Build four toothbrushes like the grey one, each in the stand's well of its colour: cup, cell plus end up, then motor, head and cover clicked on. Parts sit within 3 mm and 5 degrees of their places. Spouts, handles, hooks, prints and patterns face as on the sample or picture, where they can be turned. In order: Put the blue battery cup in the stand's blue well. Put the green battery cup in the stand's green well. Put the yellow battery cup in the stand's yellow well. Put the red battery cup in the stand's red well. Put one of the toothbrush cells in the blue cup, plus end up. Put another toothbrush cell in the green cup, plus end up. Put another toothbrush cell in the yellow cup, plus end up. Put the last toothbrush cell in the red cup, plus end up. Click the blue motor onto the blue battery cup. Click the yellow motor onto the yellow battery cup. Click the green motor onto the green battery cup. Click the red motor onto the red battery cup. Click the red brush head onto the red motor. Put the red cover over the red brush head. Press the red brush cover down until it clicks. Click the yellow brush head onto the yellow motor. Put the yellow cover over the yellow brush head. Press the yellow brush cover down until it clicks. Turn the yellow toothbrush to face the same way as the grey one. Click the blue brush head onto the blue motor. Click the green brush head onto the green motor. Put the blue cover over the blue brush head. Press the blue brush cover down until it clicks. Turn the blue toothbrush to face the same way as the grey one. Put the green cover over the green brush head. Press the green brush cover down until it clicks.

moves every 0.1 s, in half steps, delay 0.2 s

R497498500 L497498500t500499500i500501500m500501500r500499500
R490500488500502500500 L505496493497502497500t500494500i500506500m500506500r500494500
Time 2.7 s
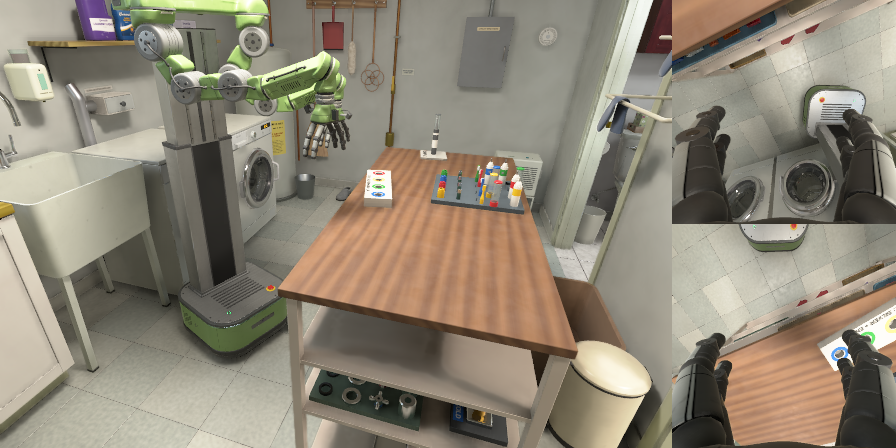C527 R492589560500600500565500576126t518426647i518574647m482574647r482426647e418540579 L500611676500600500435500424126t518574647i518426647m482426647r482574647e425569671

R478502471500506500500 L516494481492504494500t500488500i500512500m500512500r500488500
R464506452500512500500 L528490468487506488500t500489500i500512500m500512500r500488500
R451510434500516500500 L539488456481506484500t500491500i500511500m500511500r500489500
R439512423500518500500 L550484444479508481500t500494500i500511500m500511500r500489500
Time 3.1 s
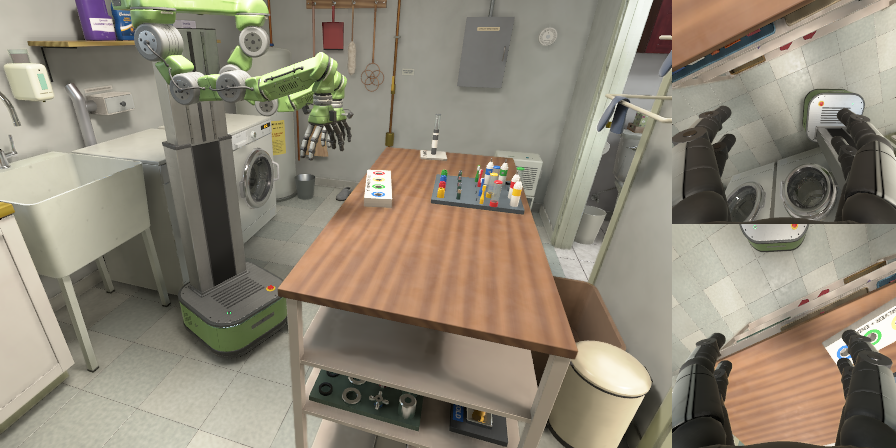C527 R488589555500600500569500573126t518426647i518574647m482574647r482426647e416542577 L504610673504600495433499426110t518563647i518437647m482437647r482563647e427569672

R434512420500520500500 L557482438476510478500t500495500i500511500m500511500r500489500
R430514421500522500500 L559484437474512475500t500495500i500511500m500511500r500489500
R425512422500522500500 L562484437472512477500t500493500i500511500m500511500r500489500
R419514427500522500500e477508483 L562484437472512477500t500492500i500511500m500511500r500489500e528520499
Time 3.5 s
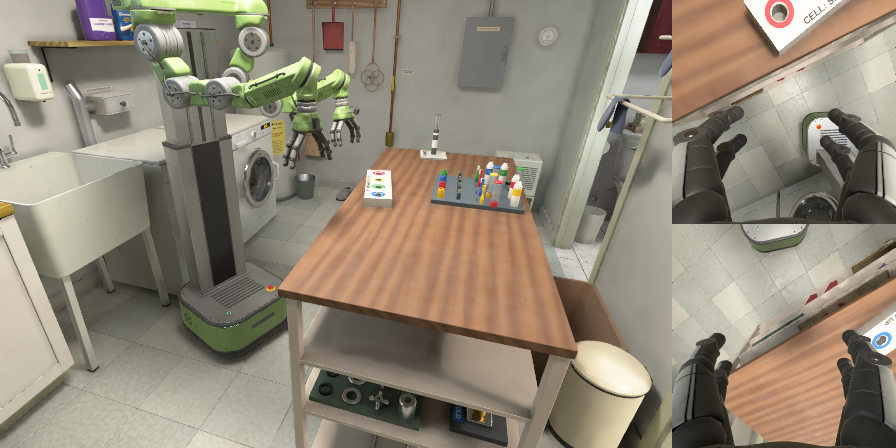C527 R475592537500600500579500562126t518426647i518574647m482574647r482426647e407547570 L516607659518596477427497431090t518556647i518450647m482450647r482550647e432571671

R417514431498522501500 L560482435472512477500t500491500i500512500m500512500r500488500
R414514434498522501500 L560482435472510474500t500491500i500512500m500512500r500488500
R411512436500524500500 L560482435472510474500t500491500i500512500m500512500r500488500
R407516440501524502500 L562484437472512477500t500492500i500510500m500510500r500490500
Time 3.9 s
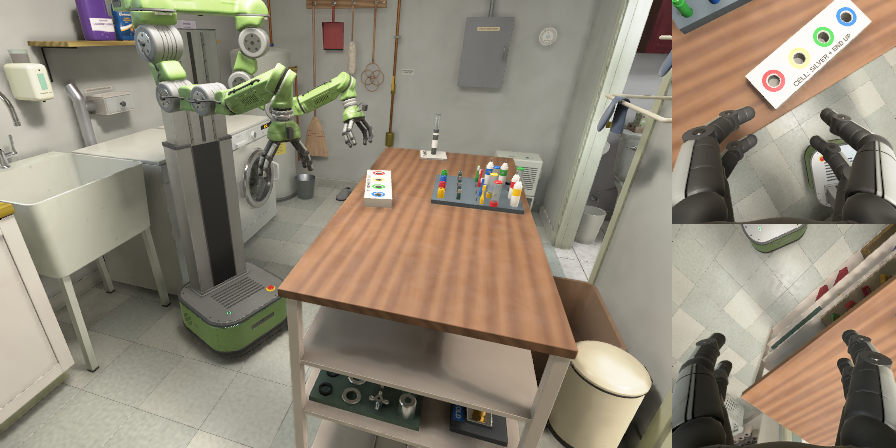C527 R456596521500600500589500546126t518426647i518574647m482574647r482426647e396551566 L532603643531584455421497439063t518544647i518465647m482465647r482535647e438574671

R406516446501524502500 L560484438472512477500t500490500i500506500m500506500r500494500
R405516450498524501500 L554488443476508478500t500488500i500504500m500504500r500496500
R404516456498524501500 L543490455482506482500t500498499i500503499m500503499r500497499
R400514459498524501500 L528492471487504488500t500487497i500521494m500521494r500479494
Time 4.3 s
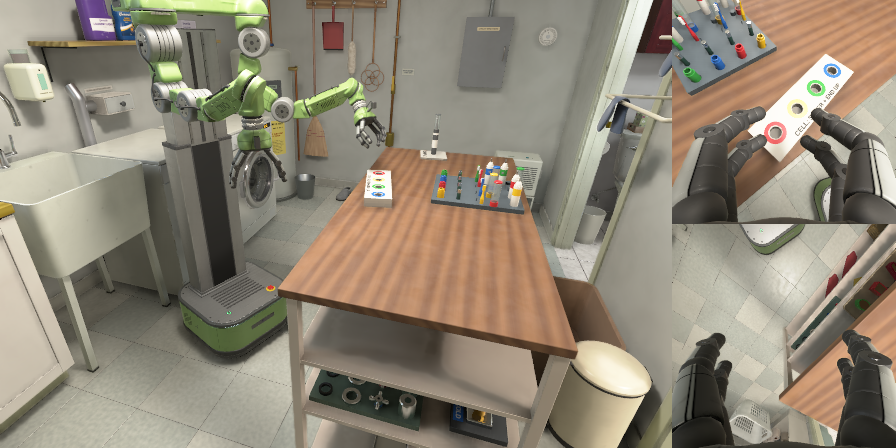C527 R436599509501600500596499529126t518426647i518574647m482574647r482426647e386555563 L545600630539569439416499446043t518531647i518473647m482473647r482527647e445576671

R396514465501524502500 L509496489492502494500t500496500i500501500m500501500r500499500
R397516472501524502500 Lt500490498i500510497m500510497r500490497
R395516476500526500500 Lt500501501i500490502m500490502r500510502
R394518480498526501500
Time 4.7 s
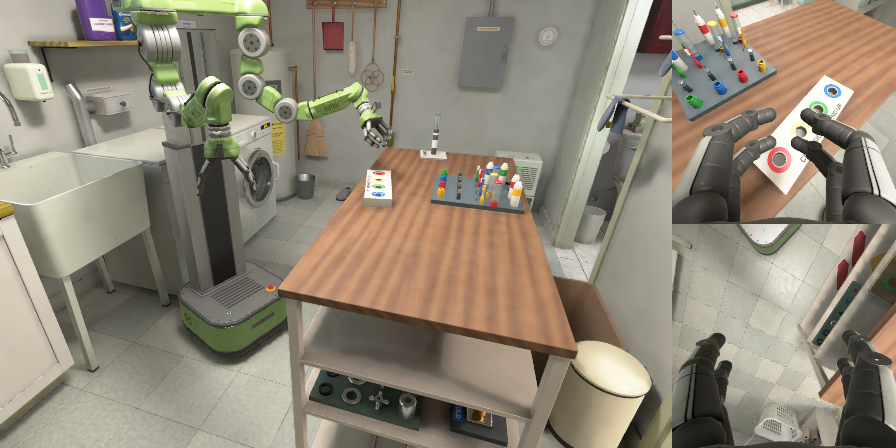C527 R417602502501600501599499514126t518426647i518574647m482574647r482426647e375559564 L548599628540564435415500447028t518525646i518481645m482481645r482519645e447576670

R393518486500526503500
R394518493500526503500e459508519 Li500496501m500496501r500504501
R394518499501528502500 L500498500e503500500
R395518506500528500500 Le504502499
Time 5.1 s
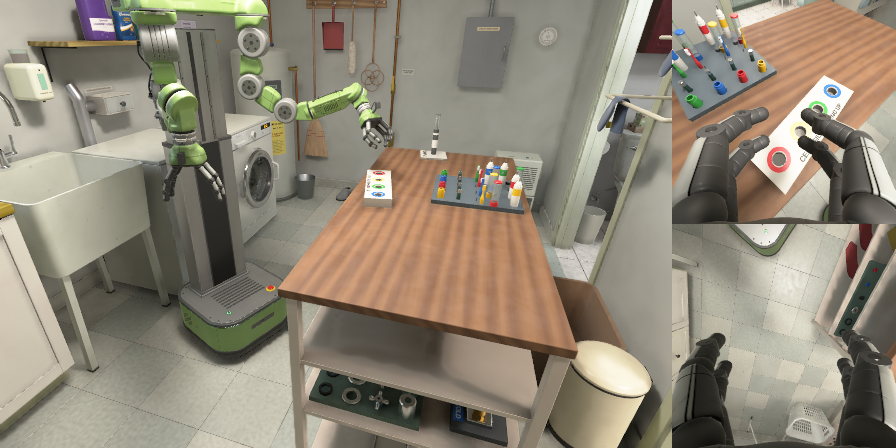C527 R392607499500600500600500492126t518426647i518574647m482574647r482426647e365563568 L548599627541564435415500447036t518526646i518474646m482474646r482526646e447576670

R396518510498528501500
R404514514500524503500
R422512517501520502500
R449508512501514502500 L498500501
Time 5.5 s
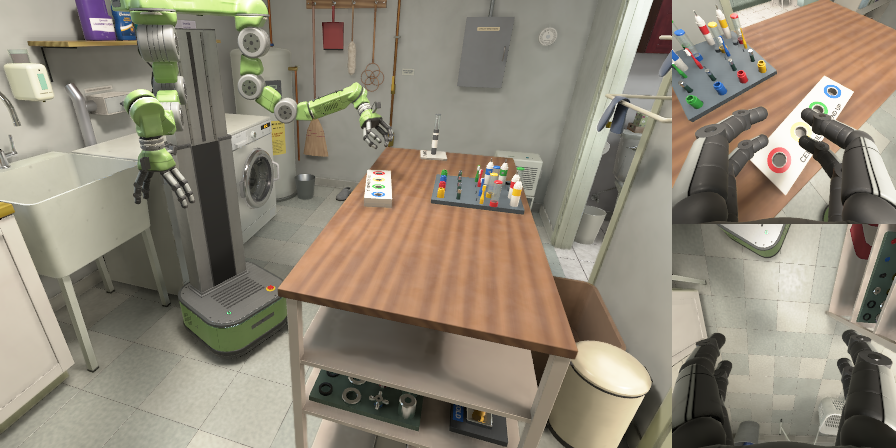C527 R371610501501600500596499473126t518426647i518574647m482574647r482426647e358566574 L548599627541564435415500447036t518526646i518474646m482474646r482526646e447576670

R480504504
hold
hold
hold
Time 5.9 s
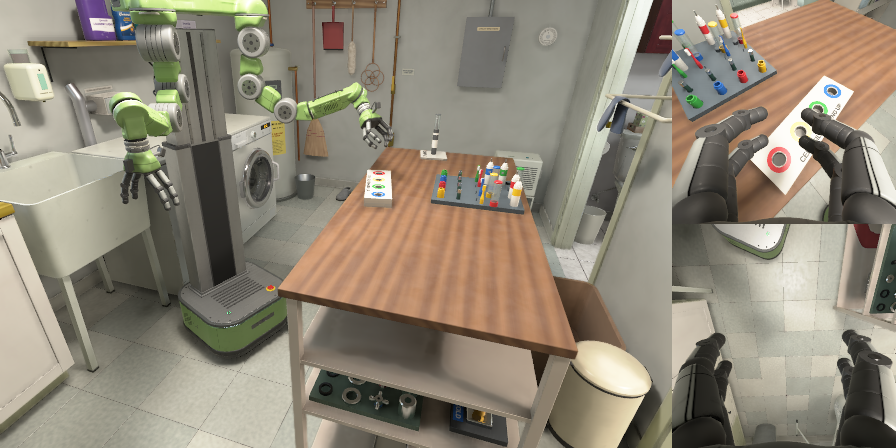C527 R367611502500600501595500469126t518426647i518574647m482574647r482426647e356567576 L548599627541564435415500447036t518526646i518474646m482474646r482526646e447576670

hold
R497498503
R495498504 L494496502
hold
hold
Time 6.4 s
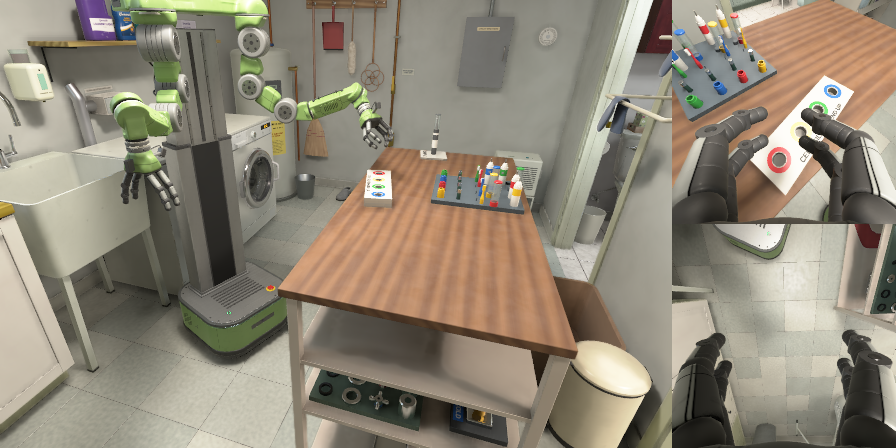C527 R367611502500600501595500469126t518426647i518574647m482574647r482426647e356567576 L547599627541564435415500447036t518526646i518474646m482474646r482526646e447576670

hold
hold
B500504498
B500510495
B500518491
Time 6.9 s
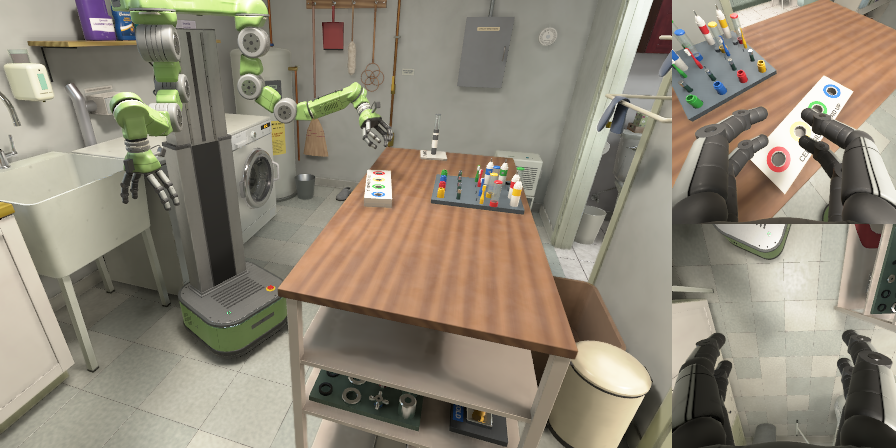C527 R366611502500600501595500469126t518426647i518574647m482574647r482426647e357567576 L547599627541564435415500447036t518526646i518474646m482474646r482526646e447576671

B500525487
B501532483
B501537481
B501543478
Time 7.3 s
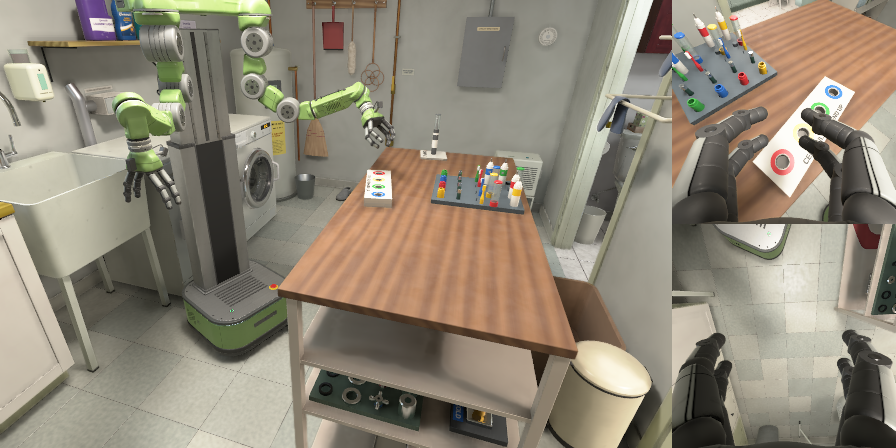C527 R367611510500600501594500465126t518426647i518574647m482574647r482426647e361566584 L553599628538564434413500450036t518526646i518474646m482474646r482526646e454576675

B501548475
B501553472
B502557471
B502560469
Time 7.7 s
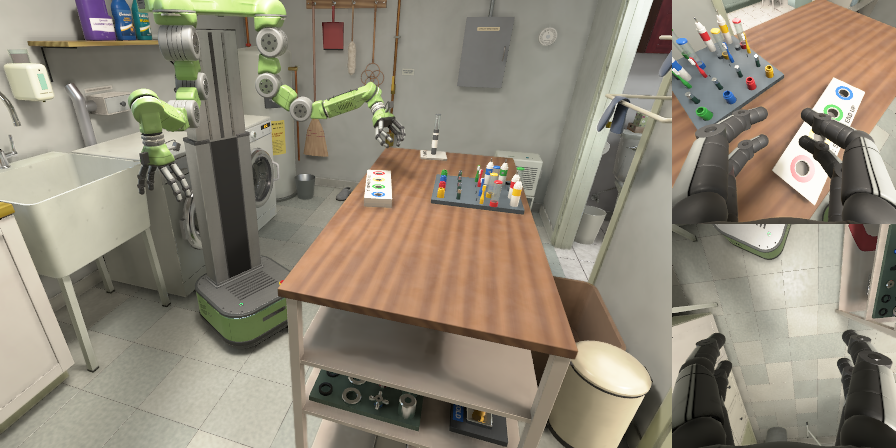C527 R371611525500600501591500459126t518426647i518574647m482574647r482426647e370567600 L565599630533564431410500457036t518526646i518474646m482474646r482526646e470576684

B502563467
B502565466
B502566466
B502566466
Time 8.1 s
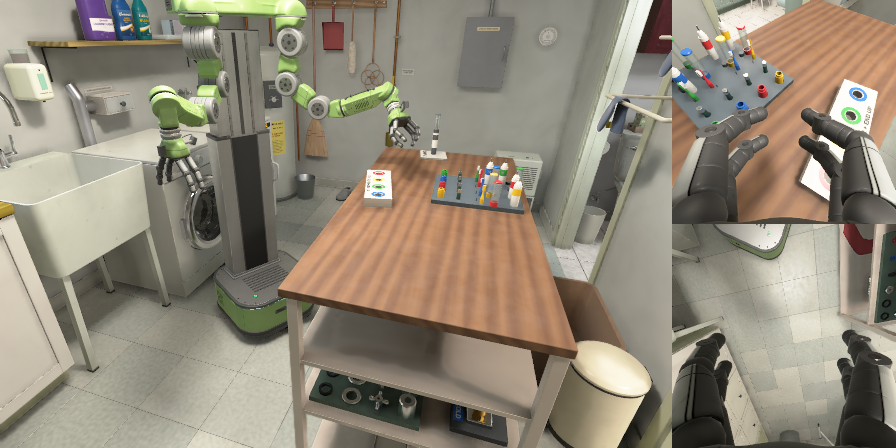C527 R378611545500600501587500450126t518426647i518574647m482574647r482426647e384567620 L581599631526564428406500466036t518526646i518474646m482474646r482526646e492576693

B502565466
L498498501 B502564466
B502562467
B502561469
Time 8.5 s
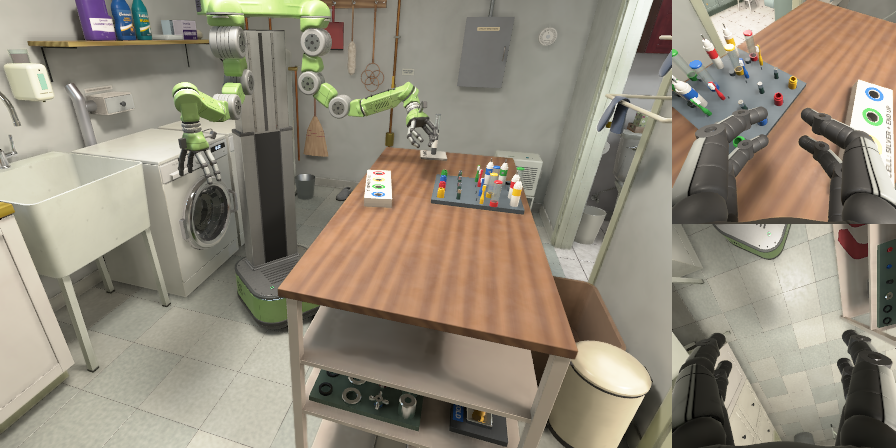C527 R387611565500600500581500441126t518426647i518574647m482574647r482426647e400567639 L598599630519564426403500475036t518526646i518474646m482474646r482526646e515576701

B501557471
B501552473
B501548475
B501542478
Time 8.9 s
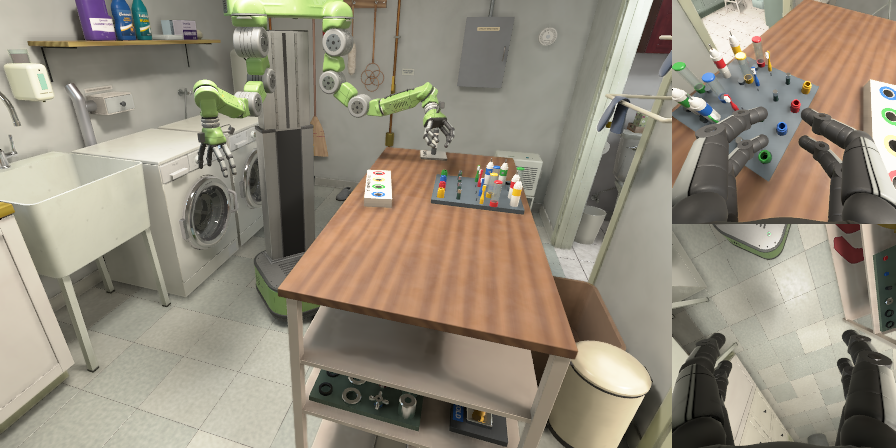C527 R396611581500600500576500435126t518426647i518574647m482574647r482426647e416567654 L611599628513564424401500483036t518526646i518474646m482474646r482526646e536576706

B501536481
B501530484
B500524488
B500518491
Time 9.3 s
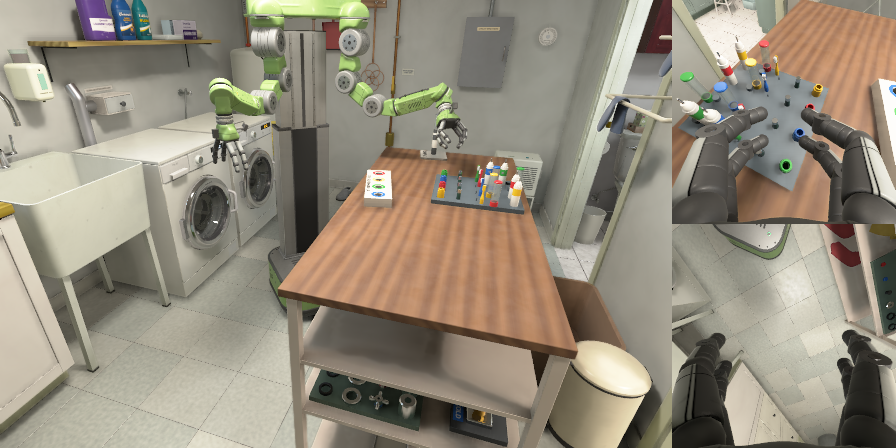C527 R404611593500600500572500430126t518426647i518574647m482574647r482426647e427567663 L622599625508564424401500490036t518526646i518474646m482474646r482526646e550576708

B500511495
hold
hold
hold
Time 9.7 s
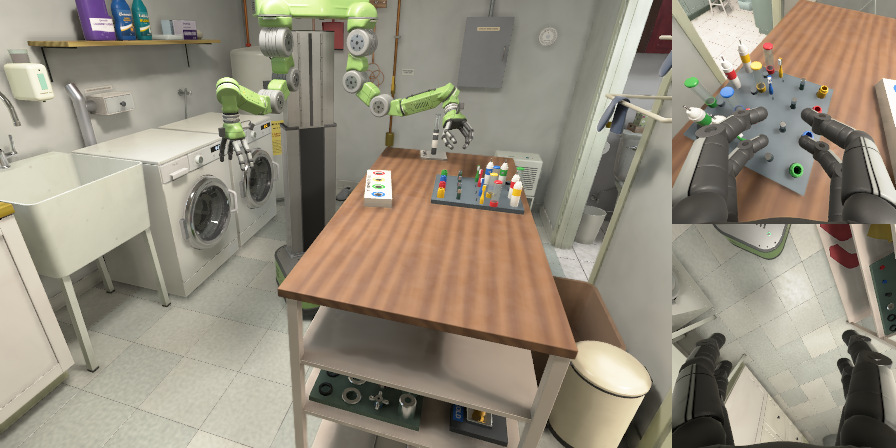C527 R407611596500600500570500429126t518426647i518574647m482574647r482426647e431567666 L625599625506564424400500492036t518526646i518474646m482474646r482526646e555576709

hold
hold
hold
L490502495
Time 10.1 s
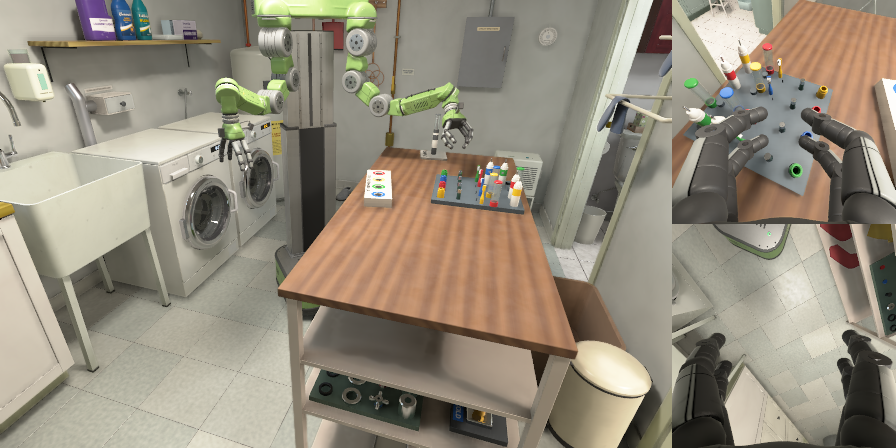C527 R406611596500600501570500429126t518426647i518574647m482574647r482426647e431567666 L624599625507564424400500492036t518526646i518474646m482474646r482526646e555576709

L477506485497500500500
L465528475494500500500
L457552468494500500500
L454570468494500500500
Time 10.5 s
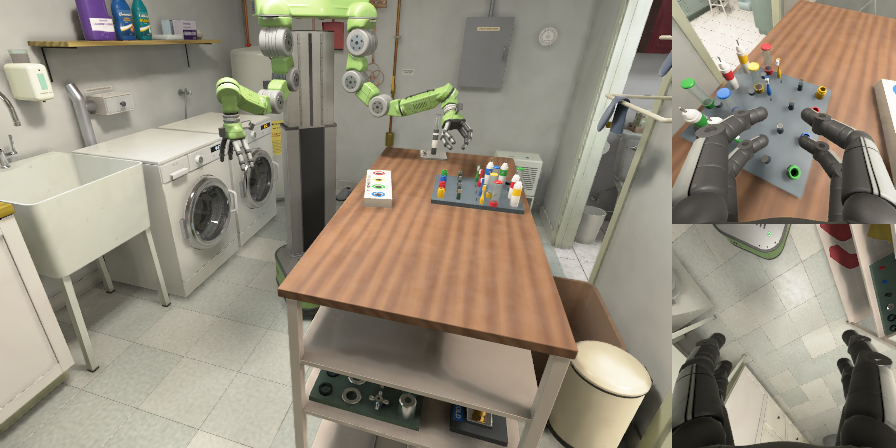C527 R407611596500600500570500429126t518426647i518574647m482574647r482426647e431567666 L622600622507563423400500491036t518526646i518474646m482474646r482526646e552578709

L458576470493500498500
L469570479493500498500
L482556492494500500500
L493532498
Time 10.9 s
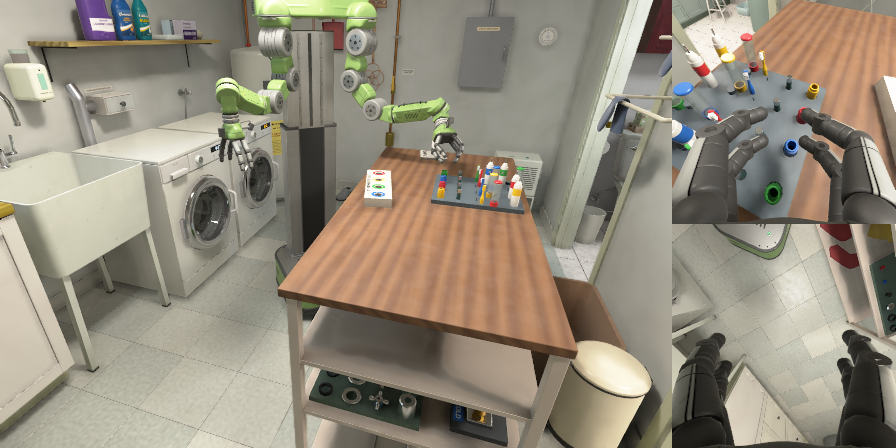C527 R406611596500600501570500429126t518426647i518574647m482574647r482426647e431567666 L613615615507560420400500492036t518526646i518474646m482474646r482526646e546583711

hold
hold
hold
L498516501
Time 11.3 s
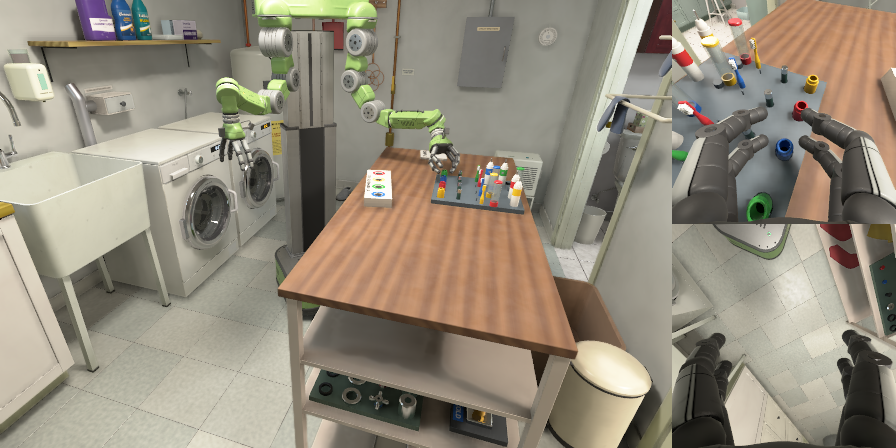C527 R407611596500600501570500429126t518426647i518574647m482574647r482426647e431567666 L611621614507559419400500492036t518526646i518474646m482474646r482526646e545583711

L496532501
L496534501
L498526501
L500514503
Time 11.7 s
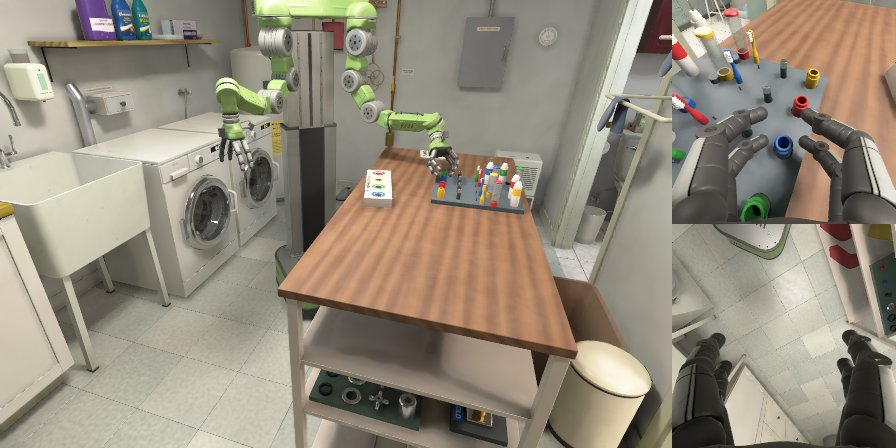C527 R407611596500600501570500429126t518426647i518574647m482574647r482426647e431567666 L611627614507559419400500492036t518526646i518474646m482474646r482526646e545584711

L500506503
hold
L498498501
Lm500508500r500492500
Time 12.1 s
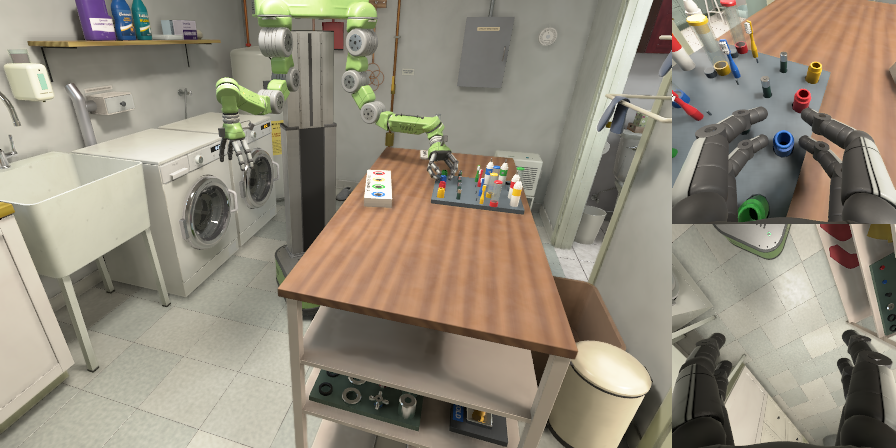C527 R407611596500600501570500429126t518426647i518574647m482574647r482426647e431567666 L611629614507559419400500492036t518526646i518474646m482474646r482526646e545585711

Lm500510500r500490500
hold
hold
Lm500506499r500494499
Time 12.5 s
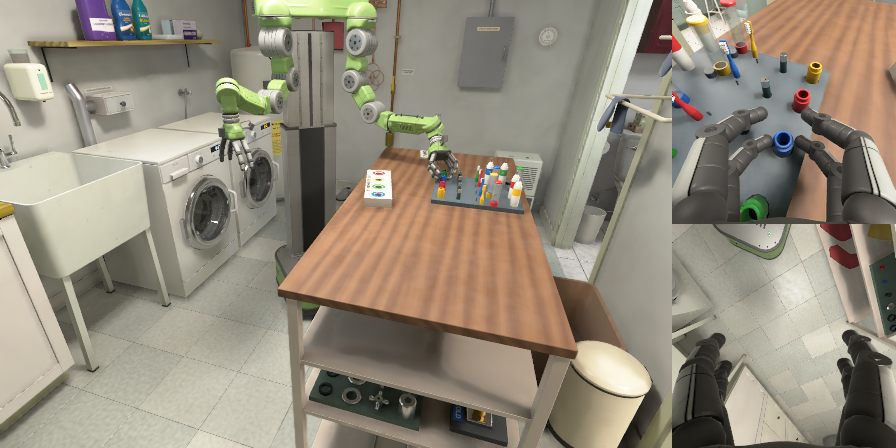C527 R407611596500600501570500429126t518426647i518574647m482574647r482426647e431567666 L611629614507559419400500492036t518526646i518474646m482481647r482519647e545585711

Lm500508499r500492499
Lm500511498r500489498
Lm500512497r500488497
Lm500514495r500486495
Lm500516494r500484494
hold
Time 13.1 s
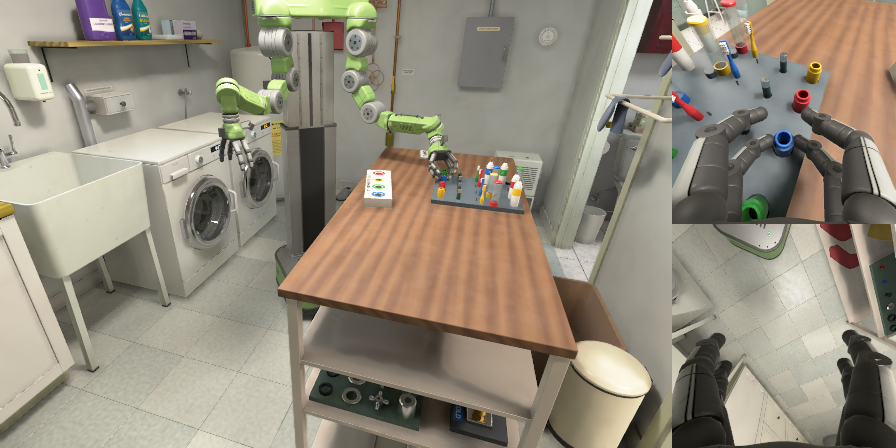C527 R406611596500600501570500429126t518426647i518574647m482574647r482426647e431567666 L611628614507559419400500492036t518526646i518474646m482482648r482518648e545585711

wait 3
L500500500
hold
hold
L500482500
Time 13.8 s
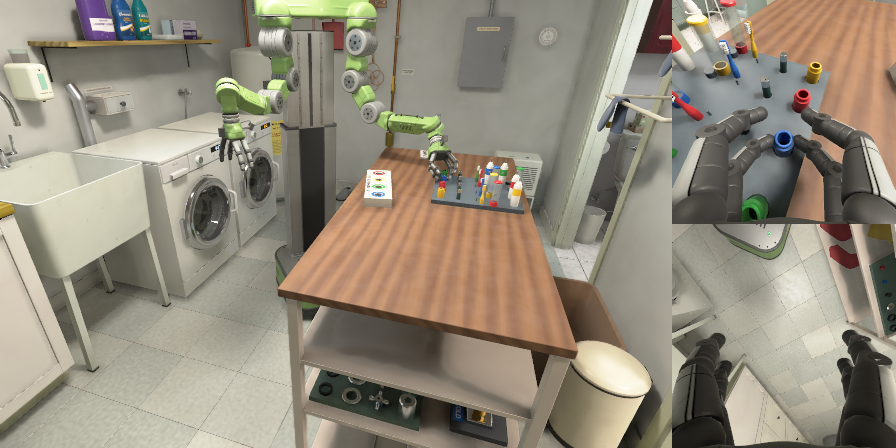C527 R406611596500600501570500429126t518426647i518574647m482574647r482426647e431567666 L611628614507559419400500492036t518526646i518474646m482482648r482518648e545585711

L497462500
L482450492
L463448479
L439460465
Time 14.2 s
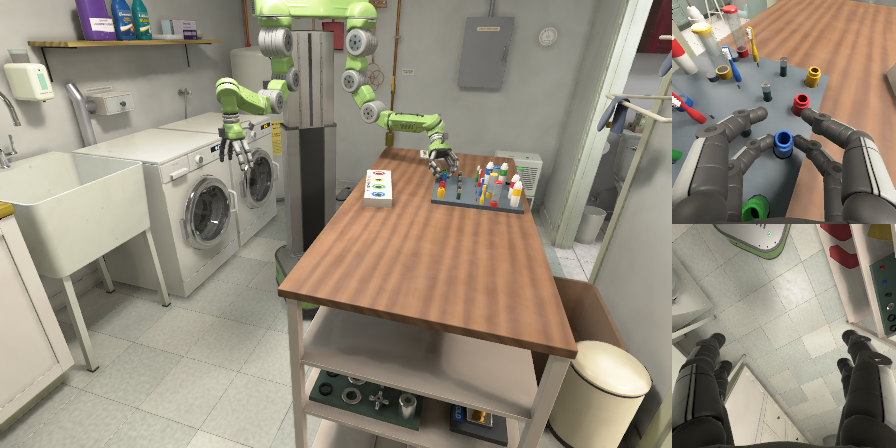C527 R407611596500600501570500429126t518426647i518574647m482574647r482426647e431567666 L610622613507559419400500491036t518526646i518474646m482482648r482518648e544584711

L423476456
L415486449
L415490449
L413492451
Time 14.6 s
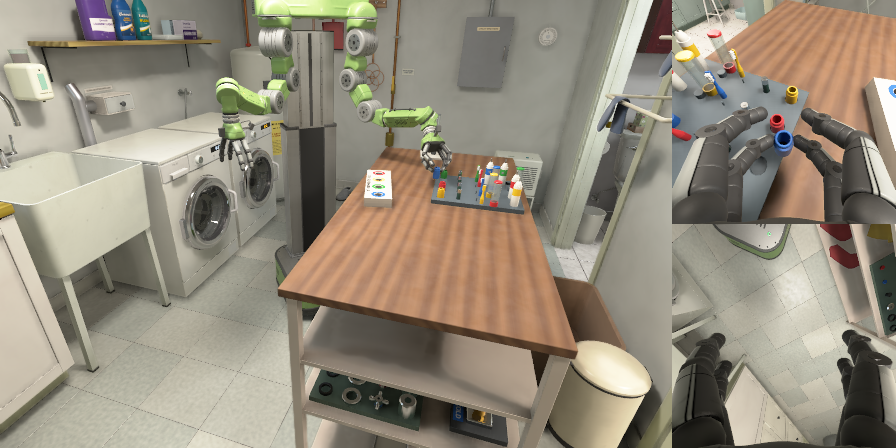C527 R406611596500600501570500429126t518426647i518574647m482574647r482426647e431567666 L595616604507559419400500491036t518526646i518474646m482482648r482518648e539583712

L416492451
L414492452
L414494452
L413492451
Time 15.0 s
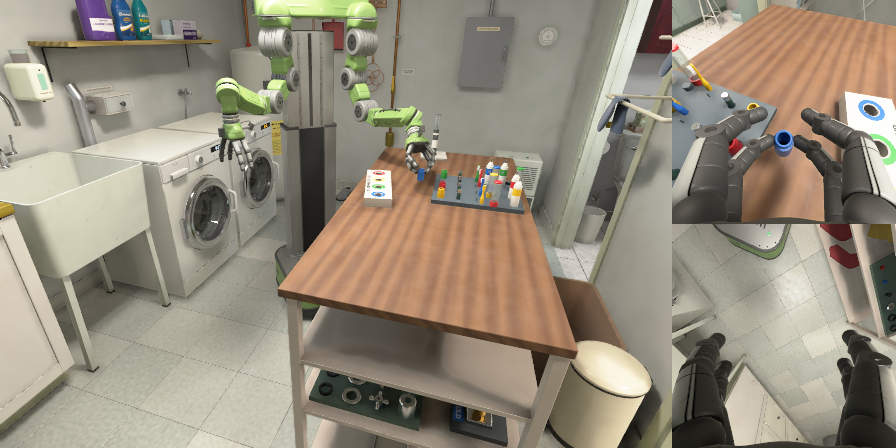C527 R406611596500600501570500429126t518426647i518574647m482574647r482426647e431567666 L579615594507559419400500491036t518526646i518474646m482482648r482518648e536583711

L415492449498500501500
L416492451
L416494451
L416498451
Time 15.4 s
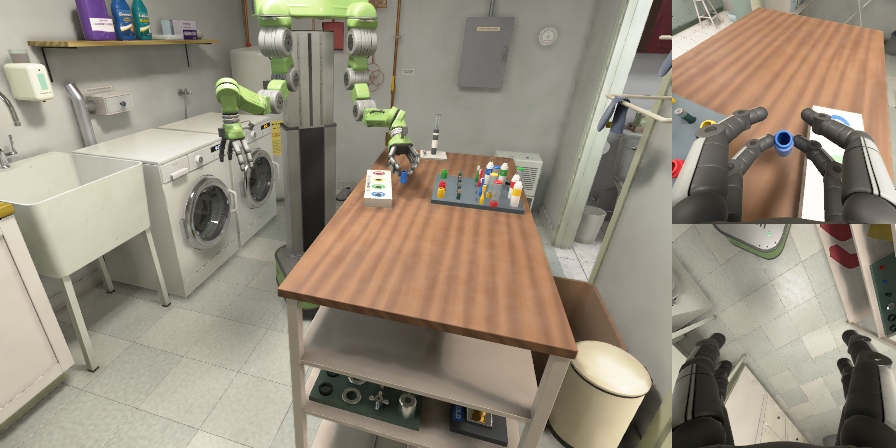C527 R406611596500600501570500429126t518426647i518574647m482574647r482426647e431567666 L560614583507559419400500491036t518526646i518474646m482482648r482518648e534582707

L420504455
L441518468
L466528482498502501500
L485522495
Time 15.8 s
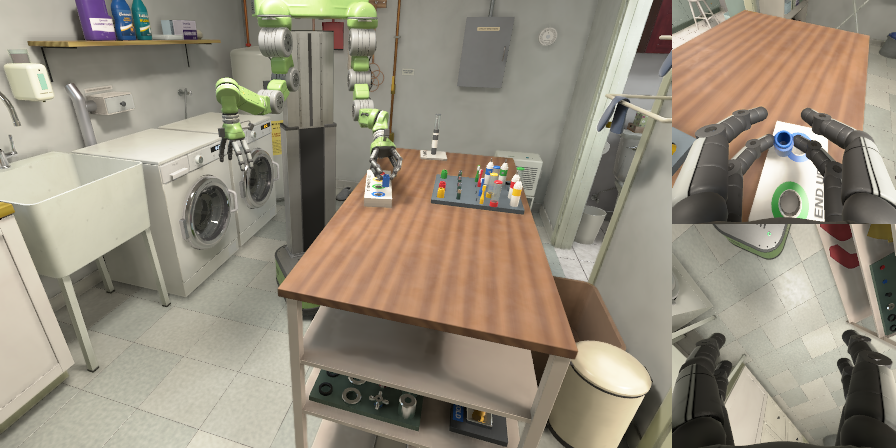C527 R406611596500600501570500429126t518426647i518574647m482574647r482426647e431567666 L542616572507558419400500491036t518526646i518474646m482482648r482518648e531581699

hold
hold
hold
hold
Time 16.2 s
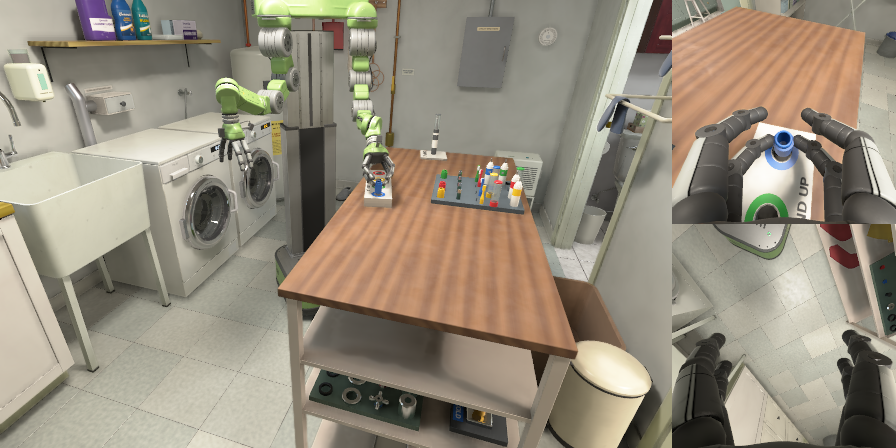C527 R406611596500600501570500429126t518426647i518574647m482574647r482426647e431567666 L540619571506558419400499492036t518526646i518474646m482482648r482518648e531581699

hold
hold
L503498503
hold
L503498503
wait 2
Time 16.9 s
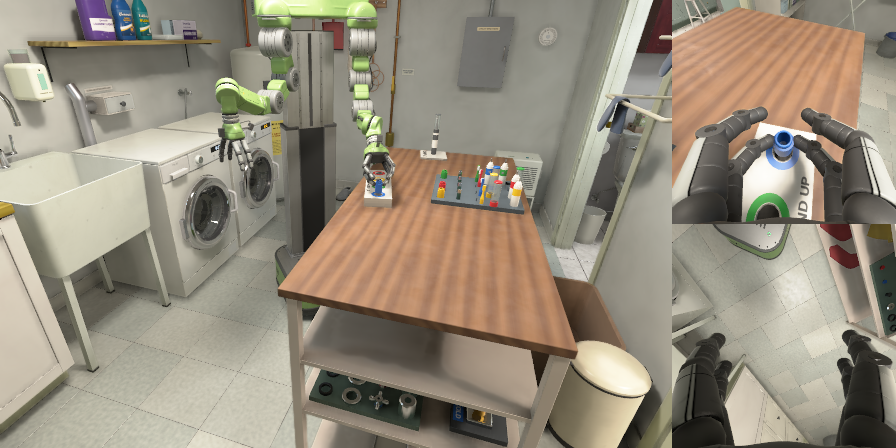C527 R406611596500600501570500429126t518426647i518574647m482574647r482426647e431567666 L540618571506558419400499492036t518526646i518474646m482482648r482518648e531581699

L501506504502500499500
L501512504503500500500
L501516504
L501514504
L500510503
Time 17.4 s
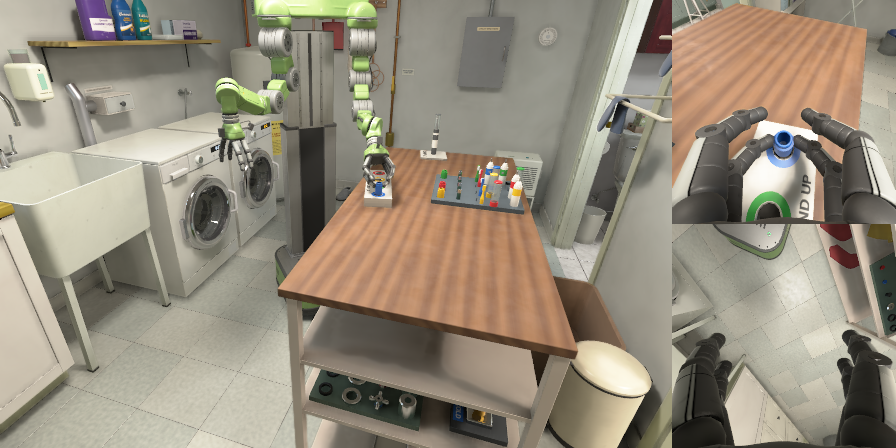C527 R406611596500600501570500429126t518426647i518574647m482574647r482426647e431567666 L540621571506559420400499492036t518526646i518474646m482482648r482518648e531581699

hold
hold
hold
L501514504
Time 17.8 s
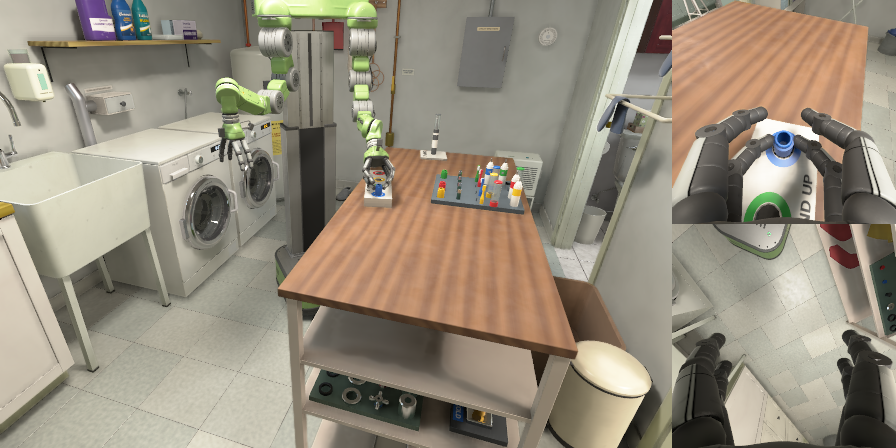C527 R406611596500600501570500429126t518426647i518574647m482574647r482426647e431567666 L540622571506559420400499492036t518526646i518474646m482482648r482518648e531581699

L503526503
L501520502
L501506502
hold
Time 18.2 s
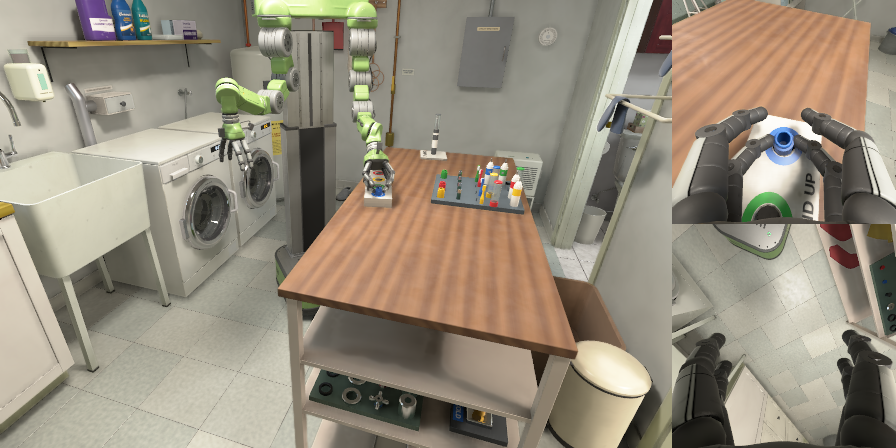C527 R406611596500600501570500429126t518426647i518574647m482574647r482426647e431567666 L540626571506559420400499492036t518526646i518474646m482482648r482518648e531582698

hold
Lt500502500i500499500m500491500r500509500
Lm500484500r500516500
Lm500485499r500515499
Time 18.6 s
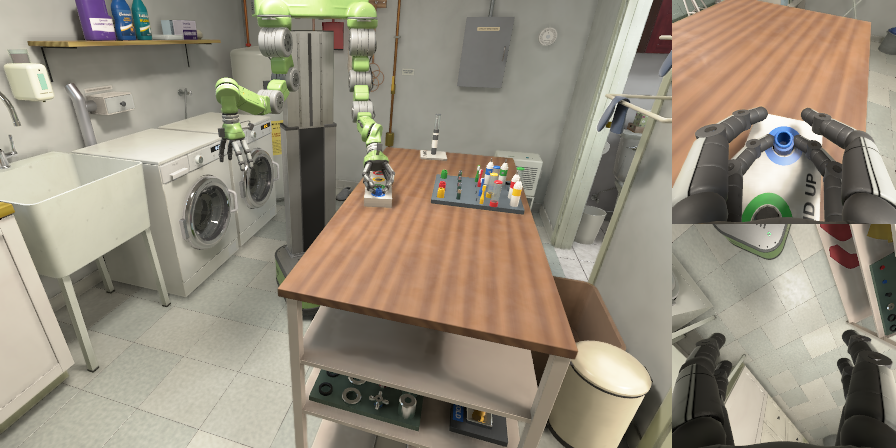C527 R406611596500600501570500429126t518426647i518574647m482574647r482426647e431567666 L540626571506559420400499492037t518527646i518474646m482481648r482519648e531582698

Li500499500r500511499
L500498503m500500499r500500499
Lm500504500r500496500
Lr500495500
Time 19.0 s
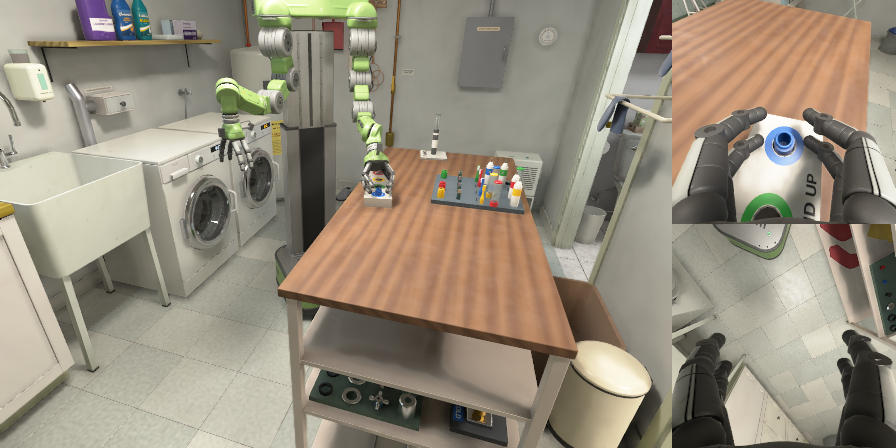C527 R406611596500600501570500429126t518426647i518574647m482574647r482426647e431567666 L540626571506559420400499492040t518528646i518472647m482468647r482532647e531582698

hold
hold
L501480502
L504460505
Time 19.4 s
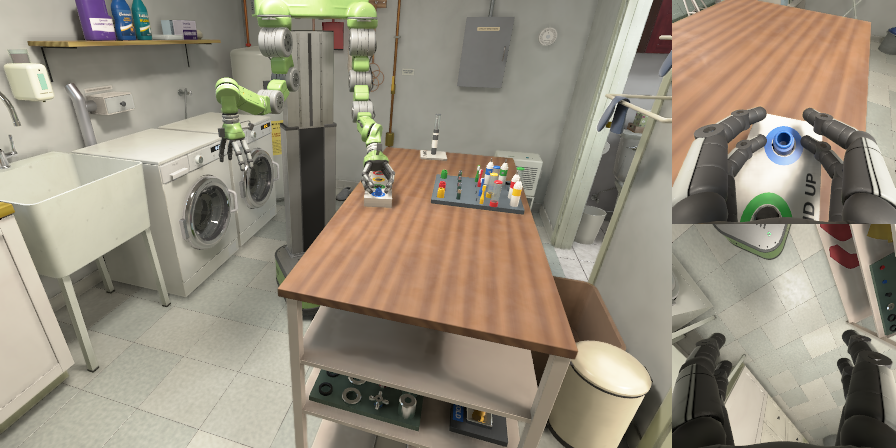C527 R406611596500600501570500429126t518426647i518574647m482574647r482426647e431567666 L540626571506559420400499492040t518528646i518472647m482472647r482528647e531582698

L523454520
L545460538
L564474553
L576486561e506510544
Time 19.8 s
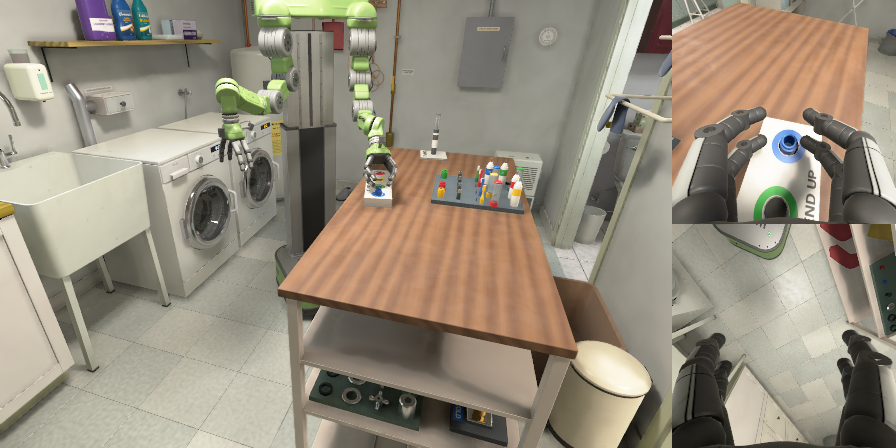C527 R406611596500600501570500429126t518426647i518574647m482574647r482426647e431567666 L546617576506559420400499492040t518528646i518472647m482472647r482528647e532581702

L581494565e505512543
L581496565
L580498563
L579500564
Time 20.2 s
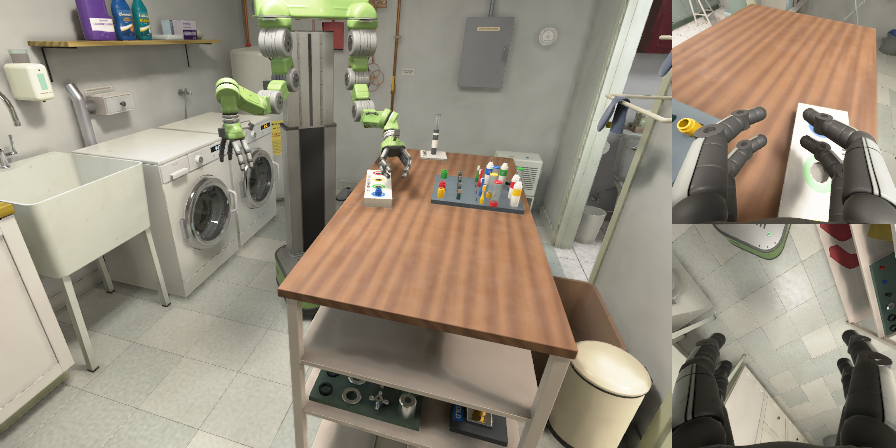C527 R406611596500600501570500429126t518426647i518574647m482574647r482426647e431567666 L564616590506559419400499492040t518528646i518472647m482472647r482528647e533583712

L579498564
L579498564
L580498563
L581498565500498497500
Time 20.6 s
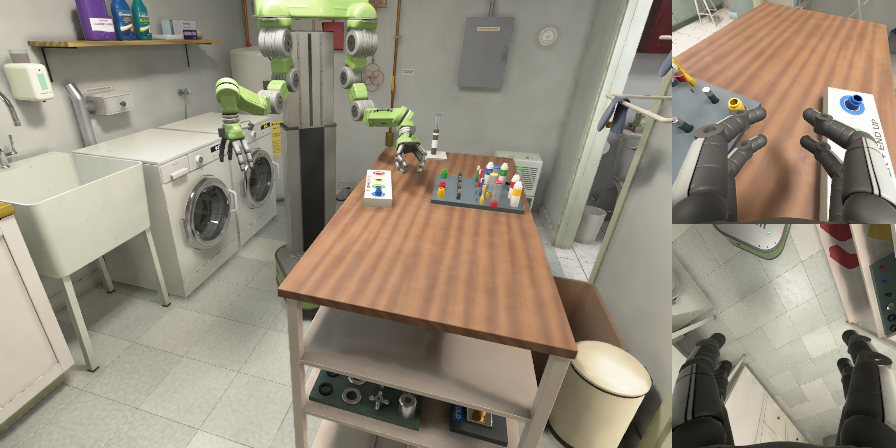C527 R406611596500600501570500429126t518426647i518574647m482574647r482426647e431567666 L580616603506559419400499492040t518528646i518472647m482472647r482528647e533583717

L580498563
L579498564
L579498564500500500500
L580500563
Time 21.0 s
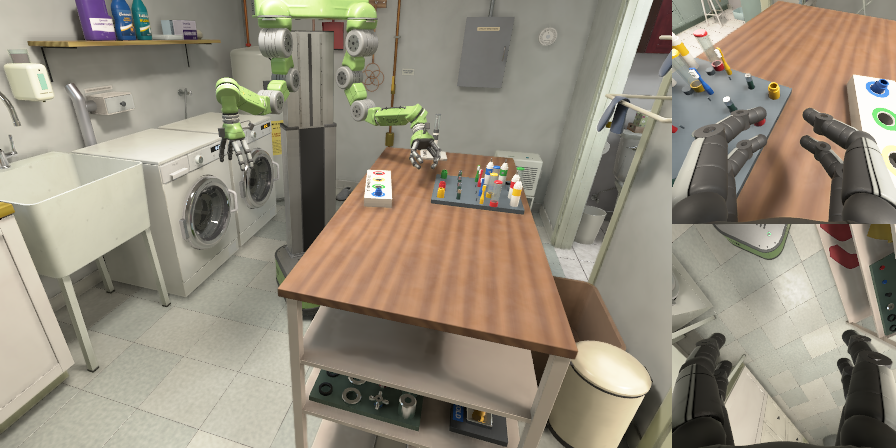C527 R406611596500600501570500429126t518426647i518574647m482574647r482426647e431567666 L597616617507559419400500492040t518528646i518472647m482472647r482528647e534583718

L580504563
L576510561
L555522545
L533530530
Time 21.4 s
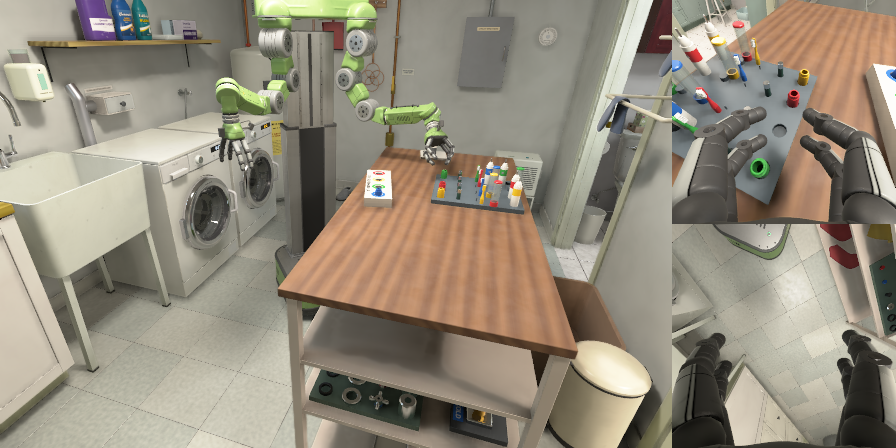C527 R407611596500600501570500429126t518426647i518574647m482574647r482426647e431567666 L612617628506558419400500492040t518528646i518472647m482472647r482528647e541583716

L516522515
hold
hold
hold
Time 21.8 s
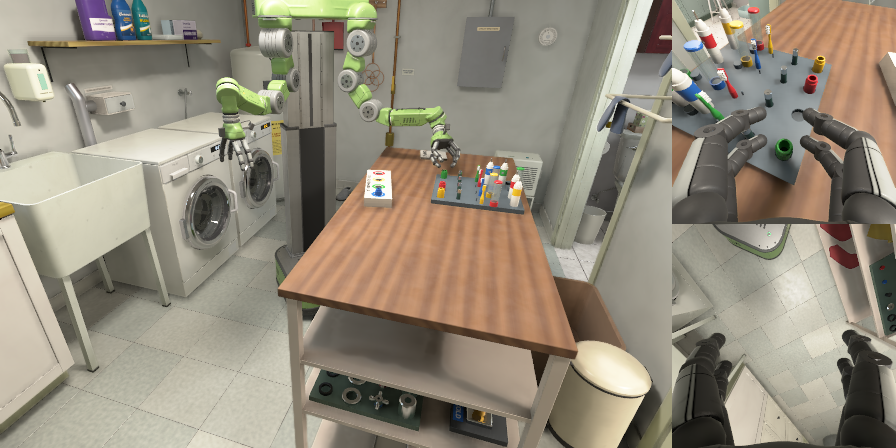C527 R407611596500600501570500429126t518426647i518574647m482574647r482426647e431567666 L617621632507559419400500492040t518528646i518472647m482472647r482528647e543583716

hold
L498498501
hold
L498500501
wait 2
L498498501
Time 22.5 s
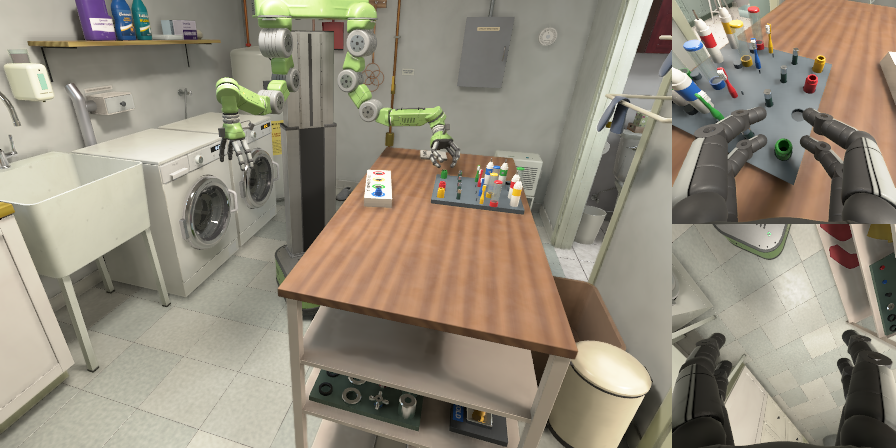C527 R407611596500600501570500429126t518426647i518574647m482574647r482426647e431567666 L617621632507559419400500492040t518528646i518472647m482472647r482528647e543583716

L498500501
L498516501
L498532501
L498534501
L500526503
L500516503
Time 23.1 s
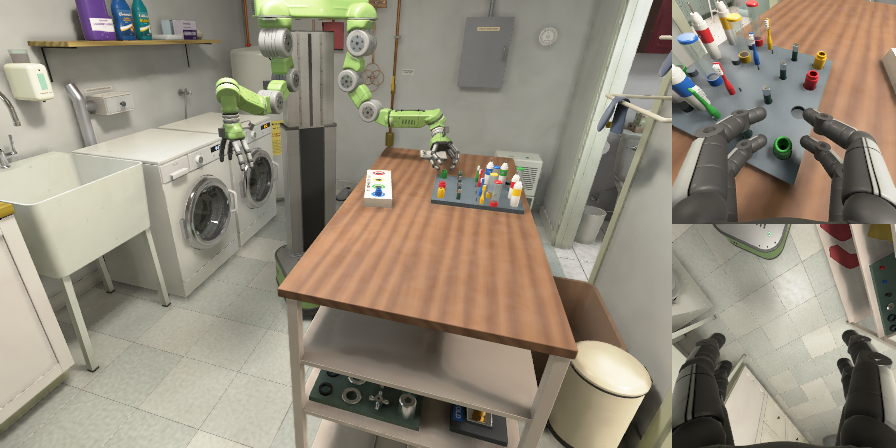C527 R407611596500600501570500429126t518426647i518574647m482574647r482426647e431567666 L616626632507559419400500492040t518528646i518472647m482472647r482528647e543584716

hold
hold
hold
Lm500512500r500488500
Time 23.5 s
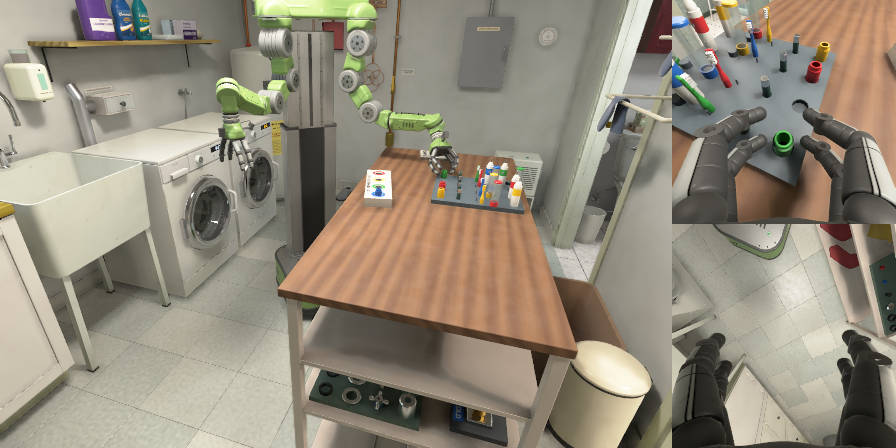C527 R407611596500600501570500429126t518426647i518574647m482574647r482426647e431567666 L617629632507559419400500492040t518528646i518472647m482472647r482528647e543585716

hold
hold
hold
Lm500506499r500494499
Lm500508498r500492498
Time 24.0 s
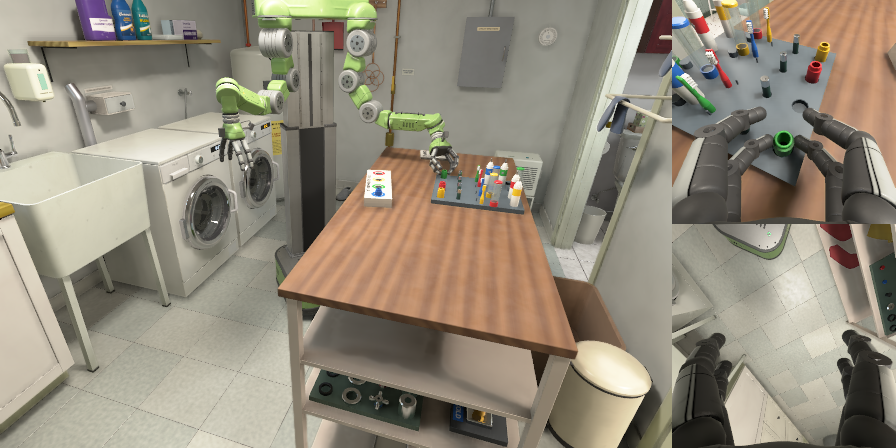C527 R407611596500600501570500429126t518426647i518574647m482574647r482426647e431567666 L617629632507559419400500492040t518528646i518472647m482481648r482519648e543585716

Lm500510496r500489497
Lm500512495r500487495
Lm500514494r500486494
Lm500515493r500484493
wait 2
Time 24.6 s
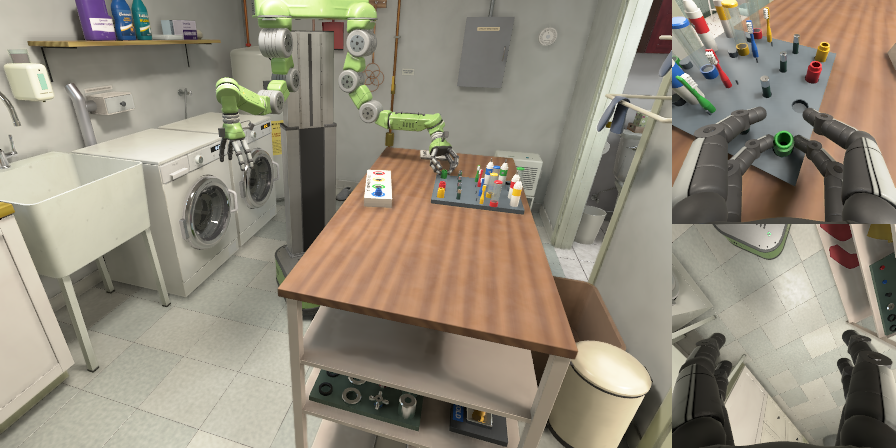C527 R407611596500600501570500429126t518426647i518574647m482574647r482426647e431567666 L617629632507559419400500492040t518528646i518472647m482482647r482518647e543585716

L498478501
L496458498
L479450491
L459450480
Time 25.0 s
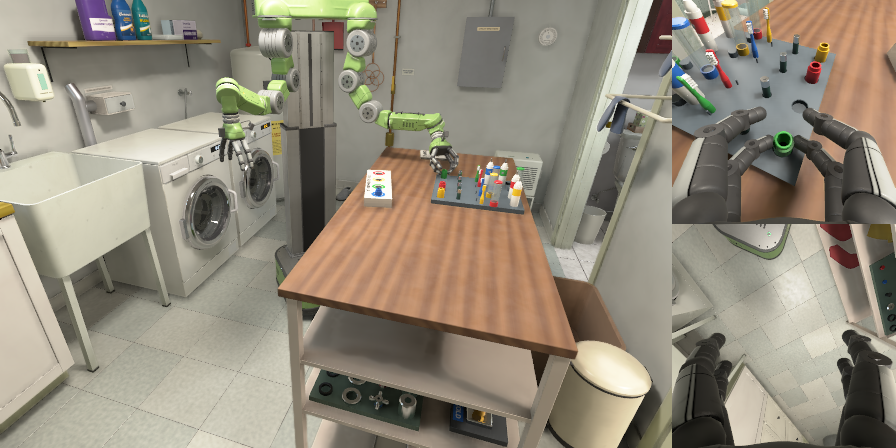C527 R407611596500600501570500429126t518426647i518574647m482574647r482426647e431567666 L617626632507559419400500491040t518528646i518472647m482482646r482518647e543584716

L436464468
L418478457
L410488453
L412490452
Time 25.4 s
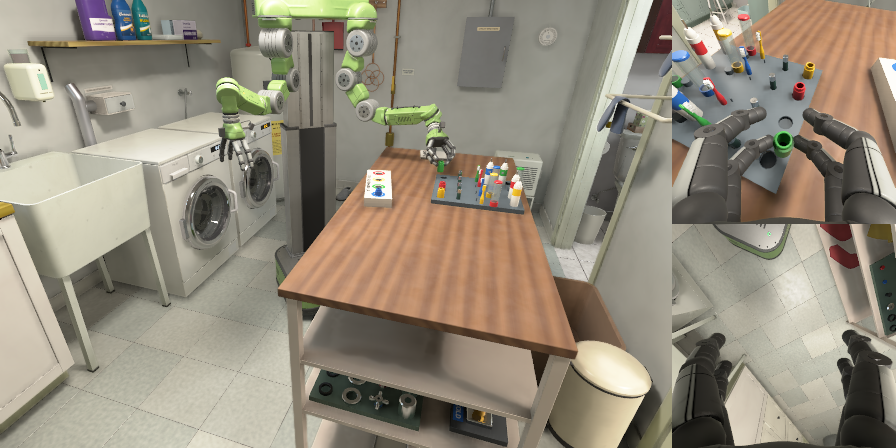C527 R407611596500600501570500429126t518426647i518574647m482574647r482426647e431567666 L604617625507559420400500491040t518528646i518472647m482482646r482518647e536583718

L410492453
L413492453
L411494455
L410494453
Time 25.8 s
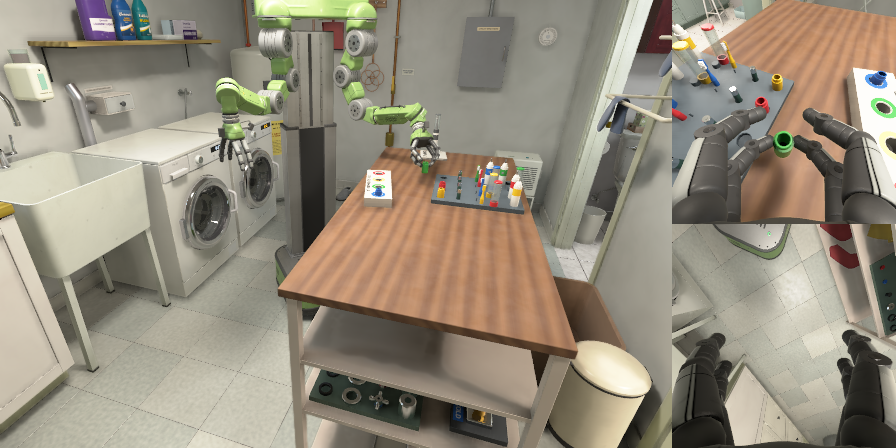C527 R406611596500600501570500429126t518426647i518574647m482574647r482426647e431567666 L587616616507559420400500491040t518528646i518472647m482482646r482518647e529583722

L410492453
L413492453
L413494453
L412494452
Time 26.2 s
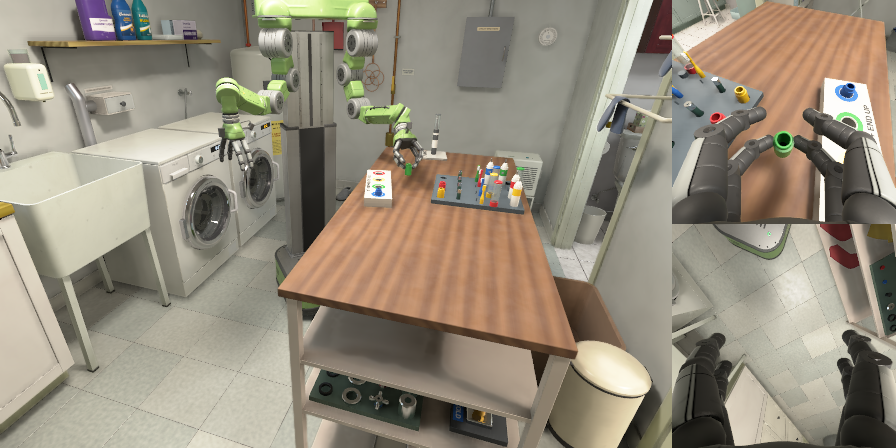C527 R406611596500600501570500429126t518426647i518574647m482574647r482426647e431567666 L568614605507559420400500491040t518528646i518472647m482482646r482518647e529582724

L410498453
L417506458
L438518471
L463528484
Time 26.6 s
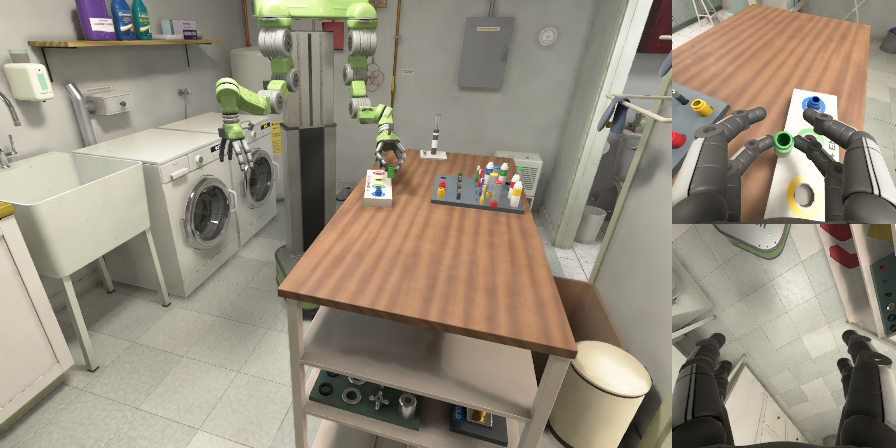C527 R406611596500600501570500429126t518426647i518574647m482574647r482426647e431567666 L549614594507559420400500491040t518528646i518472647m482482646r482518647e530582720

L485522495
hold
hold
L500500503
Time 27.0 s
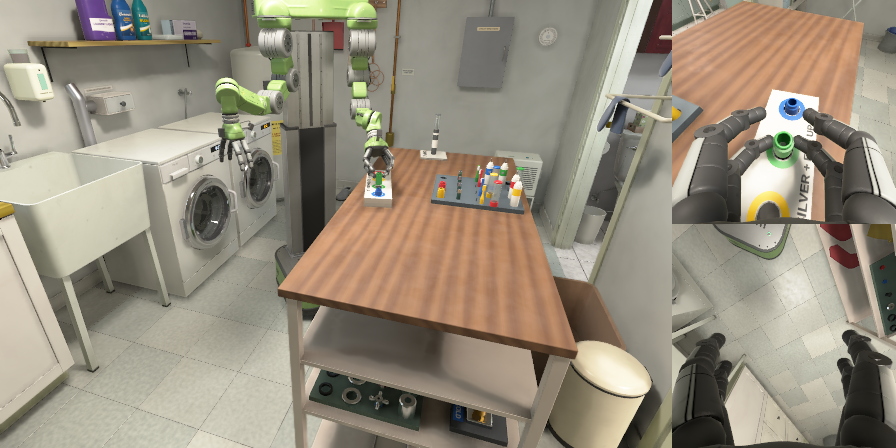C527 R406611596500600501570500429126t518426647i518574647m482574647r482426647e431567666 L542618591507559419400500491040t518528646i518472647m482482646r482518647e530583718

L500500503
hold
hold
L503498503
hold
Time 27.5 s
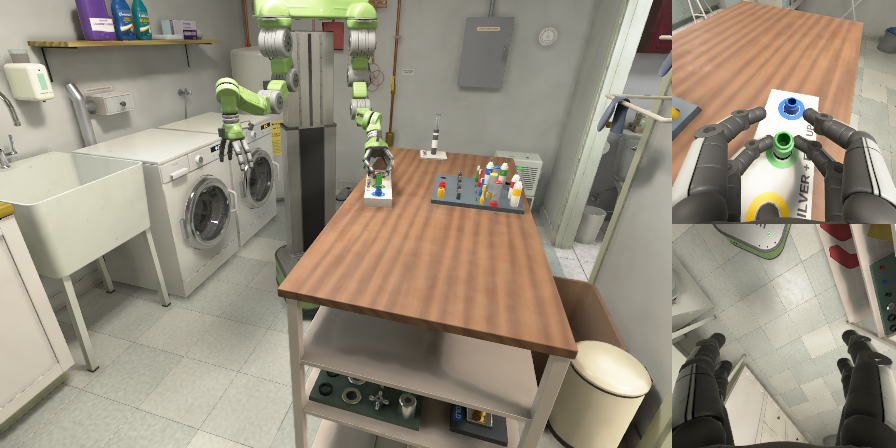C527 R406611596500600501570500429126t518426647i518574647m482574647r482426647e431567666 L542619591507559419400500492040t518528646i518472647m482482646r482518647e530583718

hold
hold
L501506502500500503500
L501514502501500504500
L503516503
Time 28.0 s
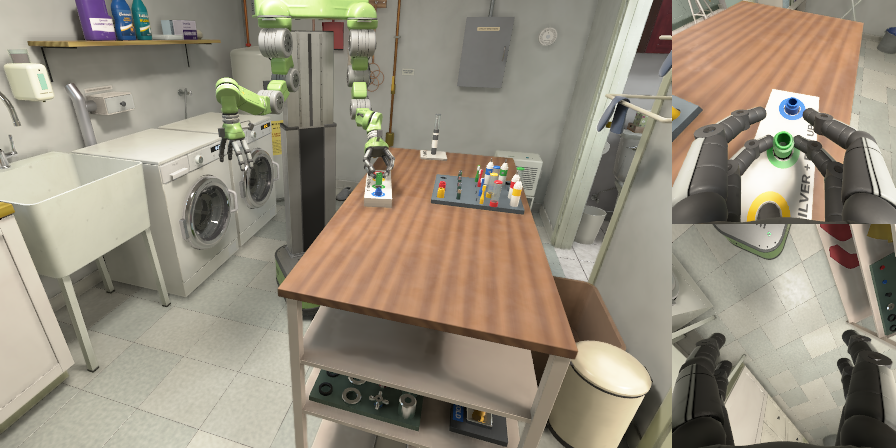C527 R406611596500600501570500429126t518426647i518574647m482574647r482426647e431567666 L542620591506559420400499492040t518528646i518472647m482482646r482518647e530583718

L503516503
hold
L500502503
hold
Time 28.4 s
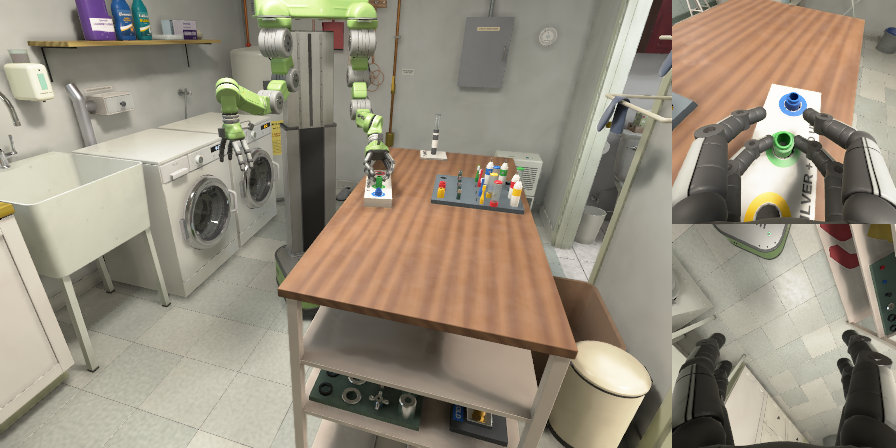C527 R406611596500600501570500429126t518426647i518574647m482574647r482426647e431567666 L543622591506560420400498492040t518528646i518472647m482482646r482518647e530583718

hold
L501514502
L501528502
L501522502
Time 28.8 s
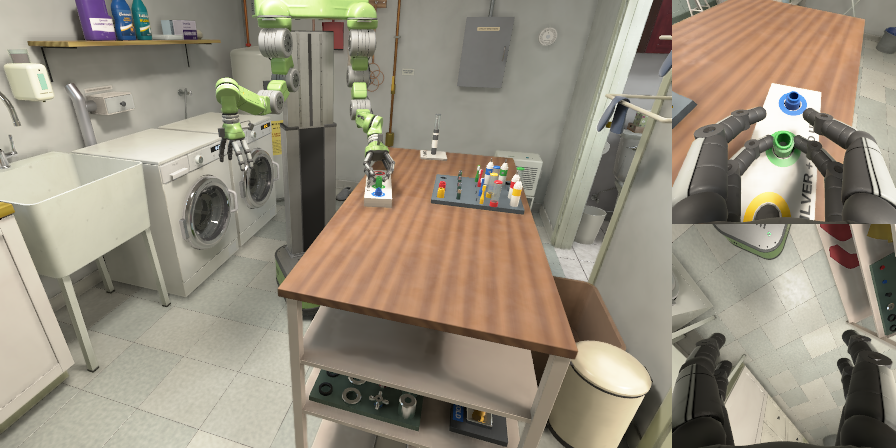C527 R406611596500600501570500429126t518426647i518574647m482574647r482426647e431567666 L543625591506560420400498492040t518528646i518472647m482482646r482518647e530583718

hold
hold
hold
Lm500485499r500515499
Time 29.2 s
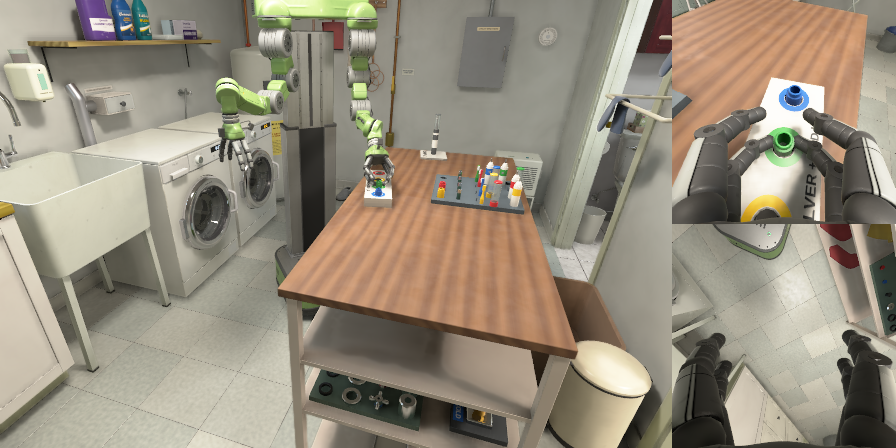C527 R406611596500600501570500429126t518426647i518574647m482574647r482426647e431567666 L543626591506559420400498492040t518528646i518472647m482482646r482518647e530584718

Lm500486499r500514499
Lm500486499r500514499
Lm500492500r500508500
Lm500500501r500500501
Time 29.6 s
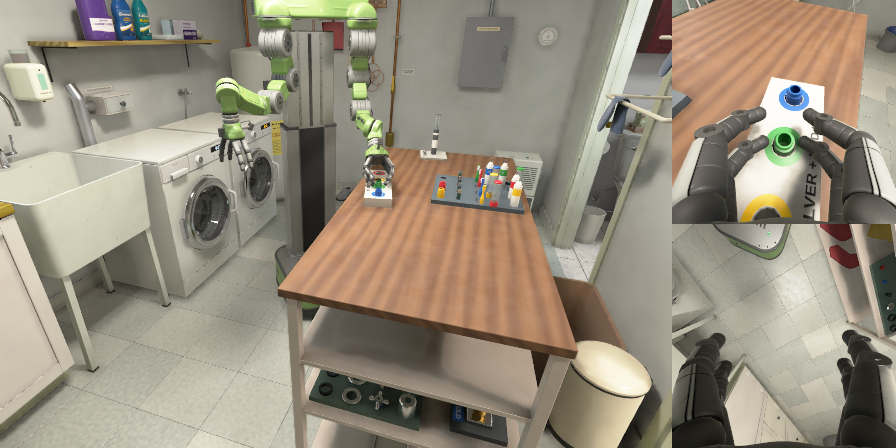C527 R406611596500600501570500429126t518426647i518574647m482574647r482426647e431567666 L543626591506559420400498492040t518528646i518472647m482470645r482530646e530584718

Lm500503502r500497501
Lm500504501r500496501
Lm500503501
Lr500498500
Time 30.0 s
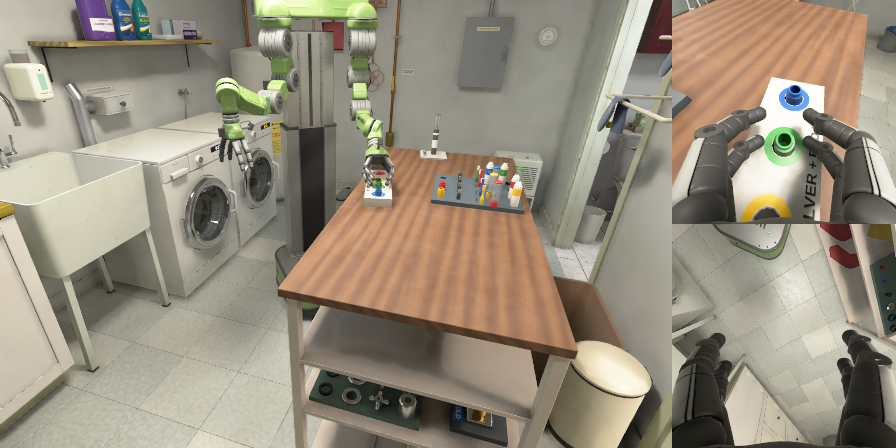C527 R406611596500600501570500429126t518426647i518574647m482574647r482426647e431567666 L543626591506559420400498492040t518528646i518472647m482470646r482530646e530584718

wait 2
L500478503
L507458502
L533452496500504500500
L563462488500510500500
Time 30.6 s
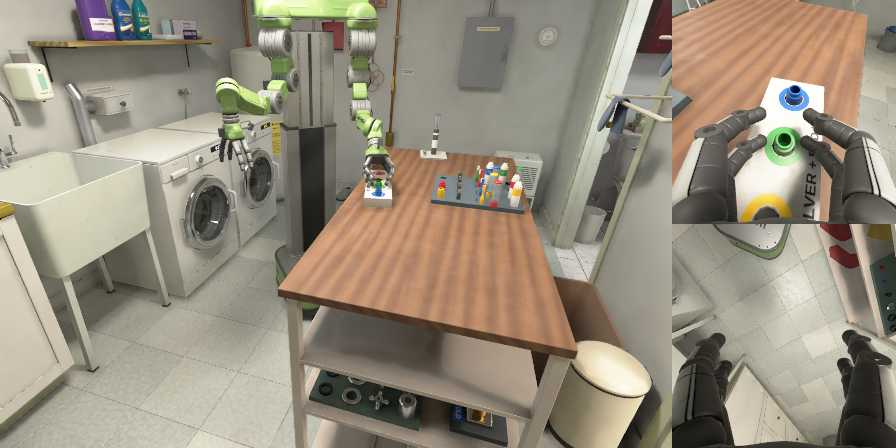C527 R406611596500600501570500429126t518426647i518574647m482574647r482426647e431567666 L543622591506559420400498492040t518528646i518472647m482472647r482528646e530583718

L588474483499512498500
L602486481499512498500
L607494480500512500500
L607496480500514500500
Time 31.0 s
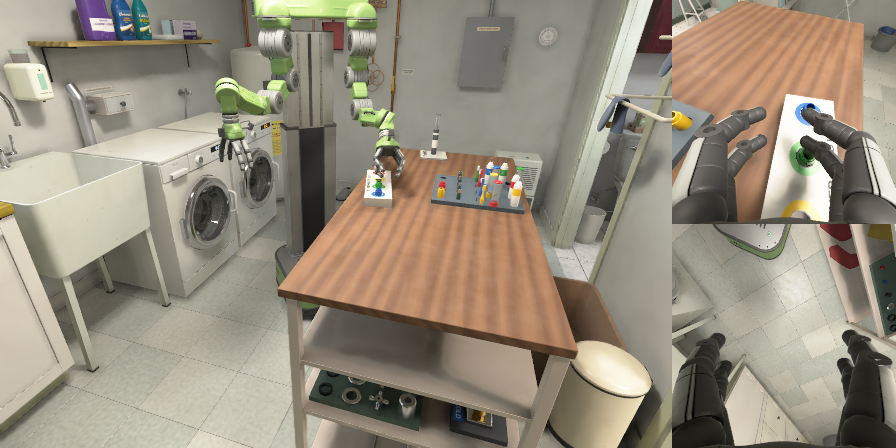C527 R406611596500600501570500429126t518426647i518574647m482574647r482426647e431567666 L557617588501559419400499498040t518528646i518472647m482472647r482528646e534582710

L607496480499514498500
L607496480499512498500
L605500481499512498500
L599506484500512497500
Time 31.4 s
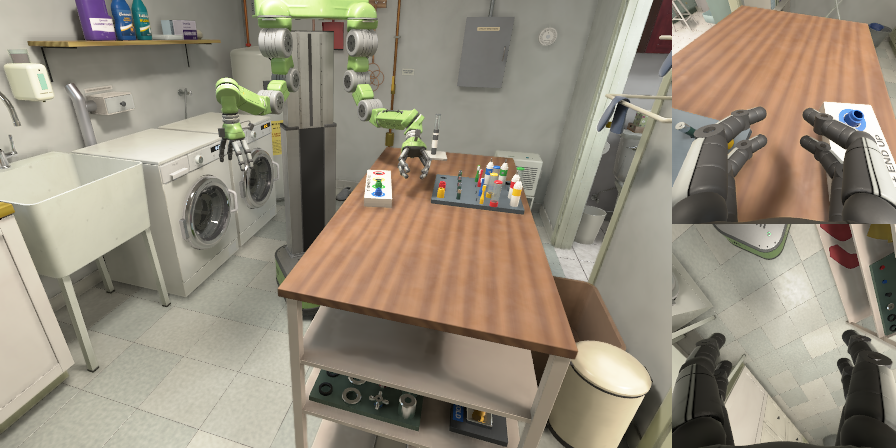C527 R406611596500600500570500429126t518426647i518574647m482574647r482426647e431567666 L582616582491559419400499510040t518528646i518472647m482472647r482528646e546579698

L576520488502508499500
L549528493500506500500
L520520499
L504504502
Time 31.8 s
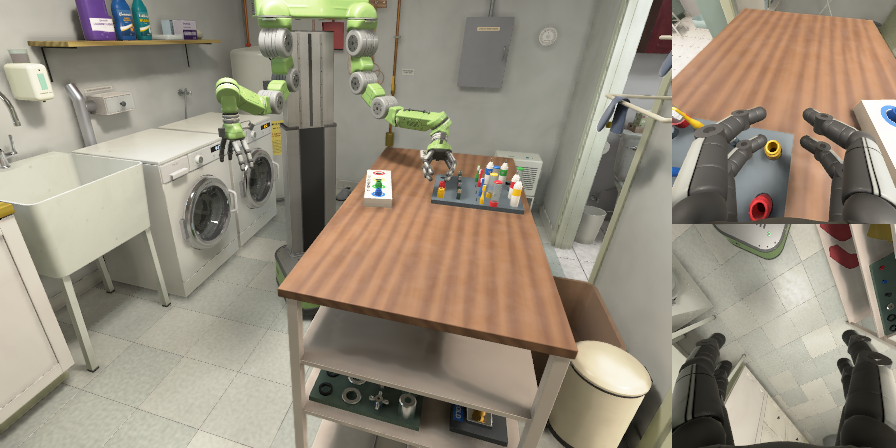C527 R407611596500600501570500429126t518426647i518574647m482574647r482426647e431567666 L599620579485559420402499517040t518528646i518472647m482472647r482528646e559574688

hold
L497498503
hold
hold
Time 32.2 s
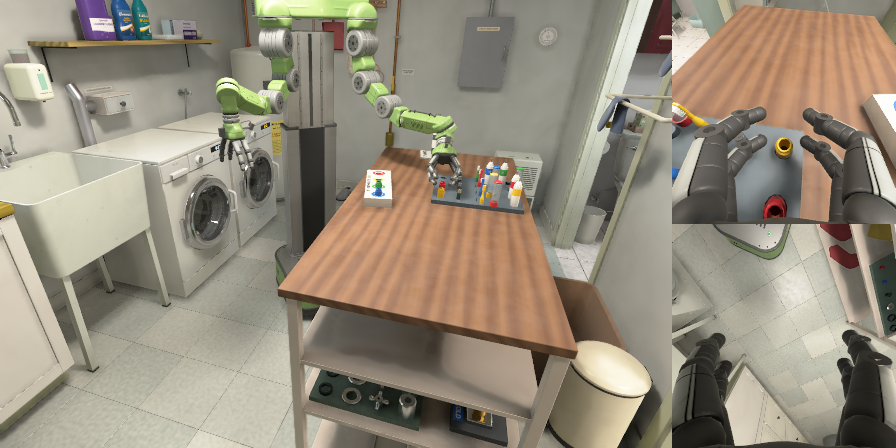C527 R406611596500600500570500429126t518426647i518574647m482574647r482426647e431567666 L600621579485558420402500518040t518528646i518472647m482472647r482528646e559574688

L500502500
L499502498
hold
hold
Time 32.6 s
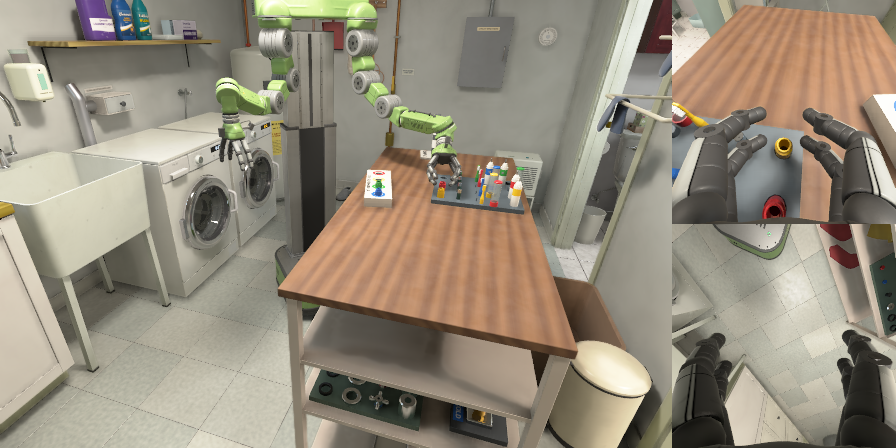C527 R407611596500600501570500429126t518426647i518574647m482574647r482426647e431567666 L600622579486559420402500517040t518528646i518472647m482472647r482528646e559574687

hold
L498514504
L497530503500500497500
L497534503
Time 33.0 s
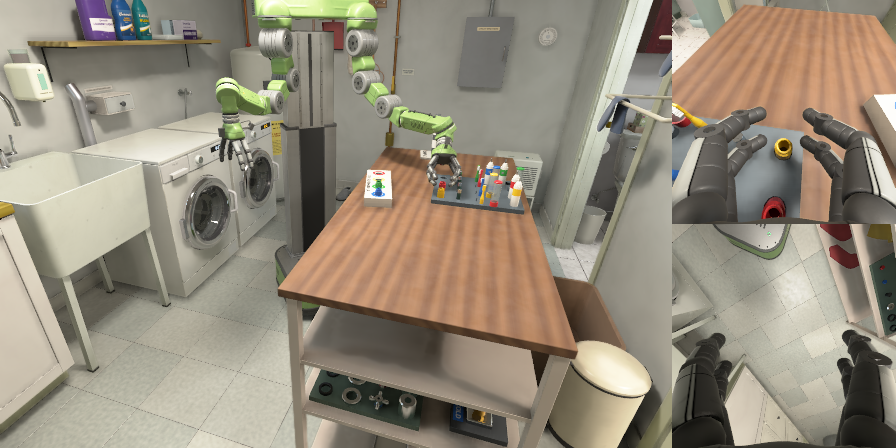C527 R406611596500600501570500429126t518426647i518574647m482574647r482426647e431567666 L599623579486559420402500517040t518528646i518472647m482472647r482528646e559574687

L500524503500500500500
L500514503
hold
hold
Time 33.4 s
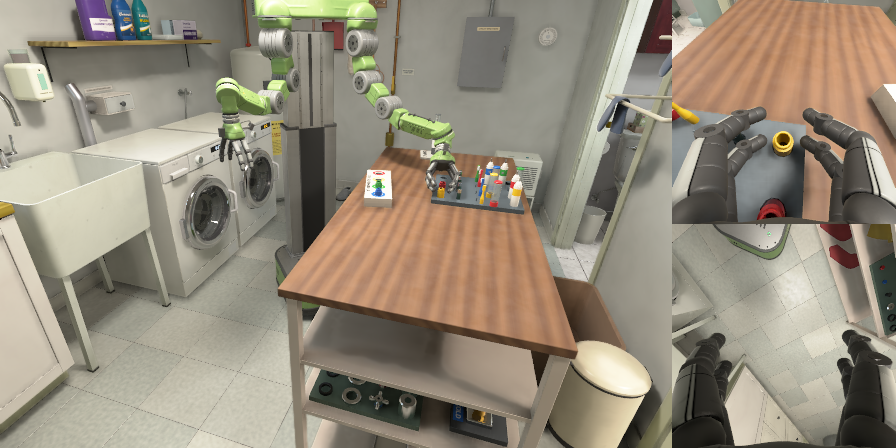C527 R407611596500600501570500429126t518426647i518574647m482574647r482426647e431567666 L599629579486559420402500518040t518528646i518472647m482472647r482528646e560575687

hold
hold
hold
L500496503
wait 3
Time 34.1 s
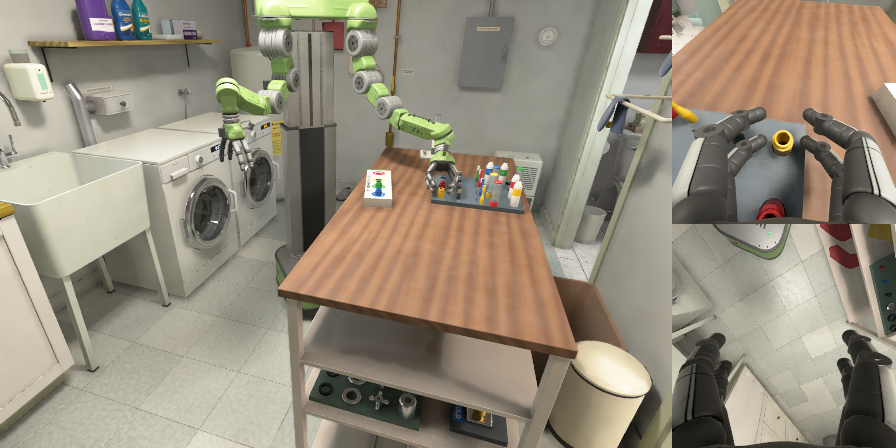C527 R407611596500600501570500429126t518426647i518574647m482574647r482426647e431567666 L599628579486559420402500518040t518528646i518472647m482472647r482528646e560575687

Lm500512500r500488500
hold
hold
hold
Lm500506499r500495499
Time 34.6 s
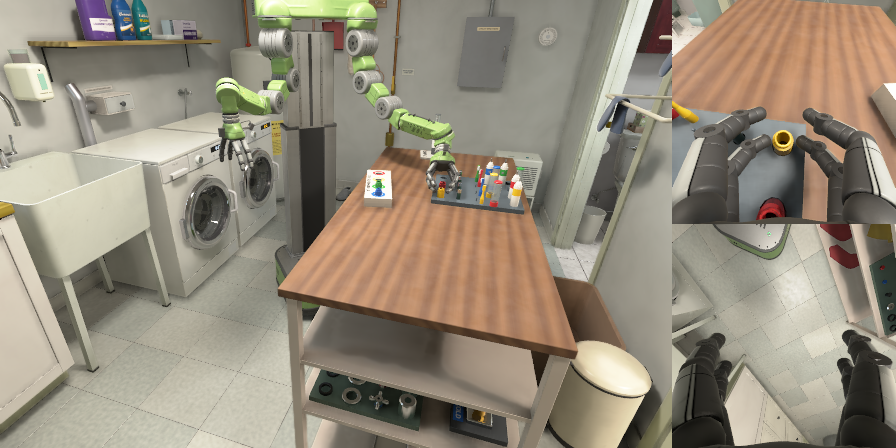C527 R407611596500600501570500429126t518426647i518574647m482574647r482426647e431567666 L599628579486559420402500518040t518528646i518472647m482480647r482519647e560575687

Lm500509498r500492499
Lm500512497r500490498
Lm500513496r500488497
L498498501m500515494r500486495
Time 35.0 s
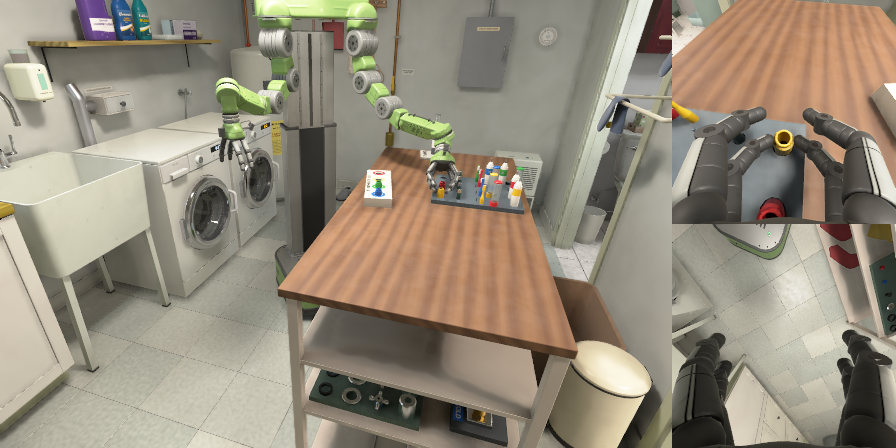C527 R407611596500600501570500429126t518426647i518574647m482574647r482426647e431567666 L599628579486559420402500518040t518528646i518472647m482482648r482519648e560575687

Lm500516493r500484493
hold
hold
L500478503m500502499r500497499
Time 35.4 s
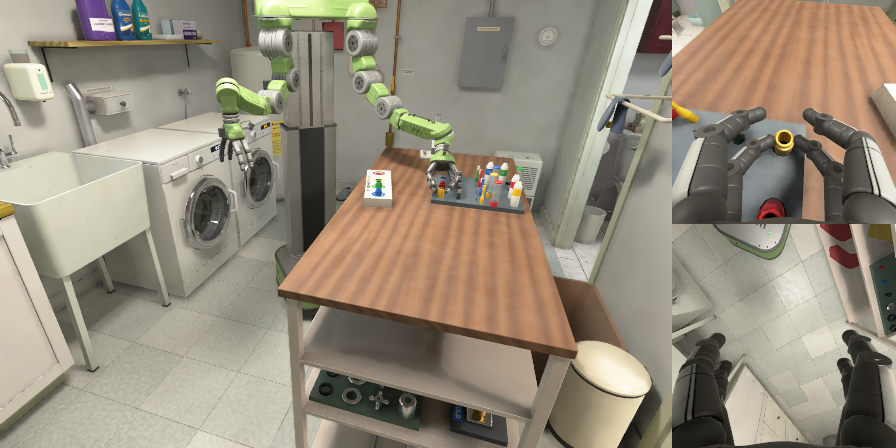C527 R407611596500600501570500429126t518426647i518574647m482574647r482426647e431567666 L599628579486559420402500518040t518528646i518472647m482482647r482518647e560575687

L495458504500502500500m500503499r500495498
Re499498498 L480448514500506500500m500505499r500494498e488506513
L460450527500514500500m500508498r500491497e480510523
L436462539500520500500m500510498r500489497e472514532
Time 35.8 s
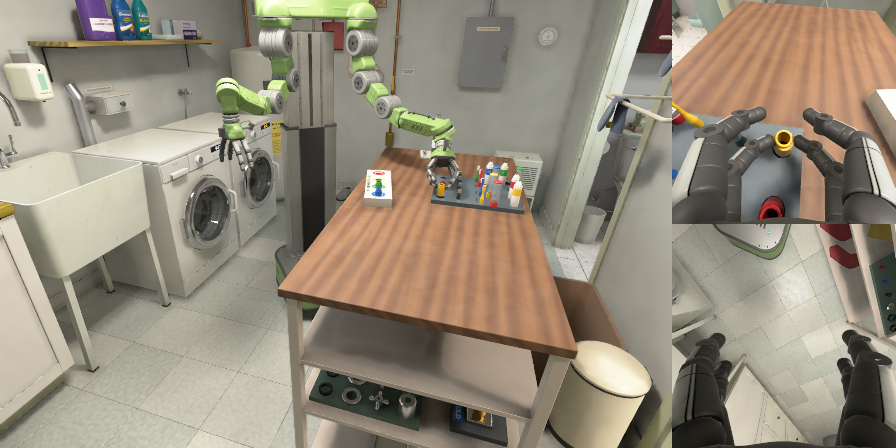C527 R407611596500600501570500429126t518426647i518574647m482574647r482426647e431567666 L596620581484559421402500520040t518528646i518472647m482481647r482518647e558575689

L420474548500522500500m500512497r500487496e464518538
L414486553501524502500
L412490554500524503500
L411492553500524503500
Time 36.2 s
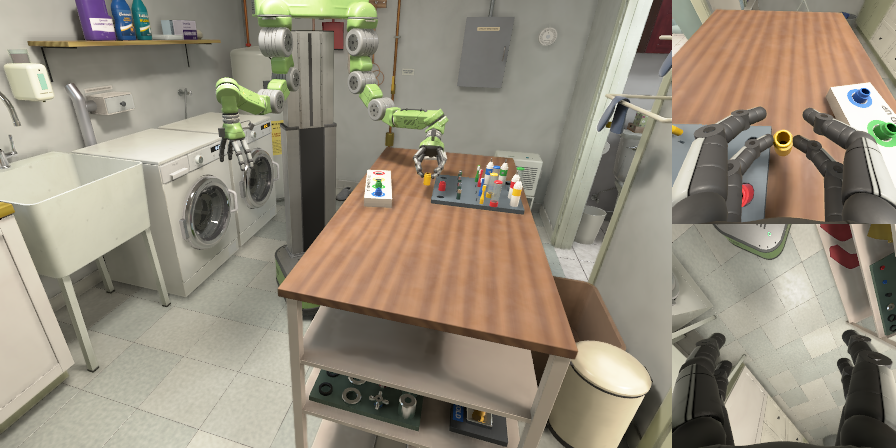C527 R406611596500600501570500429126t518426647i518574647m482574647r482426647e431566666 L580615590472559425406500535040t518528646i518472647m482481648r482518647e550579697

L411492553501526502500
L411492553501526502500
L412494554501526502500
L412498554500526500500
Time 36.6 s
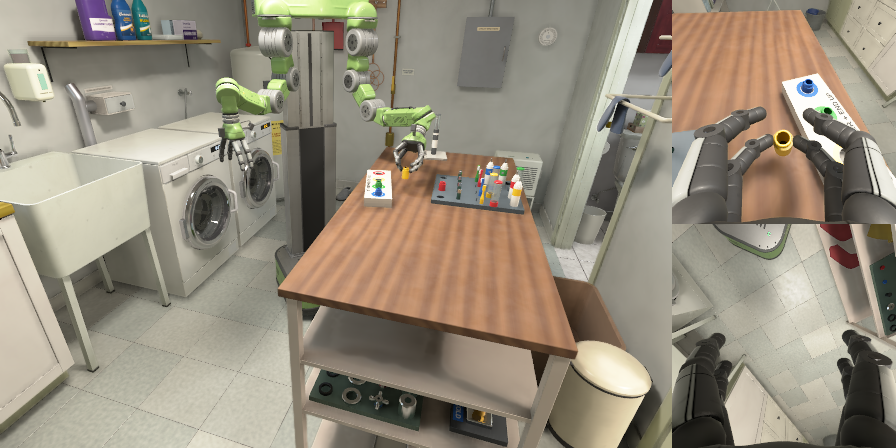C527 R406611596500600501570500429126t518426647i518574647m482574647r482426647e431566666 L563614600461560430413500549040t518528646i518472647m482481648r482518647e542581706

L417504550498524501500
L436520539500518503500
L460530524501514502500
L481522511
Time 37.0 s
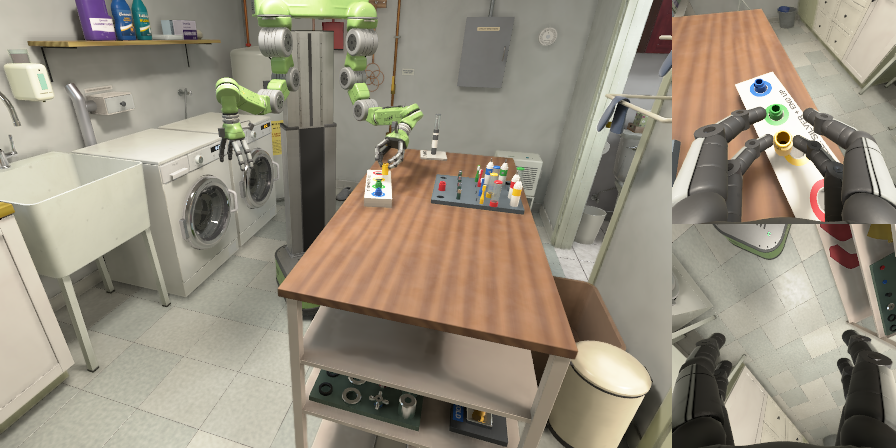C527 R406611596500600501570500429126t518426647i518574647m482574647r482426647e431566666 L546615610450560437421500562040t518528646i518472647m482481648r482518647e535582714

hold
hold
hold
L500506506497500500500
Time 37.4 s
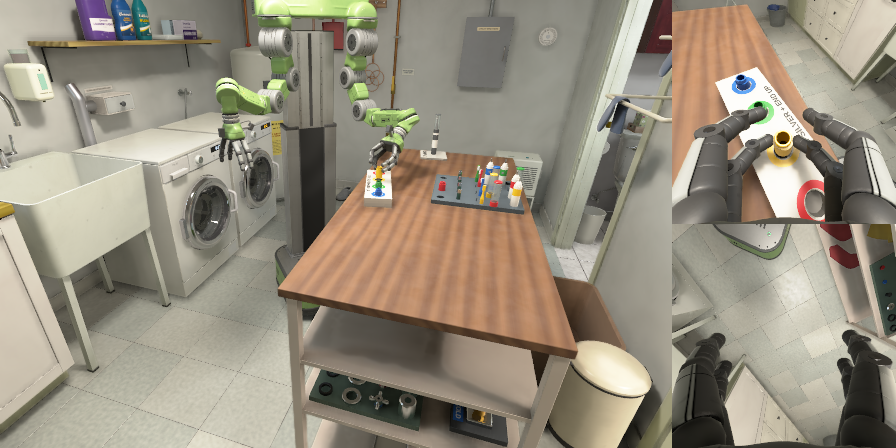C527 R407611596500600501570500429126t518426647i518574647m482574647r482426647e431566666 L544618611448560439423499564040t518528646i518472647m482481648r482518647e535583715

L498514507
L498518504497500500500
L501516502
L501510502
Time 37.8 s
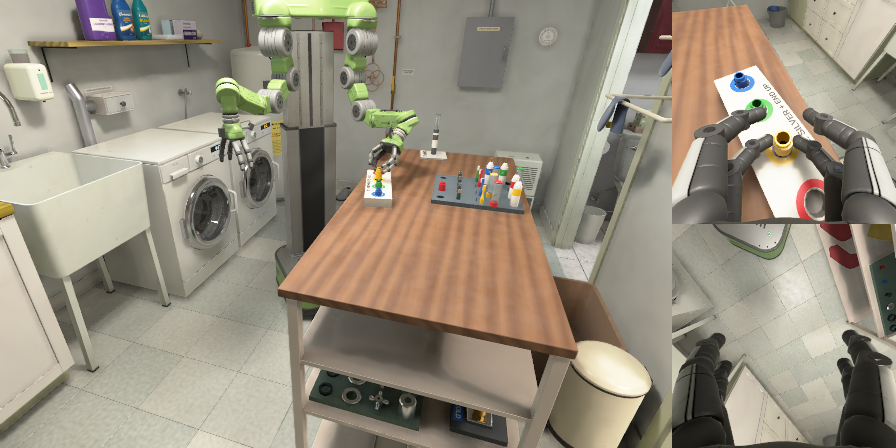C527 R406611596500600501570500429126t518426647i518574647m482574647r482426647e431566666 L543621612448559438423500564040t518528646i518472647m482481648r482518647e534584715

hold
hold
hold
L500514503
L500528503
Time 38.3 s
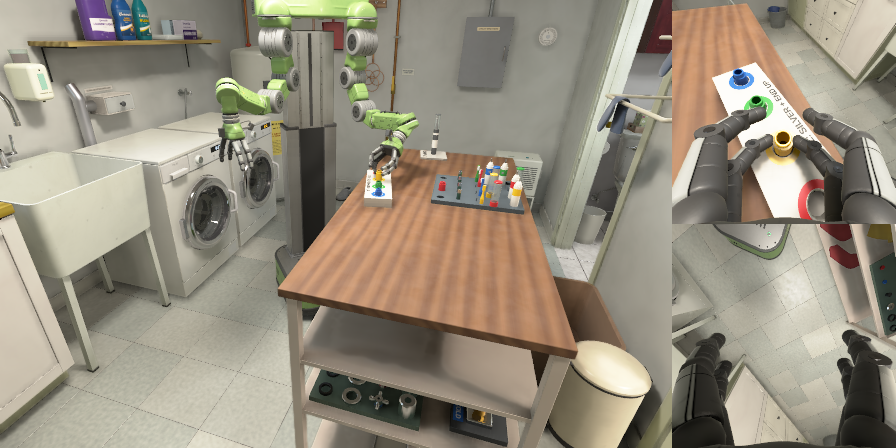C527 R406611596500600501570500429126t518426647i518574647m482574647r482426647e431566666 L544622612448559438423500564040t518528646i518472647m482481648r482518647e534584715

L500522503
hold
hold
hold
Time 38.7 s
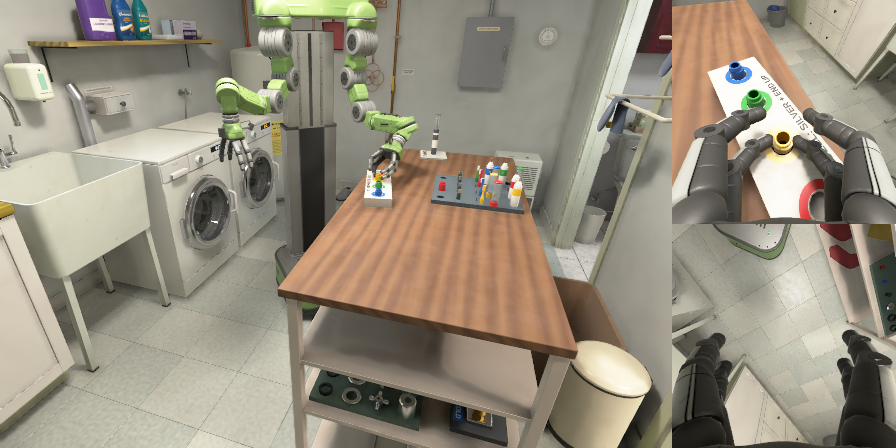C527 R406611596500600501570500429126t518426647i518574647m482574647r482426647e431566666 L543626612448559438423501564040t518528646i518472647m482481648r482517647e534585715

Lm500489500r500515500
Lm500484500r500514499
Lm500484499r500514498
Lm500493499r500507499
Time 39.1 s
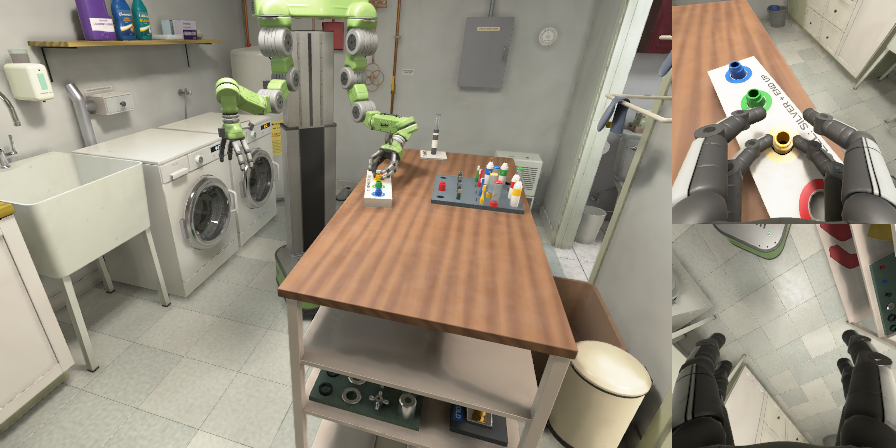C527 R406611596500600501570500429126t518426647i518574647m482574647r482426647e431566666 L543626612448559438423501564040t518528646i518472647m482478648r482522647e534585715

Lm500502499r500500501
Lm500505500r500497501
Lm500505500
hold
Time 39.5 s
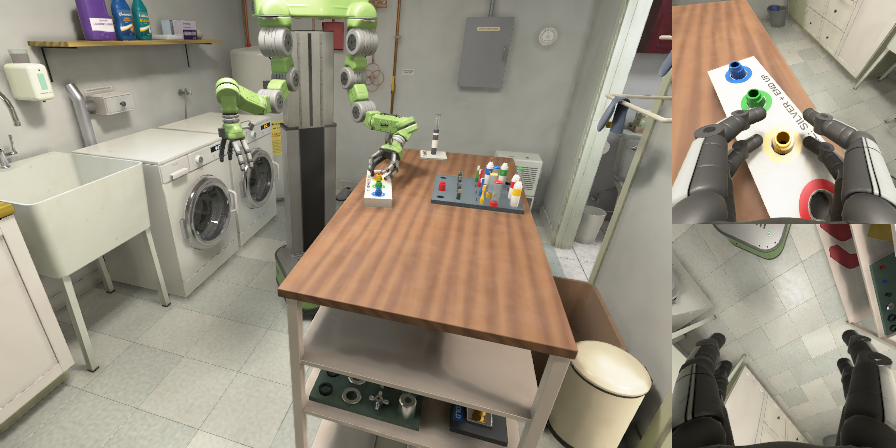C527 R406611596500600501570500429126t518426647i518574647m482574647r482426647e431566666 L543626612448559438423501564040t518528646i518472647m482468647r482531646e534585715

hold
L501480502r500499500
L506462500
L525456495500496500500
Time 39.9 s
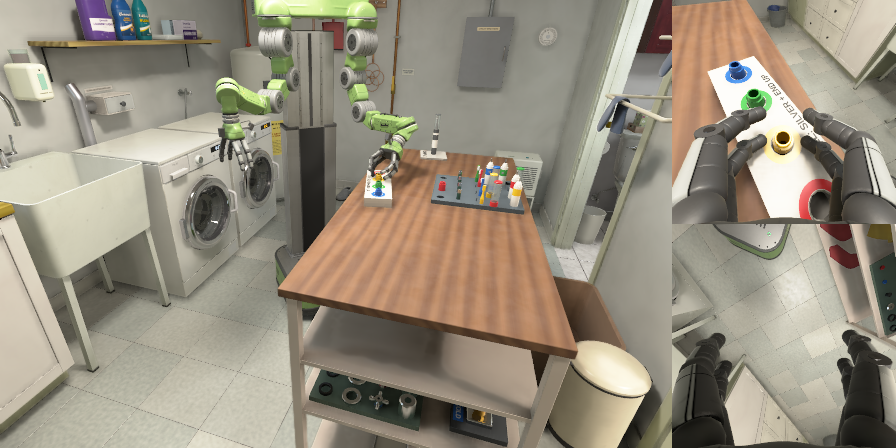C527 R406611596500600501570500429126t518426647i518574647m482574647r482426647e431566666 L543625612448559438423500564040t518528646i518472647m482472647r482528647e534584716

L549462490500494500500
L575474483500492500500
L590484479500490500500
L597494478500488500500
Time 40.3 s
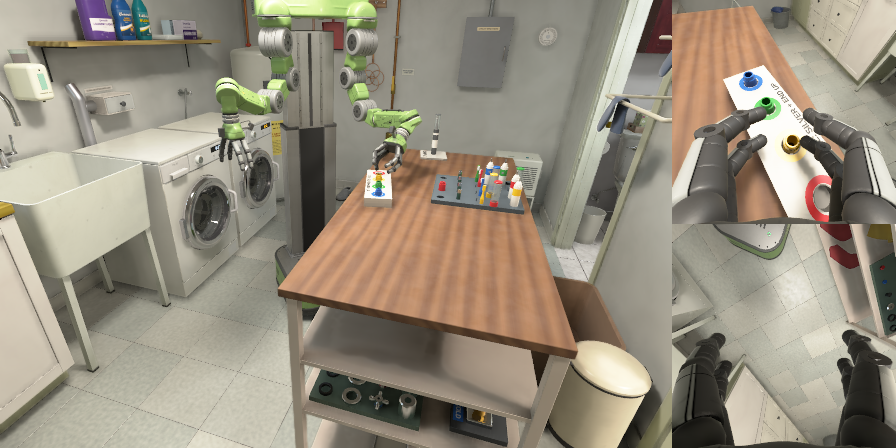C527 R406611596500600501570500429126t518426647i518574647m482574647r482426647e431566666 L553617609451559436421501561040t518528646i518472647m482472647r482528647e538582711

L595496479500488500500
L595496479500488500500
L595496479499488498500
L595498479500486500500
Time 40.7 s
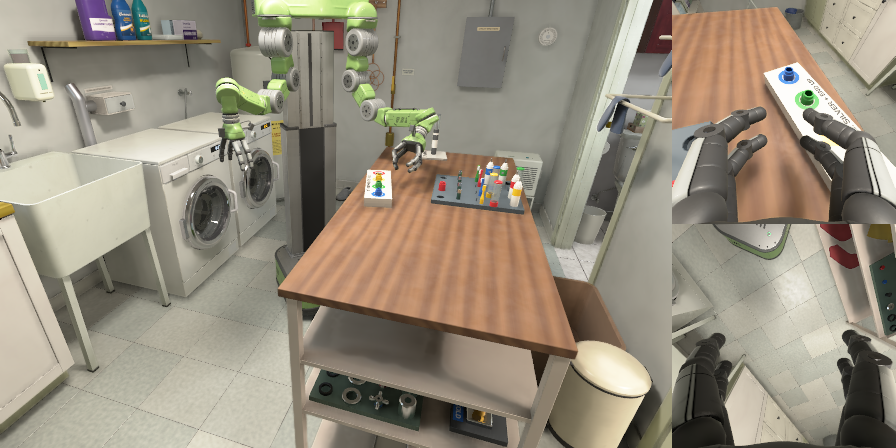C527 R407611596500600501570500429126t518426647i518574647m482574647r482426647e431566666 L574616604456559432416500555040t518528646i518472647m482472647r482528647e549580703

L592498479502486499500
L592502479500488497500
L588510480499488498500
L566522485500490500500
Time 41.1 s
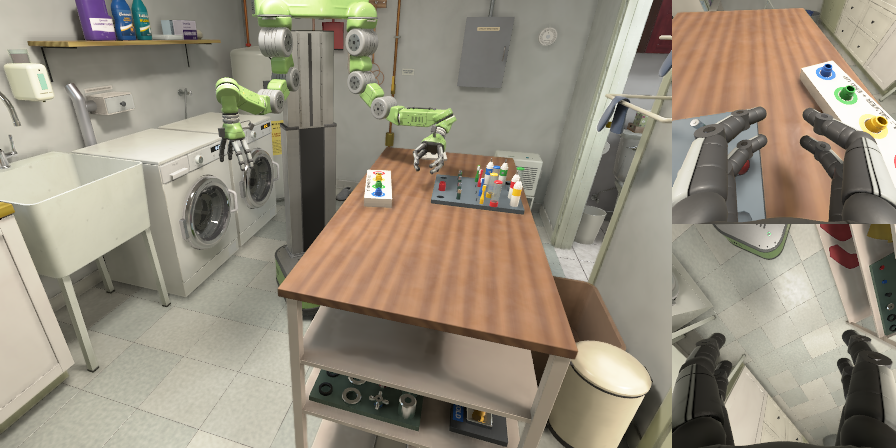C527 R407611596500600500570500429126t518426647i518574647m482574647r482426647e431566666 L594616599462559429412500547040t518528646i518472647m482472647r482528647e561575695

L540528492502494499500
L517520499500496497500
hold
hold
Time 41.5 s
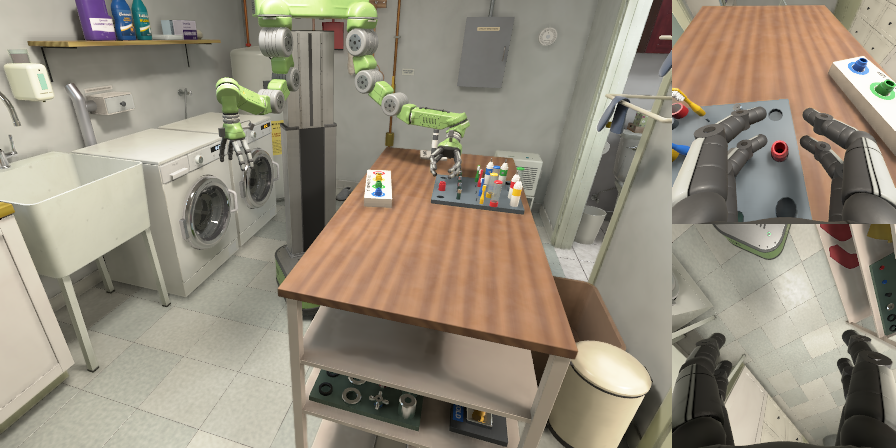C527 R407611596500600501570500429126t518426647i518574647m482574647r482426647e431566666 L605621596465559427410499543040t518528646i518472647m482472647r482528647e568572691

hold
hold
hold
L499518498
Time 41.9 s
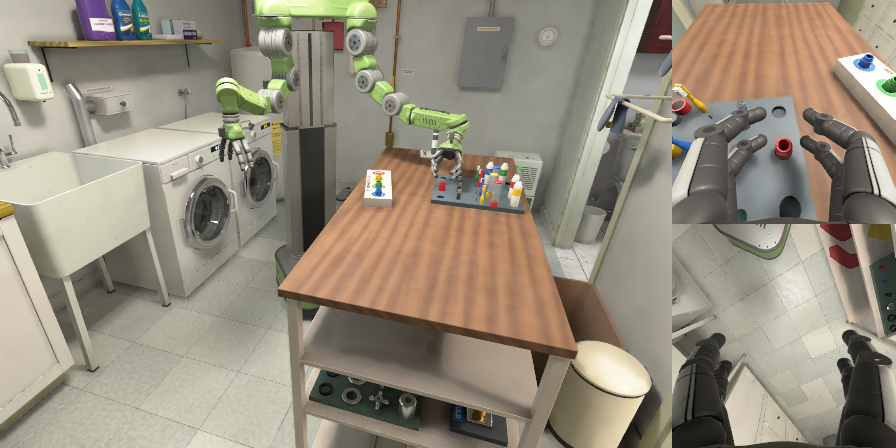C527 R406611596500600500570500429126t518426647i518574647m482574647r482426647e431566666 L605621597466559427410500543040t518528646i518472647m482472647r482528646e568572691

L497534500
L497534500
L498528501500498500500
L500514503
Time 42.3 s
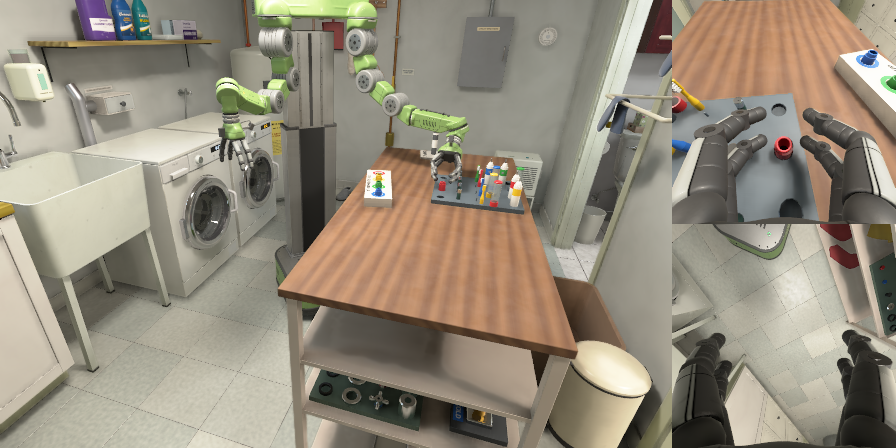C527 R407611596500600501570500429126t518426647i518574647m482574647r482426647e431566666 L605627596465559427410500543040t518528646i518472647m482472647r482528647e568572690

hold
hold
hold
L498500501m500508499r500490500
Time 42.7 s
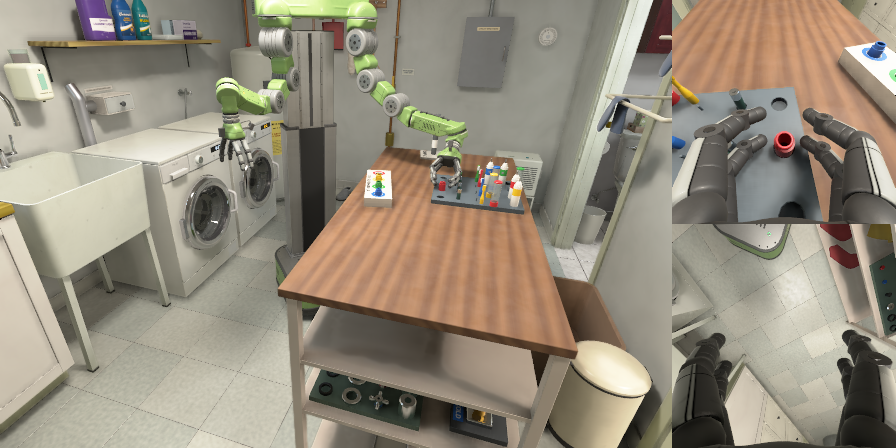C527 R407611596500600501570500429126t518426647i518574647m482574647r482426647e431566666 L605629596466559426409500542040t518528646i518472647m482472647r482528647e568573690

Lm500512499r500488500
Lr500490500
Lm500506500
Lm500506500r500495499
Lm500508499r500492498
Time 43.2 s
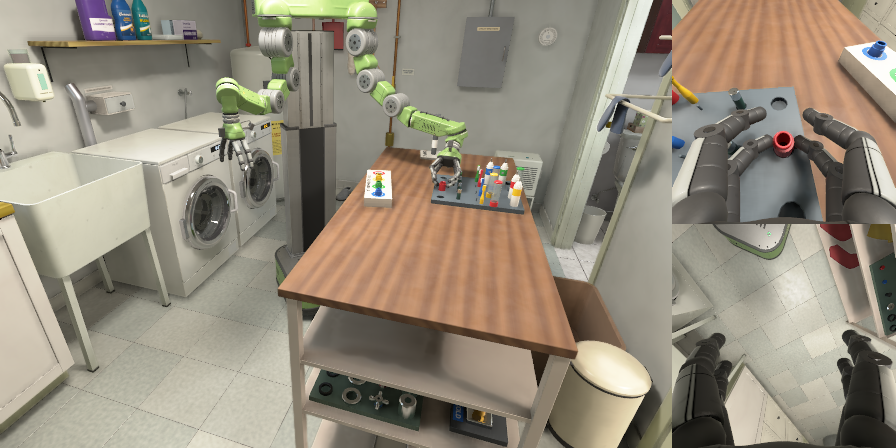C527 R407611596500600501570500429126t518426647i518574647m482574647r482426647e431566666 L605629596466559426409500542040t518528646i518472647m482481647r482519647e568573690

Lm500511499r500489498
Lm500512497r500487497
Lm500514496r500485496
Lm500515494r500483494
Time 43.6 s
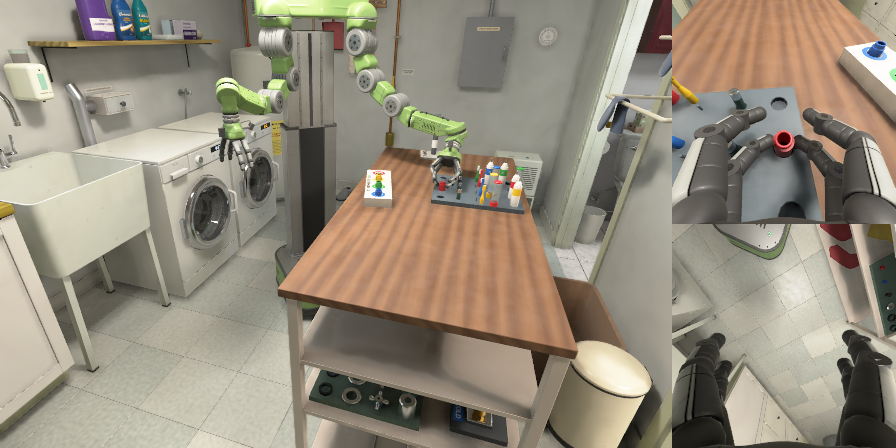C527 R407611596500600501570500429126t518426647i518574647m482574647r482426647e431566666 L605629596466559426409500542040t518528646i518472647m482482648r482519648e568573690

hold
hold
L498478501
L495456504500502500500
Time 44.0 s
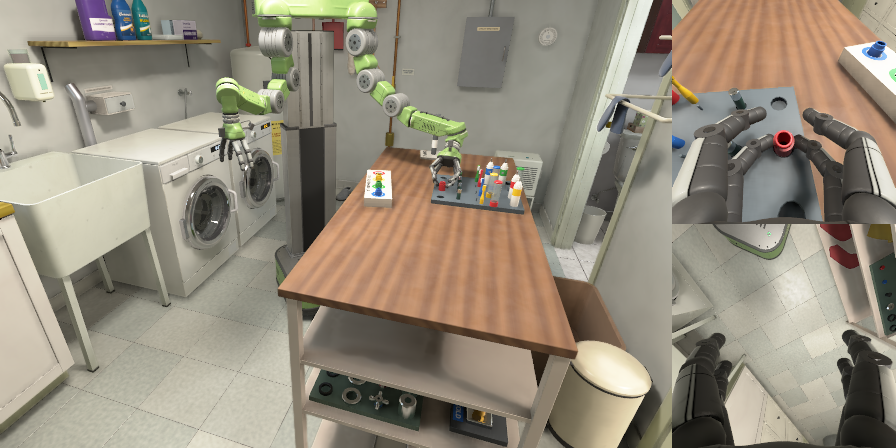C527 R407611596500600501570500429126t518426647i518574647m482574647r482426647e431566666 L605629596466559426409500542040t518528646i518472647m482482648r482518648e568573690

L476444515500508500500
L452448530500514500500
L429462543498520501500
L412476551498522501500
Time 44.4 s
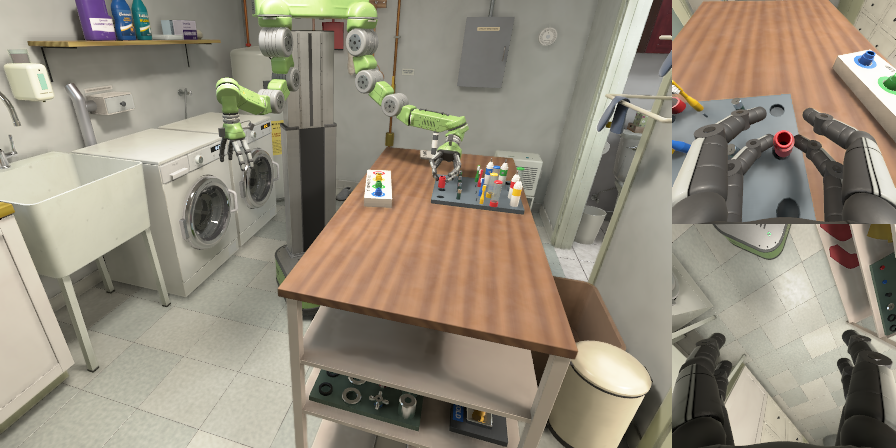C527 R407611596500600501570500429126t518426647i518574647m482574647r482426647e431566666 L601621598464559428411500545040t518528646i518472647m482482648r482518648e564573694

L408486555500524500500
L408490555500524500500e450520537
L406492554500526503500e452520536
L405492555500526503500
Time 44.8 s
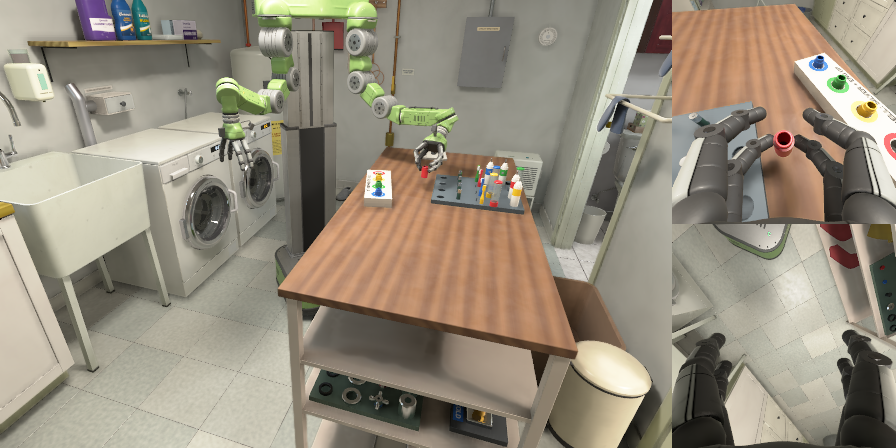C527 R406611596500600501570500429126t518426647i518574647m482574647r482426647e431566666 L581616610453559435420501560040t518528646i518472647m482482648r482518648e553578702

L406490556498526501500
L406492556498524501500
L406496556500524503500
L411504553500524503500
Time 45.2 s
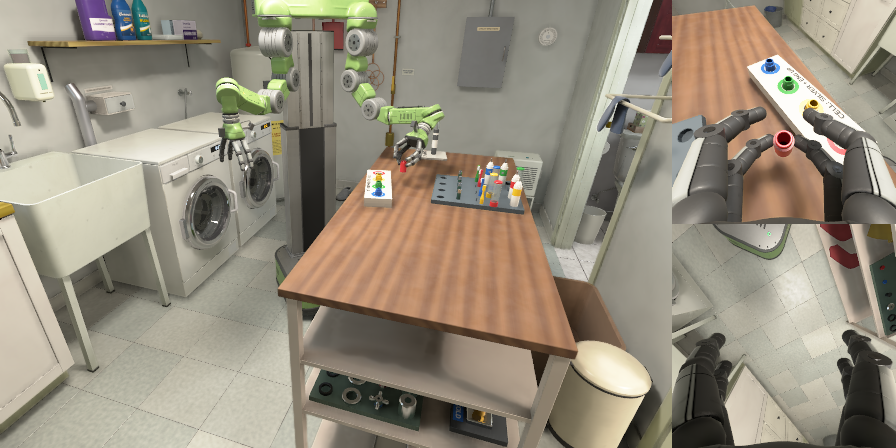C527 R407611596500600501570500429126t518426647i518574647m482574647r482426647e431566666 L561614622442559444431501572040t518528646i518472647m482482648r482518648e542580711

L430520541501520502500
L457532526501514502500
L480524514500508503500
L494508505498504501500
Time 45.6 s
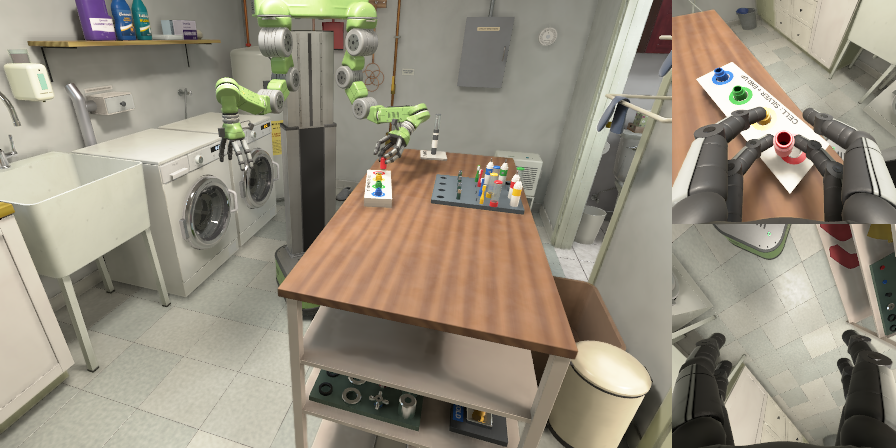C527 R406611596500600501570500429126t518426647i518574647m482574647r482426647e431566666 L546617631435559452441500581040t518528646i518472647m482482648r482518648e535581717

hold
hold
L500506503
L500514503
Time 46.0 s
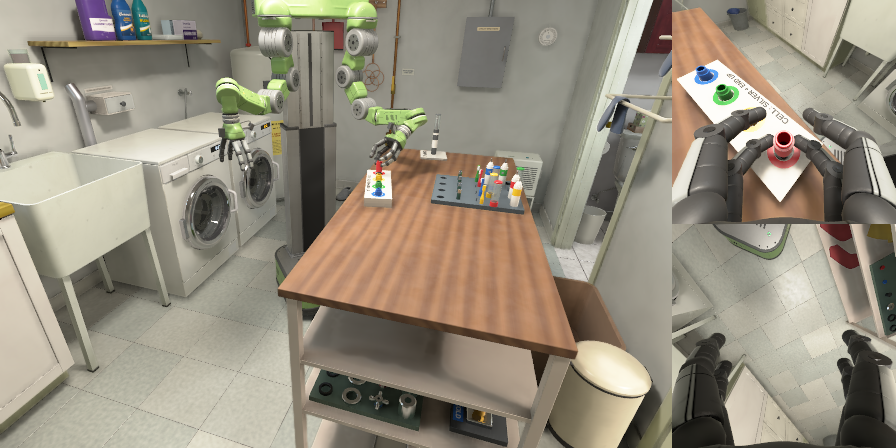C527 R407611596500600501570500429126t518426647i518574647m482574647r482426647e431566666 L545619631434559453442500582040t518528646i518472647m482482648r482518648e534581717

L500518503
L500516503
L501510502
hold
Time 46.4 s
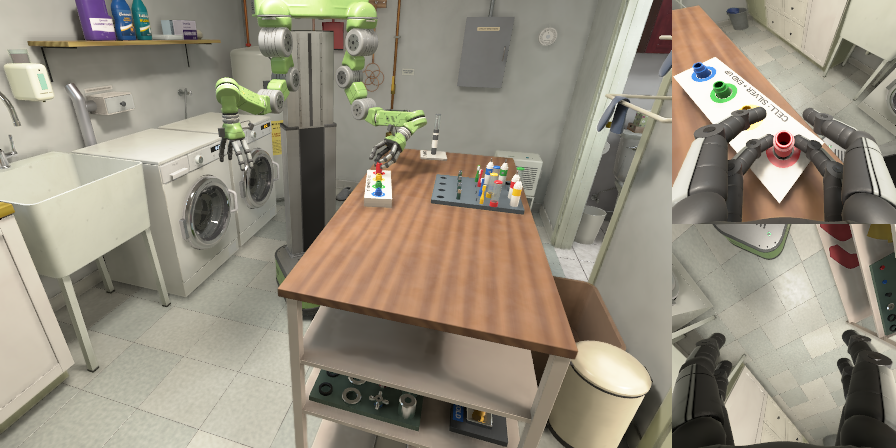C527 R406611596500600501570500429126t518426647i518574647m482574647r482426647e431566666 L545622631434559453442500582040t518528646i518472647m482482648r482518648e534582717

hold
hold
L500514503
L500526503
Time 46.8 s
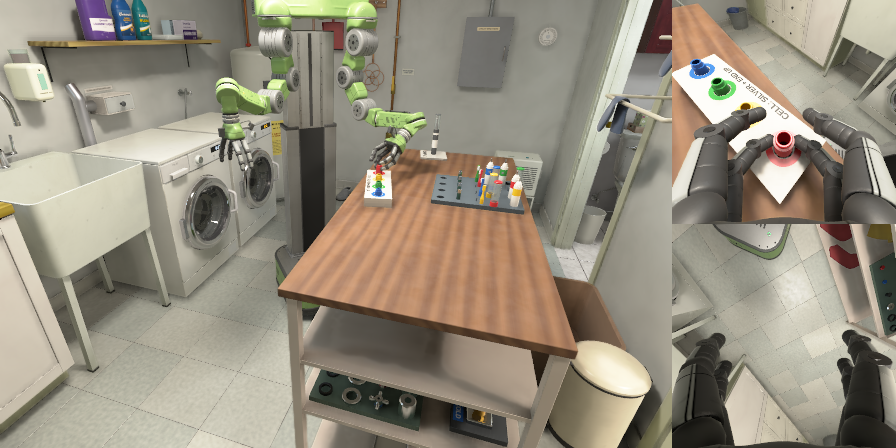C527 R406611596500600501570500429126t518426647i518574647m482574647r482426647e431566666 L545623631434559453442500582040t518528646i518472647m482482648r482518648e534582717

L500520503
hold
L500500503
hold
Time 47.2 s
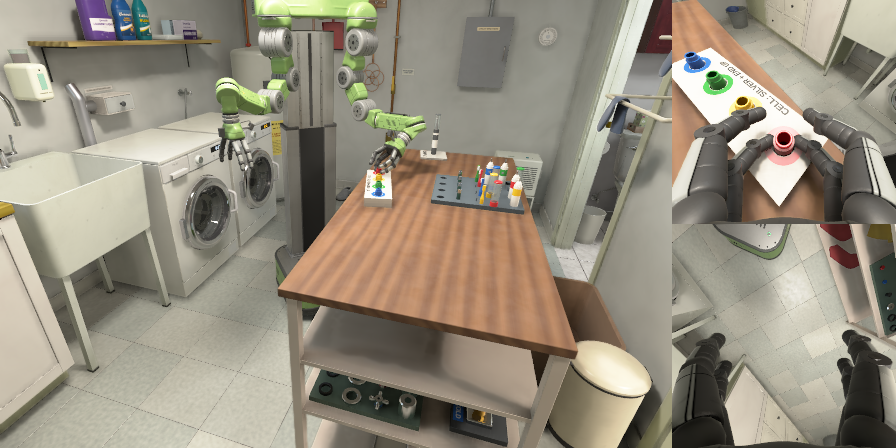C527 R406611596500600501570500429126t518426647i518574647m482574647r482426647e431566666 L545626631434559453442500582040t518528646i518472647m482482648r482518648e535583717

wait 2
Lt500498500i500502500m500489500r500511500
Lm500484499r500516499
hold
Lm500492499r500508499
Lm500502500r500498500
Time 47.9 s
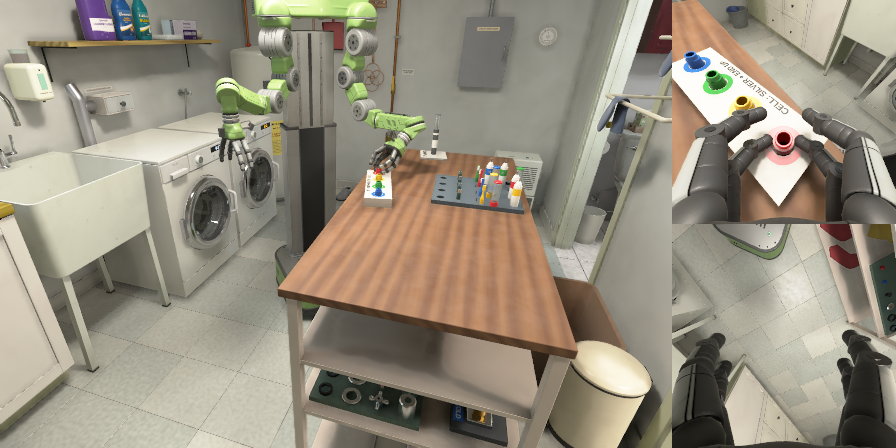C527 R406611596500600501570500429126t518426647i518574647m482574647r482426647e431566666 L545627632434559453442500582036t518526646i518474646m482470647r482530647e534583717

Lm500505500r500494500
Lm500505500
hold
hold
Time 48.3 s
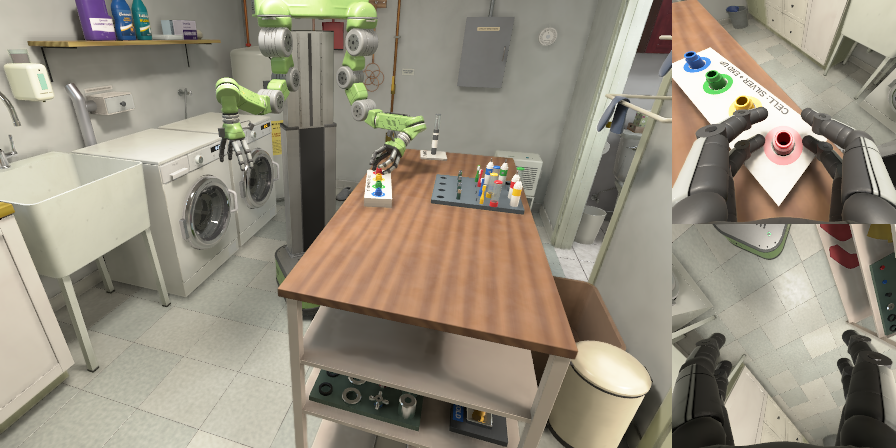C527 R406611596500600501570500429126t518426647i518574647m482574647r482426647e431566666 L545626632434559453442500582036t518526646i518474646m482471647r482529647e534583717

L500480500
L504462499
L523456491498490501500
L547460478498482501500
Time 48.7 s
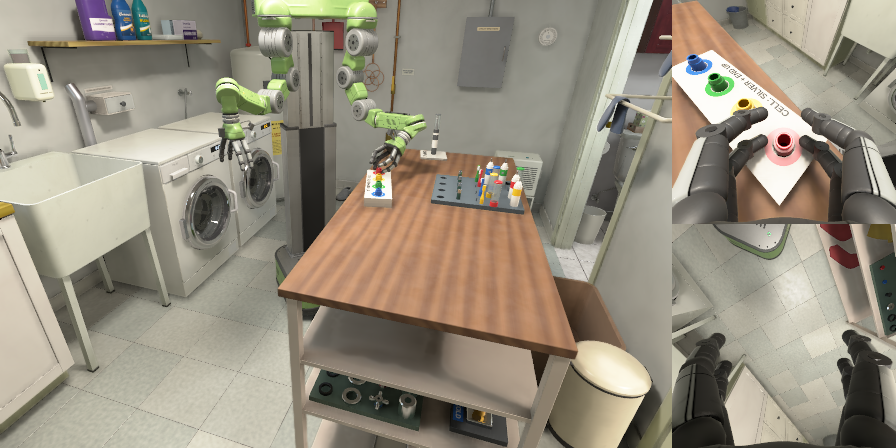C527 R406611596500600501570500429126t518426647i518574647m482574647r482426647e431566666 L546622631434559453442500581036t518526646i518474646m482473647r482527647e535582717

L568472466497476503500
L580486461495472504500
L586492459495472504500
L587494457497472503500
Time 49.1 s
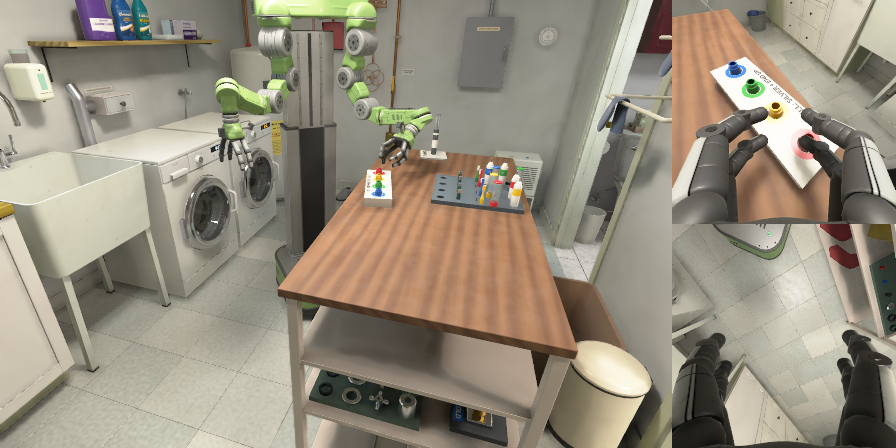C527 R406611596500600501570500429126t518426647i518574647m482574647r482426647e431566666 L561617623443556440428500569036t518526646i518474646m482473647r482527647e539581713

L587496457497470503500
L587496457496470501500
L586498459496470501500
L584496457496470501500
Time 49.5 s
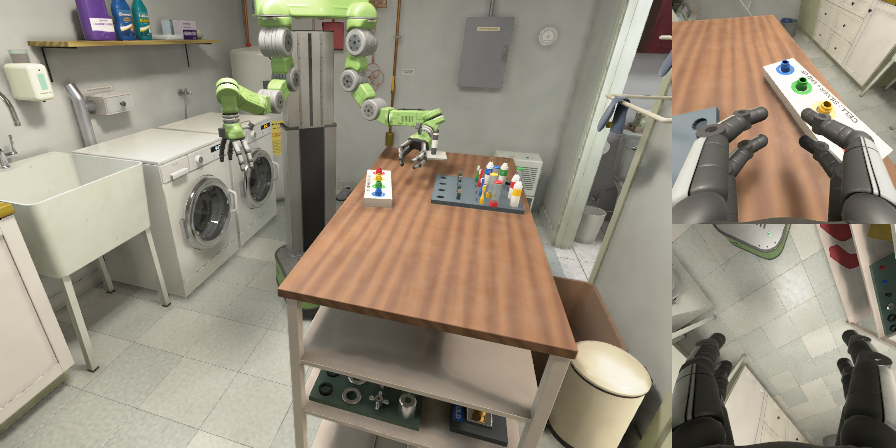C527 R407611596500600501570500429126t518426647i518574647m482574647r482426647e431566666 L578616614453554430417500555036t518526646i518474646m482473647r482527647e548580707

L586496456496470501500
L586496456496468501500
L587498457496468501500
L586498459496470498500
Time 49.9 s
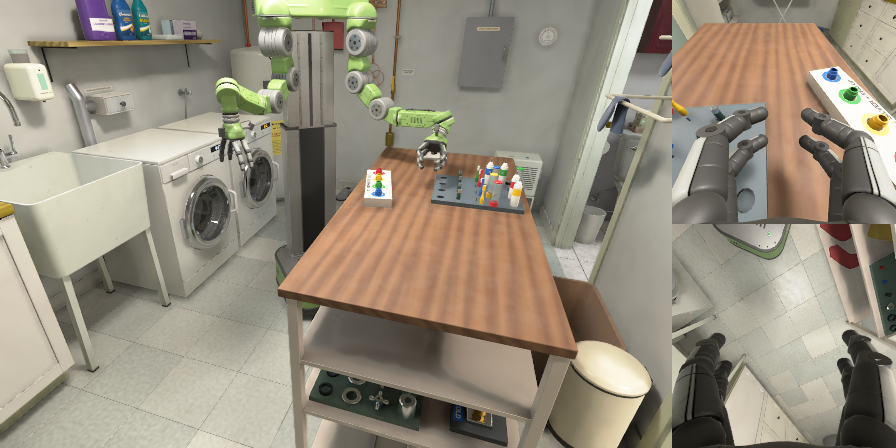C527 R407611596500600501570500429126t518426647i518574647m482574647r482426647e431566666 L597615604468551420407499537036t518526646i518474646m482473647r482527647e556578702

L584500457496470498500
L578508459496470498500
L561522469497476500500
L537530482497482500500
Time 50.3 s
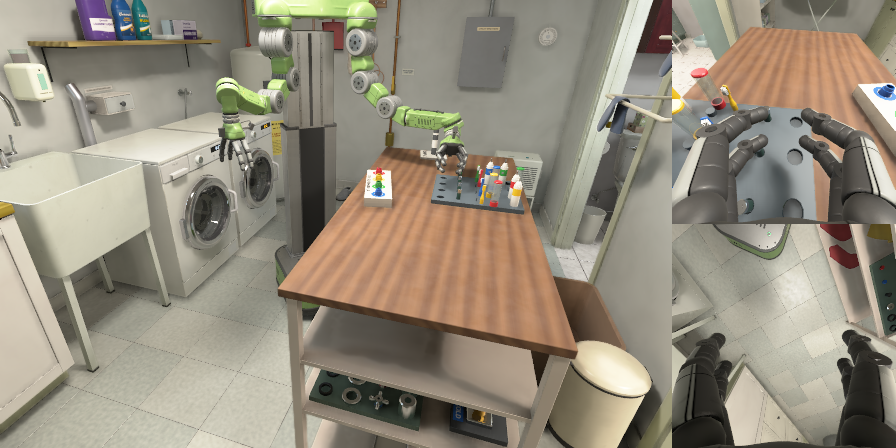C527 R407611596500600500570500429126t518426647i518574647m482574647r482426647e431566666 L617616594487548413401500514036t518526646i518474646m482473647r482527647e564575696

L516522494
L503508500
hold
hold
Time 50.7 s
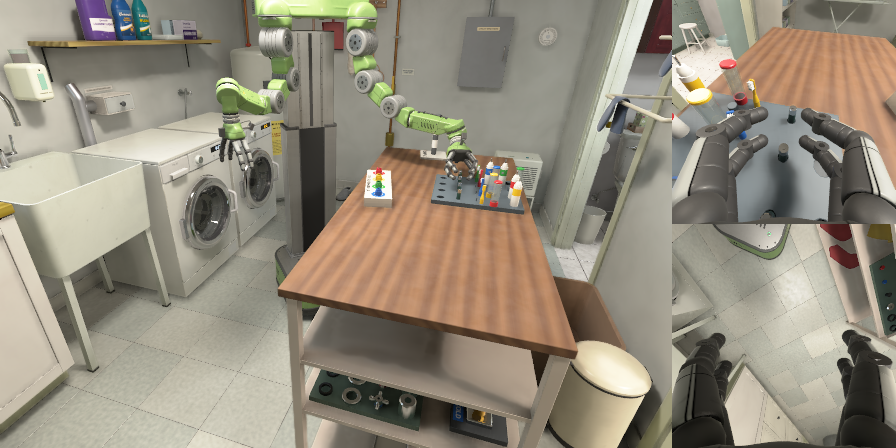C527 R407611596500600501570500429126t518426647i518574647m482574647r482426647e431566666 L621620592492547412400500509036t518526646i518474646m482473647r482527647e566575694

hold
L498514501
L498528501500498500500
L498530501
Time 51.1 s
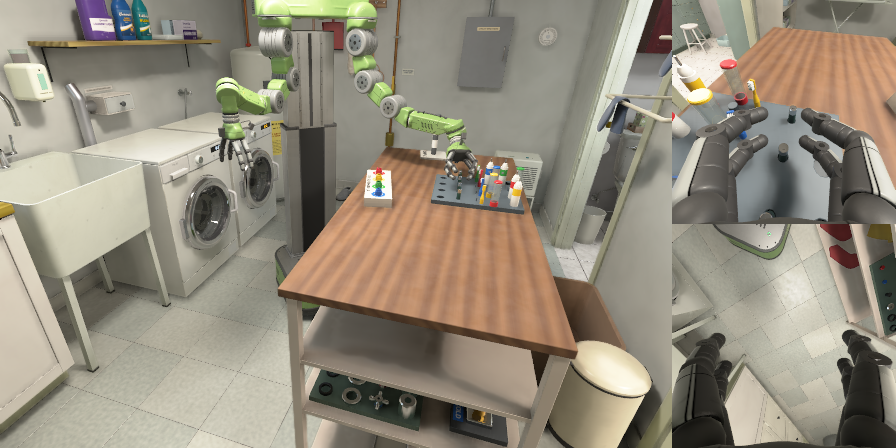C527 R407611596500600501570500429126t518426647i518574647m482574647r482426647e431566666 L620622592492547412400500509036t518526646i518474646m482473647r482527647e566575694

L497524503
L498512504
hold
hold
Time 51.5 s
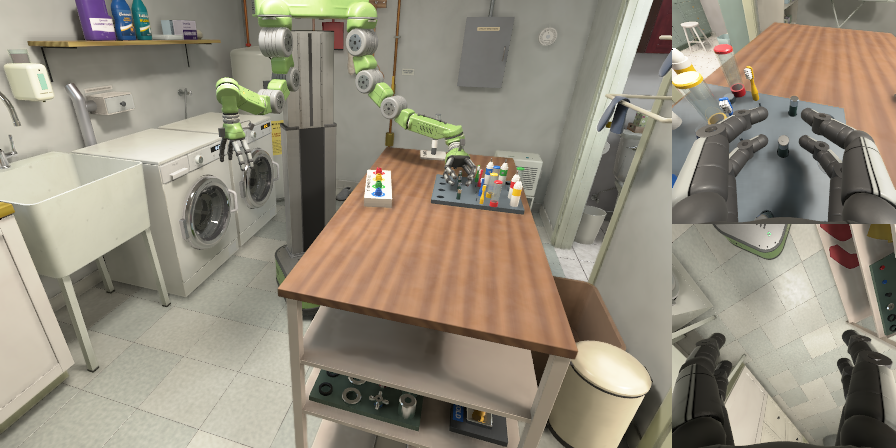C527 R407611596500600501570500429126t518426647i518574647m482574647r482426647e431566666 L620626592493547412400500508036t518526646i518474646m482473647r482527647e566576694

L498498501
Lm500509499r500491499
Lm500515500r500485500
Lm500515499r500485499
Lm500514499r500486499
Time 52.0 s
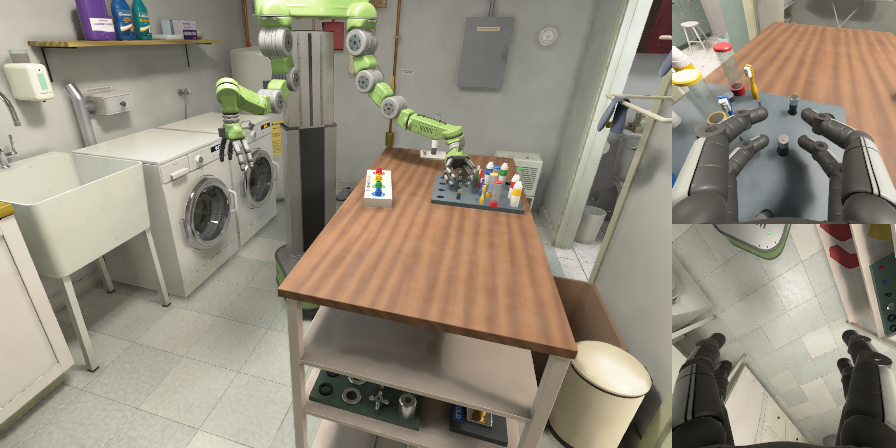C527 R407611596500600501570500429126t518426647i518574647m482574647r482426647e431566666 L620626592493547412400500508036t518526646i518474646m482480647r482520647e566576694

hold
Lm500514497r500487497
Lm500518494r500483494
Lm500518494r500483494
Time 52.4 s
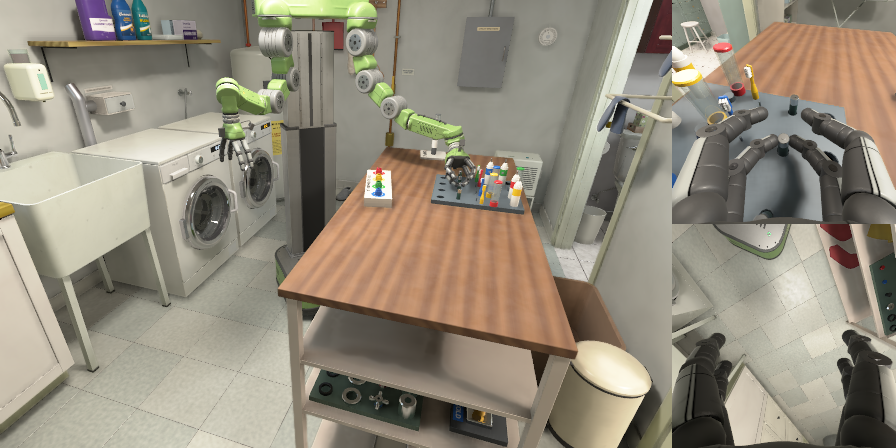C527 R407611596500600501570500429126t518426647i518574647m482574647r482426647e431566666 L620626592493547412400500508036t518526646i518474646m482488648r482513648e566576694

hold
hold
L498480501
L496462501
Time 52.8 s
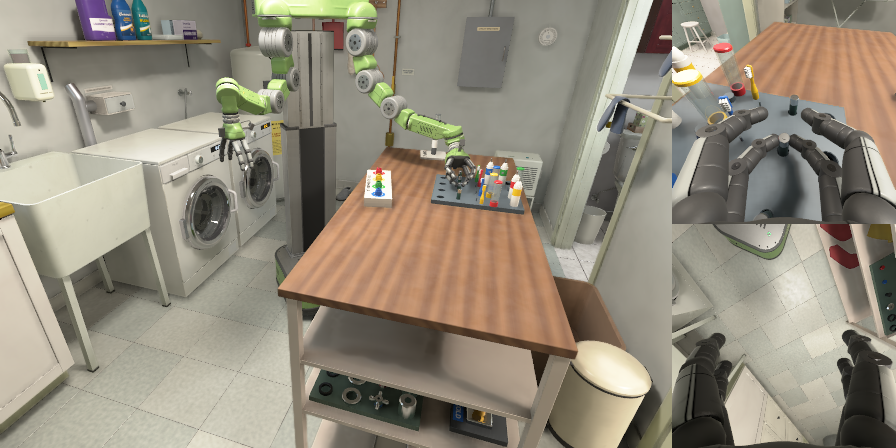C527 R407611596500600501570500429126t518426647i518574647m482574647r482426647e431566666 L620626592493547412400500508036t518526646i518474646m482488648r482513649e566576694

L479448497
L457446492
L432456485
L414470479
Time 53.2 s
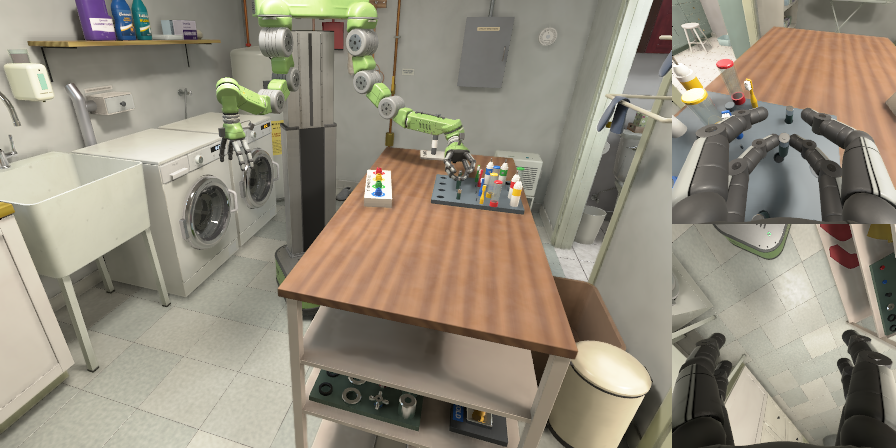C527 R407611596500600501570500429126t518426647i518574647m482574647r482426647e431566666 L615616591493547412400500508036t518526646i518474646m482488648r482513649e562576696

L404480477
L402484478
L402486478
L402486478
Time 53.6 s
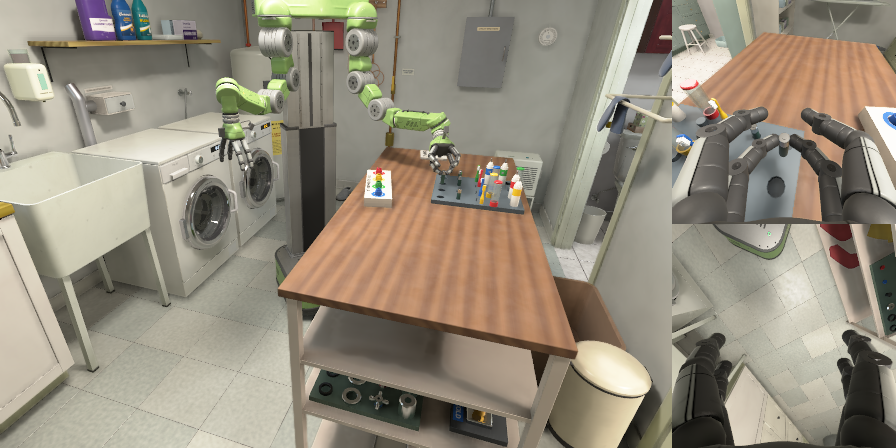C527 R406611596500600501570500429126t518426647i518574647m482574647r482426647e431566666 L594612586494547412400500507036t518526646i518474646m482488648r482513649e550579699

L404486477
L402486478
L402486478e468508512
L402486478e472506508
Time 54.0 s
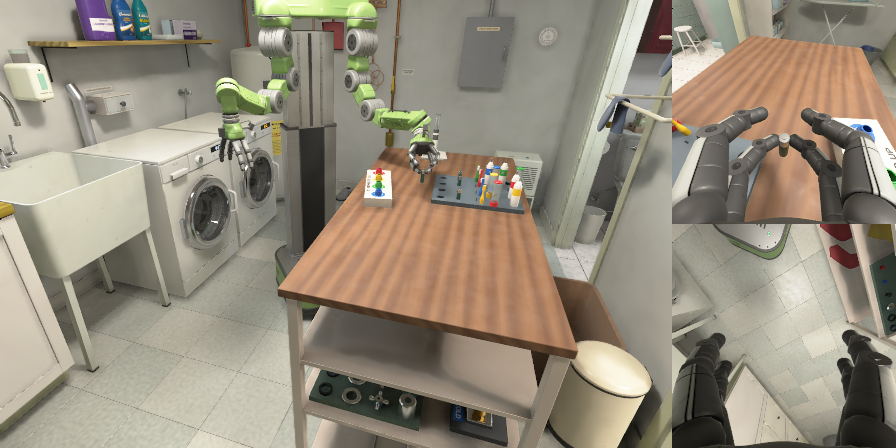C527 R406611596500600501570500429126t518426647i518574647m482574647r482426647e431566666 L573609580494547412400500507036t518526646i518474646m482488648r482513649e541581703

L405488478e475502505
L405486478e479498503
L405492478
L408498479
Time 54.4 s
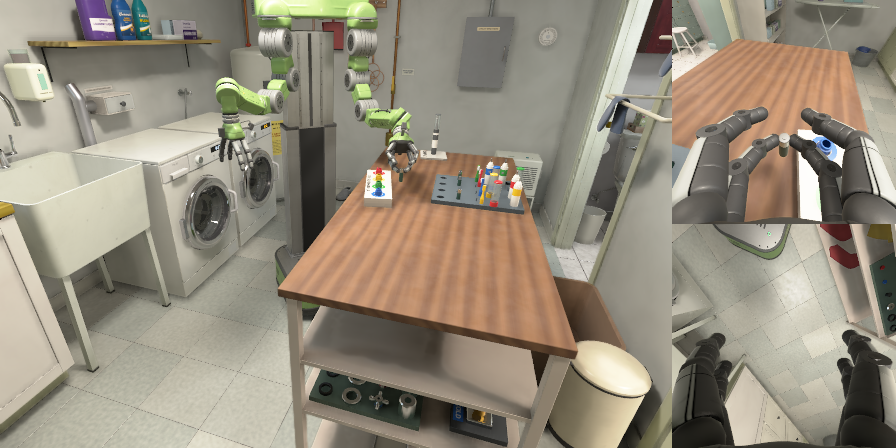C527 R406611596500600501570500429126t518426647i518574647m482574647r482426647e431566666 L553607575494547412400500507036t518526646i518474646m482488648r482513649e535581704

L433516486
L459528493
L483522499
hold
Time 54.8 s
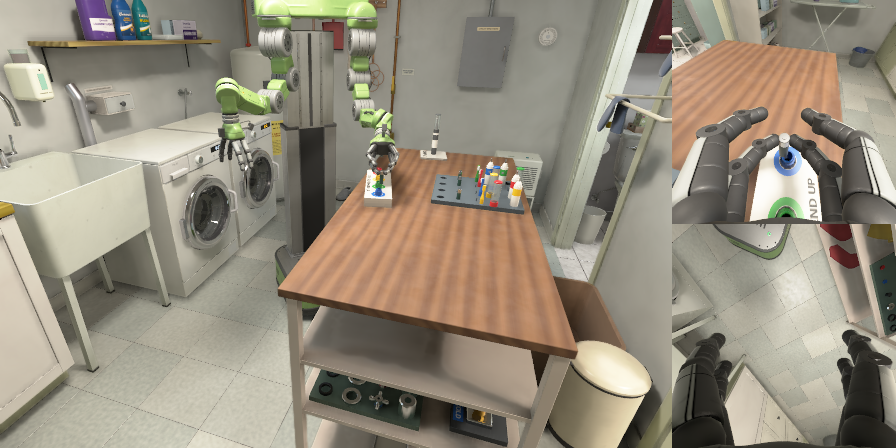C527 R406611596500600501570500429126t518426647i518574647m482574647r482426647e431566666 L540611572493547412400500508036t518526646i518474646m482488648r482513649e533581703

hold
L501498504
hold
hold
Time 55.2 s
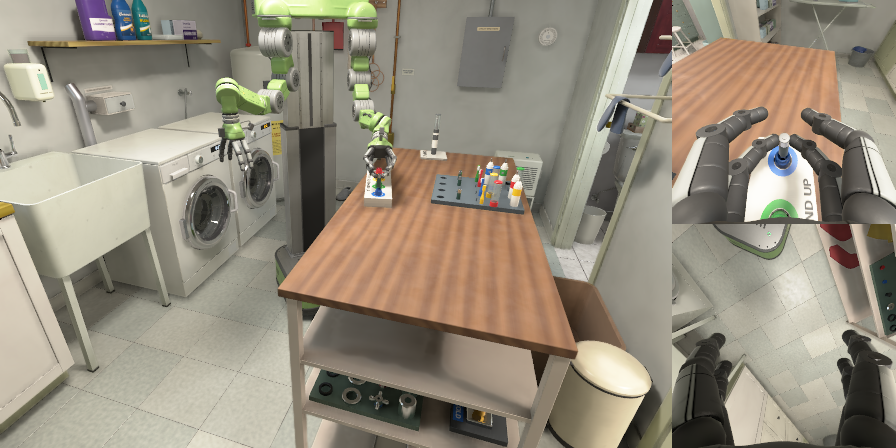C527 R406611596500600501570500429126t518426647i518574647m482574647r482426647e431566666 L540611572493547412400500508036t518526646i518474646m482488648r482513649e532581704

L503504503
L503510503
L503514503
L501516504499500498500
L501510504
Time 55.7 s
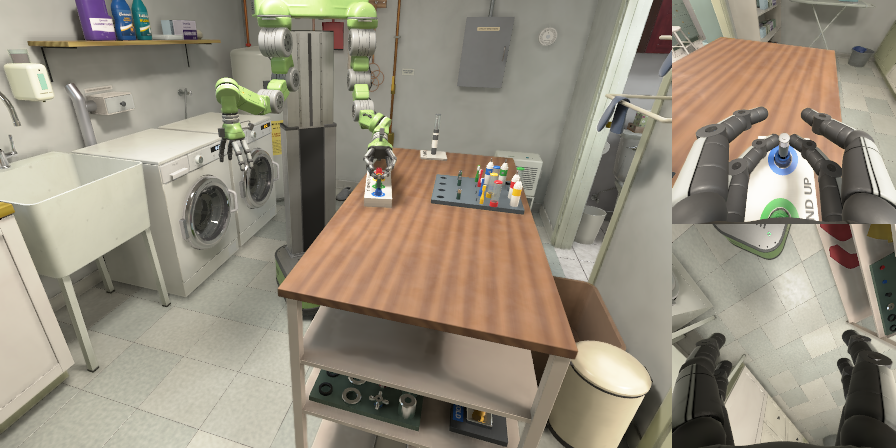C527 R406611596500600501570500429126t518426647i518574647m482574647r482426647e431566666 L540613572493547412400500508036t518526646i518474646m482488648r482513649e532582704

hold
hold
hold
hold
hold
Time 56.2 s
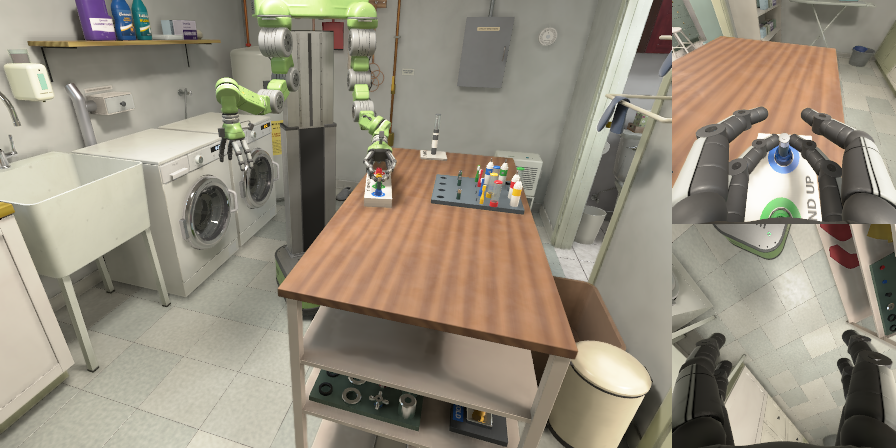C527 R406611596500600501570500429126t518426647i518574647m482574647r482426647e431566666 L540614572493547412400501508036t518526646i518474646m482488648r482513649e532582704

hold
L501516504
L501530504
L501534502
L501528502
L501518502
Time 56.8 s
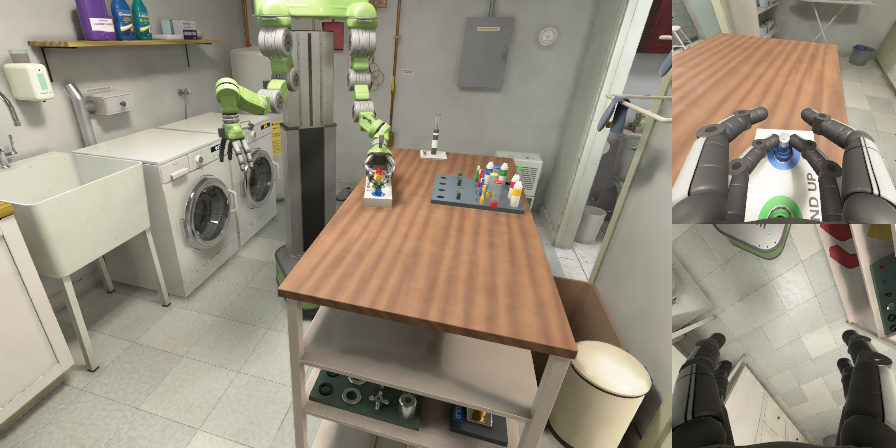C527 R406611596500600501570500429126t518426647i518574647m482574647r482426647e431566666 L540620572493547412400501508036t518526646i518474646m482488648r482513649e532583704

hold
hold
hold
Lt500495500i500505500m500488500r500510500
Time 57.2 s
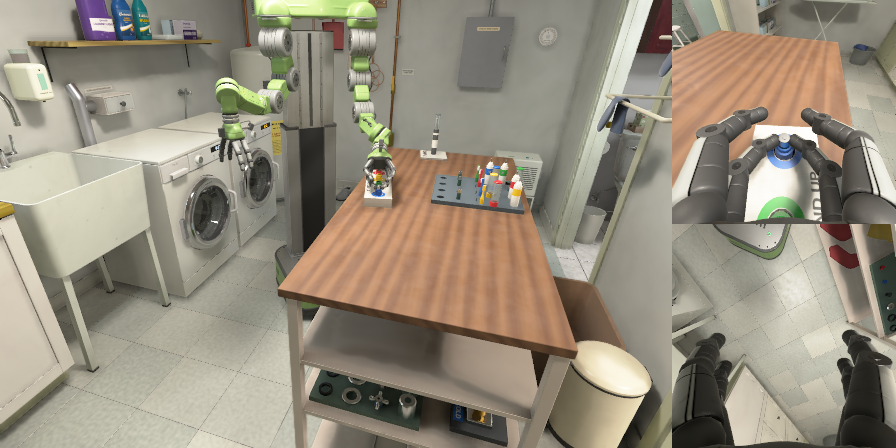C527 R406611596500600501570500429126t518426647i518574647m482574647r482426647e431566666 L540622572493546412400501508036t518526646i518474646m482489648r482513649e533584703

Lm500487499r500514499
Li500504500m500488498
Lm500492499
Lm500499500r500500499
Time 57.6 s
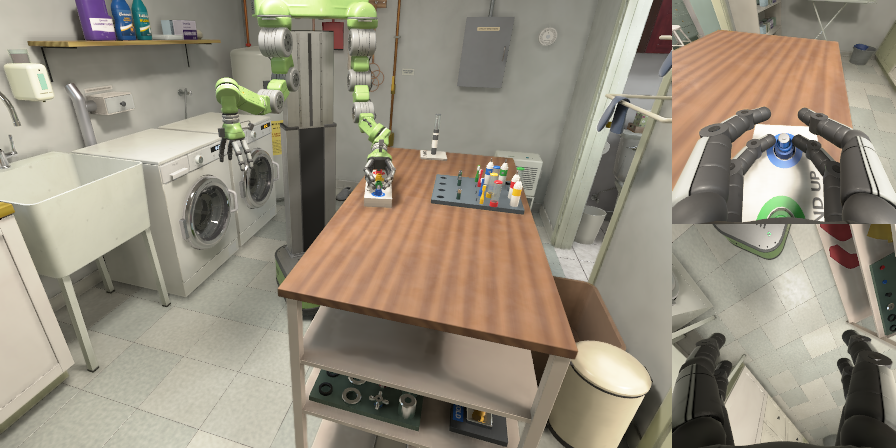C527 R406611596500600501570500429126t518426647i518574647m482574647r482426647e431566666 L540622572493547412400501508027t518521646i518479646m482477647r482525648e533584703

Lm500502500r500496499
hold
hold
Lr500498500
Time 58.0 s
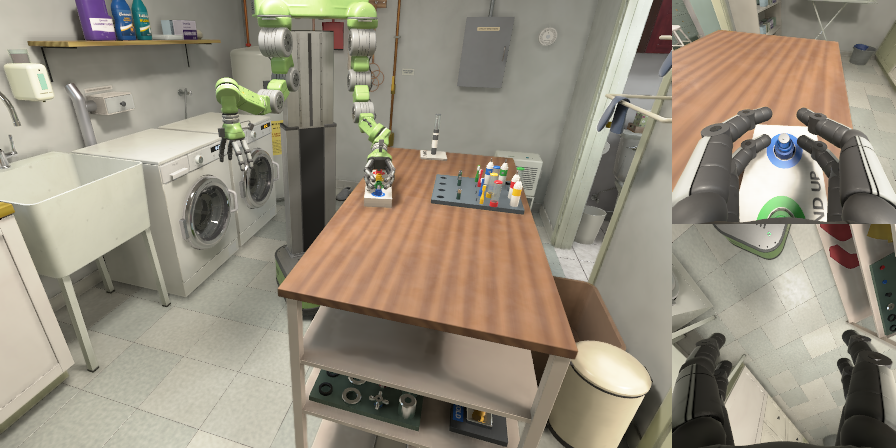C527 R406611596500600501570500429126t518426647i518574647m482574647r482426647e431566666 L540622572493547412400501508026t518521646i518479646m482478647r482523647e533584703

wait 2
L501480504
L505462503
L531458502500496500500
L561468503500492500500
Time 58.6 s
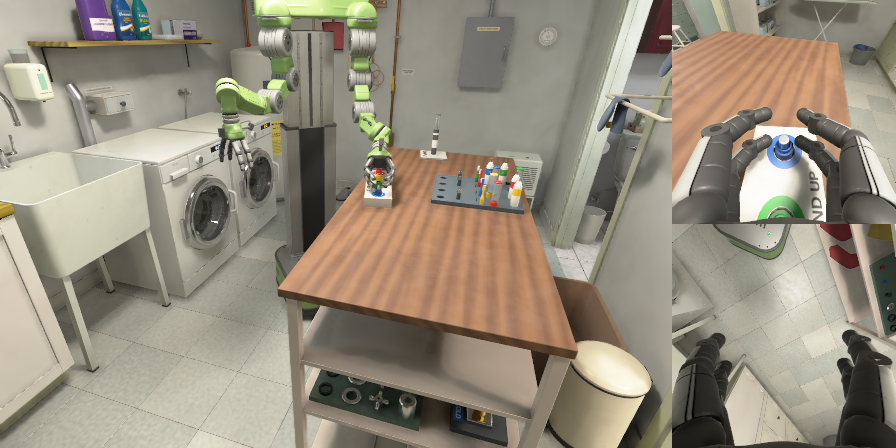C527 R406611596500600501570500429126t518426647i518574647m482574647r482426647e431566666 L541618572493547412400501508026t518521646i518479646m482478647r482521647e533583704

L582480504500492500500
L595490503500492500500
L600496504500490500500
L600500507500490500500
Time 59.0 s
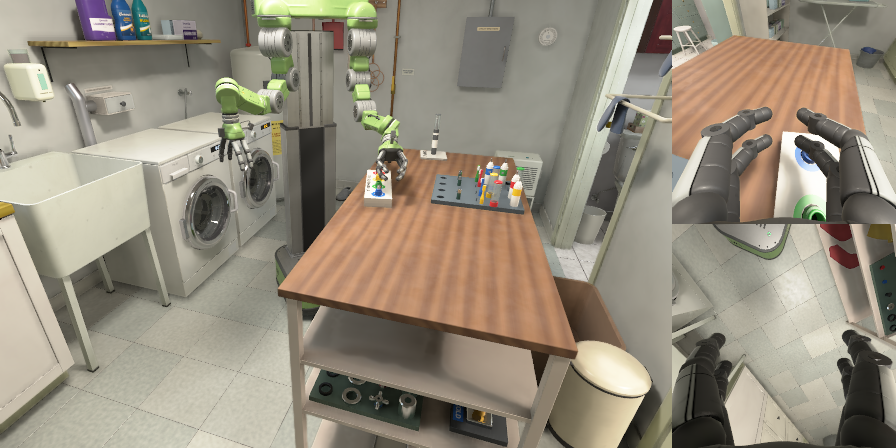C527 R406611596500600501570500429126t518426647i518574647m482574647r482426647e431566666 L559614573499547412400500502026t518521646i518479646m482478647r482521647e536582702

L597500506500490500500
L597500506500488500500
L599500505500488500500
L599500505500490500500
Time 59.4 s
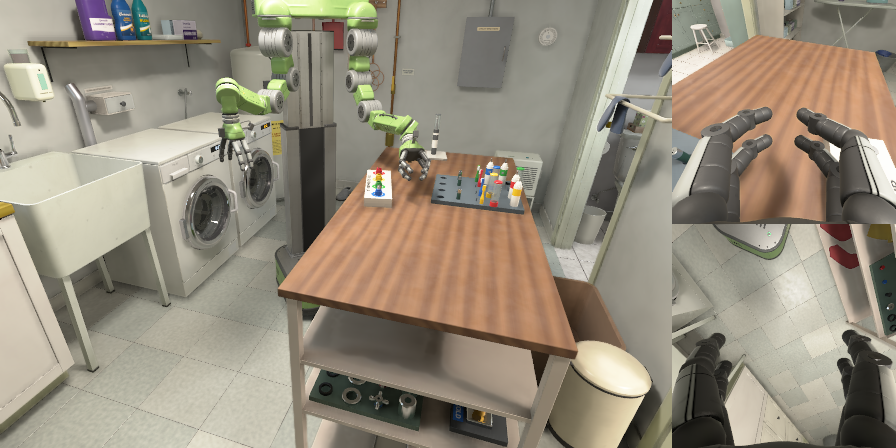C527 R406611596500600501570500429126t518426647i518574647m482574647r482426647e431566666 L578614573504547412400500495026t518521646i518479646m482478647r482521647e541581698

L599502505500490500500
L598502503500490500500
L596504505500490500500
L590510504502490499500
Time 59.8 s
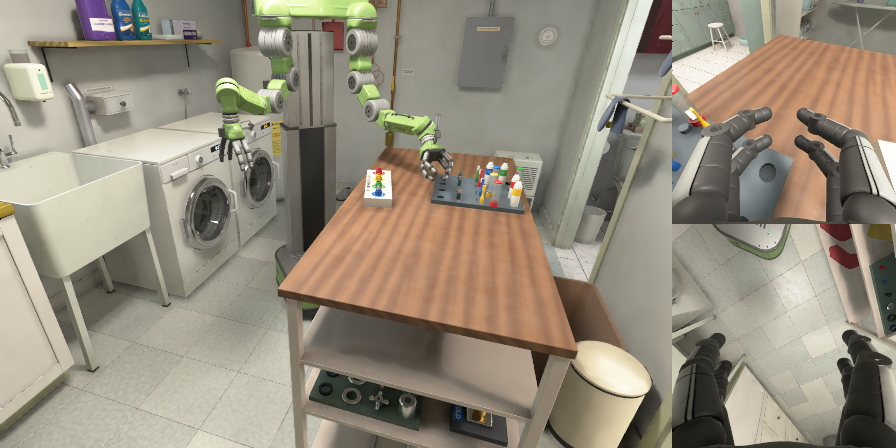C527 R406611596500600501570500429126t518426647i518574647m482574647r482426647e431566666 L602615574511547412401500487026t518521646i518479646m482478647r482521647e550579693

L568522505502492499500
L541530505500494500500
L520522504
hold
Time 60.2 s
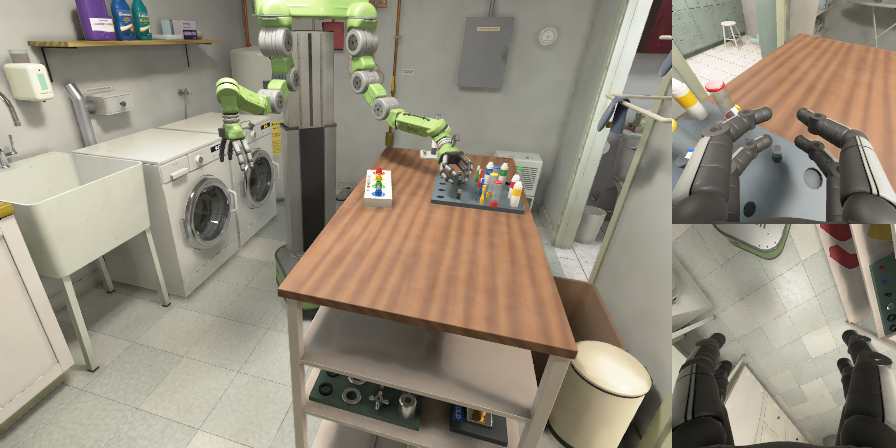C527 R407611596500600501570500429126t518426647i518574647m482574647r482426647e431566666 L615619574515547413401500483026t518521646i518479646m482478647r482521647e557576688

hold
hold
hold
hold
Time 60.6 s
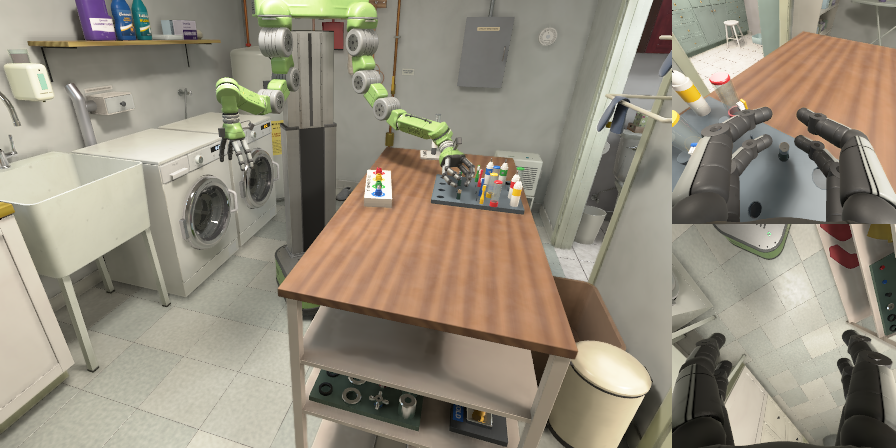C527 R406611596500600501570500429126t518426647i518574647m482574647r482426647e431566666 L615620574516547413402500482026t518521646i518479646m482478647r482521647e558576688

hold
L497498500
hold
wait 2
L500514503
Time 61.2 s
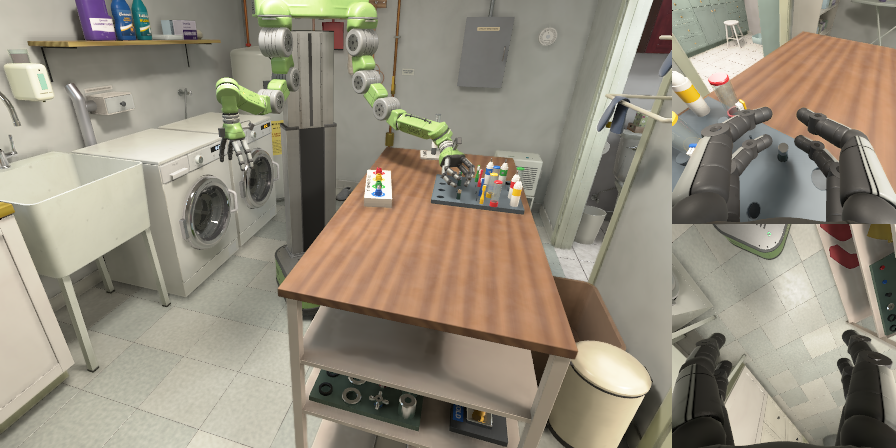C527 R407611596500600501570500429126t518426647i518574647m482574647r482426647e431566666 L615620574516547413402500482026t518521646i518479646m482478647r482521647e558576688

L500528503500498500500
L500530503
L498522501
L500512503
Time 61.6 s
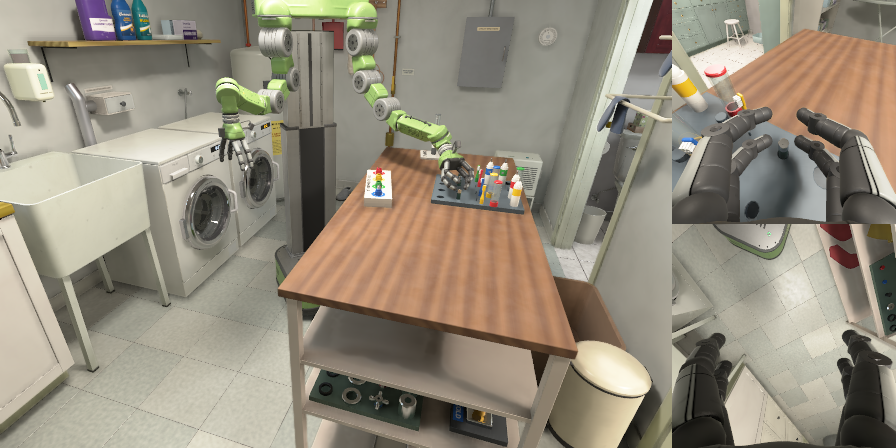C527 R407611596500600501570500429126t518426647i518574647m482574647r482426647e431566666 L615625574516547413402500481026t518521646i518479646m482478647r482521647e558577687

hold
hold
hold
Lm500516498r500485498
hold
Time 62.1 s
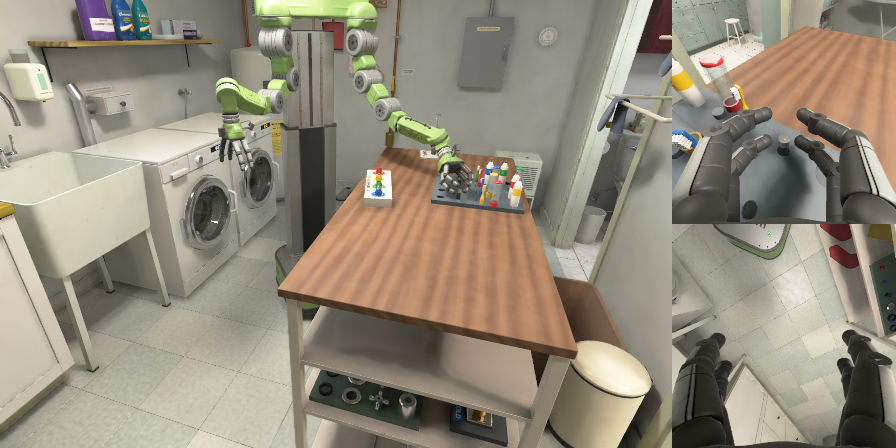C527 R406611596500600501570500429126t518426647i518574647m482574647r482426647e431566666 L615626574516547413402500481026t518521646i518479646m482479647r482521647e558577687

Lm500513499
Lm500510498r500490498
Lm500516496r500484496
Lm500518494r500482495
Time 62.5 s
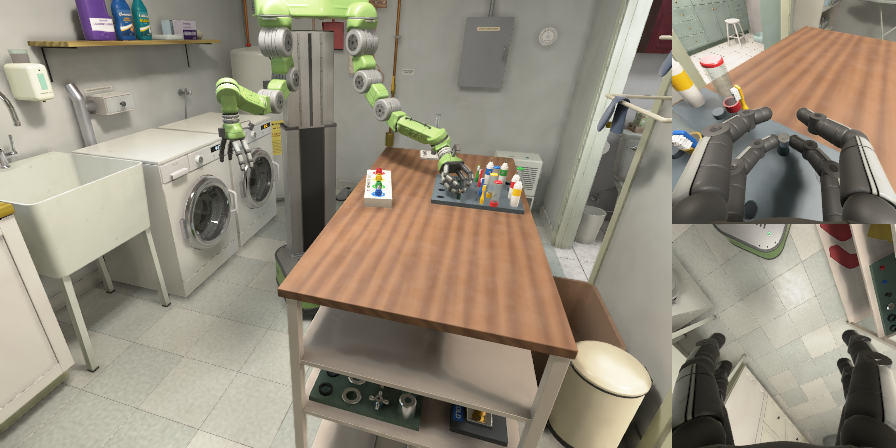C527 R407611596500600501570500429126t518426647i518574647m482574647r482426647e431566666 L615626574516547413402500481026t518521646i518479646m482487648r482513647e558577687

L498500501
hold
hold
L500482500
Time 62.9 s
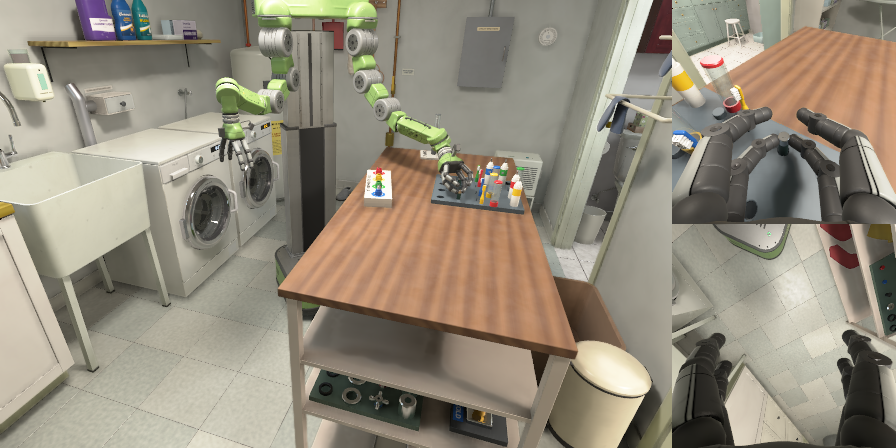C527 R406611596500600500570500429126t518426647i518574647m482574647r482426647e431566666 L615626574516547413402500481026t518521646i518479646m482488649r482512649e558577687

L497460503
L477444507499500498500
L452446515
L428456520497500500500
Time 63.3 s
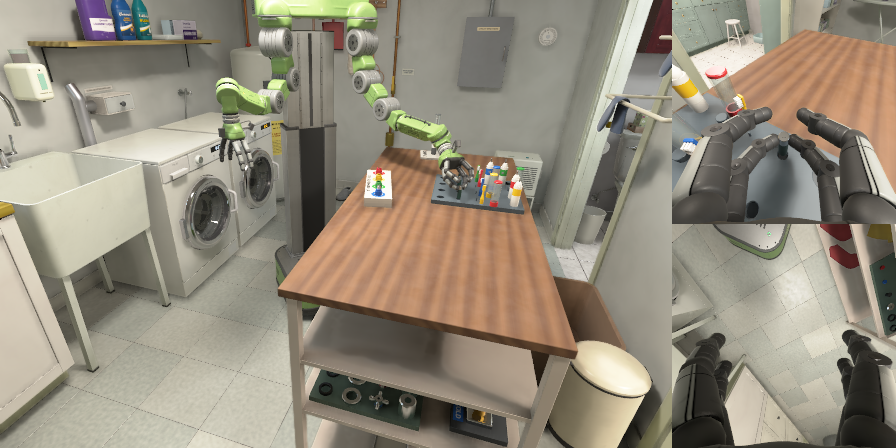C527 R407611596500600501570500429126t518426647i518574647m482574647r482426647e431566666 L612618575517547413402500481026t518521646i518479646m482488649r482512649e556577689

L410468524
L401480526497500500500
L400484525
L400486525497502500500
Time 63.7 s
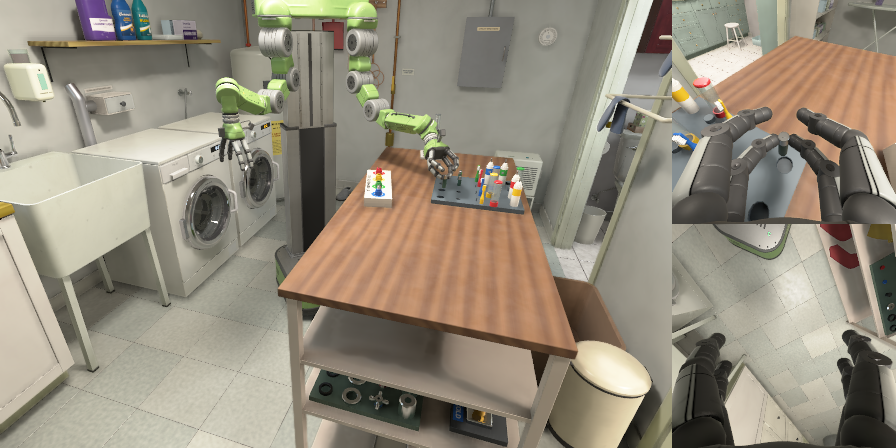C527 R406611596500600501570500429126t518426647i518574647m482574647r482426647e431566666 L596612579517546413402500481026t518521646i518479646m482488649r482512649e544580699

L401486526497502500500
L400486528497500500500e462508554
L400484528497500500500e466508553
L400486528497502500500
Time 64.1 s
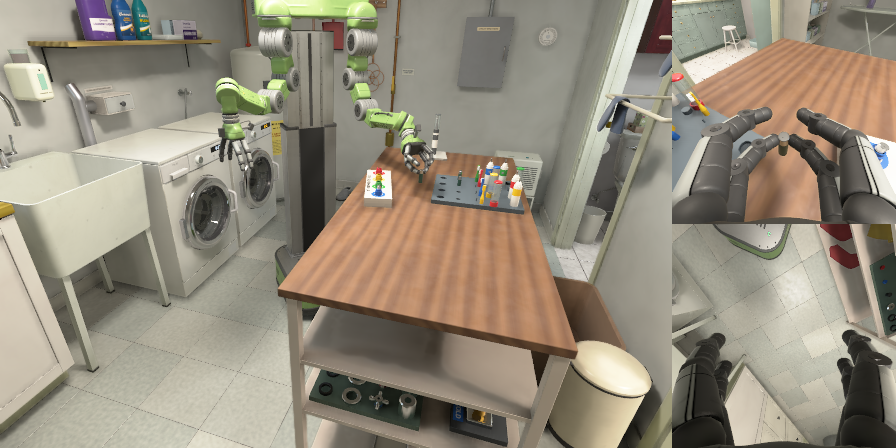C527 R406611596500600501570500429126t518426647i518574647m482574647r482426647e431566666 L572609585518544412402500481026t518521646i518479646m482488649r482512649e534582711

L401486526
L403490525497500500500
L406498525496500501500
L430514520
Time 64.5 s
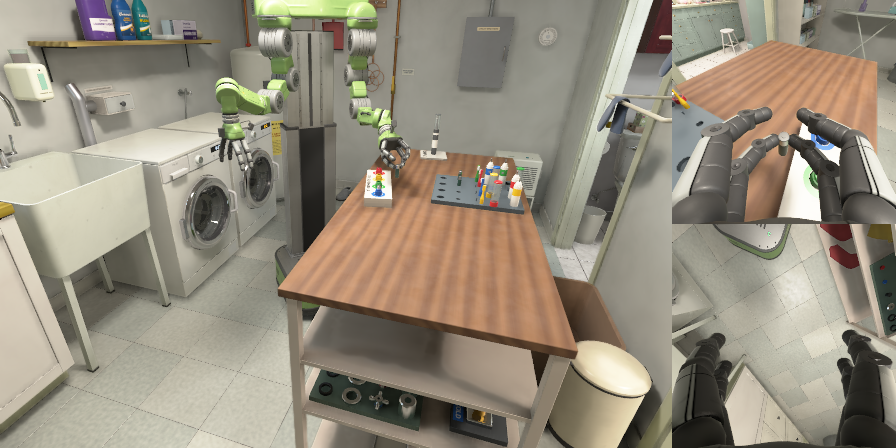C527 R406611596500600501570500429126t518426647i518574647m482574647r482426647e431566666 L550607591518543411402501481026t518521646i518479646m482488649r482512649e530582722

L458528512
L481522506
hold
L500500503
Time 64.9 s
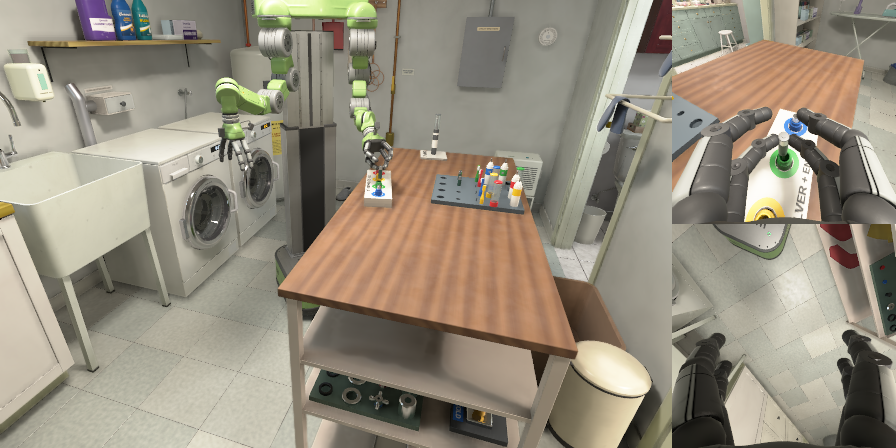C527 R406611596500600501570500429126t518426647i518574647m482574647r482426647e431566666 L542611593517542411402500481026t518521646i518479646m482488649r482512649e529583726

hold
hold
L503504503
L503512503
L503516503
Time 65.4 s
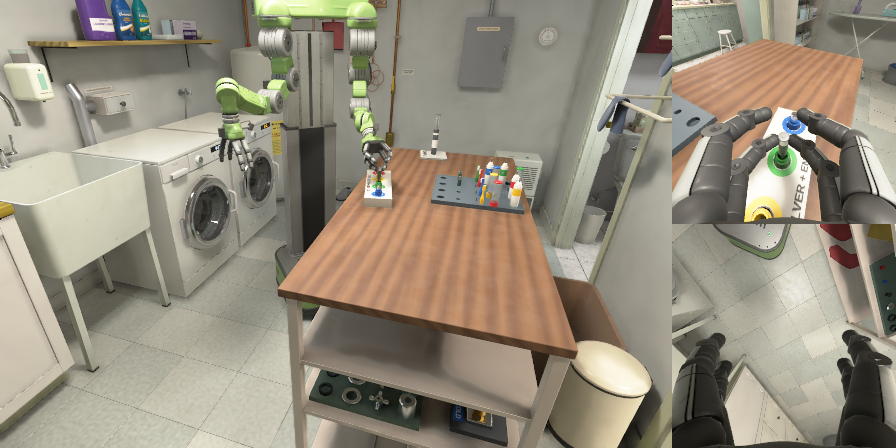C527 R406611596500600501570500429126t518426647i518574647m482574647r482426647e431566666 L542612593517542411402500481026t518521646i518479646m482488649r482512649e529583726

L503516503
L501510504
L500502503
hold
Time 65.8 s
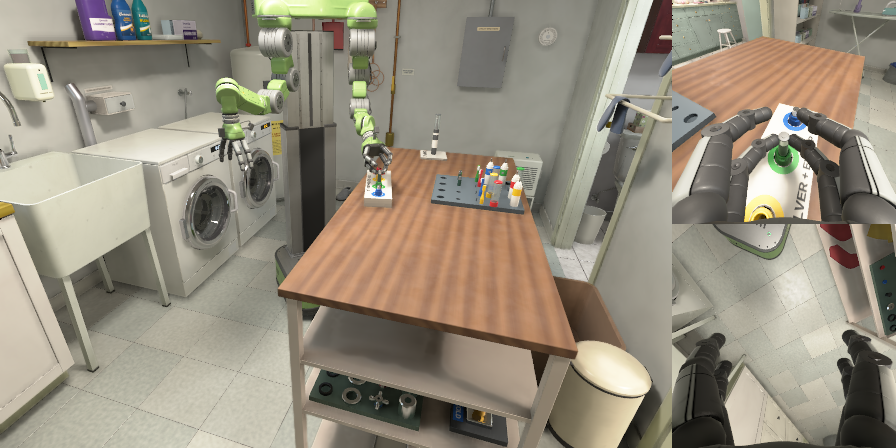C527 R406611596500600501570500429126t518426647i518574647m482574647r482426647e431566666 L542615593517542411402500481026t518521646i518479646m482488649r482512649e529583726

hold
L501514502
L501530502
L500534503
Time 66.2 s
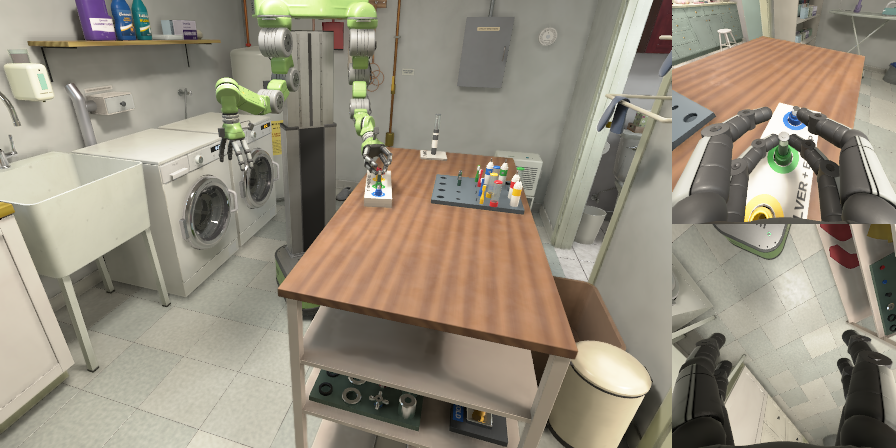C527 R406611596500600501570500429126t518426647i518574647m482574647r482426647e431566666 L542617593517542411402500481026t518521646i518479646m482488649r482512649e529584726

L500528503
L500518503
hold
hold
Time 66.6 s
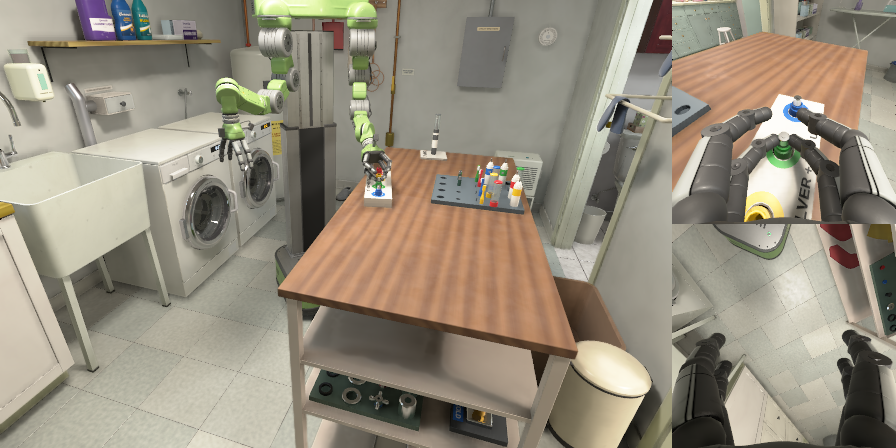C527 R406611596500600501570500429126t518426647i518574647m482574647r482426647e431566666 L542622593517542411402500481026t518521646i518479646m482488649r482512649e529585725

hold
Lm500496500r500504500
Lm500486500r500514500
Lm500487499r500513499
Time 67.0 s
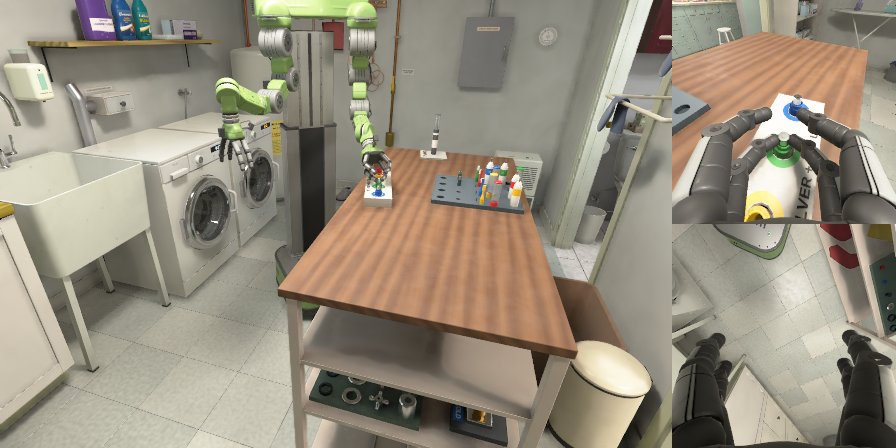C527 R406611596500600501570500429126t518426647i518574647m482574647r482426647e431566666 L542622593517542411402500481026t518521646i518479646m482486649r482514649e529585725

Lm500486499r500513499
Lm500498499r500502499
Lm500503499r500497499
Lr500495499
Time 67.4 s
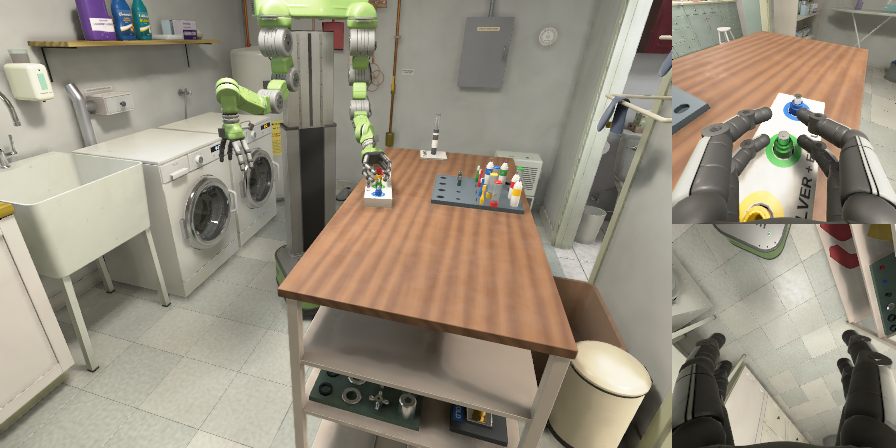C527 R406611596500600501570500429126t518426647i518574647m482574647r482426647e431566666 L542622593517542411402500481026t518521646i518479646m482474648r482526648e529585725

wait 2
Lr500499499
hold
L503498503
hold
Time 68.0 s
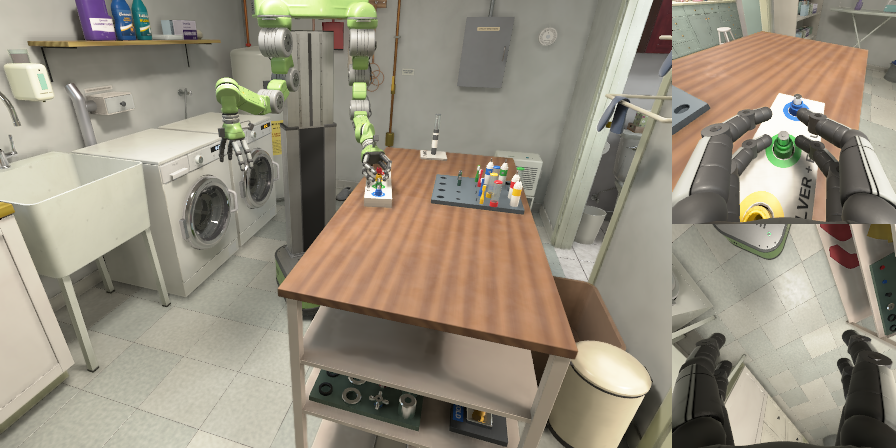C527 R406611596500600501570500429126t518426647i518574647m482574647r482426647e431566666 L542622593517542411402500481026t518521646i518479646m482478647r482521647e529585725

hold
hold
L501480502
L507462505500502500500
L535458510501504502500
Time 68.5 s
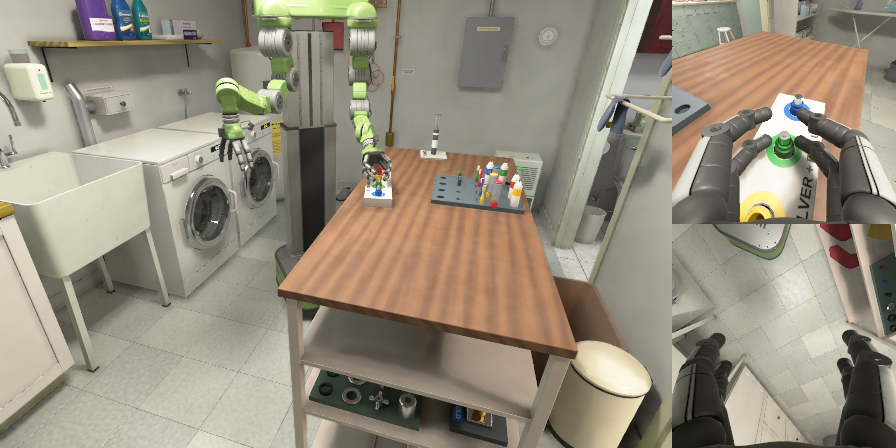C527 R406611596500600501570500429126t518426647i518574647m482574647r482426647e431566666 L543622593517542411402500481026t518521646i518479646m482478647r482521646e529585725

L563466515503508500500
L585474519503510500500
L596484520500510500500
L600490522500510500500
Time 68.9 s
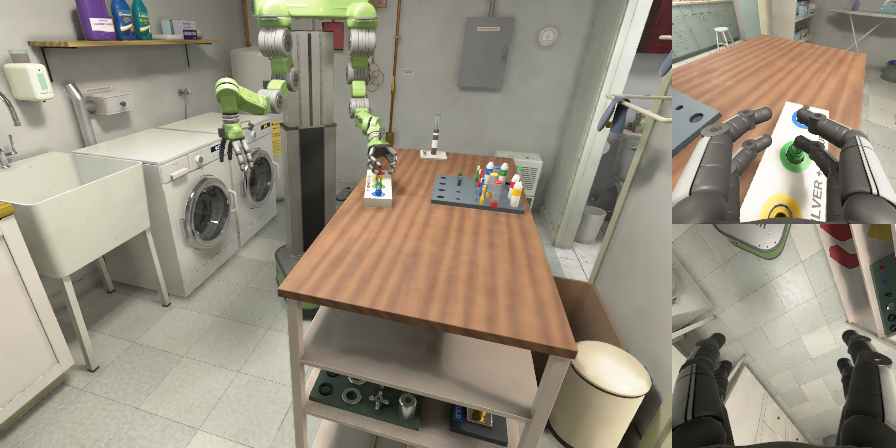C527 R406611596500600501570500429126t518426647i518574647m482574647r482426647e431566666 L554613595512544411401500486026t518521646i518479646m482478647r482521646e529582726

L600492522500512500500
L600492522502512499500
L600492522502512499500
L600492522503510500500
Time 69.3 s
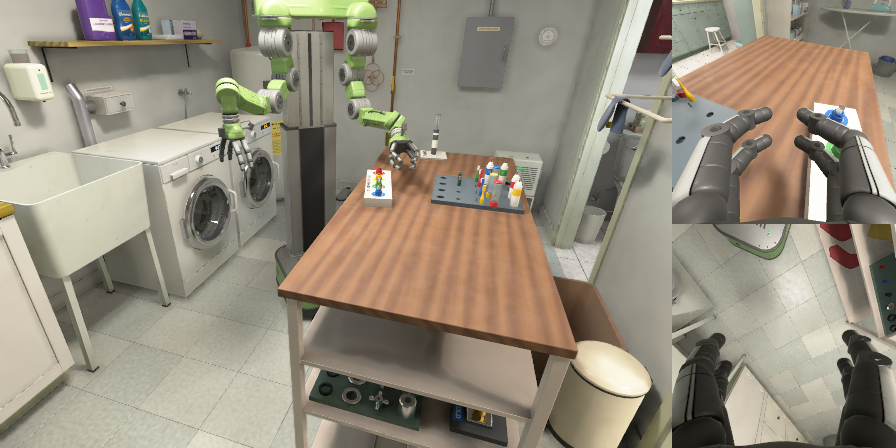C527 R406611596500600501570500429126t518426647i518574647m482574647r482426647e431566666 L575612600505544410400500495026t518521646i518479646m482478647r482521646e531583721

L600492522503510500500
L600494522503510500500
L602494521502510499500
L602494521502510499500
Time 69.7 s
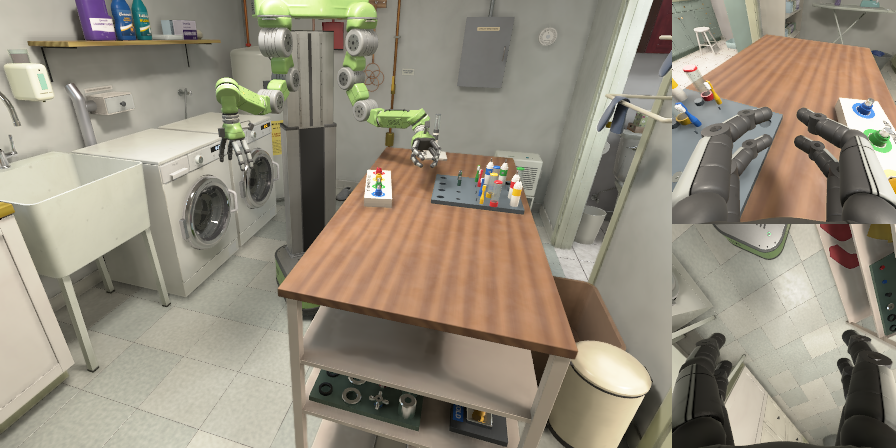C527 R406611596500600501570500429126t518426647i518574647m482574647r482426647e431566666 L594611604498545411400500502026t518521646i518479646m482478647r482521646e541582712

L600498522503510500500
L595512522503510500500
L585530519502510499500
L557542514502508499500
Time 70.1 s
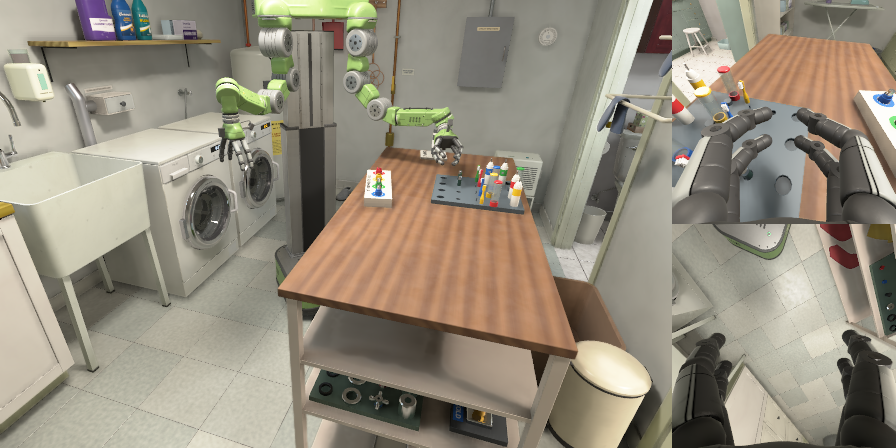C527 R407611596500600501570500429126t518426647i518574647m482574647r482426647e431566666 L618611608490546412401500511026t518521646i518479646m482478647r482521646e559578704

L528546508503506500500
L508530503
L500508503
hold
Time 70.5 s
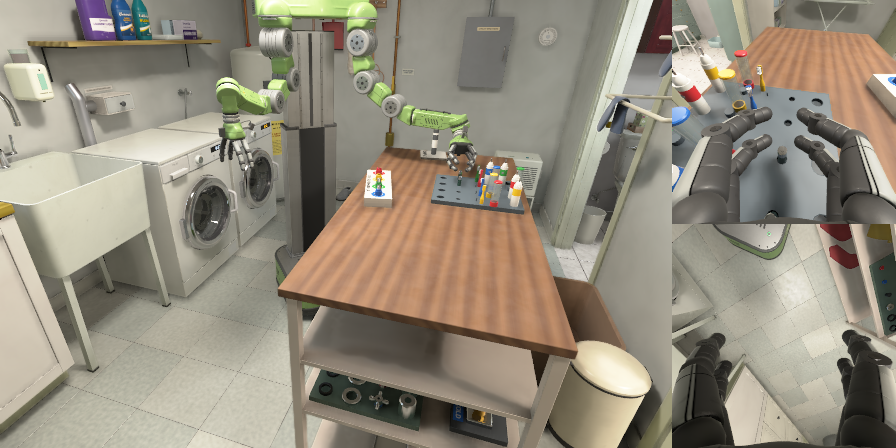C527 R407611596500600500570500429126t518426647i518574647m482574647r482426647e431566666 L626620610485547413401499517026t518521646i518479646m482478647r482521646e569575701

hold
hold
hold
L499500498
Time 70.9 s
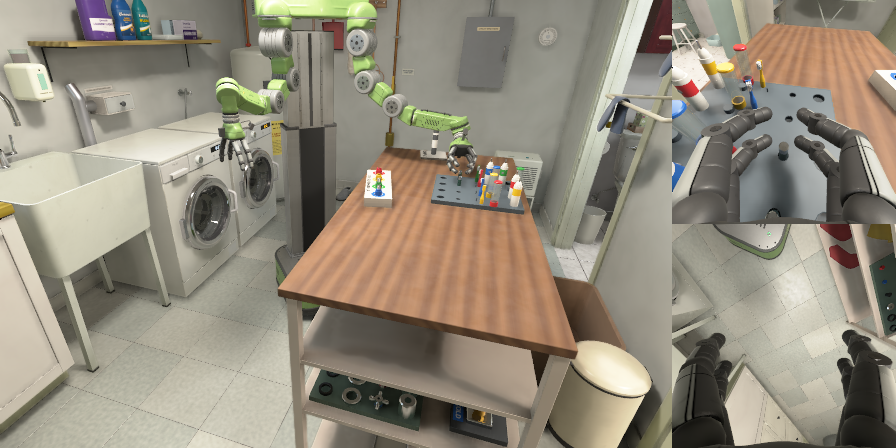C527 R406611596500600500570500429126t518426647i518574647m482574647r482426647e431566666 L626620610486547413401499516026t518521646i518479646m482478647r482521646e569575701

hold
hold
hold
L497512503499500498500
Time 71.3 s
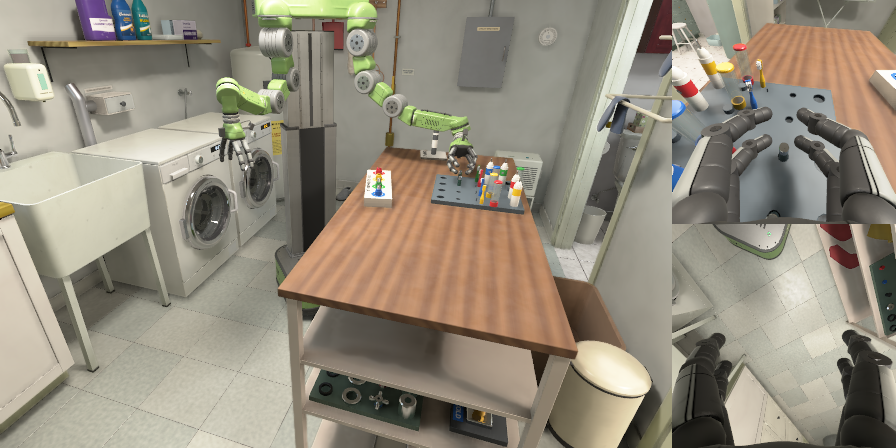C527 R407611596500600501570500429126t518426647i518574647m482574647r482426647e431566666 L626620610486547413401499516026t518521646i518479646m482478647r482521646e569575701

L497526503
L497530503
L498522501
L498512501
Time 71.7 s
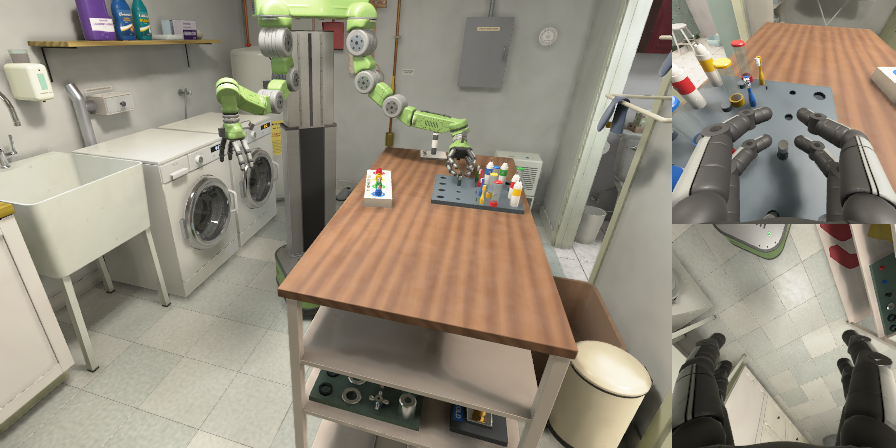C527 R407611596500600501570500429126t518426647i518574647m482574647r482426647e431566666 L626624610486547413401500516026t518521646i518479646m482478647r482521646e569576701

hold
hold
hold
hold
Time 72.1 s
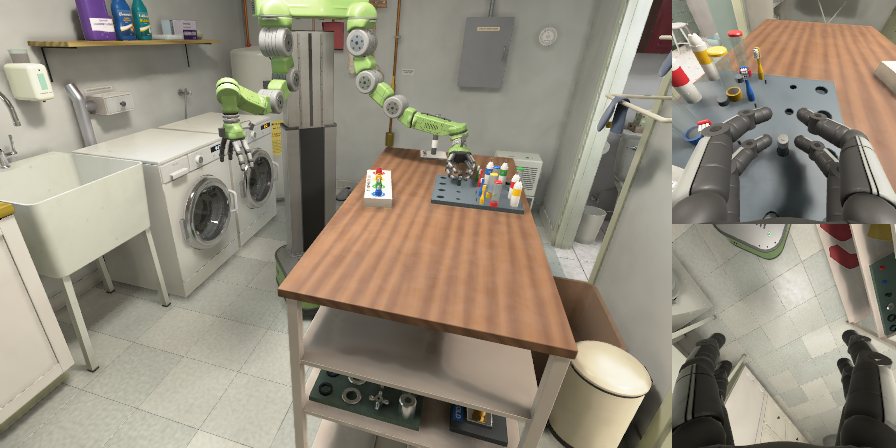C527 R407611596500600501570500429126t518426647i518574647m482574647r482426647e431566666 L626626610486547413401500516026t518521646i518479646m482478647r482521646e570576701

hold
L500496503
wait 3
Lm500516498r500485499
hold
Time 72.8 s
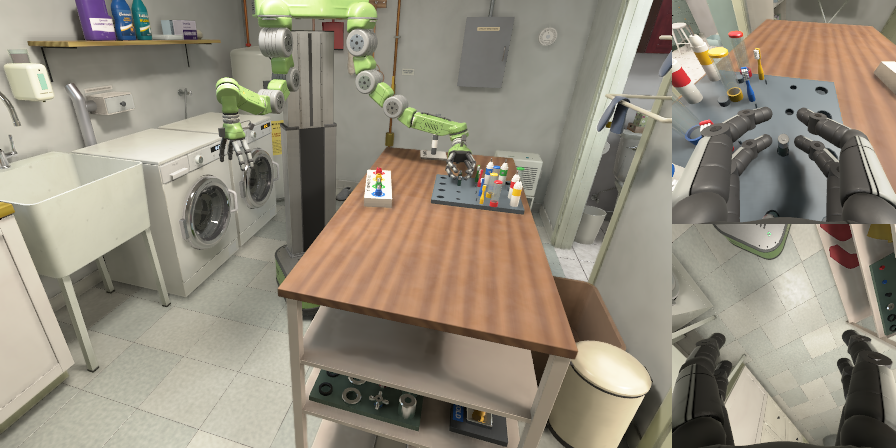C527 R407611596500600501570500429126t518426647i518574647m482574647r482426647e431566666 L626626610486547413401500516026t518521646i518479646m482478647r482521646e570576701

hold
Lm500511498r500490498
Lm500516495r500485495
Lm500518495
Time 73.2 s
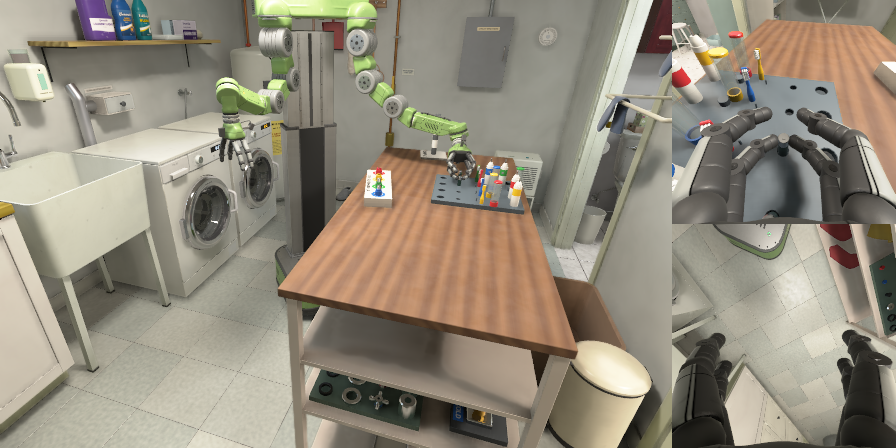C527 R407611596500600501570500429126t518426647i518574647m482574647r482426647e431566666 L626626610486547413401500516026t518521646i518479646m482487648r482513648e570576701

hold
Lm500516494r500484494
hold
hold
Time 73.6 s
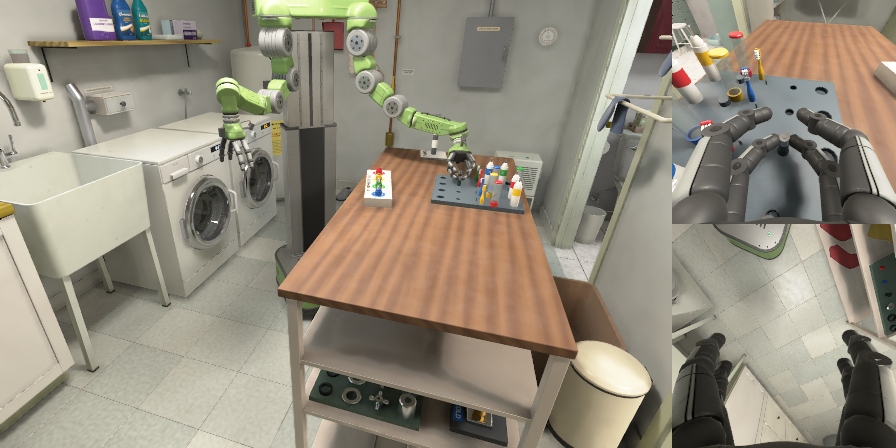C527 R407611596500600501570500429126t518426647i518574647m482574647r482426647e431566666 L626626610486547413401500516026t518521646i518479646m482489649r482513648e570576701

L497482500
L494462500
L480448501499504498500
L459446504499510498500
L432456503500518500500
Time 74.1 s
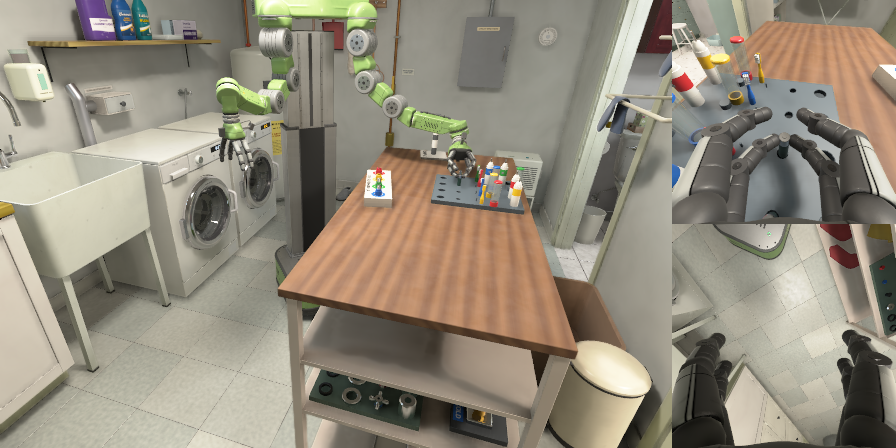C527 R407611596500600501570500429126t518426647i518574647m482574647r482426647e431566666 L625621610486547413401500516026t518521646i518479646m482489649r482513648e567576702

L413468503500520500500
L403480504498522501500
L402484502498522501500
L402486502498522501500
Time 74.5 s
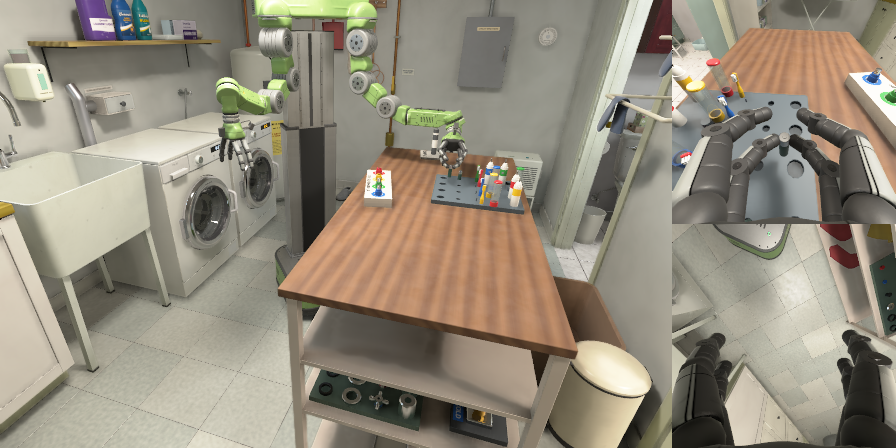C527 R407611596500600501570500429126t518426647i518574647m482574647r482426647e431566666 L610613611476547415404501528026t518521646i518479646m482489649r482513648e558578705

L400486503500522500500
L400486503500522500500
L402486502498522501500
L402488502500522503500
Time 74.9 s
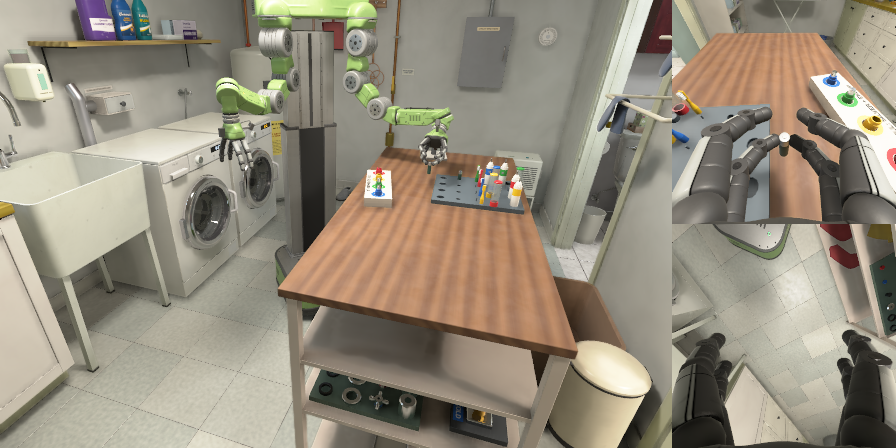C527 R407611596500600501570500429126t518426647i518574647m482574647r482426647e431566666 L589610611464547420409501542026t518521646i518479646m482489649r482513648e549580708

L402486502498522501500
L402486502498522501500
L403488504500522500500
L403492504500522500500e477508509
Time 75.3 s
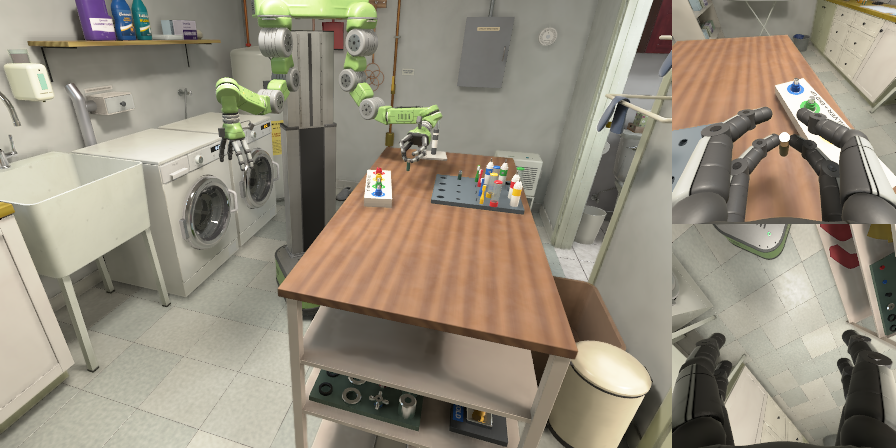C527 R406611596500600501570500429126t518426647i518574647m482574647r482426647e431566666 L565607611450547427418501557026t518521646i518479646m482489649r482513648e541580711

L406500504500522503500
L432516503500518503500
L460526503498512501500
L484522503
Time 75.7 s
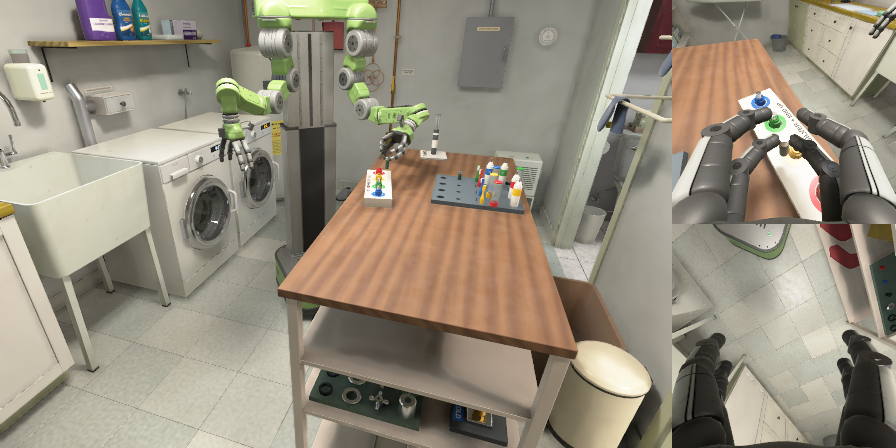C527 R406611596500600501570500429126t518426647i518574647m482574647r482426647e431567666 L547607612441547434426500567026t518521646i518479646m482489649r482513648e536581714

hold
hold
hold
L500504503
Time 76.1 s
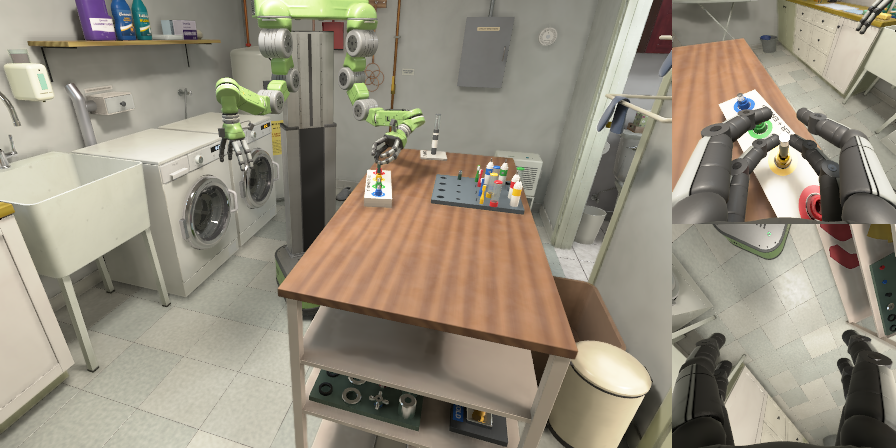C527 R407611596500600501570500429126t518426647i518574647m482574647r482426647e431567666 L544610612439547436428501570026t518521646i518479646m482489649r482513648e536582714

L501510502
L501516502
L501516502
L500510503
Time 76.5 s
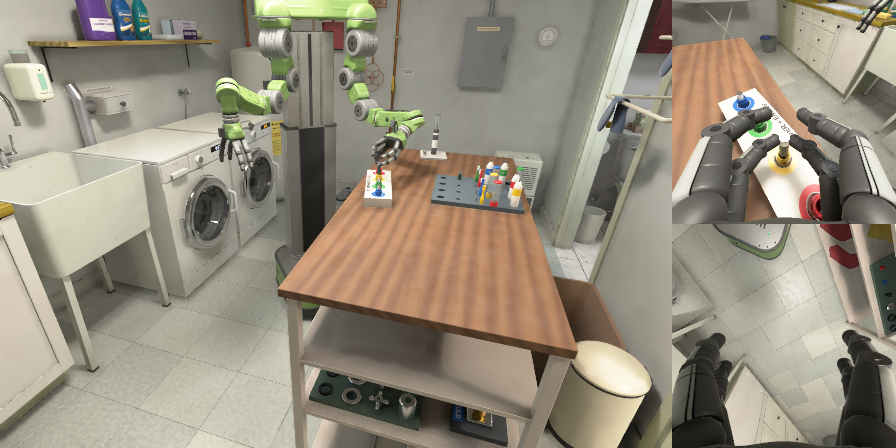C527 R406611596500600501570500429126t518426647i518574647m482574647r482426647e431567666 L544613612439547436428500570026t518521646i518479646m482489649r482513648e536582714

hold
hold
hold
L500514503
L501530502
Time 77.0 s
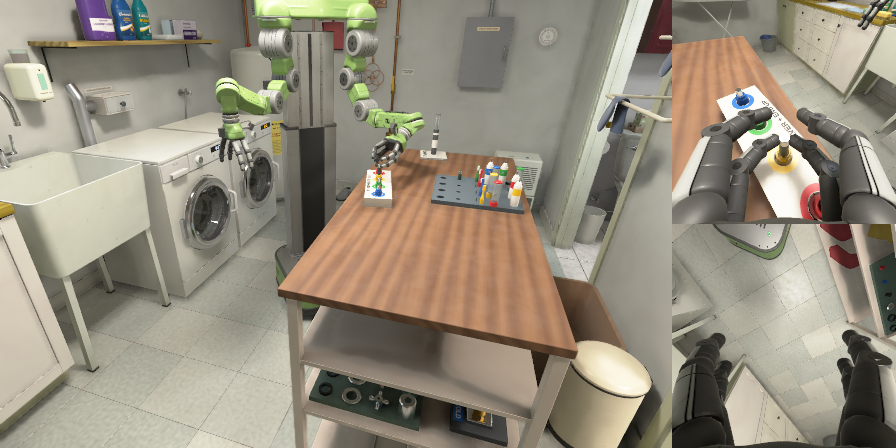C527 R406611596500600501570500429126t518426647i518574647m482574647r482426647e431567666 L544614612439547436428501570026t518521646i518479646m482489649r482513648e536583714

L501534502
L501528502
L500518503
hold
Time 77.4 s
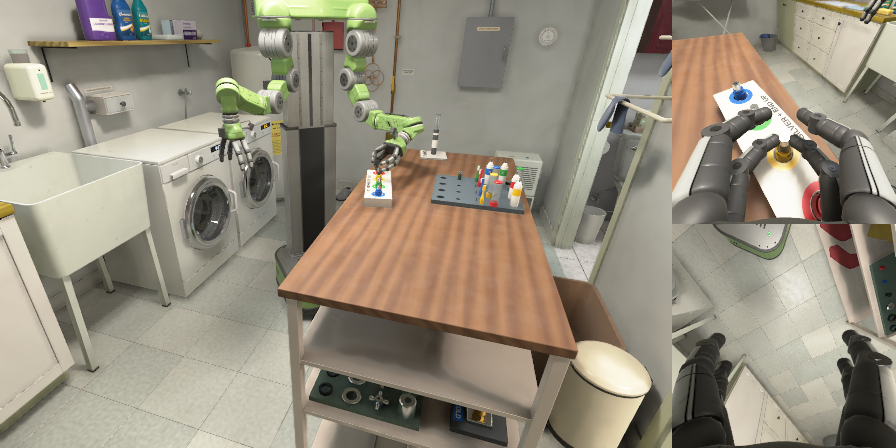C527 R406611596500600501570500429126t518426647i518574647m482574647r482426647e431567666 L544620612438547436428500570026t518521646i518479646m482489649r482513648e536584713

hold
hold
Lm500487500r500511500
Lm500487499r500514499
Lm500488498
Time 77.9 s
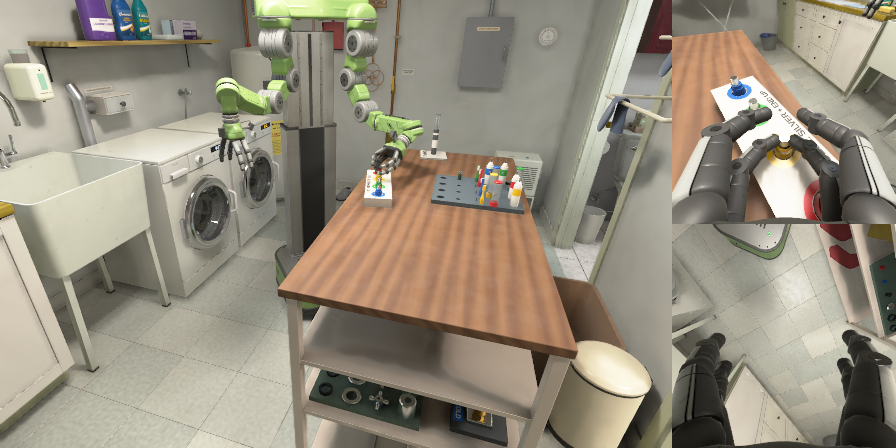C527 R406611596500600501570500429126t518426647i518574647m482574647r482426647e431567666 L544621612439547436428500570026t518521646i518479646m482489649r482513648e536584713

Lm500492499r500507499
Lm500499499r500499499
Lm500502500r500496499
hold
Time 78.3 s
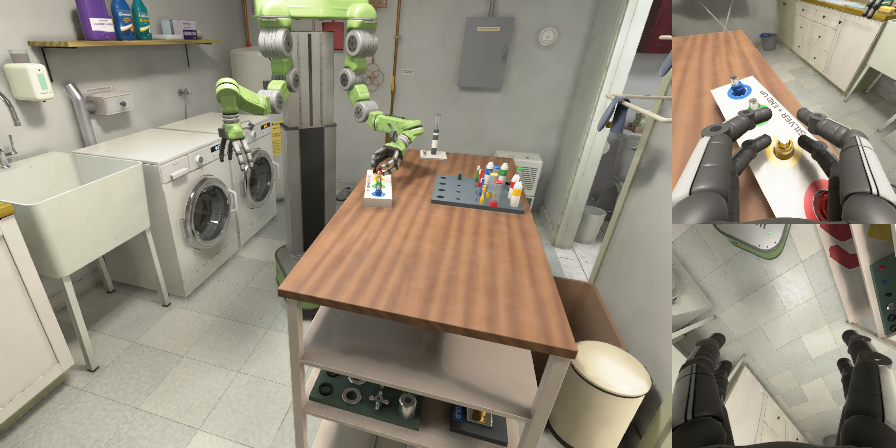C527 R406611596500600501570500429126t518426647i518574647m482574647r482426647e431567666 L544621612439547436428500570026t518521646i518479646m482476647r482525647e536584713

Lr500497500
hold
hold
L500480503
L507462505500498500500
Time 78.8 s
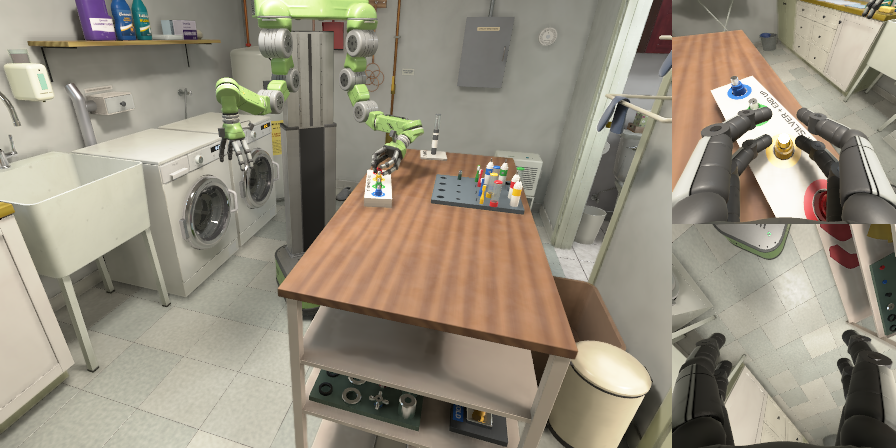C527 R406611596500600501570500429126t518426647i518574647m482574647r482426647e431567666 L544621612439547436428500570026t518521646i518479646m482478647r482521647e536584713

L533460508500494500500
L561468513500488500500
L585480517500486500500
L595492519500484500500
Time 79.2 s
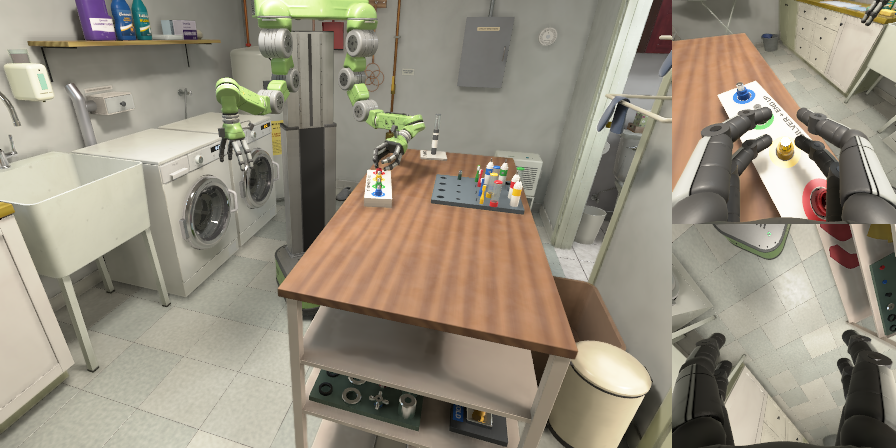C527 R406611596500600501570500429126t518426647i518574647m482574647r482426647e431567666 L551614613442547434425500566026t518521646i518479646m482478647r482521647e537583714

L601498519500482500500
L601500519500482500500
L599502521502484499500
L598502522502484499500
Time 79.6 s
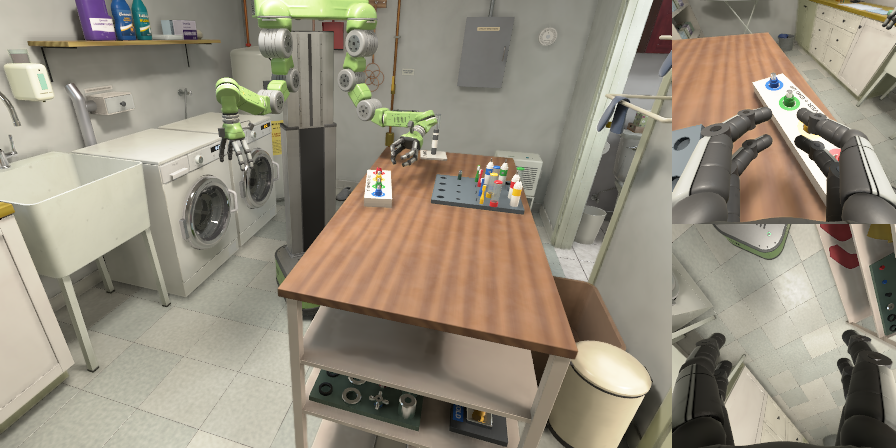C527 R407611596500600501570500429126t518426647i518574647m482574647r482426647e431567666 L569613617449546428418500558026t518521646i518479646m482478647r482521647e544581711

L598502522500482500500
L599500521500482500500
L599500521502482499500
L598500519502482499500
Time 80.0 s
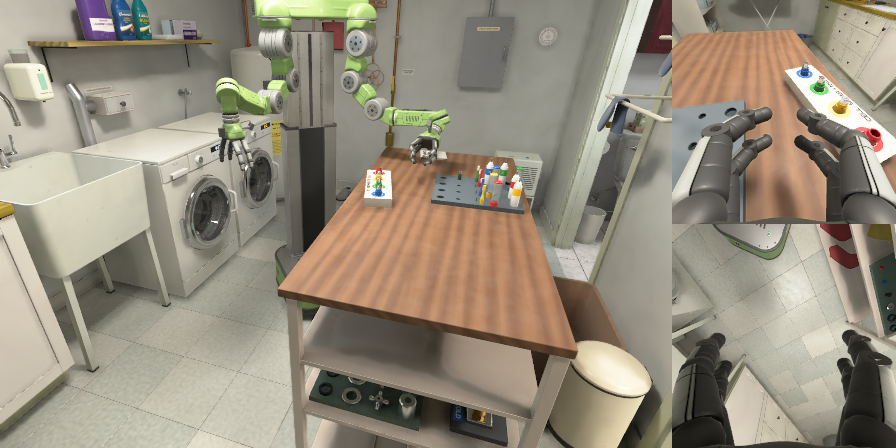C527 R406611596500600501570500429126t518426647i518574647m482574647r482426647e431567666 L594614621459546421411500546026t518521646i518479646m482478647r482521647e553580709

L598502519502482499500
L598502519502482499500
L596506520502482499500
L592510519499482498500
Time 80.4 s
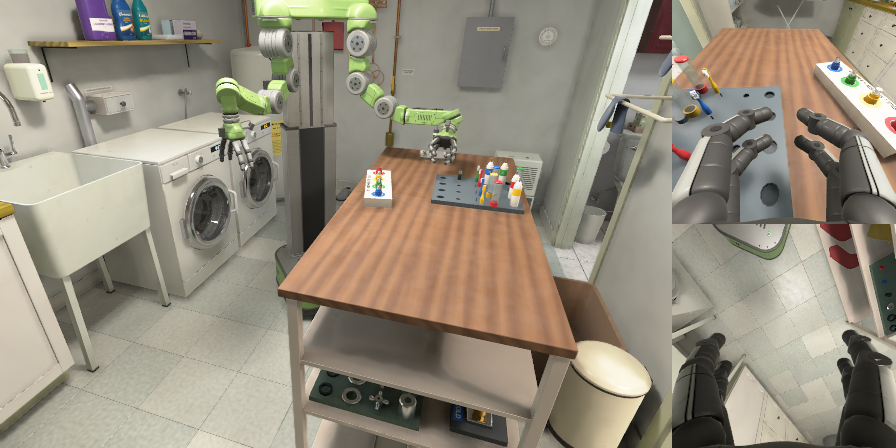C527 R407611596500600501570500429126t518426647i518574647m482574647r482426647e431567666 L615614625469547417406500535026t518521646i518479646m482478647r482521647e564576707

L568522515499486498500
L540530510502490499500
L517522504
hold
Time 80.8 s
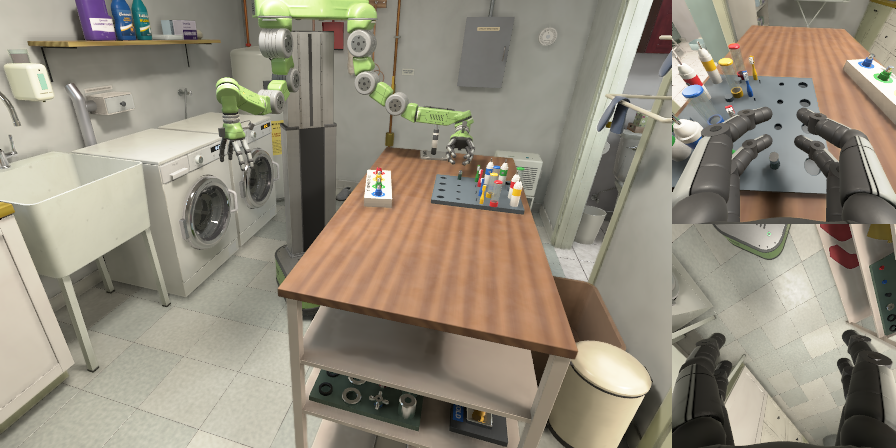C527 R407611596500600500570500429126t518426647i518574647m482574647r482426647e431567666 L630618628477546415404500526026t518521646i518479646m482478647r482521647e574574707

hold
hold
L498498501
hold
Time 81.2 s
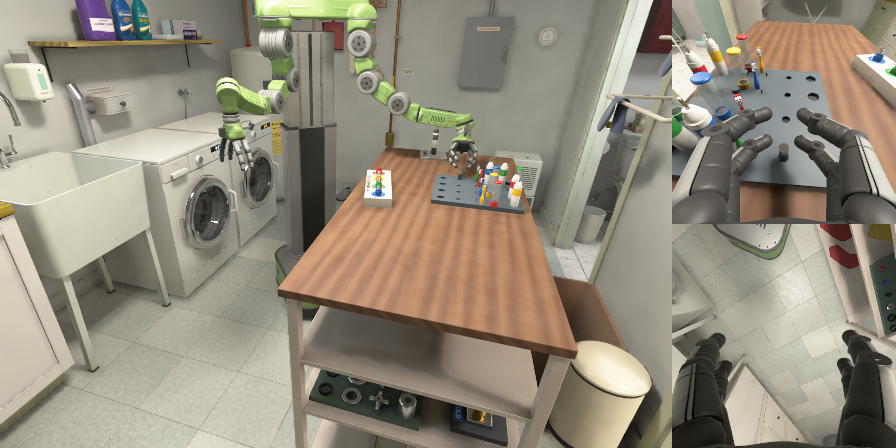C527 R407611596500600501570500429126t518426647i518574647m482574647r482426647e431567666 L632620628478547415403500525026t518521646i518479646m482478647r482521647e574574707

L498508501
L497522503
L497530503
L500526503
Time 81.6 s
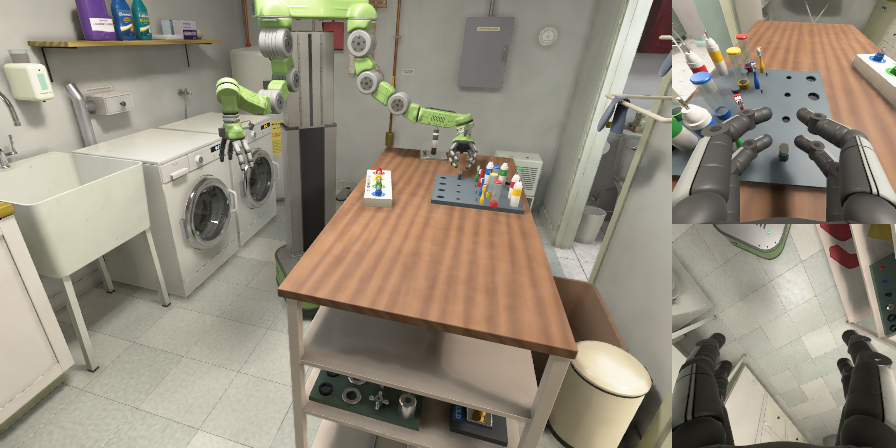C527 R407611596500600501570500429126t518426647i518574647m482574647r482426647e431567666 L632621628478547415403500525026t518521646i518479646m482478647r482521647e575574707

L498518501
hold
hold
hold
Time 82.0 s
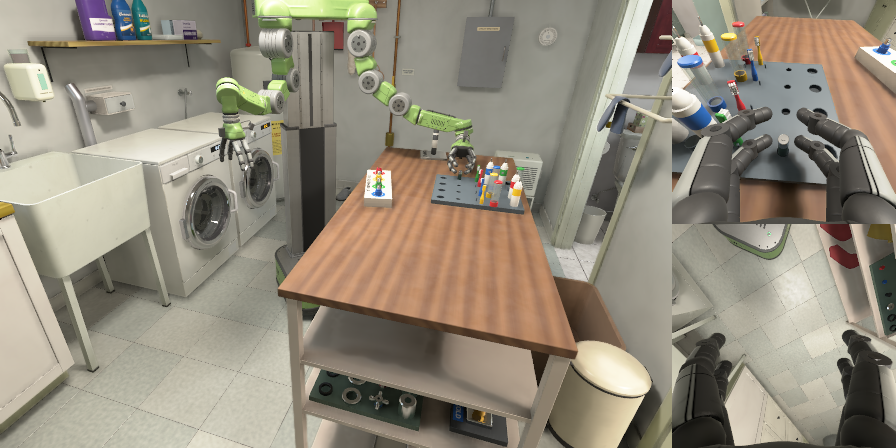C527 R407611596500600501570500429126t518426647i518574647m482574647r482426647e431567666 L631626628478547415403500525026t518521646i518479646m482478647r482521647e576574706

Lm500515498r500485498
hold
Lm500513499r500487499
Lm500511498r500490498
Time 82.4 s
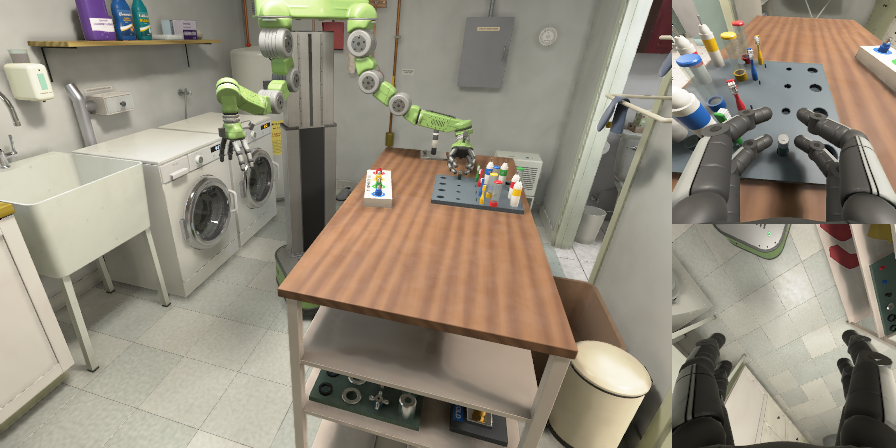C527 R407611596500600501570500429126t518426647i518574647m482574647r482426647e431567666 L631626628478547415403500525026t518521646i518479646m482486646r482513646e576574706

Lm500517495r500484496
Lm500518494r500481494
L498500501
hold
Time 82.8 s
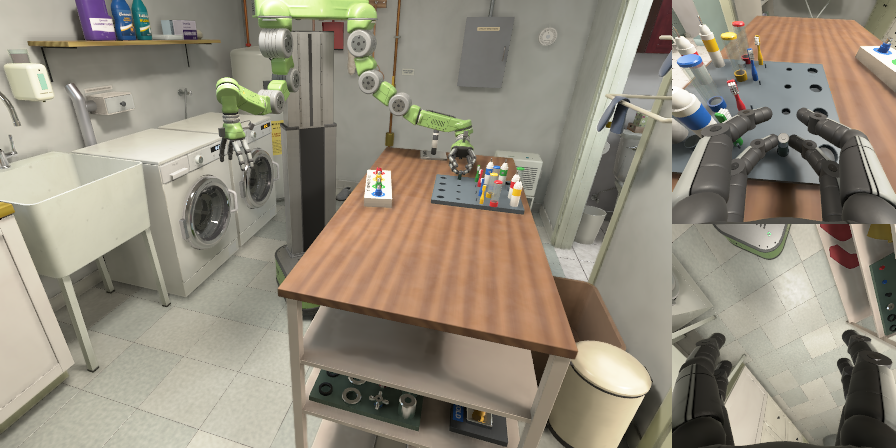C527 R407611596500600501570500429126t518426647i518574647m482574647r482426647e431567666 L632626628478547415403500525026t518521646i518479646m482487648r482512648e576574706

hold
L498482501
L496460501
L477446501499506498500
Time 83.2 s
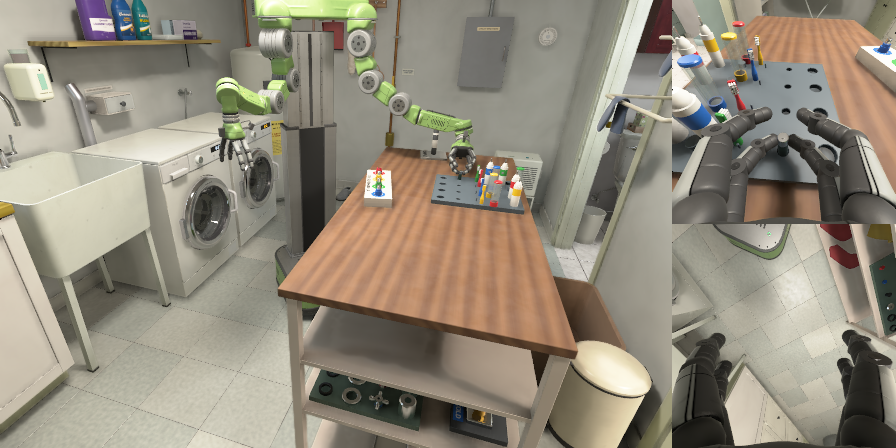C527 R407611596500600501570500429126t518426647i518574647m482574647r482426647e431567666 L631625628478547415403500525026t518521646i518479646m482487649r482511649e575574706

L453446503497516500500
L426458505498522501500
L407472505500526500500
L399482505500528500500
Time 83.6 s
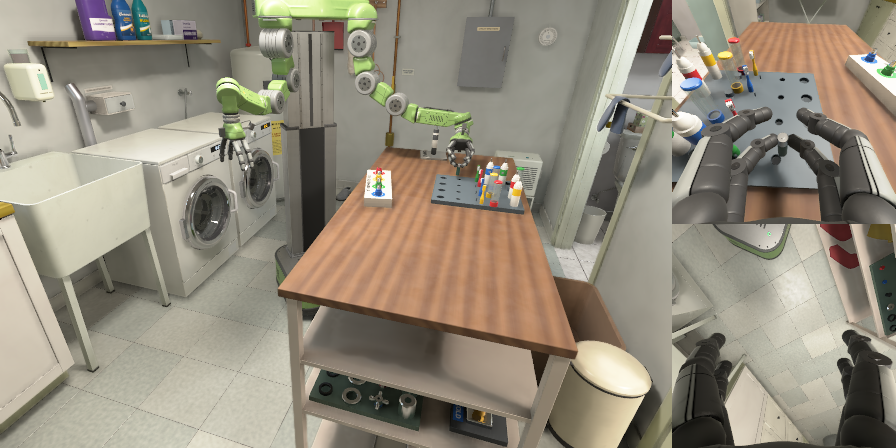C527 R407611596500600501570500429126t518426647i518574647m482574647r482426647e431567666 L625616628473547416405500531026t518521646i518479646m482487649r482511649e569575708

L399484505498528501500
L399486505498528501500
L399486505498528501500
L396486505498528501500
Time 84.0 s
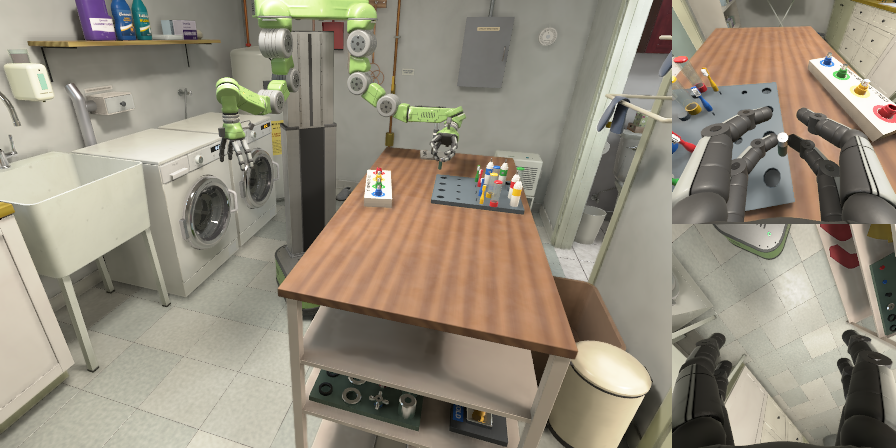C527 R407611596500600501570500429126t518426647i518574647m482574647r482426647e431567666 L601611629456547424413501550026t518521646i518479646m482487649r482511649e559577709

L396488505500528503500
L397488506501528502500
L399486505500528500500
L399486505498528501500
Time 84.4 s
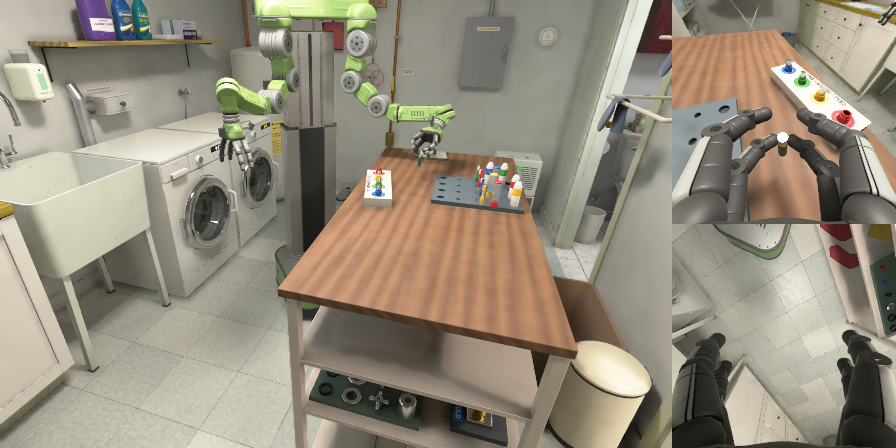C527 R407611596500600501570500429126t518426647i518574647m482574647r482426647e431567666 L582609630444547432423500564026t518521646i518479646m482487649r482511649e549577711

L397488506498528501500
L397492506498528501500
L403500504498528501500
L427516504500522503500
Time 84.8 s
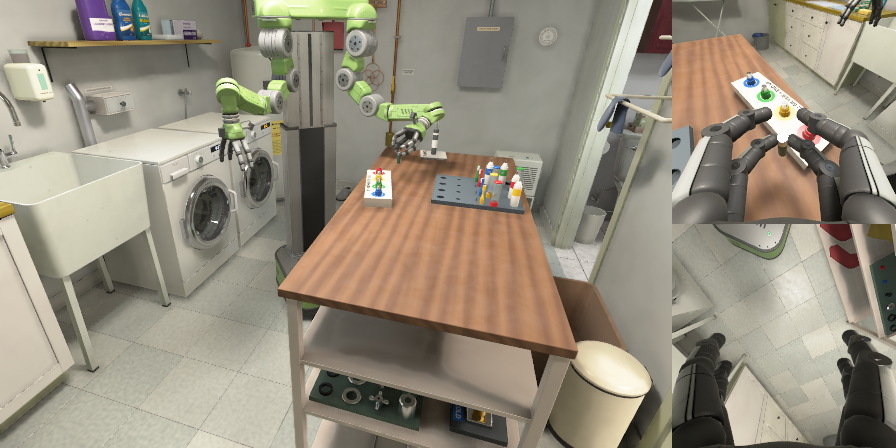C527 R406611596500600501570500429126t518426647i518574647m482574647r482426647e431567666 L557606631431548446439501579026t518521646i518479646m482487649r482511649e541577714

L454528502500516503500
L479522503
L494508502500502500500
L500500503
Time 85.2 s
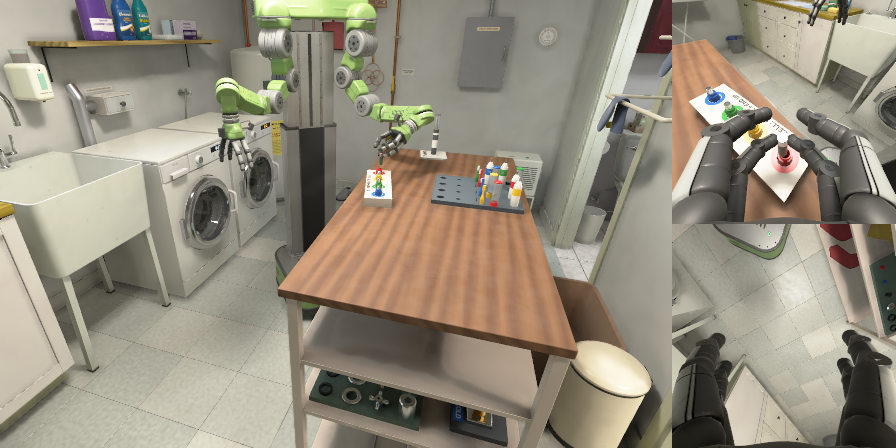C527 R406611596500600501570500429126t518426647i518574647m482574647r482426647e431567666 L546610632424547454448500586026t518521646i518479646m482487649r482511649e538578714

hold
L500500503
L501506504
L501510504
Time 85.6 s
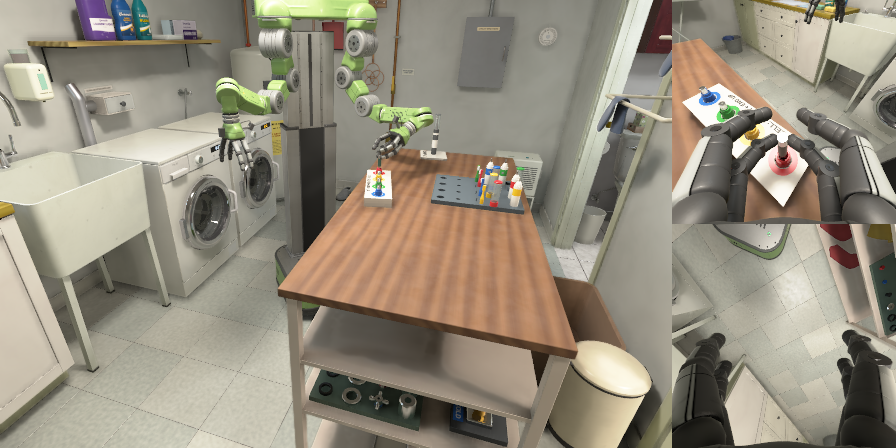C527 R406611596500600501570500429126t518426647i518574647m482574647r482426647e431567666 L546611632425547454448500586026t518521646i518479646m482487649r482511649e538578714

L501514504
L501516504
L500510503
hold
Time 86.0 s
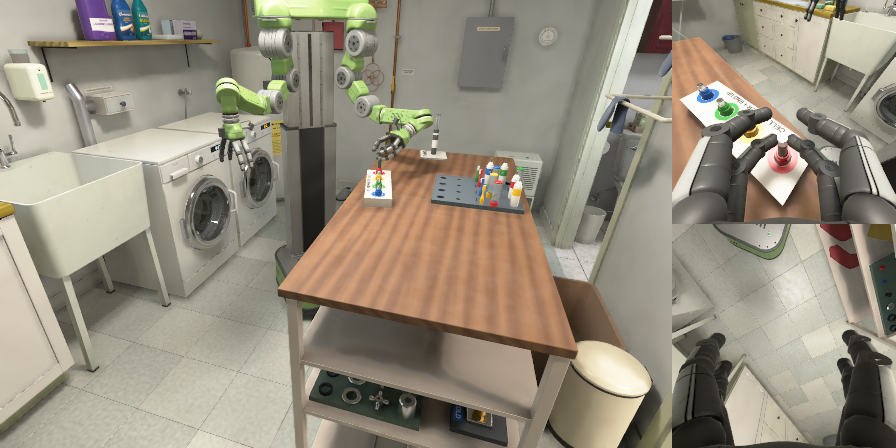C527 R406611596500600501570500429126t518426647i518574647m482574647r482426647e431567666 L546614632424547455448500586026t518521646i518479646m482487649r482511649e538578714

hold
L500516503
L500530503
L501534502
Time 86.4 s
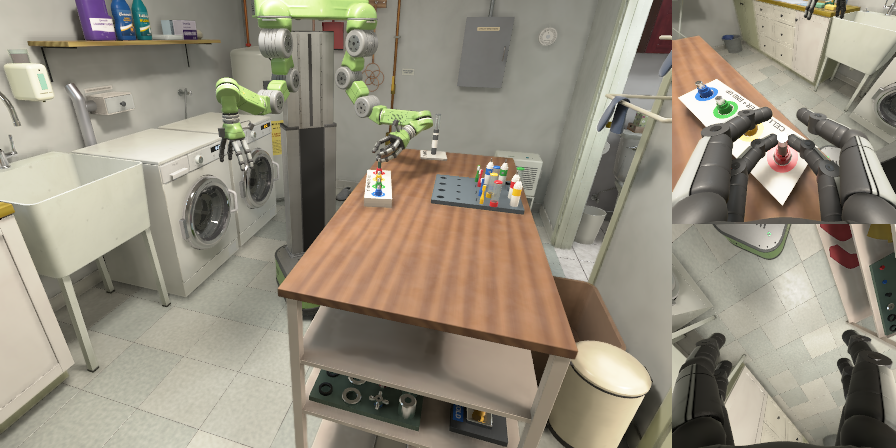C527 R406611596500600501570500429126t518426647i518574647m482574647r482426647e431567666 L546617633424547455449500586026t518521646i518479646m482487649r482511649e538579714

L501528502
L500518503
hold
hold
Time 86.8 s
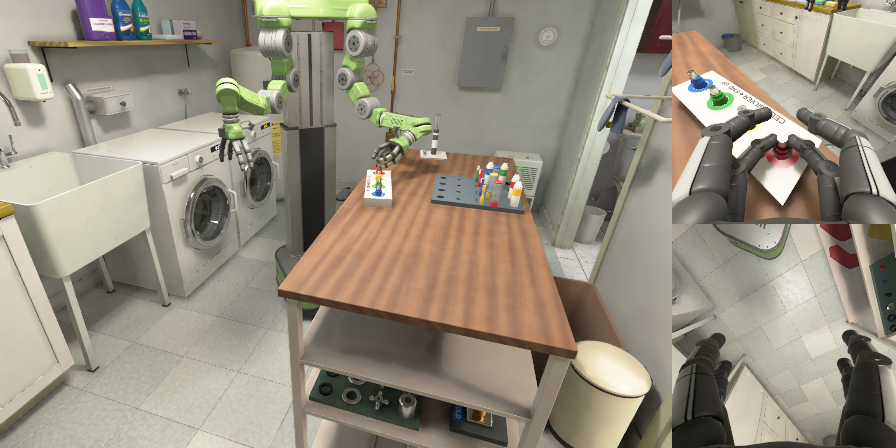C527 R407611596500600501570500429126t518426647i518574647m482574647r482426647e431567666 L546621632424547455449500586026t518521646i518479646m482487649r482511649e539580714

hold
Lt500503500i500497500m500487500r500514500
Lm500486499r500512498
hold
Lm500491499r500511499
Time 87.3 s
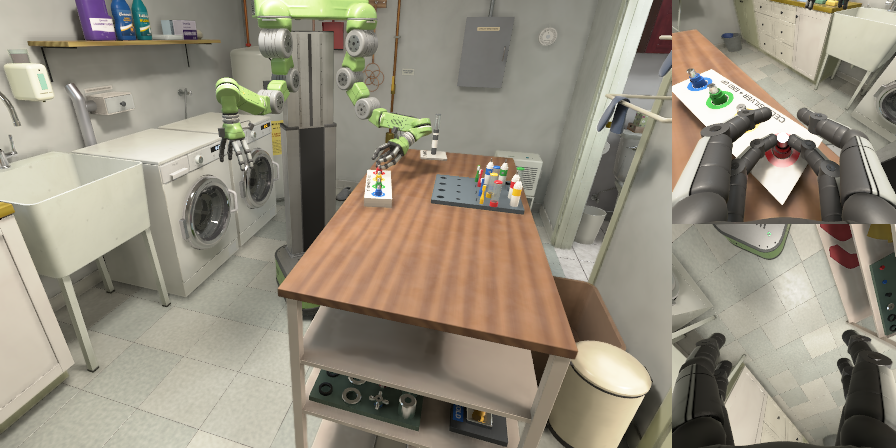C527 R406611596500600501570500429126t518426647i518574647m482574647r482426647e431567666 L546621632425547454448500586031t518524646i518477646m482478648r482520648e539580714

Li500499500m500499499r500505500
Lm500502499r500502500
Lr500499500
hold
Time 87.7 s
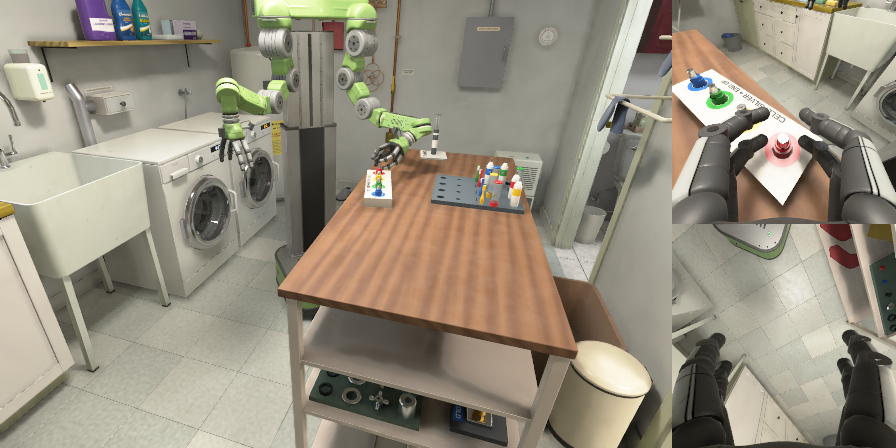C527 R406611596500600501570500429126t518426647i518574647m482574647r482426647e431567666 L546621632425547454448500586032t518524646i518476647m482475647r482526647e539580714

hold
L498478501
L498456501
L500450503
L500458503
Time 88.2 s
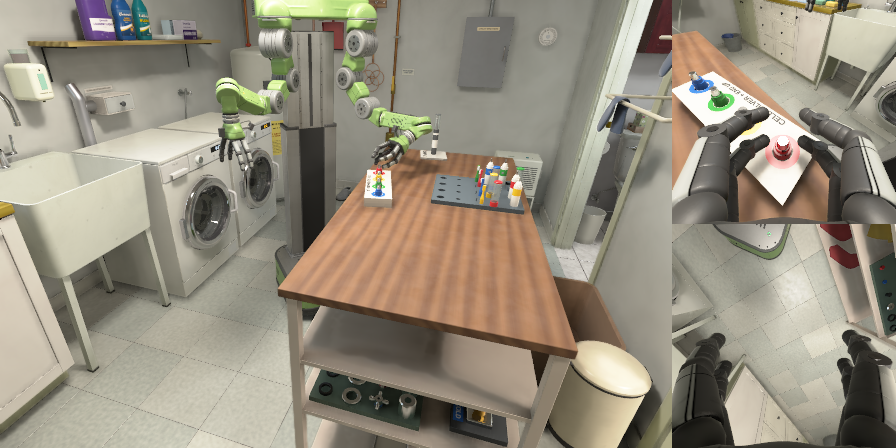C527 R407611596500600501570500429126t518426647i518574647m482574647r482426647e431567666 L546617632425547454448500586033t518524646i518476647m482475647r482525647e538579714

L500476503
hold
L500498500
hold
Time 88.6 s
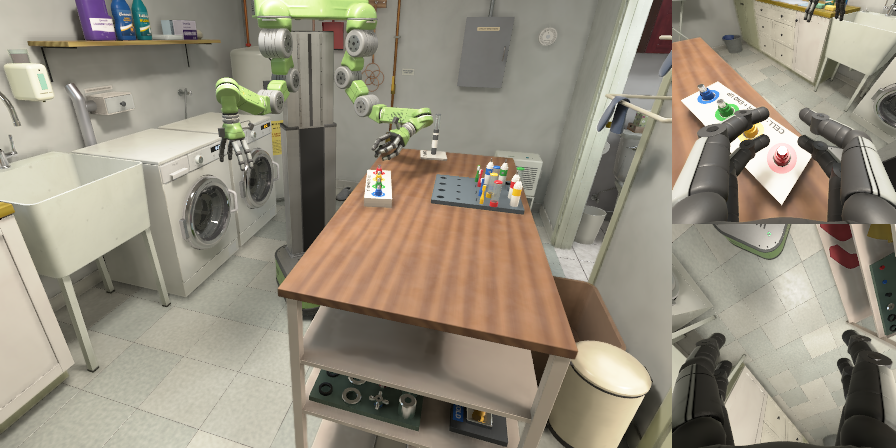C527 R406611596500600501570500429126t518426647i518574647m482574647r482426647e431567666 L546612633425547454448500586033t518524646i518476647m482475647r482525647e538578714

B501499500
B506495500
B517487500
B529478499
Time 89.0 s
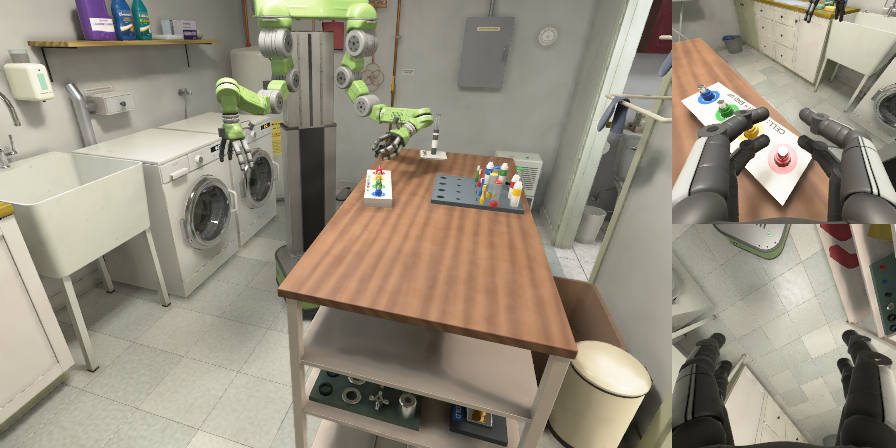C527 R406611595500600500570500429126t518426647i518574647m482574647r482426647e431567665 L546611632424547454448500586033t518524646i518476647m482475647r482525647e538578713

B539470499
B545465498
B547464499
B545466499
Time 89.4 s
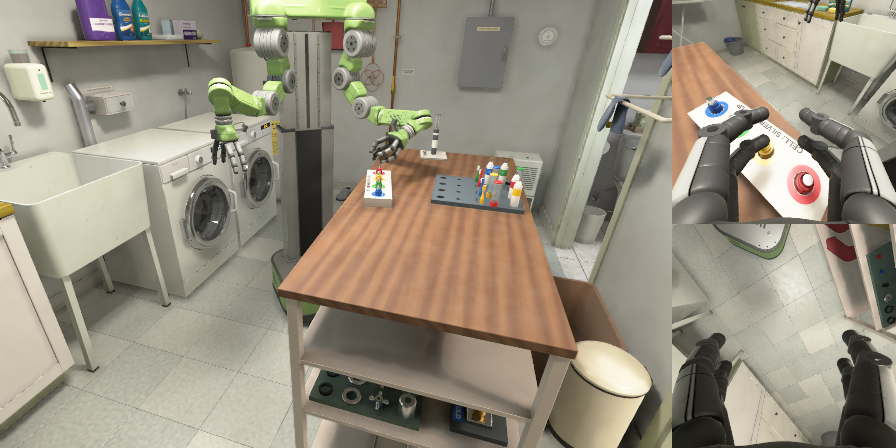C527 R401611577500600500570500429126t518426647i518574647m482574647r482426647e425567646 L541611613424547455449500586033t518524646i518476647m482475647r482525647e533578695

L502498509 B539470499
B529477499
B518485499
hold
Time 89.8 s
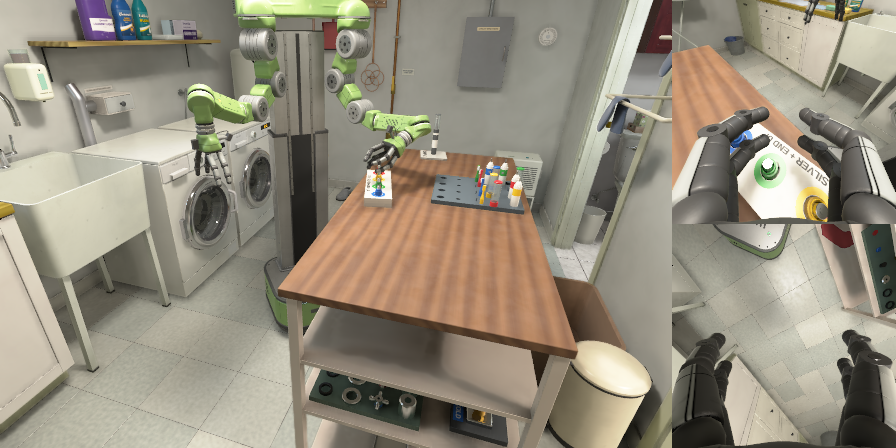C527 R394612555500600501570500428126t518426647i518574647m482574647r482426647e420567627 L534612591424548455449500586033t518524646i518476647m482475647r482525647e527578674

hold
hold
hold
hold
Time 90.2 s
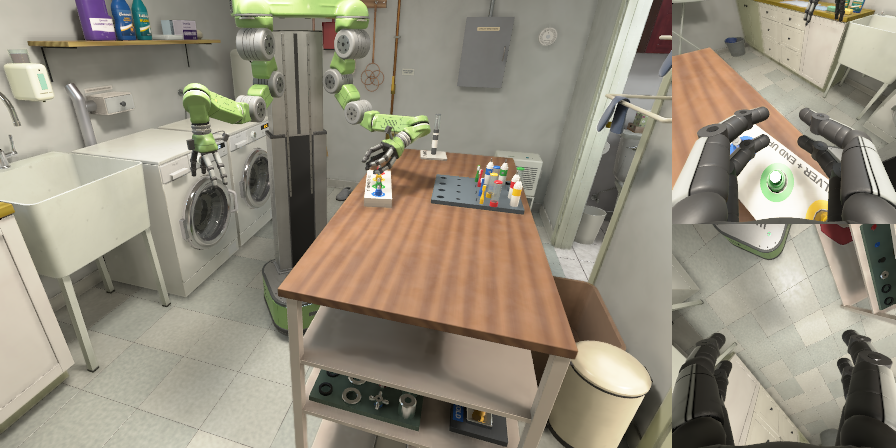C527 R394611555500600500570500428126t518426647i518574647m482574647r482426647e419567625 L534611591424547455449500586033t518524646i518476647m482475647r482525647e526578672

hold
hold
hold
hold
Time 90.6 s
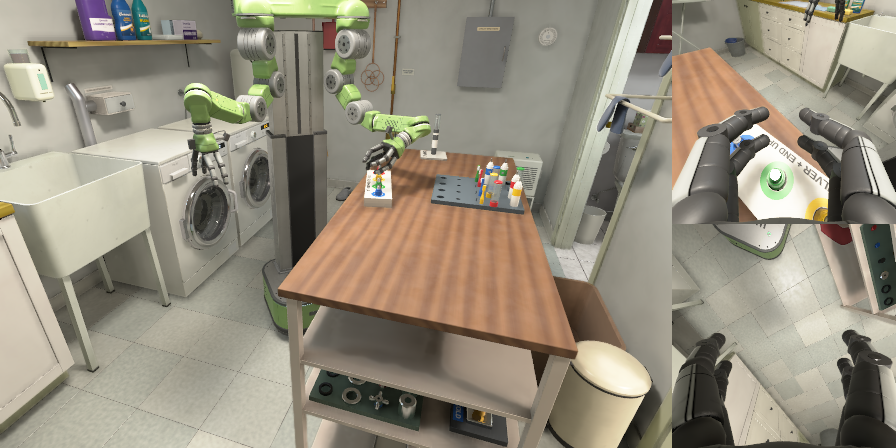C527 R394611554500600501570500428126t518426647i518574647m482574647r482426647e419567624 L534612590424547455449500586033t518524646i518476647m482475647r482525647e526578672

hold
L511490501500492500500
L522482495500484500500
L536480490502476499500
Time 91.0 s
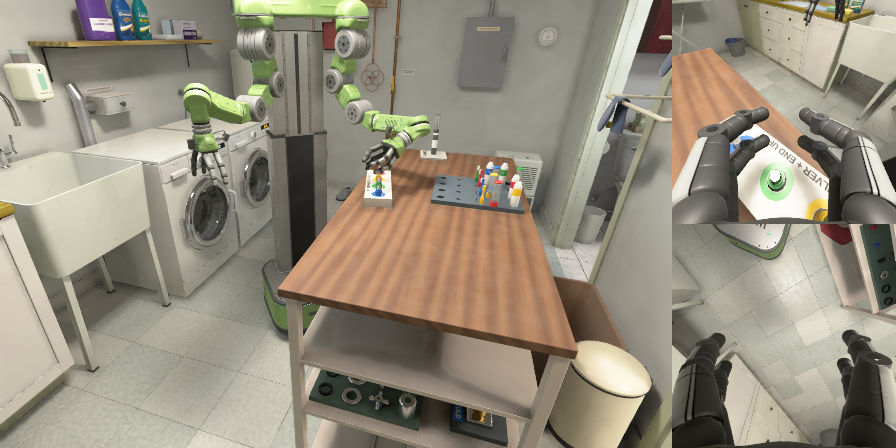C527 R394611554500600500570500428126t518426647i518574647m482574647r482426647e419567624 L535610590426547452446500584033t518524646i518476647m482475647r482525647e526578672

L549482490502470499500
L562486489499466498500
L566490488499464498500
L569490488502462499500
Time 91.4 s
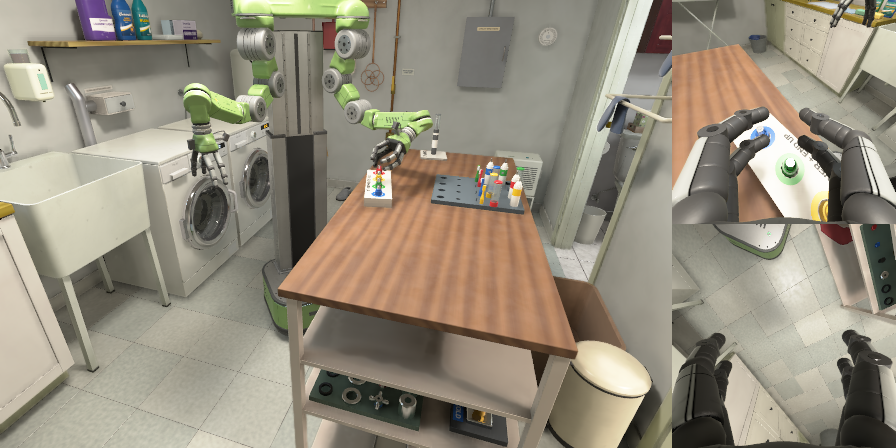C527 R394611554500600501570500428126t518426647i518574647m482574647r482426647e419567624 L545607587437548439431500572033t518524646i518475647m482475647r482525647e525578674

L567492490502460499500
L569494491502460499500
L569496491502460499500
L570494493502460499500
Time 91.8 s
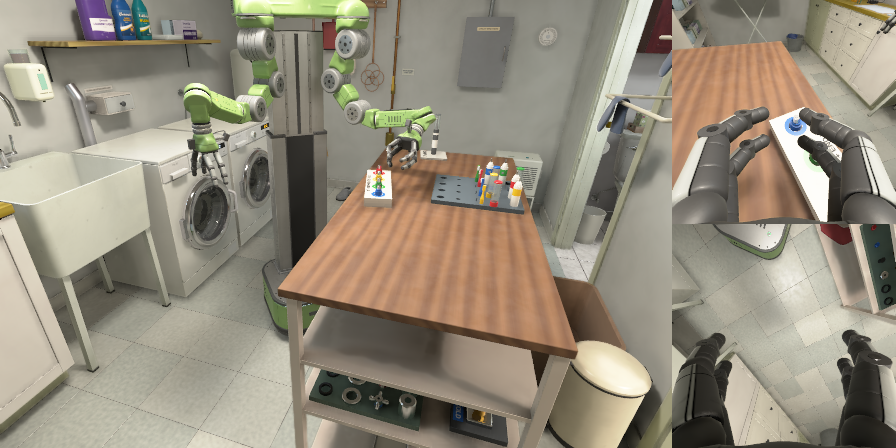C527 R394611554500600501570500428126t518426647i518574647m482574647r482426647e419567624 L562606583459549423412500547033t518524646i518475647m482475647r482525647e525578675

L570496496502460499500
L568496497502462499500
L570496498502462499500
L571494500502460499500
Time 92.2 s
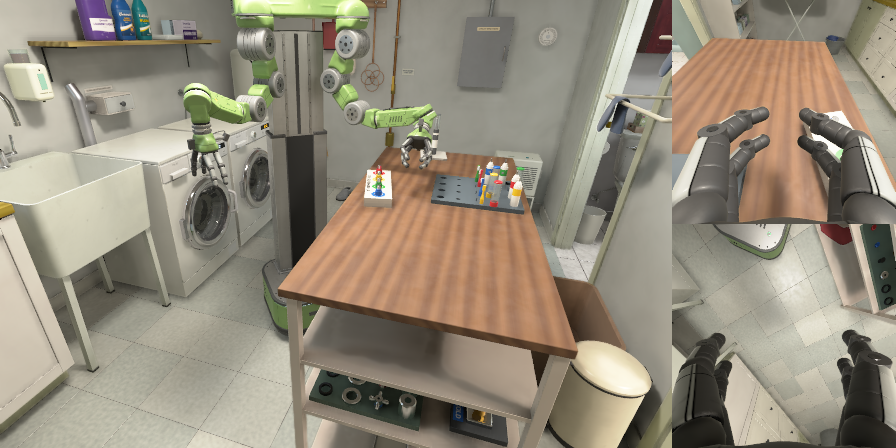C527 R394611554500600501570500428126t518426647i518574647m482574647r482426647e419567624 L578605582482550416402499521033t518524646i518475647m482475647r482525647e524579676

L569494501502460499500
L568494505502460499500
L569496507502460499500
L569496510502462499500
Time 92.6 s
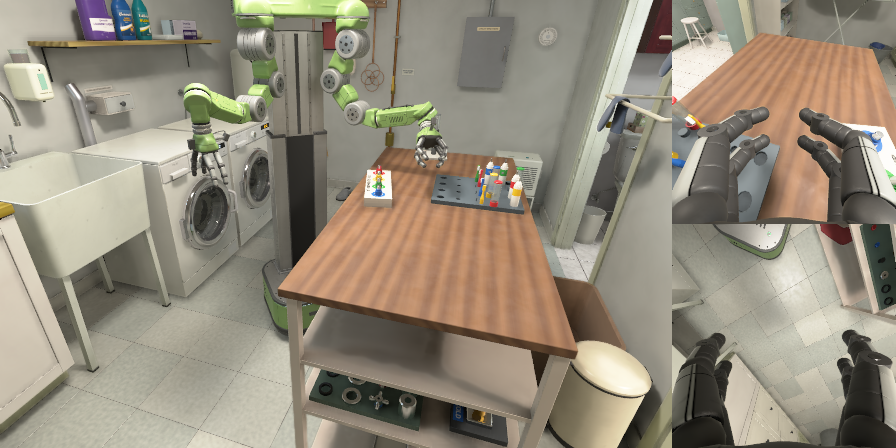C527 R394611554500600501570500428126t518426647i518574647m482574647r482426647e419567624 L592604582503551414400500496033t518524646i518475647m482475647r482525647e524579676

L569494510503462500500
L570492511503460500500
L569494513502460499500
L568496515500460500500
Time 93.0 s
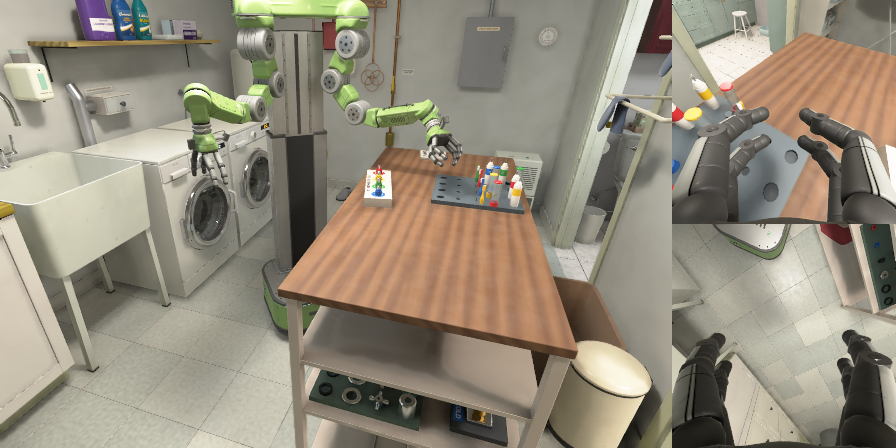C527 R394611554500600501570500428126t518426647i518574647m482574647r482426647e419567624 L610603584530553421406500465033t518524646i518475647m482475647r482525647e526579675

L567494517501460502500
L568494518503460500500
L567494519503460500500
L566494522501460502500
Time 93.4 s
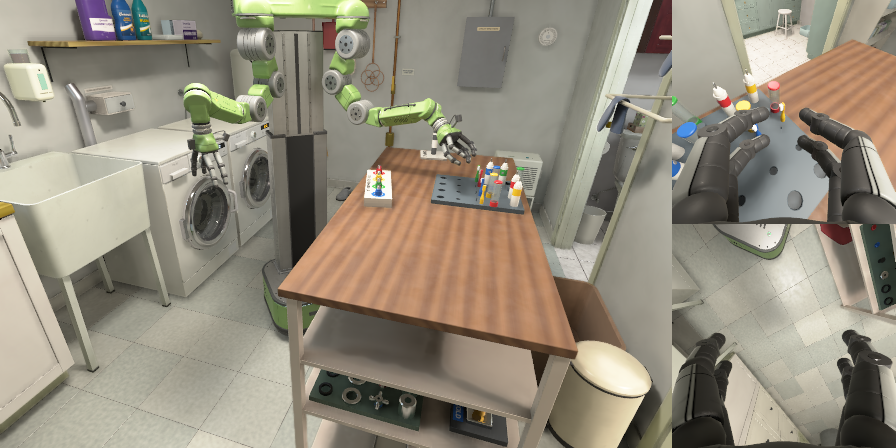C527 R394611554500600501570500428126t518426647i518574647m482574647r482426647e419567624 L625602588550554433420500440033t518524646i518475647m482475647r482525647e529578673

L566492525501460502500
L564492529501462502500
L560494533501462502500
L558496540503460500500
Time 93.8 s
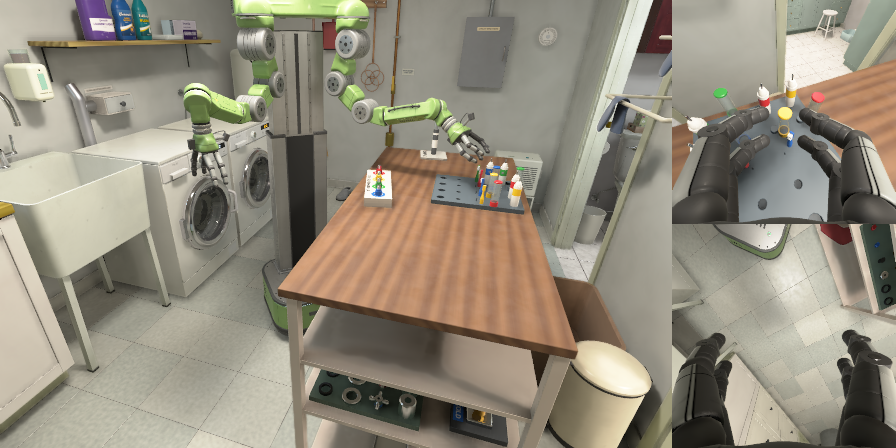C527 R394611554500600501570500428126t518426647i518574647m482574647r482426647e419567624 L640601594566555449440499420033t518524646i518475647m482475647r482525647e534576669

L555494545503460500500
L548492551501460502500
L544494555501460502500
L538502560501460502500
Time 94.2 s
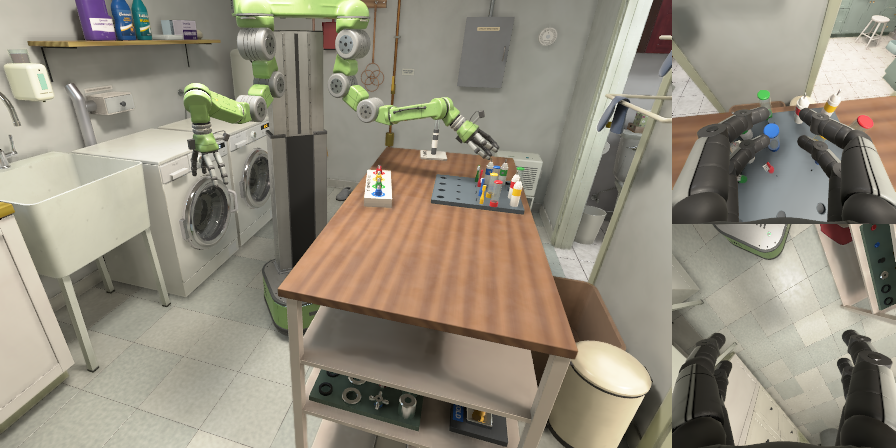C527 R394611554500600501570500428126t518426647i518574647m482574647r482426647e419567624 L651600603576556468461499408033t518524646i518475647m482475647r482525647e539574666

L531508561501462502500
L519518547501470502500
L510524531500478500500
L503518516500488500500
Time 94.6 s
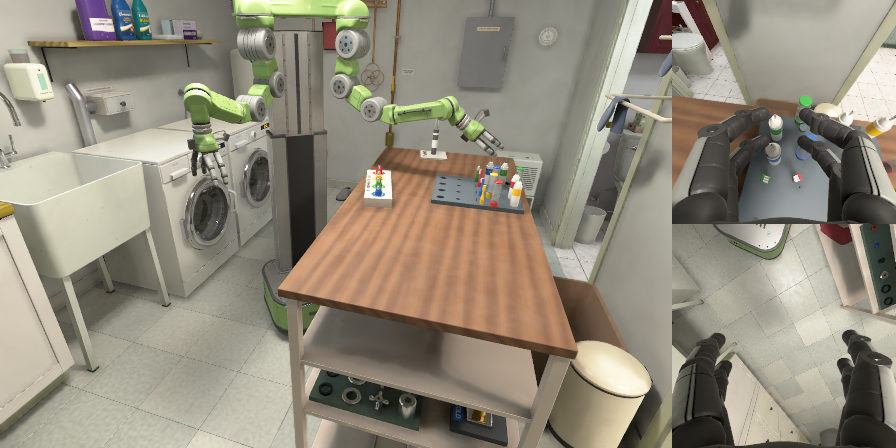C527 R394611554500600501570500428126t518426647i518574647m482574647r482426647e419567624 L658602616581557490488500401033t518524646i518475647m482475647r482525647e542573664

hold
L498498501500498500500
hold
hold
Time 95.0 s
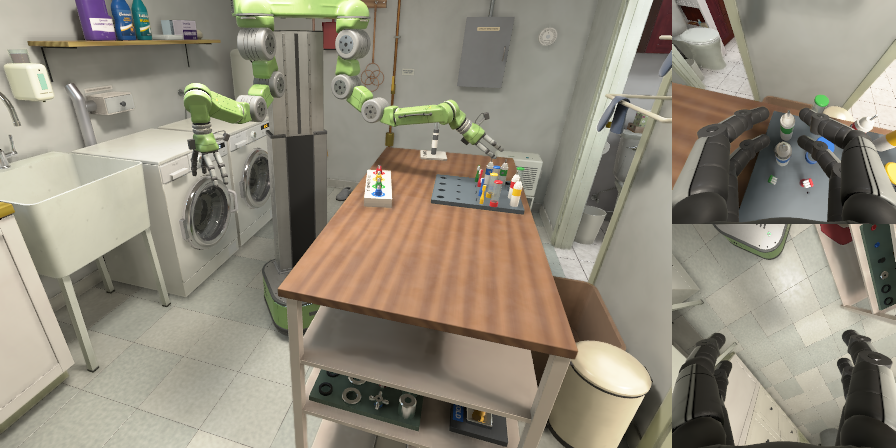C527 R394611554500600501570500428126t518426647i518574647m482574647r482426647e419567624 L658604617582557493492500400033t518524646i518475647m482475647r482525647e543574664

L498520501
L500540500
L500546500501500502500
L498534501
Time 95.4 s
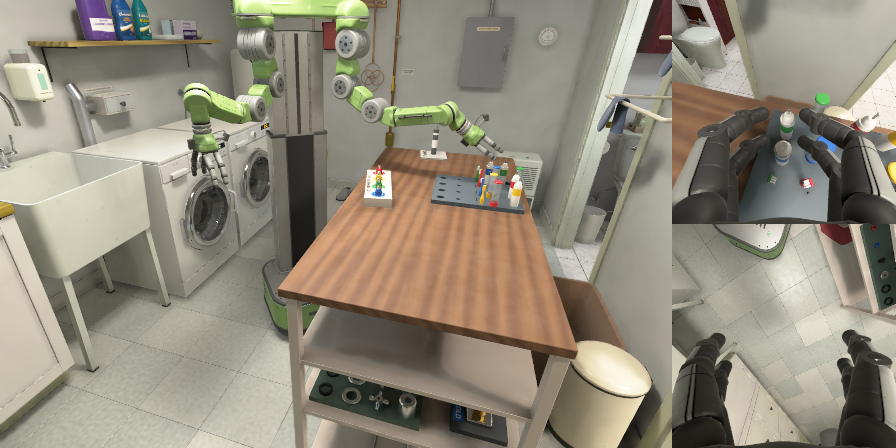C527 R394611554500600501570500428126t518426647i518574647m482574647r482426647e419567624 L658609617582557494493500400033t518524646i518475647m482475647r482525647e543575663

L497518503
hold
L498498501
hold
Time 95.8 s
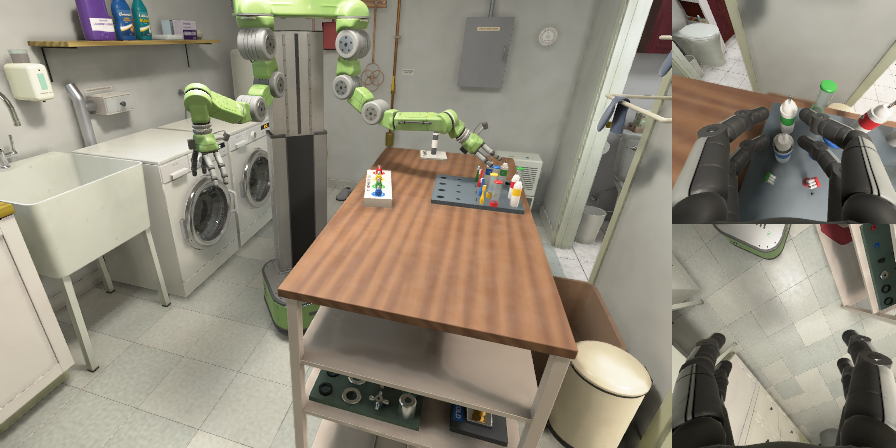C527 R394611554500600501570500428126t518426647i518574647m482574647r482426647e419567624 L658613617581558494493500400033t518524646i518475647m482475647r482525647e543576663

Lm500508500r500491500
Lm500520495r500480495
Lm500520494r500480494
Lm500520493r500480493
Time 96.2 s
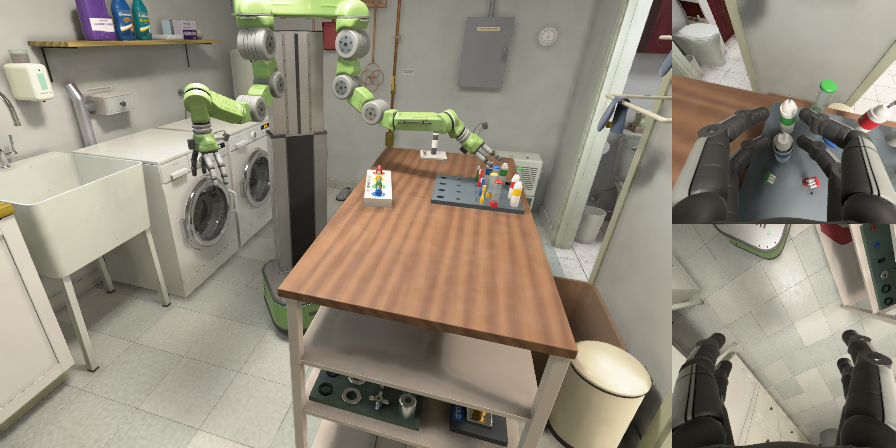C527 R394611554500600501570500428126t518426647i518574647m482574647r482426647e419567624 L658613617581558494493500400033t518524646i518475647m482482646r482517646e543576663

L500498503m500522490r500478490
hold
hold
hold
hold
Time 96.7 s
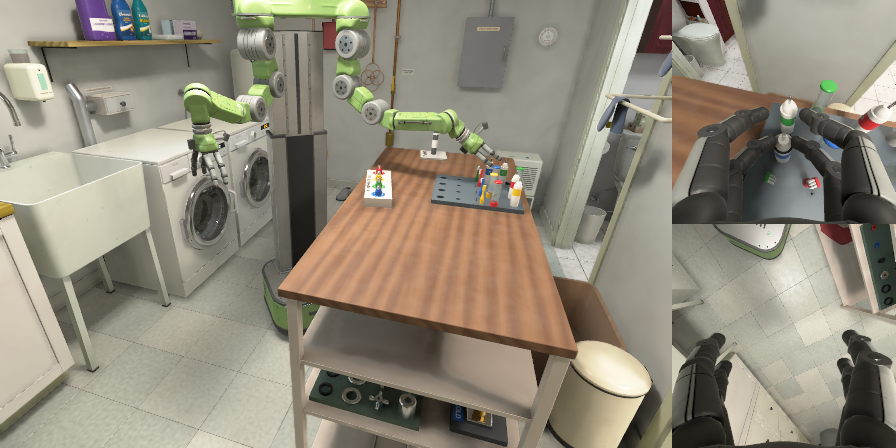C527 R394611554500600501570500428126t518426647i518574647m482574647r482426647e419567624 L658613617581558494493500400033t518524646i518475647m482484646r482515646e543576663

hold
L498478501
L498456501500502500500
L497442503500512500500
L494440502500524500500
L486438499500532500500
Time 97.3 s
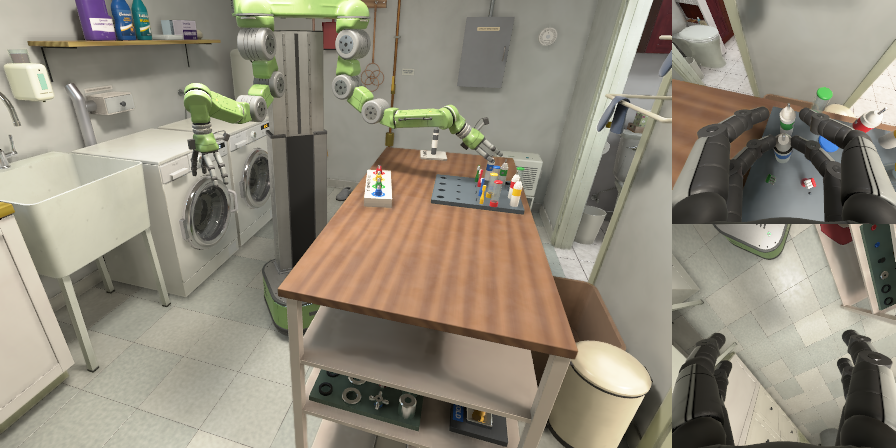C527 R394611554500600501570500428126t518426647i518574647m482574647r482426647e419567624 L658605616581558489487500401033t518524646i518475647m482484646r482515646e542574664

L478438495500536500500
L465446490499538498500
L454456486499538498500
L445472481500538500500
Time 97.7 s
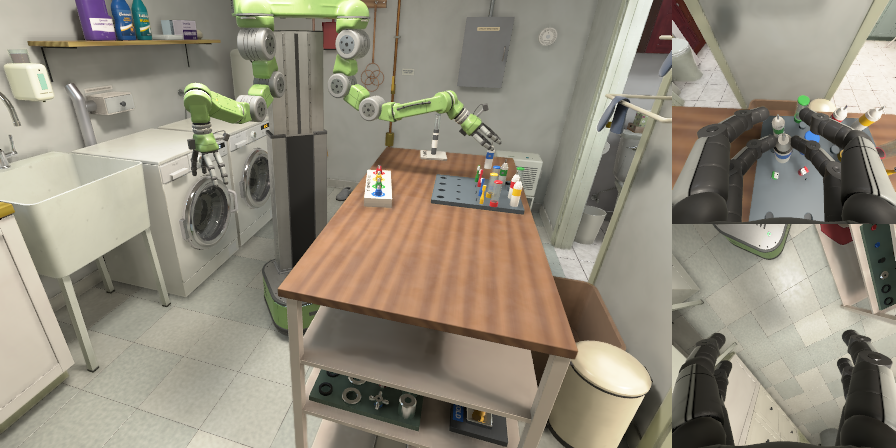C527 R394611554500600501570500428126t518426647i518574647m482574647r482426647e419567624 L653594615576557471464500407033t518524646i518475647m482484646r482515646e539572669

L441482480500538500500
L438492479500538500500
L438498479498538501500
L439500481498538501500
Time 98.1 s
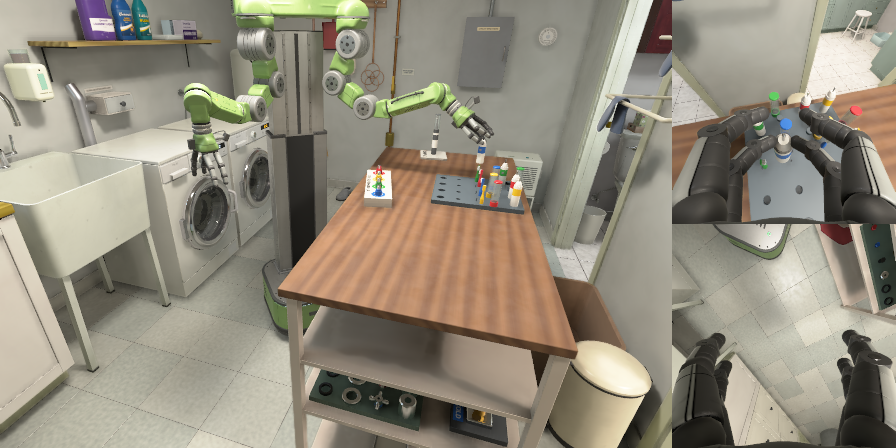C527 R394611554500600501570500428126t518426647i518574647m482574647r482426647e419567624 L641589610566557451440501420033t518524646i518475647m482484646r482515646e532572673

L439502481501538502500
L438502479501538502500
L438502477498538501500
L438504479498538501500
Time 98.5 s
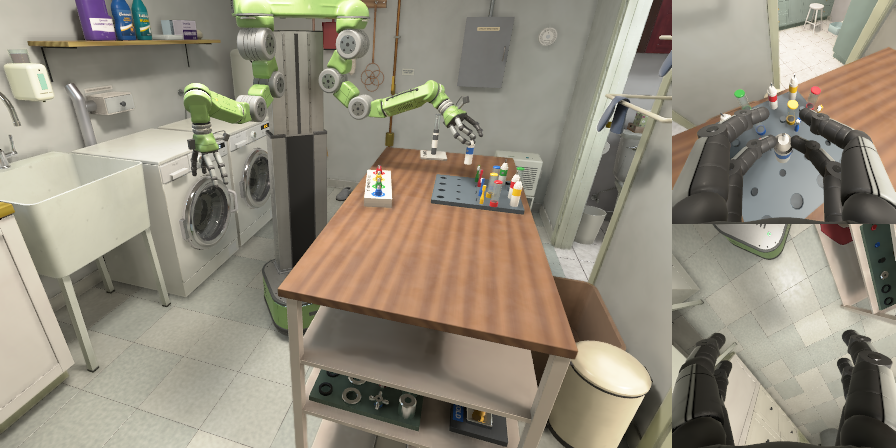C527 R394611554500600501570500428126t518426647i518574647m482574647r482426647e419567624 L626589604548557433419501442033t518524646i518475647m482484646r482515646e528573675

L438502479501538502500
L438502479501540502500e502504499
L439502478500540503500
L439504478500538503500
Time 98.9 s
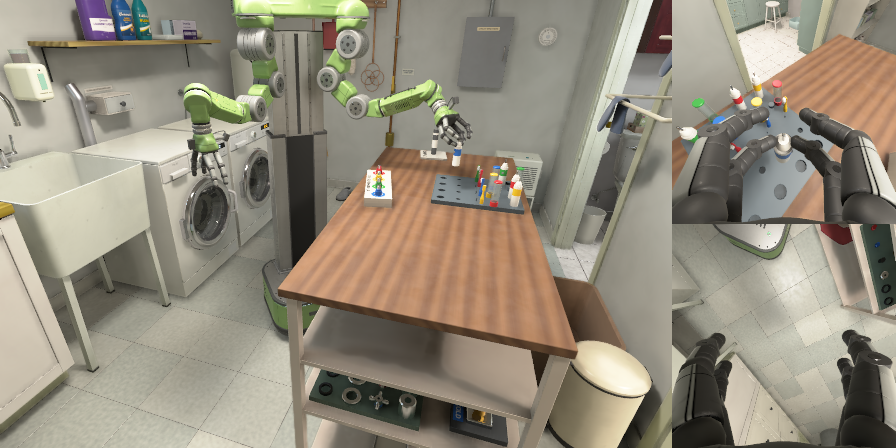C527 R394611554500600501570500428126t518426647i518574647m482574647r482426647e419567624 L612590598527557423406501467033t518524646i518475647m482484646r482515646e526573676

L438502479501538502500
L438502479500538500500
L438502479500538500500
L438502479501538502500
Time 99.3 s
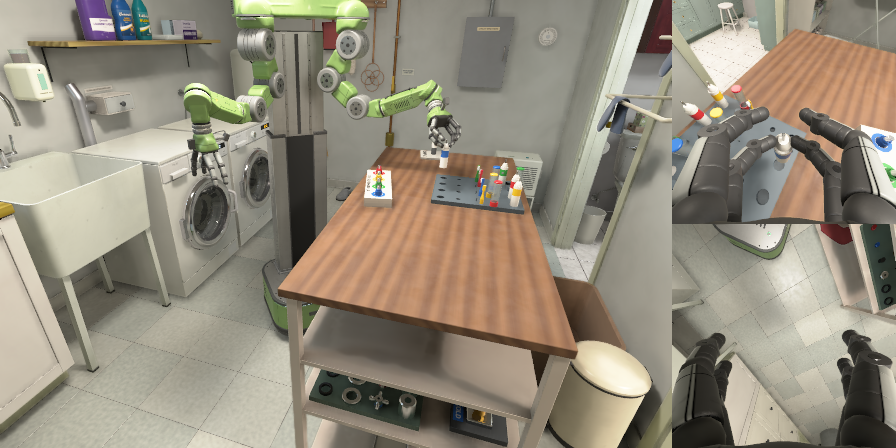C527 R394611554500600501570500428126t518426647i518574647m482574647r482426647e419567624 L598590593506557418400501494033t518524646i518475647m482484646r482515646e527573676

L439502478501538502500
L439502478500540503500
L439502478500540503500
L439500478500538500500
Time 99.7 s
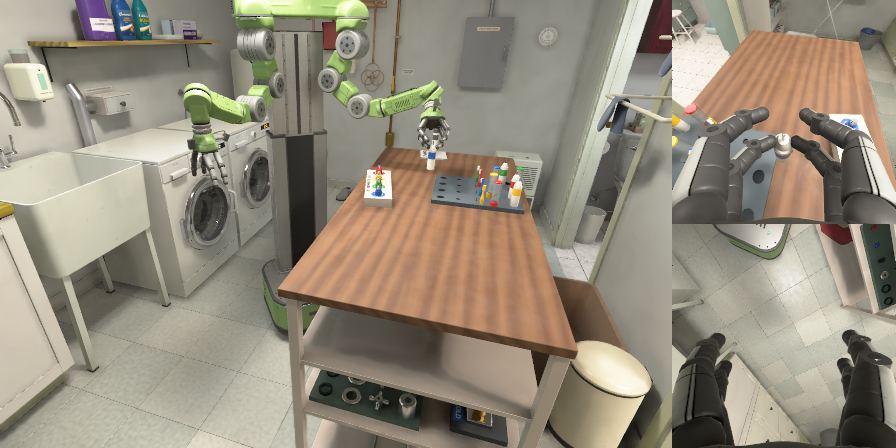C527 R394611554500600501570500428126t518426647i518574647m482574647r482426647e419567624 L586590589485558420402501518033t518524646i518475647m482484646r482515646e529571674

L438500479500538500500
L438500479501538502500
L439500478501538502500
L439500478500538500500
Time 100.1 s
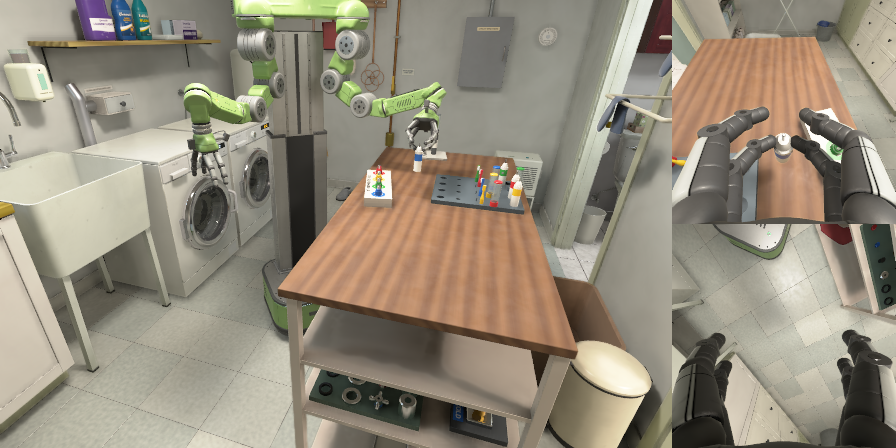C527 R394611554500600501570500428126t518426647i518574647m482574647r482426647e419567624 L572590584463558427411500545033t518524646i518475647m482484646r482515646e532570671

L439500478500538500500
L438500479500538500500
L436498478500538500500
L439500478500536500500
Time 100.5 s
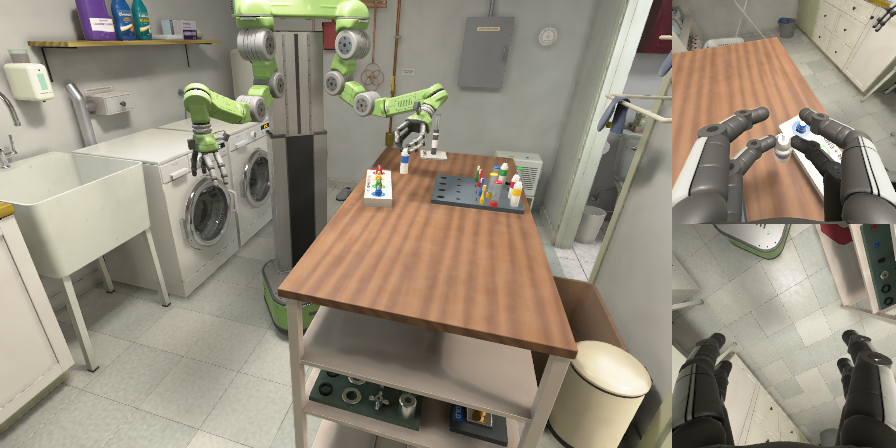C527 R394611554500600501570500428126t518426647i518574647m482574647r482426647e419567624 L559591579445558440427500568033t518524646i518475647m482484646r482515646e535567666

L439502478500536500500
L439508478500538500500
L443514480500536500500
L460522487498528501500
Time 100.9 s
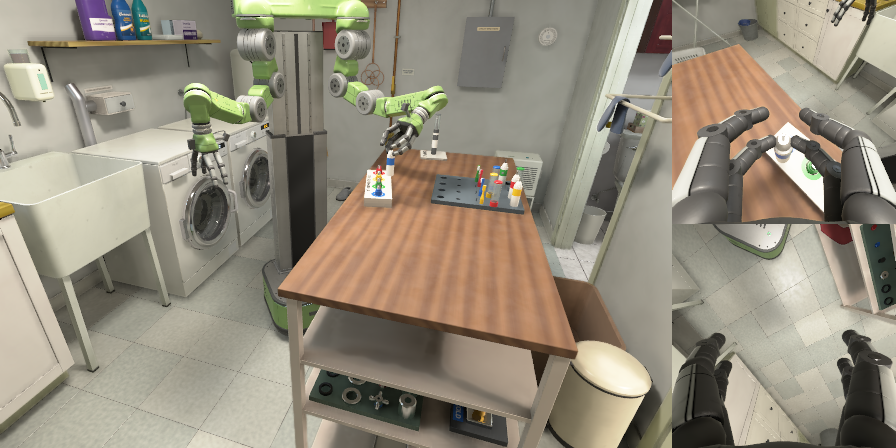C527 R394611554500600501570500428126t518426647i518574647m482574647r482426647e419567624 L543592574429559460451500587033t518524646i518475647m482484646r482515646e537565658

L478528493498520501500
L492520499500510500500
hold
hold
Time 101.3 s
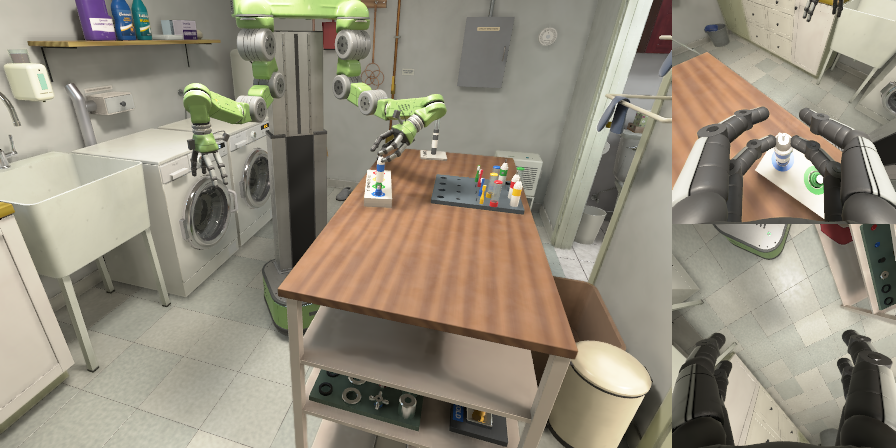C527 R394611554500600501570500428126t518426647i518574647m482574647r482426647e419567624 L539597572424558469463500593033t518524646i518475647m482484646r482515646e539564653

hold
hold
hold
L501500502
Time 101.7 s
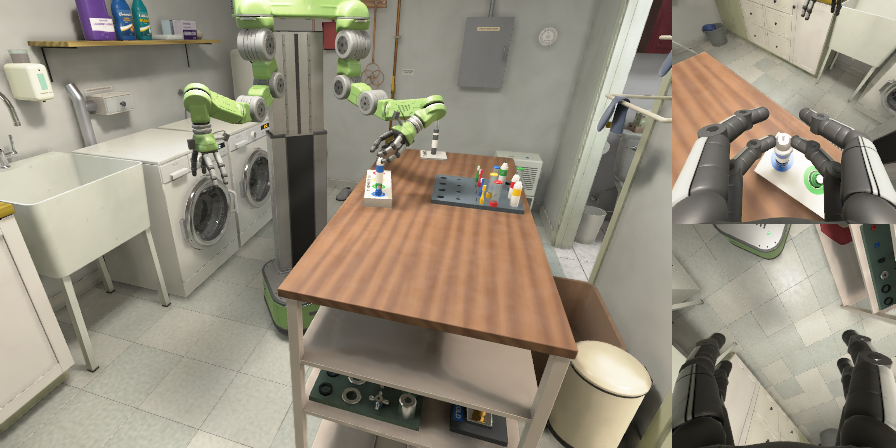C527 R394611554500600501570500428126t518426647i518574647m482574647r482426647e419567624 L539597573425558469462500593033t518524646i518475647m482484646r482515646e539564653

hold
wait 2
L498506501
L497514500
L497522500
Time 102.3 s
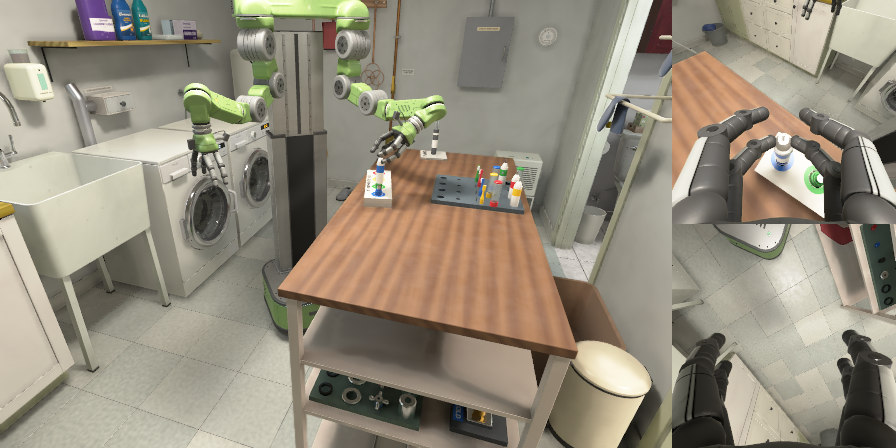C527 R394611554500600501570500428126t518426647i518574647m482574647r482426647e419567624 L539597572425558469462500593033t518524646i518475647m482484646r482515646e539565653

L498528501500500500500
L500530503
L500522503
L500512503
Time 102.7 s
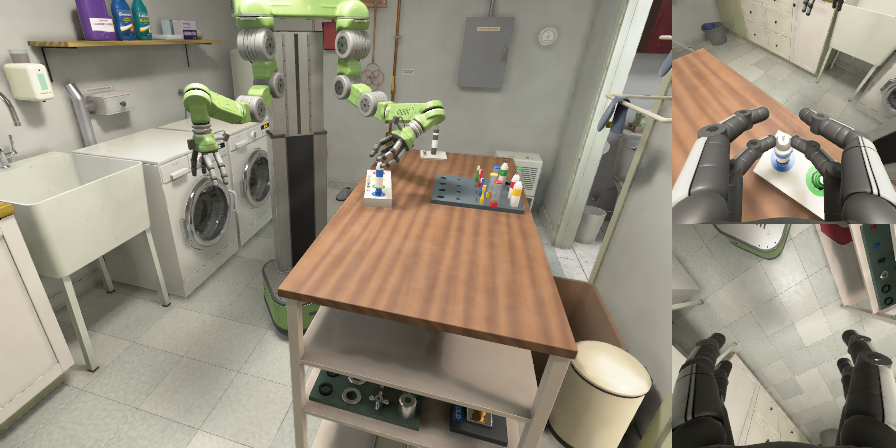C527 R394611554500600501570500428126t518426647i518574647m482574647r482426647e419567624 L539603572424558470463500593033t518524646i518475647m482484646r482515646e539567653

hold
hold
L500512503
L500522503
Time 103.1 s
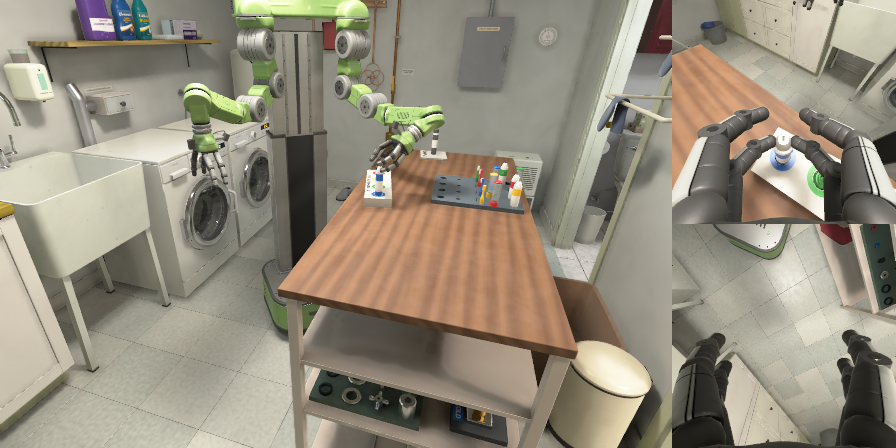C527 R394611554500600501570500428126t518426647i518574647m482574647r482426647e419567624 L539605572425558469462500593033t518524646i518475647m482484646r482515646e539568653

L500524503
L498528504
L498534504
L498538504
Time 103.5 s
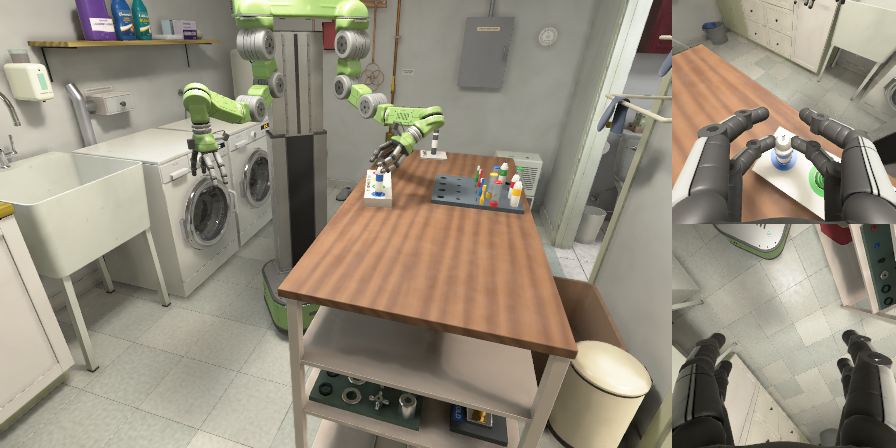C527 R393611555500600500570500428126t518426647i518574647m482574647r482426647e419567624 L539606572425558468462502593033t518524646i518475647m482485645r482515645e539568652

L498540504
L497538505
Re500498500 L497534505e495518504
L498528504e495514504
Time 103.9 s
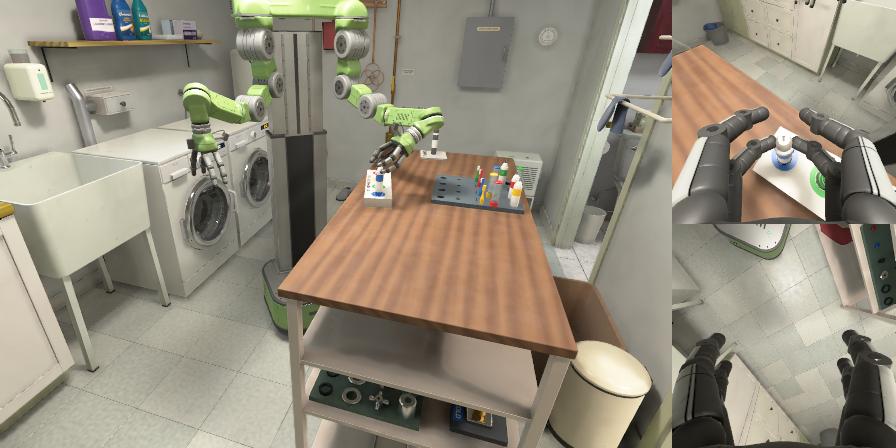C527 R393611555501600500570500428126t518426647i518574647m482574647r482426647e419567624 L539606572425558468462502592033t518524646i518475647m482485645r482516644e539568652

L498514504e497504503
L498500504e497498503
L498498504e498500501
Le500502500
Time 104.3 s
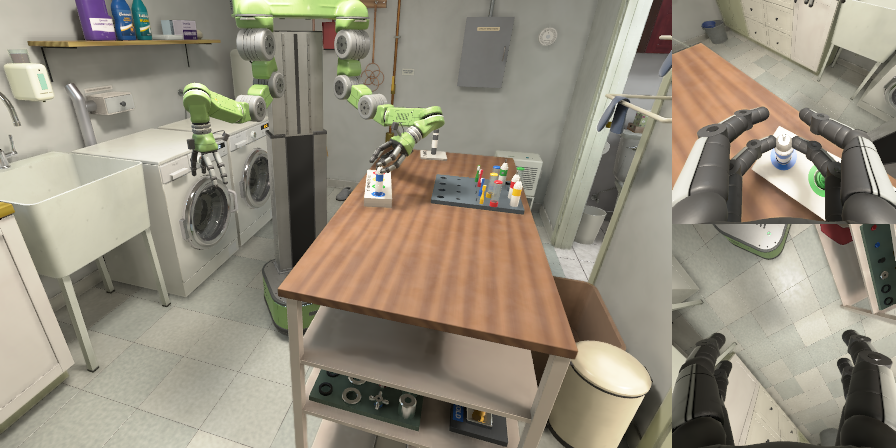C527 R394611554500600501570500428126t518426647i518574647m482574647r482426647e419566624 L539605572425559469462500593033t518524646i518475647m482485645r482516645e539569652

L498500504500500500500
hold
Lm500501498r500499498
Lm500487499r500514499
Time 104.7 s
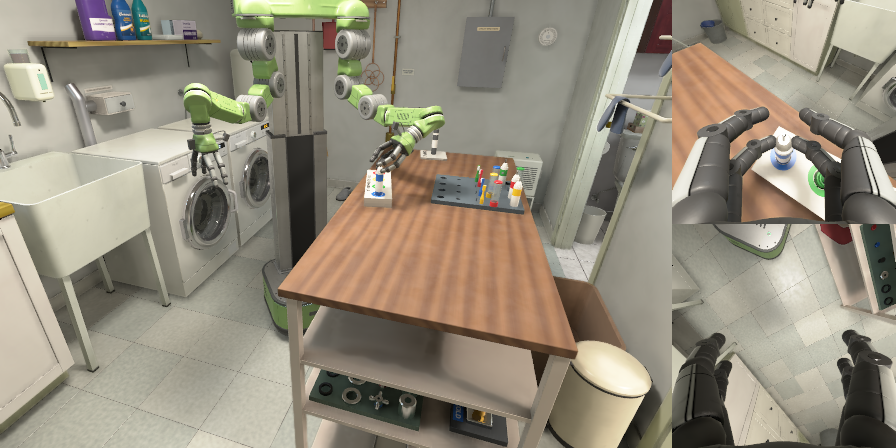C527 R394611554500600500570500428126t518426647i518574647m482574647r482426647e419566624 L539605572425559469462500593033t518524646i518475647m482485645r482516645e539569653

Lm500489497r500513498
Lm500488498r500514499
Lm500494501r500504501
Lm500500503r500498502
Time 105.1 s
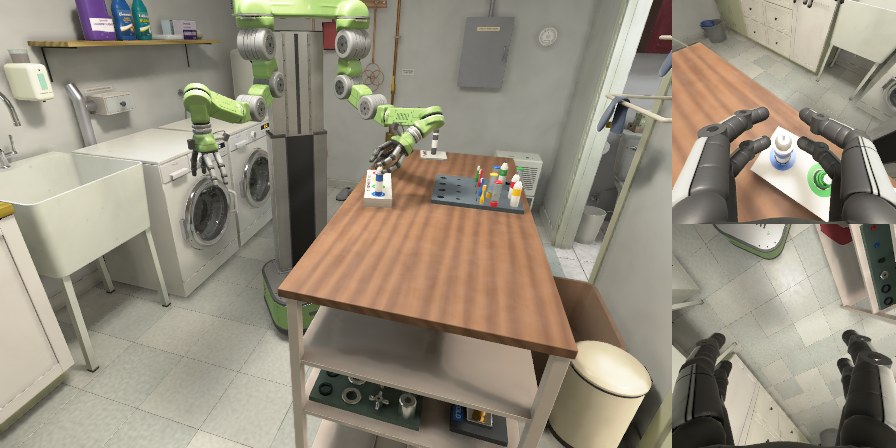C527 R394611554500600501570500428126t518426647i518574647m482574647r482426647e419566624 L539606572425559470462500593033t518524646i518475647m482474643r482528644e539569653

Lm500503503r500495502
Lm500504502r500496502
hold
hold
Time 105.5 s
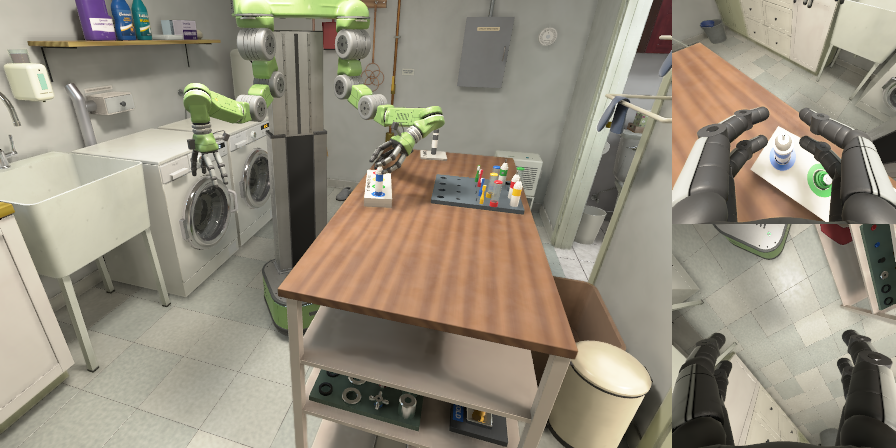C527 R394611554500600501570500428126t518426647i518574647m482574647r482426647e419566625 L539606572425559469462500593033t518524646i518475647m482475646r482525647e539569653

Lr500499500
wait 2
L500480503
L500458503500498500500
L510442502500490500500
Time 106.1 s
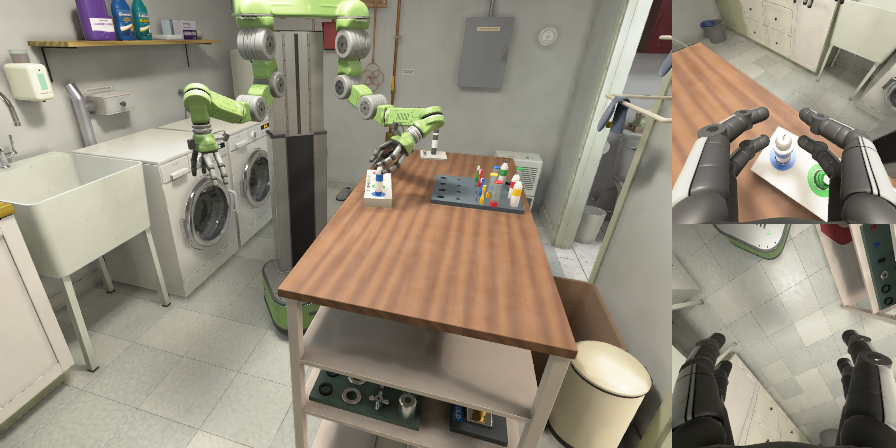C527 R394611554500600501570500428126t518426647i518574647m482574647r482426647e419566624 L539604572425558469462500593033t518524646i518475647m482475646r482525647e539568653

L521438500500480500500
L544448499500470500500
L566466497500466500500
L578484496500464500500
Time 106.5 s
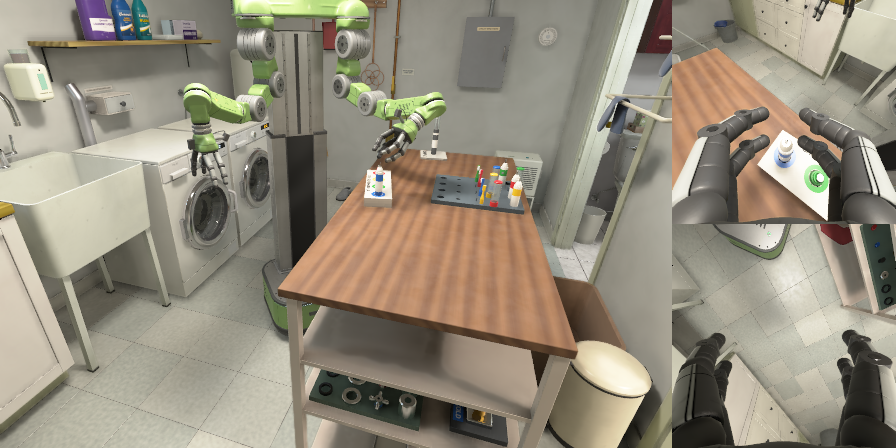C527 R394611554500600501570500428126t518426647i518574647m482574647r482426647e419566624 L544593572430559460450500587033t518524646i518475647m482475646r482525647e538565656

L581496494500464500500
L583504492500464500500
L584506494500464500500
L583506495499462498500
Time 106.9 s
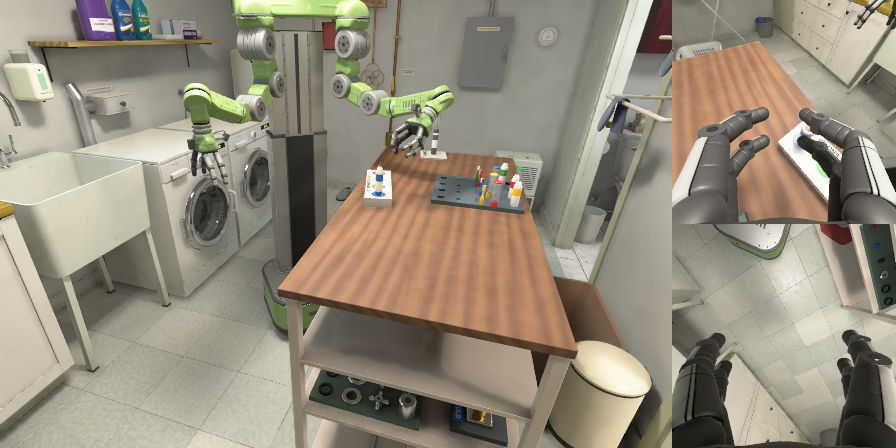C527 R394611554500600501570500428126t518426647i518574647m482574647r482426647e419566624 L561591569443559443429499571033t518524646i518475647m482475646r482525647e542566658

L581506494499462498500
L581504494499462498500
L583506495502462499500
L581506494502462499500
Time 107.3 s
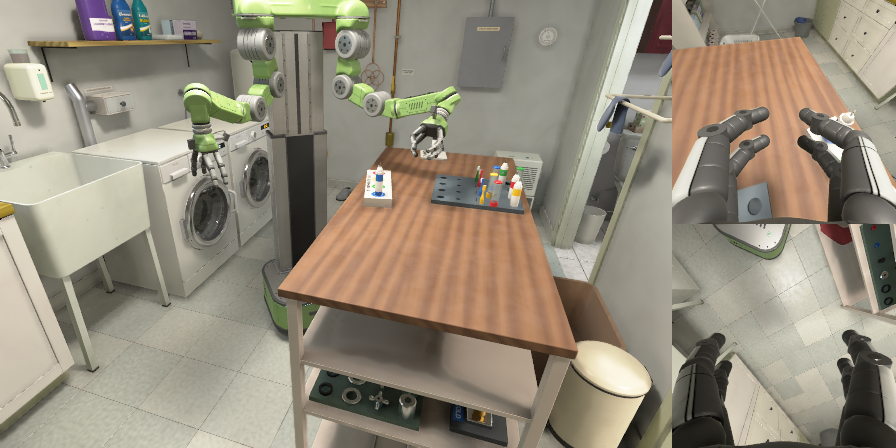C527 R394611554500600500570500428126t518426647i518574647m482574647r482426647e419566624 L580592567460559430413499549033t518524646i518475647m482475646r482525647e545567659

L583506492499462498500
L581506494499464498500
L581506494500464497500
L580506492502462499500
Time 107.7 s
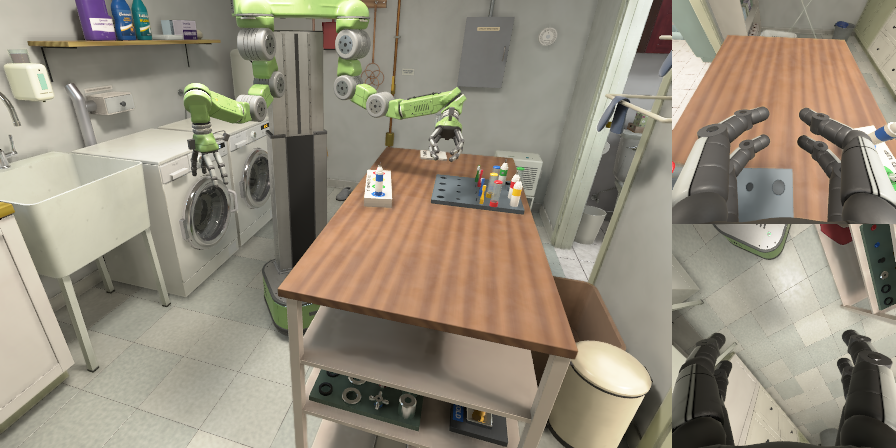C527 R394611554500600501570500428126t518426647i518574647m482574647r482426647e419566624 L600594565482559421402499521033t518524646i518475647m482475646r482525647e548567659

L581506494502462499500
L581506494500462500500
L582506491499462498500
L580506492500462497500
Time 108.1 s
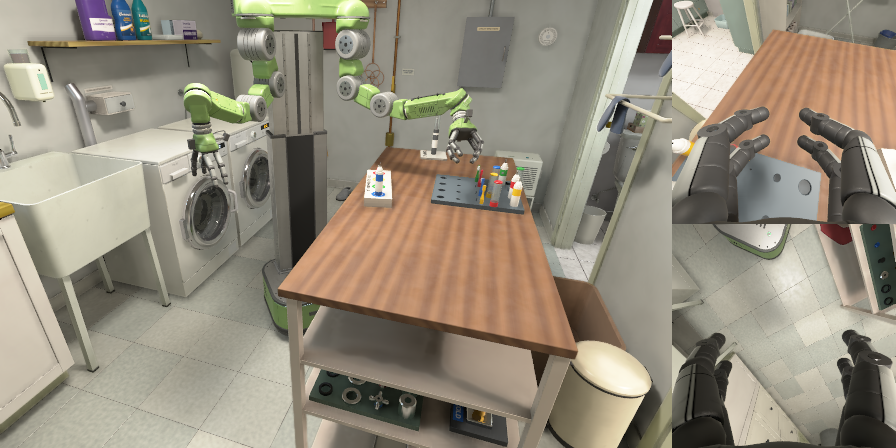C527 R394611554500600500570500428126t518426647i518574647m482574647r482426647e419566624 L617595564501560420400499497033t518524646i518475647m482475646r482525647e552567657

L580506492502462499500
L580506492502462499500
L582506491502462499500
L582506491499462498500
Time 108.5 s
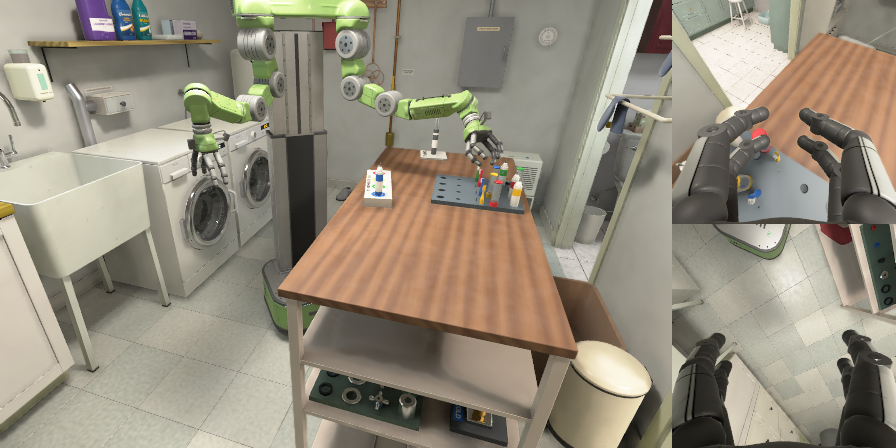C527 R394611554500600500570500428126t518426647i518574647m482574647r482426647e419566625 L635597562523560423404499471033t518524646i518475647m482475646r482525647e557565653

L579506491499462498500
L577512492502462499500
L573518493502464499500
L554526493502470499500
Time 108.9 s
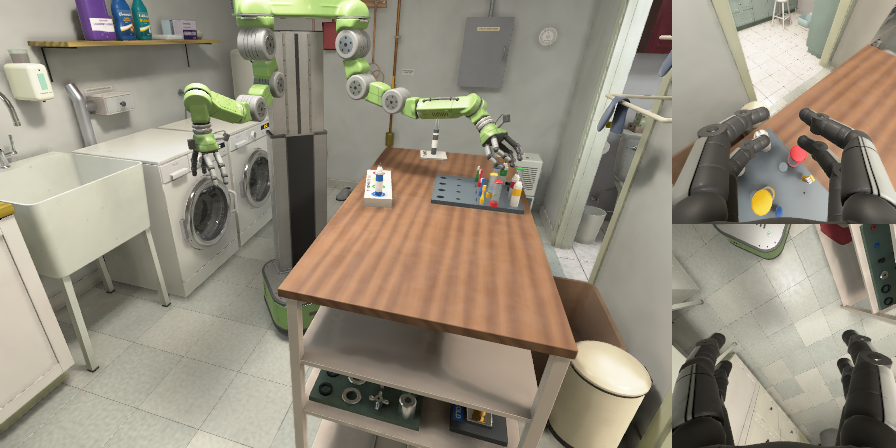C527 R394611554500600500570500428126t518426647i518574647m482574647r482426647e419566625 L654599560543560432416499446033t518524646i518475647m482475646r482525647e564560648

L530530495500478500500
L512520498
hold
L496498501500498497500
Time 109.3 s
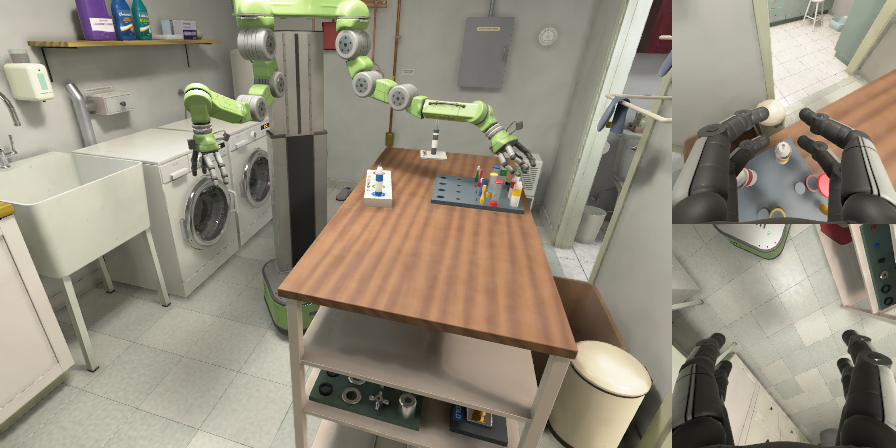C527 R394611554500600501570500428126t518426647i518574647m482574647r482426647e419566625 L662604559553560440425499434033t518524646i518475647m482475646r482525647e568557643

hold
L496498501500500500500
L498498501
hold
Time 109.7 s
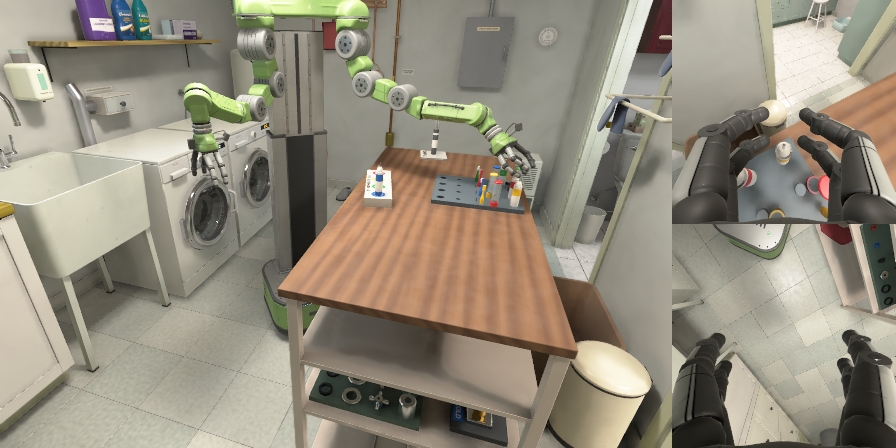C527 R394611554500600500570500428126t518426647i518574647m482574647r482426647e419566625 L662604559554560440426500433033t518524646i518475647m482475646r482525647e567558643

L498502501
L497518503
L497538503
L497542503
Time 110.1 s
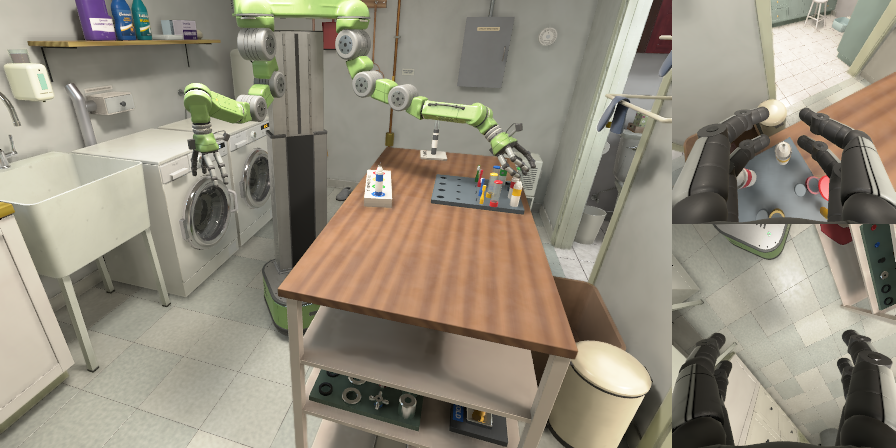C527 R394611554500600501570500428126t518426647i518574647m482574647r482426647e419566625 L662606559553560440426500433033t518524646i518475647m482475646r482525647e567558643

L498532501
L498518501
hold
L497496503500498500500
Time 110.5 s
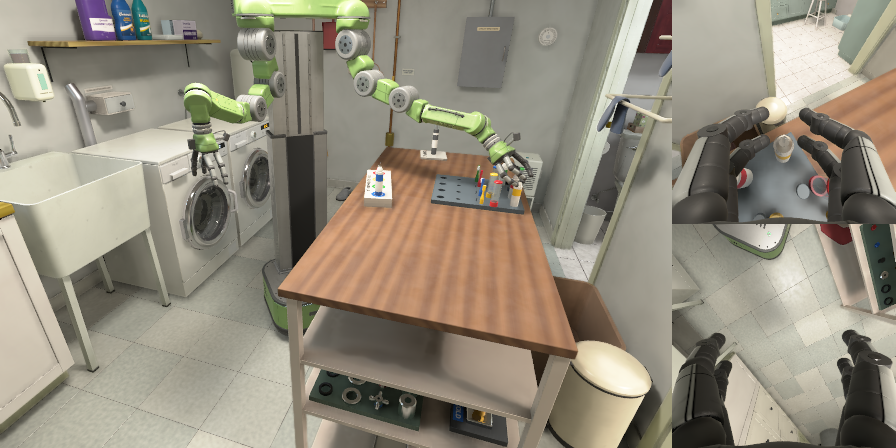C527 R394611554500600501570500428126t518426647i518574647m482574647r482426647e419566625 L662614559553560440426500433033t518524646i518475647m482475646r482525647e568559642

hold
hold
hold
hold
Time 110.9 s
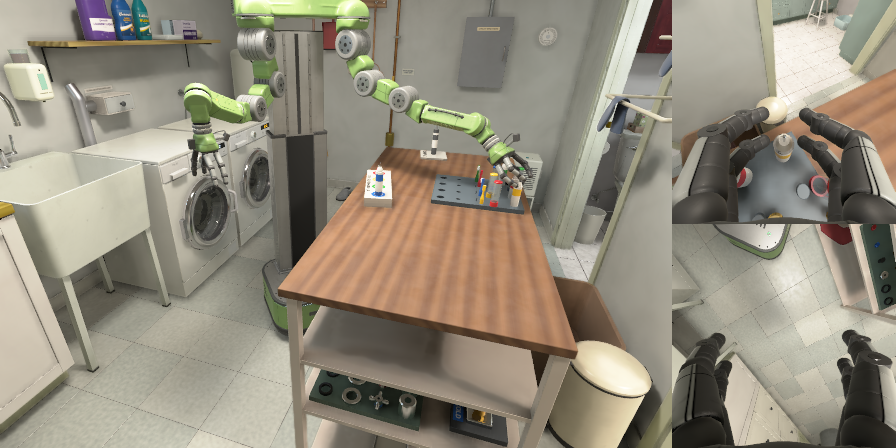C527 R394611554500600501570500428126t518426647i518574647m482574647r482426647e419566625 L662614559554560441426500433033t518524646i518475647m482475646r482525647e568559642

hold
L497498503
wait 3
Lm500514500r500485500
Lm500519496r500481496
Lm500520495r500480495
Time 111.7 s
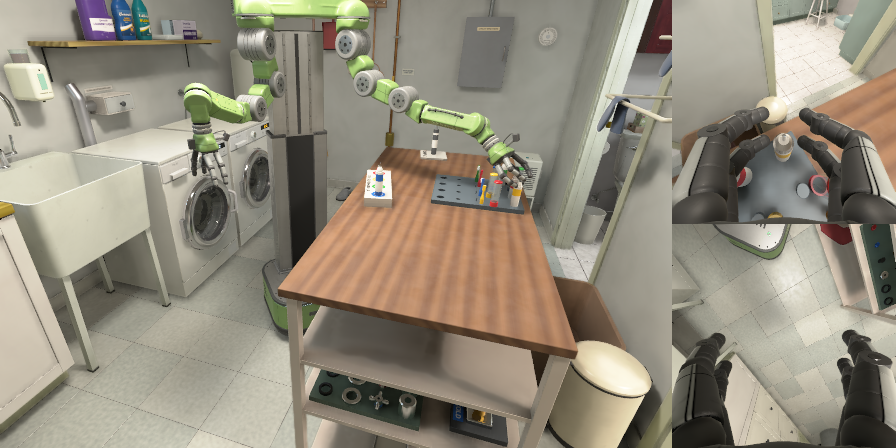C527 R394611554500600501570500428126t518426647i518574647m482574647r482426647e419566625 L662614560554560441426500433033t518524646i518475647m482477647r482522647e568559642

Lm500522491r500478490
Lm500523489r500477489
hold
hold
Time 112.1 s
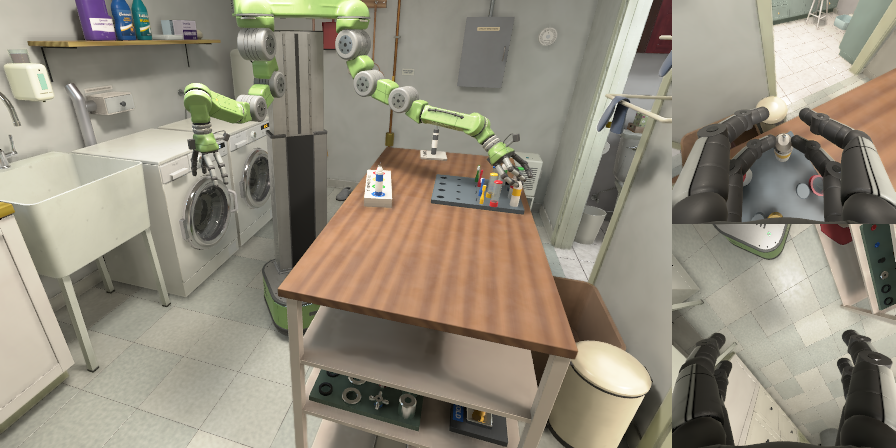C527 R394611554500600501570500428126t518426647i518574647m482574647r482426647e419566625 L662614560554560441426500433033t518524646i518475647m482484646r482516646e568559642

Lm500522490
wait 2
L498480501
L498460501
L505442496e503488497
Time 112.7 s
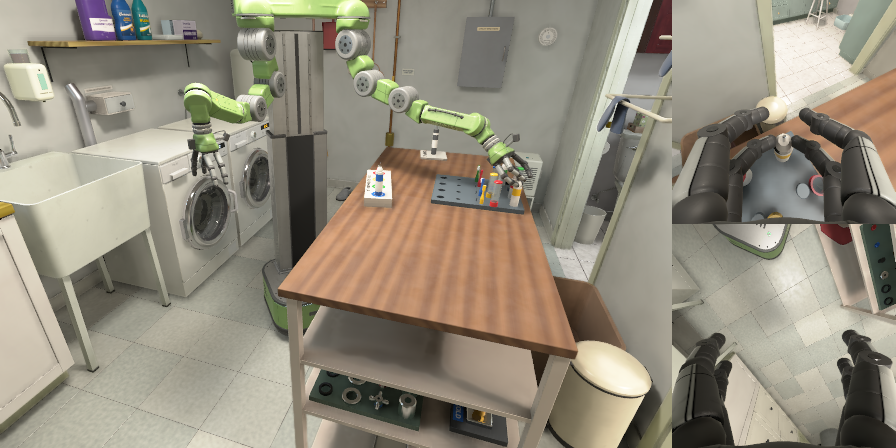C527 R394611554500600501570500428126t518426647i518574647m482574647r482426647e419566625 L662613560554560441426500433033t518524646i518475647m482485646r482516646e568559642

L511432491e511476491
L518422484e520462483
L526414478e527448477
L527414477
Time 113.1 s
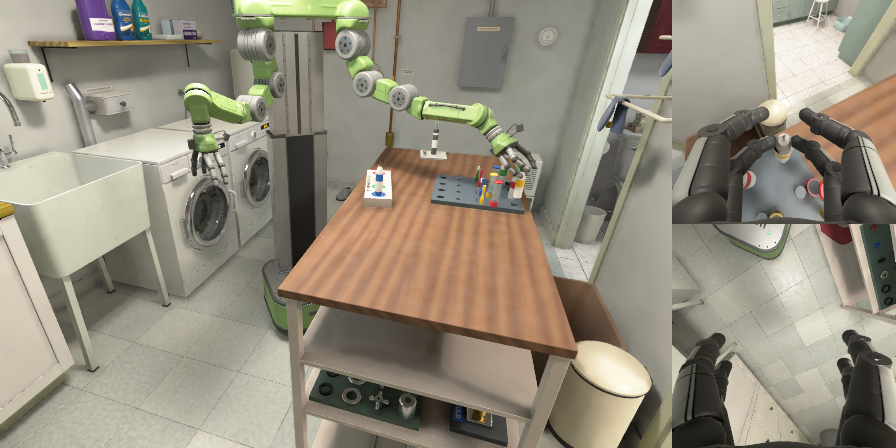C527 R394611554500600500570500428126t518426647i518574647m482574647r482426647e419566625 L664599557554560441426500433033t518524646i518475647m482485646r482516646e569555641

L526418478
L521438482
L515460487
L506482495
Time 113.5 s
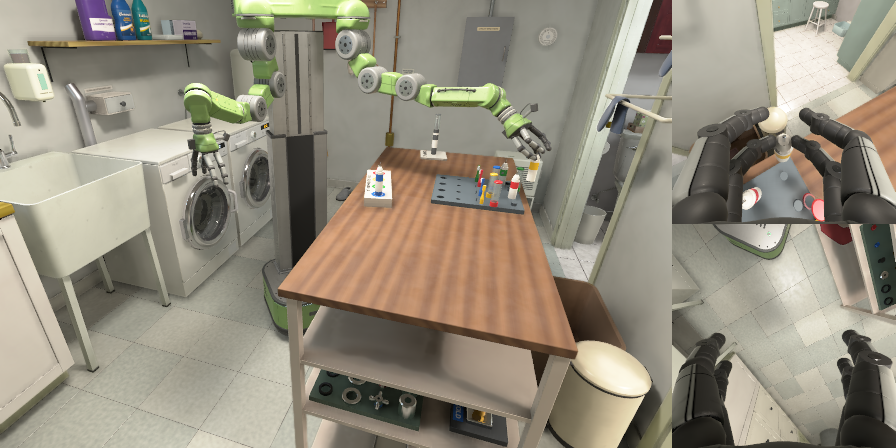C527 R394611554500600501570500428126t518426647i518574647m482574647r482426647e419566625 L670583552554560441426500433033t518524646i518475647m482485646r482516646e575543637

hold
hold
L497496503
hold
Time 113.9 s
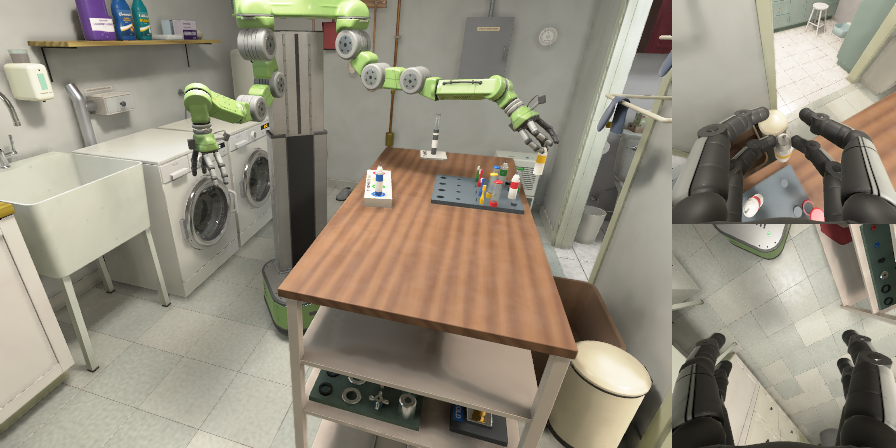C527 R394611554500600501570500428126t518426647i518574647m482574647r482426647e419566625 L672581551554560441426500433033t518524646i518475647m482485646r482516646e576541636

hold
hold
L497496503
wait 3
L497498503 B498502500
B492507500
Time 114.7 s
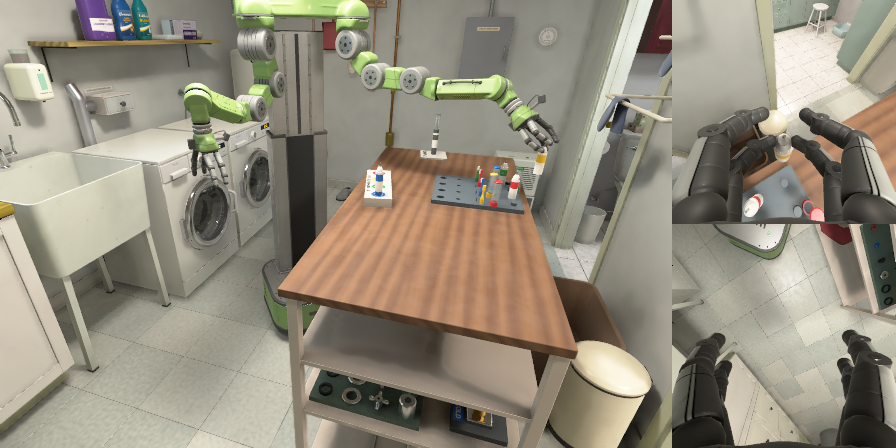C527 R394611554500600501570500428126t518426647i518574647m482574647r482426647e419566625 L672581551554560441426500433033t518524646i518475647m482485646r482516646e576541636

B483515500
B473524500
B465531500
B459536500
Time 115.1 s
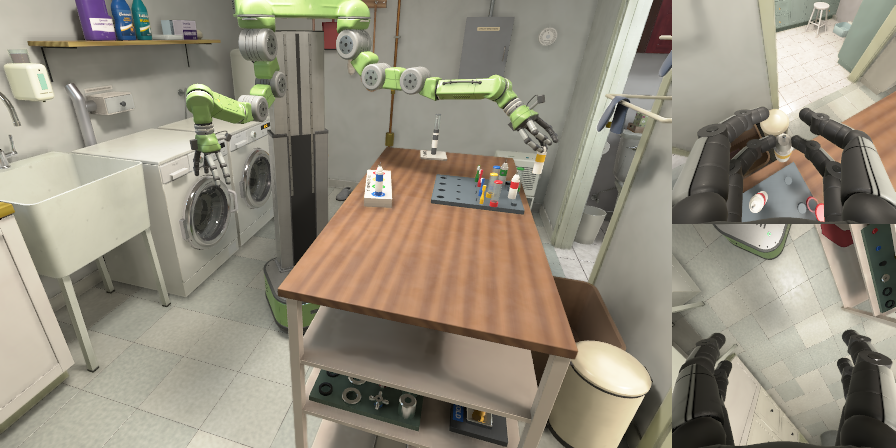C527 R396612561501600501570501428126t518426647i518574647m482574647r482426647e422566633 L674581558554560441426500433033t518524646i518475647m482485646r482516646e579541644

B455540500
B451543500
B451543500
B452542500
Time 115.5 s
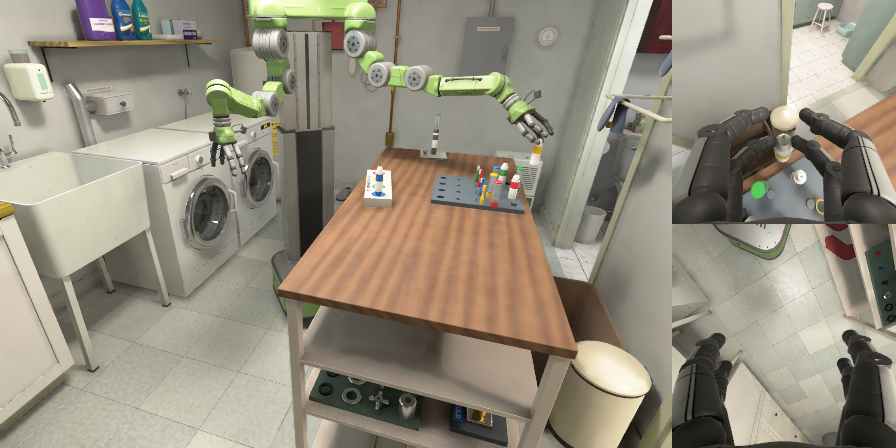C527 R407611590500600500570500428126t518426647i518574647m482574647r482426647e430566657 L684581587554560441426500433033t518524646i518475647m482485646r482516646e588541668

B455540500
B459537500
B465531500
B472524500
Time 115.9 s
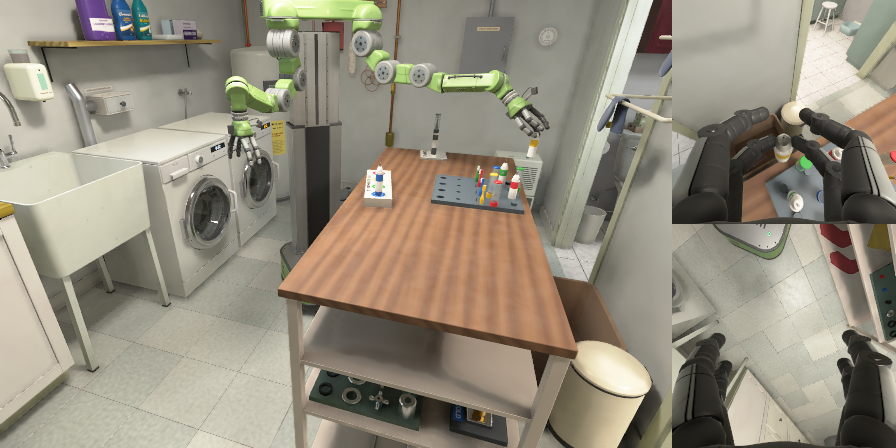C527 R414611611500600500570500428126t518426647i518574647m482574647r482426647e439566681 L692581608554560441426500433033t518524646i518475647m482485646r482516646e597541692

L493498495 B481517500
B491509500
hold
hold
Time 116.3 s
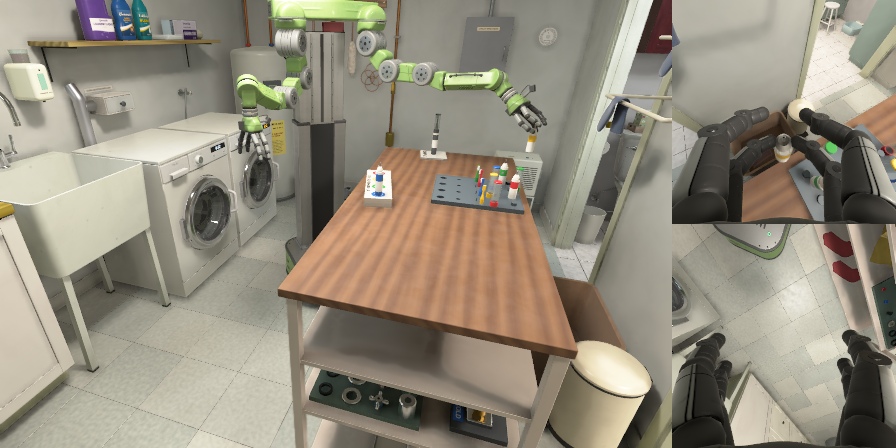C527 R418610623500600500570500428126t518426647i518574647m482574647r482426647e443566692 L696581620554560441426499433033t518524646i518475647m482485646r482516646e600541703

hold
hold
hold
hold
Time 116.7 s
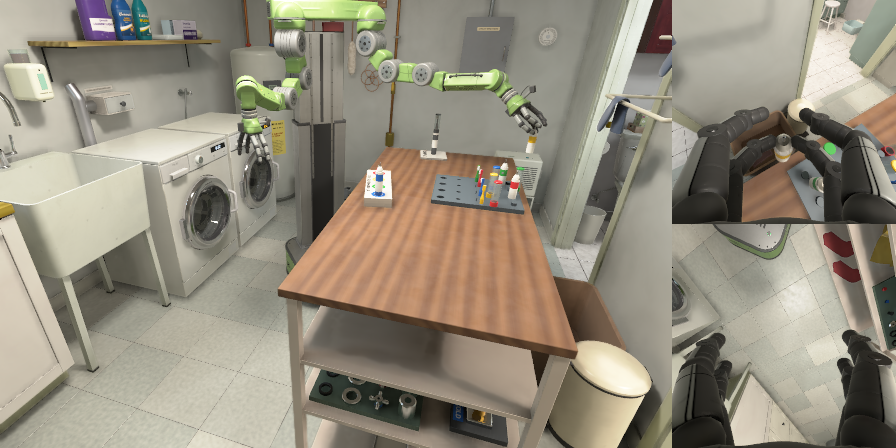C527 R418611621500600501570500428126t518426647i518574647m482574647r482426647e443566692 L695581618554560441426500433033t518524646i518475647m482485646r482516646e600541703

hold
hold
hold
L494496500
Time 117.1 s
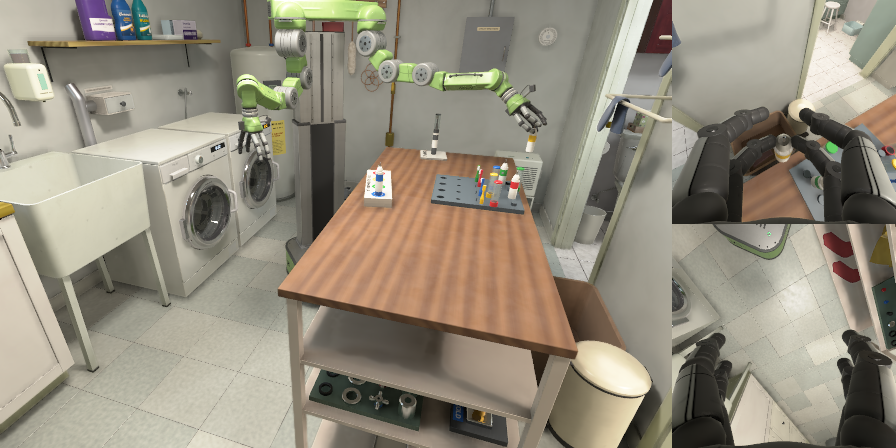C527 R418611622500600500570500428126t518426647i518574647m482574647r482426647e443566692 L696581620554560441426500433033t518524646i518475647m482485646r482516646e601541703

L481486503500506500500
L466476503500512500500
L442480502500518500500
L418490499500522500500
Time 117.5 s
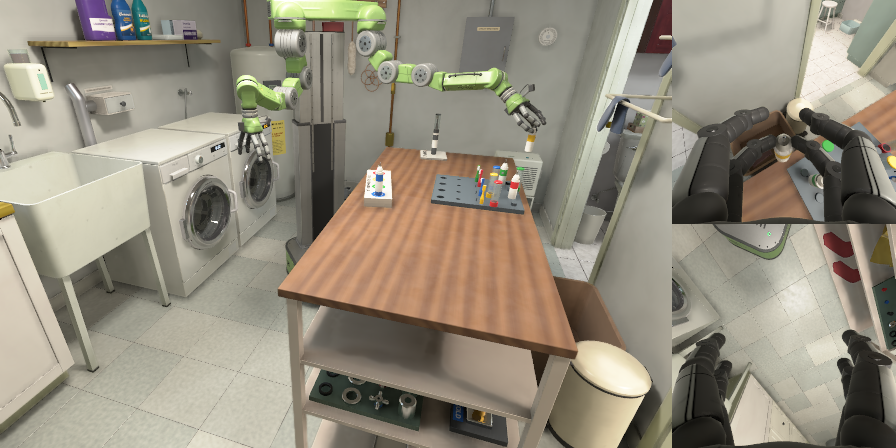C527 R418611622500600501570500428126t518426647i518574647m482574647r482426647e443566692 L692579619551560439423500436033t518524646i518475647m482485646r482516646e599542705

L402502497500526500500
L397504496500528500500
L394508496500528500500
L394510496498530501500
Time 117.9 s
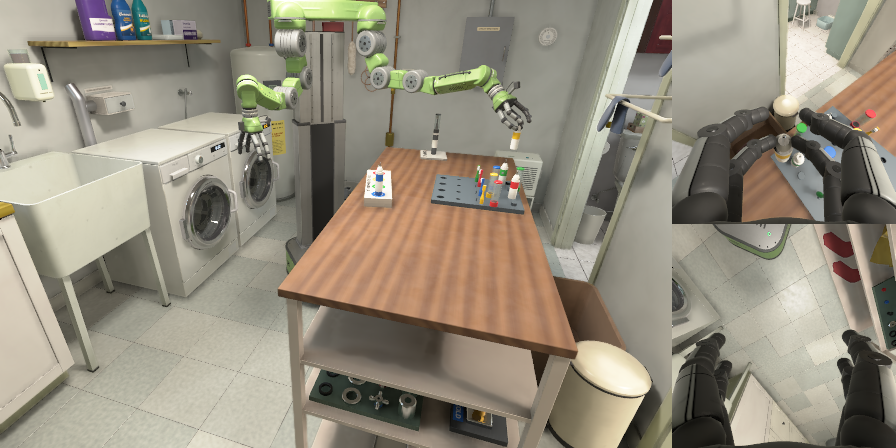C527 R418611622500600501570500428126t518426647i518574647m482574647r482426647e443566692 L673578618540560431413500450033t518524646i518475647m482485646r482516646e589551710

L395510497500530503500
L395510497501530502500
L395510495500530500500
L394510496500530500500
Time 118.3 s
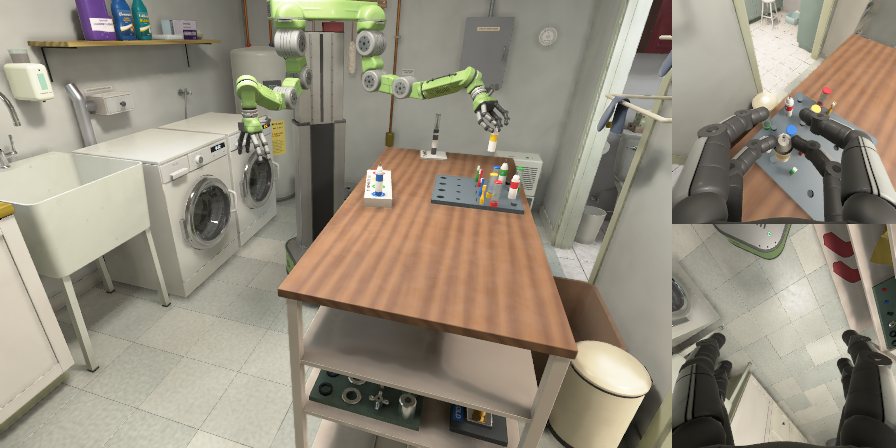C527 R418611622500600501570500428126t518426647i518574647m482574647r482426647e443566692 L648581617523560424404500472033t518524646i518475647m482485646r482516646e579558715

L394510496500530503500
L395510497500530503500
L397510496501530502500
L397510496501530502500
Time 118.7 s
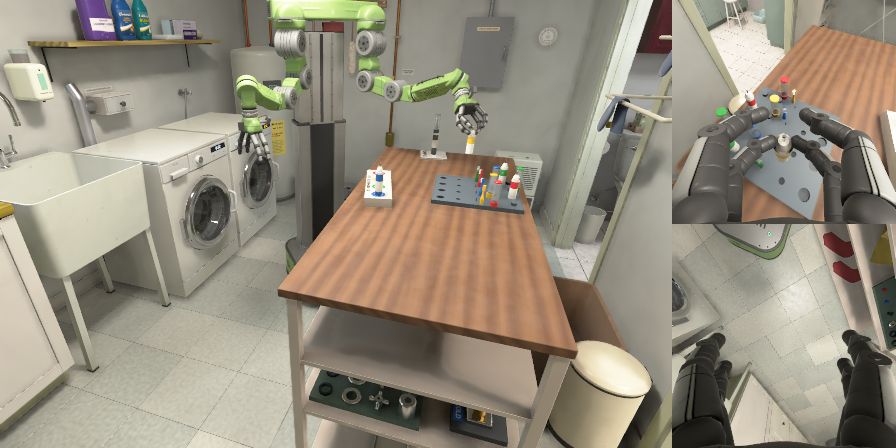C527 R418611622500600501570500428126t518426647i518574647m482574647r482426647e443566692 L625583615506560421400500492033t518524646i518475647m482485646r482516646e570562719

L394510496500530500500
L394510496498530501500
L395512497500530503500
L395510497501528502500
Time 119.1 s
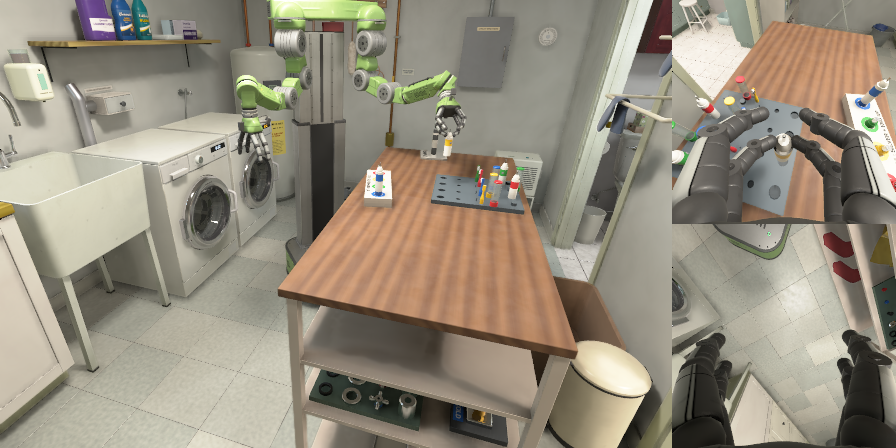C527 R418611622500600501570500428126t518426647i518574647m482574647r482426647e443566692 L605585614492561421401500511033t518524646i518475647m482485646r482516646e563565722

L395510497500530500500
L397510496500530500500e479512503
L397510496501530502500e479510500
L397510496501528502500e482506497
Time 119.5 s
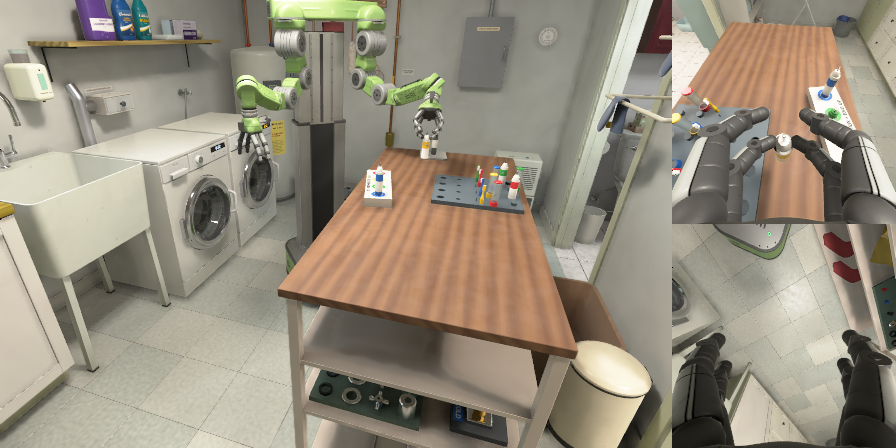C527 R418611622500600501570500428126t518426647i518574647m482574647r482426647e443567692 L580588613474561425406500533033t518524646i518475647m482485646r482516646e557566724

L397508496500530503500e483504496
L398512498500530503500
L398516498500530500500
L404520498500528500500
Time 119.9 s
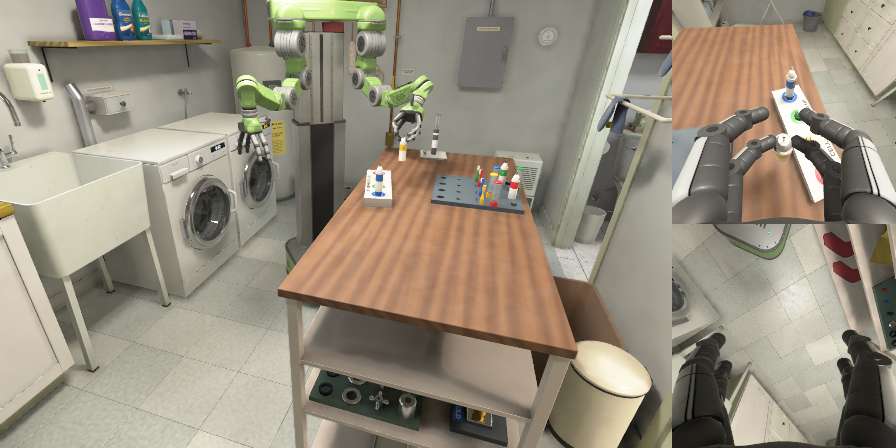C527 R418611622500600501570500428126t518426647i518574647m482574647r482426647e443567692 L557590612458561433415499552033t518524646i518475647m482485646r482516646e553568724

L428530499498522501500
L457536499498514501500
L483526501501508502500
hold
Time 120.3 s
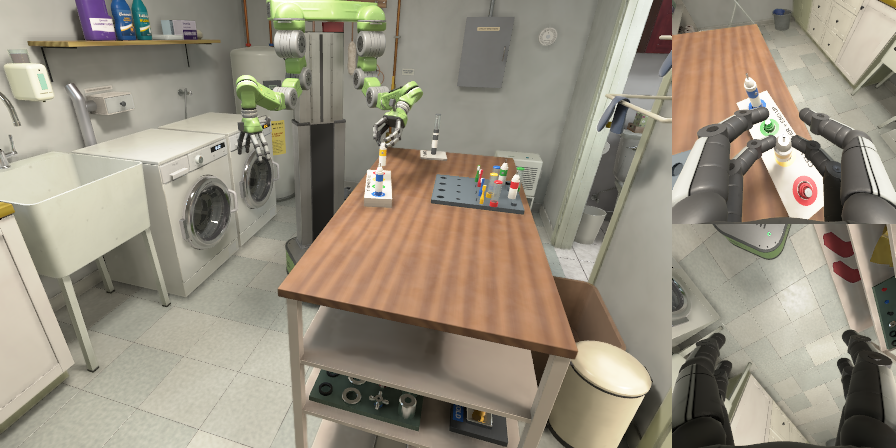C527 R418611622500600501570500428126t518426647i518574647m482574647r482426647e443567692 L544596612450561439423500563033t518524646i518475647m482485646r482516646e551569722

hold
hold
hold
hold
L503498503
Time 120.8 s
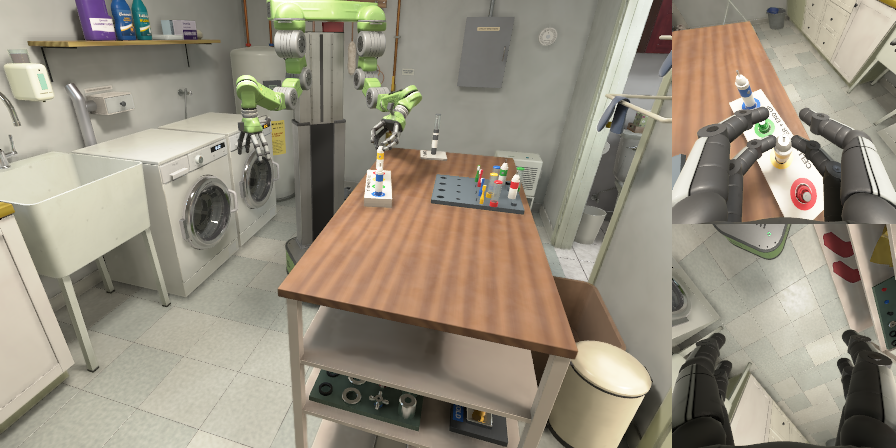C527 R418611622500600501570500428126t518426647i518574647m482574647r482426647e443567692 L543597612448561440424499564033t518524646i518475647m482485646r482516646e551569722

hold
L503498503
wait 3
L499502498497500500500
L497504497
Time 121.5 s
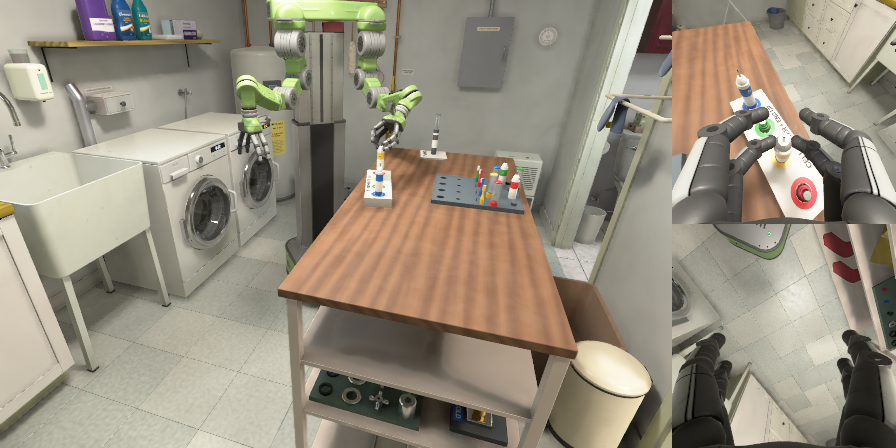C527 R418611622500600501570500428126t518426647i518574647m482574647r482426647e443567692 L544597612448561440424499564033t518524646i518475647m482485646r482516646e551569722

L496506498
L498510501
L500520503
L501528504
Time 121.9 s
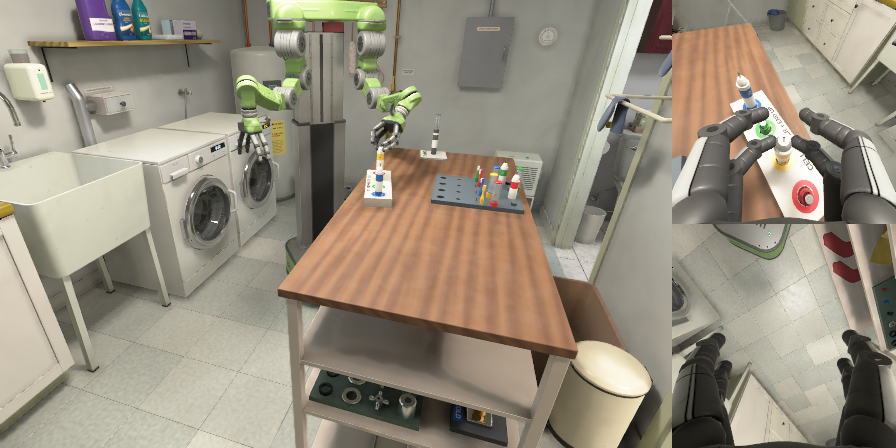C527 R418611622500600501570500428126t518426647i518574647m482574647r482426647e443567692 L543599611448560439424500565033t518524646i518475647m482485646r482516646e551570722

L500528503
L501524502
L501512502
hold
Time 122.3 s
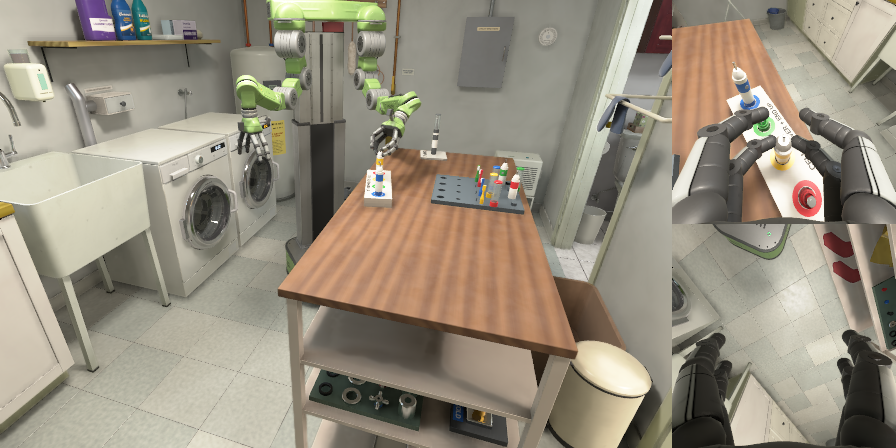C527 R418611622500600501570500428126t518426647i518574647m482574647r482426647e443567692 L543605611448560439424499565033t518524646i518475647m482485646r482516646e551572722

hold
L500500503
hold
L500502503
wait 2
L500514503
L500524503
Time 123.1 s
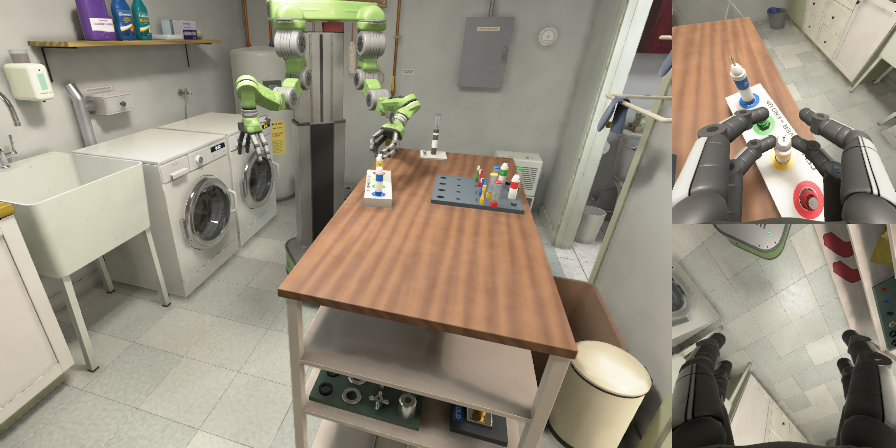C527 R418611622500600501570500428126t518426647i518574647m482574647r482426647e443567692 L543605611448560439424500564033t518524646i518475647m482485646r482516646e551572722

L501532504
L501540504
L501548504
L500554506
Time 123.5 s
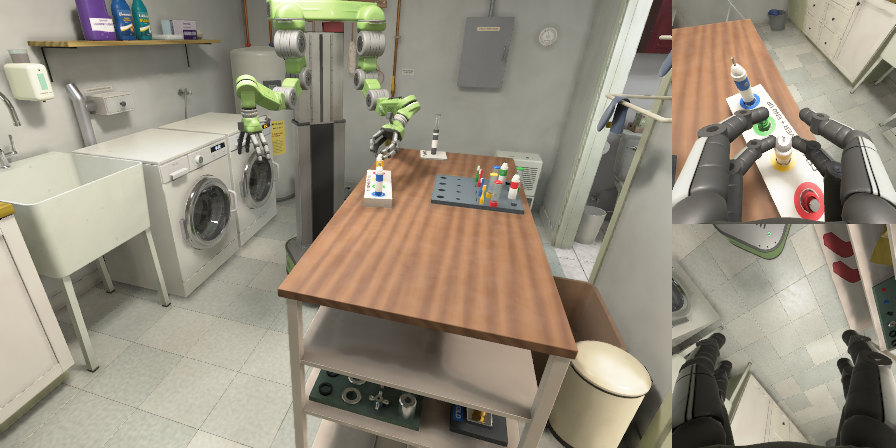C527 R418611622500600500570500428126t518426647i518574647m482574647r482426647e443567692 L543606611449559438423501564033t518524646i518475647m482485645r482516645e551572722

L500556506
L500554506
L500544506
L500532506
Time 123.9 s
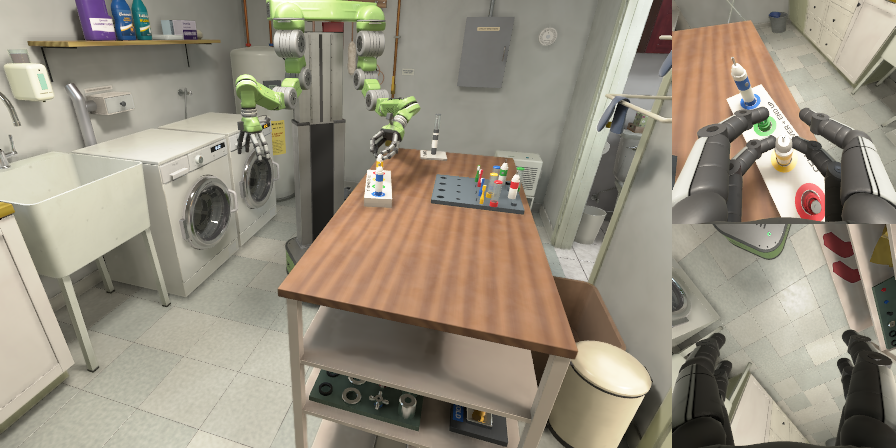C527 R417611623500600500570500428126t518426647i518574647m482574647r482426647e443567692 L543606611449559437423501564033t518524646i518475647m482485645r482516644e551573722

L500518503
L500504503
L500502503
hold
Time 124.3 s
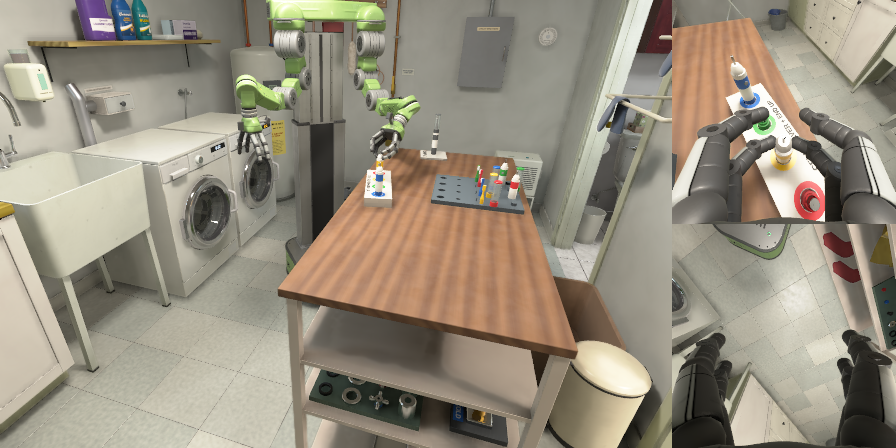C527 R418611622500600500570500428126t518426647i518574647m482574647r482426647e443567692 L543606611449560439423500564033t518524646i518475647m482485645r482516645e551572722

hold
hold
Lm500486499r500514499
L500504503m500488498r500512498
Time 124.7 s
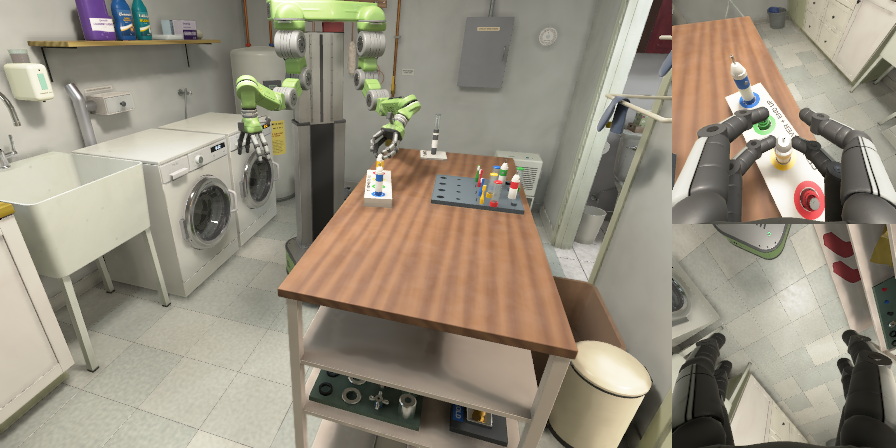C527 R418611622500600501570500428126t518426647i518574647m482574647r482426647e443567692 L543606611449560439423500564033t518524646i518475647m482484645r482516645e551572722

Lm500489497r500511497
Lm500490500r500509500
Lm500498502r500502502
Lm500502503r500498503
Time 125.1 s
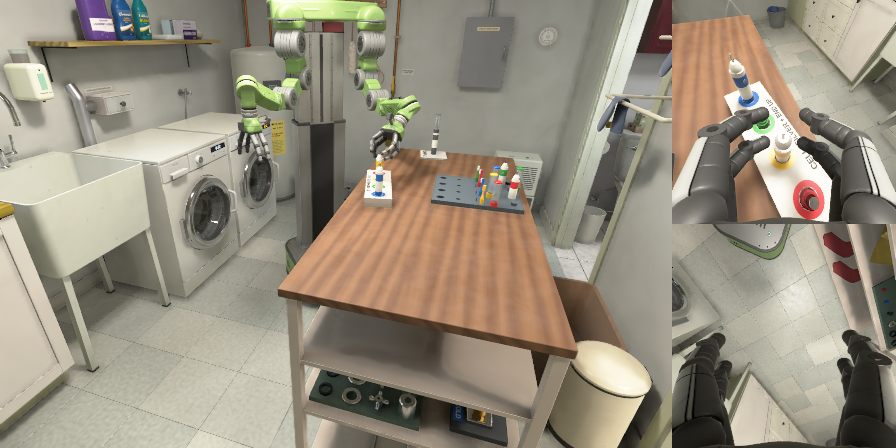C527 R418611622500600501570500428126t518426647i518574647m482574647r482426647e443567692 L543606611448561439424499564033t518524646i518475647m482474643r482526643e551572722

hold
hold
Lm500502501r500498501
hold
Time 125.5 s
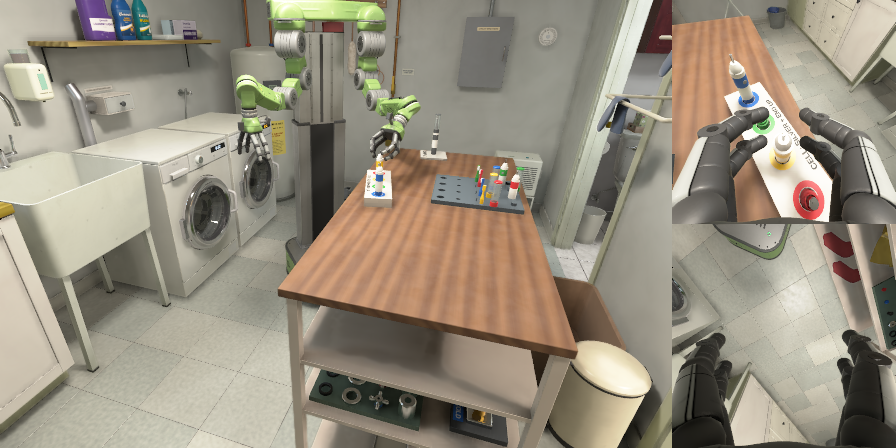C527 R418611622500600501570500428126t518426647i518574647m482574647r482426647e443567692 L543606611448560439424500564033t518524646i518475647m482474646r482526646e551572722

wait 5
L501498502
hold
hold
L500498503
hold
L500488503
L500470503
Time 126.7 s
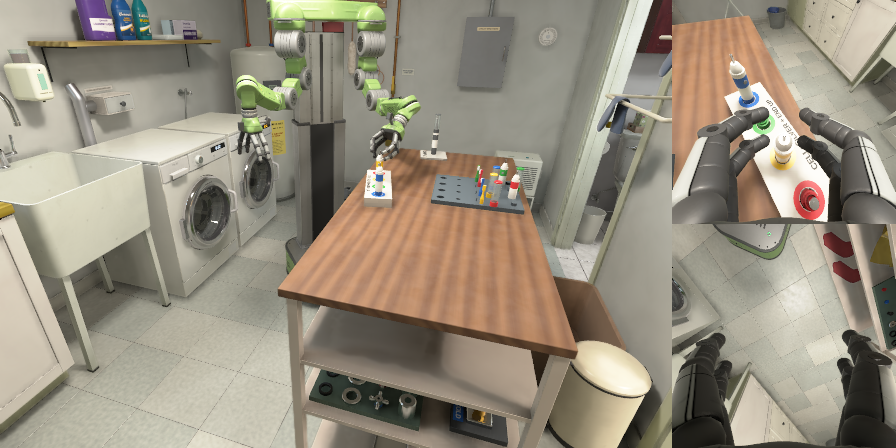C527 R418611622500600501570500428126t518426647i518574647m482574647r482426647e443567692 L543606611448560439424500564033t518524646i518475647m482475647r482525647e551572722

L508448503500494500500
L521434503500484500500
L544438505500474500500
L572458504498468501500
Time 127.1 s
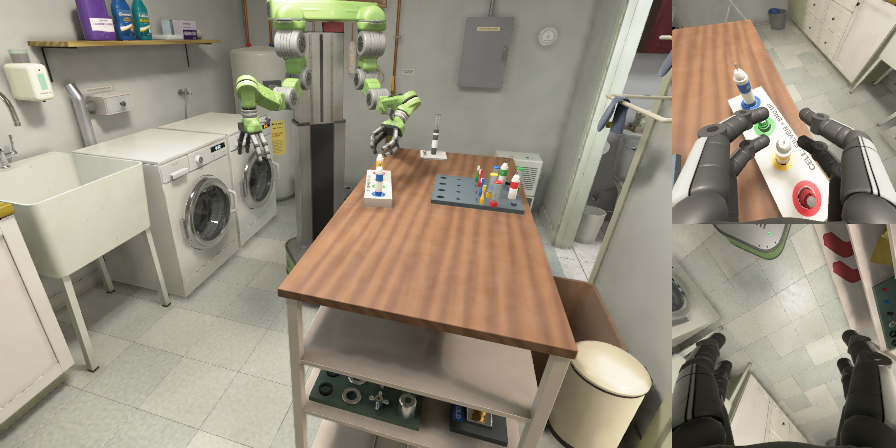C527 R418611622500600501570500428126t518426647i518574647m482574647r482426647e443567692 L545596611452560436420500560033t518524646i518475647m482475647r482525647e551570723

L593478505498464501500
L600494504498464501500
L602504502499464498500
L602510502499462498500
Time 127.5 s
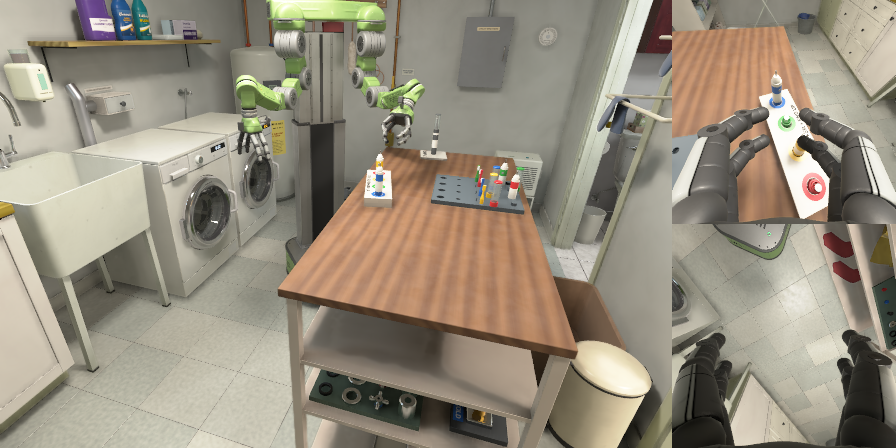C527 R418611622500600501570500428126t518426647i518574647m482574647r482426647e443567692 L561590611466560427409499541033t518524646i518475647m482475647r482525647e552569726

L600508504499462498500
L599506505499462498500
L600506504499462498500
L600508504500462500500
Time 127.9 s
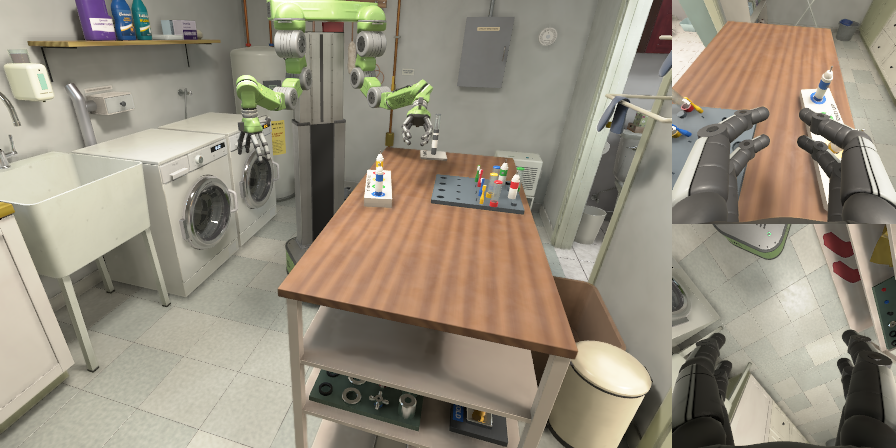C527 R418611622500600501570500428126t518426647i518574647m482574647r482426647e443567692 L586592611490559420401500512033t518524646i518475647m482475647r482525647e554570727

L602508502499462498500
L602508502499462498500
L600508504499462498500
L600506504499462498500
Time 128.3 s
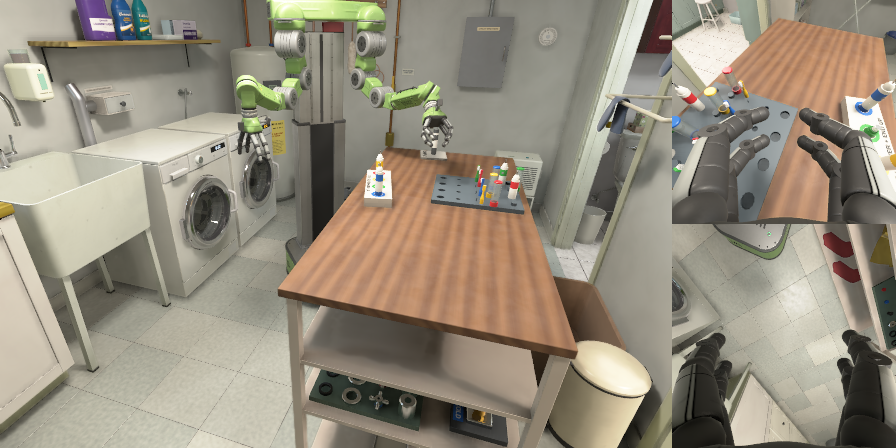C527 R418611622500600501570500428126t518426647i518574647m482574647r482426647e443567692 L605594611509559420401500489033t518524646i518475647m482475647r482525647e558569725

L600506504499462498500
L599506502499462498500
L599508502499462498500
L600506504499462498500
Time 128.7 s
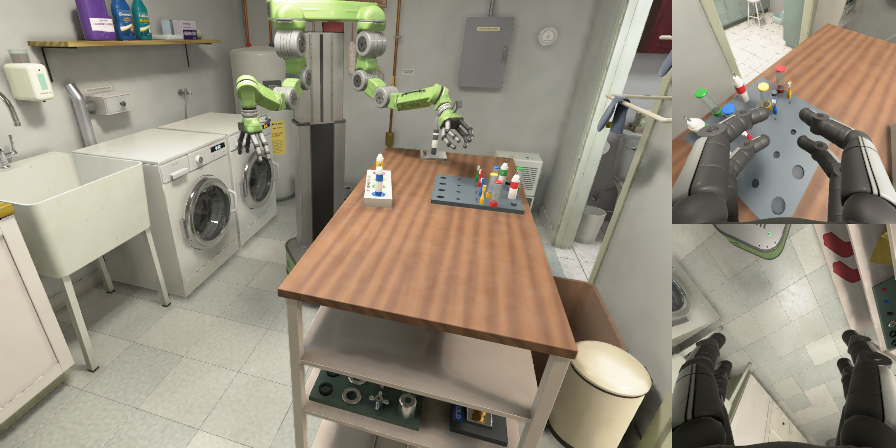C527 R418611622500600500570500428126t518426647i518574647m482574647r482426647e443567692 L630596612533558426409499459033t518524646i518475647m482475647r482525647e563568720

L602506502499462498500
L599506502500462497500
L599510502500462497500
L598514501499462498500
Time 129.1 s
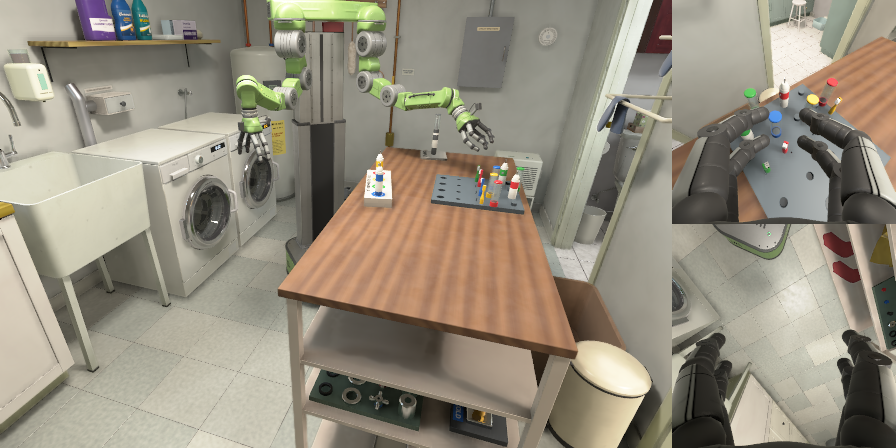C527 R418611622500600500570500428126t518426647i518574647m482574647r482426647e443567692 L653597613552558437423500436033t518524646i518475647m482475647r482525647e571564712

L582522501500466500500
L557530502500474500500
L528528502502484499500
L507514502
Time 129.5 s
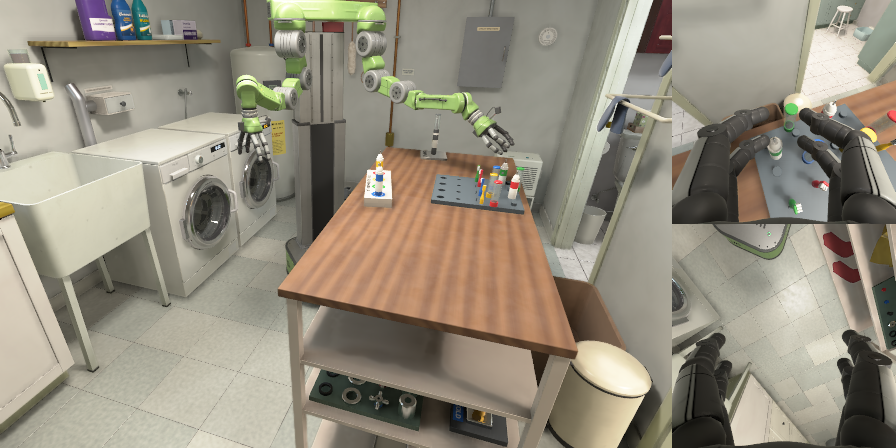C527 R418611622500600500570500428126t518426647i518574647m482574647r482426647e443567692 L670601613564558449439499421033t518524646i518475647m482475647r482525647e580559703

hold
hold
hold
hold
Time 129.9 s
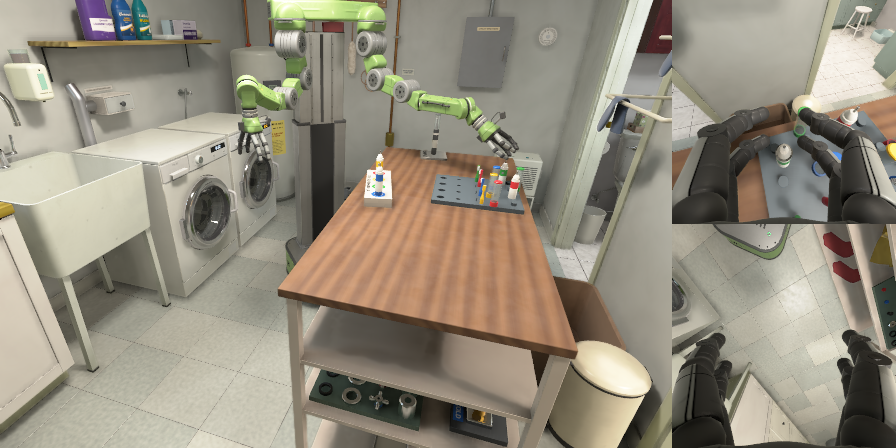C527 R418611622500600500570500428126t518426647i518574647m482574647r482426647e443567692 L672604613567557453442500418033t518524646i518475647m482475647r482525647e581559702

hold
L498500501
hold
L498498501
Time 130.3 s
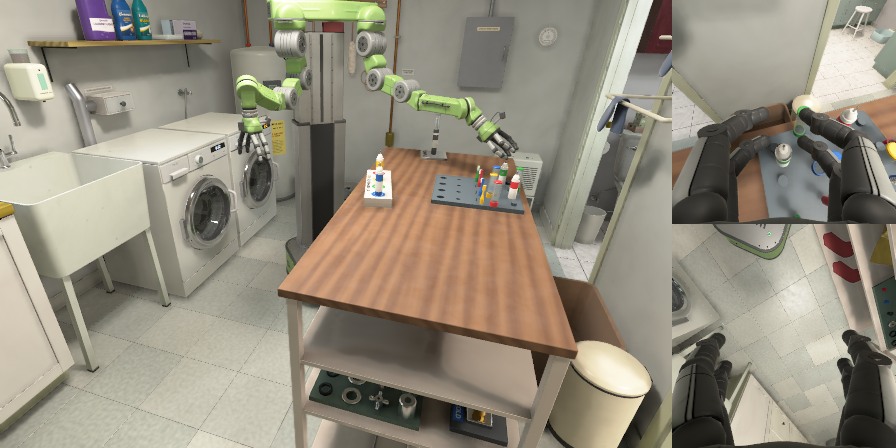C527 R418611622500600501570500428126t518426647i518574647m482574647r482426647e443567692 L672604613567558453442500418033t518524646i518475647m482475647r482525647e581559702

hold
hold
L497520503497500500500
L495540504
L497544505
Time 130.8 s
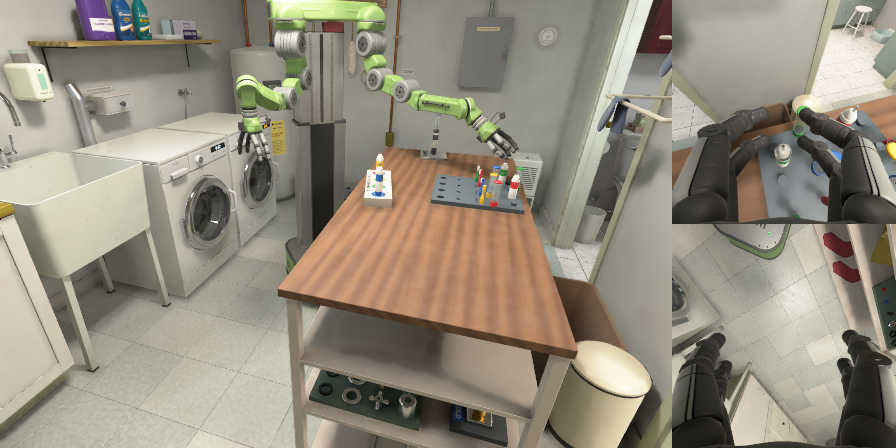C527 R418611622500600501570500428126t518426647i518574647m482574647r482426647e443567692 L672606613567557453442500418033t518524646i518475647m482475647r482525647e581560702

L498532501
L498516501
hold
L498498504
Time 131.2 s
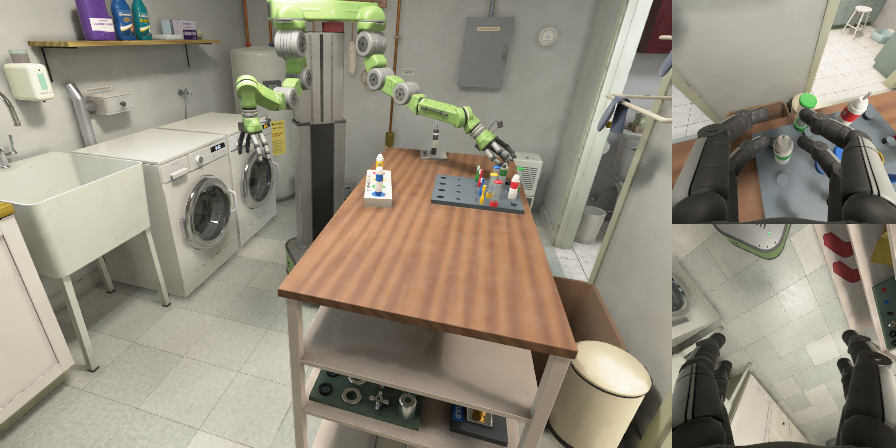C527 R418611622500600501570500428126t518426647i518574647m482574647r482426647e443567692 L671613613567557452442499418033t518524646i518475647m482475647r482525647e581562701

hold
hold
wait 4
L500496503m500515500r500485500
Lm500519496r500481496
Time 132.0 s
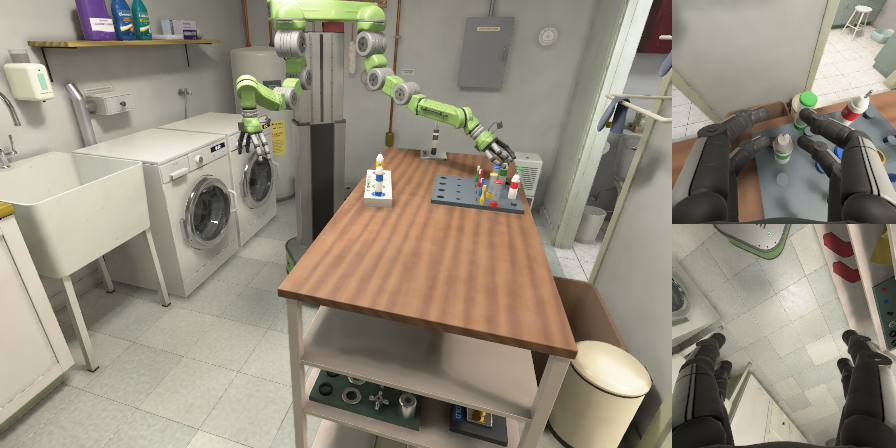C527 R418611622500600501570500428126t518426647i518574647m482574647r482426647e443567692 L671613613567557452442499418033t518524646i518475647m482475647r482525647e581562701

Lm500520494r500480494
Lm500522490r500478490
Lm500523489r500477489
hold
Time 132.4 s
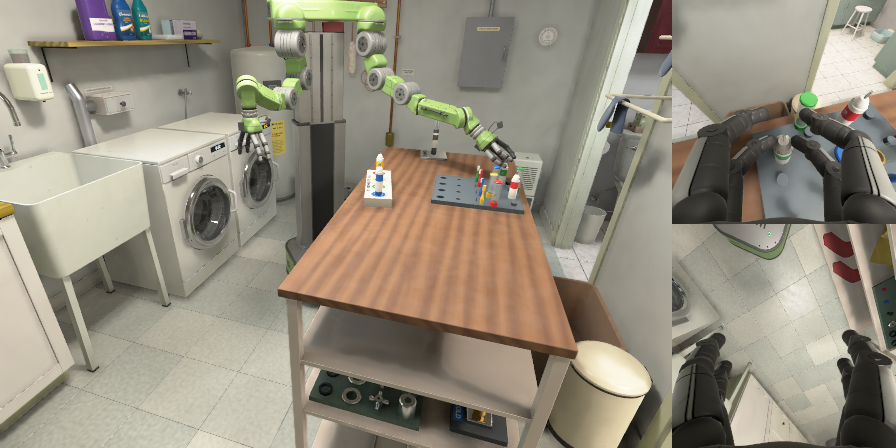C527 R418611622500600501570500428126t518426647i518574647m482574647r482426647e443567692 L671613613567557452442499418033t518524646i518475647m482484646r482516646e581562701

hold
hold
hold
L497478503
L497454503
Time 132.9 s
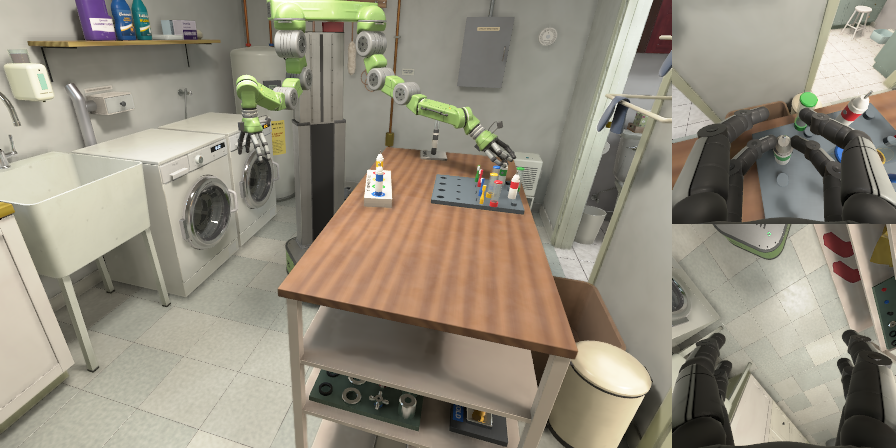C527 R418611622500600501570500428126t518426647i518574647m482574647r482426647e443567692 L671613613567557452442499418033t518524646i518475647m482485646r482515646e581562701

L493426501500508500500
L483414501500518500500
L461412497500526500500
L433426492500530500500
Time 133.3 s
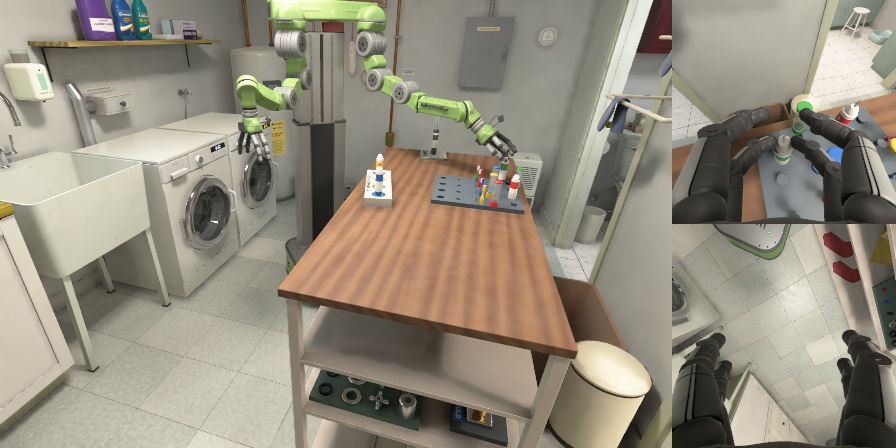C527 R418611622500600501570500428126t518426647i518574647m482574647r482426647e443567692 L670602613565557450439499421033t518524646i518475647m482485646r482515646e579560704

L410452487500530500500
L398478485500530500500
L394494483500530500500
L392498482498530501500
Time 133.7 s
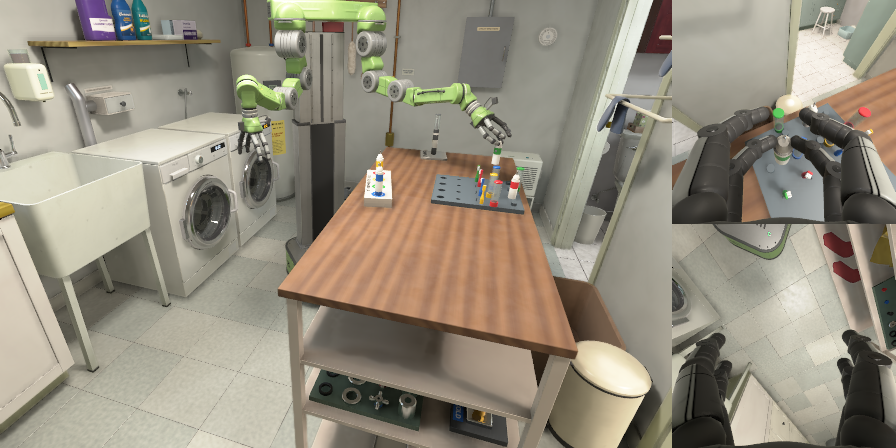C527 R418611622500600501570500428126t518426647i518574647m482574647r482426647e443567692 L655590610553557437424500435033t518524646i518475647m482485646r482515646e572561710

L394500483498530501500
L392500484500532500500
L392500484500532500500
L394500483500530500500
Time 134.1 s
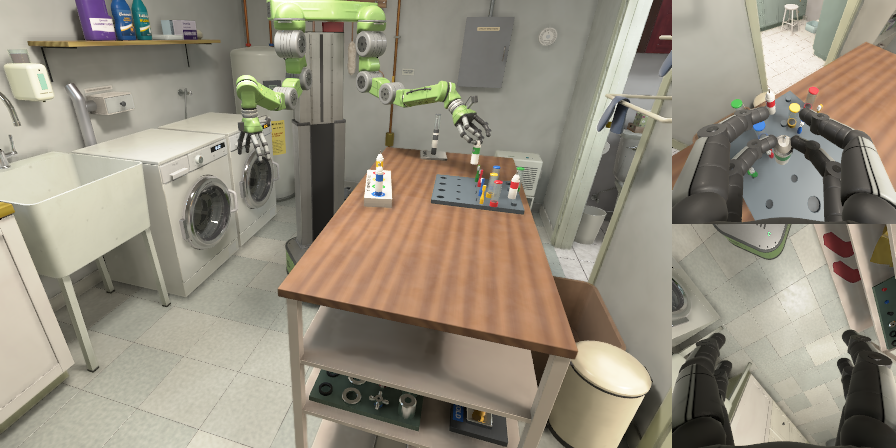C527 R418611622500600501570500428126t518426647i518574647m482574647r482426647e443567692 L632589606539557427412500453033t518524646i518475647m482485646r482515646e563564716

L392500482501530502500
L391502483500530503500
L392500484498532501500
L392502484498532501500
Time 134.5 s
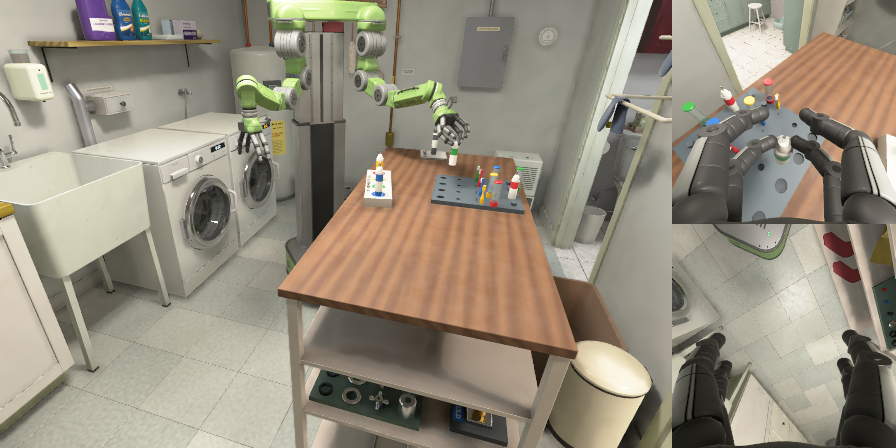C527 R418611622500600501570500428126t518426647i518574647m482574647r482426647e443567692 L609589602522557421404500473033t518524646i518475647m482485646r482515646e557566719

L394500483500530500500
L394500483500530500500
L394500483500530503500
L395500485500530503500
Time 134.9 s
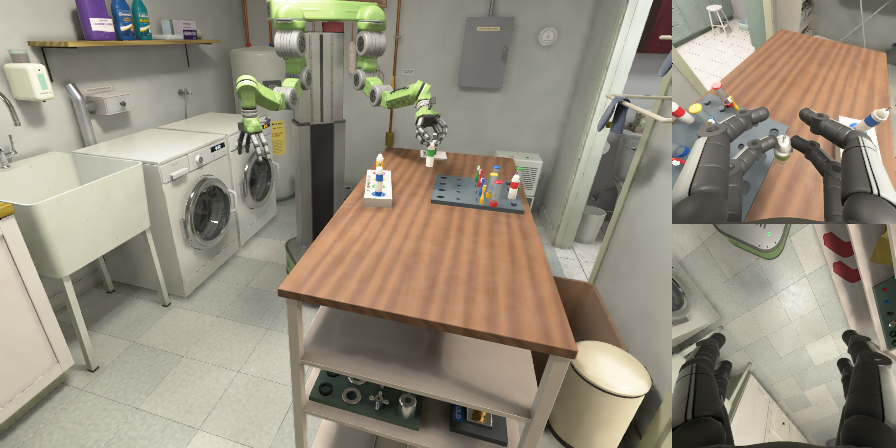C527 R418611622500600501570500428126t518426647i518574647m482574647r482426647e443567692 L585590598505557418400500494033t518524646i518475647m482485646r482515646e553567720

L395500485500530500500
L395502485500532500500
L395506485500532500500
L400510485498530501500
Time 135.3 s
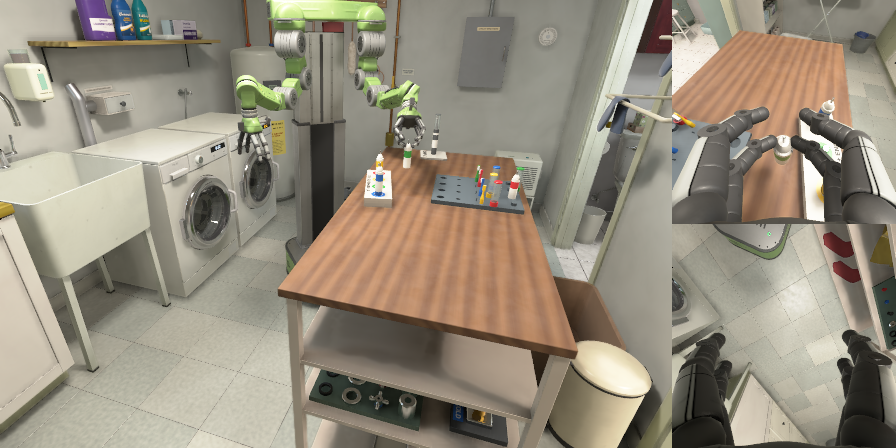C527 R418611622500600501570500428126t518426647i518574647m482574647r482426647e443567692 L562590594487557419401500516033t518524646i518475647m482485646r482515646e550567718

L424522488498522501500
L454534495501516502500
L480524501
L495508504498504501500
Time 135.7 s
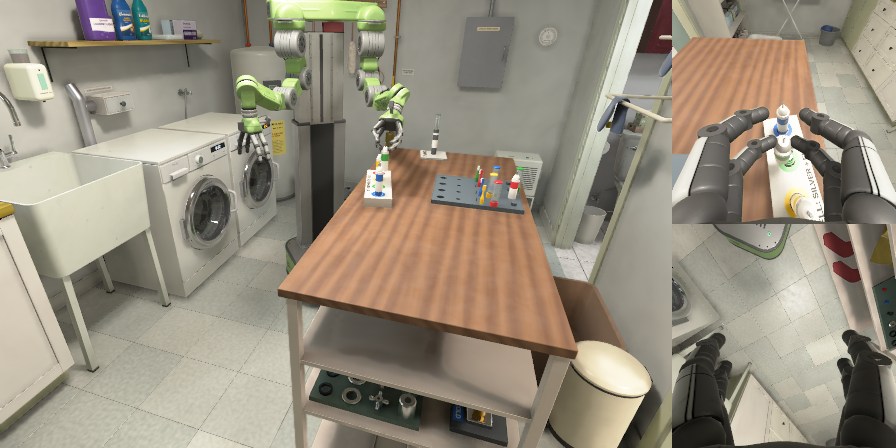C527 R418611622500600501570500428126t518426647i518574647m482574647r482426647e443567692 L542595591471557423406499535033t518524646i518475647m482485646r482515646e548567715

hold
hold
L501498502
hold
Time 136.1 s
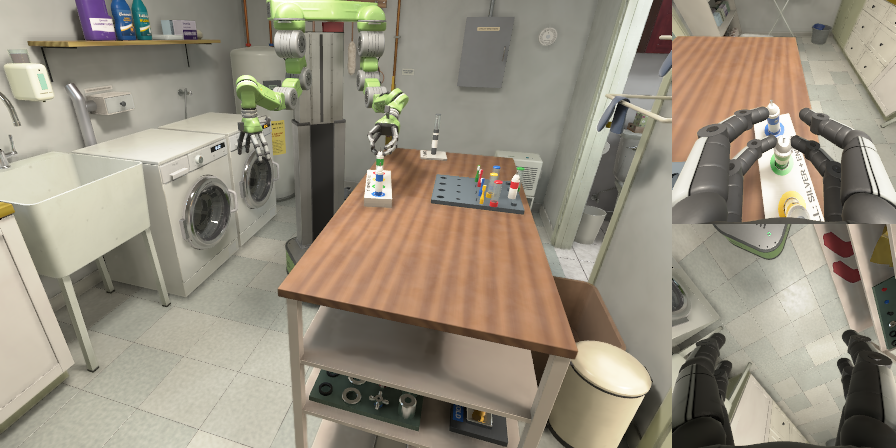C527 R418611622500600501570500428126t518426647i518574647m482574647r482426647e443567692 L541596591469556423407499537033t518524646i518475647m482485646r482515646e548568715

L501502502503500500500
L504510502504500502500
L504520502
L503528503
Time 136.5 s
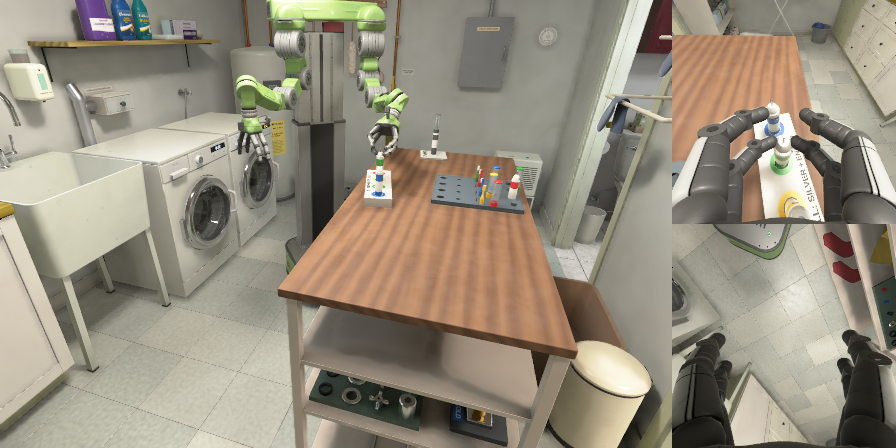C527 R418611622500600501570500428126t518426647i518574647m482574647r482426647e443567692 L542598590469557424407498537033t518524646i518475647m482485646r482515646e548568714

L500530503
L500526503
L501516502
hold
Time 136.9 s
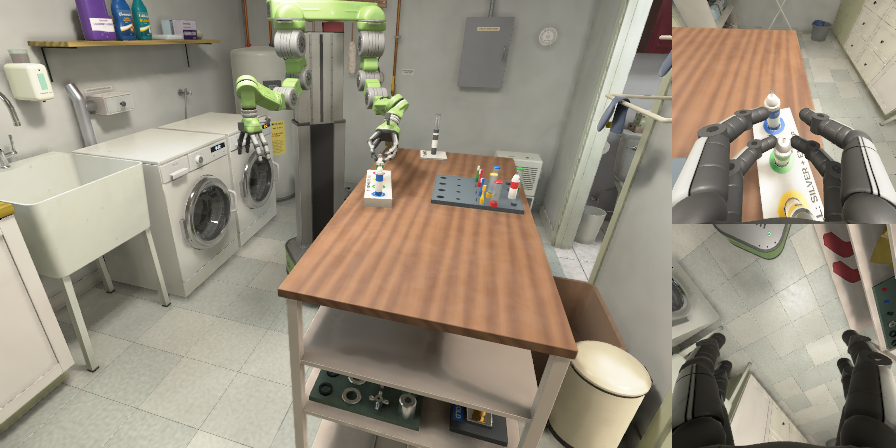C527 R418611622500600501570500428126t518426647i518574647m482574647r482426647e443567692 L542604590469558425407498537033t518524646i518475647m482485646r482515646e548569714

L500500503
hold
hold
L503512503
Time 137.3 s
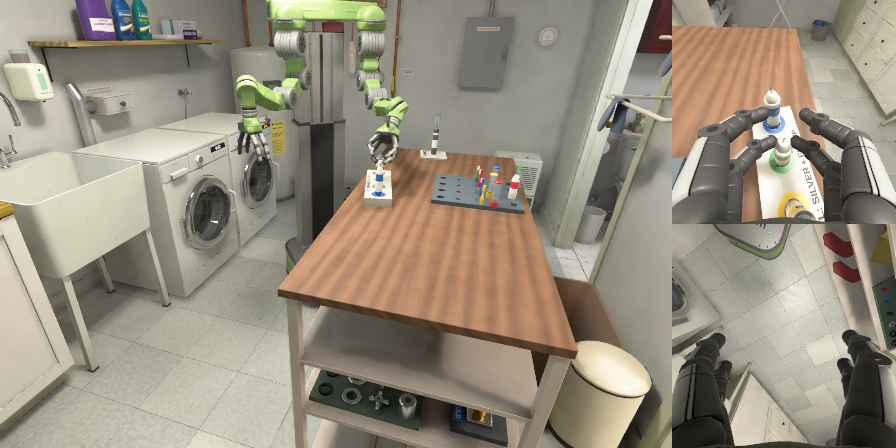C527 R418611622500600501570500428126t518426647i518574647m482574647r482426647e443567692 L542604590469557424407498537033t518524646i518475647m482485646r482515646e548570714

L503522503
L501532504
L501540504503500500500
L501550504
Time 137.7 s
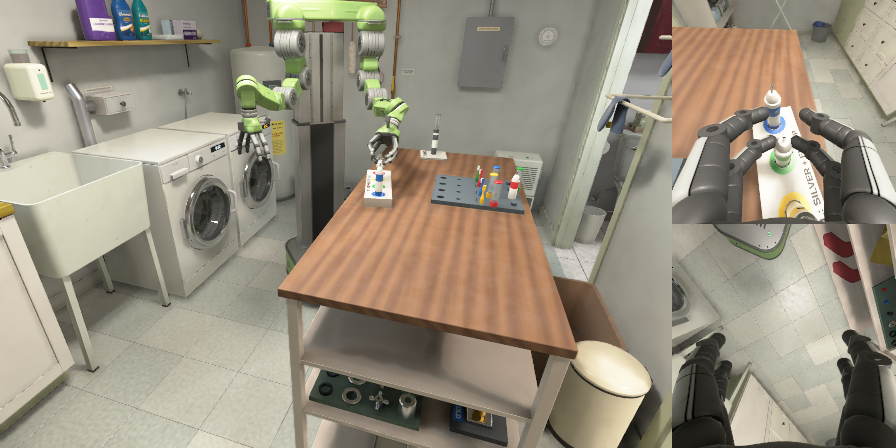C527 R418611622500600500570500428126t518426647i518574647m482574647r482426647e443567692 L542605590469556423407498537033t518524646i518475647m482485645r482516646e548570714

L502558506
L501558507
L501556507
L501542507
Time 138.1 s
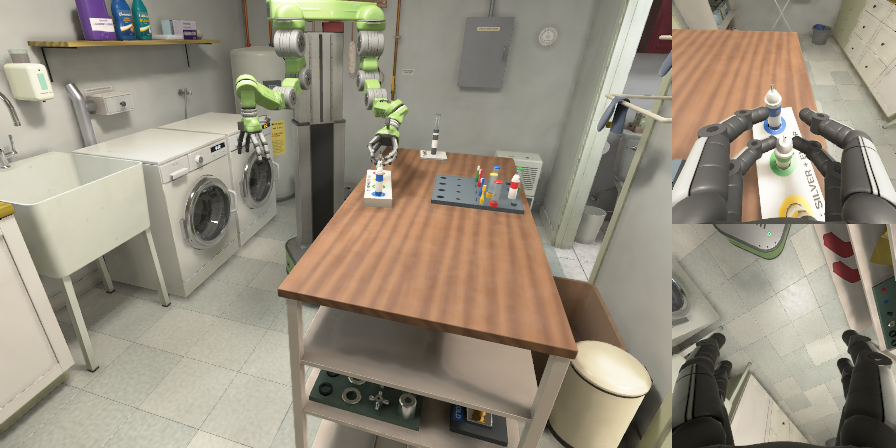C527 R417611623500600500570500428126t518426647i518574647m482574647r482426647e443567692 L542606590469555423407498536033t518524646i518475647m482486644r482516645e548571713

L500528506
L500512503
L500498503
L500496506
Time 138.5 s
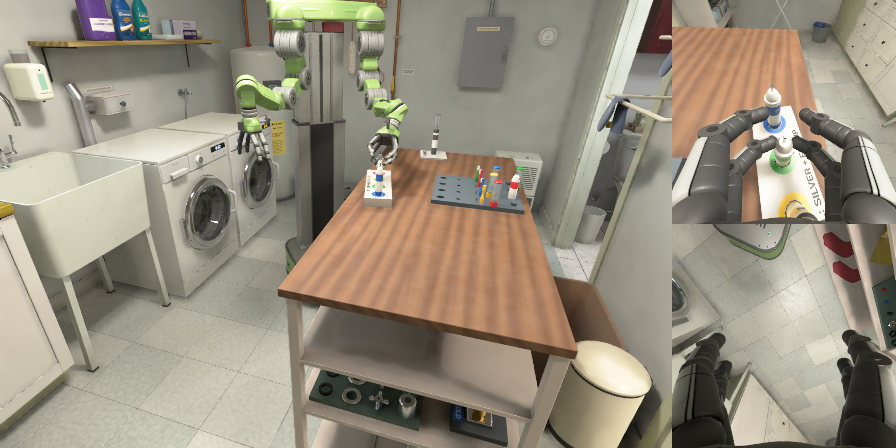C527 R418611622500600500570500428126t518426647i518574647m482574647r482426647e443567692 L542606590469557424407498537033t518524646i518475647m482486645r482516645e548570713

hold
hold
hold
Lm500501498r500498498
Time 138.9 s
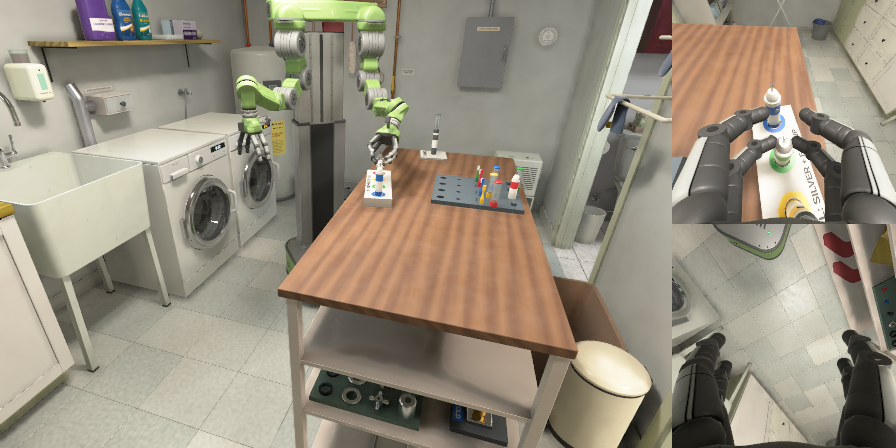C527 R418611622500600501570500428126t518426647i518574647m482574647r482426647e443567692 L542605591469558425407498537033t518524646i518475647m482485645r482516646e548570714

Lm500487499r500514499
Lm500489497r500513498
Lm500488498r500514499
Lm500494501r500504501
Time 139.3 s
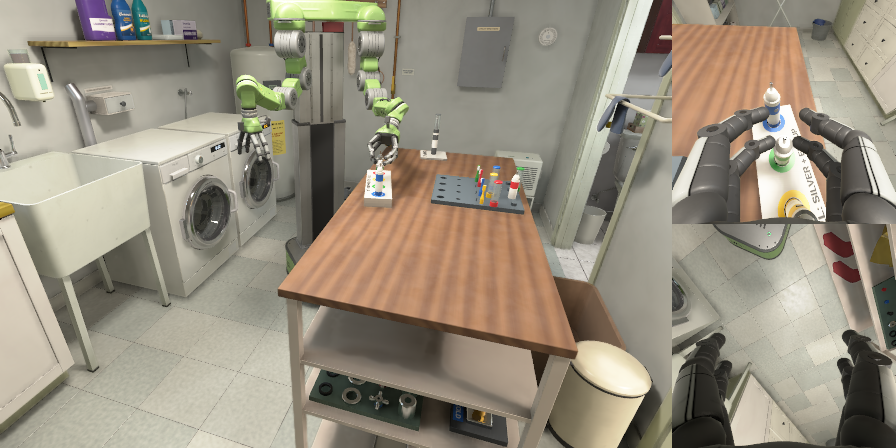C527 R418611622500600501570500428126t518426647i518574647m482574647r482426647e443567692 L542606591469558425407497537033t518524646i518475647m482478644r482524645e548570714

Lm500499503r500498502
Lm500502503r500495502
L501498502m500504502
hold
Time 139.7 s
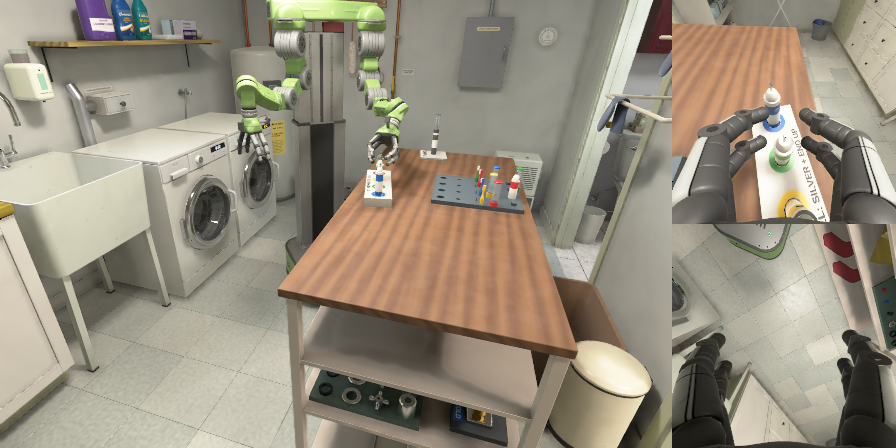C527 R418611622500600501570500428126t518426647i518574647m482574647r482426647e443567692 L542605591469558425407497537033t518524646i518475647m482473646r482526646e548570714

hold
hold
hold
L500480503
L498458504500498500500
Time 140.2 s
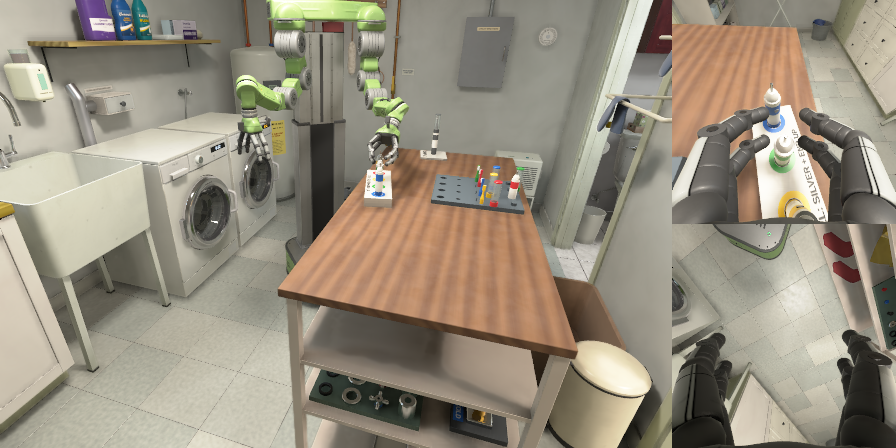C527 R418611622500600501570500428126t518426647i518574647m482574647r482426647e443567692 L542605590469558425407497537033t518524646i518475647m482476646r482525646e548570714

Re499498498 L490442503502490499500e491492502
L475440505505480496500
L447456506507472496500
L424476507507468496500
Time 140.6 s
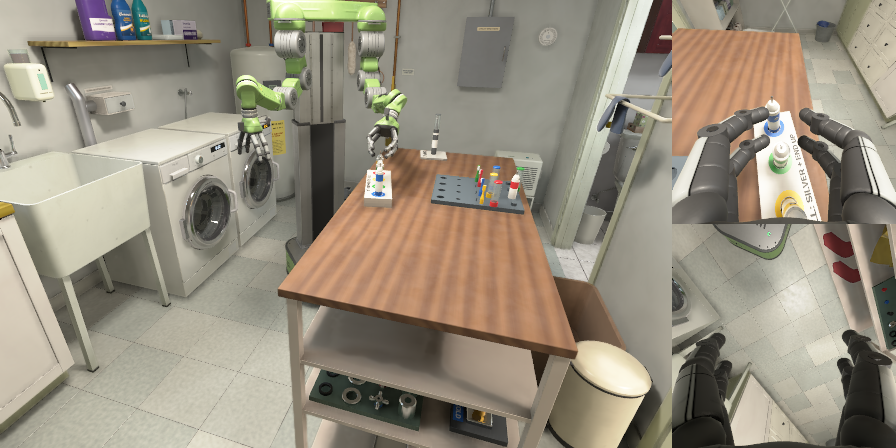C527 R418611622500600501570500428126t518426647i518574647m482574647r482426647e443566692 L540595591475559423405498530033t518524646i518475647m482476646r482525646e546568715

L413500509507466499500
L413512509507464499500
L413518509507464499500
L416520509507466499500
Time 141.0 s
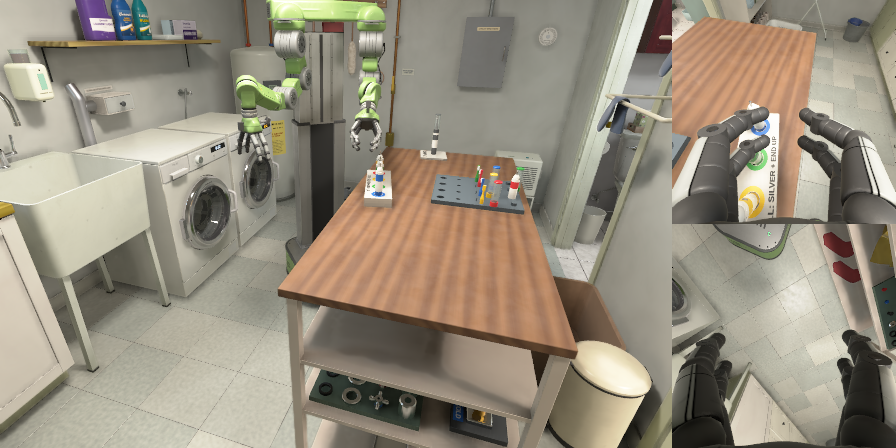C527 R418611622500600501570500428126t518426647i518574647m482574647r482426647e443566692 L520594592498564424400499502033t518524646i518475647m482476646r482525646e537565715

L418524509507466499500
L424530510507466499500
L444534508506472500500
L468534506504480502500
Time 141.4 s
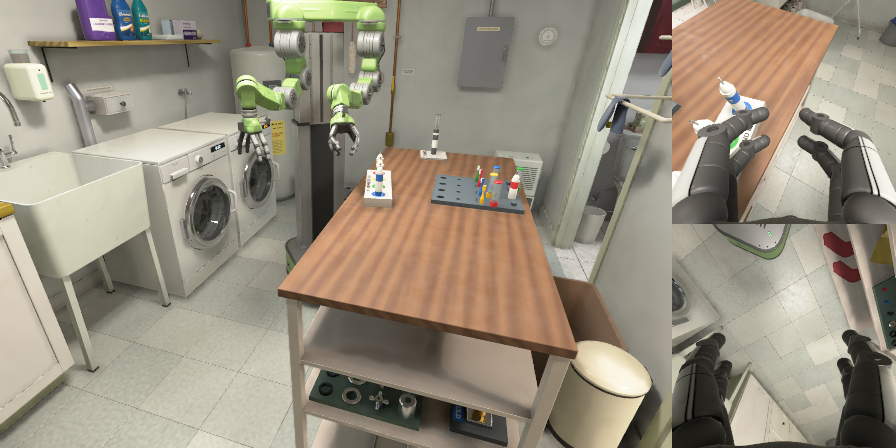C527 R418611622500600501570500428126t518426647i518574647m482574647r482426647e443566692 L505600593515568428402500480033t518524646i518475647m482476646r482525646e526563709

L488522505
L498506504
hold
hold
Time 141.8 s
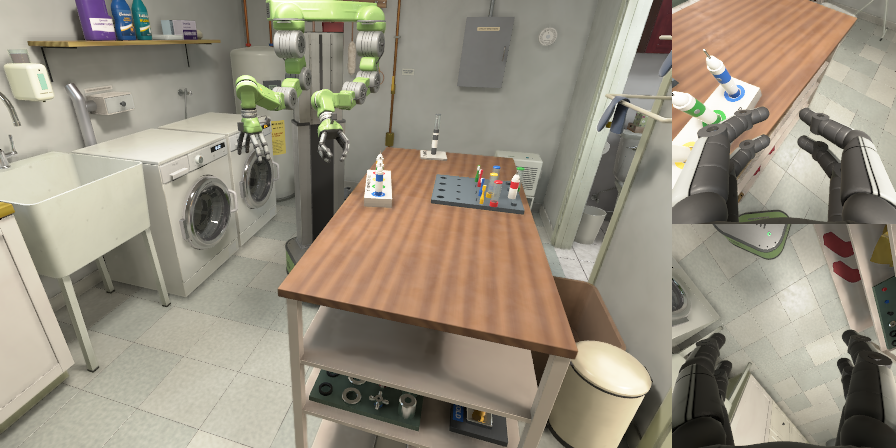C527 R418611622500600501570500428126t518426647i518574647m482574647r482426647e443566692 L501605594521569431404500472033t518524646i518475647m482476646r482525646e522562707

hold
hold
L501500502
L503500500500498500500
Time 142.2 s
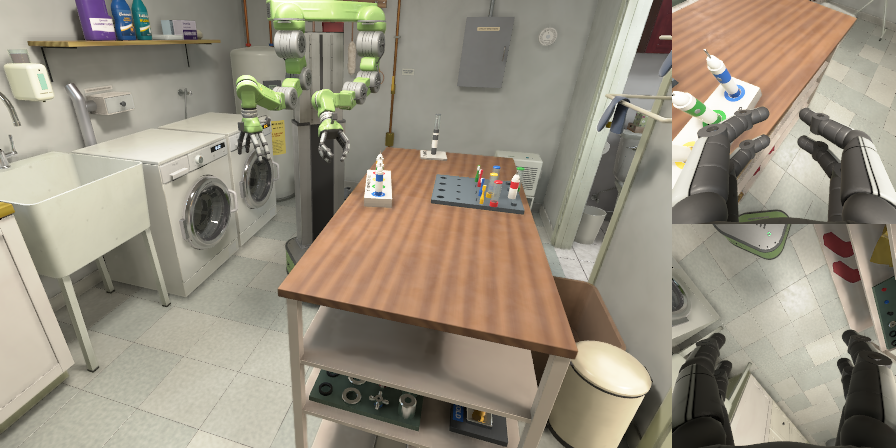C527 R418611622500600501570500428126t518426647i518574647m482574647r482426647e443566692 L501604594520569431404500472033t518524646i518475647m482476646r482525646e522562707

hold
hold
L501498504
hold
B501499500
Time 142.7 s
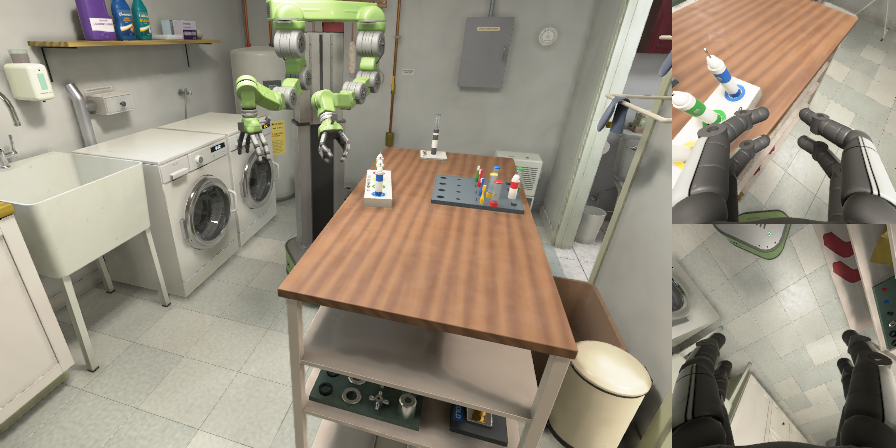C527 R418611622500600501570500428126t518426647i518574647m482574647r482426647e443566692 L501605594521569431404500471033t518524646i518475647m482476646r482525646e522562706

B505495500
B512490500
B519485500
B525479499
B530474499
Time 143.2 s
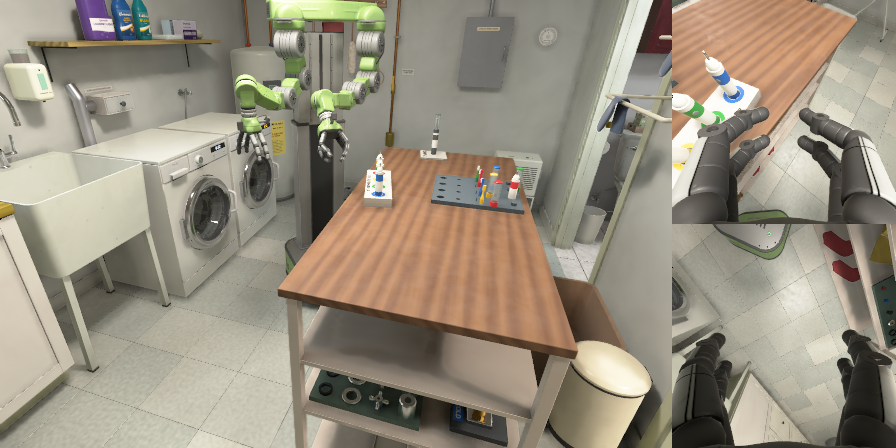C527 R417610619500600500570500428126t518426647i518574647m482574647r482426647e441566686 L500604591521569431404500471033t518524646i518475647m482476646r482525646e520562701

B535470499
B540466500
B544463500
B548460499
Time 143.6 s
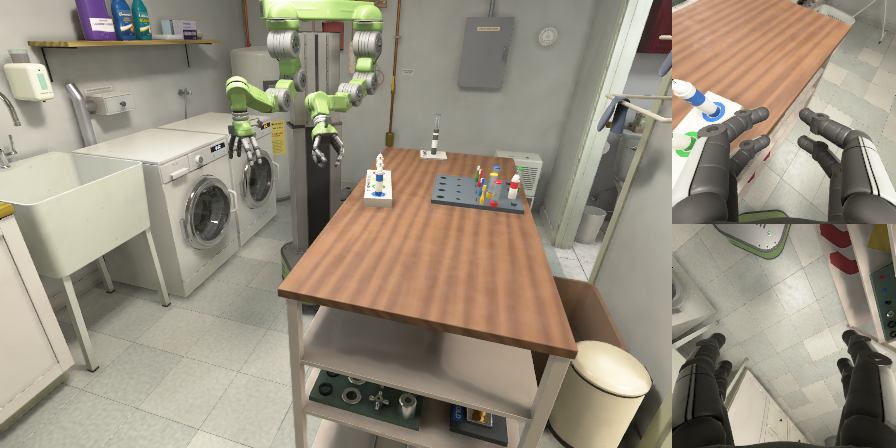C527 R411611601500600501570500428126t518426647i518574647m482574647r482426647e435566668 L494605573521569431404500471033t518524646i518475647m482476646r482525646e514562682

B550457499
B553455499
B554454499
B555454499
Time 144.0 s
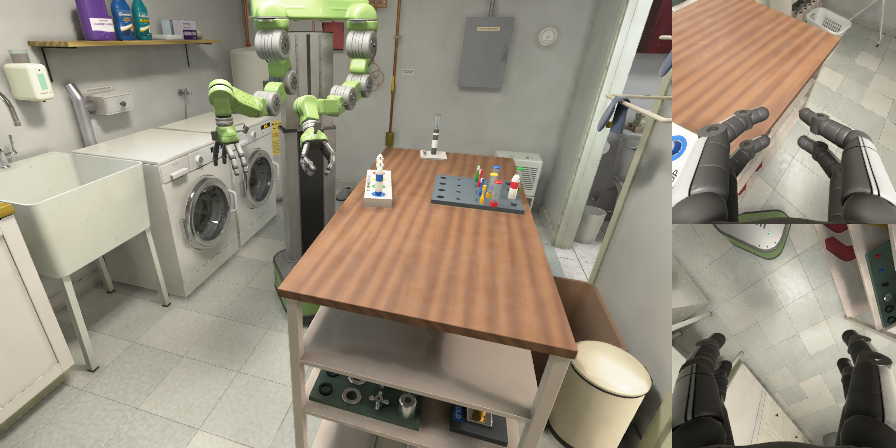C527 R400611572500600500570500428126t518426647i518574647m482574647r482426647e426566642 L484605543521569431404500471033t518524646i518475647m482476646r482525646e505562656

B555453499
B554454499
B552455499
B550458499
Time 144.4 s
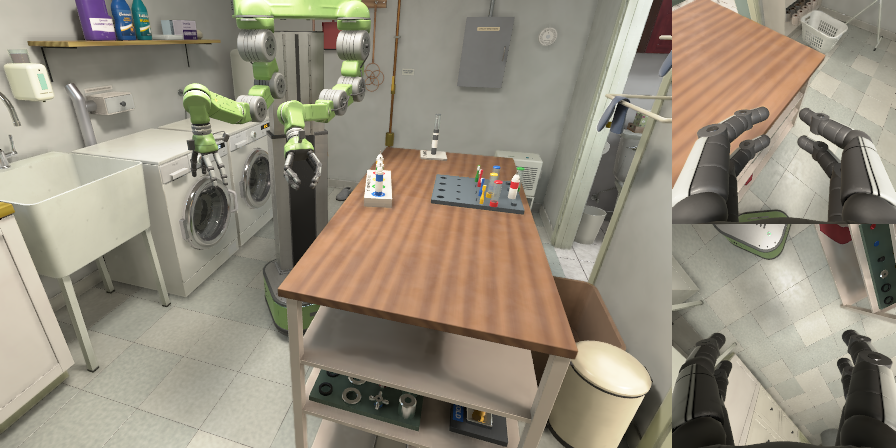C527 R391611546500600501569500428126t518426647i518574647m482574647r482426647e416566613 L474605518521570431404500472033t518524646i518475647m482476646r482525646e495562627

B547460499
B544463499
B540467499
B535471499
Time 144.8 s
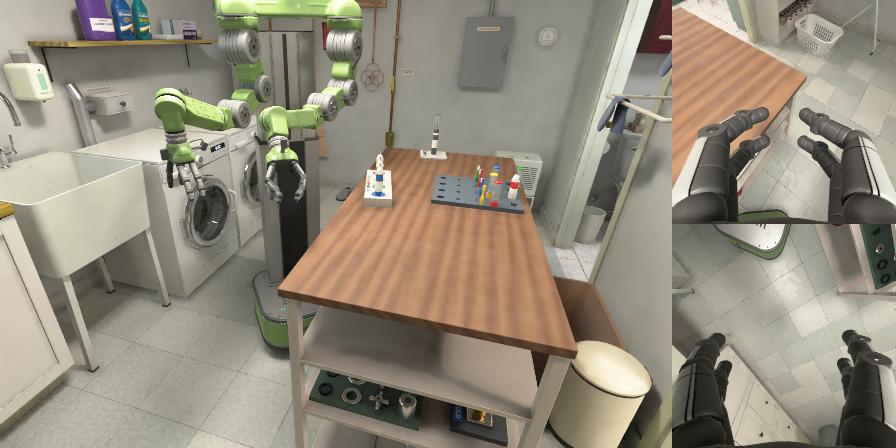C527 R381611517500600501569500428126t518426647i518574647m482574647r482426647e407566588 L464605488520570431404500472033t518524646i518475647m482476646r482525646e486562602

B530475500
B524479500
B518485500
B511490500
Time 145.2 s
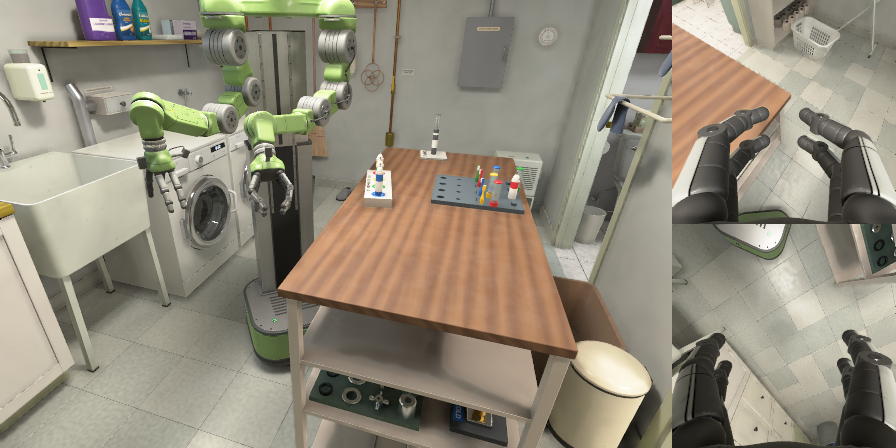C527 R375611501500600501569500428126t518426647i518574647m482574647r482426647e402566572 L458605472520570431404500472033t518524646i518475647m482476646r482525646e480562585

B505496500
hold
hold
hold
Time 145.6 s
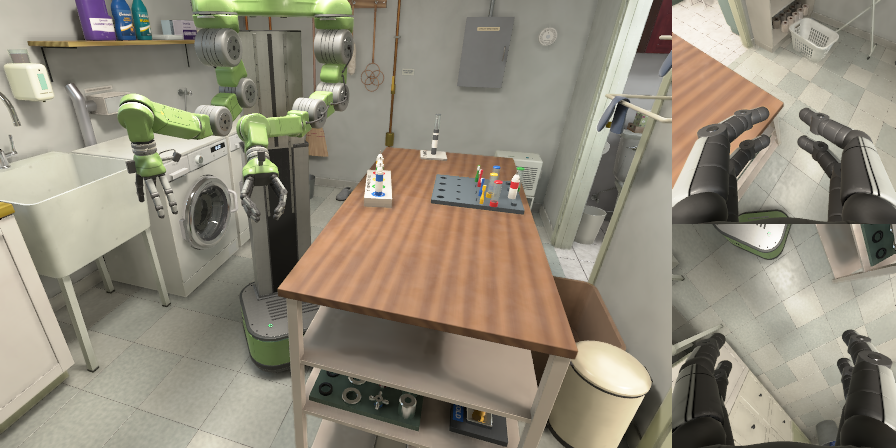C527 R374611498500600501569500428126t518426647i518574647m482574647r482426647e400566568 L457605469520570431404500472033t518524646i518475647m482476646r482525646e479562582

hold
hold
hold
hold
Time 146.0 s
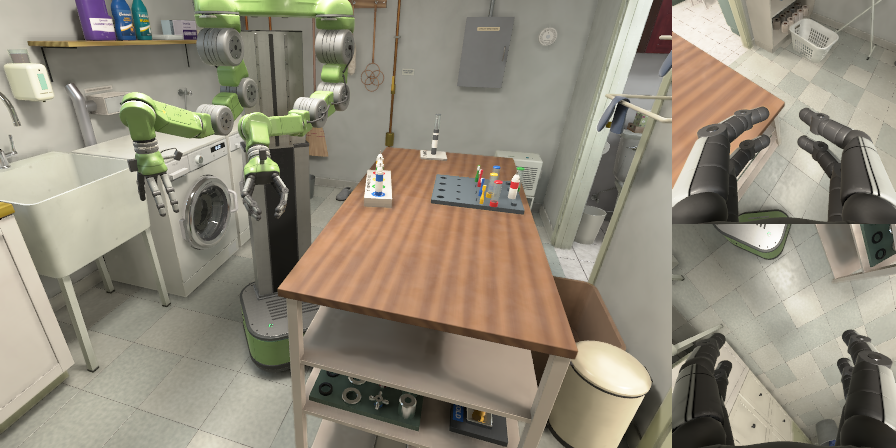C527 R374611498500600501569500428126t518426647i518574647m482574647r482426647e400566568 L457605469520569431404500472033t518524646i518475647m482476646r482525646e479562581

hold
L518484506
L535474504500498500500
L559478505500496500500
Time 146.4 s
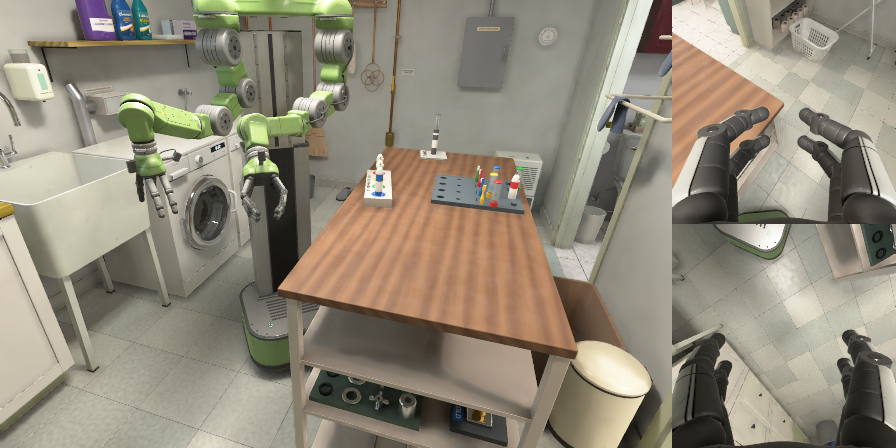C527 R374611498500600501569500428126t518426647i518574647m482574647r482426647e400566568 L458604469520569431404500472033t518524646i518475647m482476646r482525646e479562582

L579486503497494500500
L596490508497494500500
L603494512499494498500
L607498514499492498500
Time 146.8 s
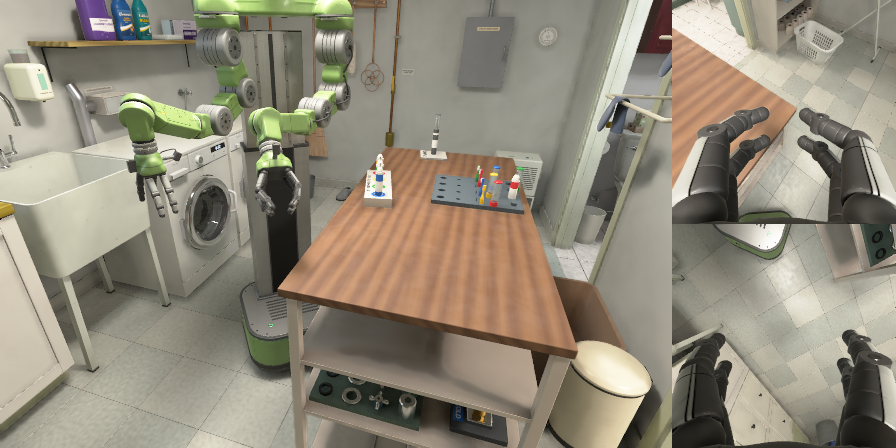C527 R374611498500600501569500428126t518426647i518574647m482574647r482426647e400566568 L473600469523569431405500469033t518524646i518475647m482476646r482525646e486563585

L605498515499492498500
L603498520499492498500
L603498522499494498500
L605498524497494500500
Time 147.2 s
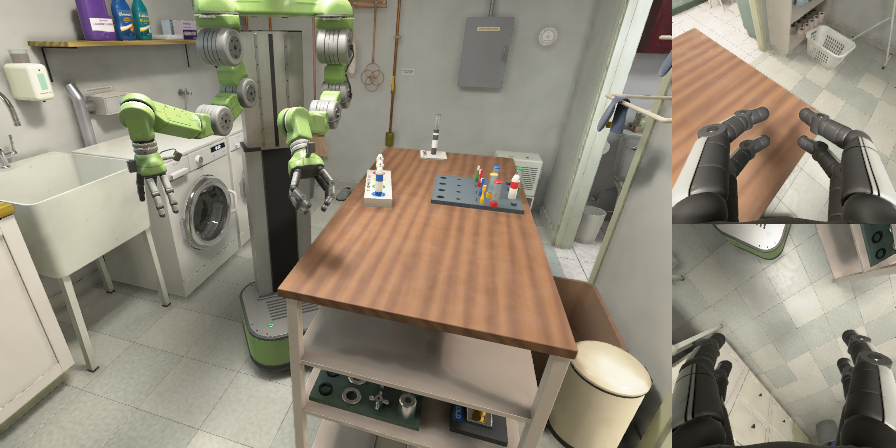C527 R374611498500600501569500428126t518426647i518574647m482574647r482426647e400566568 L493600472526568432407500465033t518524646i518475647m482476646r482525646e494566591

L603498525497492500500
L604498530499492498500
L601500532499492498500
L601500535499492498500
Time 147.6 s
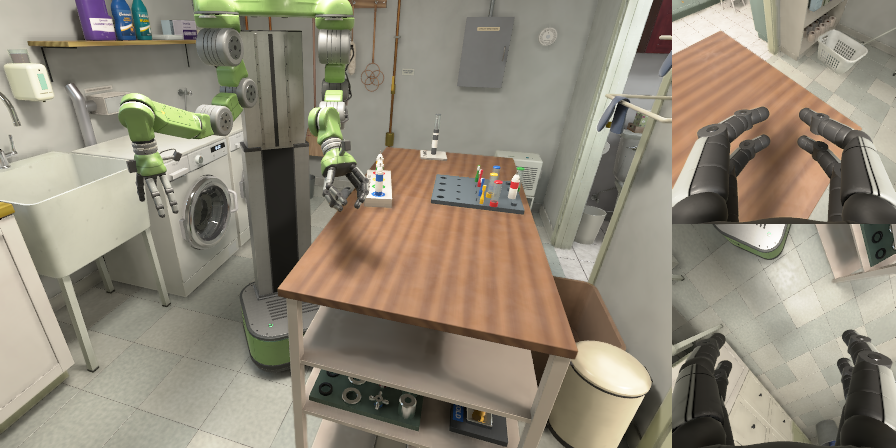C527 R374611498500600501569500428126t518426647i518574647m482574647r482426647e400566568 L515600477529567432408500460033t518524646i518475647m482476646r482525646e499568597

L599498536499494498500
L599498539499494498500
L598498540499492498500
L597498543499492498500
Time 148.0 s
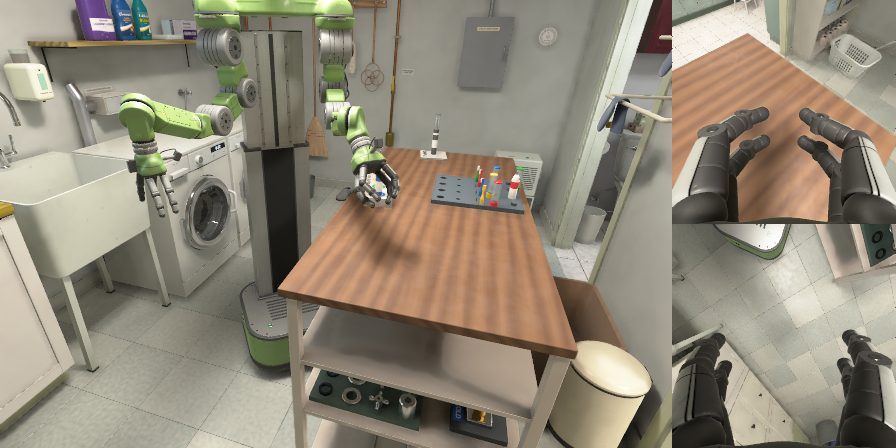C527 R374611498500600501569500428126t518426647i518574647m482574647r482426647e400566568 L540600485533567433410500456033t518524646i518475647m482476646r482525646e504569602

L597498543499492498500
L596500544499492498500
L594498546499494498500
L594498549499494498500
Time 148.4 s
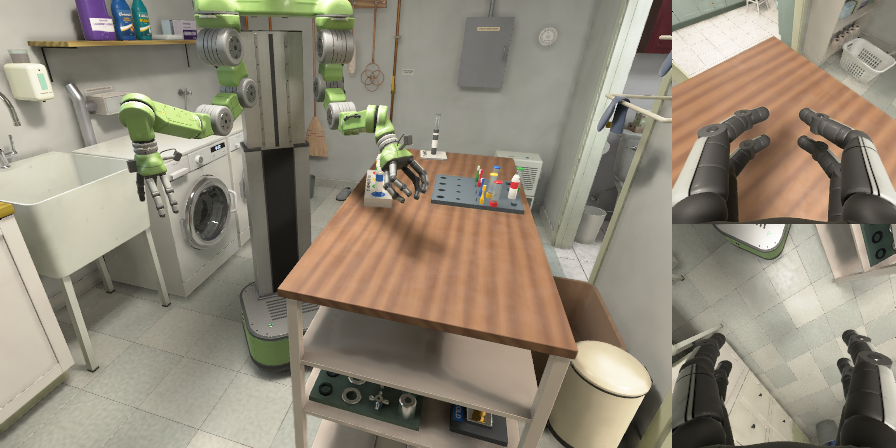C527 R374611498500600501569500428126t518426647i518574647m482574647r482426647e400566568 L560600494537566434413500451033t518524646i518475647m482476646r482525646e507569605

L595498550499492498500
L595498550499492498500
L593498550499492498500
L591500551499492498500
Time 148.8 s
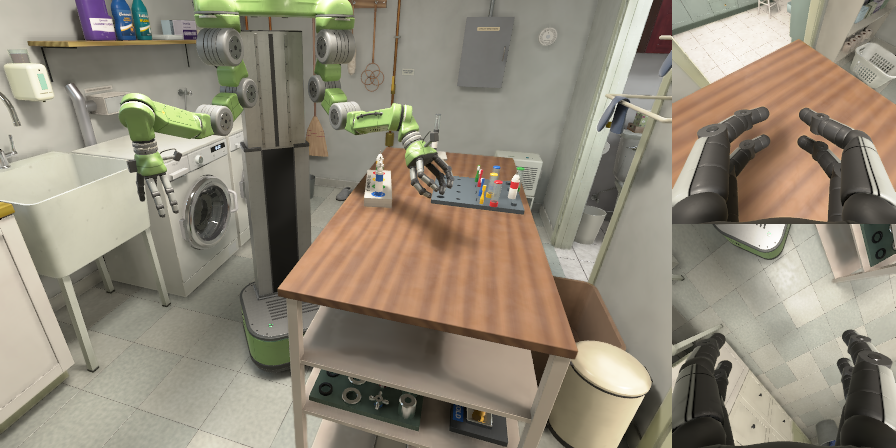C527 R374611498500600501569500428126t518426647i518574647m482574647r482426647e400566568 L581599504540565435415500447033t518524646i518475647m482476646r482525646e511569606

L591498554499494498500
L592498556499494498500
L589498555499492498500
L589498558499492498500
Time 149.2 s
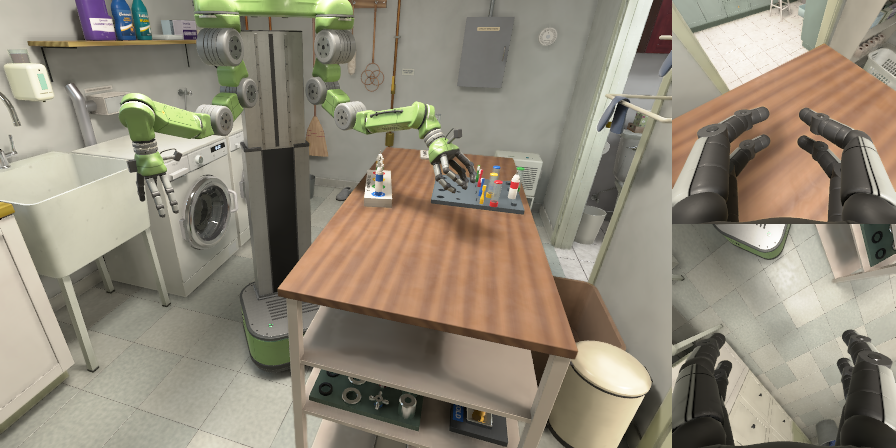C527 R374611498500600501569500428126t518426647i518574647m482574647r482426647e400566568 L601599515543564437418500443033t518524646i518475647m482476646r482525646e517569606

L588498559499492498500
L584500562499492498500
L584498565499492498500
L583498566499494498500
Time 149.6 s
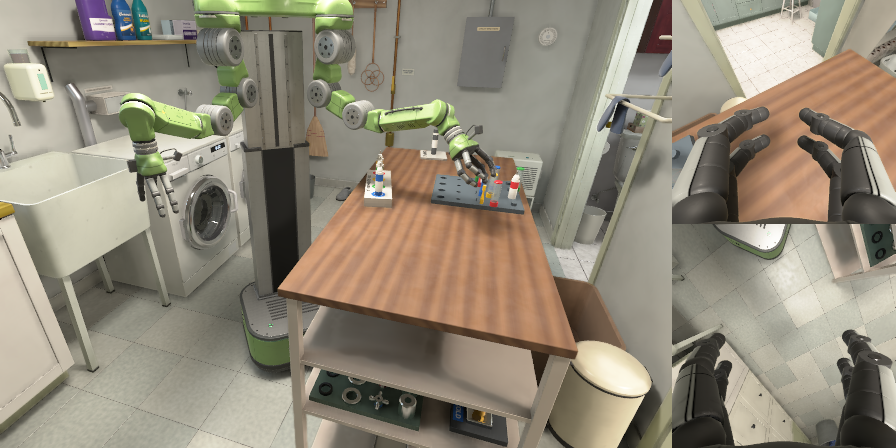C527 R374611498500600501569500428126t518426647i518574647m482574647r482426647e400566568 L620599527547563438421499439033t518524646i518475647m482476646r482525646e525568606

L581498567499494498500
L578498570500492497500
L575498573500492497500
L572498575499492498500
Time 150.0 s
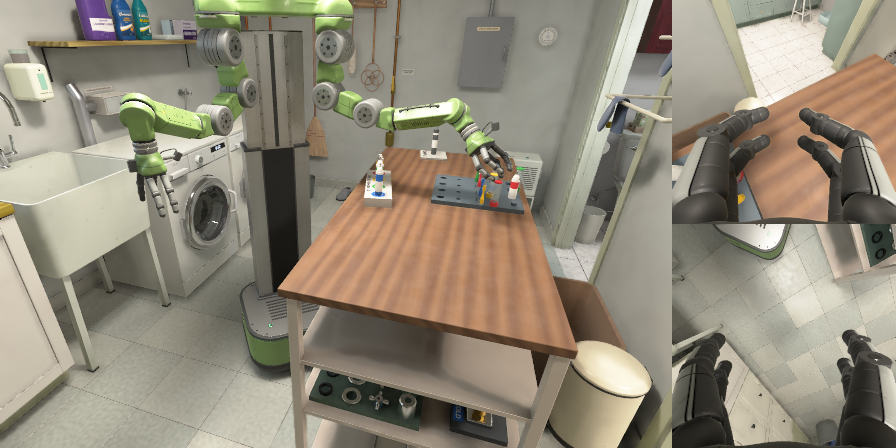C527 R374611498500600501569500428126t518426647i518574647m482574647r482426647e400566568 L635600539550562440423499436033t518524646i518475647m482476646r482525646e535566608

L571498577499492498500
L568498579499494498500
L566498580499494498500
L563502583499492498500
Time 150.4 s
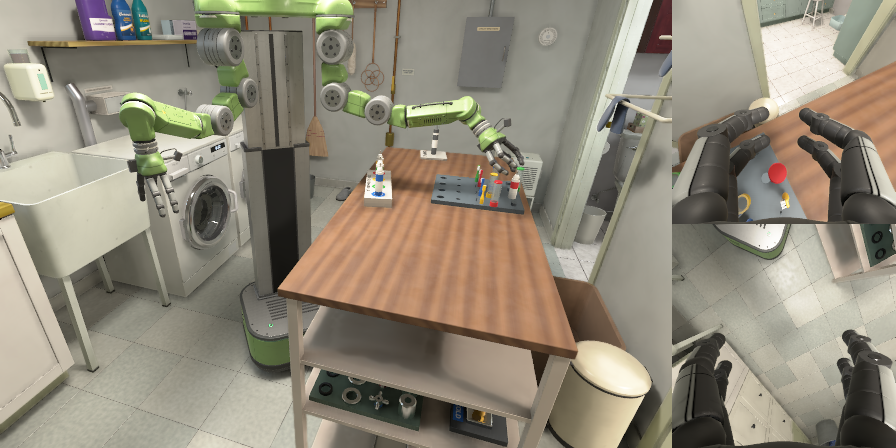C527 R374611498500600501569500428126t518426647i518574647m482574647r482426647e400566568 L653600557554561442427499432033t518524646i518475647m482476646r482525646e544564612

L558508580500492497500
L543520563502494499500
L527528540500496500500
L510520521
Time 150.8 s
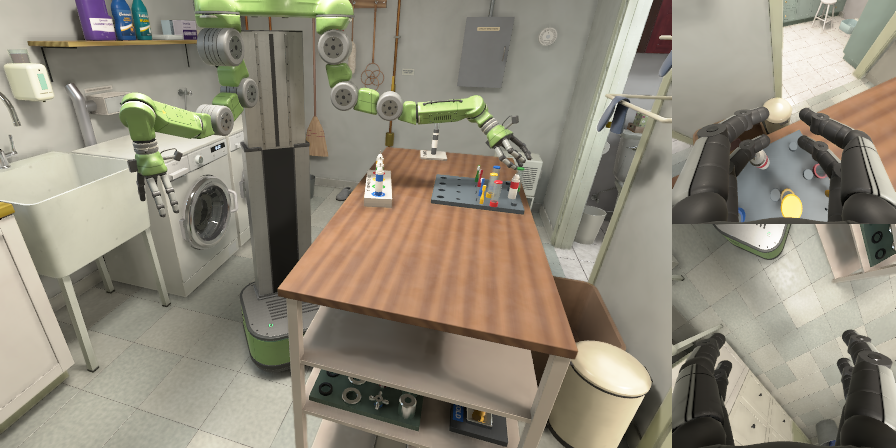C527 R374611498500600500569500428126t518426647i518574647m482574647r482426647e400566568 L666602573557560444430500429033t518524646i518475647m482476646r482525646e553561617

hold
hold
hold
L498498501
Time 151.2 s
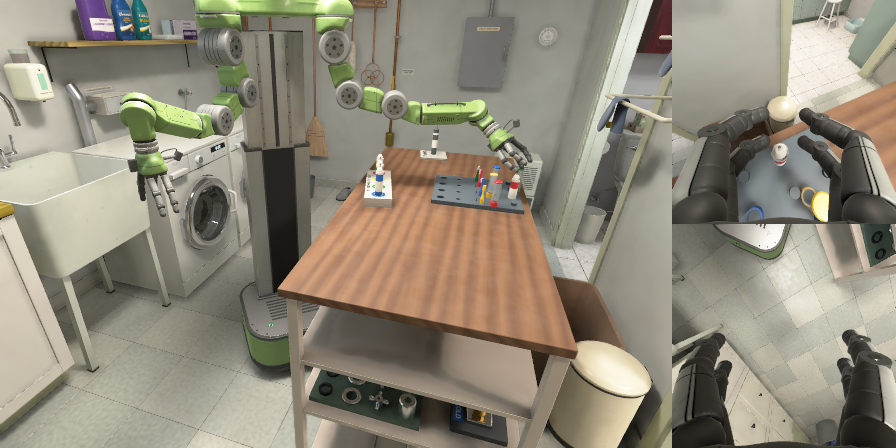C527 R374611498500600501569500428126t518426647i518574647m482574647r482426647e400566568 L667605576557560444431499428033t518524646i518475647m482476646r482525646e555561618

hold
L498496504499496498500
L498490507497492497500
L497490508497490497500
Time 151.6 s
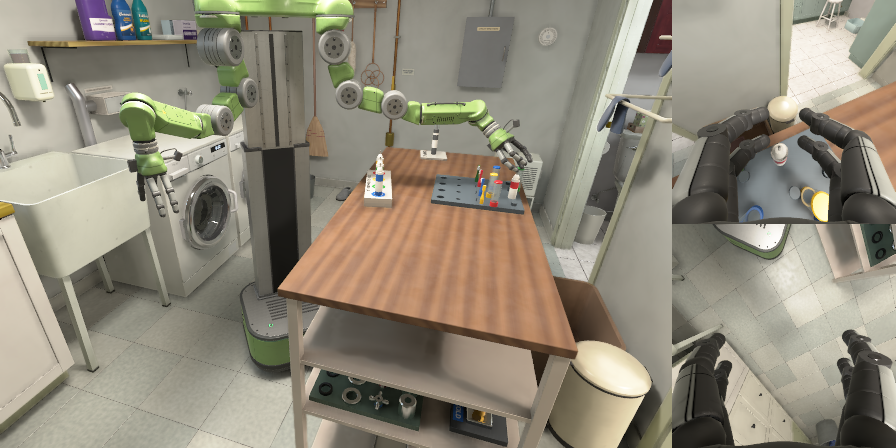C527 R374611498500600500569500428126t518426647i518574647m482574647r482426647e400566568 L668605576559560445432499427033t518524646i518475647m482476646r482525646e554561617

L498498510498488494500
L498504510499490496500
L497502505499496498500
L498498501
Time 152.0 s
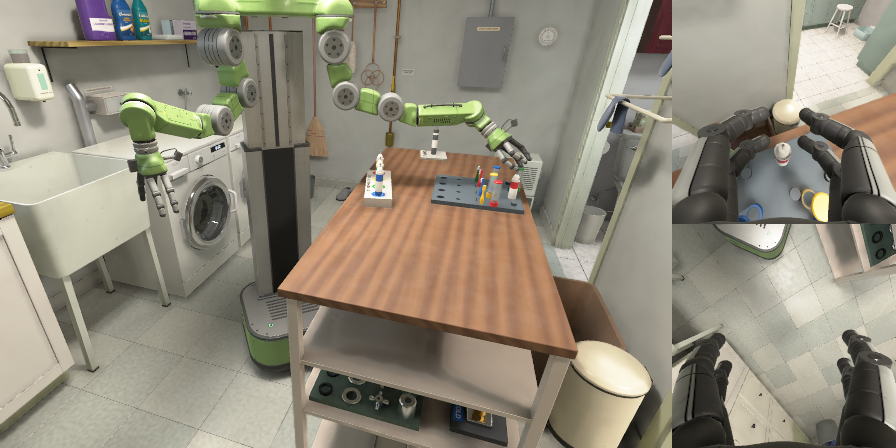C527 R374611498500600501569500428126t518426647i518574647m482574647r482426647e400566568 L668604578564557449437500422033t518524646i518475647m482476646r482525646e551563617

hold
hold
hold
hold
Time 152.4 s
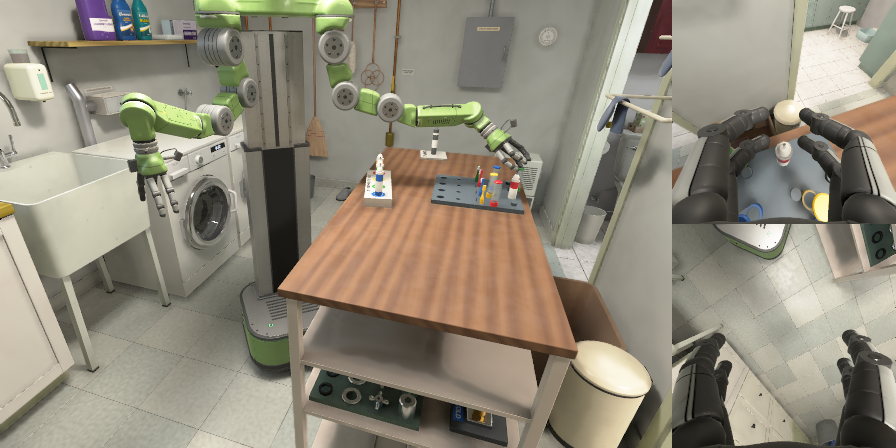C527 R374611498500600500569500428126t518426647i518574647m482574647r482426647e400566568 L668605578564557449437500422033t518524646i518475647m482476646r482525646e551563617

L496496501
L494496500
hold
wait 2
L498520501
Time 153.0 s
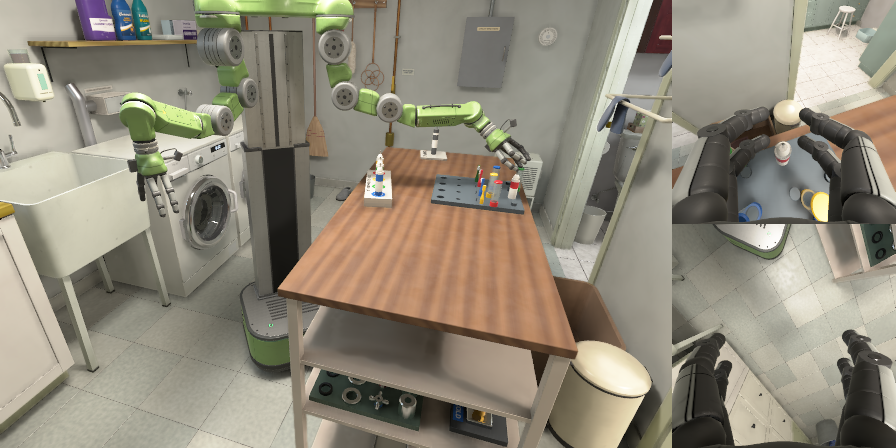C527 R374611498500600501569500428126t518426647i518574647m482574647r482426647e400566568 L667604578564557449437500422033t518524646i518475647m482476646r482525646e551564617

L498538501
L498542501
L498532501
L498518501
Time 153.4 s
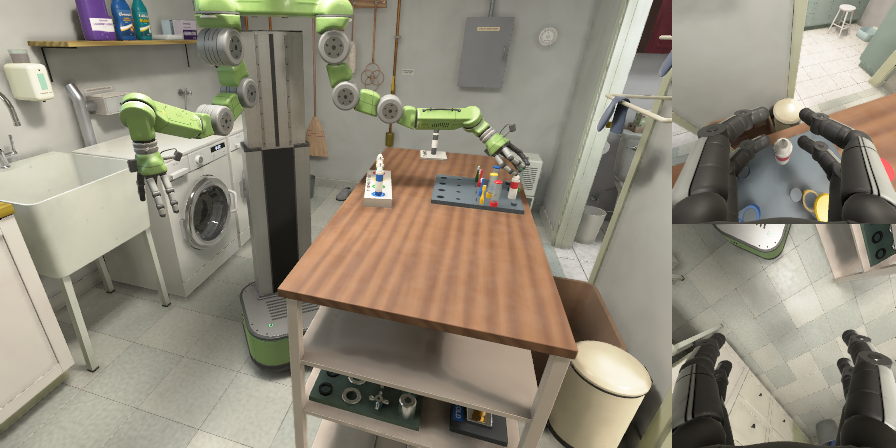C527 R374611498500600501569500428126t518426647i518574647m482574647r482426647e400566568 L668611578564557448437500422033t518524646i518475647m482476646r482525646e551565617

hold
hold
hold
Lm500515499r500486500
Lm500519496r500481496
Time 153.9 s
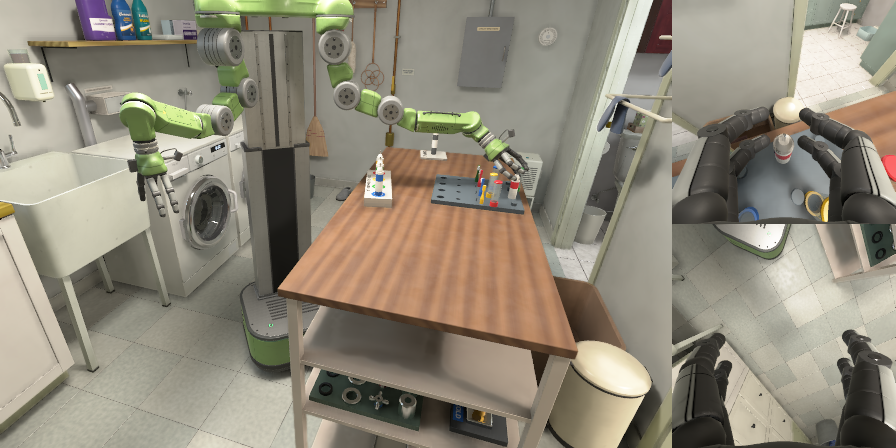C527 R374611498500600500569500428126t518426647i518574647m482574647r482426647e400566568 L668613578564557449437500422033t518524646i518475647m482476646r482525646e552566617

Lm500519495r500481495
Lm500521492r500479492
Lm500522490r500477489
hold
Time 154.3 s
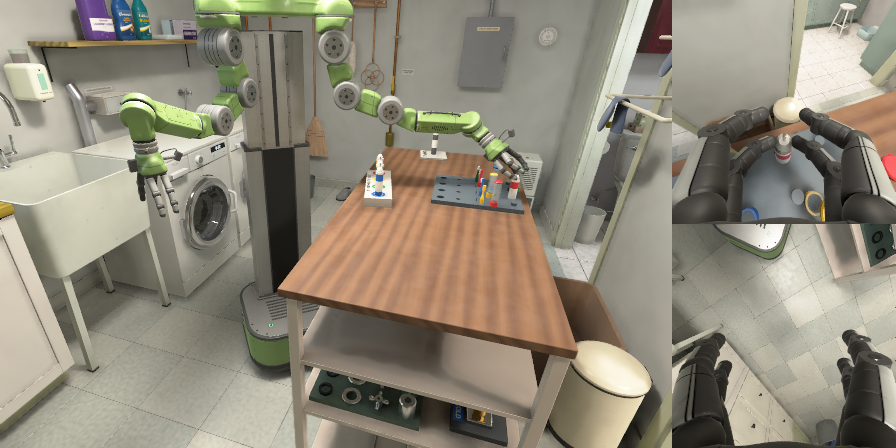C527 R374611498500600501569500428126t518426647i518574647m482574647r482426647e400566568 L668613578564557449437500422033t518524646i518475647m482485646r482516646e552566617

hold
Lr500478490
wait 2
L497476503
L497452503
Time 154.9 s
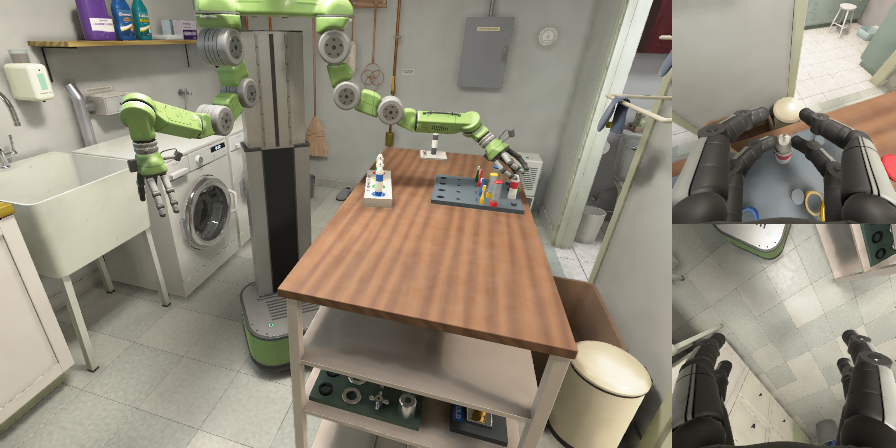C527 R374611498500600500569500428126t518426647i518574647m482574647r482426647e400566568 L668613578564557449437500422033t518524646i518475647m482485646r482516646e552566617

L498424501
L497408500
L497394500
L498394501
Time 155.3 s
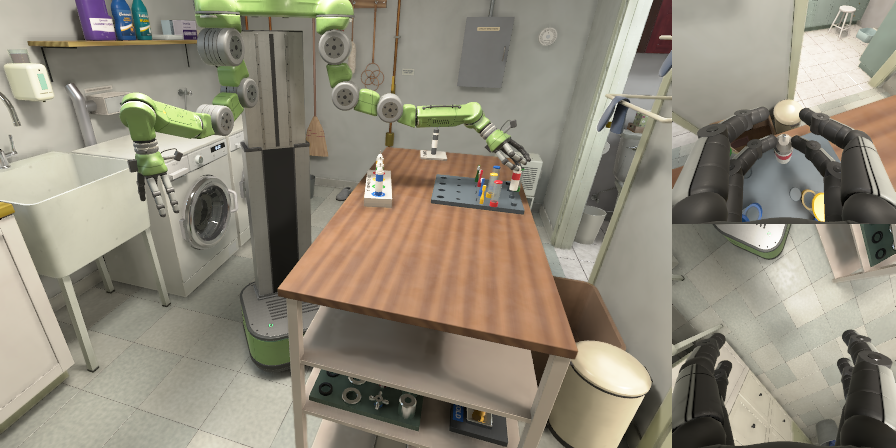C527 R374611498500600500569500428126t518426647i518574647m482574647r482426647e400566568 L668597578564557449437500422033t518524646i518475647m482485646r482516646e551562617

L498414501
L498442501
L498470501
hold
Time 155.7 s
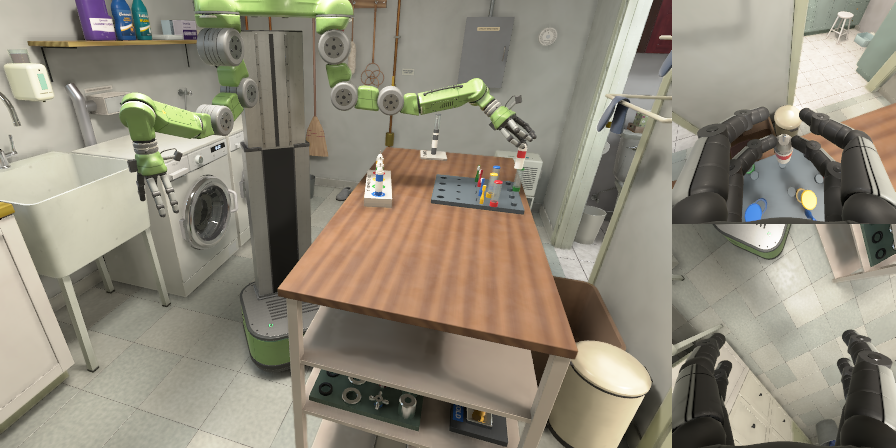C527 R374611498500600501569500428126t518426647i518574647m482574647r482426647e400566568 L668581578564557449437500422033t518524646i518475647m482485646r482516646e551556617

hold
L496498501
B503496502
B507490505
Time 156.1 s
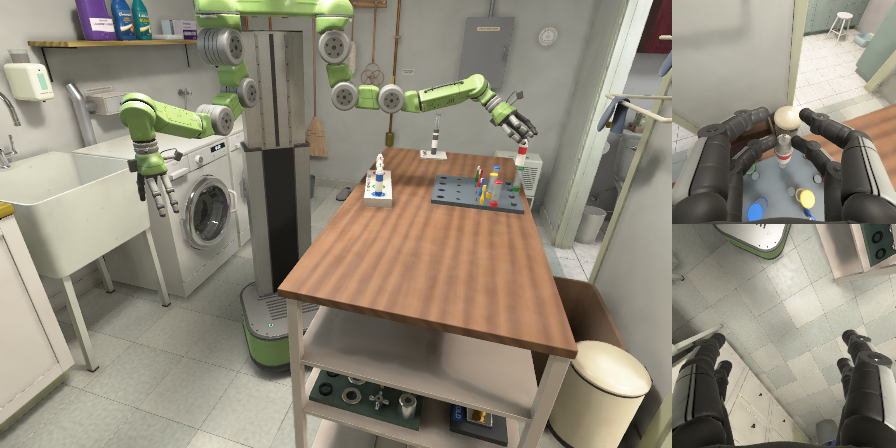C527 R374611498500600500569500428126t518426647i518574647m482574647r482426647e400566568 L668581578564557449437500422033t518524646i518475647m482485646r482516646e552556617

B513483510
B518476513
B524469517
B528463520
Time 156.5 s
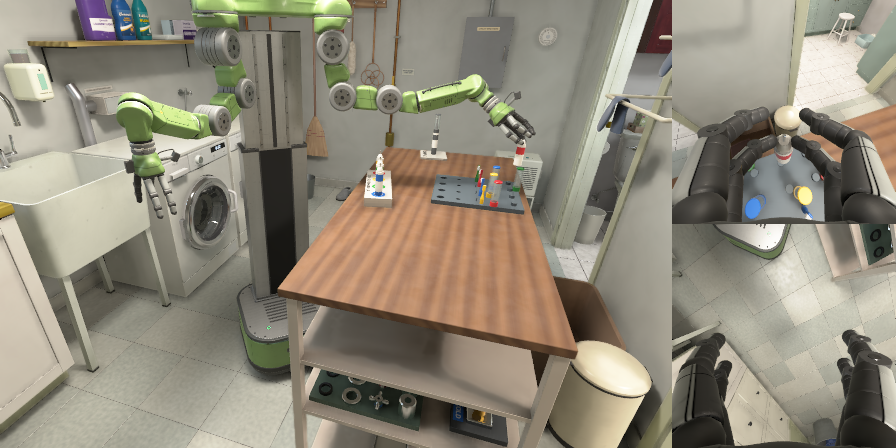C527 R373610488500600500571500430126t518426647i518574647m482574647r482426647e397567559 L664581577565557450440499420033t518524646i518475647m482485646r482516646e547556613

B532458524
B535454526
B539450528
B541447529
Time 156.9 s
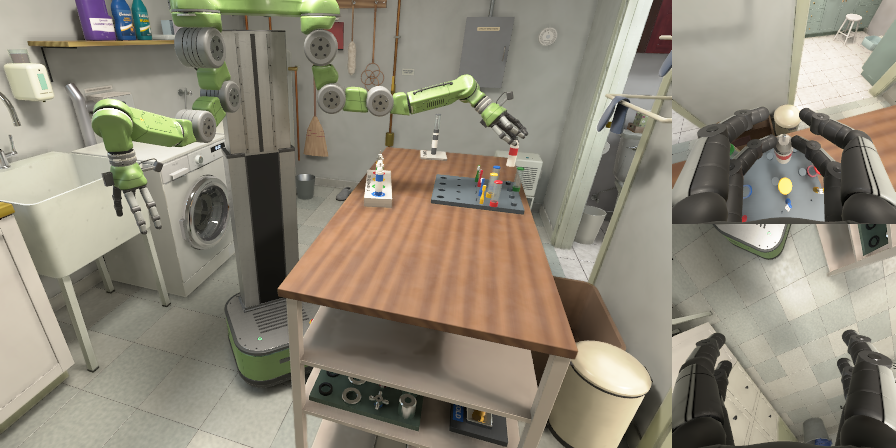C527 R371611466500600500575500434126t518426647i518574647m482574647r482426647e390566537 L656581573568557455445500417033t518524646i518475647m482485646r482516646e536556601

B543445531
B543444531
B544444531
B543445531
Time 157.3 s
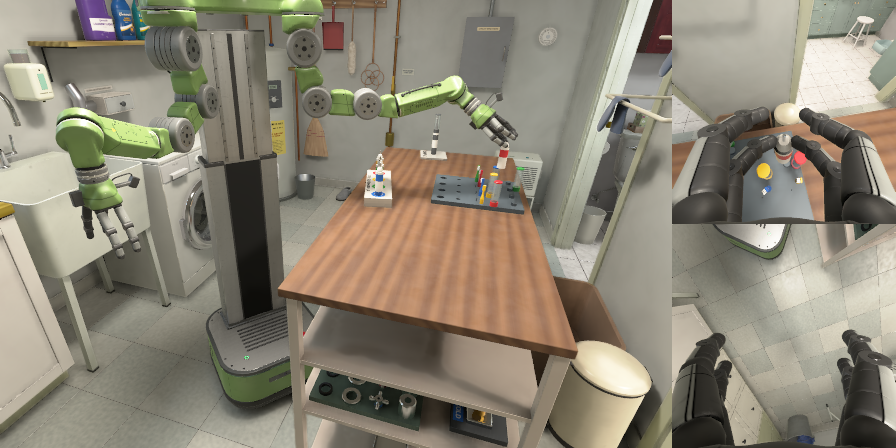C527 R371611430500600501582500442126t518426647i518574647m482574647r482426647e383566507 L643581565572557462453500411033t518524646i518475647m482485646r482516646e523556584

B542447530
B540449529
B537452527
B533456525
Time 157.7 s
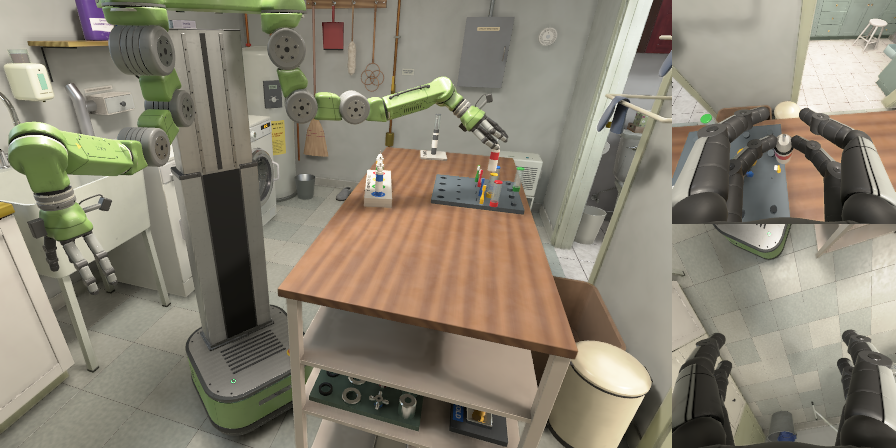C527 R373611402500600501586500449126t518426647i518574647m482574647r482426647e380566477 L634581558575557468461500408033t518524646i518475647m482485646r482516646e512556566

B529461521
B525467518
B521473515
B516480512
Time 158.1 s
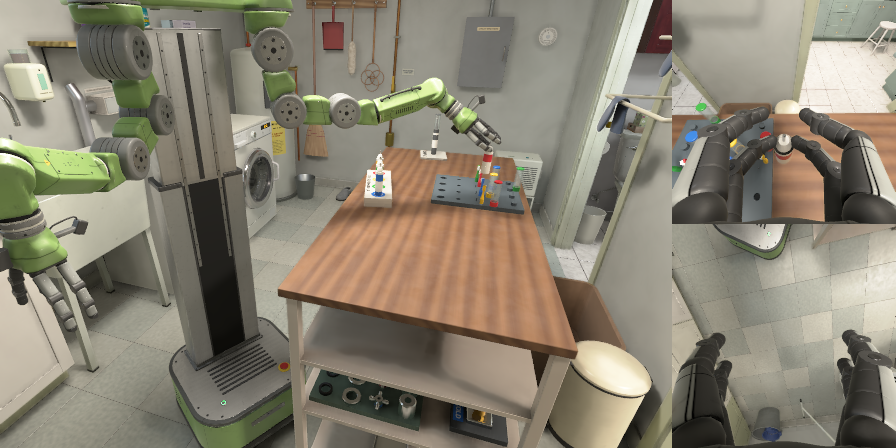C527 R377611380500600501589500455126t518426647i518574647m482574647r482426647e378566455 L627580552577557473467500406033t518524646i518475647m482485646r482516646e504556552

B510487507
B504494503
hold
hold
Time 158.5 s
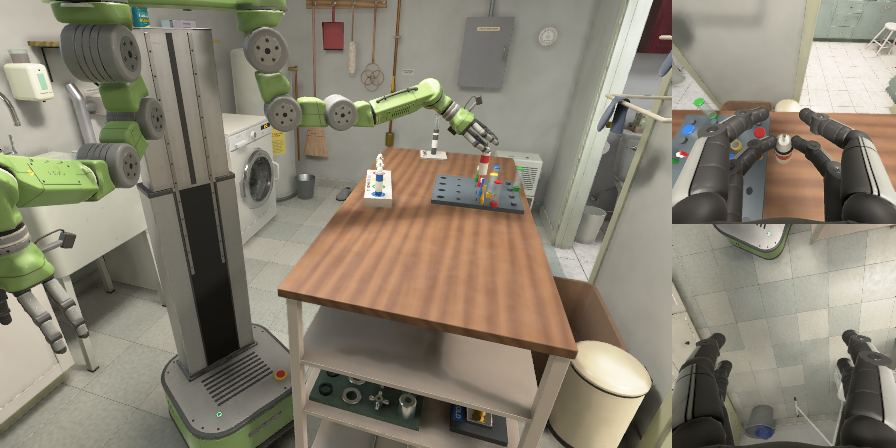C527 R379611371500600501590500457126t518426647i518574647m482574647r482426647e378566446 L625581550578557475469500405033t518524646i518475647m482485646r482516646e502556547

hold
hold
hold
hold
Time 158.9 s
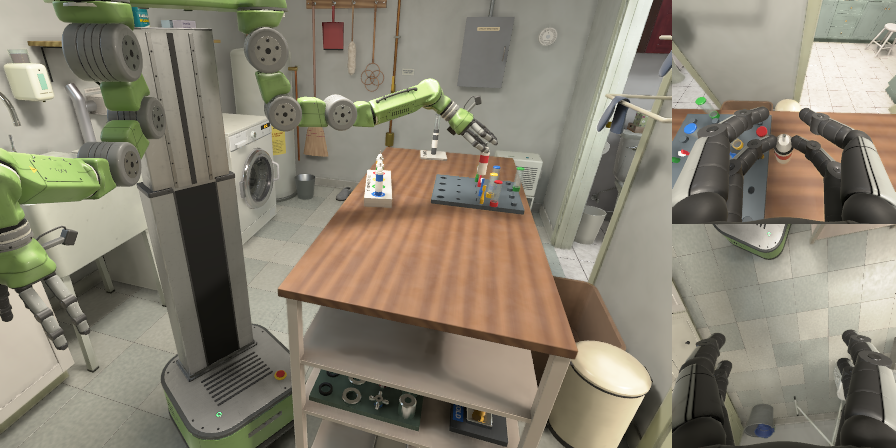C527 R379611372500600500590500457126t518426647i518574647m482574647r482426647e378566446 L625581551578557474469500405033t518524646i518475647m482485646r482516646e502556547

hold
hold
hold
L488488510500494500500
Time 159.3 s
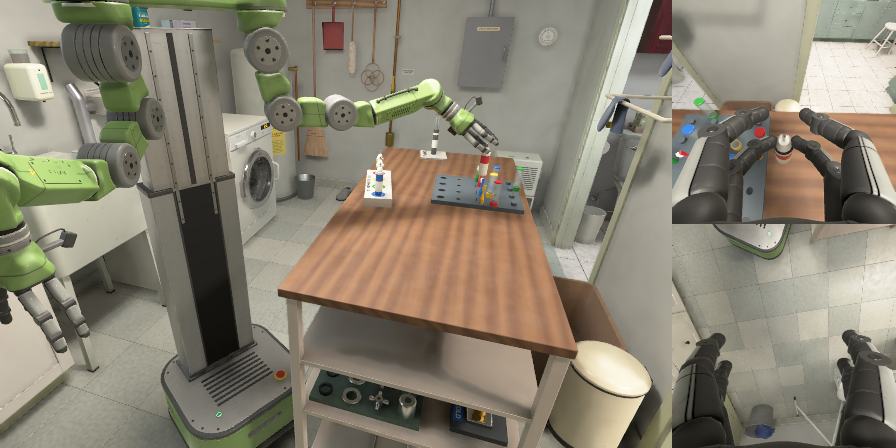C527 R379611372500600501590500457126t518426647i518574647m482574647r482426647e378566446 L625581551578557475469500405033t518524646i518475647m482485646r482516646e502556547

L477478519500486500500
L460480534500476500500
L447490548500470500500
L439500558500468500500
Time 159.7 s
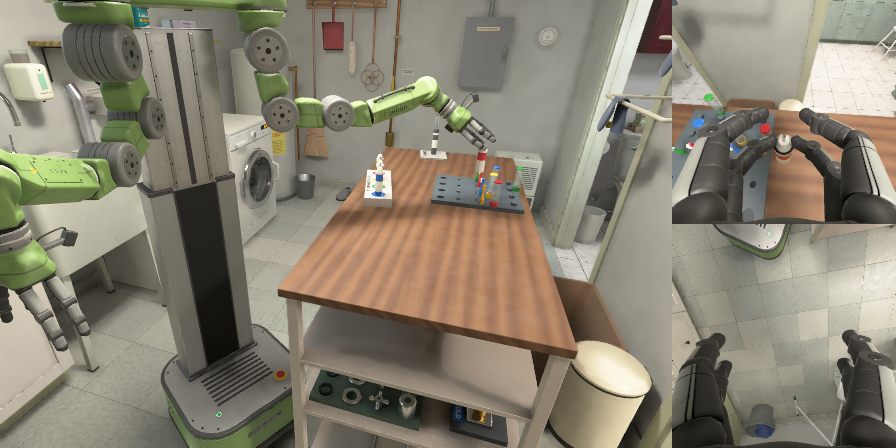C527 R379611372500600500590500457126t518426647i518574647m482574647r482426647e378566446 L621578555580558482479500402033t518524646i518475647m482485646r482516646e497557546

L434506564500466500500
L434510567500464500500
L435510566500462500500
L435512566500462500500
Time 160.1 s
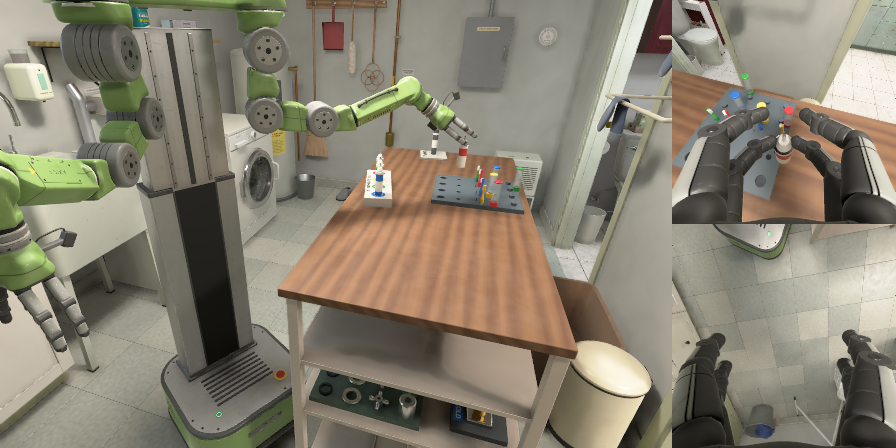C527 R379611372500600500590500457126t518426647i518574647m482574647r482426647e378566446 L607579569582557502503500400033t518524646i518475647m482485646r482516646e485561544

L434512564500462500500
L432510566500462500500
L434510567500464500500
L434512567501464502500
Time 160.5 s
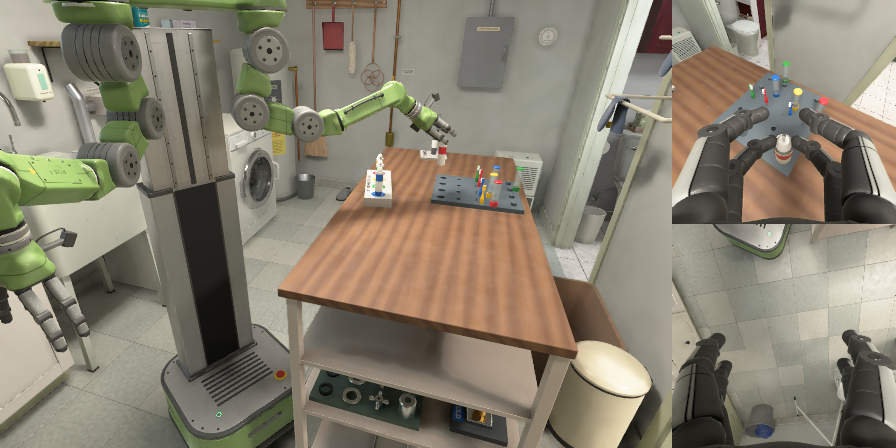C527 R379611372500600501590500457126t518426647i518574647m482574647r482426647e378566446 L594582583578557524530499405033t518524646i518475647m482485646r482516646e474564541

L434512567501462502500
L434514567500462500500
L434512567500462500500
L434512567501462502500
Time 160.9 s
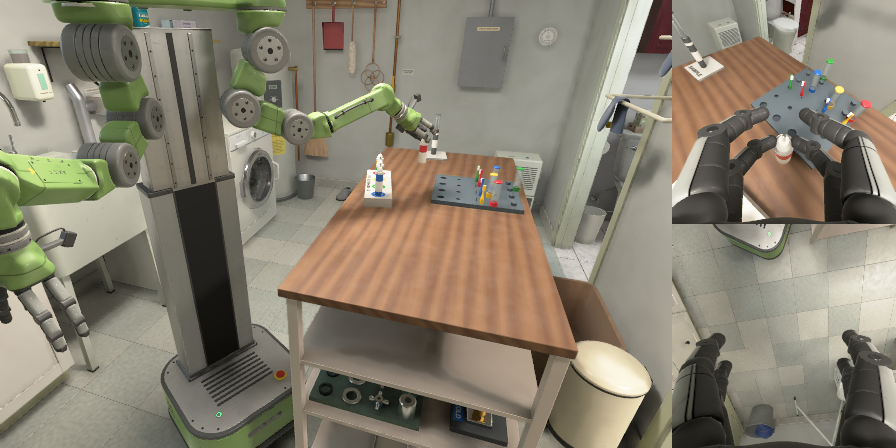C527 R379611372500600501590500457126t518426647i518574647m482574647r482426647e378566446 L578585599568558546557499418033t518524646i518475647m482485646r482516646e468566540

L434512567501462502500
L434512567500462500500
L434512567500462500500
L435512566501462502500
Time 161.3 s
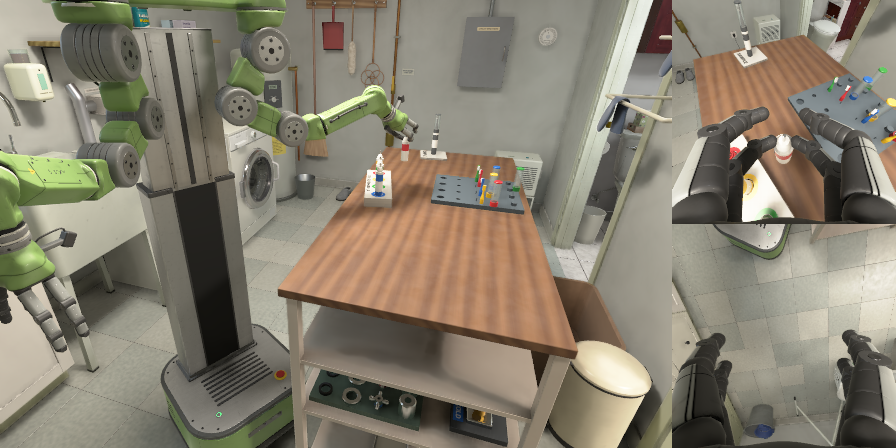C527 R379611372500600501590500457126t518426647i518574647m482574647r482426647e378566446 L563587614553558563577499436033t518524646i518475647m482485646r482516646e464567539

L435514566501462502500
L437520565500462500500
L441524561500464500500
L457532545500472500500
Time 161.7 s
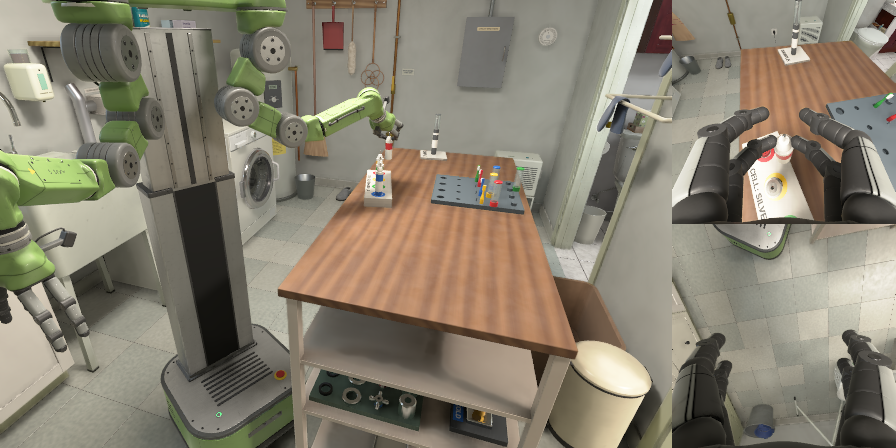C527 R379611372500600501590500457126t518426647i518574647m482574647r482426647e378566446 L551590626536558573590499456033t518524646i518475647m482485646r482516646e464568540

L474536528501482502500
L488526510501490502500
L495508504
hold
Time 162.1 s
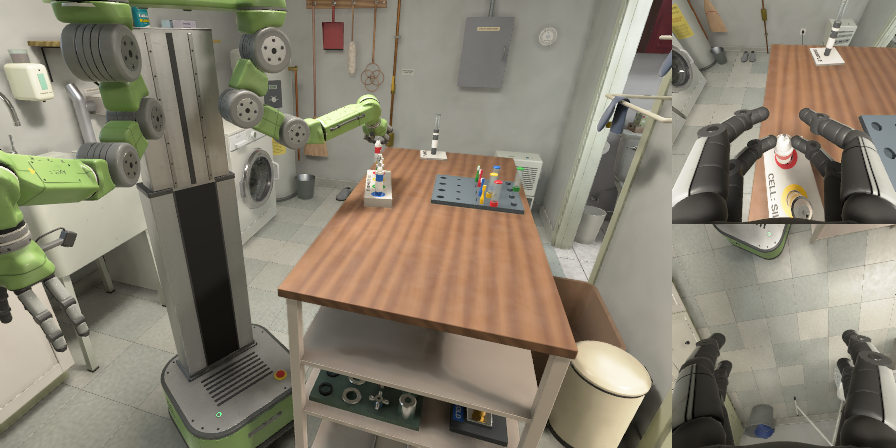C527 R379611372500600501590500457126t518426647i518574647m482574647r482426647e378566446 L544597633524557578595500470033t518524646i518475647m482485646r482516646e465570542

hold
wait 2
L500500500
hold
hold
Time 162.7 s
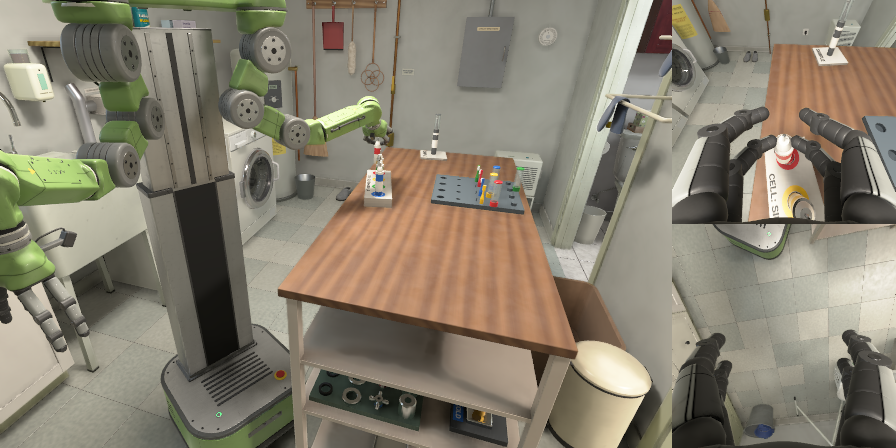C527 R379611372500600501590500457126t518426647i518574647m482574647r482426647e378566446 L544597633524557578596500470033t518524646i518475647m482485646r482516646e465570542

L498500501
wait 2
L505490503
L512486508
L513494510498500501500
L511508507
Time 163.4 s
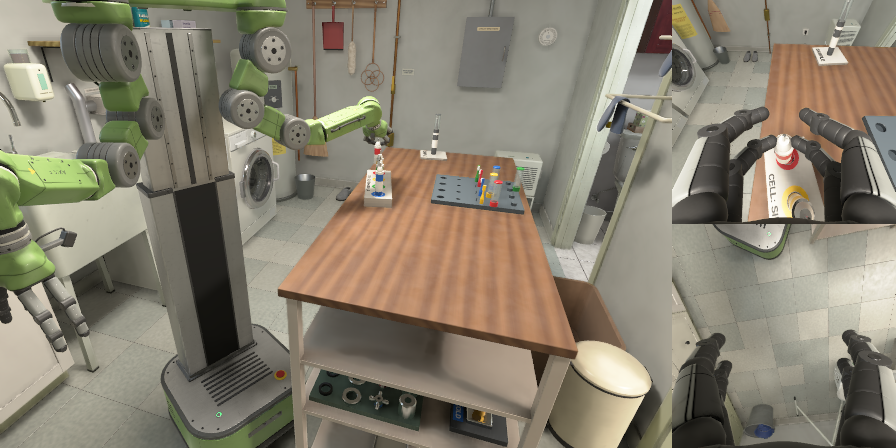C527 R379611372500600501590500457126t518426647i518574647m482574647r482426647e378566446 L545596633524557578596500470033t518524646i518475647m482485646r482516646e467569543

L505508503
hold
hold
hold
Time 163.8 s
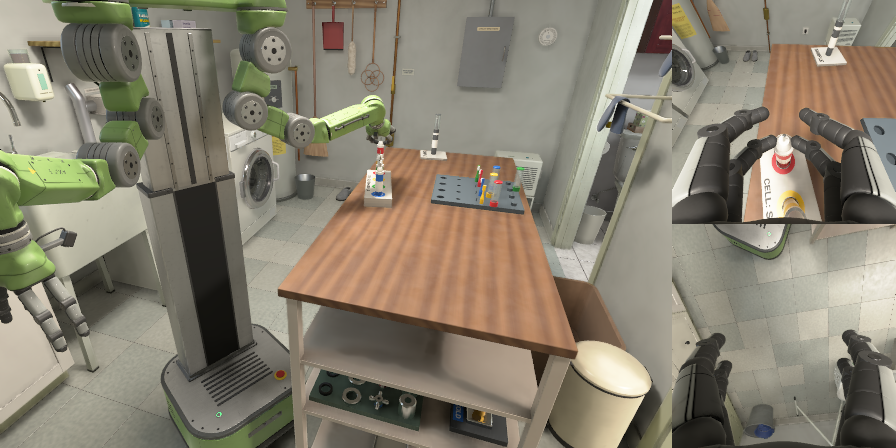C527 R379611372500600501590500457126t518426647i518574647m482574647r482426647e378566446 L548597635524558578596501470033t518524646i518475647m482485646r482516646e469569544

hold
L497506500500502500500
L497514500
L497524500
L497528500502500499500
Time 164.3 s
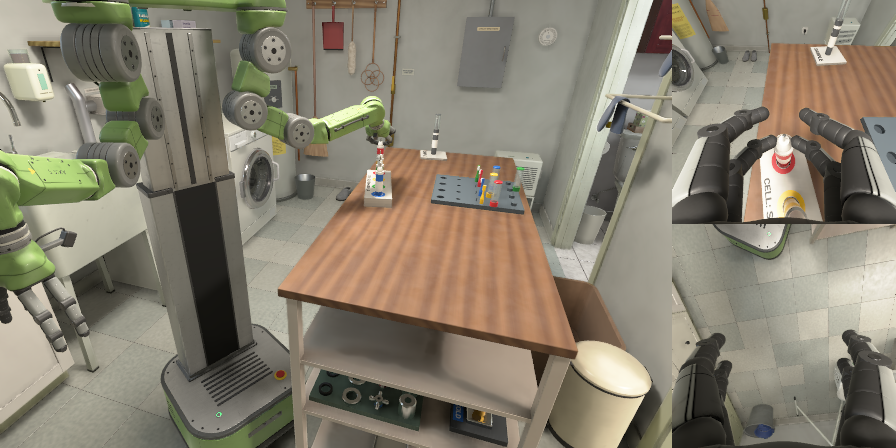C527 R379611372500600501590500457126t518426647i518574647m482574647r482426647e378566446 L547599634524558578595501470033t518524646i518475647m482485646r482516646e468570543

L500528500
L500524500
L498512501
hold
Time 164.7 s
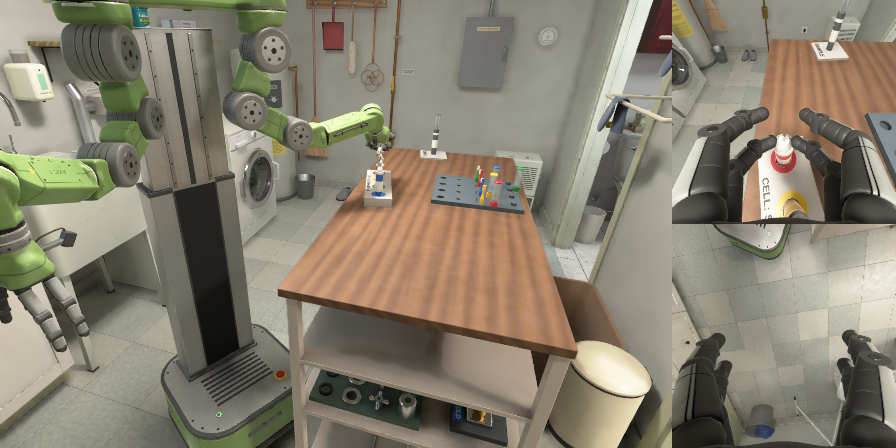C527 R379611372500600501590500457126t518426647i518574647m482574647r482426647e378566446 L548605634525557578595501470033t518524646i518475647m482485646r482516646e468571543

hold
hold
L498512501
L498524501
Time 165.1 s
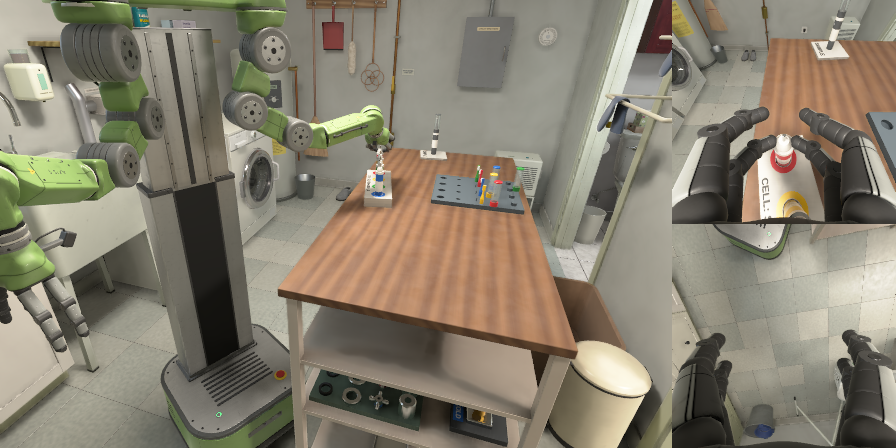C527 R379611372500600501590500457126t518426647i518574647m482574647r482426647e378566446 L547605634525557578595500470033t518524646i518475647m482485646r482516646e468572543

L497532500
L497538500
L497548503
L497558503
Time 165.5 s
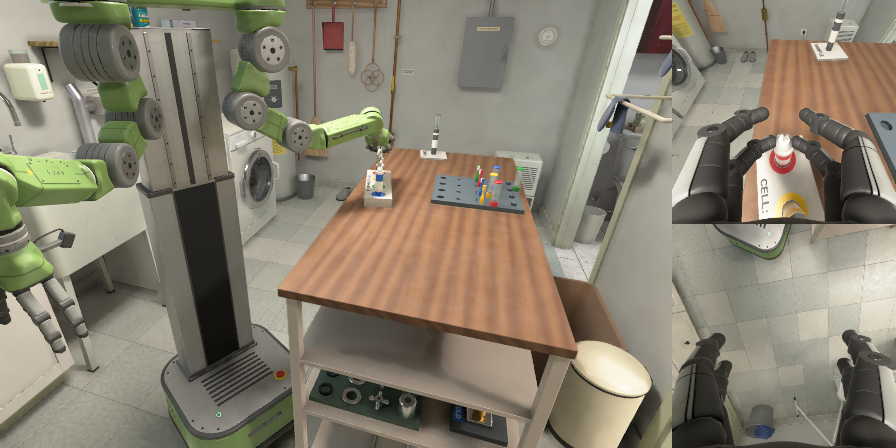C527 R378611371500600501590500457126t518426647i518574647m482574647r482426647e378566446 L547605634526556579595499469033t518524646i518475647m482485645r482516645e468572543

L497558503
L497552503
L497542503
L497530503
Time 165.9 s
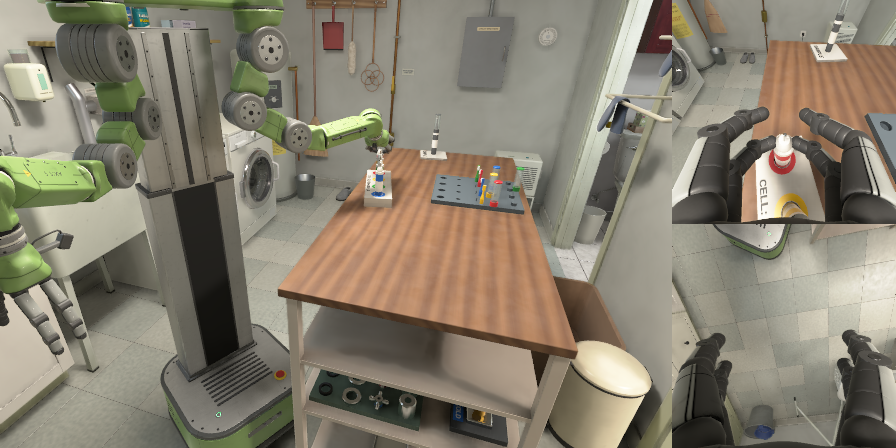C527 R378612371500600501590500457126t518426647i518574647m482574647r482426647e378566447 L547606634526556579595499469033t518524646i518475647m482485645r482516645e468573543

L498514501
L498502501
L498500501
L497500503
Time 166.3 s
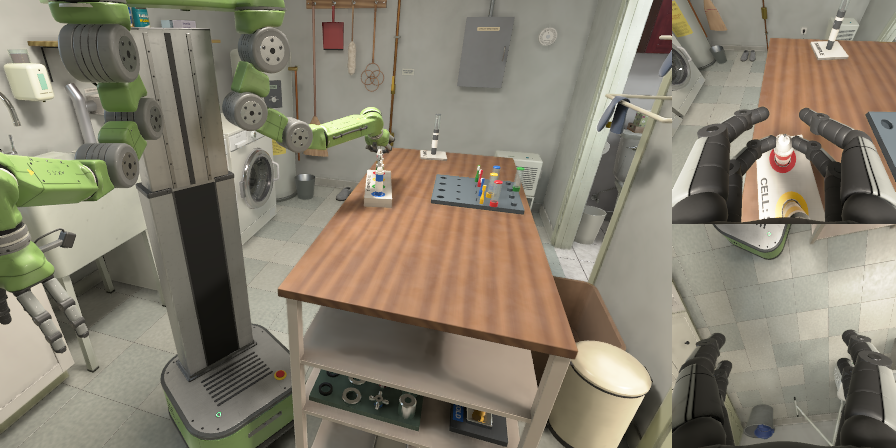C527 R379611372500600501590500457126t518426647i518574647m482574647r482426647e378567446 L548605634525558578595500469033t518524646i518475647m482485645r482516645e468572543

hold
hold
Lt500499500i500502500m500501498r500499498
Lm500486499r500513499
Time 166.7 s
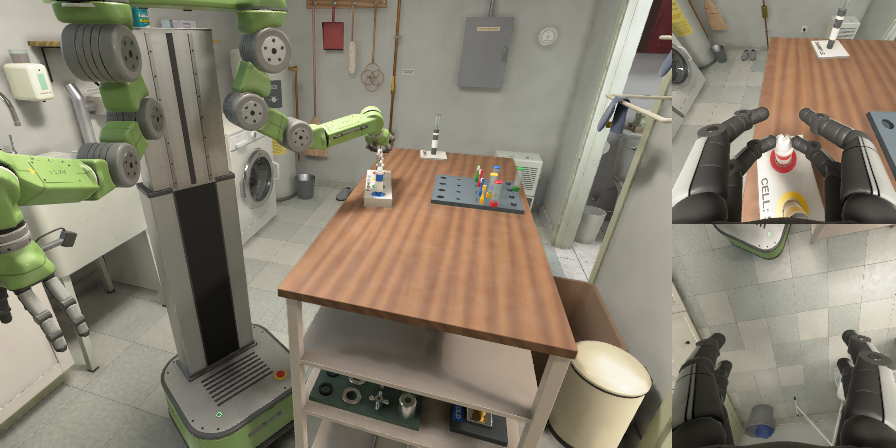C527 R379611372500600501590500457126t518426647i518574647m482574647r482426647e378566446 L547605634525557578595500470033t518524646i518475647m482485645r482516645e468572543

Lm500488498r500514499
Lm500486498r500515499
Lm500497501r500503501
Lm500502502r500496502
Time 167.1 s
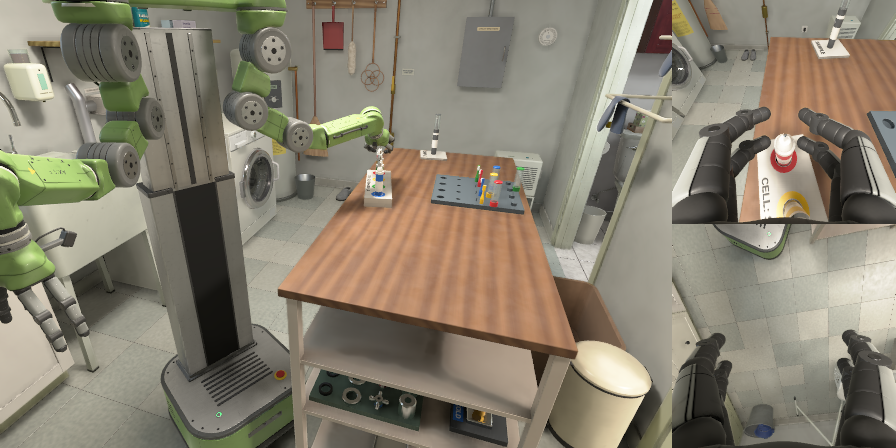C527 R379611372500600501590500457126t518426647i518574647m482574647r482426647e378566446 L547606634525558578595501470030t518523646i518477646m482474643r482528644e468572543

Lm500505503r500493502
Lm500505502
hold
hold
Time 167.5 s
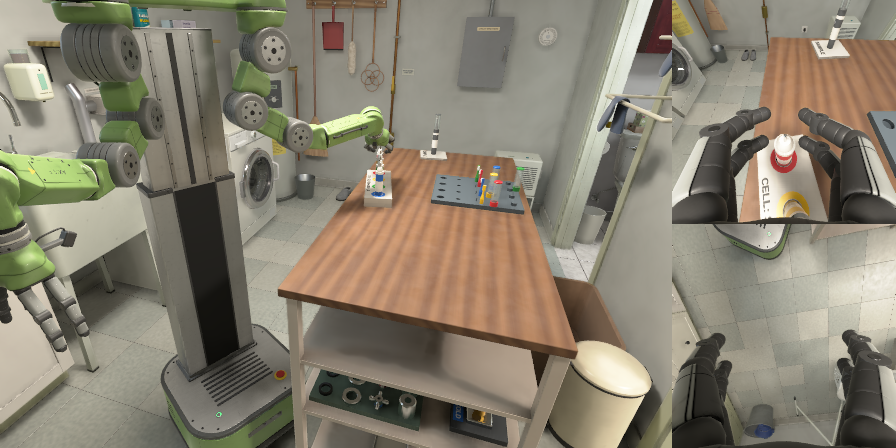C527 R379611372500600501590500457126t518426647i518574647m482574647r482426647e378566446 L547606634525557578595501470030t518523646i518477646m482475646r482525646e468572543

hold
L498482501
L497462500
L489446499496500501500
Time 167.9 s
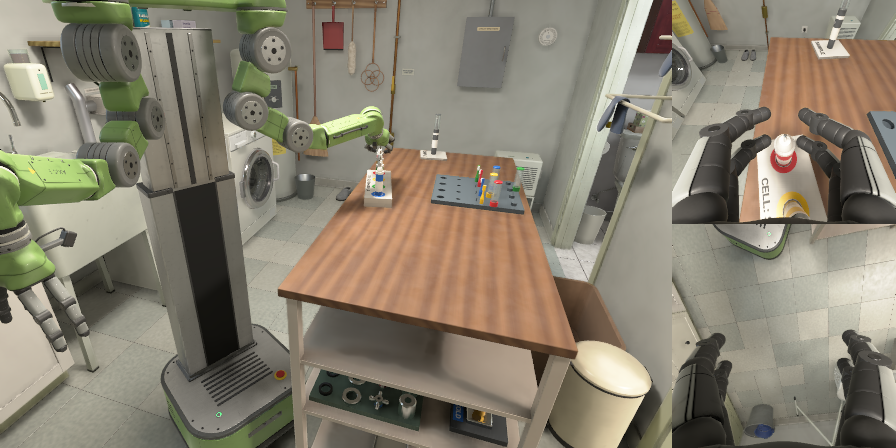C527 R379611372500600501590500457126t518426647i518574647m482574647r482426647e378566446 L547603634525557578595500470030t518523646i518477646m482477647r482524646e468572543

L476444497491500502500
L450470490487500503500
L426508484485500505500
L419538482485500505500
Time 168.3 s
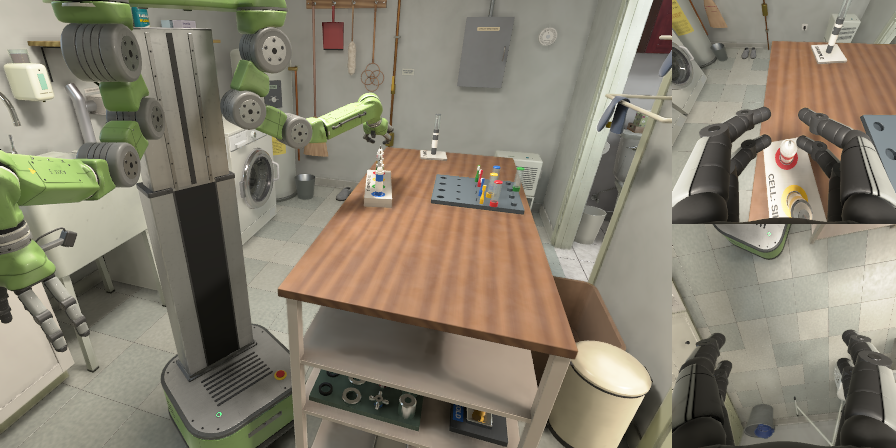C527 R379611372500600500590500457126t518426647i518574647m482574647r482426647e378566446 L540596632524563574595500469030t518523646i518477646m482477647r482524646e465568542

L425552486485500505500
L437566488485500505500
L451572492487500503500
L469568495490500503500
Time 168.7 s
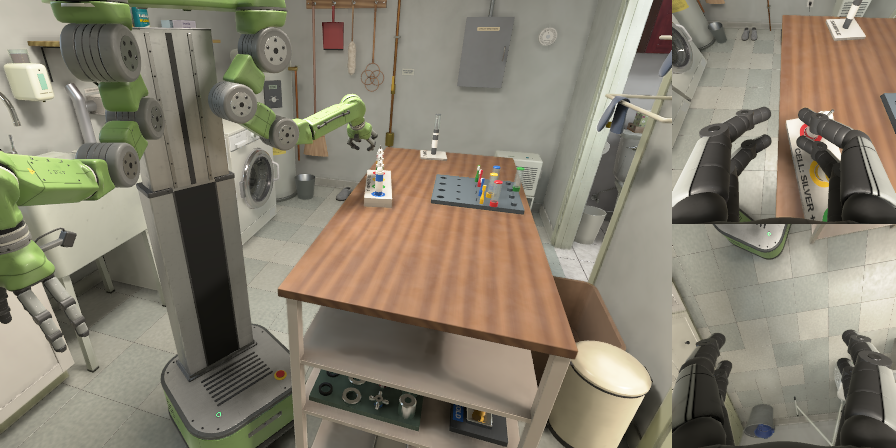C527 R378611372500600501590500457126t518426647i518574647m482574647r482426647e378566446 L525608629522571567595500469030t518523646i518477646m482477647r482524646e456569536

L486554499493500504500
L494532500
L498510501
hold
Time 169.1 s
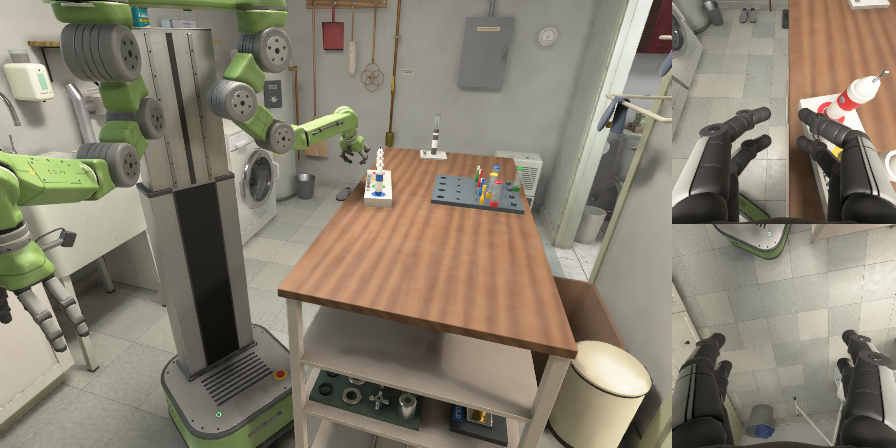C527 R379611372500600501590500457126t518426647i518574647m482574647r482426647e378566446 L522617628521574563595500469030t518523646i518477646m482477647r482524646e454571535

hold
L500480500500504500500
L503458500502510499500
L512434498503518497500
L520420496503522497500e500490500
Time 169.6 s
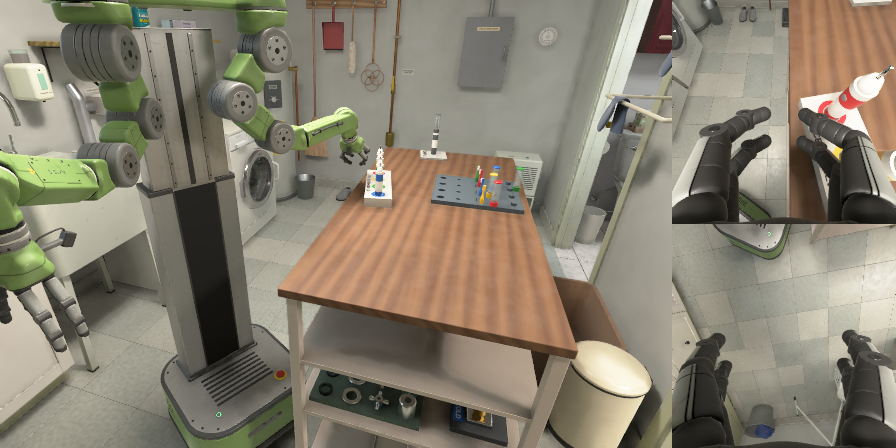C527 R379611372500600501590500457126t518426647i518574647m482574647r482426647e378566446 L523613628523574563594500465030t518523646i518477646m482477647r482524646e454570534

L541416489504526499500e511492509
Re500498500 L562424484504528499500e521502519
L583444477505528496500
L594466472505528496500
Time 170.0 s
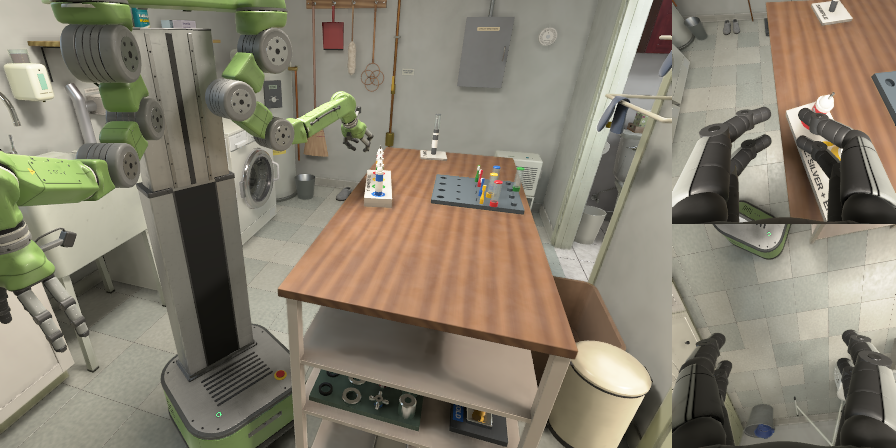C527 R378611372500600500590500457126t518426647i518574647m482574647r482426647e378566446 L531596626536572560586500449030t518523646i518477646m482477647r482523646e455569536

L599482465505528496500
L598492461502528496500
L596496458502530496500
L596494455503530495500
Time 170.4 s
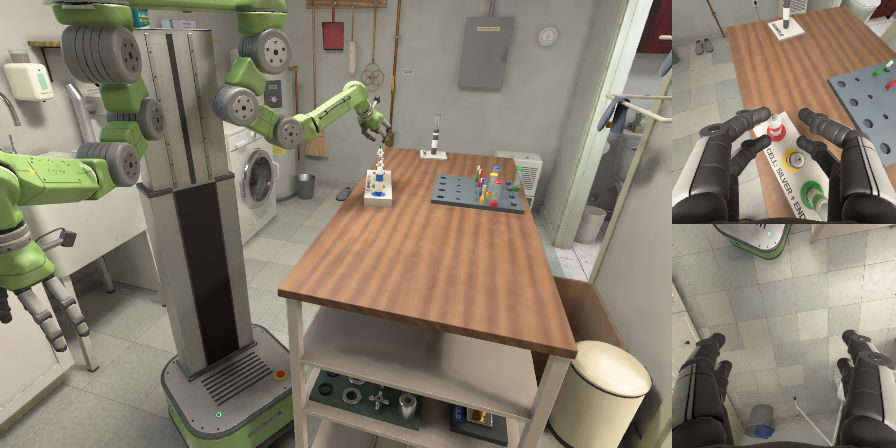C527 R379611372500600501590500457126t518426647i518574647m482574647r482426647e378566446 L550591619547569555575500434030t518523646i518477646m482477647r482523646e463569541

L595496451503530495500
L592496448502530493500
L591496446502528493500
L589496445502528493500
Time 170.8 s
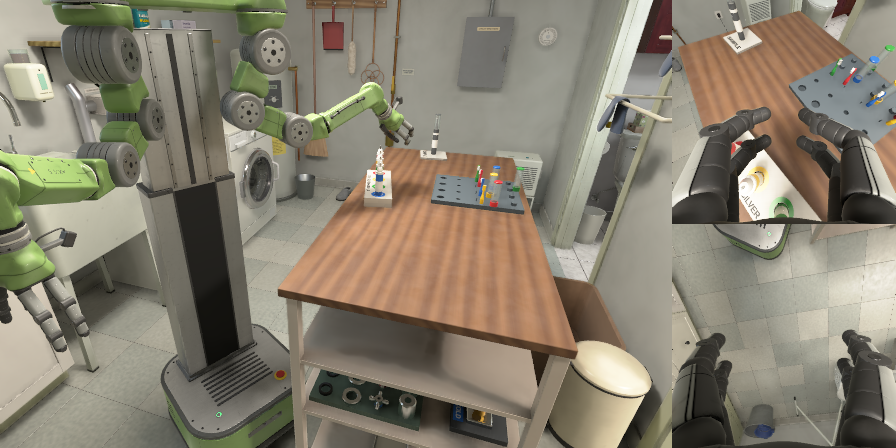C527 R379611372500600501590500457126t518426647i518574647m482574647r482426647e378566446 L571590609560567545560500420030t518523646i518477646m482477647r482523646e470568543

L587496442502530493500
L586496440502530493500
L586496437502530493500
L583496434500530494500
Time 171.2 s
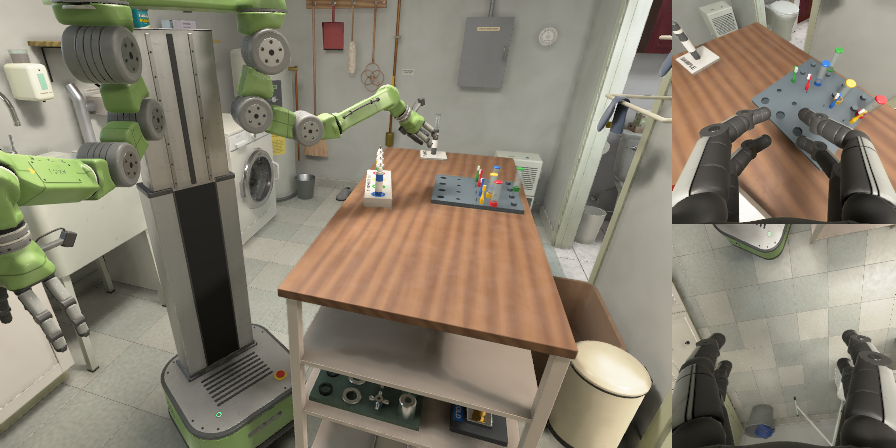C527 R379611372500600501590500457126t518426647i518574647m482574647r482426647e378566446 L593589595572563530539500408030t518523646i518477646m482477647r482523646e480567545

L579494432500528494500
L574496429502528493500
L567502422501530492500
L560512420499530493500
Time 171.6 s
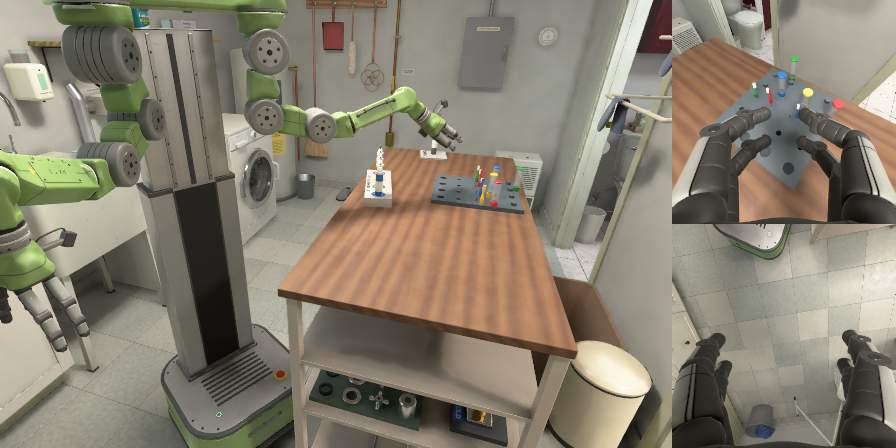C527 R379611372500600501590500457126t518426647i518574647m482574647r482426647e378566446 L609588581578560517522500402030t518523646i518477646m482477647r482523646e490565546

L547542431500530494500
L531570447500528494500
L514578470498522494500
L502566487498518494500
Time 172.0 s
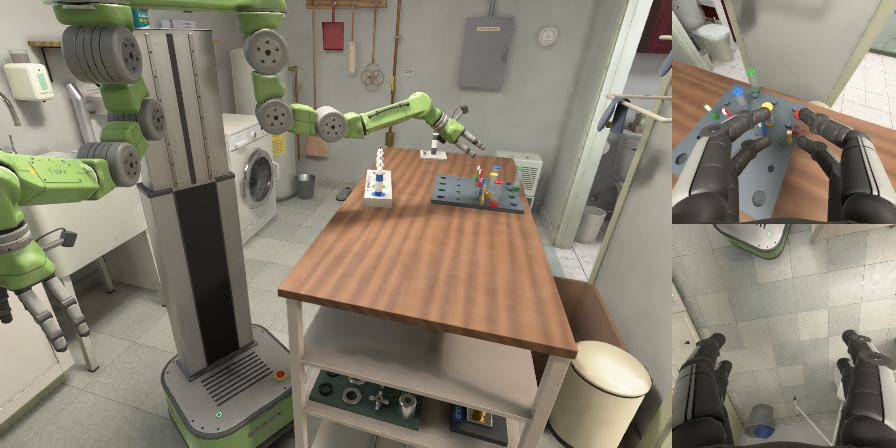C527 R379611372500600501590500457126t518426647i518574647m482574647r482426647e378566446 L622594565582557500500500400030t518523646i518477646m482477647r482524646e496566545

L496542498
hold
L497498503500500500500
L496498501
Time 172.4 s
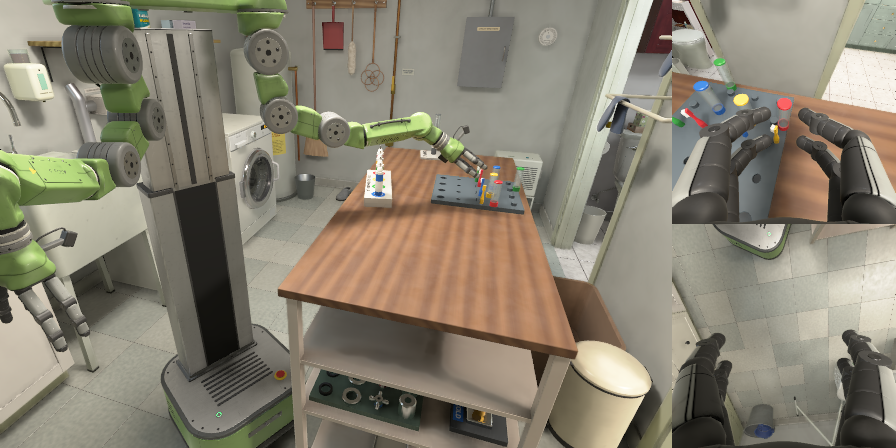C527 R379611372500600500590500457126t518426647i518574647m482574647r482426647e378566446 L623605562584554491490500401030t518523646i518477646m482477647r482523646e497569546

hold
B498506500
B494517500
B490530500
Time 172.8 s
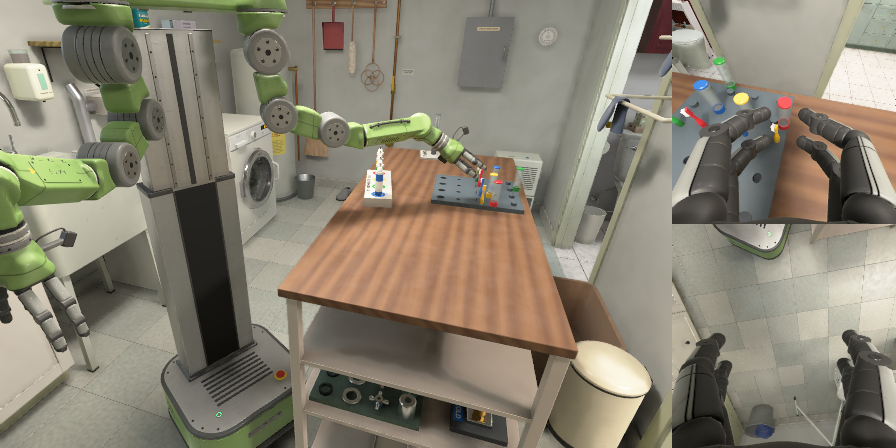C527 R379611372500600501590500457126t518426647i518574647m482574647r482426647e379566447 L623605562583554491490500401030t518523646i518477646m482477647r482523646e497569547

B487540501
B484548501
B482553501
B481555501
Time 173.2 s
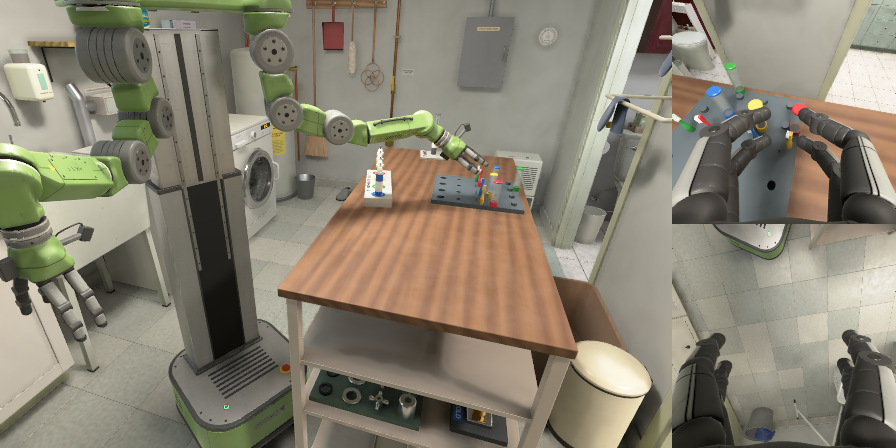C527 R387611387500600501590500457126t518426647i518574647m482574647r482426647e387566462 L631605577584554491490500400030t518523646i518477646m482477647r482523646e505569561

B482553501
B484549501
B487541501
B489532500
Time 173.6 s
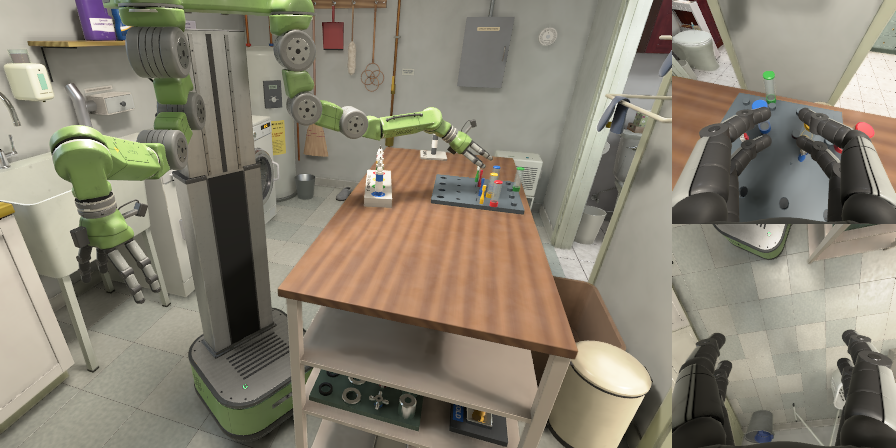C527 R400610408500600500590500457126t518426647i518574647m482574647r482426647e399566482 L643606600583555491490499400030t518523646i518477646m482477647r482523646e517569582

B493521500
hold
hold
hold
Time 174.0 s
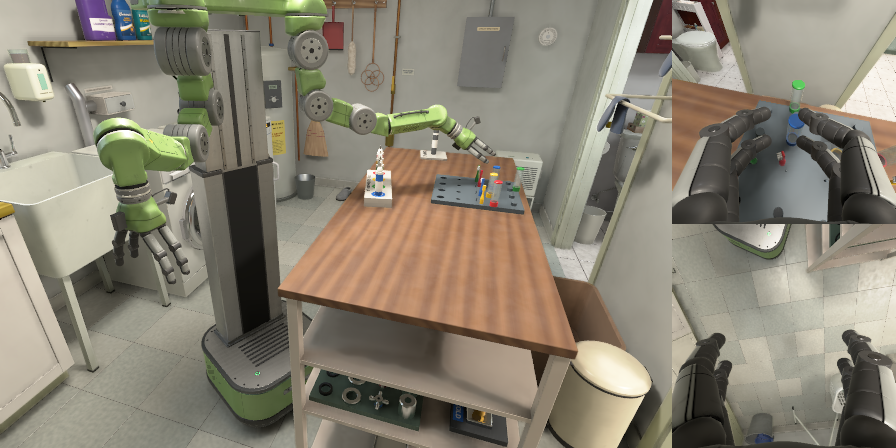C527 R405610418500600500590500457126t518426647i518574647m482574647r482426647e404566491 L649606609583555491490499400030t518523646i518477646m482477647r482523646e522569591

hold
hold
hold
hold
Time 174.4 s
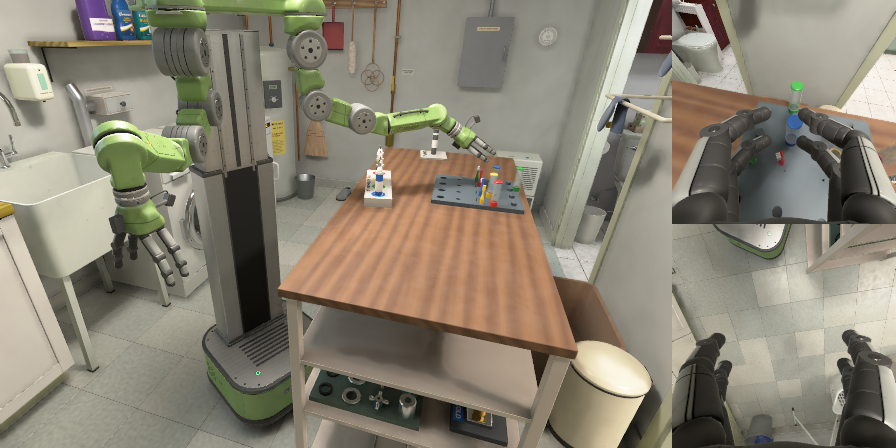C527 R404611415500600501590500457126t518426647i518574647m482574647r482426647e404566491 L648605607584554492490500400030t518523646i518477646m482477647r482523646e522569591

hold
hold
hold
L493508495
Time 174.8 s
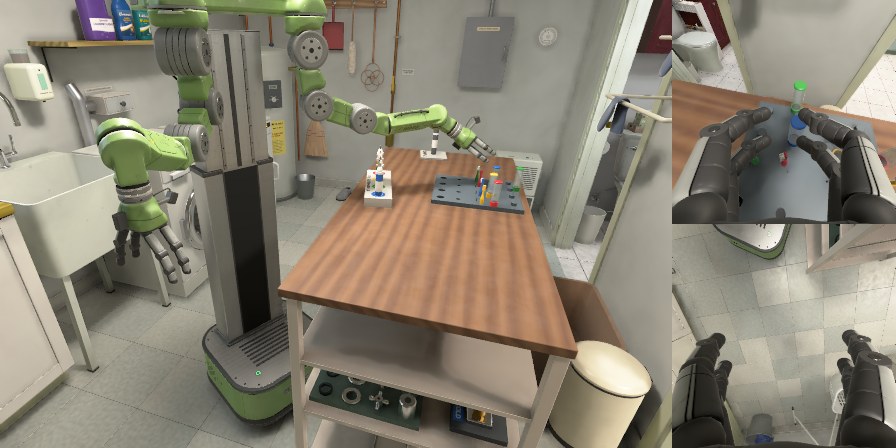C527 R405611417500600500590500457126t518426647i518574647m482574647r482426647e404566491 L648606608583555492490499400030t518523646i518477646m482477647r482523646e522569591

L492522497
L492534499
L494534500
L497522500
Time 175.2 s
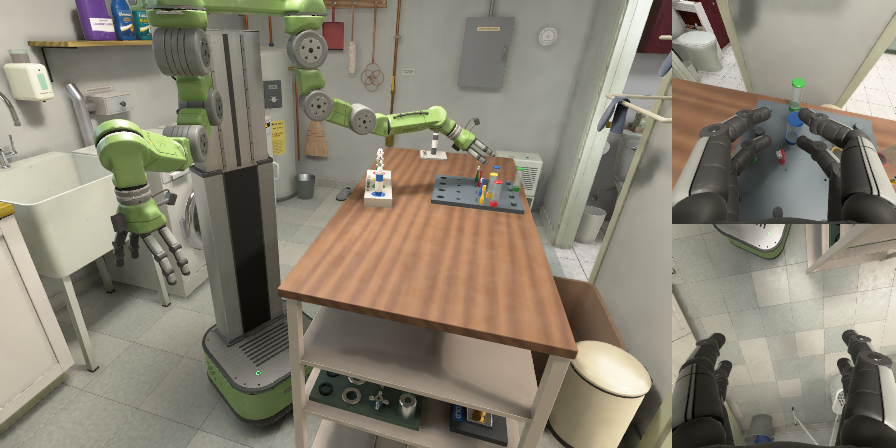C527 R405611416500600501590500457126t518426647i518574647m482574647r482426647e404566491 L647610607583555492490500400030t518523646i518477646m482477647r482523646e521570591

hold
hold
hold
hold
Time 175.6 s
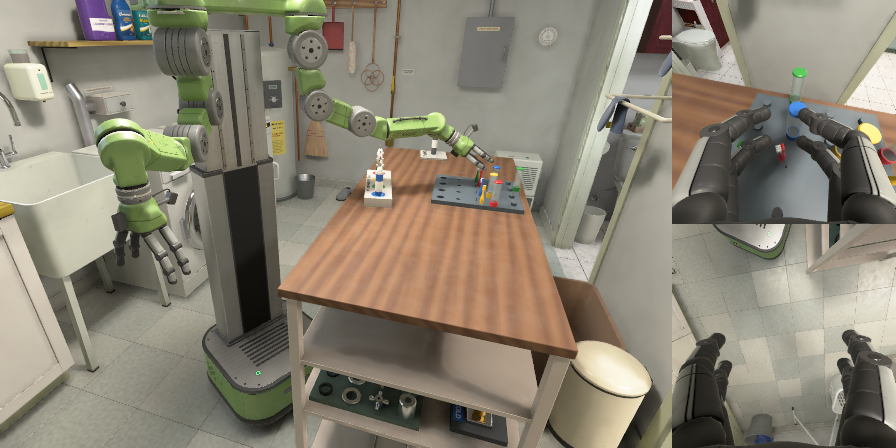C527 R405611416500600500590500457126t518426647i518574647m482574647r482426647e404566491 L647613607583554492490500400030t518523646i518477646m482477647r482523646e521571591

hold
L496496501
hold
hold
hold
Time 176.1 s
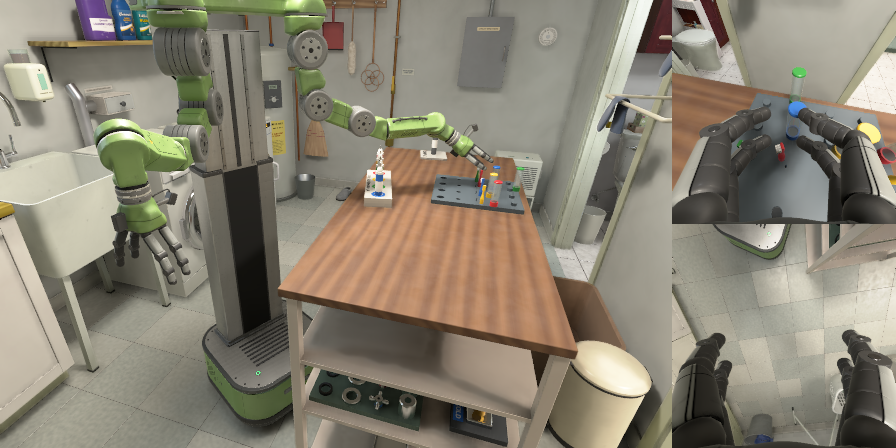C527 R405611416500600501590500457126t518426647i518574647m482574647r482426647e404566491 L647613607583555492490500400030t518523646i518477646m482477647r482523646e521571591

L500522503
L501548504502500499500
L500558503
L498548501
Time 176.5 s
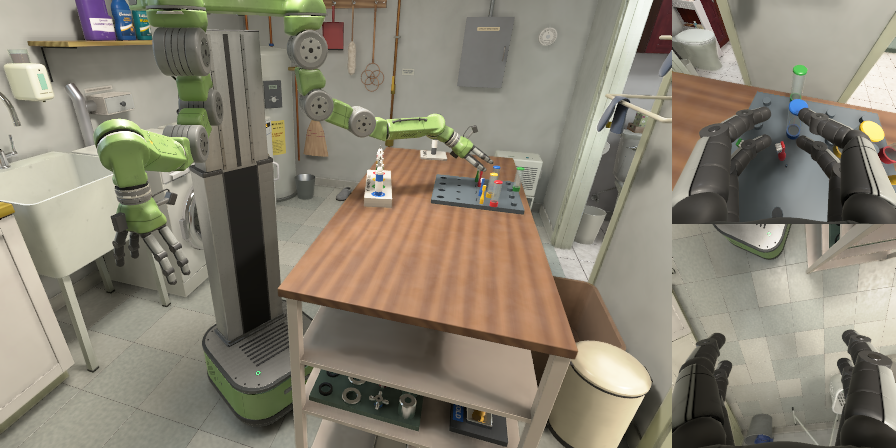C527 R405611416500600501590500457126t518426647i518574647m482574647r482426647e404566491 L647618607583554492490500400030t518523646i518477646m482477647r482523646e522572591

L496542501
L496532501
L497516500
hold
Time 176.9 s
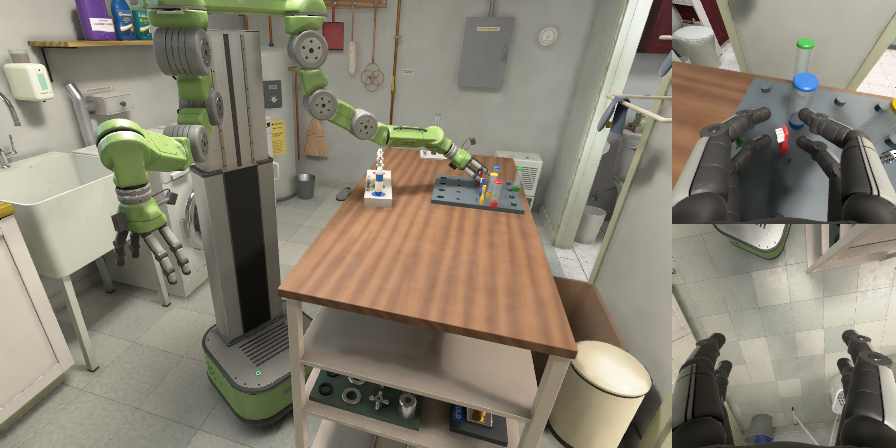C527 R405611416500600501590500457126t518426647i518574647m482574647r482426647e404566491 L647628608584554492490500400030t518523646i518477646m482477647r482523646e523574591

hold
L496498498
hold
L496498498
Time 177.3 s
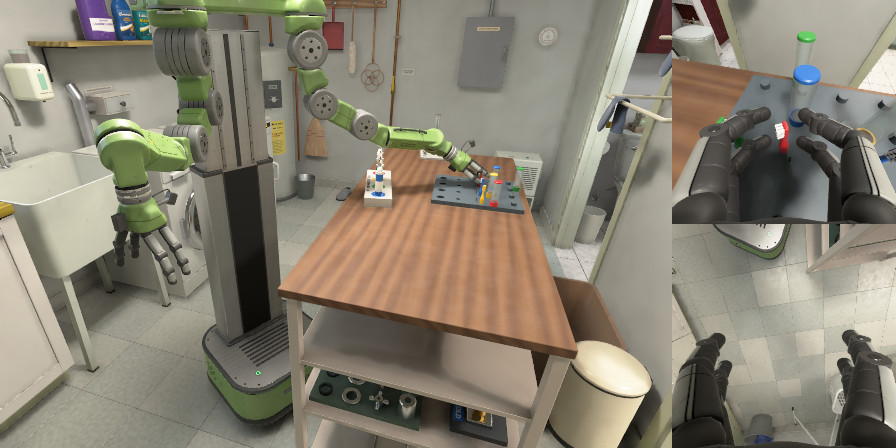C527 R405611416500600501590500457126t518426647i518574647m482574647r482426647e404566491 L647628608584554492490500400030t518523646i518477646m482477647r482523646e523574591

hold
hold
hold
Lm500517497r500485499
Lm500521494r500480495
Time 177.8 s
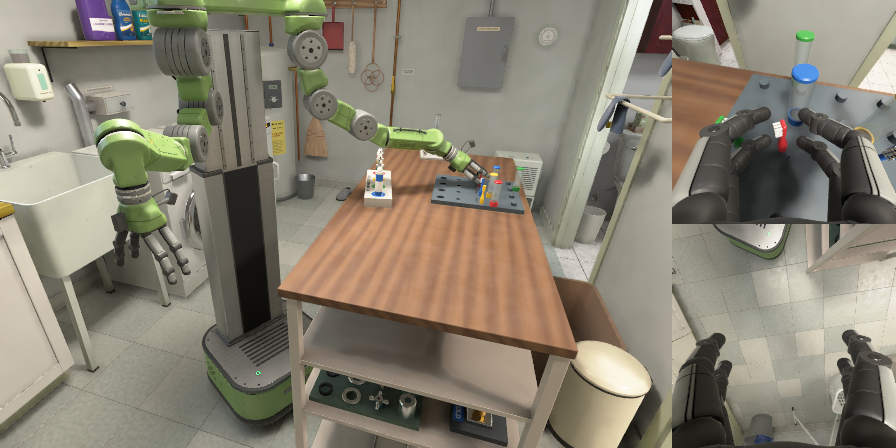C527 R405611416500600501590500457126t518426647i518574647m482574647r482426647e404566491 L647628607584554492490500400030t518523646i518477646m482478647r482523646e523574591

Lm500520493r500480494
Lm500516493r500481492
Lm500521489r500478488
hold
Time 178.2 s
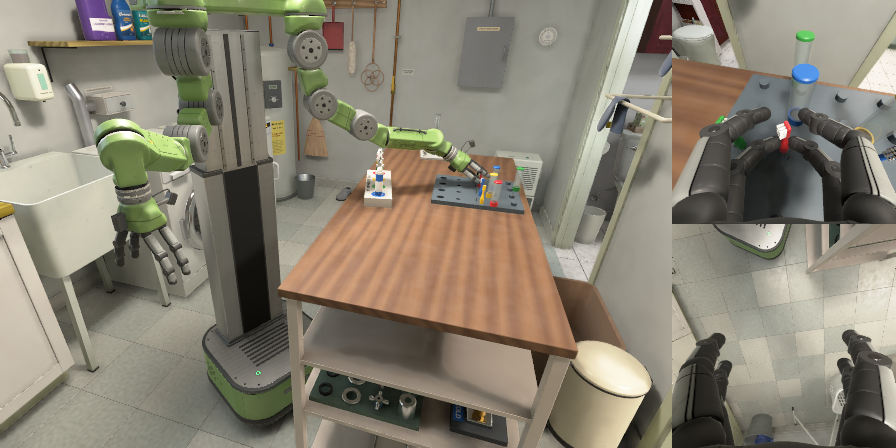C527 R405611416500600501590500457126t518426647i518574647m482574647r482426647e404566491 L647628607584554492490500400030t518523646i518477646m482490644r482511645e523574591

Lm500521489r500479489
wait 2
L497478500
L494456502500498500500
L483438514500492500500
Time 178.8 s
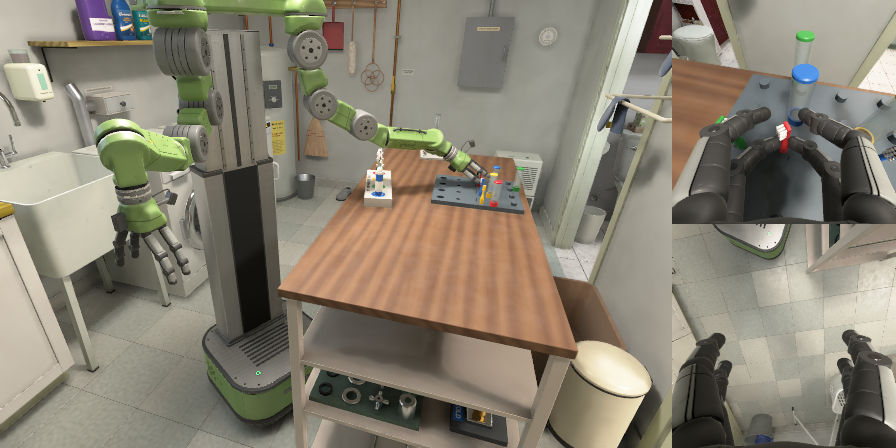C527 R405611416500600501590500457126t518426647i518574647m482574647r482426647e404566491 L647627607584554492490500400030t518523646i518477646m482490644r482511644e522574591

L468436527498486501500
L449438541498480501500
L435446553500474500500
L429452561500472500500
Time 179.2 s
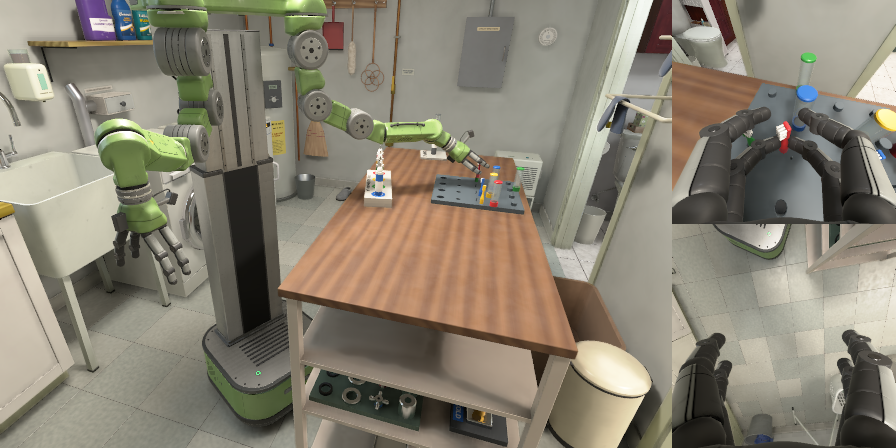C527 R405611416500600501590500457126t518426647i518574647m482574647r482426647e404566491 L643616611584555498498500400030t518523646i518477646m482490644r482511644e515573590

L430456563500474500500
L430458563498474501500
L427458562498474501500
L427458562499474498500
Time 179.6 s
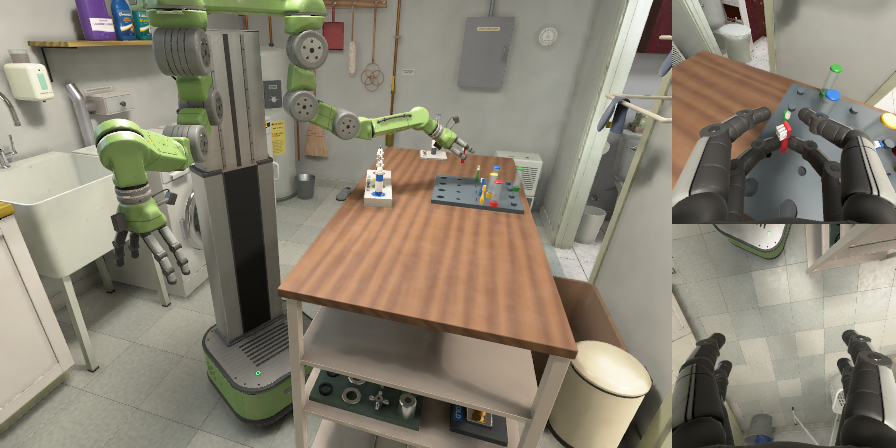C527 R405611416500600501590500457126t518426647i518574647m482574647r482426647e404566491 L628606624582555514517500401030t518523646i518477646m482490644r482511644e503573588

L428460564499474498500
L428460564498472501500
L428458564498472501500
L428458564500474500500
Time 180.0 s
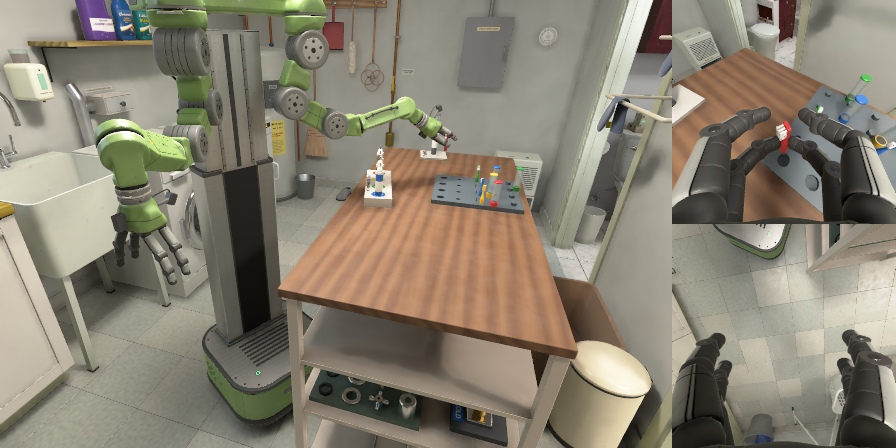C527 R405611416500600501590500457126t518426647i518574647m482574647r482426647e404566491 L612597638579555528535498406030t518523646i518477646m482490644r482511644e494572586

L428460564500474500500
L427460562500472500500
L427460562498472501500
L428464564498474501500
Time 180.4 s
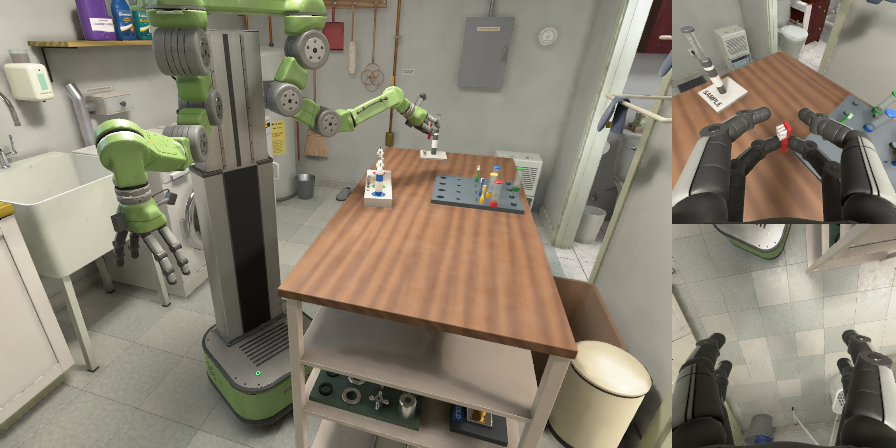C527 R405611416500600501590500457126t518426647i518574647m482574647r482426647e404566491 L597588652572555543552498415030t518523646i518477646m482490644r482511644e488570585

L430470563500474500500
L445492550500478500500
L463510534500486500500
L482514518501492502500
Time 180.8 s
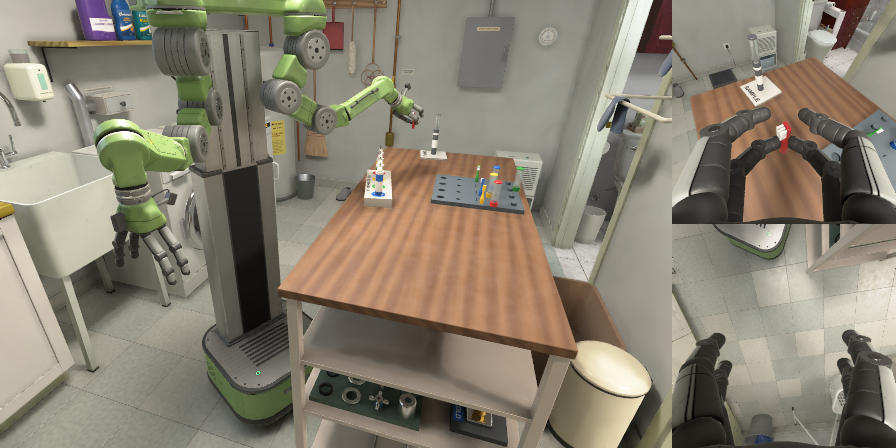C527 R405611416500600501590500457126t518426647i518574647m482574647r482426647e404566491 L582581665563555555567497426030t518523646i518477646m482490644r482511644e485568584

hold
hold
hold
hold
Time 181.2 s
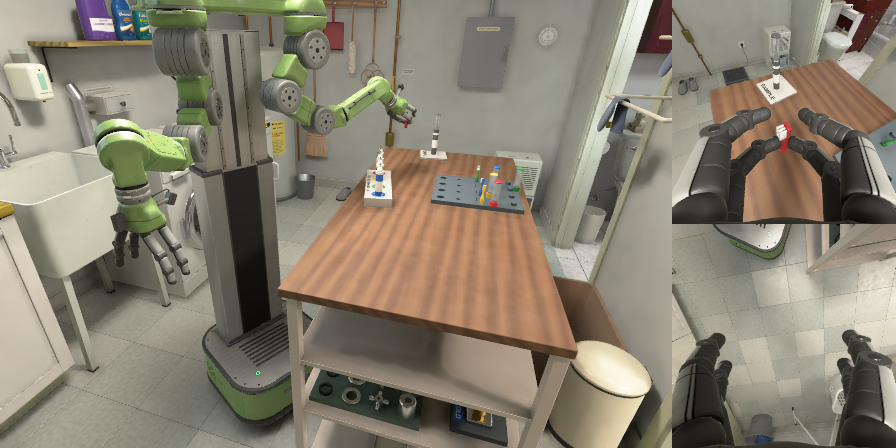C527 R405611416500600501590500457126t518426647i518574647m482574647r482426647e404566491 L579583668559556558571498430030t518523646i518477646m482491644r482511644e485569584

hold
hold
L500502500
hold
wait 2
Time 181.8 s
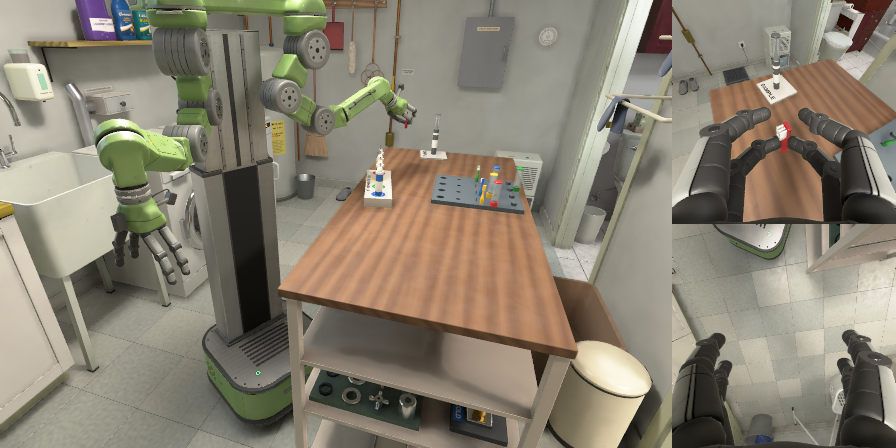C527 R405611416500600501590500457126t518426647i518574647m482574647r482426647e404566491 L579583668559556558571498430030t518523646i518477646m482491644r482511644e485569584

B501497501
B506488504
L497498500 B512476508
B518464513
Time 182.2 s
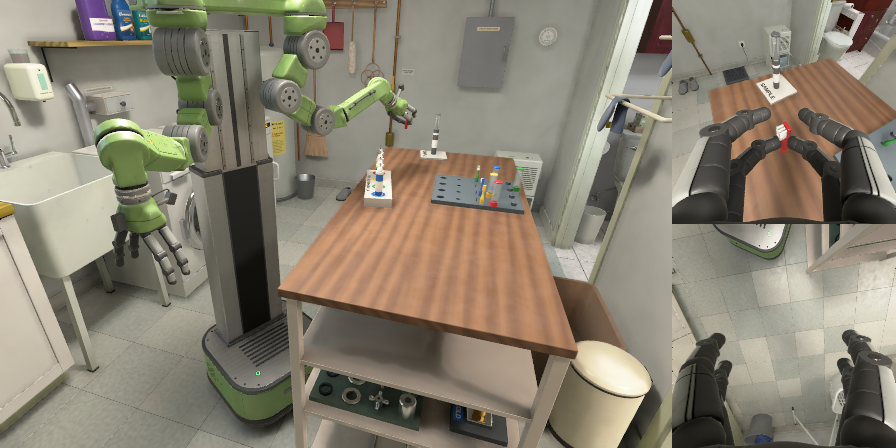C527 R405610414500600500591500458126t518426647i518574647m482574647r482426647e403566489 L577584667559556558572497430030t518523646i518477646m482491644r482511644e484569582

B522454516
B526447518
B527444518
B527445518
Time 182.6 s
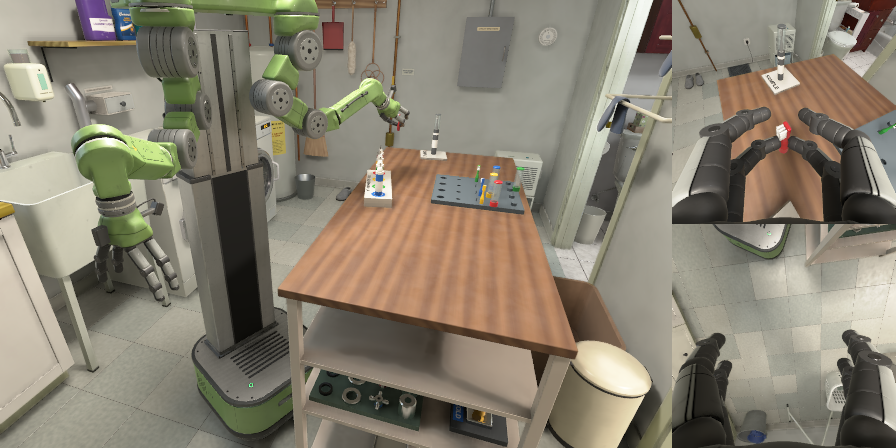C527 R403611395500600500592500462126t518426647i518574647m482574647r482426647e399566468 L565583654556556561574497433030t518523646i518477646m482491644r482511644e475569565

B525449517
B522457515
B517466512
B511477508
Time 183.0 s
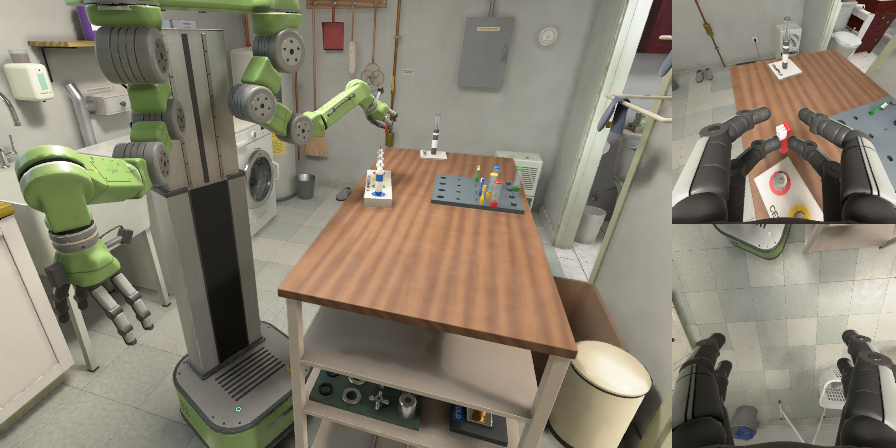C527 R403611370500600501594500467126t518426647i518574647m482574647r482426647e395566445 L551583637553555564578498437030t518523646i518477646m482491644r482511644e466569545

B504490504
hold
L500506513497500500500
L501504507
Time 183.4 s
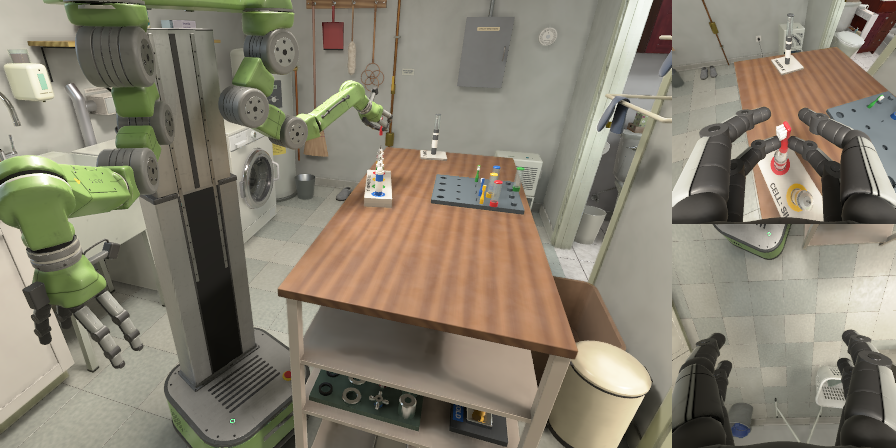C527 R403611364500600501595500468126t518426647i518574647m482574647r482426647e394566439 L547583634552556565579498438030t518523646i518477646m482491644r482511644e464569540

hold
hold
hold
hold
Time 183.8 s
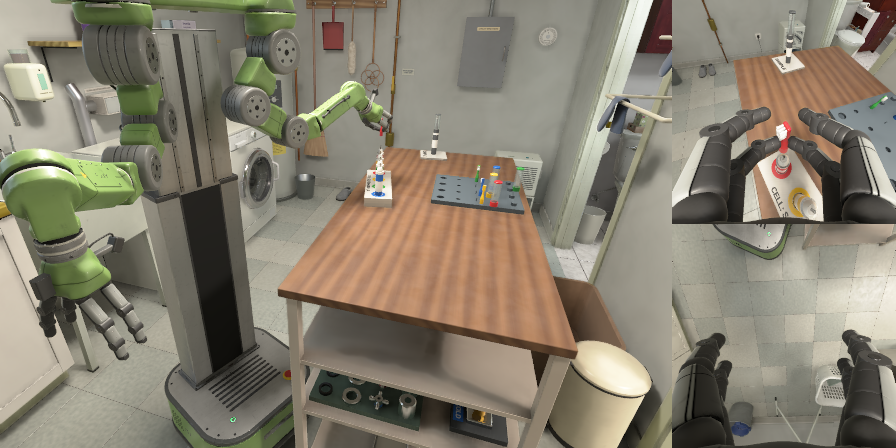C527 R404611365500600501595500468126t518426647i518574647m482574647r482426647e394566438 L548583634552556564579497438030t518523646i518477646m482491644r482511644e464569540

hold
hold
L500514506
L501528504
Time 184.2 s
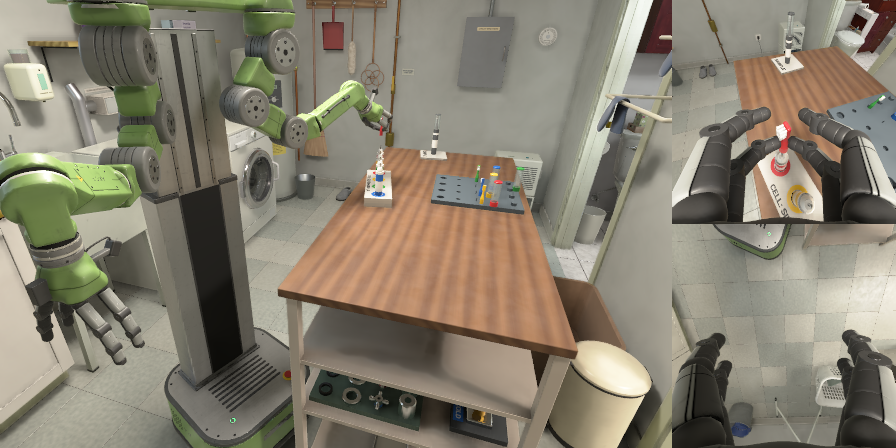C527 R403611364500600501595500468126t518426647i518574647m482574647r482426647e394566438 L548583634552556564579497438030t518523646i518477646m482491644r482511644e464569540

L501536504
L500534503
L498524501
hold
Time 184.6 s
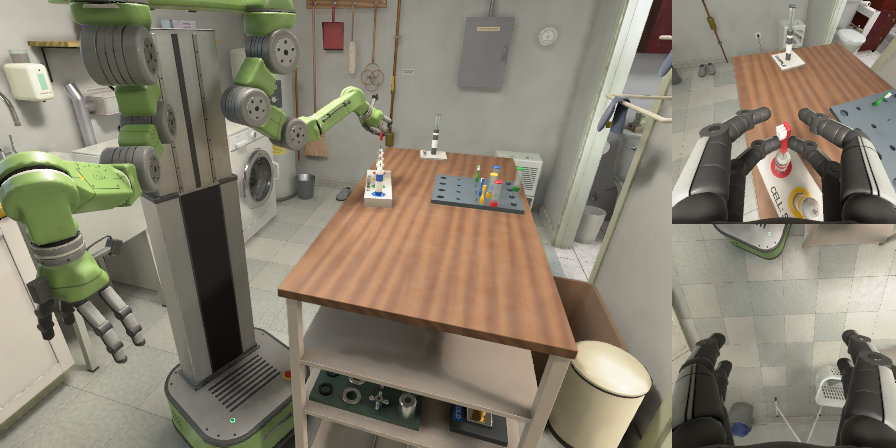C527 R404611364500600501595500468126t518426647i518574647m482574647r482426647e394566438 L548590635552556564579497438030t518523646i518477646m482491644r482511644e464571540

hold
hold
L499504498
L499510496500500497500
L497516497
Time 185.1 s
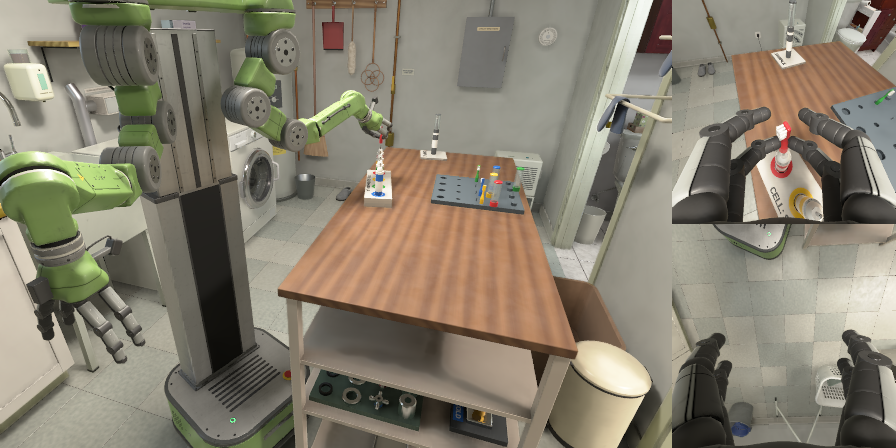C527 R404611364500600501595500468126t518426647i518574647m482574647r482426647e394566438 L548592635552556564579497438030t518523646i518477646m482491644r482511644e463571540

L497516500
L498508501
hold
hold
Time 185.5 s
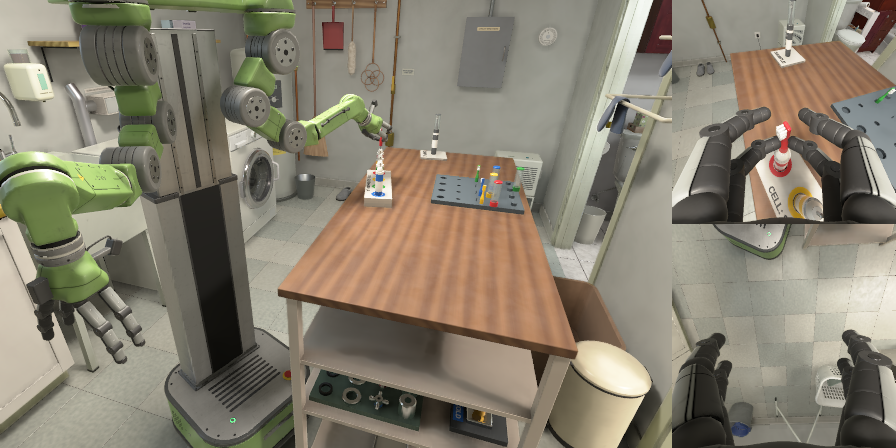C527 R403611364500600501595500468126t518426647i518574647m482574647r482426647e394566438 L548594634553555564579496438030t518523646i518477646m482491644r482511644e463572539

L500520500
L500536500
L497540500
L497540500
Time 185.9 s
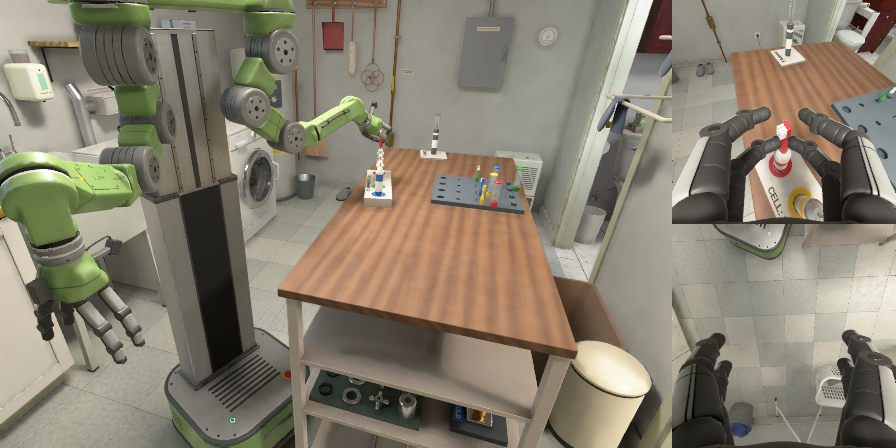C527 R403611364500600501595500468126t518426647i518574647m482574647r482426647e394566438 L548597634554554565579496438030t518523646i518477646m482491643r482512644e462573539

L498542501
hold
L498526501
L498518501
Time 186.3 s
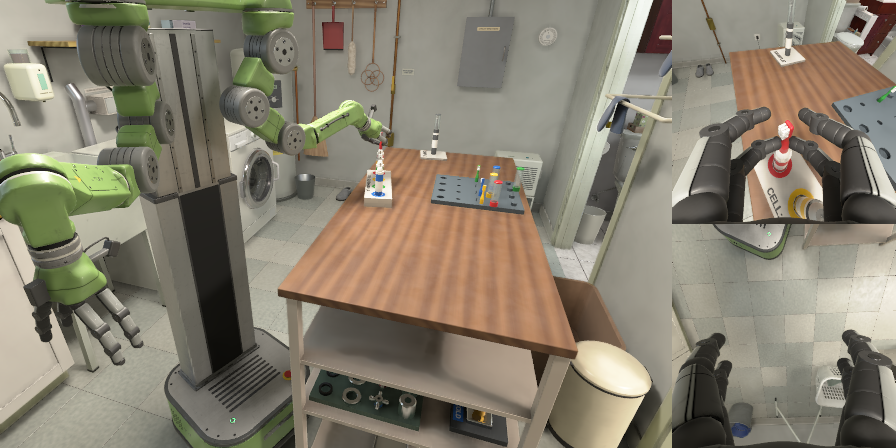C527 R403611364500600501595500468126t518426647i518574647m482574647r482426647e394566438 L548598634554553565579496438030t518523646i518477646m482491643r482512644e462573538

L500512503
L500506503
hold
hold
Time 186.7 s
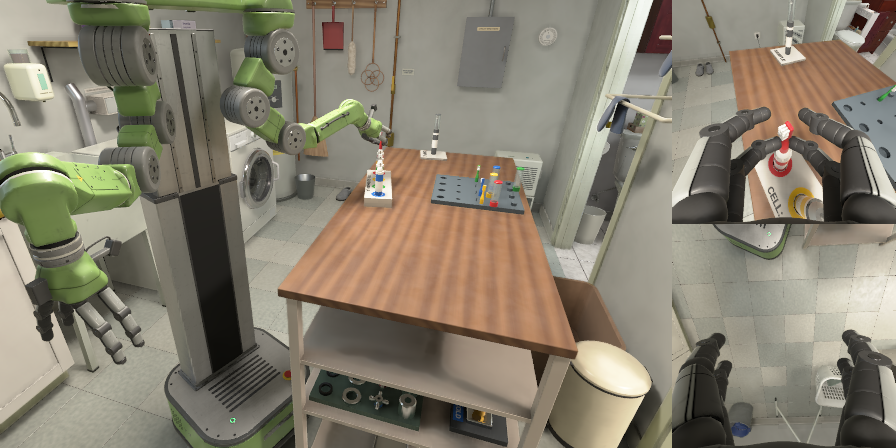C527 R403611364500600501595500468126t518426647i518574647m482574647r482426647e394566438 L548598634553555564579496438030t518523646i518477646m482491643r482512644e462573538

hold
Lt500505500i500495500m500487499r500513499
Lm500489497r500511497
hold
Lm500485500r500515500
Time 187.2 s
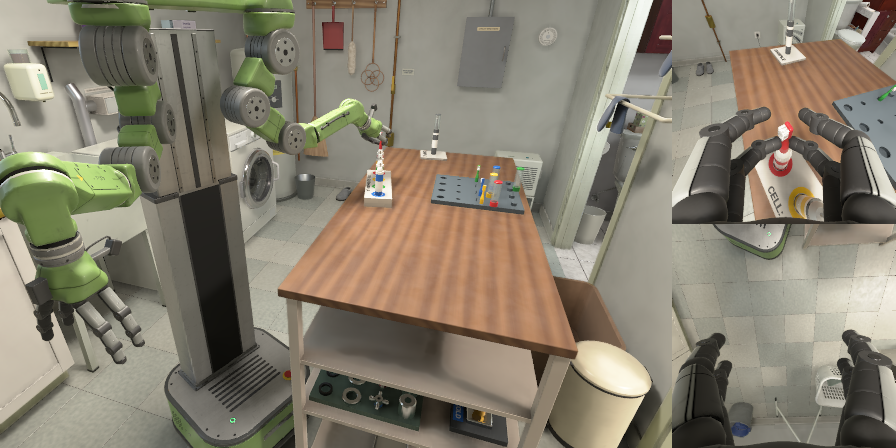C527 R403611364500600501595500468126t518426647i518574647m482574647r482426647e394566438 L548598634553555564579496438034t518526646i518475647m482489642r482515643e462573538

Lm500488504r500509503
Lm500493505r500505504
Lm500498504r500500503
Lm500501503r500498502
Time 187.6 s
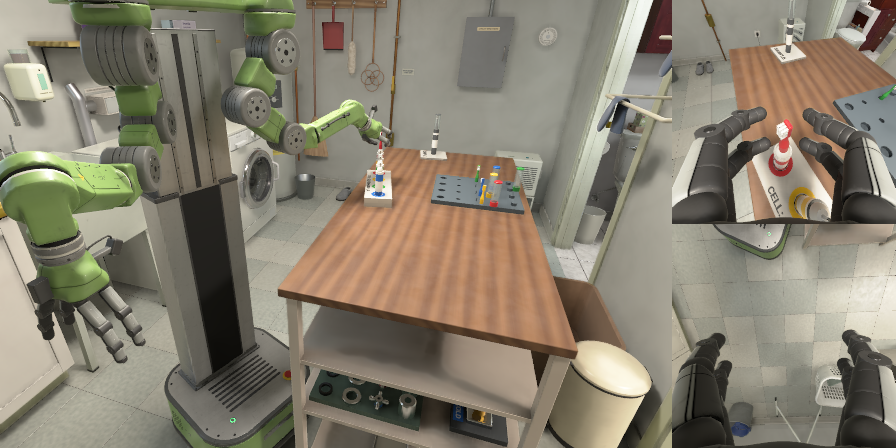C527 R404611364500600501595500468126t518426647i518574647m482574647r482426647e394566438 L548599634553555564579496438040t518528646i518473647m482472644r482530644e462573538

hold
hold
hold
L498478501
L498456501
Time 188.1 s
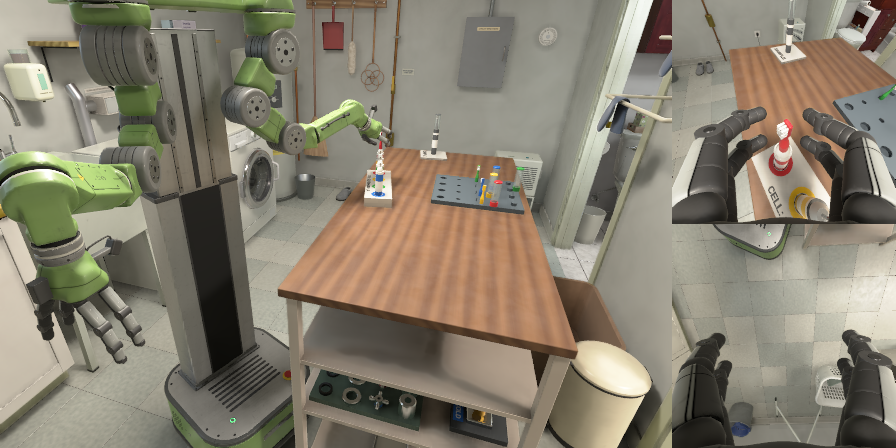C527 R404611364500600501595500468126t518426647i518574647m482574647r482426647e394566438 L548599634553555564579496438040t518528646i518472647m482472647r482528646e462573538

L500434500500502500500
L505422496500504500500
L527428479500508500500
Re500498500 L551446461500514500500e520496512
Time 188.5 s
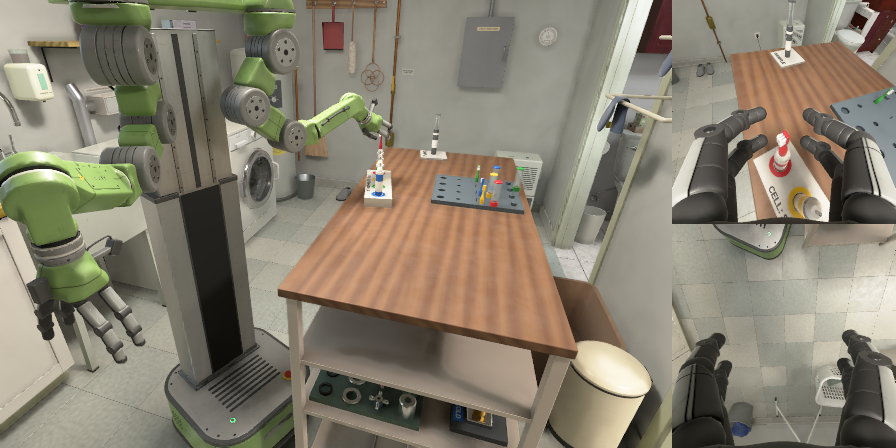C527 R404611364500600501595500468126t518426647i518574647m482574647r482426647e394566438 L548588634554555564578496438040t518528646i518472647m482472647r482528646e463570540

Re500496500 L569476449501516502500e522508510
L577502442501516502500
L580516440500516500500
L578520441502516499500
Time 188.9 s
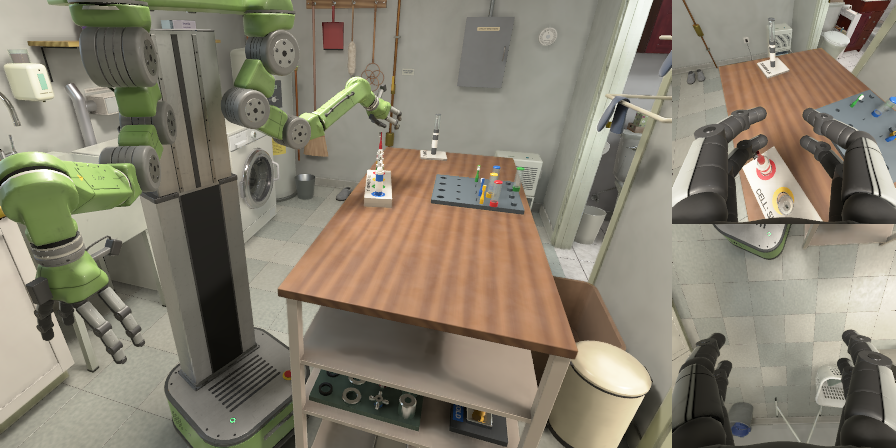C527 R403611364500600501595500468126t518426647i518574647m482574647r482426647e394566438 L562580623560555558571498429040t518528646i518472647m482472647r482528646e468570541

L578522441502518499500
L577520439500518500500
L577520439499518498500
L578522441499516498500
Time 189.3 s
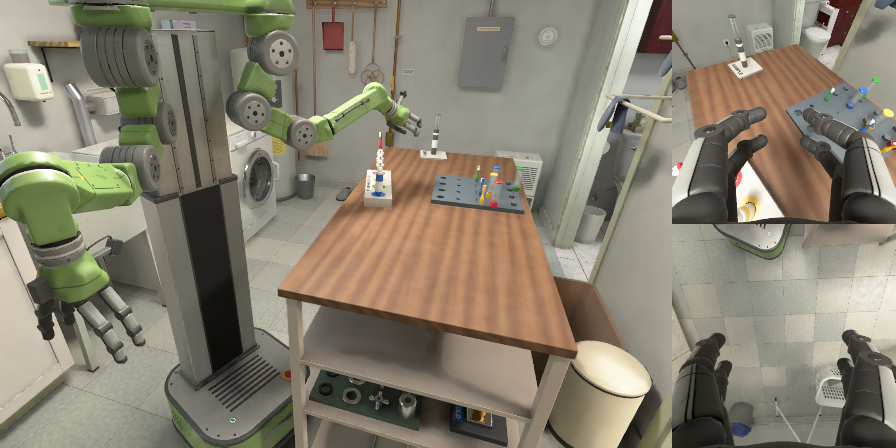C527 R404611364500600501595500468126t518426647i518574647m482574647r482426647e394566438 L578584612566555552563498422040t518528646i518472647m482473647r482528646e473570542

L578522441502516499500
L577520439502518499500
L576520441500518500500
L576520441500516500500
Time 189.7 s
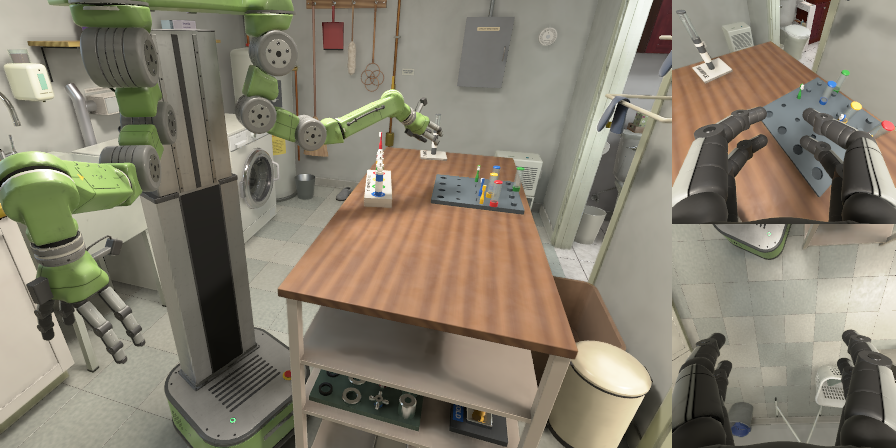C527 R404611364500600501595500468126t518426647i518574647m482574647r482426647e394566438 L597589597572554543552499415040t518528646i518472647m482473647r482528646e482570542

L577520439502516499500
L577520439500518497500
L578520441499518498500
L577520442500518500500
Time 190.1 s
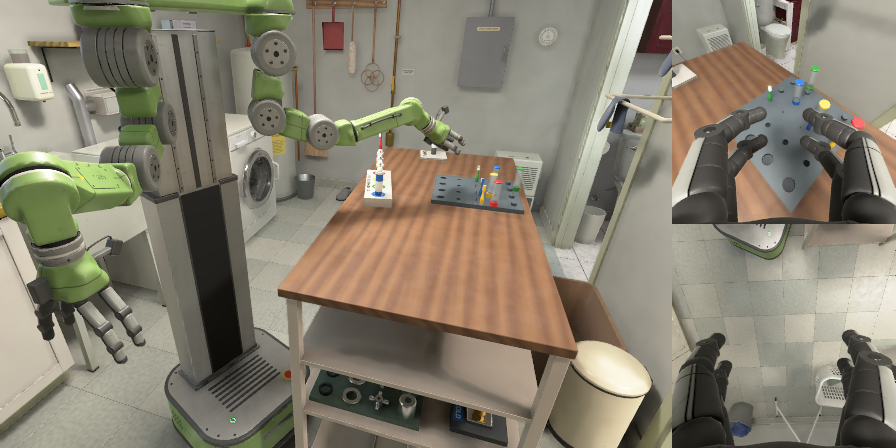C527 R404611364500600501595500468126t518426647i518574647m482574647r482426647e394566438 L614594584577554535542499409040t518528646i518472647m482473647r482528646e492569542

L577518442502516499500
L576520441500516497500
L574524442499518498500
L570530446500516500500
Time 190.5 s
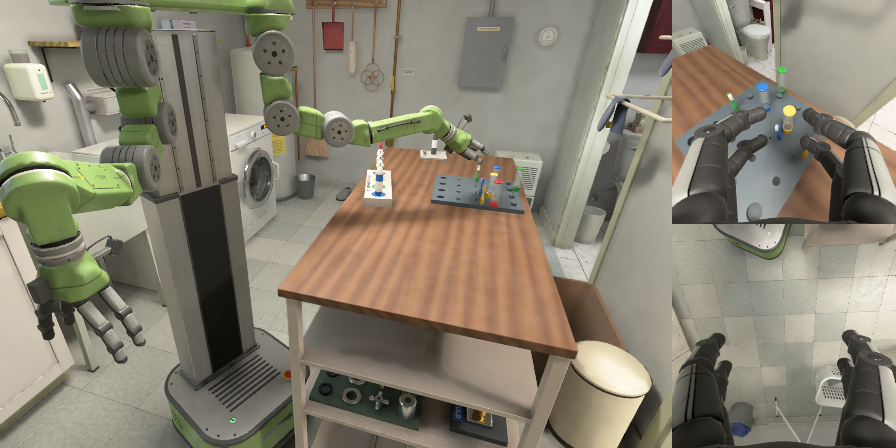C527 R404611364500600501595500468126t518426647i518574647m482574647r482426647e394566438 L632599571580554526531500405040t518528646i518472647m482473647r482528646e505566541

L553534460502514499500
L530538477502510499500
L511524491
L499506498499502498500
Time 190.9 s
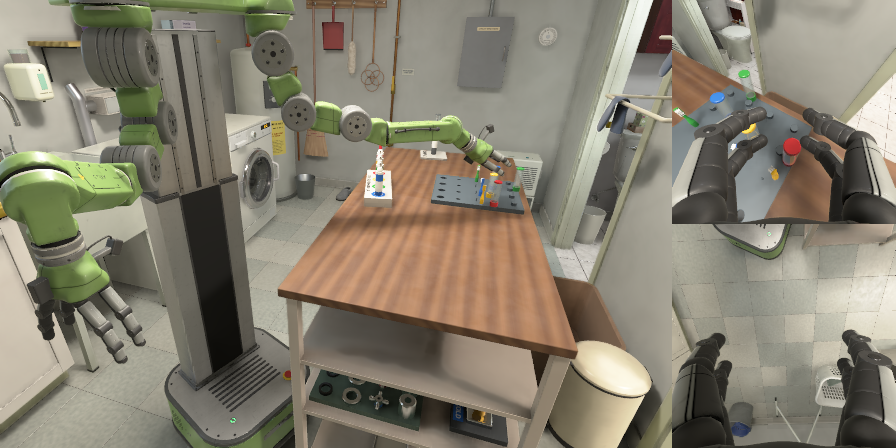C527 R404611364500600501595500468126t518426647i518574647m482574647r482426647e394566439 L644606561583553518521500402040t518528646i518472647m482473647r482528646e516562540

hold
hold
hold
hold
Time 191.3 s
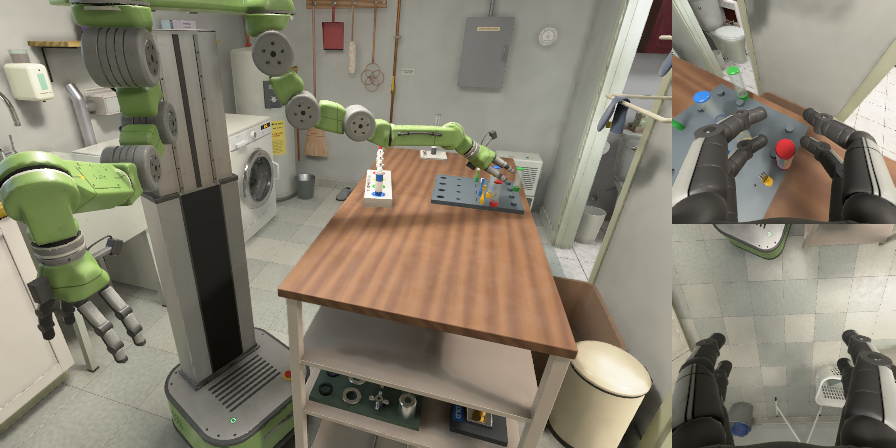C527 R404611365500600500595500468126t518426647i518574647m482574647r482426647e394566439 L644607561583553517520500402040t518528646i518472647m482473647r482528646e516562541

hold
L499498498
hold
hold
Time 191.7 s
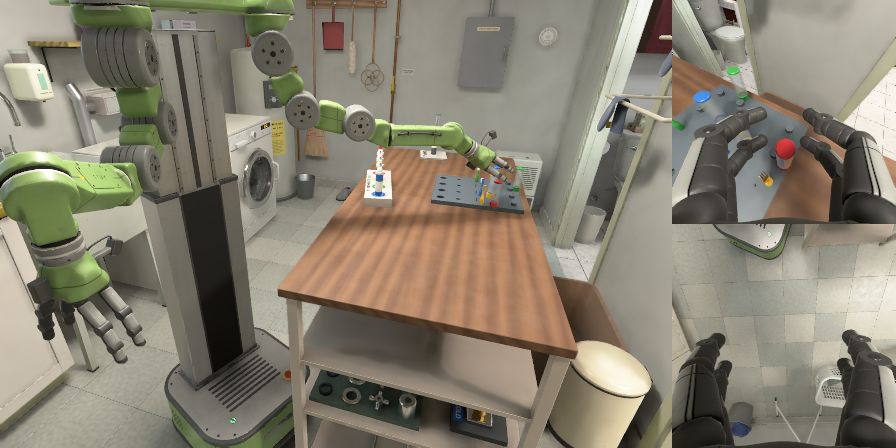C527 R404611364500600501595500468126t518426647i518574647m482574647r482426647e394566438 L644607561583553517520500402040t518528646i518472647m482473647r482528646e516562541

hold
L493512498
L490528495
L492532497
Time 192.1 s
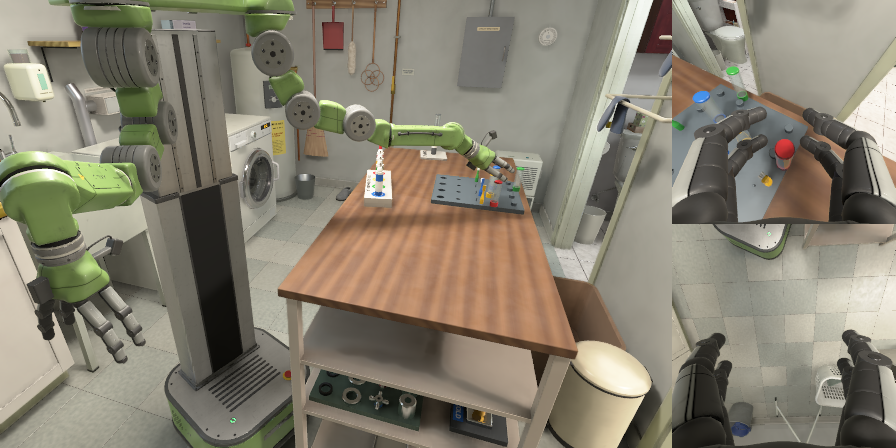C527 R404611365500600501595500468126t518426647i518574647m482574647r482426647e394566439 L644610560583553517520500402040t518528646i518472647m482473647r482528646e516562540

L496522498
L497512500
hold
hold
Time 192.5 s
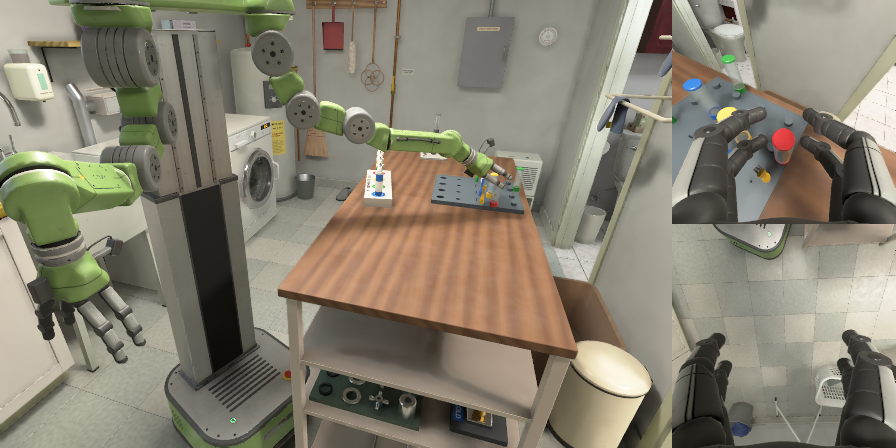C527 R404611364500600501595500468126t518426647i518574647m482574647r482426647e394566439 L644614560583553517520500402040t518528646i518472647m482473647r482528646e516564540

hold
hold
hold
L497496500
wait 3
Lm500511500r500488500
hold
Lr500490500
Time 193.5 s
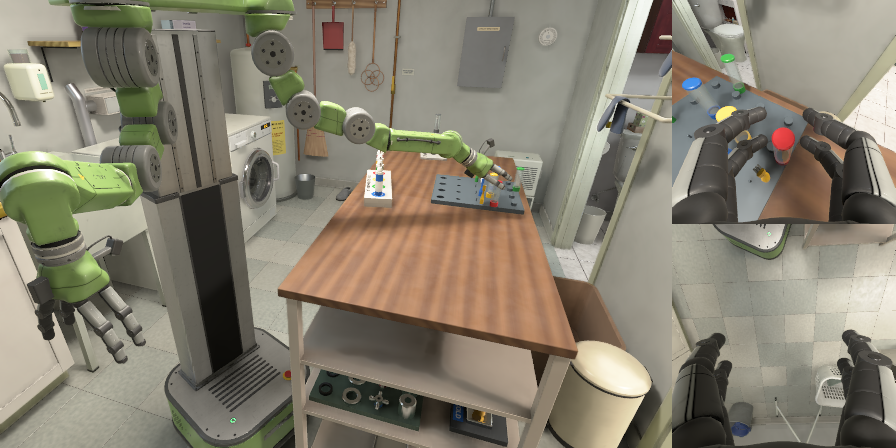C527 R404611364500600501595500468126t518426647i518574647m482574647r482426647e394566439 L643614560583553517520500402040t518528646i518472647m482474647r482526646e516564540

Lm500506500r500495500
Lm500509498r500492499
Lm500512497r500489498
Lm500515495r500485496
Lm500517494r500483494
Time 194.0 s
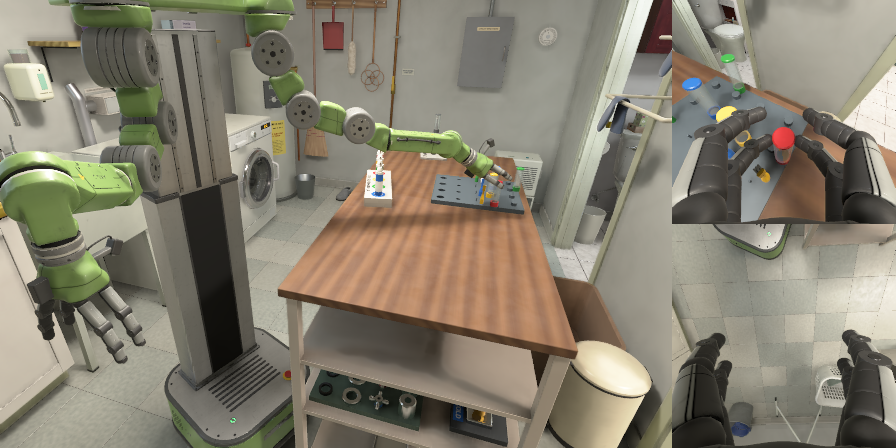C527 R404611364500600501595500468126t518426647i518574647m482574647r482426647e394566439 L643614560583553517520500402040t518528646i518472647m482481648r482520648e516564540

Lm500519492r500480492
Lm500521491r500479491
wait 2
L496478501
L496454501500498500500m500504499r500496498
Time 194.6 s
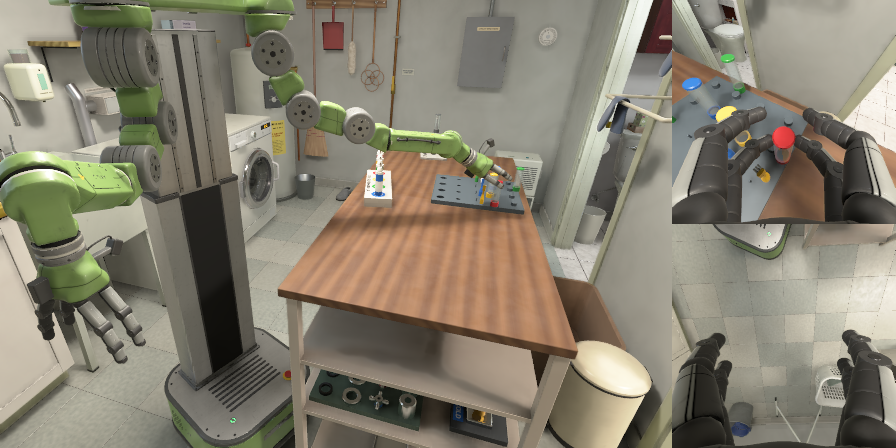C527 R404611364500600501595500468126t518426647i518574647m482574647r482426647e394566439 L643614560583553517520500402040t518528646i518472647m482481647r482519648e516564540

L495428504500492500500m500506498r500494497
L488416508500488500500m500509497r500491496
L473408518500482500500m500512496r500487495
L457412529500480500500m500514495r500485494
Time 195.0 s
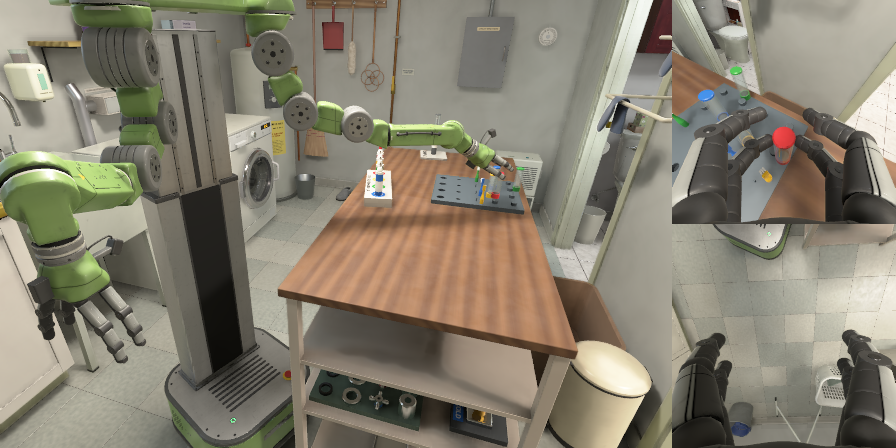C527 R404611365500600500595500468126t518426647i518574647m482574647r482426647e394566439 L643601561582553521525500403040t518528646i518472647m482481647r482520647e514562539

L440428543500478500500m500517493r500482494
L428444554500478500500
L422460559500478500500
L419466562500478500500m500504499r500497500
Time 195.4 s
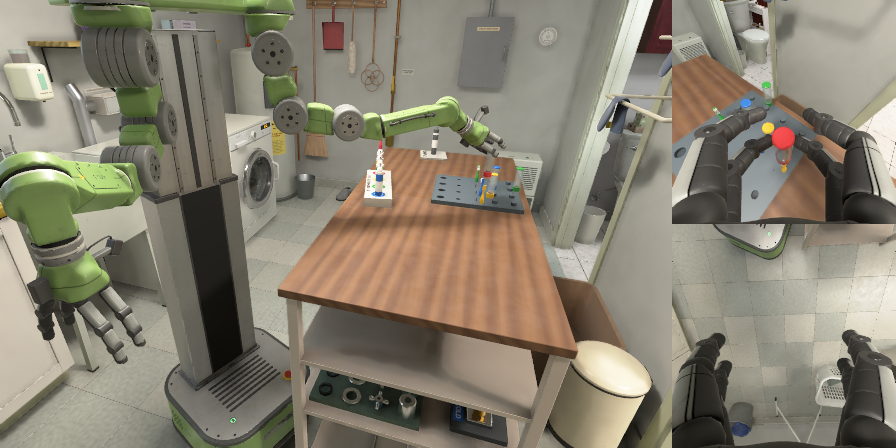C527 R404611364500600501595500468126t518426647i518574647m482574647r482426647e394566439 L631586569578553533539500408040t518528646i518472647m482481647r482519647e506562539

L417472563501478502500m500506499r500494499
L417472563501478502500m500508498r500492499
L417472563500478500500m500512497r500488497
L417472563500478500500m500514496r500485496
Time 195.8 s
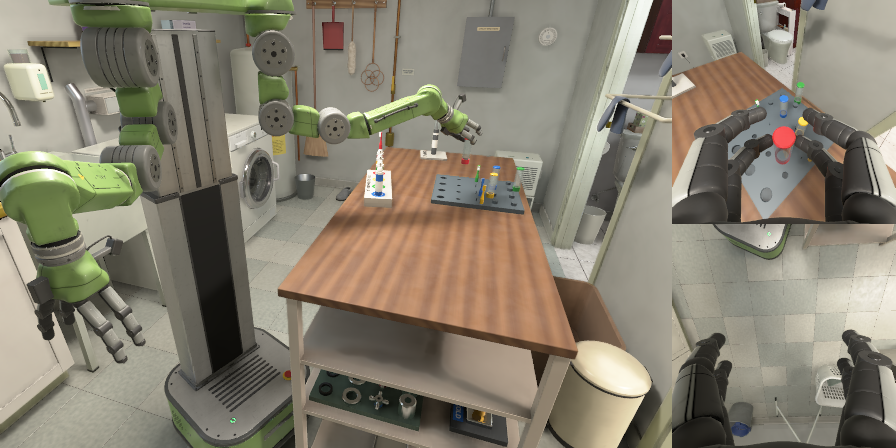C527 R404611365500600501595500468126t518426647i518574647m482574647r482426647e394566438 L614579583572553545553500415040t518528646i518472647m482480648r482520648e495565540

L415472564501476502500m500517495r500483494
L417472563501476502500
L418472564500478500500
L418472564500478500500
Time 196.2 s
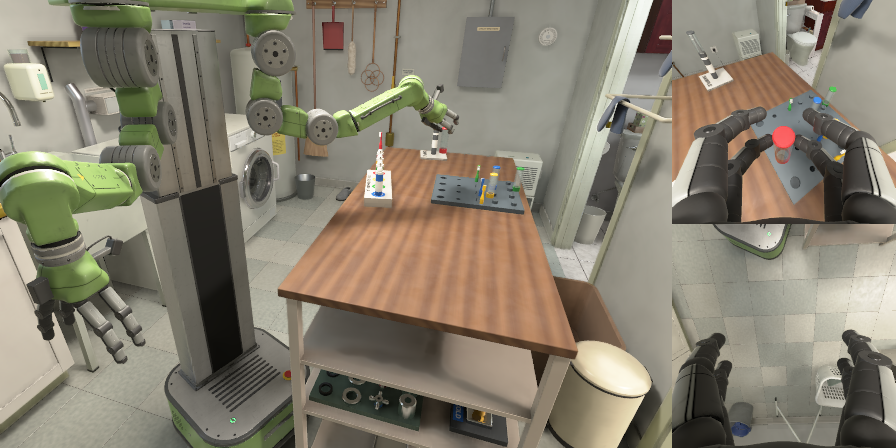C527 R404611364500600501595500468126t518426647i518574647m482574647r482426647e394566438 L596573596564553556566500425040t518528646i518472647m482481648r482519648e486566541

L417472563500478500500
L419472562501478502500
L417472563501478502500
L417472563500476500500
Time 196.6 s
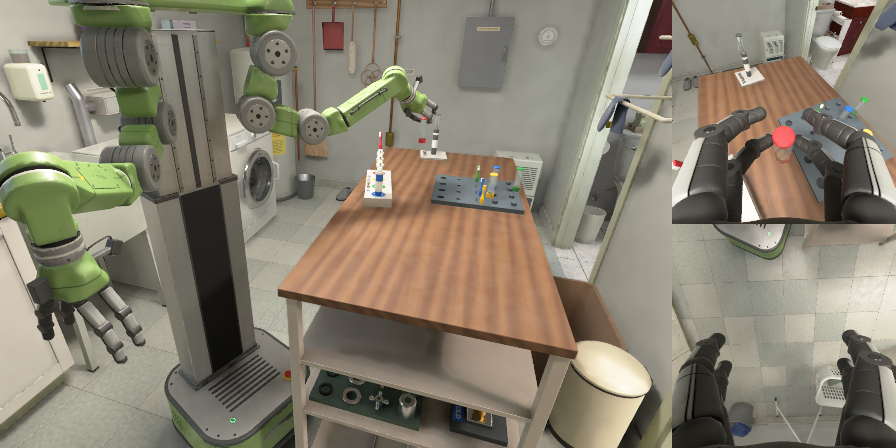C527 R404611364500600501595500468126t518426647i518574647m482574647r482426647e394566438 L577566611554553566578500437040t518528646i518472647m482481648r482519648e479565542

L419472562500476500500
L419472562500478500500
L417476563500478500500
L420484560501480502500
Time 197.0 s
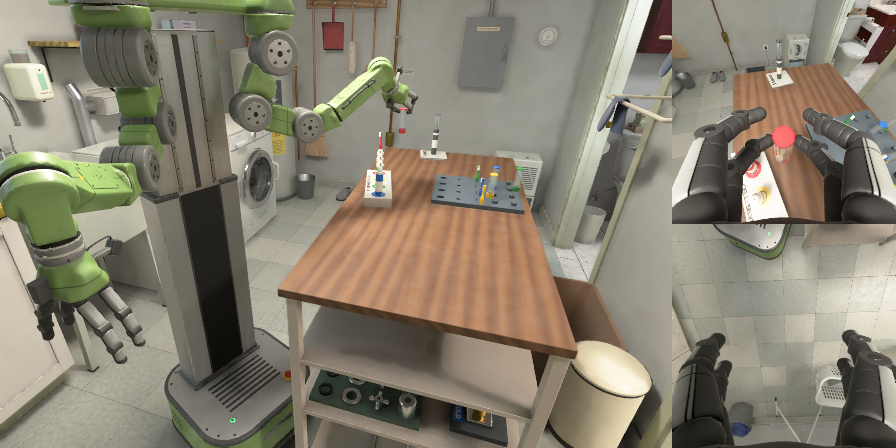C527 R404611364500600501595500468126t518426647i518574647m482574647r482426647e394566438 L559561624543553573587499450040t518528646i518472647m482481648r482519648e475564543

L440504546501484502500
L461520531500488500500
L480518514500492500500
hold
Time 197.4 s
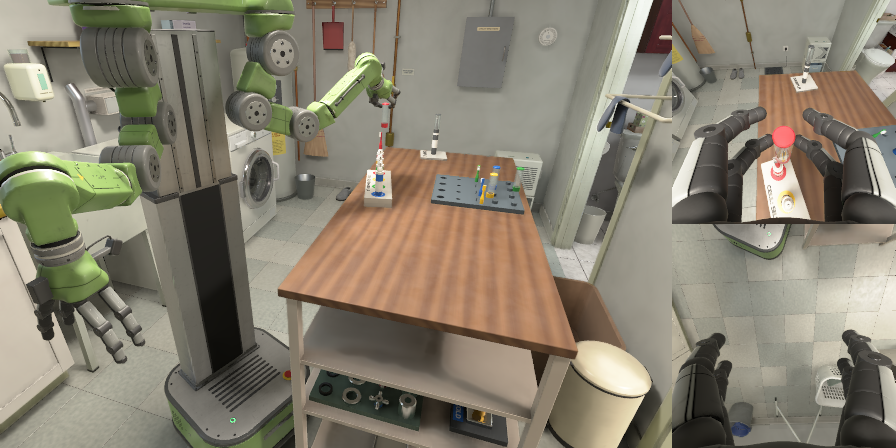C527 R403611364500600501595500468126t518426647i518574647m482574647r482426647e394566438 L548562633535553577591500459040t518528646i518472647m482481648r482519648e472565544

L500502500
hold
hold
L496508501498500501500
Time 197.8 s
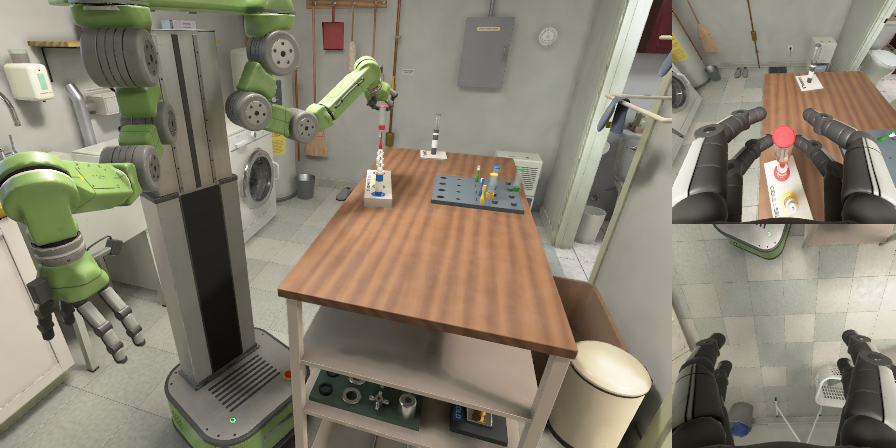C527 R404611364500600501595500468126t518426647i518574647m482574647r482426647e394566438 L547563633534553578592500461040t518528646i518472647m482481648r482519648e472565544

L494520502497500500500
L497546503
L498568501
L500576500
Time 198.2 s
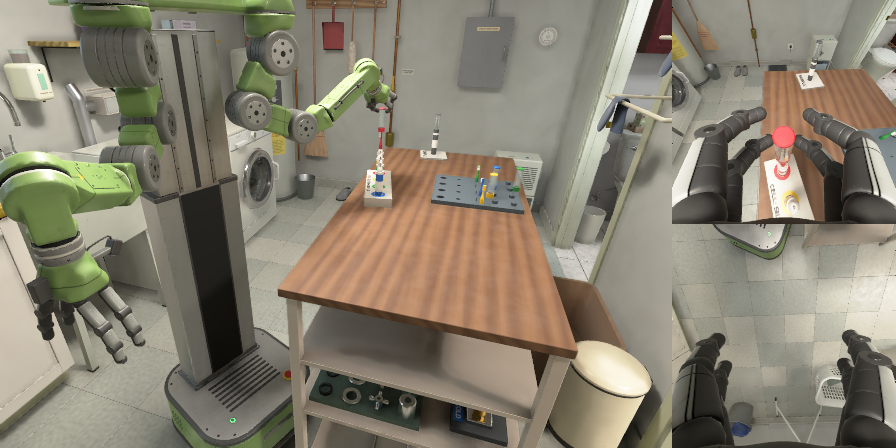C527 R404611364500600501595500468126t518426647i518574647m482574647r482426647e394566438 L547568633534554577592499461040t518528646i518472647m482481648r482519648e470567543

L500570500
L500560500
L498552501
L498530501
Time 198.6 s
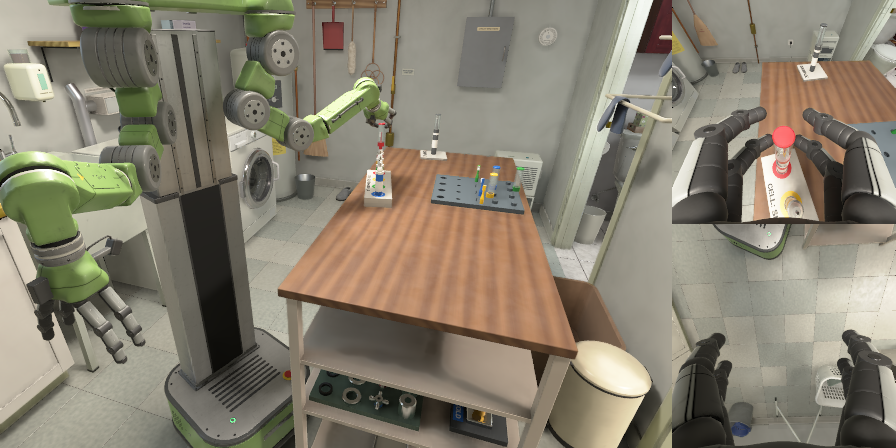C527 R404611364500600501595500468126t518426647i518574647m482574647r482426647e394566438 L547583633534554577592499461040t518528646i518472647m482481648r482519648e467572541

L497510500
hold
hold
Lt500492500i500510500m500492500r500508500
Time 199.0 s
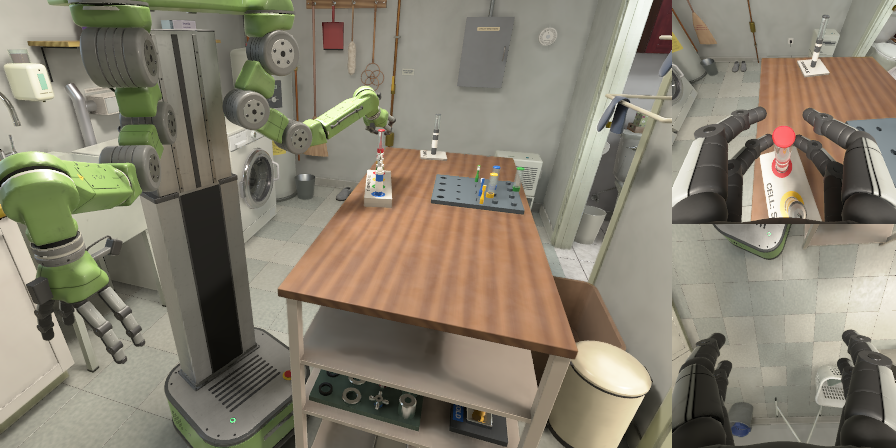C527 R403611364500600501595500468126t518426647i518574647m482574647r482426647e394566438 L547586633534554577592499461040t518528646i518472647m482481648r482519648e467573540

Lt500478500i500514501m500486500r500514500
Li500515500m500485499r500516499
Lt500486499i500515498m500490499r500510499
L498498501i500510498m500501499r500499499
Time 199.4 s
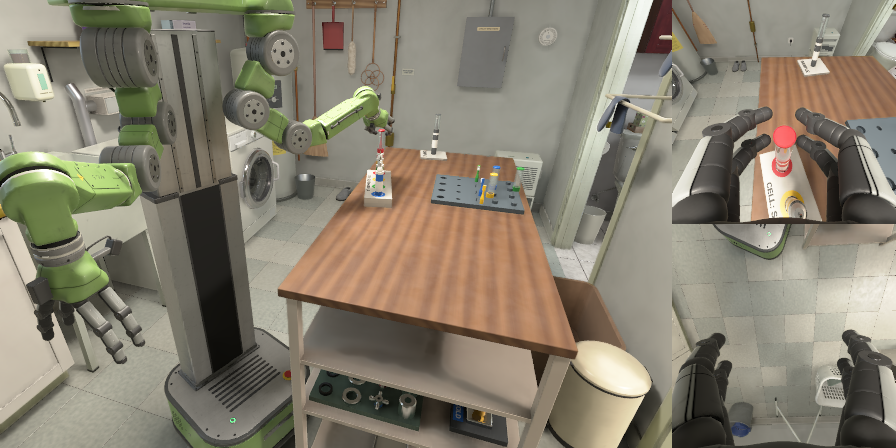C527 R404611364500600501595500468126t518426647i518574647m482574647r482426647e394566438 L547587633534554577592499461007t518508647i518486647m482469648r482532648e467573540

Lm500505500r500494500
Lm500506500r500494500
Lr500496500
hold
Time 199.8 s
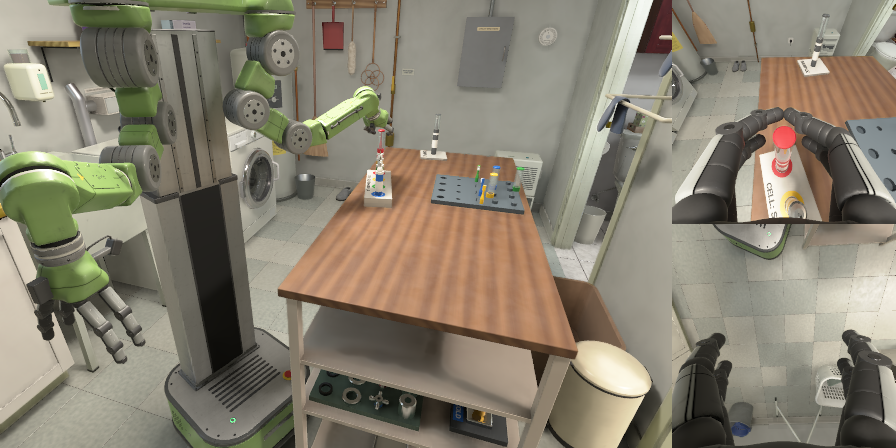C527 R404611364500600501595500468126t518426647i518574647m482574647r482426647e394566438 L547587633534554577592499461000t518506646i518492646m482472647r482528647e467573540

hold
hold
hold
L500500503
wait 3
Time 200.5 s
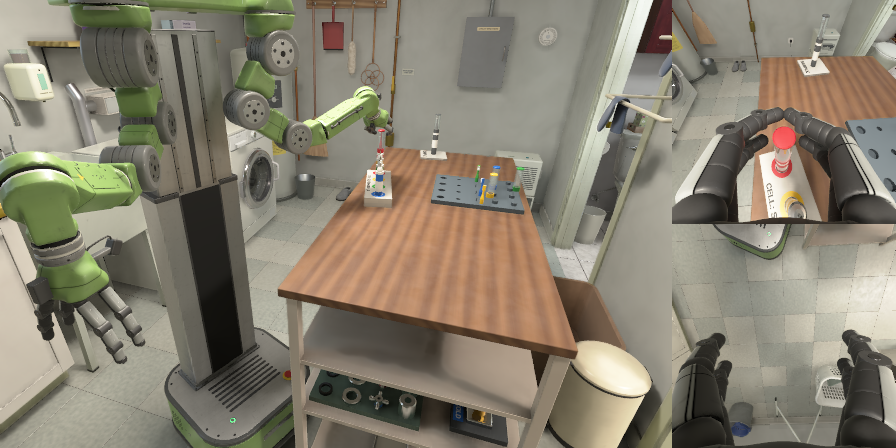C527 R404611364500600501595500468126t518426647i518574647m482574647r482426647e394566438 L547587633534554577592499461000t518506646i518492646m482473647r482527647e467573540

L493502482
L487506469500500503500
L488510476
L494510492500500500500
L497514500
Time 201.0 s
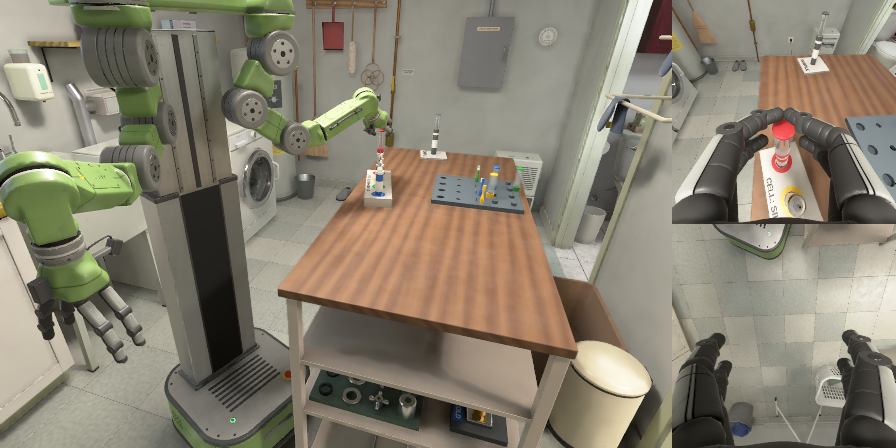C527 R404611364500600500595500468126t518426647i518574647m482574647r482426647e394566438 L546588629533554577592500460000t518506646i518492646m482473647r482527647e464573538

L500518503
L498524504i500502500
L497532503i500504499
L496540501t499499499i500505499
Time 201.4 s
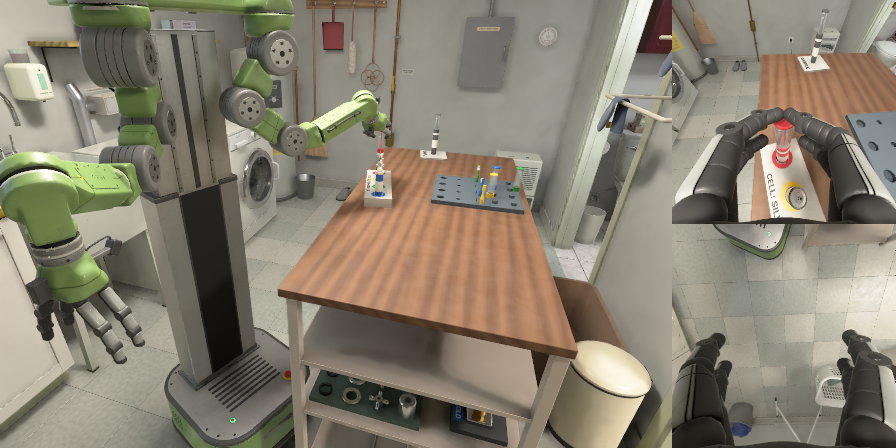C527 R403611364500600501595500468126t518426647i518574647m482574647r482426647e394566438 L546589629534553578592500460000t519507646i518492646m482473647r482527647e464574537

L497548503t499498499i500505499
L498554504t499497498
L500560506t498495498i500504500
hold
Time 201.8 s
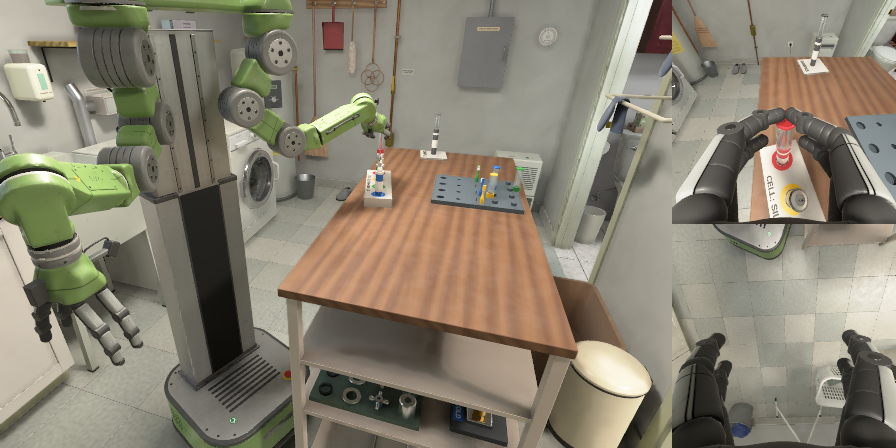C527 R403611364500600501595500468126t518426647i518574647m482574647r482426647e394566438 L545590629535550579592498460000t519508646i518495645m482473647r482527647e463575537

L498560504
hold
hold
L498542501
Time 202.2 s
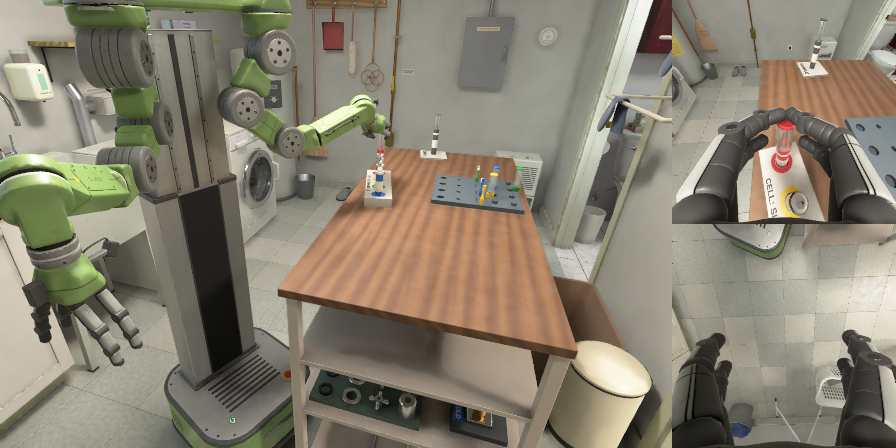C527 R403611364500600501595500468126t518426647i518574647m482574647r482426647e394566439 L545590629535549580592498460000t519508646i518495645m482473647r482527647e463575537

L500526500
L503506500
L504486499
L505472490495506504500t500497500i500498500
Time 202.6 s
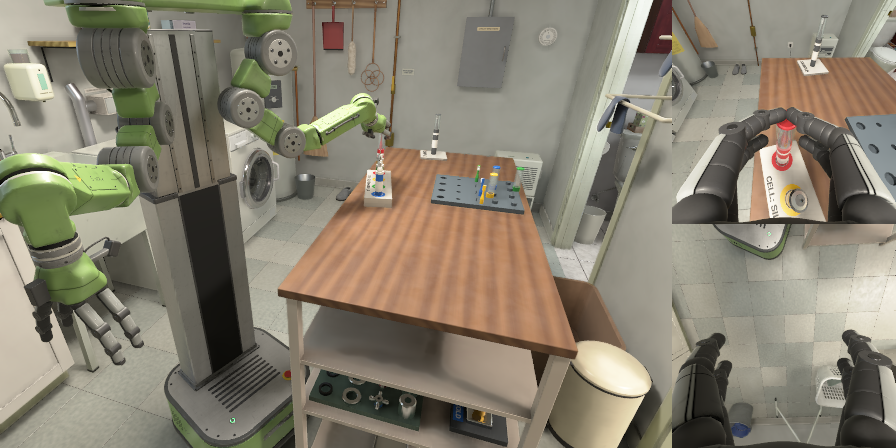C527 R403611364500600501595500468126t518426647i518574647m482574647r482426647e394566439 L545590629534552578592499461000t518508646i518495646m482473647r482527647e463575537

L507466478498512501500t501498500i500499499
L516482454498518501500t501499500i500500499
L529498433500524500500
L544514423499530498500
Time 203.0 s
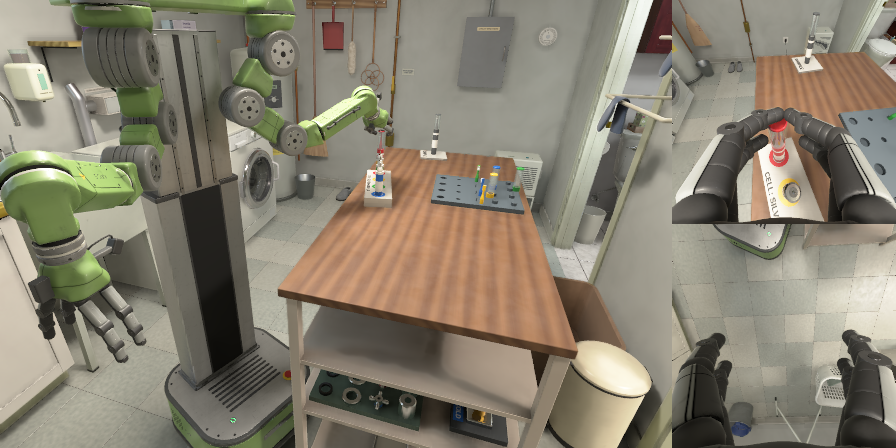C527 R404611364500600501595500468126t518426647i518574647m482574647r482426647e394566438 L549585622541554574587500452000t518506646i518492646m482473647r482526647e462573536

L556524424499532498500
L565528429498532501500
L569528433498534501500
L572524436499534498500
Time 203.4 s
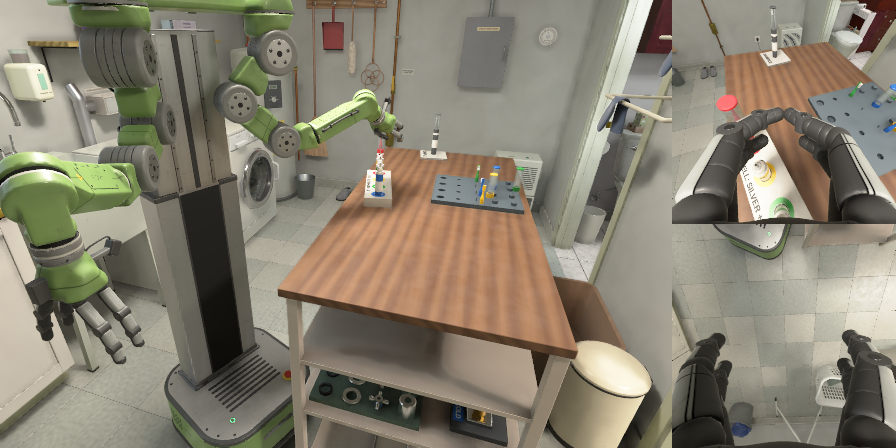C527 R403611364500600501595500468126t518426647i518574647m482574647r482426647e394566438 L562590605556555562574501433000t518507646i518492646m482473647r482526647e459574534

L573524438499534498500
L577524439500534500500
L580522442500534500500
L580524445499534498500
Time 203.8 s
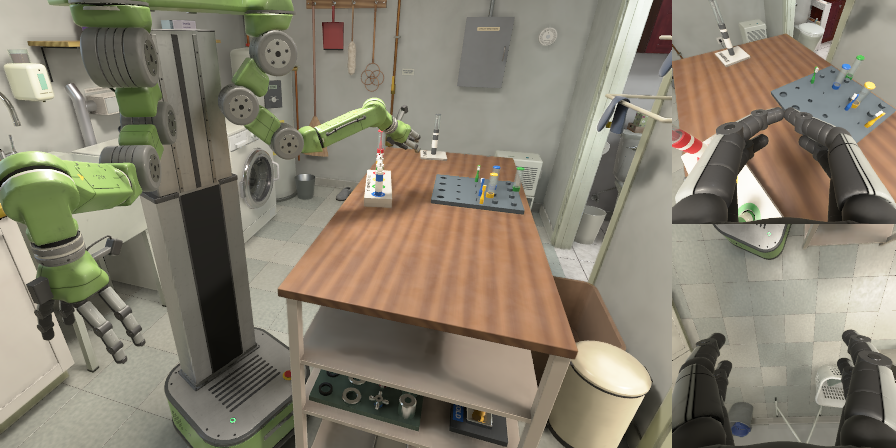C527 R403611364500600501595500468126t518426647i518574647m482574647r482426647e394566438 L577594593568554549558500419000t518507646i518492646m482474647r482526647e464575535

L581522447499534498500
L582522451499534498500
L586520453499534498500
L587520457499534498500
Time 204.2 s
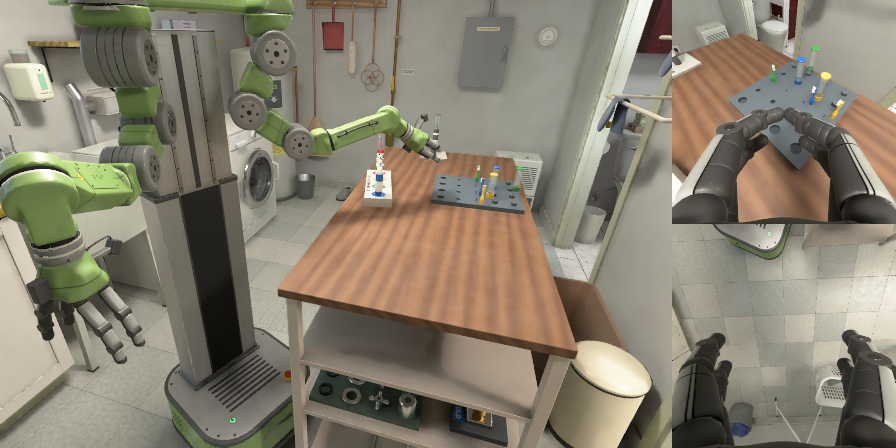C527 R404611364500600501595500468126t518426647i518574647m482574647r482426647e394566438 L597600579579554529534500406000t518507646i518492646m482474647r482526647e473576538

L588520459498534501500
L589520463498532501500
L592518466499534498500
L590522470499534498500
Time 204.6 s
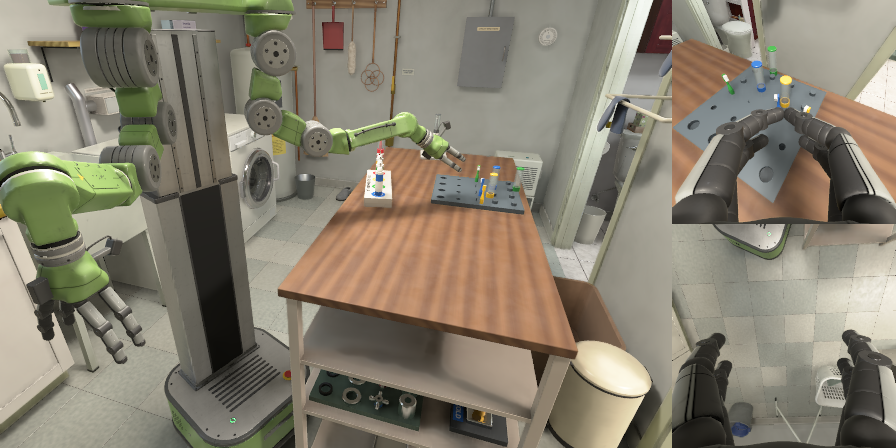C527 R404611364500600501595500468126t518426647i518574647m482574647r482426647e394566438 L617605570583555509511500401000t518507646i518492646m482474647r482526647e488574542

L587526476499532498500
L567532483500526500500
L542534491500518500500
L517522499500510500500
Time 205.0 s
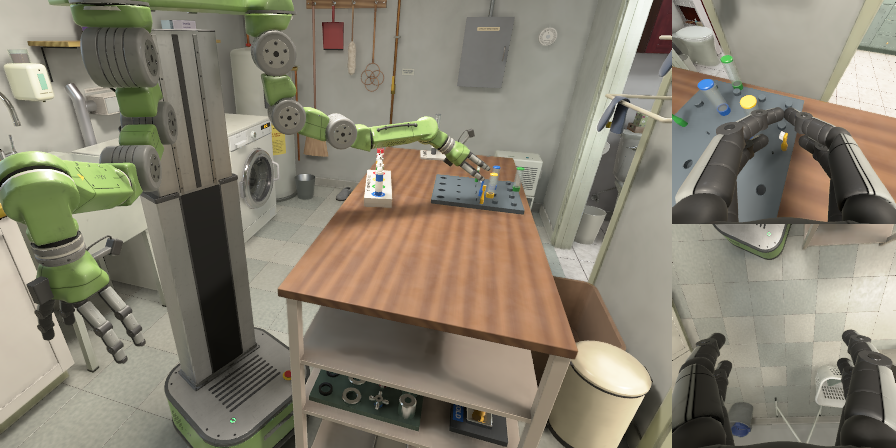C527 R404611365500600501595500468126t518426647i518574647m482574647r482426647e394566438 L633612564583555492490500401000t518507646i518492646m482474647r482526647e506569547

hold
L496496501
hold
hold
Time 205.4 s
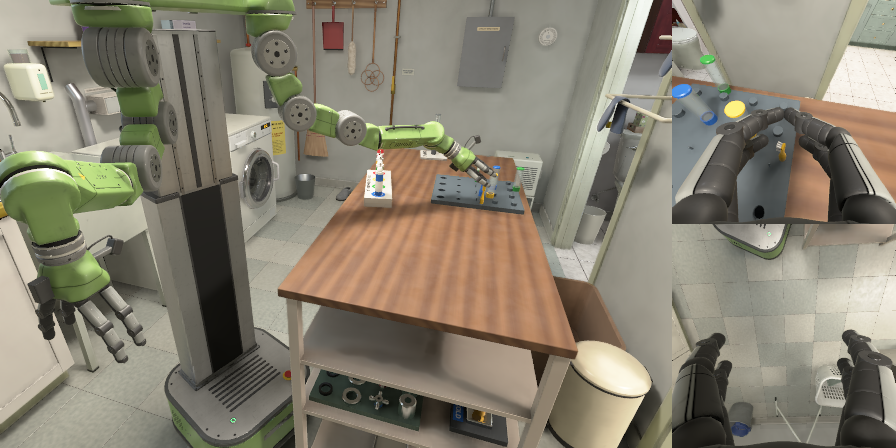C527 R404611365500600500595500468126t518426647i518574647m482574647r482426647e394566438 L635613564583555489487500401000t518507646i518492646m482474647r482526647e509568549

hold
Lt500516501i500485501m500504500r500496500
hold
Lt500513500
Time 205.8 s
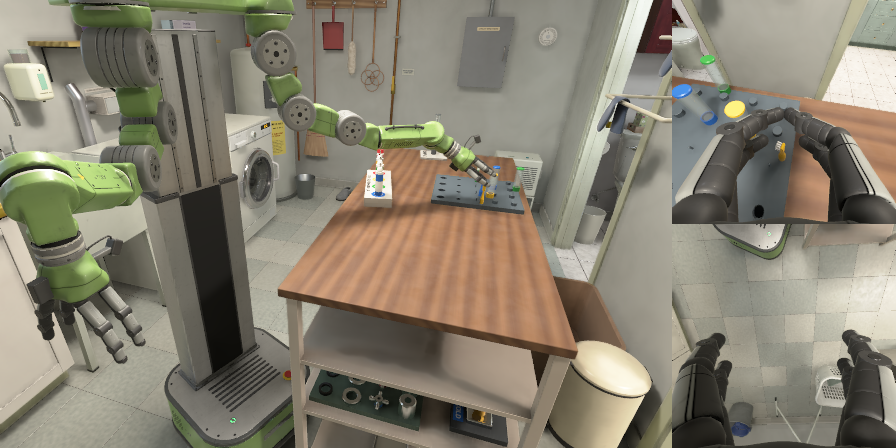C527 R404611365500600501595500468126t518426647i518574647m482574647r482426647e394566438 L635613564583555489487500401011t518514647i518487646m482475647r482525647e509568549

hold
hold
hold
hold
hold
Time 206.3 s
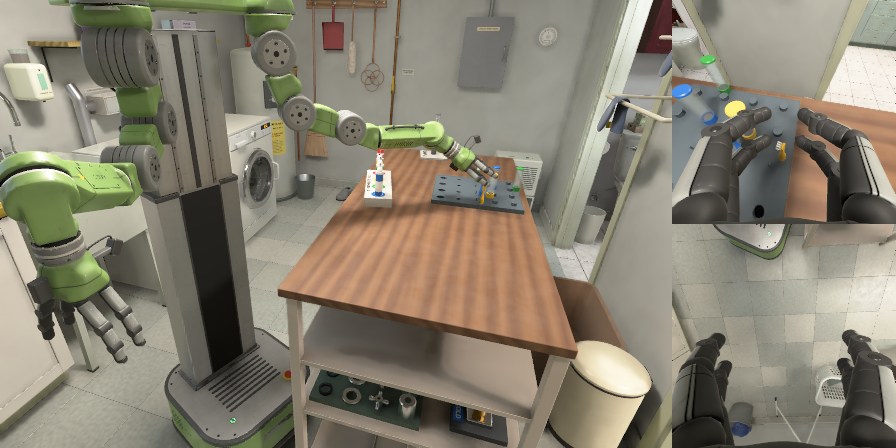C527 R404611365500600500595500468126t518426647i518574647m482574647r482426647e394566438 L635613564583555489487500401029t518522647i518478647m482477647r482523647e509568549

hold
hold
hold
L496496498
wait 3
L497522503499500498500
L497546503500500497500
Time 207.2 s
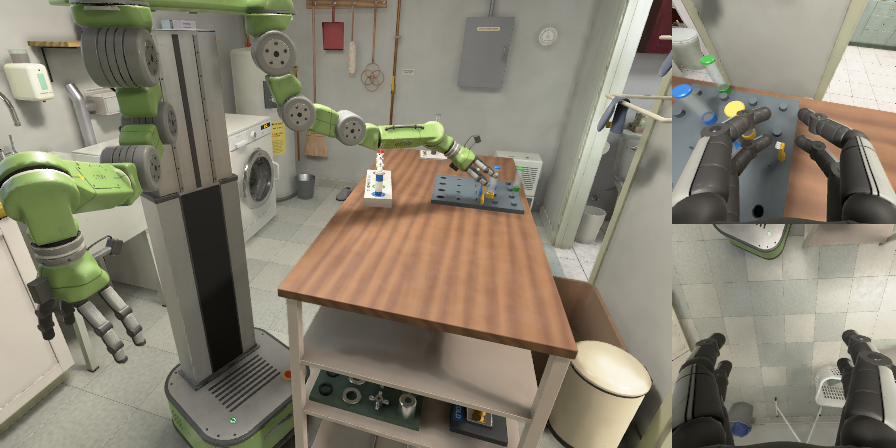C527 R404611365500600501595500468126t518426647i518574647m482574647r482426647e394566438 L635613564583555489487500401029t518522647i518478647m482477647r482523647e509568549

L497554503
L498546501
L497540500
L497532500
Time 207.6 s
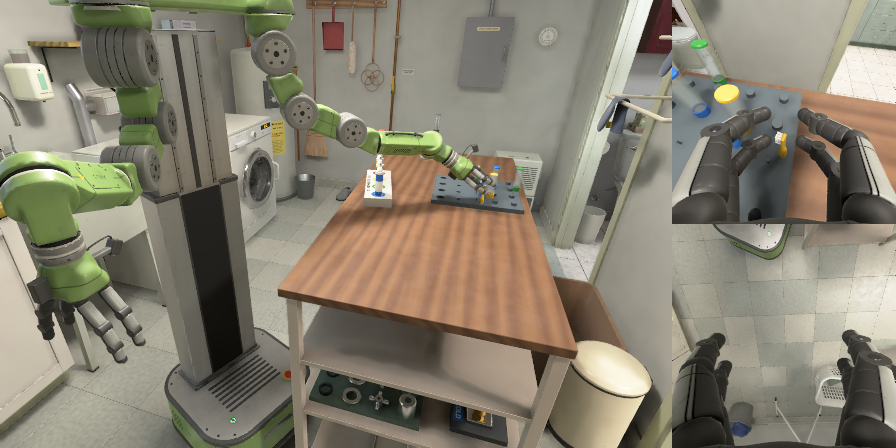C527 R404611365500600501595500468126t518426647i518574647m482574647r482426647e394566438 L635623564583554489487500401029t518522647i518478647m482477647r482523647e511570549

L497516500
hold
hold
hold
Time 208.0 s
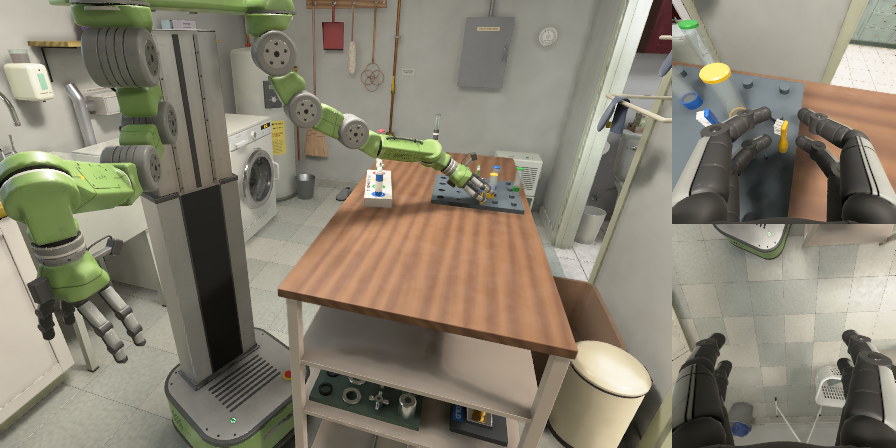C527 R404611365500600500595500468126t518426647i518574647m482574647r482426647e394566438 L635628564583554489487500401029t518522647i518478647m482477647r482523647e512571550

Lm500518497r500482497
Lm500522493r500479493
Lm500521492r500479492
Lm500519491r500481491
Lm500522488r500478488
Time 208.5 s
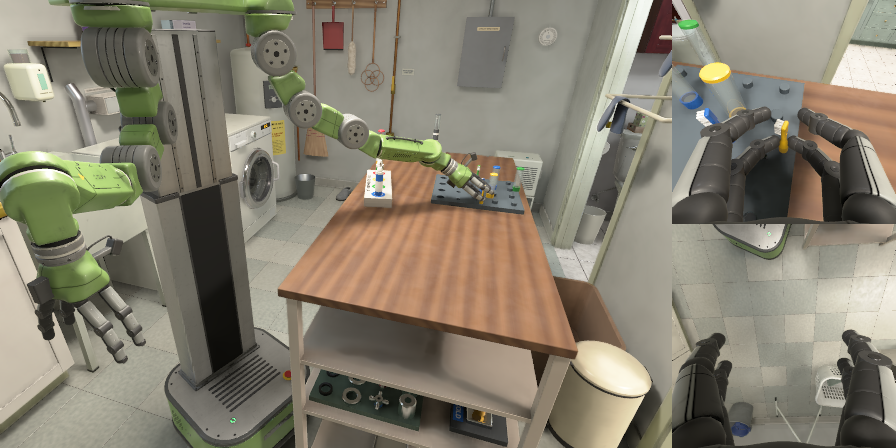C527 R404611365500600501595500468126t518426647i518574647m482574647r482426647e394566438 L635628564583554489487500401029t518522647i518478647m482489645r482511645e512570550

hold
hold
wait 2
L497476500
L496456498500502500500
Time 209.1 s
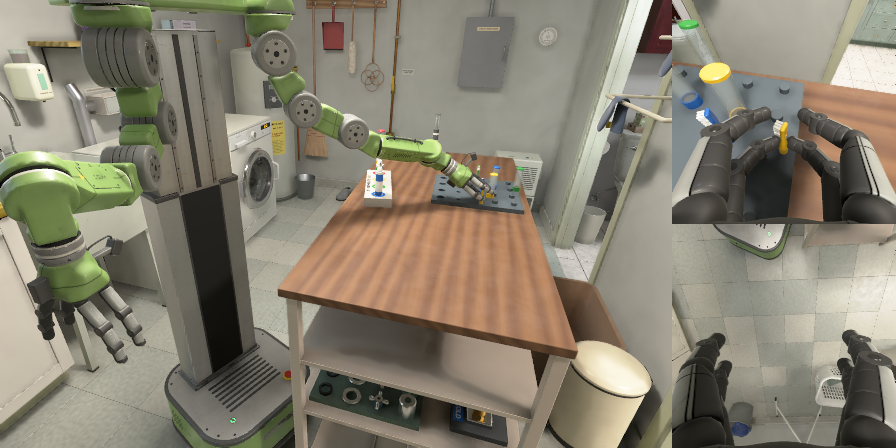C527 R404611365500600500595500468126t518426647i518574647m482574647r482426647e394566438 L635628564583554489487500401029t518522647i518478647m482489645r482510644e512570550

L483442483500512500500
L467440465500524500500
L453446445500532500500
L442458432500536500500
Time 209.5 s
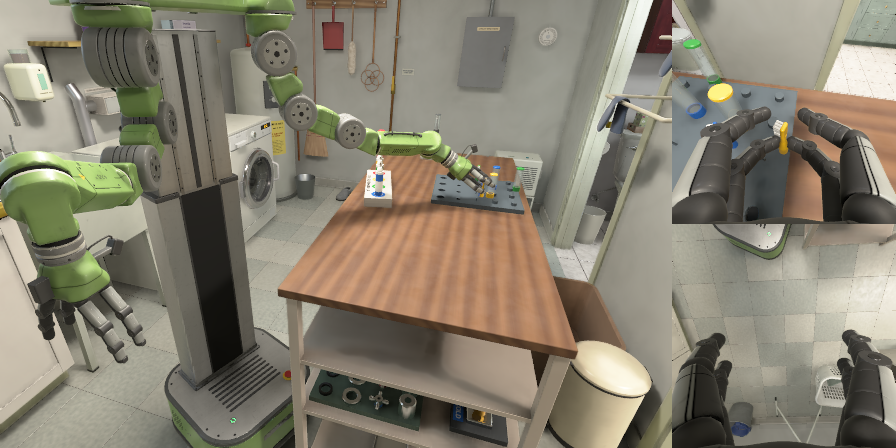C527 R404611365500600500595500468126t518426647i518574647m482574647r482426647e394566438 L631618560582554482479500402029t518522647i518478647m482489645r482510644e507571549

L435466424499538498500
L437468423499538498500
L437472423500538500500
L435472421500540500500
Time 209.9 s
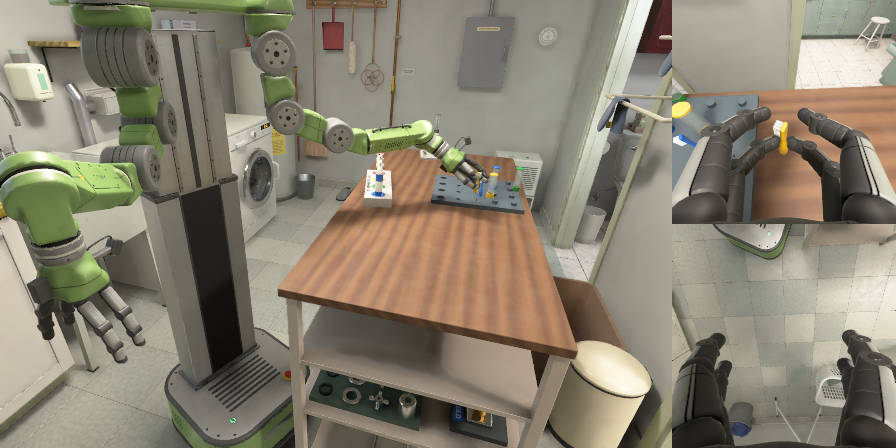C527 R404611364500600500595500468126t518426647i518574647m482574647r482426647e394566438 L619610545575554462455500411029t518522647i518478647m482489645r482510644e498574546

L435472421497540500500
L437470423497540500500
L435470421498540501500
L435470421500540500500
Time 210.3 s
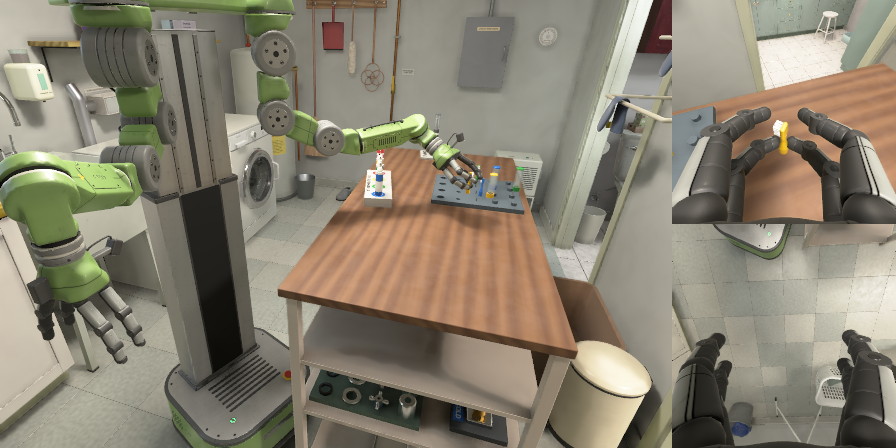C527 R404611364500600501595500468126t518426647i518574647m482574647r482426647e394566438 L604603525560554441430501429029t518522647i518477647m482489645r482510644e492574543

L435472421500540500500
L437472423497540500500
L435472421497540500500
L435472421498540501500
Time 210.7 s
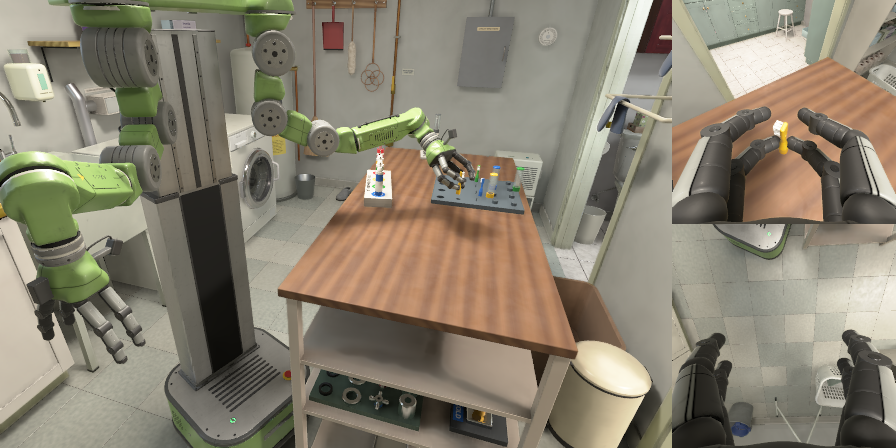C527 R404611364500600501595500468126t518426647i518574647m482574647r482426647e394566438 L590598508542554427413501450029t518522647i518477647m482489645r482510644e489573539

L435470421500540500500
L435470421500540500500
L435470421498540501500
L435472421498540501500
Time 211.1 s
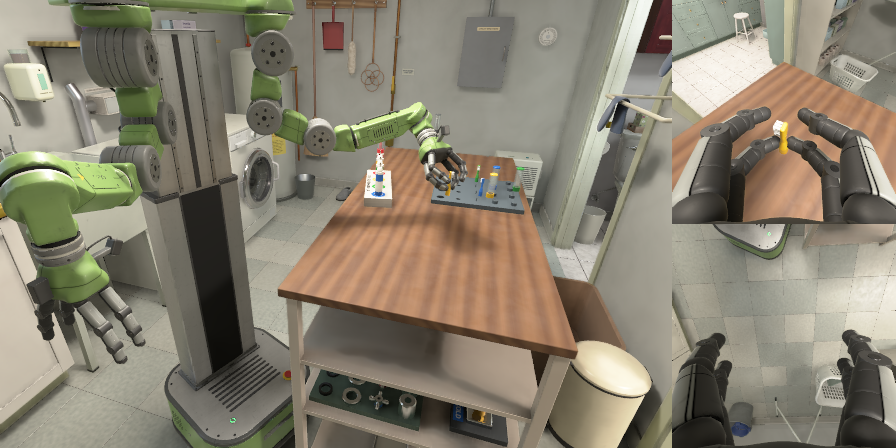C527 R404611364500600501595500468126t518426647i518574647m482574647r482426647e394566438 L578593494524555420404501473029t518522647i518477647m482489645r482510644e487571536

L435472421497538500500
L435472421497538500500
L437470420498540501500
L437470420498540501500
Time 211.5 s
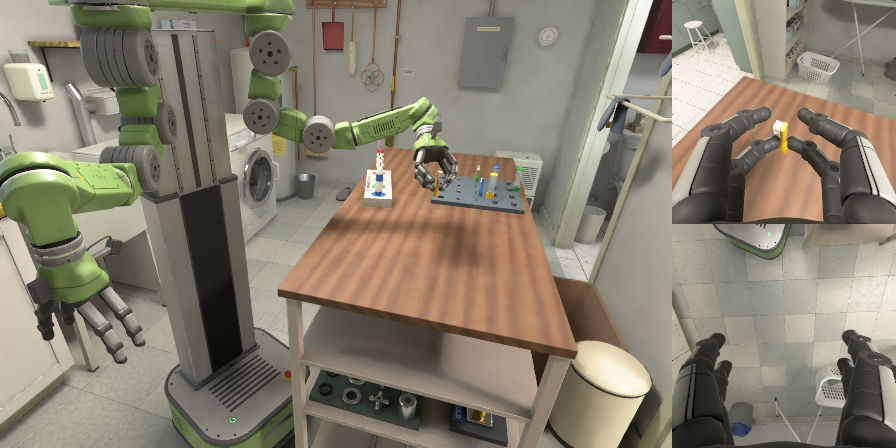C527 R404611364500600501595500468126t518426647i518574647m482574647r482426647e394566438 L564587477501554416400501499029t518522647i518477647m482489645r482510644e487568532

L435472421500540500500
L435472421500538500500
L437470423498538501500
L437470423497538500500
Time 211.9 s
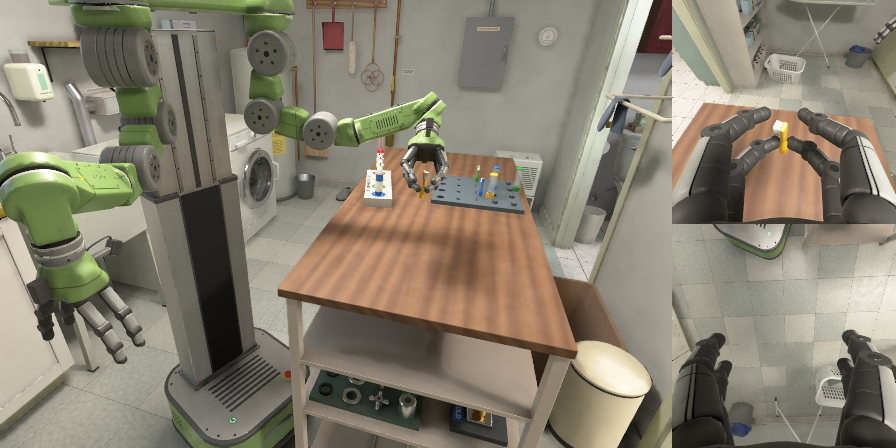C527 R404611364500600501595500468126t518426647i518574647m482574647r482426647e394566438 L548580458475554420405501531029t518522647i518477647m482489645r482510644e490564526

L437470423497538500500
L437470423500538500500
L437470423500538500500
L437472423500538500500
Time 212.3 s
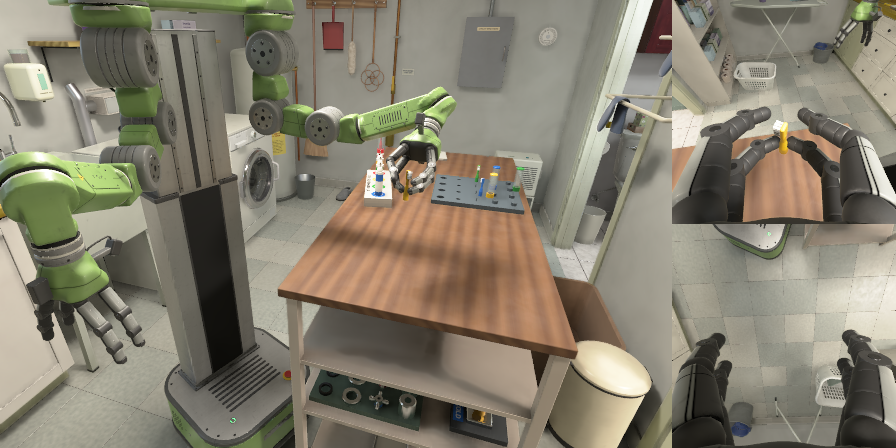C527 R404611364500600501595500468126t518426647i518574647m482574647r482426647e394566438 L536575443456554428415501553029t518522647i518477647m482489645r482510644e494558517

L437476423500536500500
L439482426497534500500
L452500444497528500500
L467516465500520500500
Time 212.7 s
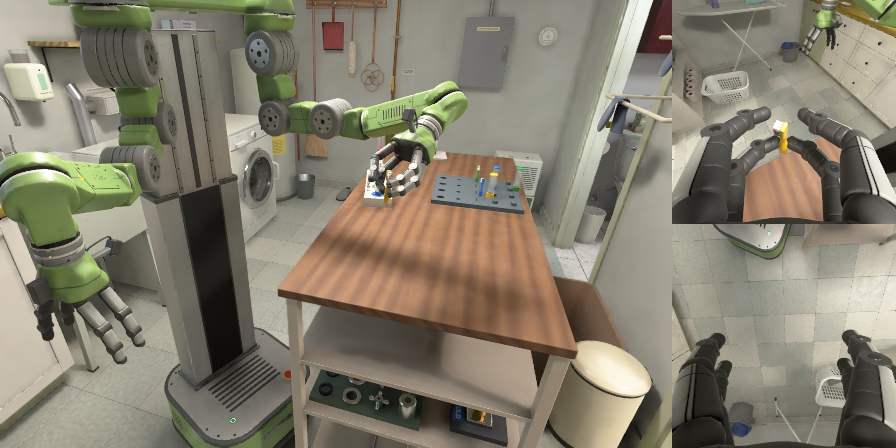C527 R404611364500600501595500468126t518426647i518574647m482574647r482426647e394566439 L521570425437554444435502576029t518522647i518477647m482489645r482510644e498551505

L484514485500510500500
hold
hold
hold
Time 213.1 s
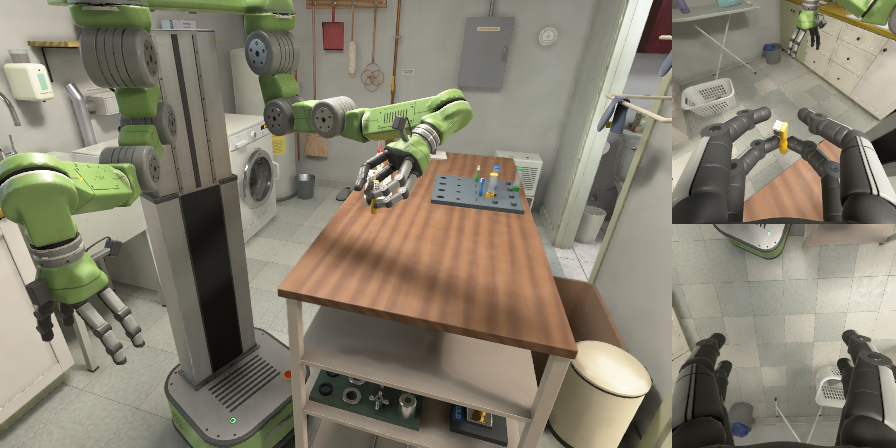C527 R403611364500600501595500468126t518426647i518574647m482574647r482426647e394566439 L518573421433554449440501580029t518522647i518477647m482489645r482510644e499550500

hold
L498500501
B499501500
B497503499
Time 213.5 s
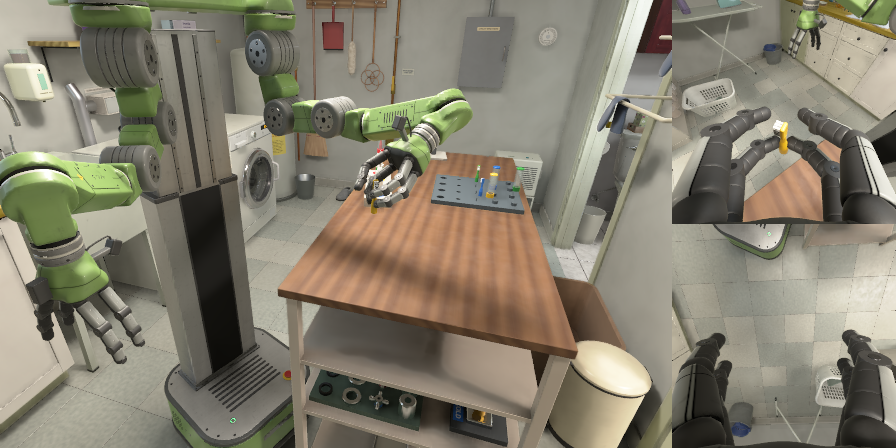C527 R403611364500600501595500468126t518426647i518574647m482574647r482426647e394566439 L518573421433554449440501580029t518522647i518477647m482489645r482510644e499550500

B495507497
B492512495
B488517494
B484521493
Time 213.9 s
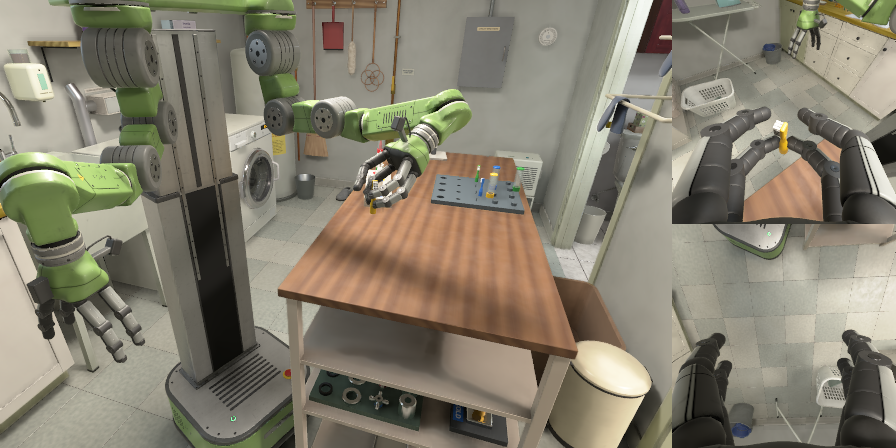C527 R402611367500600501594500467126t518426647i518574647m482574647r482426647e394566442 L517573423433554450441501580029t518522647i518477647m482489645r482510644e499550503

B482524492
B479528491
B477532489
B475535488
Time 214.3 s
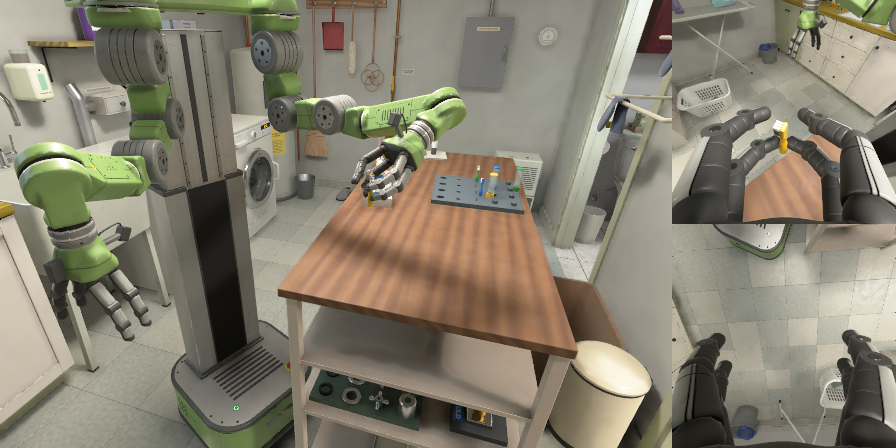C527 R400611381500600501594500465126t518426647i518574647m482574647r482426647e393566455 L516573434432554451442501582029t518522647i518477647m482489645r482510644e500550514

B472538486
B469542486
B467545485
B466548484
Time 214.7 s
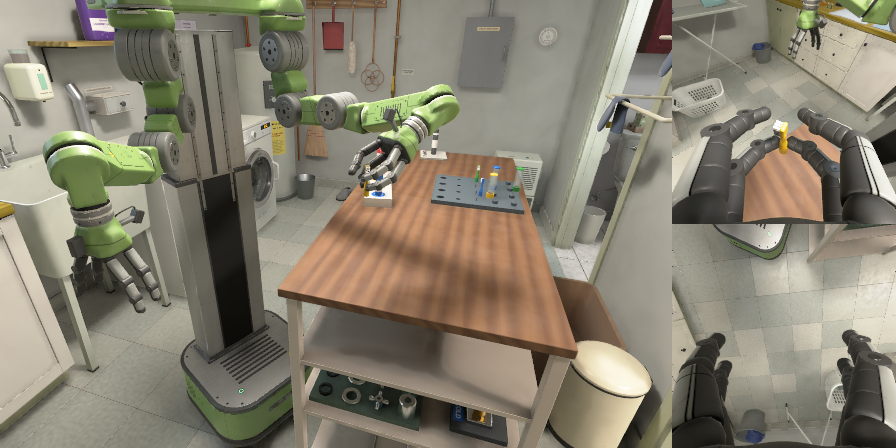C527 R397611400500600501592500461126t518426647i518574647m482574647r482426647e393566476 L515573449430554454446501584029t518522647i518477647m482489645r482510644e502550530

B464550482
B462553481
B460555481
B459557481
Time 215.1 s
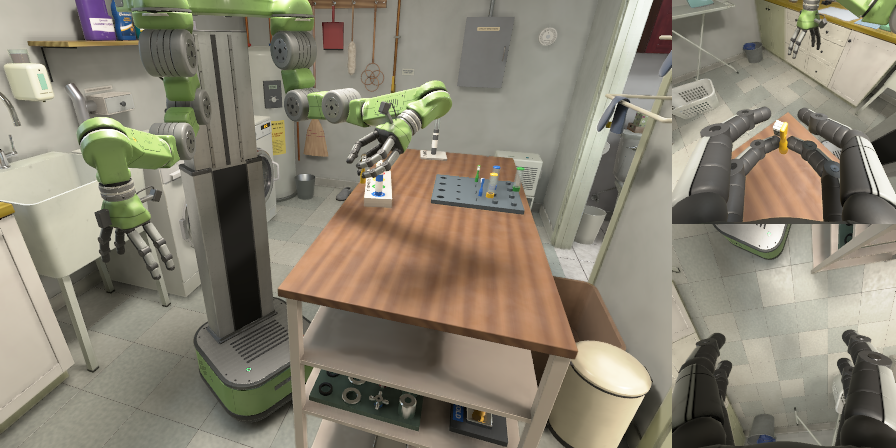C527 R394611428500600501590500457126t518426647i518574647m482574647r482426647e394566503 L515573470427554457450501587029t518522647i518477647m482489645r482510644e506550551

B458558480
B457559479
B457560479
B456562479
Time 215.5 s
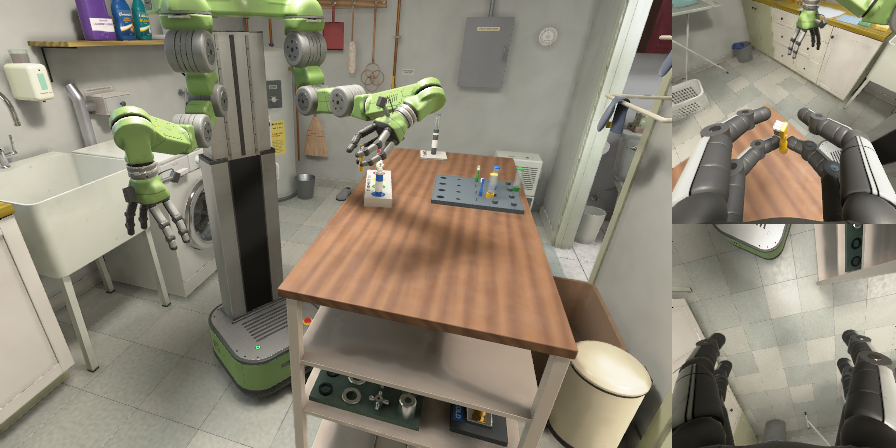C527 R393611459500600501587500451126t518426647i518574647m482574647r482426647e397566534 L516573495425554462455501590029t518522647i518477647m482489645r482510644e512550576

B456562479
B456562479
B456561479
B456561479
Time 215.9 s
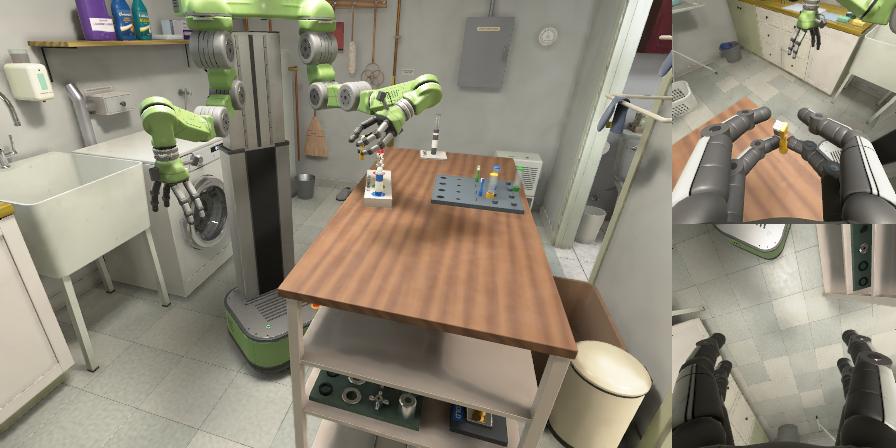C527 R394611497500600501584500445126t518426647i518574647m482574647r482426647e403566567 L519573523422554467462501592029t518522647i518477647m482489645r482510644e520550601

B457560479
B457560480
B458558480
B459557480
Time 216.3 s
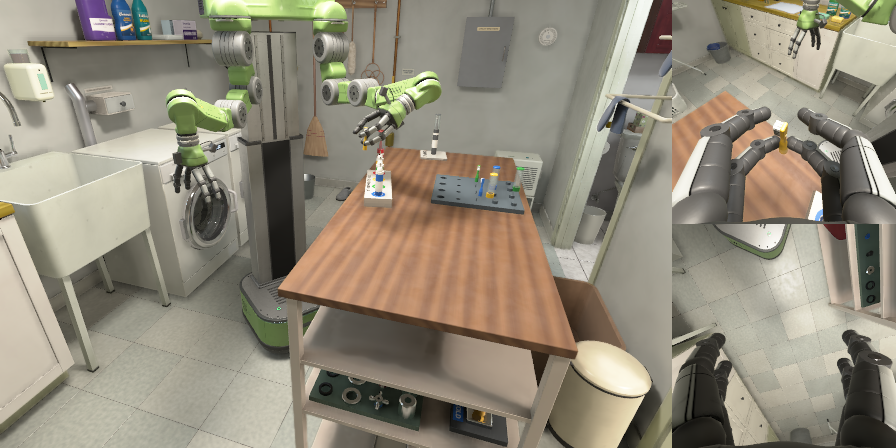C527 R397611530500600501580500440126t518426647i518574647m482574647r482426647e410566599 L523573548421554472468501595029t518522647i518477647m482489645r482510644e529550626

B461555481
B462553482
B463551483
B465548483
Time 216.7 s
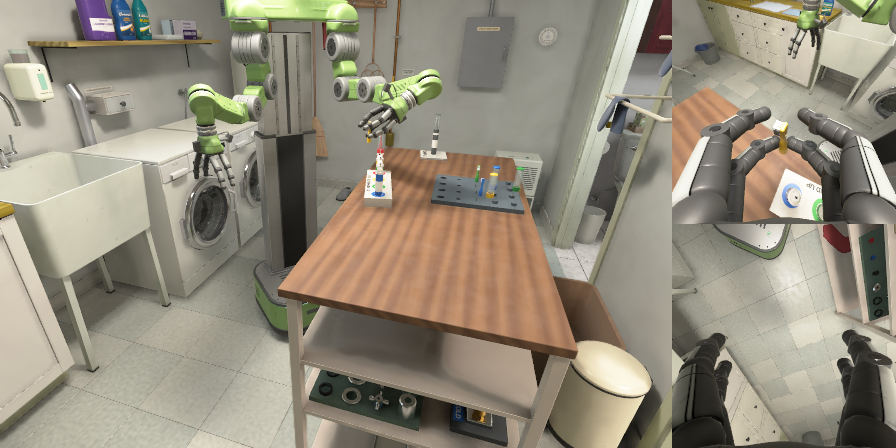C527 R400611555500600500577500436126t518426647i518574647m482574647r482426647e418566628 L528573568419554476472502596029t518522647i518477647m482489645r482510644e538550648

B467546484
B469542485
B472539487
B474535488
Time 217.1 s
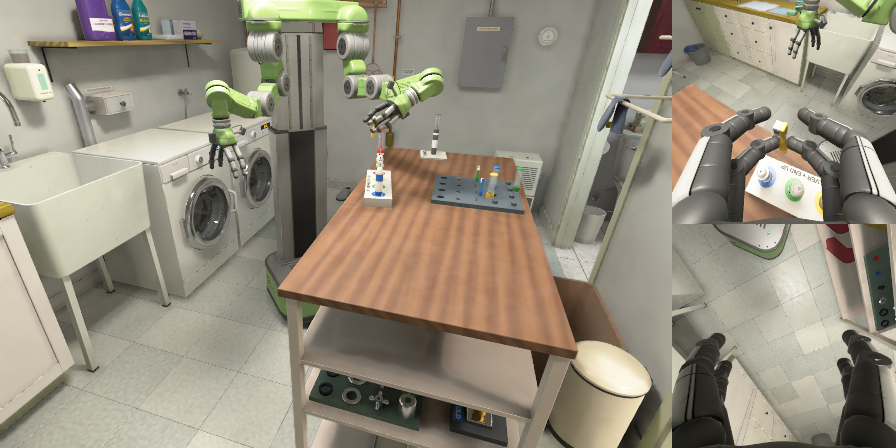C527 R405611580500600500574500433126t518426647i518574647m482574647r482426647e426566652 L533573587418554480477502597029t518522647i518477647m482489645r482510644e547550666

B477532489
B479529490
B482525491
B485520493
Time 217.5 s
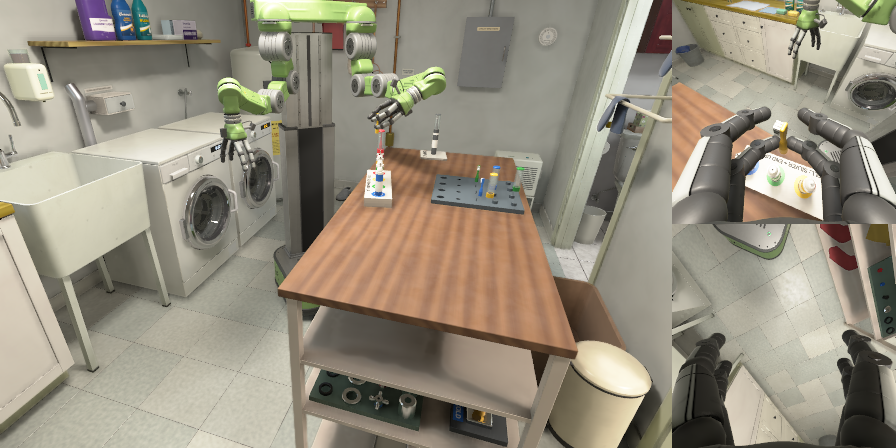C527 R410611599500600500571500430126t518426647i518574647m482574647r482426647e433566668 L538573601417554483481501598029t518522647i518477647m482489645r482510644e554550678

B488516494
B491513496
B493509497
hold
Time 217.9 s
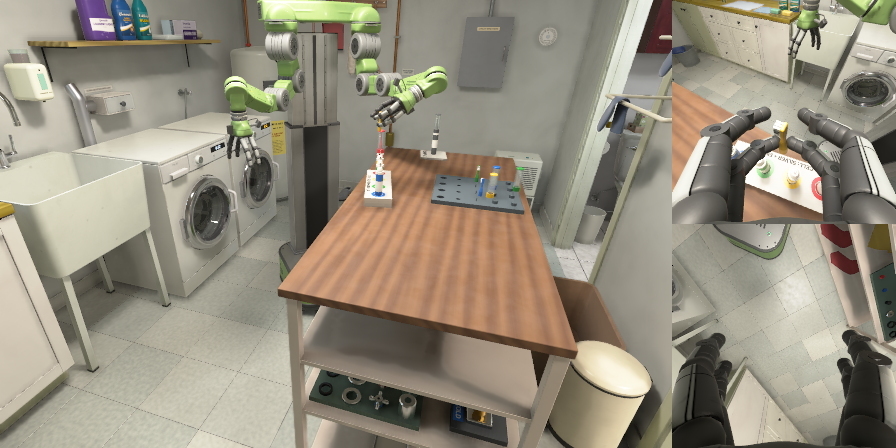C527 R412611607500600500570500429126t518426647i518574647m482574647r482426647e436566677 L540573607417554484482502598029t518522647i518477647m482489645r482510644e558550685

hold
hold
hold
hold
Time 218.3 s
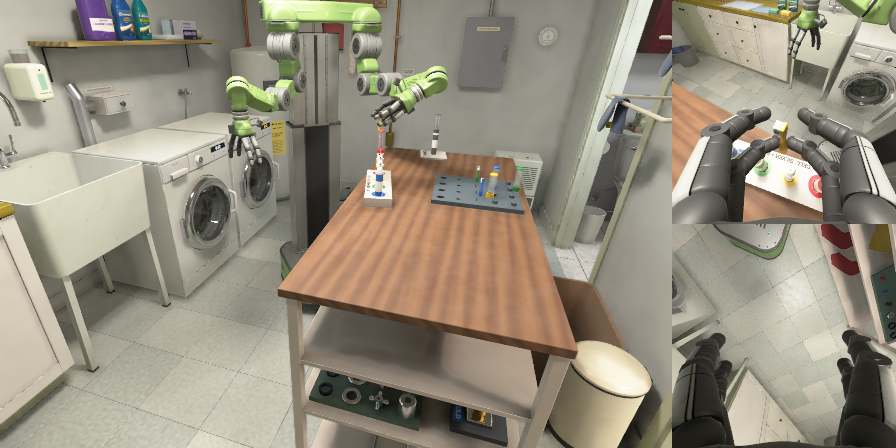C527 R412611608500600501570500429126t518426647i518574647m482574647r482426647e437566678 L540573607417554484482501598029t518522647i518477647m482489645r482510644e559550686

hold
L502500506
L503514510
L506532516
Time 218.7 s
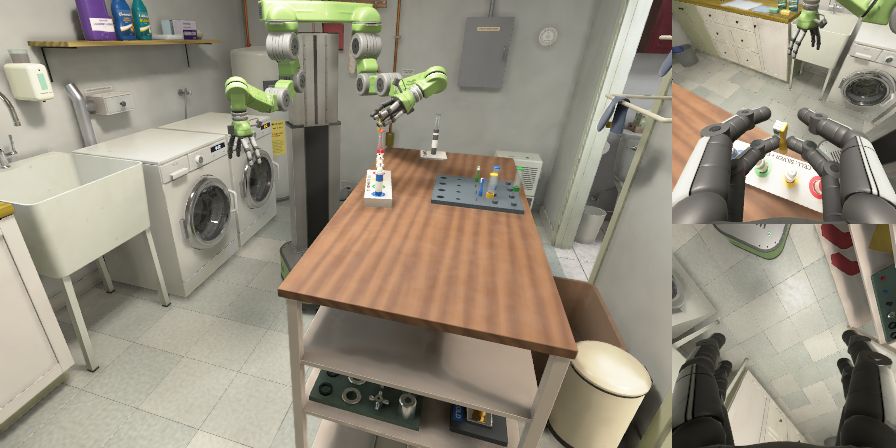C527 R412611608500600501570500429126t518426647i518574647m482574647r482426647e437566678 L540573607417554484482501598029t518522647i518477647m482489645r482510644e559551686

L508554522
L509566523
L510564521
L507552515
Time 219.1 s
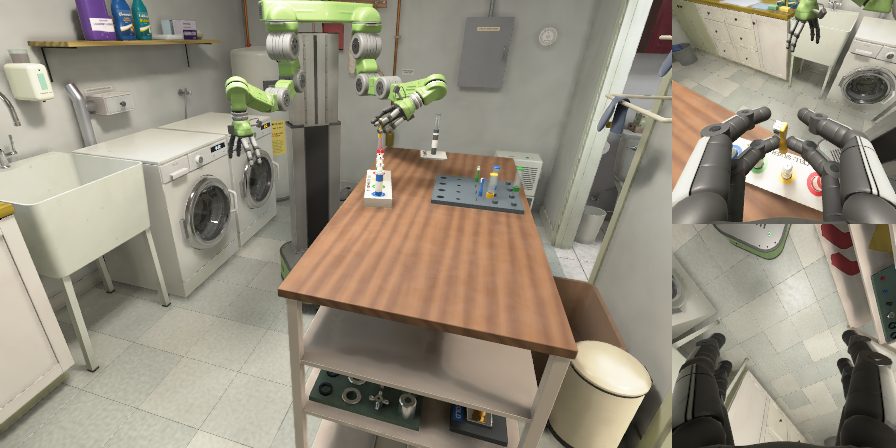C527 R412611608500600501570500429126t518426647i518574647m482574647r482426647e437566678 L541585611417554484482501598029t518522647i518477647m482489645r482510644e558556689

L503532510
hold
hold
hold
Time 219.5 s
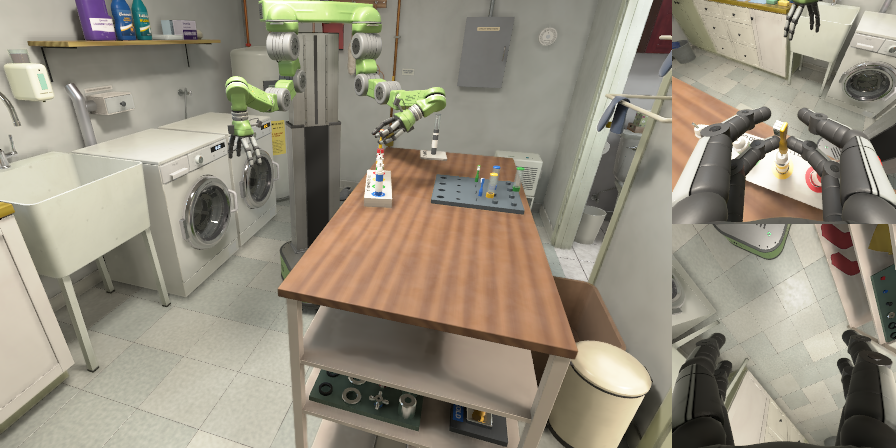C527 R412611608500600501570500429126t518426647i518574647m482574647r482426647e437566678 L542591613417554484482501598029t518522647i518477647m482489645r482510644e558560691

hold
L500498503500502500500
L503498503
hold
hold
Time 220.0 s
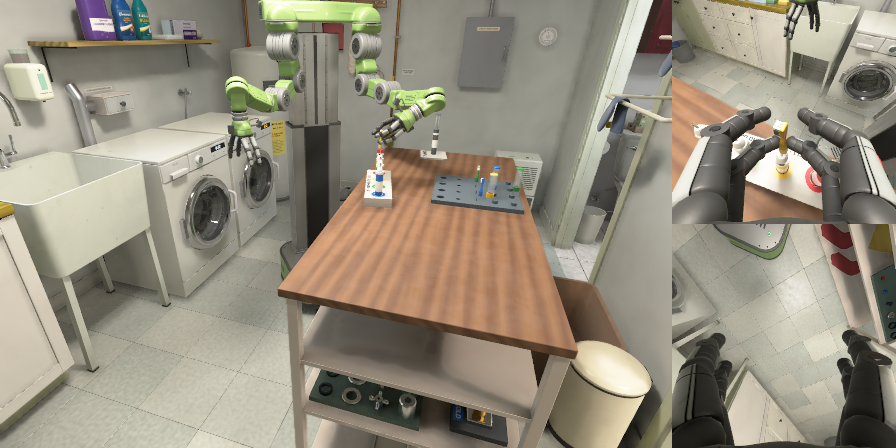C527 R412611608500600501570500429126t518426647i518574647m482574647r482426647e437566678 L542591613417554485483501599029t518522647i518477647m482489645r482510644e558559691

hold
L498506501500498497500
L496514498499498496500
L497518500
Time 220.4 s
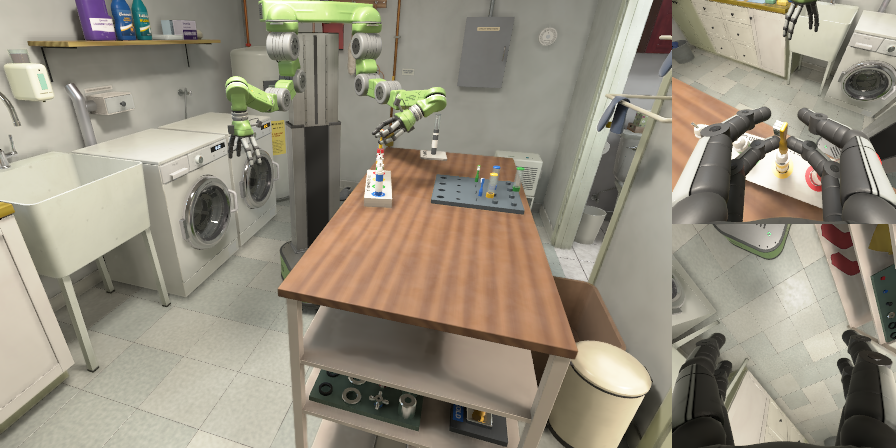C527 R412611608500600501570500429126t518426647i518574647m482574647r482426647e437566678 L542592612418555485482501598029t518522647i518477647m482489645r482510644e558560691

L500516500
L501508502
L500502503
hold
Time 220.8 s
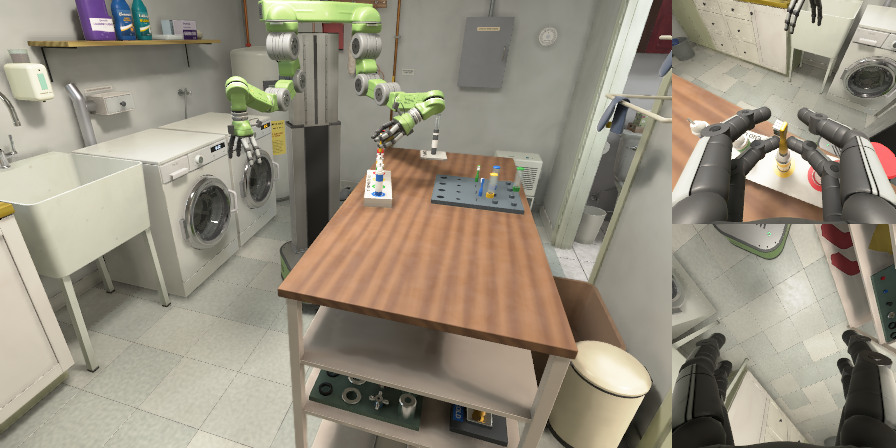C527 R412611608500600501570500429126t518426647i518574647m482574647r482426647e437566678 L542594612418555484482502598029t518522647i518477647m482489644r482510644e558561691

hold
L500520503
L500534503
L500536503
L501530504
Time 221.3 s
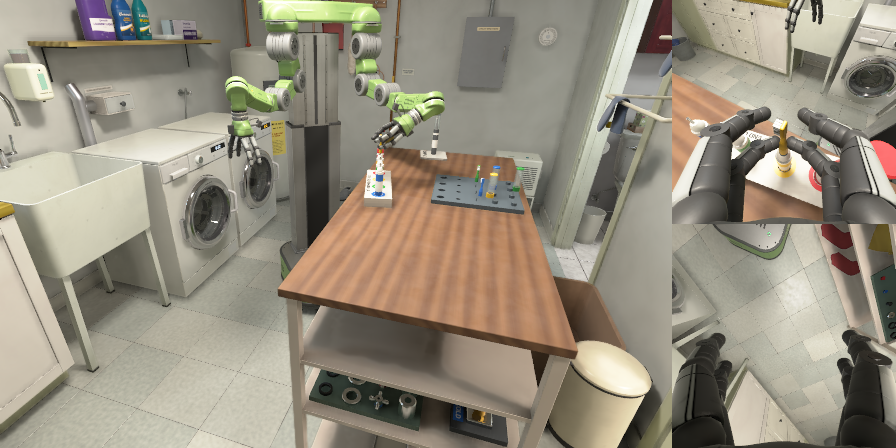C527 R412611608500600500570500429126t518426647i518574647m482574647r482426647e437566678 L542597612418555484482503598029t518522647i518477647m482489644r482510643e558562691

L500530506
hold
L498518504
L500512506
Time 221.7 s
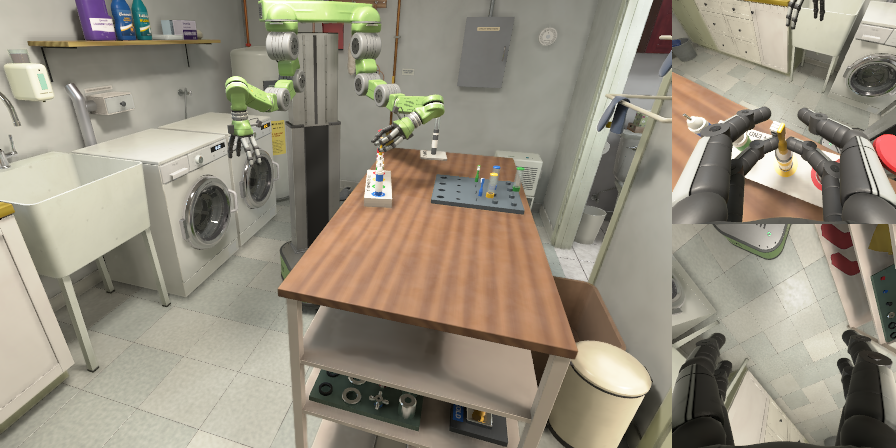C527 R412611608500600500570500429126t518426647i518574647m482574647r482426647e437566678 L542598612418555483482504598029t518522647i518477647m482489644r482509643e558563690

L500508506
L498506504
L498506504
hold
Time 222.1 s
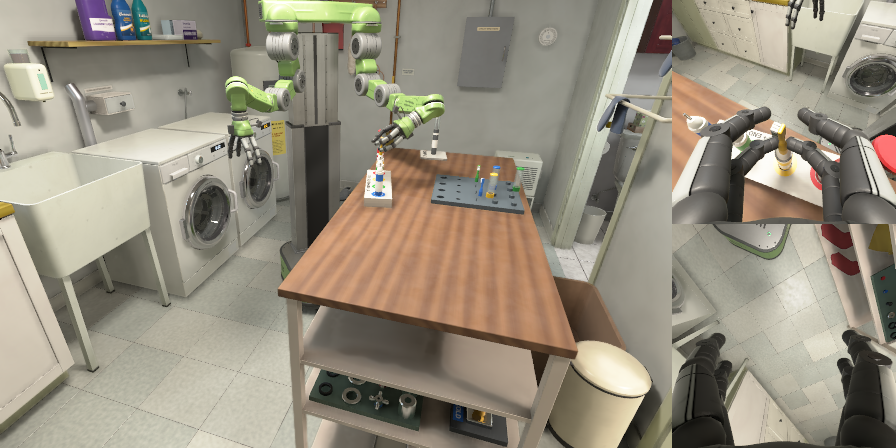C527 R412611608500600501570500429126t518426647i518574647m482574647r482426647e437566678 L542598612418556484482503598029t518522647i518477647m482489644r482509643e558562690

hold
L500506506t500505500i500495499m500487499r500513499
Li500495500m500490498r500510498
Lm500489497r500511497
Lt500502500m500485500r500515500
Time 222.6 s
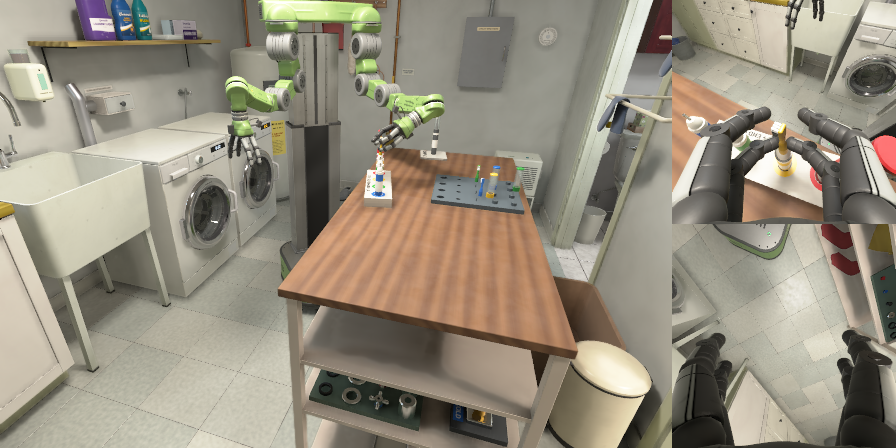C527 R412611608500600501570500429126t518426647i518574647m482574647r482426647e437566678 L542599612418556484482502598035t518526647i518475646m482484642r482515642e558563691

Li500499500m500490503r500512504
Lm500494505r500507505
Lr500501504
Lm500502502
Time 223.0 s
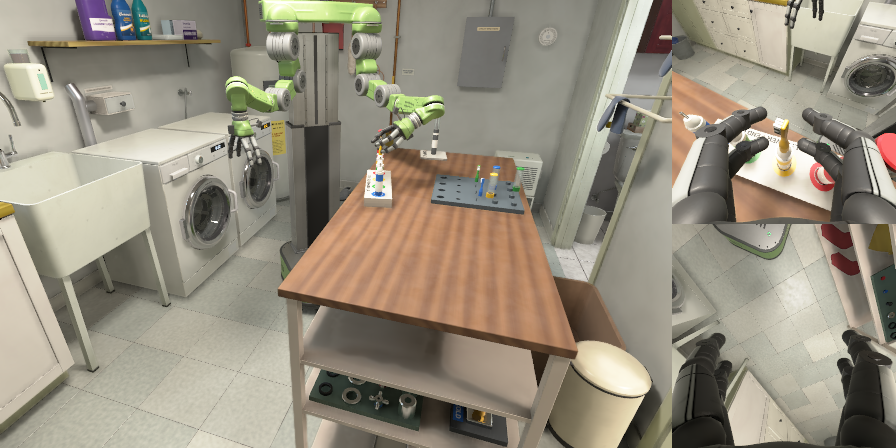C527 R412611608500600501570500429126t518426647i518574647m482574647r482426647e437566678 L542599612418555484482502598039t518528647i518473647m482471643r482528643e558563691

Lr500499501
hold
hold
L500478503
L500454503
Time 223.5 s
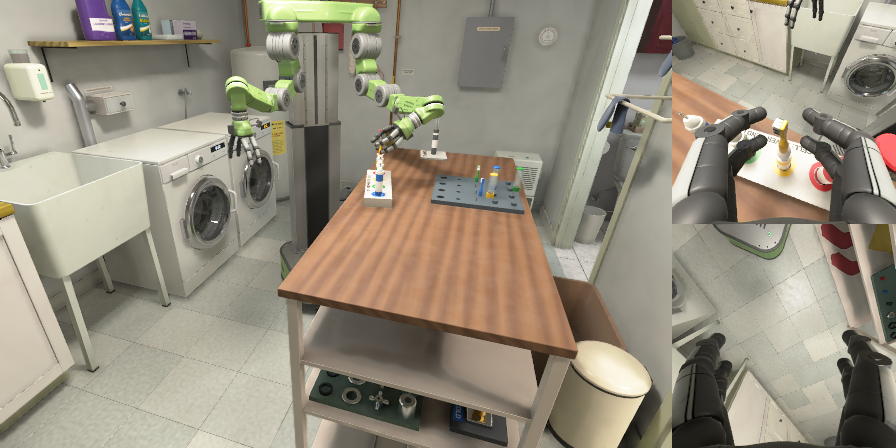C527 R412611608500600501570500429126t518426647i518574647m482574647r482426647e437566678 L542599612418555484482502598039t518528647i518472647m482472646r482528646e558563691

L500432503500496500500
L504424502500490500500e500480506
L523430496502480499500
L543448489502470499500
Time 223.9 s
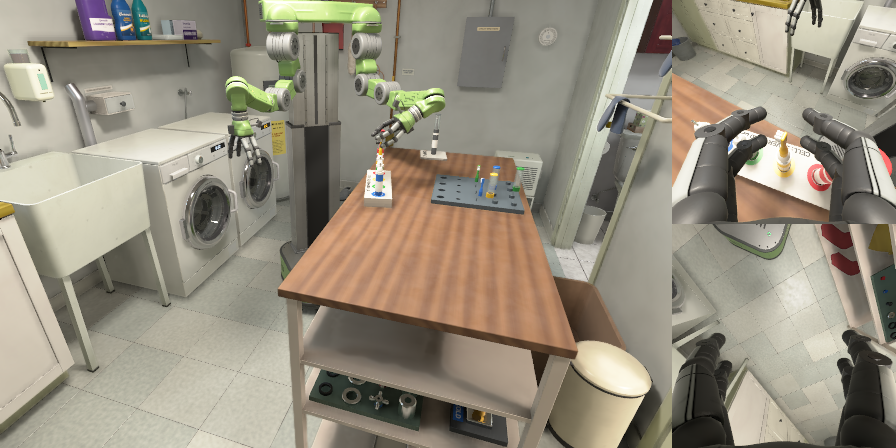C527 R412611608500600501570500429126t518426647i518574647m482574647r482426647e437566678 L543586612419556481479502598039t518528647i518472647m482472646r482528646e558558692

L562474484500464500500
L571496481500462500500
L574508479502462499500
L574514479502462499500
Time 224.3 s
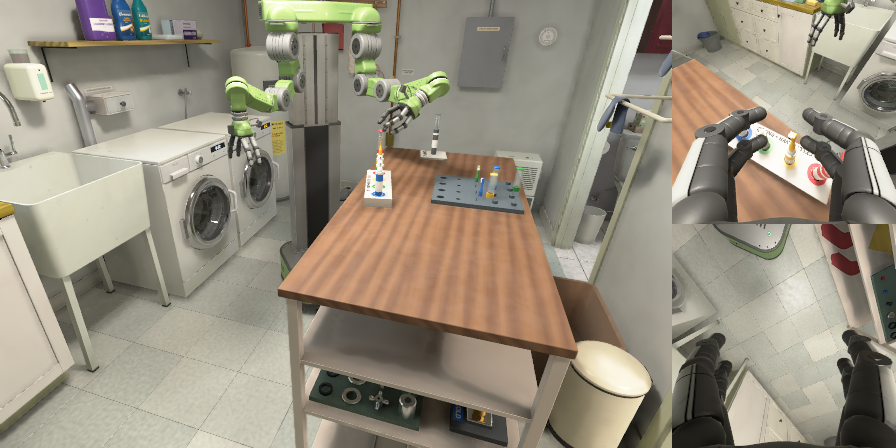C527 R412611608500600501570500429126t518426647i518574647m482574647r482426647e437566678 L553580608425556465459502591039t518528647i518472647m482472646r482528646e560559695

L571516479500462497500
L570516480500462497500
L571518479500460497500
L571518479502460499500
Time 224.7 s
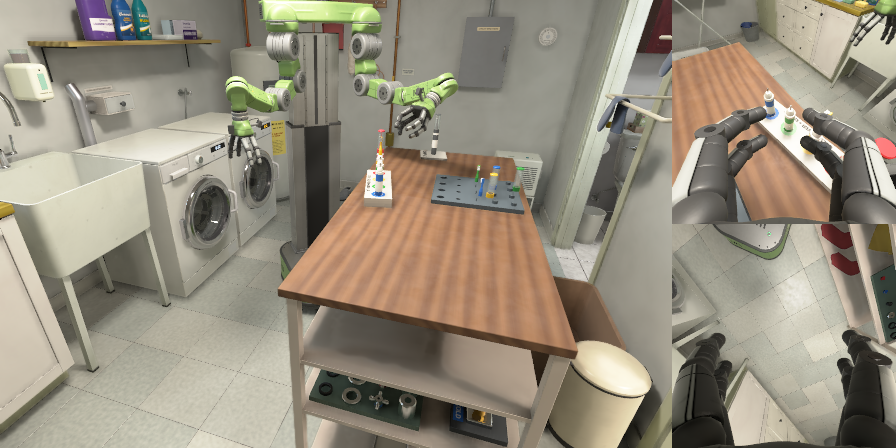C527 R412611608500600501570500429126t518426647i518574647m482574647r482426647e437566678 L571583602440558445433501574039t518528647i518472647m482472646r482528646e563561698

L571518479502462499500
L571518479500462497500
L571518479500462497500
L571516479502460499500
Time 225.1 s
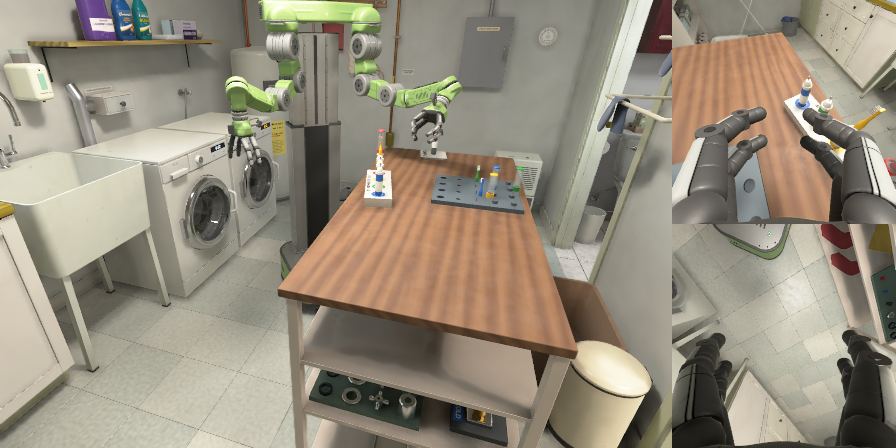C527 R412611608500600501570500429126t518426647i518574647m482574647r482426647e437566678 L584587597455559433417500556040t518528647i518472647m482472646r482528646e565564699

L571516479502460499500
L571516479502462499500
L570518477502462499500
L571518476502460499500
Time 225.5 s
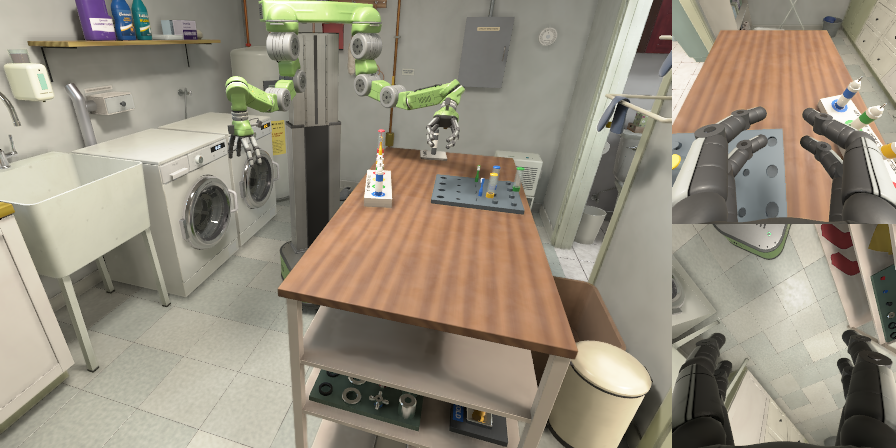C527 R412611608500600501570500429126t518426647i518574647m482574647r482426647e437566678 L603591592478560423404500527040t518528647i518472647m482472646r482528646e567565698

L570518477502460499500
L570516477502462499500
L570518477502462499500
L570518477502460499500
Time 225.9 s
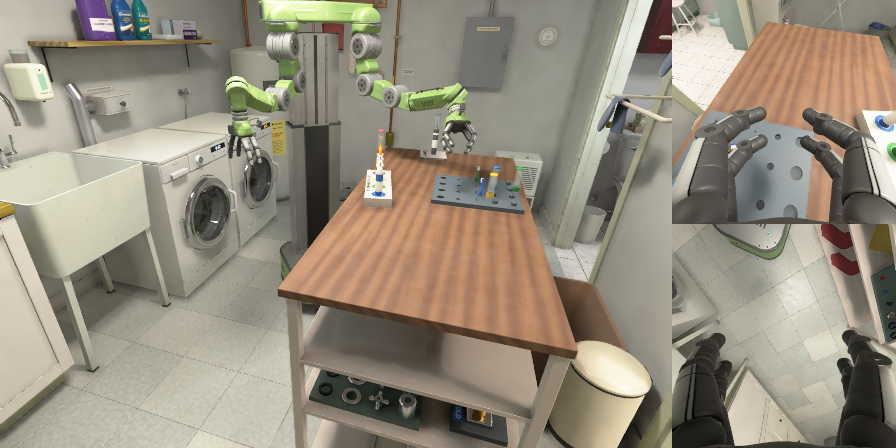C527 R412611608500600501570500429126t518426647i518574647m482574647r482426647e437566678 L617594587497561421400500503040t518528647i518472647m482472646r482528646e569564695

L570518477502460499500
L570520477502460499500
L568524478502462499500
L561528479500462500500
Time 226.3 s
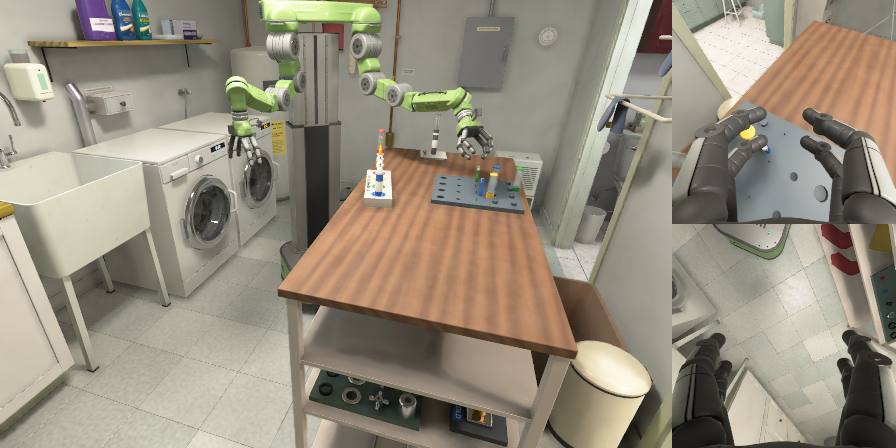C527 R412611608500600500570500429126t518426647i518574647m482574647r482426647e437566678 L633598582519562424403500475040t518528647i518472647m482472646r482528646e573560689

L545532485500468500500
L525534492502478499500
L509522498502488499500
L500508500
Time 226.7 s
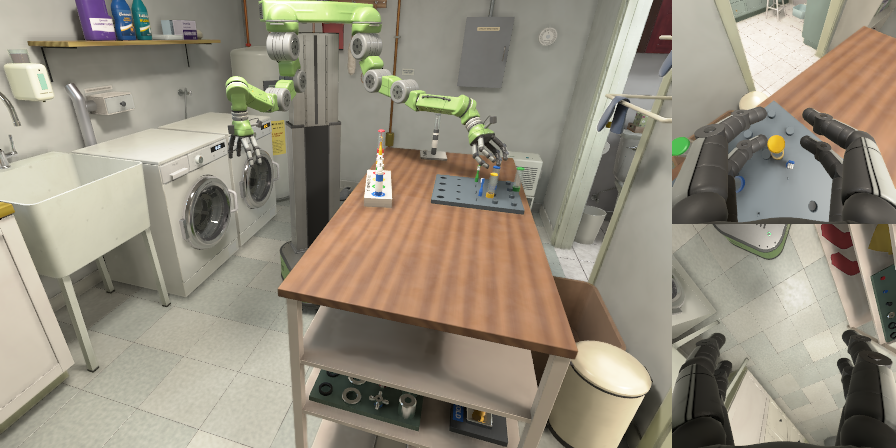C527 R412611608500600501570500429126t518426647i518574647m482574647r482426647e437566678 L646605578537562431412499453040t518528647i518472647m482472646r482528646e576556682

hold
hold
hold
hold
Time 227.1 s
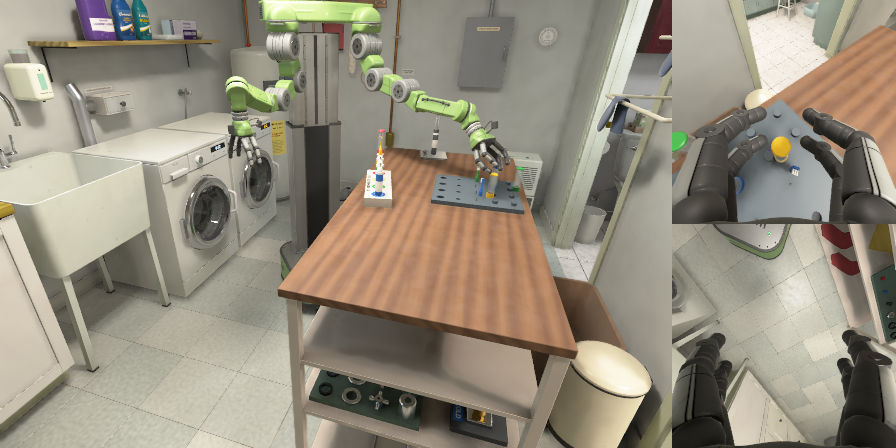C527 R412611608500600501570500429126t518426647i518574647m482574647r482426647e437566678 L646607577539563433414500450040t518528647i518472647m482472646r482528646e576556681

hold
L497498503
L497498503
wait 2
L502514506
L502530509
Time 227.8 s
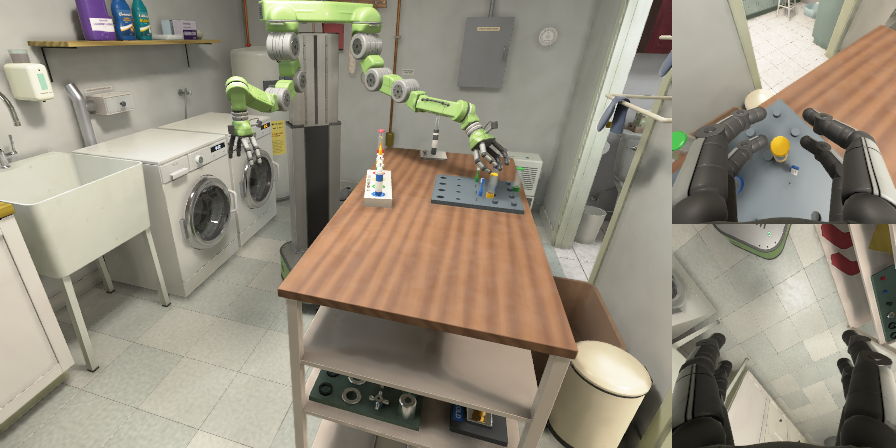C527 R412611608500600501570500429126t518426647i518574647m482574647r482426647e437566678 L646607577539563433414500450040t518528647i518472647m482472646r482528646e576556681

L502534509
L501524504
L500512503
hold
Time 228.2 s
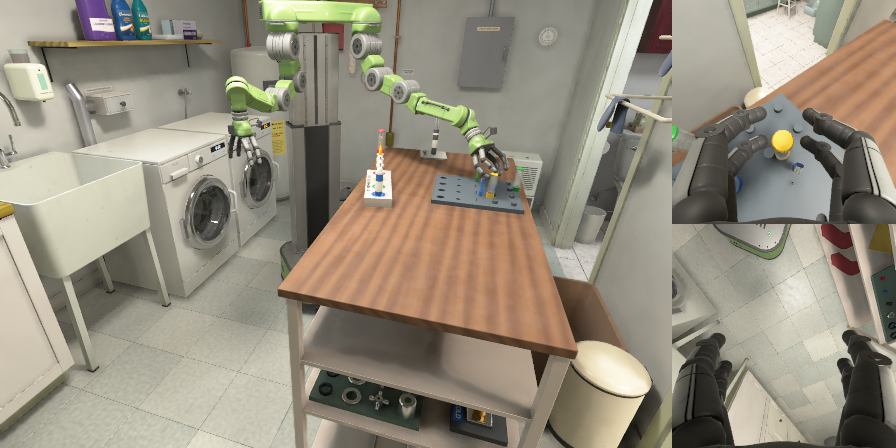C527 R412611608500600501570500429126t518426647i518574647m482574647r482426647e437566678 L647614578539563433414500450040t518528647i518472647m482472646r482528646e576557681

hold
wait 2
Lm500510500r500491501
Lm500511500r500488500
Lr500489500
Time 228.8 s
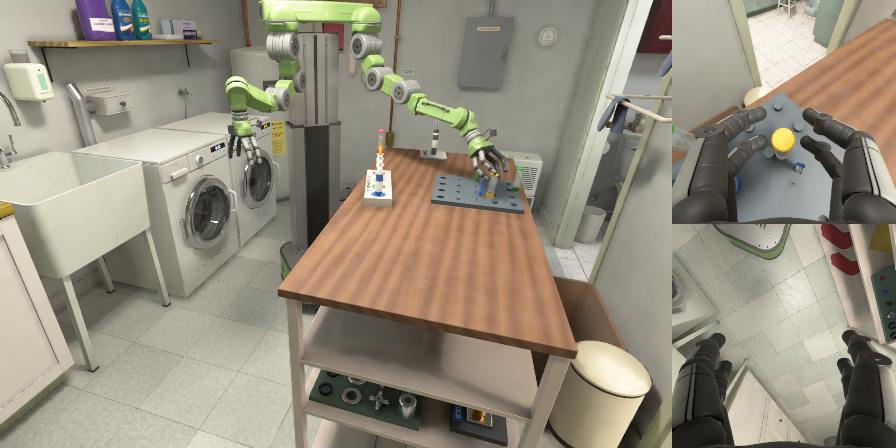C527 R412611608500600501570500429126t518426647i518574647m482574647r482426647e437566678 L647614578539563433414500450040t518528647i518472647m482474646r482527646e576557681

hold
Lm500506500r500493500
Lm500510499r500490499
Lm500513498r500488498
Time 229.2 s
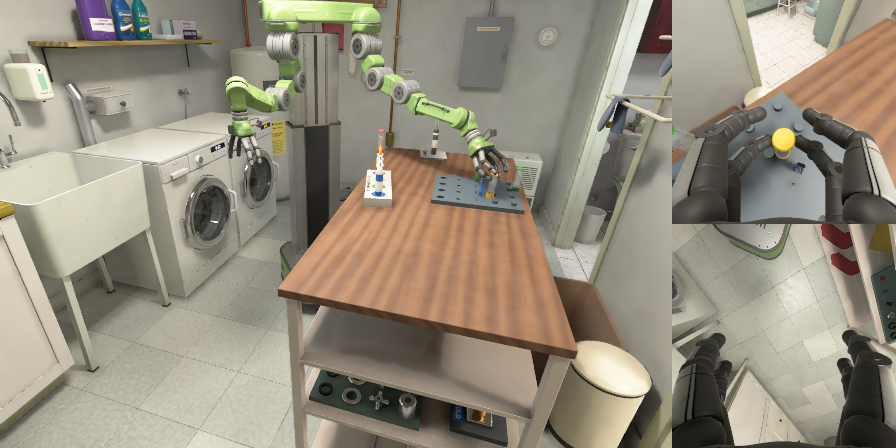C527 R412611608500600501570500429126t518426647i518574647m482574647r482426647e437566678 L647614578539563433414500450040t518528647i518472647m482481649r482519649e576557681

Lm500515496r500486496
Lm500517493r500484493
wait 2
L500478503
L500454503
L497430503
L495416504
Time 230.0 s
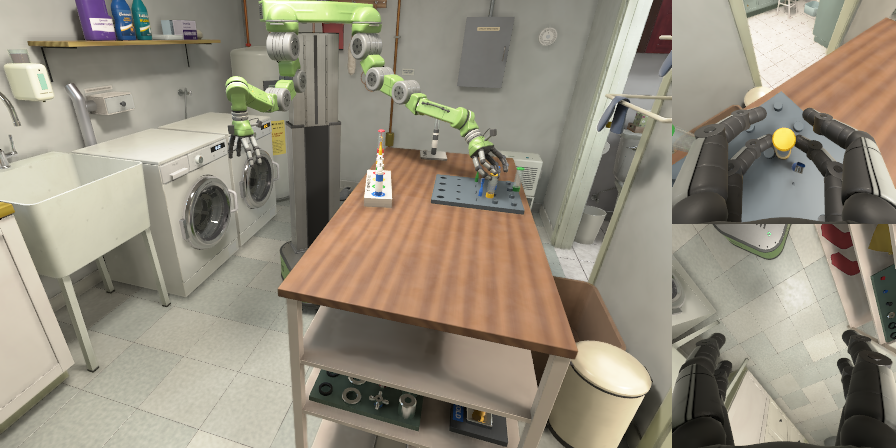C527 R412611608500600501570500429126t518426647i518574647m482574647r482426647e437566678 L647610578539563433414500450040t518528647i518472647m482482648r482519648e576557681

L491402505
L487396506
L477396509501500502500e488480505
L465402511
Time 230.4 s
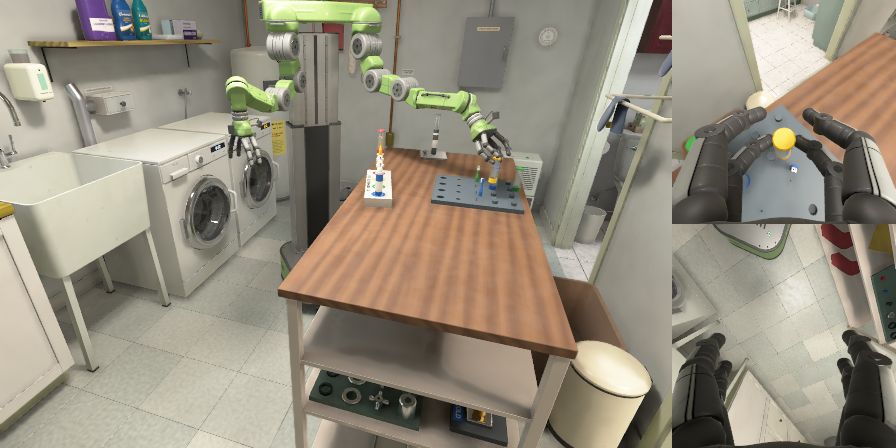C527 R412611608500600501570500429126t518426647i518574647m482574647r482426647e437566678 L646593579539562433414500450040t518528647i518472647m482482648r482519648e574553683

L446414517
L430428523
L415452530
L404472532
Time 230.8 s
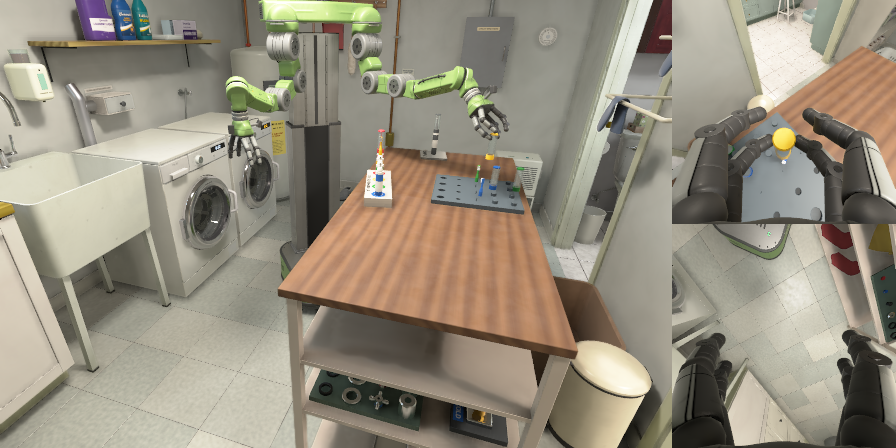C527 R412611608500600501570500429126t518426647i518574647m482574647r482426647e437566678 L637574582539563433414500450040t518528647i518472647m482482648r482519648e568552687

L399484533
L399484533
L399486533
L401486532
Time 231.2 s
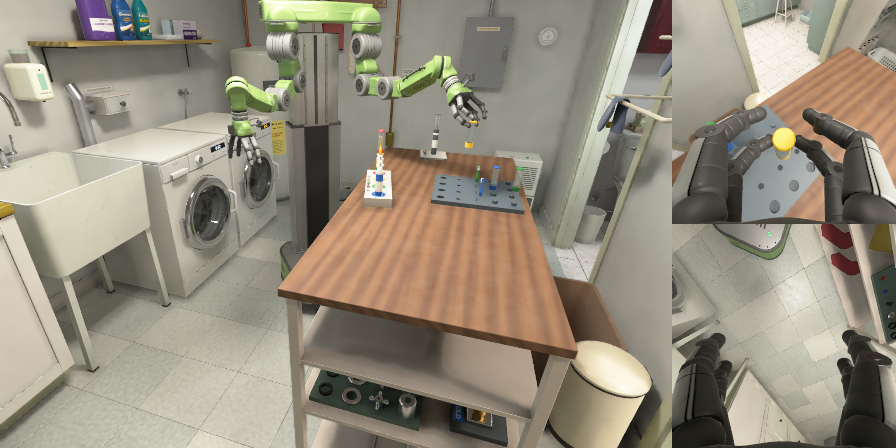C527 R412611608500600501570500429126t518426647i518574647m482574647r482426647e437566678 L614567589539563433414500450040t518528647i518472647m482482648r482519648e556556695

L399486533
L399486533e456516535
L399486533
L399486533
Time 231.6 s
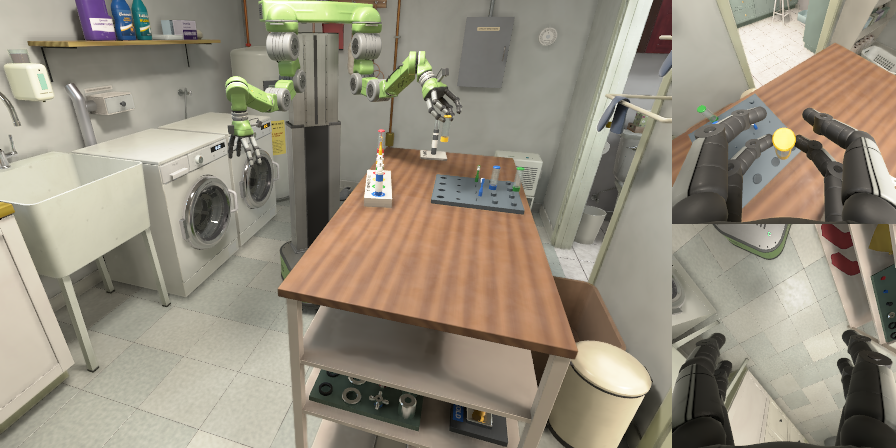C527 R412611608500600501570500429126t518426647i518574647m482574647r482426647e437566678 L593564596539563433414500449040t518528647i518472647m482482648r482519648e546560703

L399484533
L399486533
L399486533500500503500
L399488533
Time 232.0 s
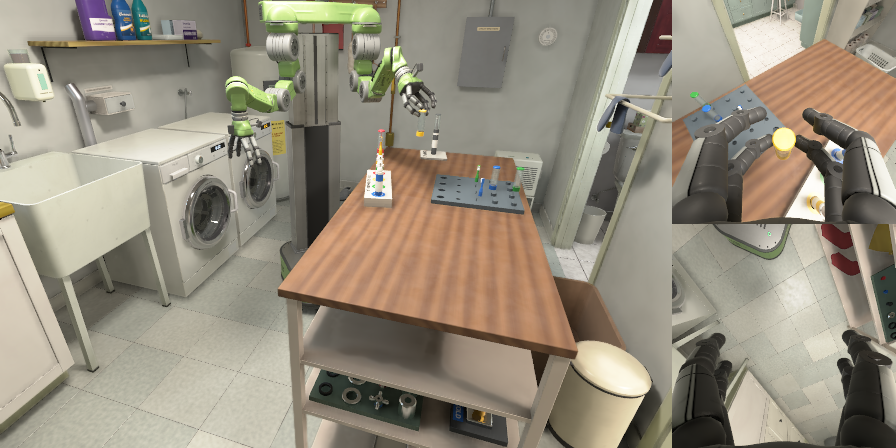C527 R412611608500600501570500429126t518426647i518574647m482574647r482426647e437566678 L572561603539563433414500449040t518528647i518472647m482482648r482519648e539561711

L401492535
L404498532
L427516525
L455528515
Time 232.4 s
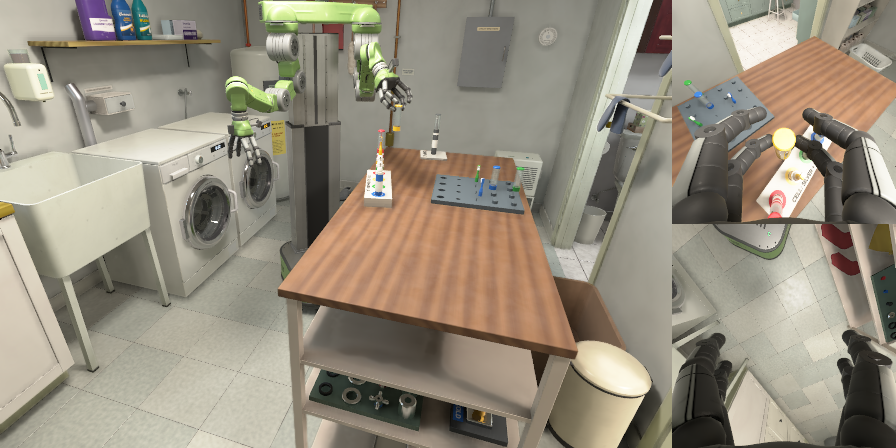C527 R412611608500600501570500429126t518426647i518574647m482574647r482426647e437566678 L554559609539563433414499449040t518528647i518472647m482482648r482519648e533561716

L480524507500502500500
hold
L500502503
hold
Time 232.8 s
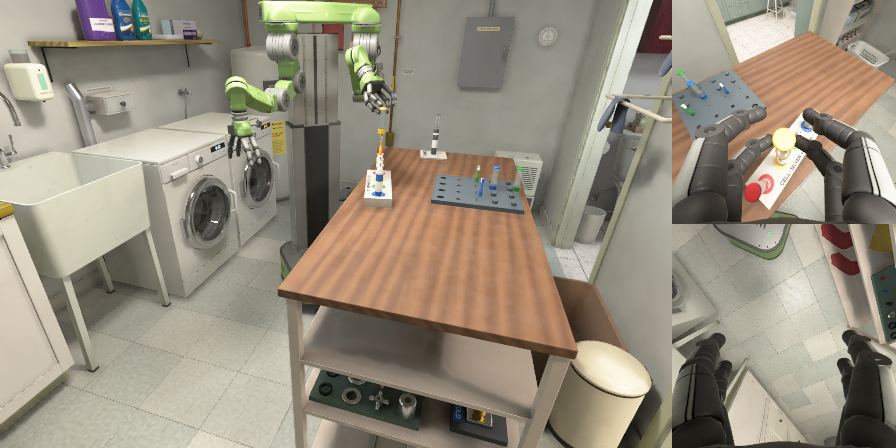C527 R412611608500600501570500429126t518426647i518574647m482574647r482426647e437566678 L545563611539563432414499450040t518528647i518472647m482482648r482519648e533563719

hold
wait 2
L501500504
hold
hold
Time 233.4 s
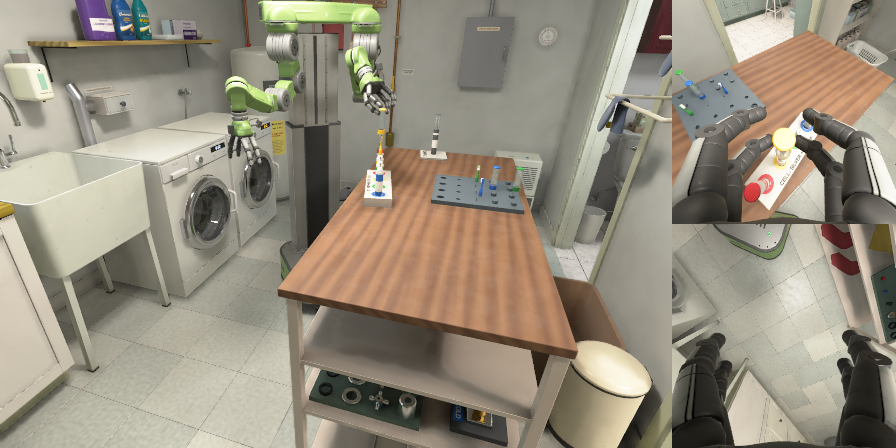C527 R412611608500600501570500429126t518426647i518574647m482574647r482426647e437566678 L545563611539563432413499450040t518528647i518472647m482482648r482519648e533563719

hold
L504500499
L506504495
L503508497
L501516502
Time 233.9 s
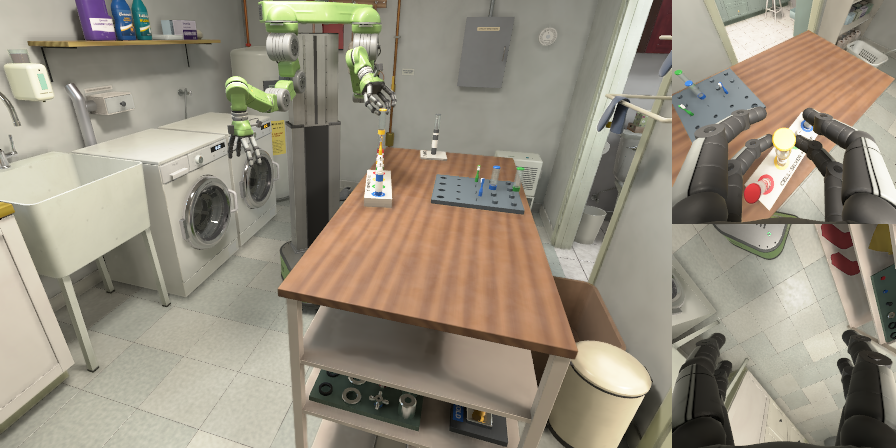C527 R412611608500600501570500429126t518426647i518574647m482574647r482426647e437566678 L546564610539563432413499450040t518528647i518472647m482482648r482519648e533563719

L501540504
L502564506
L502572506
L501570504
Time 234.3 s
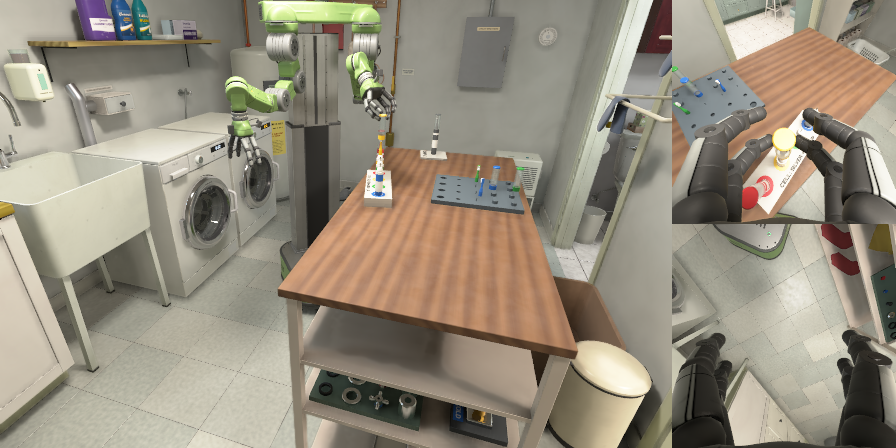C527 R412611608500600501570500429126t518426647i518574647m482574647r482426647e437566678 L546572611539563432413499450040t518528647i518472647m482482648r482519648e533566721

L501562504
L501552504
L500530503
L500510503
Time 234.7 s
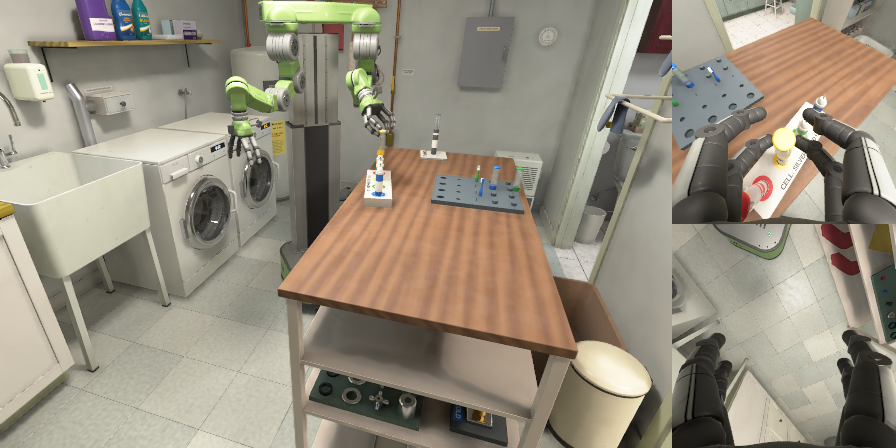C527 R412611608500600501570500429126t518426647i518574647m482574647r482426647e437566678 L546586611539563432413499450040t518528647i518472647m482482648r482519648e534571726

hold
hold
Lt500491500i500510500m500492500r500508500
Lt500478499i500515500m500486500r500514500
Li500515500m500484499r500516499
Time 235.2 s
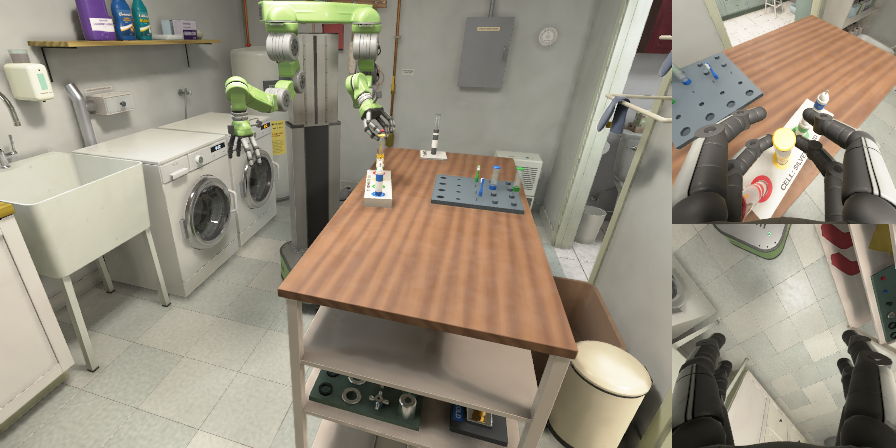C527 R412611608500600501570500429126t518426647i518574647m482574647r482426647e437566678 L546587611539563432413499450036t518526647i518474647m482481647r482520647e534571726

Li500515499m500490500r500510500
Lm500501500r500499500
Lm500505500r500494500
Lm500506500
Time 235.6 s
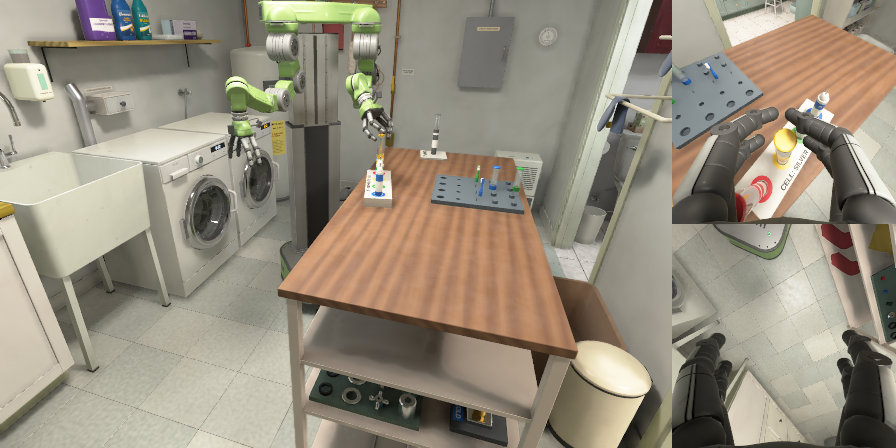C527 R412611608500600501570500429126t518426647i518574647m482574647r482426647e437566678 L546587611539563432413499450000t518506646i518491647m482468647r482533647e534571726

Lr500496499
Li500501499
hold
Lm500500499
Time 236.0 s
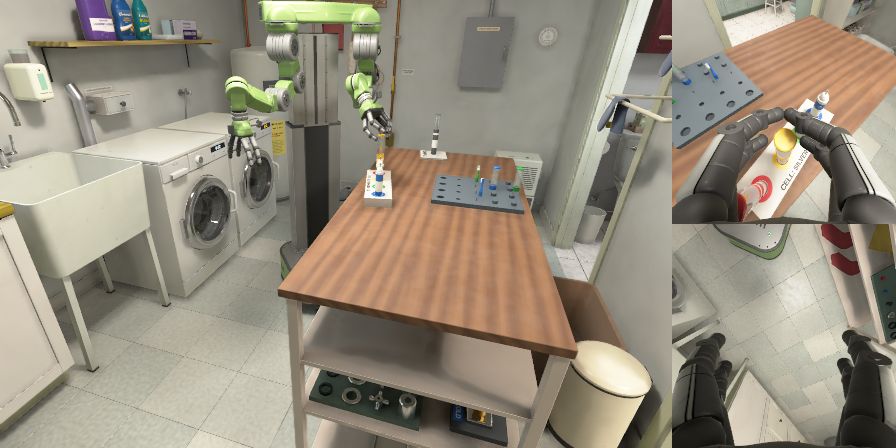C527 R412611608500600501570500429126t518426647i518574647m482574647r482426647e437566678 L546587611539563432413499450000t518507646i518492646m482474646r482526646e534571726

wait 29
L488498520505500503500
L477498538510500505500
L481504530508500503500
L495510512
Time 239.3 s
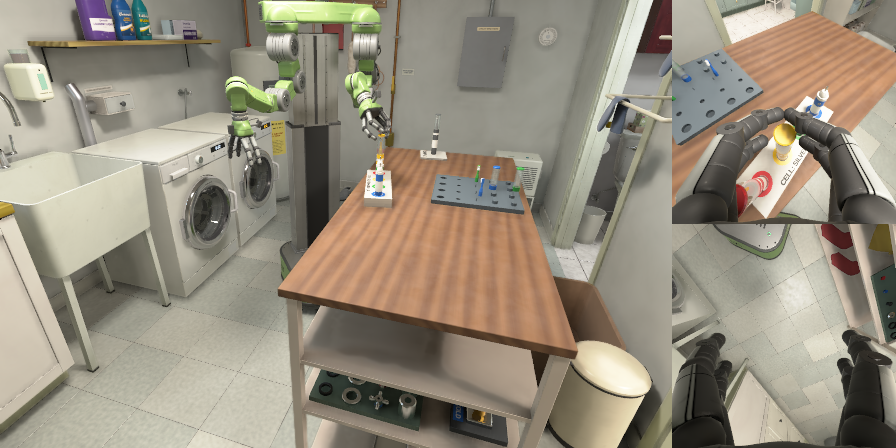C527 R412611608500600501570500429126t518426647i518574647m482574647r482426647e437566678 L543587615537566435413499450000t518507646i518492646m482474646r482526646e534570728

L503516503
L504518502
L503522503i500502499
L503530503i500504499m500501501
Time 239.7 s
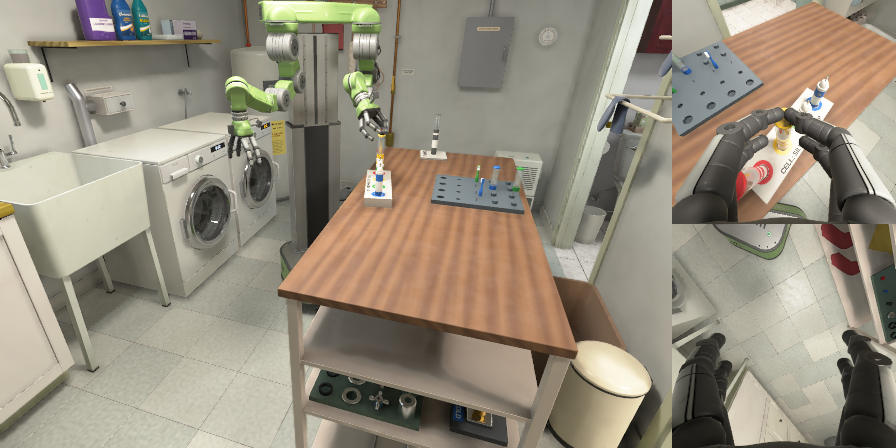C527 R412611608500600501570500429126t518426647i518574647m482574647r482426647e437566678 L543588616537566435414499450000t519507646i518493646m482473646r482526646e534570728

L504538505t500498500i500505499
L505544503
L507548502t498497499i500505500
L507554502t498496499
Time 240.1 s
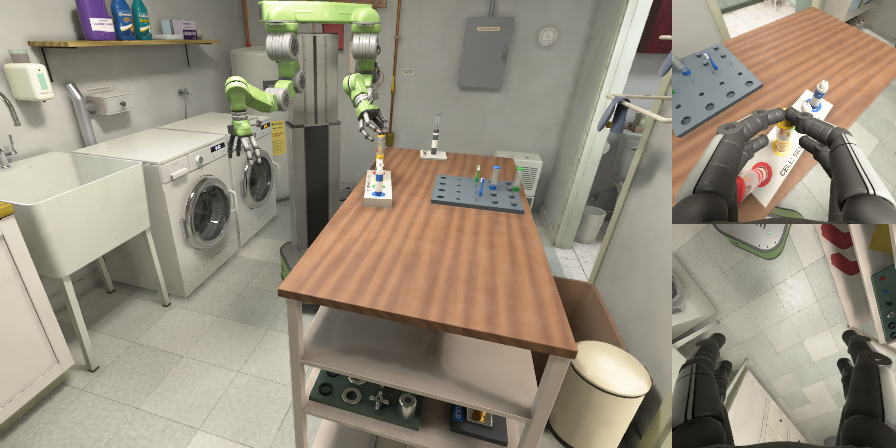C527 R411611608500600500570500429126t518426647i518574647m482574647r482426647e437566678 L543589616538564433414499450000t519507646i518494645m482474647r482526646e534571729

hold
hold
hold
L506540500
L503526500
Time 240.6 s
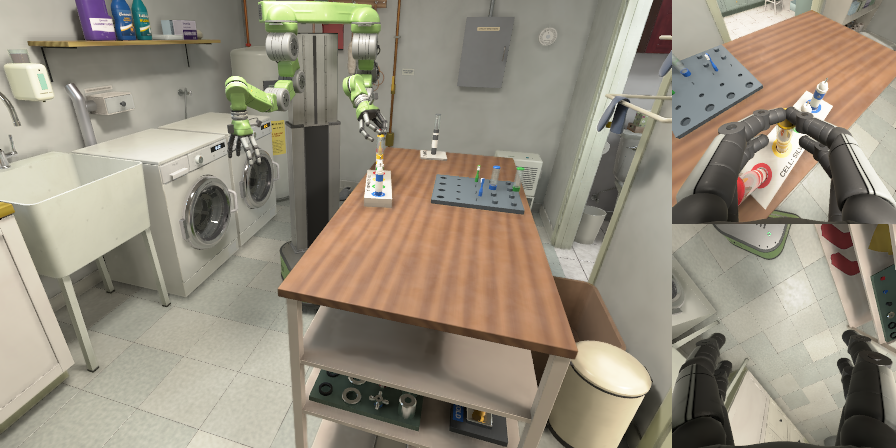C527 R411611609500600500570500429126t518426647i518574647m482574647r482426647e437566678 L543589616538563433414498450000t519507646i518495645m482474647r482526646e534572730

L502506499
L503488495t499498499i500497501m500500499
L513484478t498497498i500496500
L521484466t500499499i500499499
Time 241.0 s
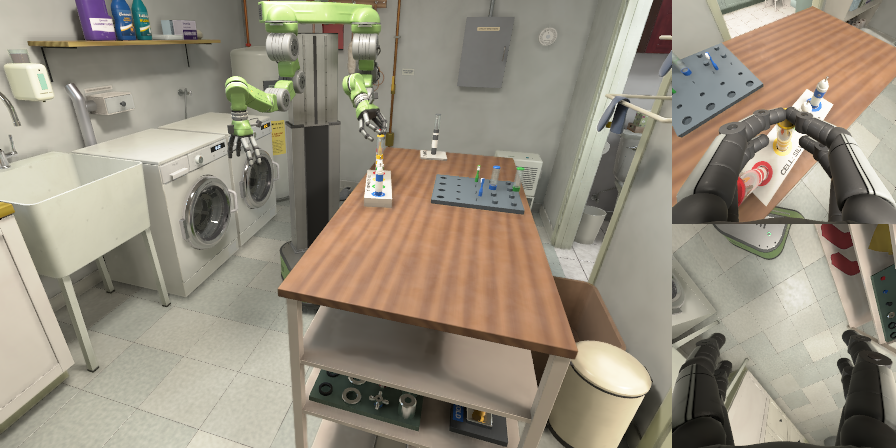C527 R412611608500600501570500429126t518426647i518574647m482574647r482426647e437566678 L543588616537566435413500450000t518507646i518494646m482474647r482526646e534571728

L516492476501504502500i500501499
L506498492503510503500
L503500503503512503500i500502500
L501500504504512502500
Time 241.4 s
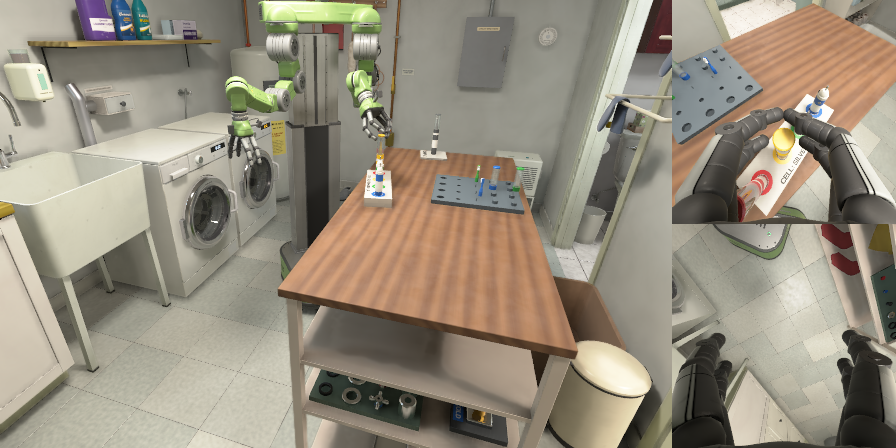C527 R412611608500600501570500429126t518426647i518574647m482574647r482426647e437566678 L545587610535568436413500452000t518506646i518492646m482474646r482526646e534569723

Le500516497
hold
hold
hold
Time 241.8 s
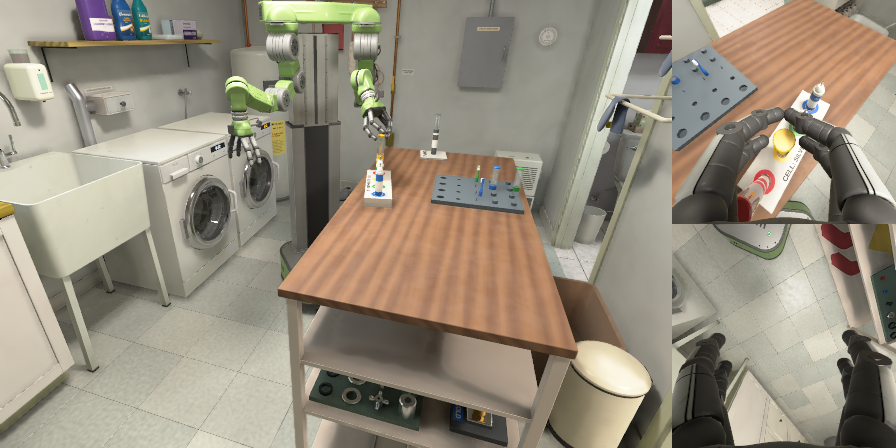C527 R412611608500600501570500429126t518426647i518574647m482574647r482426647e437566678 L545587611530569435410500457000t518507646i518492646m482474646r482526646e534570723

Lm500508500r500491500
hold
Lr500493500
hold
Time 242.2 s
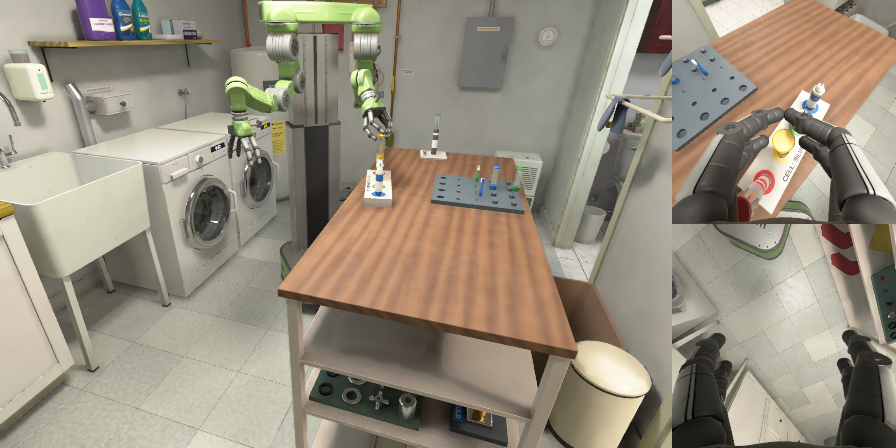C527 R412611608500600501570500429126t518426647i518574647m482574647r482426647e437566678 L545587610531570435410500457000t518507646i518492646m482479646r482521646e534570723

Lm500505500r500495500
Lm500507500r500493500
Lm500508499r500491499
Lm500510498r500490497
Lm500511497r500489496
Lm500512495r500488494
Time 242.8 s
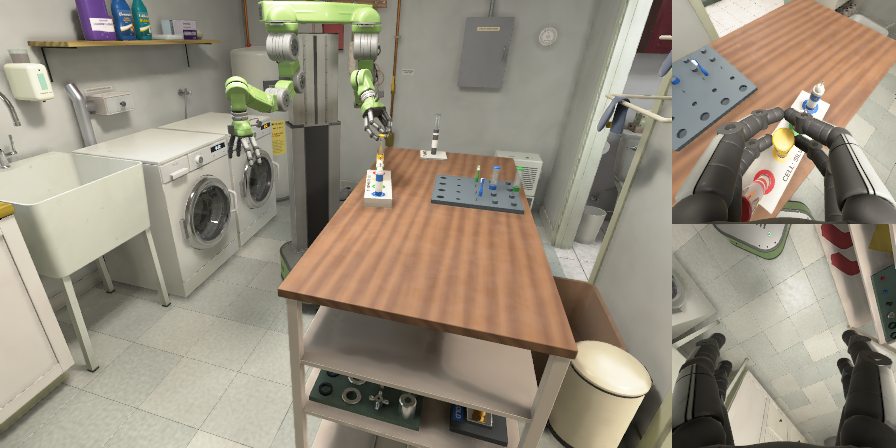C527 R412611608500600501570500429126t518426647i518574647m482574647r482426647e437566678 L545587611531569435410500457000t518507646i518492646m482481648r482519648e534570723

hold
hold
hold
hold
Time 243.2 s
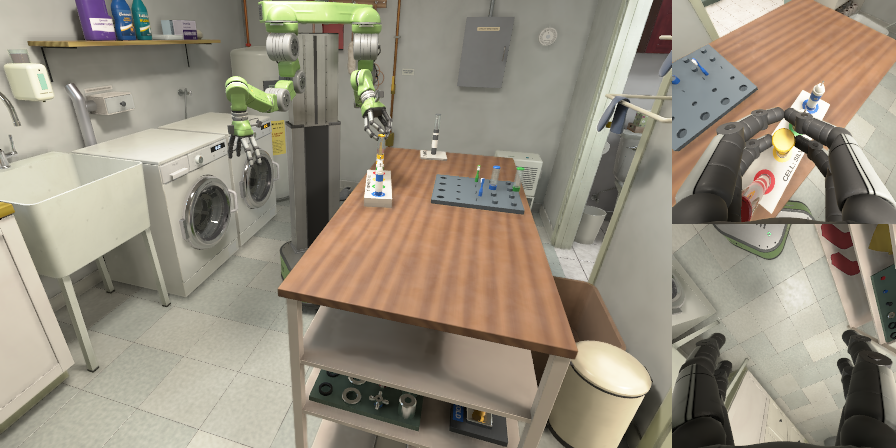C527 R412611608500600501570500429126t518426647i518574647m482574647r482426647e437566678 L545587610531570435410500457000t518507646i518492646m482481647r482519646e534570723

L501500502500508500500
L501500502500516500500
L501500504500524500500
L501500504498532501500
L503500503498536501500
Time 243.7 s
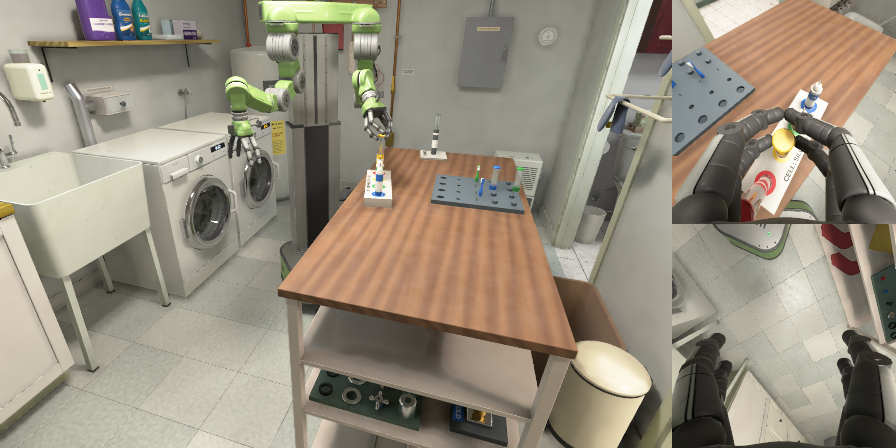C527 R412611608500600501570500429126t518426647i518574647m482574647r482426647e437566678 L545587610526570433407500464000t518507646i518493646m482481647r482519646e535571725

L501500502500536500500
L501500502500538500500
L501500502500540500500
L500500503500538500500
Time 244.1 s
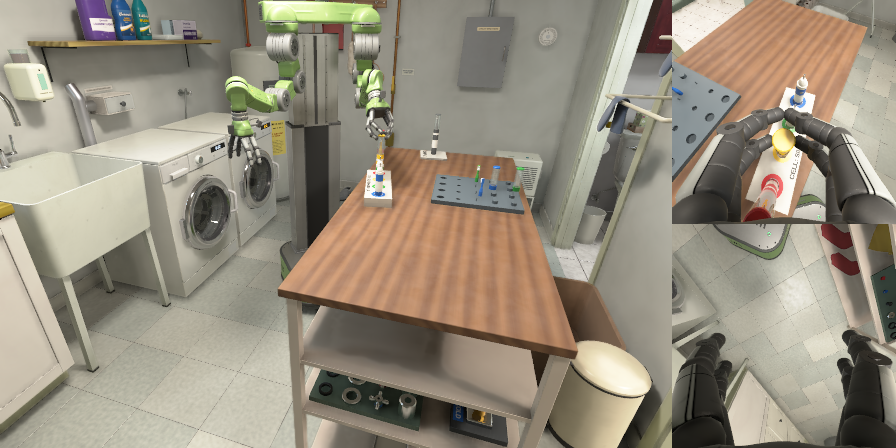C527 R412611608500600501570500429126t518426647i518574647m482574647r482426647e437566678 L545587610507570429401500490000t518507646i518493646m482481647r482519646e536571727

L500500503500538500500
L500498503500538500500
L503498503500538500500
L503500503498538501500
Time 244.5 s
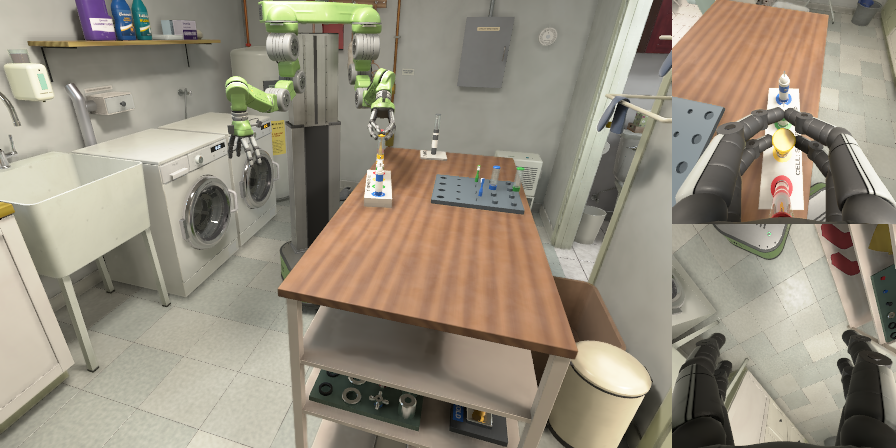C527 R412611608500600501570500429126t518426647i518574647m482574647r482426647e437566678 L544587610484570430402500522000t518507646i518493646m482481647r482519646e538570725

L501500502498538501500
L500500503500538500500
L500500503500538500500
L501498502500538500500
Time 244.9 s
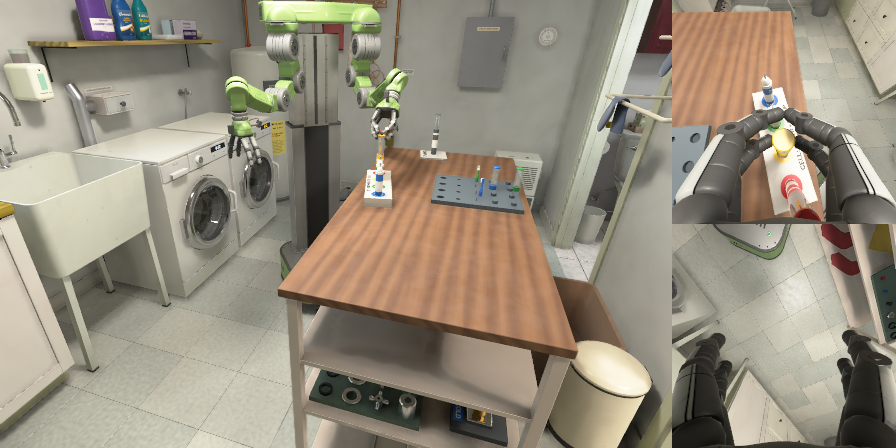C527 R412611608500600501570500429126t518426647i518574647m482574647r482426647e437566678 L544587610468569435411500545000t518507646i518493646m482481647r482519646e541569719

L501500502500538500500
L501500502500538500500
L500498503500538500500
L500498503500534500500
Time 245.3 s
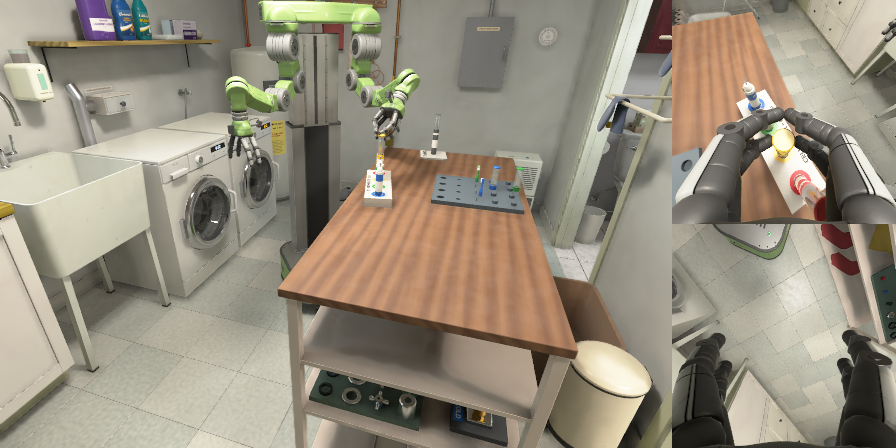C527 R412611608500600501570500429126t518426647i518574647m482574647r482426647e437566678 L543587611451569447427500568000t518507646i518493646m482481647r482519646e546566711

L500500503500526500500
L500500503500514500500
Le505504488
hold
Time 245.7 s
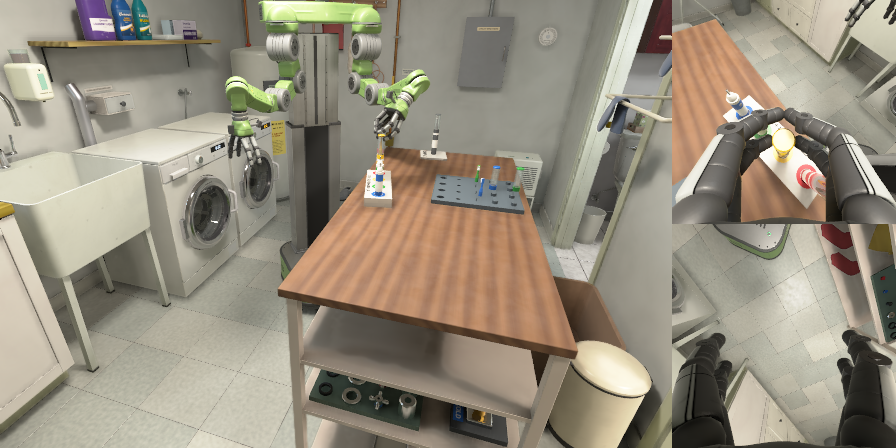C527 R412611608500600501570500429126t518426647i518574647m482574647r482426647e437566678 L543587611440569460444500583000t518507646i518493646m482481647r482519646e549563705

L500498503500500500500
hold
Lm500491500r500509500
Lm500484499r500516499
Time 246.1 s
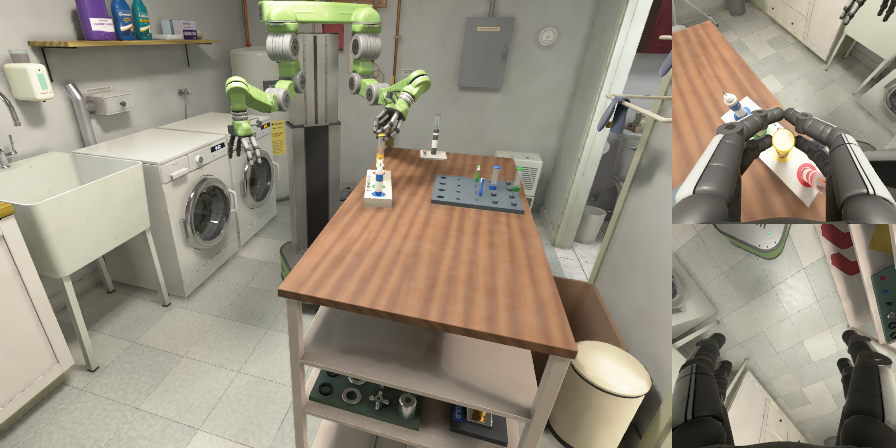C527 R412611608500600501570500429126t518426647i518574647m482574647r482426647e437566678 L543587611440569460445500583000t518507646i518493646m482481647r482519646e549563704

hold
Lr500510500
Lm500501500r500499501
Lm500505501r500495501
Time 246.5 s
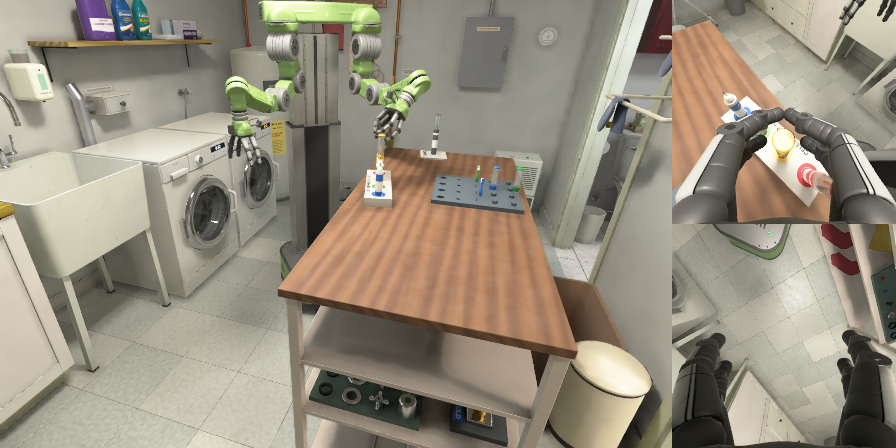C527 R412611608500600501570500429126t518426647i518574647m482574647r482426647e437566678 L543587611440569460444500583000t518507646i518493646m482467646r482533645e549563704

hold
hold
Lm500502500r500498500
hold
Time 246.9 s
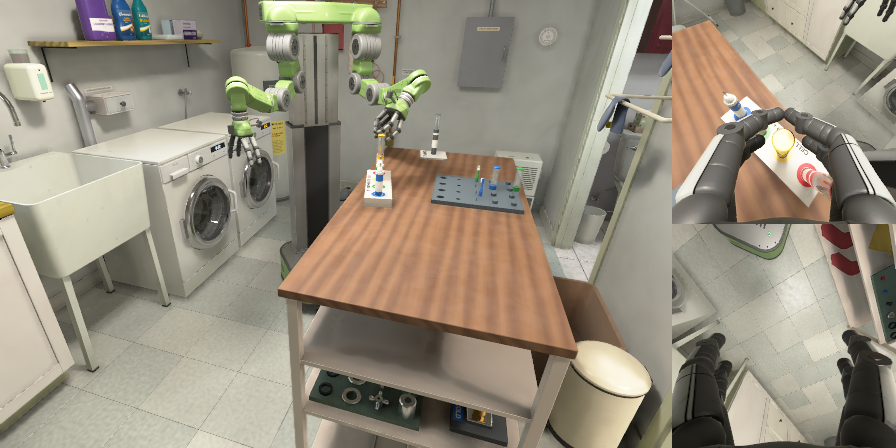C527 R412611608500600501570500429126t518426647i518574647m482574647r482426647e437566678 L543587611440569460444500583000t518507646i518493646m482471647r482529646e549563704

hold
L500478503
L504456502500496500500
L528446499498484501500
L554452496498472504500
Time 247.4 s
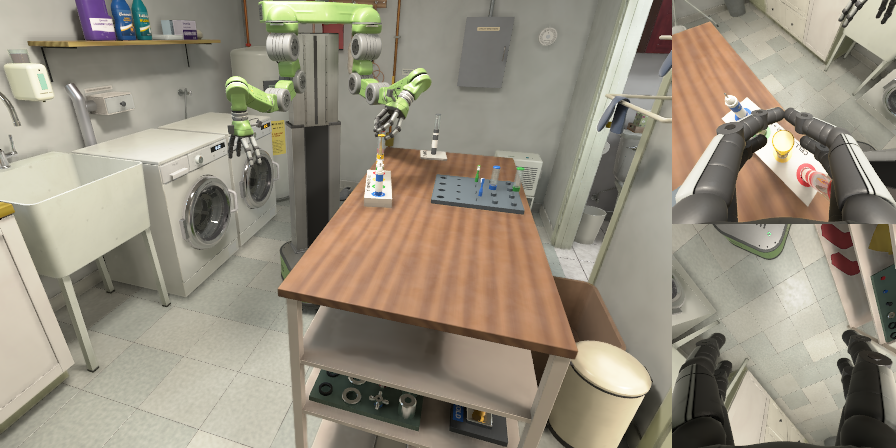C527 R412611608500600501570500429126t518426647i518574647m482574647r482426647e437566678 L543582611440569459444500583000t518507646i518493646m482472647r482528646e549561704

L580476492497466505500
L599502489495464504500
L606520489494462502500
L605526487494462502500
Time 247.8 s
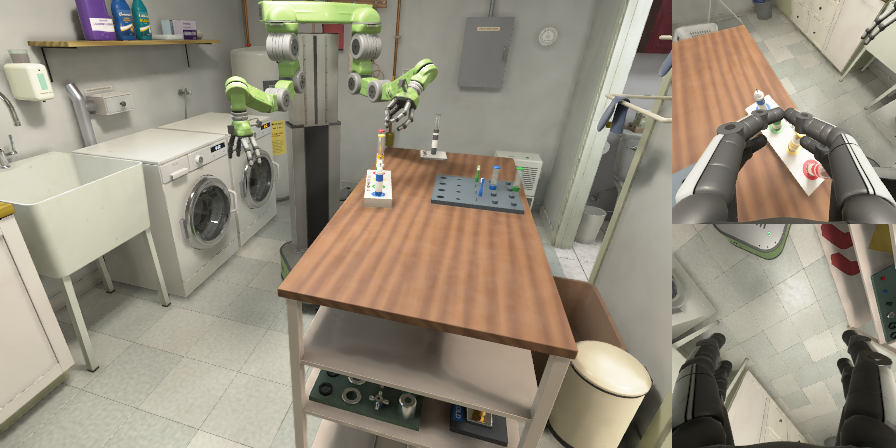C527 R412611608500600501570500429126t518426647i518574647m482574647r482426647e437566678 L559577609449567445426500568000t518507646i518493646m482472647r482528646e553560706

L603530488496462501500
L602530490496462501500
L602530490494460502500
L602528490494460502500
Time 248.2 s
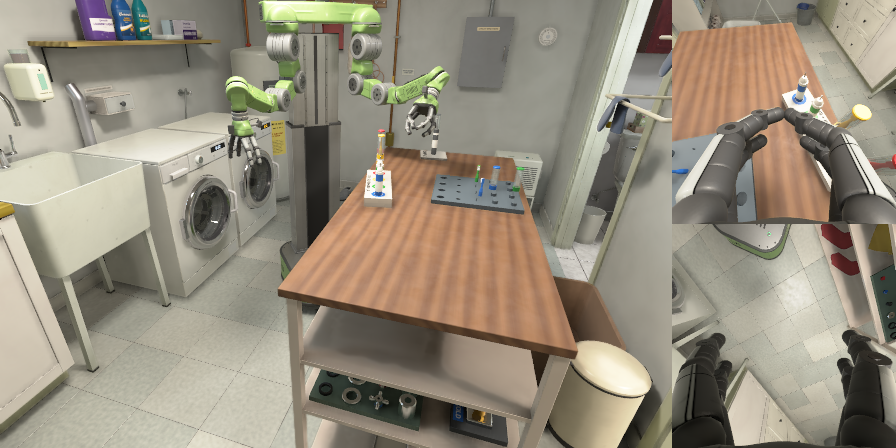C527 R412611608500600501570500429126t518426647i518574647m482574647r482426647e437566678 L584584605467563430409499542000t518507646i518493646m482472647r482528646e557564707

L602528490494462500500
L602528487494462500500
L600530488494460500500
L602530490494460500500
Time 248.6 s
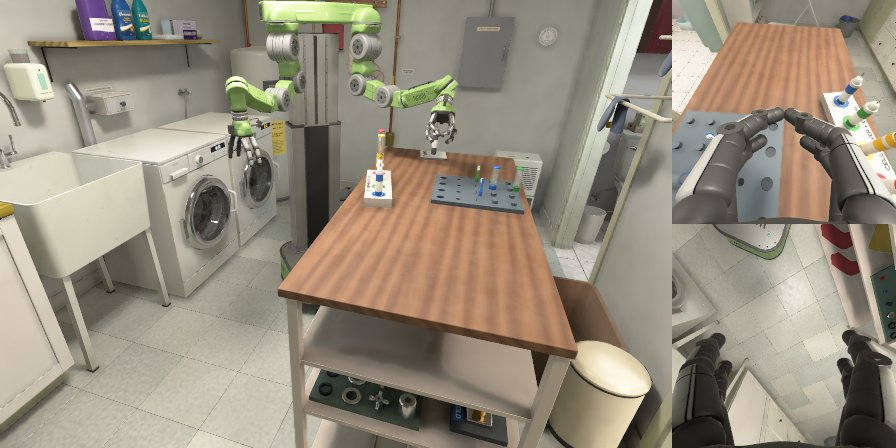C527 R412611608500600500570500429126t518426647i518574647m482574647r482426647e437566678 L607590602487560421401499516000t518507646i518493646m482472647r482528646e562566706

L600530488493460498500
L602530487495460497500
L597536488495460497500
L593538489495462497500
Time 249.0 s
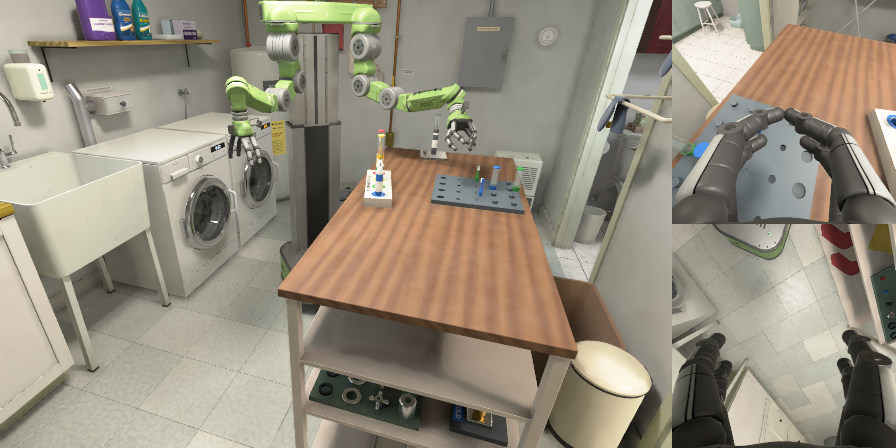C527 R412611608500600500570500429126t518426647i518574647m482574647r482426647e437566678 L627596599507557418400499491000t518507646i518493646m482472647r482528646e567567704

L570544493496468498500
L541542496496476498500
L517530499497486497500
hold
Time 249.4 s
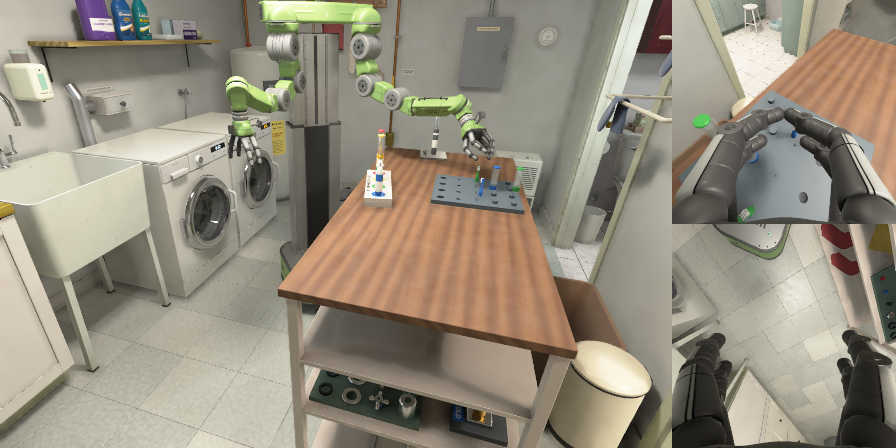C527 R412611608500600501570500429126t518426647i518574647m482574647r482426647e437566678 L643605597525555420405499469000t518507646i518493646m482472647r482528646e571568701

hold
hold
hold
hold
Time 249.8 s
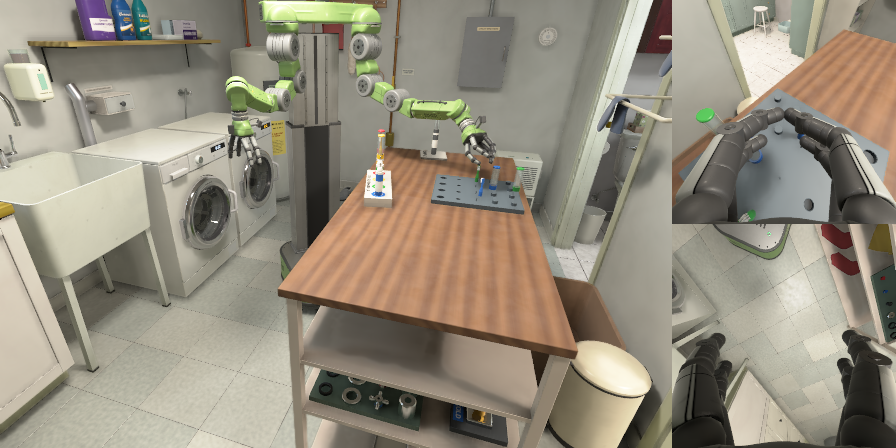C527 R412611608500600501570500429126t518426647i518574647m482574647r482426647e437566678 L643606597528554421406500467000t518507646i518493646m482472647r482528646e570569701

hold
hold
L498498501
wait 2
B504497500
B513490499
B524482499
B531477498
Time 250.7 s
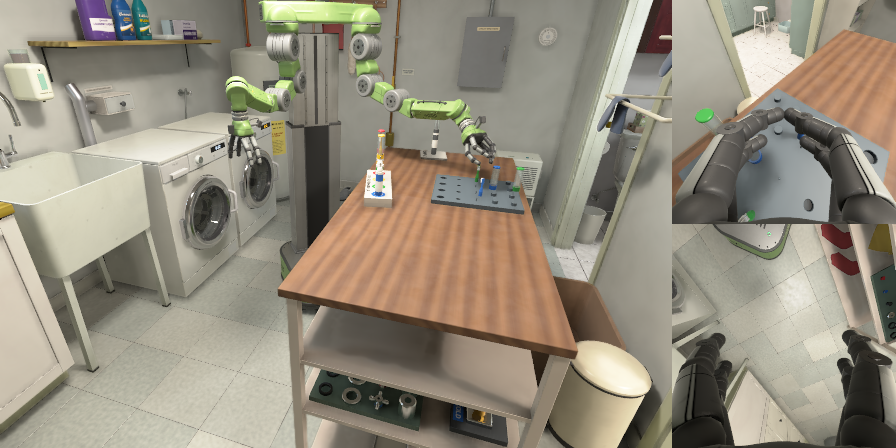C527 R412610607500600500570500429126t518426647i518574647m482574647r482426647e436566676 L643605595528554420406500467000t518507646i518493646m482472647r482528646e570569698

B528479498
B517487499
hold
hold
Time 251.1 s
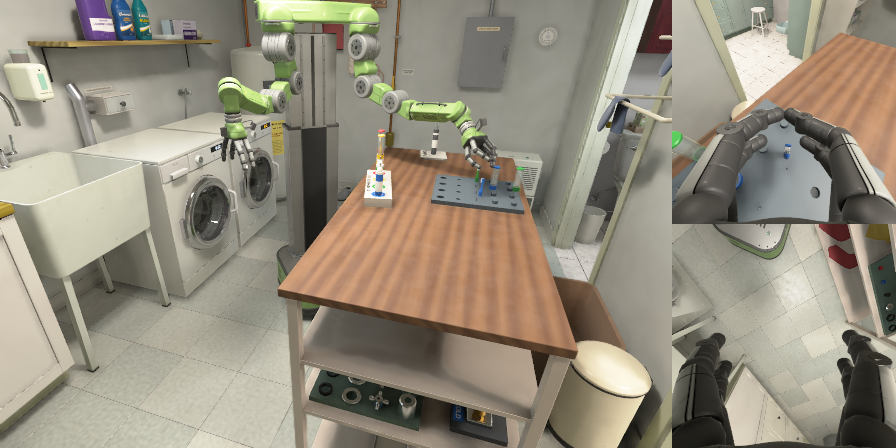C527 R406613590500600502570501428126t518426647i518574647m482574647r482426647e432566663 L638607577528555421405501467000t518507646i518493646m482472647r482528646e566569684

hold
hold
hold
hold
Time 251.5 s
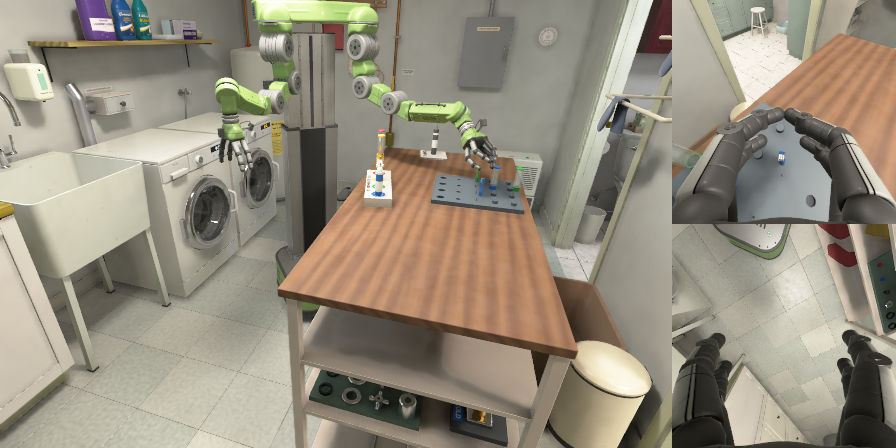C527 R408610595500600500570500428126t518426647i518574647m482574647r482426647e433566664 L639605583528554420406500467000t518507646i518493646m482472647r482528646e566569685

hold
hold
hold
R501494510 L501496510
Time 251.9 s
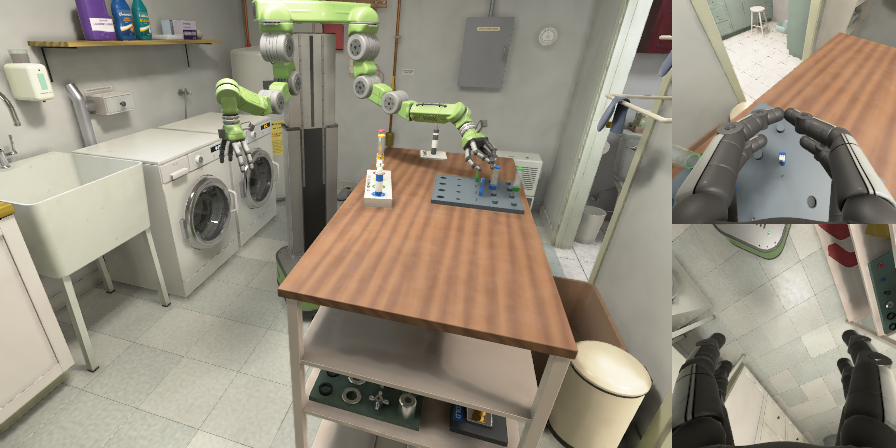C527 R407612592500600501570501428126t518426647i518574647m482574647r482426647e432566663 L638606579528555421405500467000t518507646i518493646m482472647r482528646e566569684

L502508509
L500522506
L500532503
L500532503
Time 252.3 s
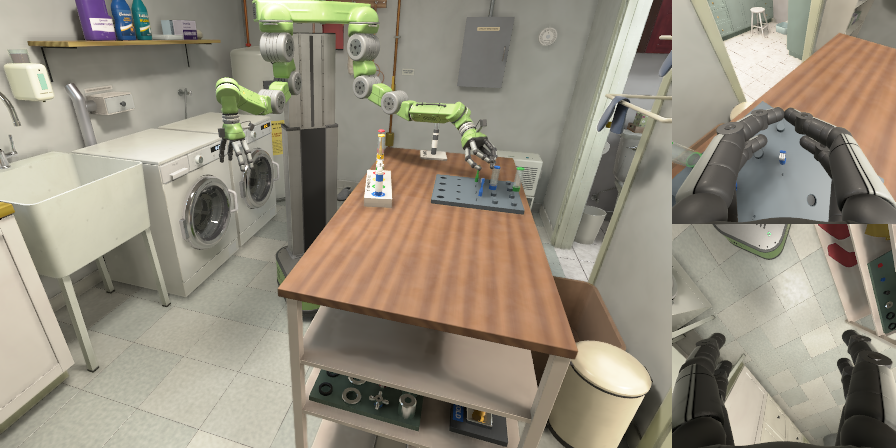C527 R407611593500600500570500428126t518426647i518574647m482574647r482426647e432566663 L639608582528554421406500467000t518507646i518493646m482472647r482528646e566570685

L500520506
hold
hold
hold
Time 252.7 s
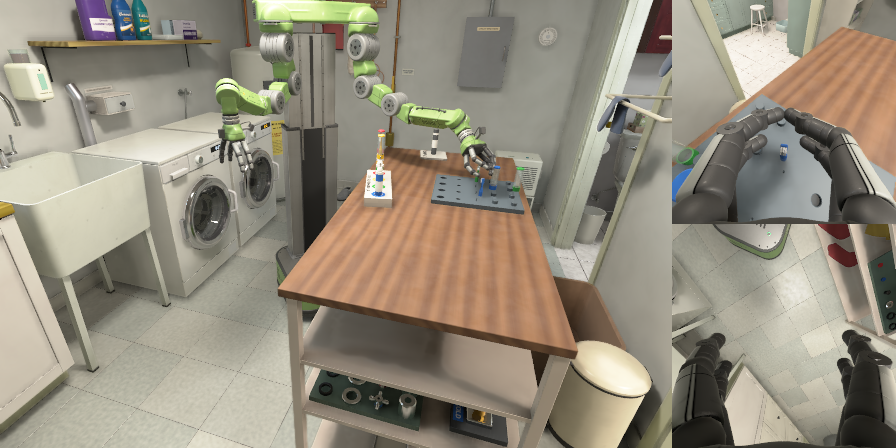C527 R407611592500600501570500428126t518426647i518574647m482574647r482426647e432566663 L639613582528554421406500467000t518507646i518493646m482472647r482528646e566571685

Lt500512501i500490501m500505500r500495501
Lt500516501i500486500r500495500
Li500486501
Li500491500
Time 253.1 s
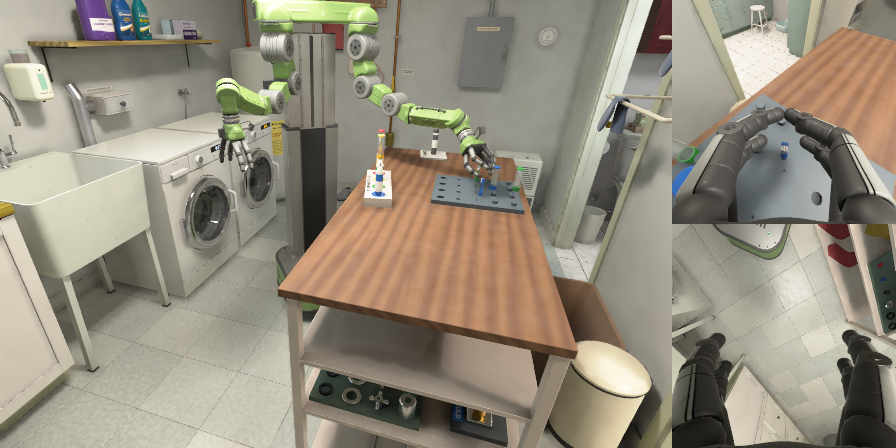C527 R407611593500600501570500428126t518426647i518574647m482574647r482426647e432566663 L639613582528554421406500467014t518516647i518486647m482475647r482525647e566571685

hold
hold
hold
hold
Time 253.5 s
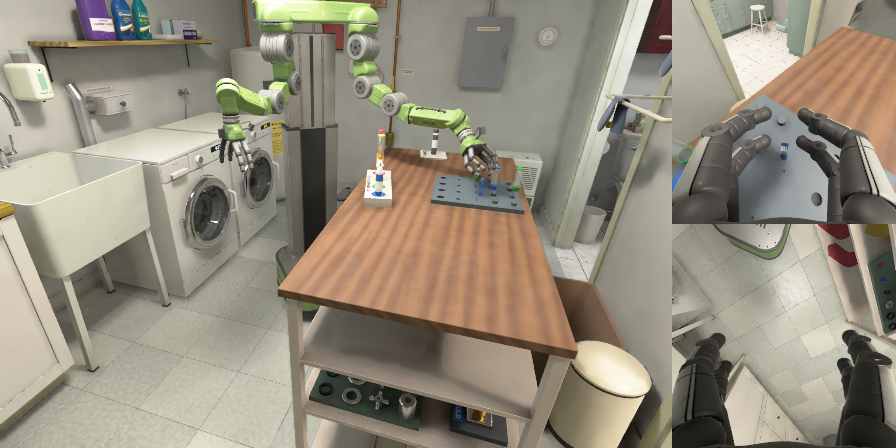C527 R407611593500600501570500428126t518426647i518574647m482574647r482426647e432566663 L639613582528554421406500467029t518523647i518477647m482477647r482523647e566571685

hold
L499524498
L498548494
L497556497
L500548500
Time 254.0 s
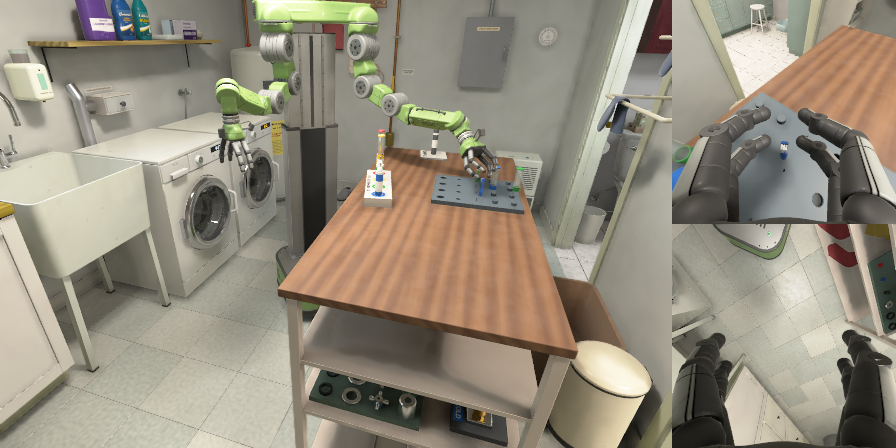C527 R407611593500600501570500428126t518426647i518574647m482574647r482426647e432566663 L638618581527554421405500467030t518523647i518477647m482477647r482523647e567572684

L498542501
L498532501
L497516503
hold
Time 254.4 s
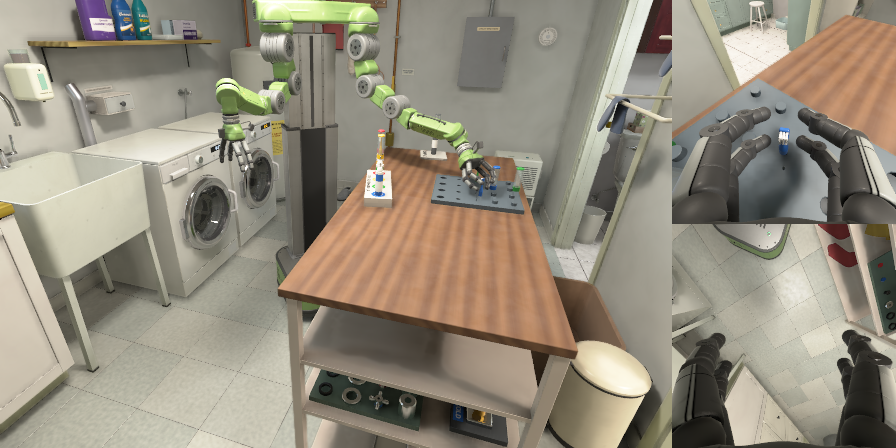C527 R407611593500600501570500428126t518426647i518574647m482574647r482426647e432566663 L639628581527554421405500467030t518523647i518477647m482477647r482523647e568574683

hold
hold
Lm500508500r500492500
Lm500521494r500479494
Lm500521493r500479494
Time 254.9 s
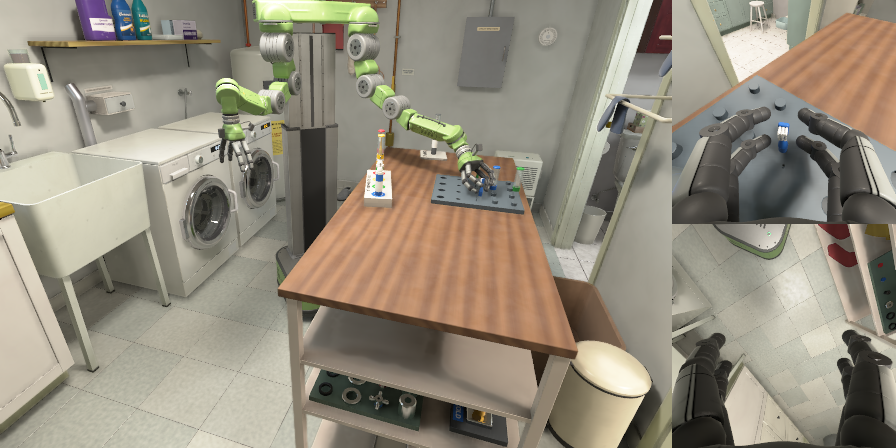C527 R407611593500600501570500428126t518426647i518574647m482574647r482426647e432566663 L638628581528554421406500467030t518523647i518477647m482480647r482520647e568574683

Lm500518493r500482493
Lm500521490r500480491
Lm500522489r500479489
Lm500521489
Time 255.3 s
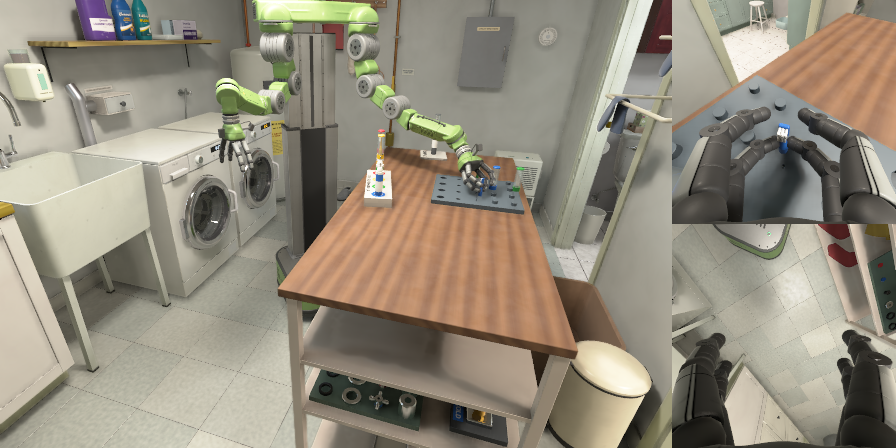C527 R407611593500600501570500428126t518426647i518574647m482574647r482426647e432566663 L638628581528554421406500467030t518523647i518477647m482489644r482510644e568574683

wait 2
L500478503
L496456501
L476440500498498501500
L451438498
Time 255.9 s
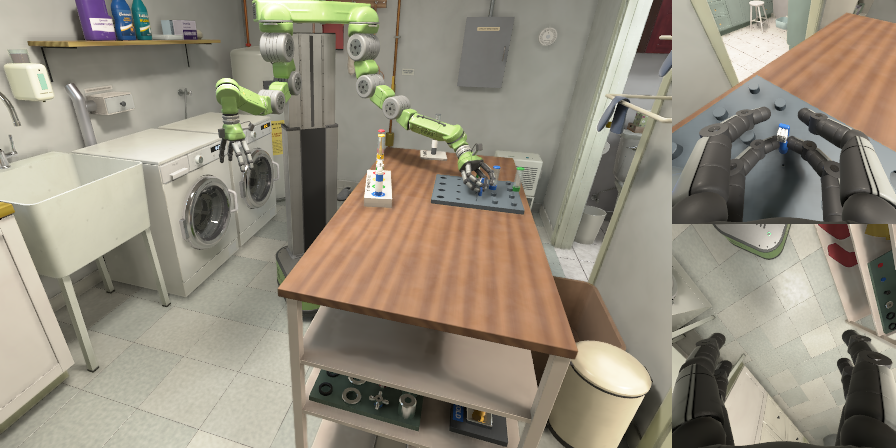C527 R407611593500600501570500428126t518426647i518574647m482574647r482426647e432566663 L639625581528554421406500467029t518523647i518477647m482489644r482510644e567573684

L424444494500496500500
L408452491
L400460491500496500500
L399462489500496500500
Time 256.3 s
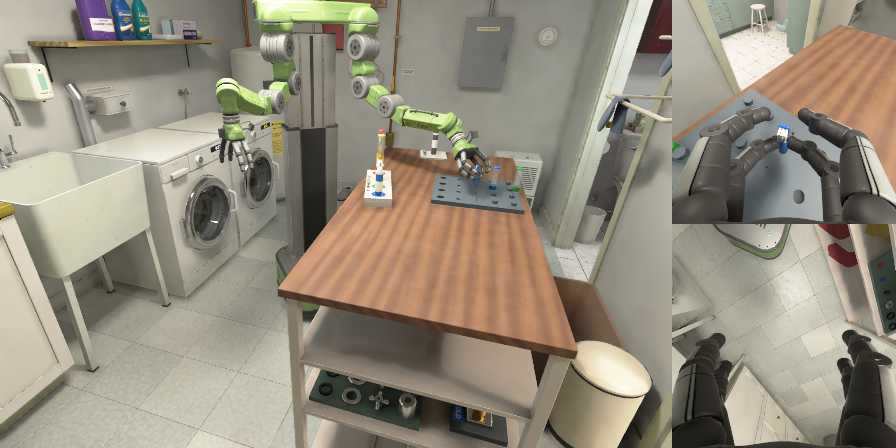C527 R407611593500600501570500428126t518426647i518574647m482574647r482426647e432566663 L627614580529554421406500465030t518523647i518477647m482489644r482510644e556574689

L399466489500496500500
L399466489
L399466489500496500500
L399464489
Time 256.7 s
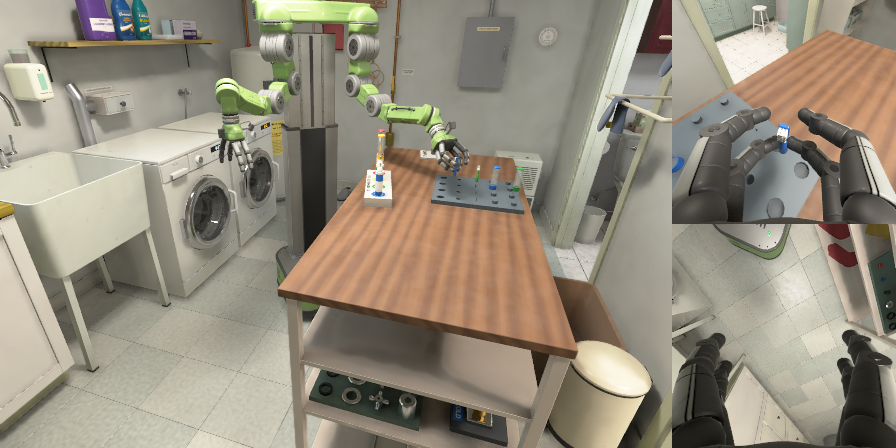C527 R407611593500600501570500428126t518426647i518574647m482574647r482426647e432566663 L602605577532554422407500462030t518523647i518477647m482489644r482510644e545573694

L397464490498496501500
L398466492
L398466492501496502500
L400464491
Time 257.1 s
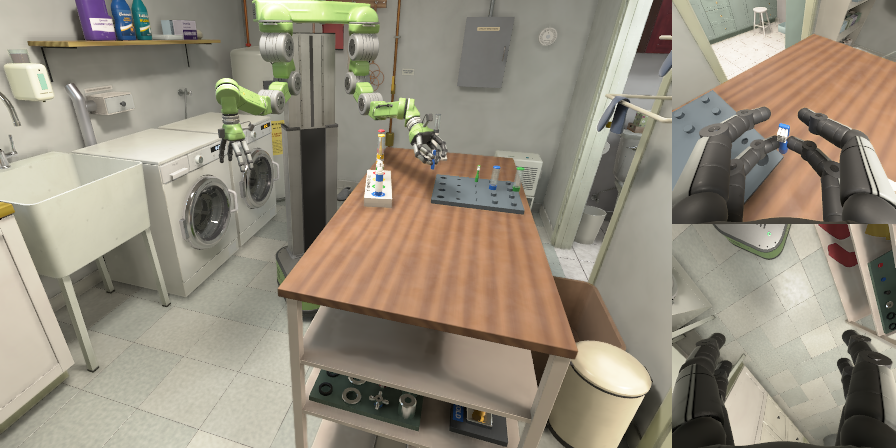C527 R407611593500600501570500428126t518426647i518574647m482574647r482426647e432566663 L580598575534554423409500459030t518523647i518477647m482489644r482510644e538572697

L399464489500496500500
L400466491
L400470491500496500500
L403476491
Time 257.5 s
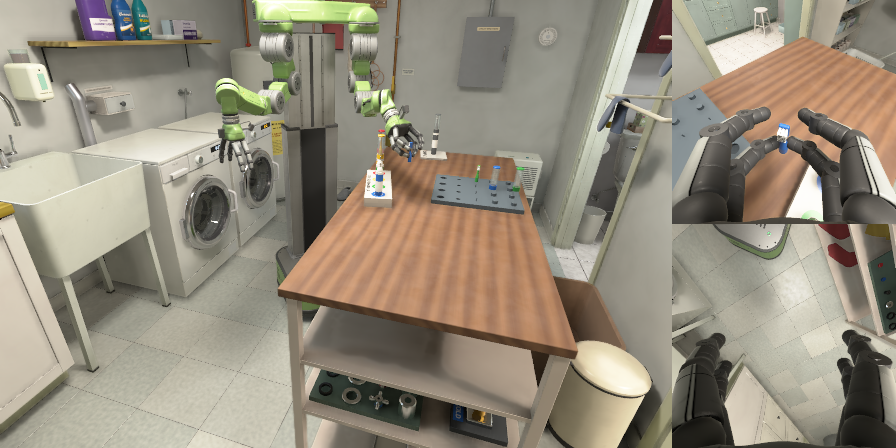C527 R407611593500600501570500428126t518426647i518574647m482574647r482426647e432566663 L559590572537554424410501457030t518523647i518477647m482489644r482510644e532570696

L424498494500498503500
L451518498
L479518500500500500500
hold
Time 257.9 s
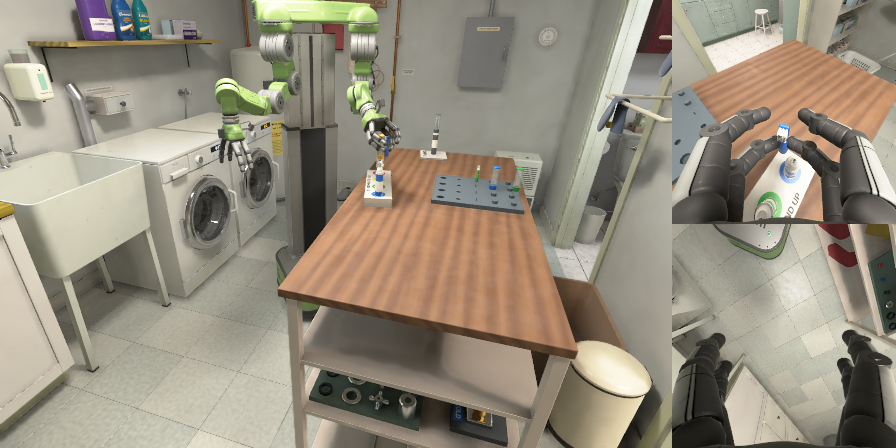C527 R407611593500600501570500428126t518426647i518574647m482574647r482426647e432566663 L542589571538555425411500455030t518523647i518477647m482489644r482510644e528570693

hold
hold
hold
hold
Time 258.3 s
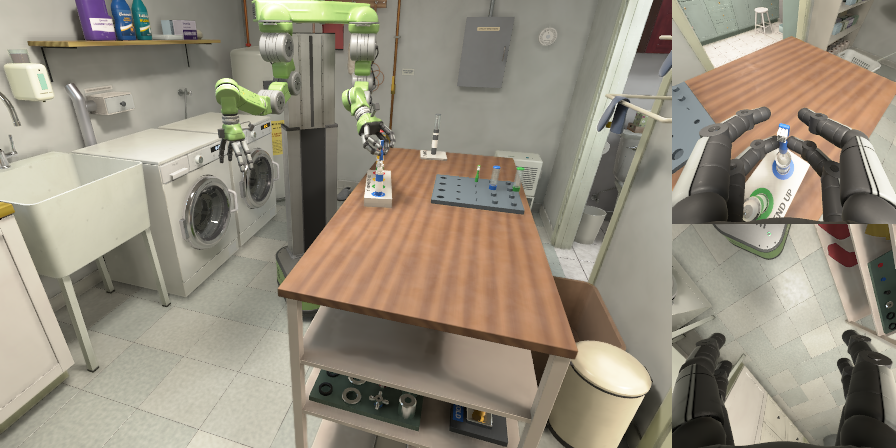C527 R407611593500600501570500428126t518426647i518574647m482574647r482426647e432566663 L542591570538555425411500455030t518523647i518477647m482489644r482510644e528570693

hold
L503498503
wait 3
L500506506
L498516507500498500500
L498518504
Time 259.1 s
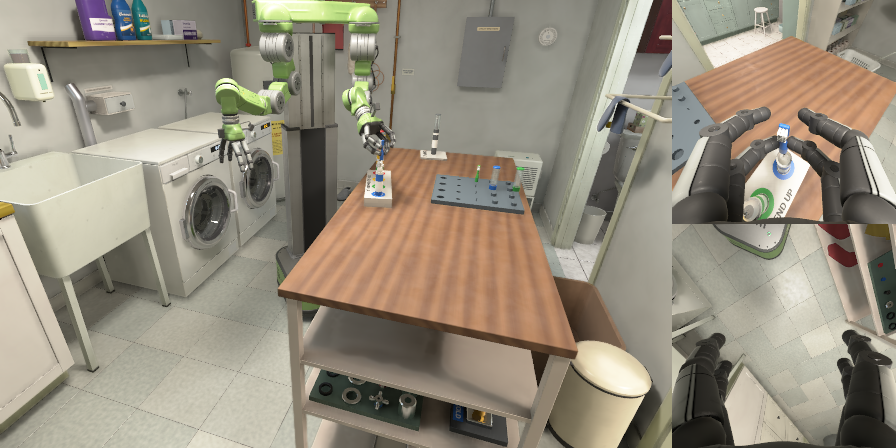C527 R407611593500600501570500428126t518426647i518574647m482574647r482426647e432566663 L542591571538555425411500455030t518523647i518477647m482489644r482510644e528570693

L500516503
hold
hold
hold
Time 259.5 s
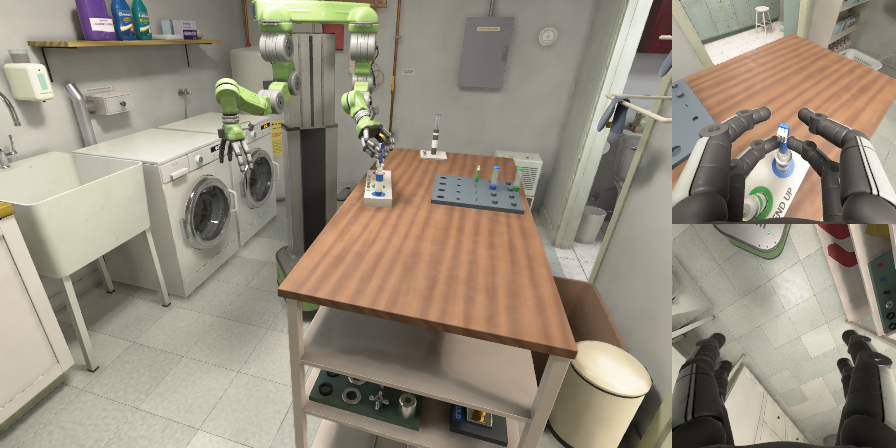C527 R407611593500600501570500428126t518426647i518574647m482574647r482426647e432566663 L541594571539555426411500454030t518523647i518477647m482489644r482510644e528571693

L501518502
L501536502
L503542503
L504538505
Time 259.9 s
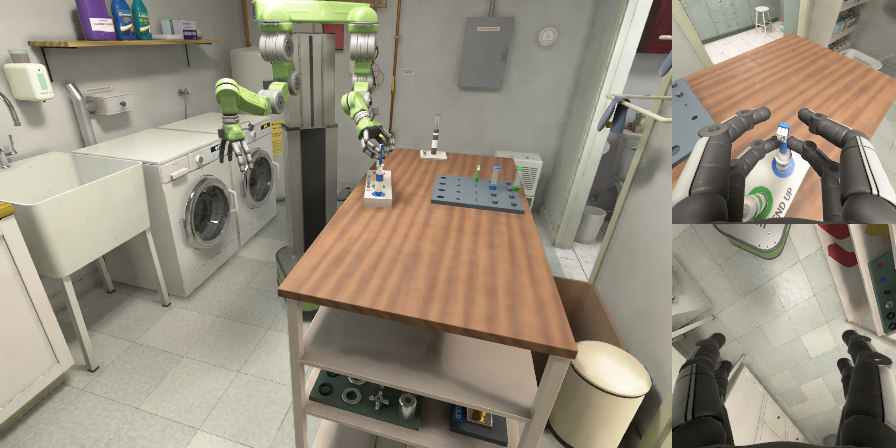C527 R407611593500600500570500428126t518426647i518574647m482574647r482426647e432566663 L541596571539554425411500454030t518523647i518477647m482489644r482510644e528572693

L504540505
L505540503
L505532503
L505522503
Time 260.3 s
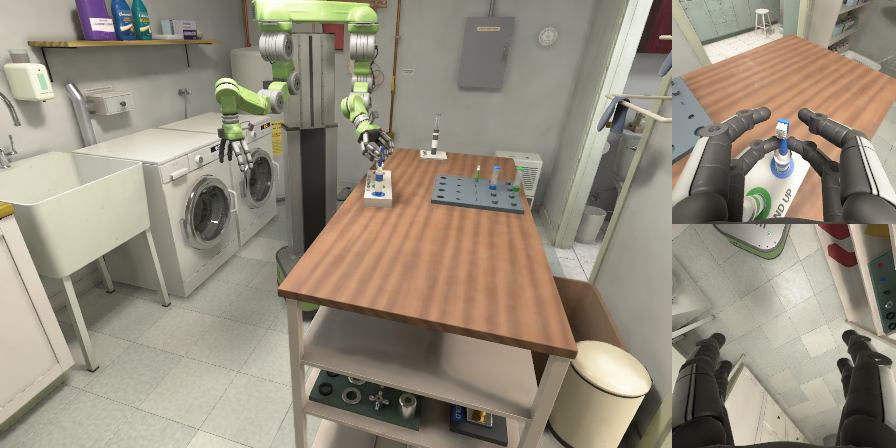C527 R407611593500600500570500428126t518426647i518574647m482574647r482426647e432566663 L541597571539553425411499454030t518523647i518477647m482489644r482510643e528572693

L504516502
L504512502
L503512503
L503512503
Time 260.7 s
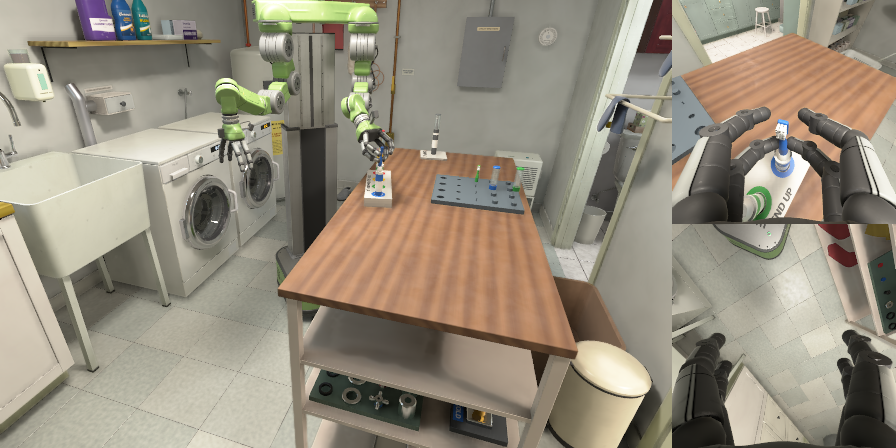C527 R407611593500600500570500428126t518426647i518574647m482574647r482426647e432566663 L541597571539554425411500454030t518523647i518477647m482489644r482510643e528572693

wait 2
L503514503
L503520503
L503530503
L505540503
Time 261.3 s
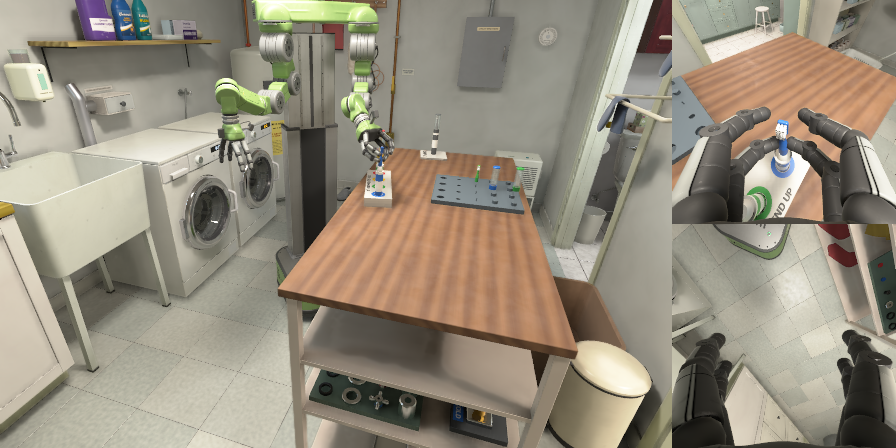C527 R407611593500600500570500428126t518426647i518574647m482574647r482426647e432566663 L541597571539554425411500454030t518523647i518477647m482489644r482510643e528572693

L505544503
L505546506
L504536505
L506512500
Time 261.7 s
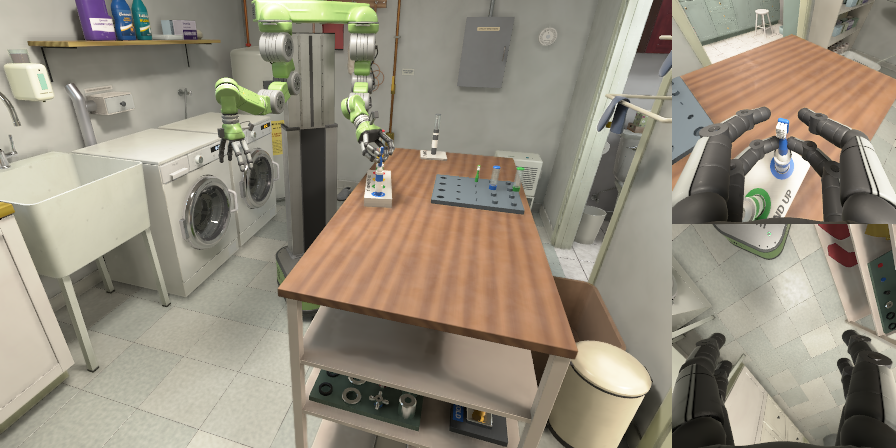C527 R407611593500600500570500428126t518426647i518574647m482574647r482426647e432566663 L541598571539553425411500454030t518523647i518477647m482489644r482510643e528573694

L504490499
L501486502
L498486504
hold
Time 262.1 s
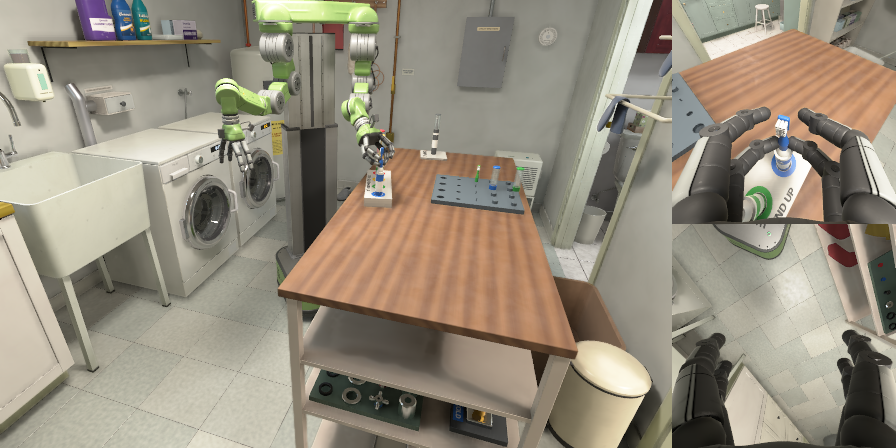C527 R407611592500600501570500428126t518426647i518574647m482574647r482426647e432566663 L542600571539555426411501454030t518523647i518477647m482489644r482511644e528573694

L501496504
hold
hold
hold
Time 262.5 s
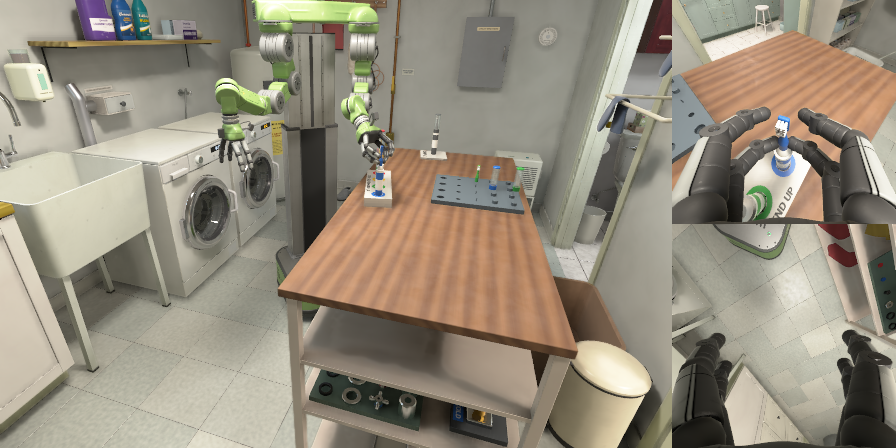C527 R407611593500600500570500428126t518426647i518574647m482574647r482426647e432566663 L541598571539555426411501454030t518523647i518477647m482489644r482511644e528573694

L500504503
L501508504
L501506504
hold
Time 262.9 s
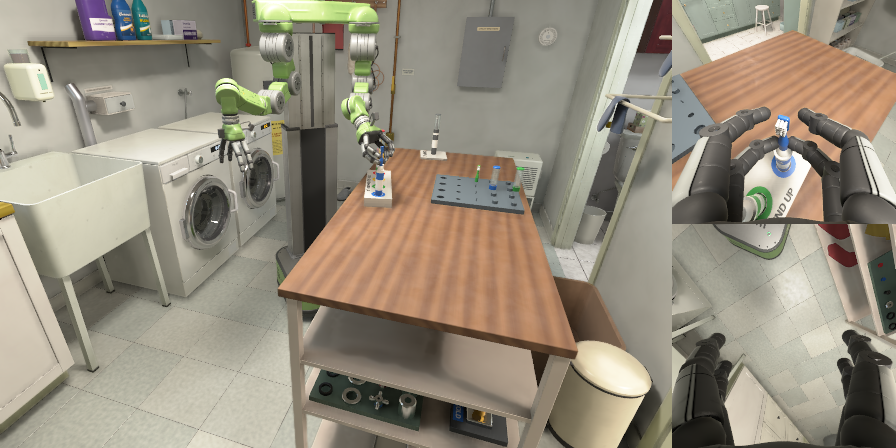C527 R407611592500600501570500428126t518426647i518574647m482574647r482426647e432566663 L541599571539555426411501454030t518523647i518477647m482489644r482511644e528573694

hold
L500504503
L500508503
hold
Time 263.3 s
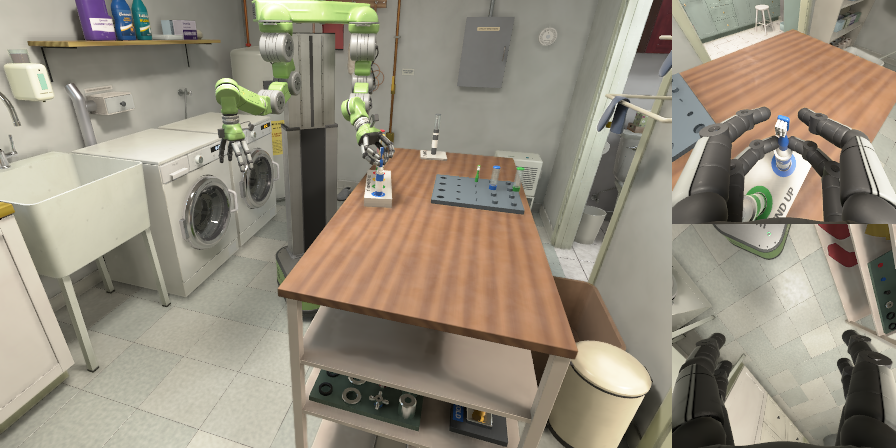C527 R407611593500600501570500428126t518426647i518574647m482574647r482426647e432566663 L541600571539555426411500454030t518523647i518477647m482489644r482511644e528573694

hold
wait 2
Lm500487499r500513499
Lm500489497r500511497
hold
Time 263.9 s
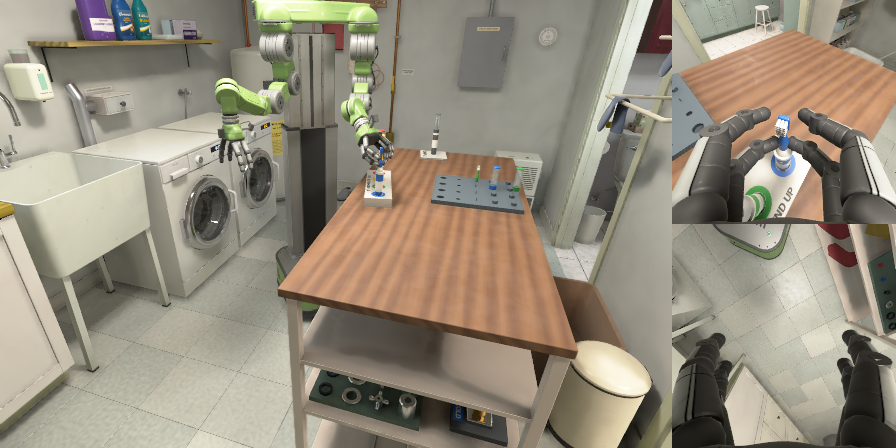C527 R407611593500600501570500428126t518426647i518574647m482574647r482426647e432566663 L541600571539554426411500454030t518523647i518477647m482489644r482511644e528573694

Lm500489501r500512501
Lm500495504r500505504
Lm500499504r500502504
Lm500502503r500498503
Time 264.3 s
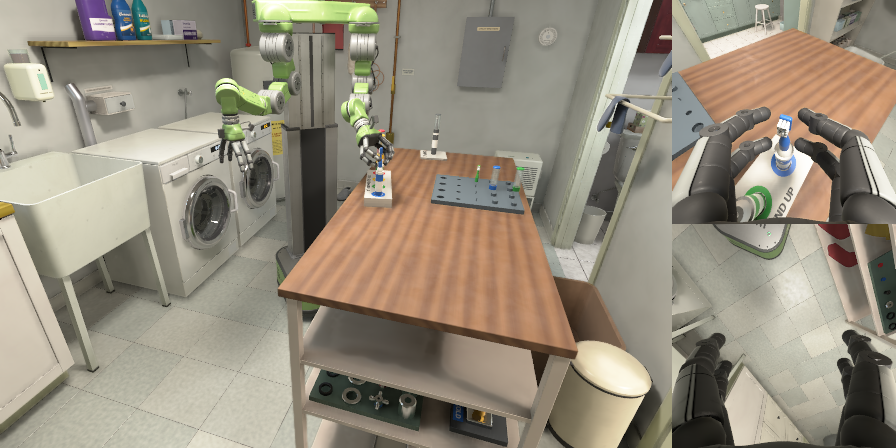C527 R407611593500600501570500428126t518426647i518574647m482574647r482426647e432566663 L541601571539555426411501454030t518523647i518477647m482474643r482525643e528573694

Lr500497502
L501500502m500502501
hold
hold
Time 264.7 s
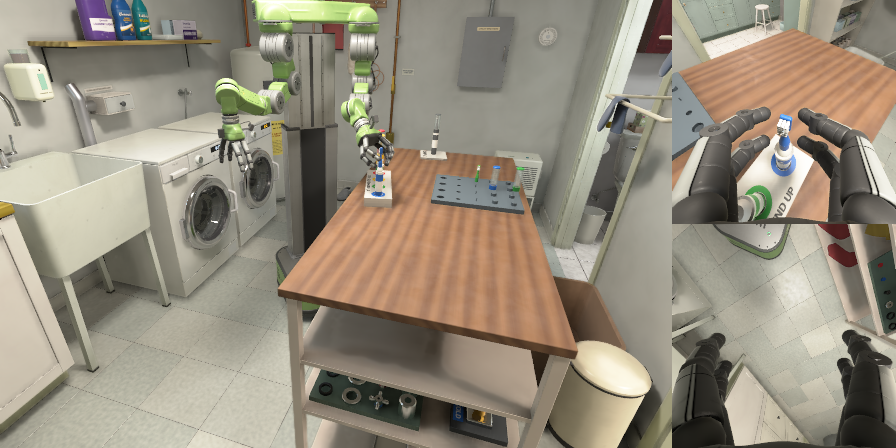C527 R407611593500600501570500428126t518426647i518574647m482574647r482426647e432566663 L541601571539555426411501454030t518523647i518477647m482476646r482523646e528573694

hold
L501478504
L501454504
L501432502
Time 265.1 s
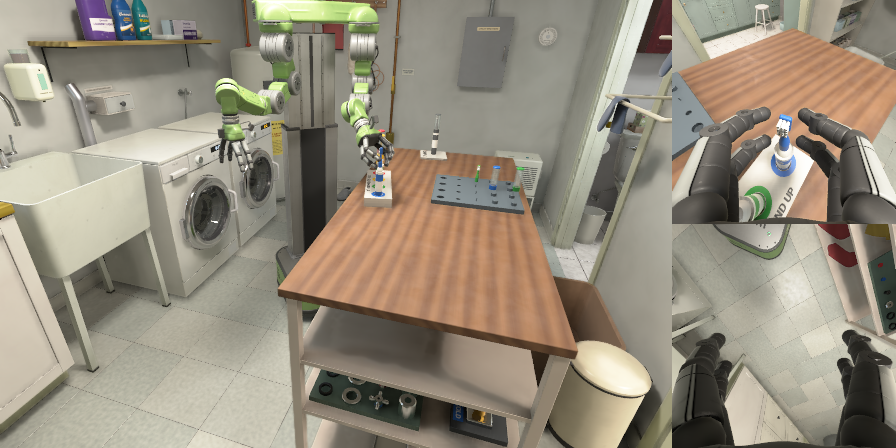C527 R407611593500600501570500428126t518426647i518574647m482574647r482426647e432566663 L541598571539555426411500454030t518523647i518477647m482477646r482523647e528573694

L503418503500502500500
L504404505500504500500
L508398506500508500500
L518396508500508500500
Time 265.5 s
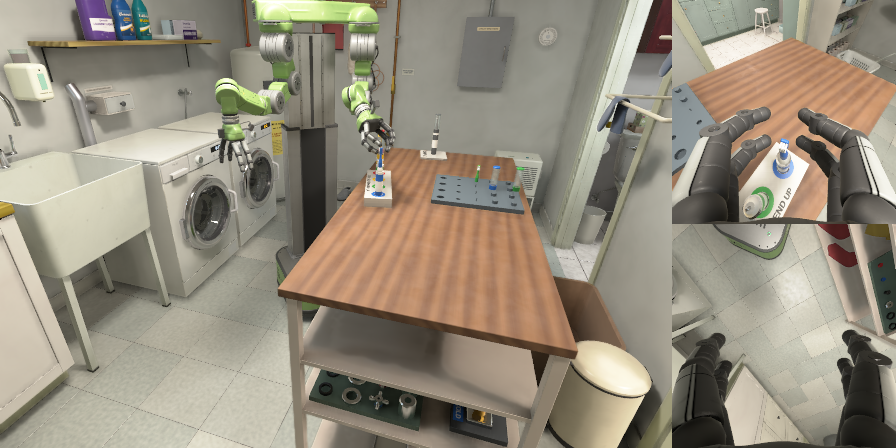C527 R407611593500600501570500428126t518426647i518574647m482574647r482426647e432566663 L541583571537555425410500456030t518523647i518477647m482477646r482523647e528568692

L529402515500508500500
L550422525498508501500
L570452535500510500500
L583490542500510500500
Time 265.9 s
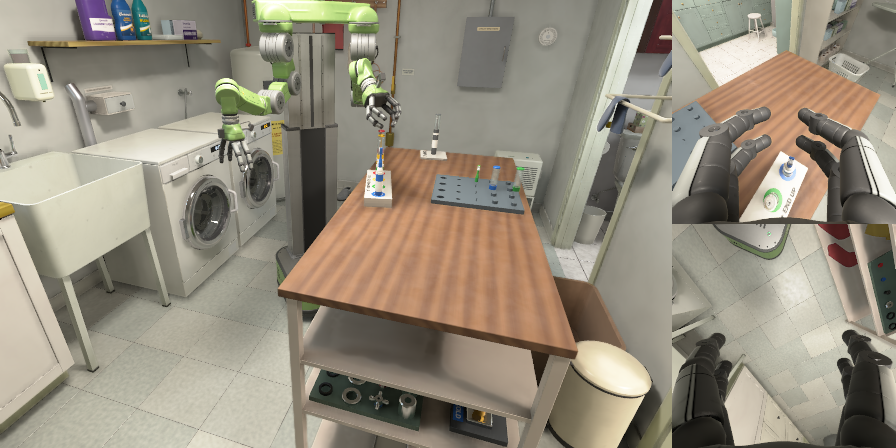C527 R407611592500600501570500428126t518426647i518574647m482574647r482426647e432566663 L549562575532554422407500462030t518523647i518477647m482477646r482523647e530562692

L589522542500508500500
L589540542500506500500
L588544541500508500500
L588546541500508500500
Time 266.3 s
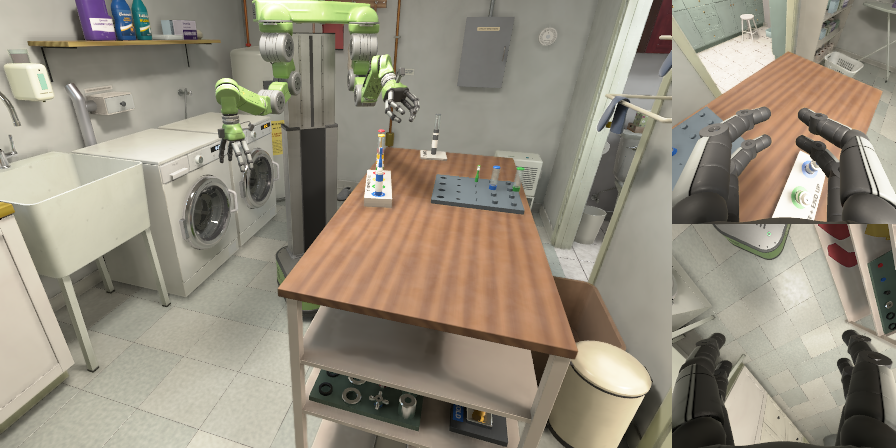C527 R407611593500600501570500428126t518426647i518574647m482574647r482426647e432566663 L568567583526555421405500468030t518523647i518477647m482477646r482523647e535565700

L586544542500508500500
L587544544500508500500
L589544542499508498500
L588542541499508498500
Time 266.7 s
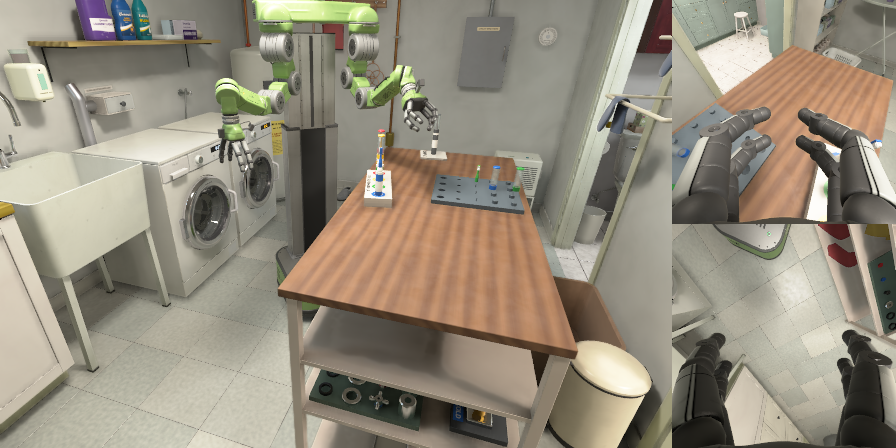C527 R407611593500600501570500428126t518426647i518574647m482574647r482426647e432566663 L584575591521555419403500474030t518523647i518477647m482477646r482523647e538568706

L588542541500508500500
L586544542500508500500
L587544544500508500500
L586542542500508500500
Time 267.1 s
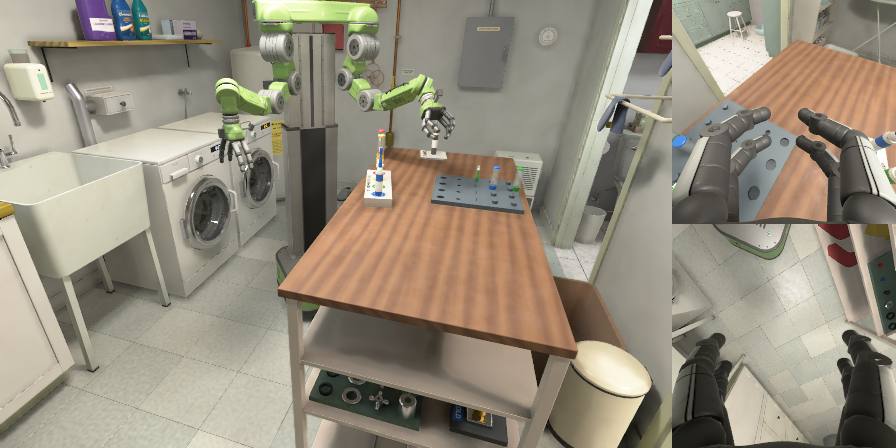C527 R407611593500600501570500428126t518426647i518574647m482574647r482426647e432566663 L605586600515554417402499481030t518523647i518477647m482477646r482523647e542571706

L586542542500508500500
L586544542500508500500
L586542542502508499500
L586542542502508499500
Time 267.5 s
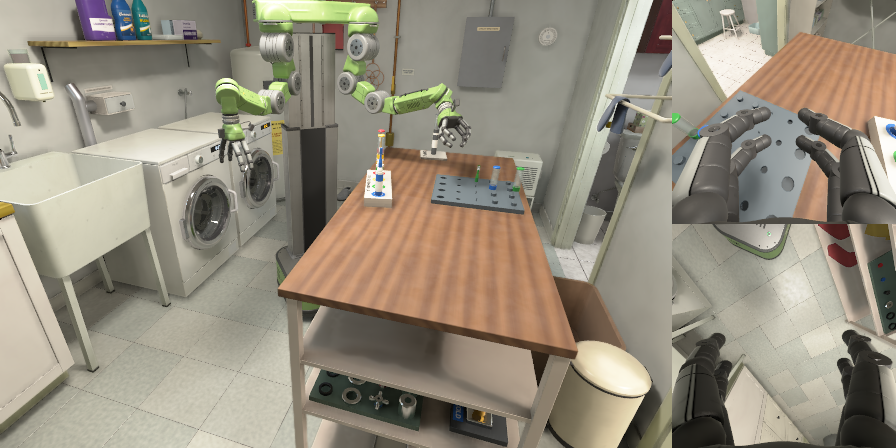C527 R407611593500600501570500428126t518426647i518574647m482574647r482426647e432566663 L623596609510554416401499488030t518523647i518477647m482477646r482523647e552572704

L586544542500506500500
L583548539500506500500
L576550537502508499500
L556550529502506499500
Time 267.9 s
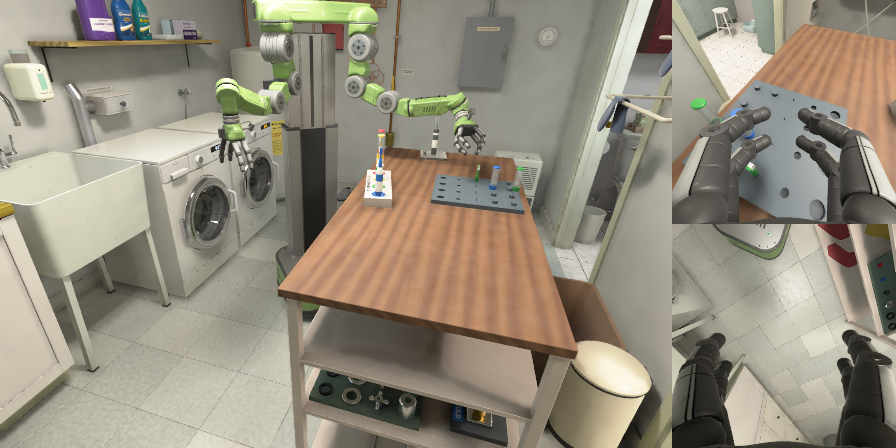C527 R407611593500600501570500428126t518426647i518574647m482574647r482426647e432566663 L641606617505554416400499494030t518523647i518477647m482477646r482523647e566571702

L533544517500502500500
L513528510
hold
L496498501500500497500
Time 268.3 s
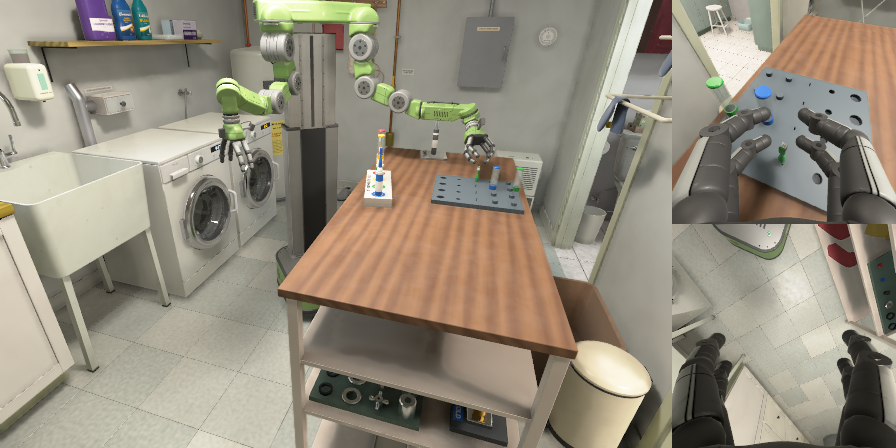C527 R408611593500600501570500428126t518426647i518574647m482574647r482426647e432566663 L648614620502554416400499496030t518523647i518477647m482477646r482523647e575570701

hold
L497498500500500500500
L498502501
L498522501
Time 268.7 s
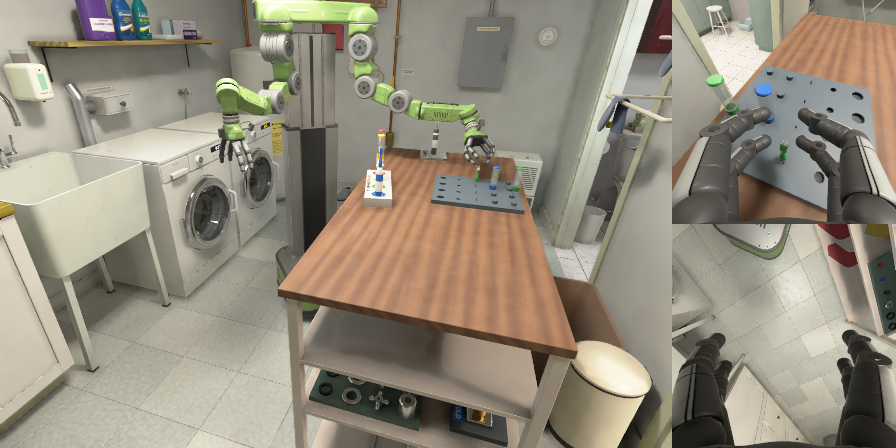C527 R407611593500600501570500428126t518426647i518574647m482574647r482426647e432566663 L648614620503554416400500497030t518523647i518477647m482477646r482523647e575570701

L497542503
L497550503
L497548503
L498538501
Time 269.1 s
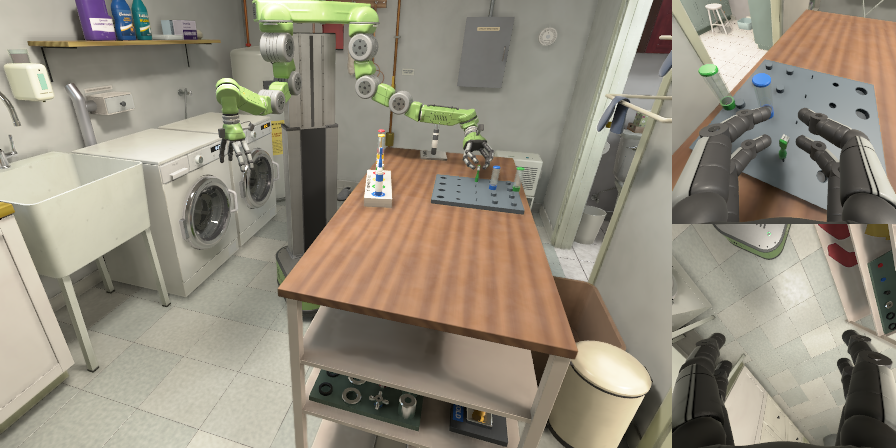C527 R407611593500600501570500428126t518426647i518574647m482574647r482426647e432566663 L647623620503554416400499497030t518523647i518477647m482477646r482523647e576572701

L498528501502500499500
L498516501
hold
hold
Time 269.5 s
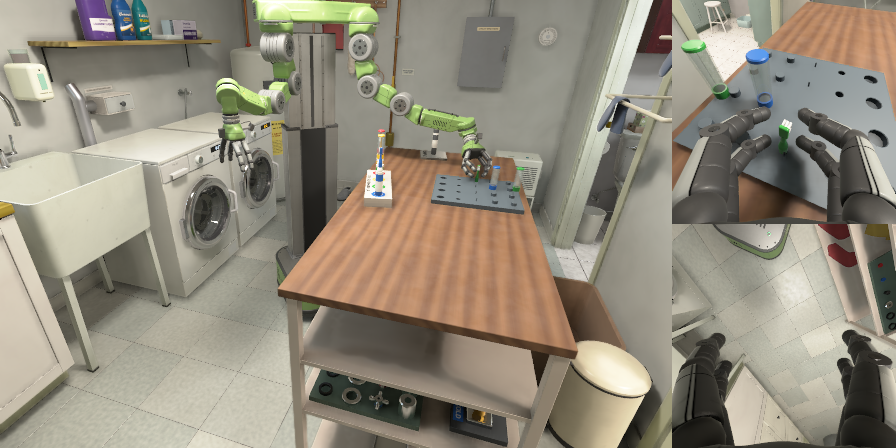C527 R407611593500600501570500428126t518426647i518574647m482574647r482426647e432566663 L647628620502555416400500497030t518523647i518477647m482477646r482523647e577573701

hold
hold
hold
L497496500
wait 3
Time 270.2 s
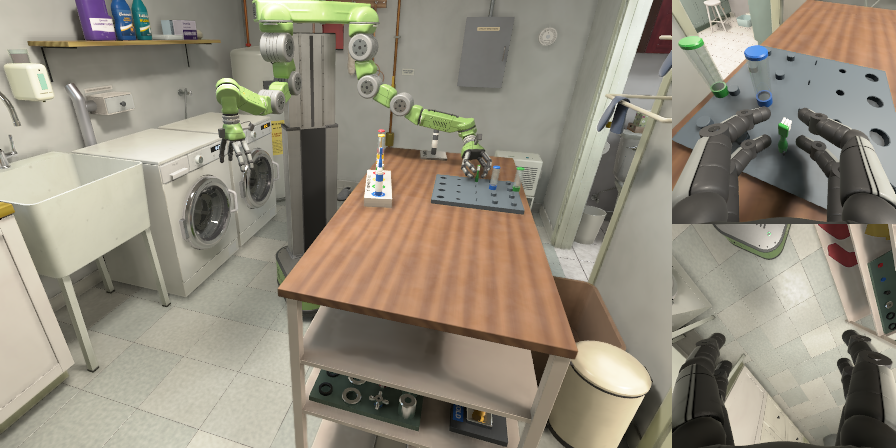C527 R407611593500600501570500428126t518426647i518574647m482574647r482426647e432566663 L647628620503555416400500497030t518523647i518477647m482477646r482523647e576573701

L498498504
L500498506
hold
hold
hold
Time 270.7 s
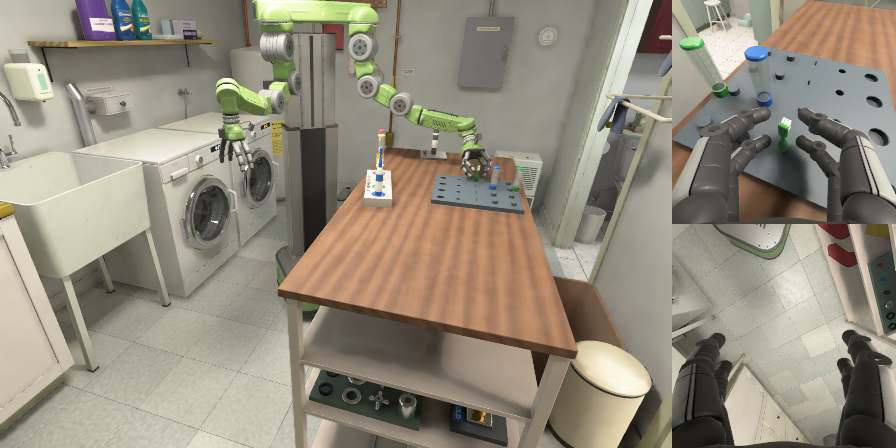C527 R407611593500600501570500428126t518426647i518574647m482574647r482426647e432566663 L647628621503555416400500497030t518523647i518477647m482477646r482523647e576573701

Lm500517497r500483497
Lm500521494r500479494
Lm500520493r500479493
Lm500517493r500482492
Lm500521489r500478488
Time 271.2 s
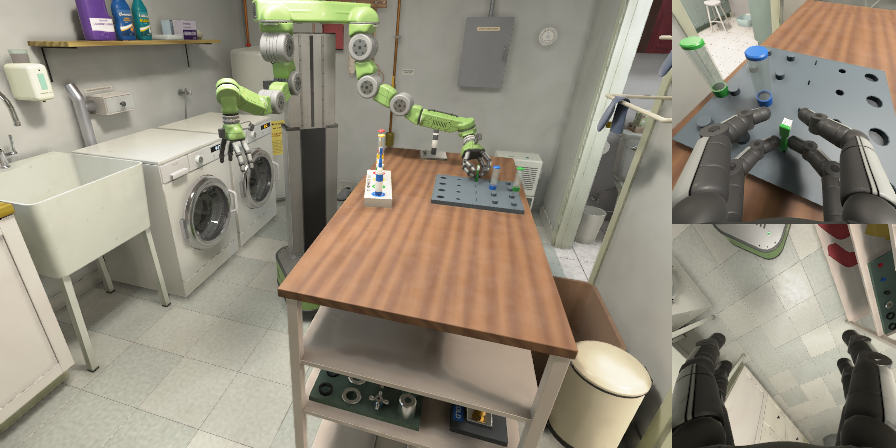C527 R407611593500600501570500428126t518426647i518574647m482574647r482426647e432566663 L647628621503555416400500497030t518523647i518477647m482489644r482511645e576573701

hold
hold
hold
hold
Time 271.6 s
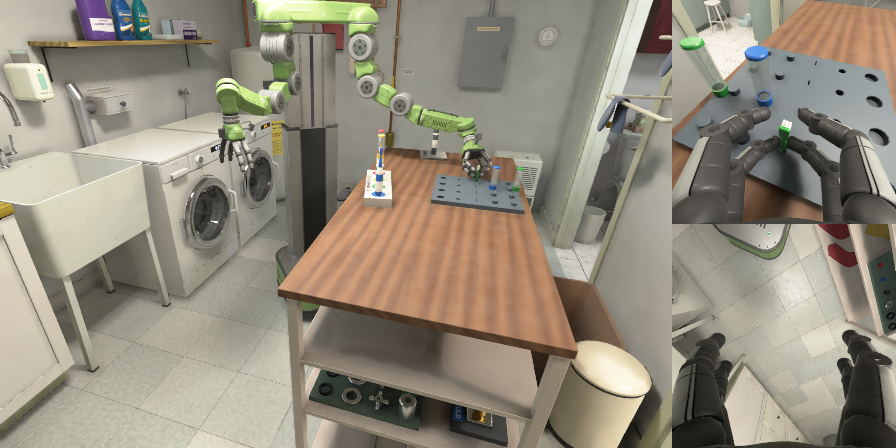C527 R407611593500600501570500428126t518426647i518574647m482574647r482426647e432566663 L647628621503555416400500497030t518523647i518477647m482490644r482510644e576573701

L500478503
L496458501500502500500
L482446497500512500500
L462444490500522500500
L442450484501530502500
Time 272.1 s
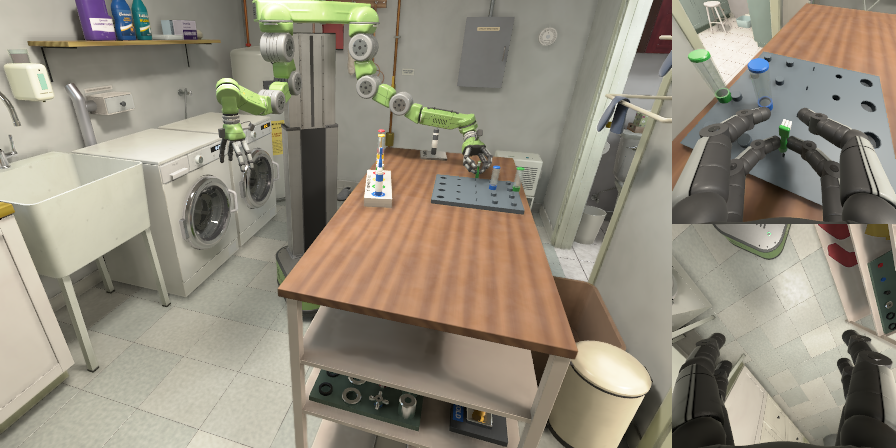C527 R407611593500600501570500428126t518426647i518574647m482574647r482426647e432566663 L646621620500555416400500500030t518523647i518477647m482490644r482510644e576572701

L426460481501536502500
L419466479500538500500
L415472478500538500500
L415472478501540502500
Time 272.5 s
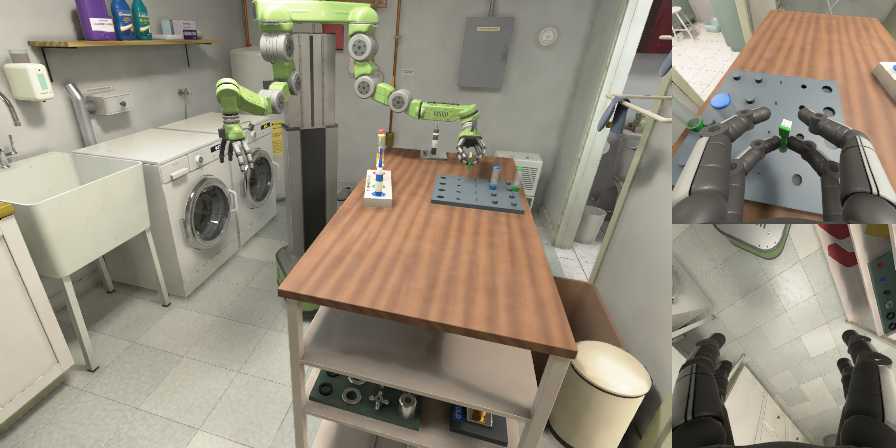C527 R407611593500600501570500428126t518426647i518574647m482574647r482426647e432566663 L629611616478555420404500526030t518523647i518477647m482490644r482510644e574569699

L415472478501540502500
L414472476500540500500
L414474476500538500500
L415474478503538500500
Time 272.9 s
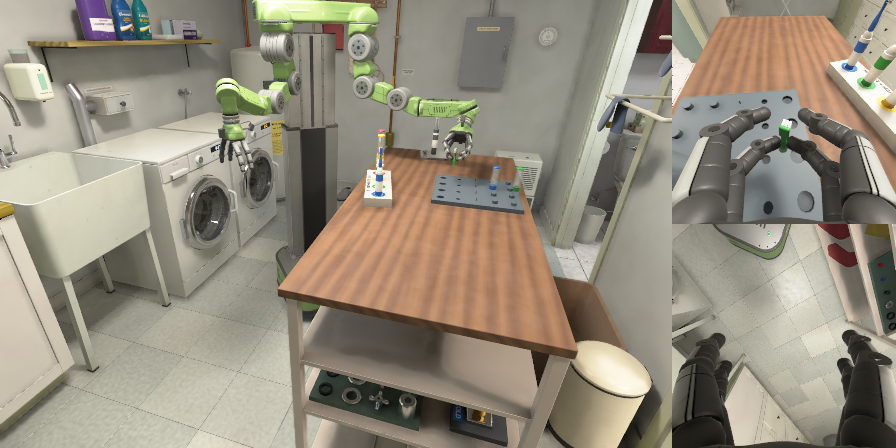C527 R407611593500600501570500428126t518426647i518574647m482574647r482426647e432566663 L611606611457556429415500552030t518523647i518477647m482490644r482510644e572566695

L415474478503540500500
L415474478500540500500
L415472478500538500500
L415472478500538500500
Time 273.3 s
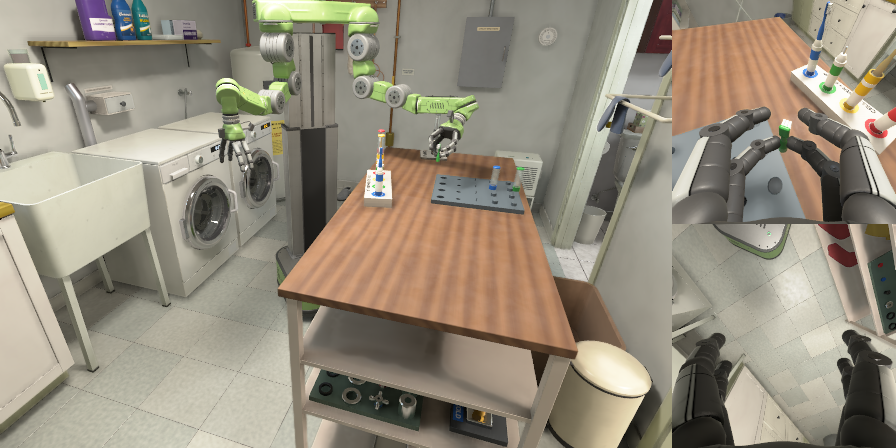C527 R407611593500600501570500428126t518426647i518574647m482574647r482426647e432566663 L593601606440557445432500573030t518523647i518477647m482490644r482510644e570562689

L417472476500538500500
L415474478502538499500
L415472478502538499500
L415472478500538500500
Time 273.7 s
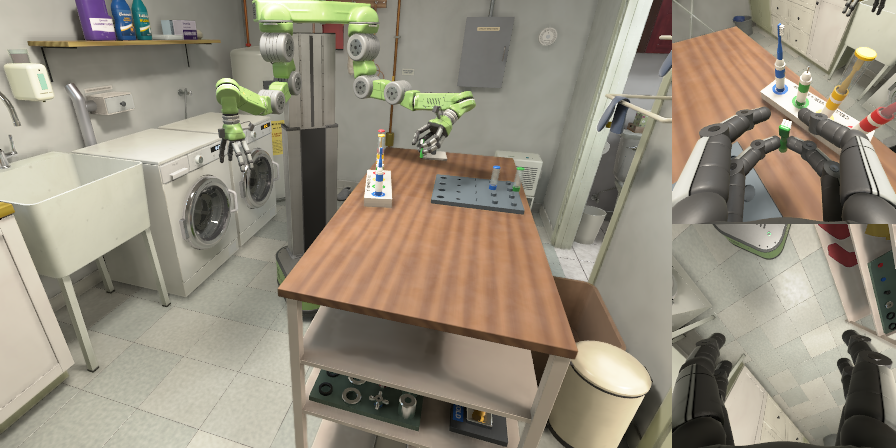C527 R407611593500600501570500428126t518426647i518574647m482574647r482426647e432566663 L577596602429558461452500588030t518523647i518477647m482490644r482510644e568557682

L415472478500538500500
L415472478502536499500
L418474478502536499500
L418478478500536500500
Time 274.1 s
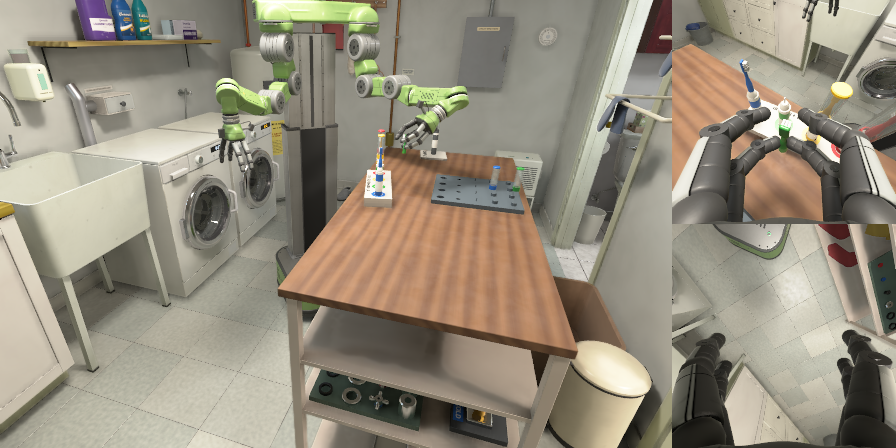C527 R407611593500600501570500428126t518426647i518574647m482574647r482426647e432566663 L556589597421559485481499598030t518523647i518477647m482490644r482510644e564550672

L419486479500536500500
L437504485500528500500
L461520491500518500500
L483518499499510498500
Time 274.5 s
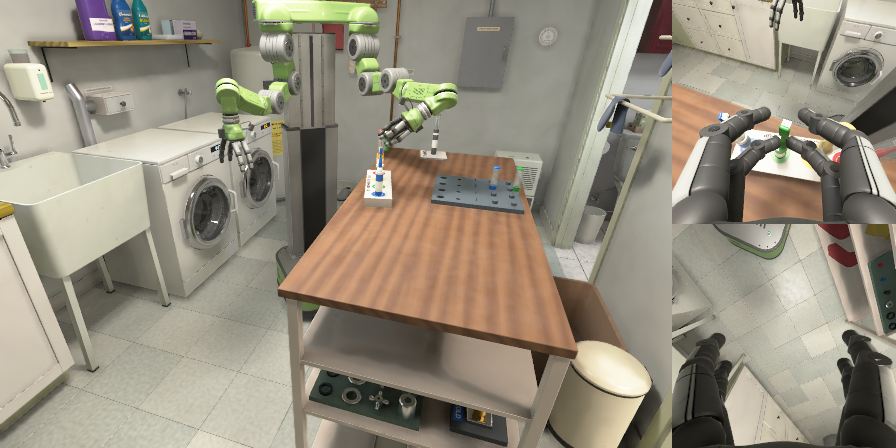C527 R407611592500600501570500428126t518426647i518574647m482574647r482426647e432566663 L542589593420559504504499600030t518523647i518477647m482490644r482510644e559543661

hold
hold
hold
hold
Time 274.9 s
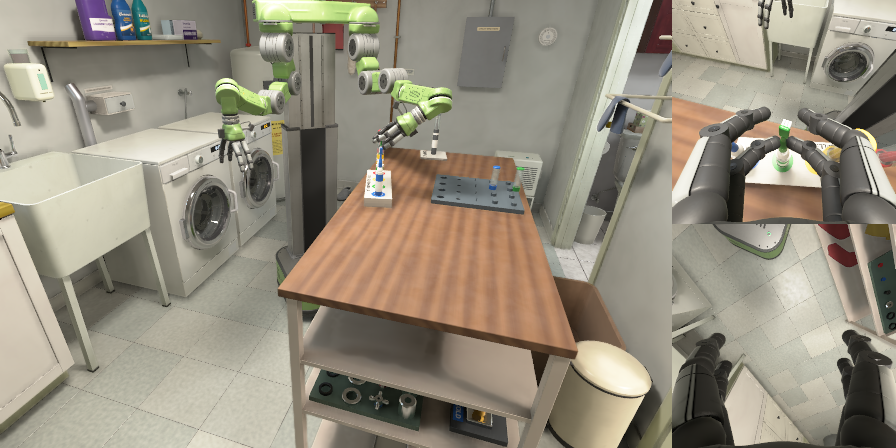C527 R407611593500600501570500428126t518426647i518574647m482574647r482426647e432566663 L540590593420560506507499600030t518523647i518477647m482490644r482510644e558544659

hold
hold
L501500504
L501500504
hold
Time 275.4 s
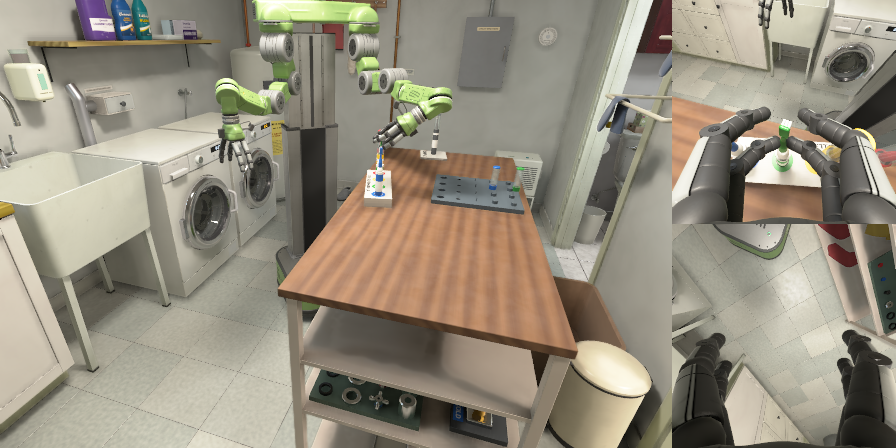C527 R407611593500600501570500428126t518426647i518574647m482574647r482426647e432566663 L540591593420560506507499600030t518523647i518477647m482490644r482510644e559544659

hold
L500506503500498503500
L498512504
L498516504500498503500
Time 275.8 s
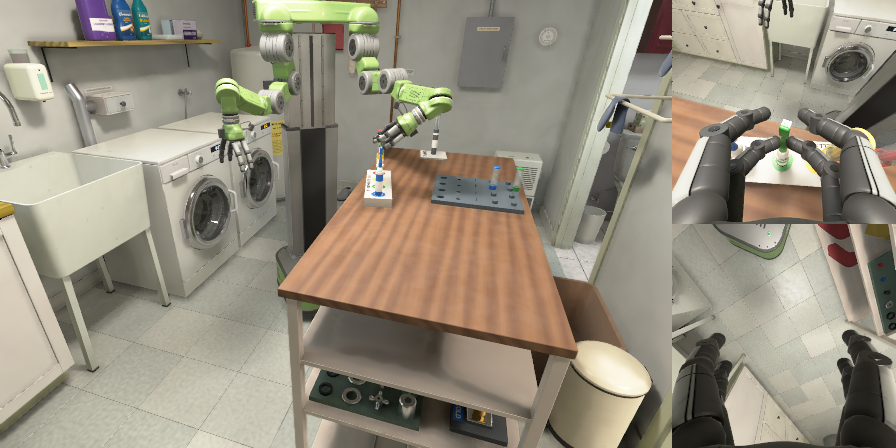C527 R407611593500600501570500428126t518426647i518574647m482574647r482426647e432566663 L540592593420559505506499600030t518523647i518477647m482490644r482510644e559545659

L498516504
hold
L500502503
hold
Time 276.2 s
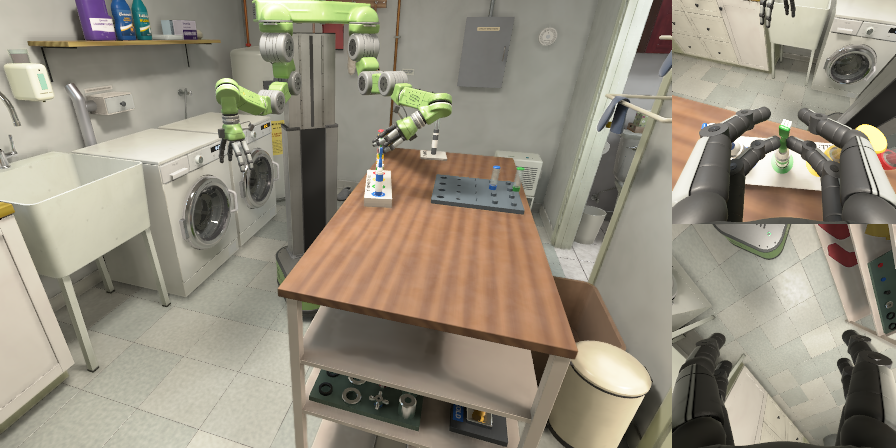C527 R407611593500600501570500428126t518426647i518574647m482574647r482426647e432566663 L540594593419558505505500600030t518523647i518477647m482490644r482510644e559547660

hold
L500518503
L500534503
L501534504
L500528506
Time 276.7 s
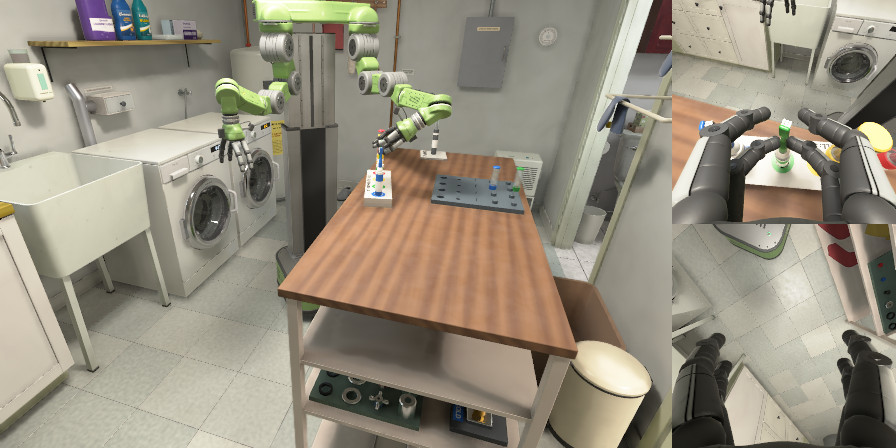C527 R407611593500600500570500428126t518426647i518574647m482574647r482426647e432566663 L540596592419558504505500600030t518523647i518477647m482490644r482510644e559548659

L500522506
L500522506
L500516506
L500510506
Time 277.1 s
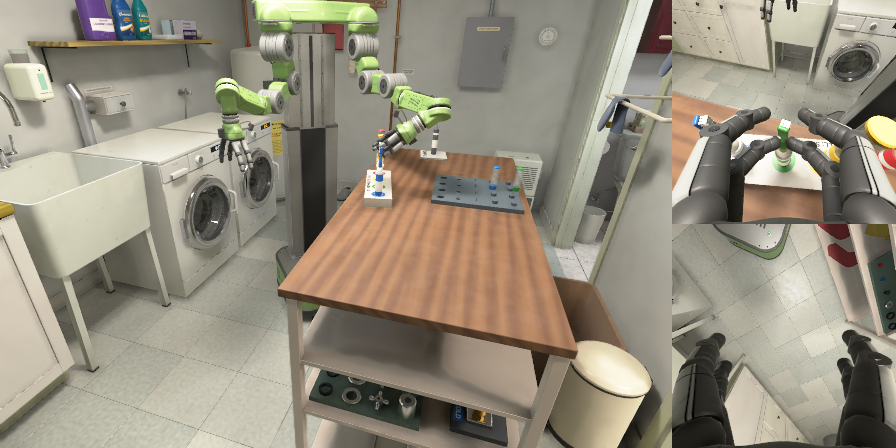C527 R407611593500600500570500428126t518426647i518574647m482574647r482426647e432566663 L540598592419559504505501600030t518523647i518477647m482490643r482510643e559549659

L497506505
L497504505
hold
hold
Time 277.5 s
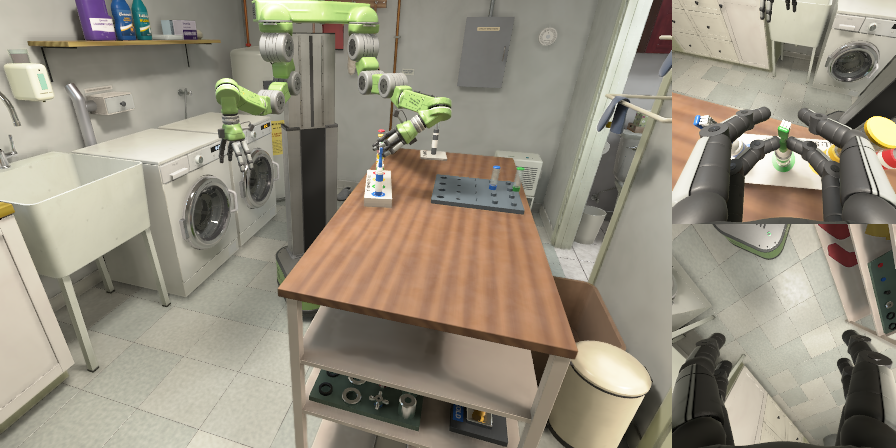C527 R407611593500600501570500428126t518426647i518574647m482574647r482426647e432566663 L540597592419559504505500600030t518523647i518477647m482490643r482510643e559549659

Lt500505500i500495500m500502498r500498498
Lm500490498r500510498
Lm500489497r500511497
Lm500489497r500511497
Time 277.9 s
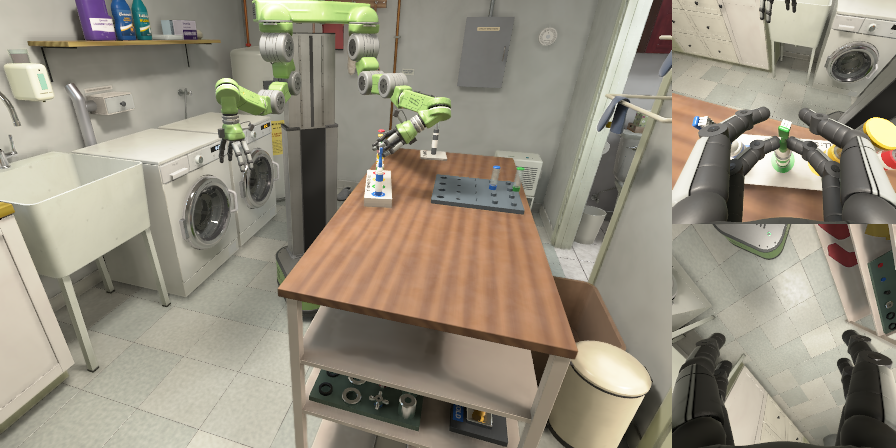C527 R407611593500600501570500428126t518426647i518574647m482574647r482426647e432566663 L540598593419559505505500600038t518527647i518473647m482486642r482514642e559549659

Lm500484501r500517501
Lm500490504r500510504
Lm500496505r500504505
Lm500500504r500500504
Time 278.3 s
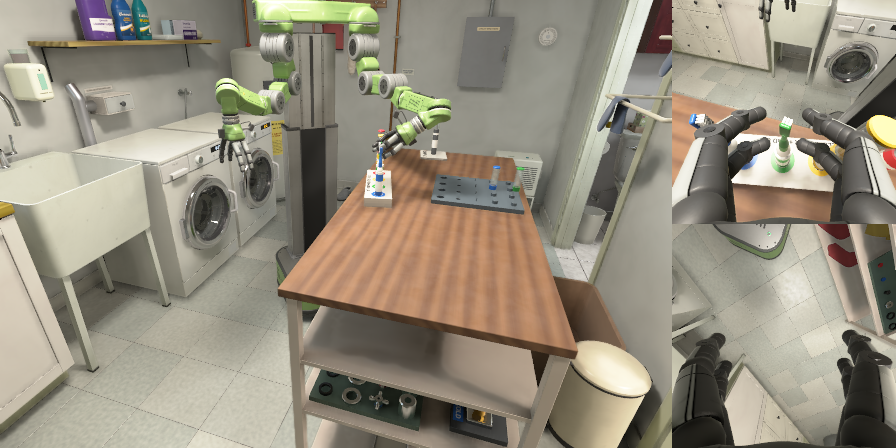C527 R407611593500600501570500428126t518426647i518574647m482574647r482426647e432566663 L540598593419558505505499600039t518528647i518472647m482471643r482529643e559549659

hold
Lm500501501r500499501
Lr500499501
hold
L500494503
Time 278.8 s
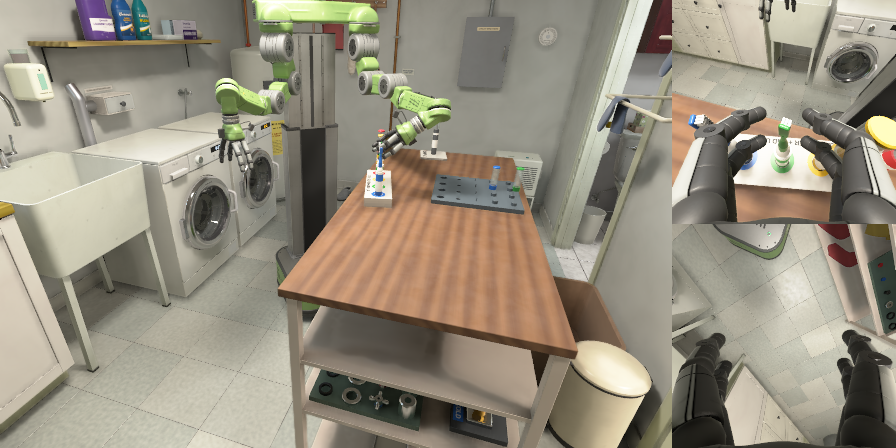C527 R407611593500600501570500428126t518426647i518574647m482574647r482426647e432566663 L540598593419558505505499600039t518528647i518472647m482472646r482528647e559549659

L501478504e502494499
L501456504e500490503
L500432503500496500500e498488507
Re500502497 L500416503500492500500e498484513
L501404504500482503500
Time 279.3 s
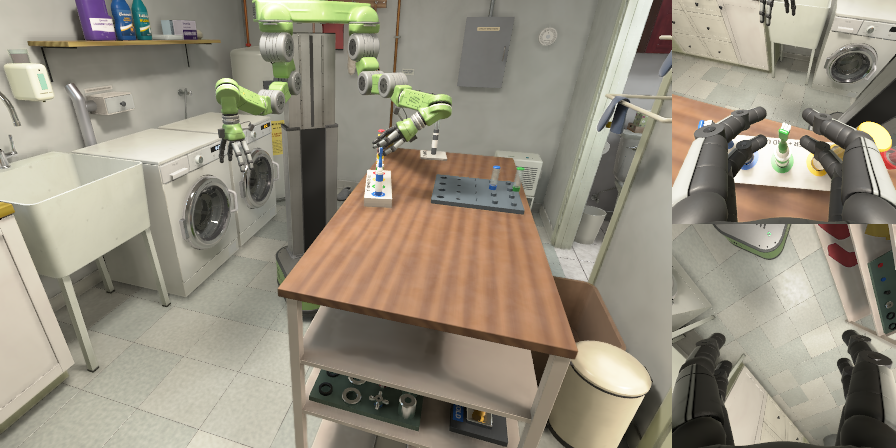C527 R407611593500600501570500428126t518426647i518574647m482574647r482426647e432566663 L540590593419559504504500600039t518528647i518472647m482472646r482528647e558547661

L504396505500472503500
L508394506500468503500e496482538
L511392507500468503500
L519396507500468503500
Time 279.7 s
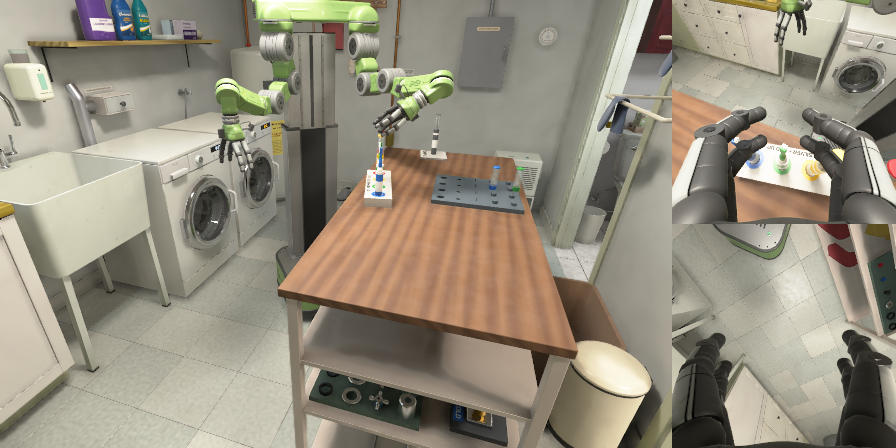C527 R407611593500600501570500428126t518426647i518574647m482574647r482426647e432566663 L541568592420558488486500599039t518528647i518472647m482472646r482528647e557543668

L531404505500468503500
L555428506500468503500
L576460509500468503500
L588500511498466501500
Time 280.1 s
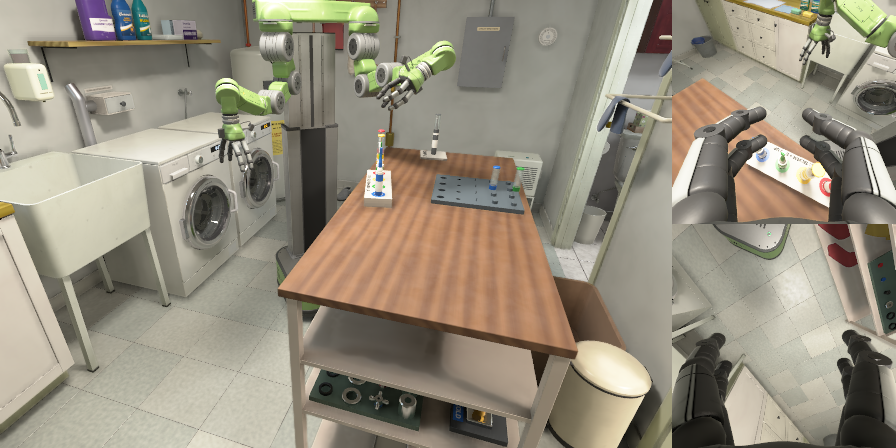C527 R407611593500600501570500428126t518426647i518574647m482574647r482426647e432566663 L546550593423557471465500594039t518528647i518472647m482472646r482528647e558538675

L593534510498466501500
L593548510498466501500
L590552510500466500500e519544526
L590550510500466500500
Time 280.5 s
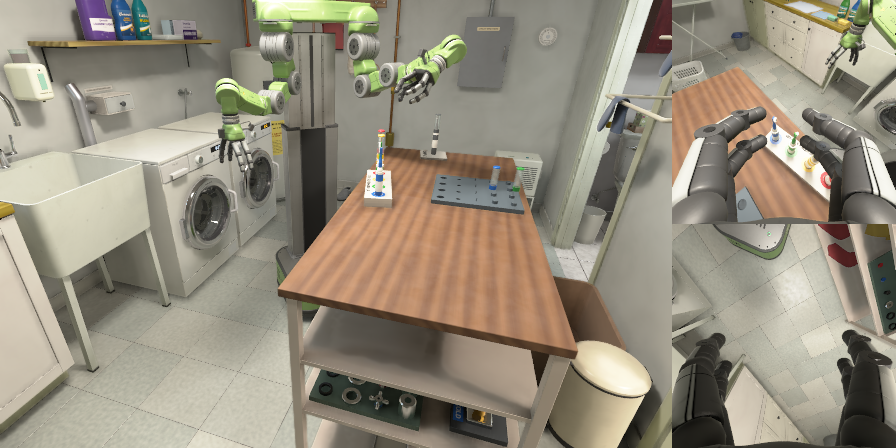C527 R407611593500600501570500428126t518426647i518574647m482574647r482426647e432566663 L568553594433556451440499580039t518528647i518472647m482472646r482528647e563543681

L590550510498466501500
L589546508497468500500
L588552511499466498500
L590550510499466498500
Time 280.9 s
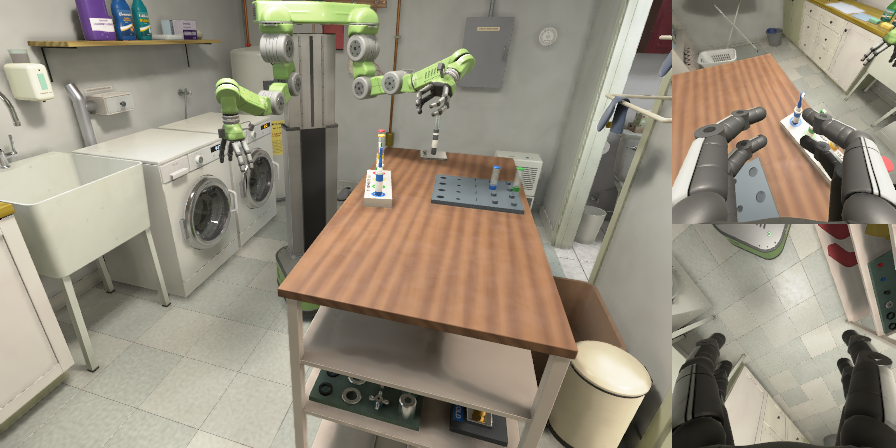C527 R407611593500600501570500428126t518426647i518574647m482574647r482426647e432567663 L588564595447555436423499564039t518528647i518472647m482472646r482528647e567551686

L590550510500466500500
L589550508500466500500
L589550508497464500500
L589550508497466500500
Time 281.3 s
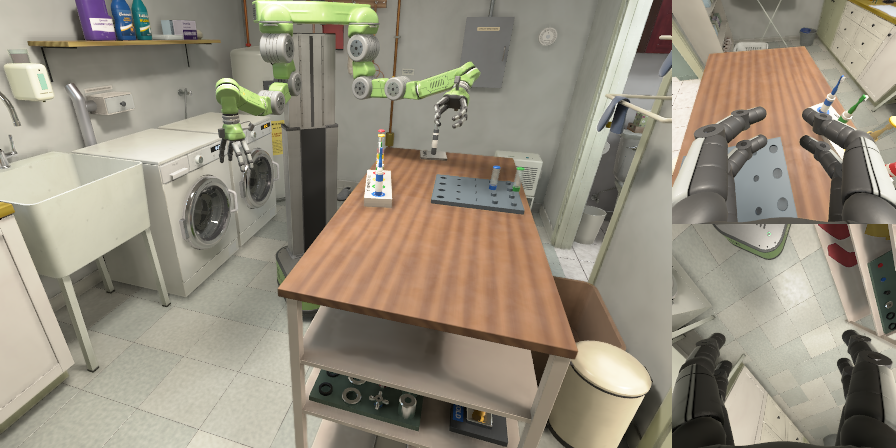C527 R407611593500600501570500428126t518426647i518574647m482574647r482426647e432567663 L608575597464555425410499543039t518528647i518472647m482472646r482528647e570556689

L589550508499466498500
L589548508499464498500
L587550507499464498500
L587550507499466498500
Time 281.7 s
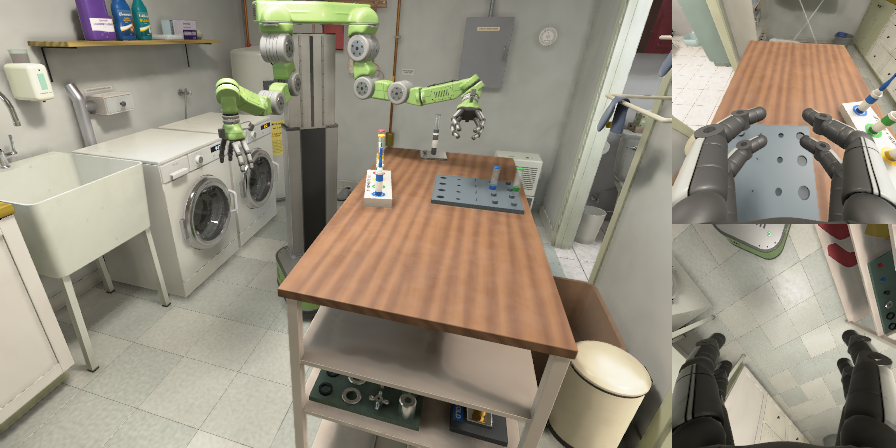C527 R407611593500600501570500428126t518426647i518574647m482574647r482426647e432567663 L626585598481554418403499523039t518528647i518472647m482472646r482528647e574561691

L587550507499466498500
L586552508499464498500
L577556508499466498500
L555556506499472498500
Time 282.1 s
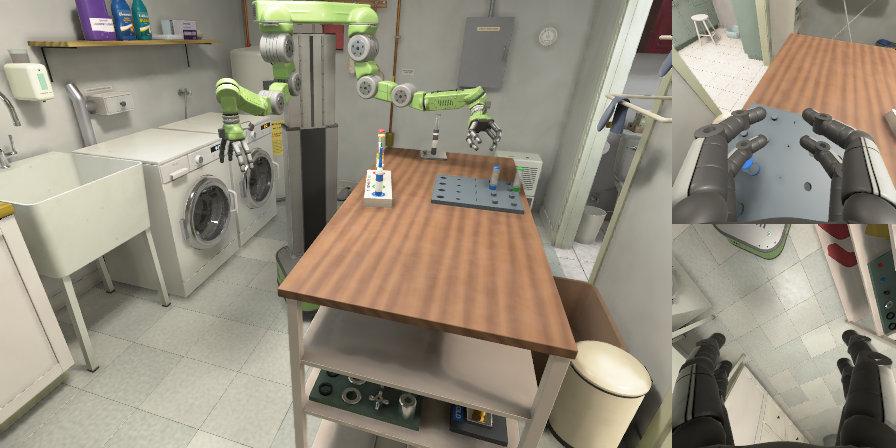C527 R407611593500600500570500428126t518426647i518574647m482574647r482426647e432567663 L645596599501553415400499498039t518528647i518472647m482472646r482528647e578563691

L531548502499480498500
L513528500500488500500
hold
hold
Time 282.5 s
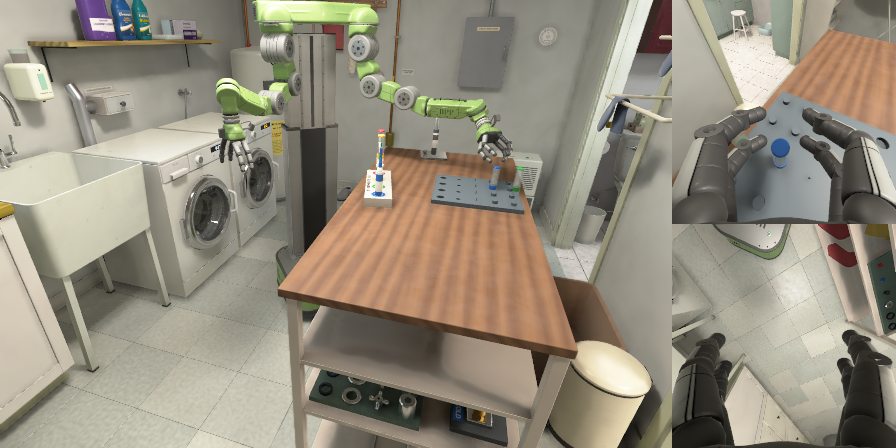C527 R407611593500600500570500428126t518426647i518574647m482574647r482426647e432567663 L657607600516553417402499481039t518528647i518472647m482472646r482528647e580565691

hold
hold
hold
L496498501
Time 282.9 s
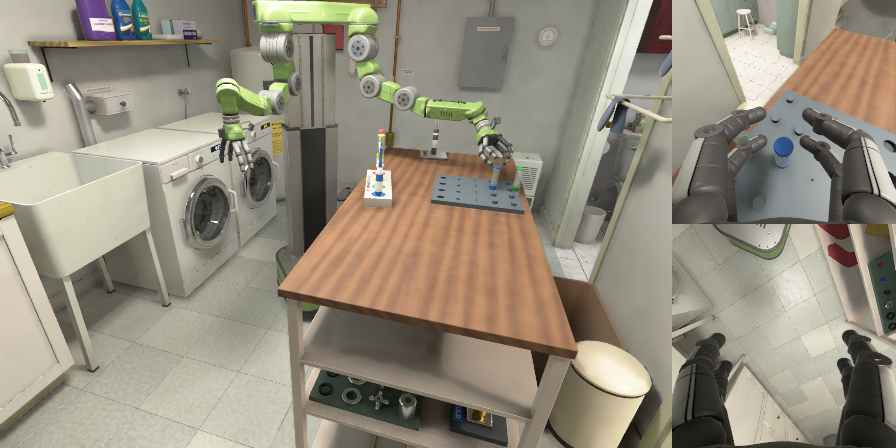C527 R407611593500600501570500428126t518426647i518574647m482574647r482426647e432567663 L657607600517553417402499479039t518528647i518472647m482472646r482528647e580565691

hold
hold
L497496500
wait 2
L500514503500500497500
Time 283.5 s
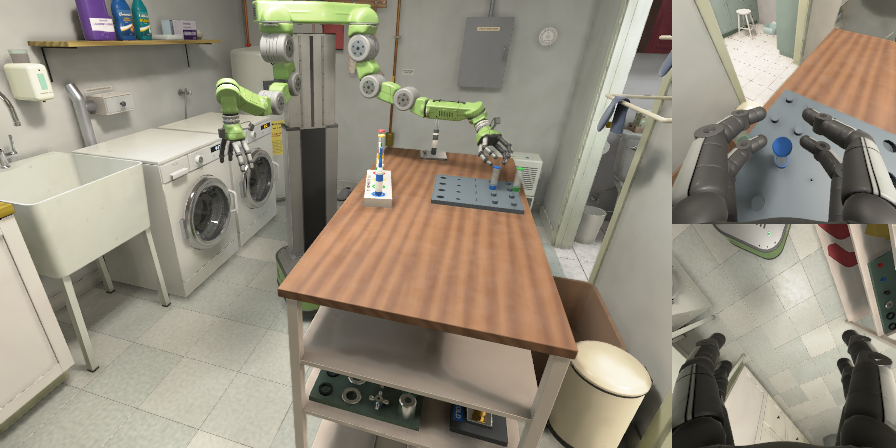C527 R407611593500600501570500428126t518426647i518574647m482574647r482426647e432567663 L657607600517553417402499479039t518528647i518472647m482472646r482528647e579566691

L501530504
L500532503
L498524501
L498512501
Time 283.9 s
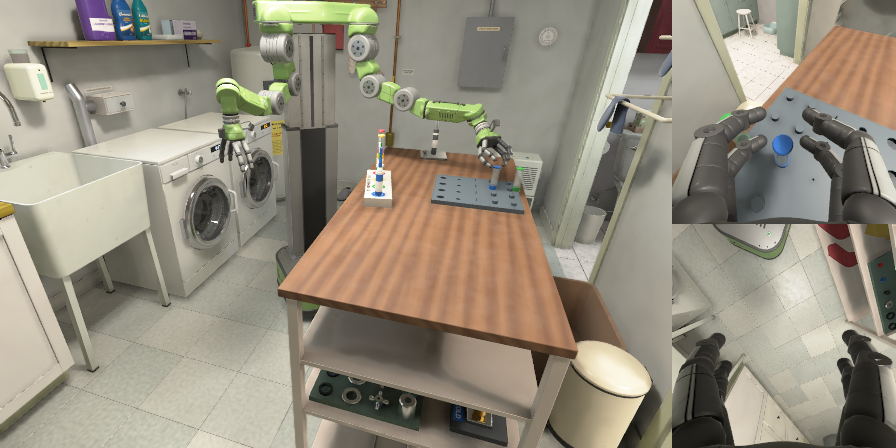C527 R407611593500600501570500428126t518426647i518574647m482574647r482426647e432567663 L657612600518553417402500479039t518528647i518472647m482472646r482528647e580567691

hold
hold
L497498503
Lm500510501r500490500
Lm500512501r500489500
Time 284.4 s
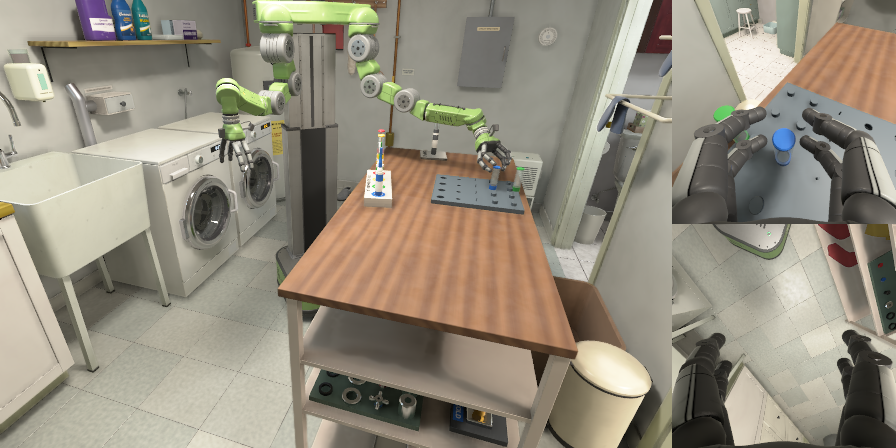C527 R407611593500600501570500428126t518426647i518574647m482574647r482426647e432567663 L657614600518553417402501479039t518528647i518472647m482472646r482528647e580567690

Lm500510500r500490500
hold
Lm500507499r500493499
Lm500510498r500490498
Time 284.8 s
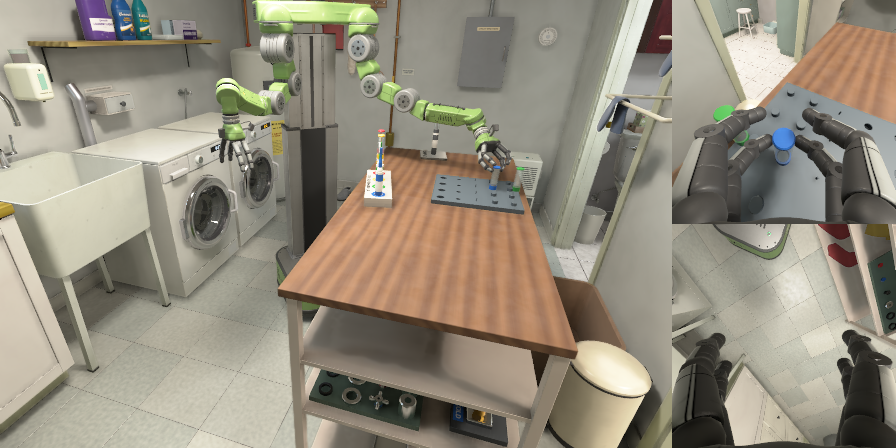C527 R407611593500600501570500428126t518426647i518574647m482574647r482426647e432567663 L657614600518553417402501479039t518528647i518472647m482480647r482520648e580567690

Lm500513496r500487496
Lm500515495r500485495
Lm500517493r500483493
Lm500518492r500482492
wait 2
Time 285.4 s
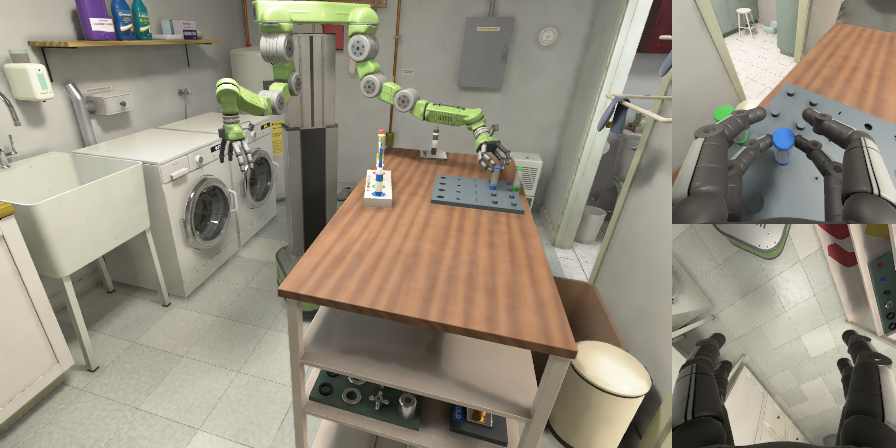C527 R407611593500600501570500428126t518426647i518574647m482574647r482426647e432567663 L657614600518553417402500479039t518528647i518472647m482481647r482518647e580567690

L498478501m500503499r500497499
L496458501500502500500m500505499r500495499
L480442498500506500500m500508499r500493499
L459438493500512500500m500511498r500490498
L436440486500518500500m500513496r500487496
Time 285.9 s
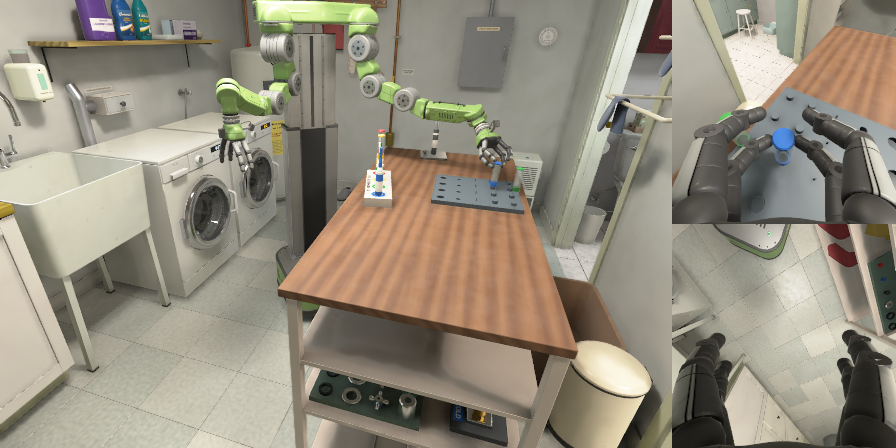C527 R407611593500600501570500428126t518426647i518574647m482574647r482426647e432567663 L655607600516553417402500481039t518528647i518472647m482481648r482519647e579566691

L419450482500520500500m500515494r500485495
L409458480500522500500
L407460477500524500500
L407462480500524500500
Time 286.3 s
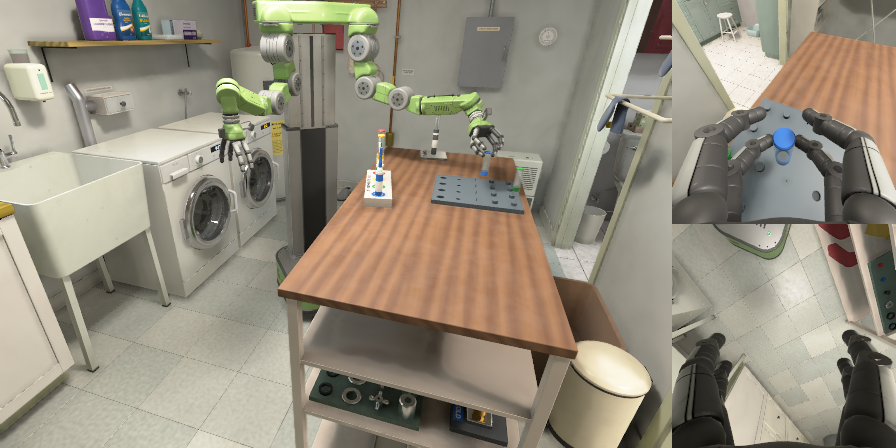C527 R407611593500600501570500428126t518426647i518574647m482574647r482426647e432567663 L640596596505553416400501494039t518528647i518472647m482482647r482519648e572566692

L407462480500522500500
L405462478500522500500
L405462478500524503500
L407462480500524503500
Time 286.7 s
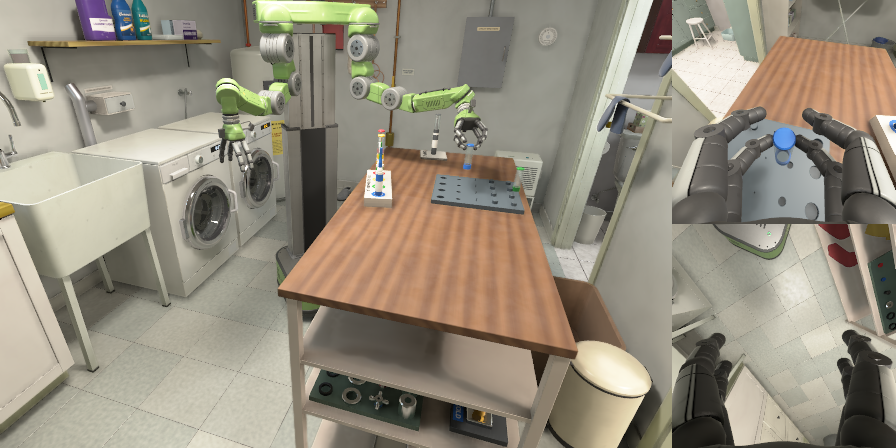C527 R407611593500600501570500428126t518426647i518574647m482574647r482426647e432567663 L617588591491554416401501512039t518528647i518472647m482482647r482519648e565565692

L408462479500522500500
L405462478500522500500
L405462478500524500500
L407462480500524500500
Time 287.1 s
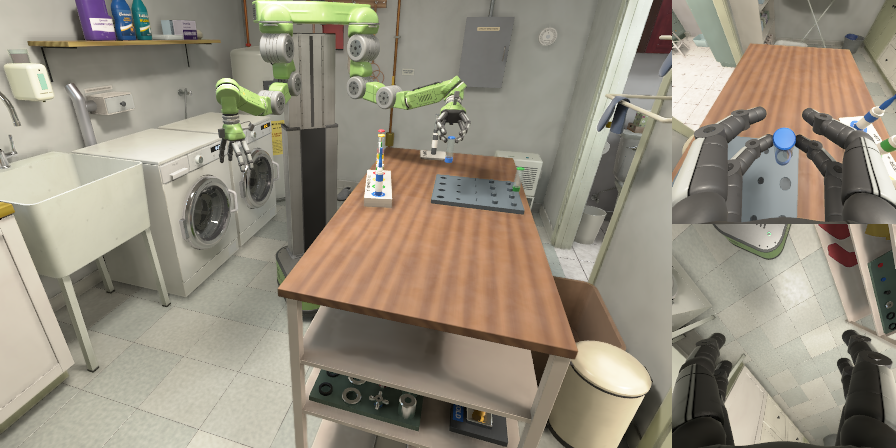C527 R407611593500600501570500428126t518426647i518574647m482574647r482426647e432567663 L597580586477554419404501527039t518528647i518472647m482482647r482519648e559564691

L409462480501522502500
L409462480501522502500
L408462479500522500500
L407462480500522500500
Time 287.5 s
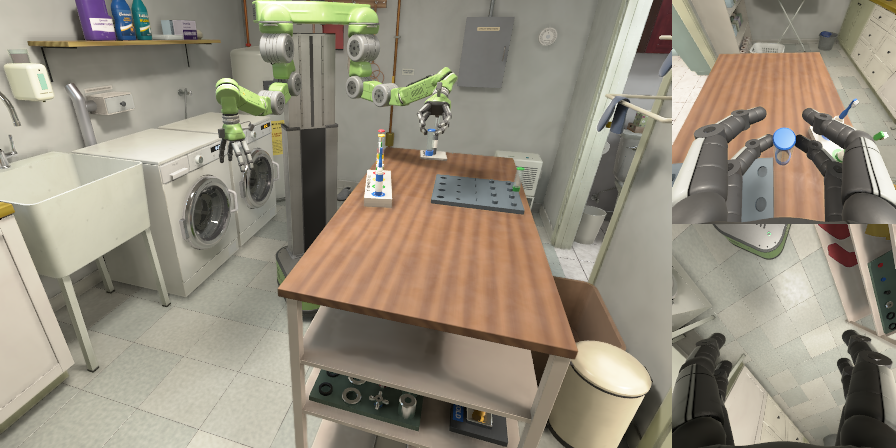C527 R407611593500600501570500428126t518426647i518574647m482574647r482426647e432567663 L577572581465555424410501543039t518528647i518472647m482482647r482519648e555561688

L408464481500522500500
L409462480500524500500
L409462480500522500500
L409466480500522500500
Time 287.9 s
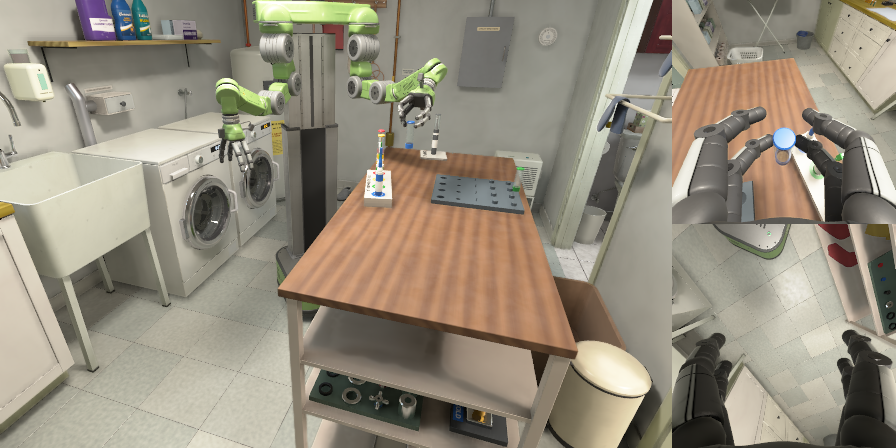C527 R407611593500600501570500428126t518426647i518574647m482574647r482426647e432567663 L559565577455555430417501555039t518528647i518472647m482482647r482519648e552557684

L411474482500522500500
L430496486500516503500
L457516492498510501500
L483516499500506500500
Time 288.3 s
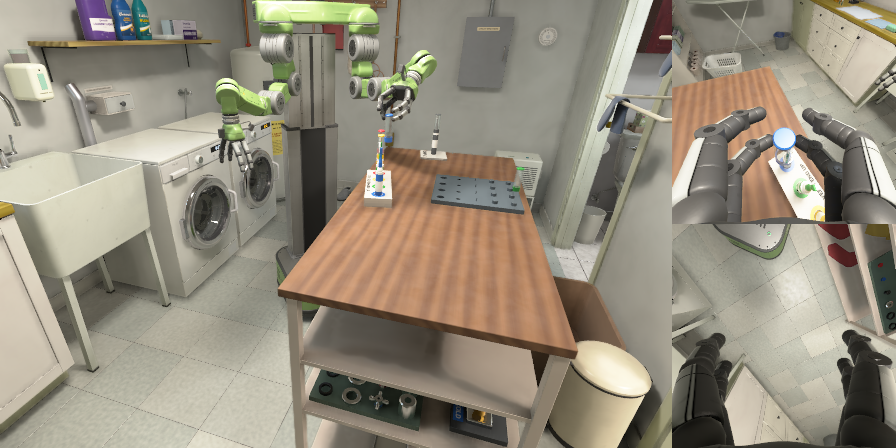C527 R407611593500600501570500428126t518426647i518574647m482574647r482426647e432567663 L541561573445555437425501566039t518528647i518472647m482482647r482519648e548554678

hold
L501498504
hold
L500500503
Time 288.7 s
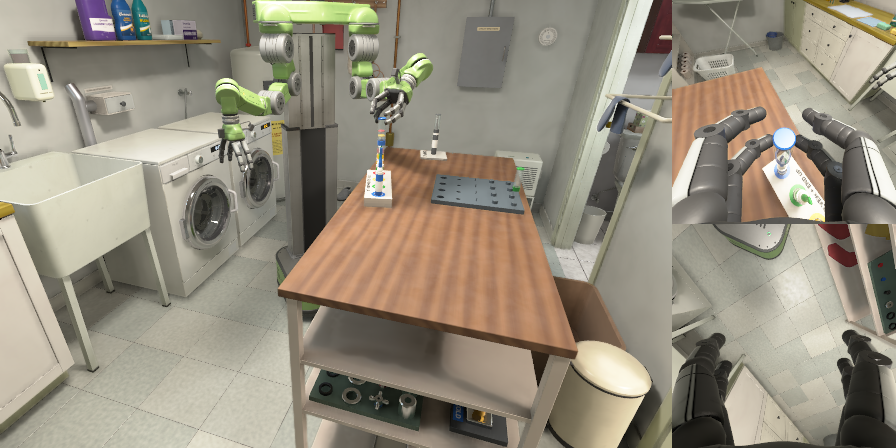C527 R407611593500600501570500428126t518426647i518574647m482574647r482426647e432567663 L539563572443555439427501568039t518528647i518472647m482482647r482519648e547555678

L501506502
L501518502501500502500
L501542502
L501566502
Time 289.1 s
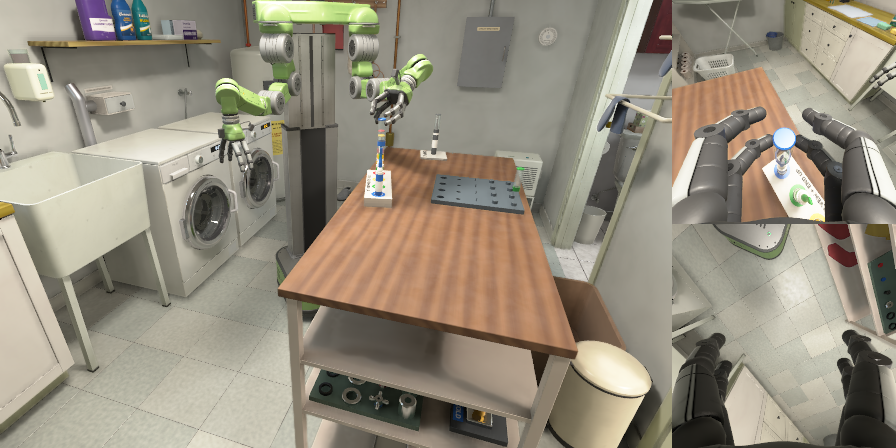C527 R407611593500600501570500428126t518426647i518574647m482574647r482426647e432567663 L539565572443555439427500568039t518528647i518472647m482482647r482519648e547556678

L501574502m500503499r500496498
L501568502m500504498r500493497
L501560502m500506498r500491496
L498552501m500509496r500488495
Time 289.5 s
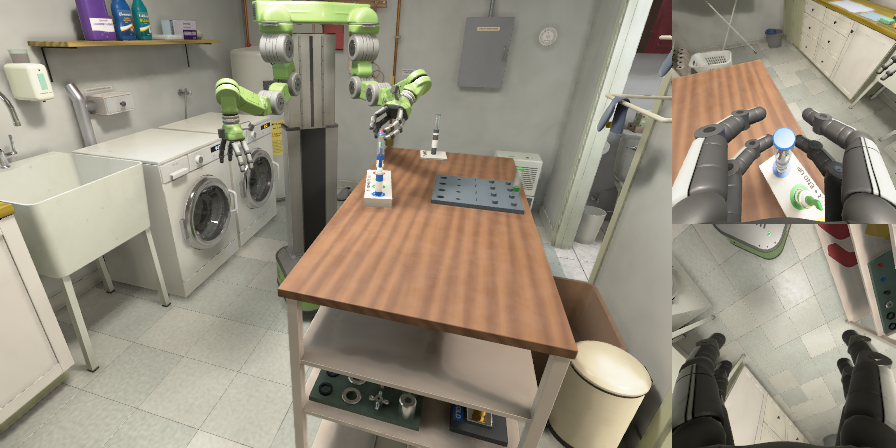C527 R407611593500600501570500428126t518426647i518574647m482574647r482426647e432567663 L539580572443555439427500569039t518528647i518472647m482481647r482519647e547561680

L500530503m500513496r500487495
Lm500516495r500485495
hold
L500500503
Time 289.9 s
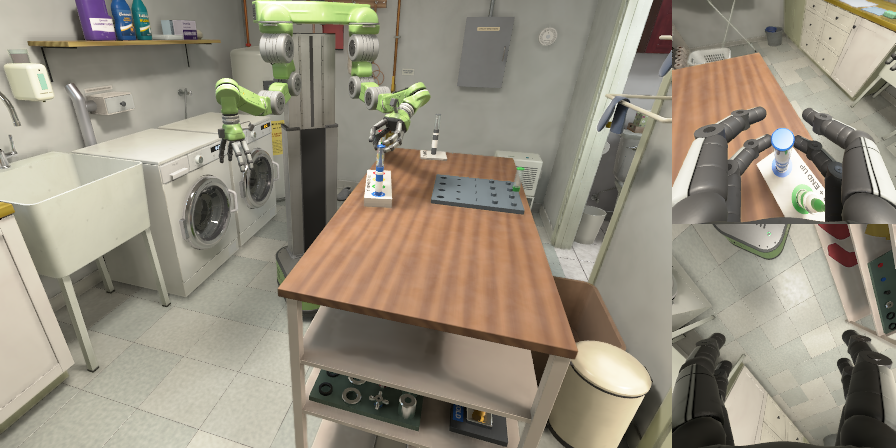C527 R407611593500600501570500428126t518426647i518574647m482574647r482426647e432567663 L539587572443555439427500568039t518528647i518472647m482480647r482518646e546564681

hold
hold
Lt500481500i500514501m500487500r500513500
Lt500478499i500515500m500485499r500515499
Li500515500r500515499
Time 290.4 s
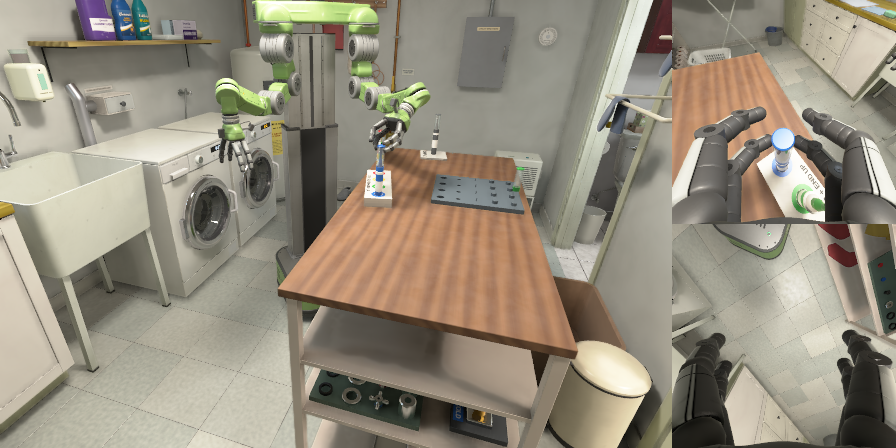C527 R407611593500600501570500428126t518426647i518574647m482574647r482426647e432567663 L539587572443555439427500568039t518527647i518472647m482481647r482518647e546564681

Li500513498r500508500
Lm500501500r500499500
Lm500505501r500496501
Lm500505500
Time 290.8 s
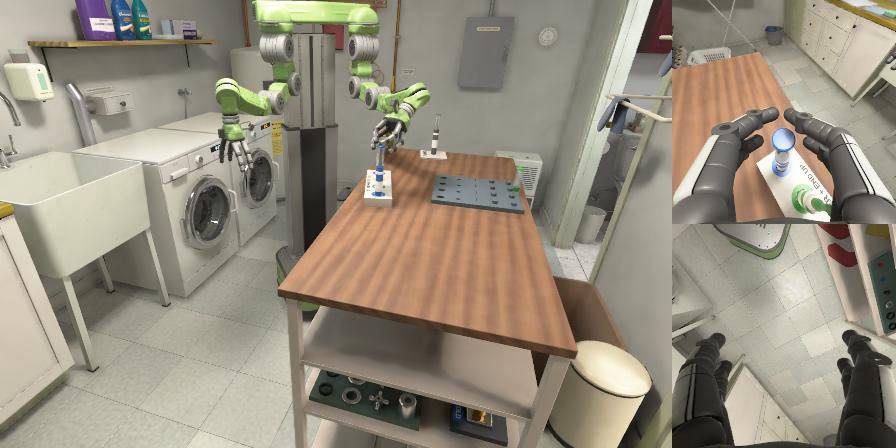C527 R407611593500600501570500428126t518426647i518574647m482574647r482426647e432567663 L539587572443555439427500568000t518506646i518491646m482467646r482532646e546564681

hold
hold
Lm500501500r500499500
hold
hold
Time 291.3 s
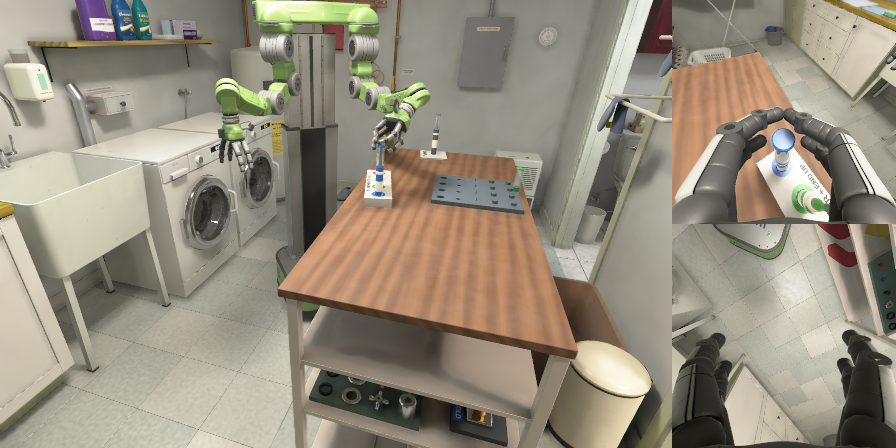C527 R407611593500600501570500428126t518426647i518574647m482574647r482426647e432567663 L539587572443555439427500568000t518506646i518492646m482472647r482528647e546564681

L503498503
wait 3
L513500518
L524504532
L519508526
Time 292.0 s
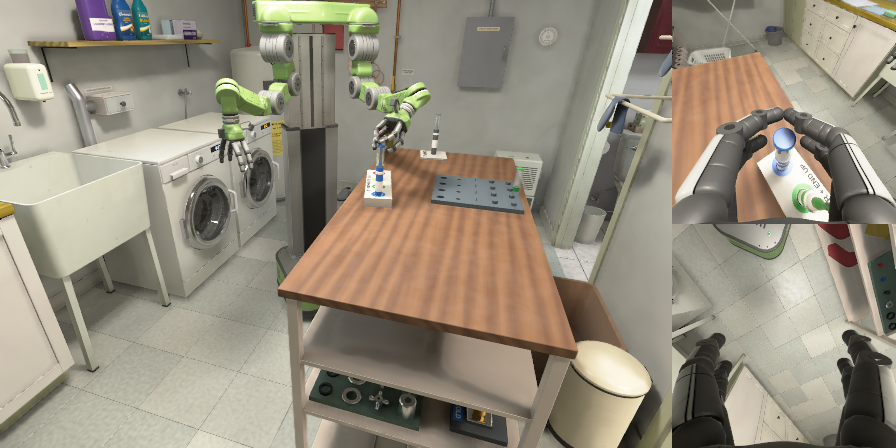C527 R407611593500600501570500428126t518426647i518574647m482574647r482426647e432567663 L539587572443555439427500568000t518506646i518492646m482472647r482528647e547564681

L509512511
L501514502
L502518499
L501524502502500499500i500502499
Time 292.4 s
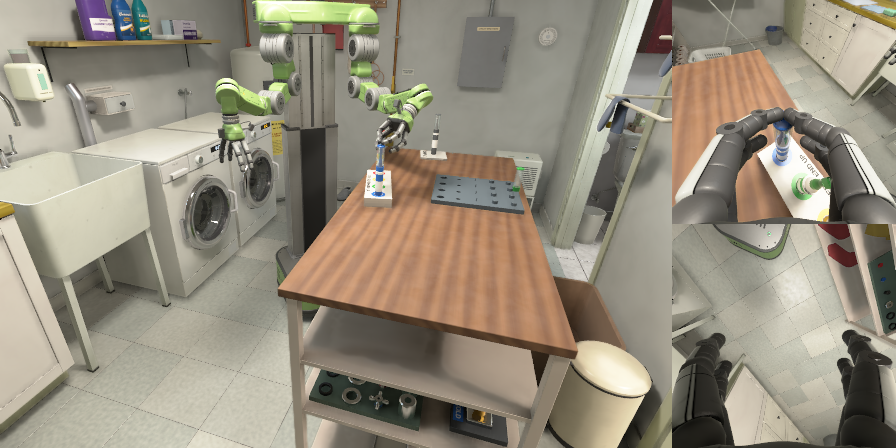C527 R407611593500600500570500428126t518426647i518574647m482574647r482426647e432567663 L543589576443555439427500568000t518506646i518492646m482472647r482528647e547565683

L501532502t500500499i500504498
L503540500i500506498
L503548500t499500499i500507498
L501554502t498499500i500507499
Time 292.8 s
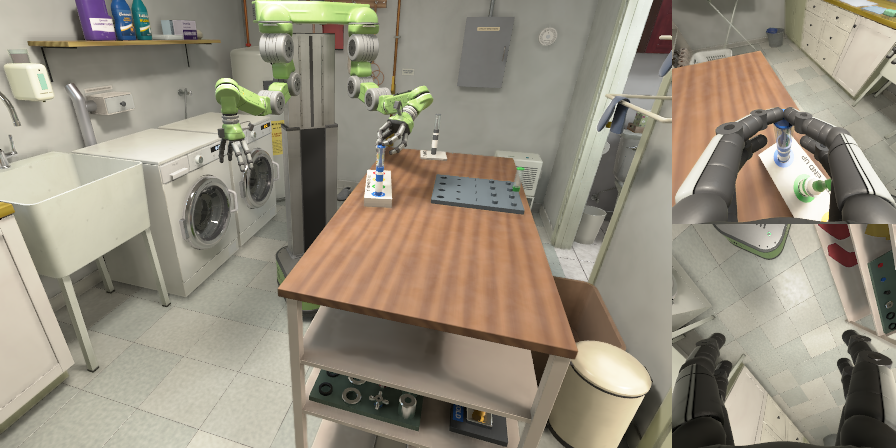C527 R407611593500600500570500428126t518426647i518574647m482574647r482426647e432567663 L543590575443553438427501568000t519507645i518493645m482472647r482528647e547566683

L503558503t497497500
hold
L500558503
Lt499497500i500499500
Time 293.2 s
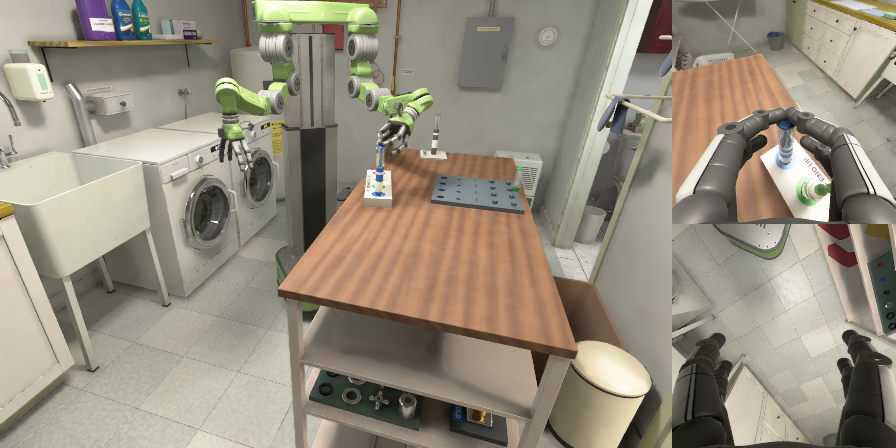C527 R407611594500600500570500428126t518426647i518574647m482574647r482426647e432567663 L543590575443552437427502568000t519508646i518494645m482472647r482528647e548566683

Lt498496499
L500556503t497495499i500498500r500499499
L500542506t496496499i500500501r500498499
L497524508t495497500i500503502
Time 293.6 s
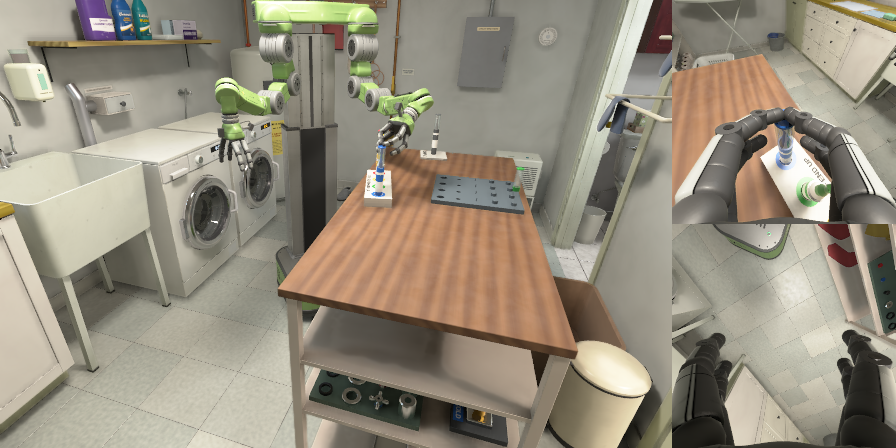C527 R407611594500600500570500428126t518426647i518574647m482574647r482426647e432567663 L543590574442552437427502568000t519505645i518492645m482472647r482528647e548567683

L495504507t494499500i500506502
L494486502t499502500i500503500r500501501
L485482489t501504500i500504498
L475482480t503503499i500502498
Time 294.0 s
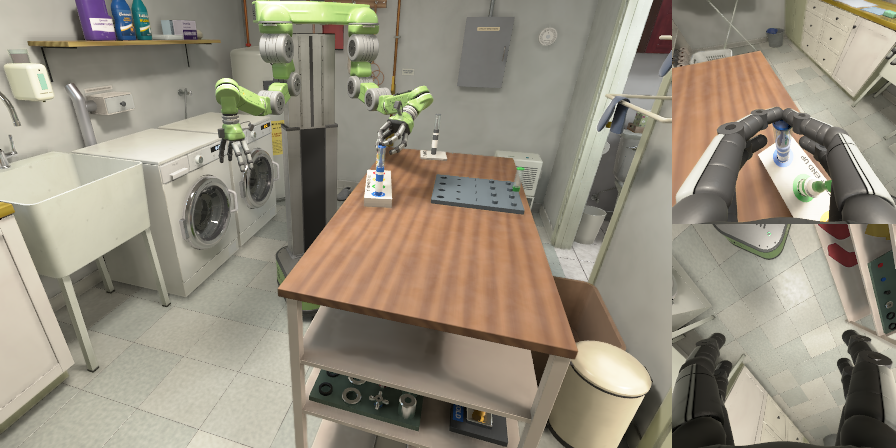C527 R407611592500600501570500428126t518426647i518574647m482574647r482426647e432567663 L542588575443555439427500568000t517507646i518493647m482472647r482527646e547565683

L481490487498500501500t501500499
L494498500495500504500t500498500
hold
L501500504
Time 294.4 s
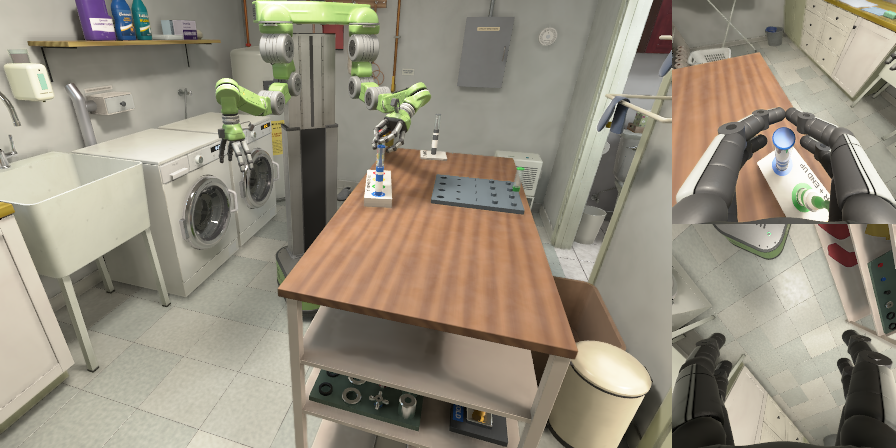C527 R407611593500600501570500428126t518426647i518574647m482574647r482426647e432567663 L539587572442554439427500568000t518508646i518493646m482472647r482528647e547565681

hold
hold
Li500501499m500508500r500491500
Lm500510500r500490500
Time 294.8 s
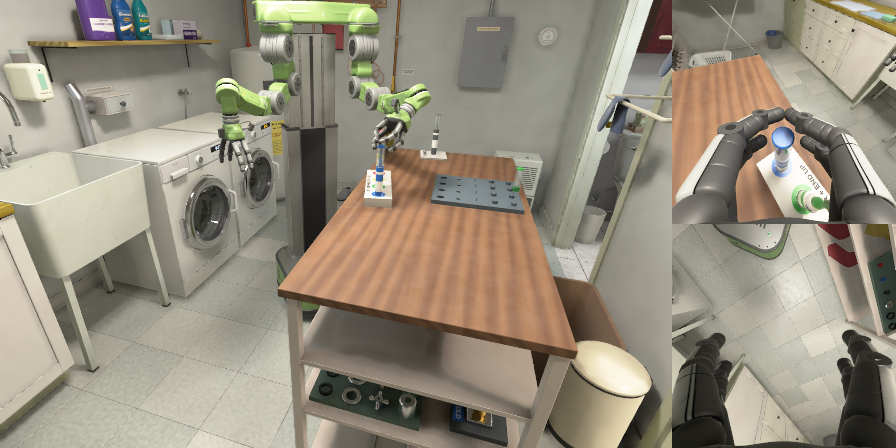C527 R407611593500600501570500428126t518426647i518574647m482574647r482426647e432567663 L539587572442553438427500568000t518507646i518493646m482472647r482528647e547565682

hold
hold
L501498502498500501500m500504500r500496500
Lm500505500r500495499
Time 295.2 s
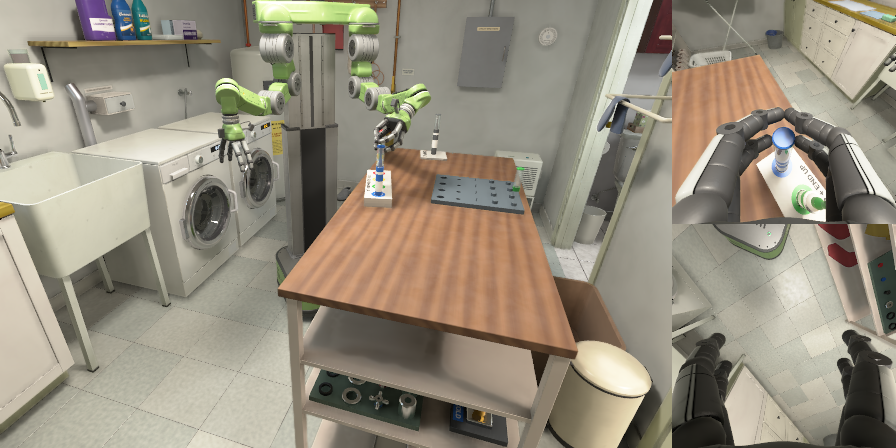C527 R407611593500600501570500428126t518426647i518574647m482574647r482426647e432567663 L539587572442553438427500568000t518507646i518493646m482480647r482520647e546565682

L500500503m500507499r500493498
Lm500509498r500491497
Lm500510497r500490496
Lm500511496r500489495
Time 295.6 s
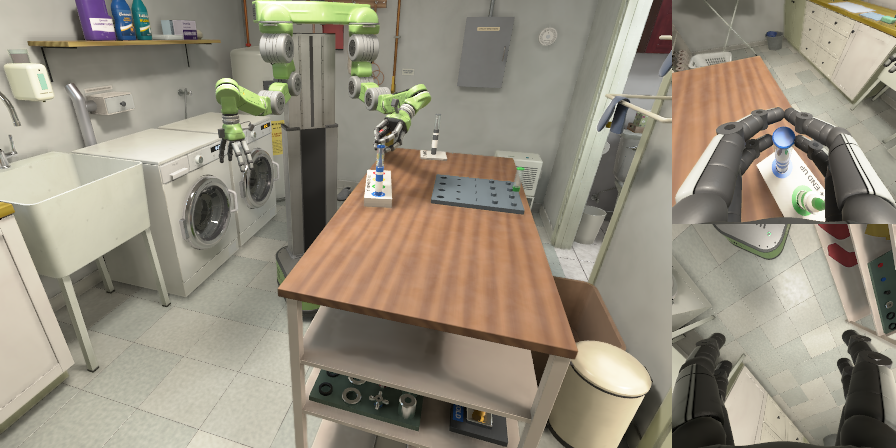C527 R407611593500600501570500428126t518426647i518574647m482574647r482426647e432567663 L539587572442553438427500568000t518507646i518493646m482481648r482519647e547565682

hold
hold
L500498503500492500500
L500498503500484500500
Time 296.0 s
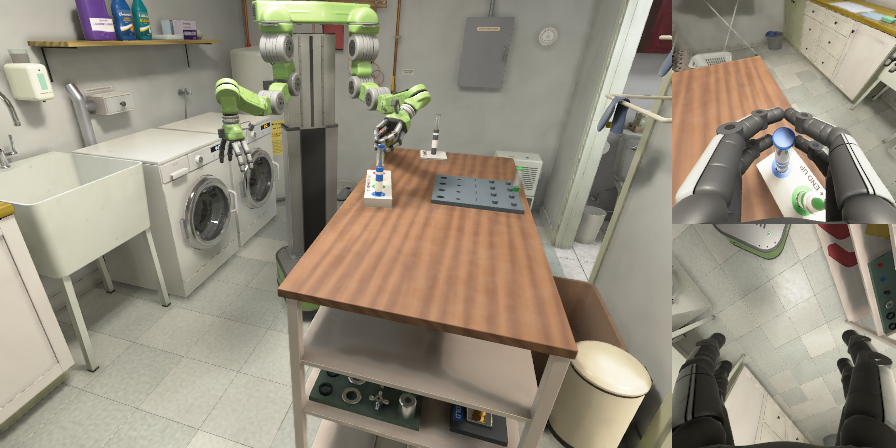C527 R407611593500600501570500428126t518426647i518574647m482574647r482426647e432567663 L539587572442553438427500568000t518507646i518493646m482481647r482519646e546565682

L498498504500476500500
L498498504500470500500
L498500504500464500500
L498500504500462500500
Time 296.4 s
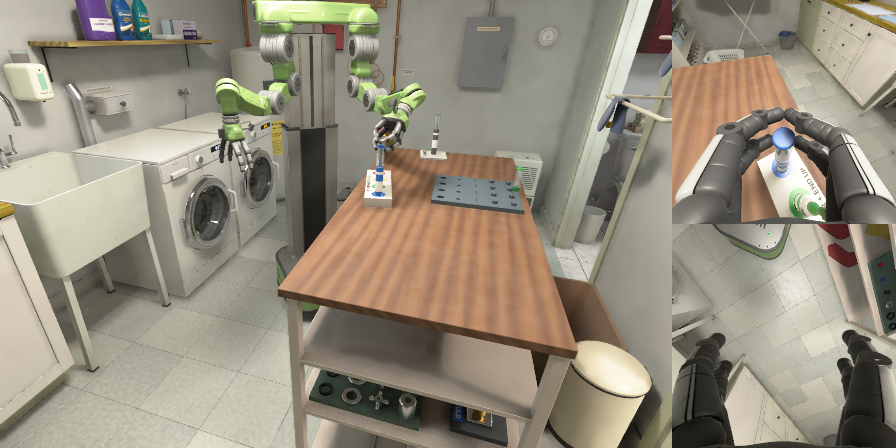C527 R407611593500600501570500428126t518426647i518574647m482574647r482426647e432567663 L540587572455553428415500553000t518507646i518493646m482481647r482519646e543567688

L500498503500462500500
L498500501500462500500
L498500501500460500500
L498498504500460500500
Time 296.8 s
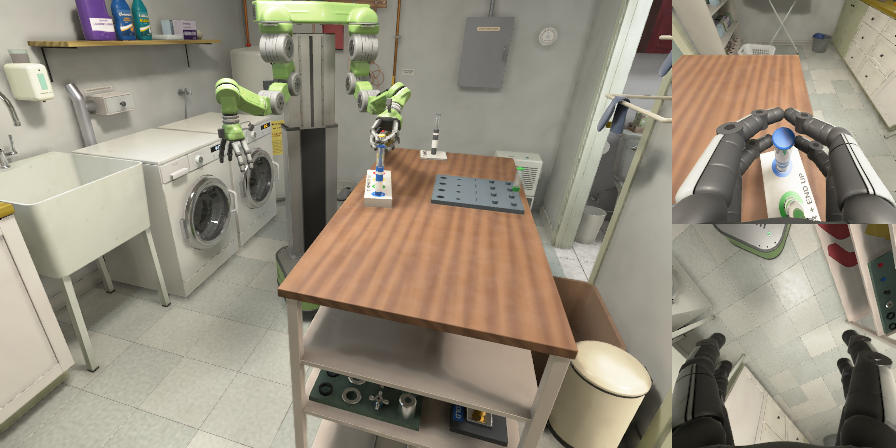C527 R407611593500600501570500428126t518426647i518574647m482574647r482426647e432567663 L540587572477554419404499527000t518507646i518493646m482481647r482519646e537570695

L498498504499462498500
L500498503497462500500
L498500501498460501500
L498500501500460500500
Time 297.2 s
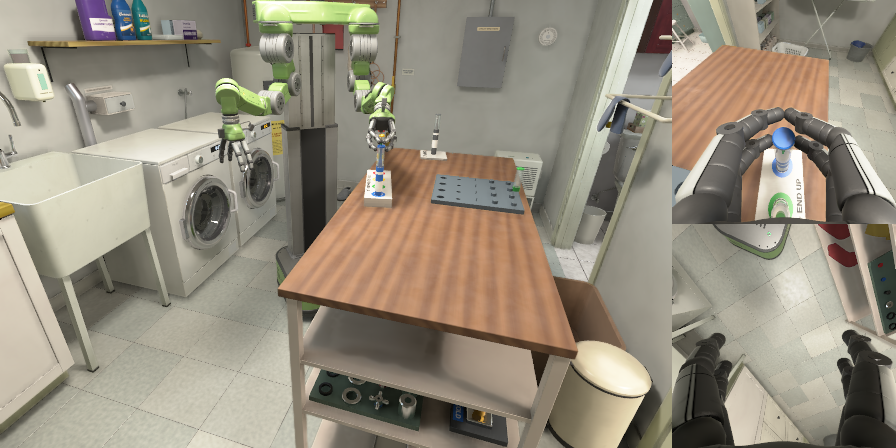C527 R407611593500600501570500428126t518426647i518574647m482574647r482426647e432567663 L540587572498553415400500502000t518507646i518493646m482481647r482519646e533570700

L500500503500460500500
L500498503500462500500
L500498503500462500500
L500500503500460500500
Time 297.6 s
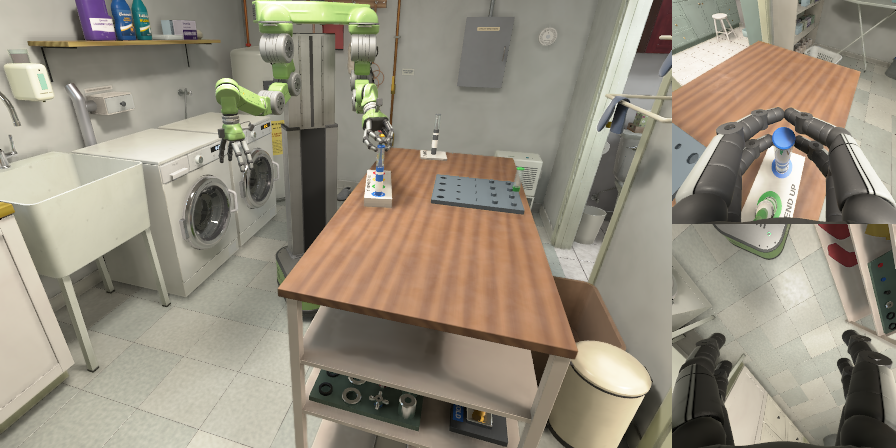C527 R407611593500600501570500428126t518426647i518574647m482574647r482426647e432567663 L540587572522553418403499474000t518507646i518493646m482481647r482519646e530569699

L500500503500464500500
L500498503500472500500
L501498502500484500500
hold
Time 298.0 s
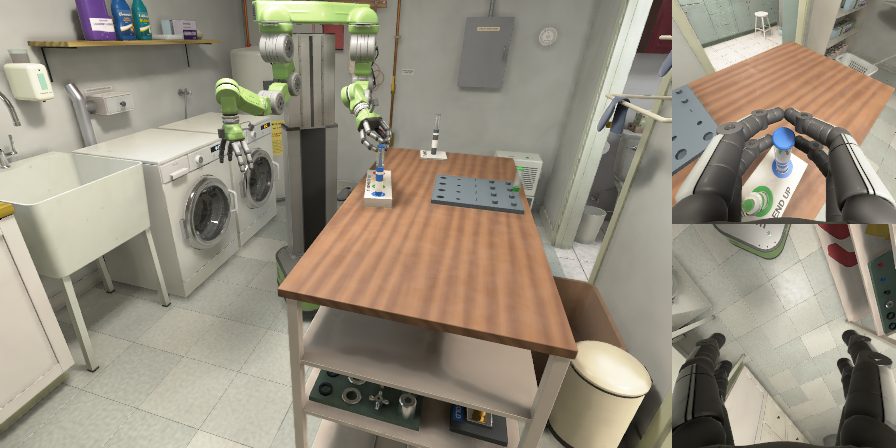C527 R407611593500600501570500428126t518426647i518574647m482574647r482426647e432567663 L541587572542553426413500451000t518507646i518493646m482481647r482519646e527569693

hold
hold
hold
Lm500490500r500509500
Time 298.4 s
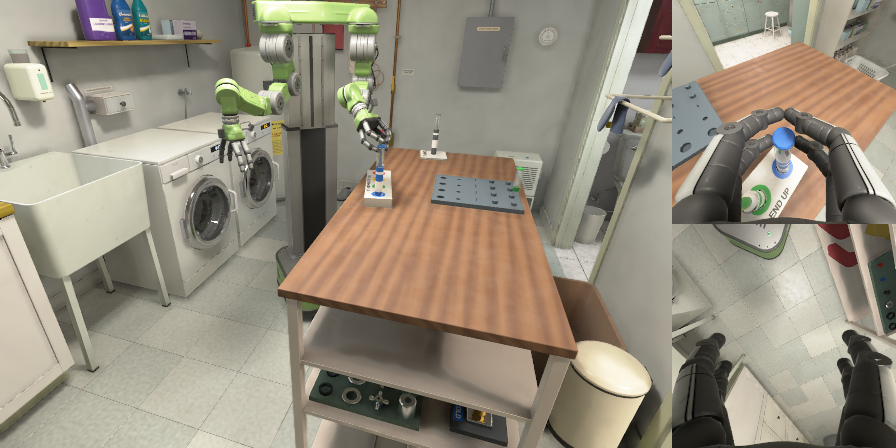C527 R407611593500600501570500428126t518426647i518574647m482574647r482426647e432567663 L541587572544553427414500449000t518507646i518493646m482481647r482519646e527568692

Lm500484500r500516500
Lm500485499r500515499
Lm500491500r500509500
Lm500501500r500499501
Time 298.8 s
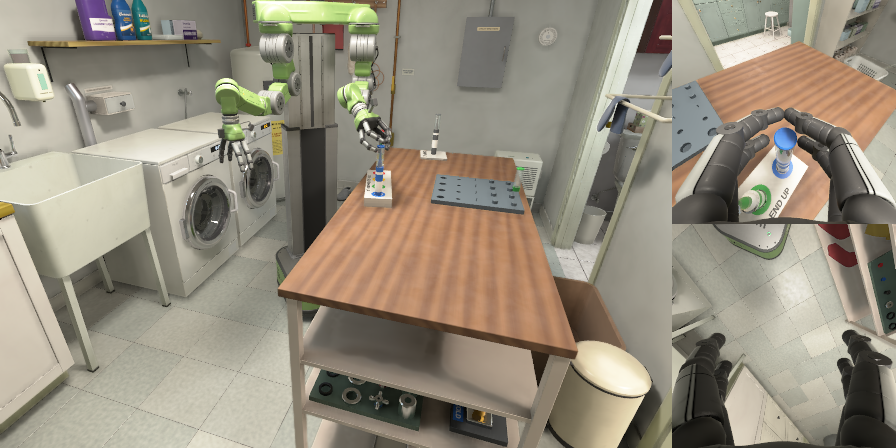C527 R407611593500600501570500428126t518426647i518574647m482574647r482426647e432567663 L541587572544553427414500449000t518507646i518493646m482469647r482531646e527568692

Lm500505500r500495501
hold
hold
hold
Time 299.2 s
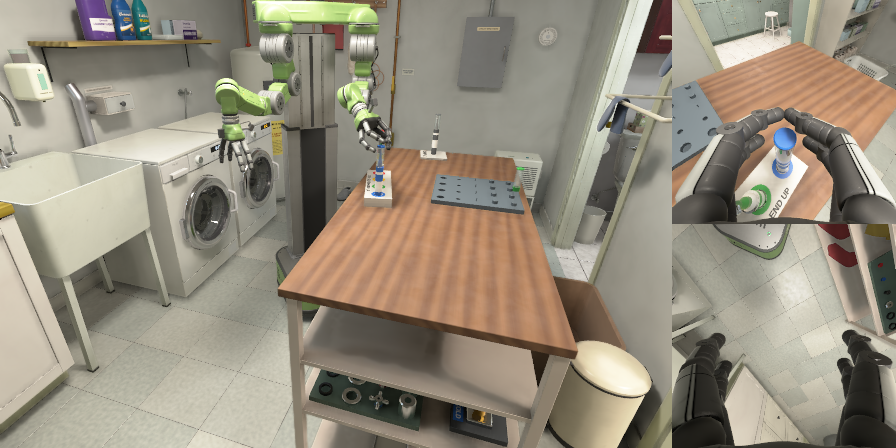C527 R407611593500600501570500428126t518426647i518574647m482574647r482426647e432567663 L541587572543553427414500449000t518507646i518493646m482470647r482529647e527568692

L501478504m500501500
L504458505
L524444506498498501500
L549446511501496502500
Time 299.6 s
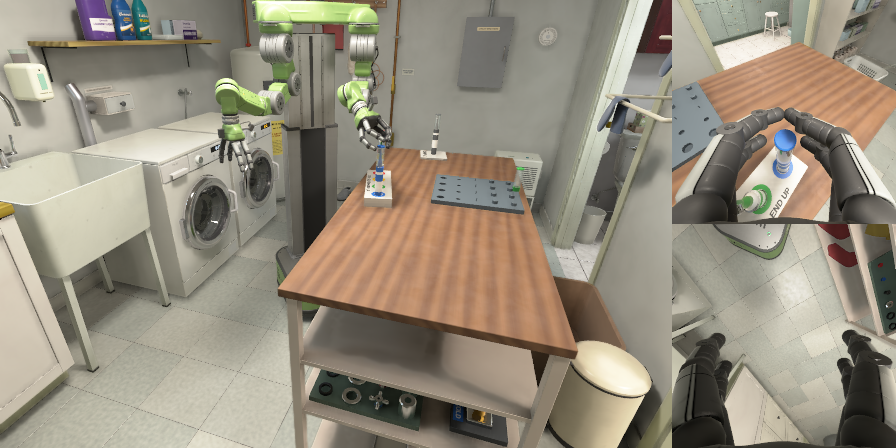C527 R407611593500600501570500428126t518426647i518574647m482574647r482426647e432567663 L541583572543553427414500449000t518507646i518493646m482472647r482528647e527567692

L574466516501496502500
L594492517500494500500
L603510520500494500500
L602518521501494502500
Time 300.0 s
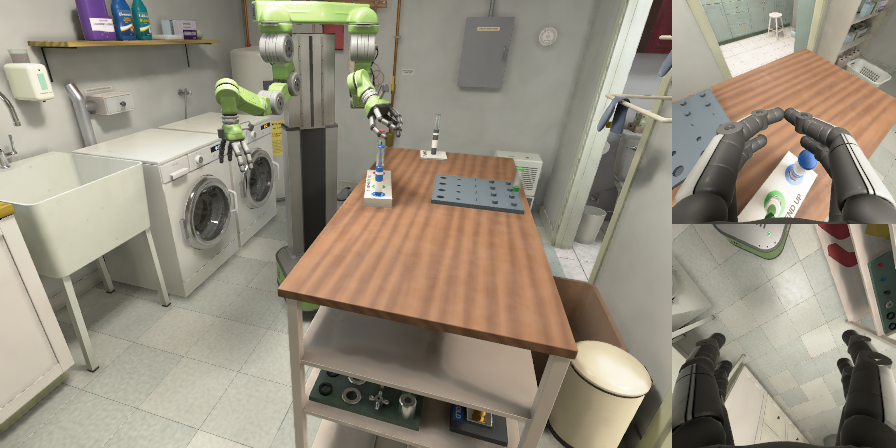C527 R407611593500600501570500428126t518426647i518574647m482574647r482426647e432567663 L555576574545554429416499446000t518507646i518493646m482472647r482528647e530566693

L602520521501494502500
L601520519500494500500
L599520521500494500500
L599520521502494499500
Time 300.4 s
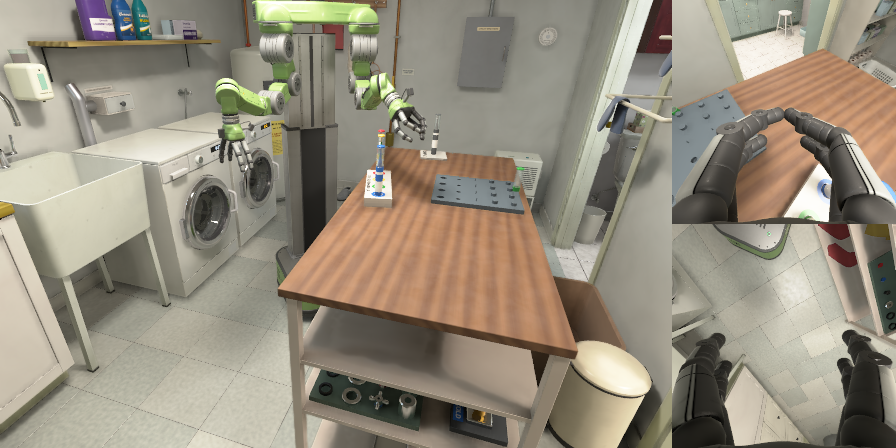C527 R407611593500600501570500428126t518426647i518574647m482574647r482426647e432567663 L580581579548555431418499442000t518507646i518493646m482472647r482528647e535567695

L601520519502494499500
L601520519500494500500
L601518519500494500500
L599520521501494502500
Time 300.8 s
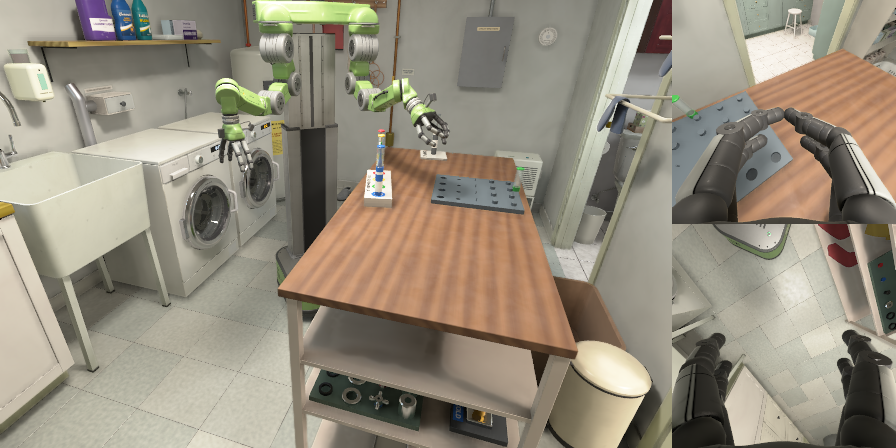C527 R407611593500600501570500428126t518426647i518574647m482574647r482426647e432567663 L599585582550555434420499439000t518507646i518493646m482472647r482528647e541568694

L599520521
L599520521500494500500
L601520519502494499500
L599520521501494502500
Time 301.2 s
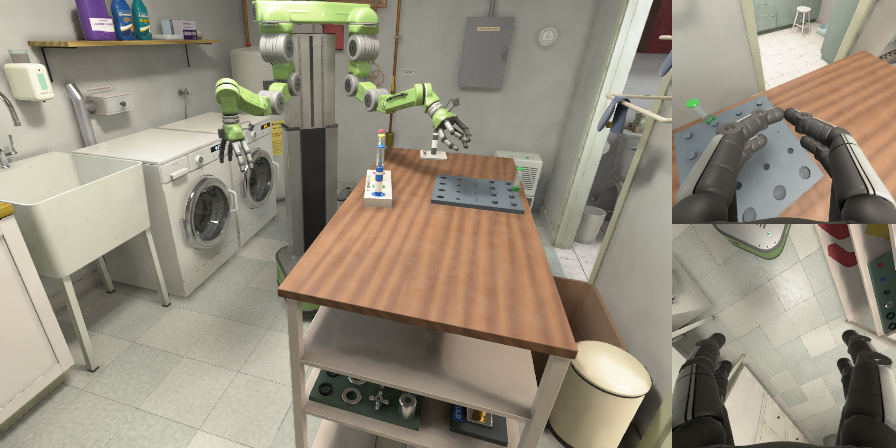C527 R407611593500600501570500428126t518426647i518574647m482574647r482426647e432567663 L620590586552556436423499437000t518507646i518493646m482472647r482528647e548568691

L599520521501494502500
L599520521500494500500
L598518519500494500500
L598518519500494500500
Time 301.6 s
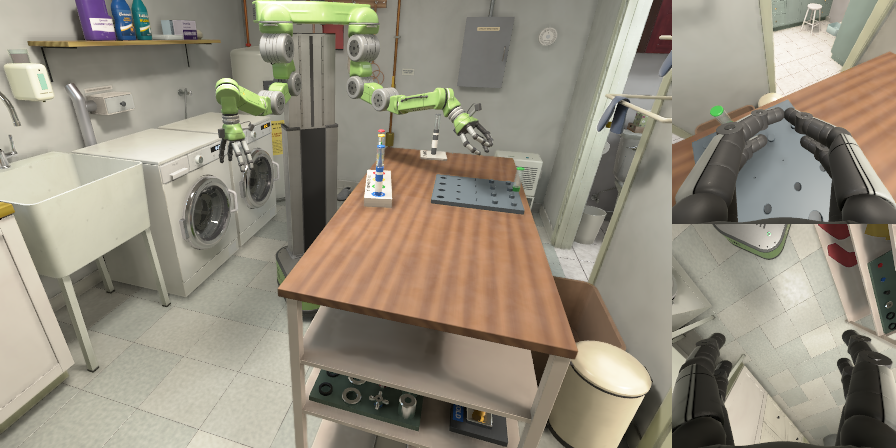C527 R407611593500600501570500428126t518426647i518574647m482574647r482426647e432567663 L645595590554557439426499433000t518507646i518493646m482472647r482528647e558566687

L599518518500494500500
L598522519
L596524518503496500500
L589530518503494500500
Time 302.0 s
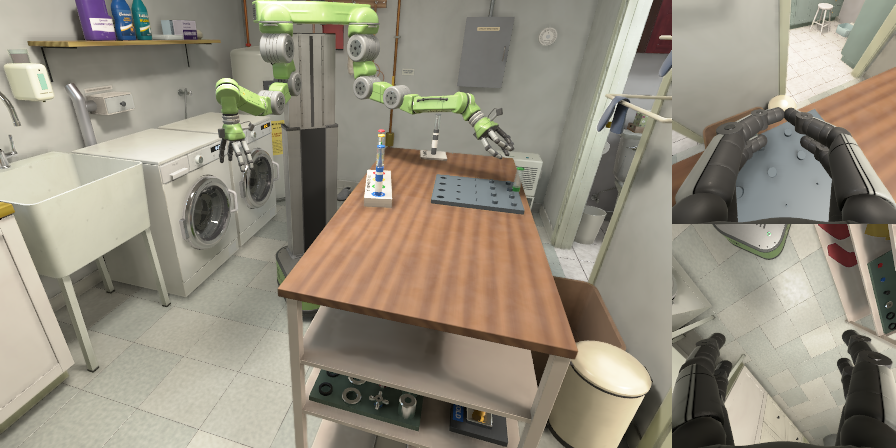C527 R407611593500600500570500428126t518426647i518574647m482574647r482426647e432567663 L664599593556558441428499431000t518507646i518493646m482472647r482528647e571562683

L566534512500494500500
L539538509
L514522504
L500506503
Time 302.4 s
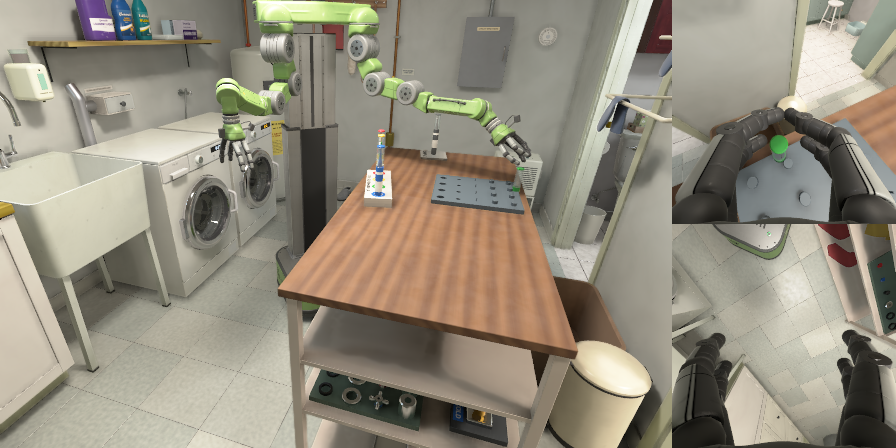C527 R408611593500600500570500428126t518426647i518574647m482574647r482426647e432567663 L680608596558559443430499428000t518507646i518493646m482472647r482528647e582557679

hold
L496498501
L497500500
L497514500
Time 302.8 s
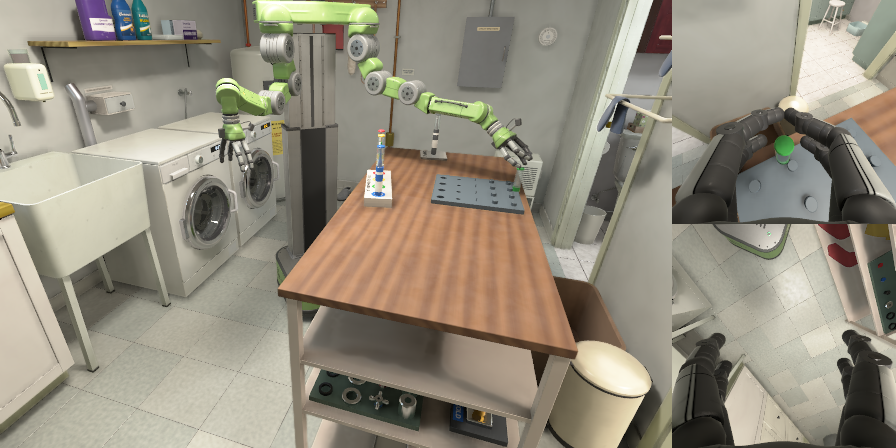C527 R407611593500600500570500428126t518426647i518574647m482574647r482426647e432567663 L679608596558558443430499428000t518507646i518493646m482472647r482528647e583558679

L494528500502498499500
L496528501
L497522503
L497512503
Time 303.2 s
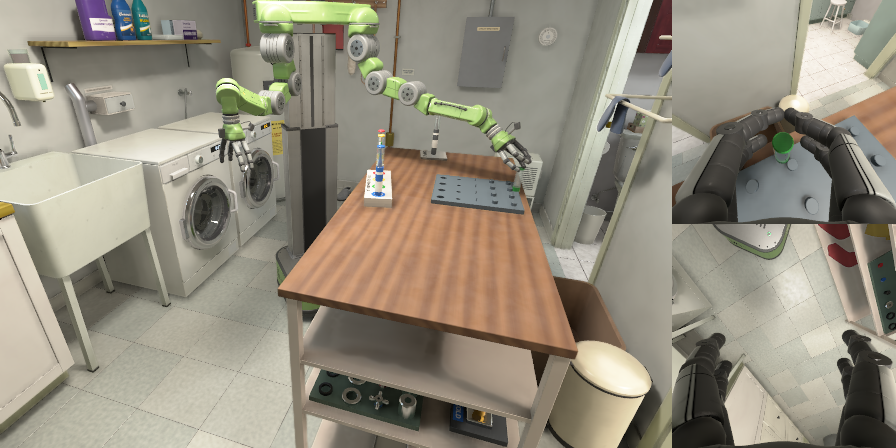C527 R407611593500600501570500428126t518426647i518574647m482574647r482426647e432567663 L679613596559559444431500428000t518507646i518493646m482472647r482528647e583559678

L497504503
hold
hold
hold
hold
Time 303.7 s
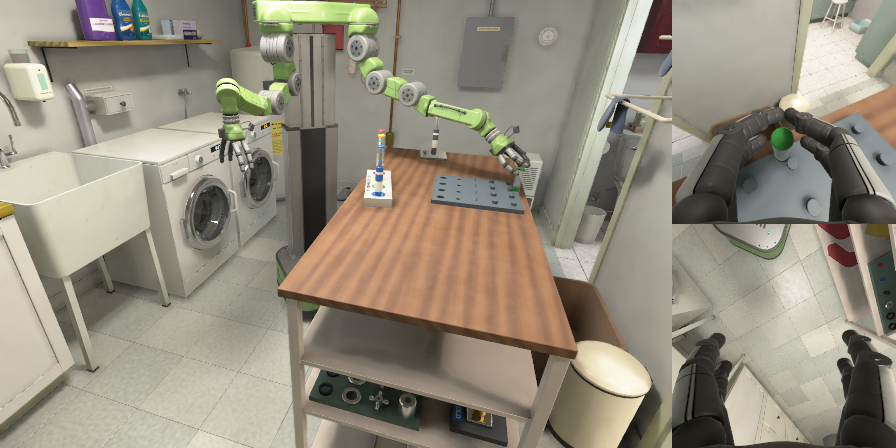C527 R407611593500600501570500428126t518426647i518574647m482574647r482426647e432567663 L679614596559559444431500428000t518507646i518493646m482472647r482528647e583559678

L497496500
hold
hold
L497498503
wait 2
L500498503
L501498504
hold
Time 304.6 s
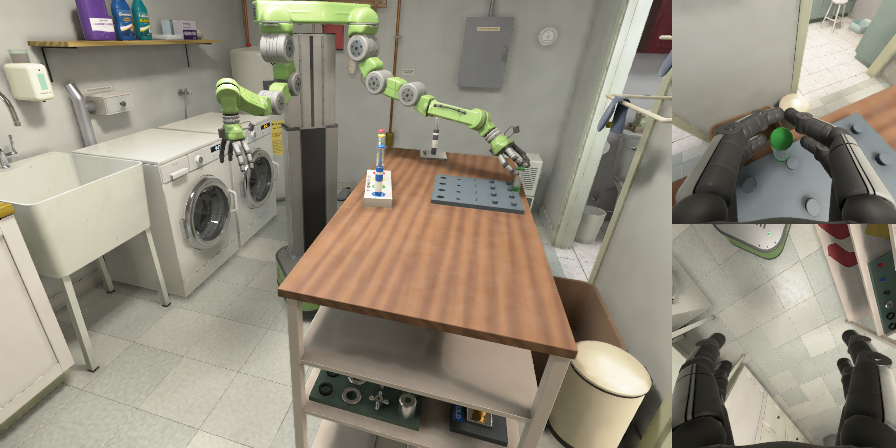C527 R407611593500600501570500428126t518426647i518574647m482574647r482426647e432567663 L679614596559559444431500428000t518507646i518493646m482472647r482528647e583559678

hold
hold
Lm500512500r500488500
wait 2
Lr500494500
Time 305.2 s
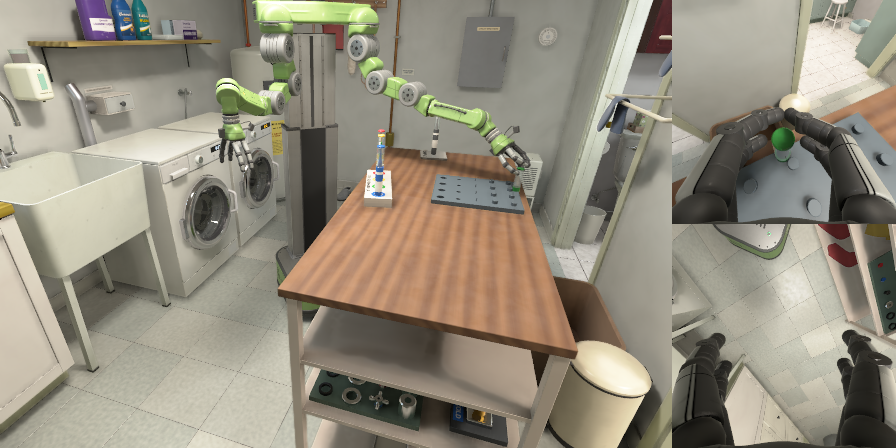C527 R407611593500600501570500428126t518426647i518574647m482574647r482426647e432567663 L679614596559559444431500428000t518507646i518493646m482477647r482523647e583559678

Lm500508498r500492499
Lm500511497r500488498
L498498504m500514496r500486496
Lm500517494r500483494
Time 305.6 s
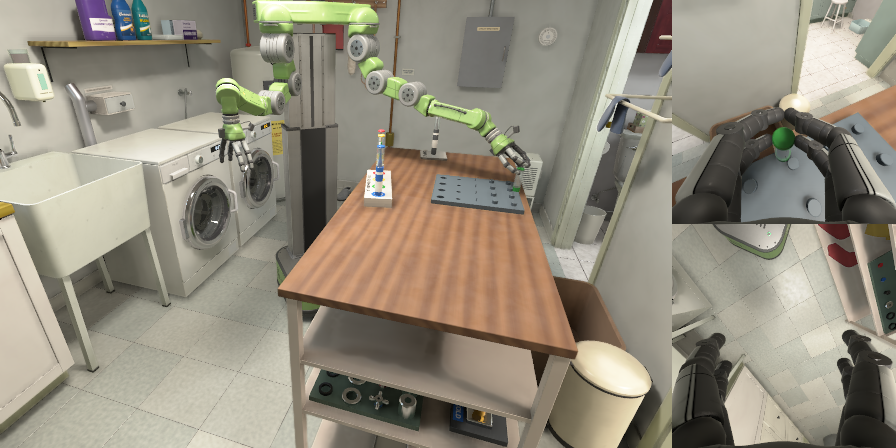C527 R407611593500600501570500428126t518426647i518574647m482574647r482426647e432567663 L679614596559559444431500428000t518507646i518493646m482480648r482519648e583559678

Lm500519492r500482492
L498498501m500520491
hold
hold
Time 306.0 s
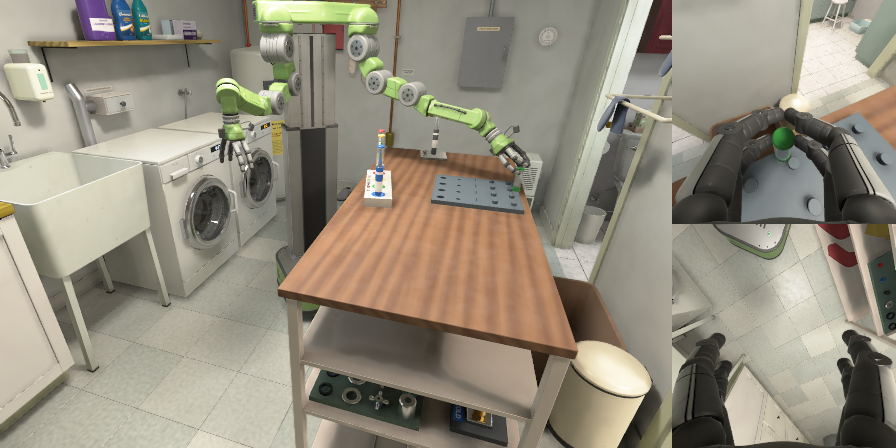C527 R407611593500600501570500428126t518426647i518574647m482574647r482426647e432567663 L679614596559559444431500428000t518507646i518493646m482482647r482519648e583559678

L497476503
L494456502500502500500
L477440501500512500500
L454438502500522500500
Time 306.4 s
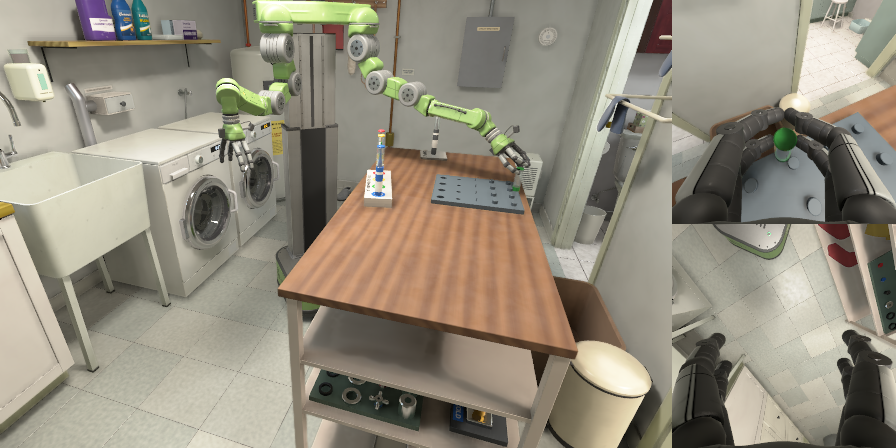C527 R407611593500600501570500428126t518426647i518574647m482574647r482426647e432567663 L679610596558559444430500428000t518507646i518493646m482483646r482520648e582558679

L429442500500532500500
L411452500500536500500
L401460498498538501500
L400464496498540501500
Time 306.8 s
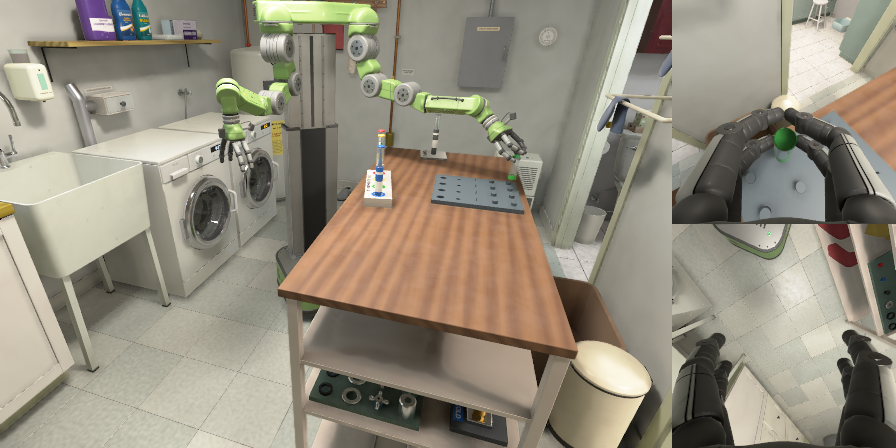C527 R407611593500600501570500428126t518426647i518574647m482574647r482426647e432567663 L665599596546559433417501444000t518507646i518493646m482483646r482520648e575561685

L402464497501540502500
L402466497501540502500
L401466498498540501500
L399466499498540501500
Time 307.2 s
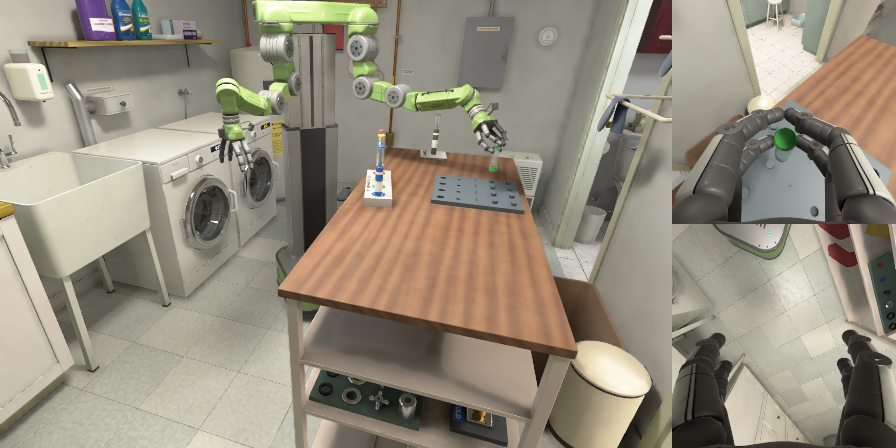C527 R407611593500600501570500428126t518426647i518574647m482574647r482426647e432567663 L646592595528559425406500465000t518507646i518493646m482483646r482520648e567563690

L399464499500540500500
L401466498501540502500
L400466496500540503500
L400466496500540503500
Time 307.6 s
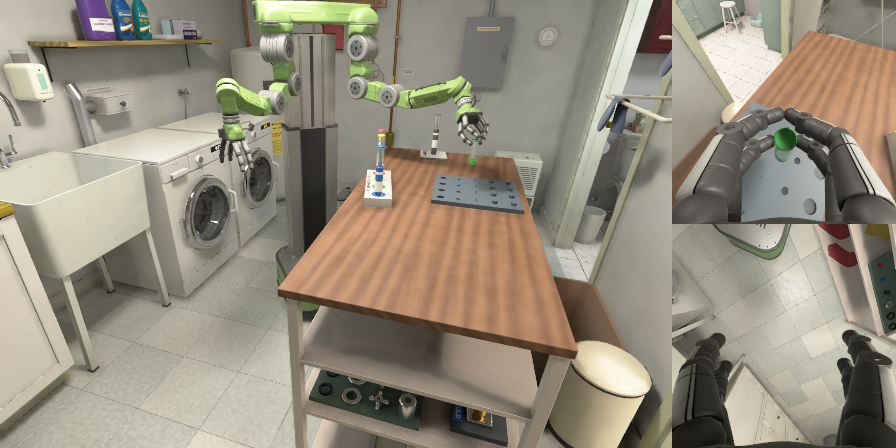C527 R407611593500600501570500428126t518426647i518574647m482574647r482426647e432567663 L625585594507559419400501492000t518507646i518493646m482483646r482520648e562563693

L401466498501540502500
L401466498501540502500
L401466498500540503500
L401466498498540501500
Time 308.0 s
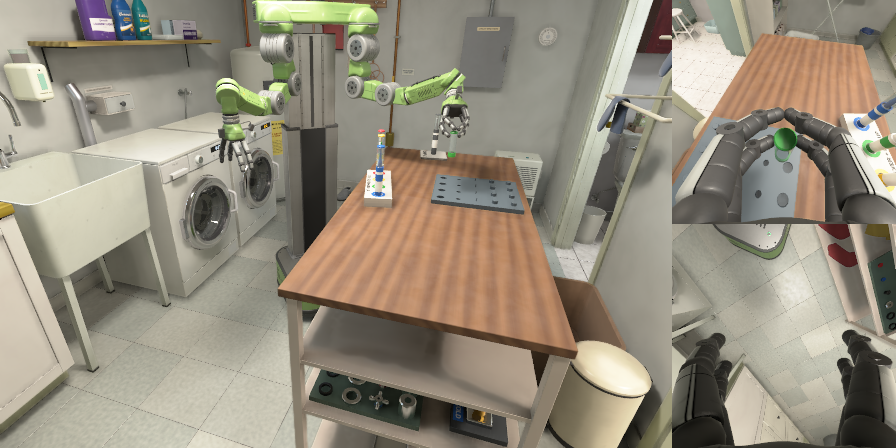C527 R407611593500600501570500428126t518426647i518574647m482574647r482426647e432567663 L601577593481559422403500523000t518507646i518493646m482483646r482520648e558560693

L401464498498540501500
L401466498501538502500
L400466496501540502500
L400466496501540502500
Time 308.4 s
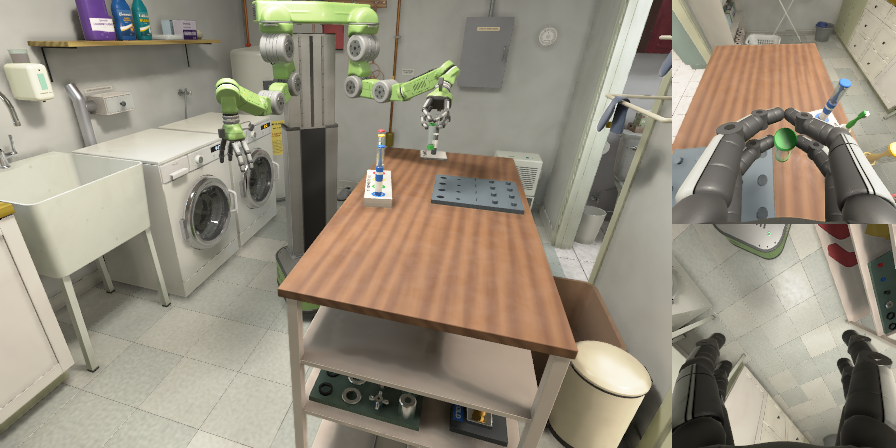C527 R407611593500600501570500428126t518426647i518574647m482574647r482426647e432567663 L579570593460559430413500549000t518507646i518493646m482483646r482520648e555557692

L401466498501540502500
L401466498501538502500
L399470499498538501500
L404476498498538501500
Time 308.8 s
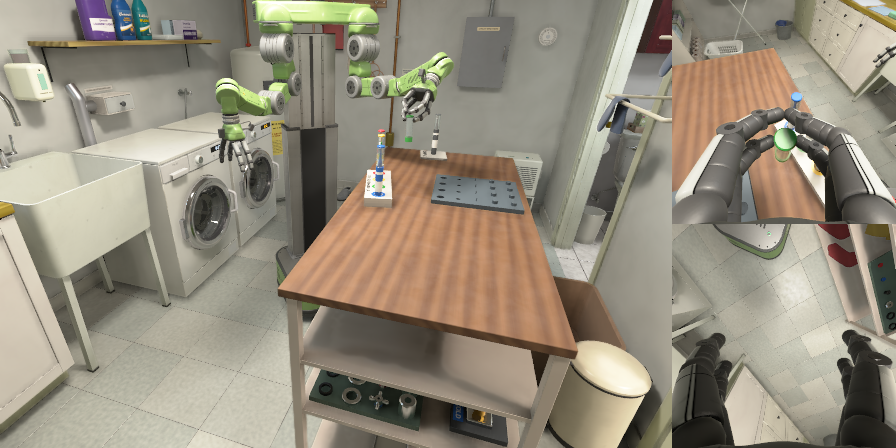C527 R407611593500600501570500428126t518426647i518574647m482574647r482426647e432567663 L561564592444559442427499569000t518507646i518493646m482483646r482520648e553552687

L426498500501530502500
L452516499501522502500
L477518501
hold
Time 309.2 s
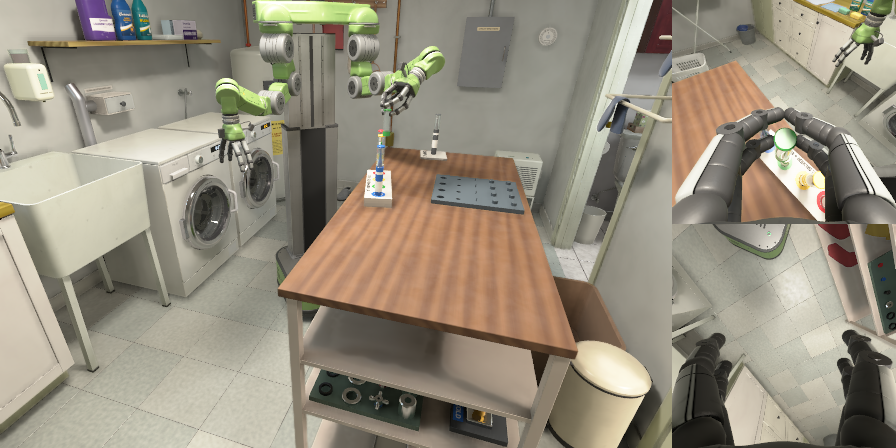C527 R407611593500600501570500428126t518426647i518574647m482574647r482426647e432567663 L543561592432559457446499584000t518507646i518493646m482483646r482520648e550549683

hold
hold
hold
hold
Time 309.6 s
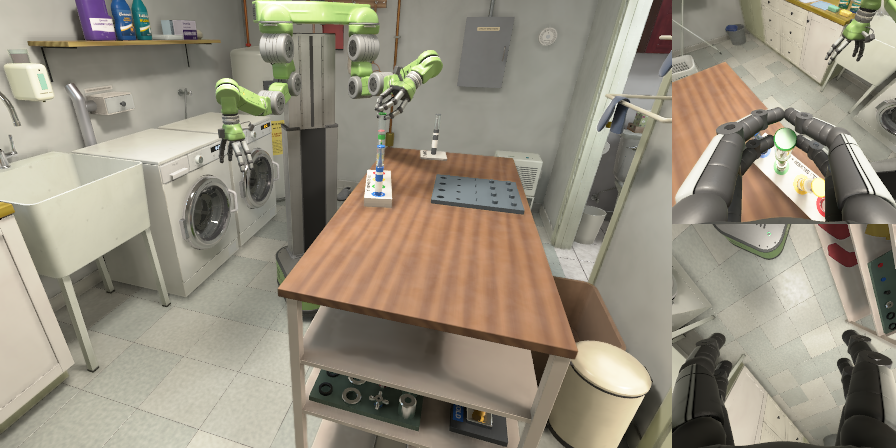C527 R407611593500600501570500428126t518426647i518574647m482574647r482426647e432567663 L541563592431559459448499586000t518507646i518493646m482483646r482520648e550550683

L501500504
hold
hold
hold
L500506500501500502500
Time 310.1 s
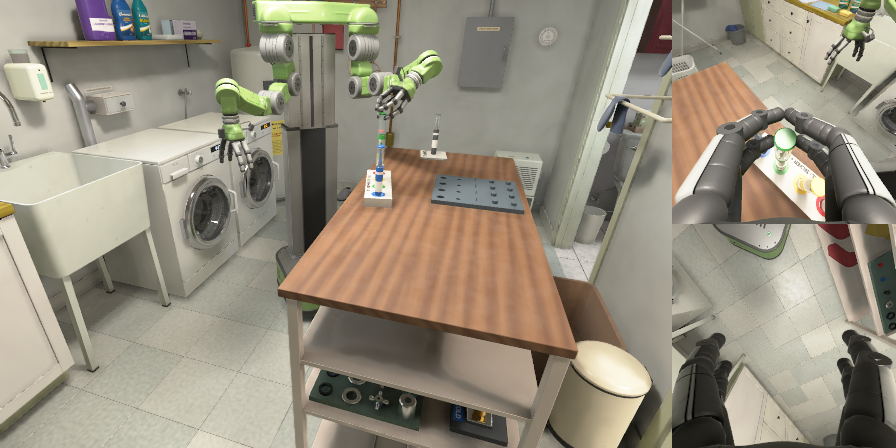C527 R407611593500600501570500428126t518426647i518574647m482574647r482426647e432567663 L541563592431559459448499585000t518507646i518493646m482483646r482520648e550550683

L499520498
L499544498501500502500
L500566500
L501574502
L503570503
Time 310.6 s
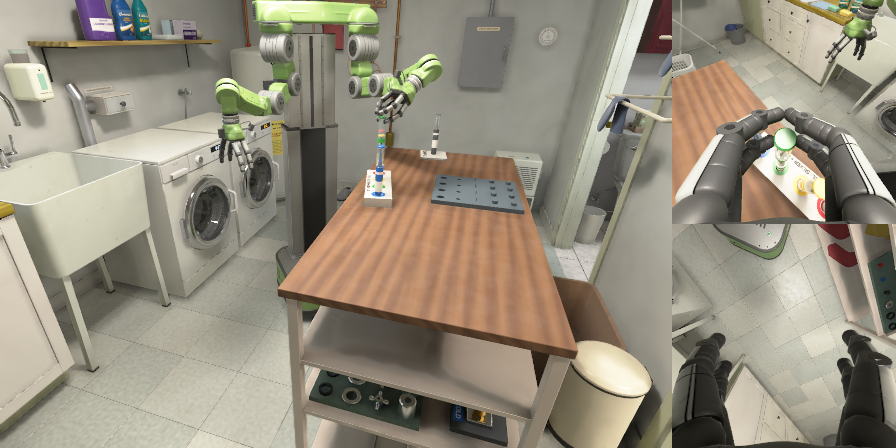C527 R407611593500600501570500428126t518426647i518574647m482574647r482426647e432567663 L541570591430559459448497585000t518507646i518493646m482483646r482520648e550553683

L503562503
L501550502
L500530503
hold
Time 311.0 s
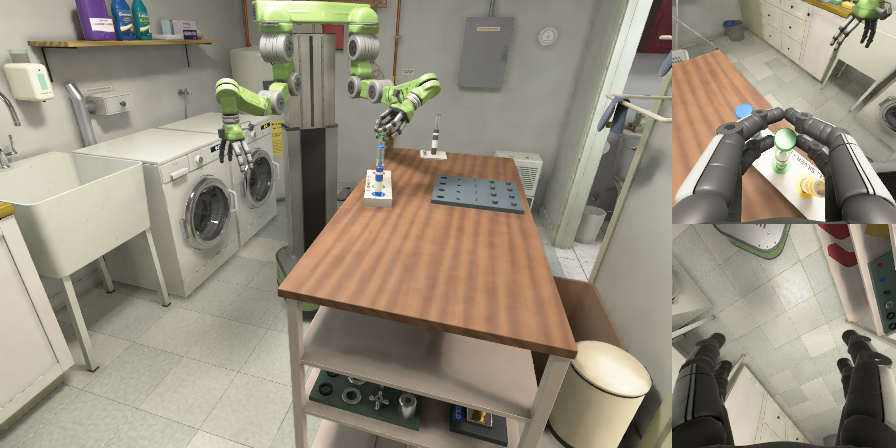C527 R407611593500600501570500428126t518426647i518574647m482574647r482426647e432567663 L541584591430558460448497586000t518507646i518493646m482483646r482520648e549559684

Le502516493
hold
Le502510493
hold
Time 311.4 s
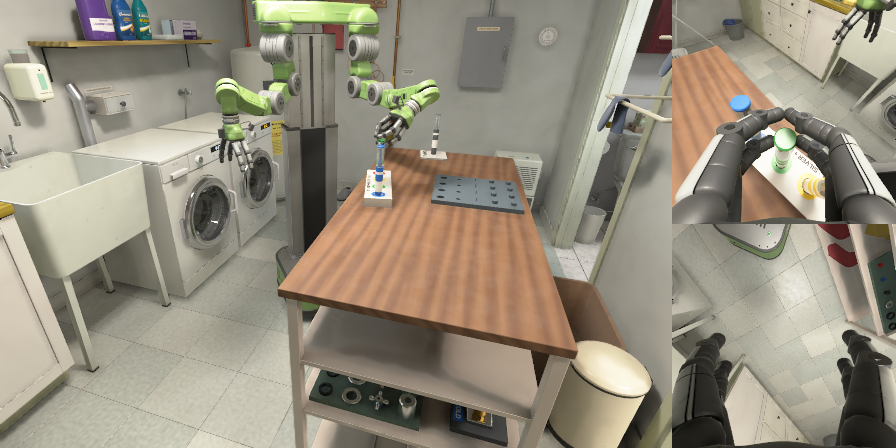C527 R407611593500600501570500428126t518426647i518574647m482574647r482426647e432567663 L541587591430559459448497585000t518507646i518493646m482483646r482520648e549561684

hold
Lm500490500r500511500
Lm500485500r500516500
Lm500485499r500516499
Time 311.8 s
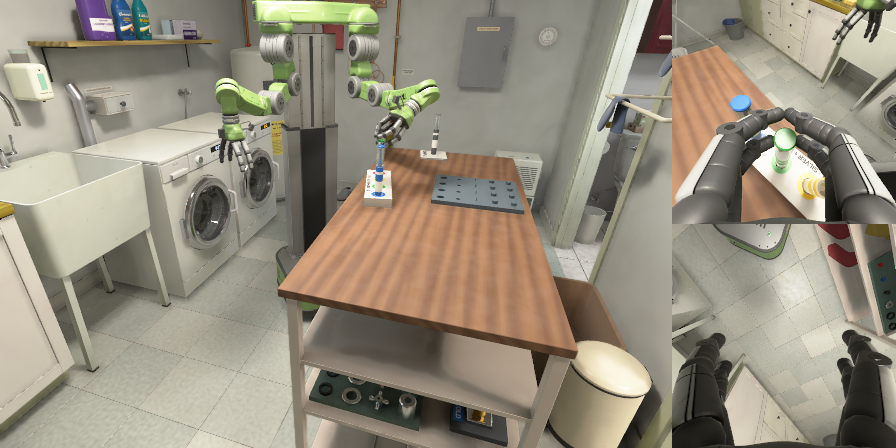C527 R407611593500600501570500428126t518426647i518574647m482574647r482426647e432567663 L541587591430559459448497585000t518507646i518493646m482481646r482523647e549561684

Lm500485500r500511500
Lm500495500r500501499
Lm500500501r500496500
Lm500503501
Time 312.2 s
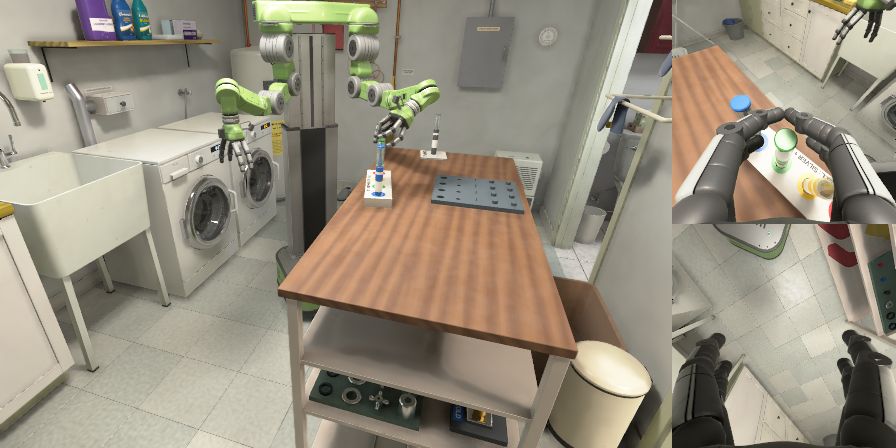C527 R407611593500600501570500428126t518426647i518574647m482574647r482426647e432567663 L541587591430559459448497585000t518507646i518493646m482466646r482535647e549561684

Lr500497500
hold
hold
L517502517497500497500
L532504528495500497500
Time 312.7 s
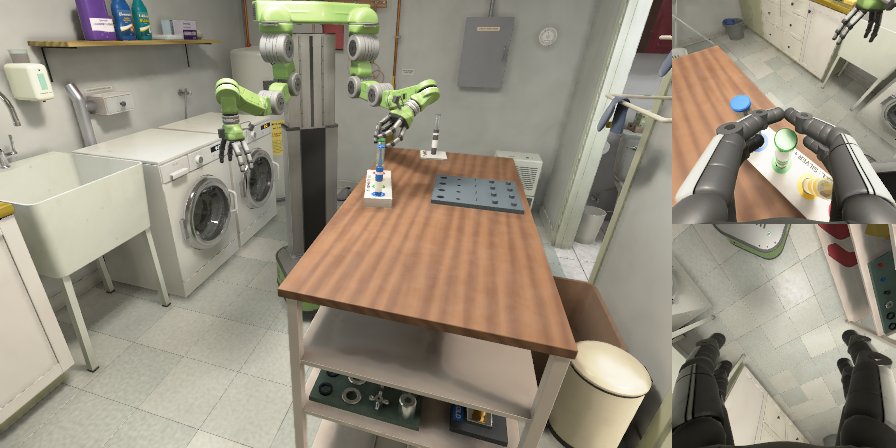C527 R407611593500600501570500428126t518426647i518574647m482574647r482426647e432567663 L541587591430559459448497585000t518507646i518493646m482468647r482532647e549561684

L524506522
L508510509
L501514502
L502518499
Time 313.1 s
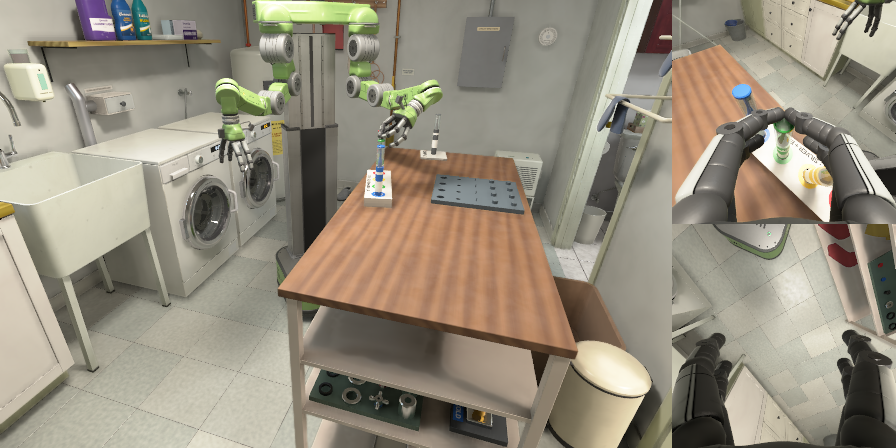C527 R407611593500600501570500428126t518426647i518574647m482574647r482426647e432567663 L545588595431559458448500585000t518507646i518493646m482469647r482532647e550562687

L502522499
L501528502t499499499i500503499
L501534502t499498499i500504499
L501542502t498498499i500506499
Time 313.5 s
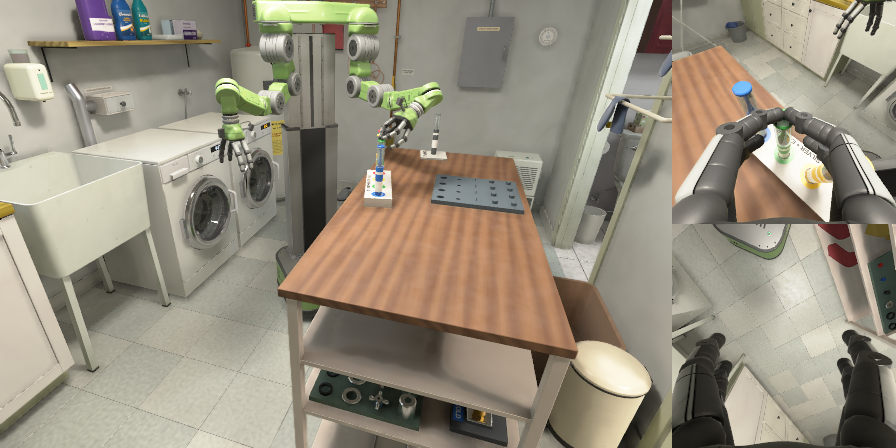C527 R407611593500600500570500428126t518426647i518574647m482574647r482426647e432567663 L546589594430557457448501586000t519506646i518492646m482469647r482532647e551563686

L501546502t497497500i500507500
L501550502t496496500
Lt495495500i500508499
L500552503
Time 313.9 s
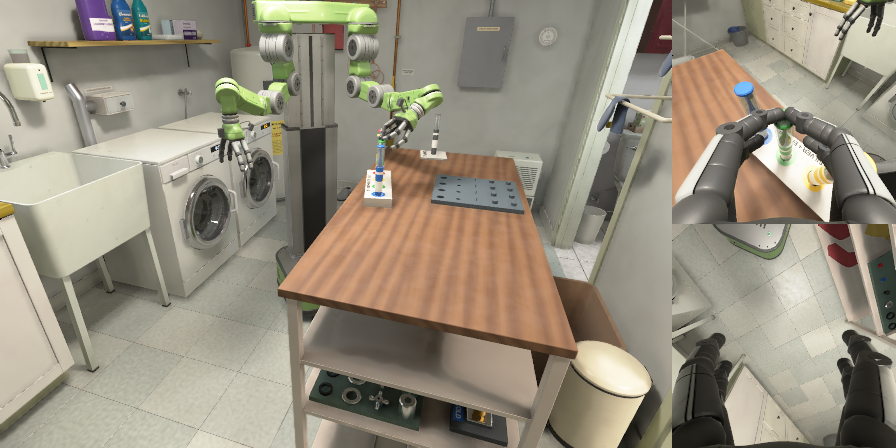C527 R407611593500600500570500428126t518426647i518574647m482574647r482426647e432567663 L546589593430556456448503585000t519507646i518493646m482469647r482532647e551563686

hold
Lt499499499i500501499
L500550503t498499497i500501497
L498540504t497499496i500502496
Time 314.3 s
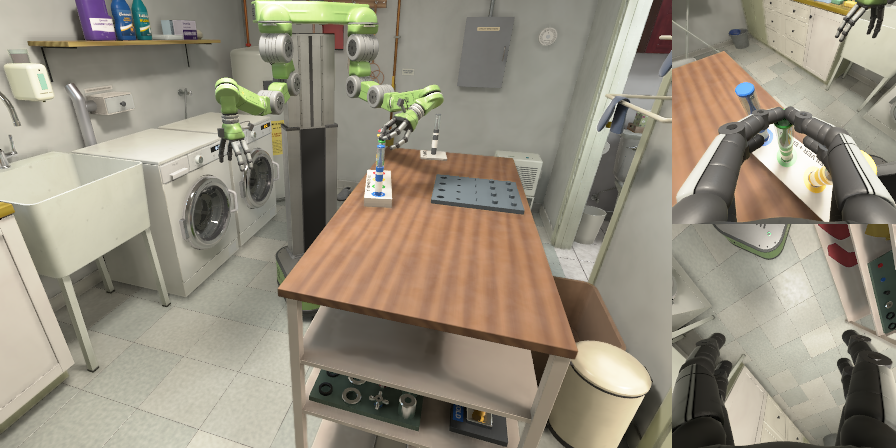C527 R407611594500600500570500428126t518426647i518574647m482574647r482426647e432567663 L546589593429555455448503585000t519507647i518493646m482469647r482532647e551563686

L498526507t497498497i500503497
L498504507t496498499i500505499
L494486505t495496502i500507501
L478480493
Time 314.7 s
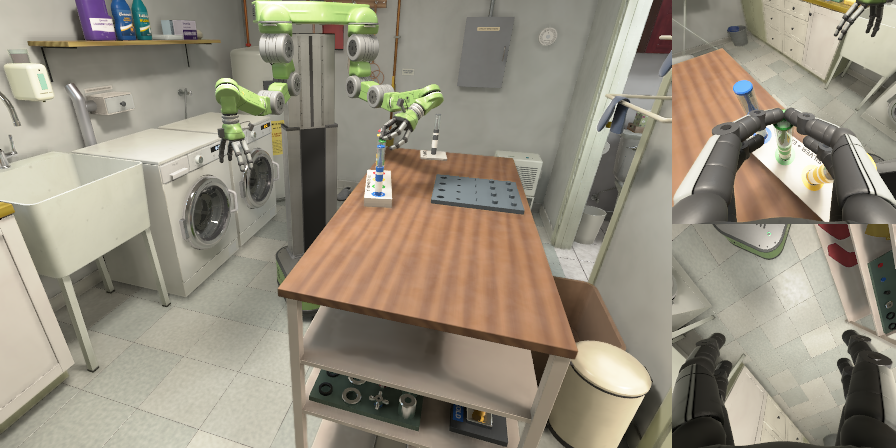C527 R407611593500600500570500428126t518426647i518574647m482574647r482426647e432567663 L546589594430557457448501585000t518506643i518493643m482469647r482532647e551563686

L466482485500502497500t502500503i500501501
L474488491500506497500t504500500
L490494501500512500500t503500499
L500498503500520500500i500501499
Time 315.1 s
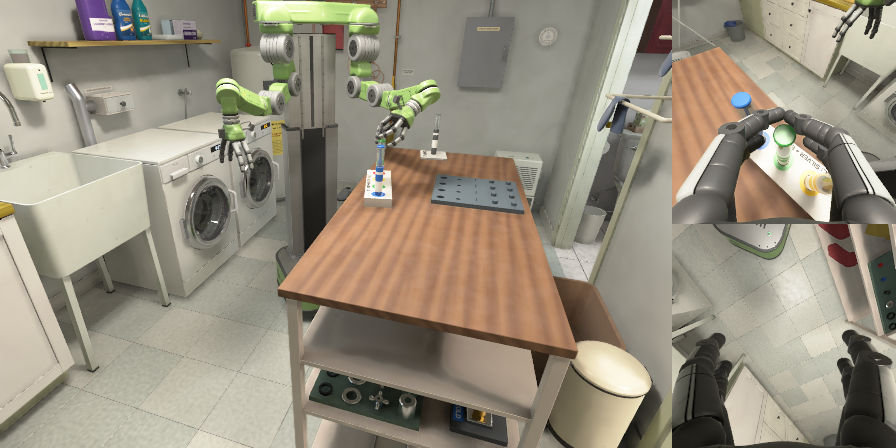C527 R407611592500600501570500428126t518426647i518574647m482574647r482426647e432567663 L541587592430559459450500586000t517507647i518493646m482469647r482532647e549561685

L503502500500526500500
L502502499500530500500
L501502502500530500500
L500500503500526500500
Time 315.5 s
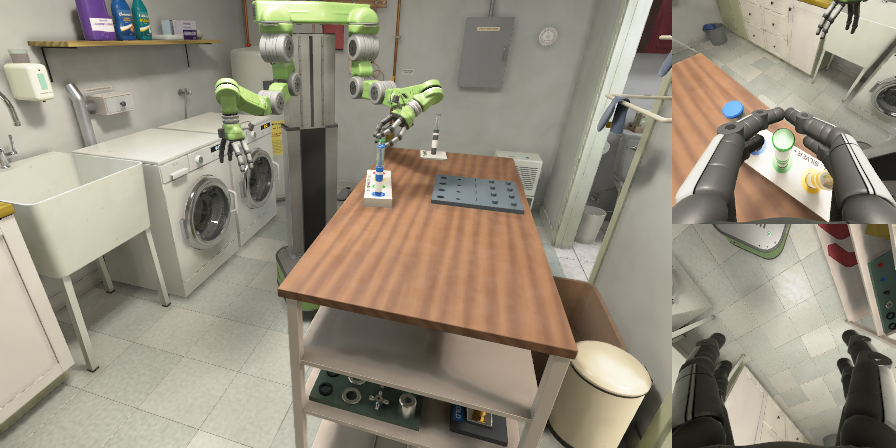C527 R407611593500600501570500428126t518426647i518574647m482574647r482426647e432567663 L541587592423559475469500595000t518507646i518493646m482469647r482532647e553557677

L500500503500520500500
L500498503499512498500
hold
hold
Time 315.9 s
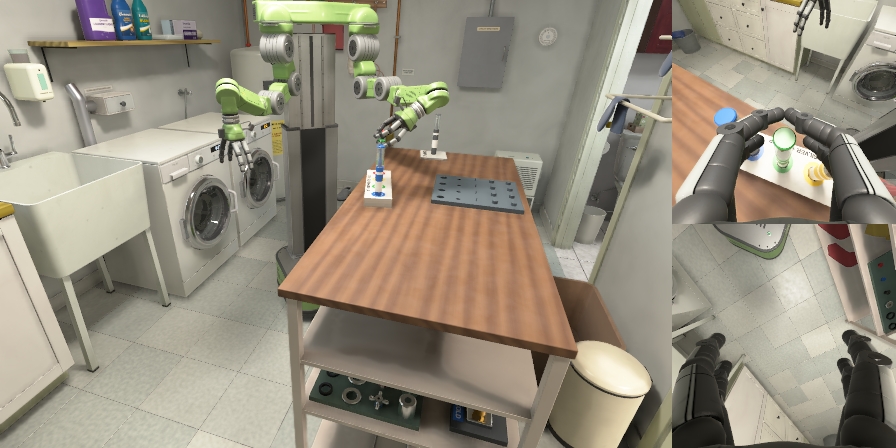C527 R407611593500600501570500428126t518426647i518574647m482574647r482426647e432567663 L541587592421559484481500598000t518507646i518493646m482469647r482532647e556552671

hold
L500500503m500509500r500491500
Lm500513500r500486500
Lm500512500
hold
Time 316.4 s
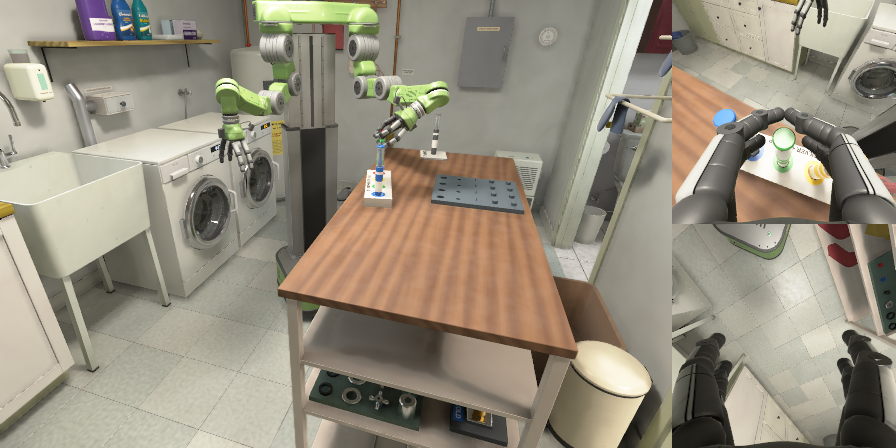C527 R407611593500600501570500428126t518426647i518574647m482574647r482426647e432567663 L541587592421559484481500598000t518507646i518493646m482477647r482523647e556552671

hold
Lm500506499r500495498
Lm500508498r500493497
Lm500510498r500491497
Lm500511497r500489496
Lm500512496r500488496
Lm500513495r500486495
hold
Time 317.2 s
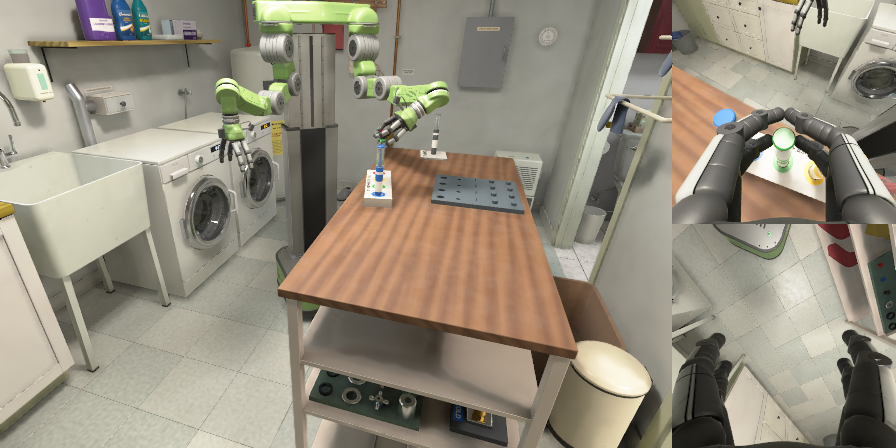C527 R407611593500600501570500428126t518426647i518574647m482574647r482426647e432567663 L541587592421559484481500598000t518507646i518493646m482481647r482520647e556552671

hold
L500498503500494500500
L500498503500488500500
L501498504500482500500
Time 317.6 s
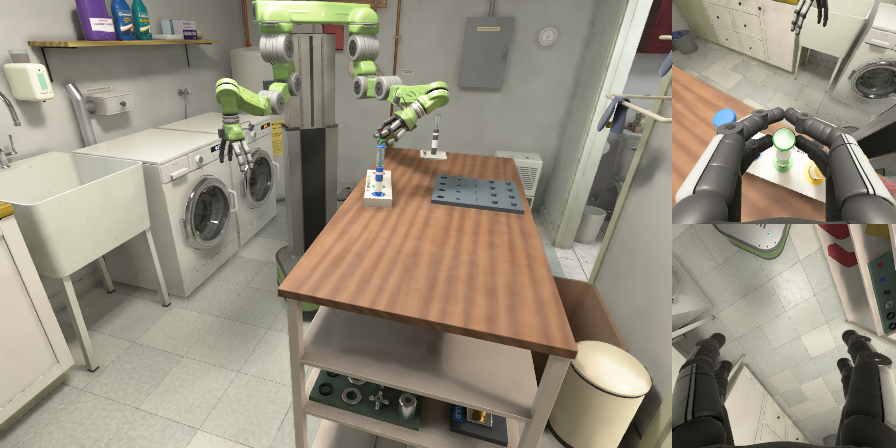C527 R407611593500600501570500428126t518426647i518574647m482574647r482426647e432567663 L541587592421559484480500598000t518507646i518493646m482482647r482520647e555553672

L498498504500478500500
L498498504500474500500
L500498503498472501500
L500498503498476501500
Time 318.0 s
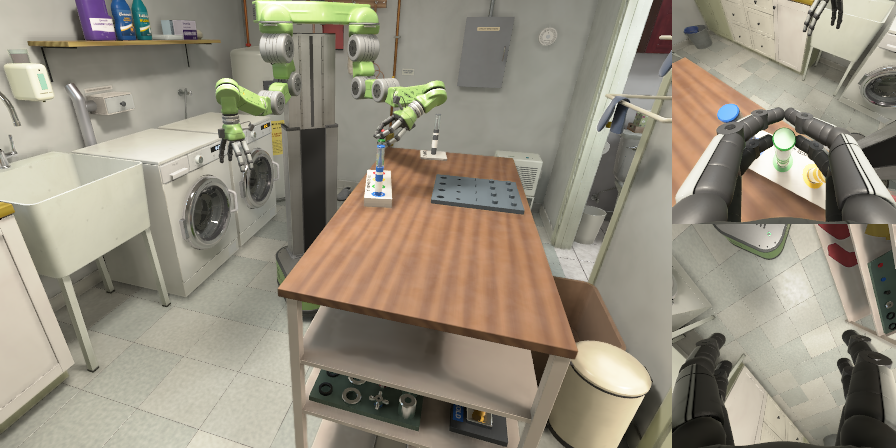C527 R407611593500600501570500428126t518426647i518574647m482574647r482426647e432567663 L541587592425559471464500593000t518507646i518493646m482481647r482520647e552557678

L500498503500482500500
hold
Le500514503
hold
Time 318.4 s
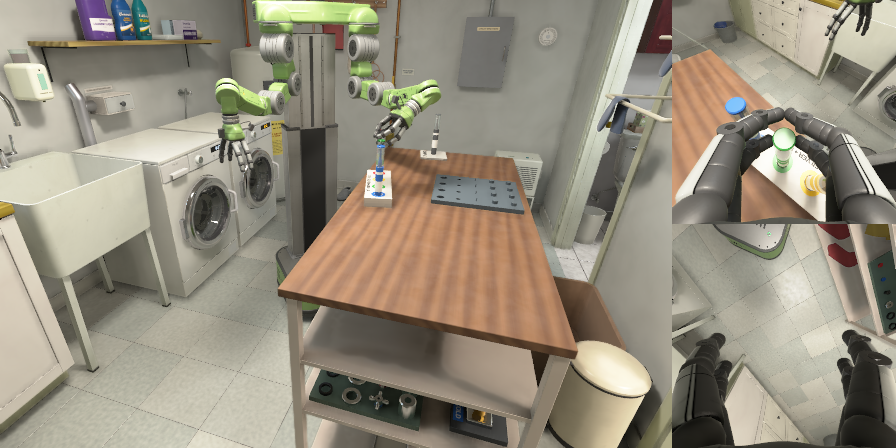C527 R407611593500600501570500428126t518426647i518574647m482574647r482426647e432567663 L541587592429559461452500588000t518507646i518493646m482482647r482520647e550560684

hold
Lm500492500r500507500
Lm500484500r500513500
Lm500485499r500516499
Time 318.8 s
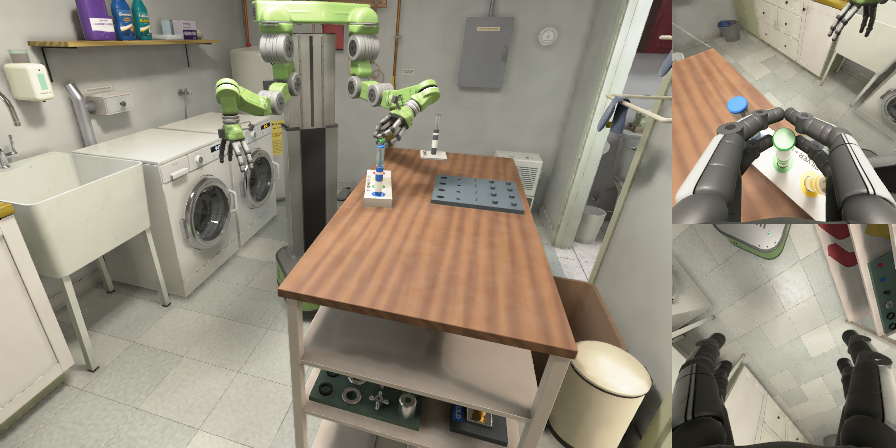C527 R407611593500600501570500428126t518426647i518574647m482574647r482426647e432567663 L541587592429559461452500588000t518507646i518493646m482481647r482520647e550561684

Lr500510500
Lm500501500r500501500
Lm500504501r500495501
Lm500505501r500495500
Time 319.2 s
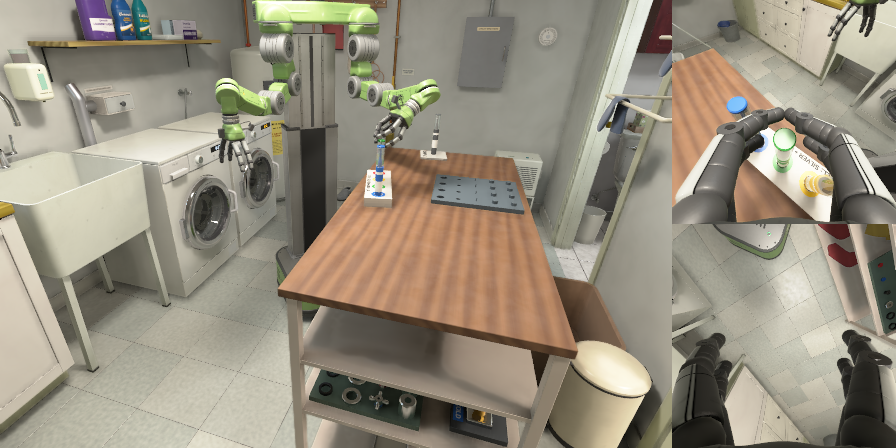C527 R407611593500600501570500428126t518426647i518574647m482574647r482426647e432567663 L541587592429559461452500588000t518507646i518493646m482467646r482534646e550561684

Lm500503500r500496500
hold
hold
L500478503500498500500
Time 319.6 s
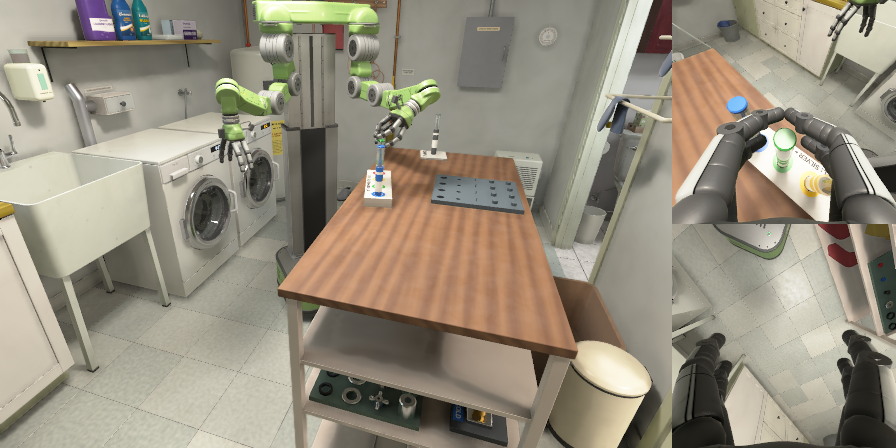C527 R407611593500600501570500428126t518426647i518574647m482574647r482426647e432567663 L541587592429559461452500588000t518507646i518493646m482472647r482528647e550561684

L498458504502494499500
L484448509503486495500
L465450514505476490500
L441466524507470489500
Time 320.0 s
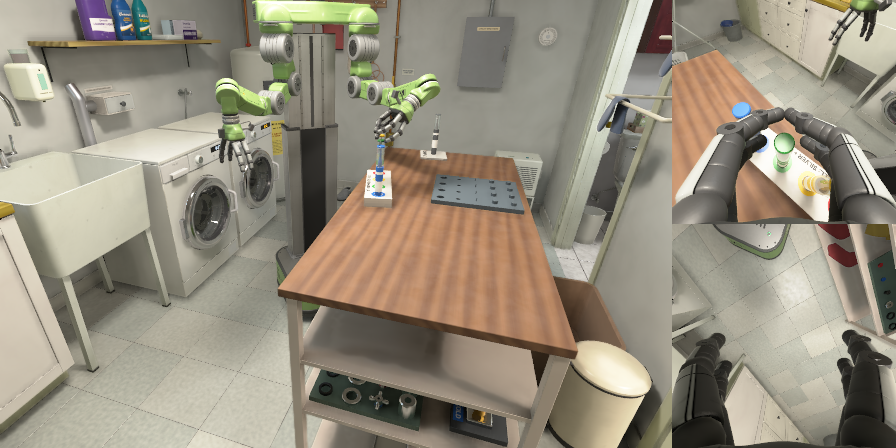C527 R407611592500600501570500428126t518426647i518574647m482574647r482426647e432567663 L539579592434562457446500584000t518507646i518493646m482472647r482528647e548559686

L427486531509466489500
L422502532511466491500
L424512531511466491500
L425518530511466491500
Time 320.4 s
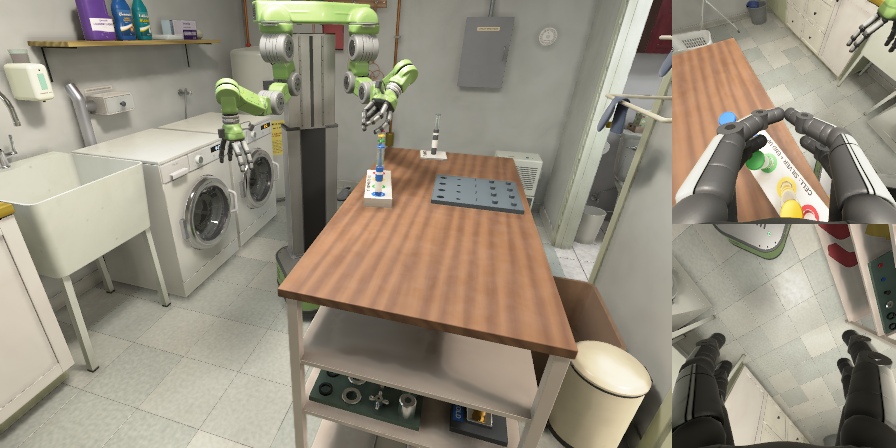C527 R407611593500600501570500428126t518426647i518574647m482574647r482426647e432567663 L524577598451570447426500568000t518507646i518493646m482472647r482528647e537561699

L425520530512466492500
L425520530513466491500
L425518530513466491500
L428518530513466494500
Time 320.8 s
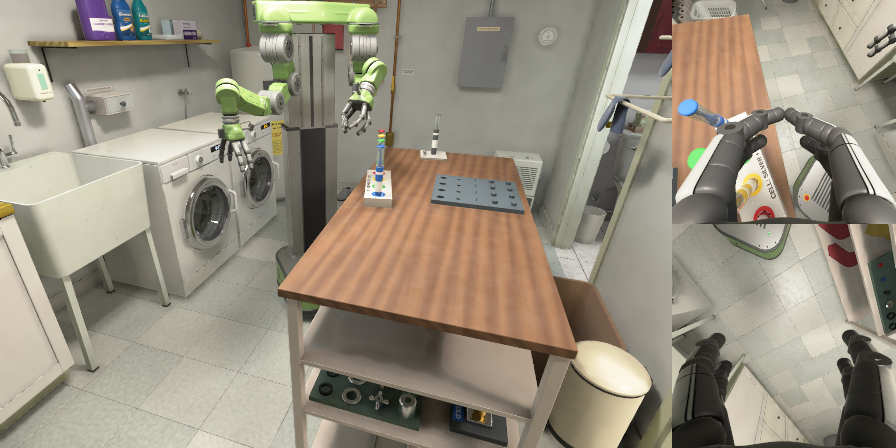C527 R407611593500600501570500428126t518426647i518574647m482574647r482426647e432567663 L510581603468576444413500549000t518507646i518493646m482472647r482528647e531564708

L428520530513466497500
L430526528513466497500
L436530526513466497500
L452534520512472498500
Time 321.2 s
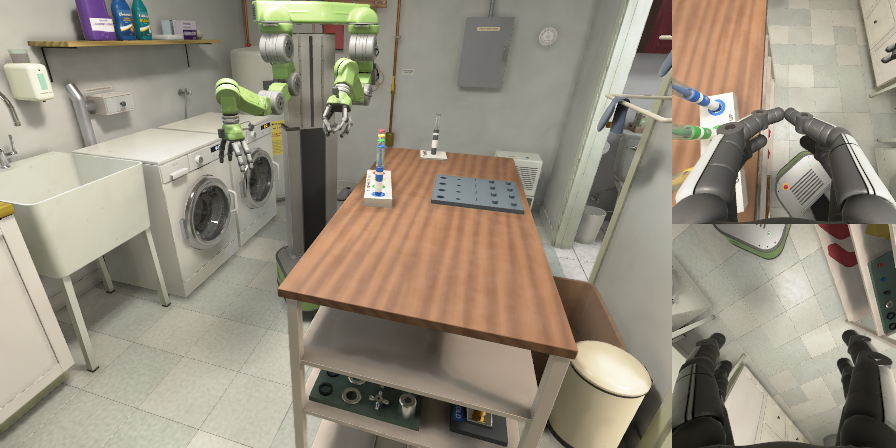C527 R407611593500600501570500428126t518426647i518574647m482574647r482426647e432567663 L495586609486583446403500526000t518507646i518493646m482472647r482528647e528564709

L472536513510480499500
L488524508506490500500
hold
hold
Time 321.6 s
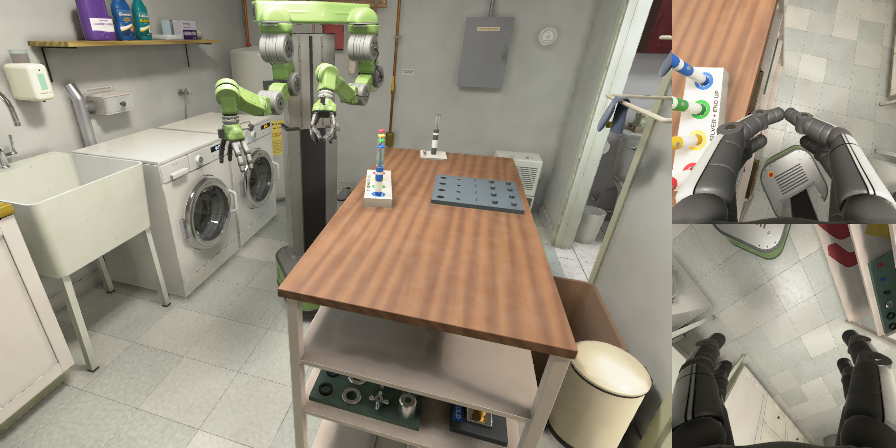C527 R407611592500600501570500428126t518426647i518574647m482574647r482426647e432567663 L488593611495586450401500511000t518507646i518493646m482472647r482528647e525564707

hold
hold
L510486497496500501500
L521472487493500501500
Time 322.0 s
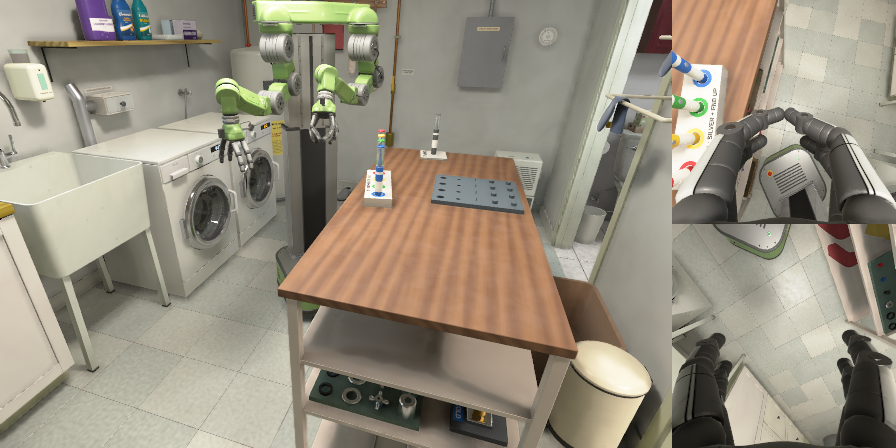C527 R407611593500600501570500428126t518426647i518574647m482574647r482426647e432567663 L488593611495586450401500511000t518507646i518493646m482472647r482528647e525564707

L539466475488500502500
L554468465486500502500
L567474456483500501500
L575476449480500501500
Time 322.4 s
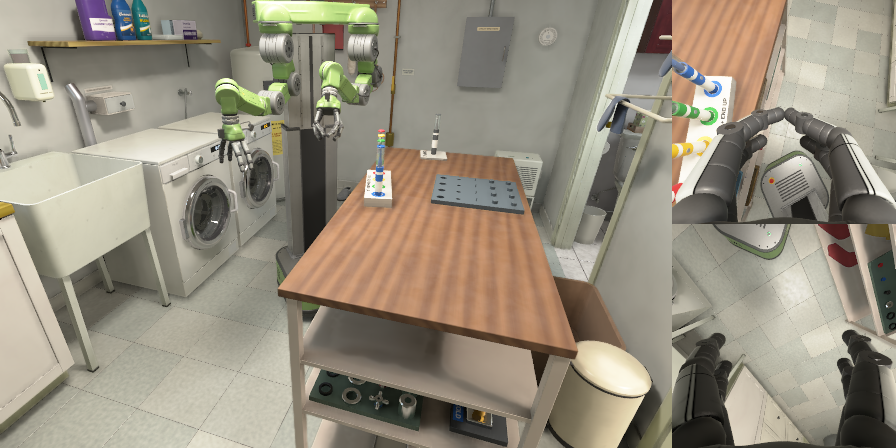C527 R407611593500600501570500428126t518426647i518574647m482574647r482426647e432567663 L497586604494582443401500511000t518507646i518493646m482472647r482528647e526564707

L576478448480498501500
L576478448479498503500
L578480447479500503500
L578480447480500501500
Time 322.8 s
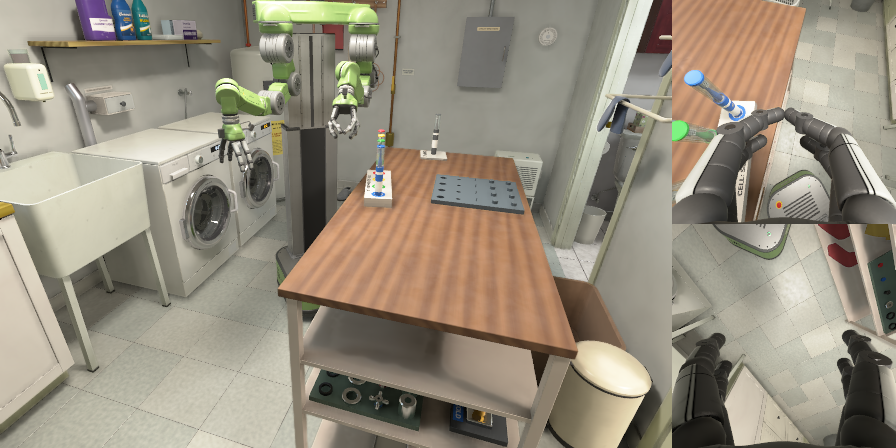C527 R407611593500600501570500428126t518426647i518574647m482574647r482426647e432567663 L511582594493574433401499510000t518507646i518493646m482472647r482528647e529566705

L578480447479500500500
L578482447477500501500
L578486447479498503500
L573492450481498503500
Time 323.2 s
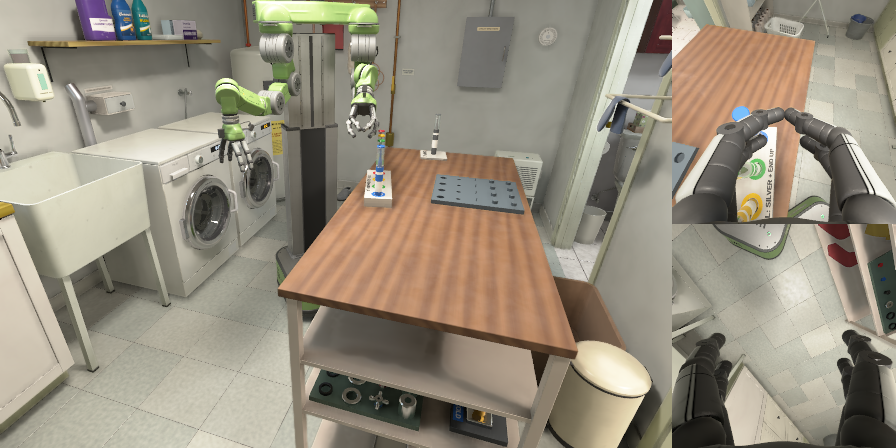C527 R407611593500600501570500428126t518426647i518574647m482574647r482426647e432567663 L530577580491561422401500511000t518507646i518493646m482472647r482528647e532568701

L555510463484500500500
L536522477487500500500
L516518491
hold
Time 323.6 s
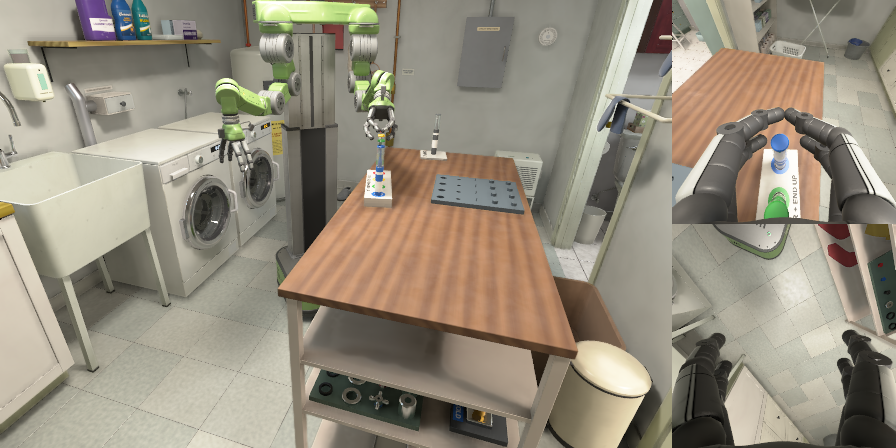C527 R407611592500600501570500428126t518426647i518574647m482574647r482426647e432567663 L541580572491553416401500511000t518507646i518493646m482472647r482528647e535571697

hold
hold
hold
L496516501
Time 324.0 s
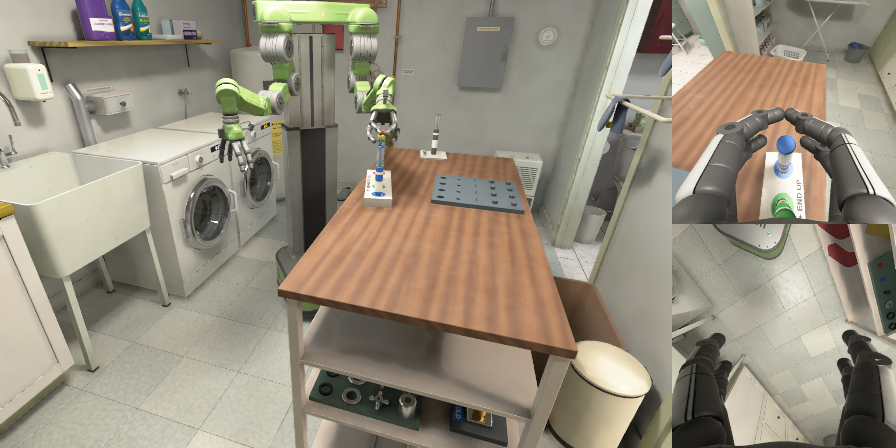C527 R407611593500600501570500428126t518426647i518574647m482574647r482426647e432567663 L541580572491553416401500510000t518507646i518493646m482472647r482528647e535571697

L492530499
L494534500
L500526503
hold
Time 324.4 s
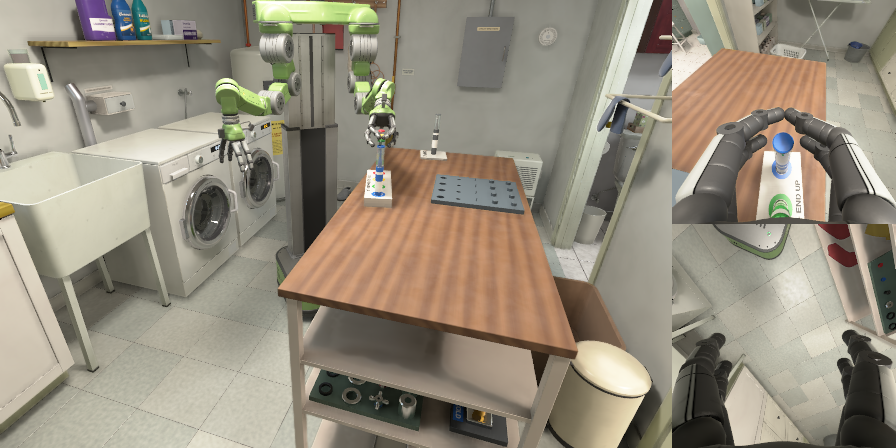C527 R407611593500600501570500428126t518426647i518574647m482574647r482426647e432567663 L539585571491553416401500510000t518507646i518493646m482472647r482528647e534573698

L501504504
hold
hold
Lm500509500r500492500
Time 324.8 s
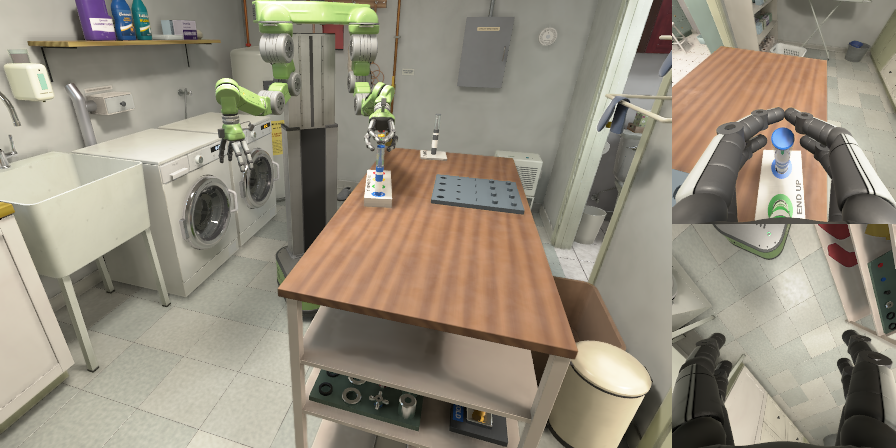C527 R407611593500600501570500428126t518426647i518574647m482574647r482426647e432567663 L539587572491553416401500510000t518507646i518493646m482472647r482528647e534574698

Lm500510500r500490500
hold
hold
Lm500504500r500496500
Lm500506499r500495499
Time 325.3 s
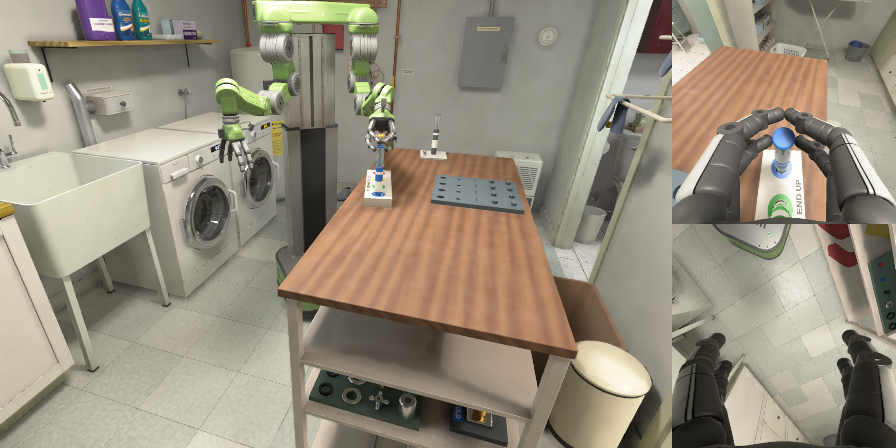C527 R407611593500600501570500428126t518426647i518574647m482574647r482426647e432567663 L539587572491553416401500510000t518507646i518493646m482480647r482520647e534573698

Lm500508498r500493498
Lm500510497r500492497
Lm500511497r500490496
Lm500512496r500489496
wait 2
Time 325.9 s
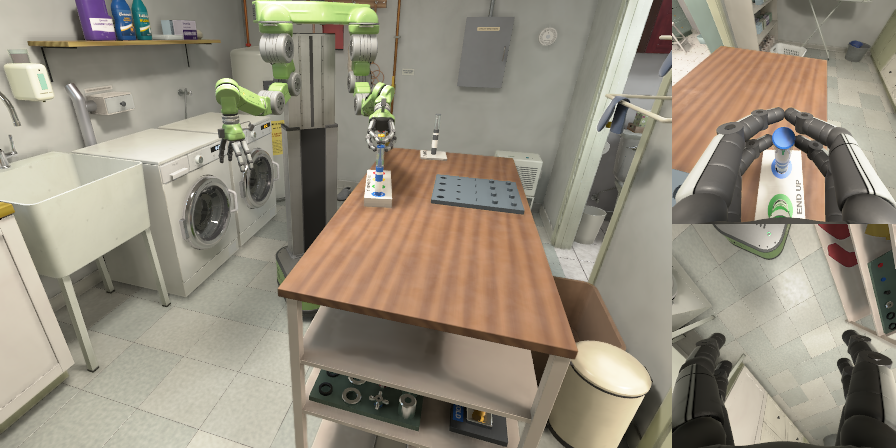C527 R407611593500600501570500428126t518426647i518574647m482574647r482426647e432567663 L539587572491553416401500510000t518507646i518493646m482481647r482519647e534573698

L501498502500496500500
L500498503498492501500
L500498503498488501500
L500498503500488500500
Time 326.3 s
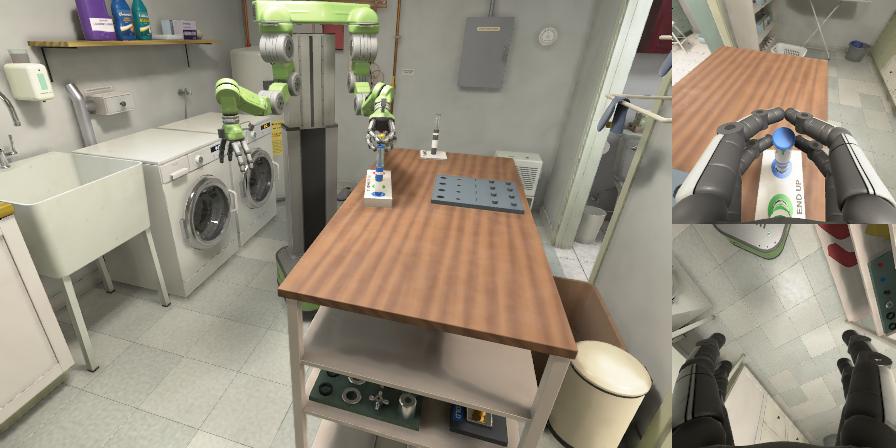C527 R407611593500600501570500428126t518426647i518574647m482574647r482426647e432567663 L540587571493553415400500508000t518507646i518493646m482481647r482519647e534574699

hold
hold
hold
Lm500487500r500513500
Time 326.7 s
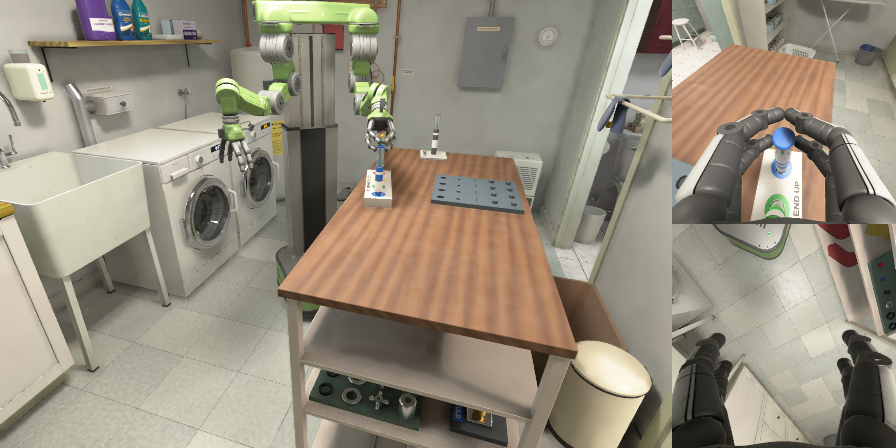C527 R407611593500600501570500428126t518426647i518574647m482574647r482426647e432567663 L540587571498553415400500502000t518507646i518493646m482481647r482519647e533574699

L500498503m500485499r500515499
Lm500485499r500515499
L500498503m500493500r500507500
Lm500501500r500498500
Lm500505501r500495501
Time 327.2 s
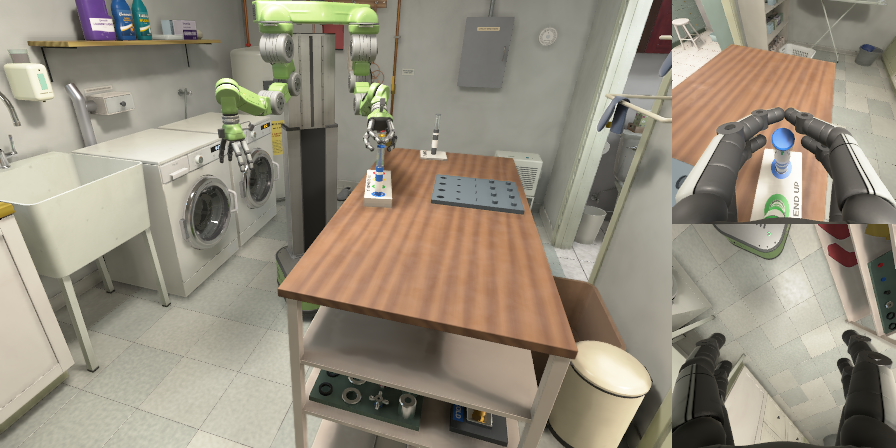C527 R407611593500600501570500428126t518426647i518574647m482574647r482426647e432567663 L539587571498553415400500502000t518507646i518493646m482468646r482533646e533573699

Lm500505500
Lr500497500
hold
hold
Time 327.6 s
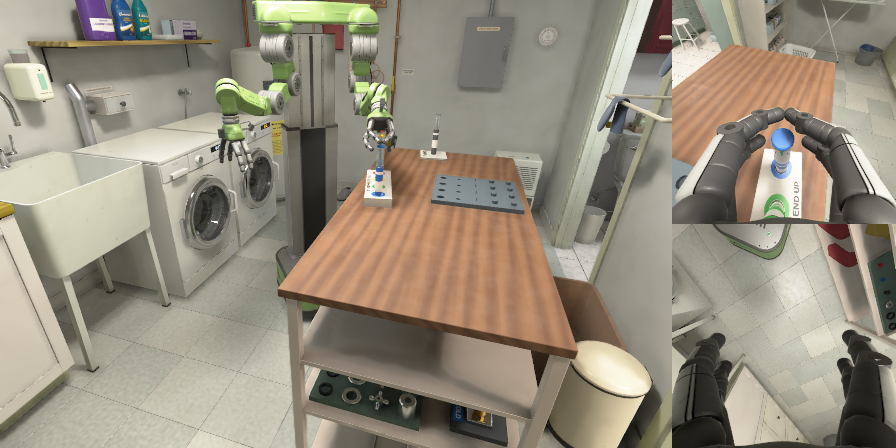C527 R407611593500600501570500428126t518426647i518574647m482574647r482426647e432567663 L539587571498553415400500502000t518507646i518493646m482471647r482529647e533573699

L500480503
L501464504500504500500
L502464506500514500500
L505474509500524500500
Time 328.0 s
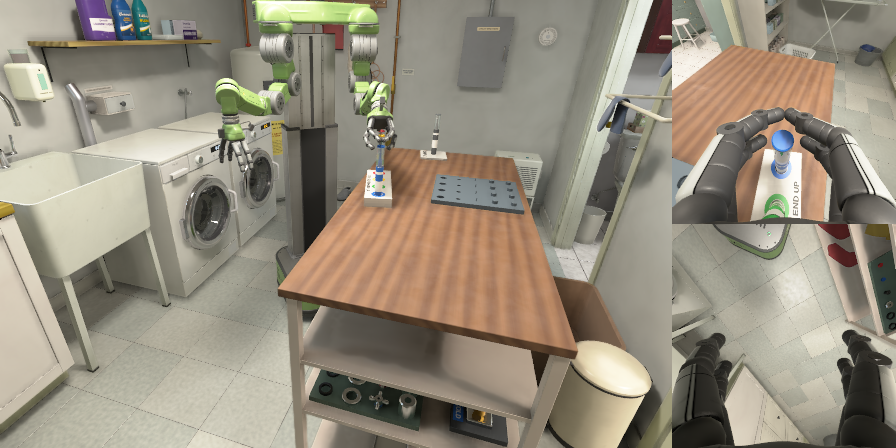C527 R407611593500600501570500428126t518426647i518574647m482574647r482426647e432567663 L539583572497553415400500503000t518507646i518493646m482472647r482528646e533572698

L506480516500532500500
L505482522500536500500
L508484525500538500500
L506486526500538500500
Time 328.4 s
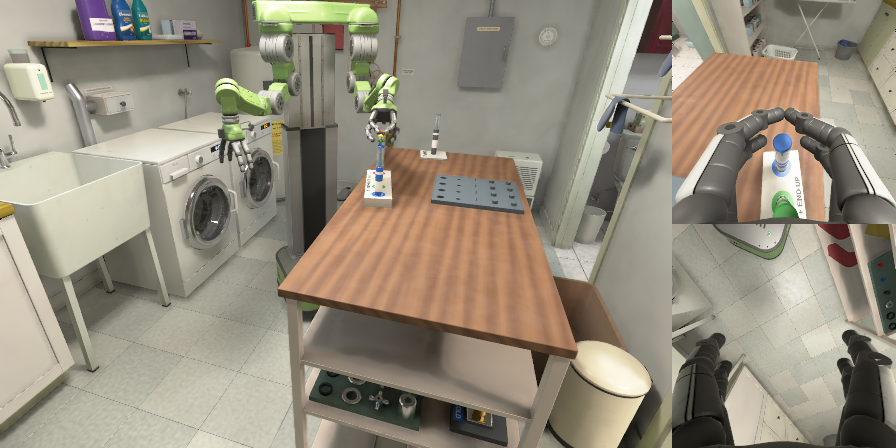C527 R407611593500600501570500428126t518426647i518574647m482574647r482426647e432567663 L540578575476553419404500528000t518507646i518493646m482472647r482528646e536571697

L505490527500536500500
L505492527500536500500
L506494529500536500500
L506494529500538500500
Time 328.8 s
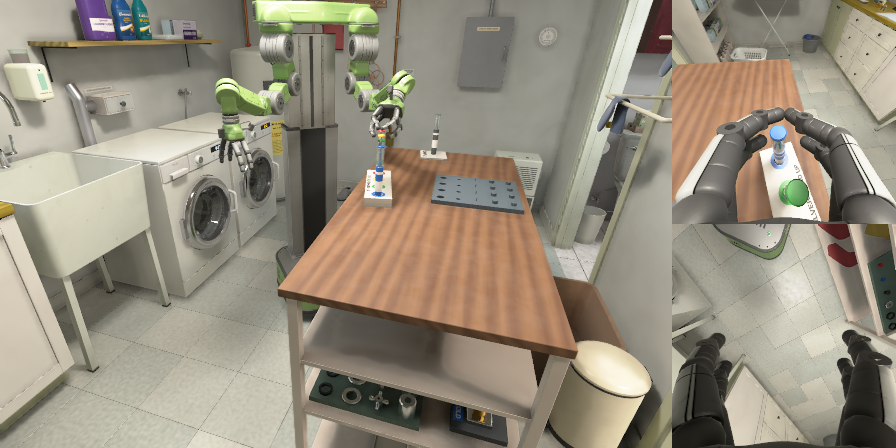C527 R407611593500600501570500428126t518426647i518574647m482574647r482426647e432567663 L540577580458553426413500550000t518507646i518493646m482472647r482528646e540569694

L506496529501538502500
L506496526501536502500
L506498526500536500500
L505502527500536500500
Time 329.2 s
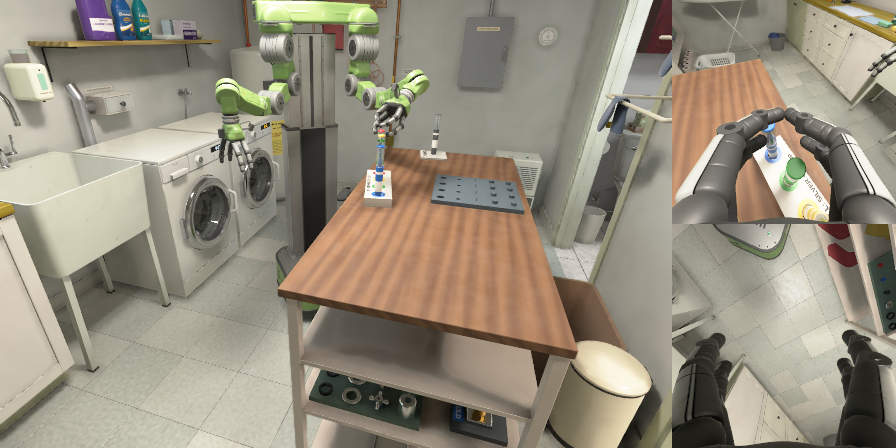C527 R407611593500600501570500428126t518426647i518574647m482574647r482426647e432567663 L541576586438553442432500573000t518507646i518493646m482472647r482528646e546565689

L505508527500536500500
L504512523500536500500
L503516516500530500500
L501518507500520500500
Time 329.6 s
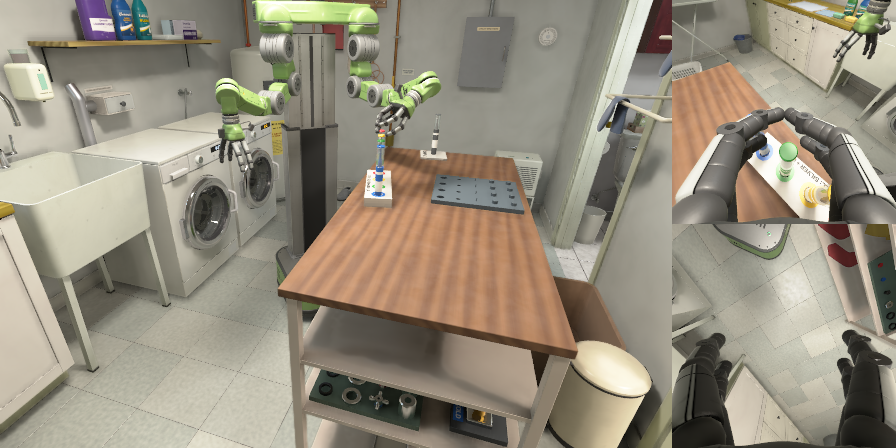C527 R407611593500600501570500428126t518426647i518574647m482574647r482426647e432567663 L542577591426553458451501587000t518507646i518493646m482472647r482528646e551561684

L501512504502510499500
L500502503502504499500
hold
hold
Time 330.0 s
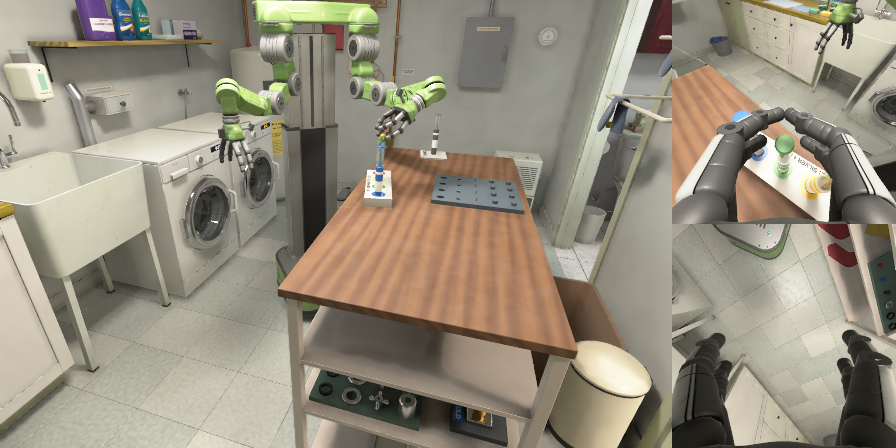C527 R407611593500600501570500428126t518426647i518574647m482574647r482426647e432567663 L542580592422553466460500592000t518507646i518493646m482472647r482528646e553559680

L495516504
L494532502
L494534502
L498524501
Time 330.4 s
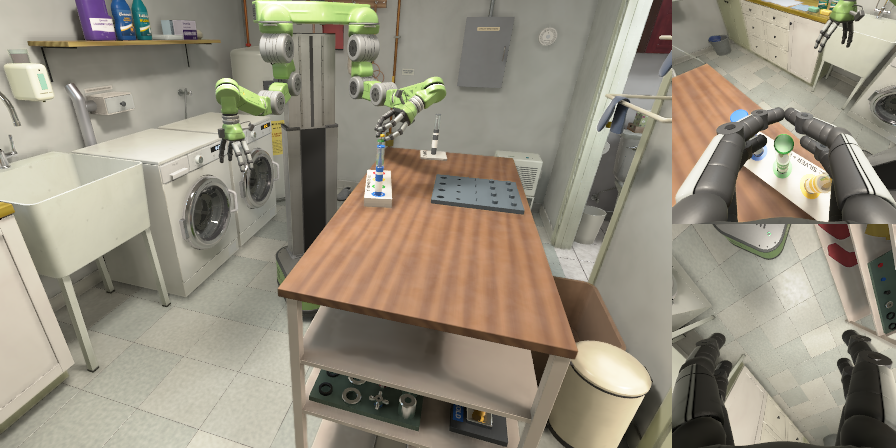C527 R407611593500600501570500428126t518426647i518574647m482574647r482426647e432567663 L541584592422553466460500592000t518507646i518493646m482472647r482528646e552561681

L500514503
hold
hold
hold
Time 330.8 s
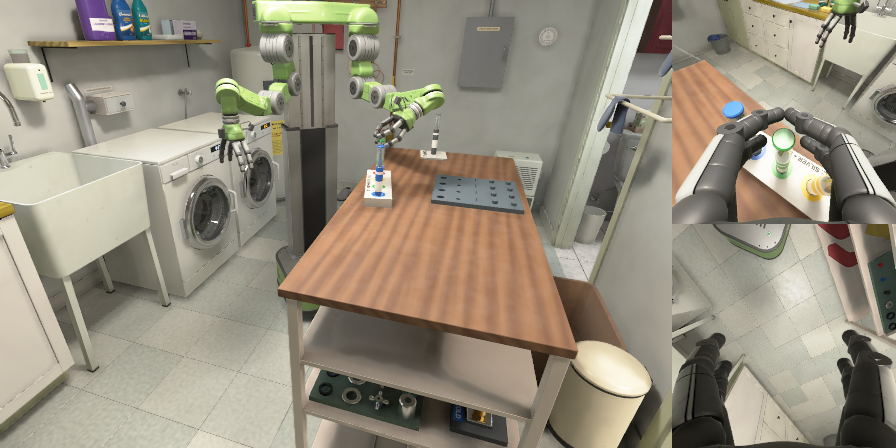C527 R407611593500600501570500428126t518426647i518574647m482574647r482426647e432567663 L541587592423553466460500592000t518507646i518493646m482472647r482528646e552562681

Lm500510500r500490500
hold
hold
hold
Lm500504500r500496500
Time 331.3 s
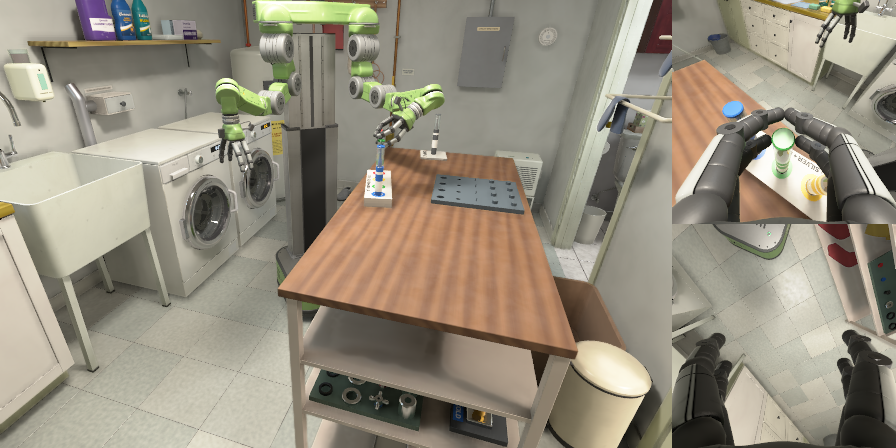C527 R407611593500600501570500428126t518426647i518574647m482574647r482426647e432567663 L541587592423553466460500592000t518507646i518493646m482480647r482520647e552562681

Lm500506499r500494500
Lm500508498r500492499
Lm500510497r500491498
Lm500511496r500490496
Lm500512495r500489495
hold
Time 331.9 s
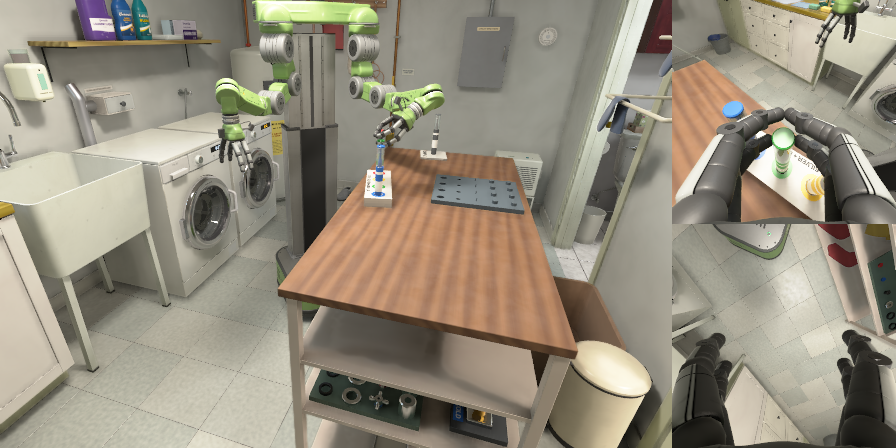C527 R407611593500600501570500428126t518426647i518574647m482574647r482426647e432567663 L541587592423553466460500592000t518507646i518493646m482481647r482519648e552562681

hold
L500498503498506501500
L500498503498510501500
L501498502500508500500
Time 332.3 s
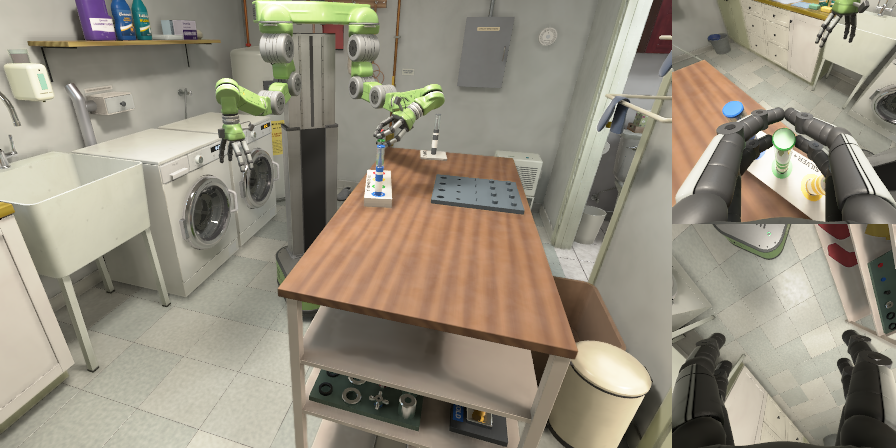C527 R407611593500600501570500428126t518426647i518574647m482574647r482426647e432567663 L541587592422553467461500592000t518507646i518493646m482482646r482519647e552562680

hold
hold
hold
Lm500487500r500513500
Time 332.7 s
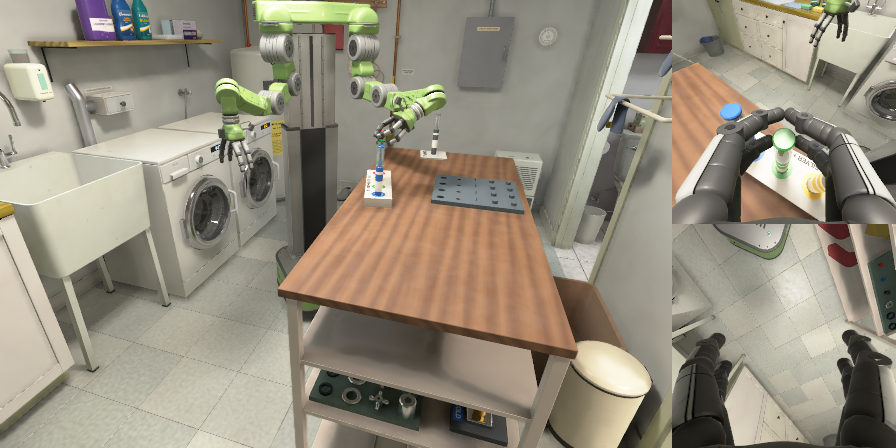C527 R407611593500600501570500428126t518426647i518574647m482574647r482426647e432567663 L541587592421553470465500594000t518507646i518493646m482482646r482519647e553561679

Lm500485499r500515499
Lm500485499r500515499
Lm500493500r500507500
L500498503m500501501r500498501
Lm500504501r500495501
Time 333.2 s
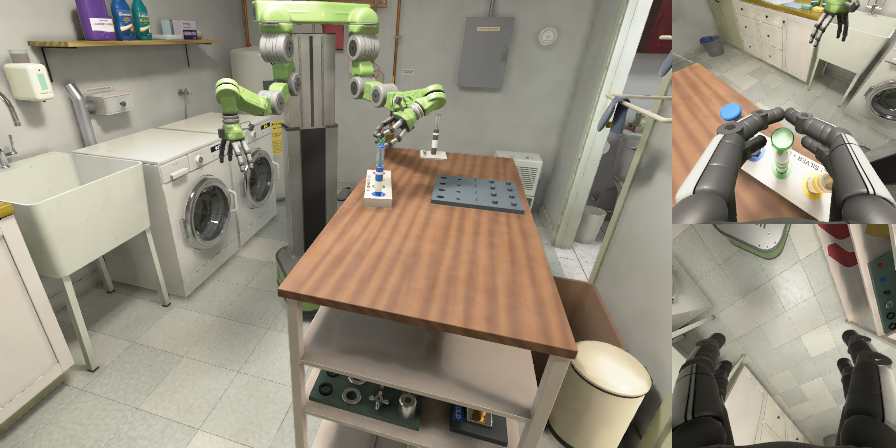C527 R407611593500600501570500428126t518426647i518574647m482574647r482426647e432567663 L541587592421553470464500593000t518507646i518493646m482468646r482533646e553561679

Lm500505501r500495500
Lm500503500r500497500
hold
Lr500499500
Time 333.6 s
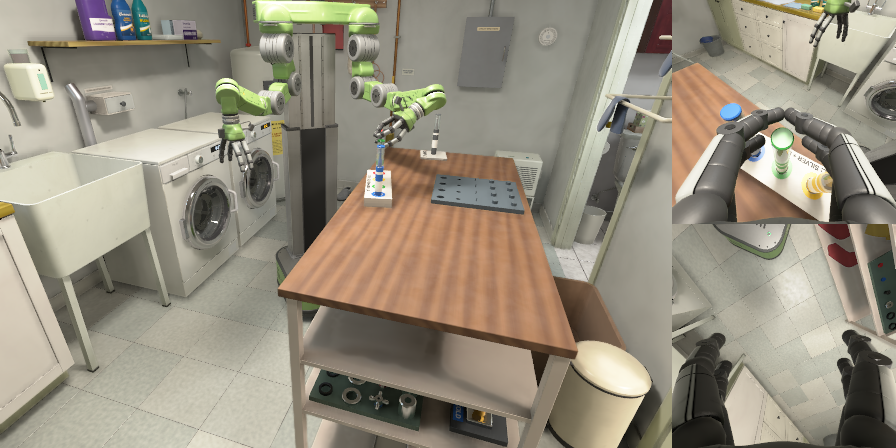C527 R407611593500600501570500428126t518426647i518574647m482574647r482426647e432567663 L541587592421553470464500593000t518507646i518493646m482471647r482529647e553561679

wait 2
L500480503
L501462507
L502452527
L504454551
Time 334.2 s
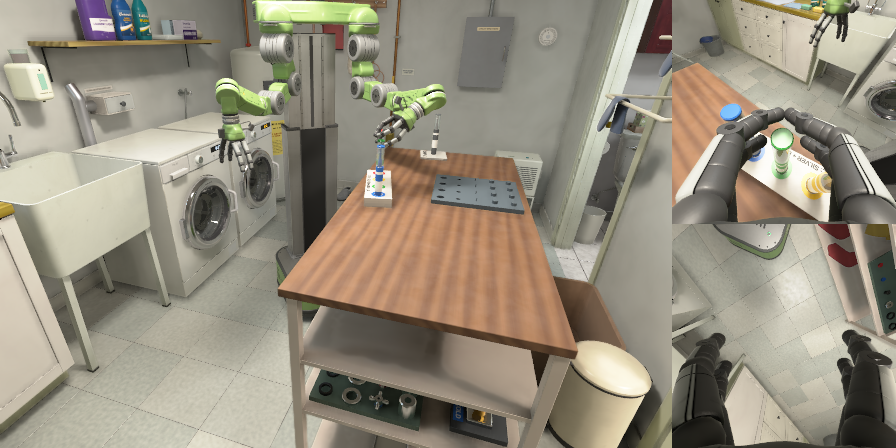C527 R407611593500600501570500428126t518426647i518574647m482574647r482426647e432567663 L541583593421553470464500593000t518507646i518493646m482472646r482528647e553559679

L510466576
L512484587
L509510572
L506526544
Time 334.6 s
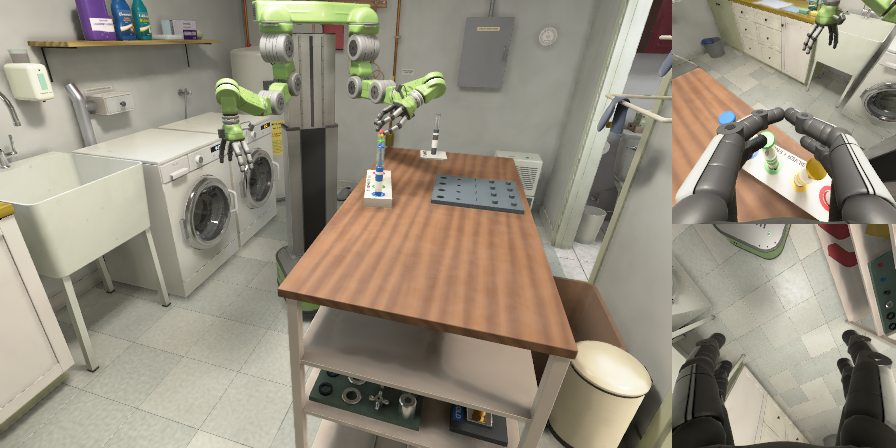C527 R407611593500600501570500428126t518426647i518574647m482574647r482426647e432567663 L542576606421553469464501593000t518507646i518493646m482472646r482528647e550558689

L503522519
Le500524500
hold
hold
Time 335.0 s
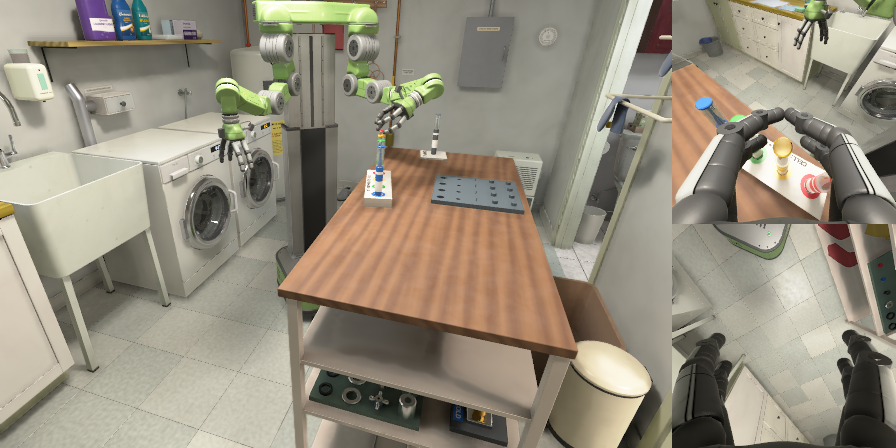C527 R407611593500600501570500428126t518426647i518574647m482574647r482426647e432567663 L543580612421553469464500593000t518507646i518493646m482472646r482528647e549560693

L500514506
L501530507
L501534504
L501526502
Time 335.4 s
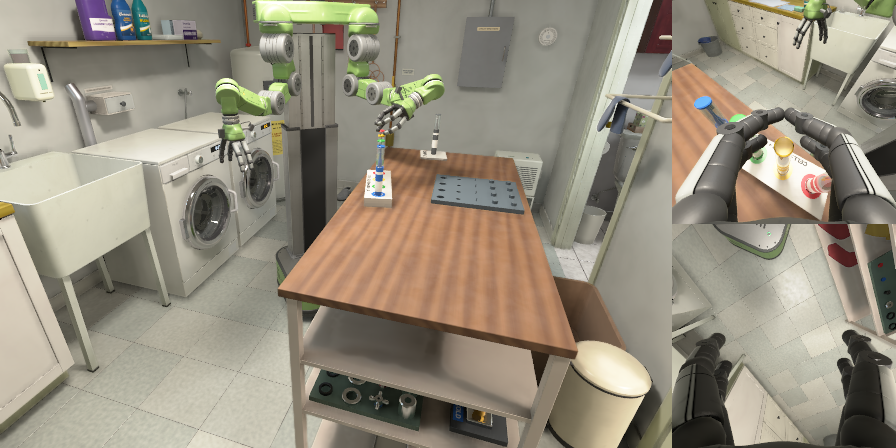C527 R407611593500600501570500428126t518426647i518574647m482574647r482426647e432567663 L543582612421553470465500593000t518507646i518493646m482472646r482528647e549562694

L500514500
hold
hold
hold
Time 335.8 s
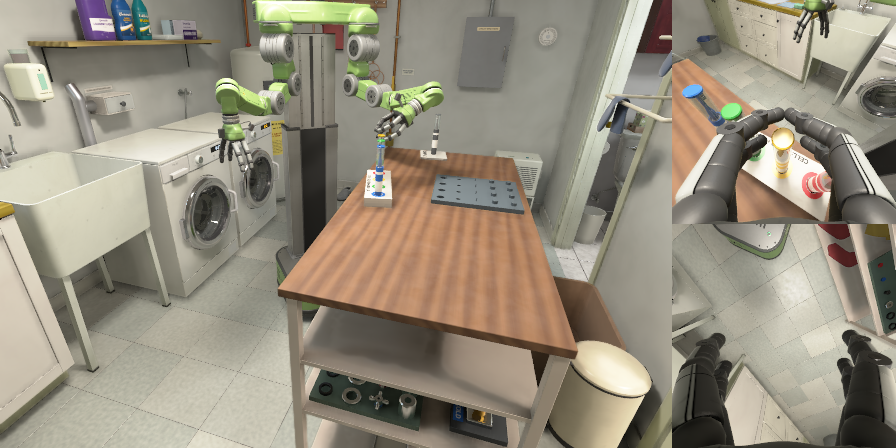C527 R407611593500600501570500428126t518426647i518574647m482574647r482426647e432567663 L543587612421553470464500593000t518507646i518493646m482472646r482528647e549564694

Lm500510500r500490500
hold
hold
hold
Lm500505500r500495499
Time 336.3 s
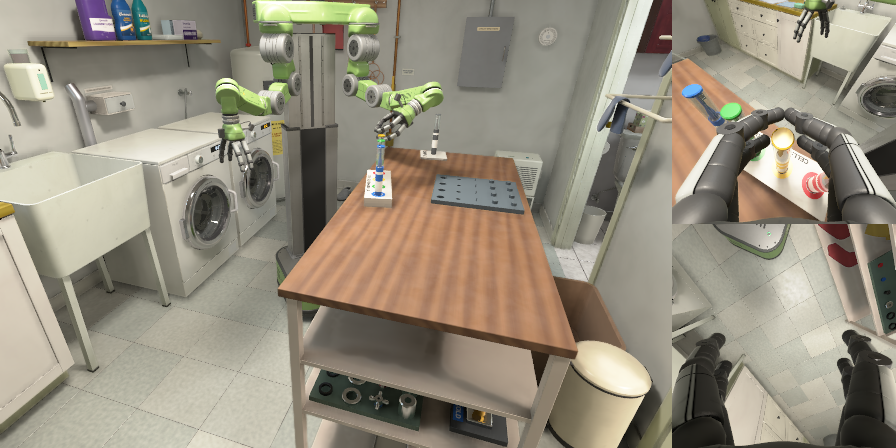C527 R407611593500600501570500428126t518426647i518574647m482574647r482426647e432567663 L543587612421553470464500593000t518507646i518493646m482480647r482521647e549564694

Lm500507499r500493498
Lm500509499r500491498
Lm500510497r500489497
Lm500511496r500487496
Lm500512495r500486496
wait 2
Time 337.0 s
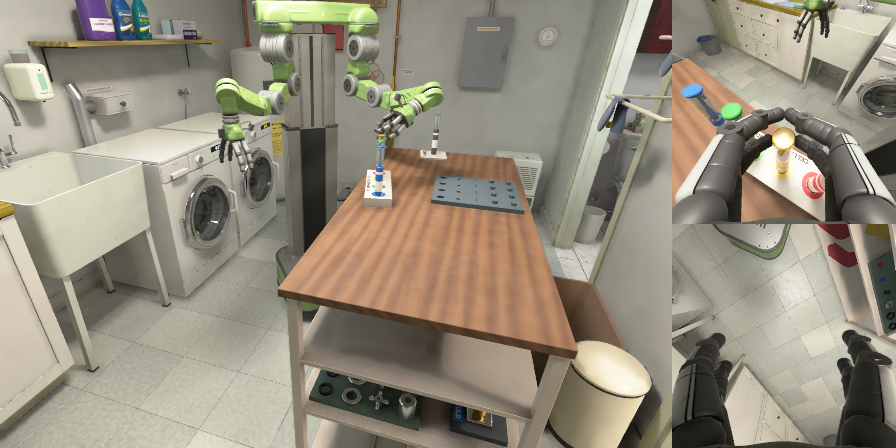C527 R407611593500600501570500428126t518426647i518574647m482574647r482426647e432567663 L543587612421553470464500593000t518507646i518493646m482481647r482519647e549564694

L500498503500496500500
L500498503500492500500
L500498503500490500500
L500498503500490500500
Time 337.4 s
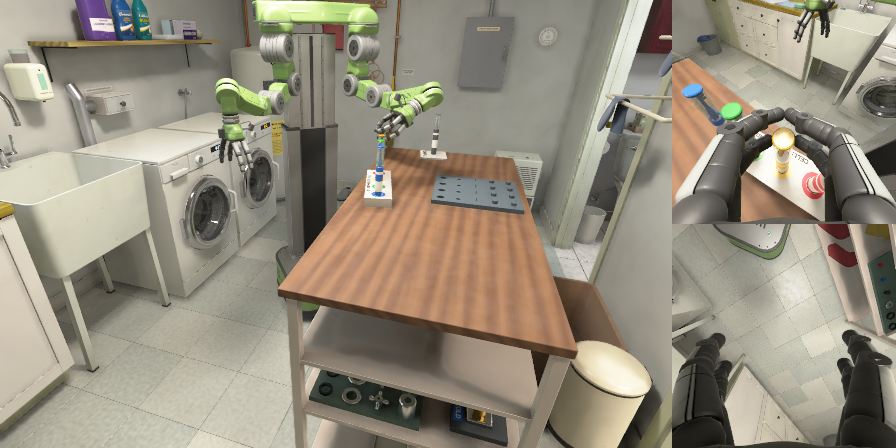C527 R407611593500600501570500428126t518426647i518574647m482574647r482426647e432567663 L543587612422553468462500592000t518507646i518493646m482481647r482519647e548564695

Le495520507
hold
hold
hold
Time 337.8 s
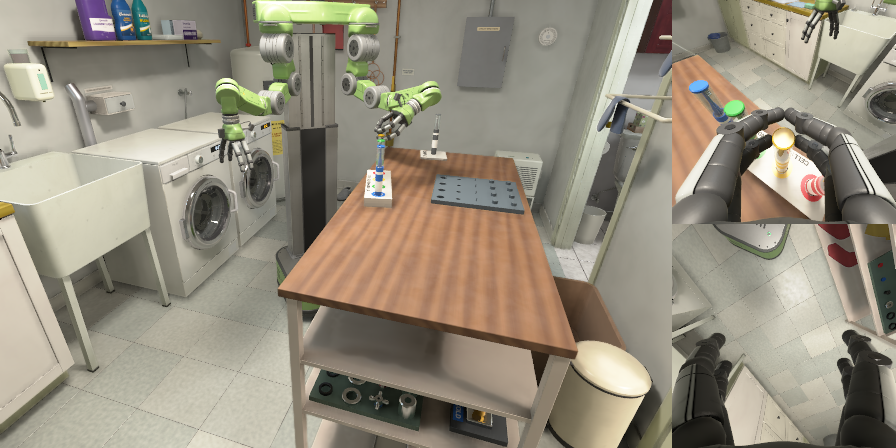C527 R407611593500600501570500428126t518426647i518574647m482574647r482426647e432567663 L543587612423553464458500591000t518507646i518493646m482481647r482519648e547566696

Lm500490500r500510500
Lm500484500r500516500
Lm500485499r500515499
Lm500492500r500509500
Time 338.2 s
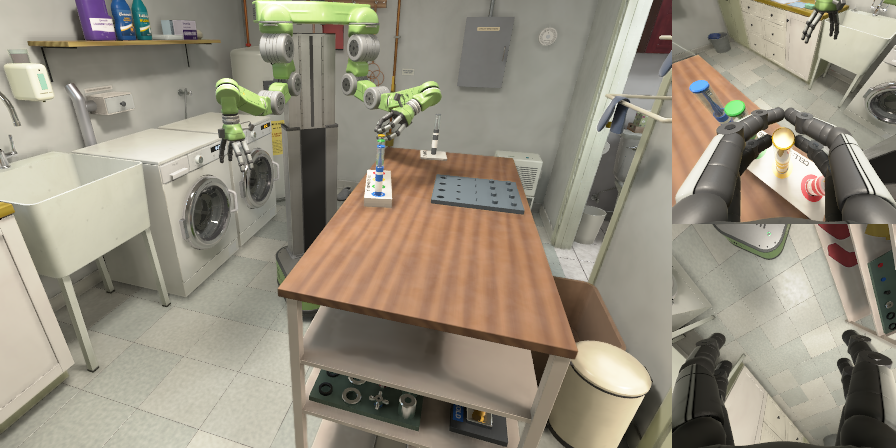C527 R407611593500600501570500428126t518426647i518574647m482574647r482426647e432567663 L543587612423553464458500591000t518507646i518493646m482475647r482525648e547566696

L500500503500498500500m500501500r500499500
Lm500505500r500495500
Lm500505500
L501498502
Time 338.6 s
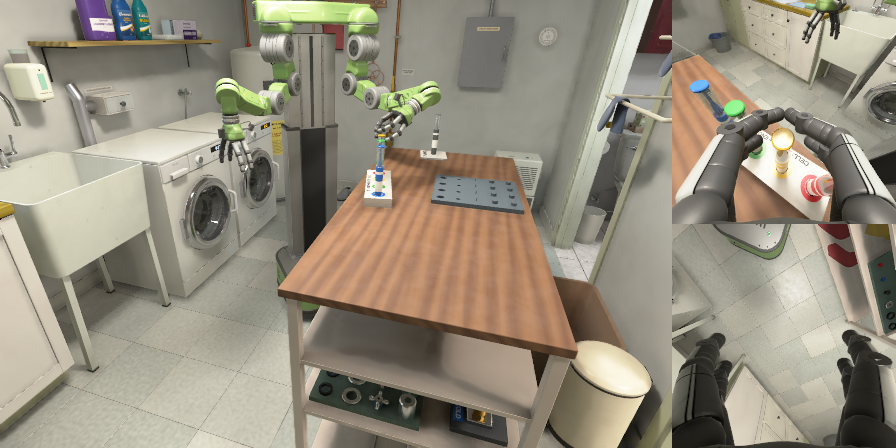C527 R407611593500600501570500428126t518426647i518574647m482574647r482426647e432567663 L543587612423553464457500590000t518507646i518493646m482469647r482531647e547566697

Lm500502500
hold
hold
L500480503
L496462501499498498500
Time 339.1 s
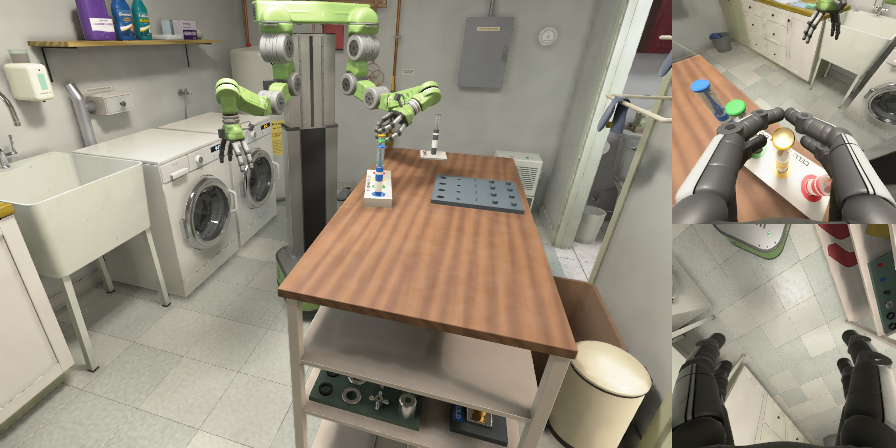C527 R407611593500600501570500428126t518426647i518574647m482574647r482426647e432567663 L544587612423553464457500590000t518507646i518493646m482472647r482529647e547566697

L480462488500488494500
L459474474505478490500
L443486464508470488500
L435494464508468488500
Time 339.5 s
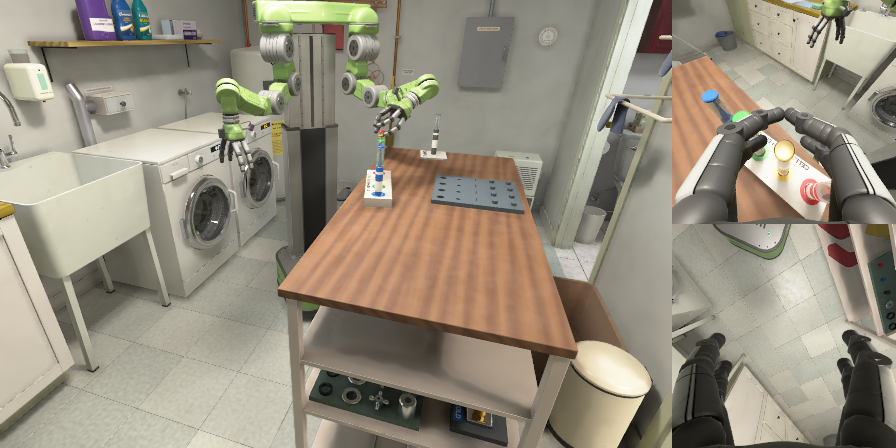C527 R407611593500600501570500428126t518426647i518574647m482574647r482426647e432567663 L538580608431558457447500585000t518507646i518493646m482472647r482529647e544565698

L429500469508466488500
L428504474509466489500
L428506483509466489500
L427508491509468489500
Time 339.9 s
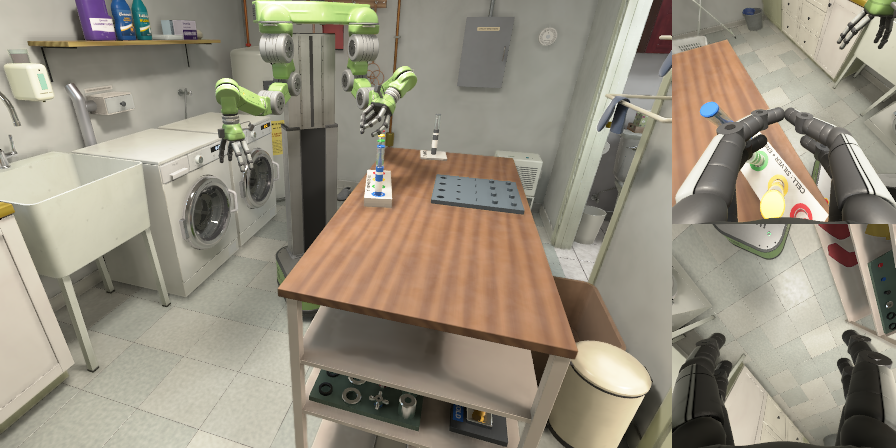C527 R407611593500600501570500428126t518426647i518574647m482574647r482426647e432567663 L525581601446566448430500572000t518507646i518493646m482472647r482528647e537568702

L425510498512468490500
L424510504513466491500
L427510510512466492500
L431510517512468492500
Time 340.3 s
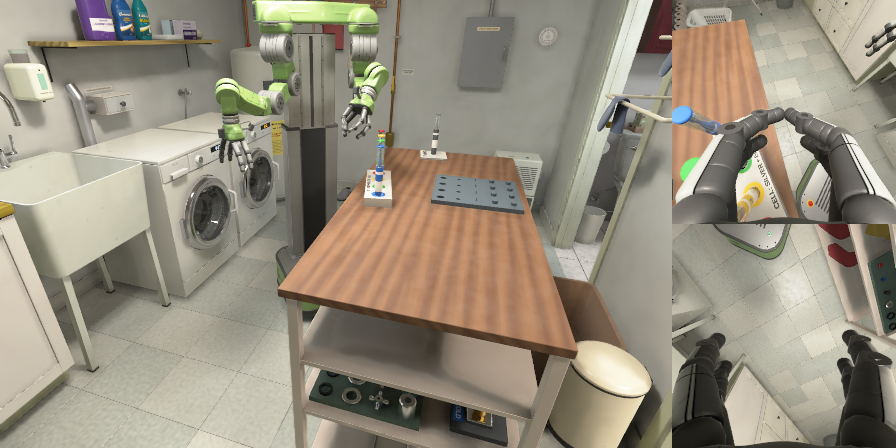C527 R407611593500600501570500428126t518426647i518574647m482574647r482426647e432567663 L510583599465574443415500553000t518507646i518493646m482472647r482528647e531568706

L433512526513468494500
L436514533515466495500
L444516540515466495500
L454522545516468497500
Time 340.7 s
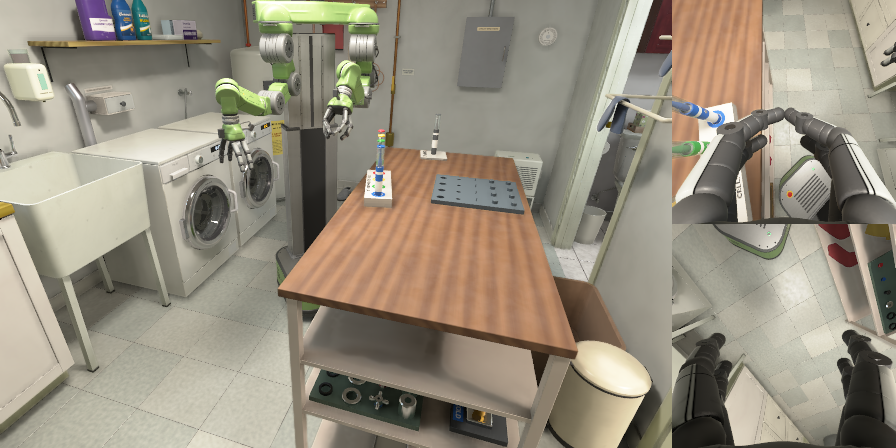C527 R407611593500600501570500428126t518426647i518574647m482574647r482426647e432567663 L496586604482581444405500531000t518507646i518493646m482472647r482528647e527566707

L467528536512474498500
L481530524507482499500
L493520514506492500500
hold
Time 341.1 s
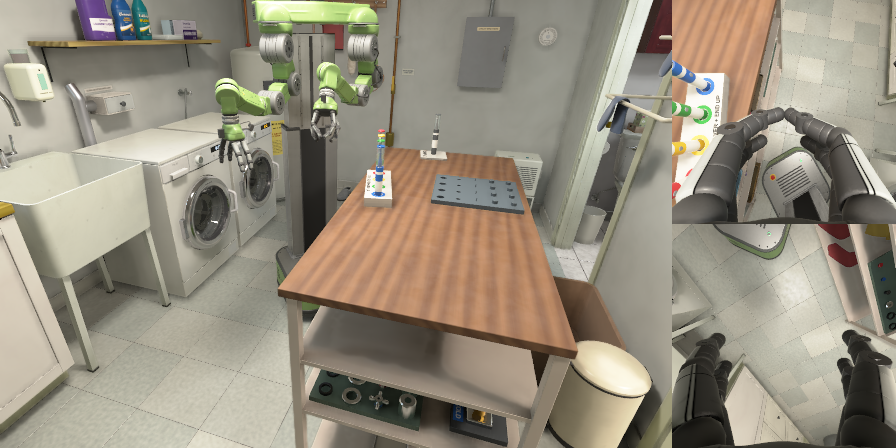C527 R407611593500600501570500428126t518426647i518574647m482574647r482426647e432567663 L488592611495586449401501512000t518507646i518493646m482472647r482528647e525565707

hold
hold
L507486496496506501500
L515476487493512501500
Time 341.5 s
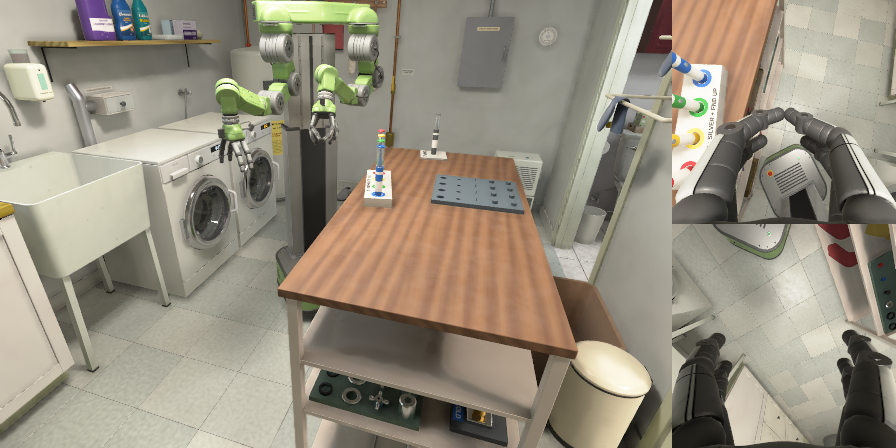C527 R407611593500600501570500428126t518426647i518574647m482574647r482426647e432567663 L488593612495587450401500511000t518507646i518493646m482472647r482528647e525565707

L529472475491520502500
L540472466488526502500
L554474465487530503500
L565476465485532505500
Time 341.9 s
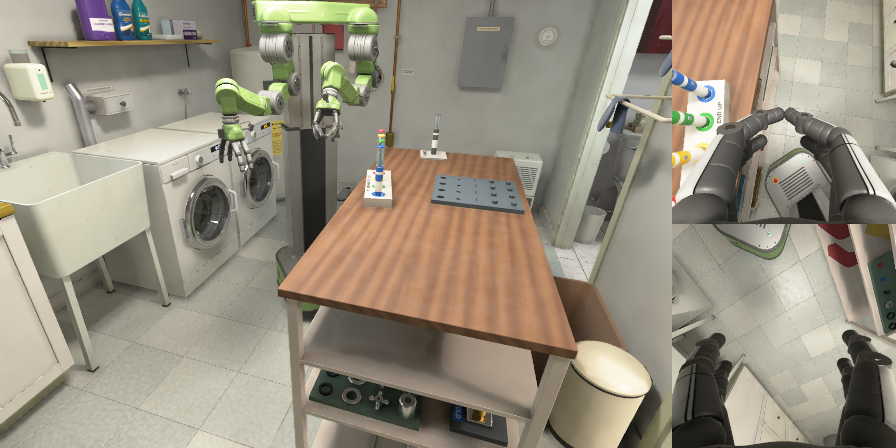C527 R407611593500600501570500428126t518426647i518574647m482574647r482426647e432567663 L494587605485583446404500527000t518507646i518493646m482472647r482528647e527565707

L573476475485532505500
L576478485487534506500
L579480493487534506500
L581482499488532508500
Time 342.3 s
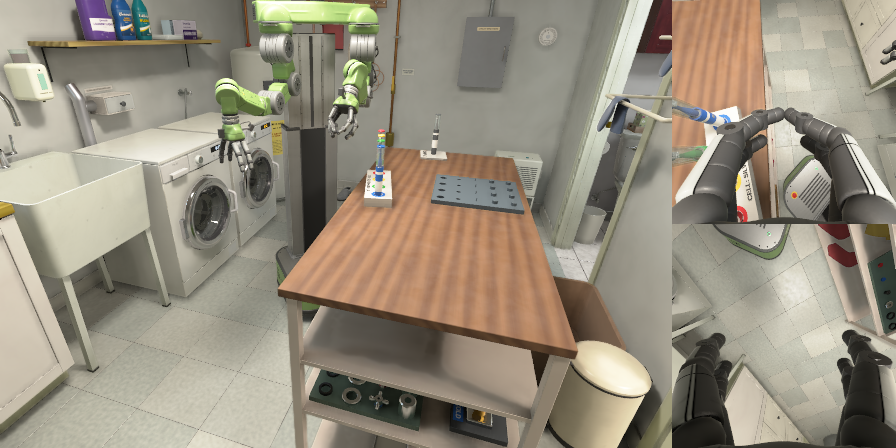C527 R407611593500600501570500428126t518426647i518574647m482574647r482426647e432567663 L507583600470577444412500547000t518507646i518493646m482472647r482528647e530566706

L582480506488532508500
L580482513489534509500
L578484523489534509500
L577486532488534510500
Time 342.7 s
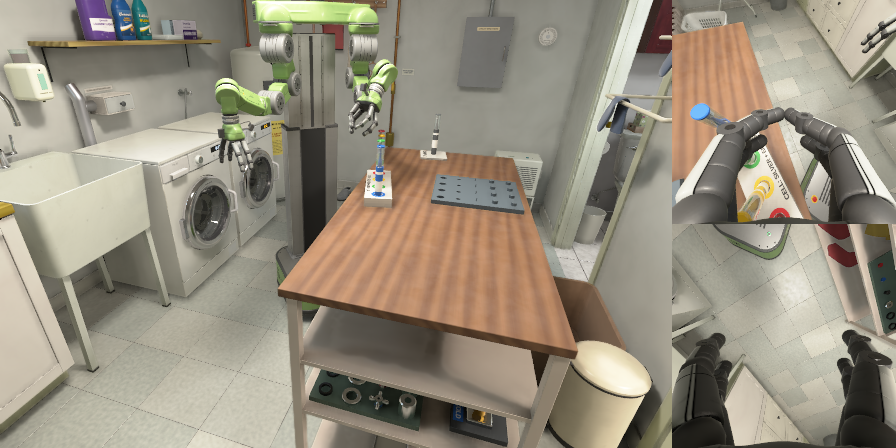C527 R407611593500600501570500428126t518426647i518574647m482574647r482426647e432567663 L524579601452570447426500567000t518507646i518493646m482472647r482528647e536565703

L573490540489534512500
L566498544492532512500
L548512538495526510500
L531522527497518505500
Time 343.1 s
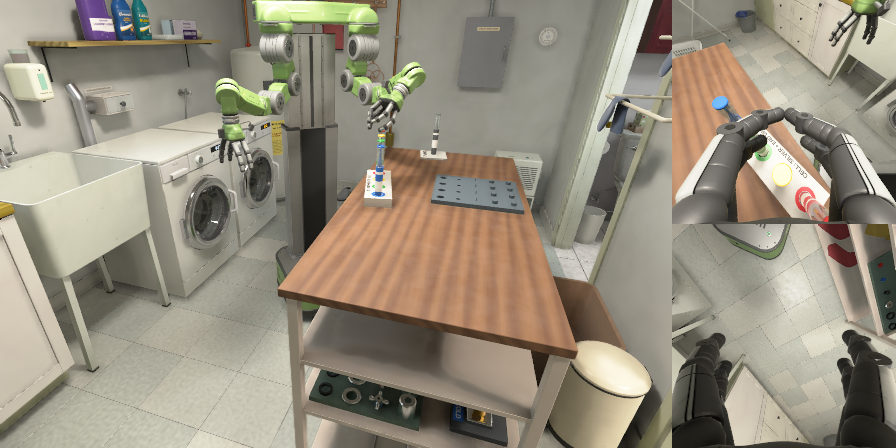C527 R407611593500600501570500428126t518426647i518574647m482574647r482426647e432567663 L541577609433560457446501584000t518507646i518493646m482472647r482528647e543562700

L513516515500510503500
hold
L497500503
hold
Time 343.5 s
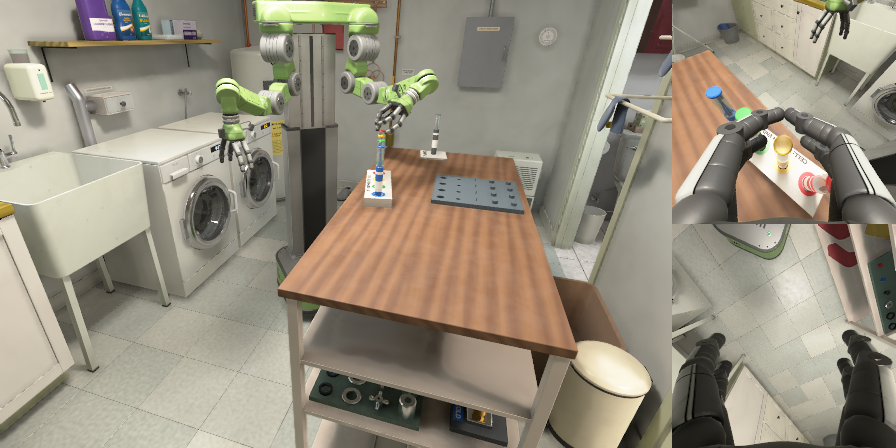C527 R407611593500600501570500428126t518426647i518574647m482574647r482426647e432567663 L543580612429558461452500588000t518507646i518493646m482472647r482528647e545561699

hold
hold
L501518502
L500534500
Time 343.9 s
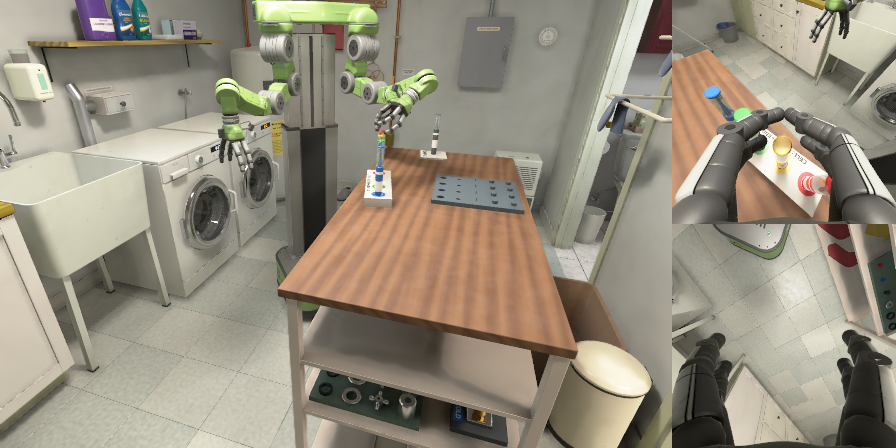C527 R407611593500600501570500428126t518426647i518574647m482574647r482426647e432567663 L543580612429559461452500588000t518507646i518493646m482472647r482528647e545561698

L500534500
L500526503
L500514503
L500504503
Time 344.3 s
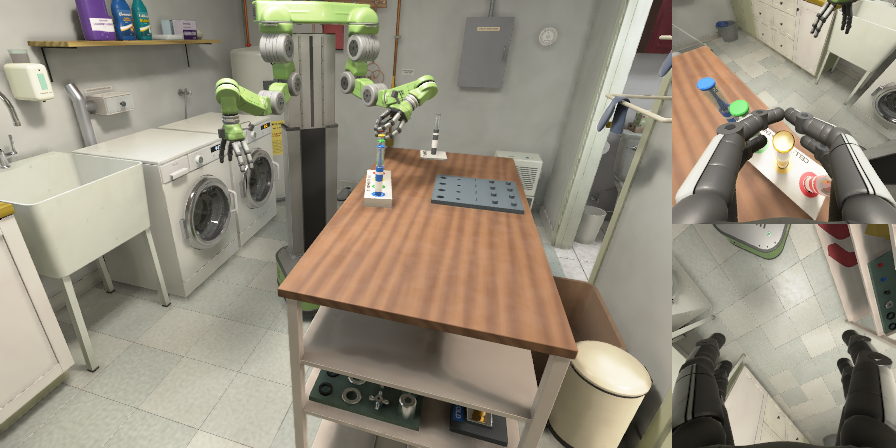C527 R407611593500600501570500428126t518426647i518574647m482574647r482426647e432567663 L543587612429559461452500588000t518507646i518493646m482472647r482528647e545564699

hold
hold
Lm500510500r500489500
hold
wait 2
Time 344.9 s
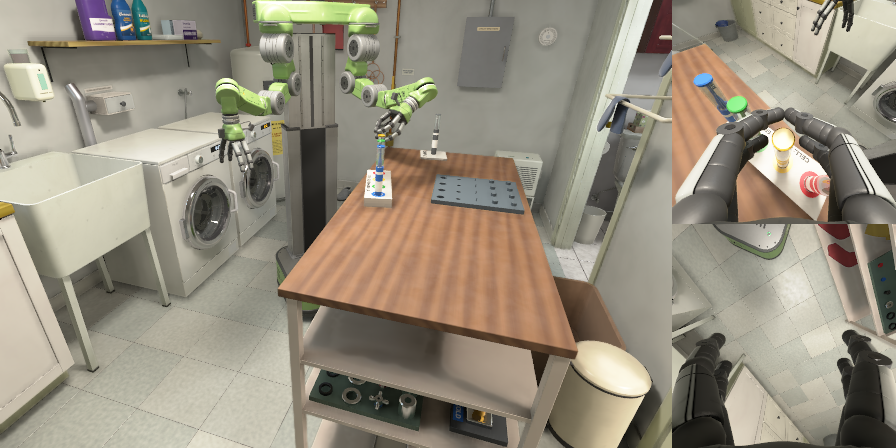C527 R407611593500600501570500428126t518426647i518574647m482574647r482426647e432567663 L543587612429559461452500588000t518507646i518493646m482479647r482521647e545564699

Lm500505499r500495498
Lm500507499r500493497
Lm500509498r500491496
Lm500511497r500490496
Lm500513496r500489496
Lm500514495r500489496
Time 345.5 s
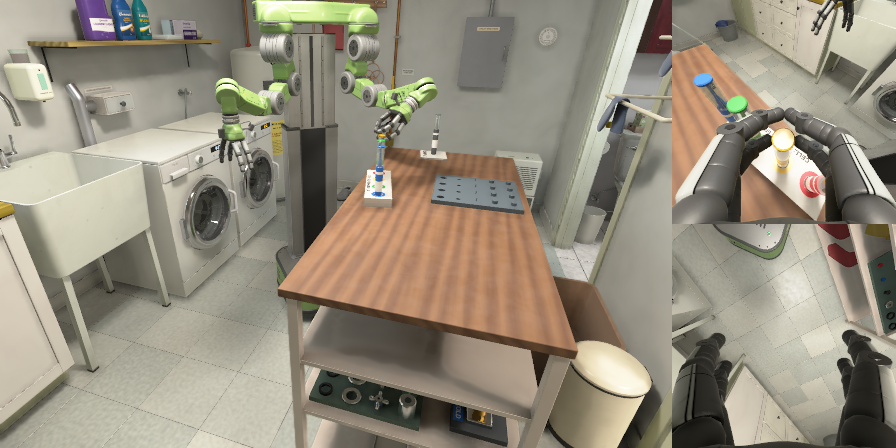C527 R407611593500600501570500428126t518426647i518574647m482574647r482426647e432567663 L543587612429559461452500588000t518507646i518493646m482480647r482519646e545564699

hold
hold
L500498503500506500500
L501498502500510500500
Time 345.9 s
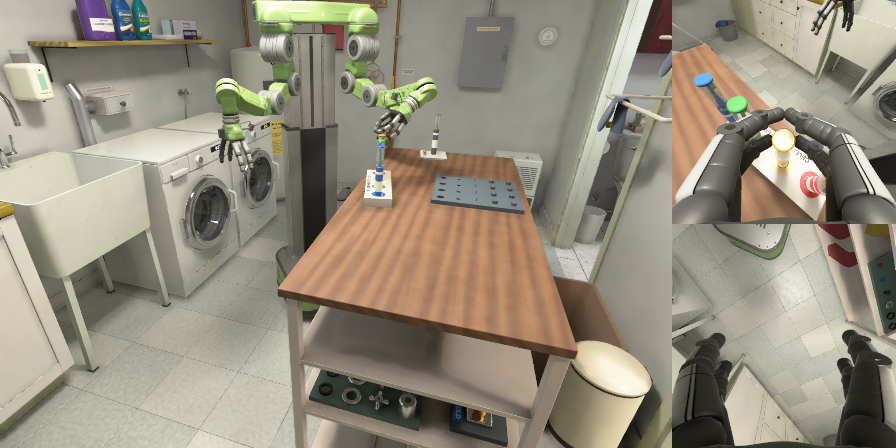C527 R407611593500600501570500428126t518426647i518574647m482574647r482426647e432567663 L543587612429559461452500588000t518507646i518493646m482481647r482520646e545564699

L501498502500512500500
L501498502500514500500
hold
hold
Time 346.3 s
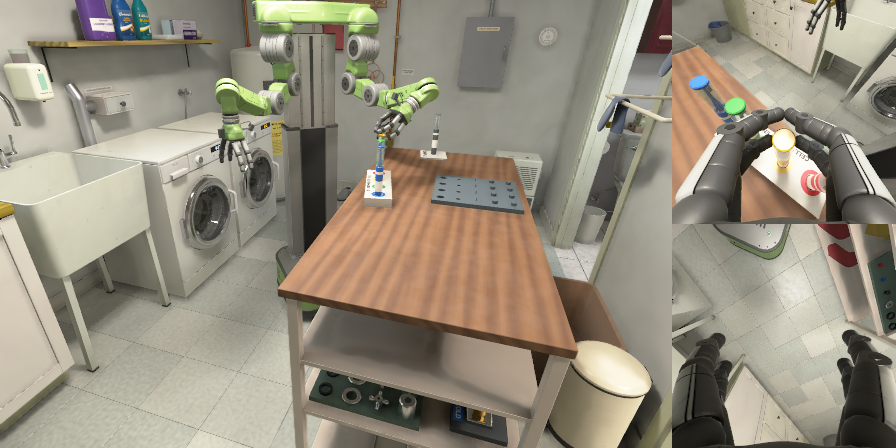C527 R407611593500600501570500428126t518426647i518574647m482574647r482426647e432567663 L543587612426559466458500591000t518507646i518493646m482481647r482520647e547562696

hold
hold
Lm500488500r500513500
Lm500485499r500515499
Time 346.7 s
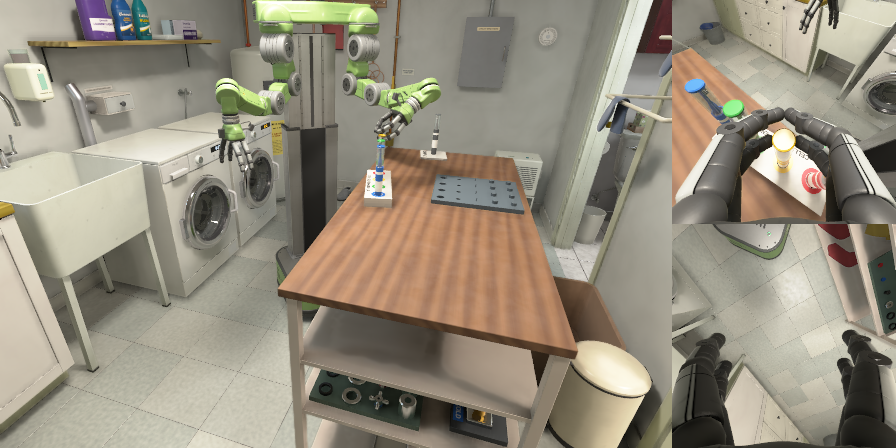C527 R407611593500600501570500428126t518426647i518574647m482574647r482426647e432567663 L543587612426559468461500592000t518507646i518493646m482481647r482520647e547562695

Lm500485499r500515499
L500500503m500492500r500507500
Lm500501501r500498501
Lm500504501r500495501
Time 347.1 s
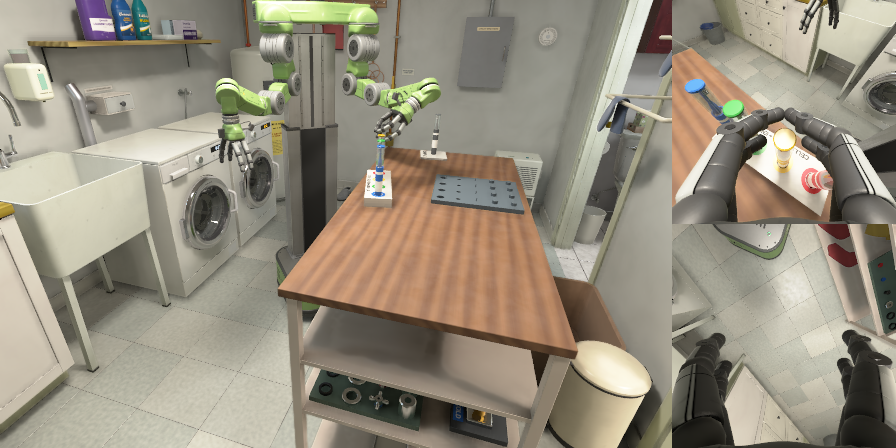C527 R407611593500600501570500428126t518426647i518574647m482574647r482426647e432567663 L543587612426559468461500592000t518507646i518493646m482468646r482533646e547562695

Lm500505500r500494500
hold
Lr500498500
hold
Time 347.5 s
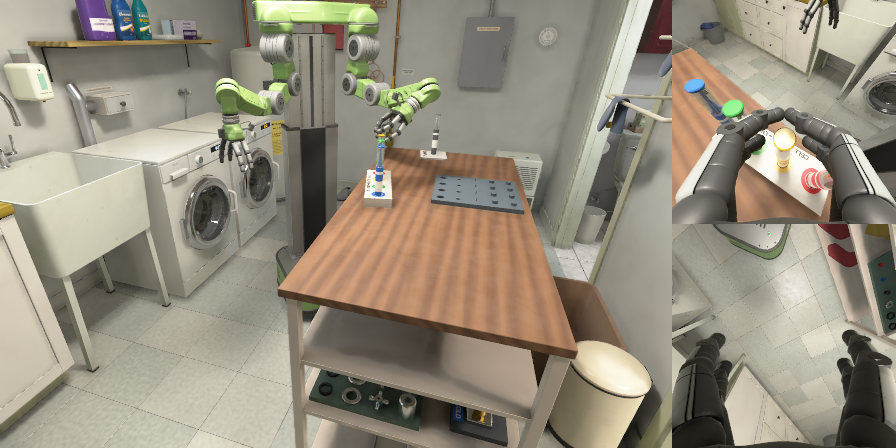C527 R407611593500600501570500428126t518426647i518574647m482574647r482426647e432567663 L543587612426559468460500592000t518507646i518493646m482471647r482529646e547562695

hold
L498480501
L496462498500496497500
L481462487500488494500
L461474476503478492500
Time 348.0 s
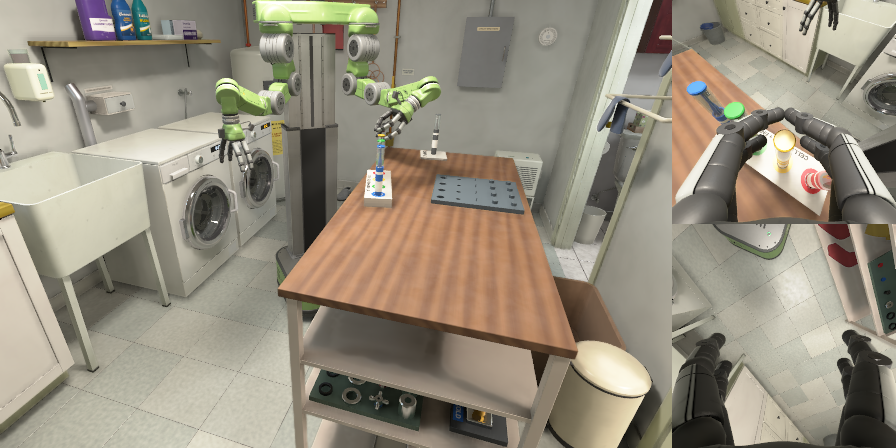C527 R407611593500600501570500428126t518426647i518574647m482574647r482426647e432567663 L543582611427560466458500591000t518507646i518493646m482472647r482528647e547560695

L445484466505470490500
L436492465507466489500
L430500468508466491500
L428506474508466491500
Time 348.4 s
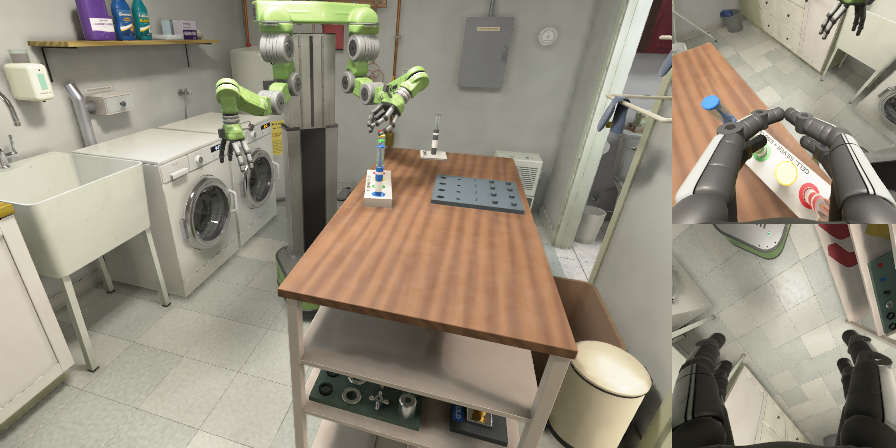C527 R407611593500600501570500428126t518426647i518574647m482574647r482426647e432567663 L531580603441567455440500580000t518507646i518493646m482472647r482528647e541562698

L426508484508464491500
L425508493508464491500
L425510498509466492500
L427510504509466492500
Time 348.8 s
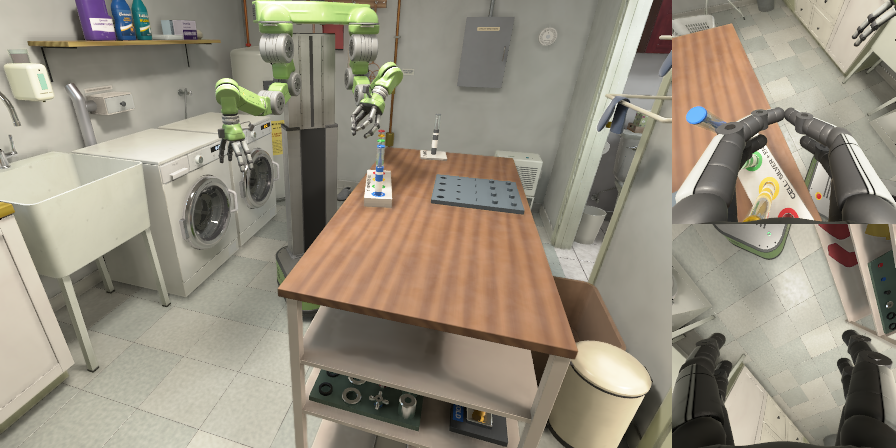C527 R407611593500600501570500428126t518426647i518574647m482574647r482426647e432567663 L515582599458574447421500562000t518507646i518493646m482472647r482528647e534564703

L430510510510466494500
L429510516510466494500
L433512526512466495500
L438514535512466495500
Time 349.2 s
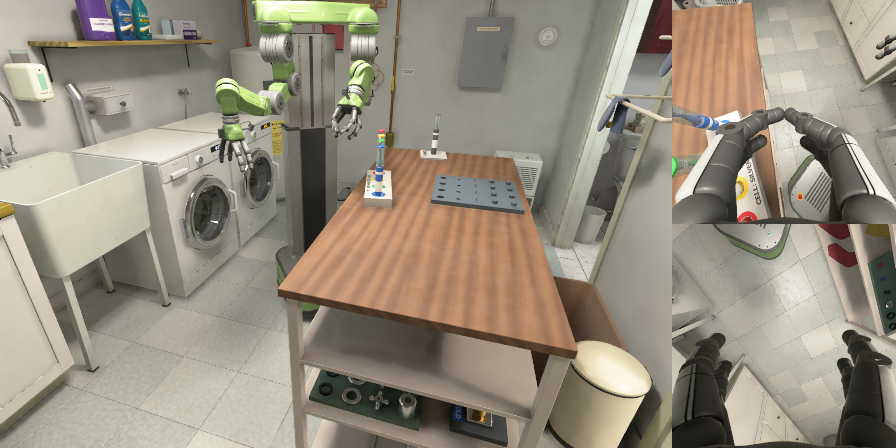C527 R407611593500600501570500428126t518426647i518574647m482574647r482426647e432567663 L502585601474579445410500543000t518507646i518493646m482472647r482528647e529564706

L446516541513466497500
L453520543513468497500
L467528536512474498500
L481530524507482499500
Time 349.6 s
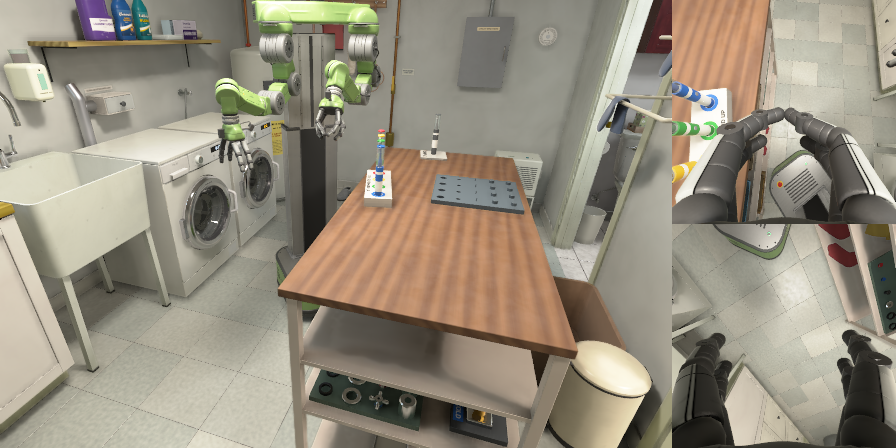C527 R407611593500600501570500428126t518426647i518574647m482574647r482426647e432567663 L490588608490585448402501520000t518507646i518493646m482472647r482528647e526564707

L493520514504490502500
Le490546482
L503500503500500500500
Le490546479
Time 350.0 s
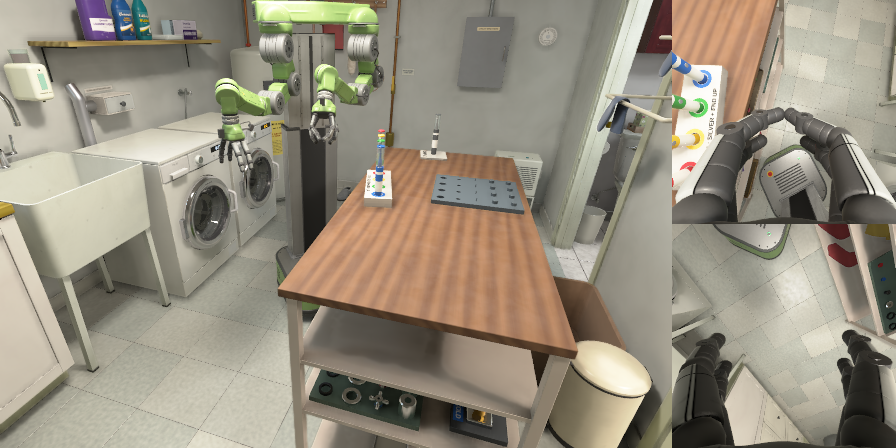C527 R407611593500600501570500428126t518426647i518574647m482574647r482426647e432567663 L488593611495586450401500511000t518507646i518493646m482472647r482528647e525564707

Le490546479
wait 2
Lt500512501i500489501m500489500r500511500
Lt500526501i500485501
Lt500527501i500484501r500510500
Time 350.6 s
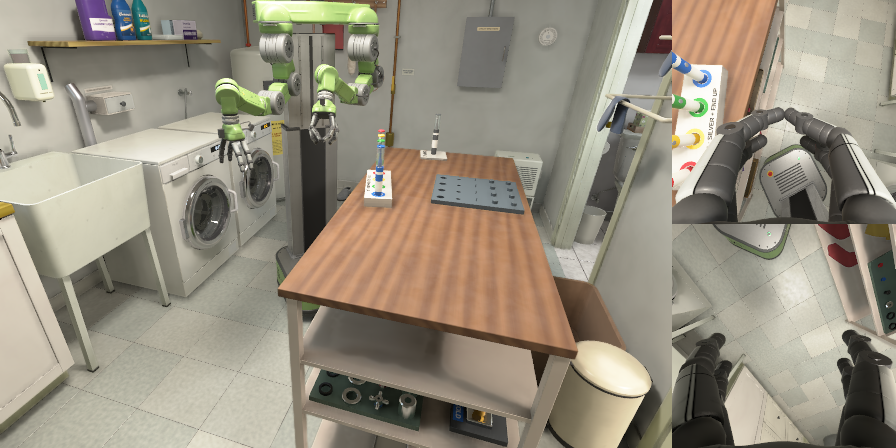C527 R407611593500600501570500428126t518426647i518574647m482574647r482426647e432567663 L488593611495586450401500511002t518509646i518492646m482470647r482529647e525564707

Lt500521500i500483501
Lt500510499i500483500
Li500484500
hold
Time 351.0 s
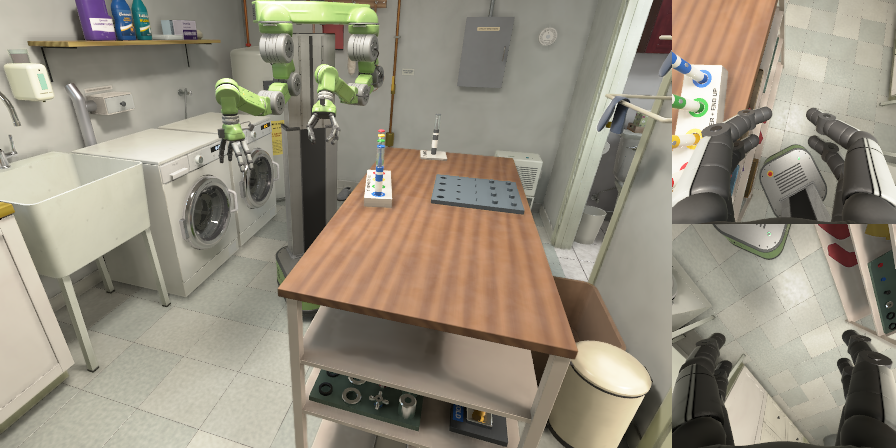C527 R407611593500600501570500428126t518426647i518574647m482574647r482426647e432567663 L488593611495586450401500511051t518538647i518471647m482461647r482539647e525564707

hold
hold
hold
hold
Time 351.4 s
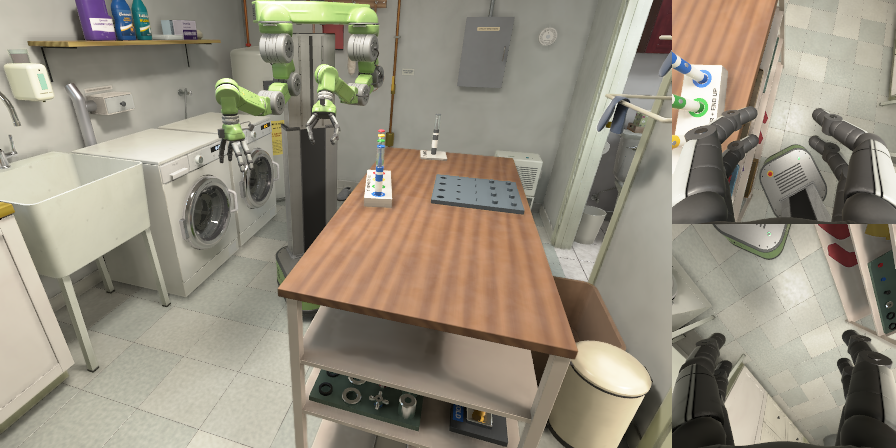C527 R407611593500600501570500428126t518426647i518574647m482574647r482426647e432567663 L488593611495586450401500511062t518539646i518461647m482461647r482539647e525564707

hold
hold
hold
hold
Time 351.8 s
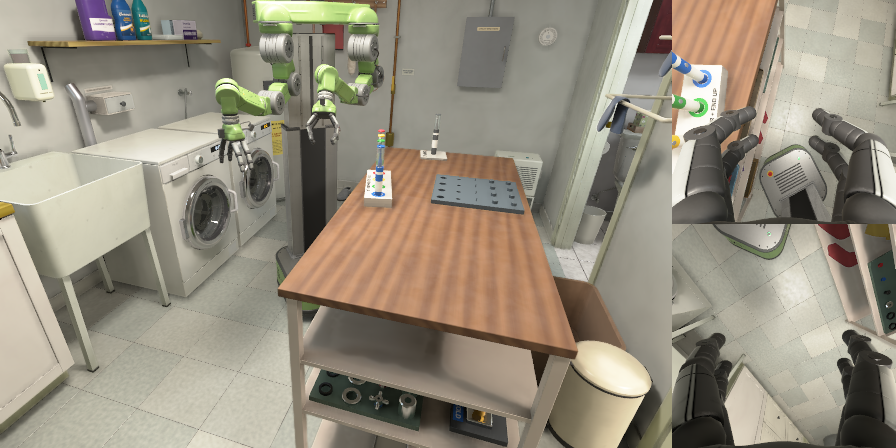C527 R407611593500600501570500428126t518426647i518574647m482574647r482426647e432567663 L488593611495586450401500511062t518539646i518461647m482461647r482539647e525564707

hold
hold
hold
hold
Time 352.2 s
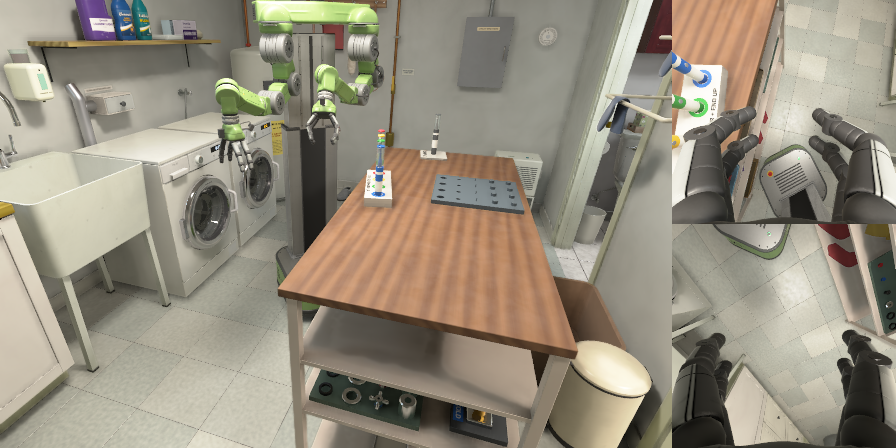C527 R407611593500600501570500428126t518426647i518574647m482574647r482426647e432567663 L488593611495586450401500511062t518539646i518461647m482461647r482539647e525564707

done
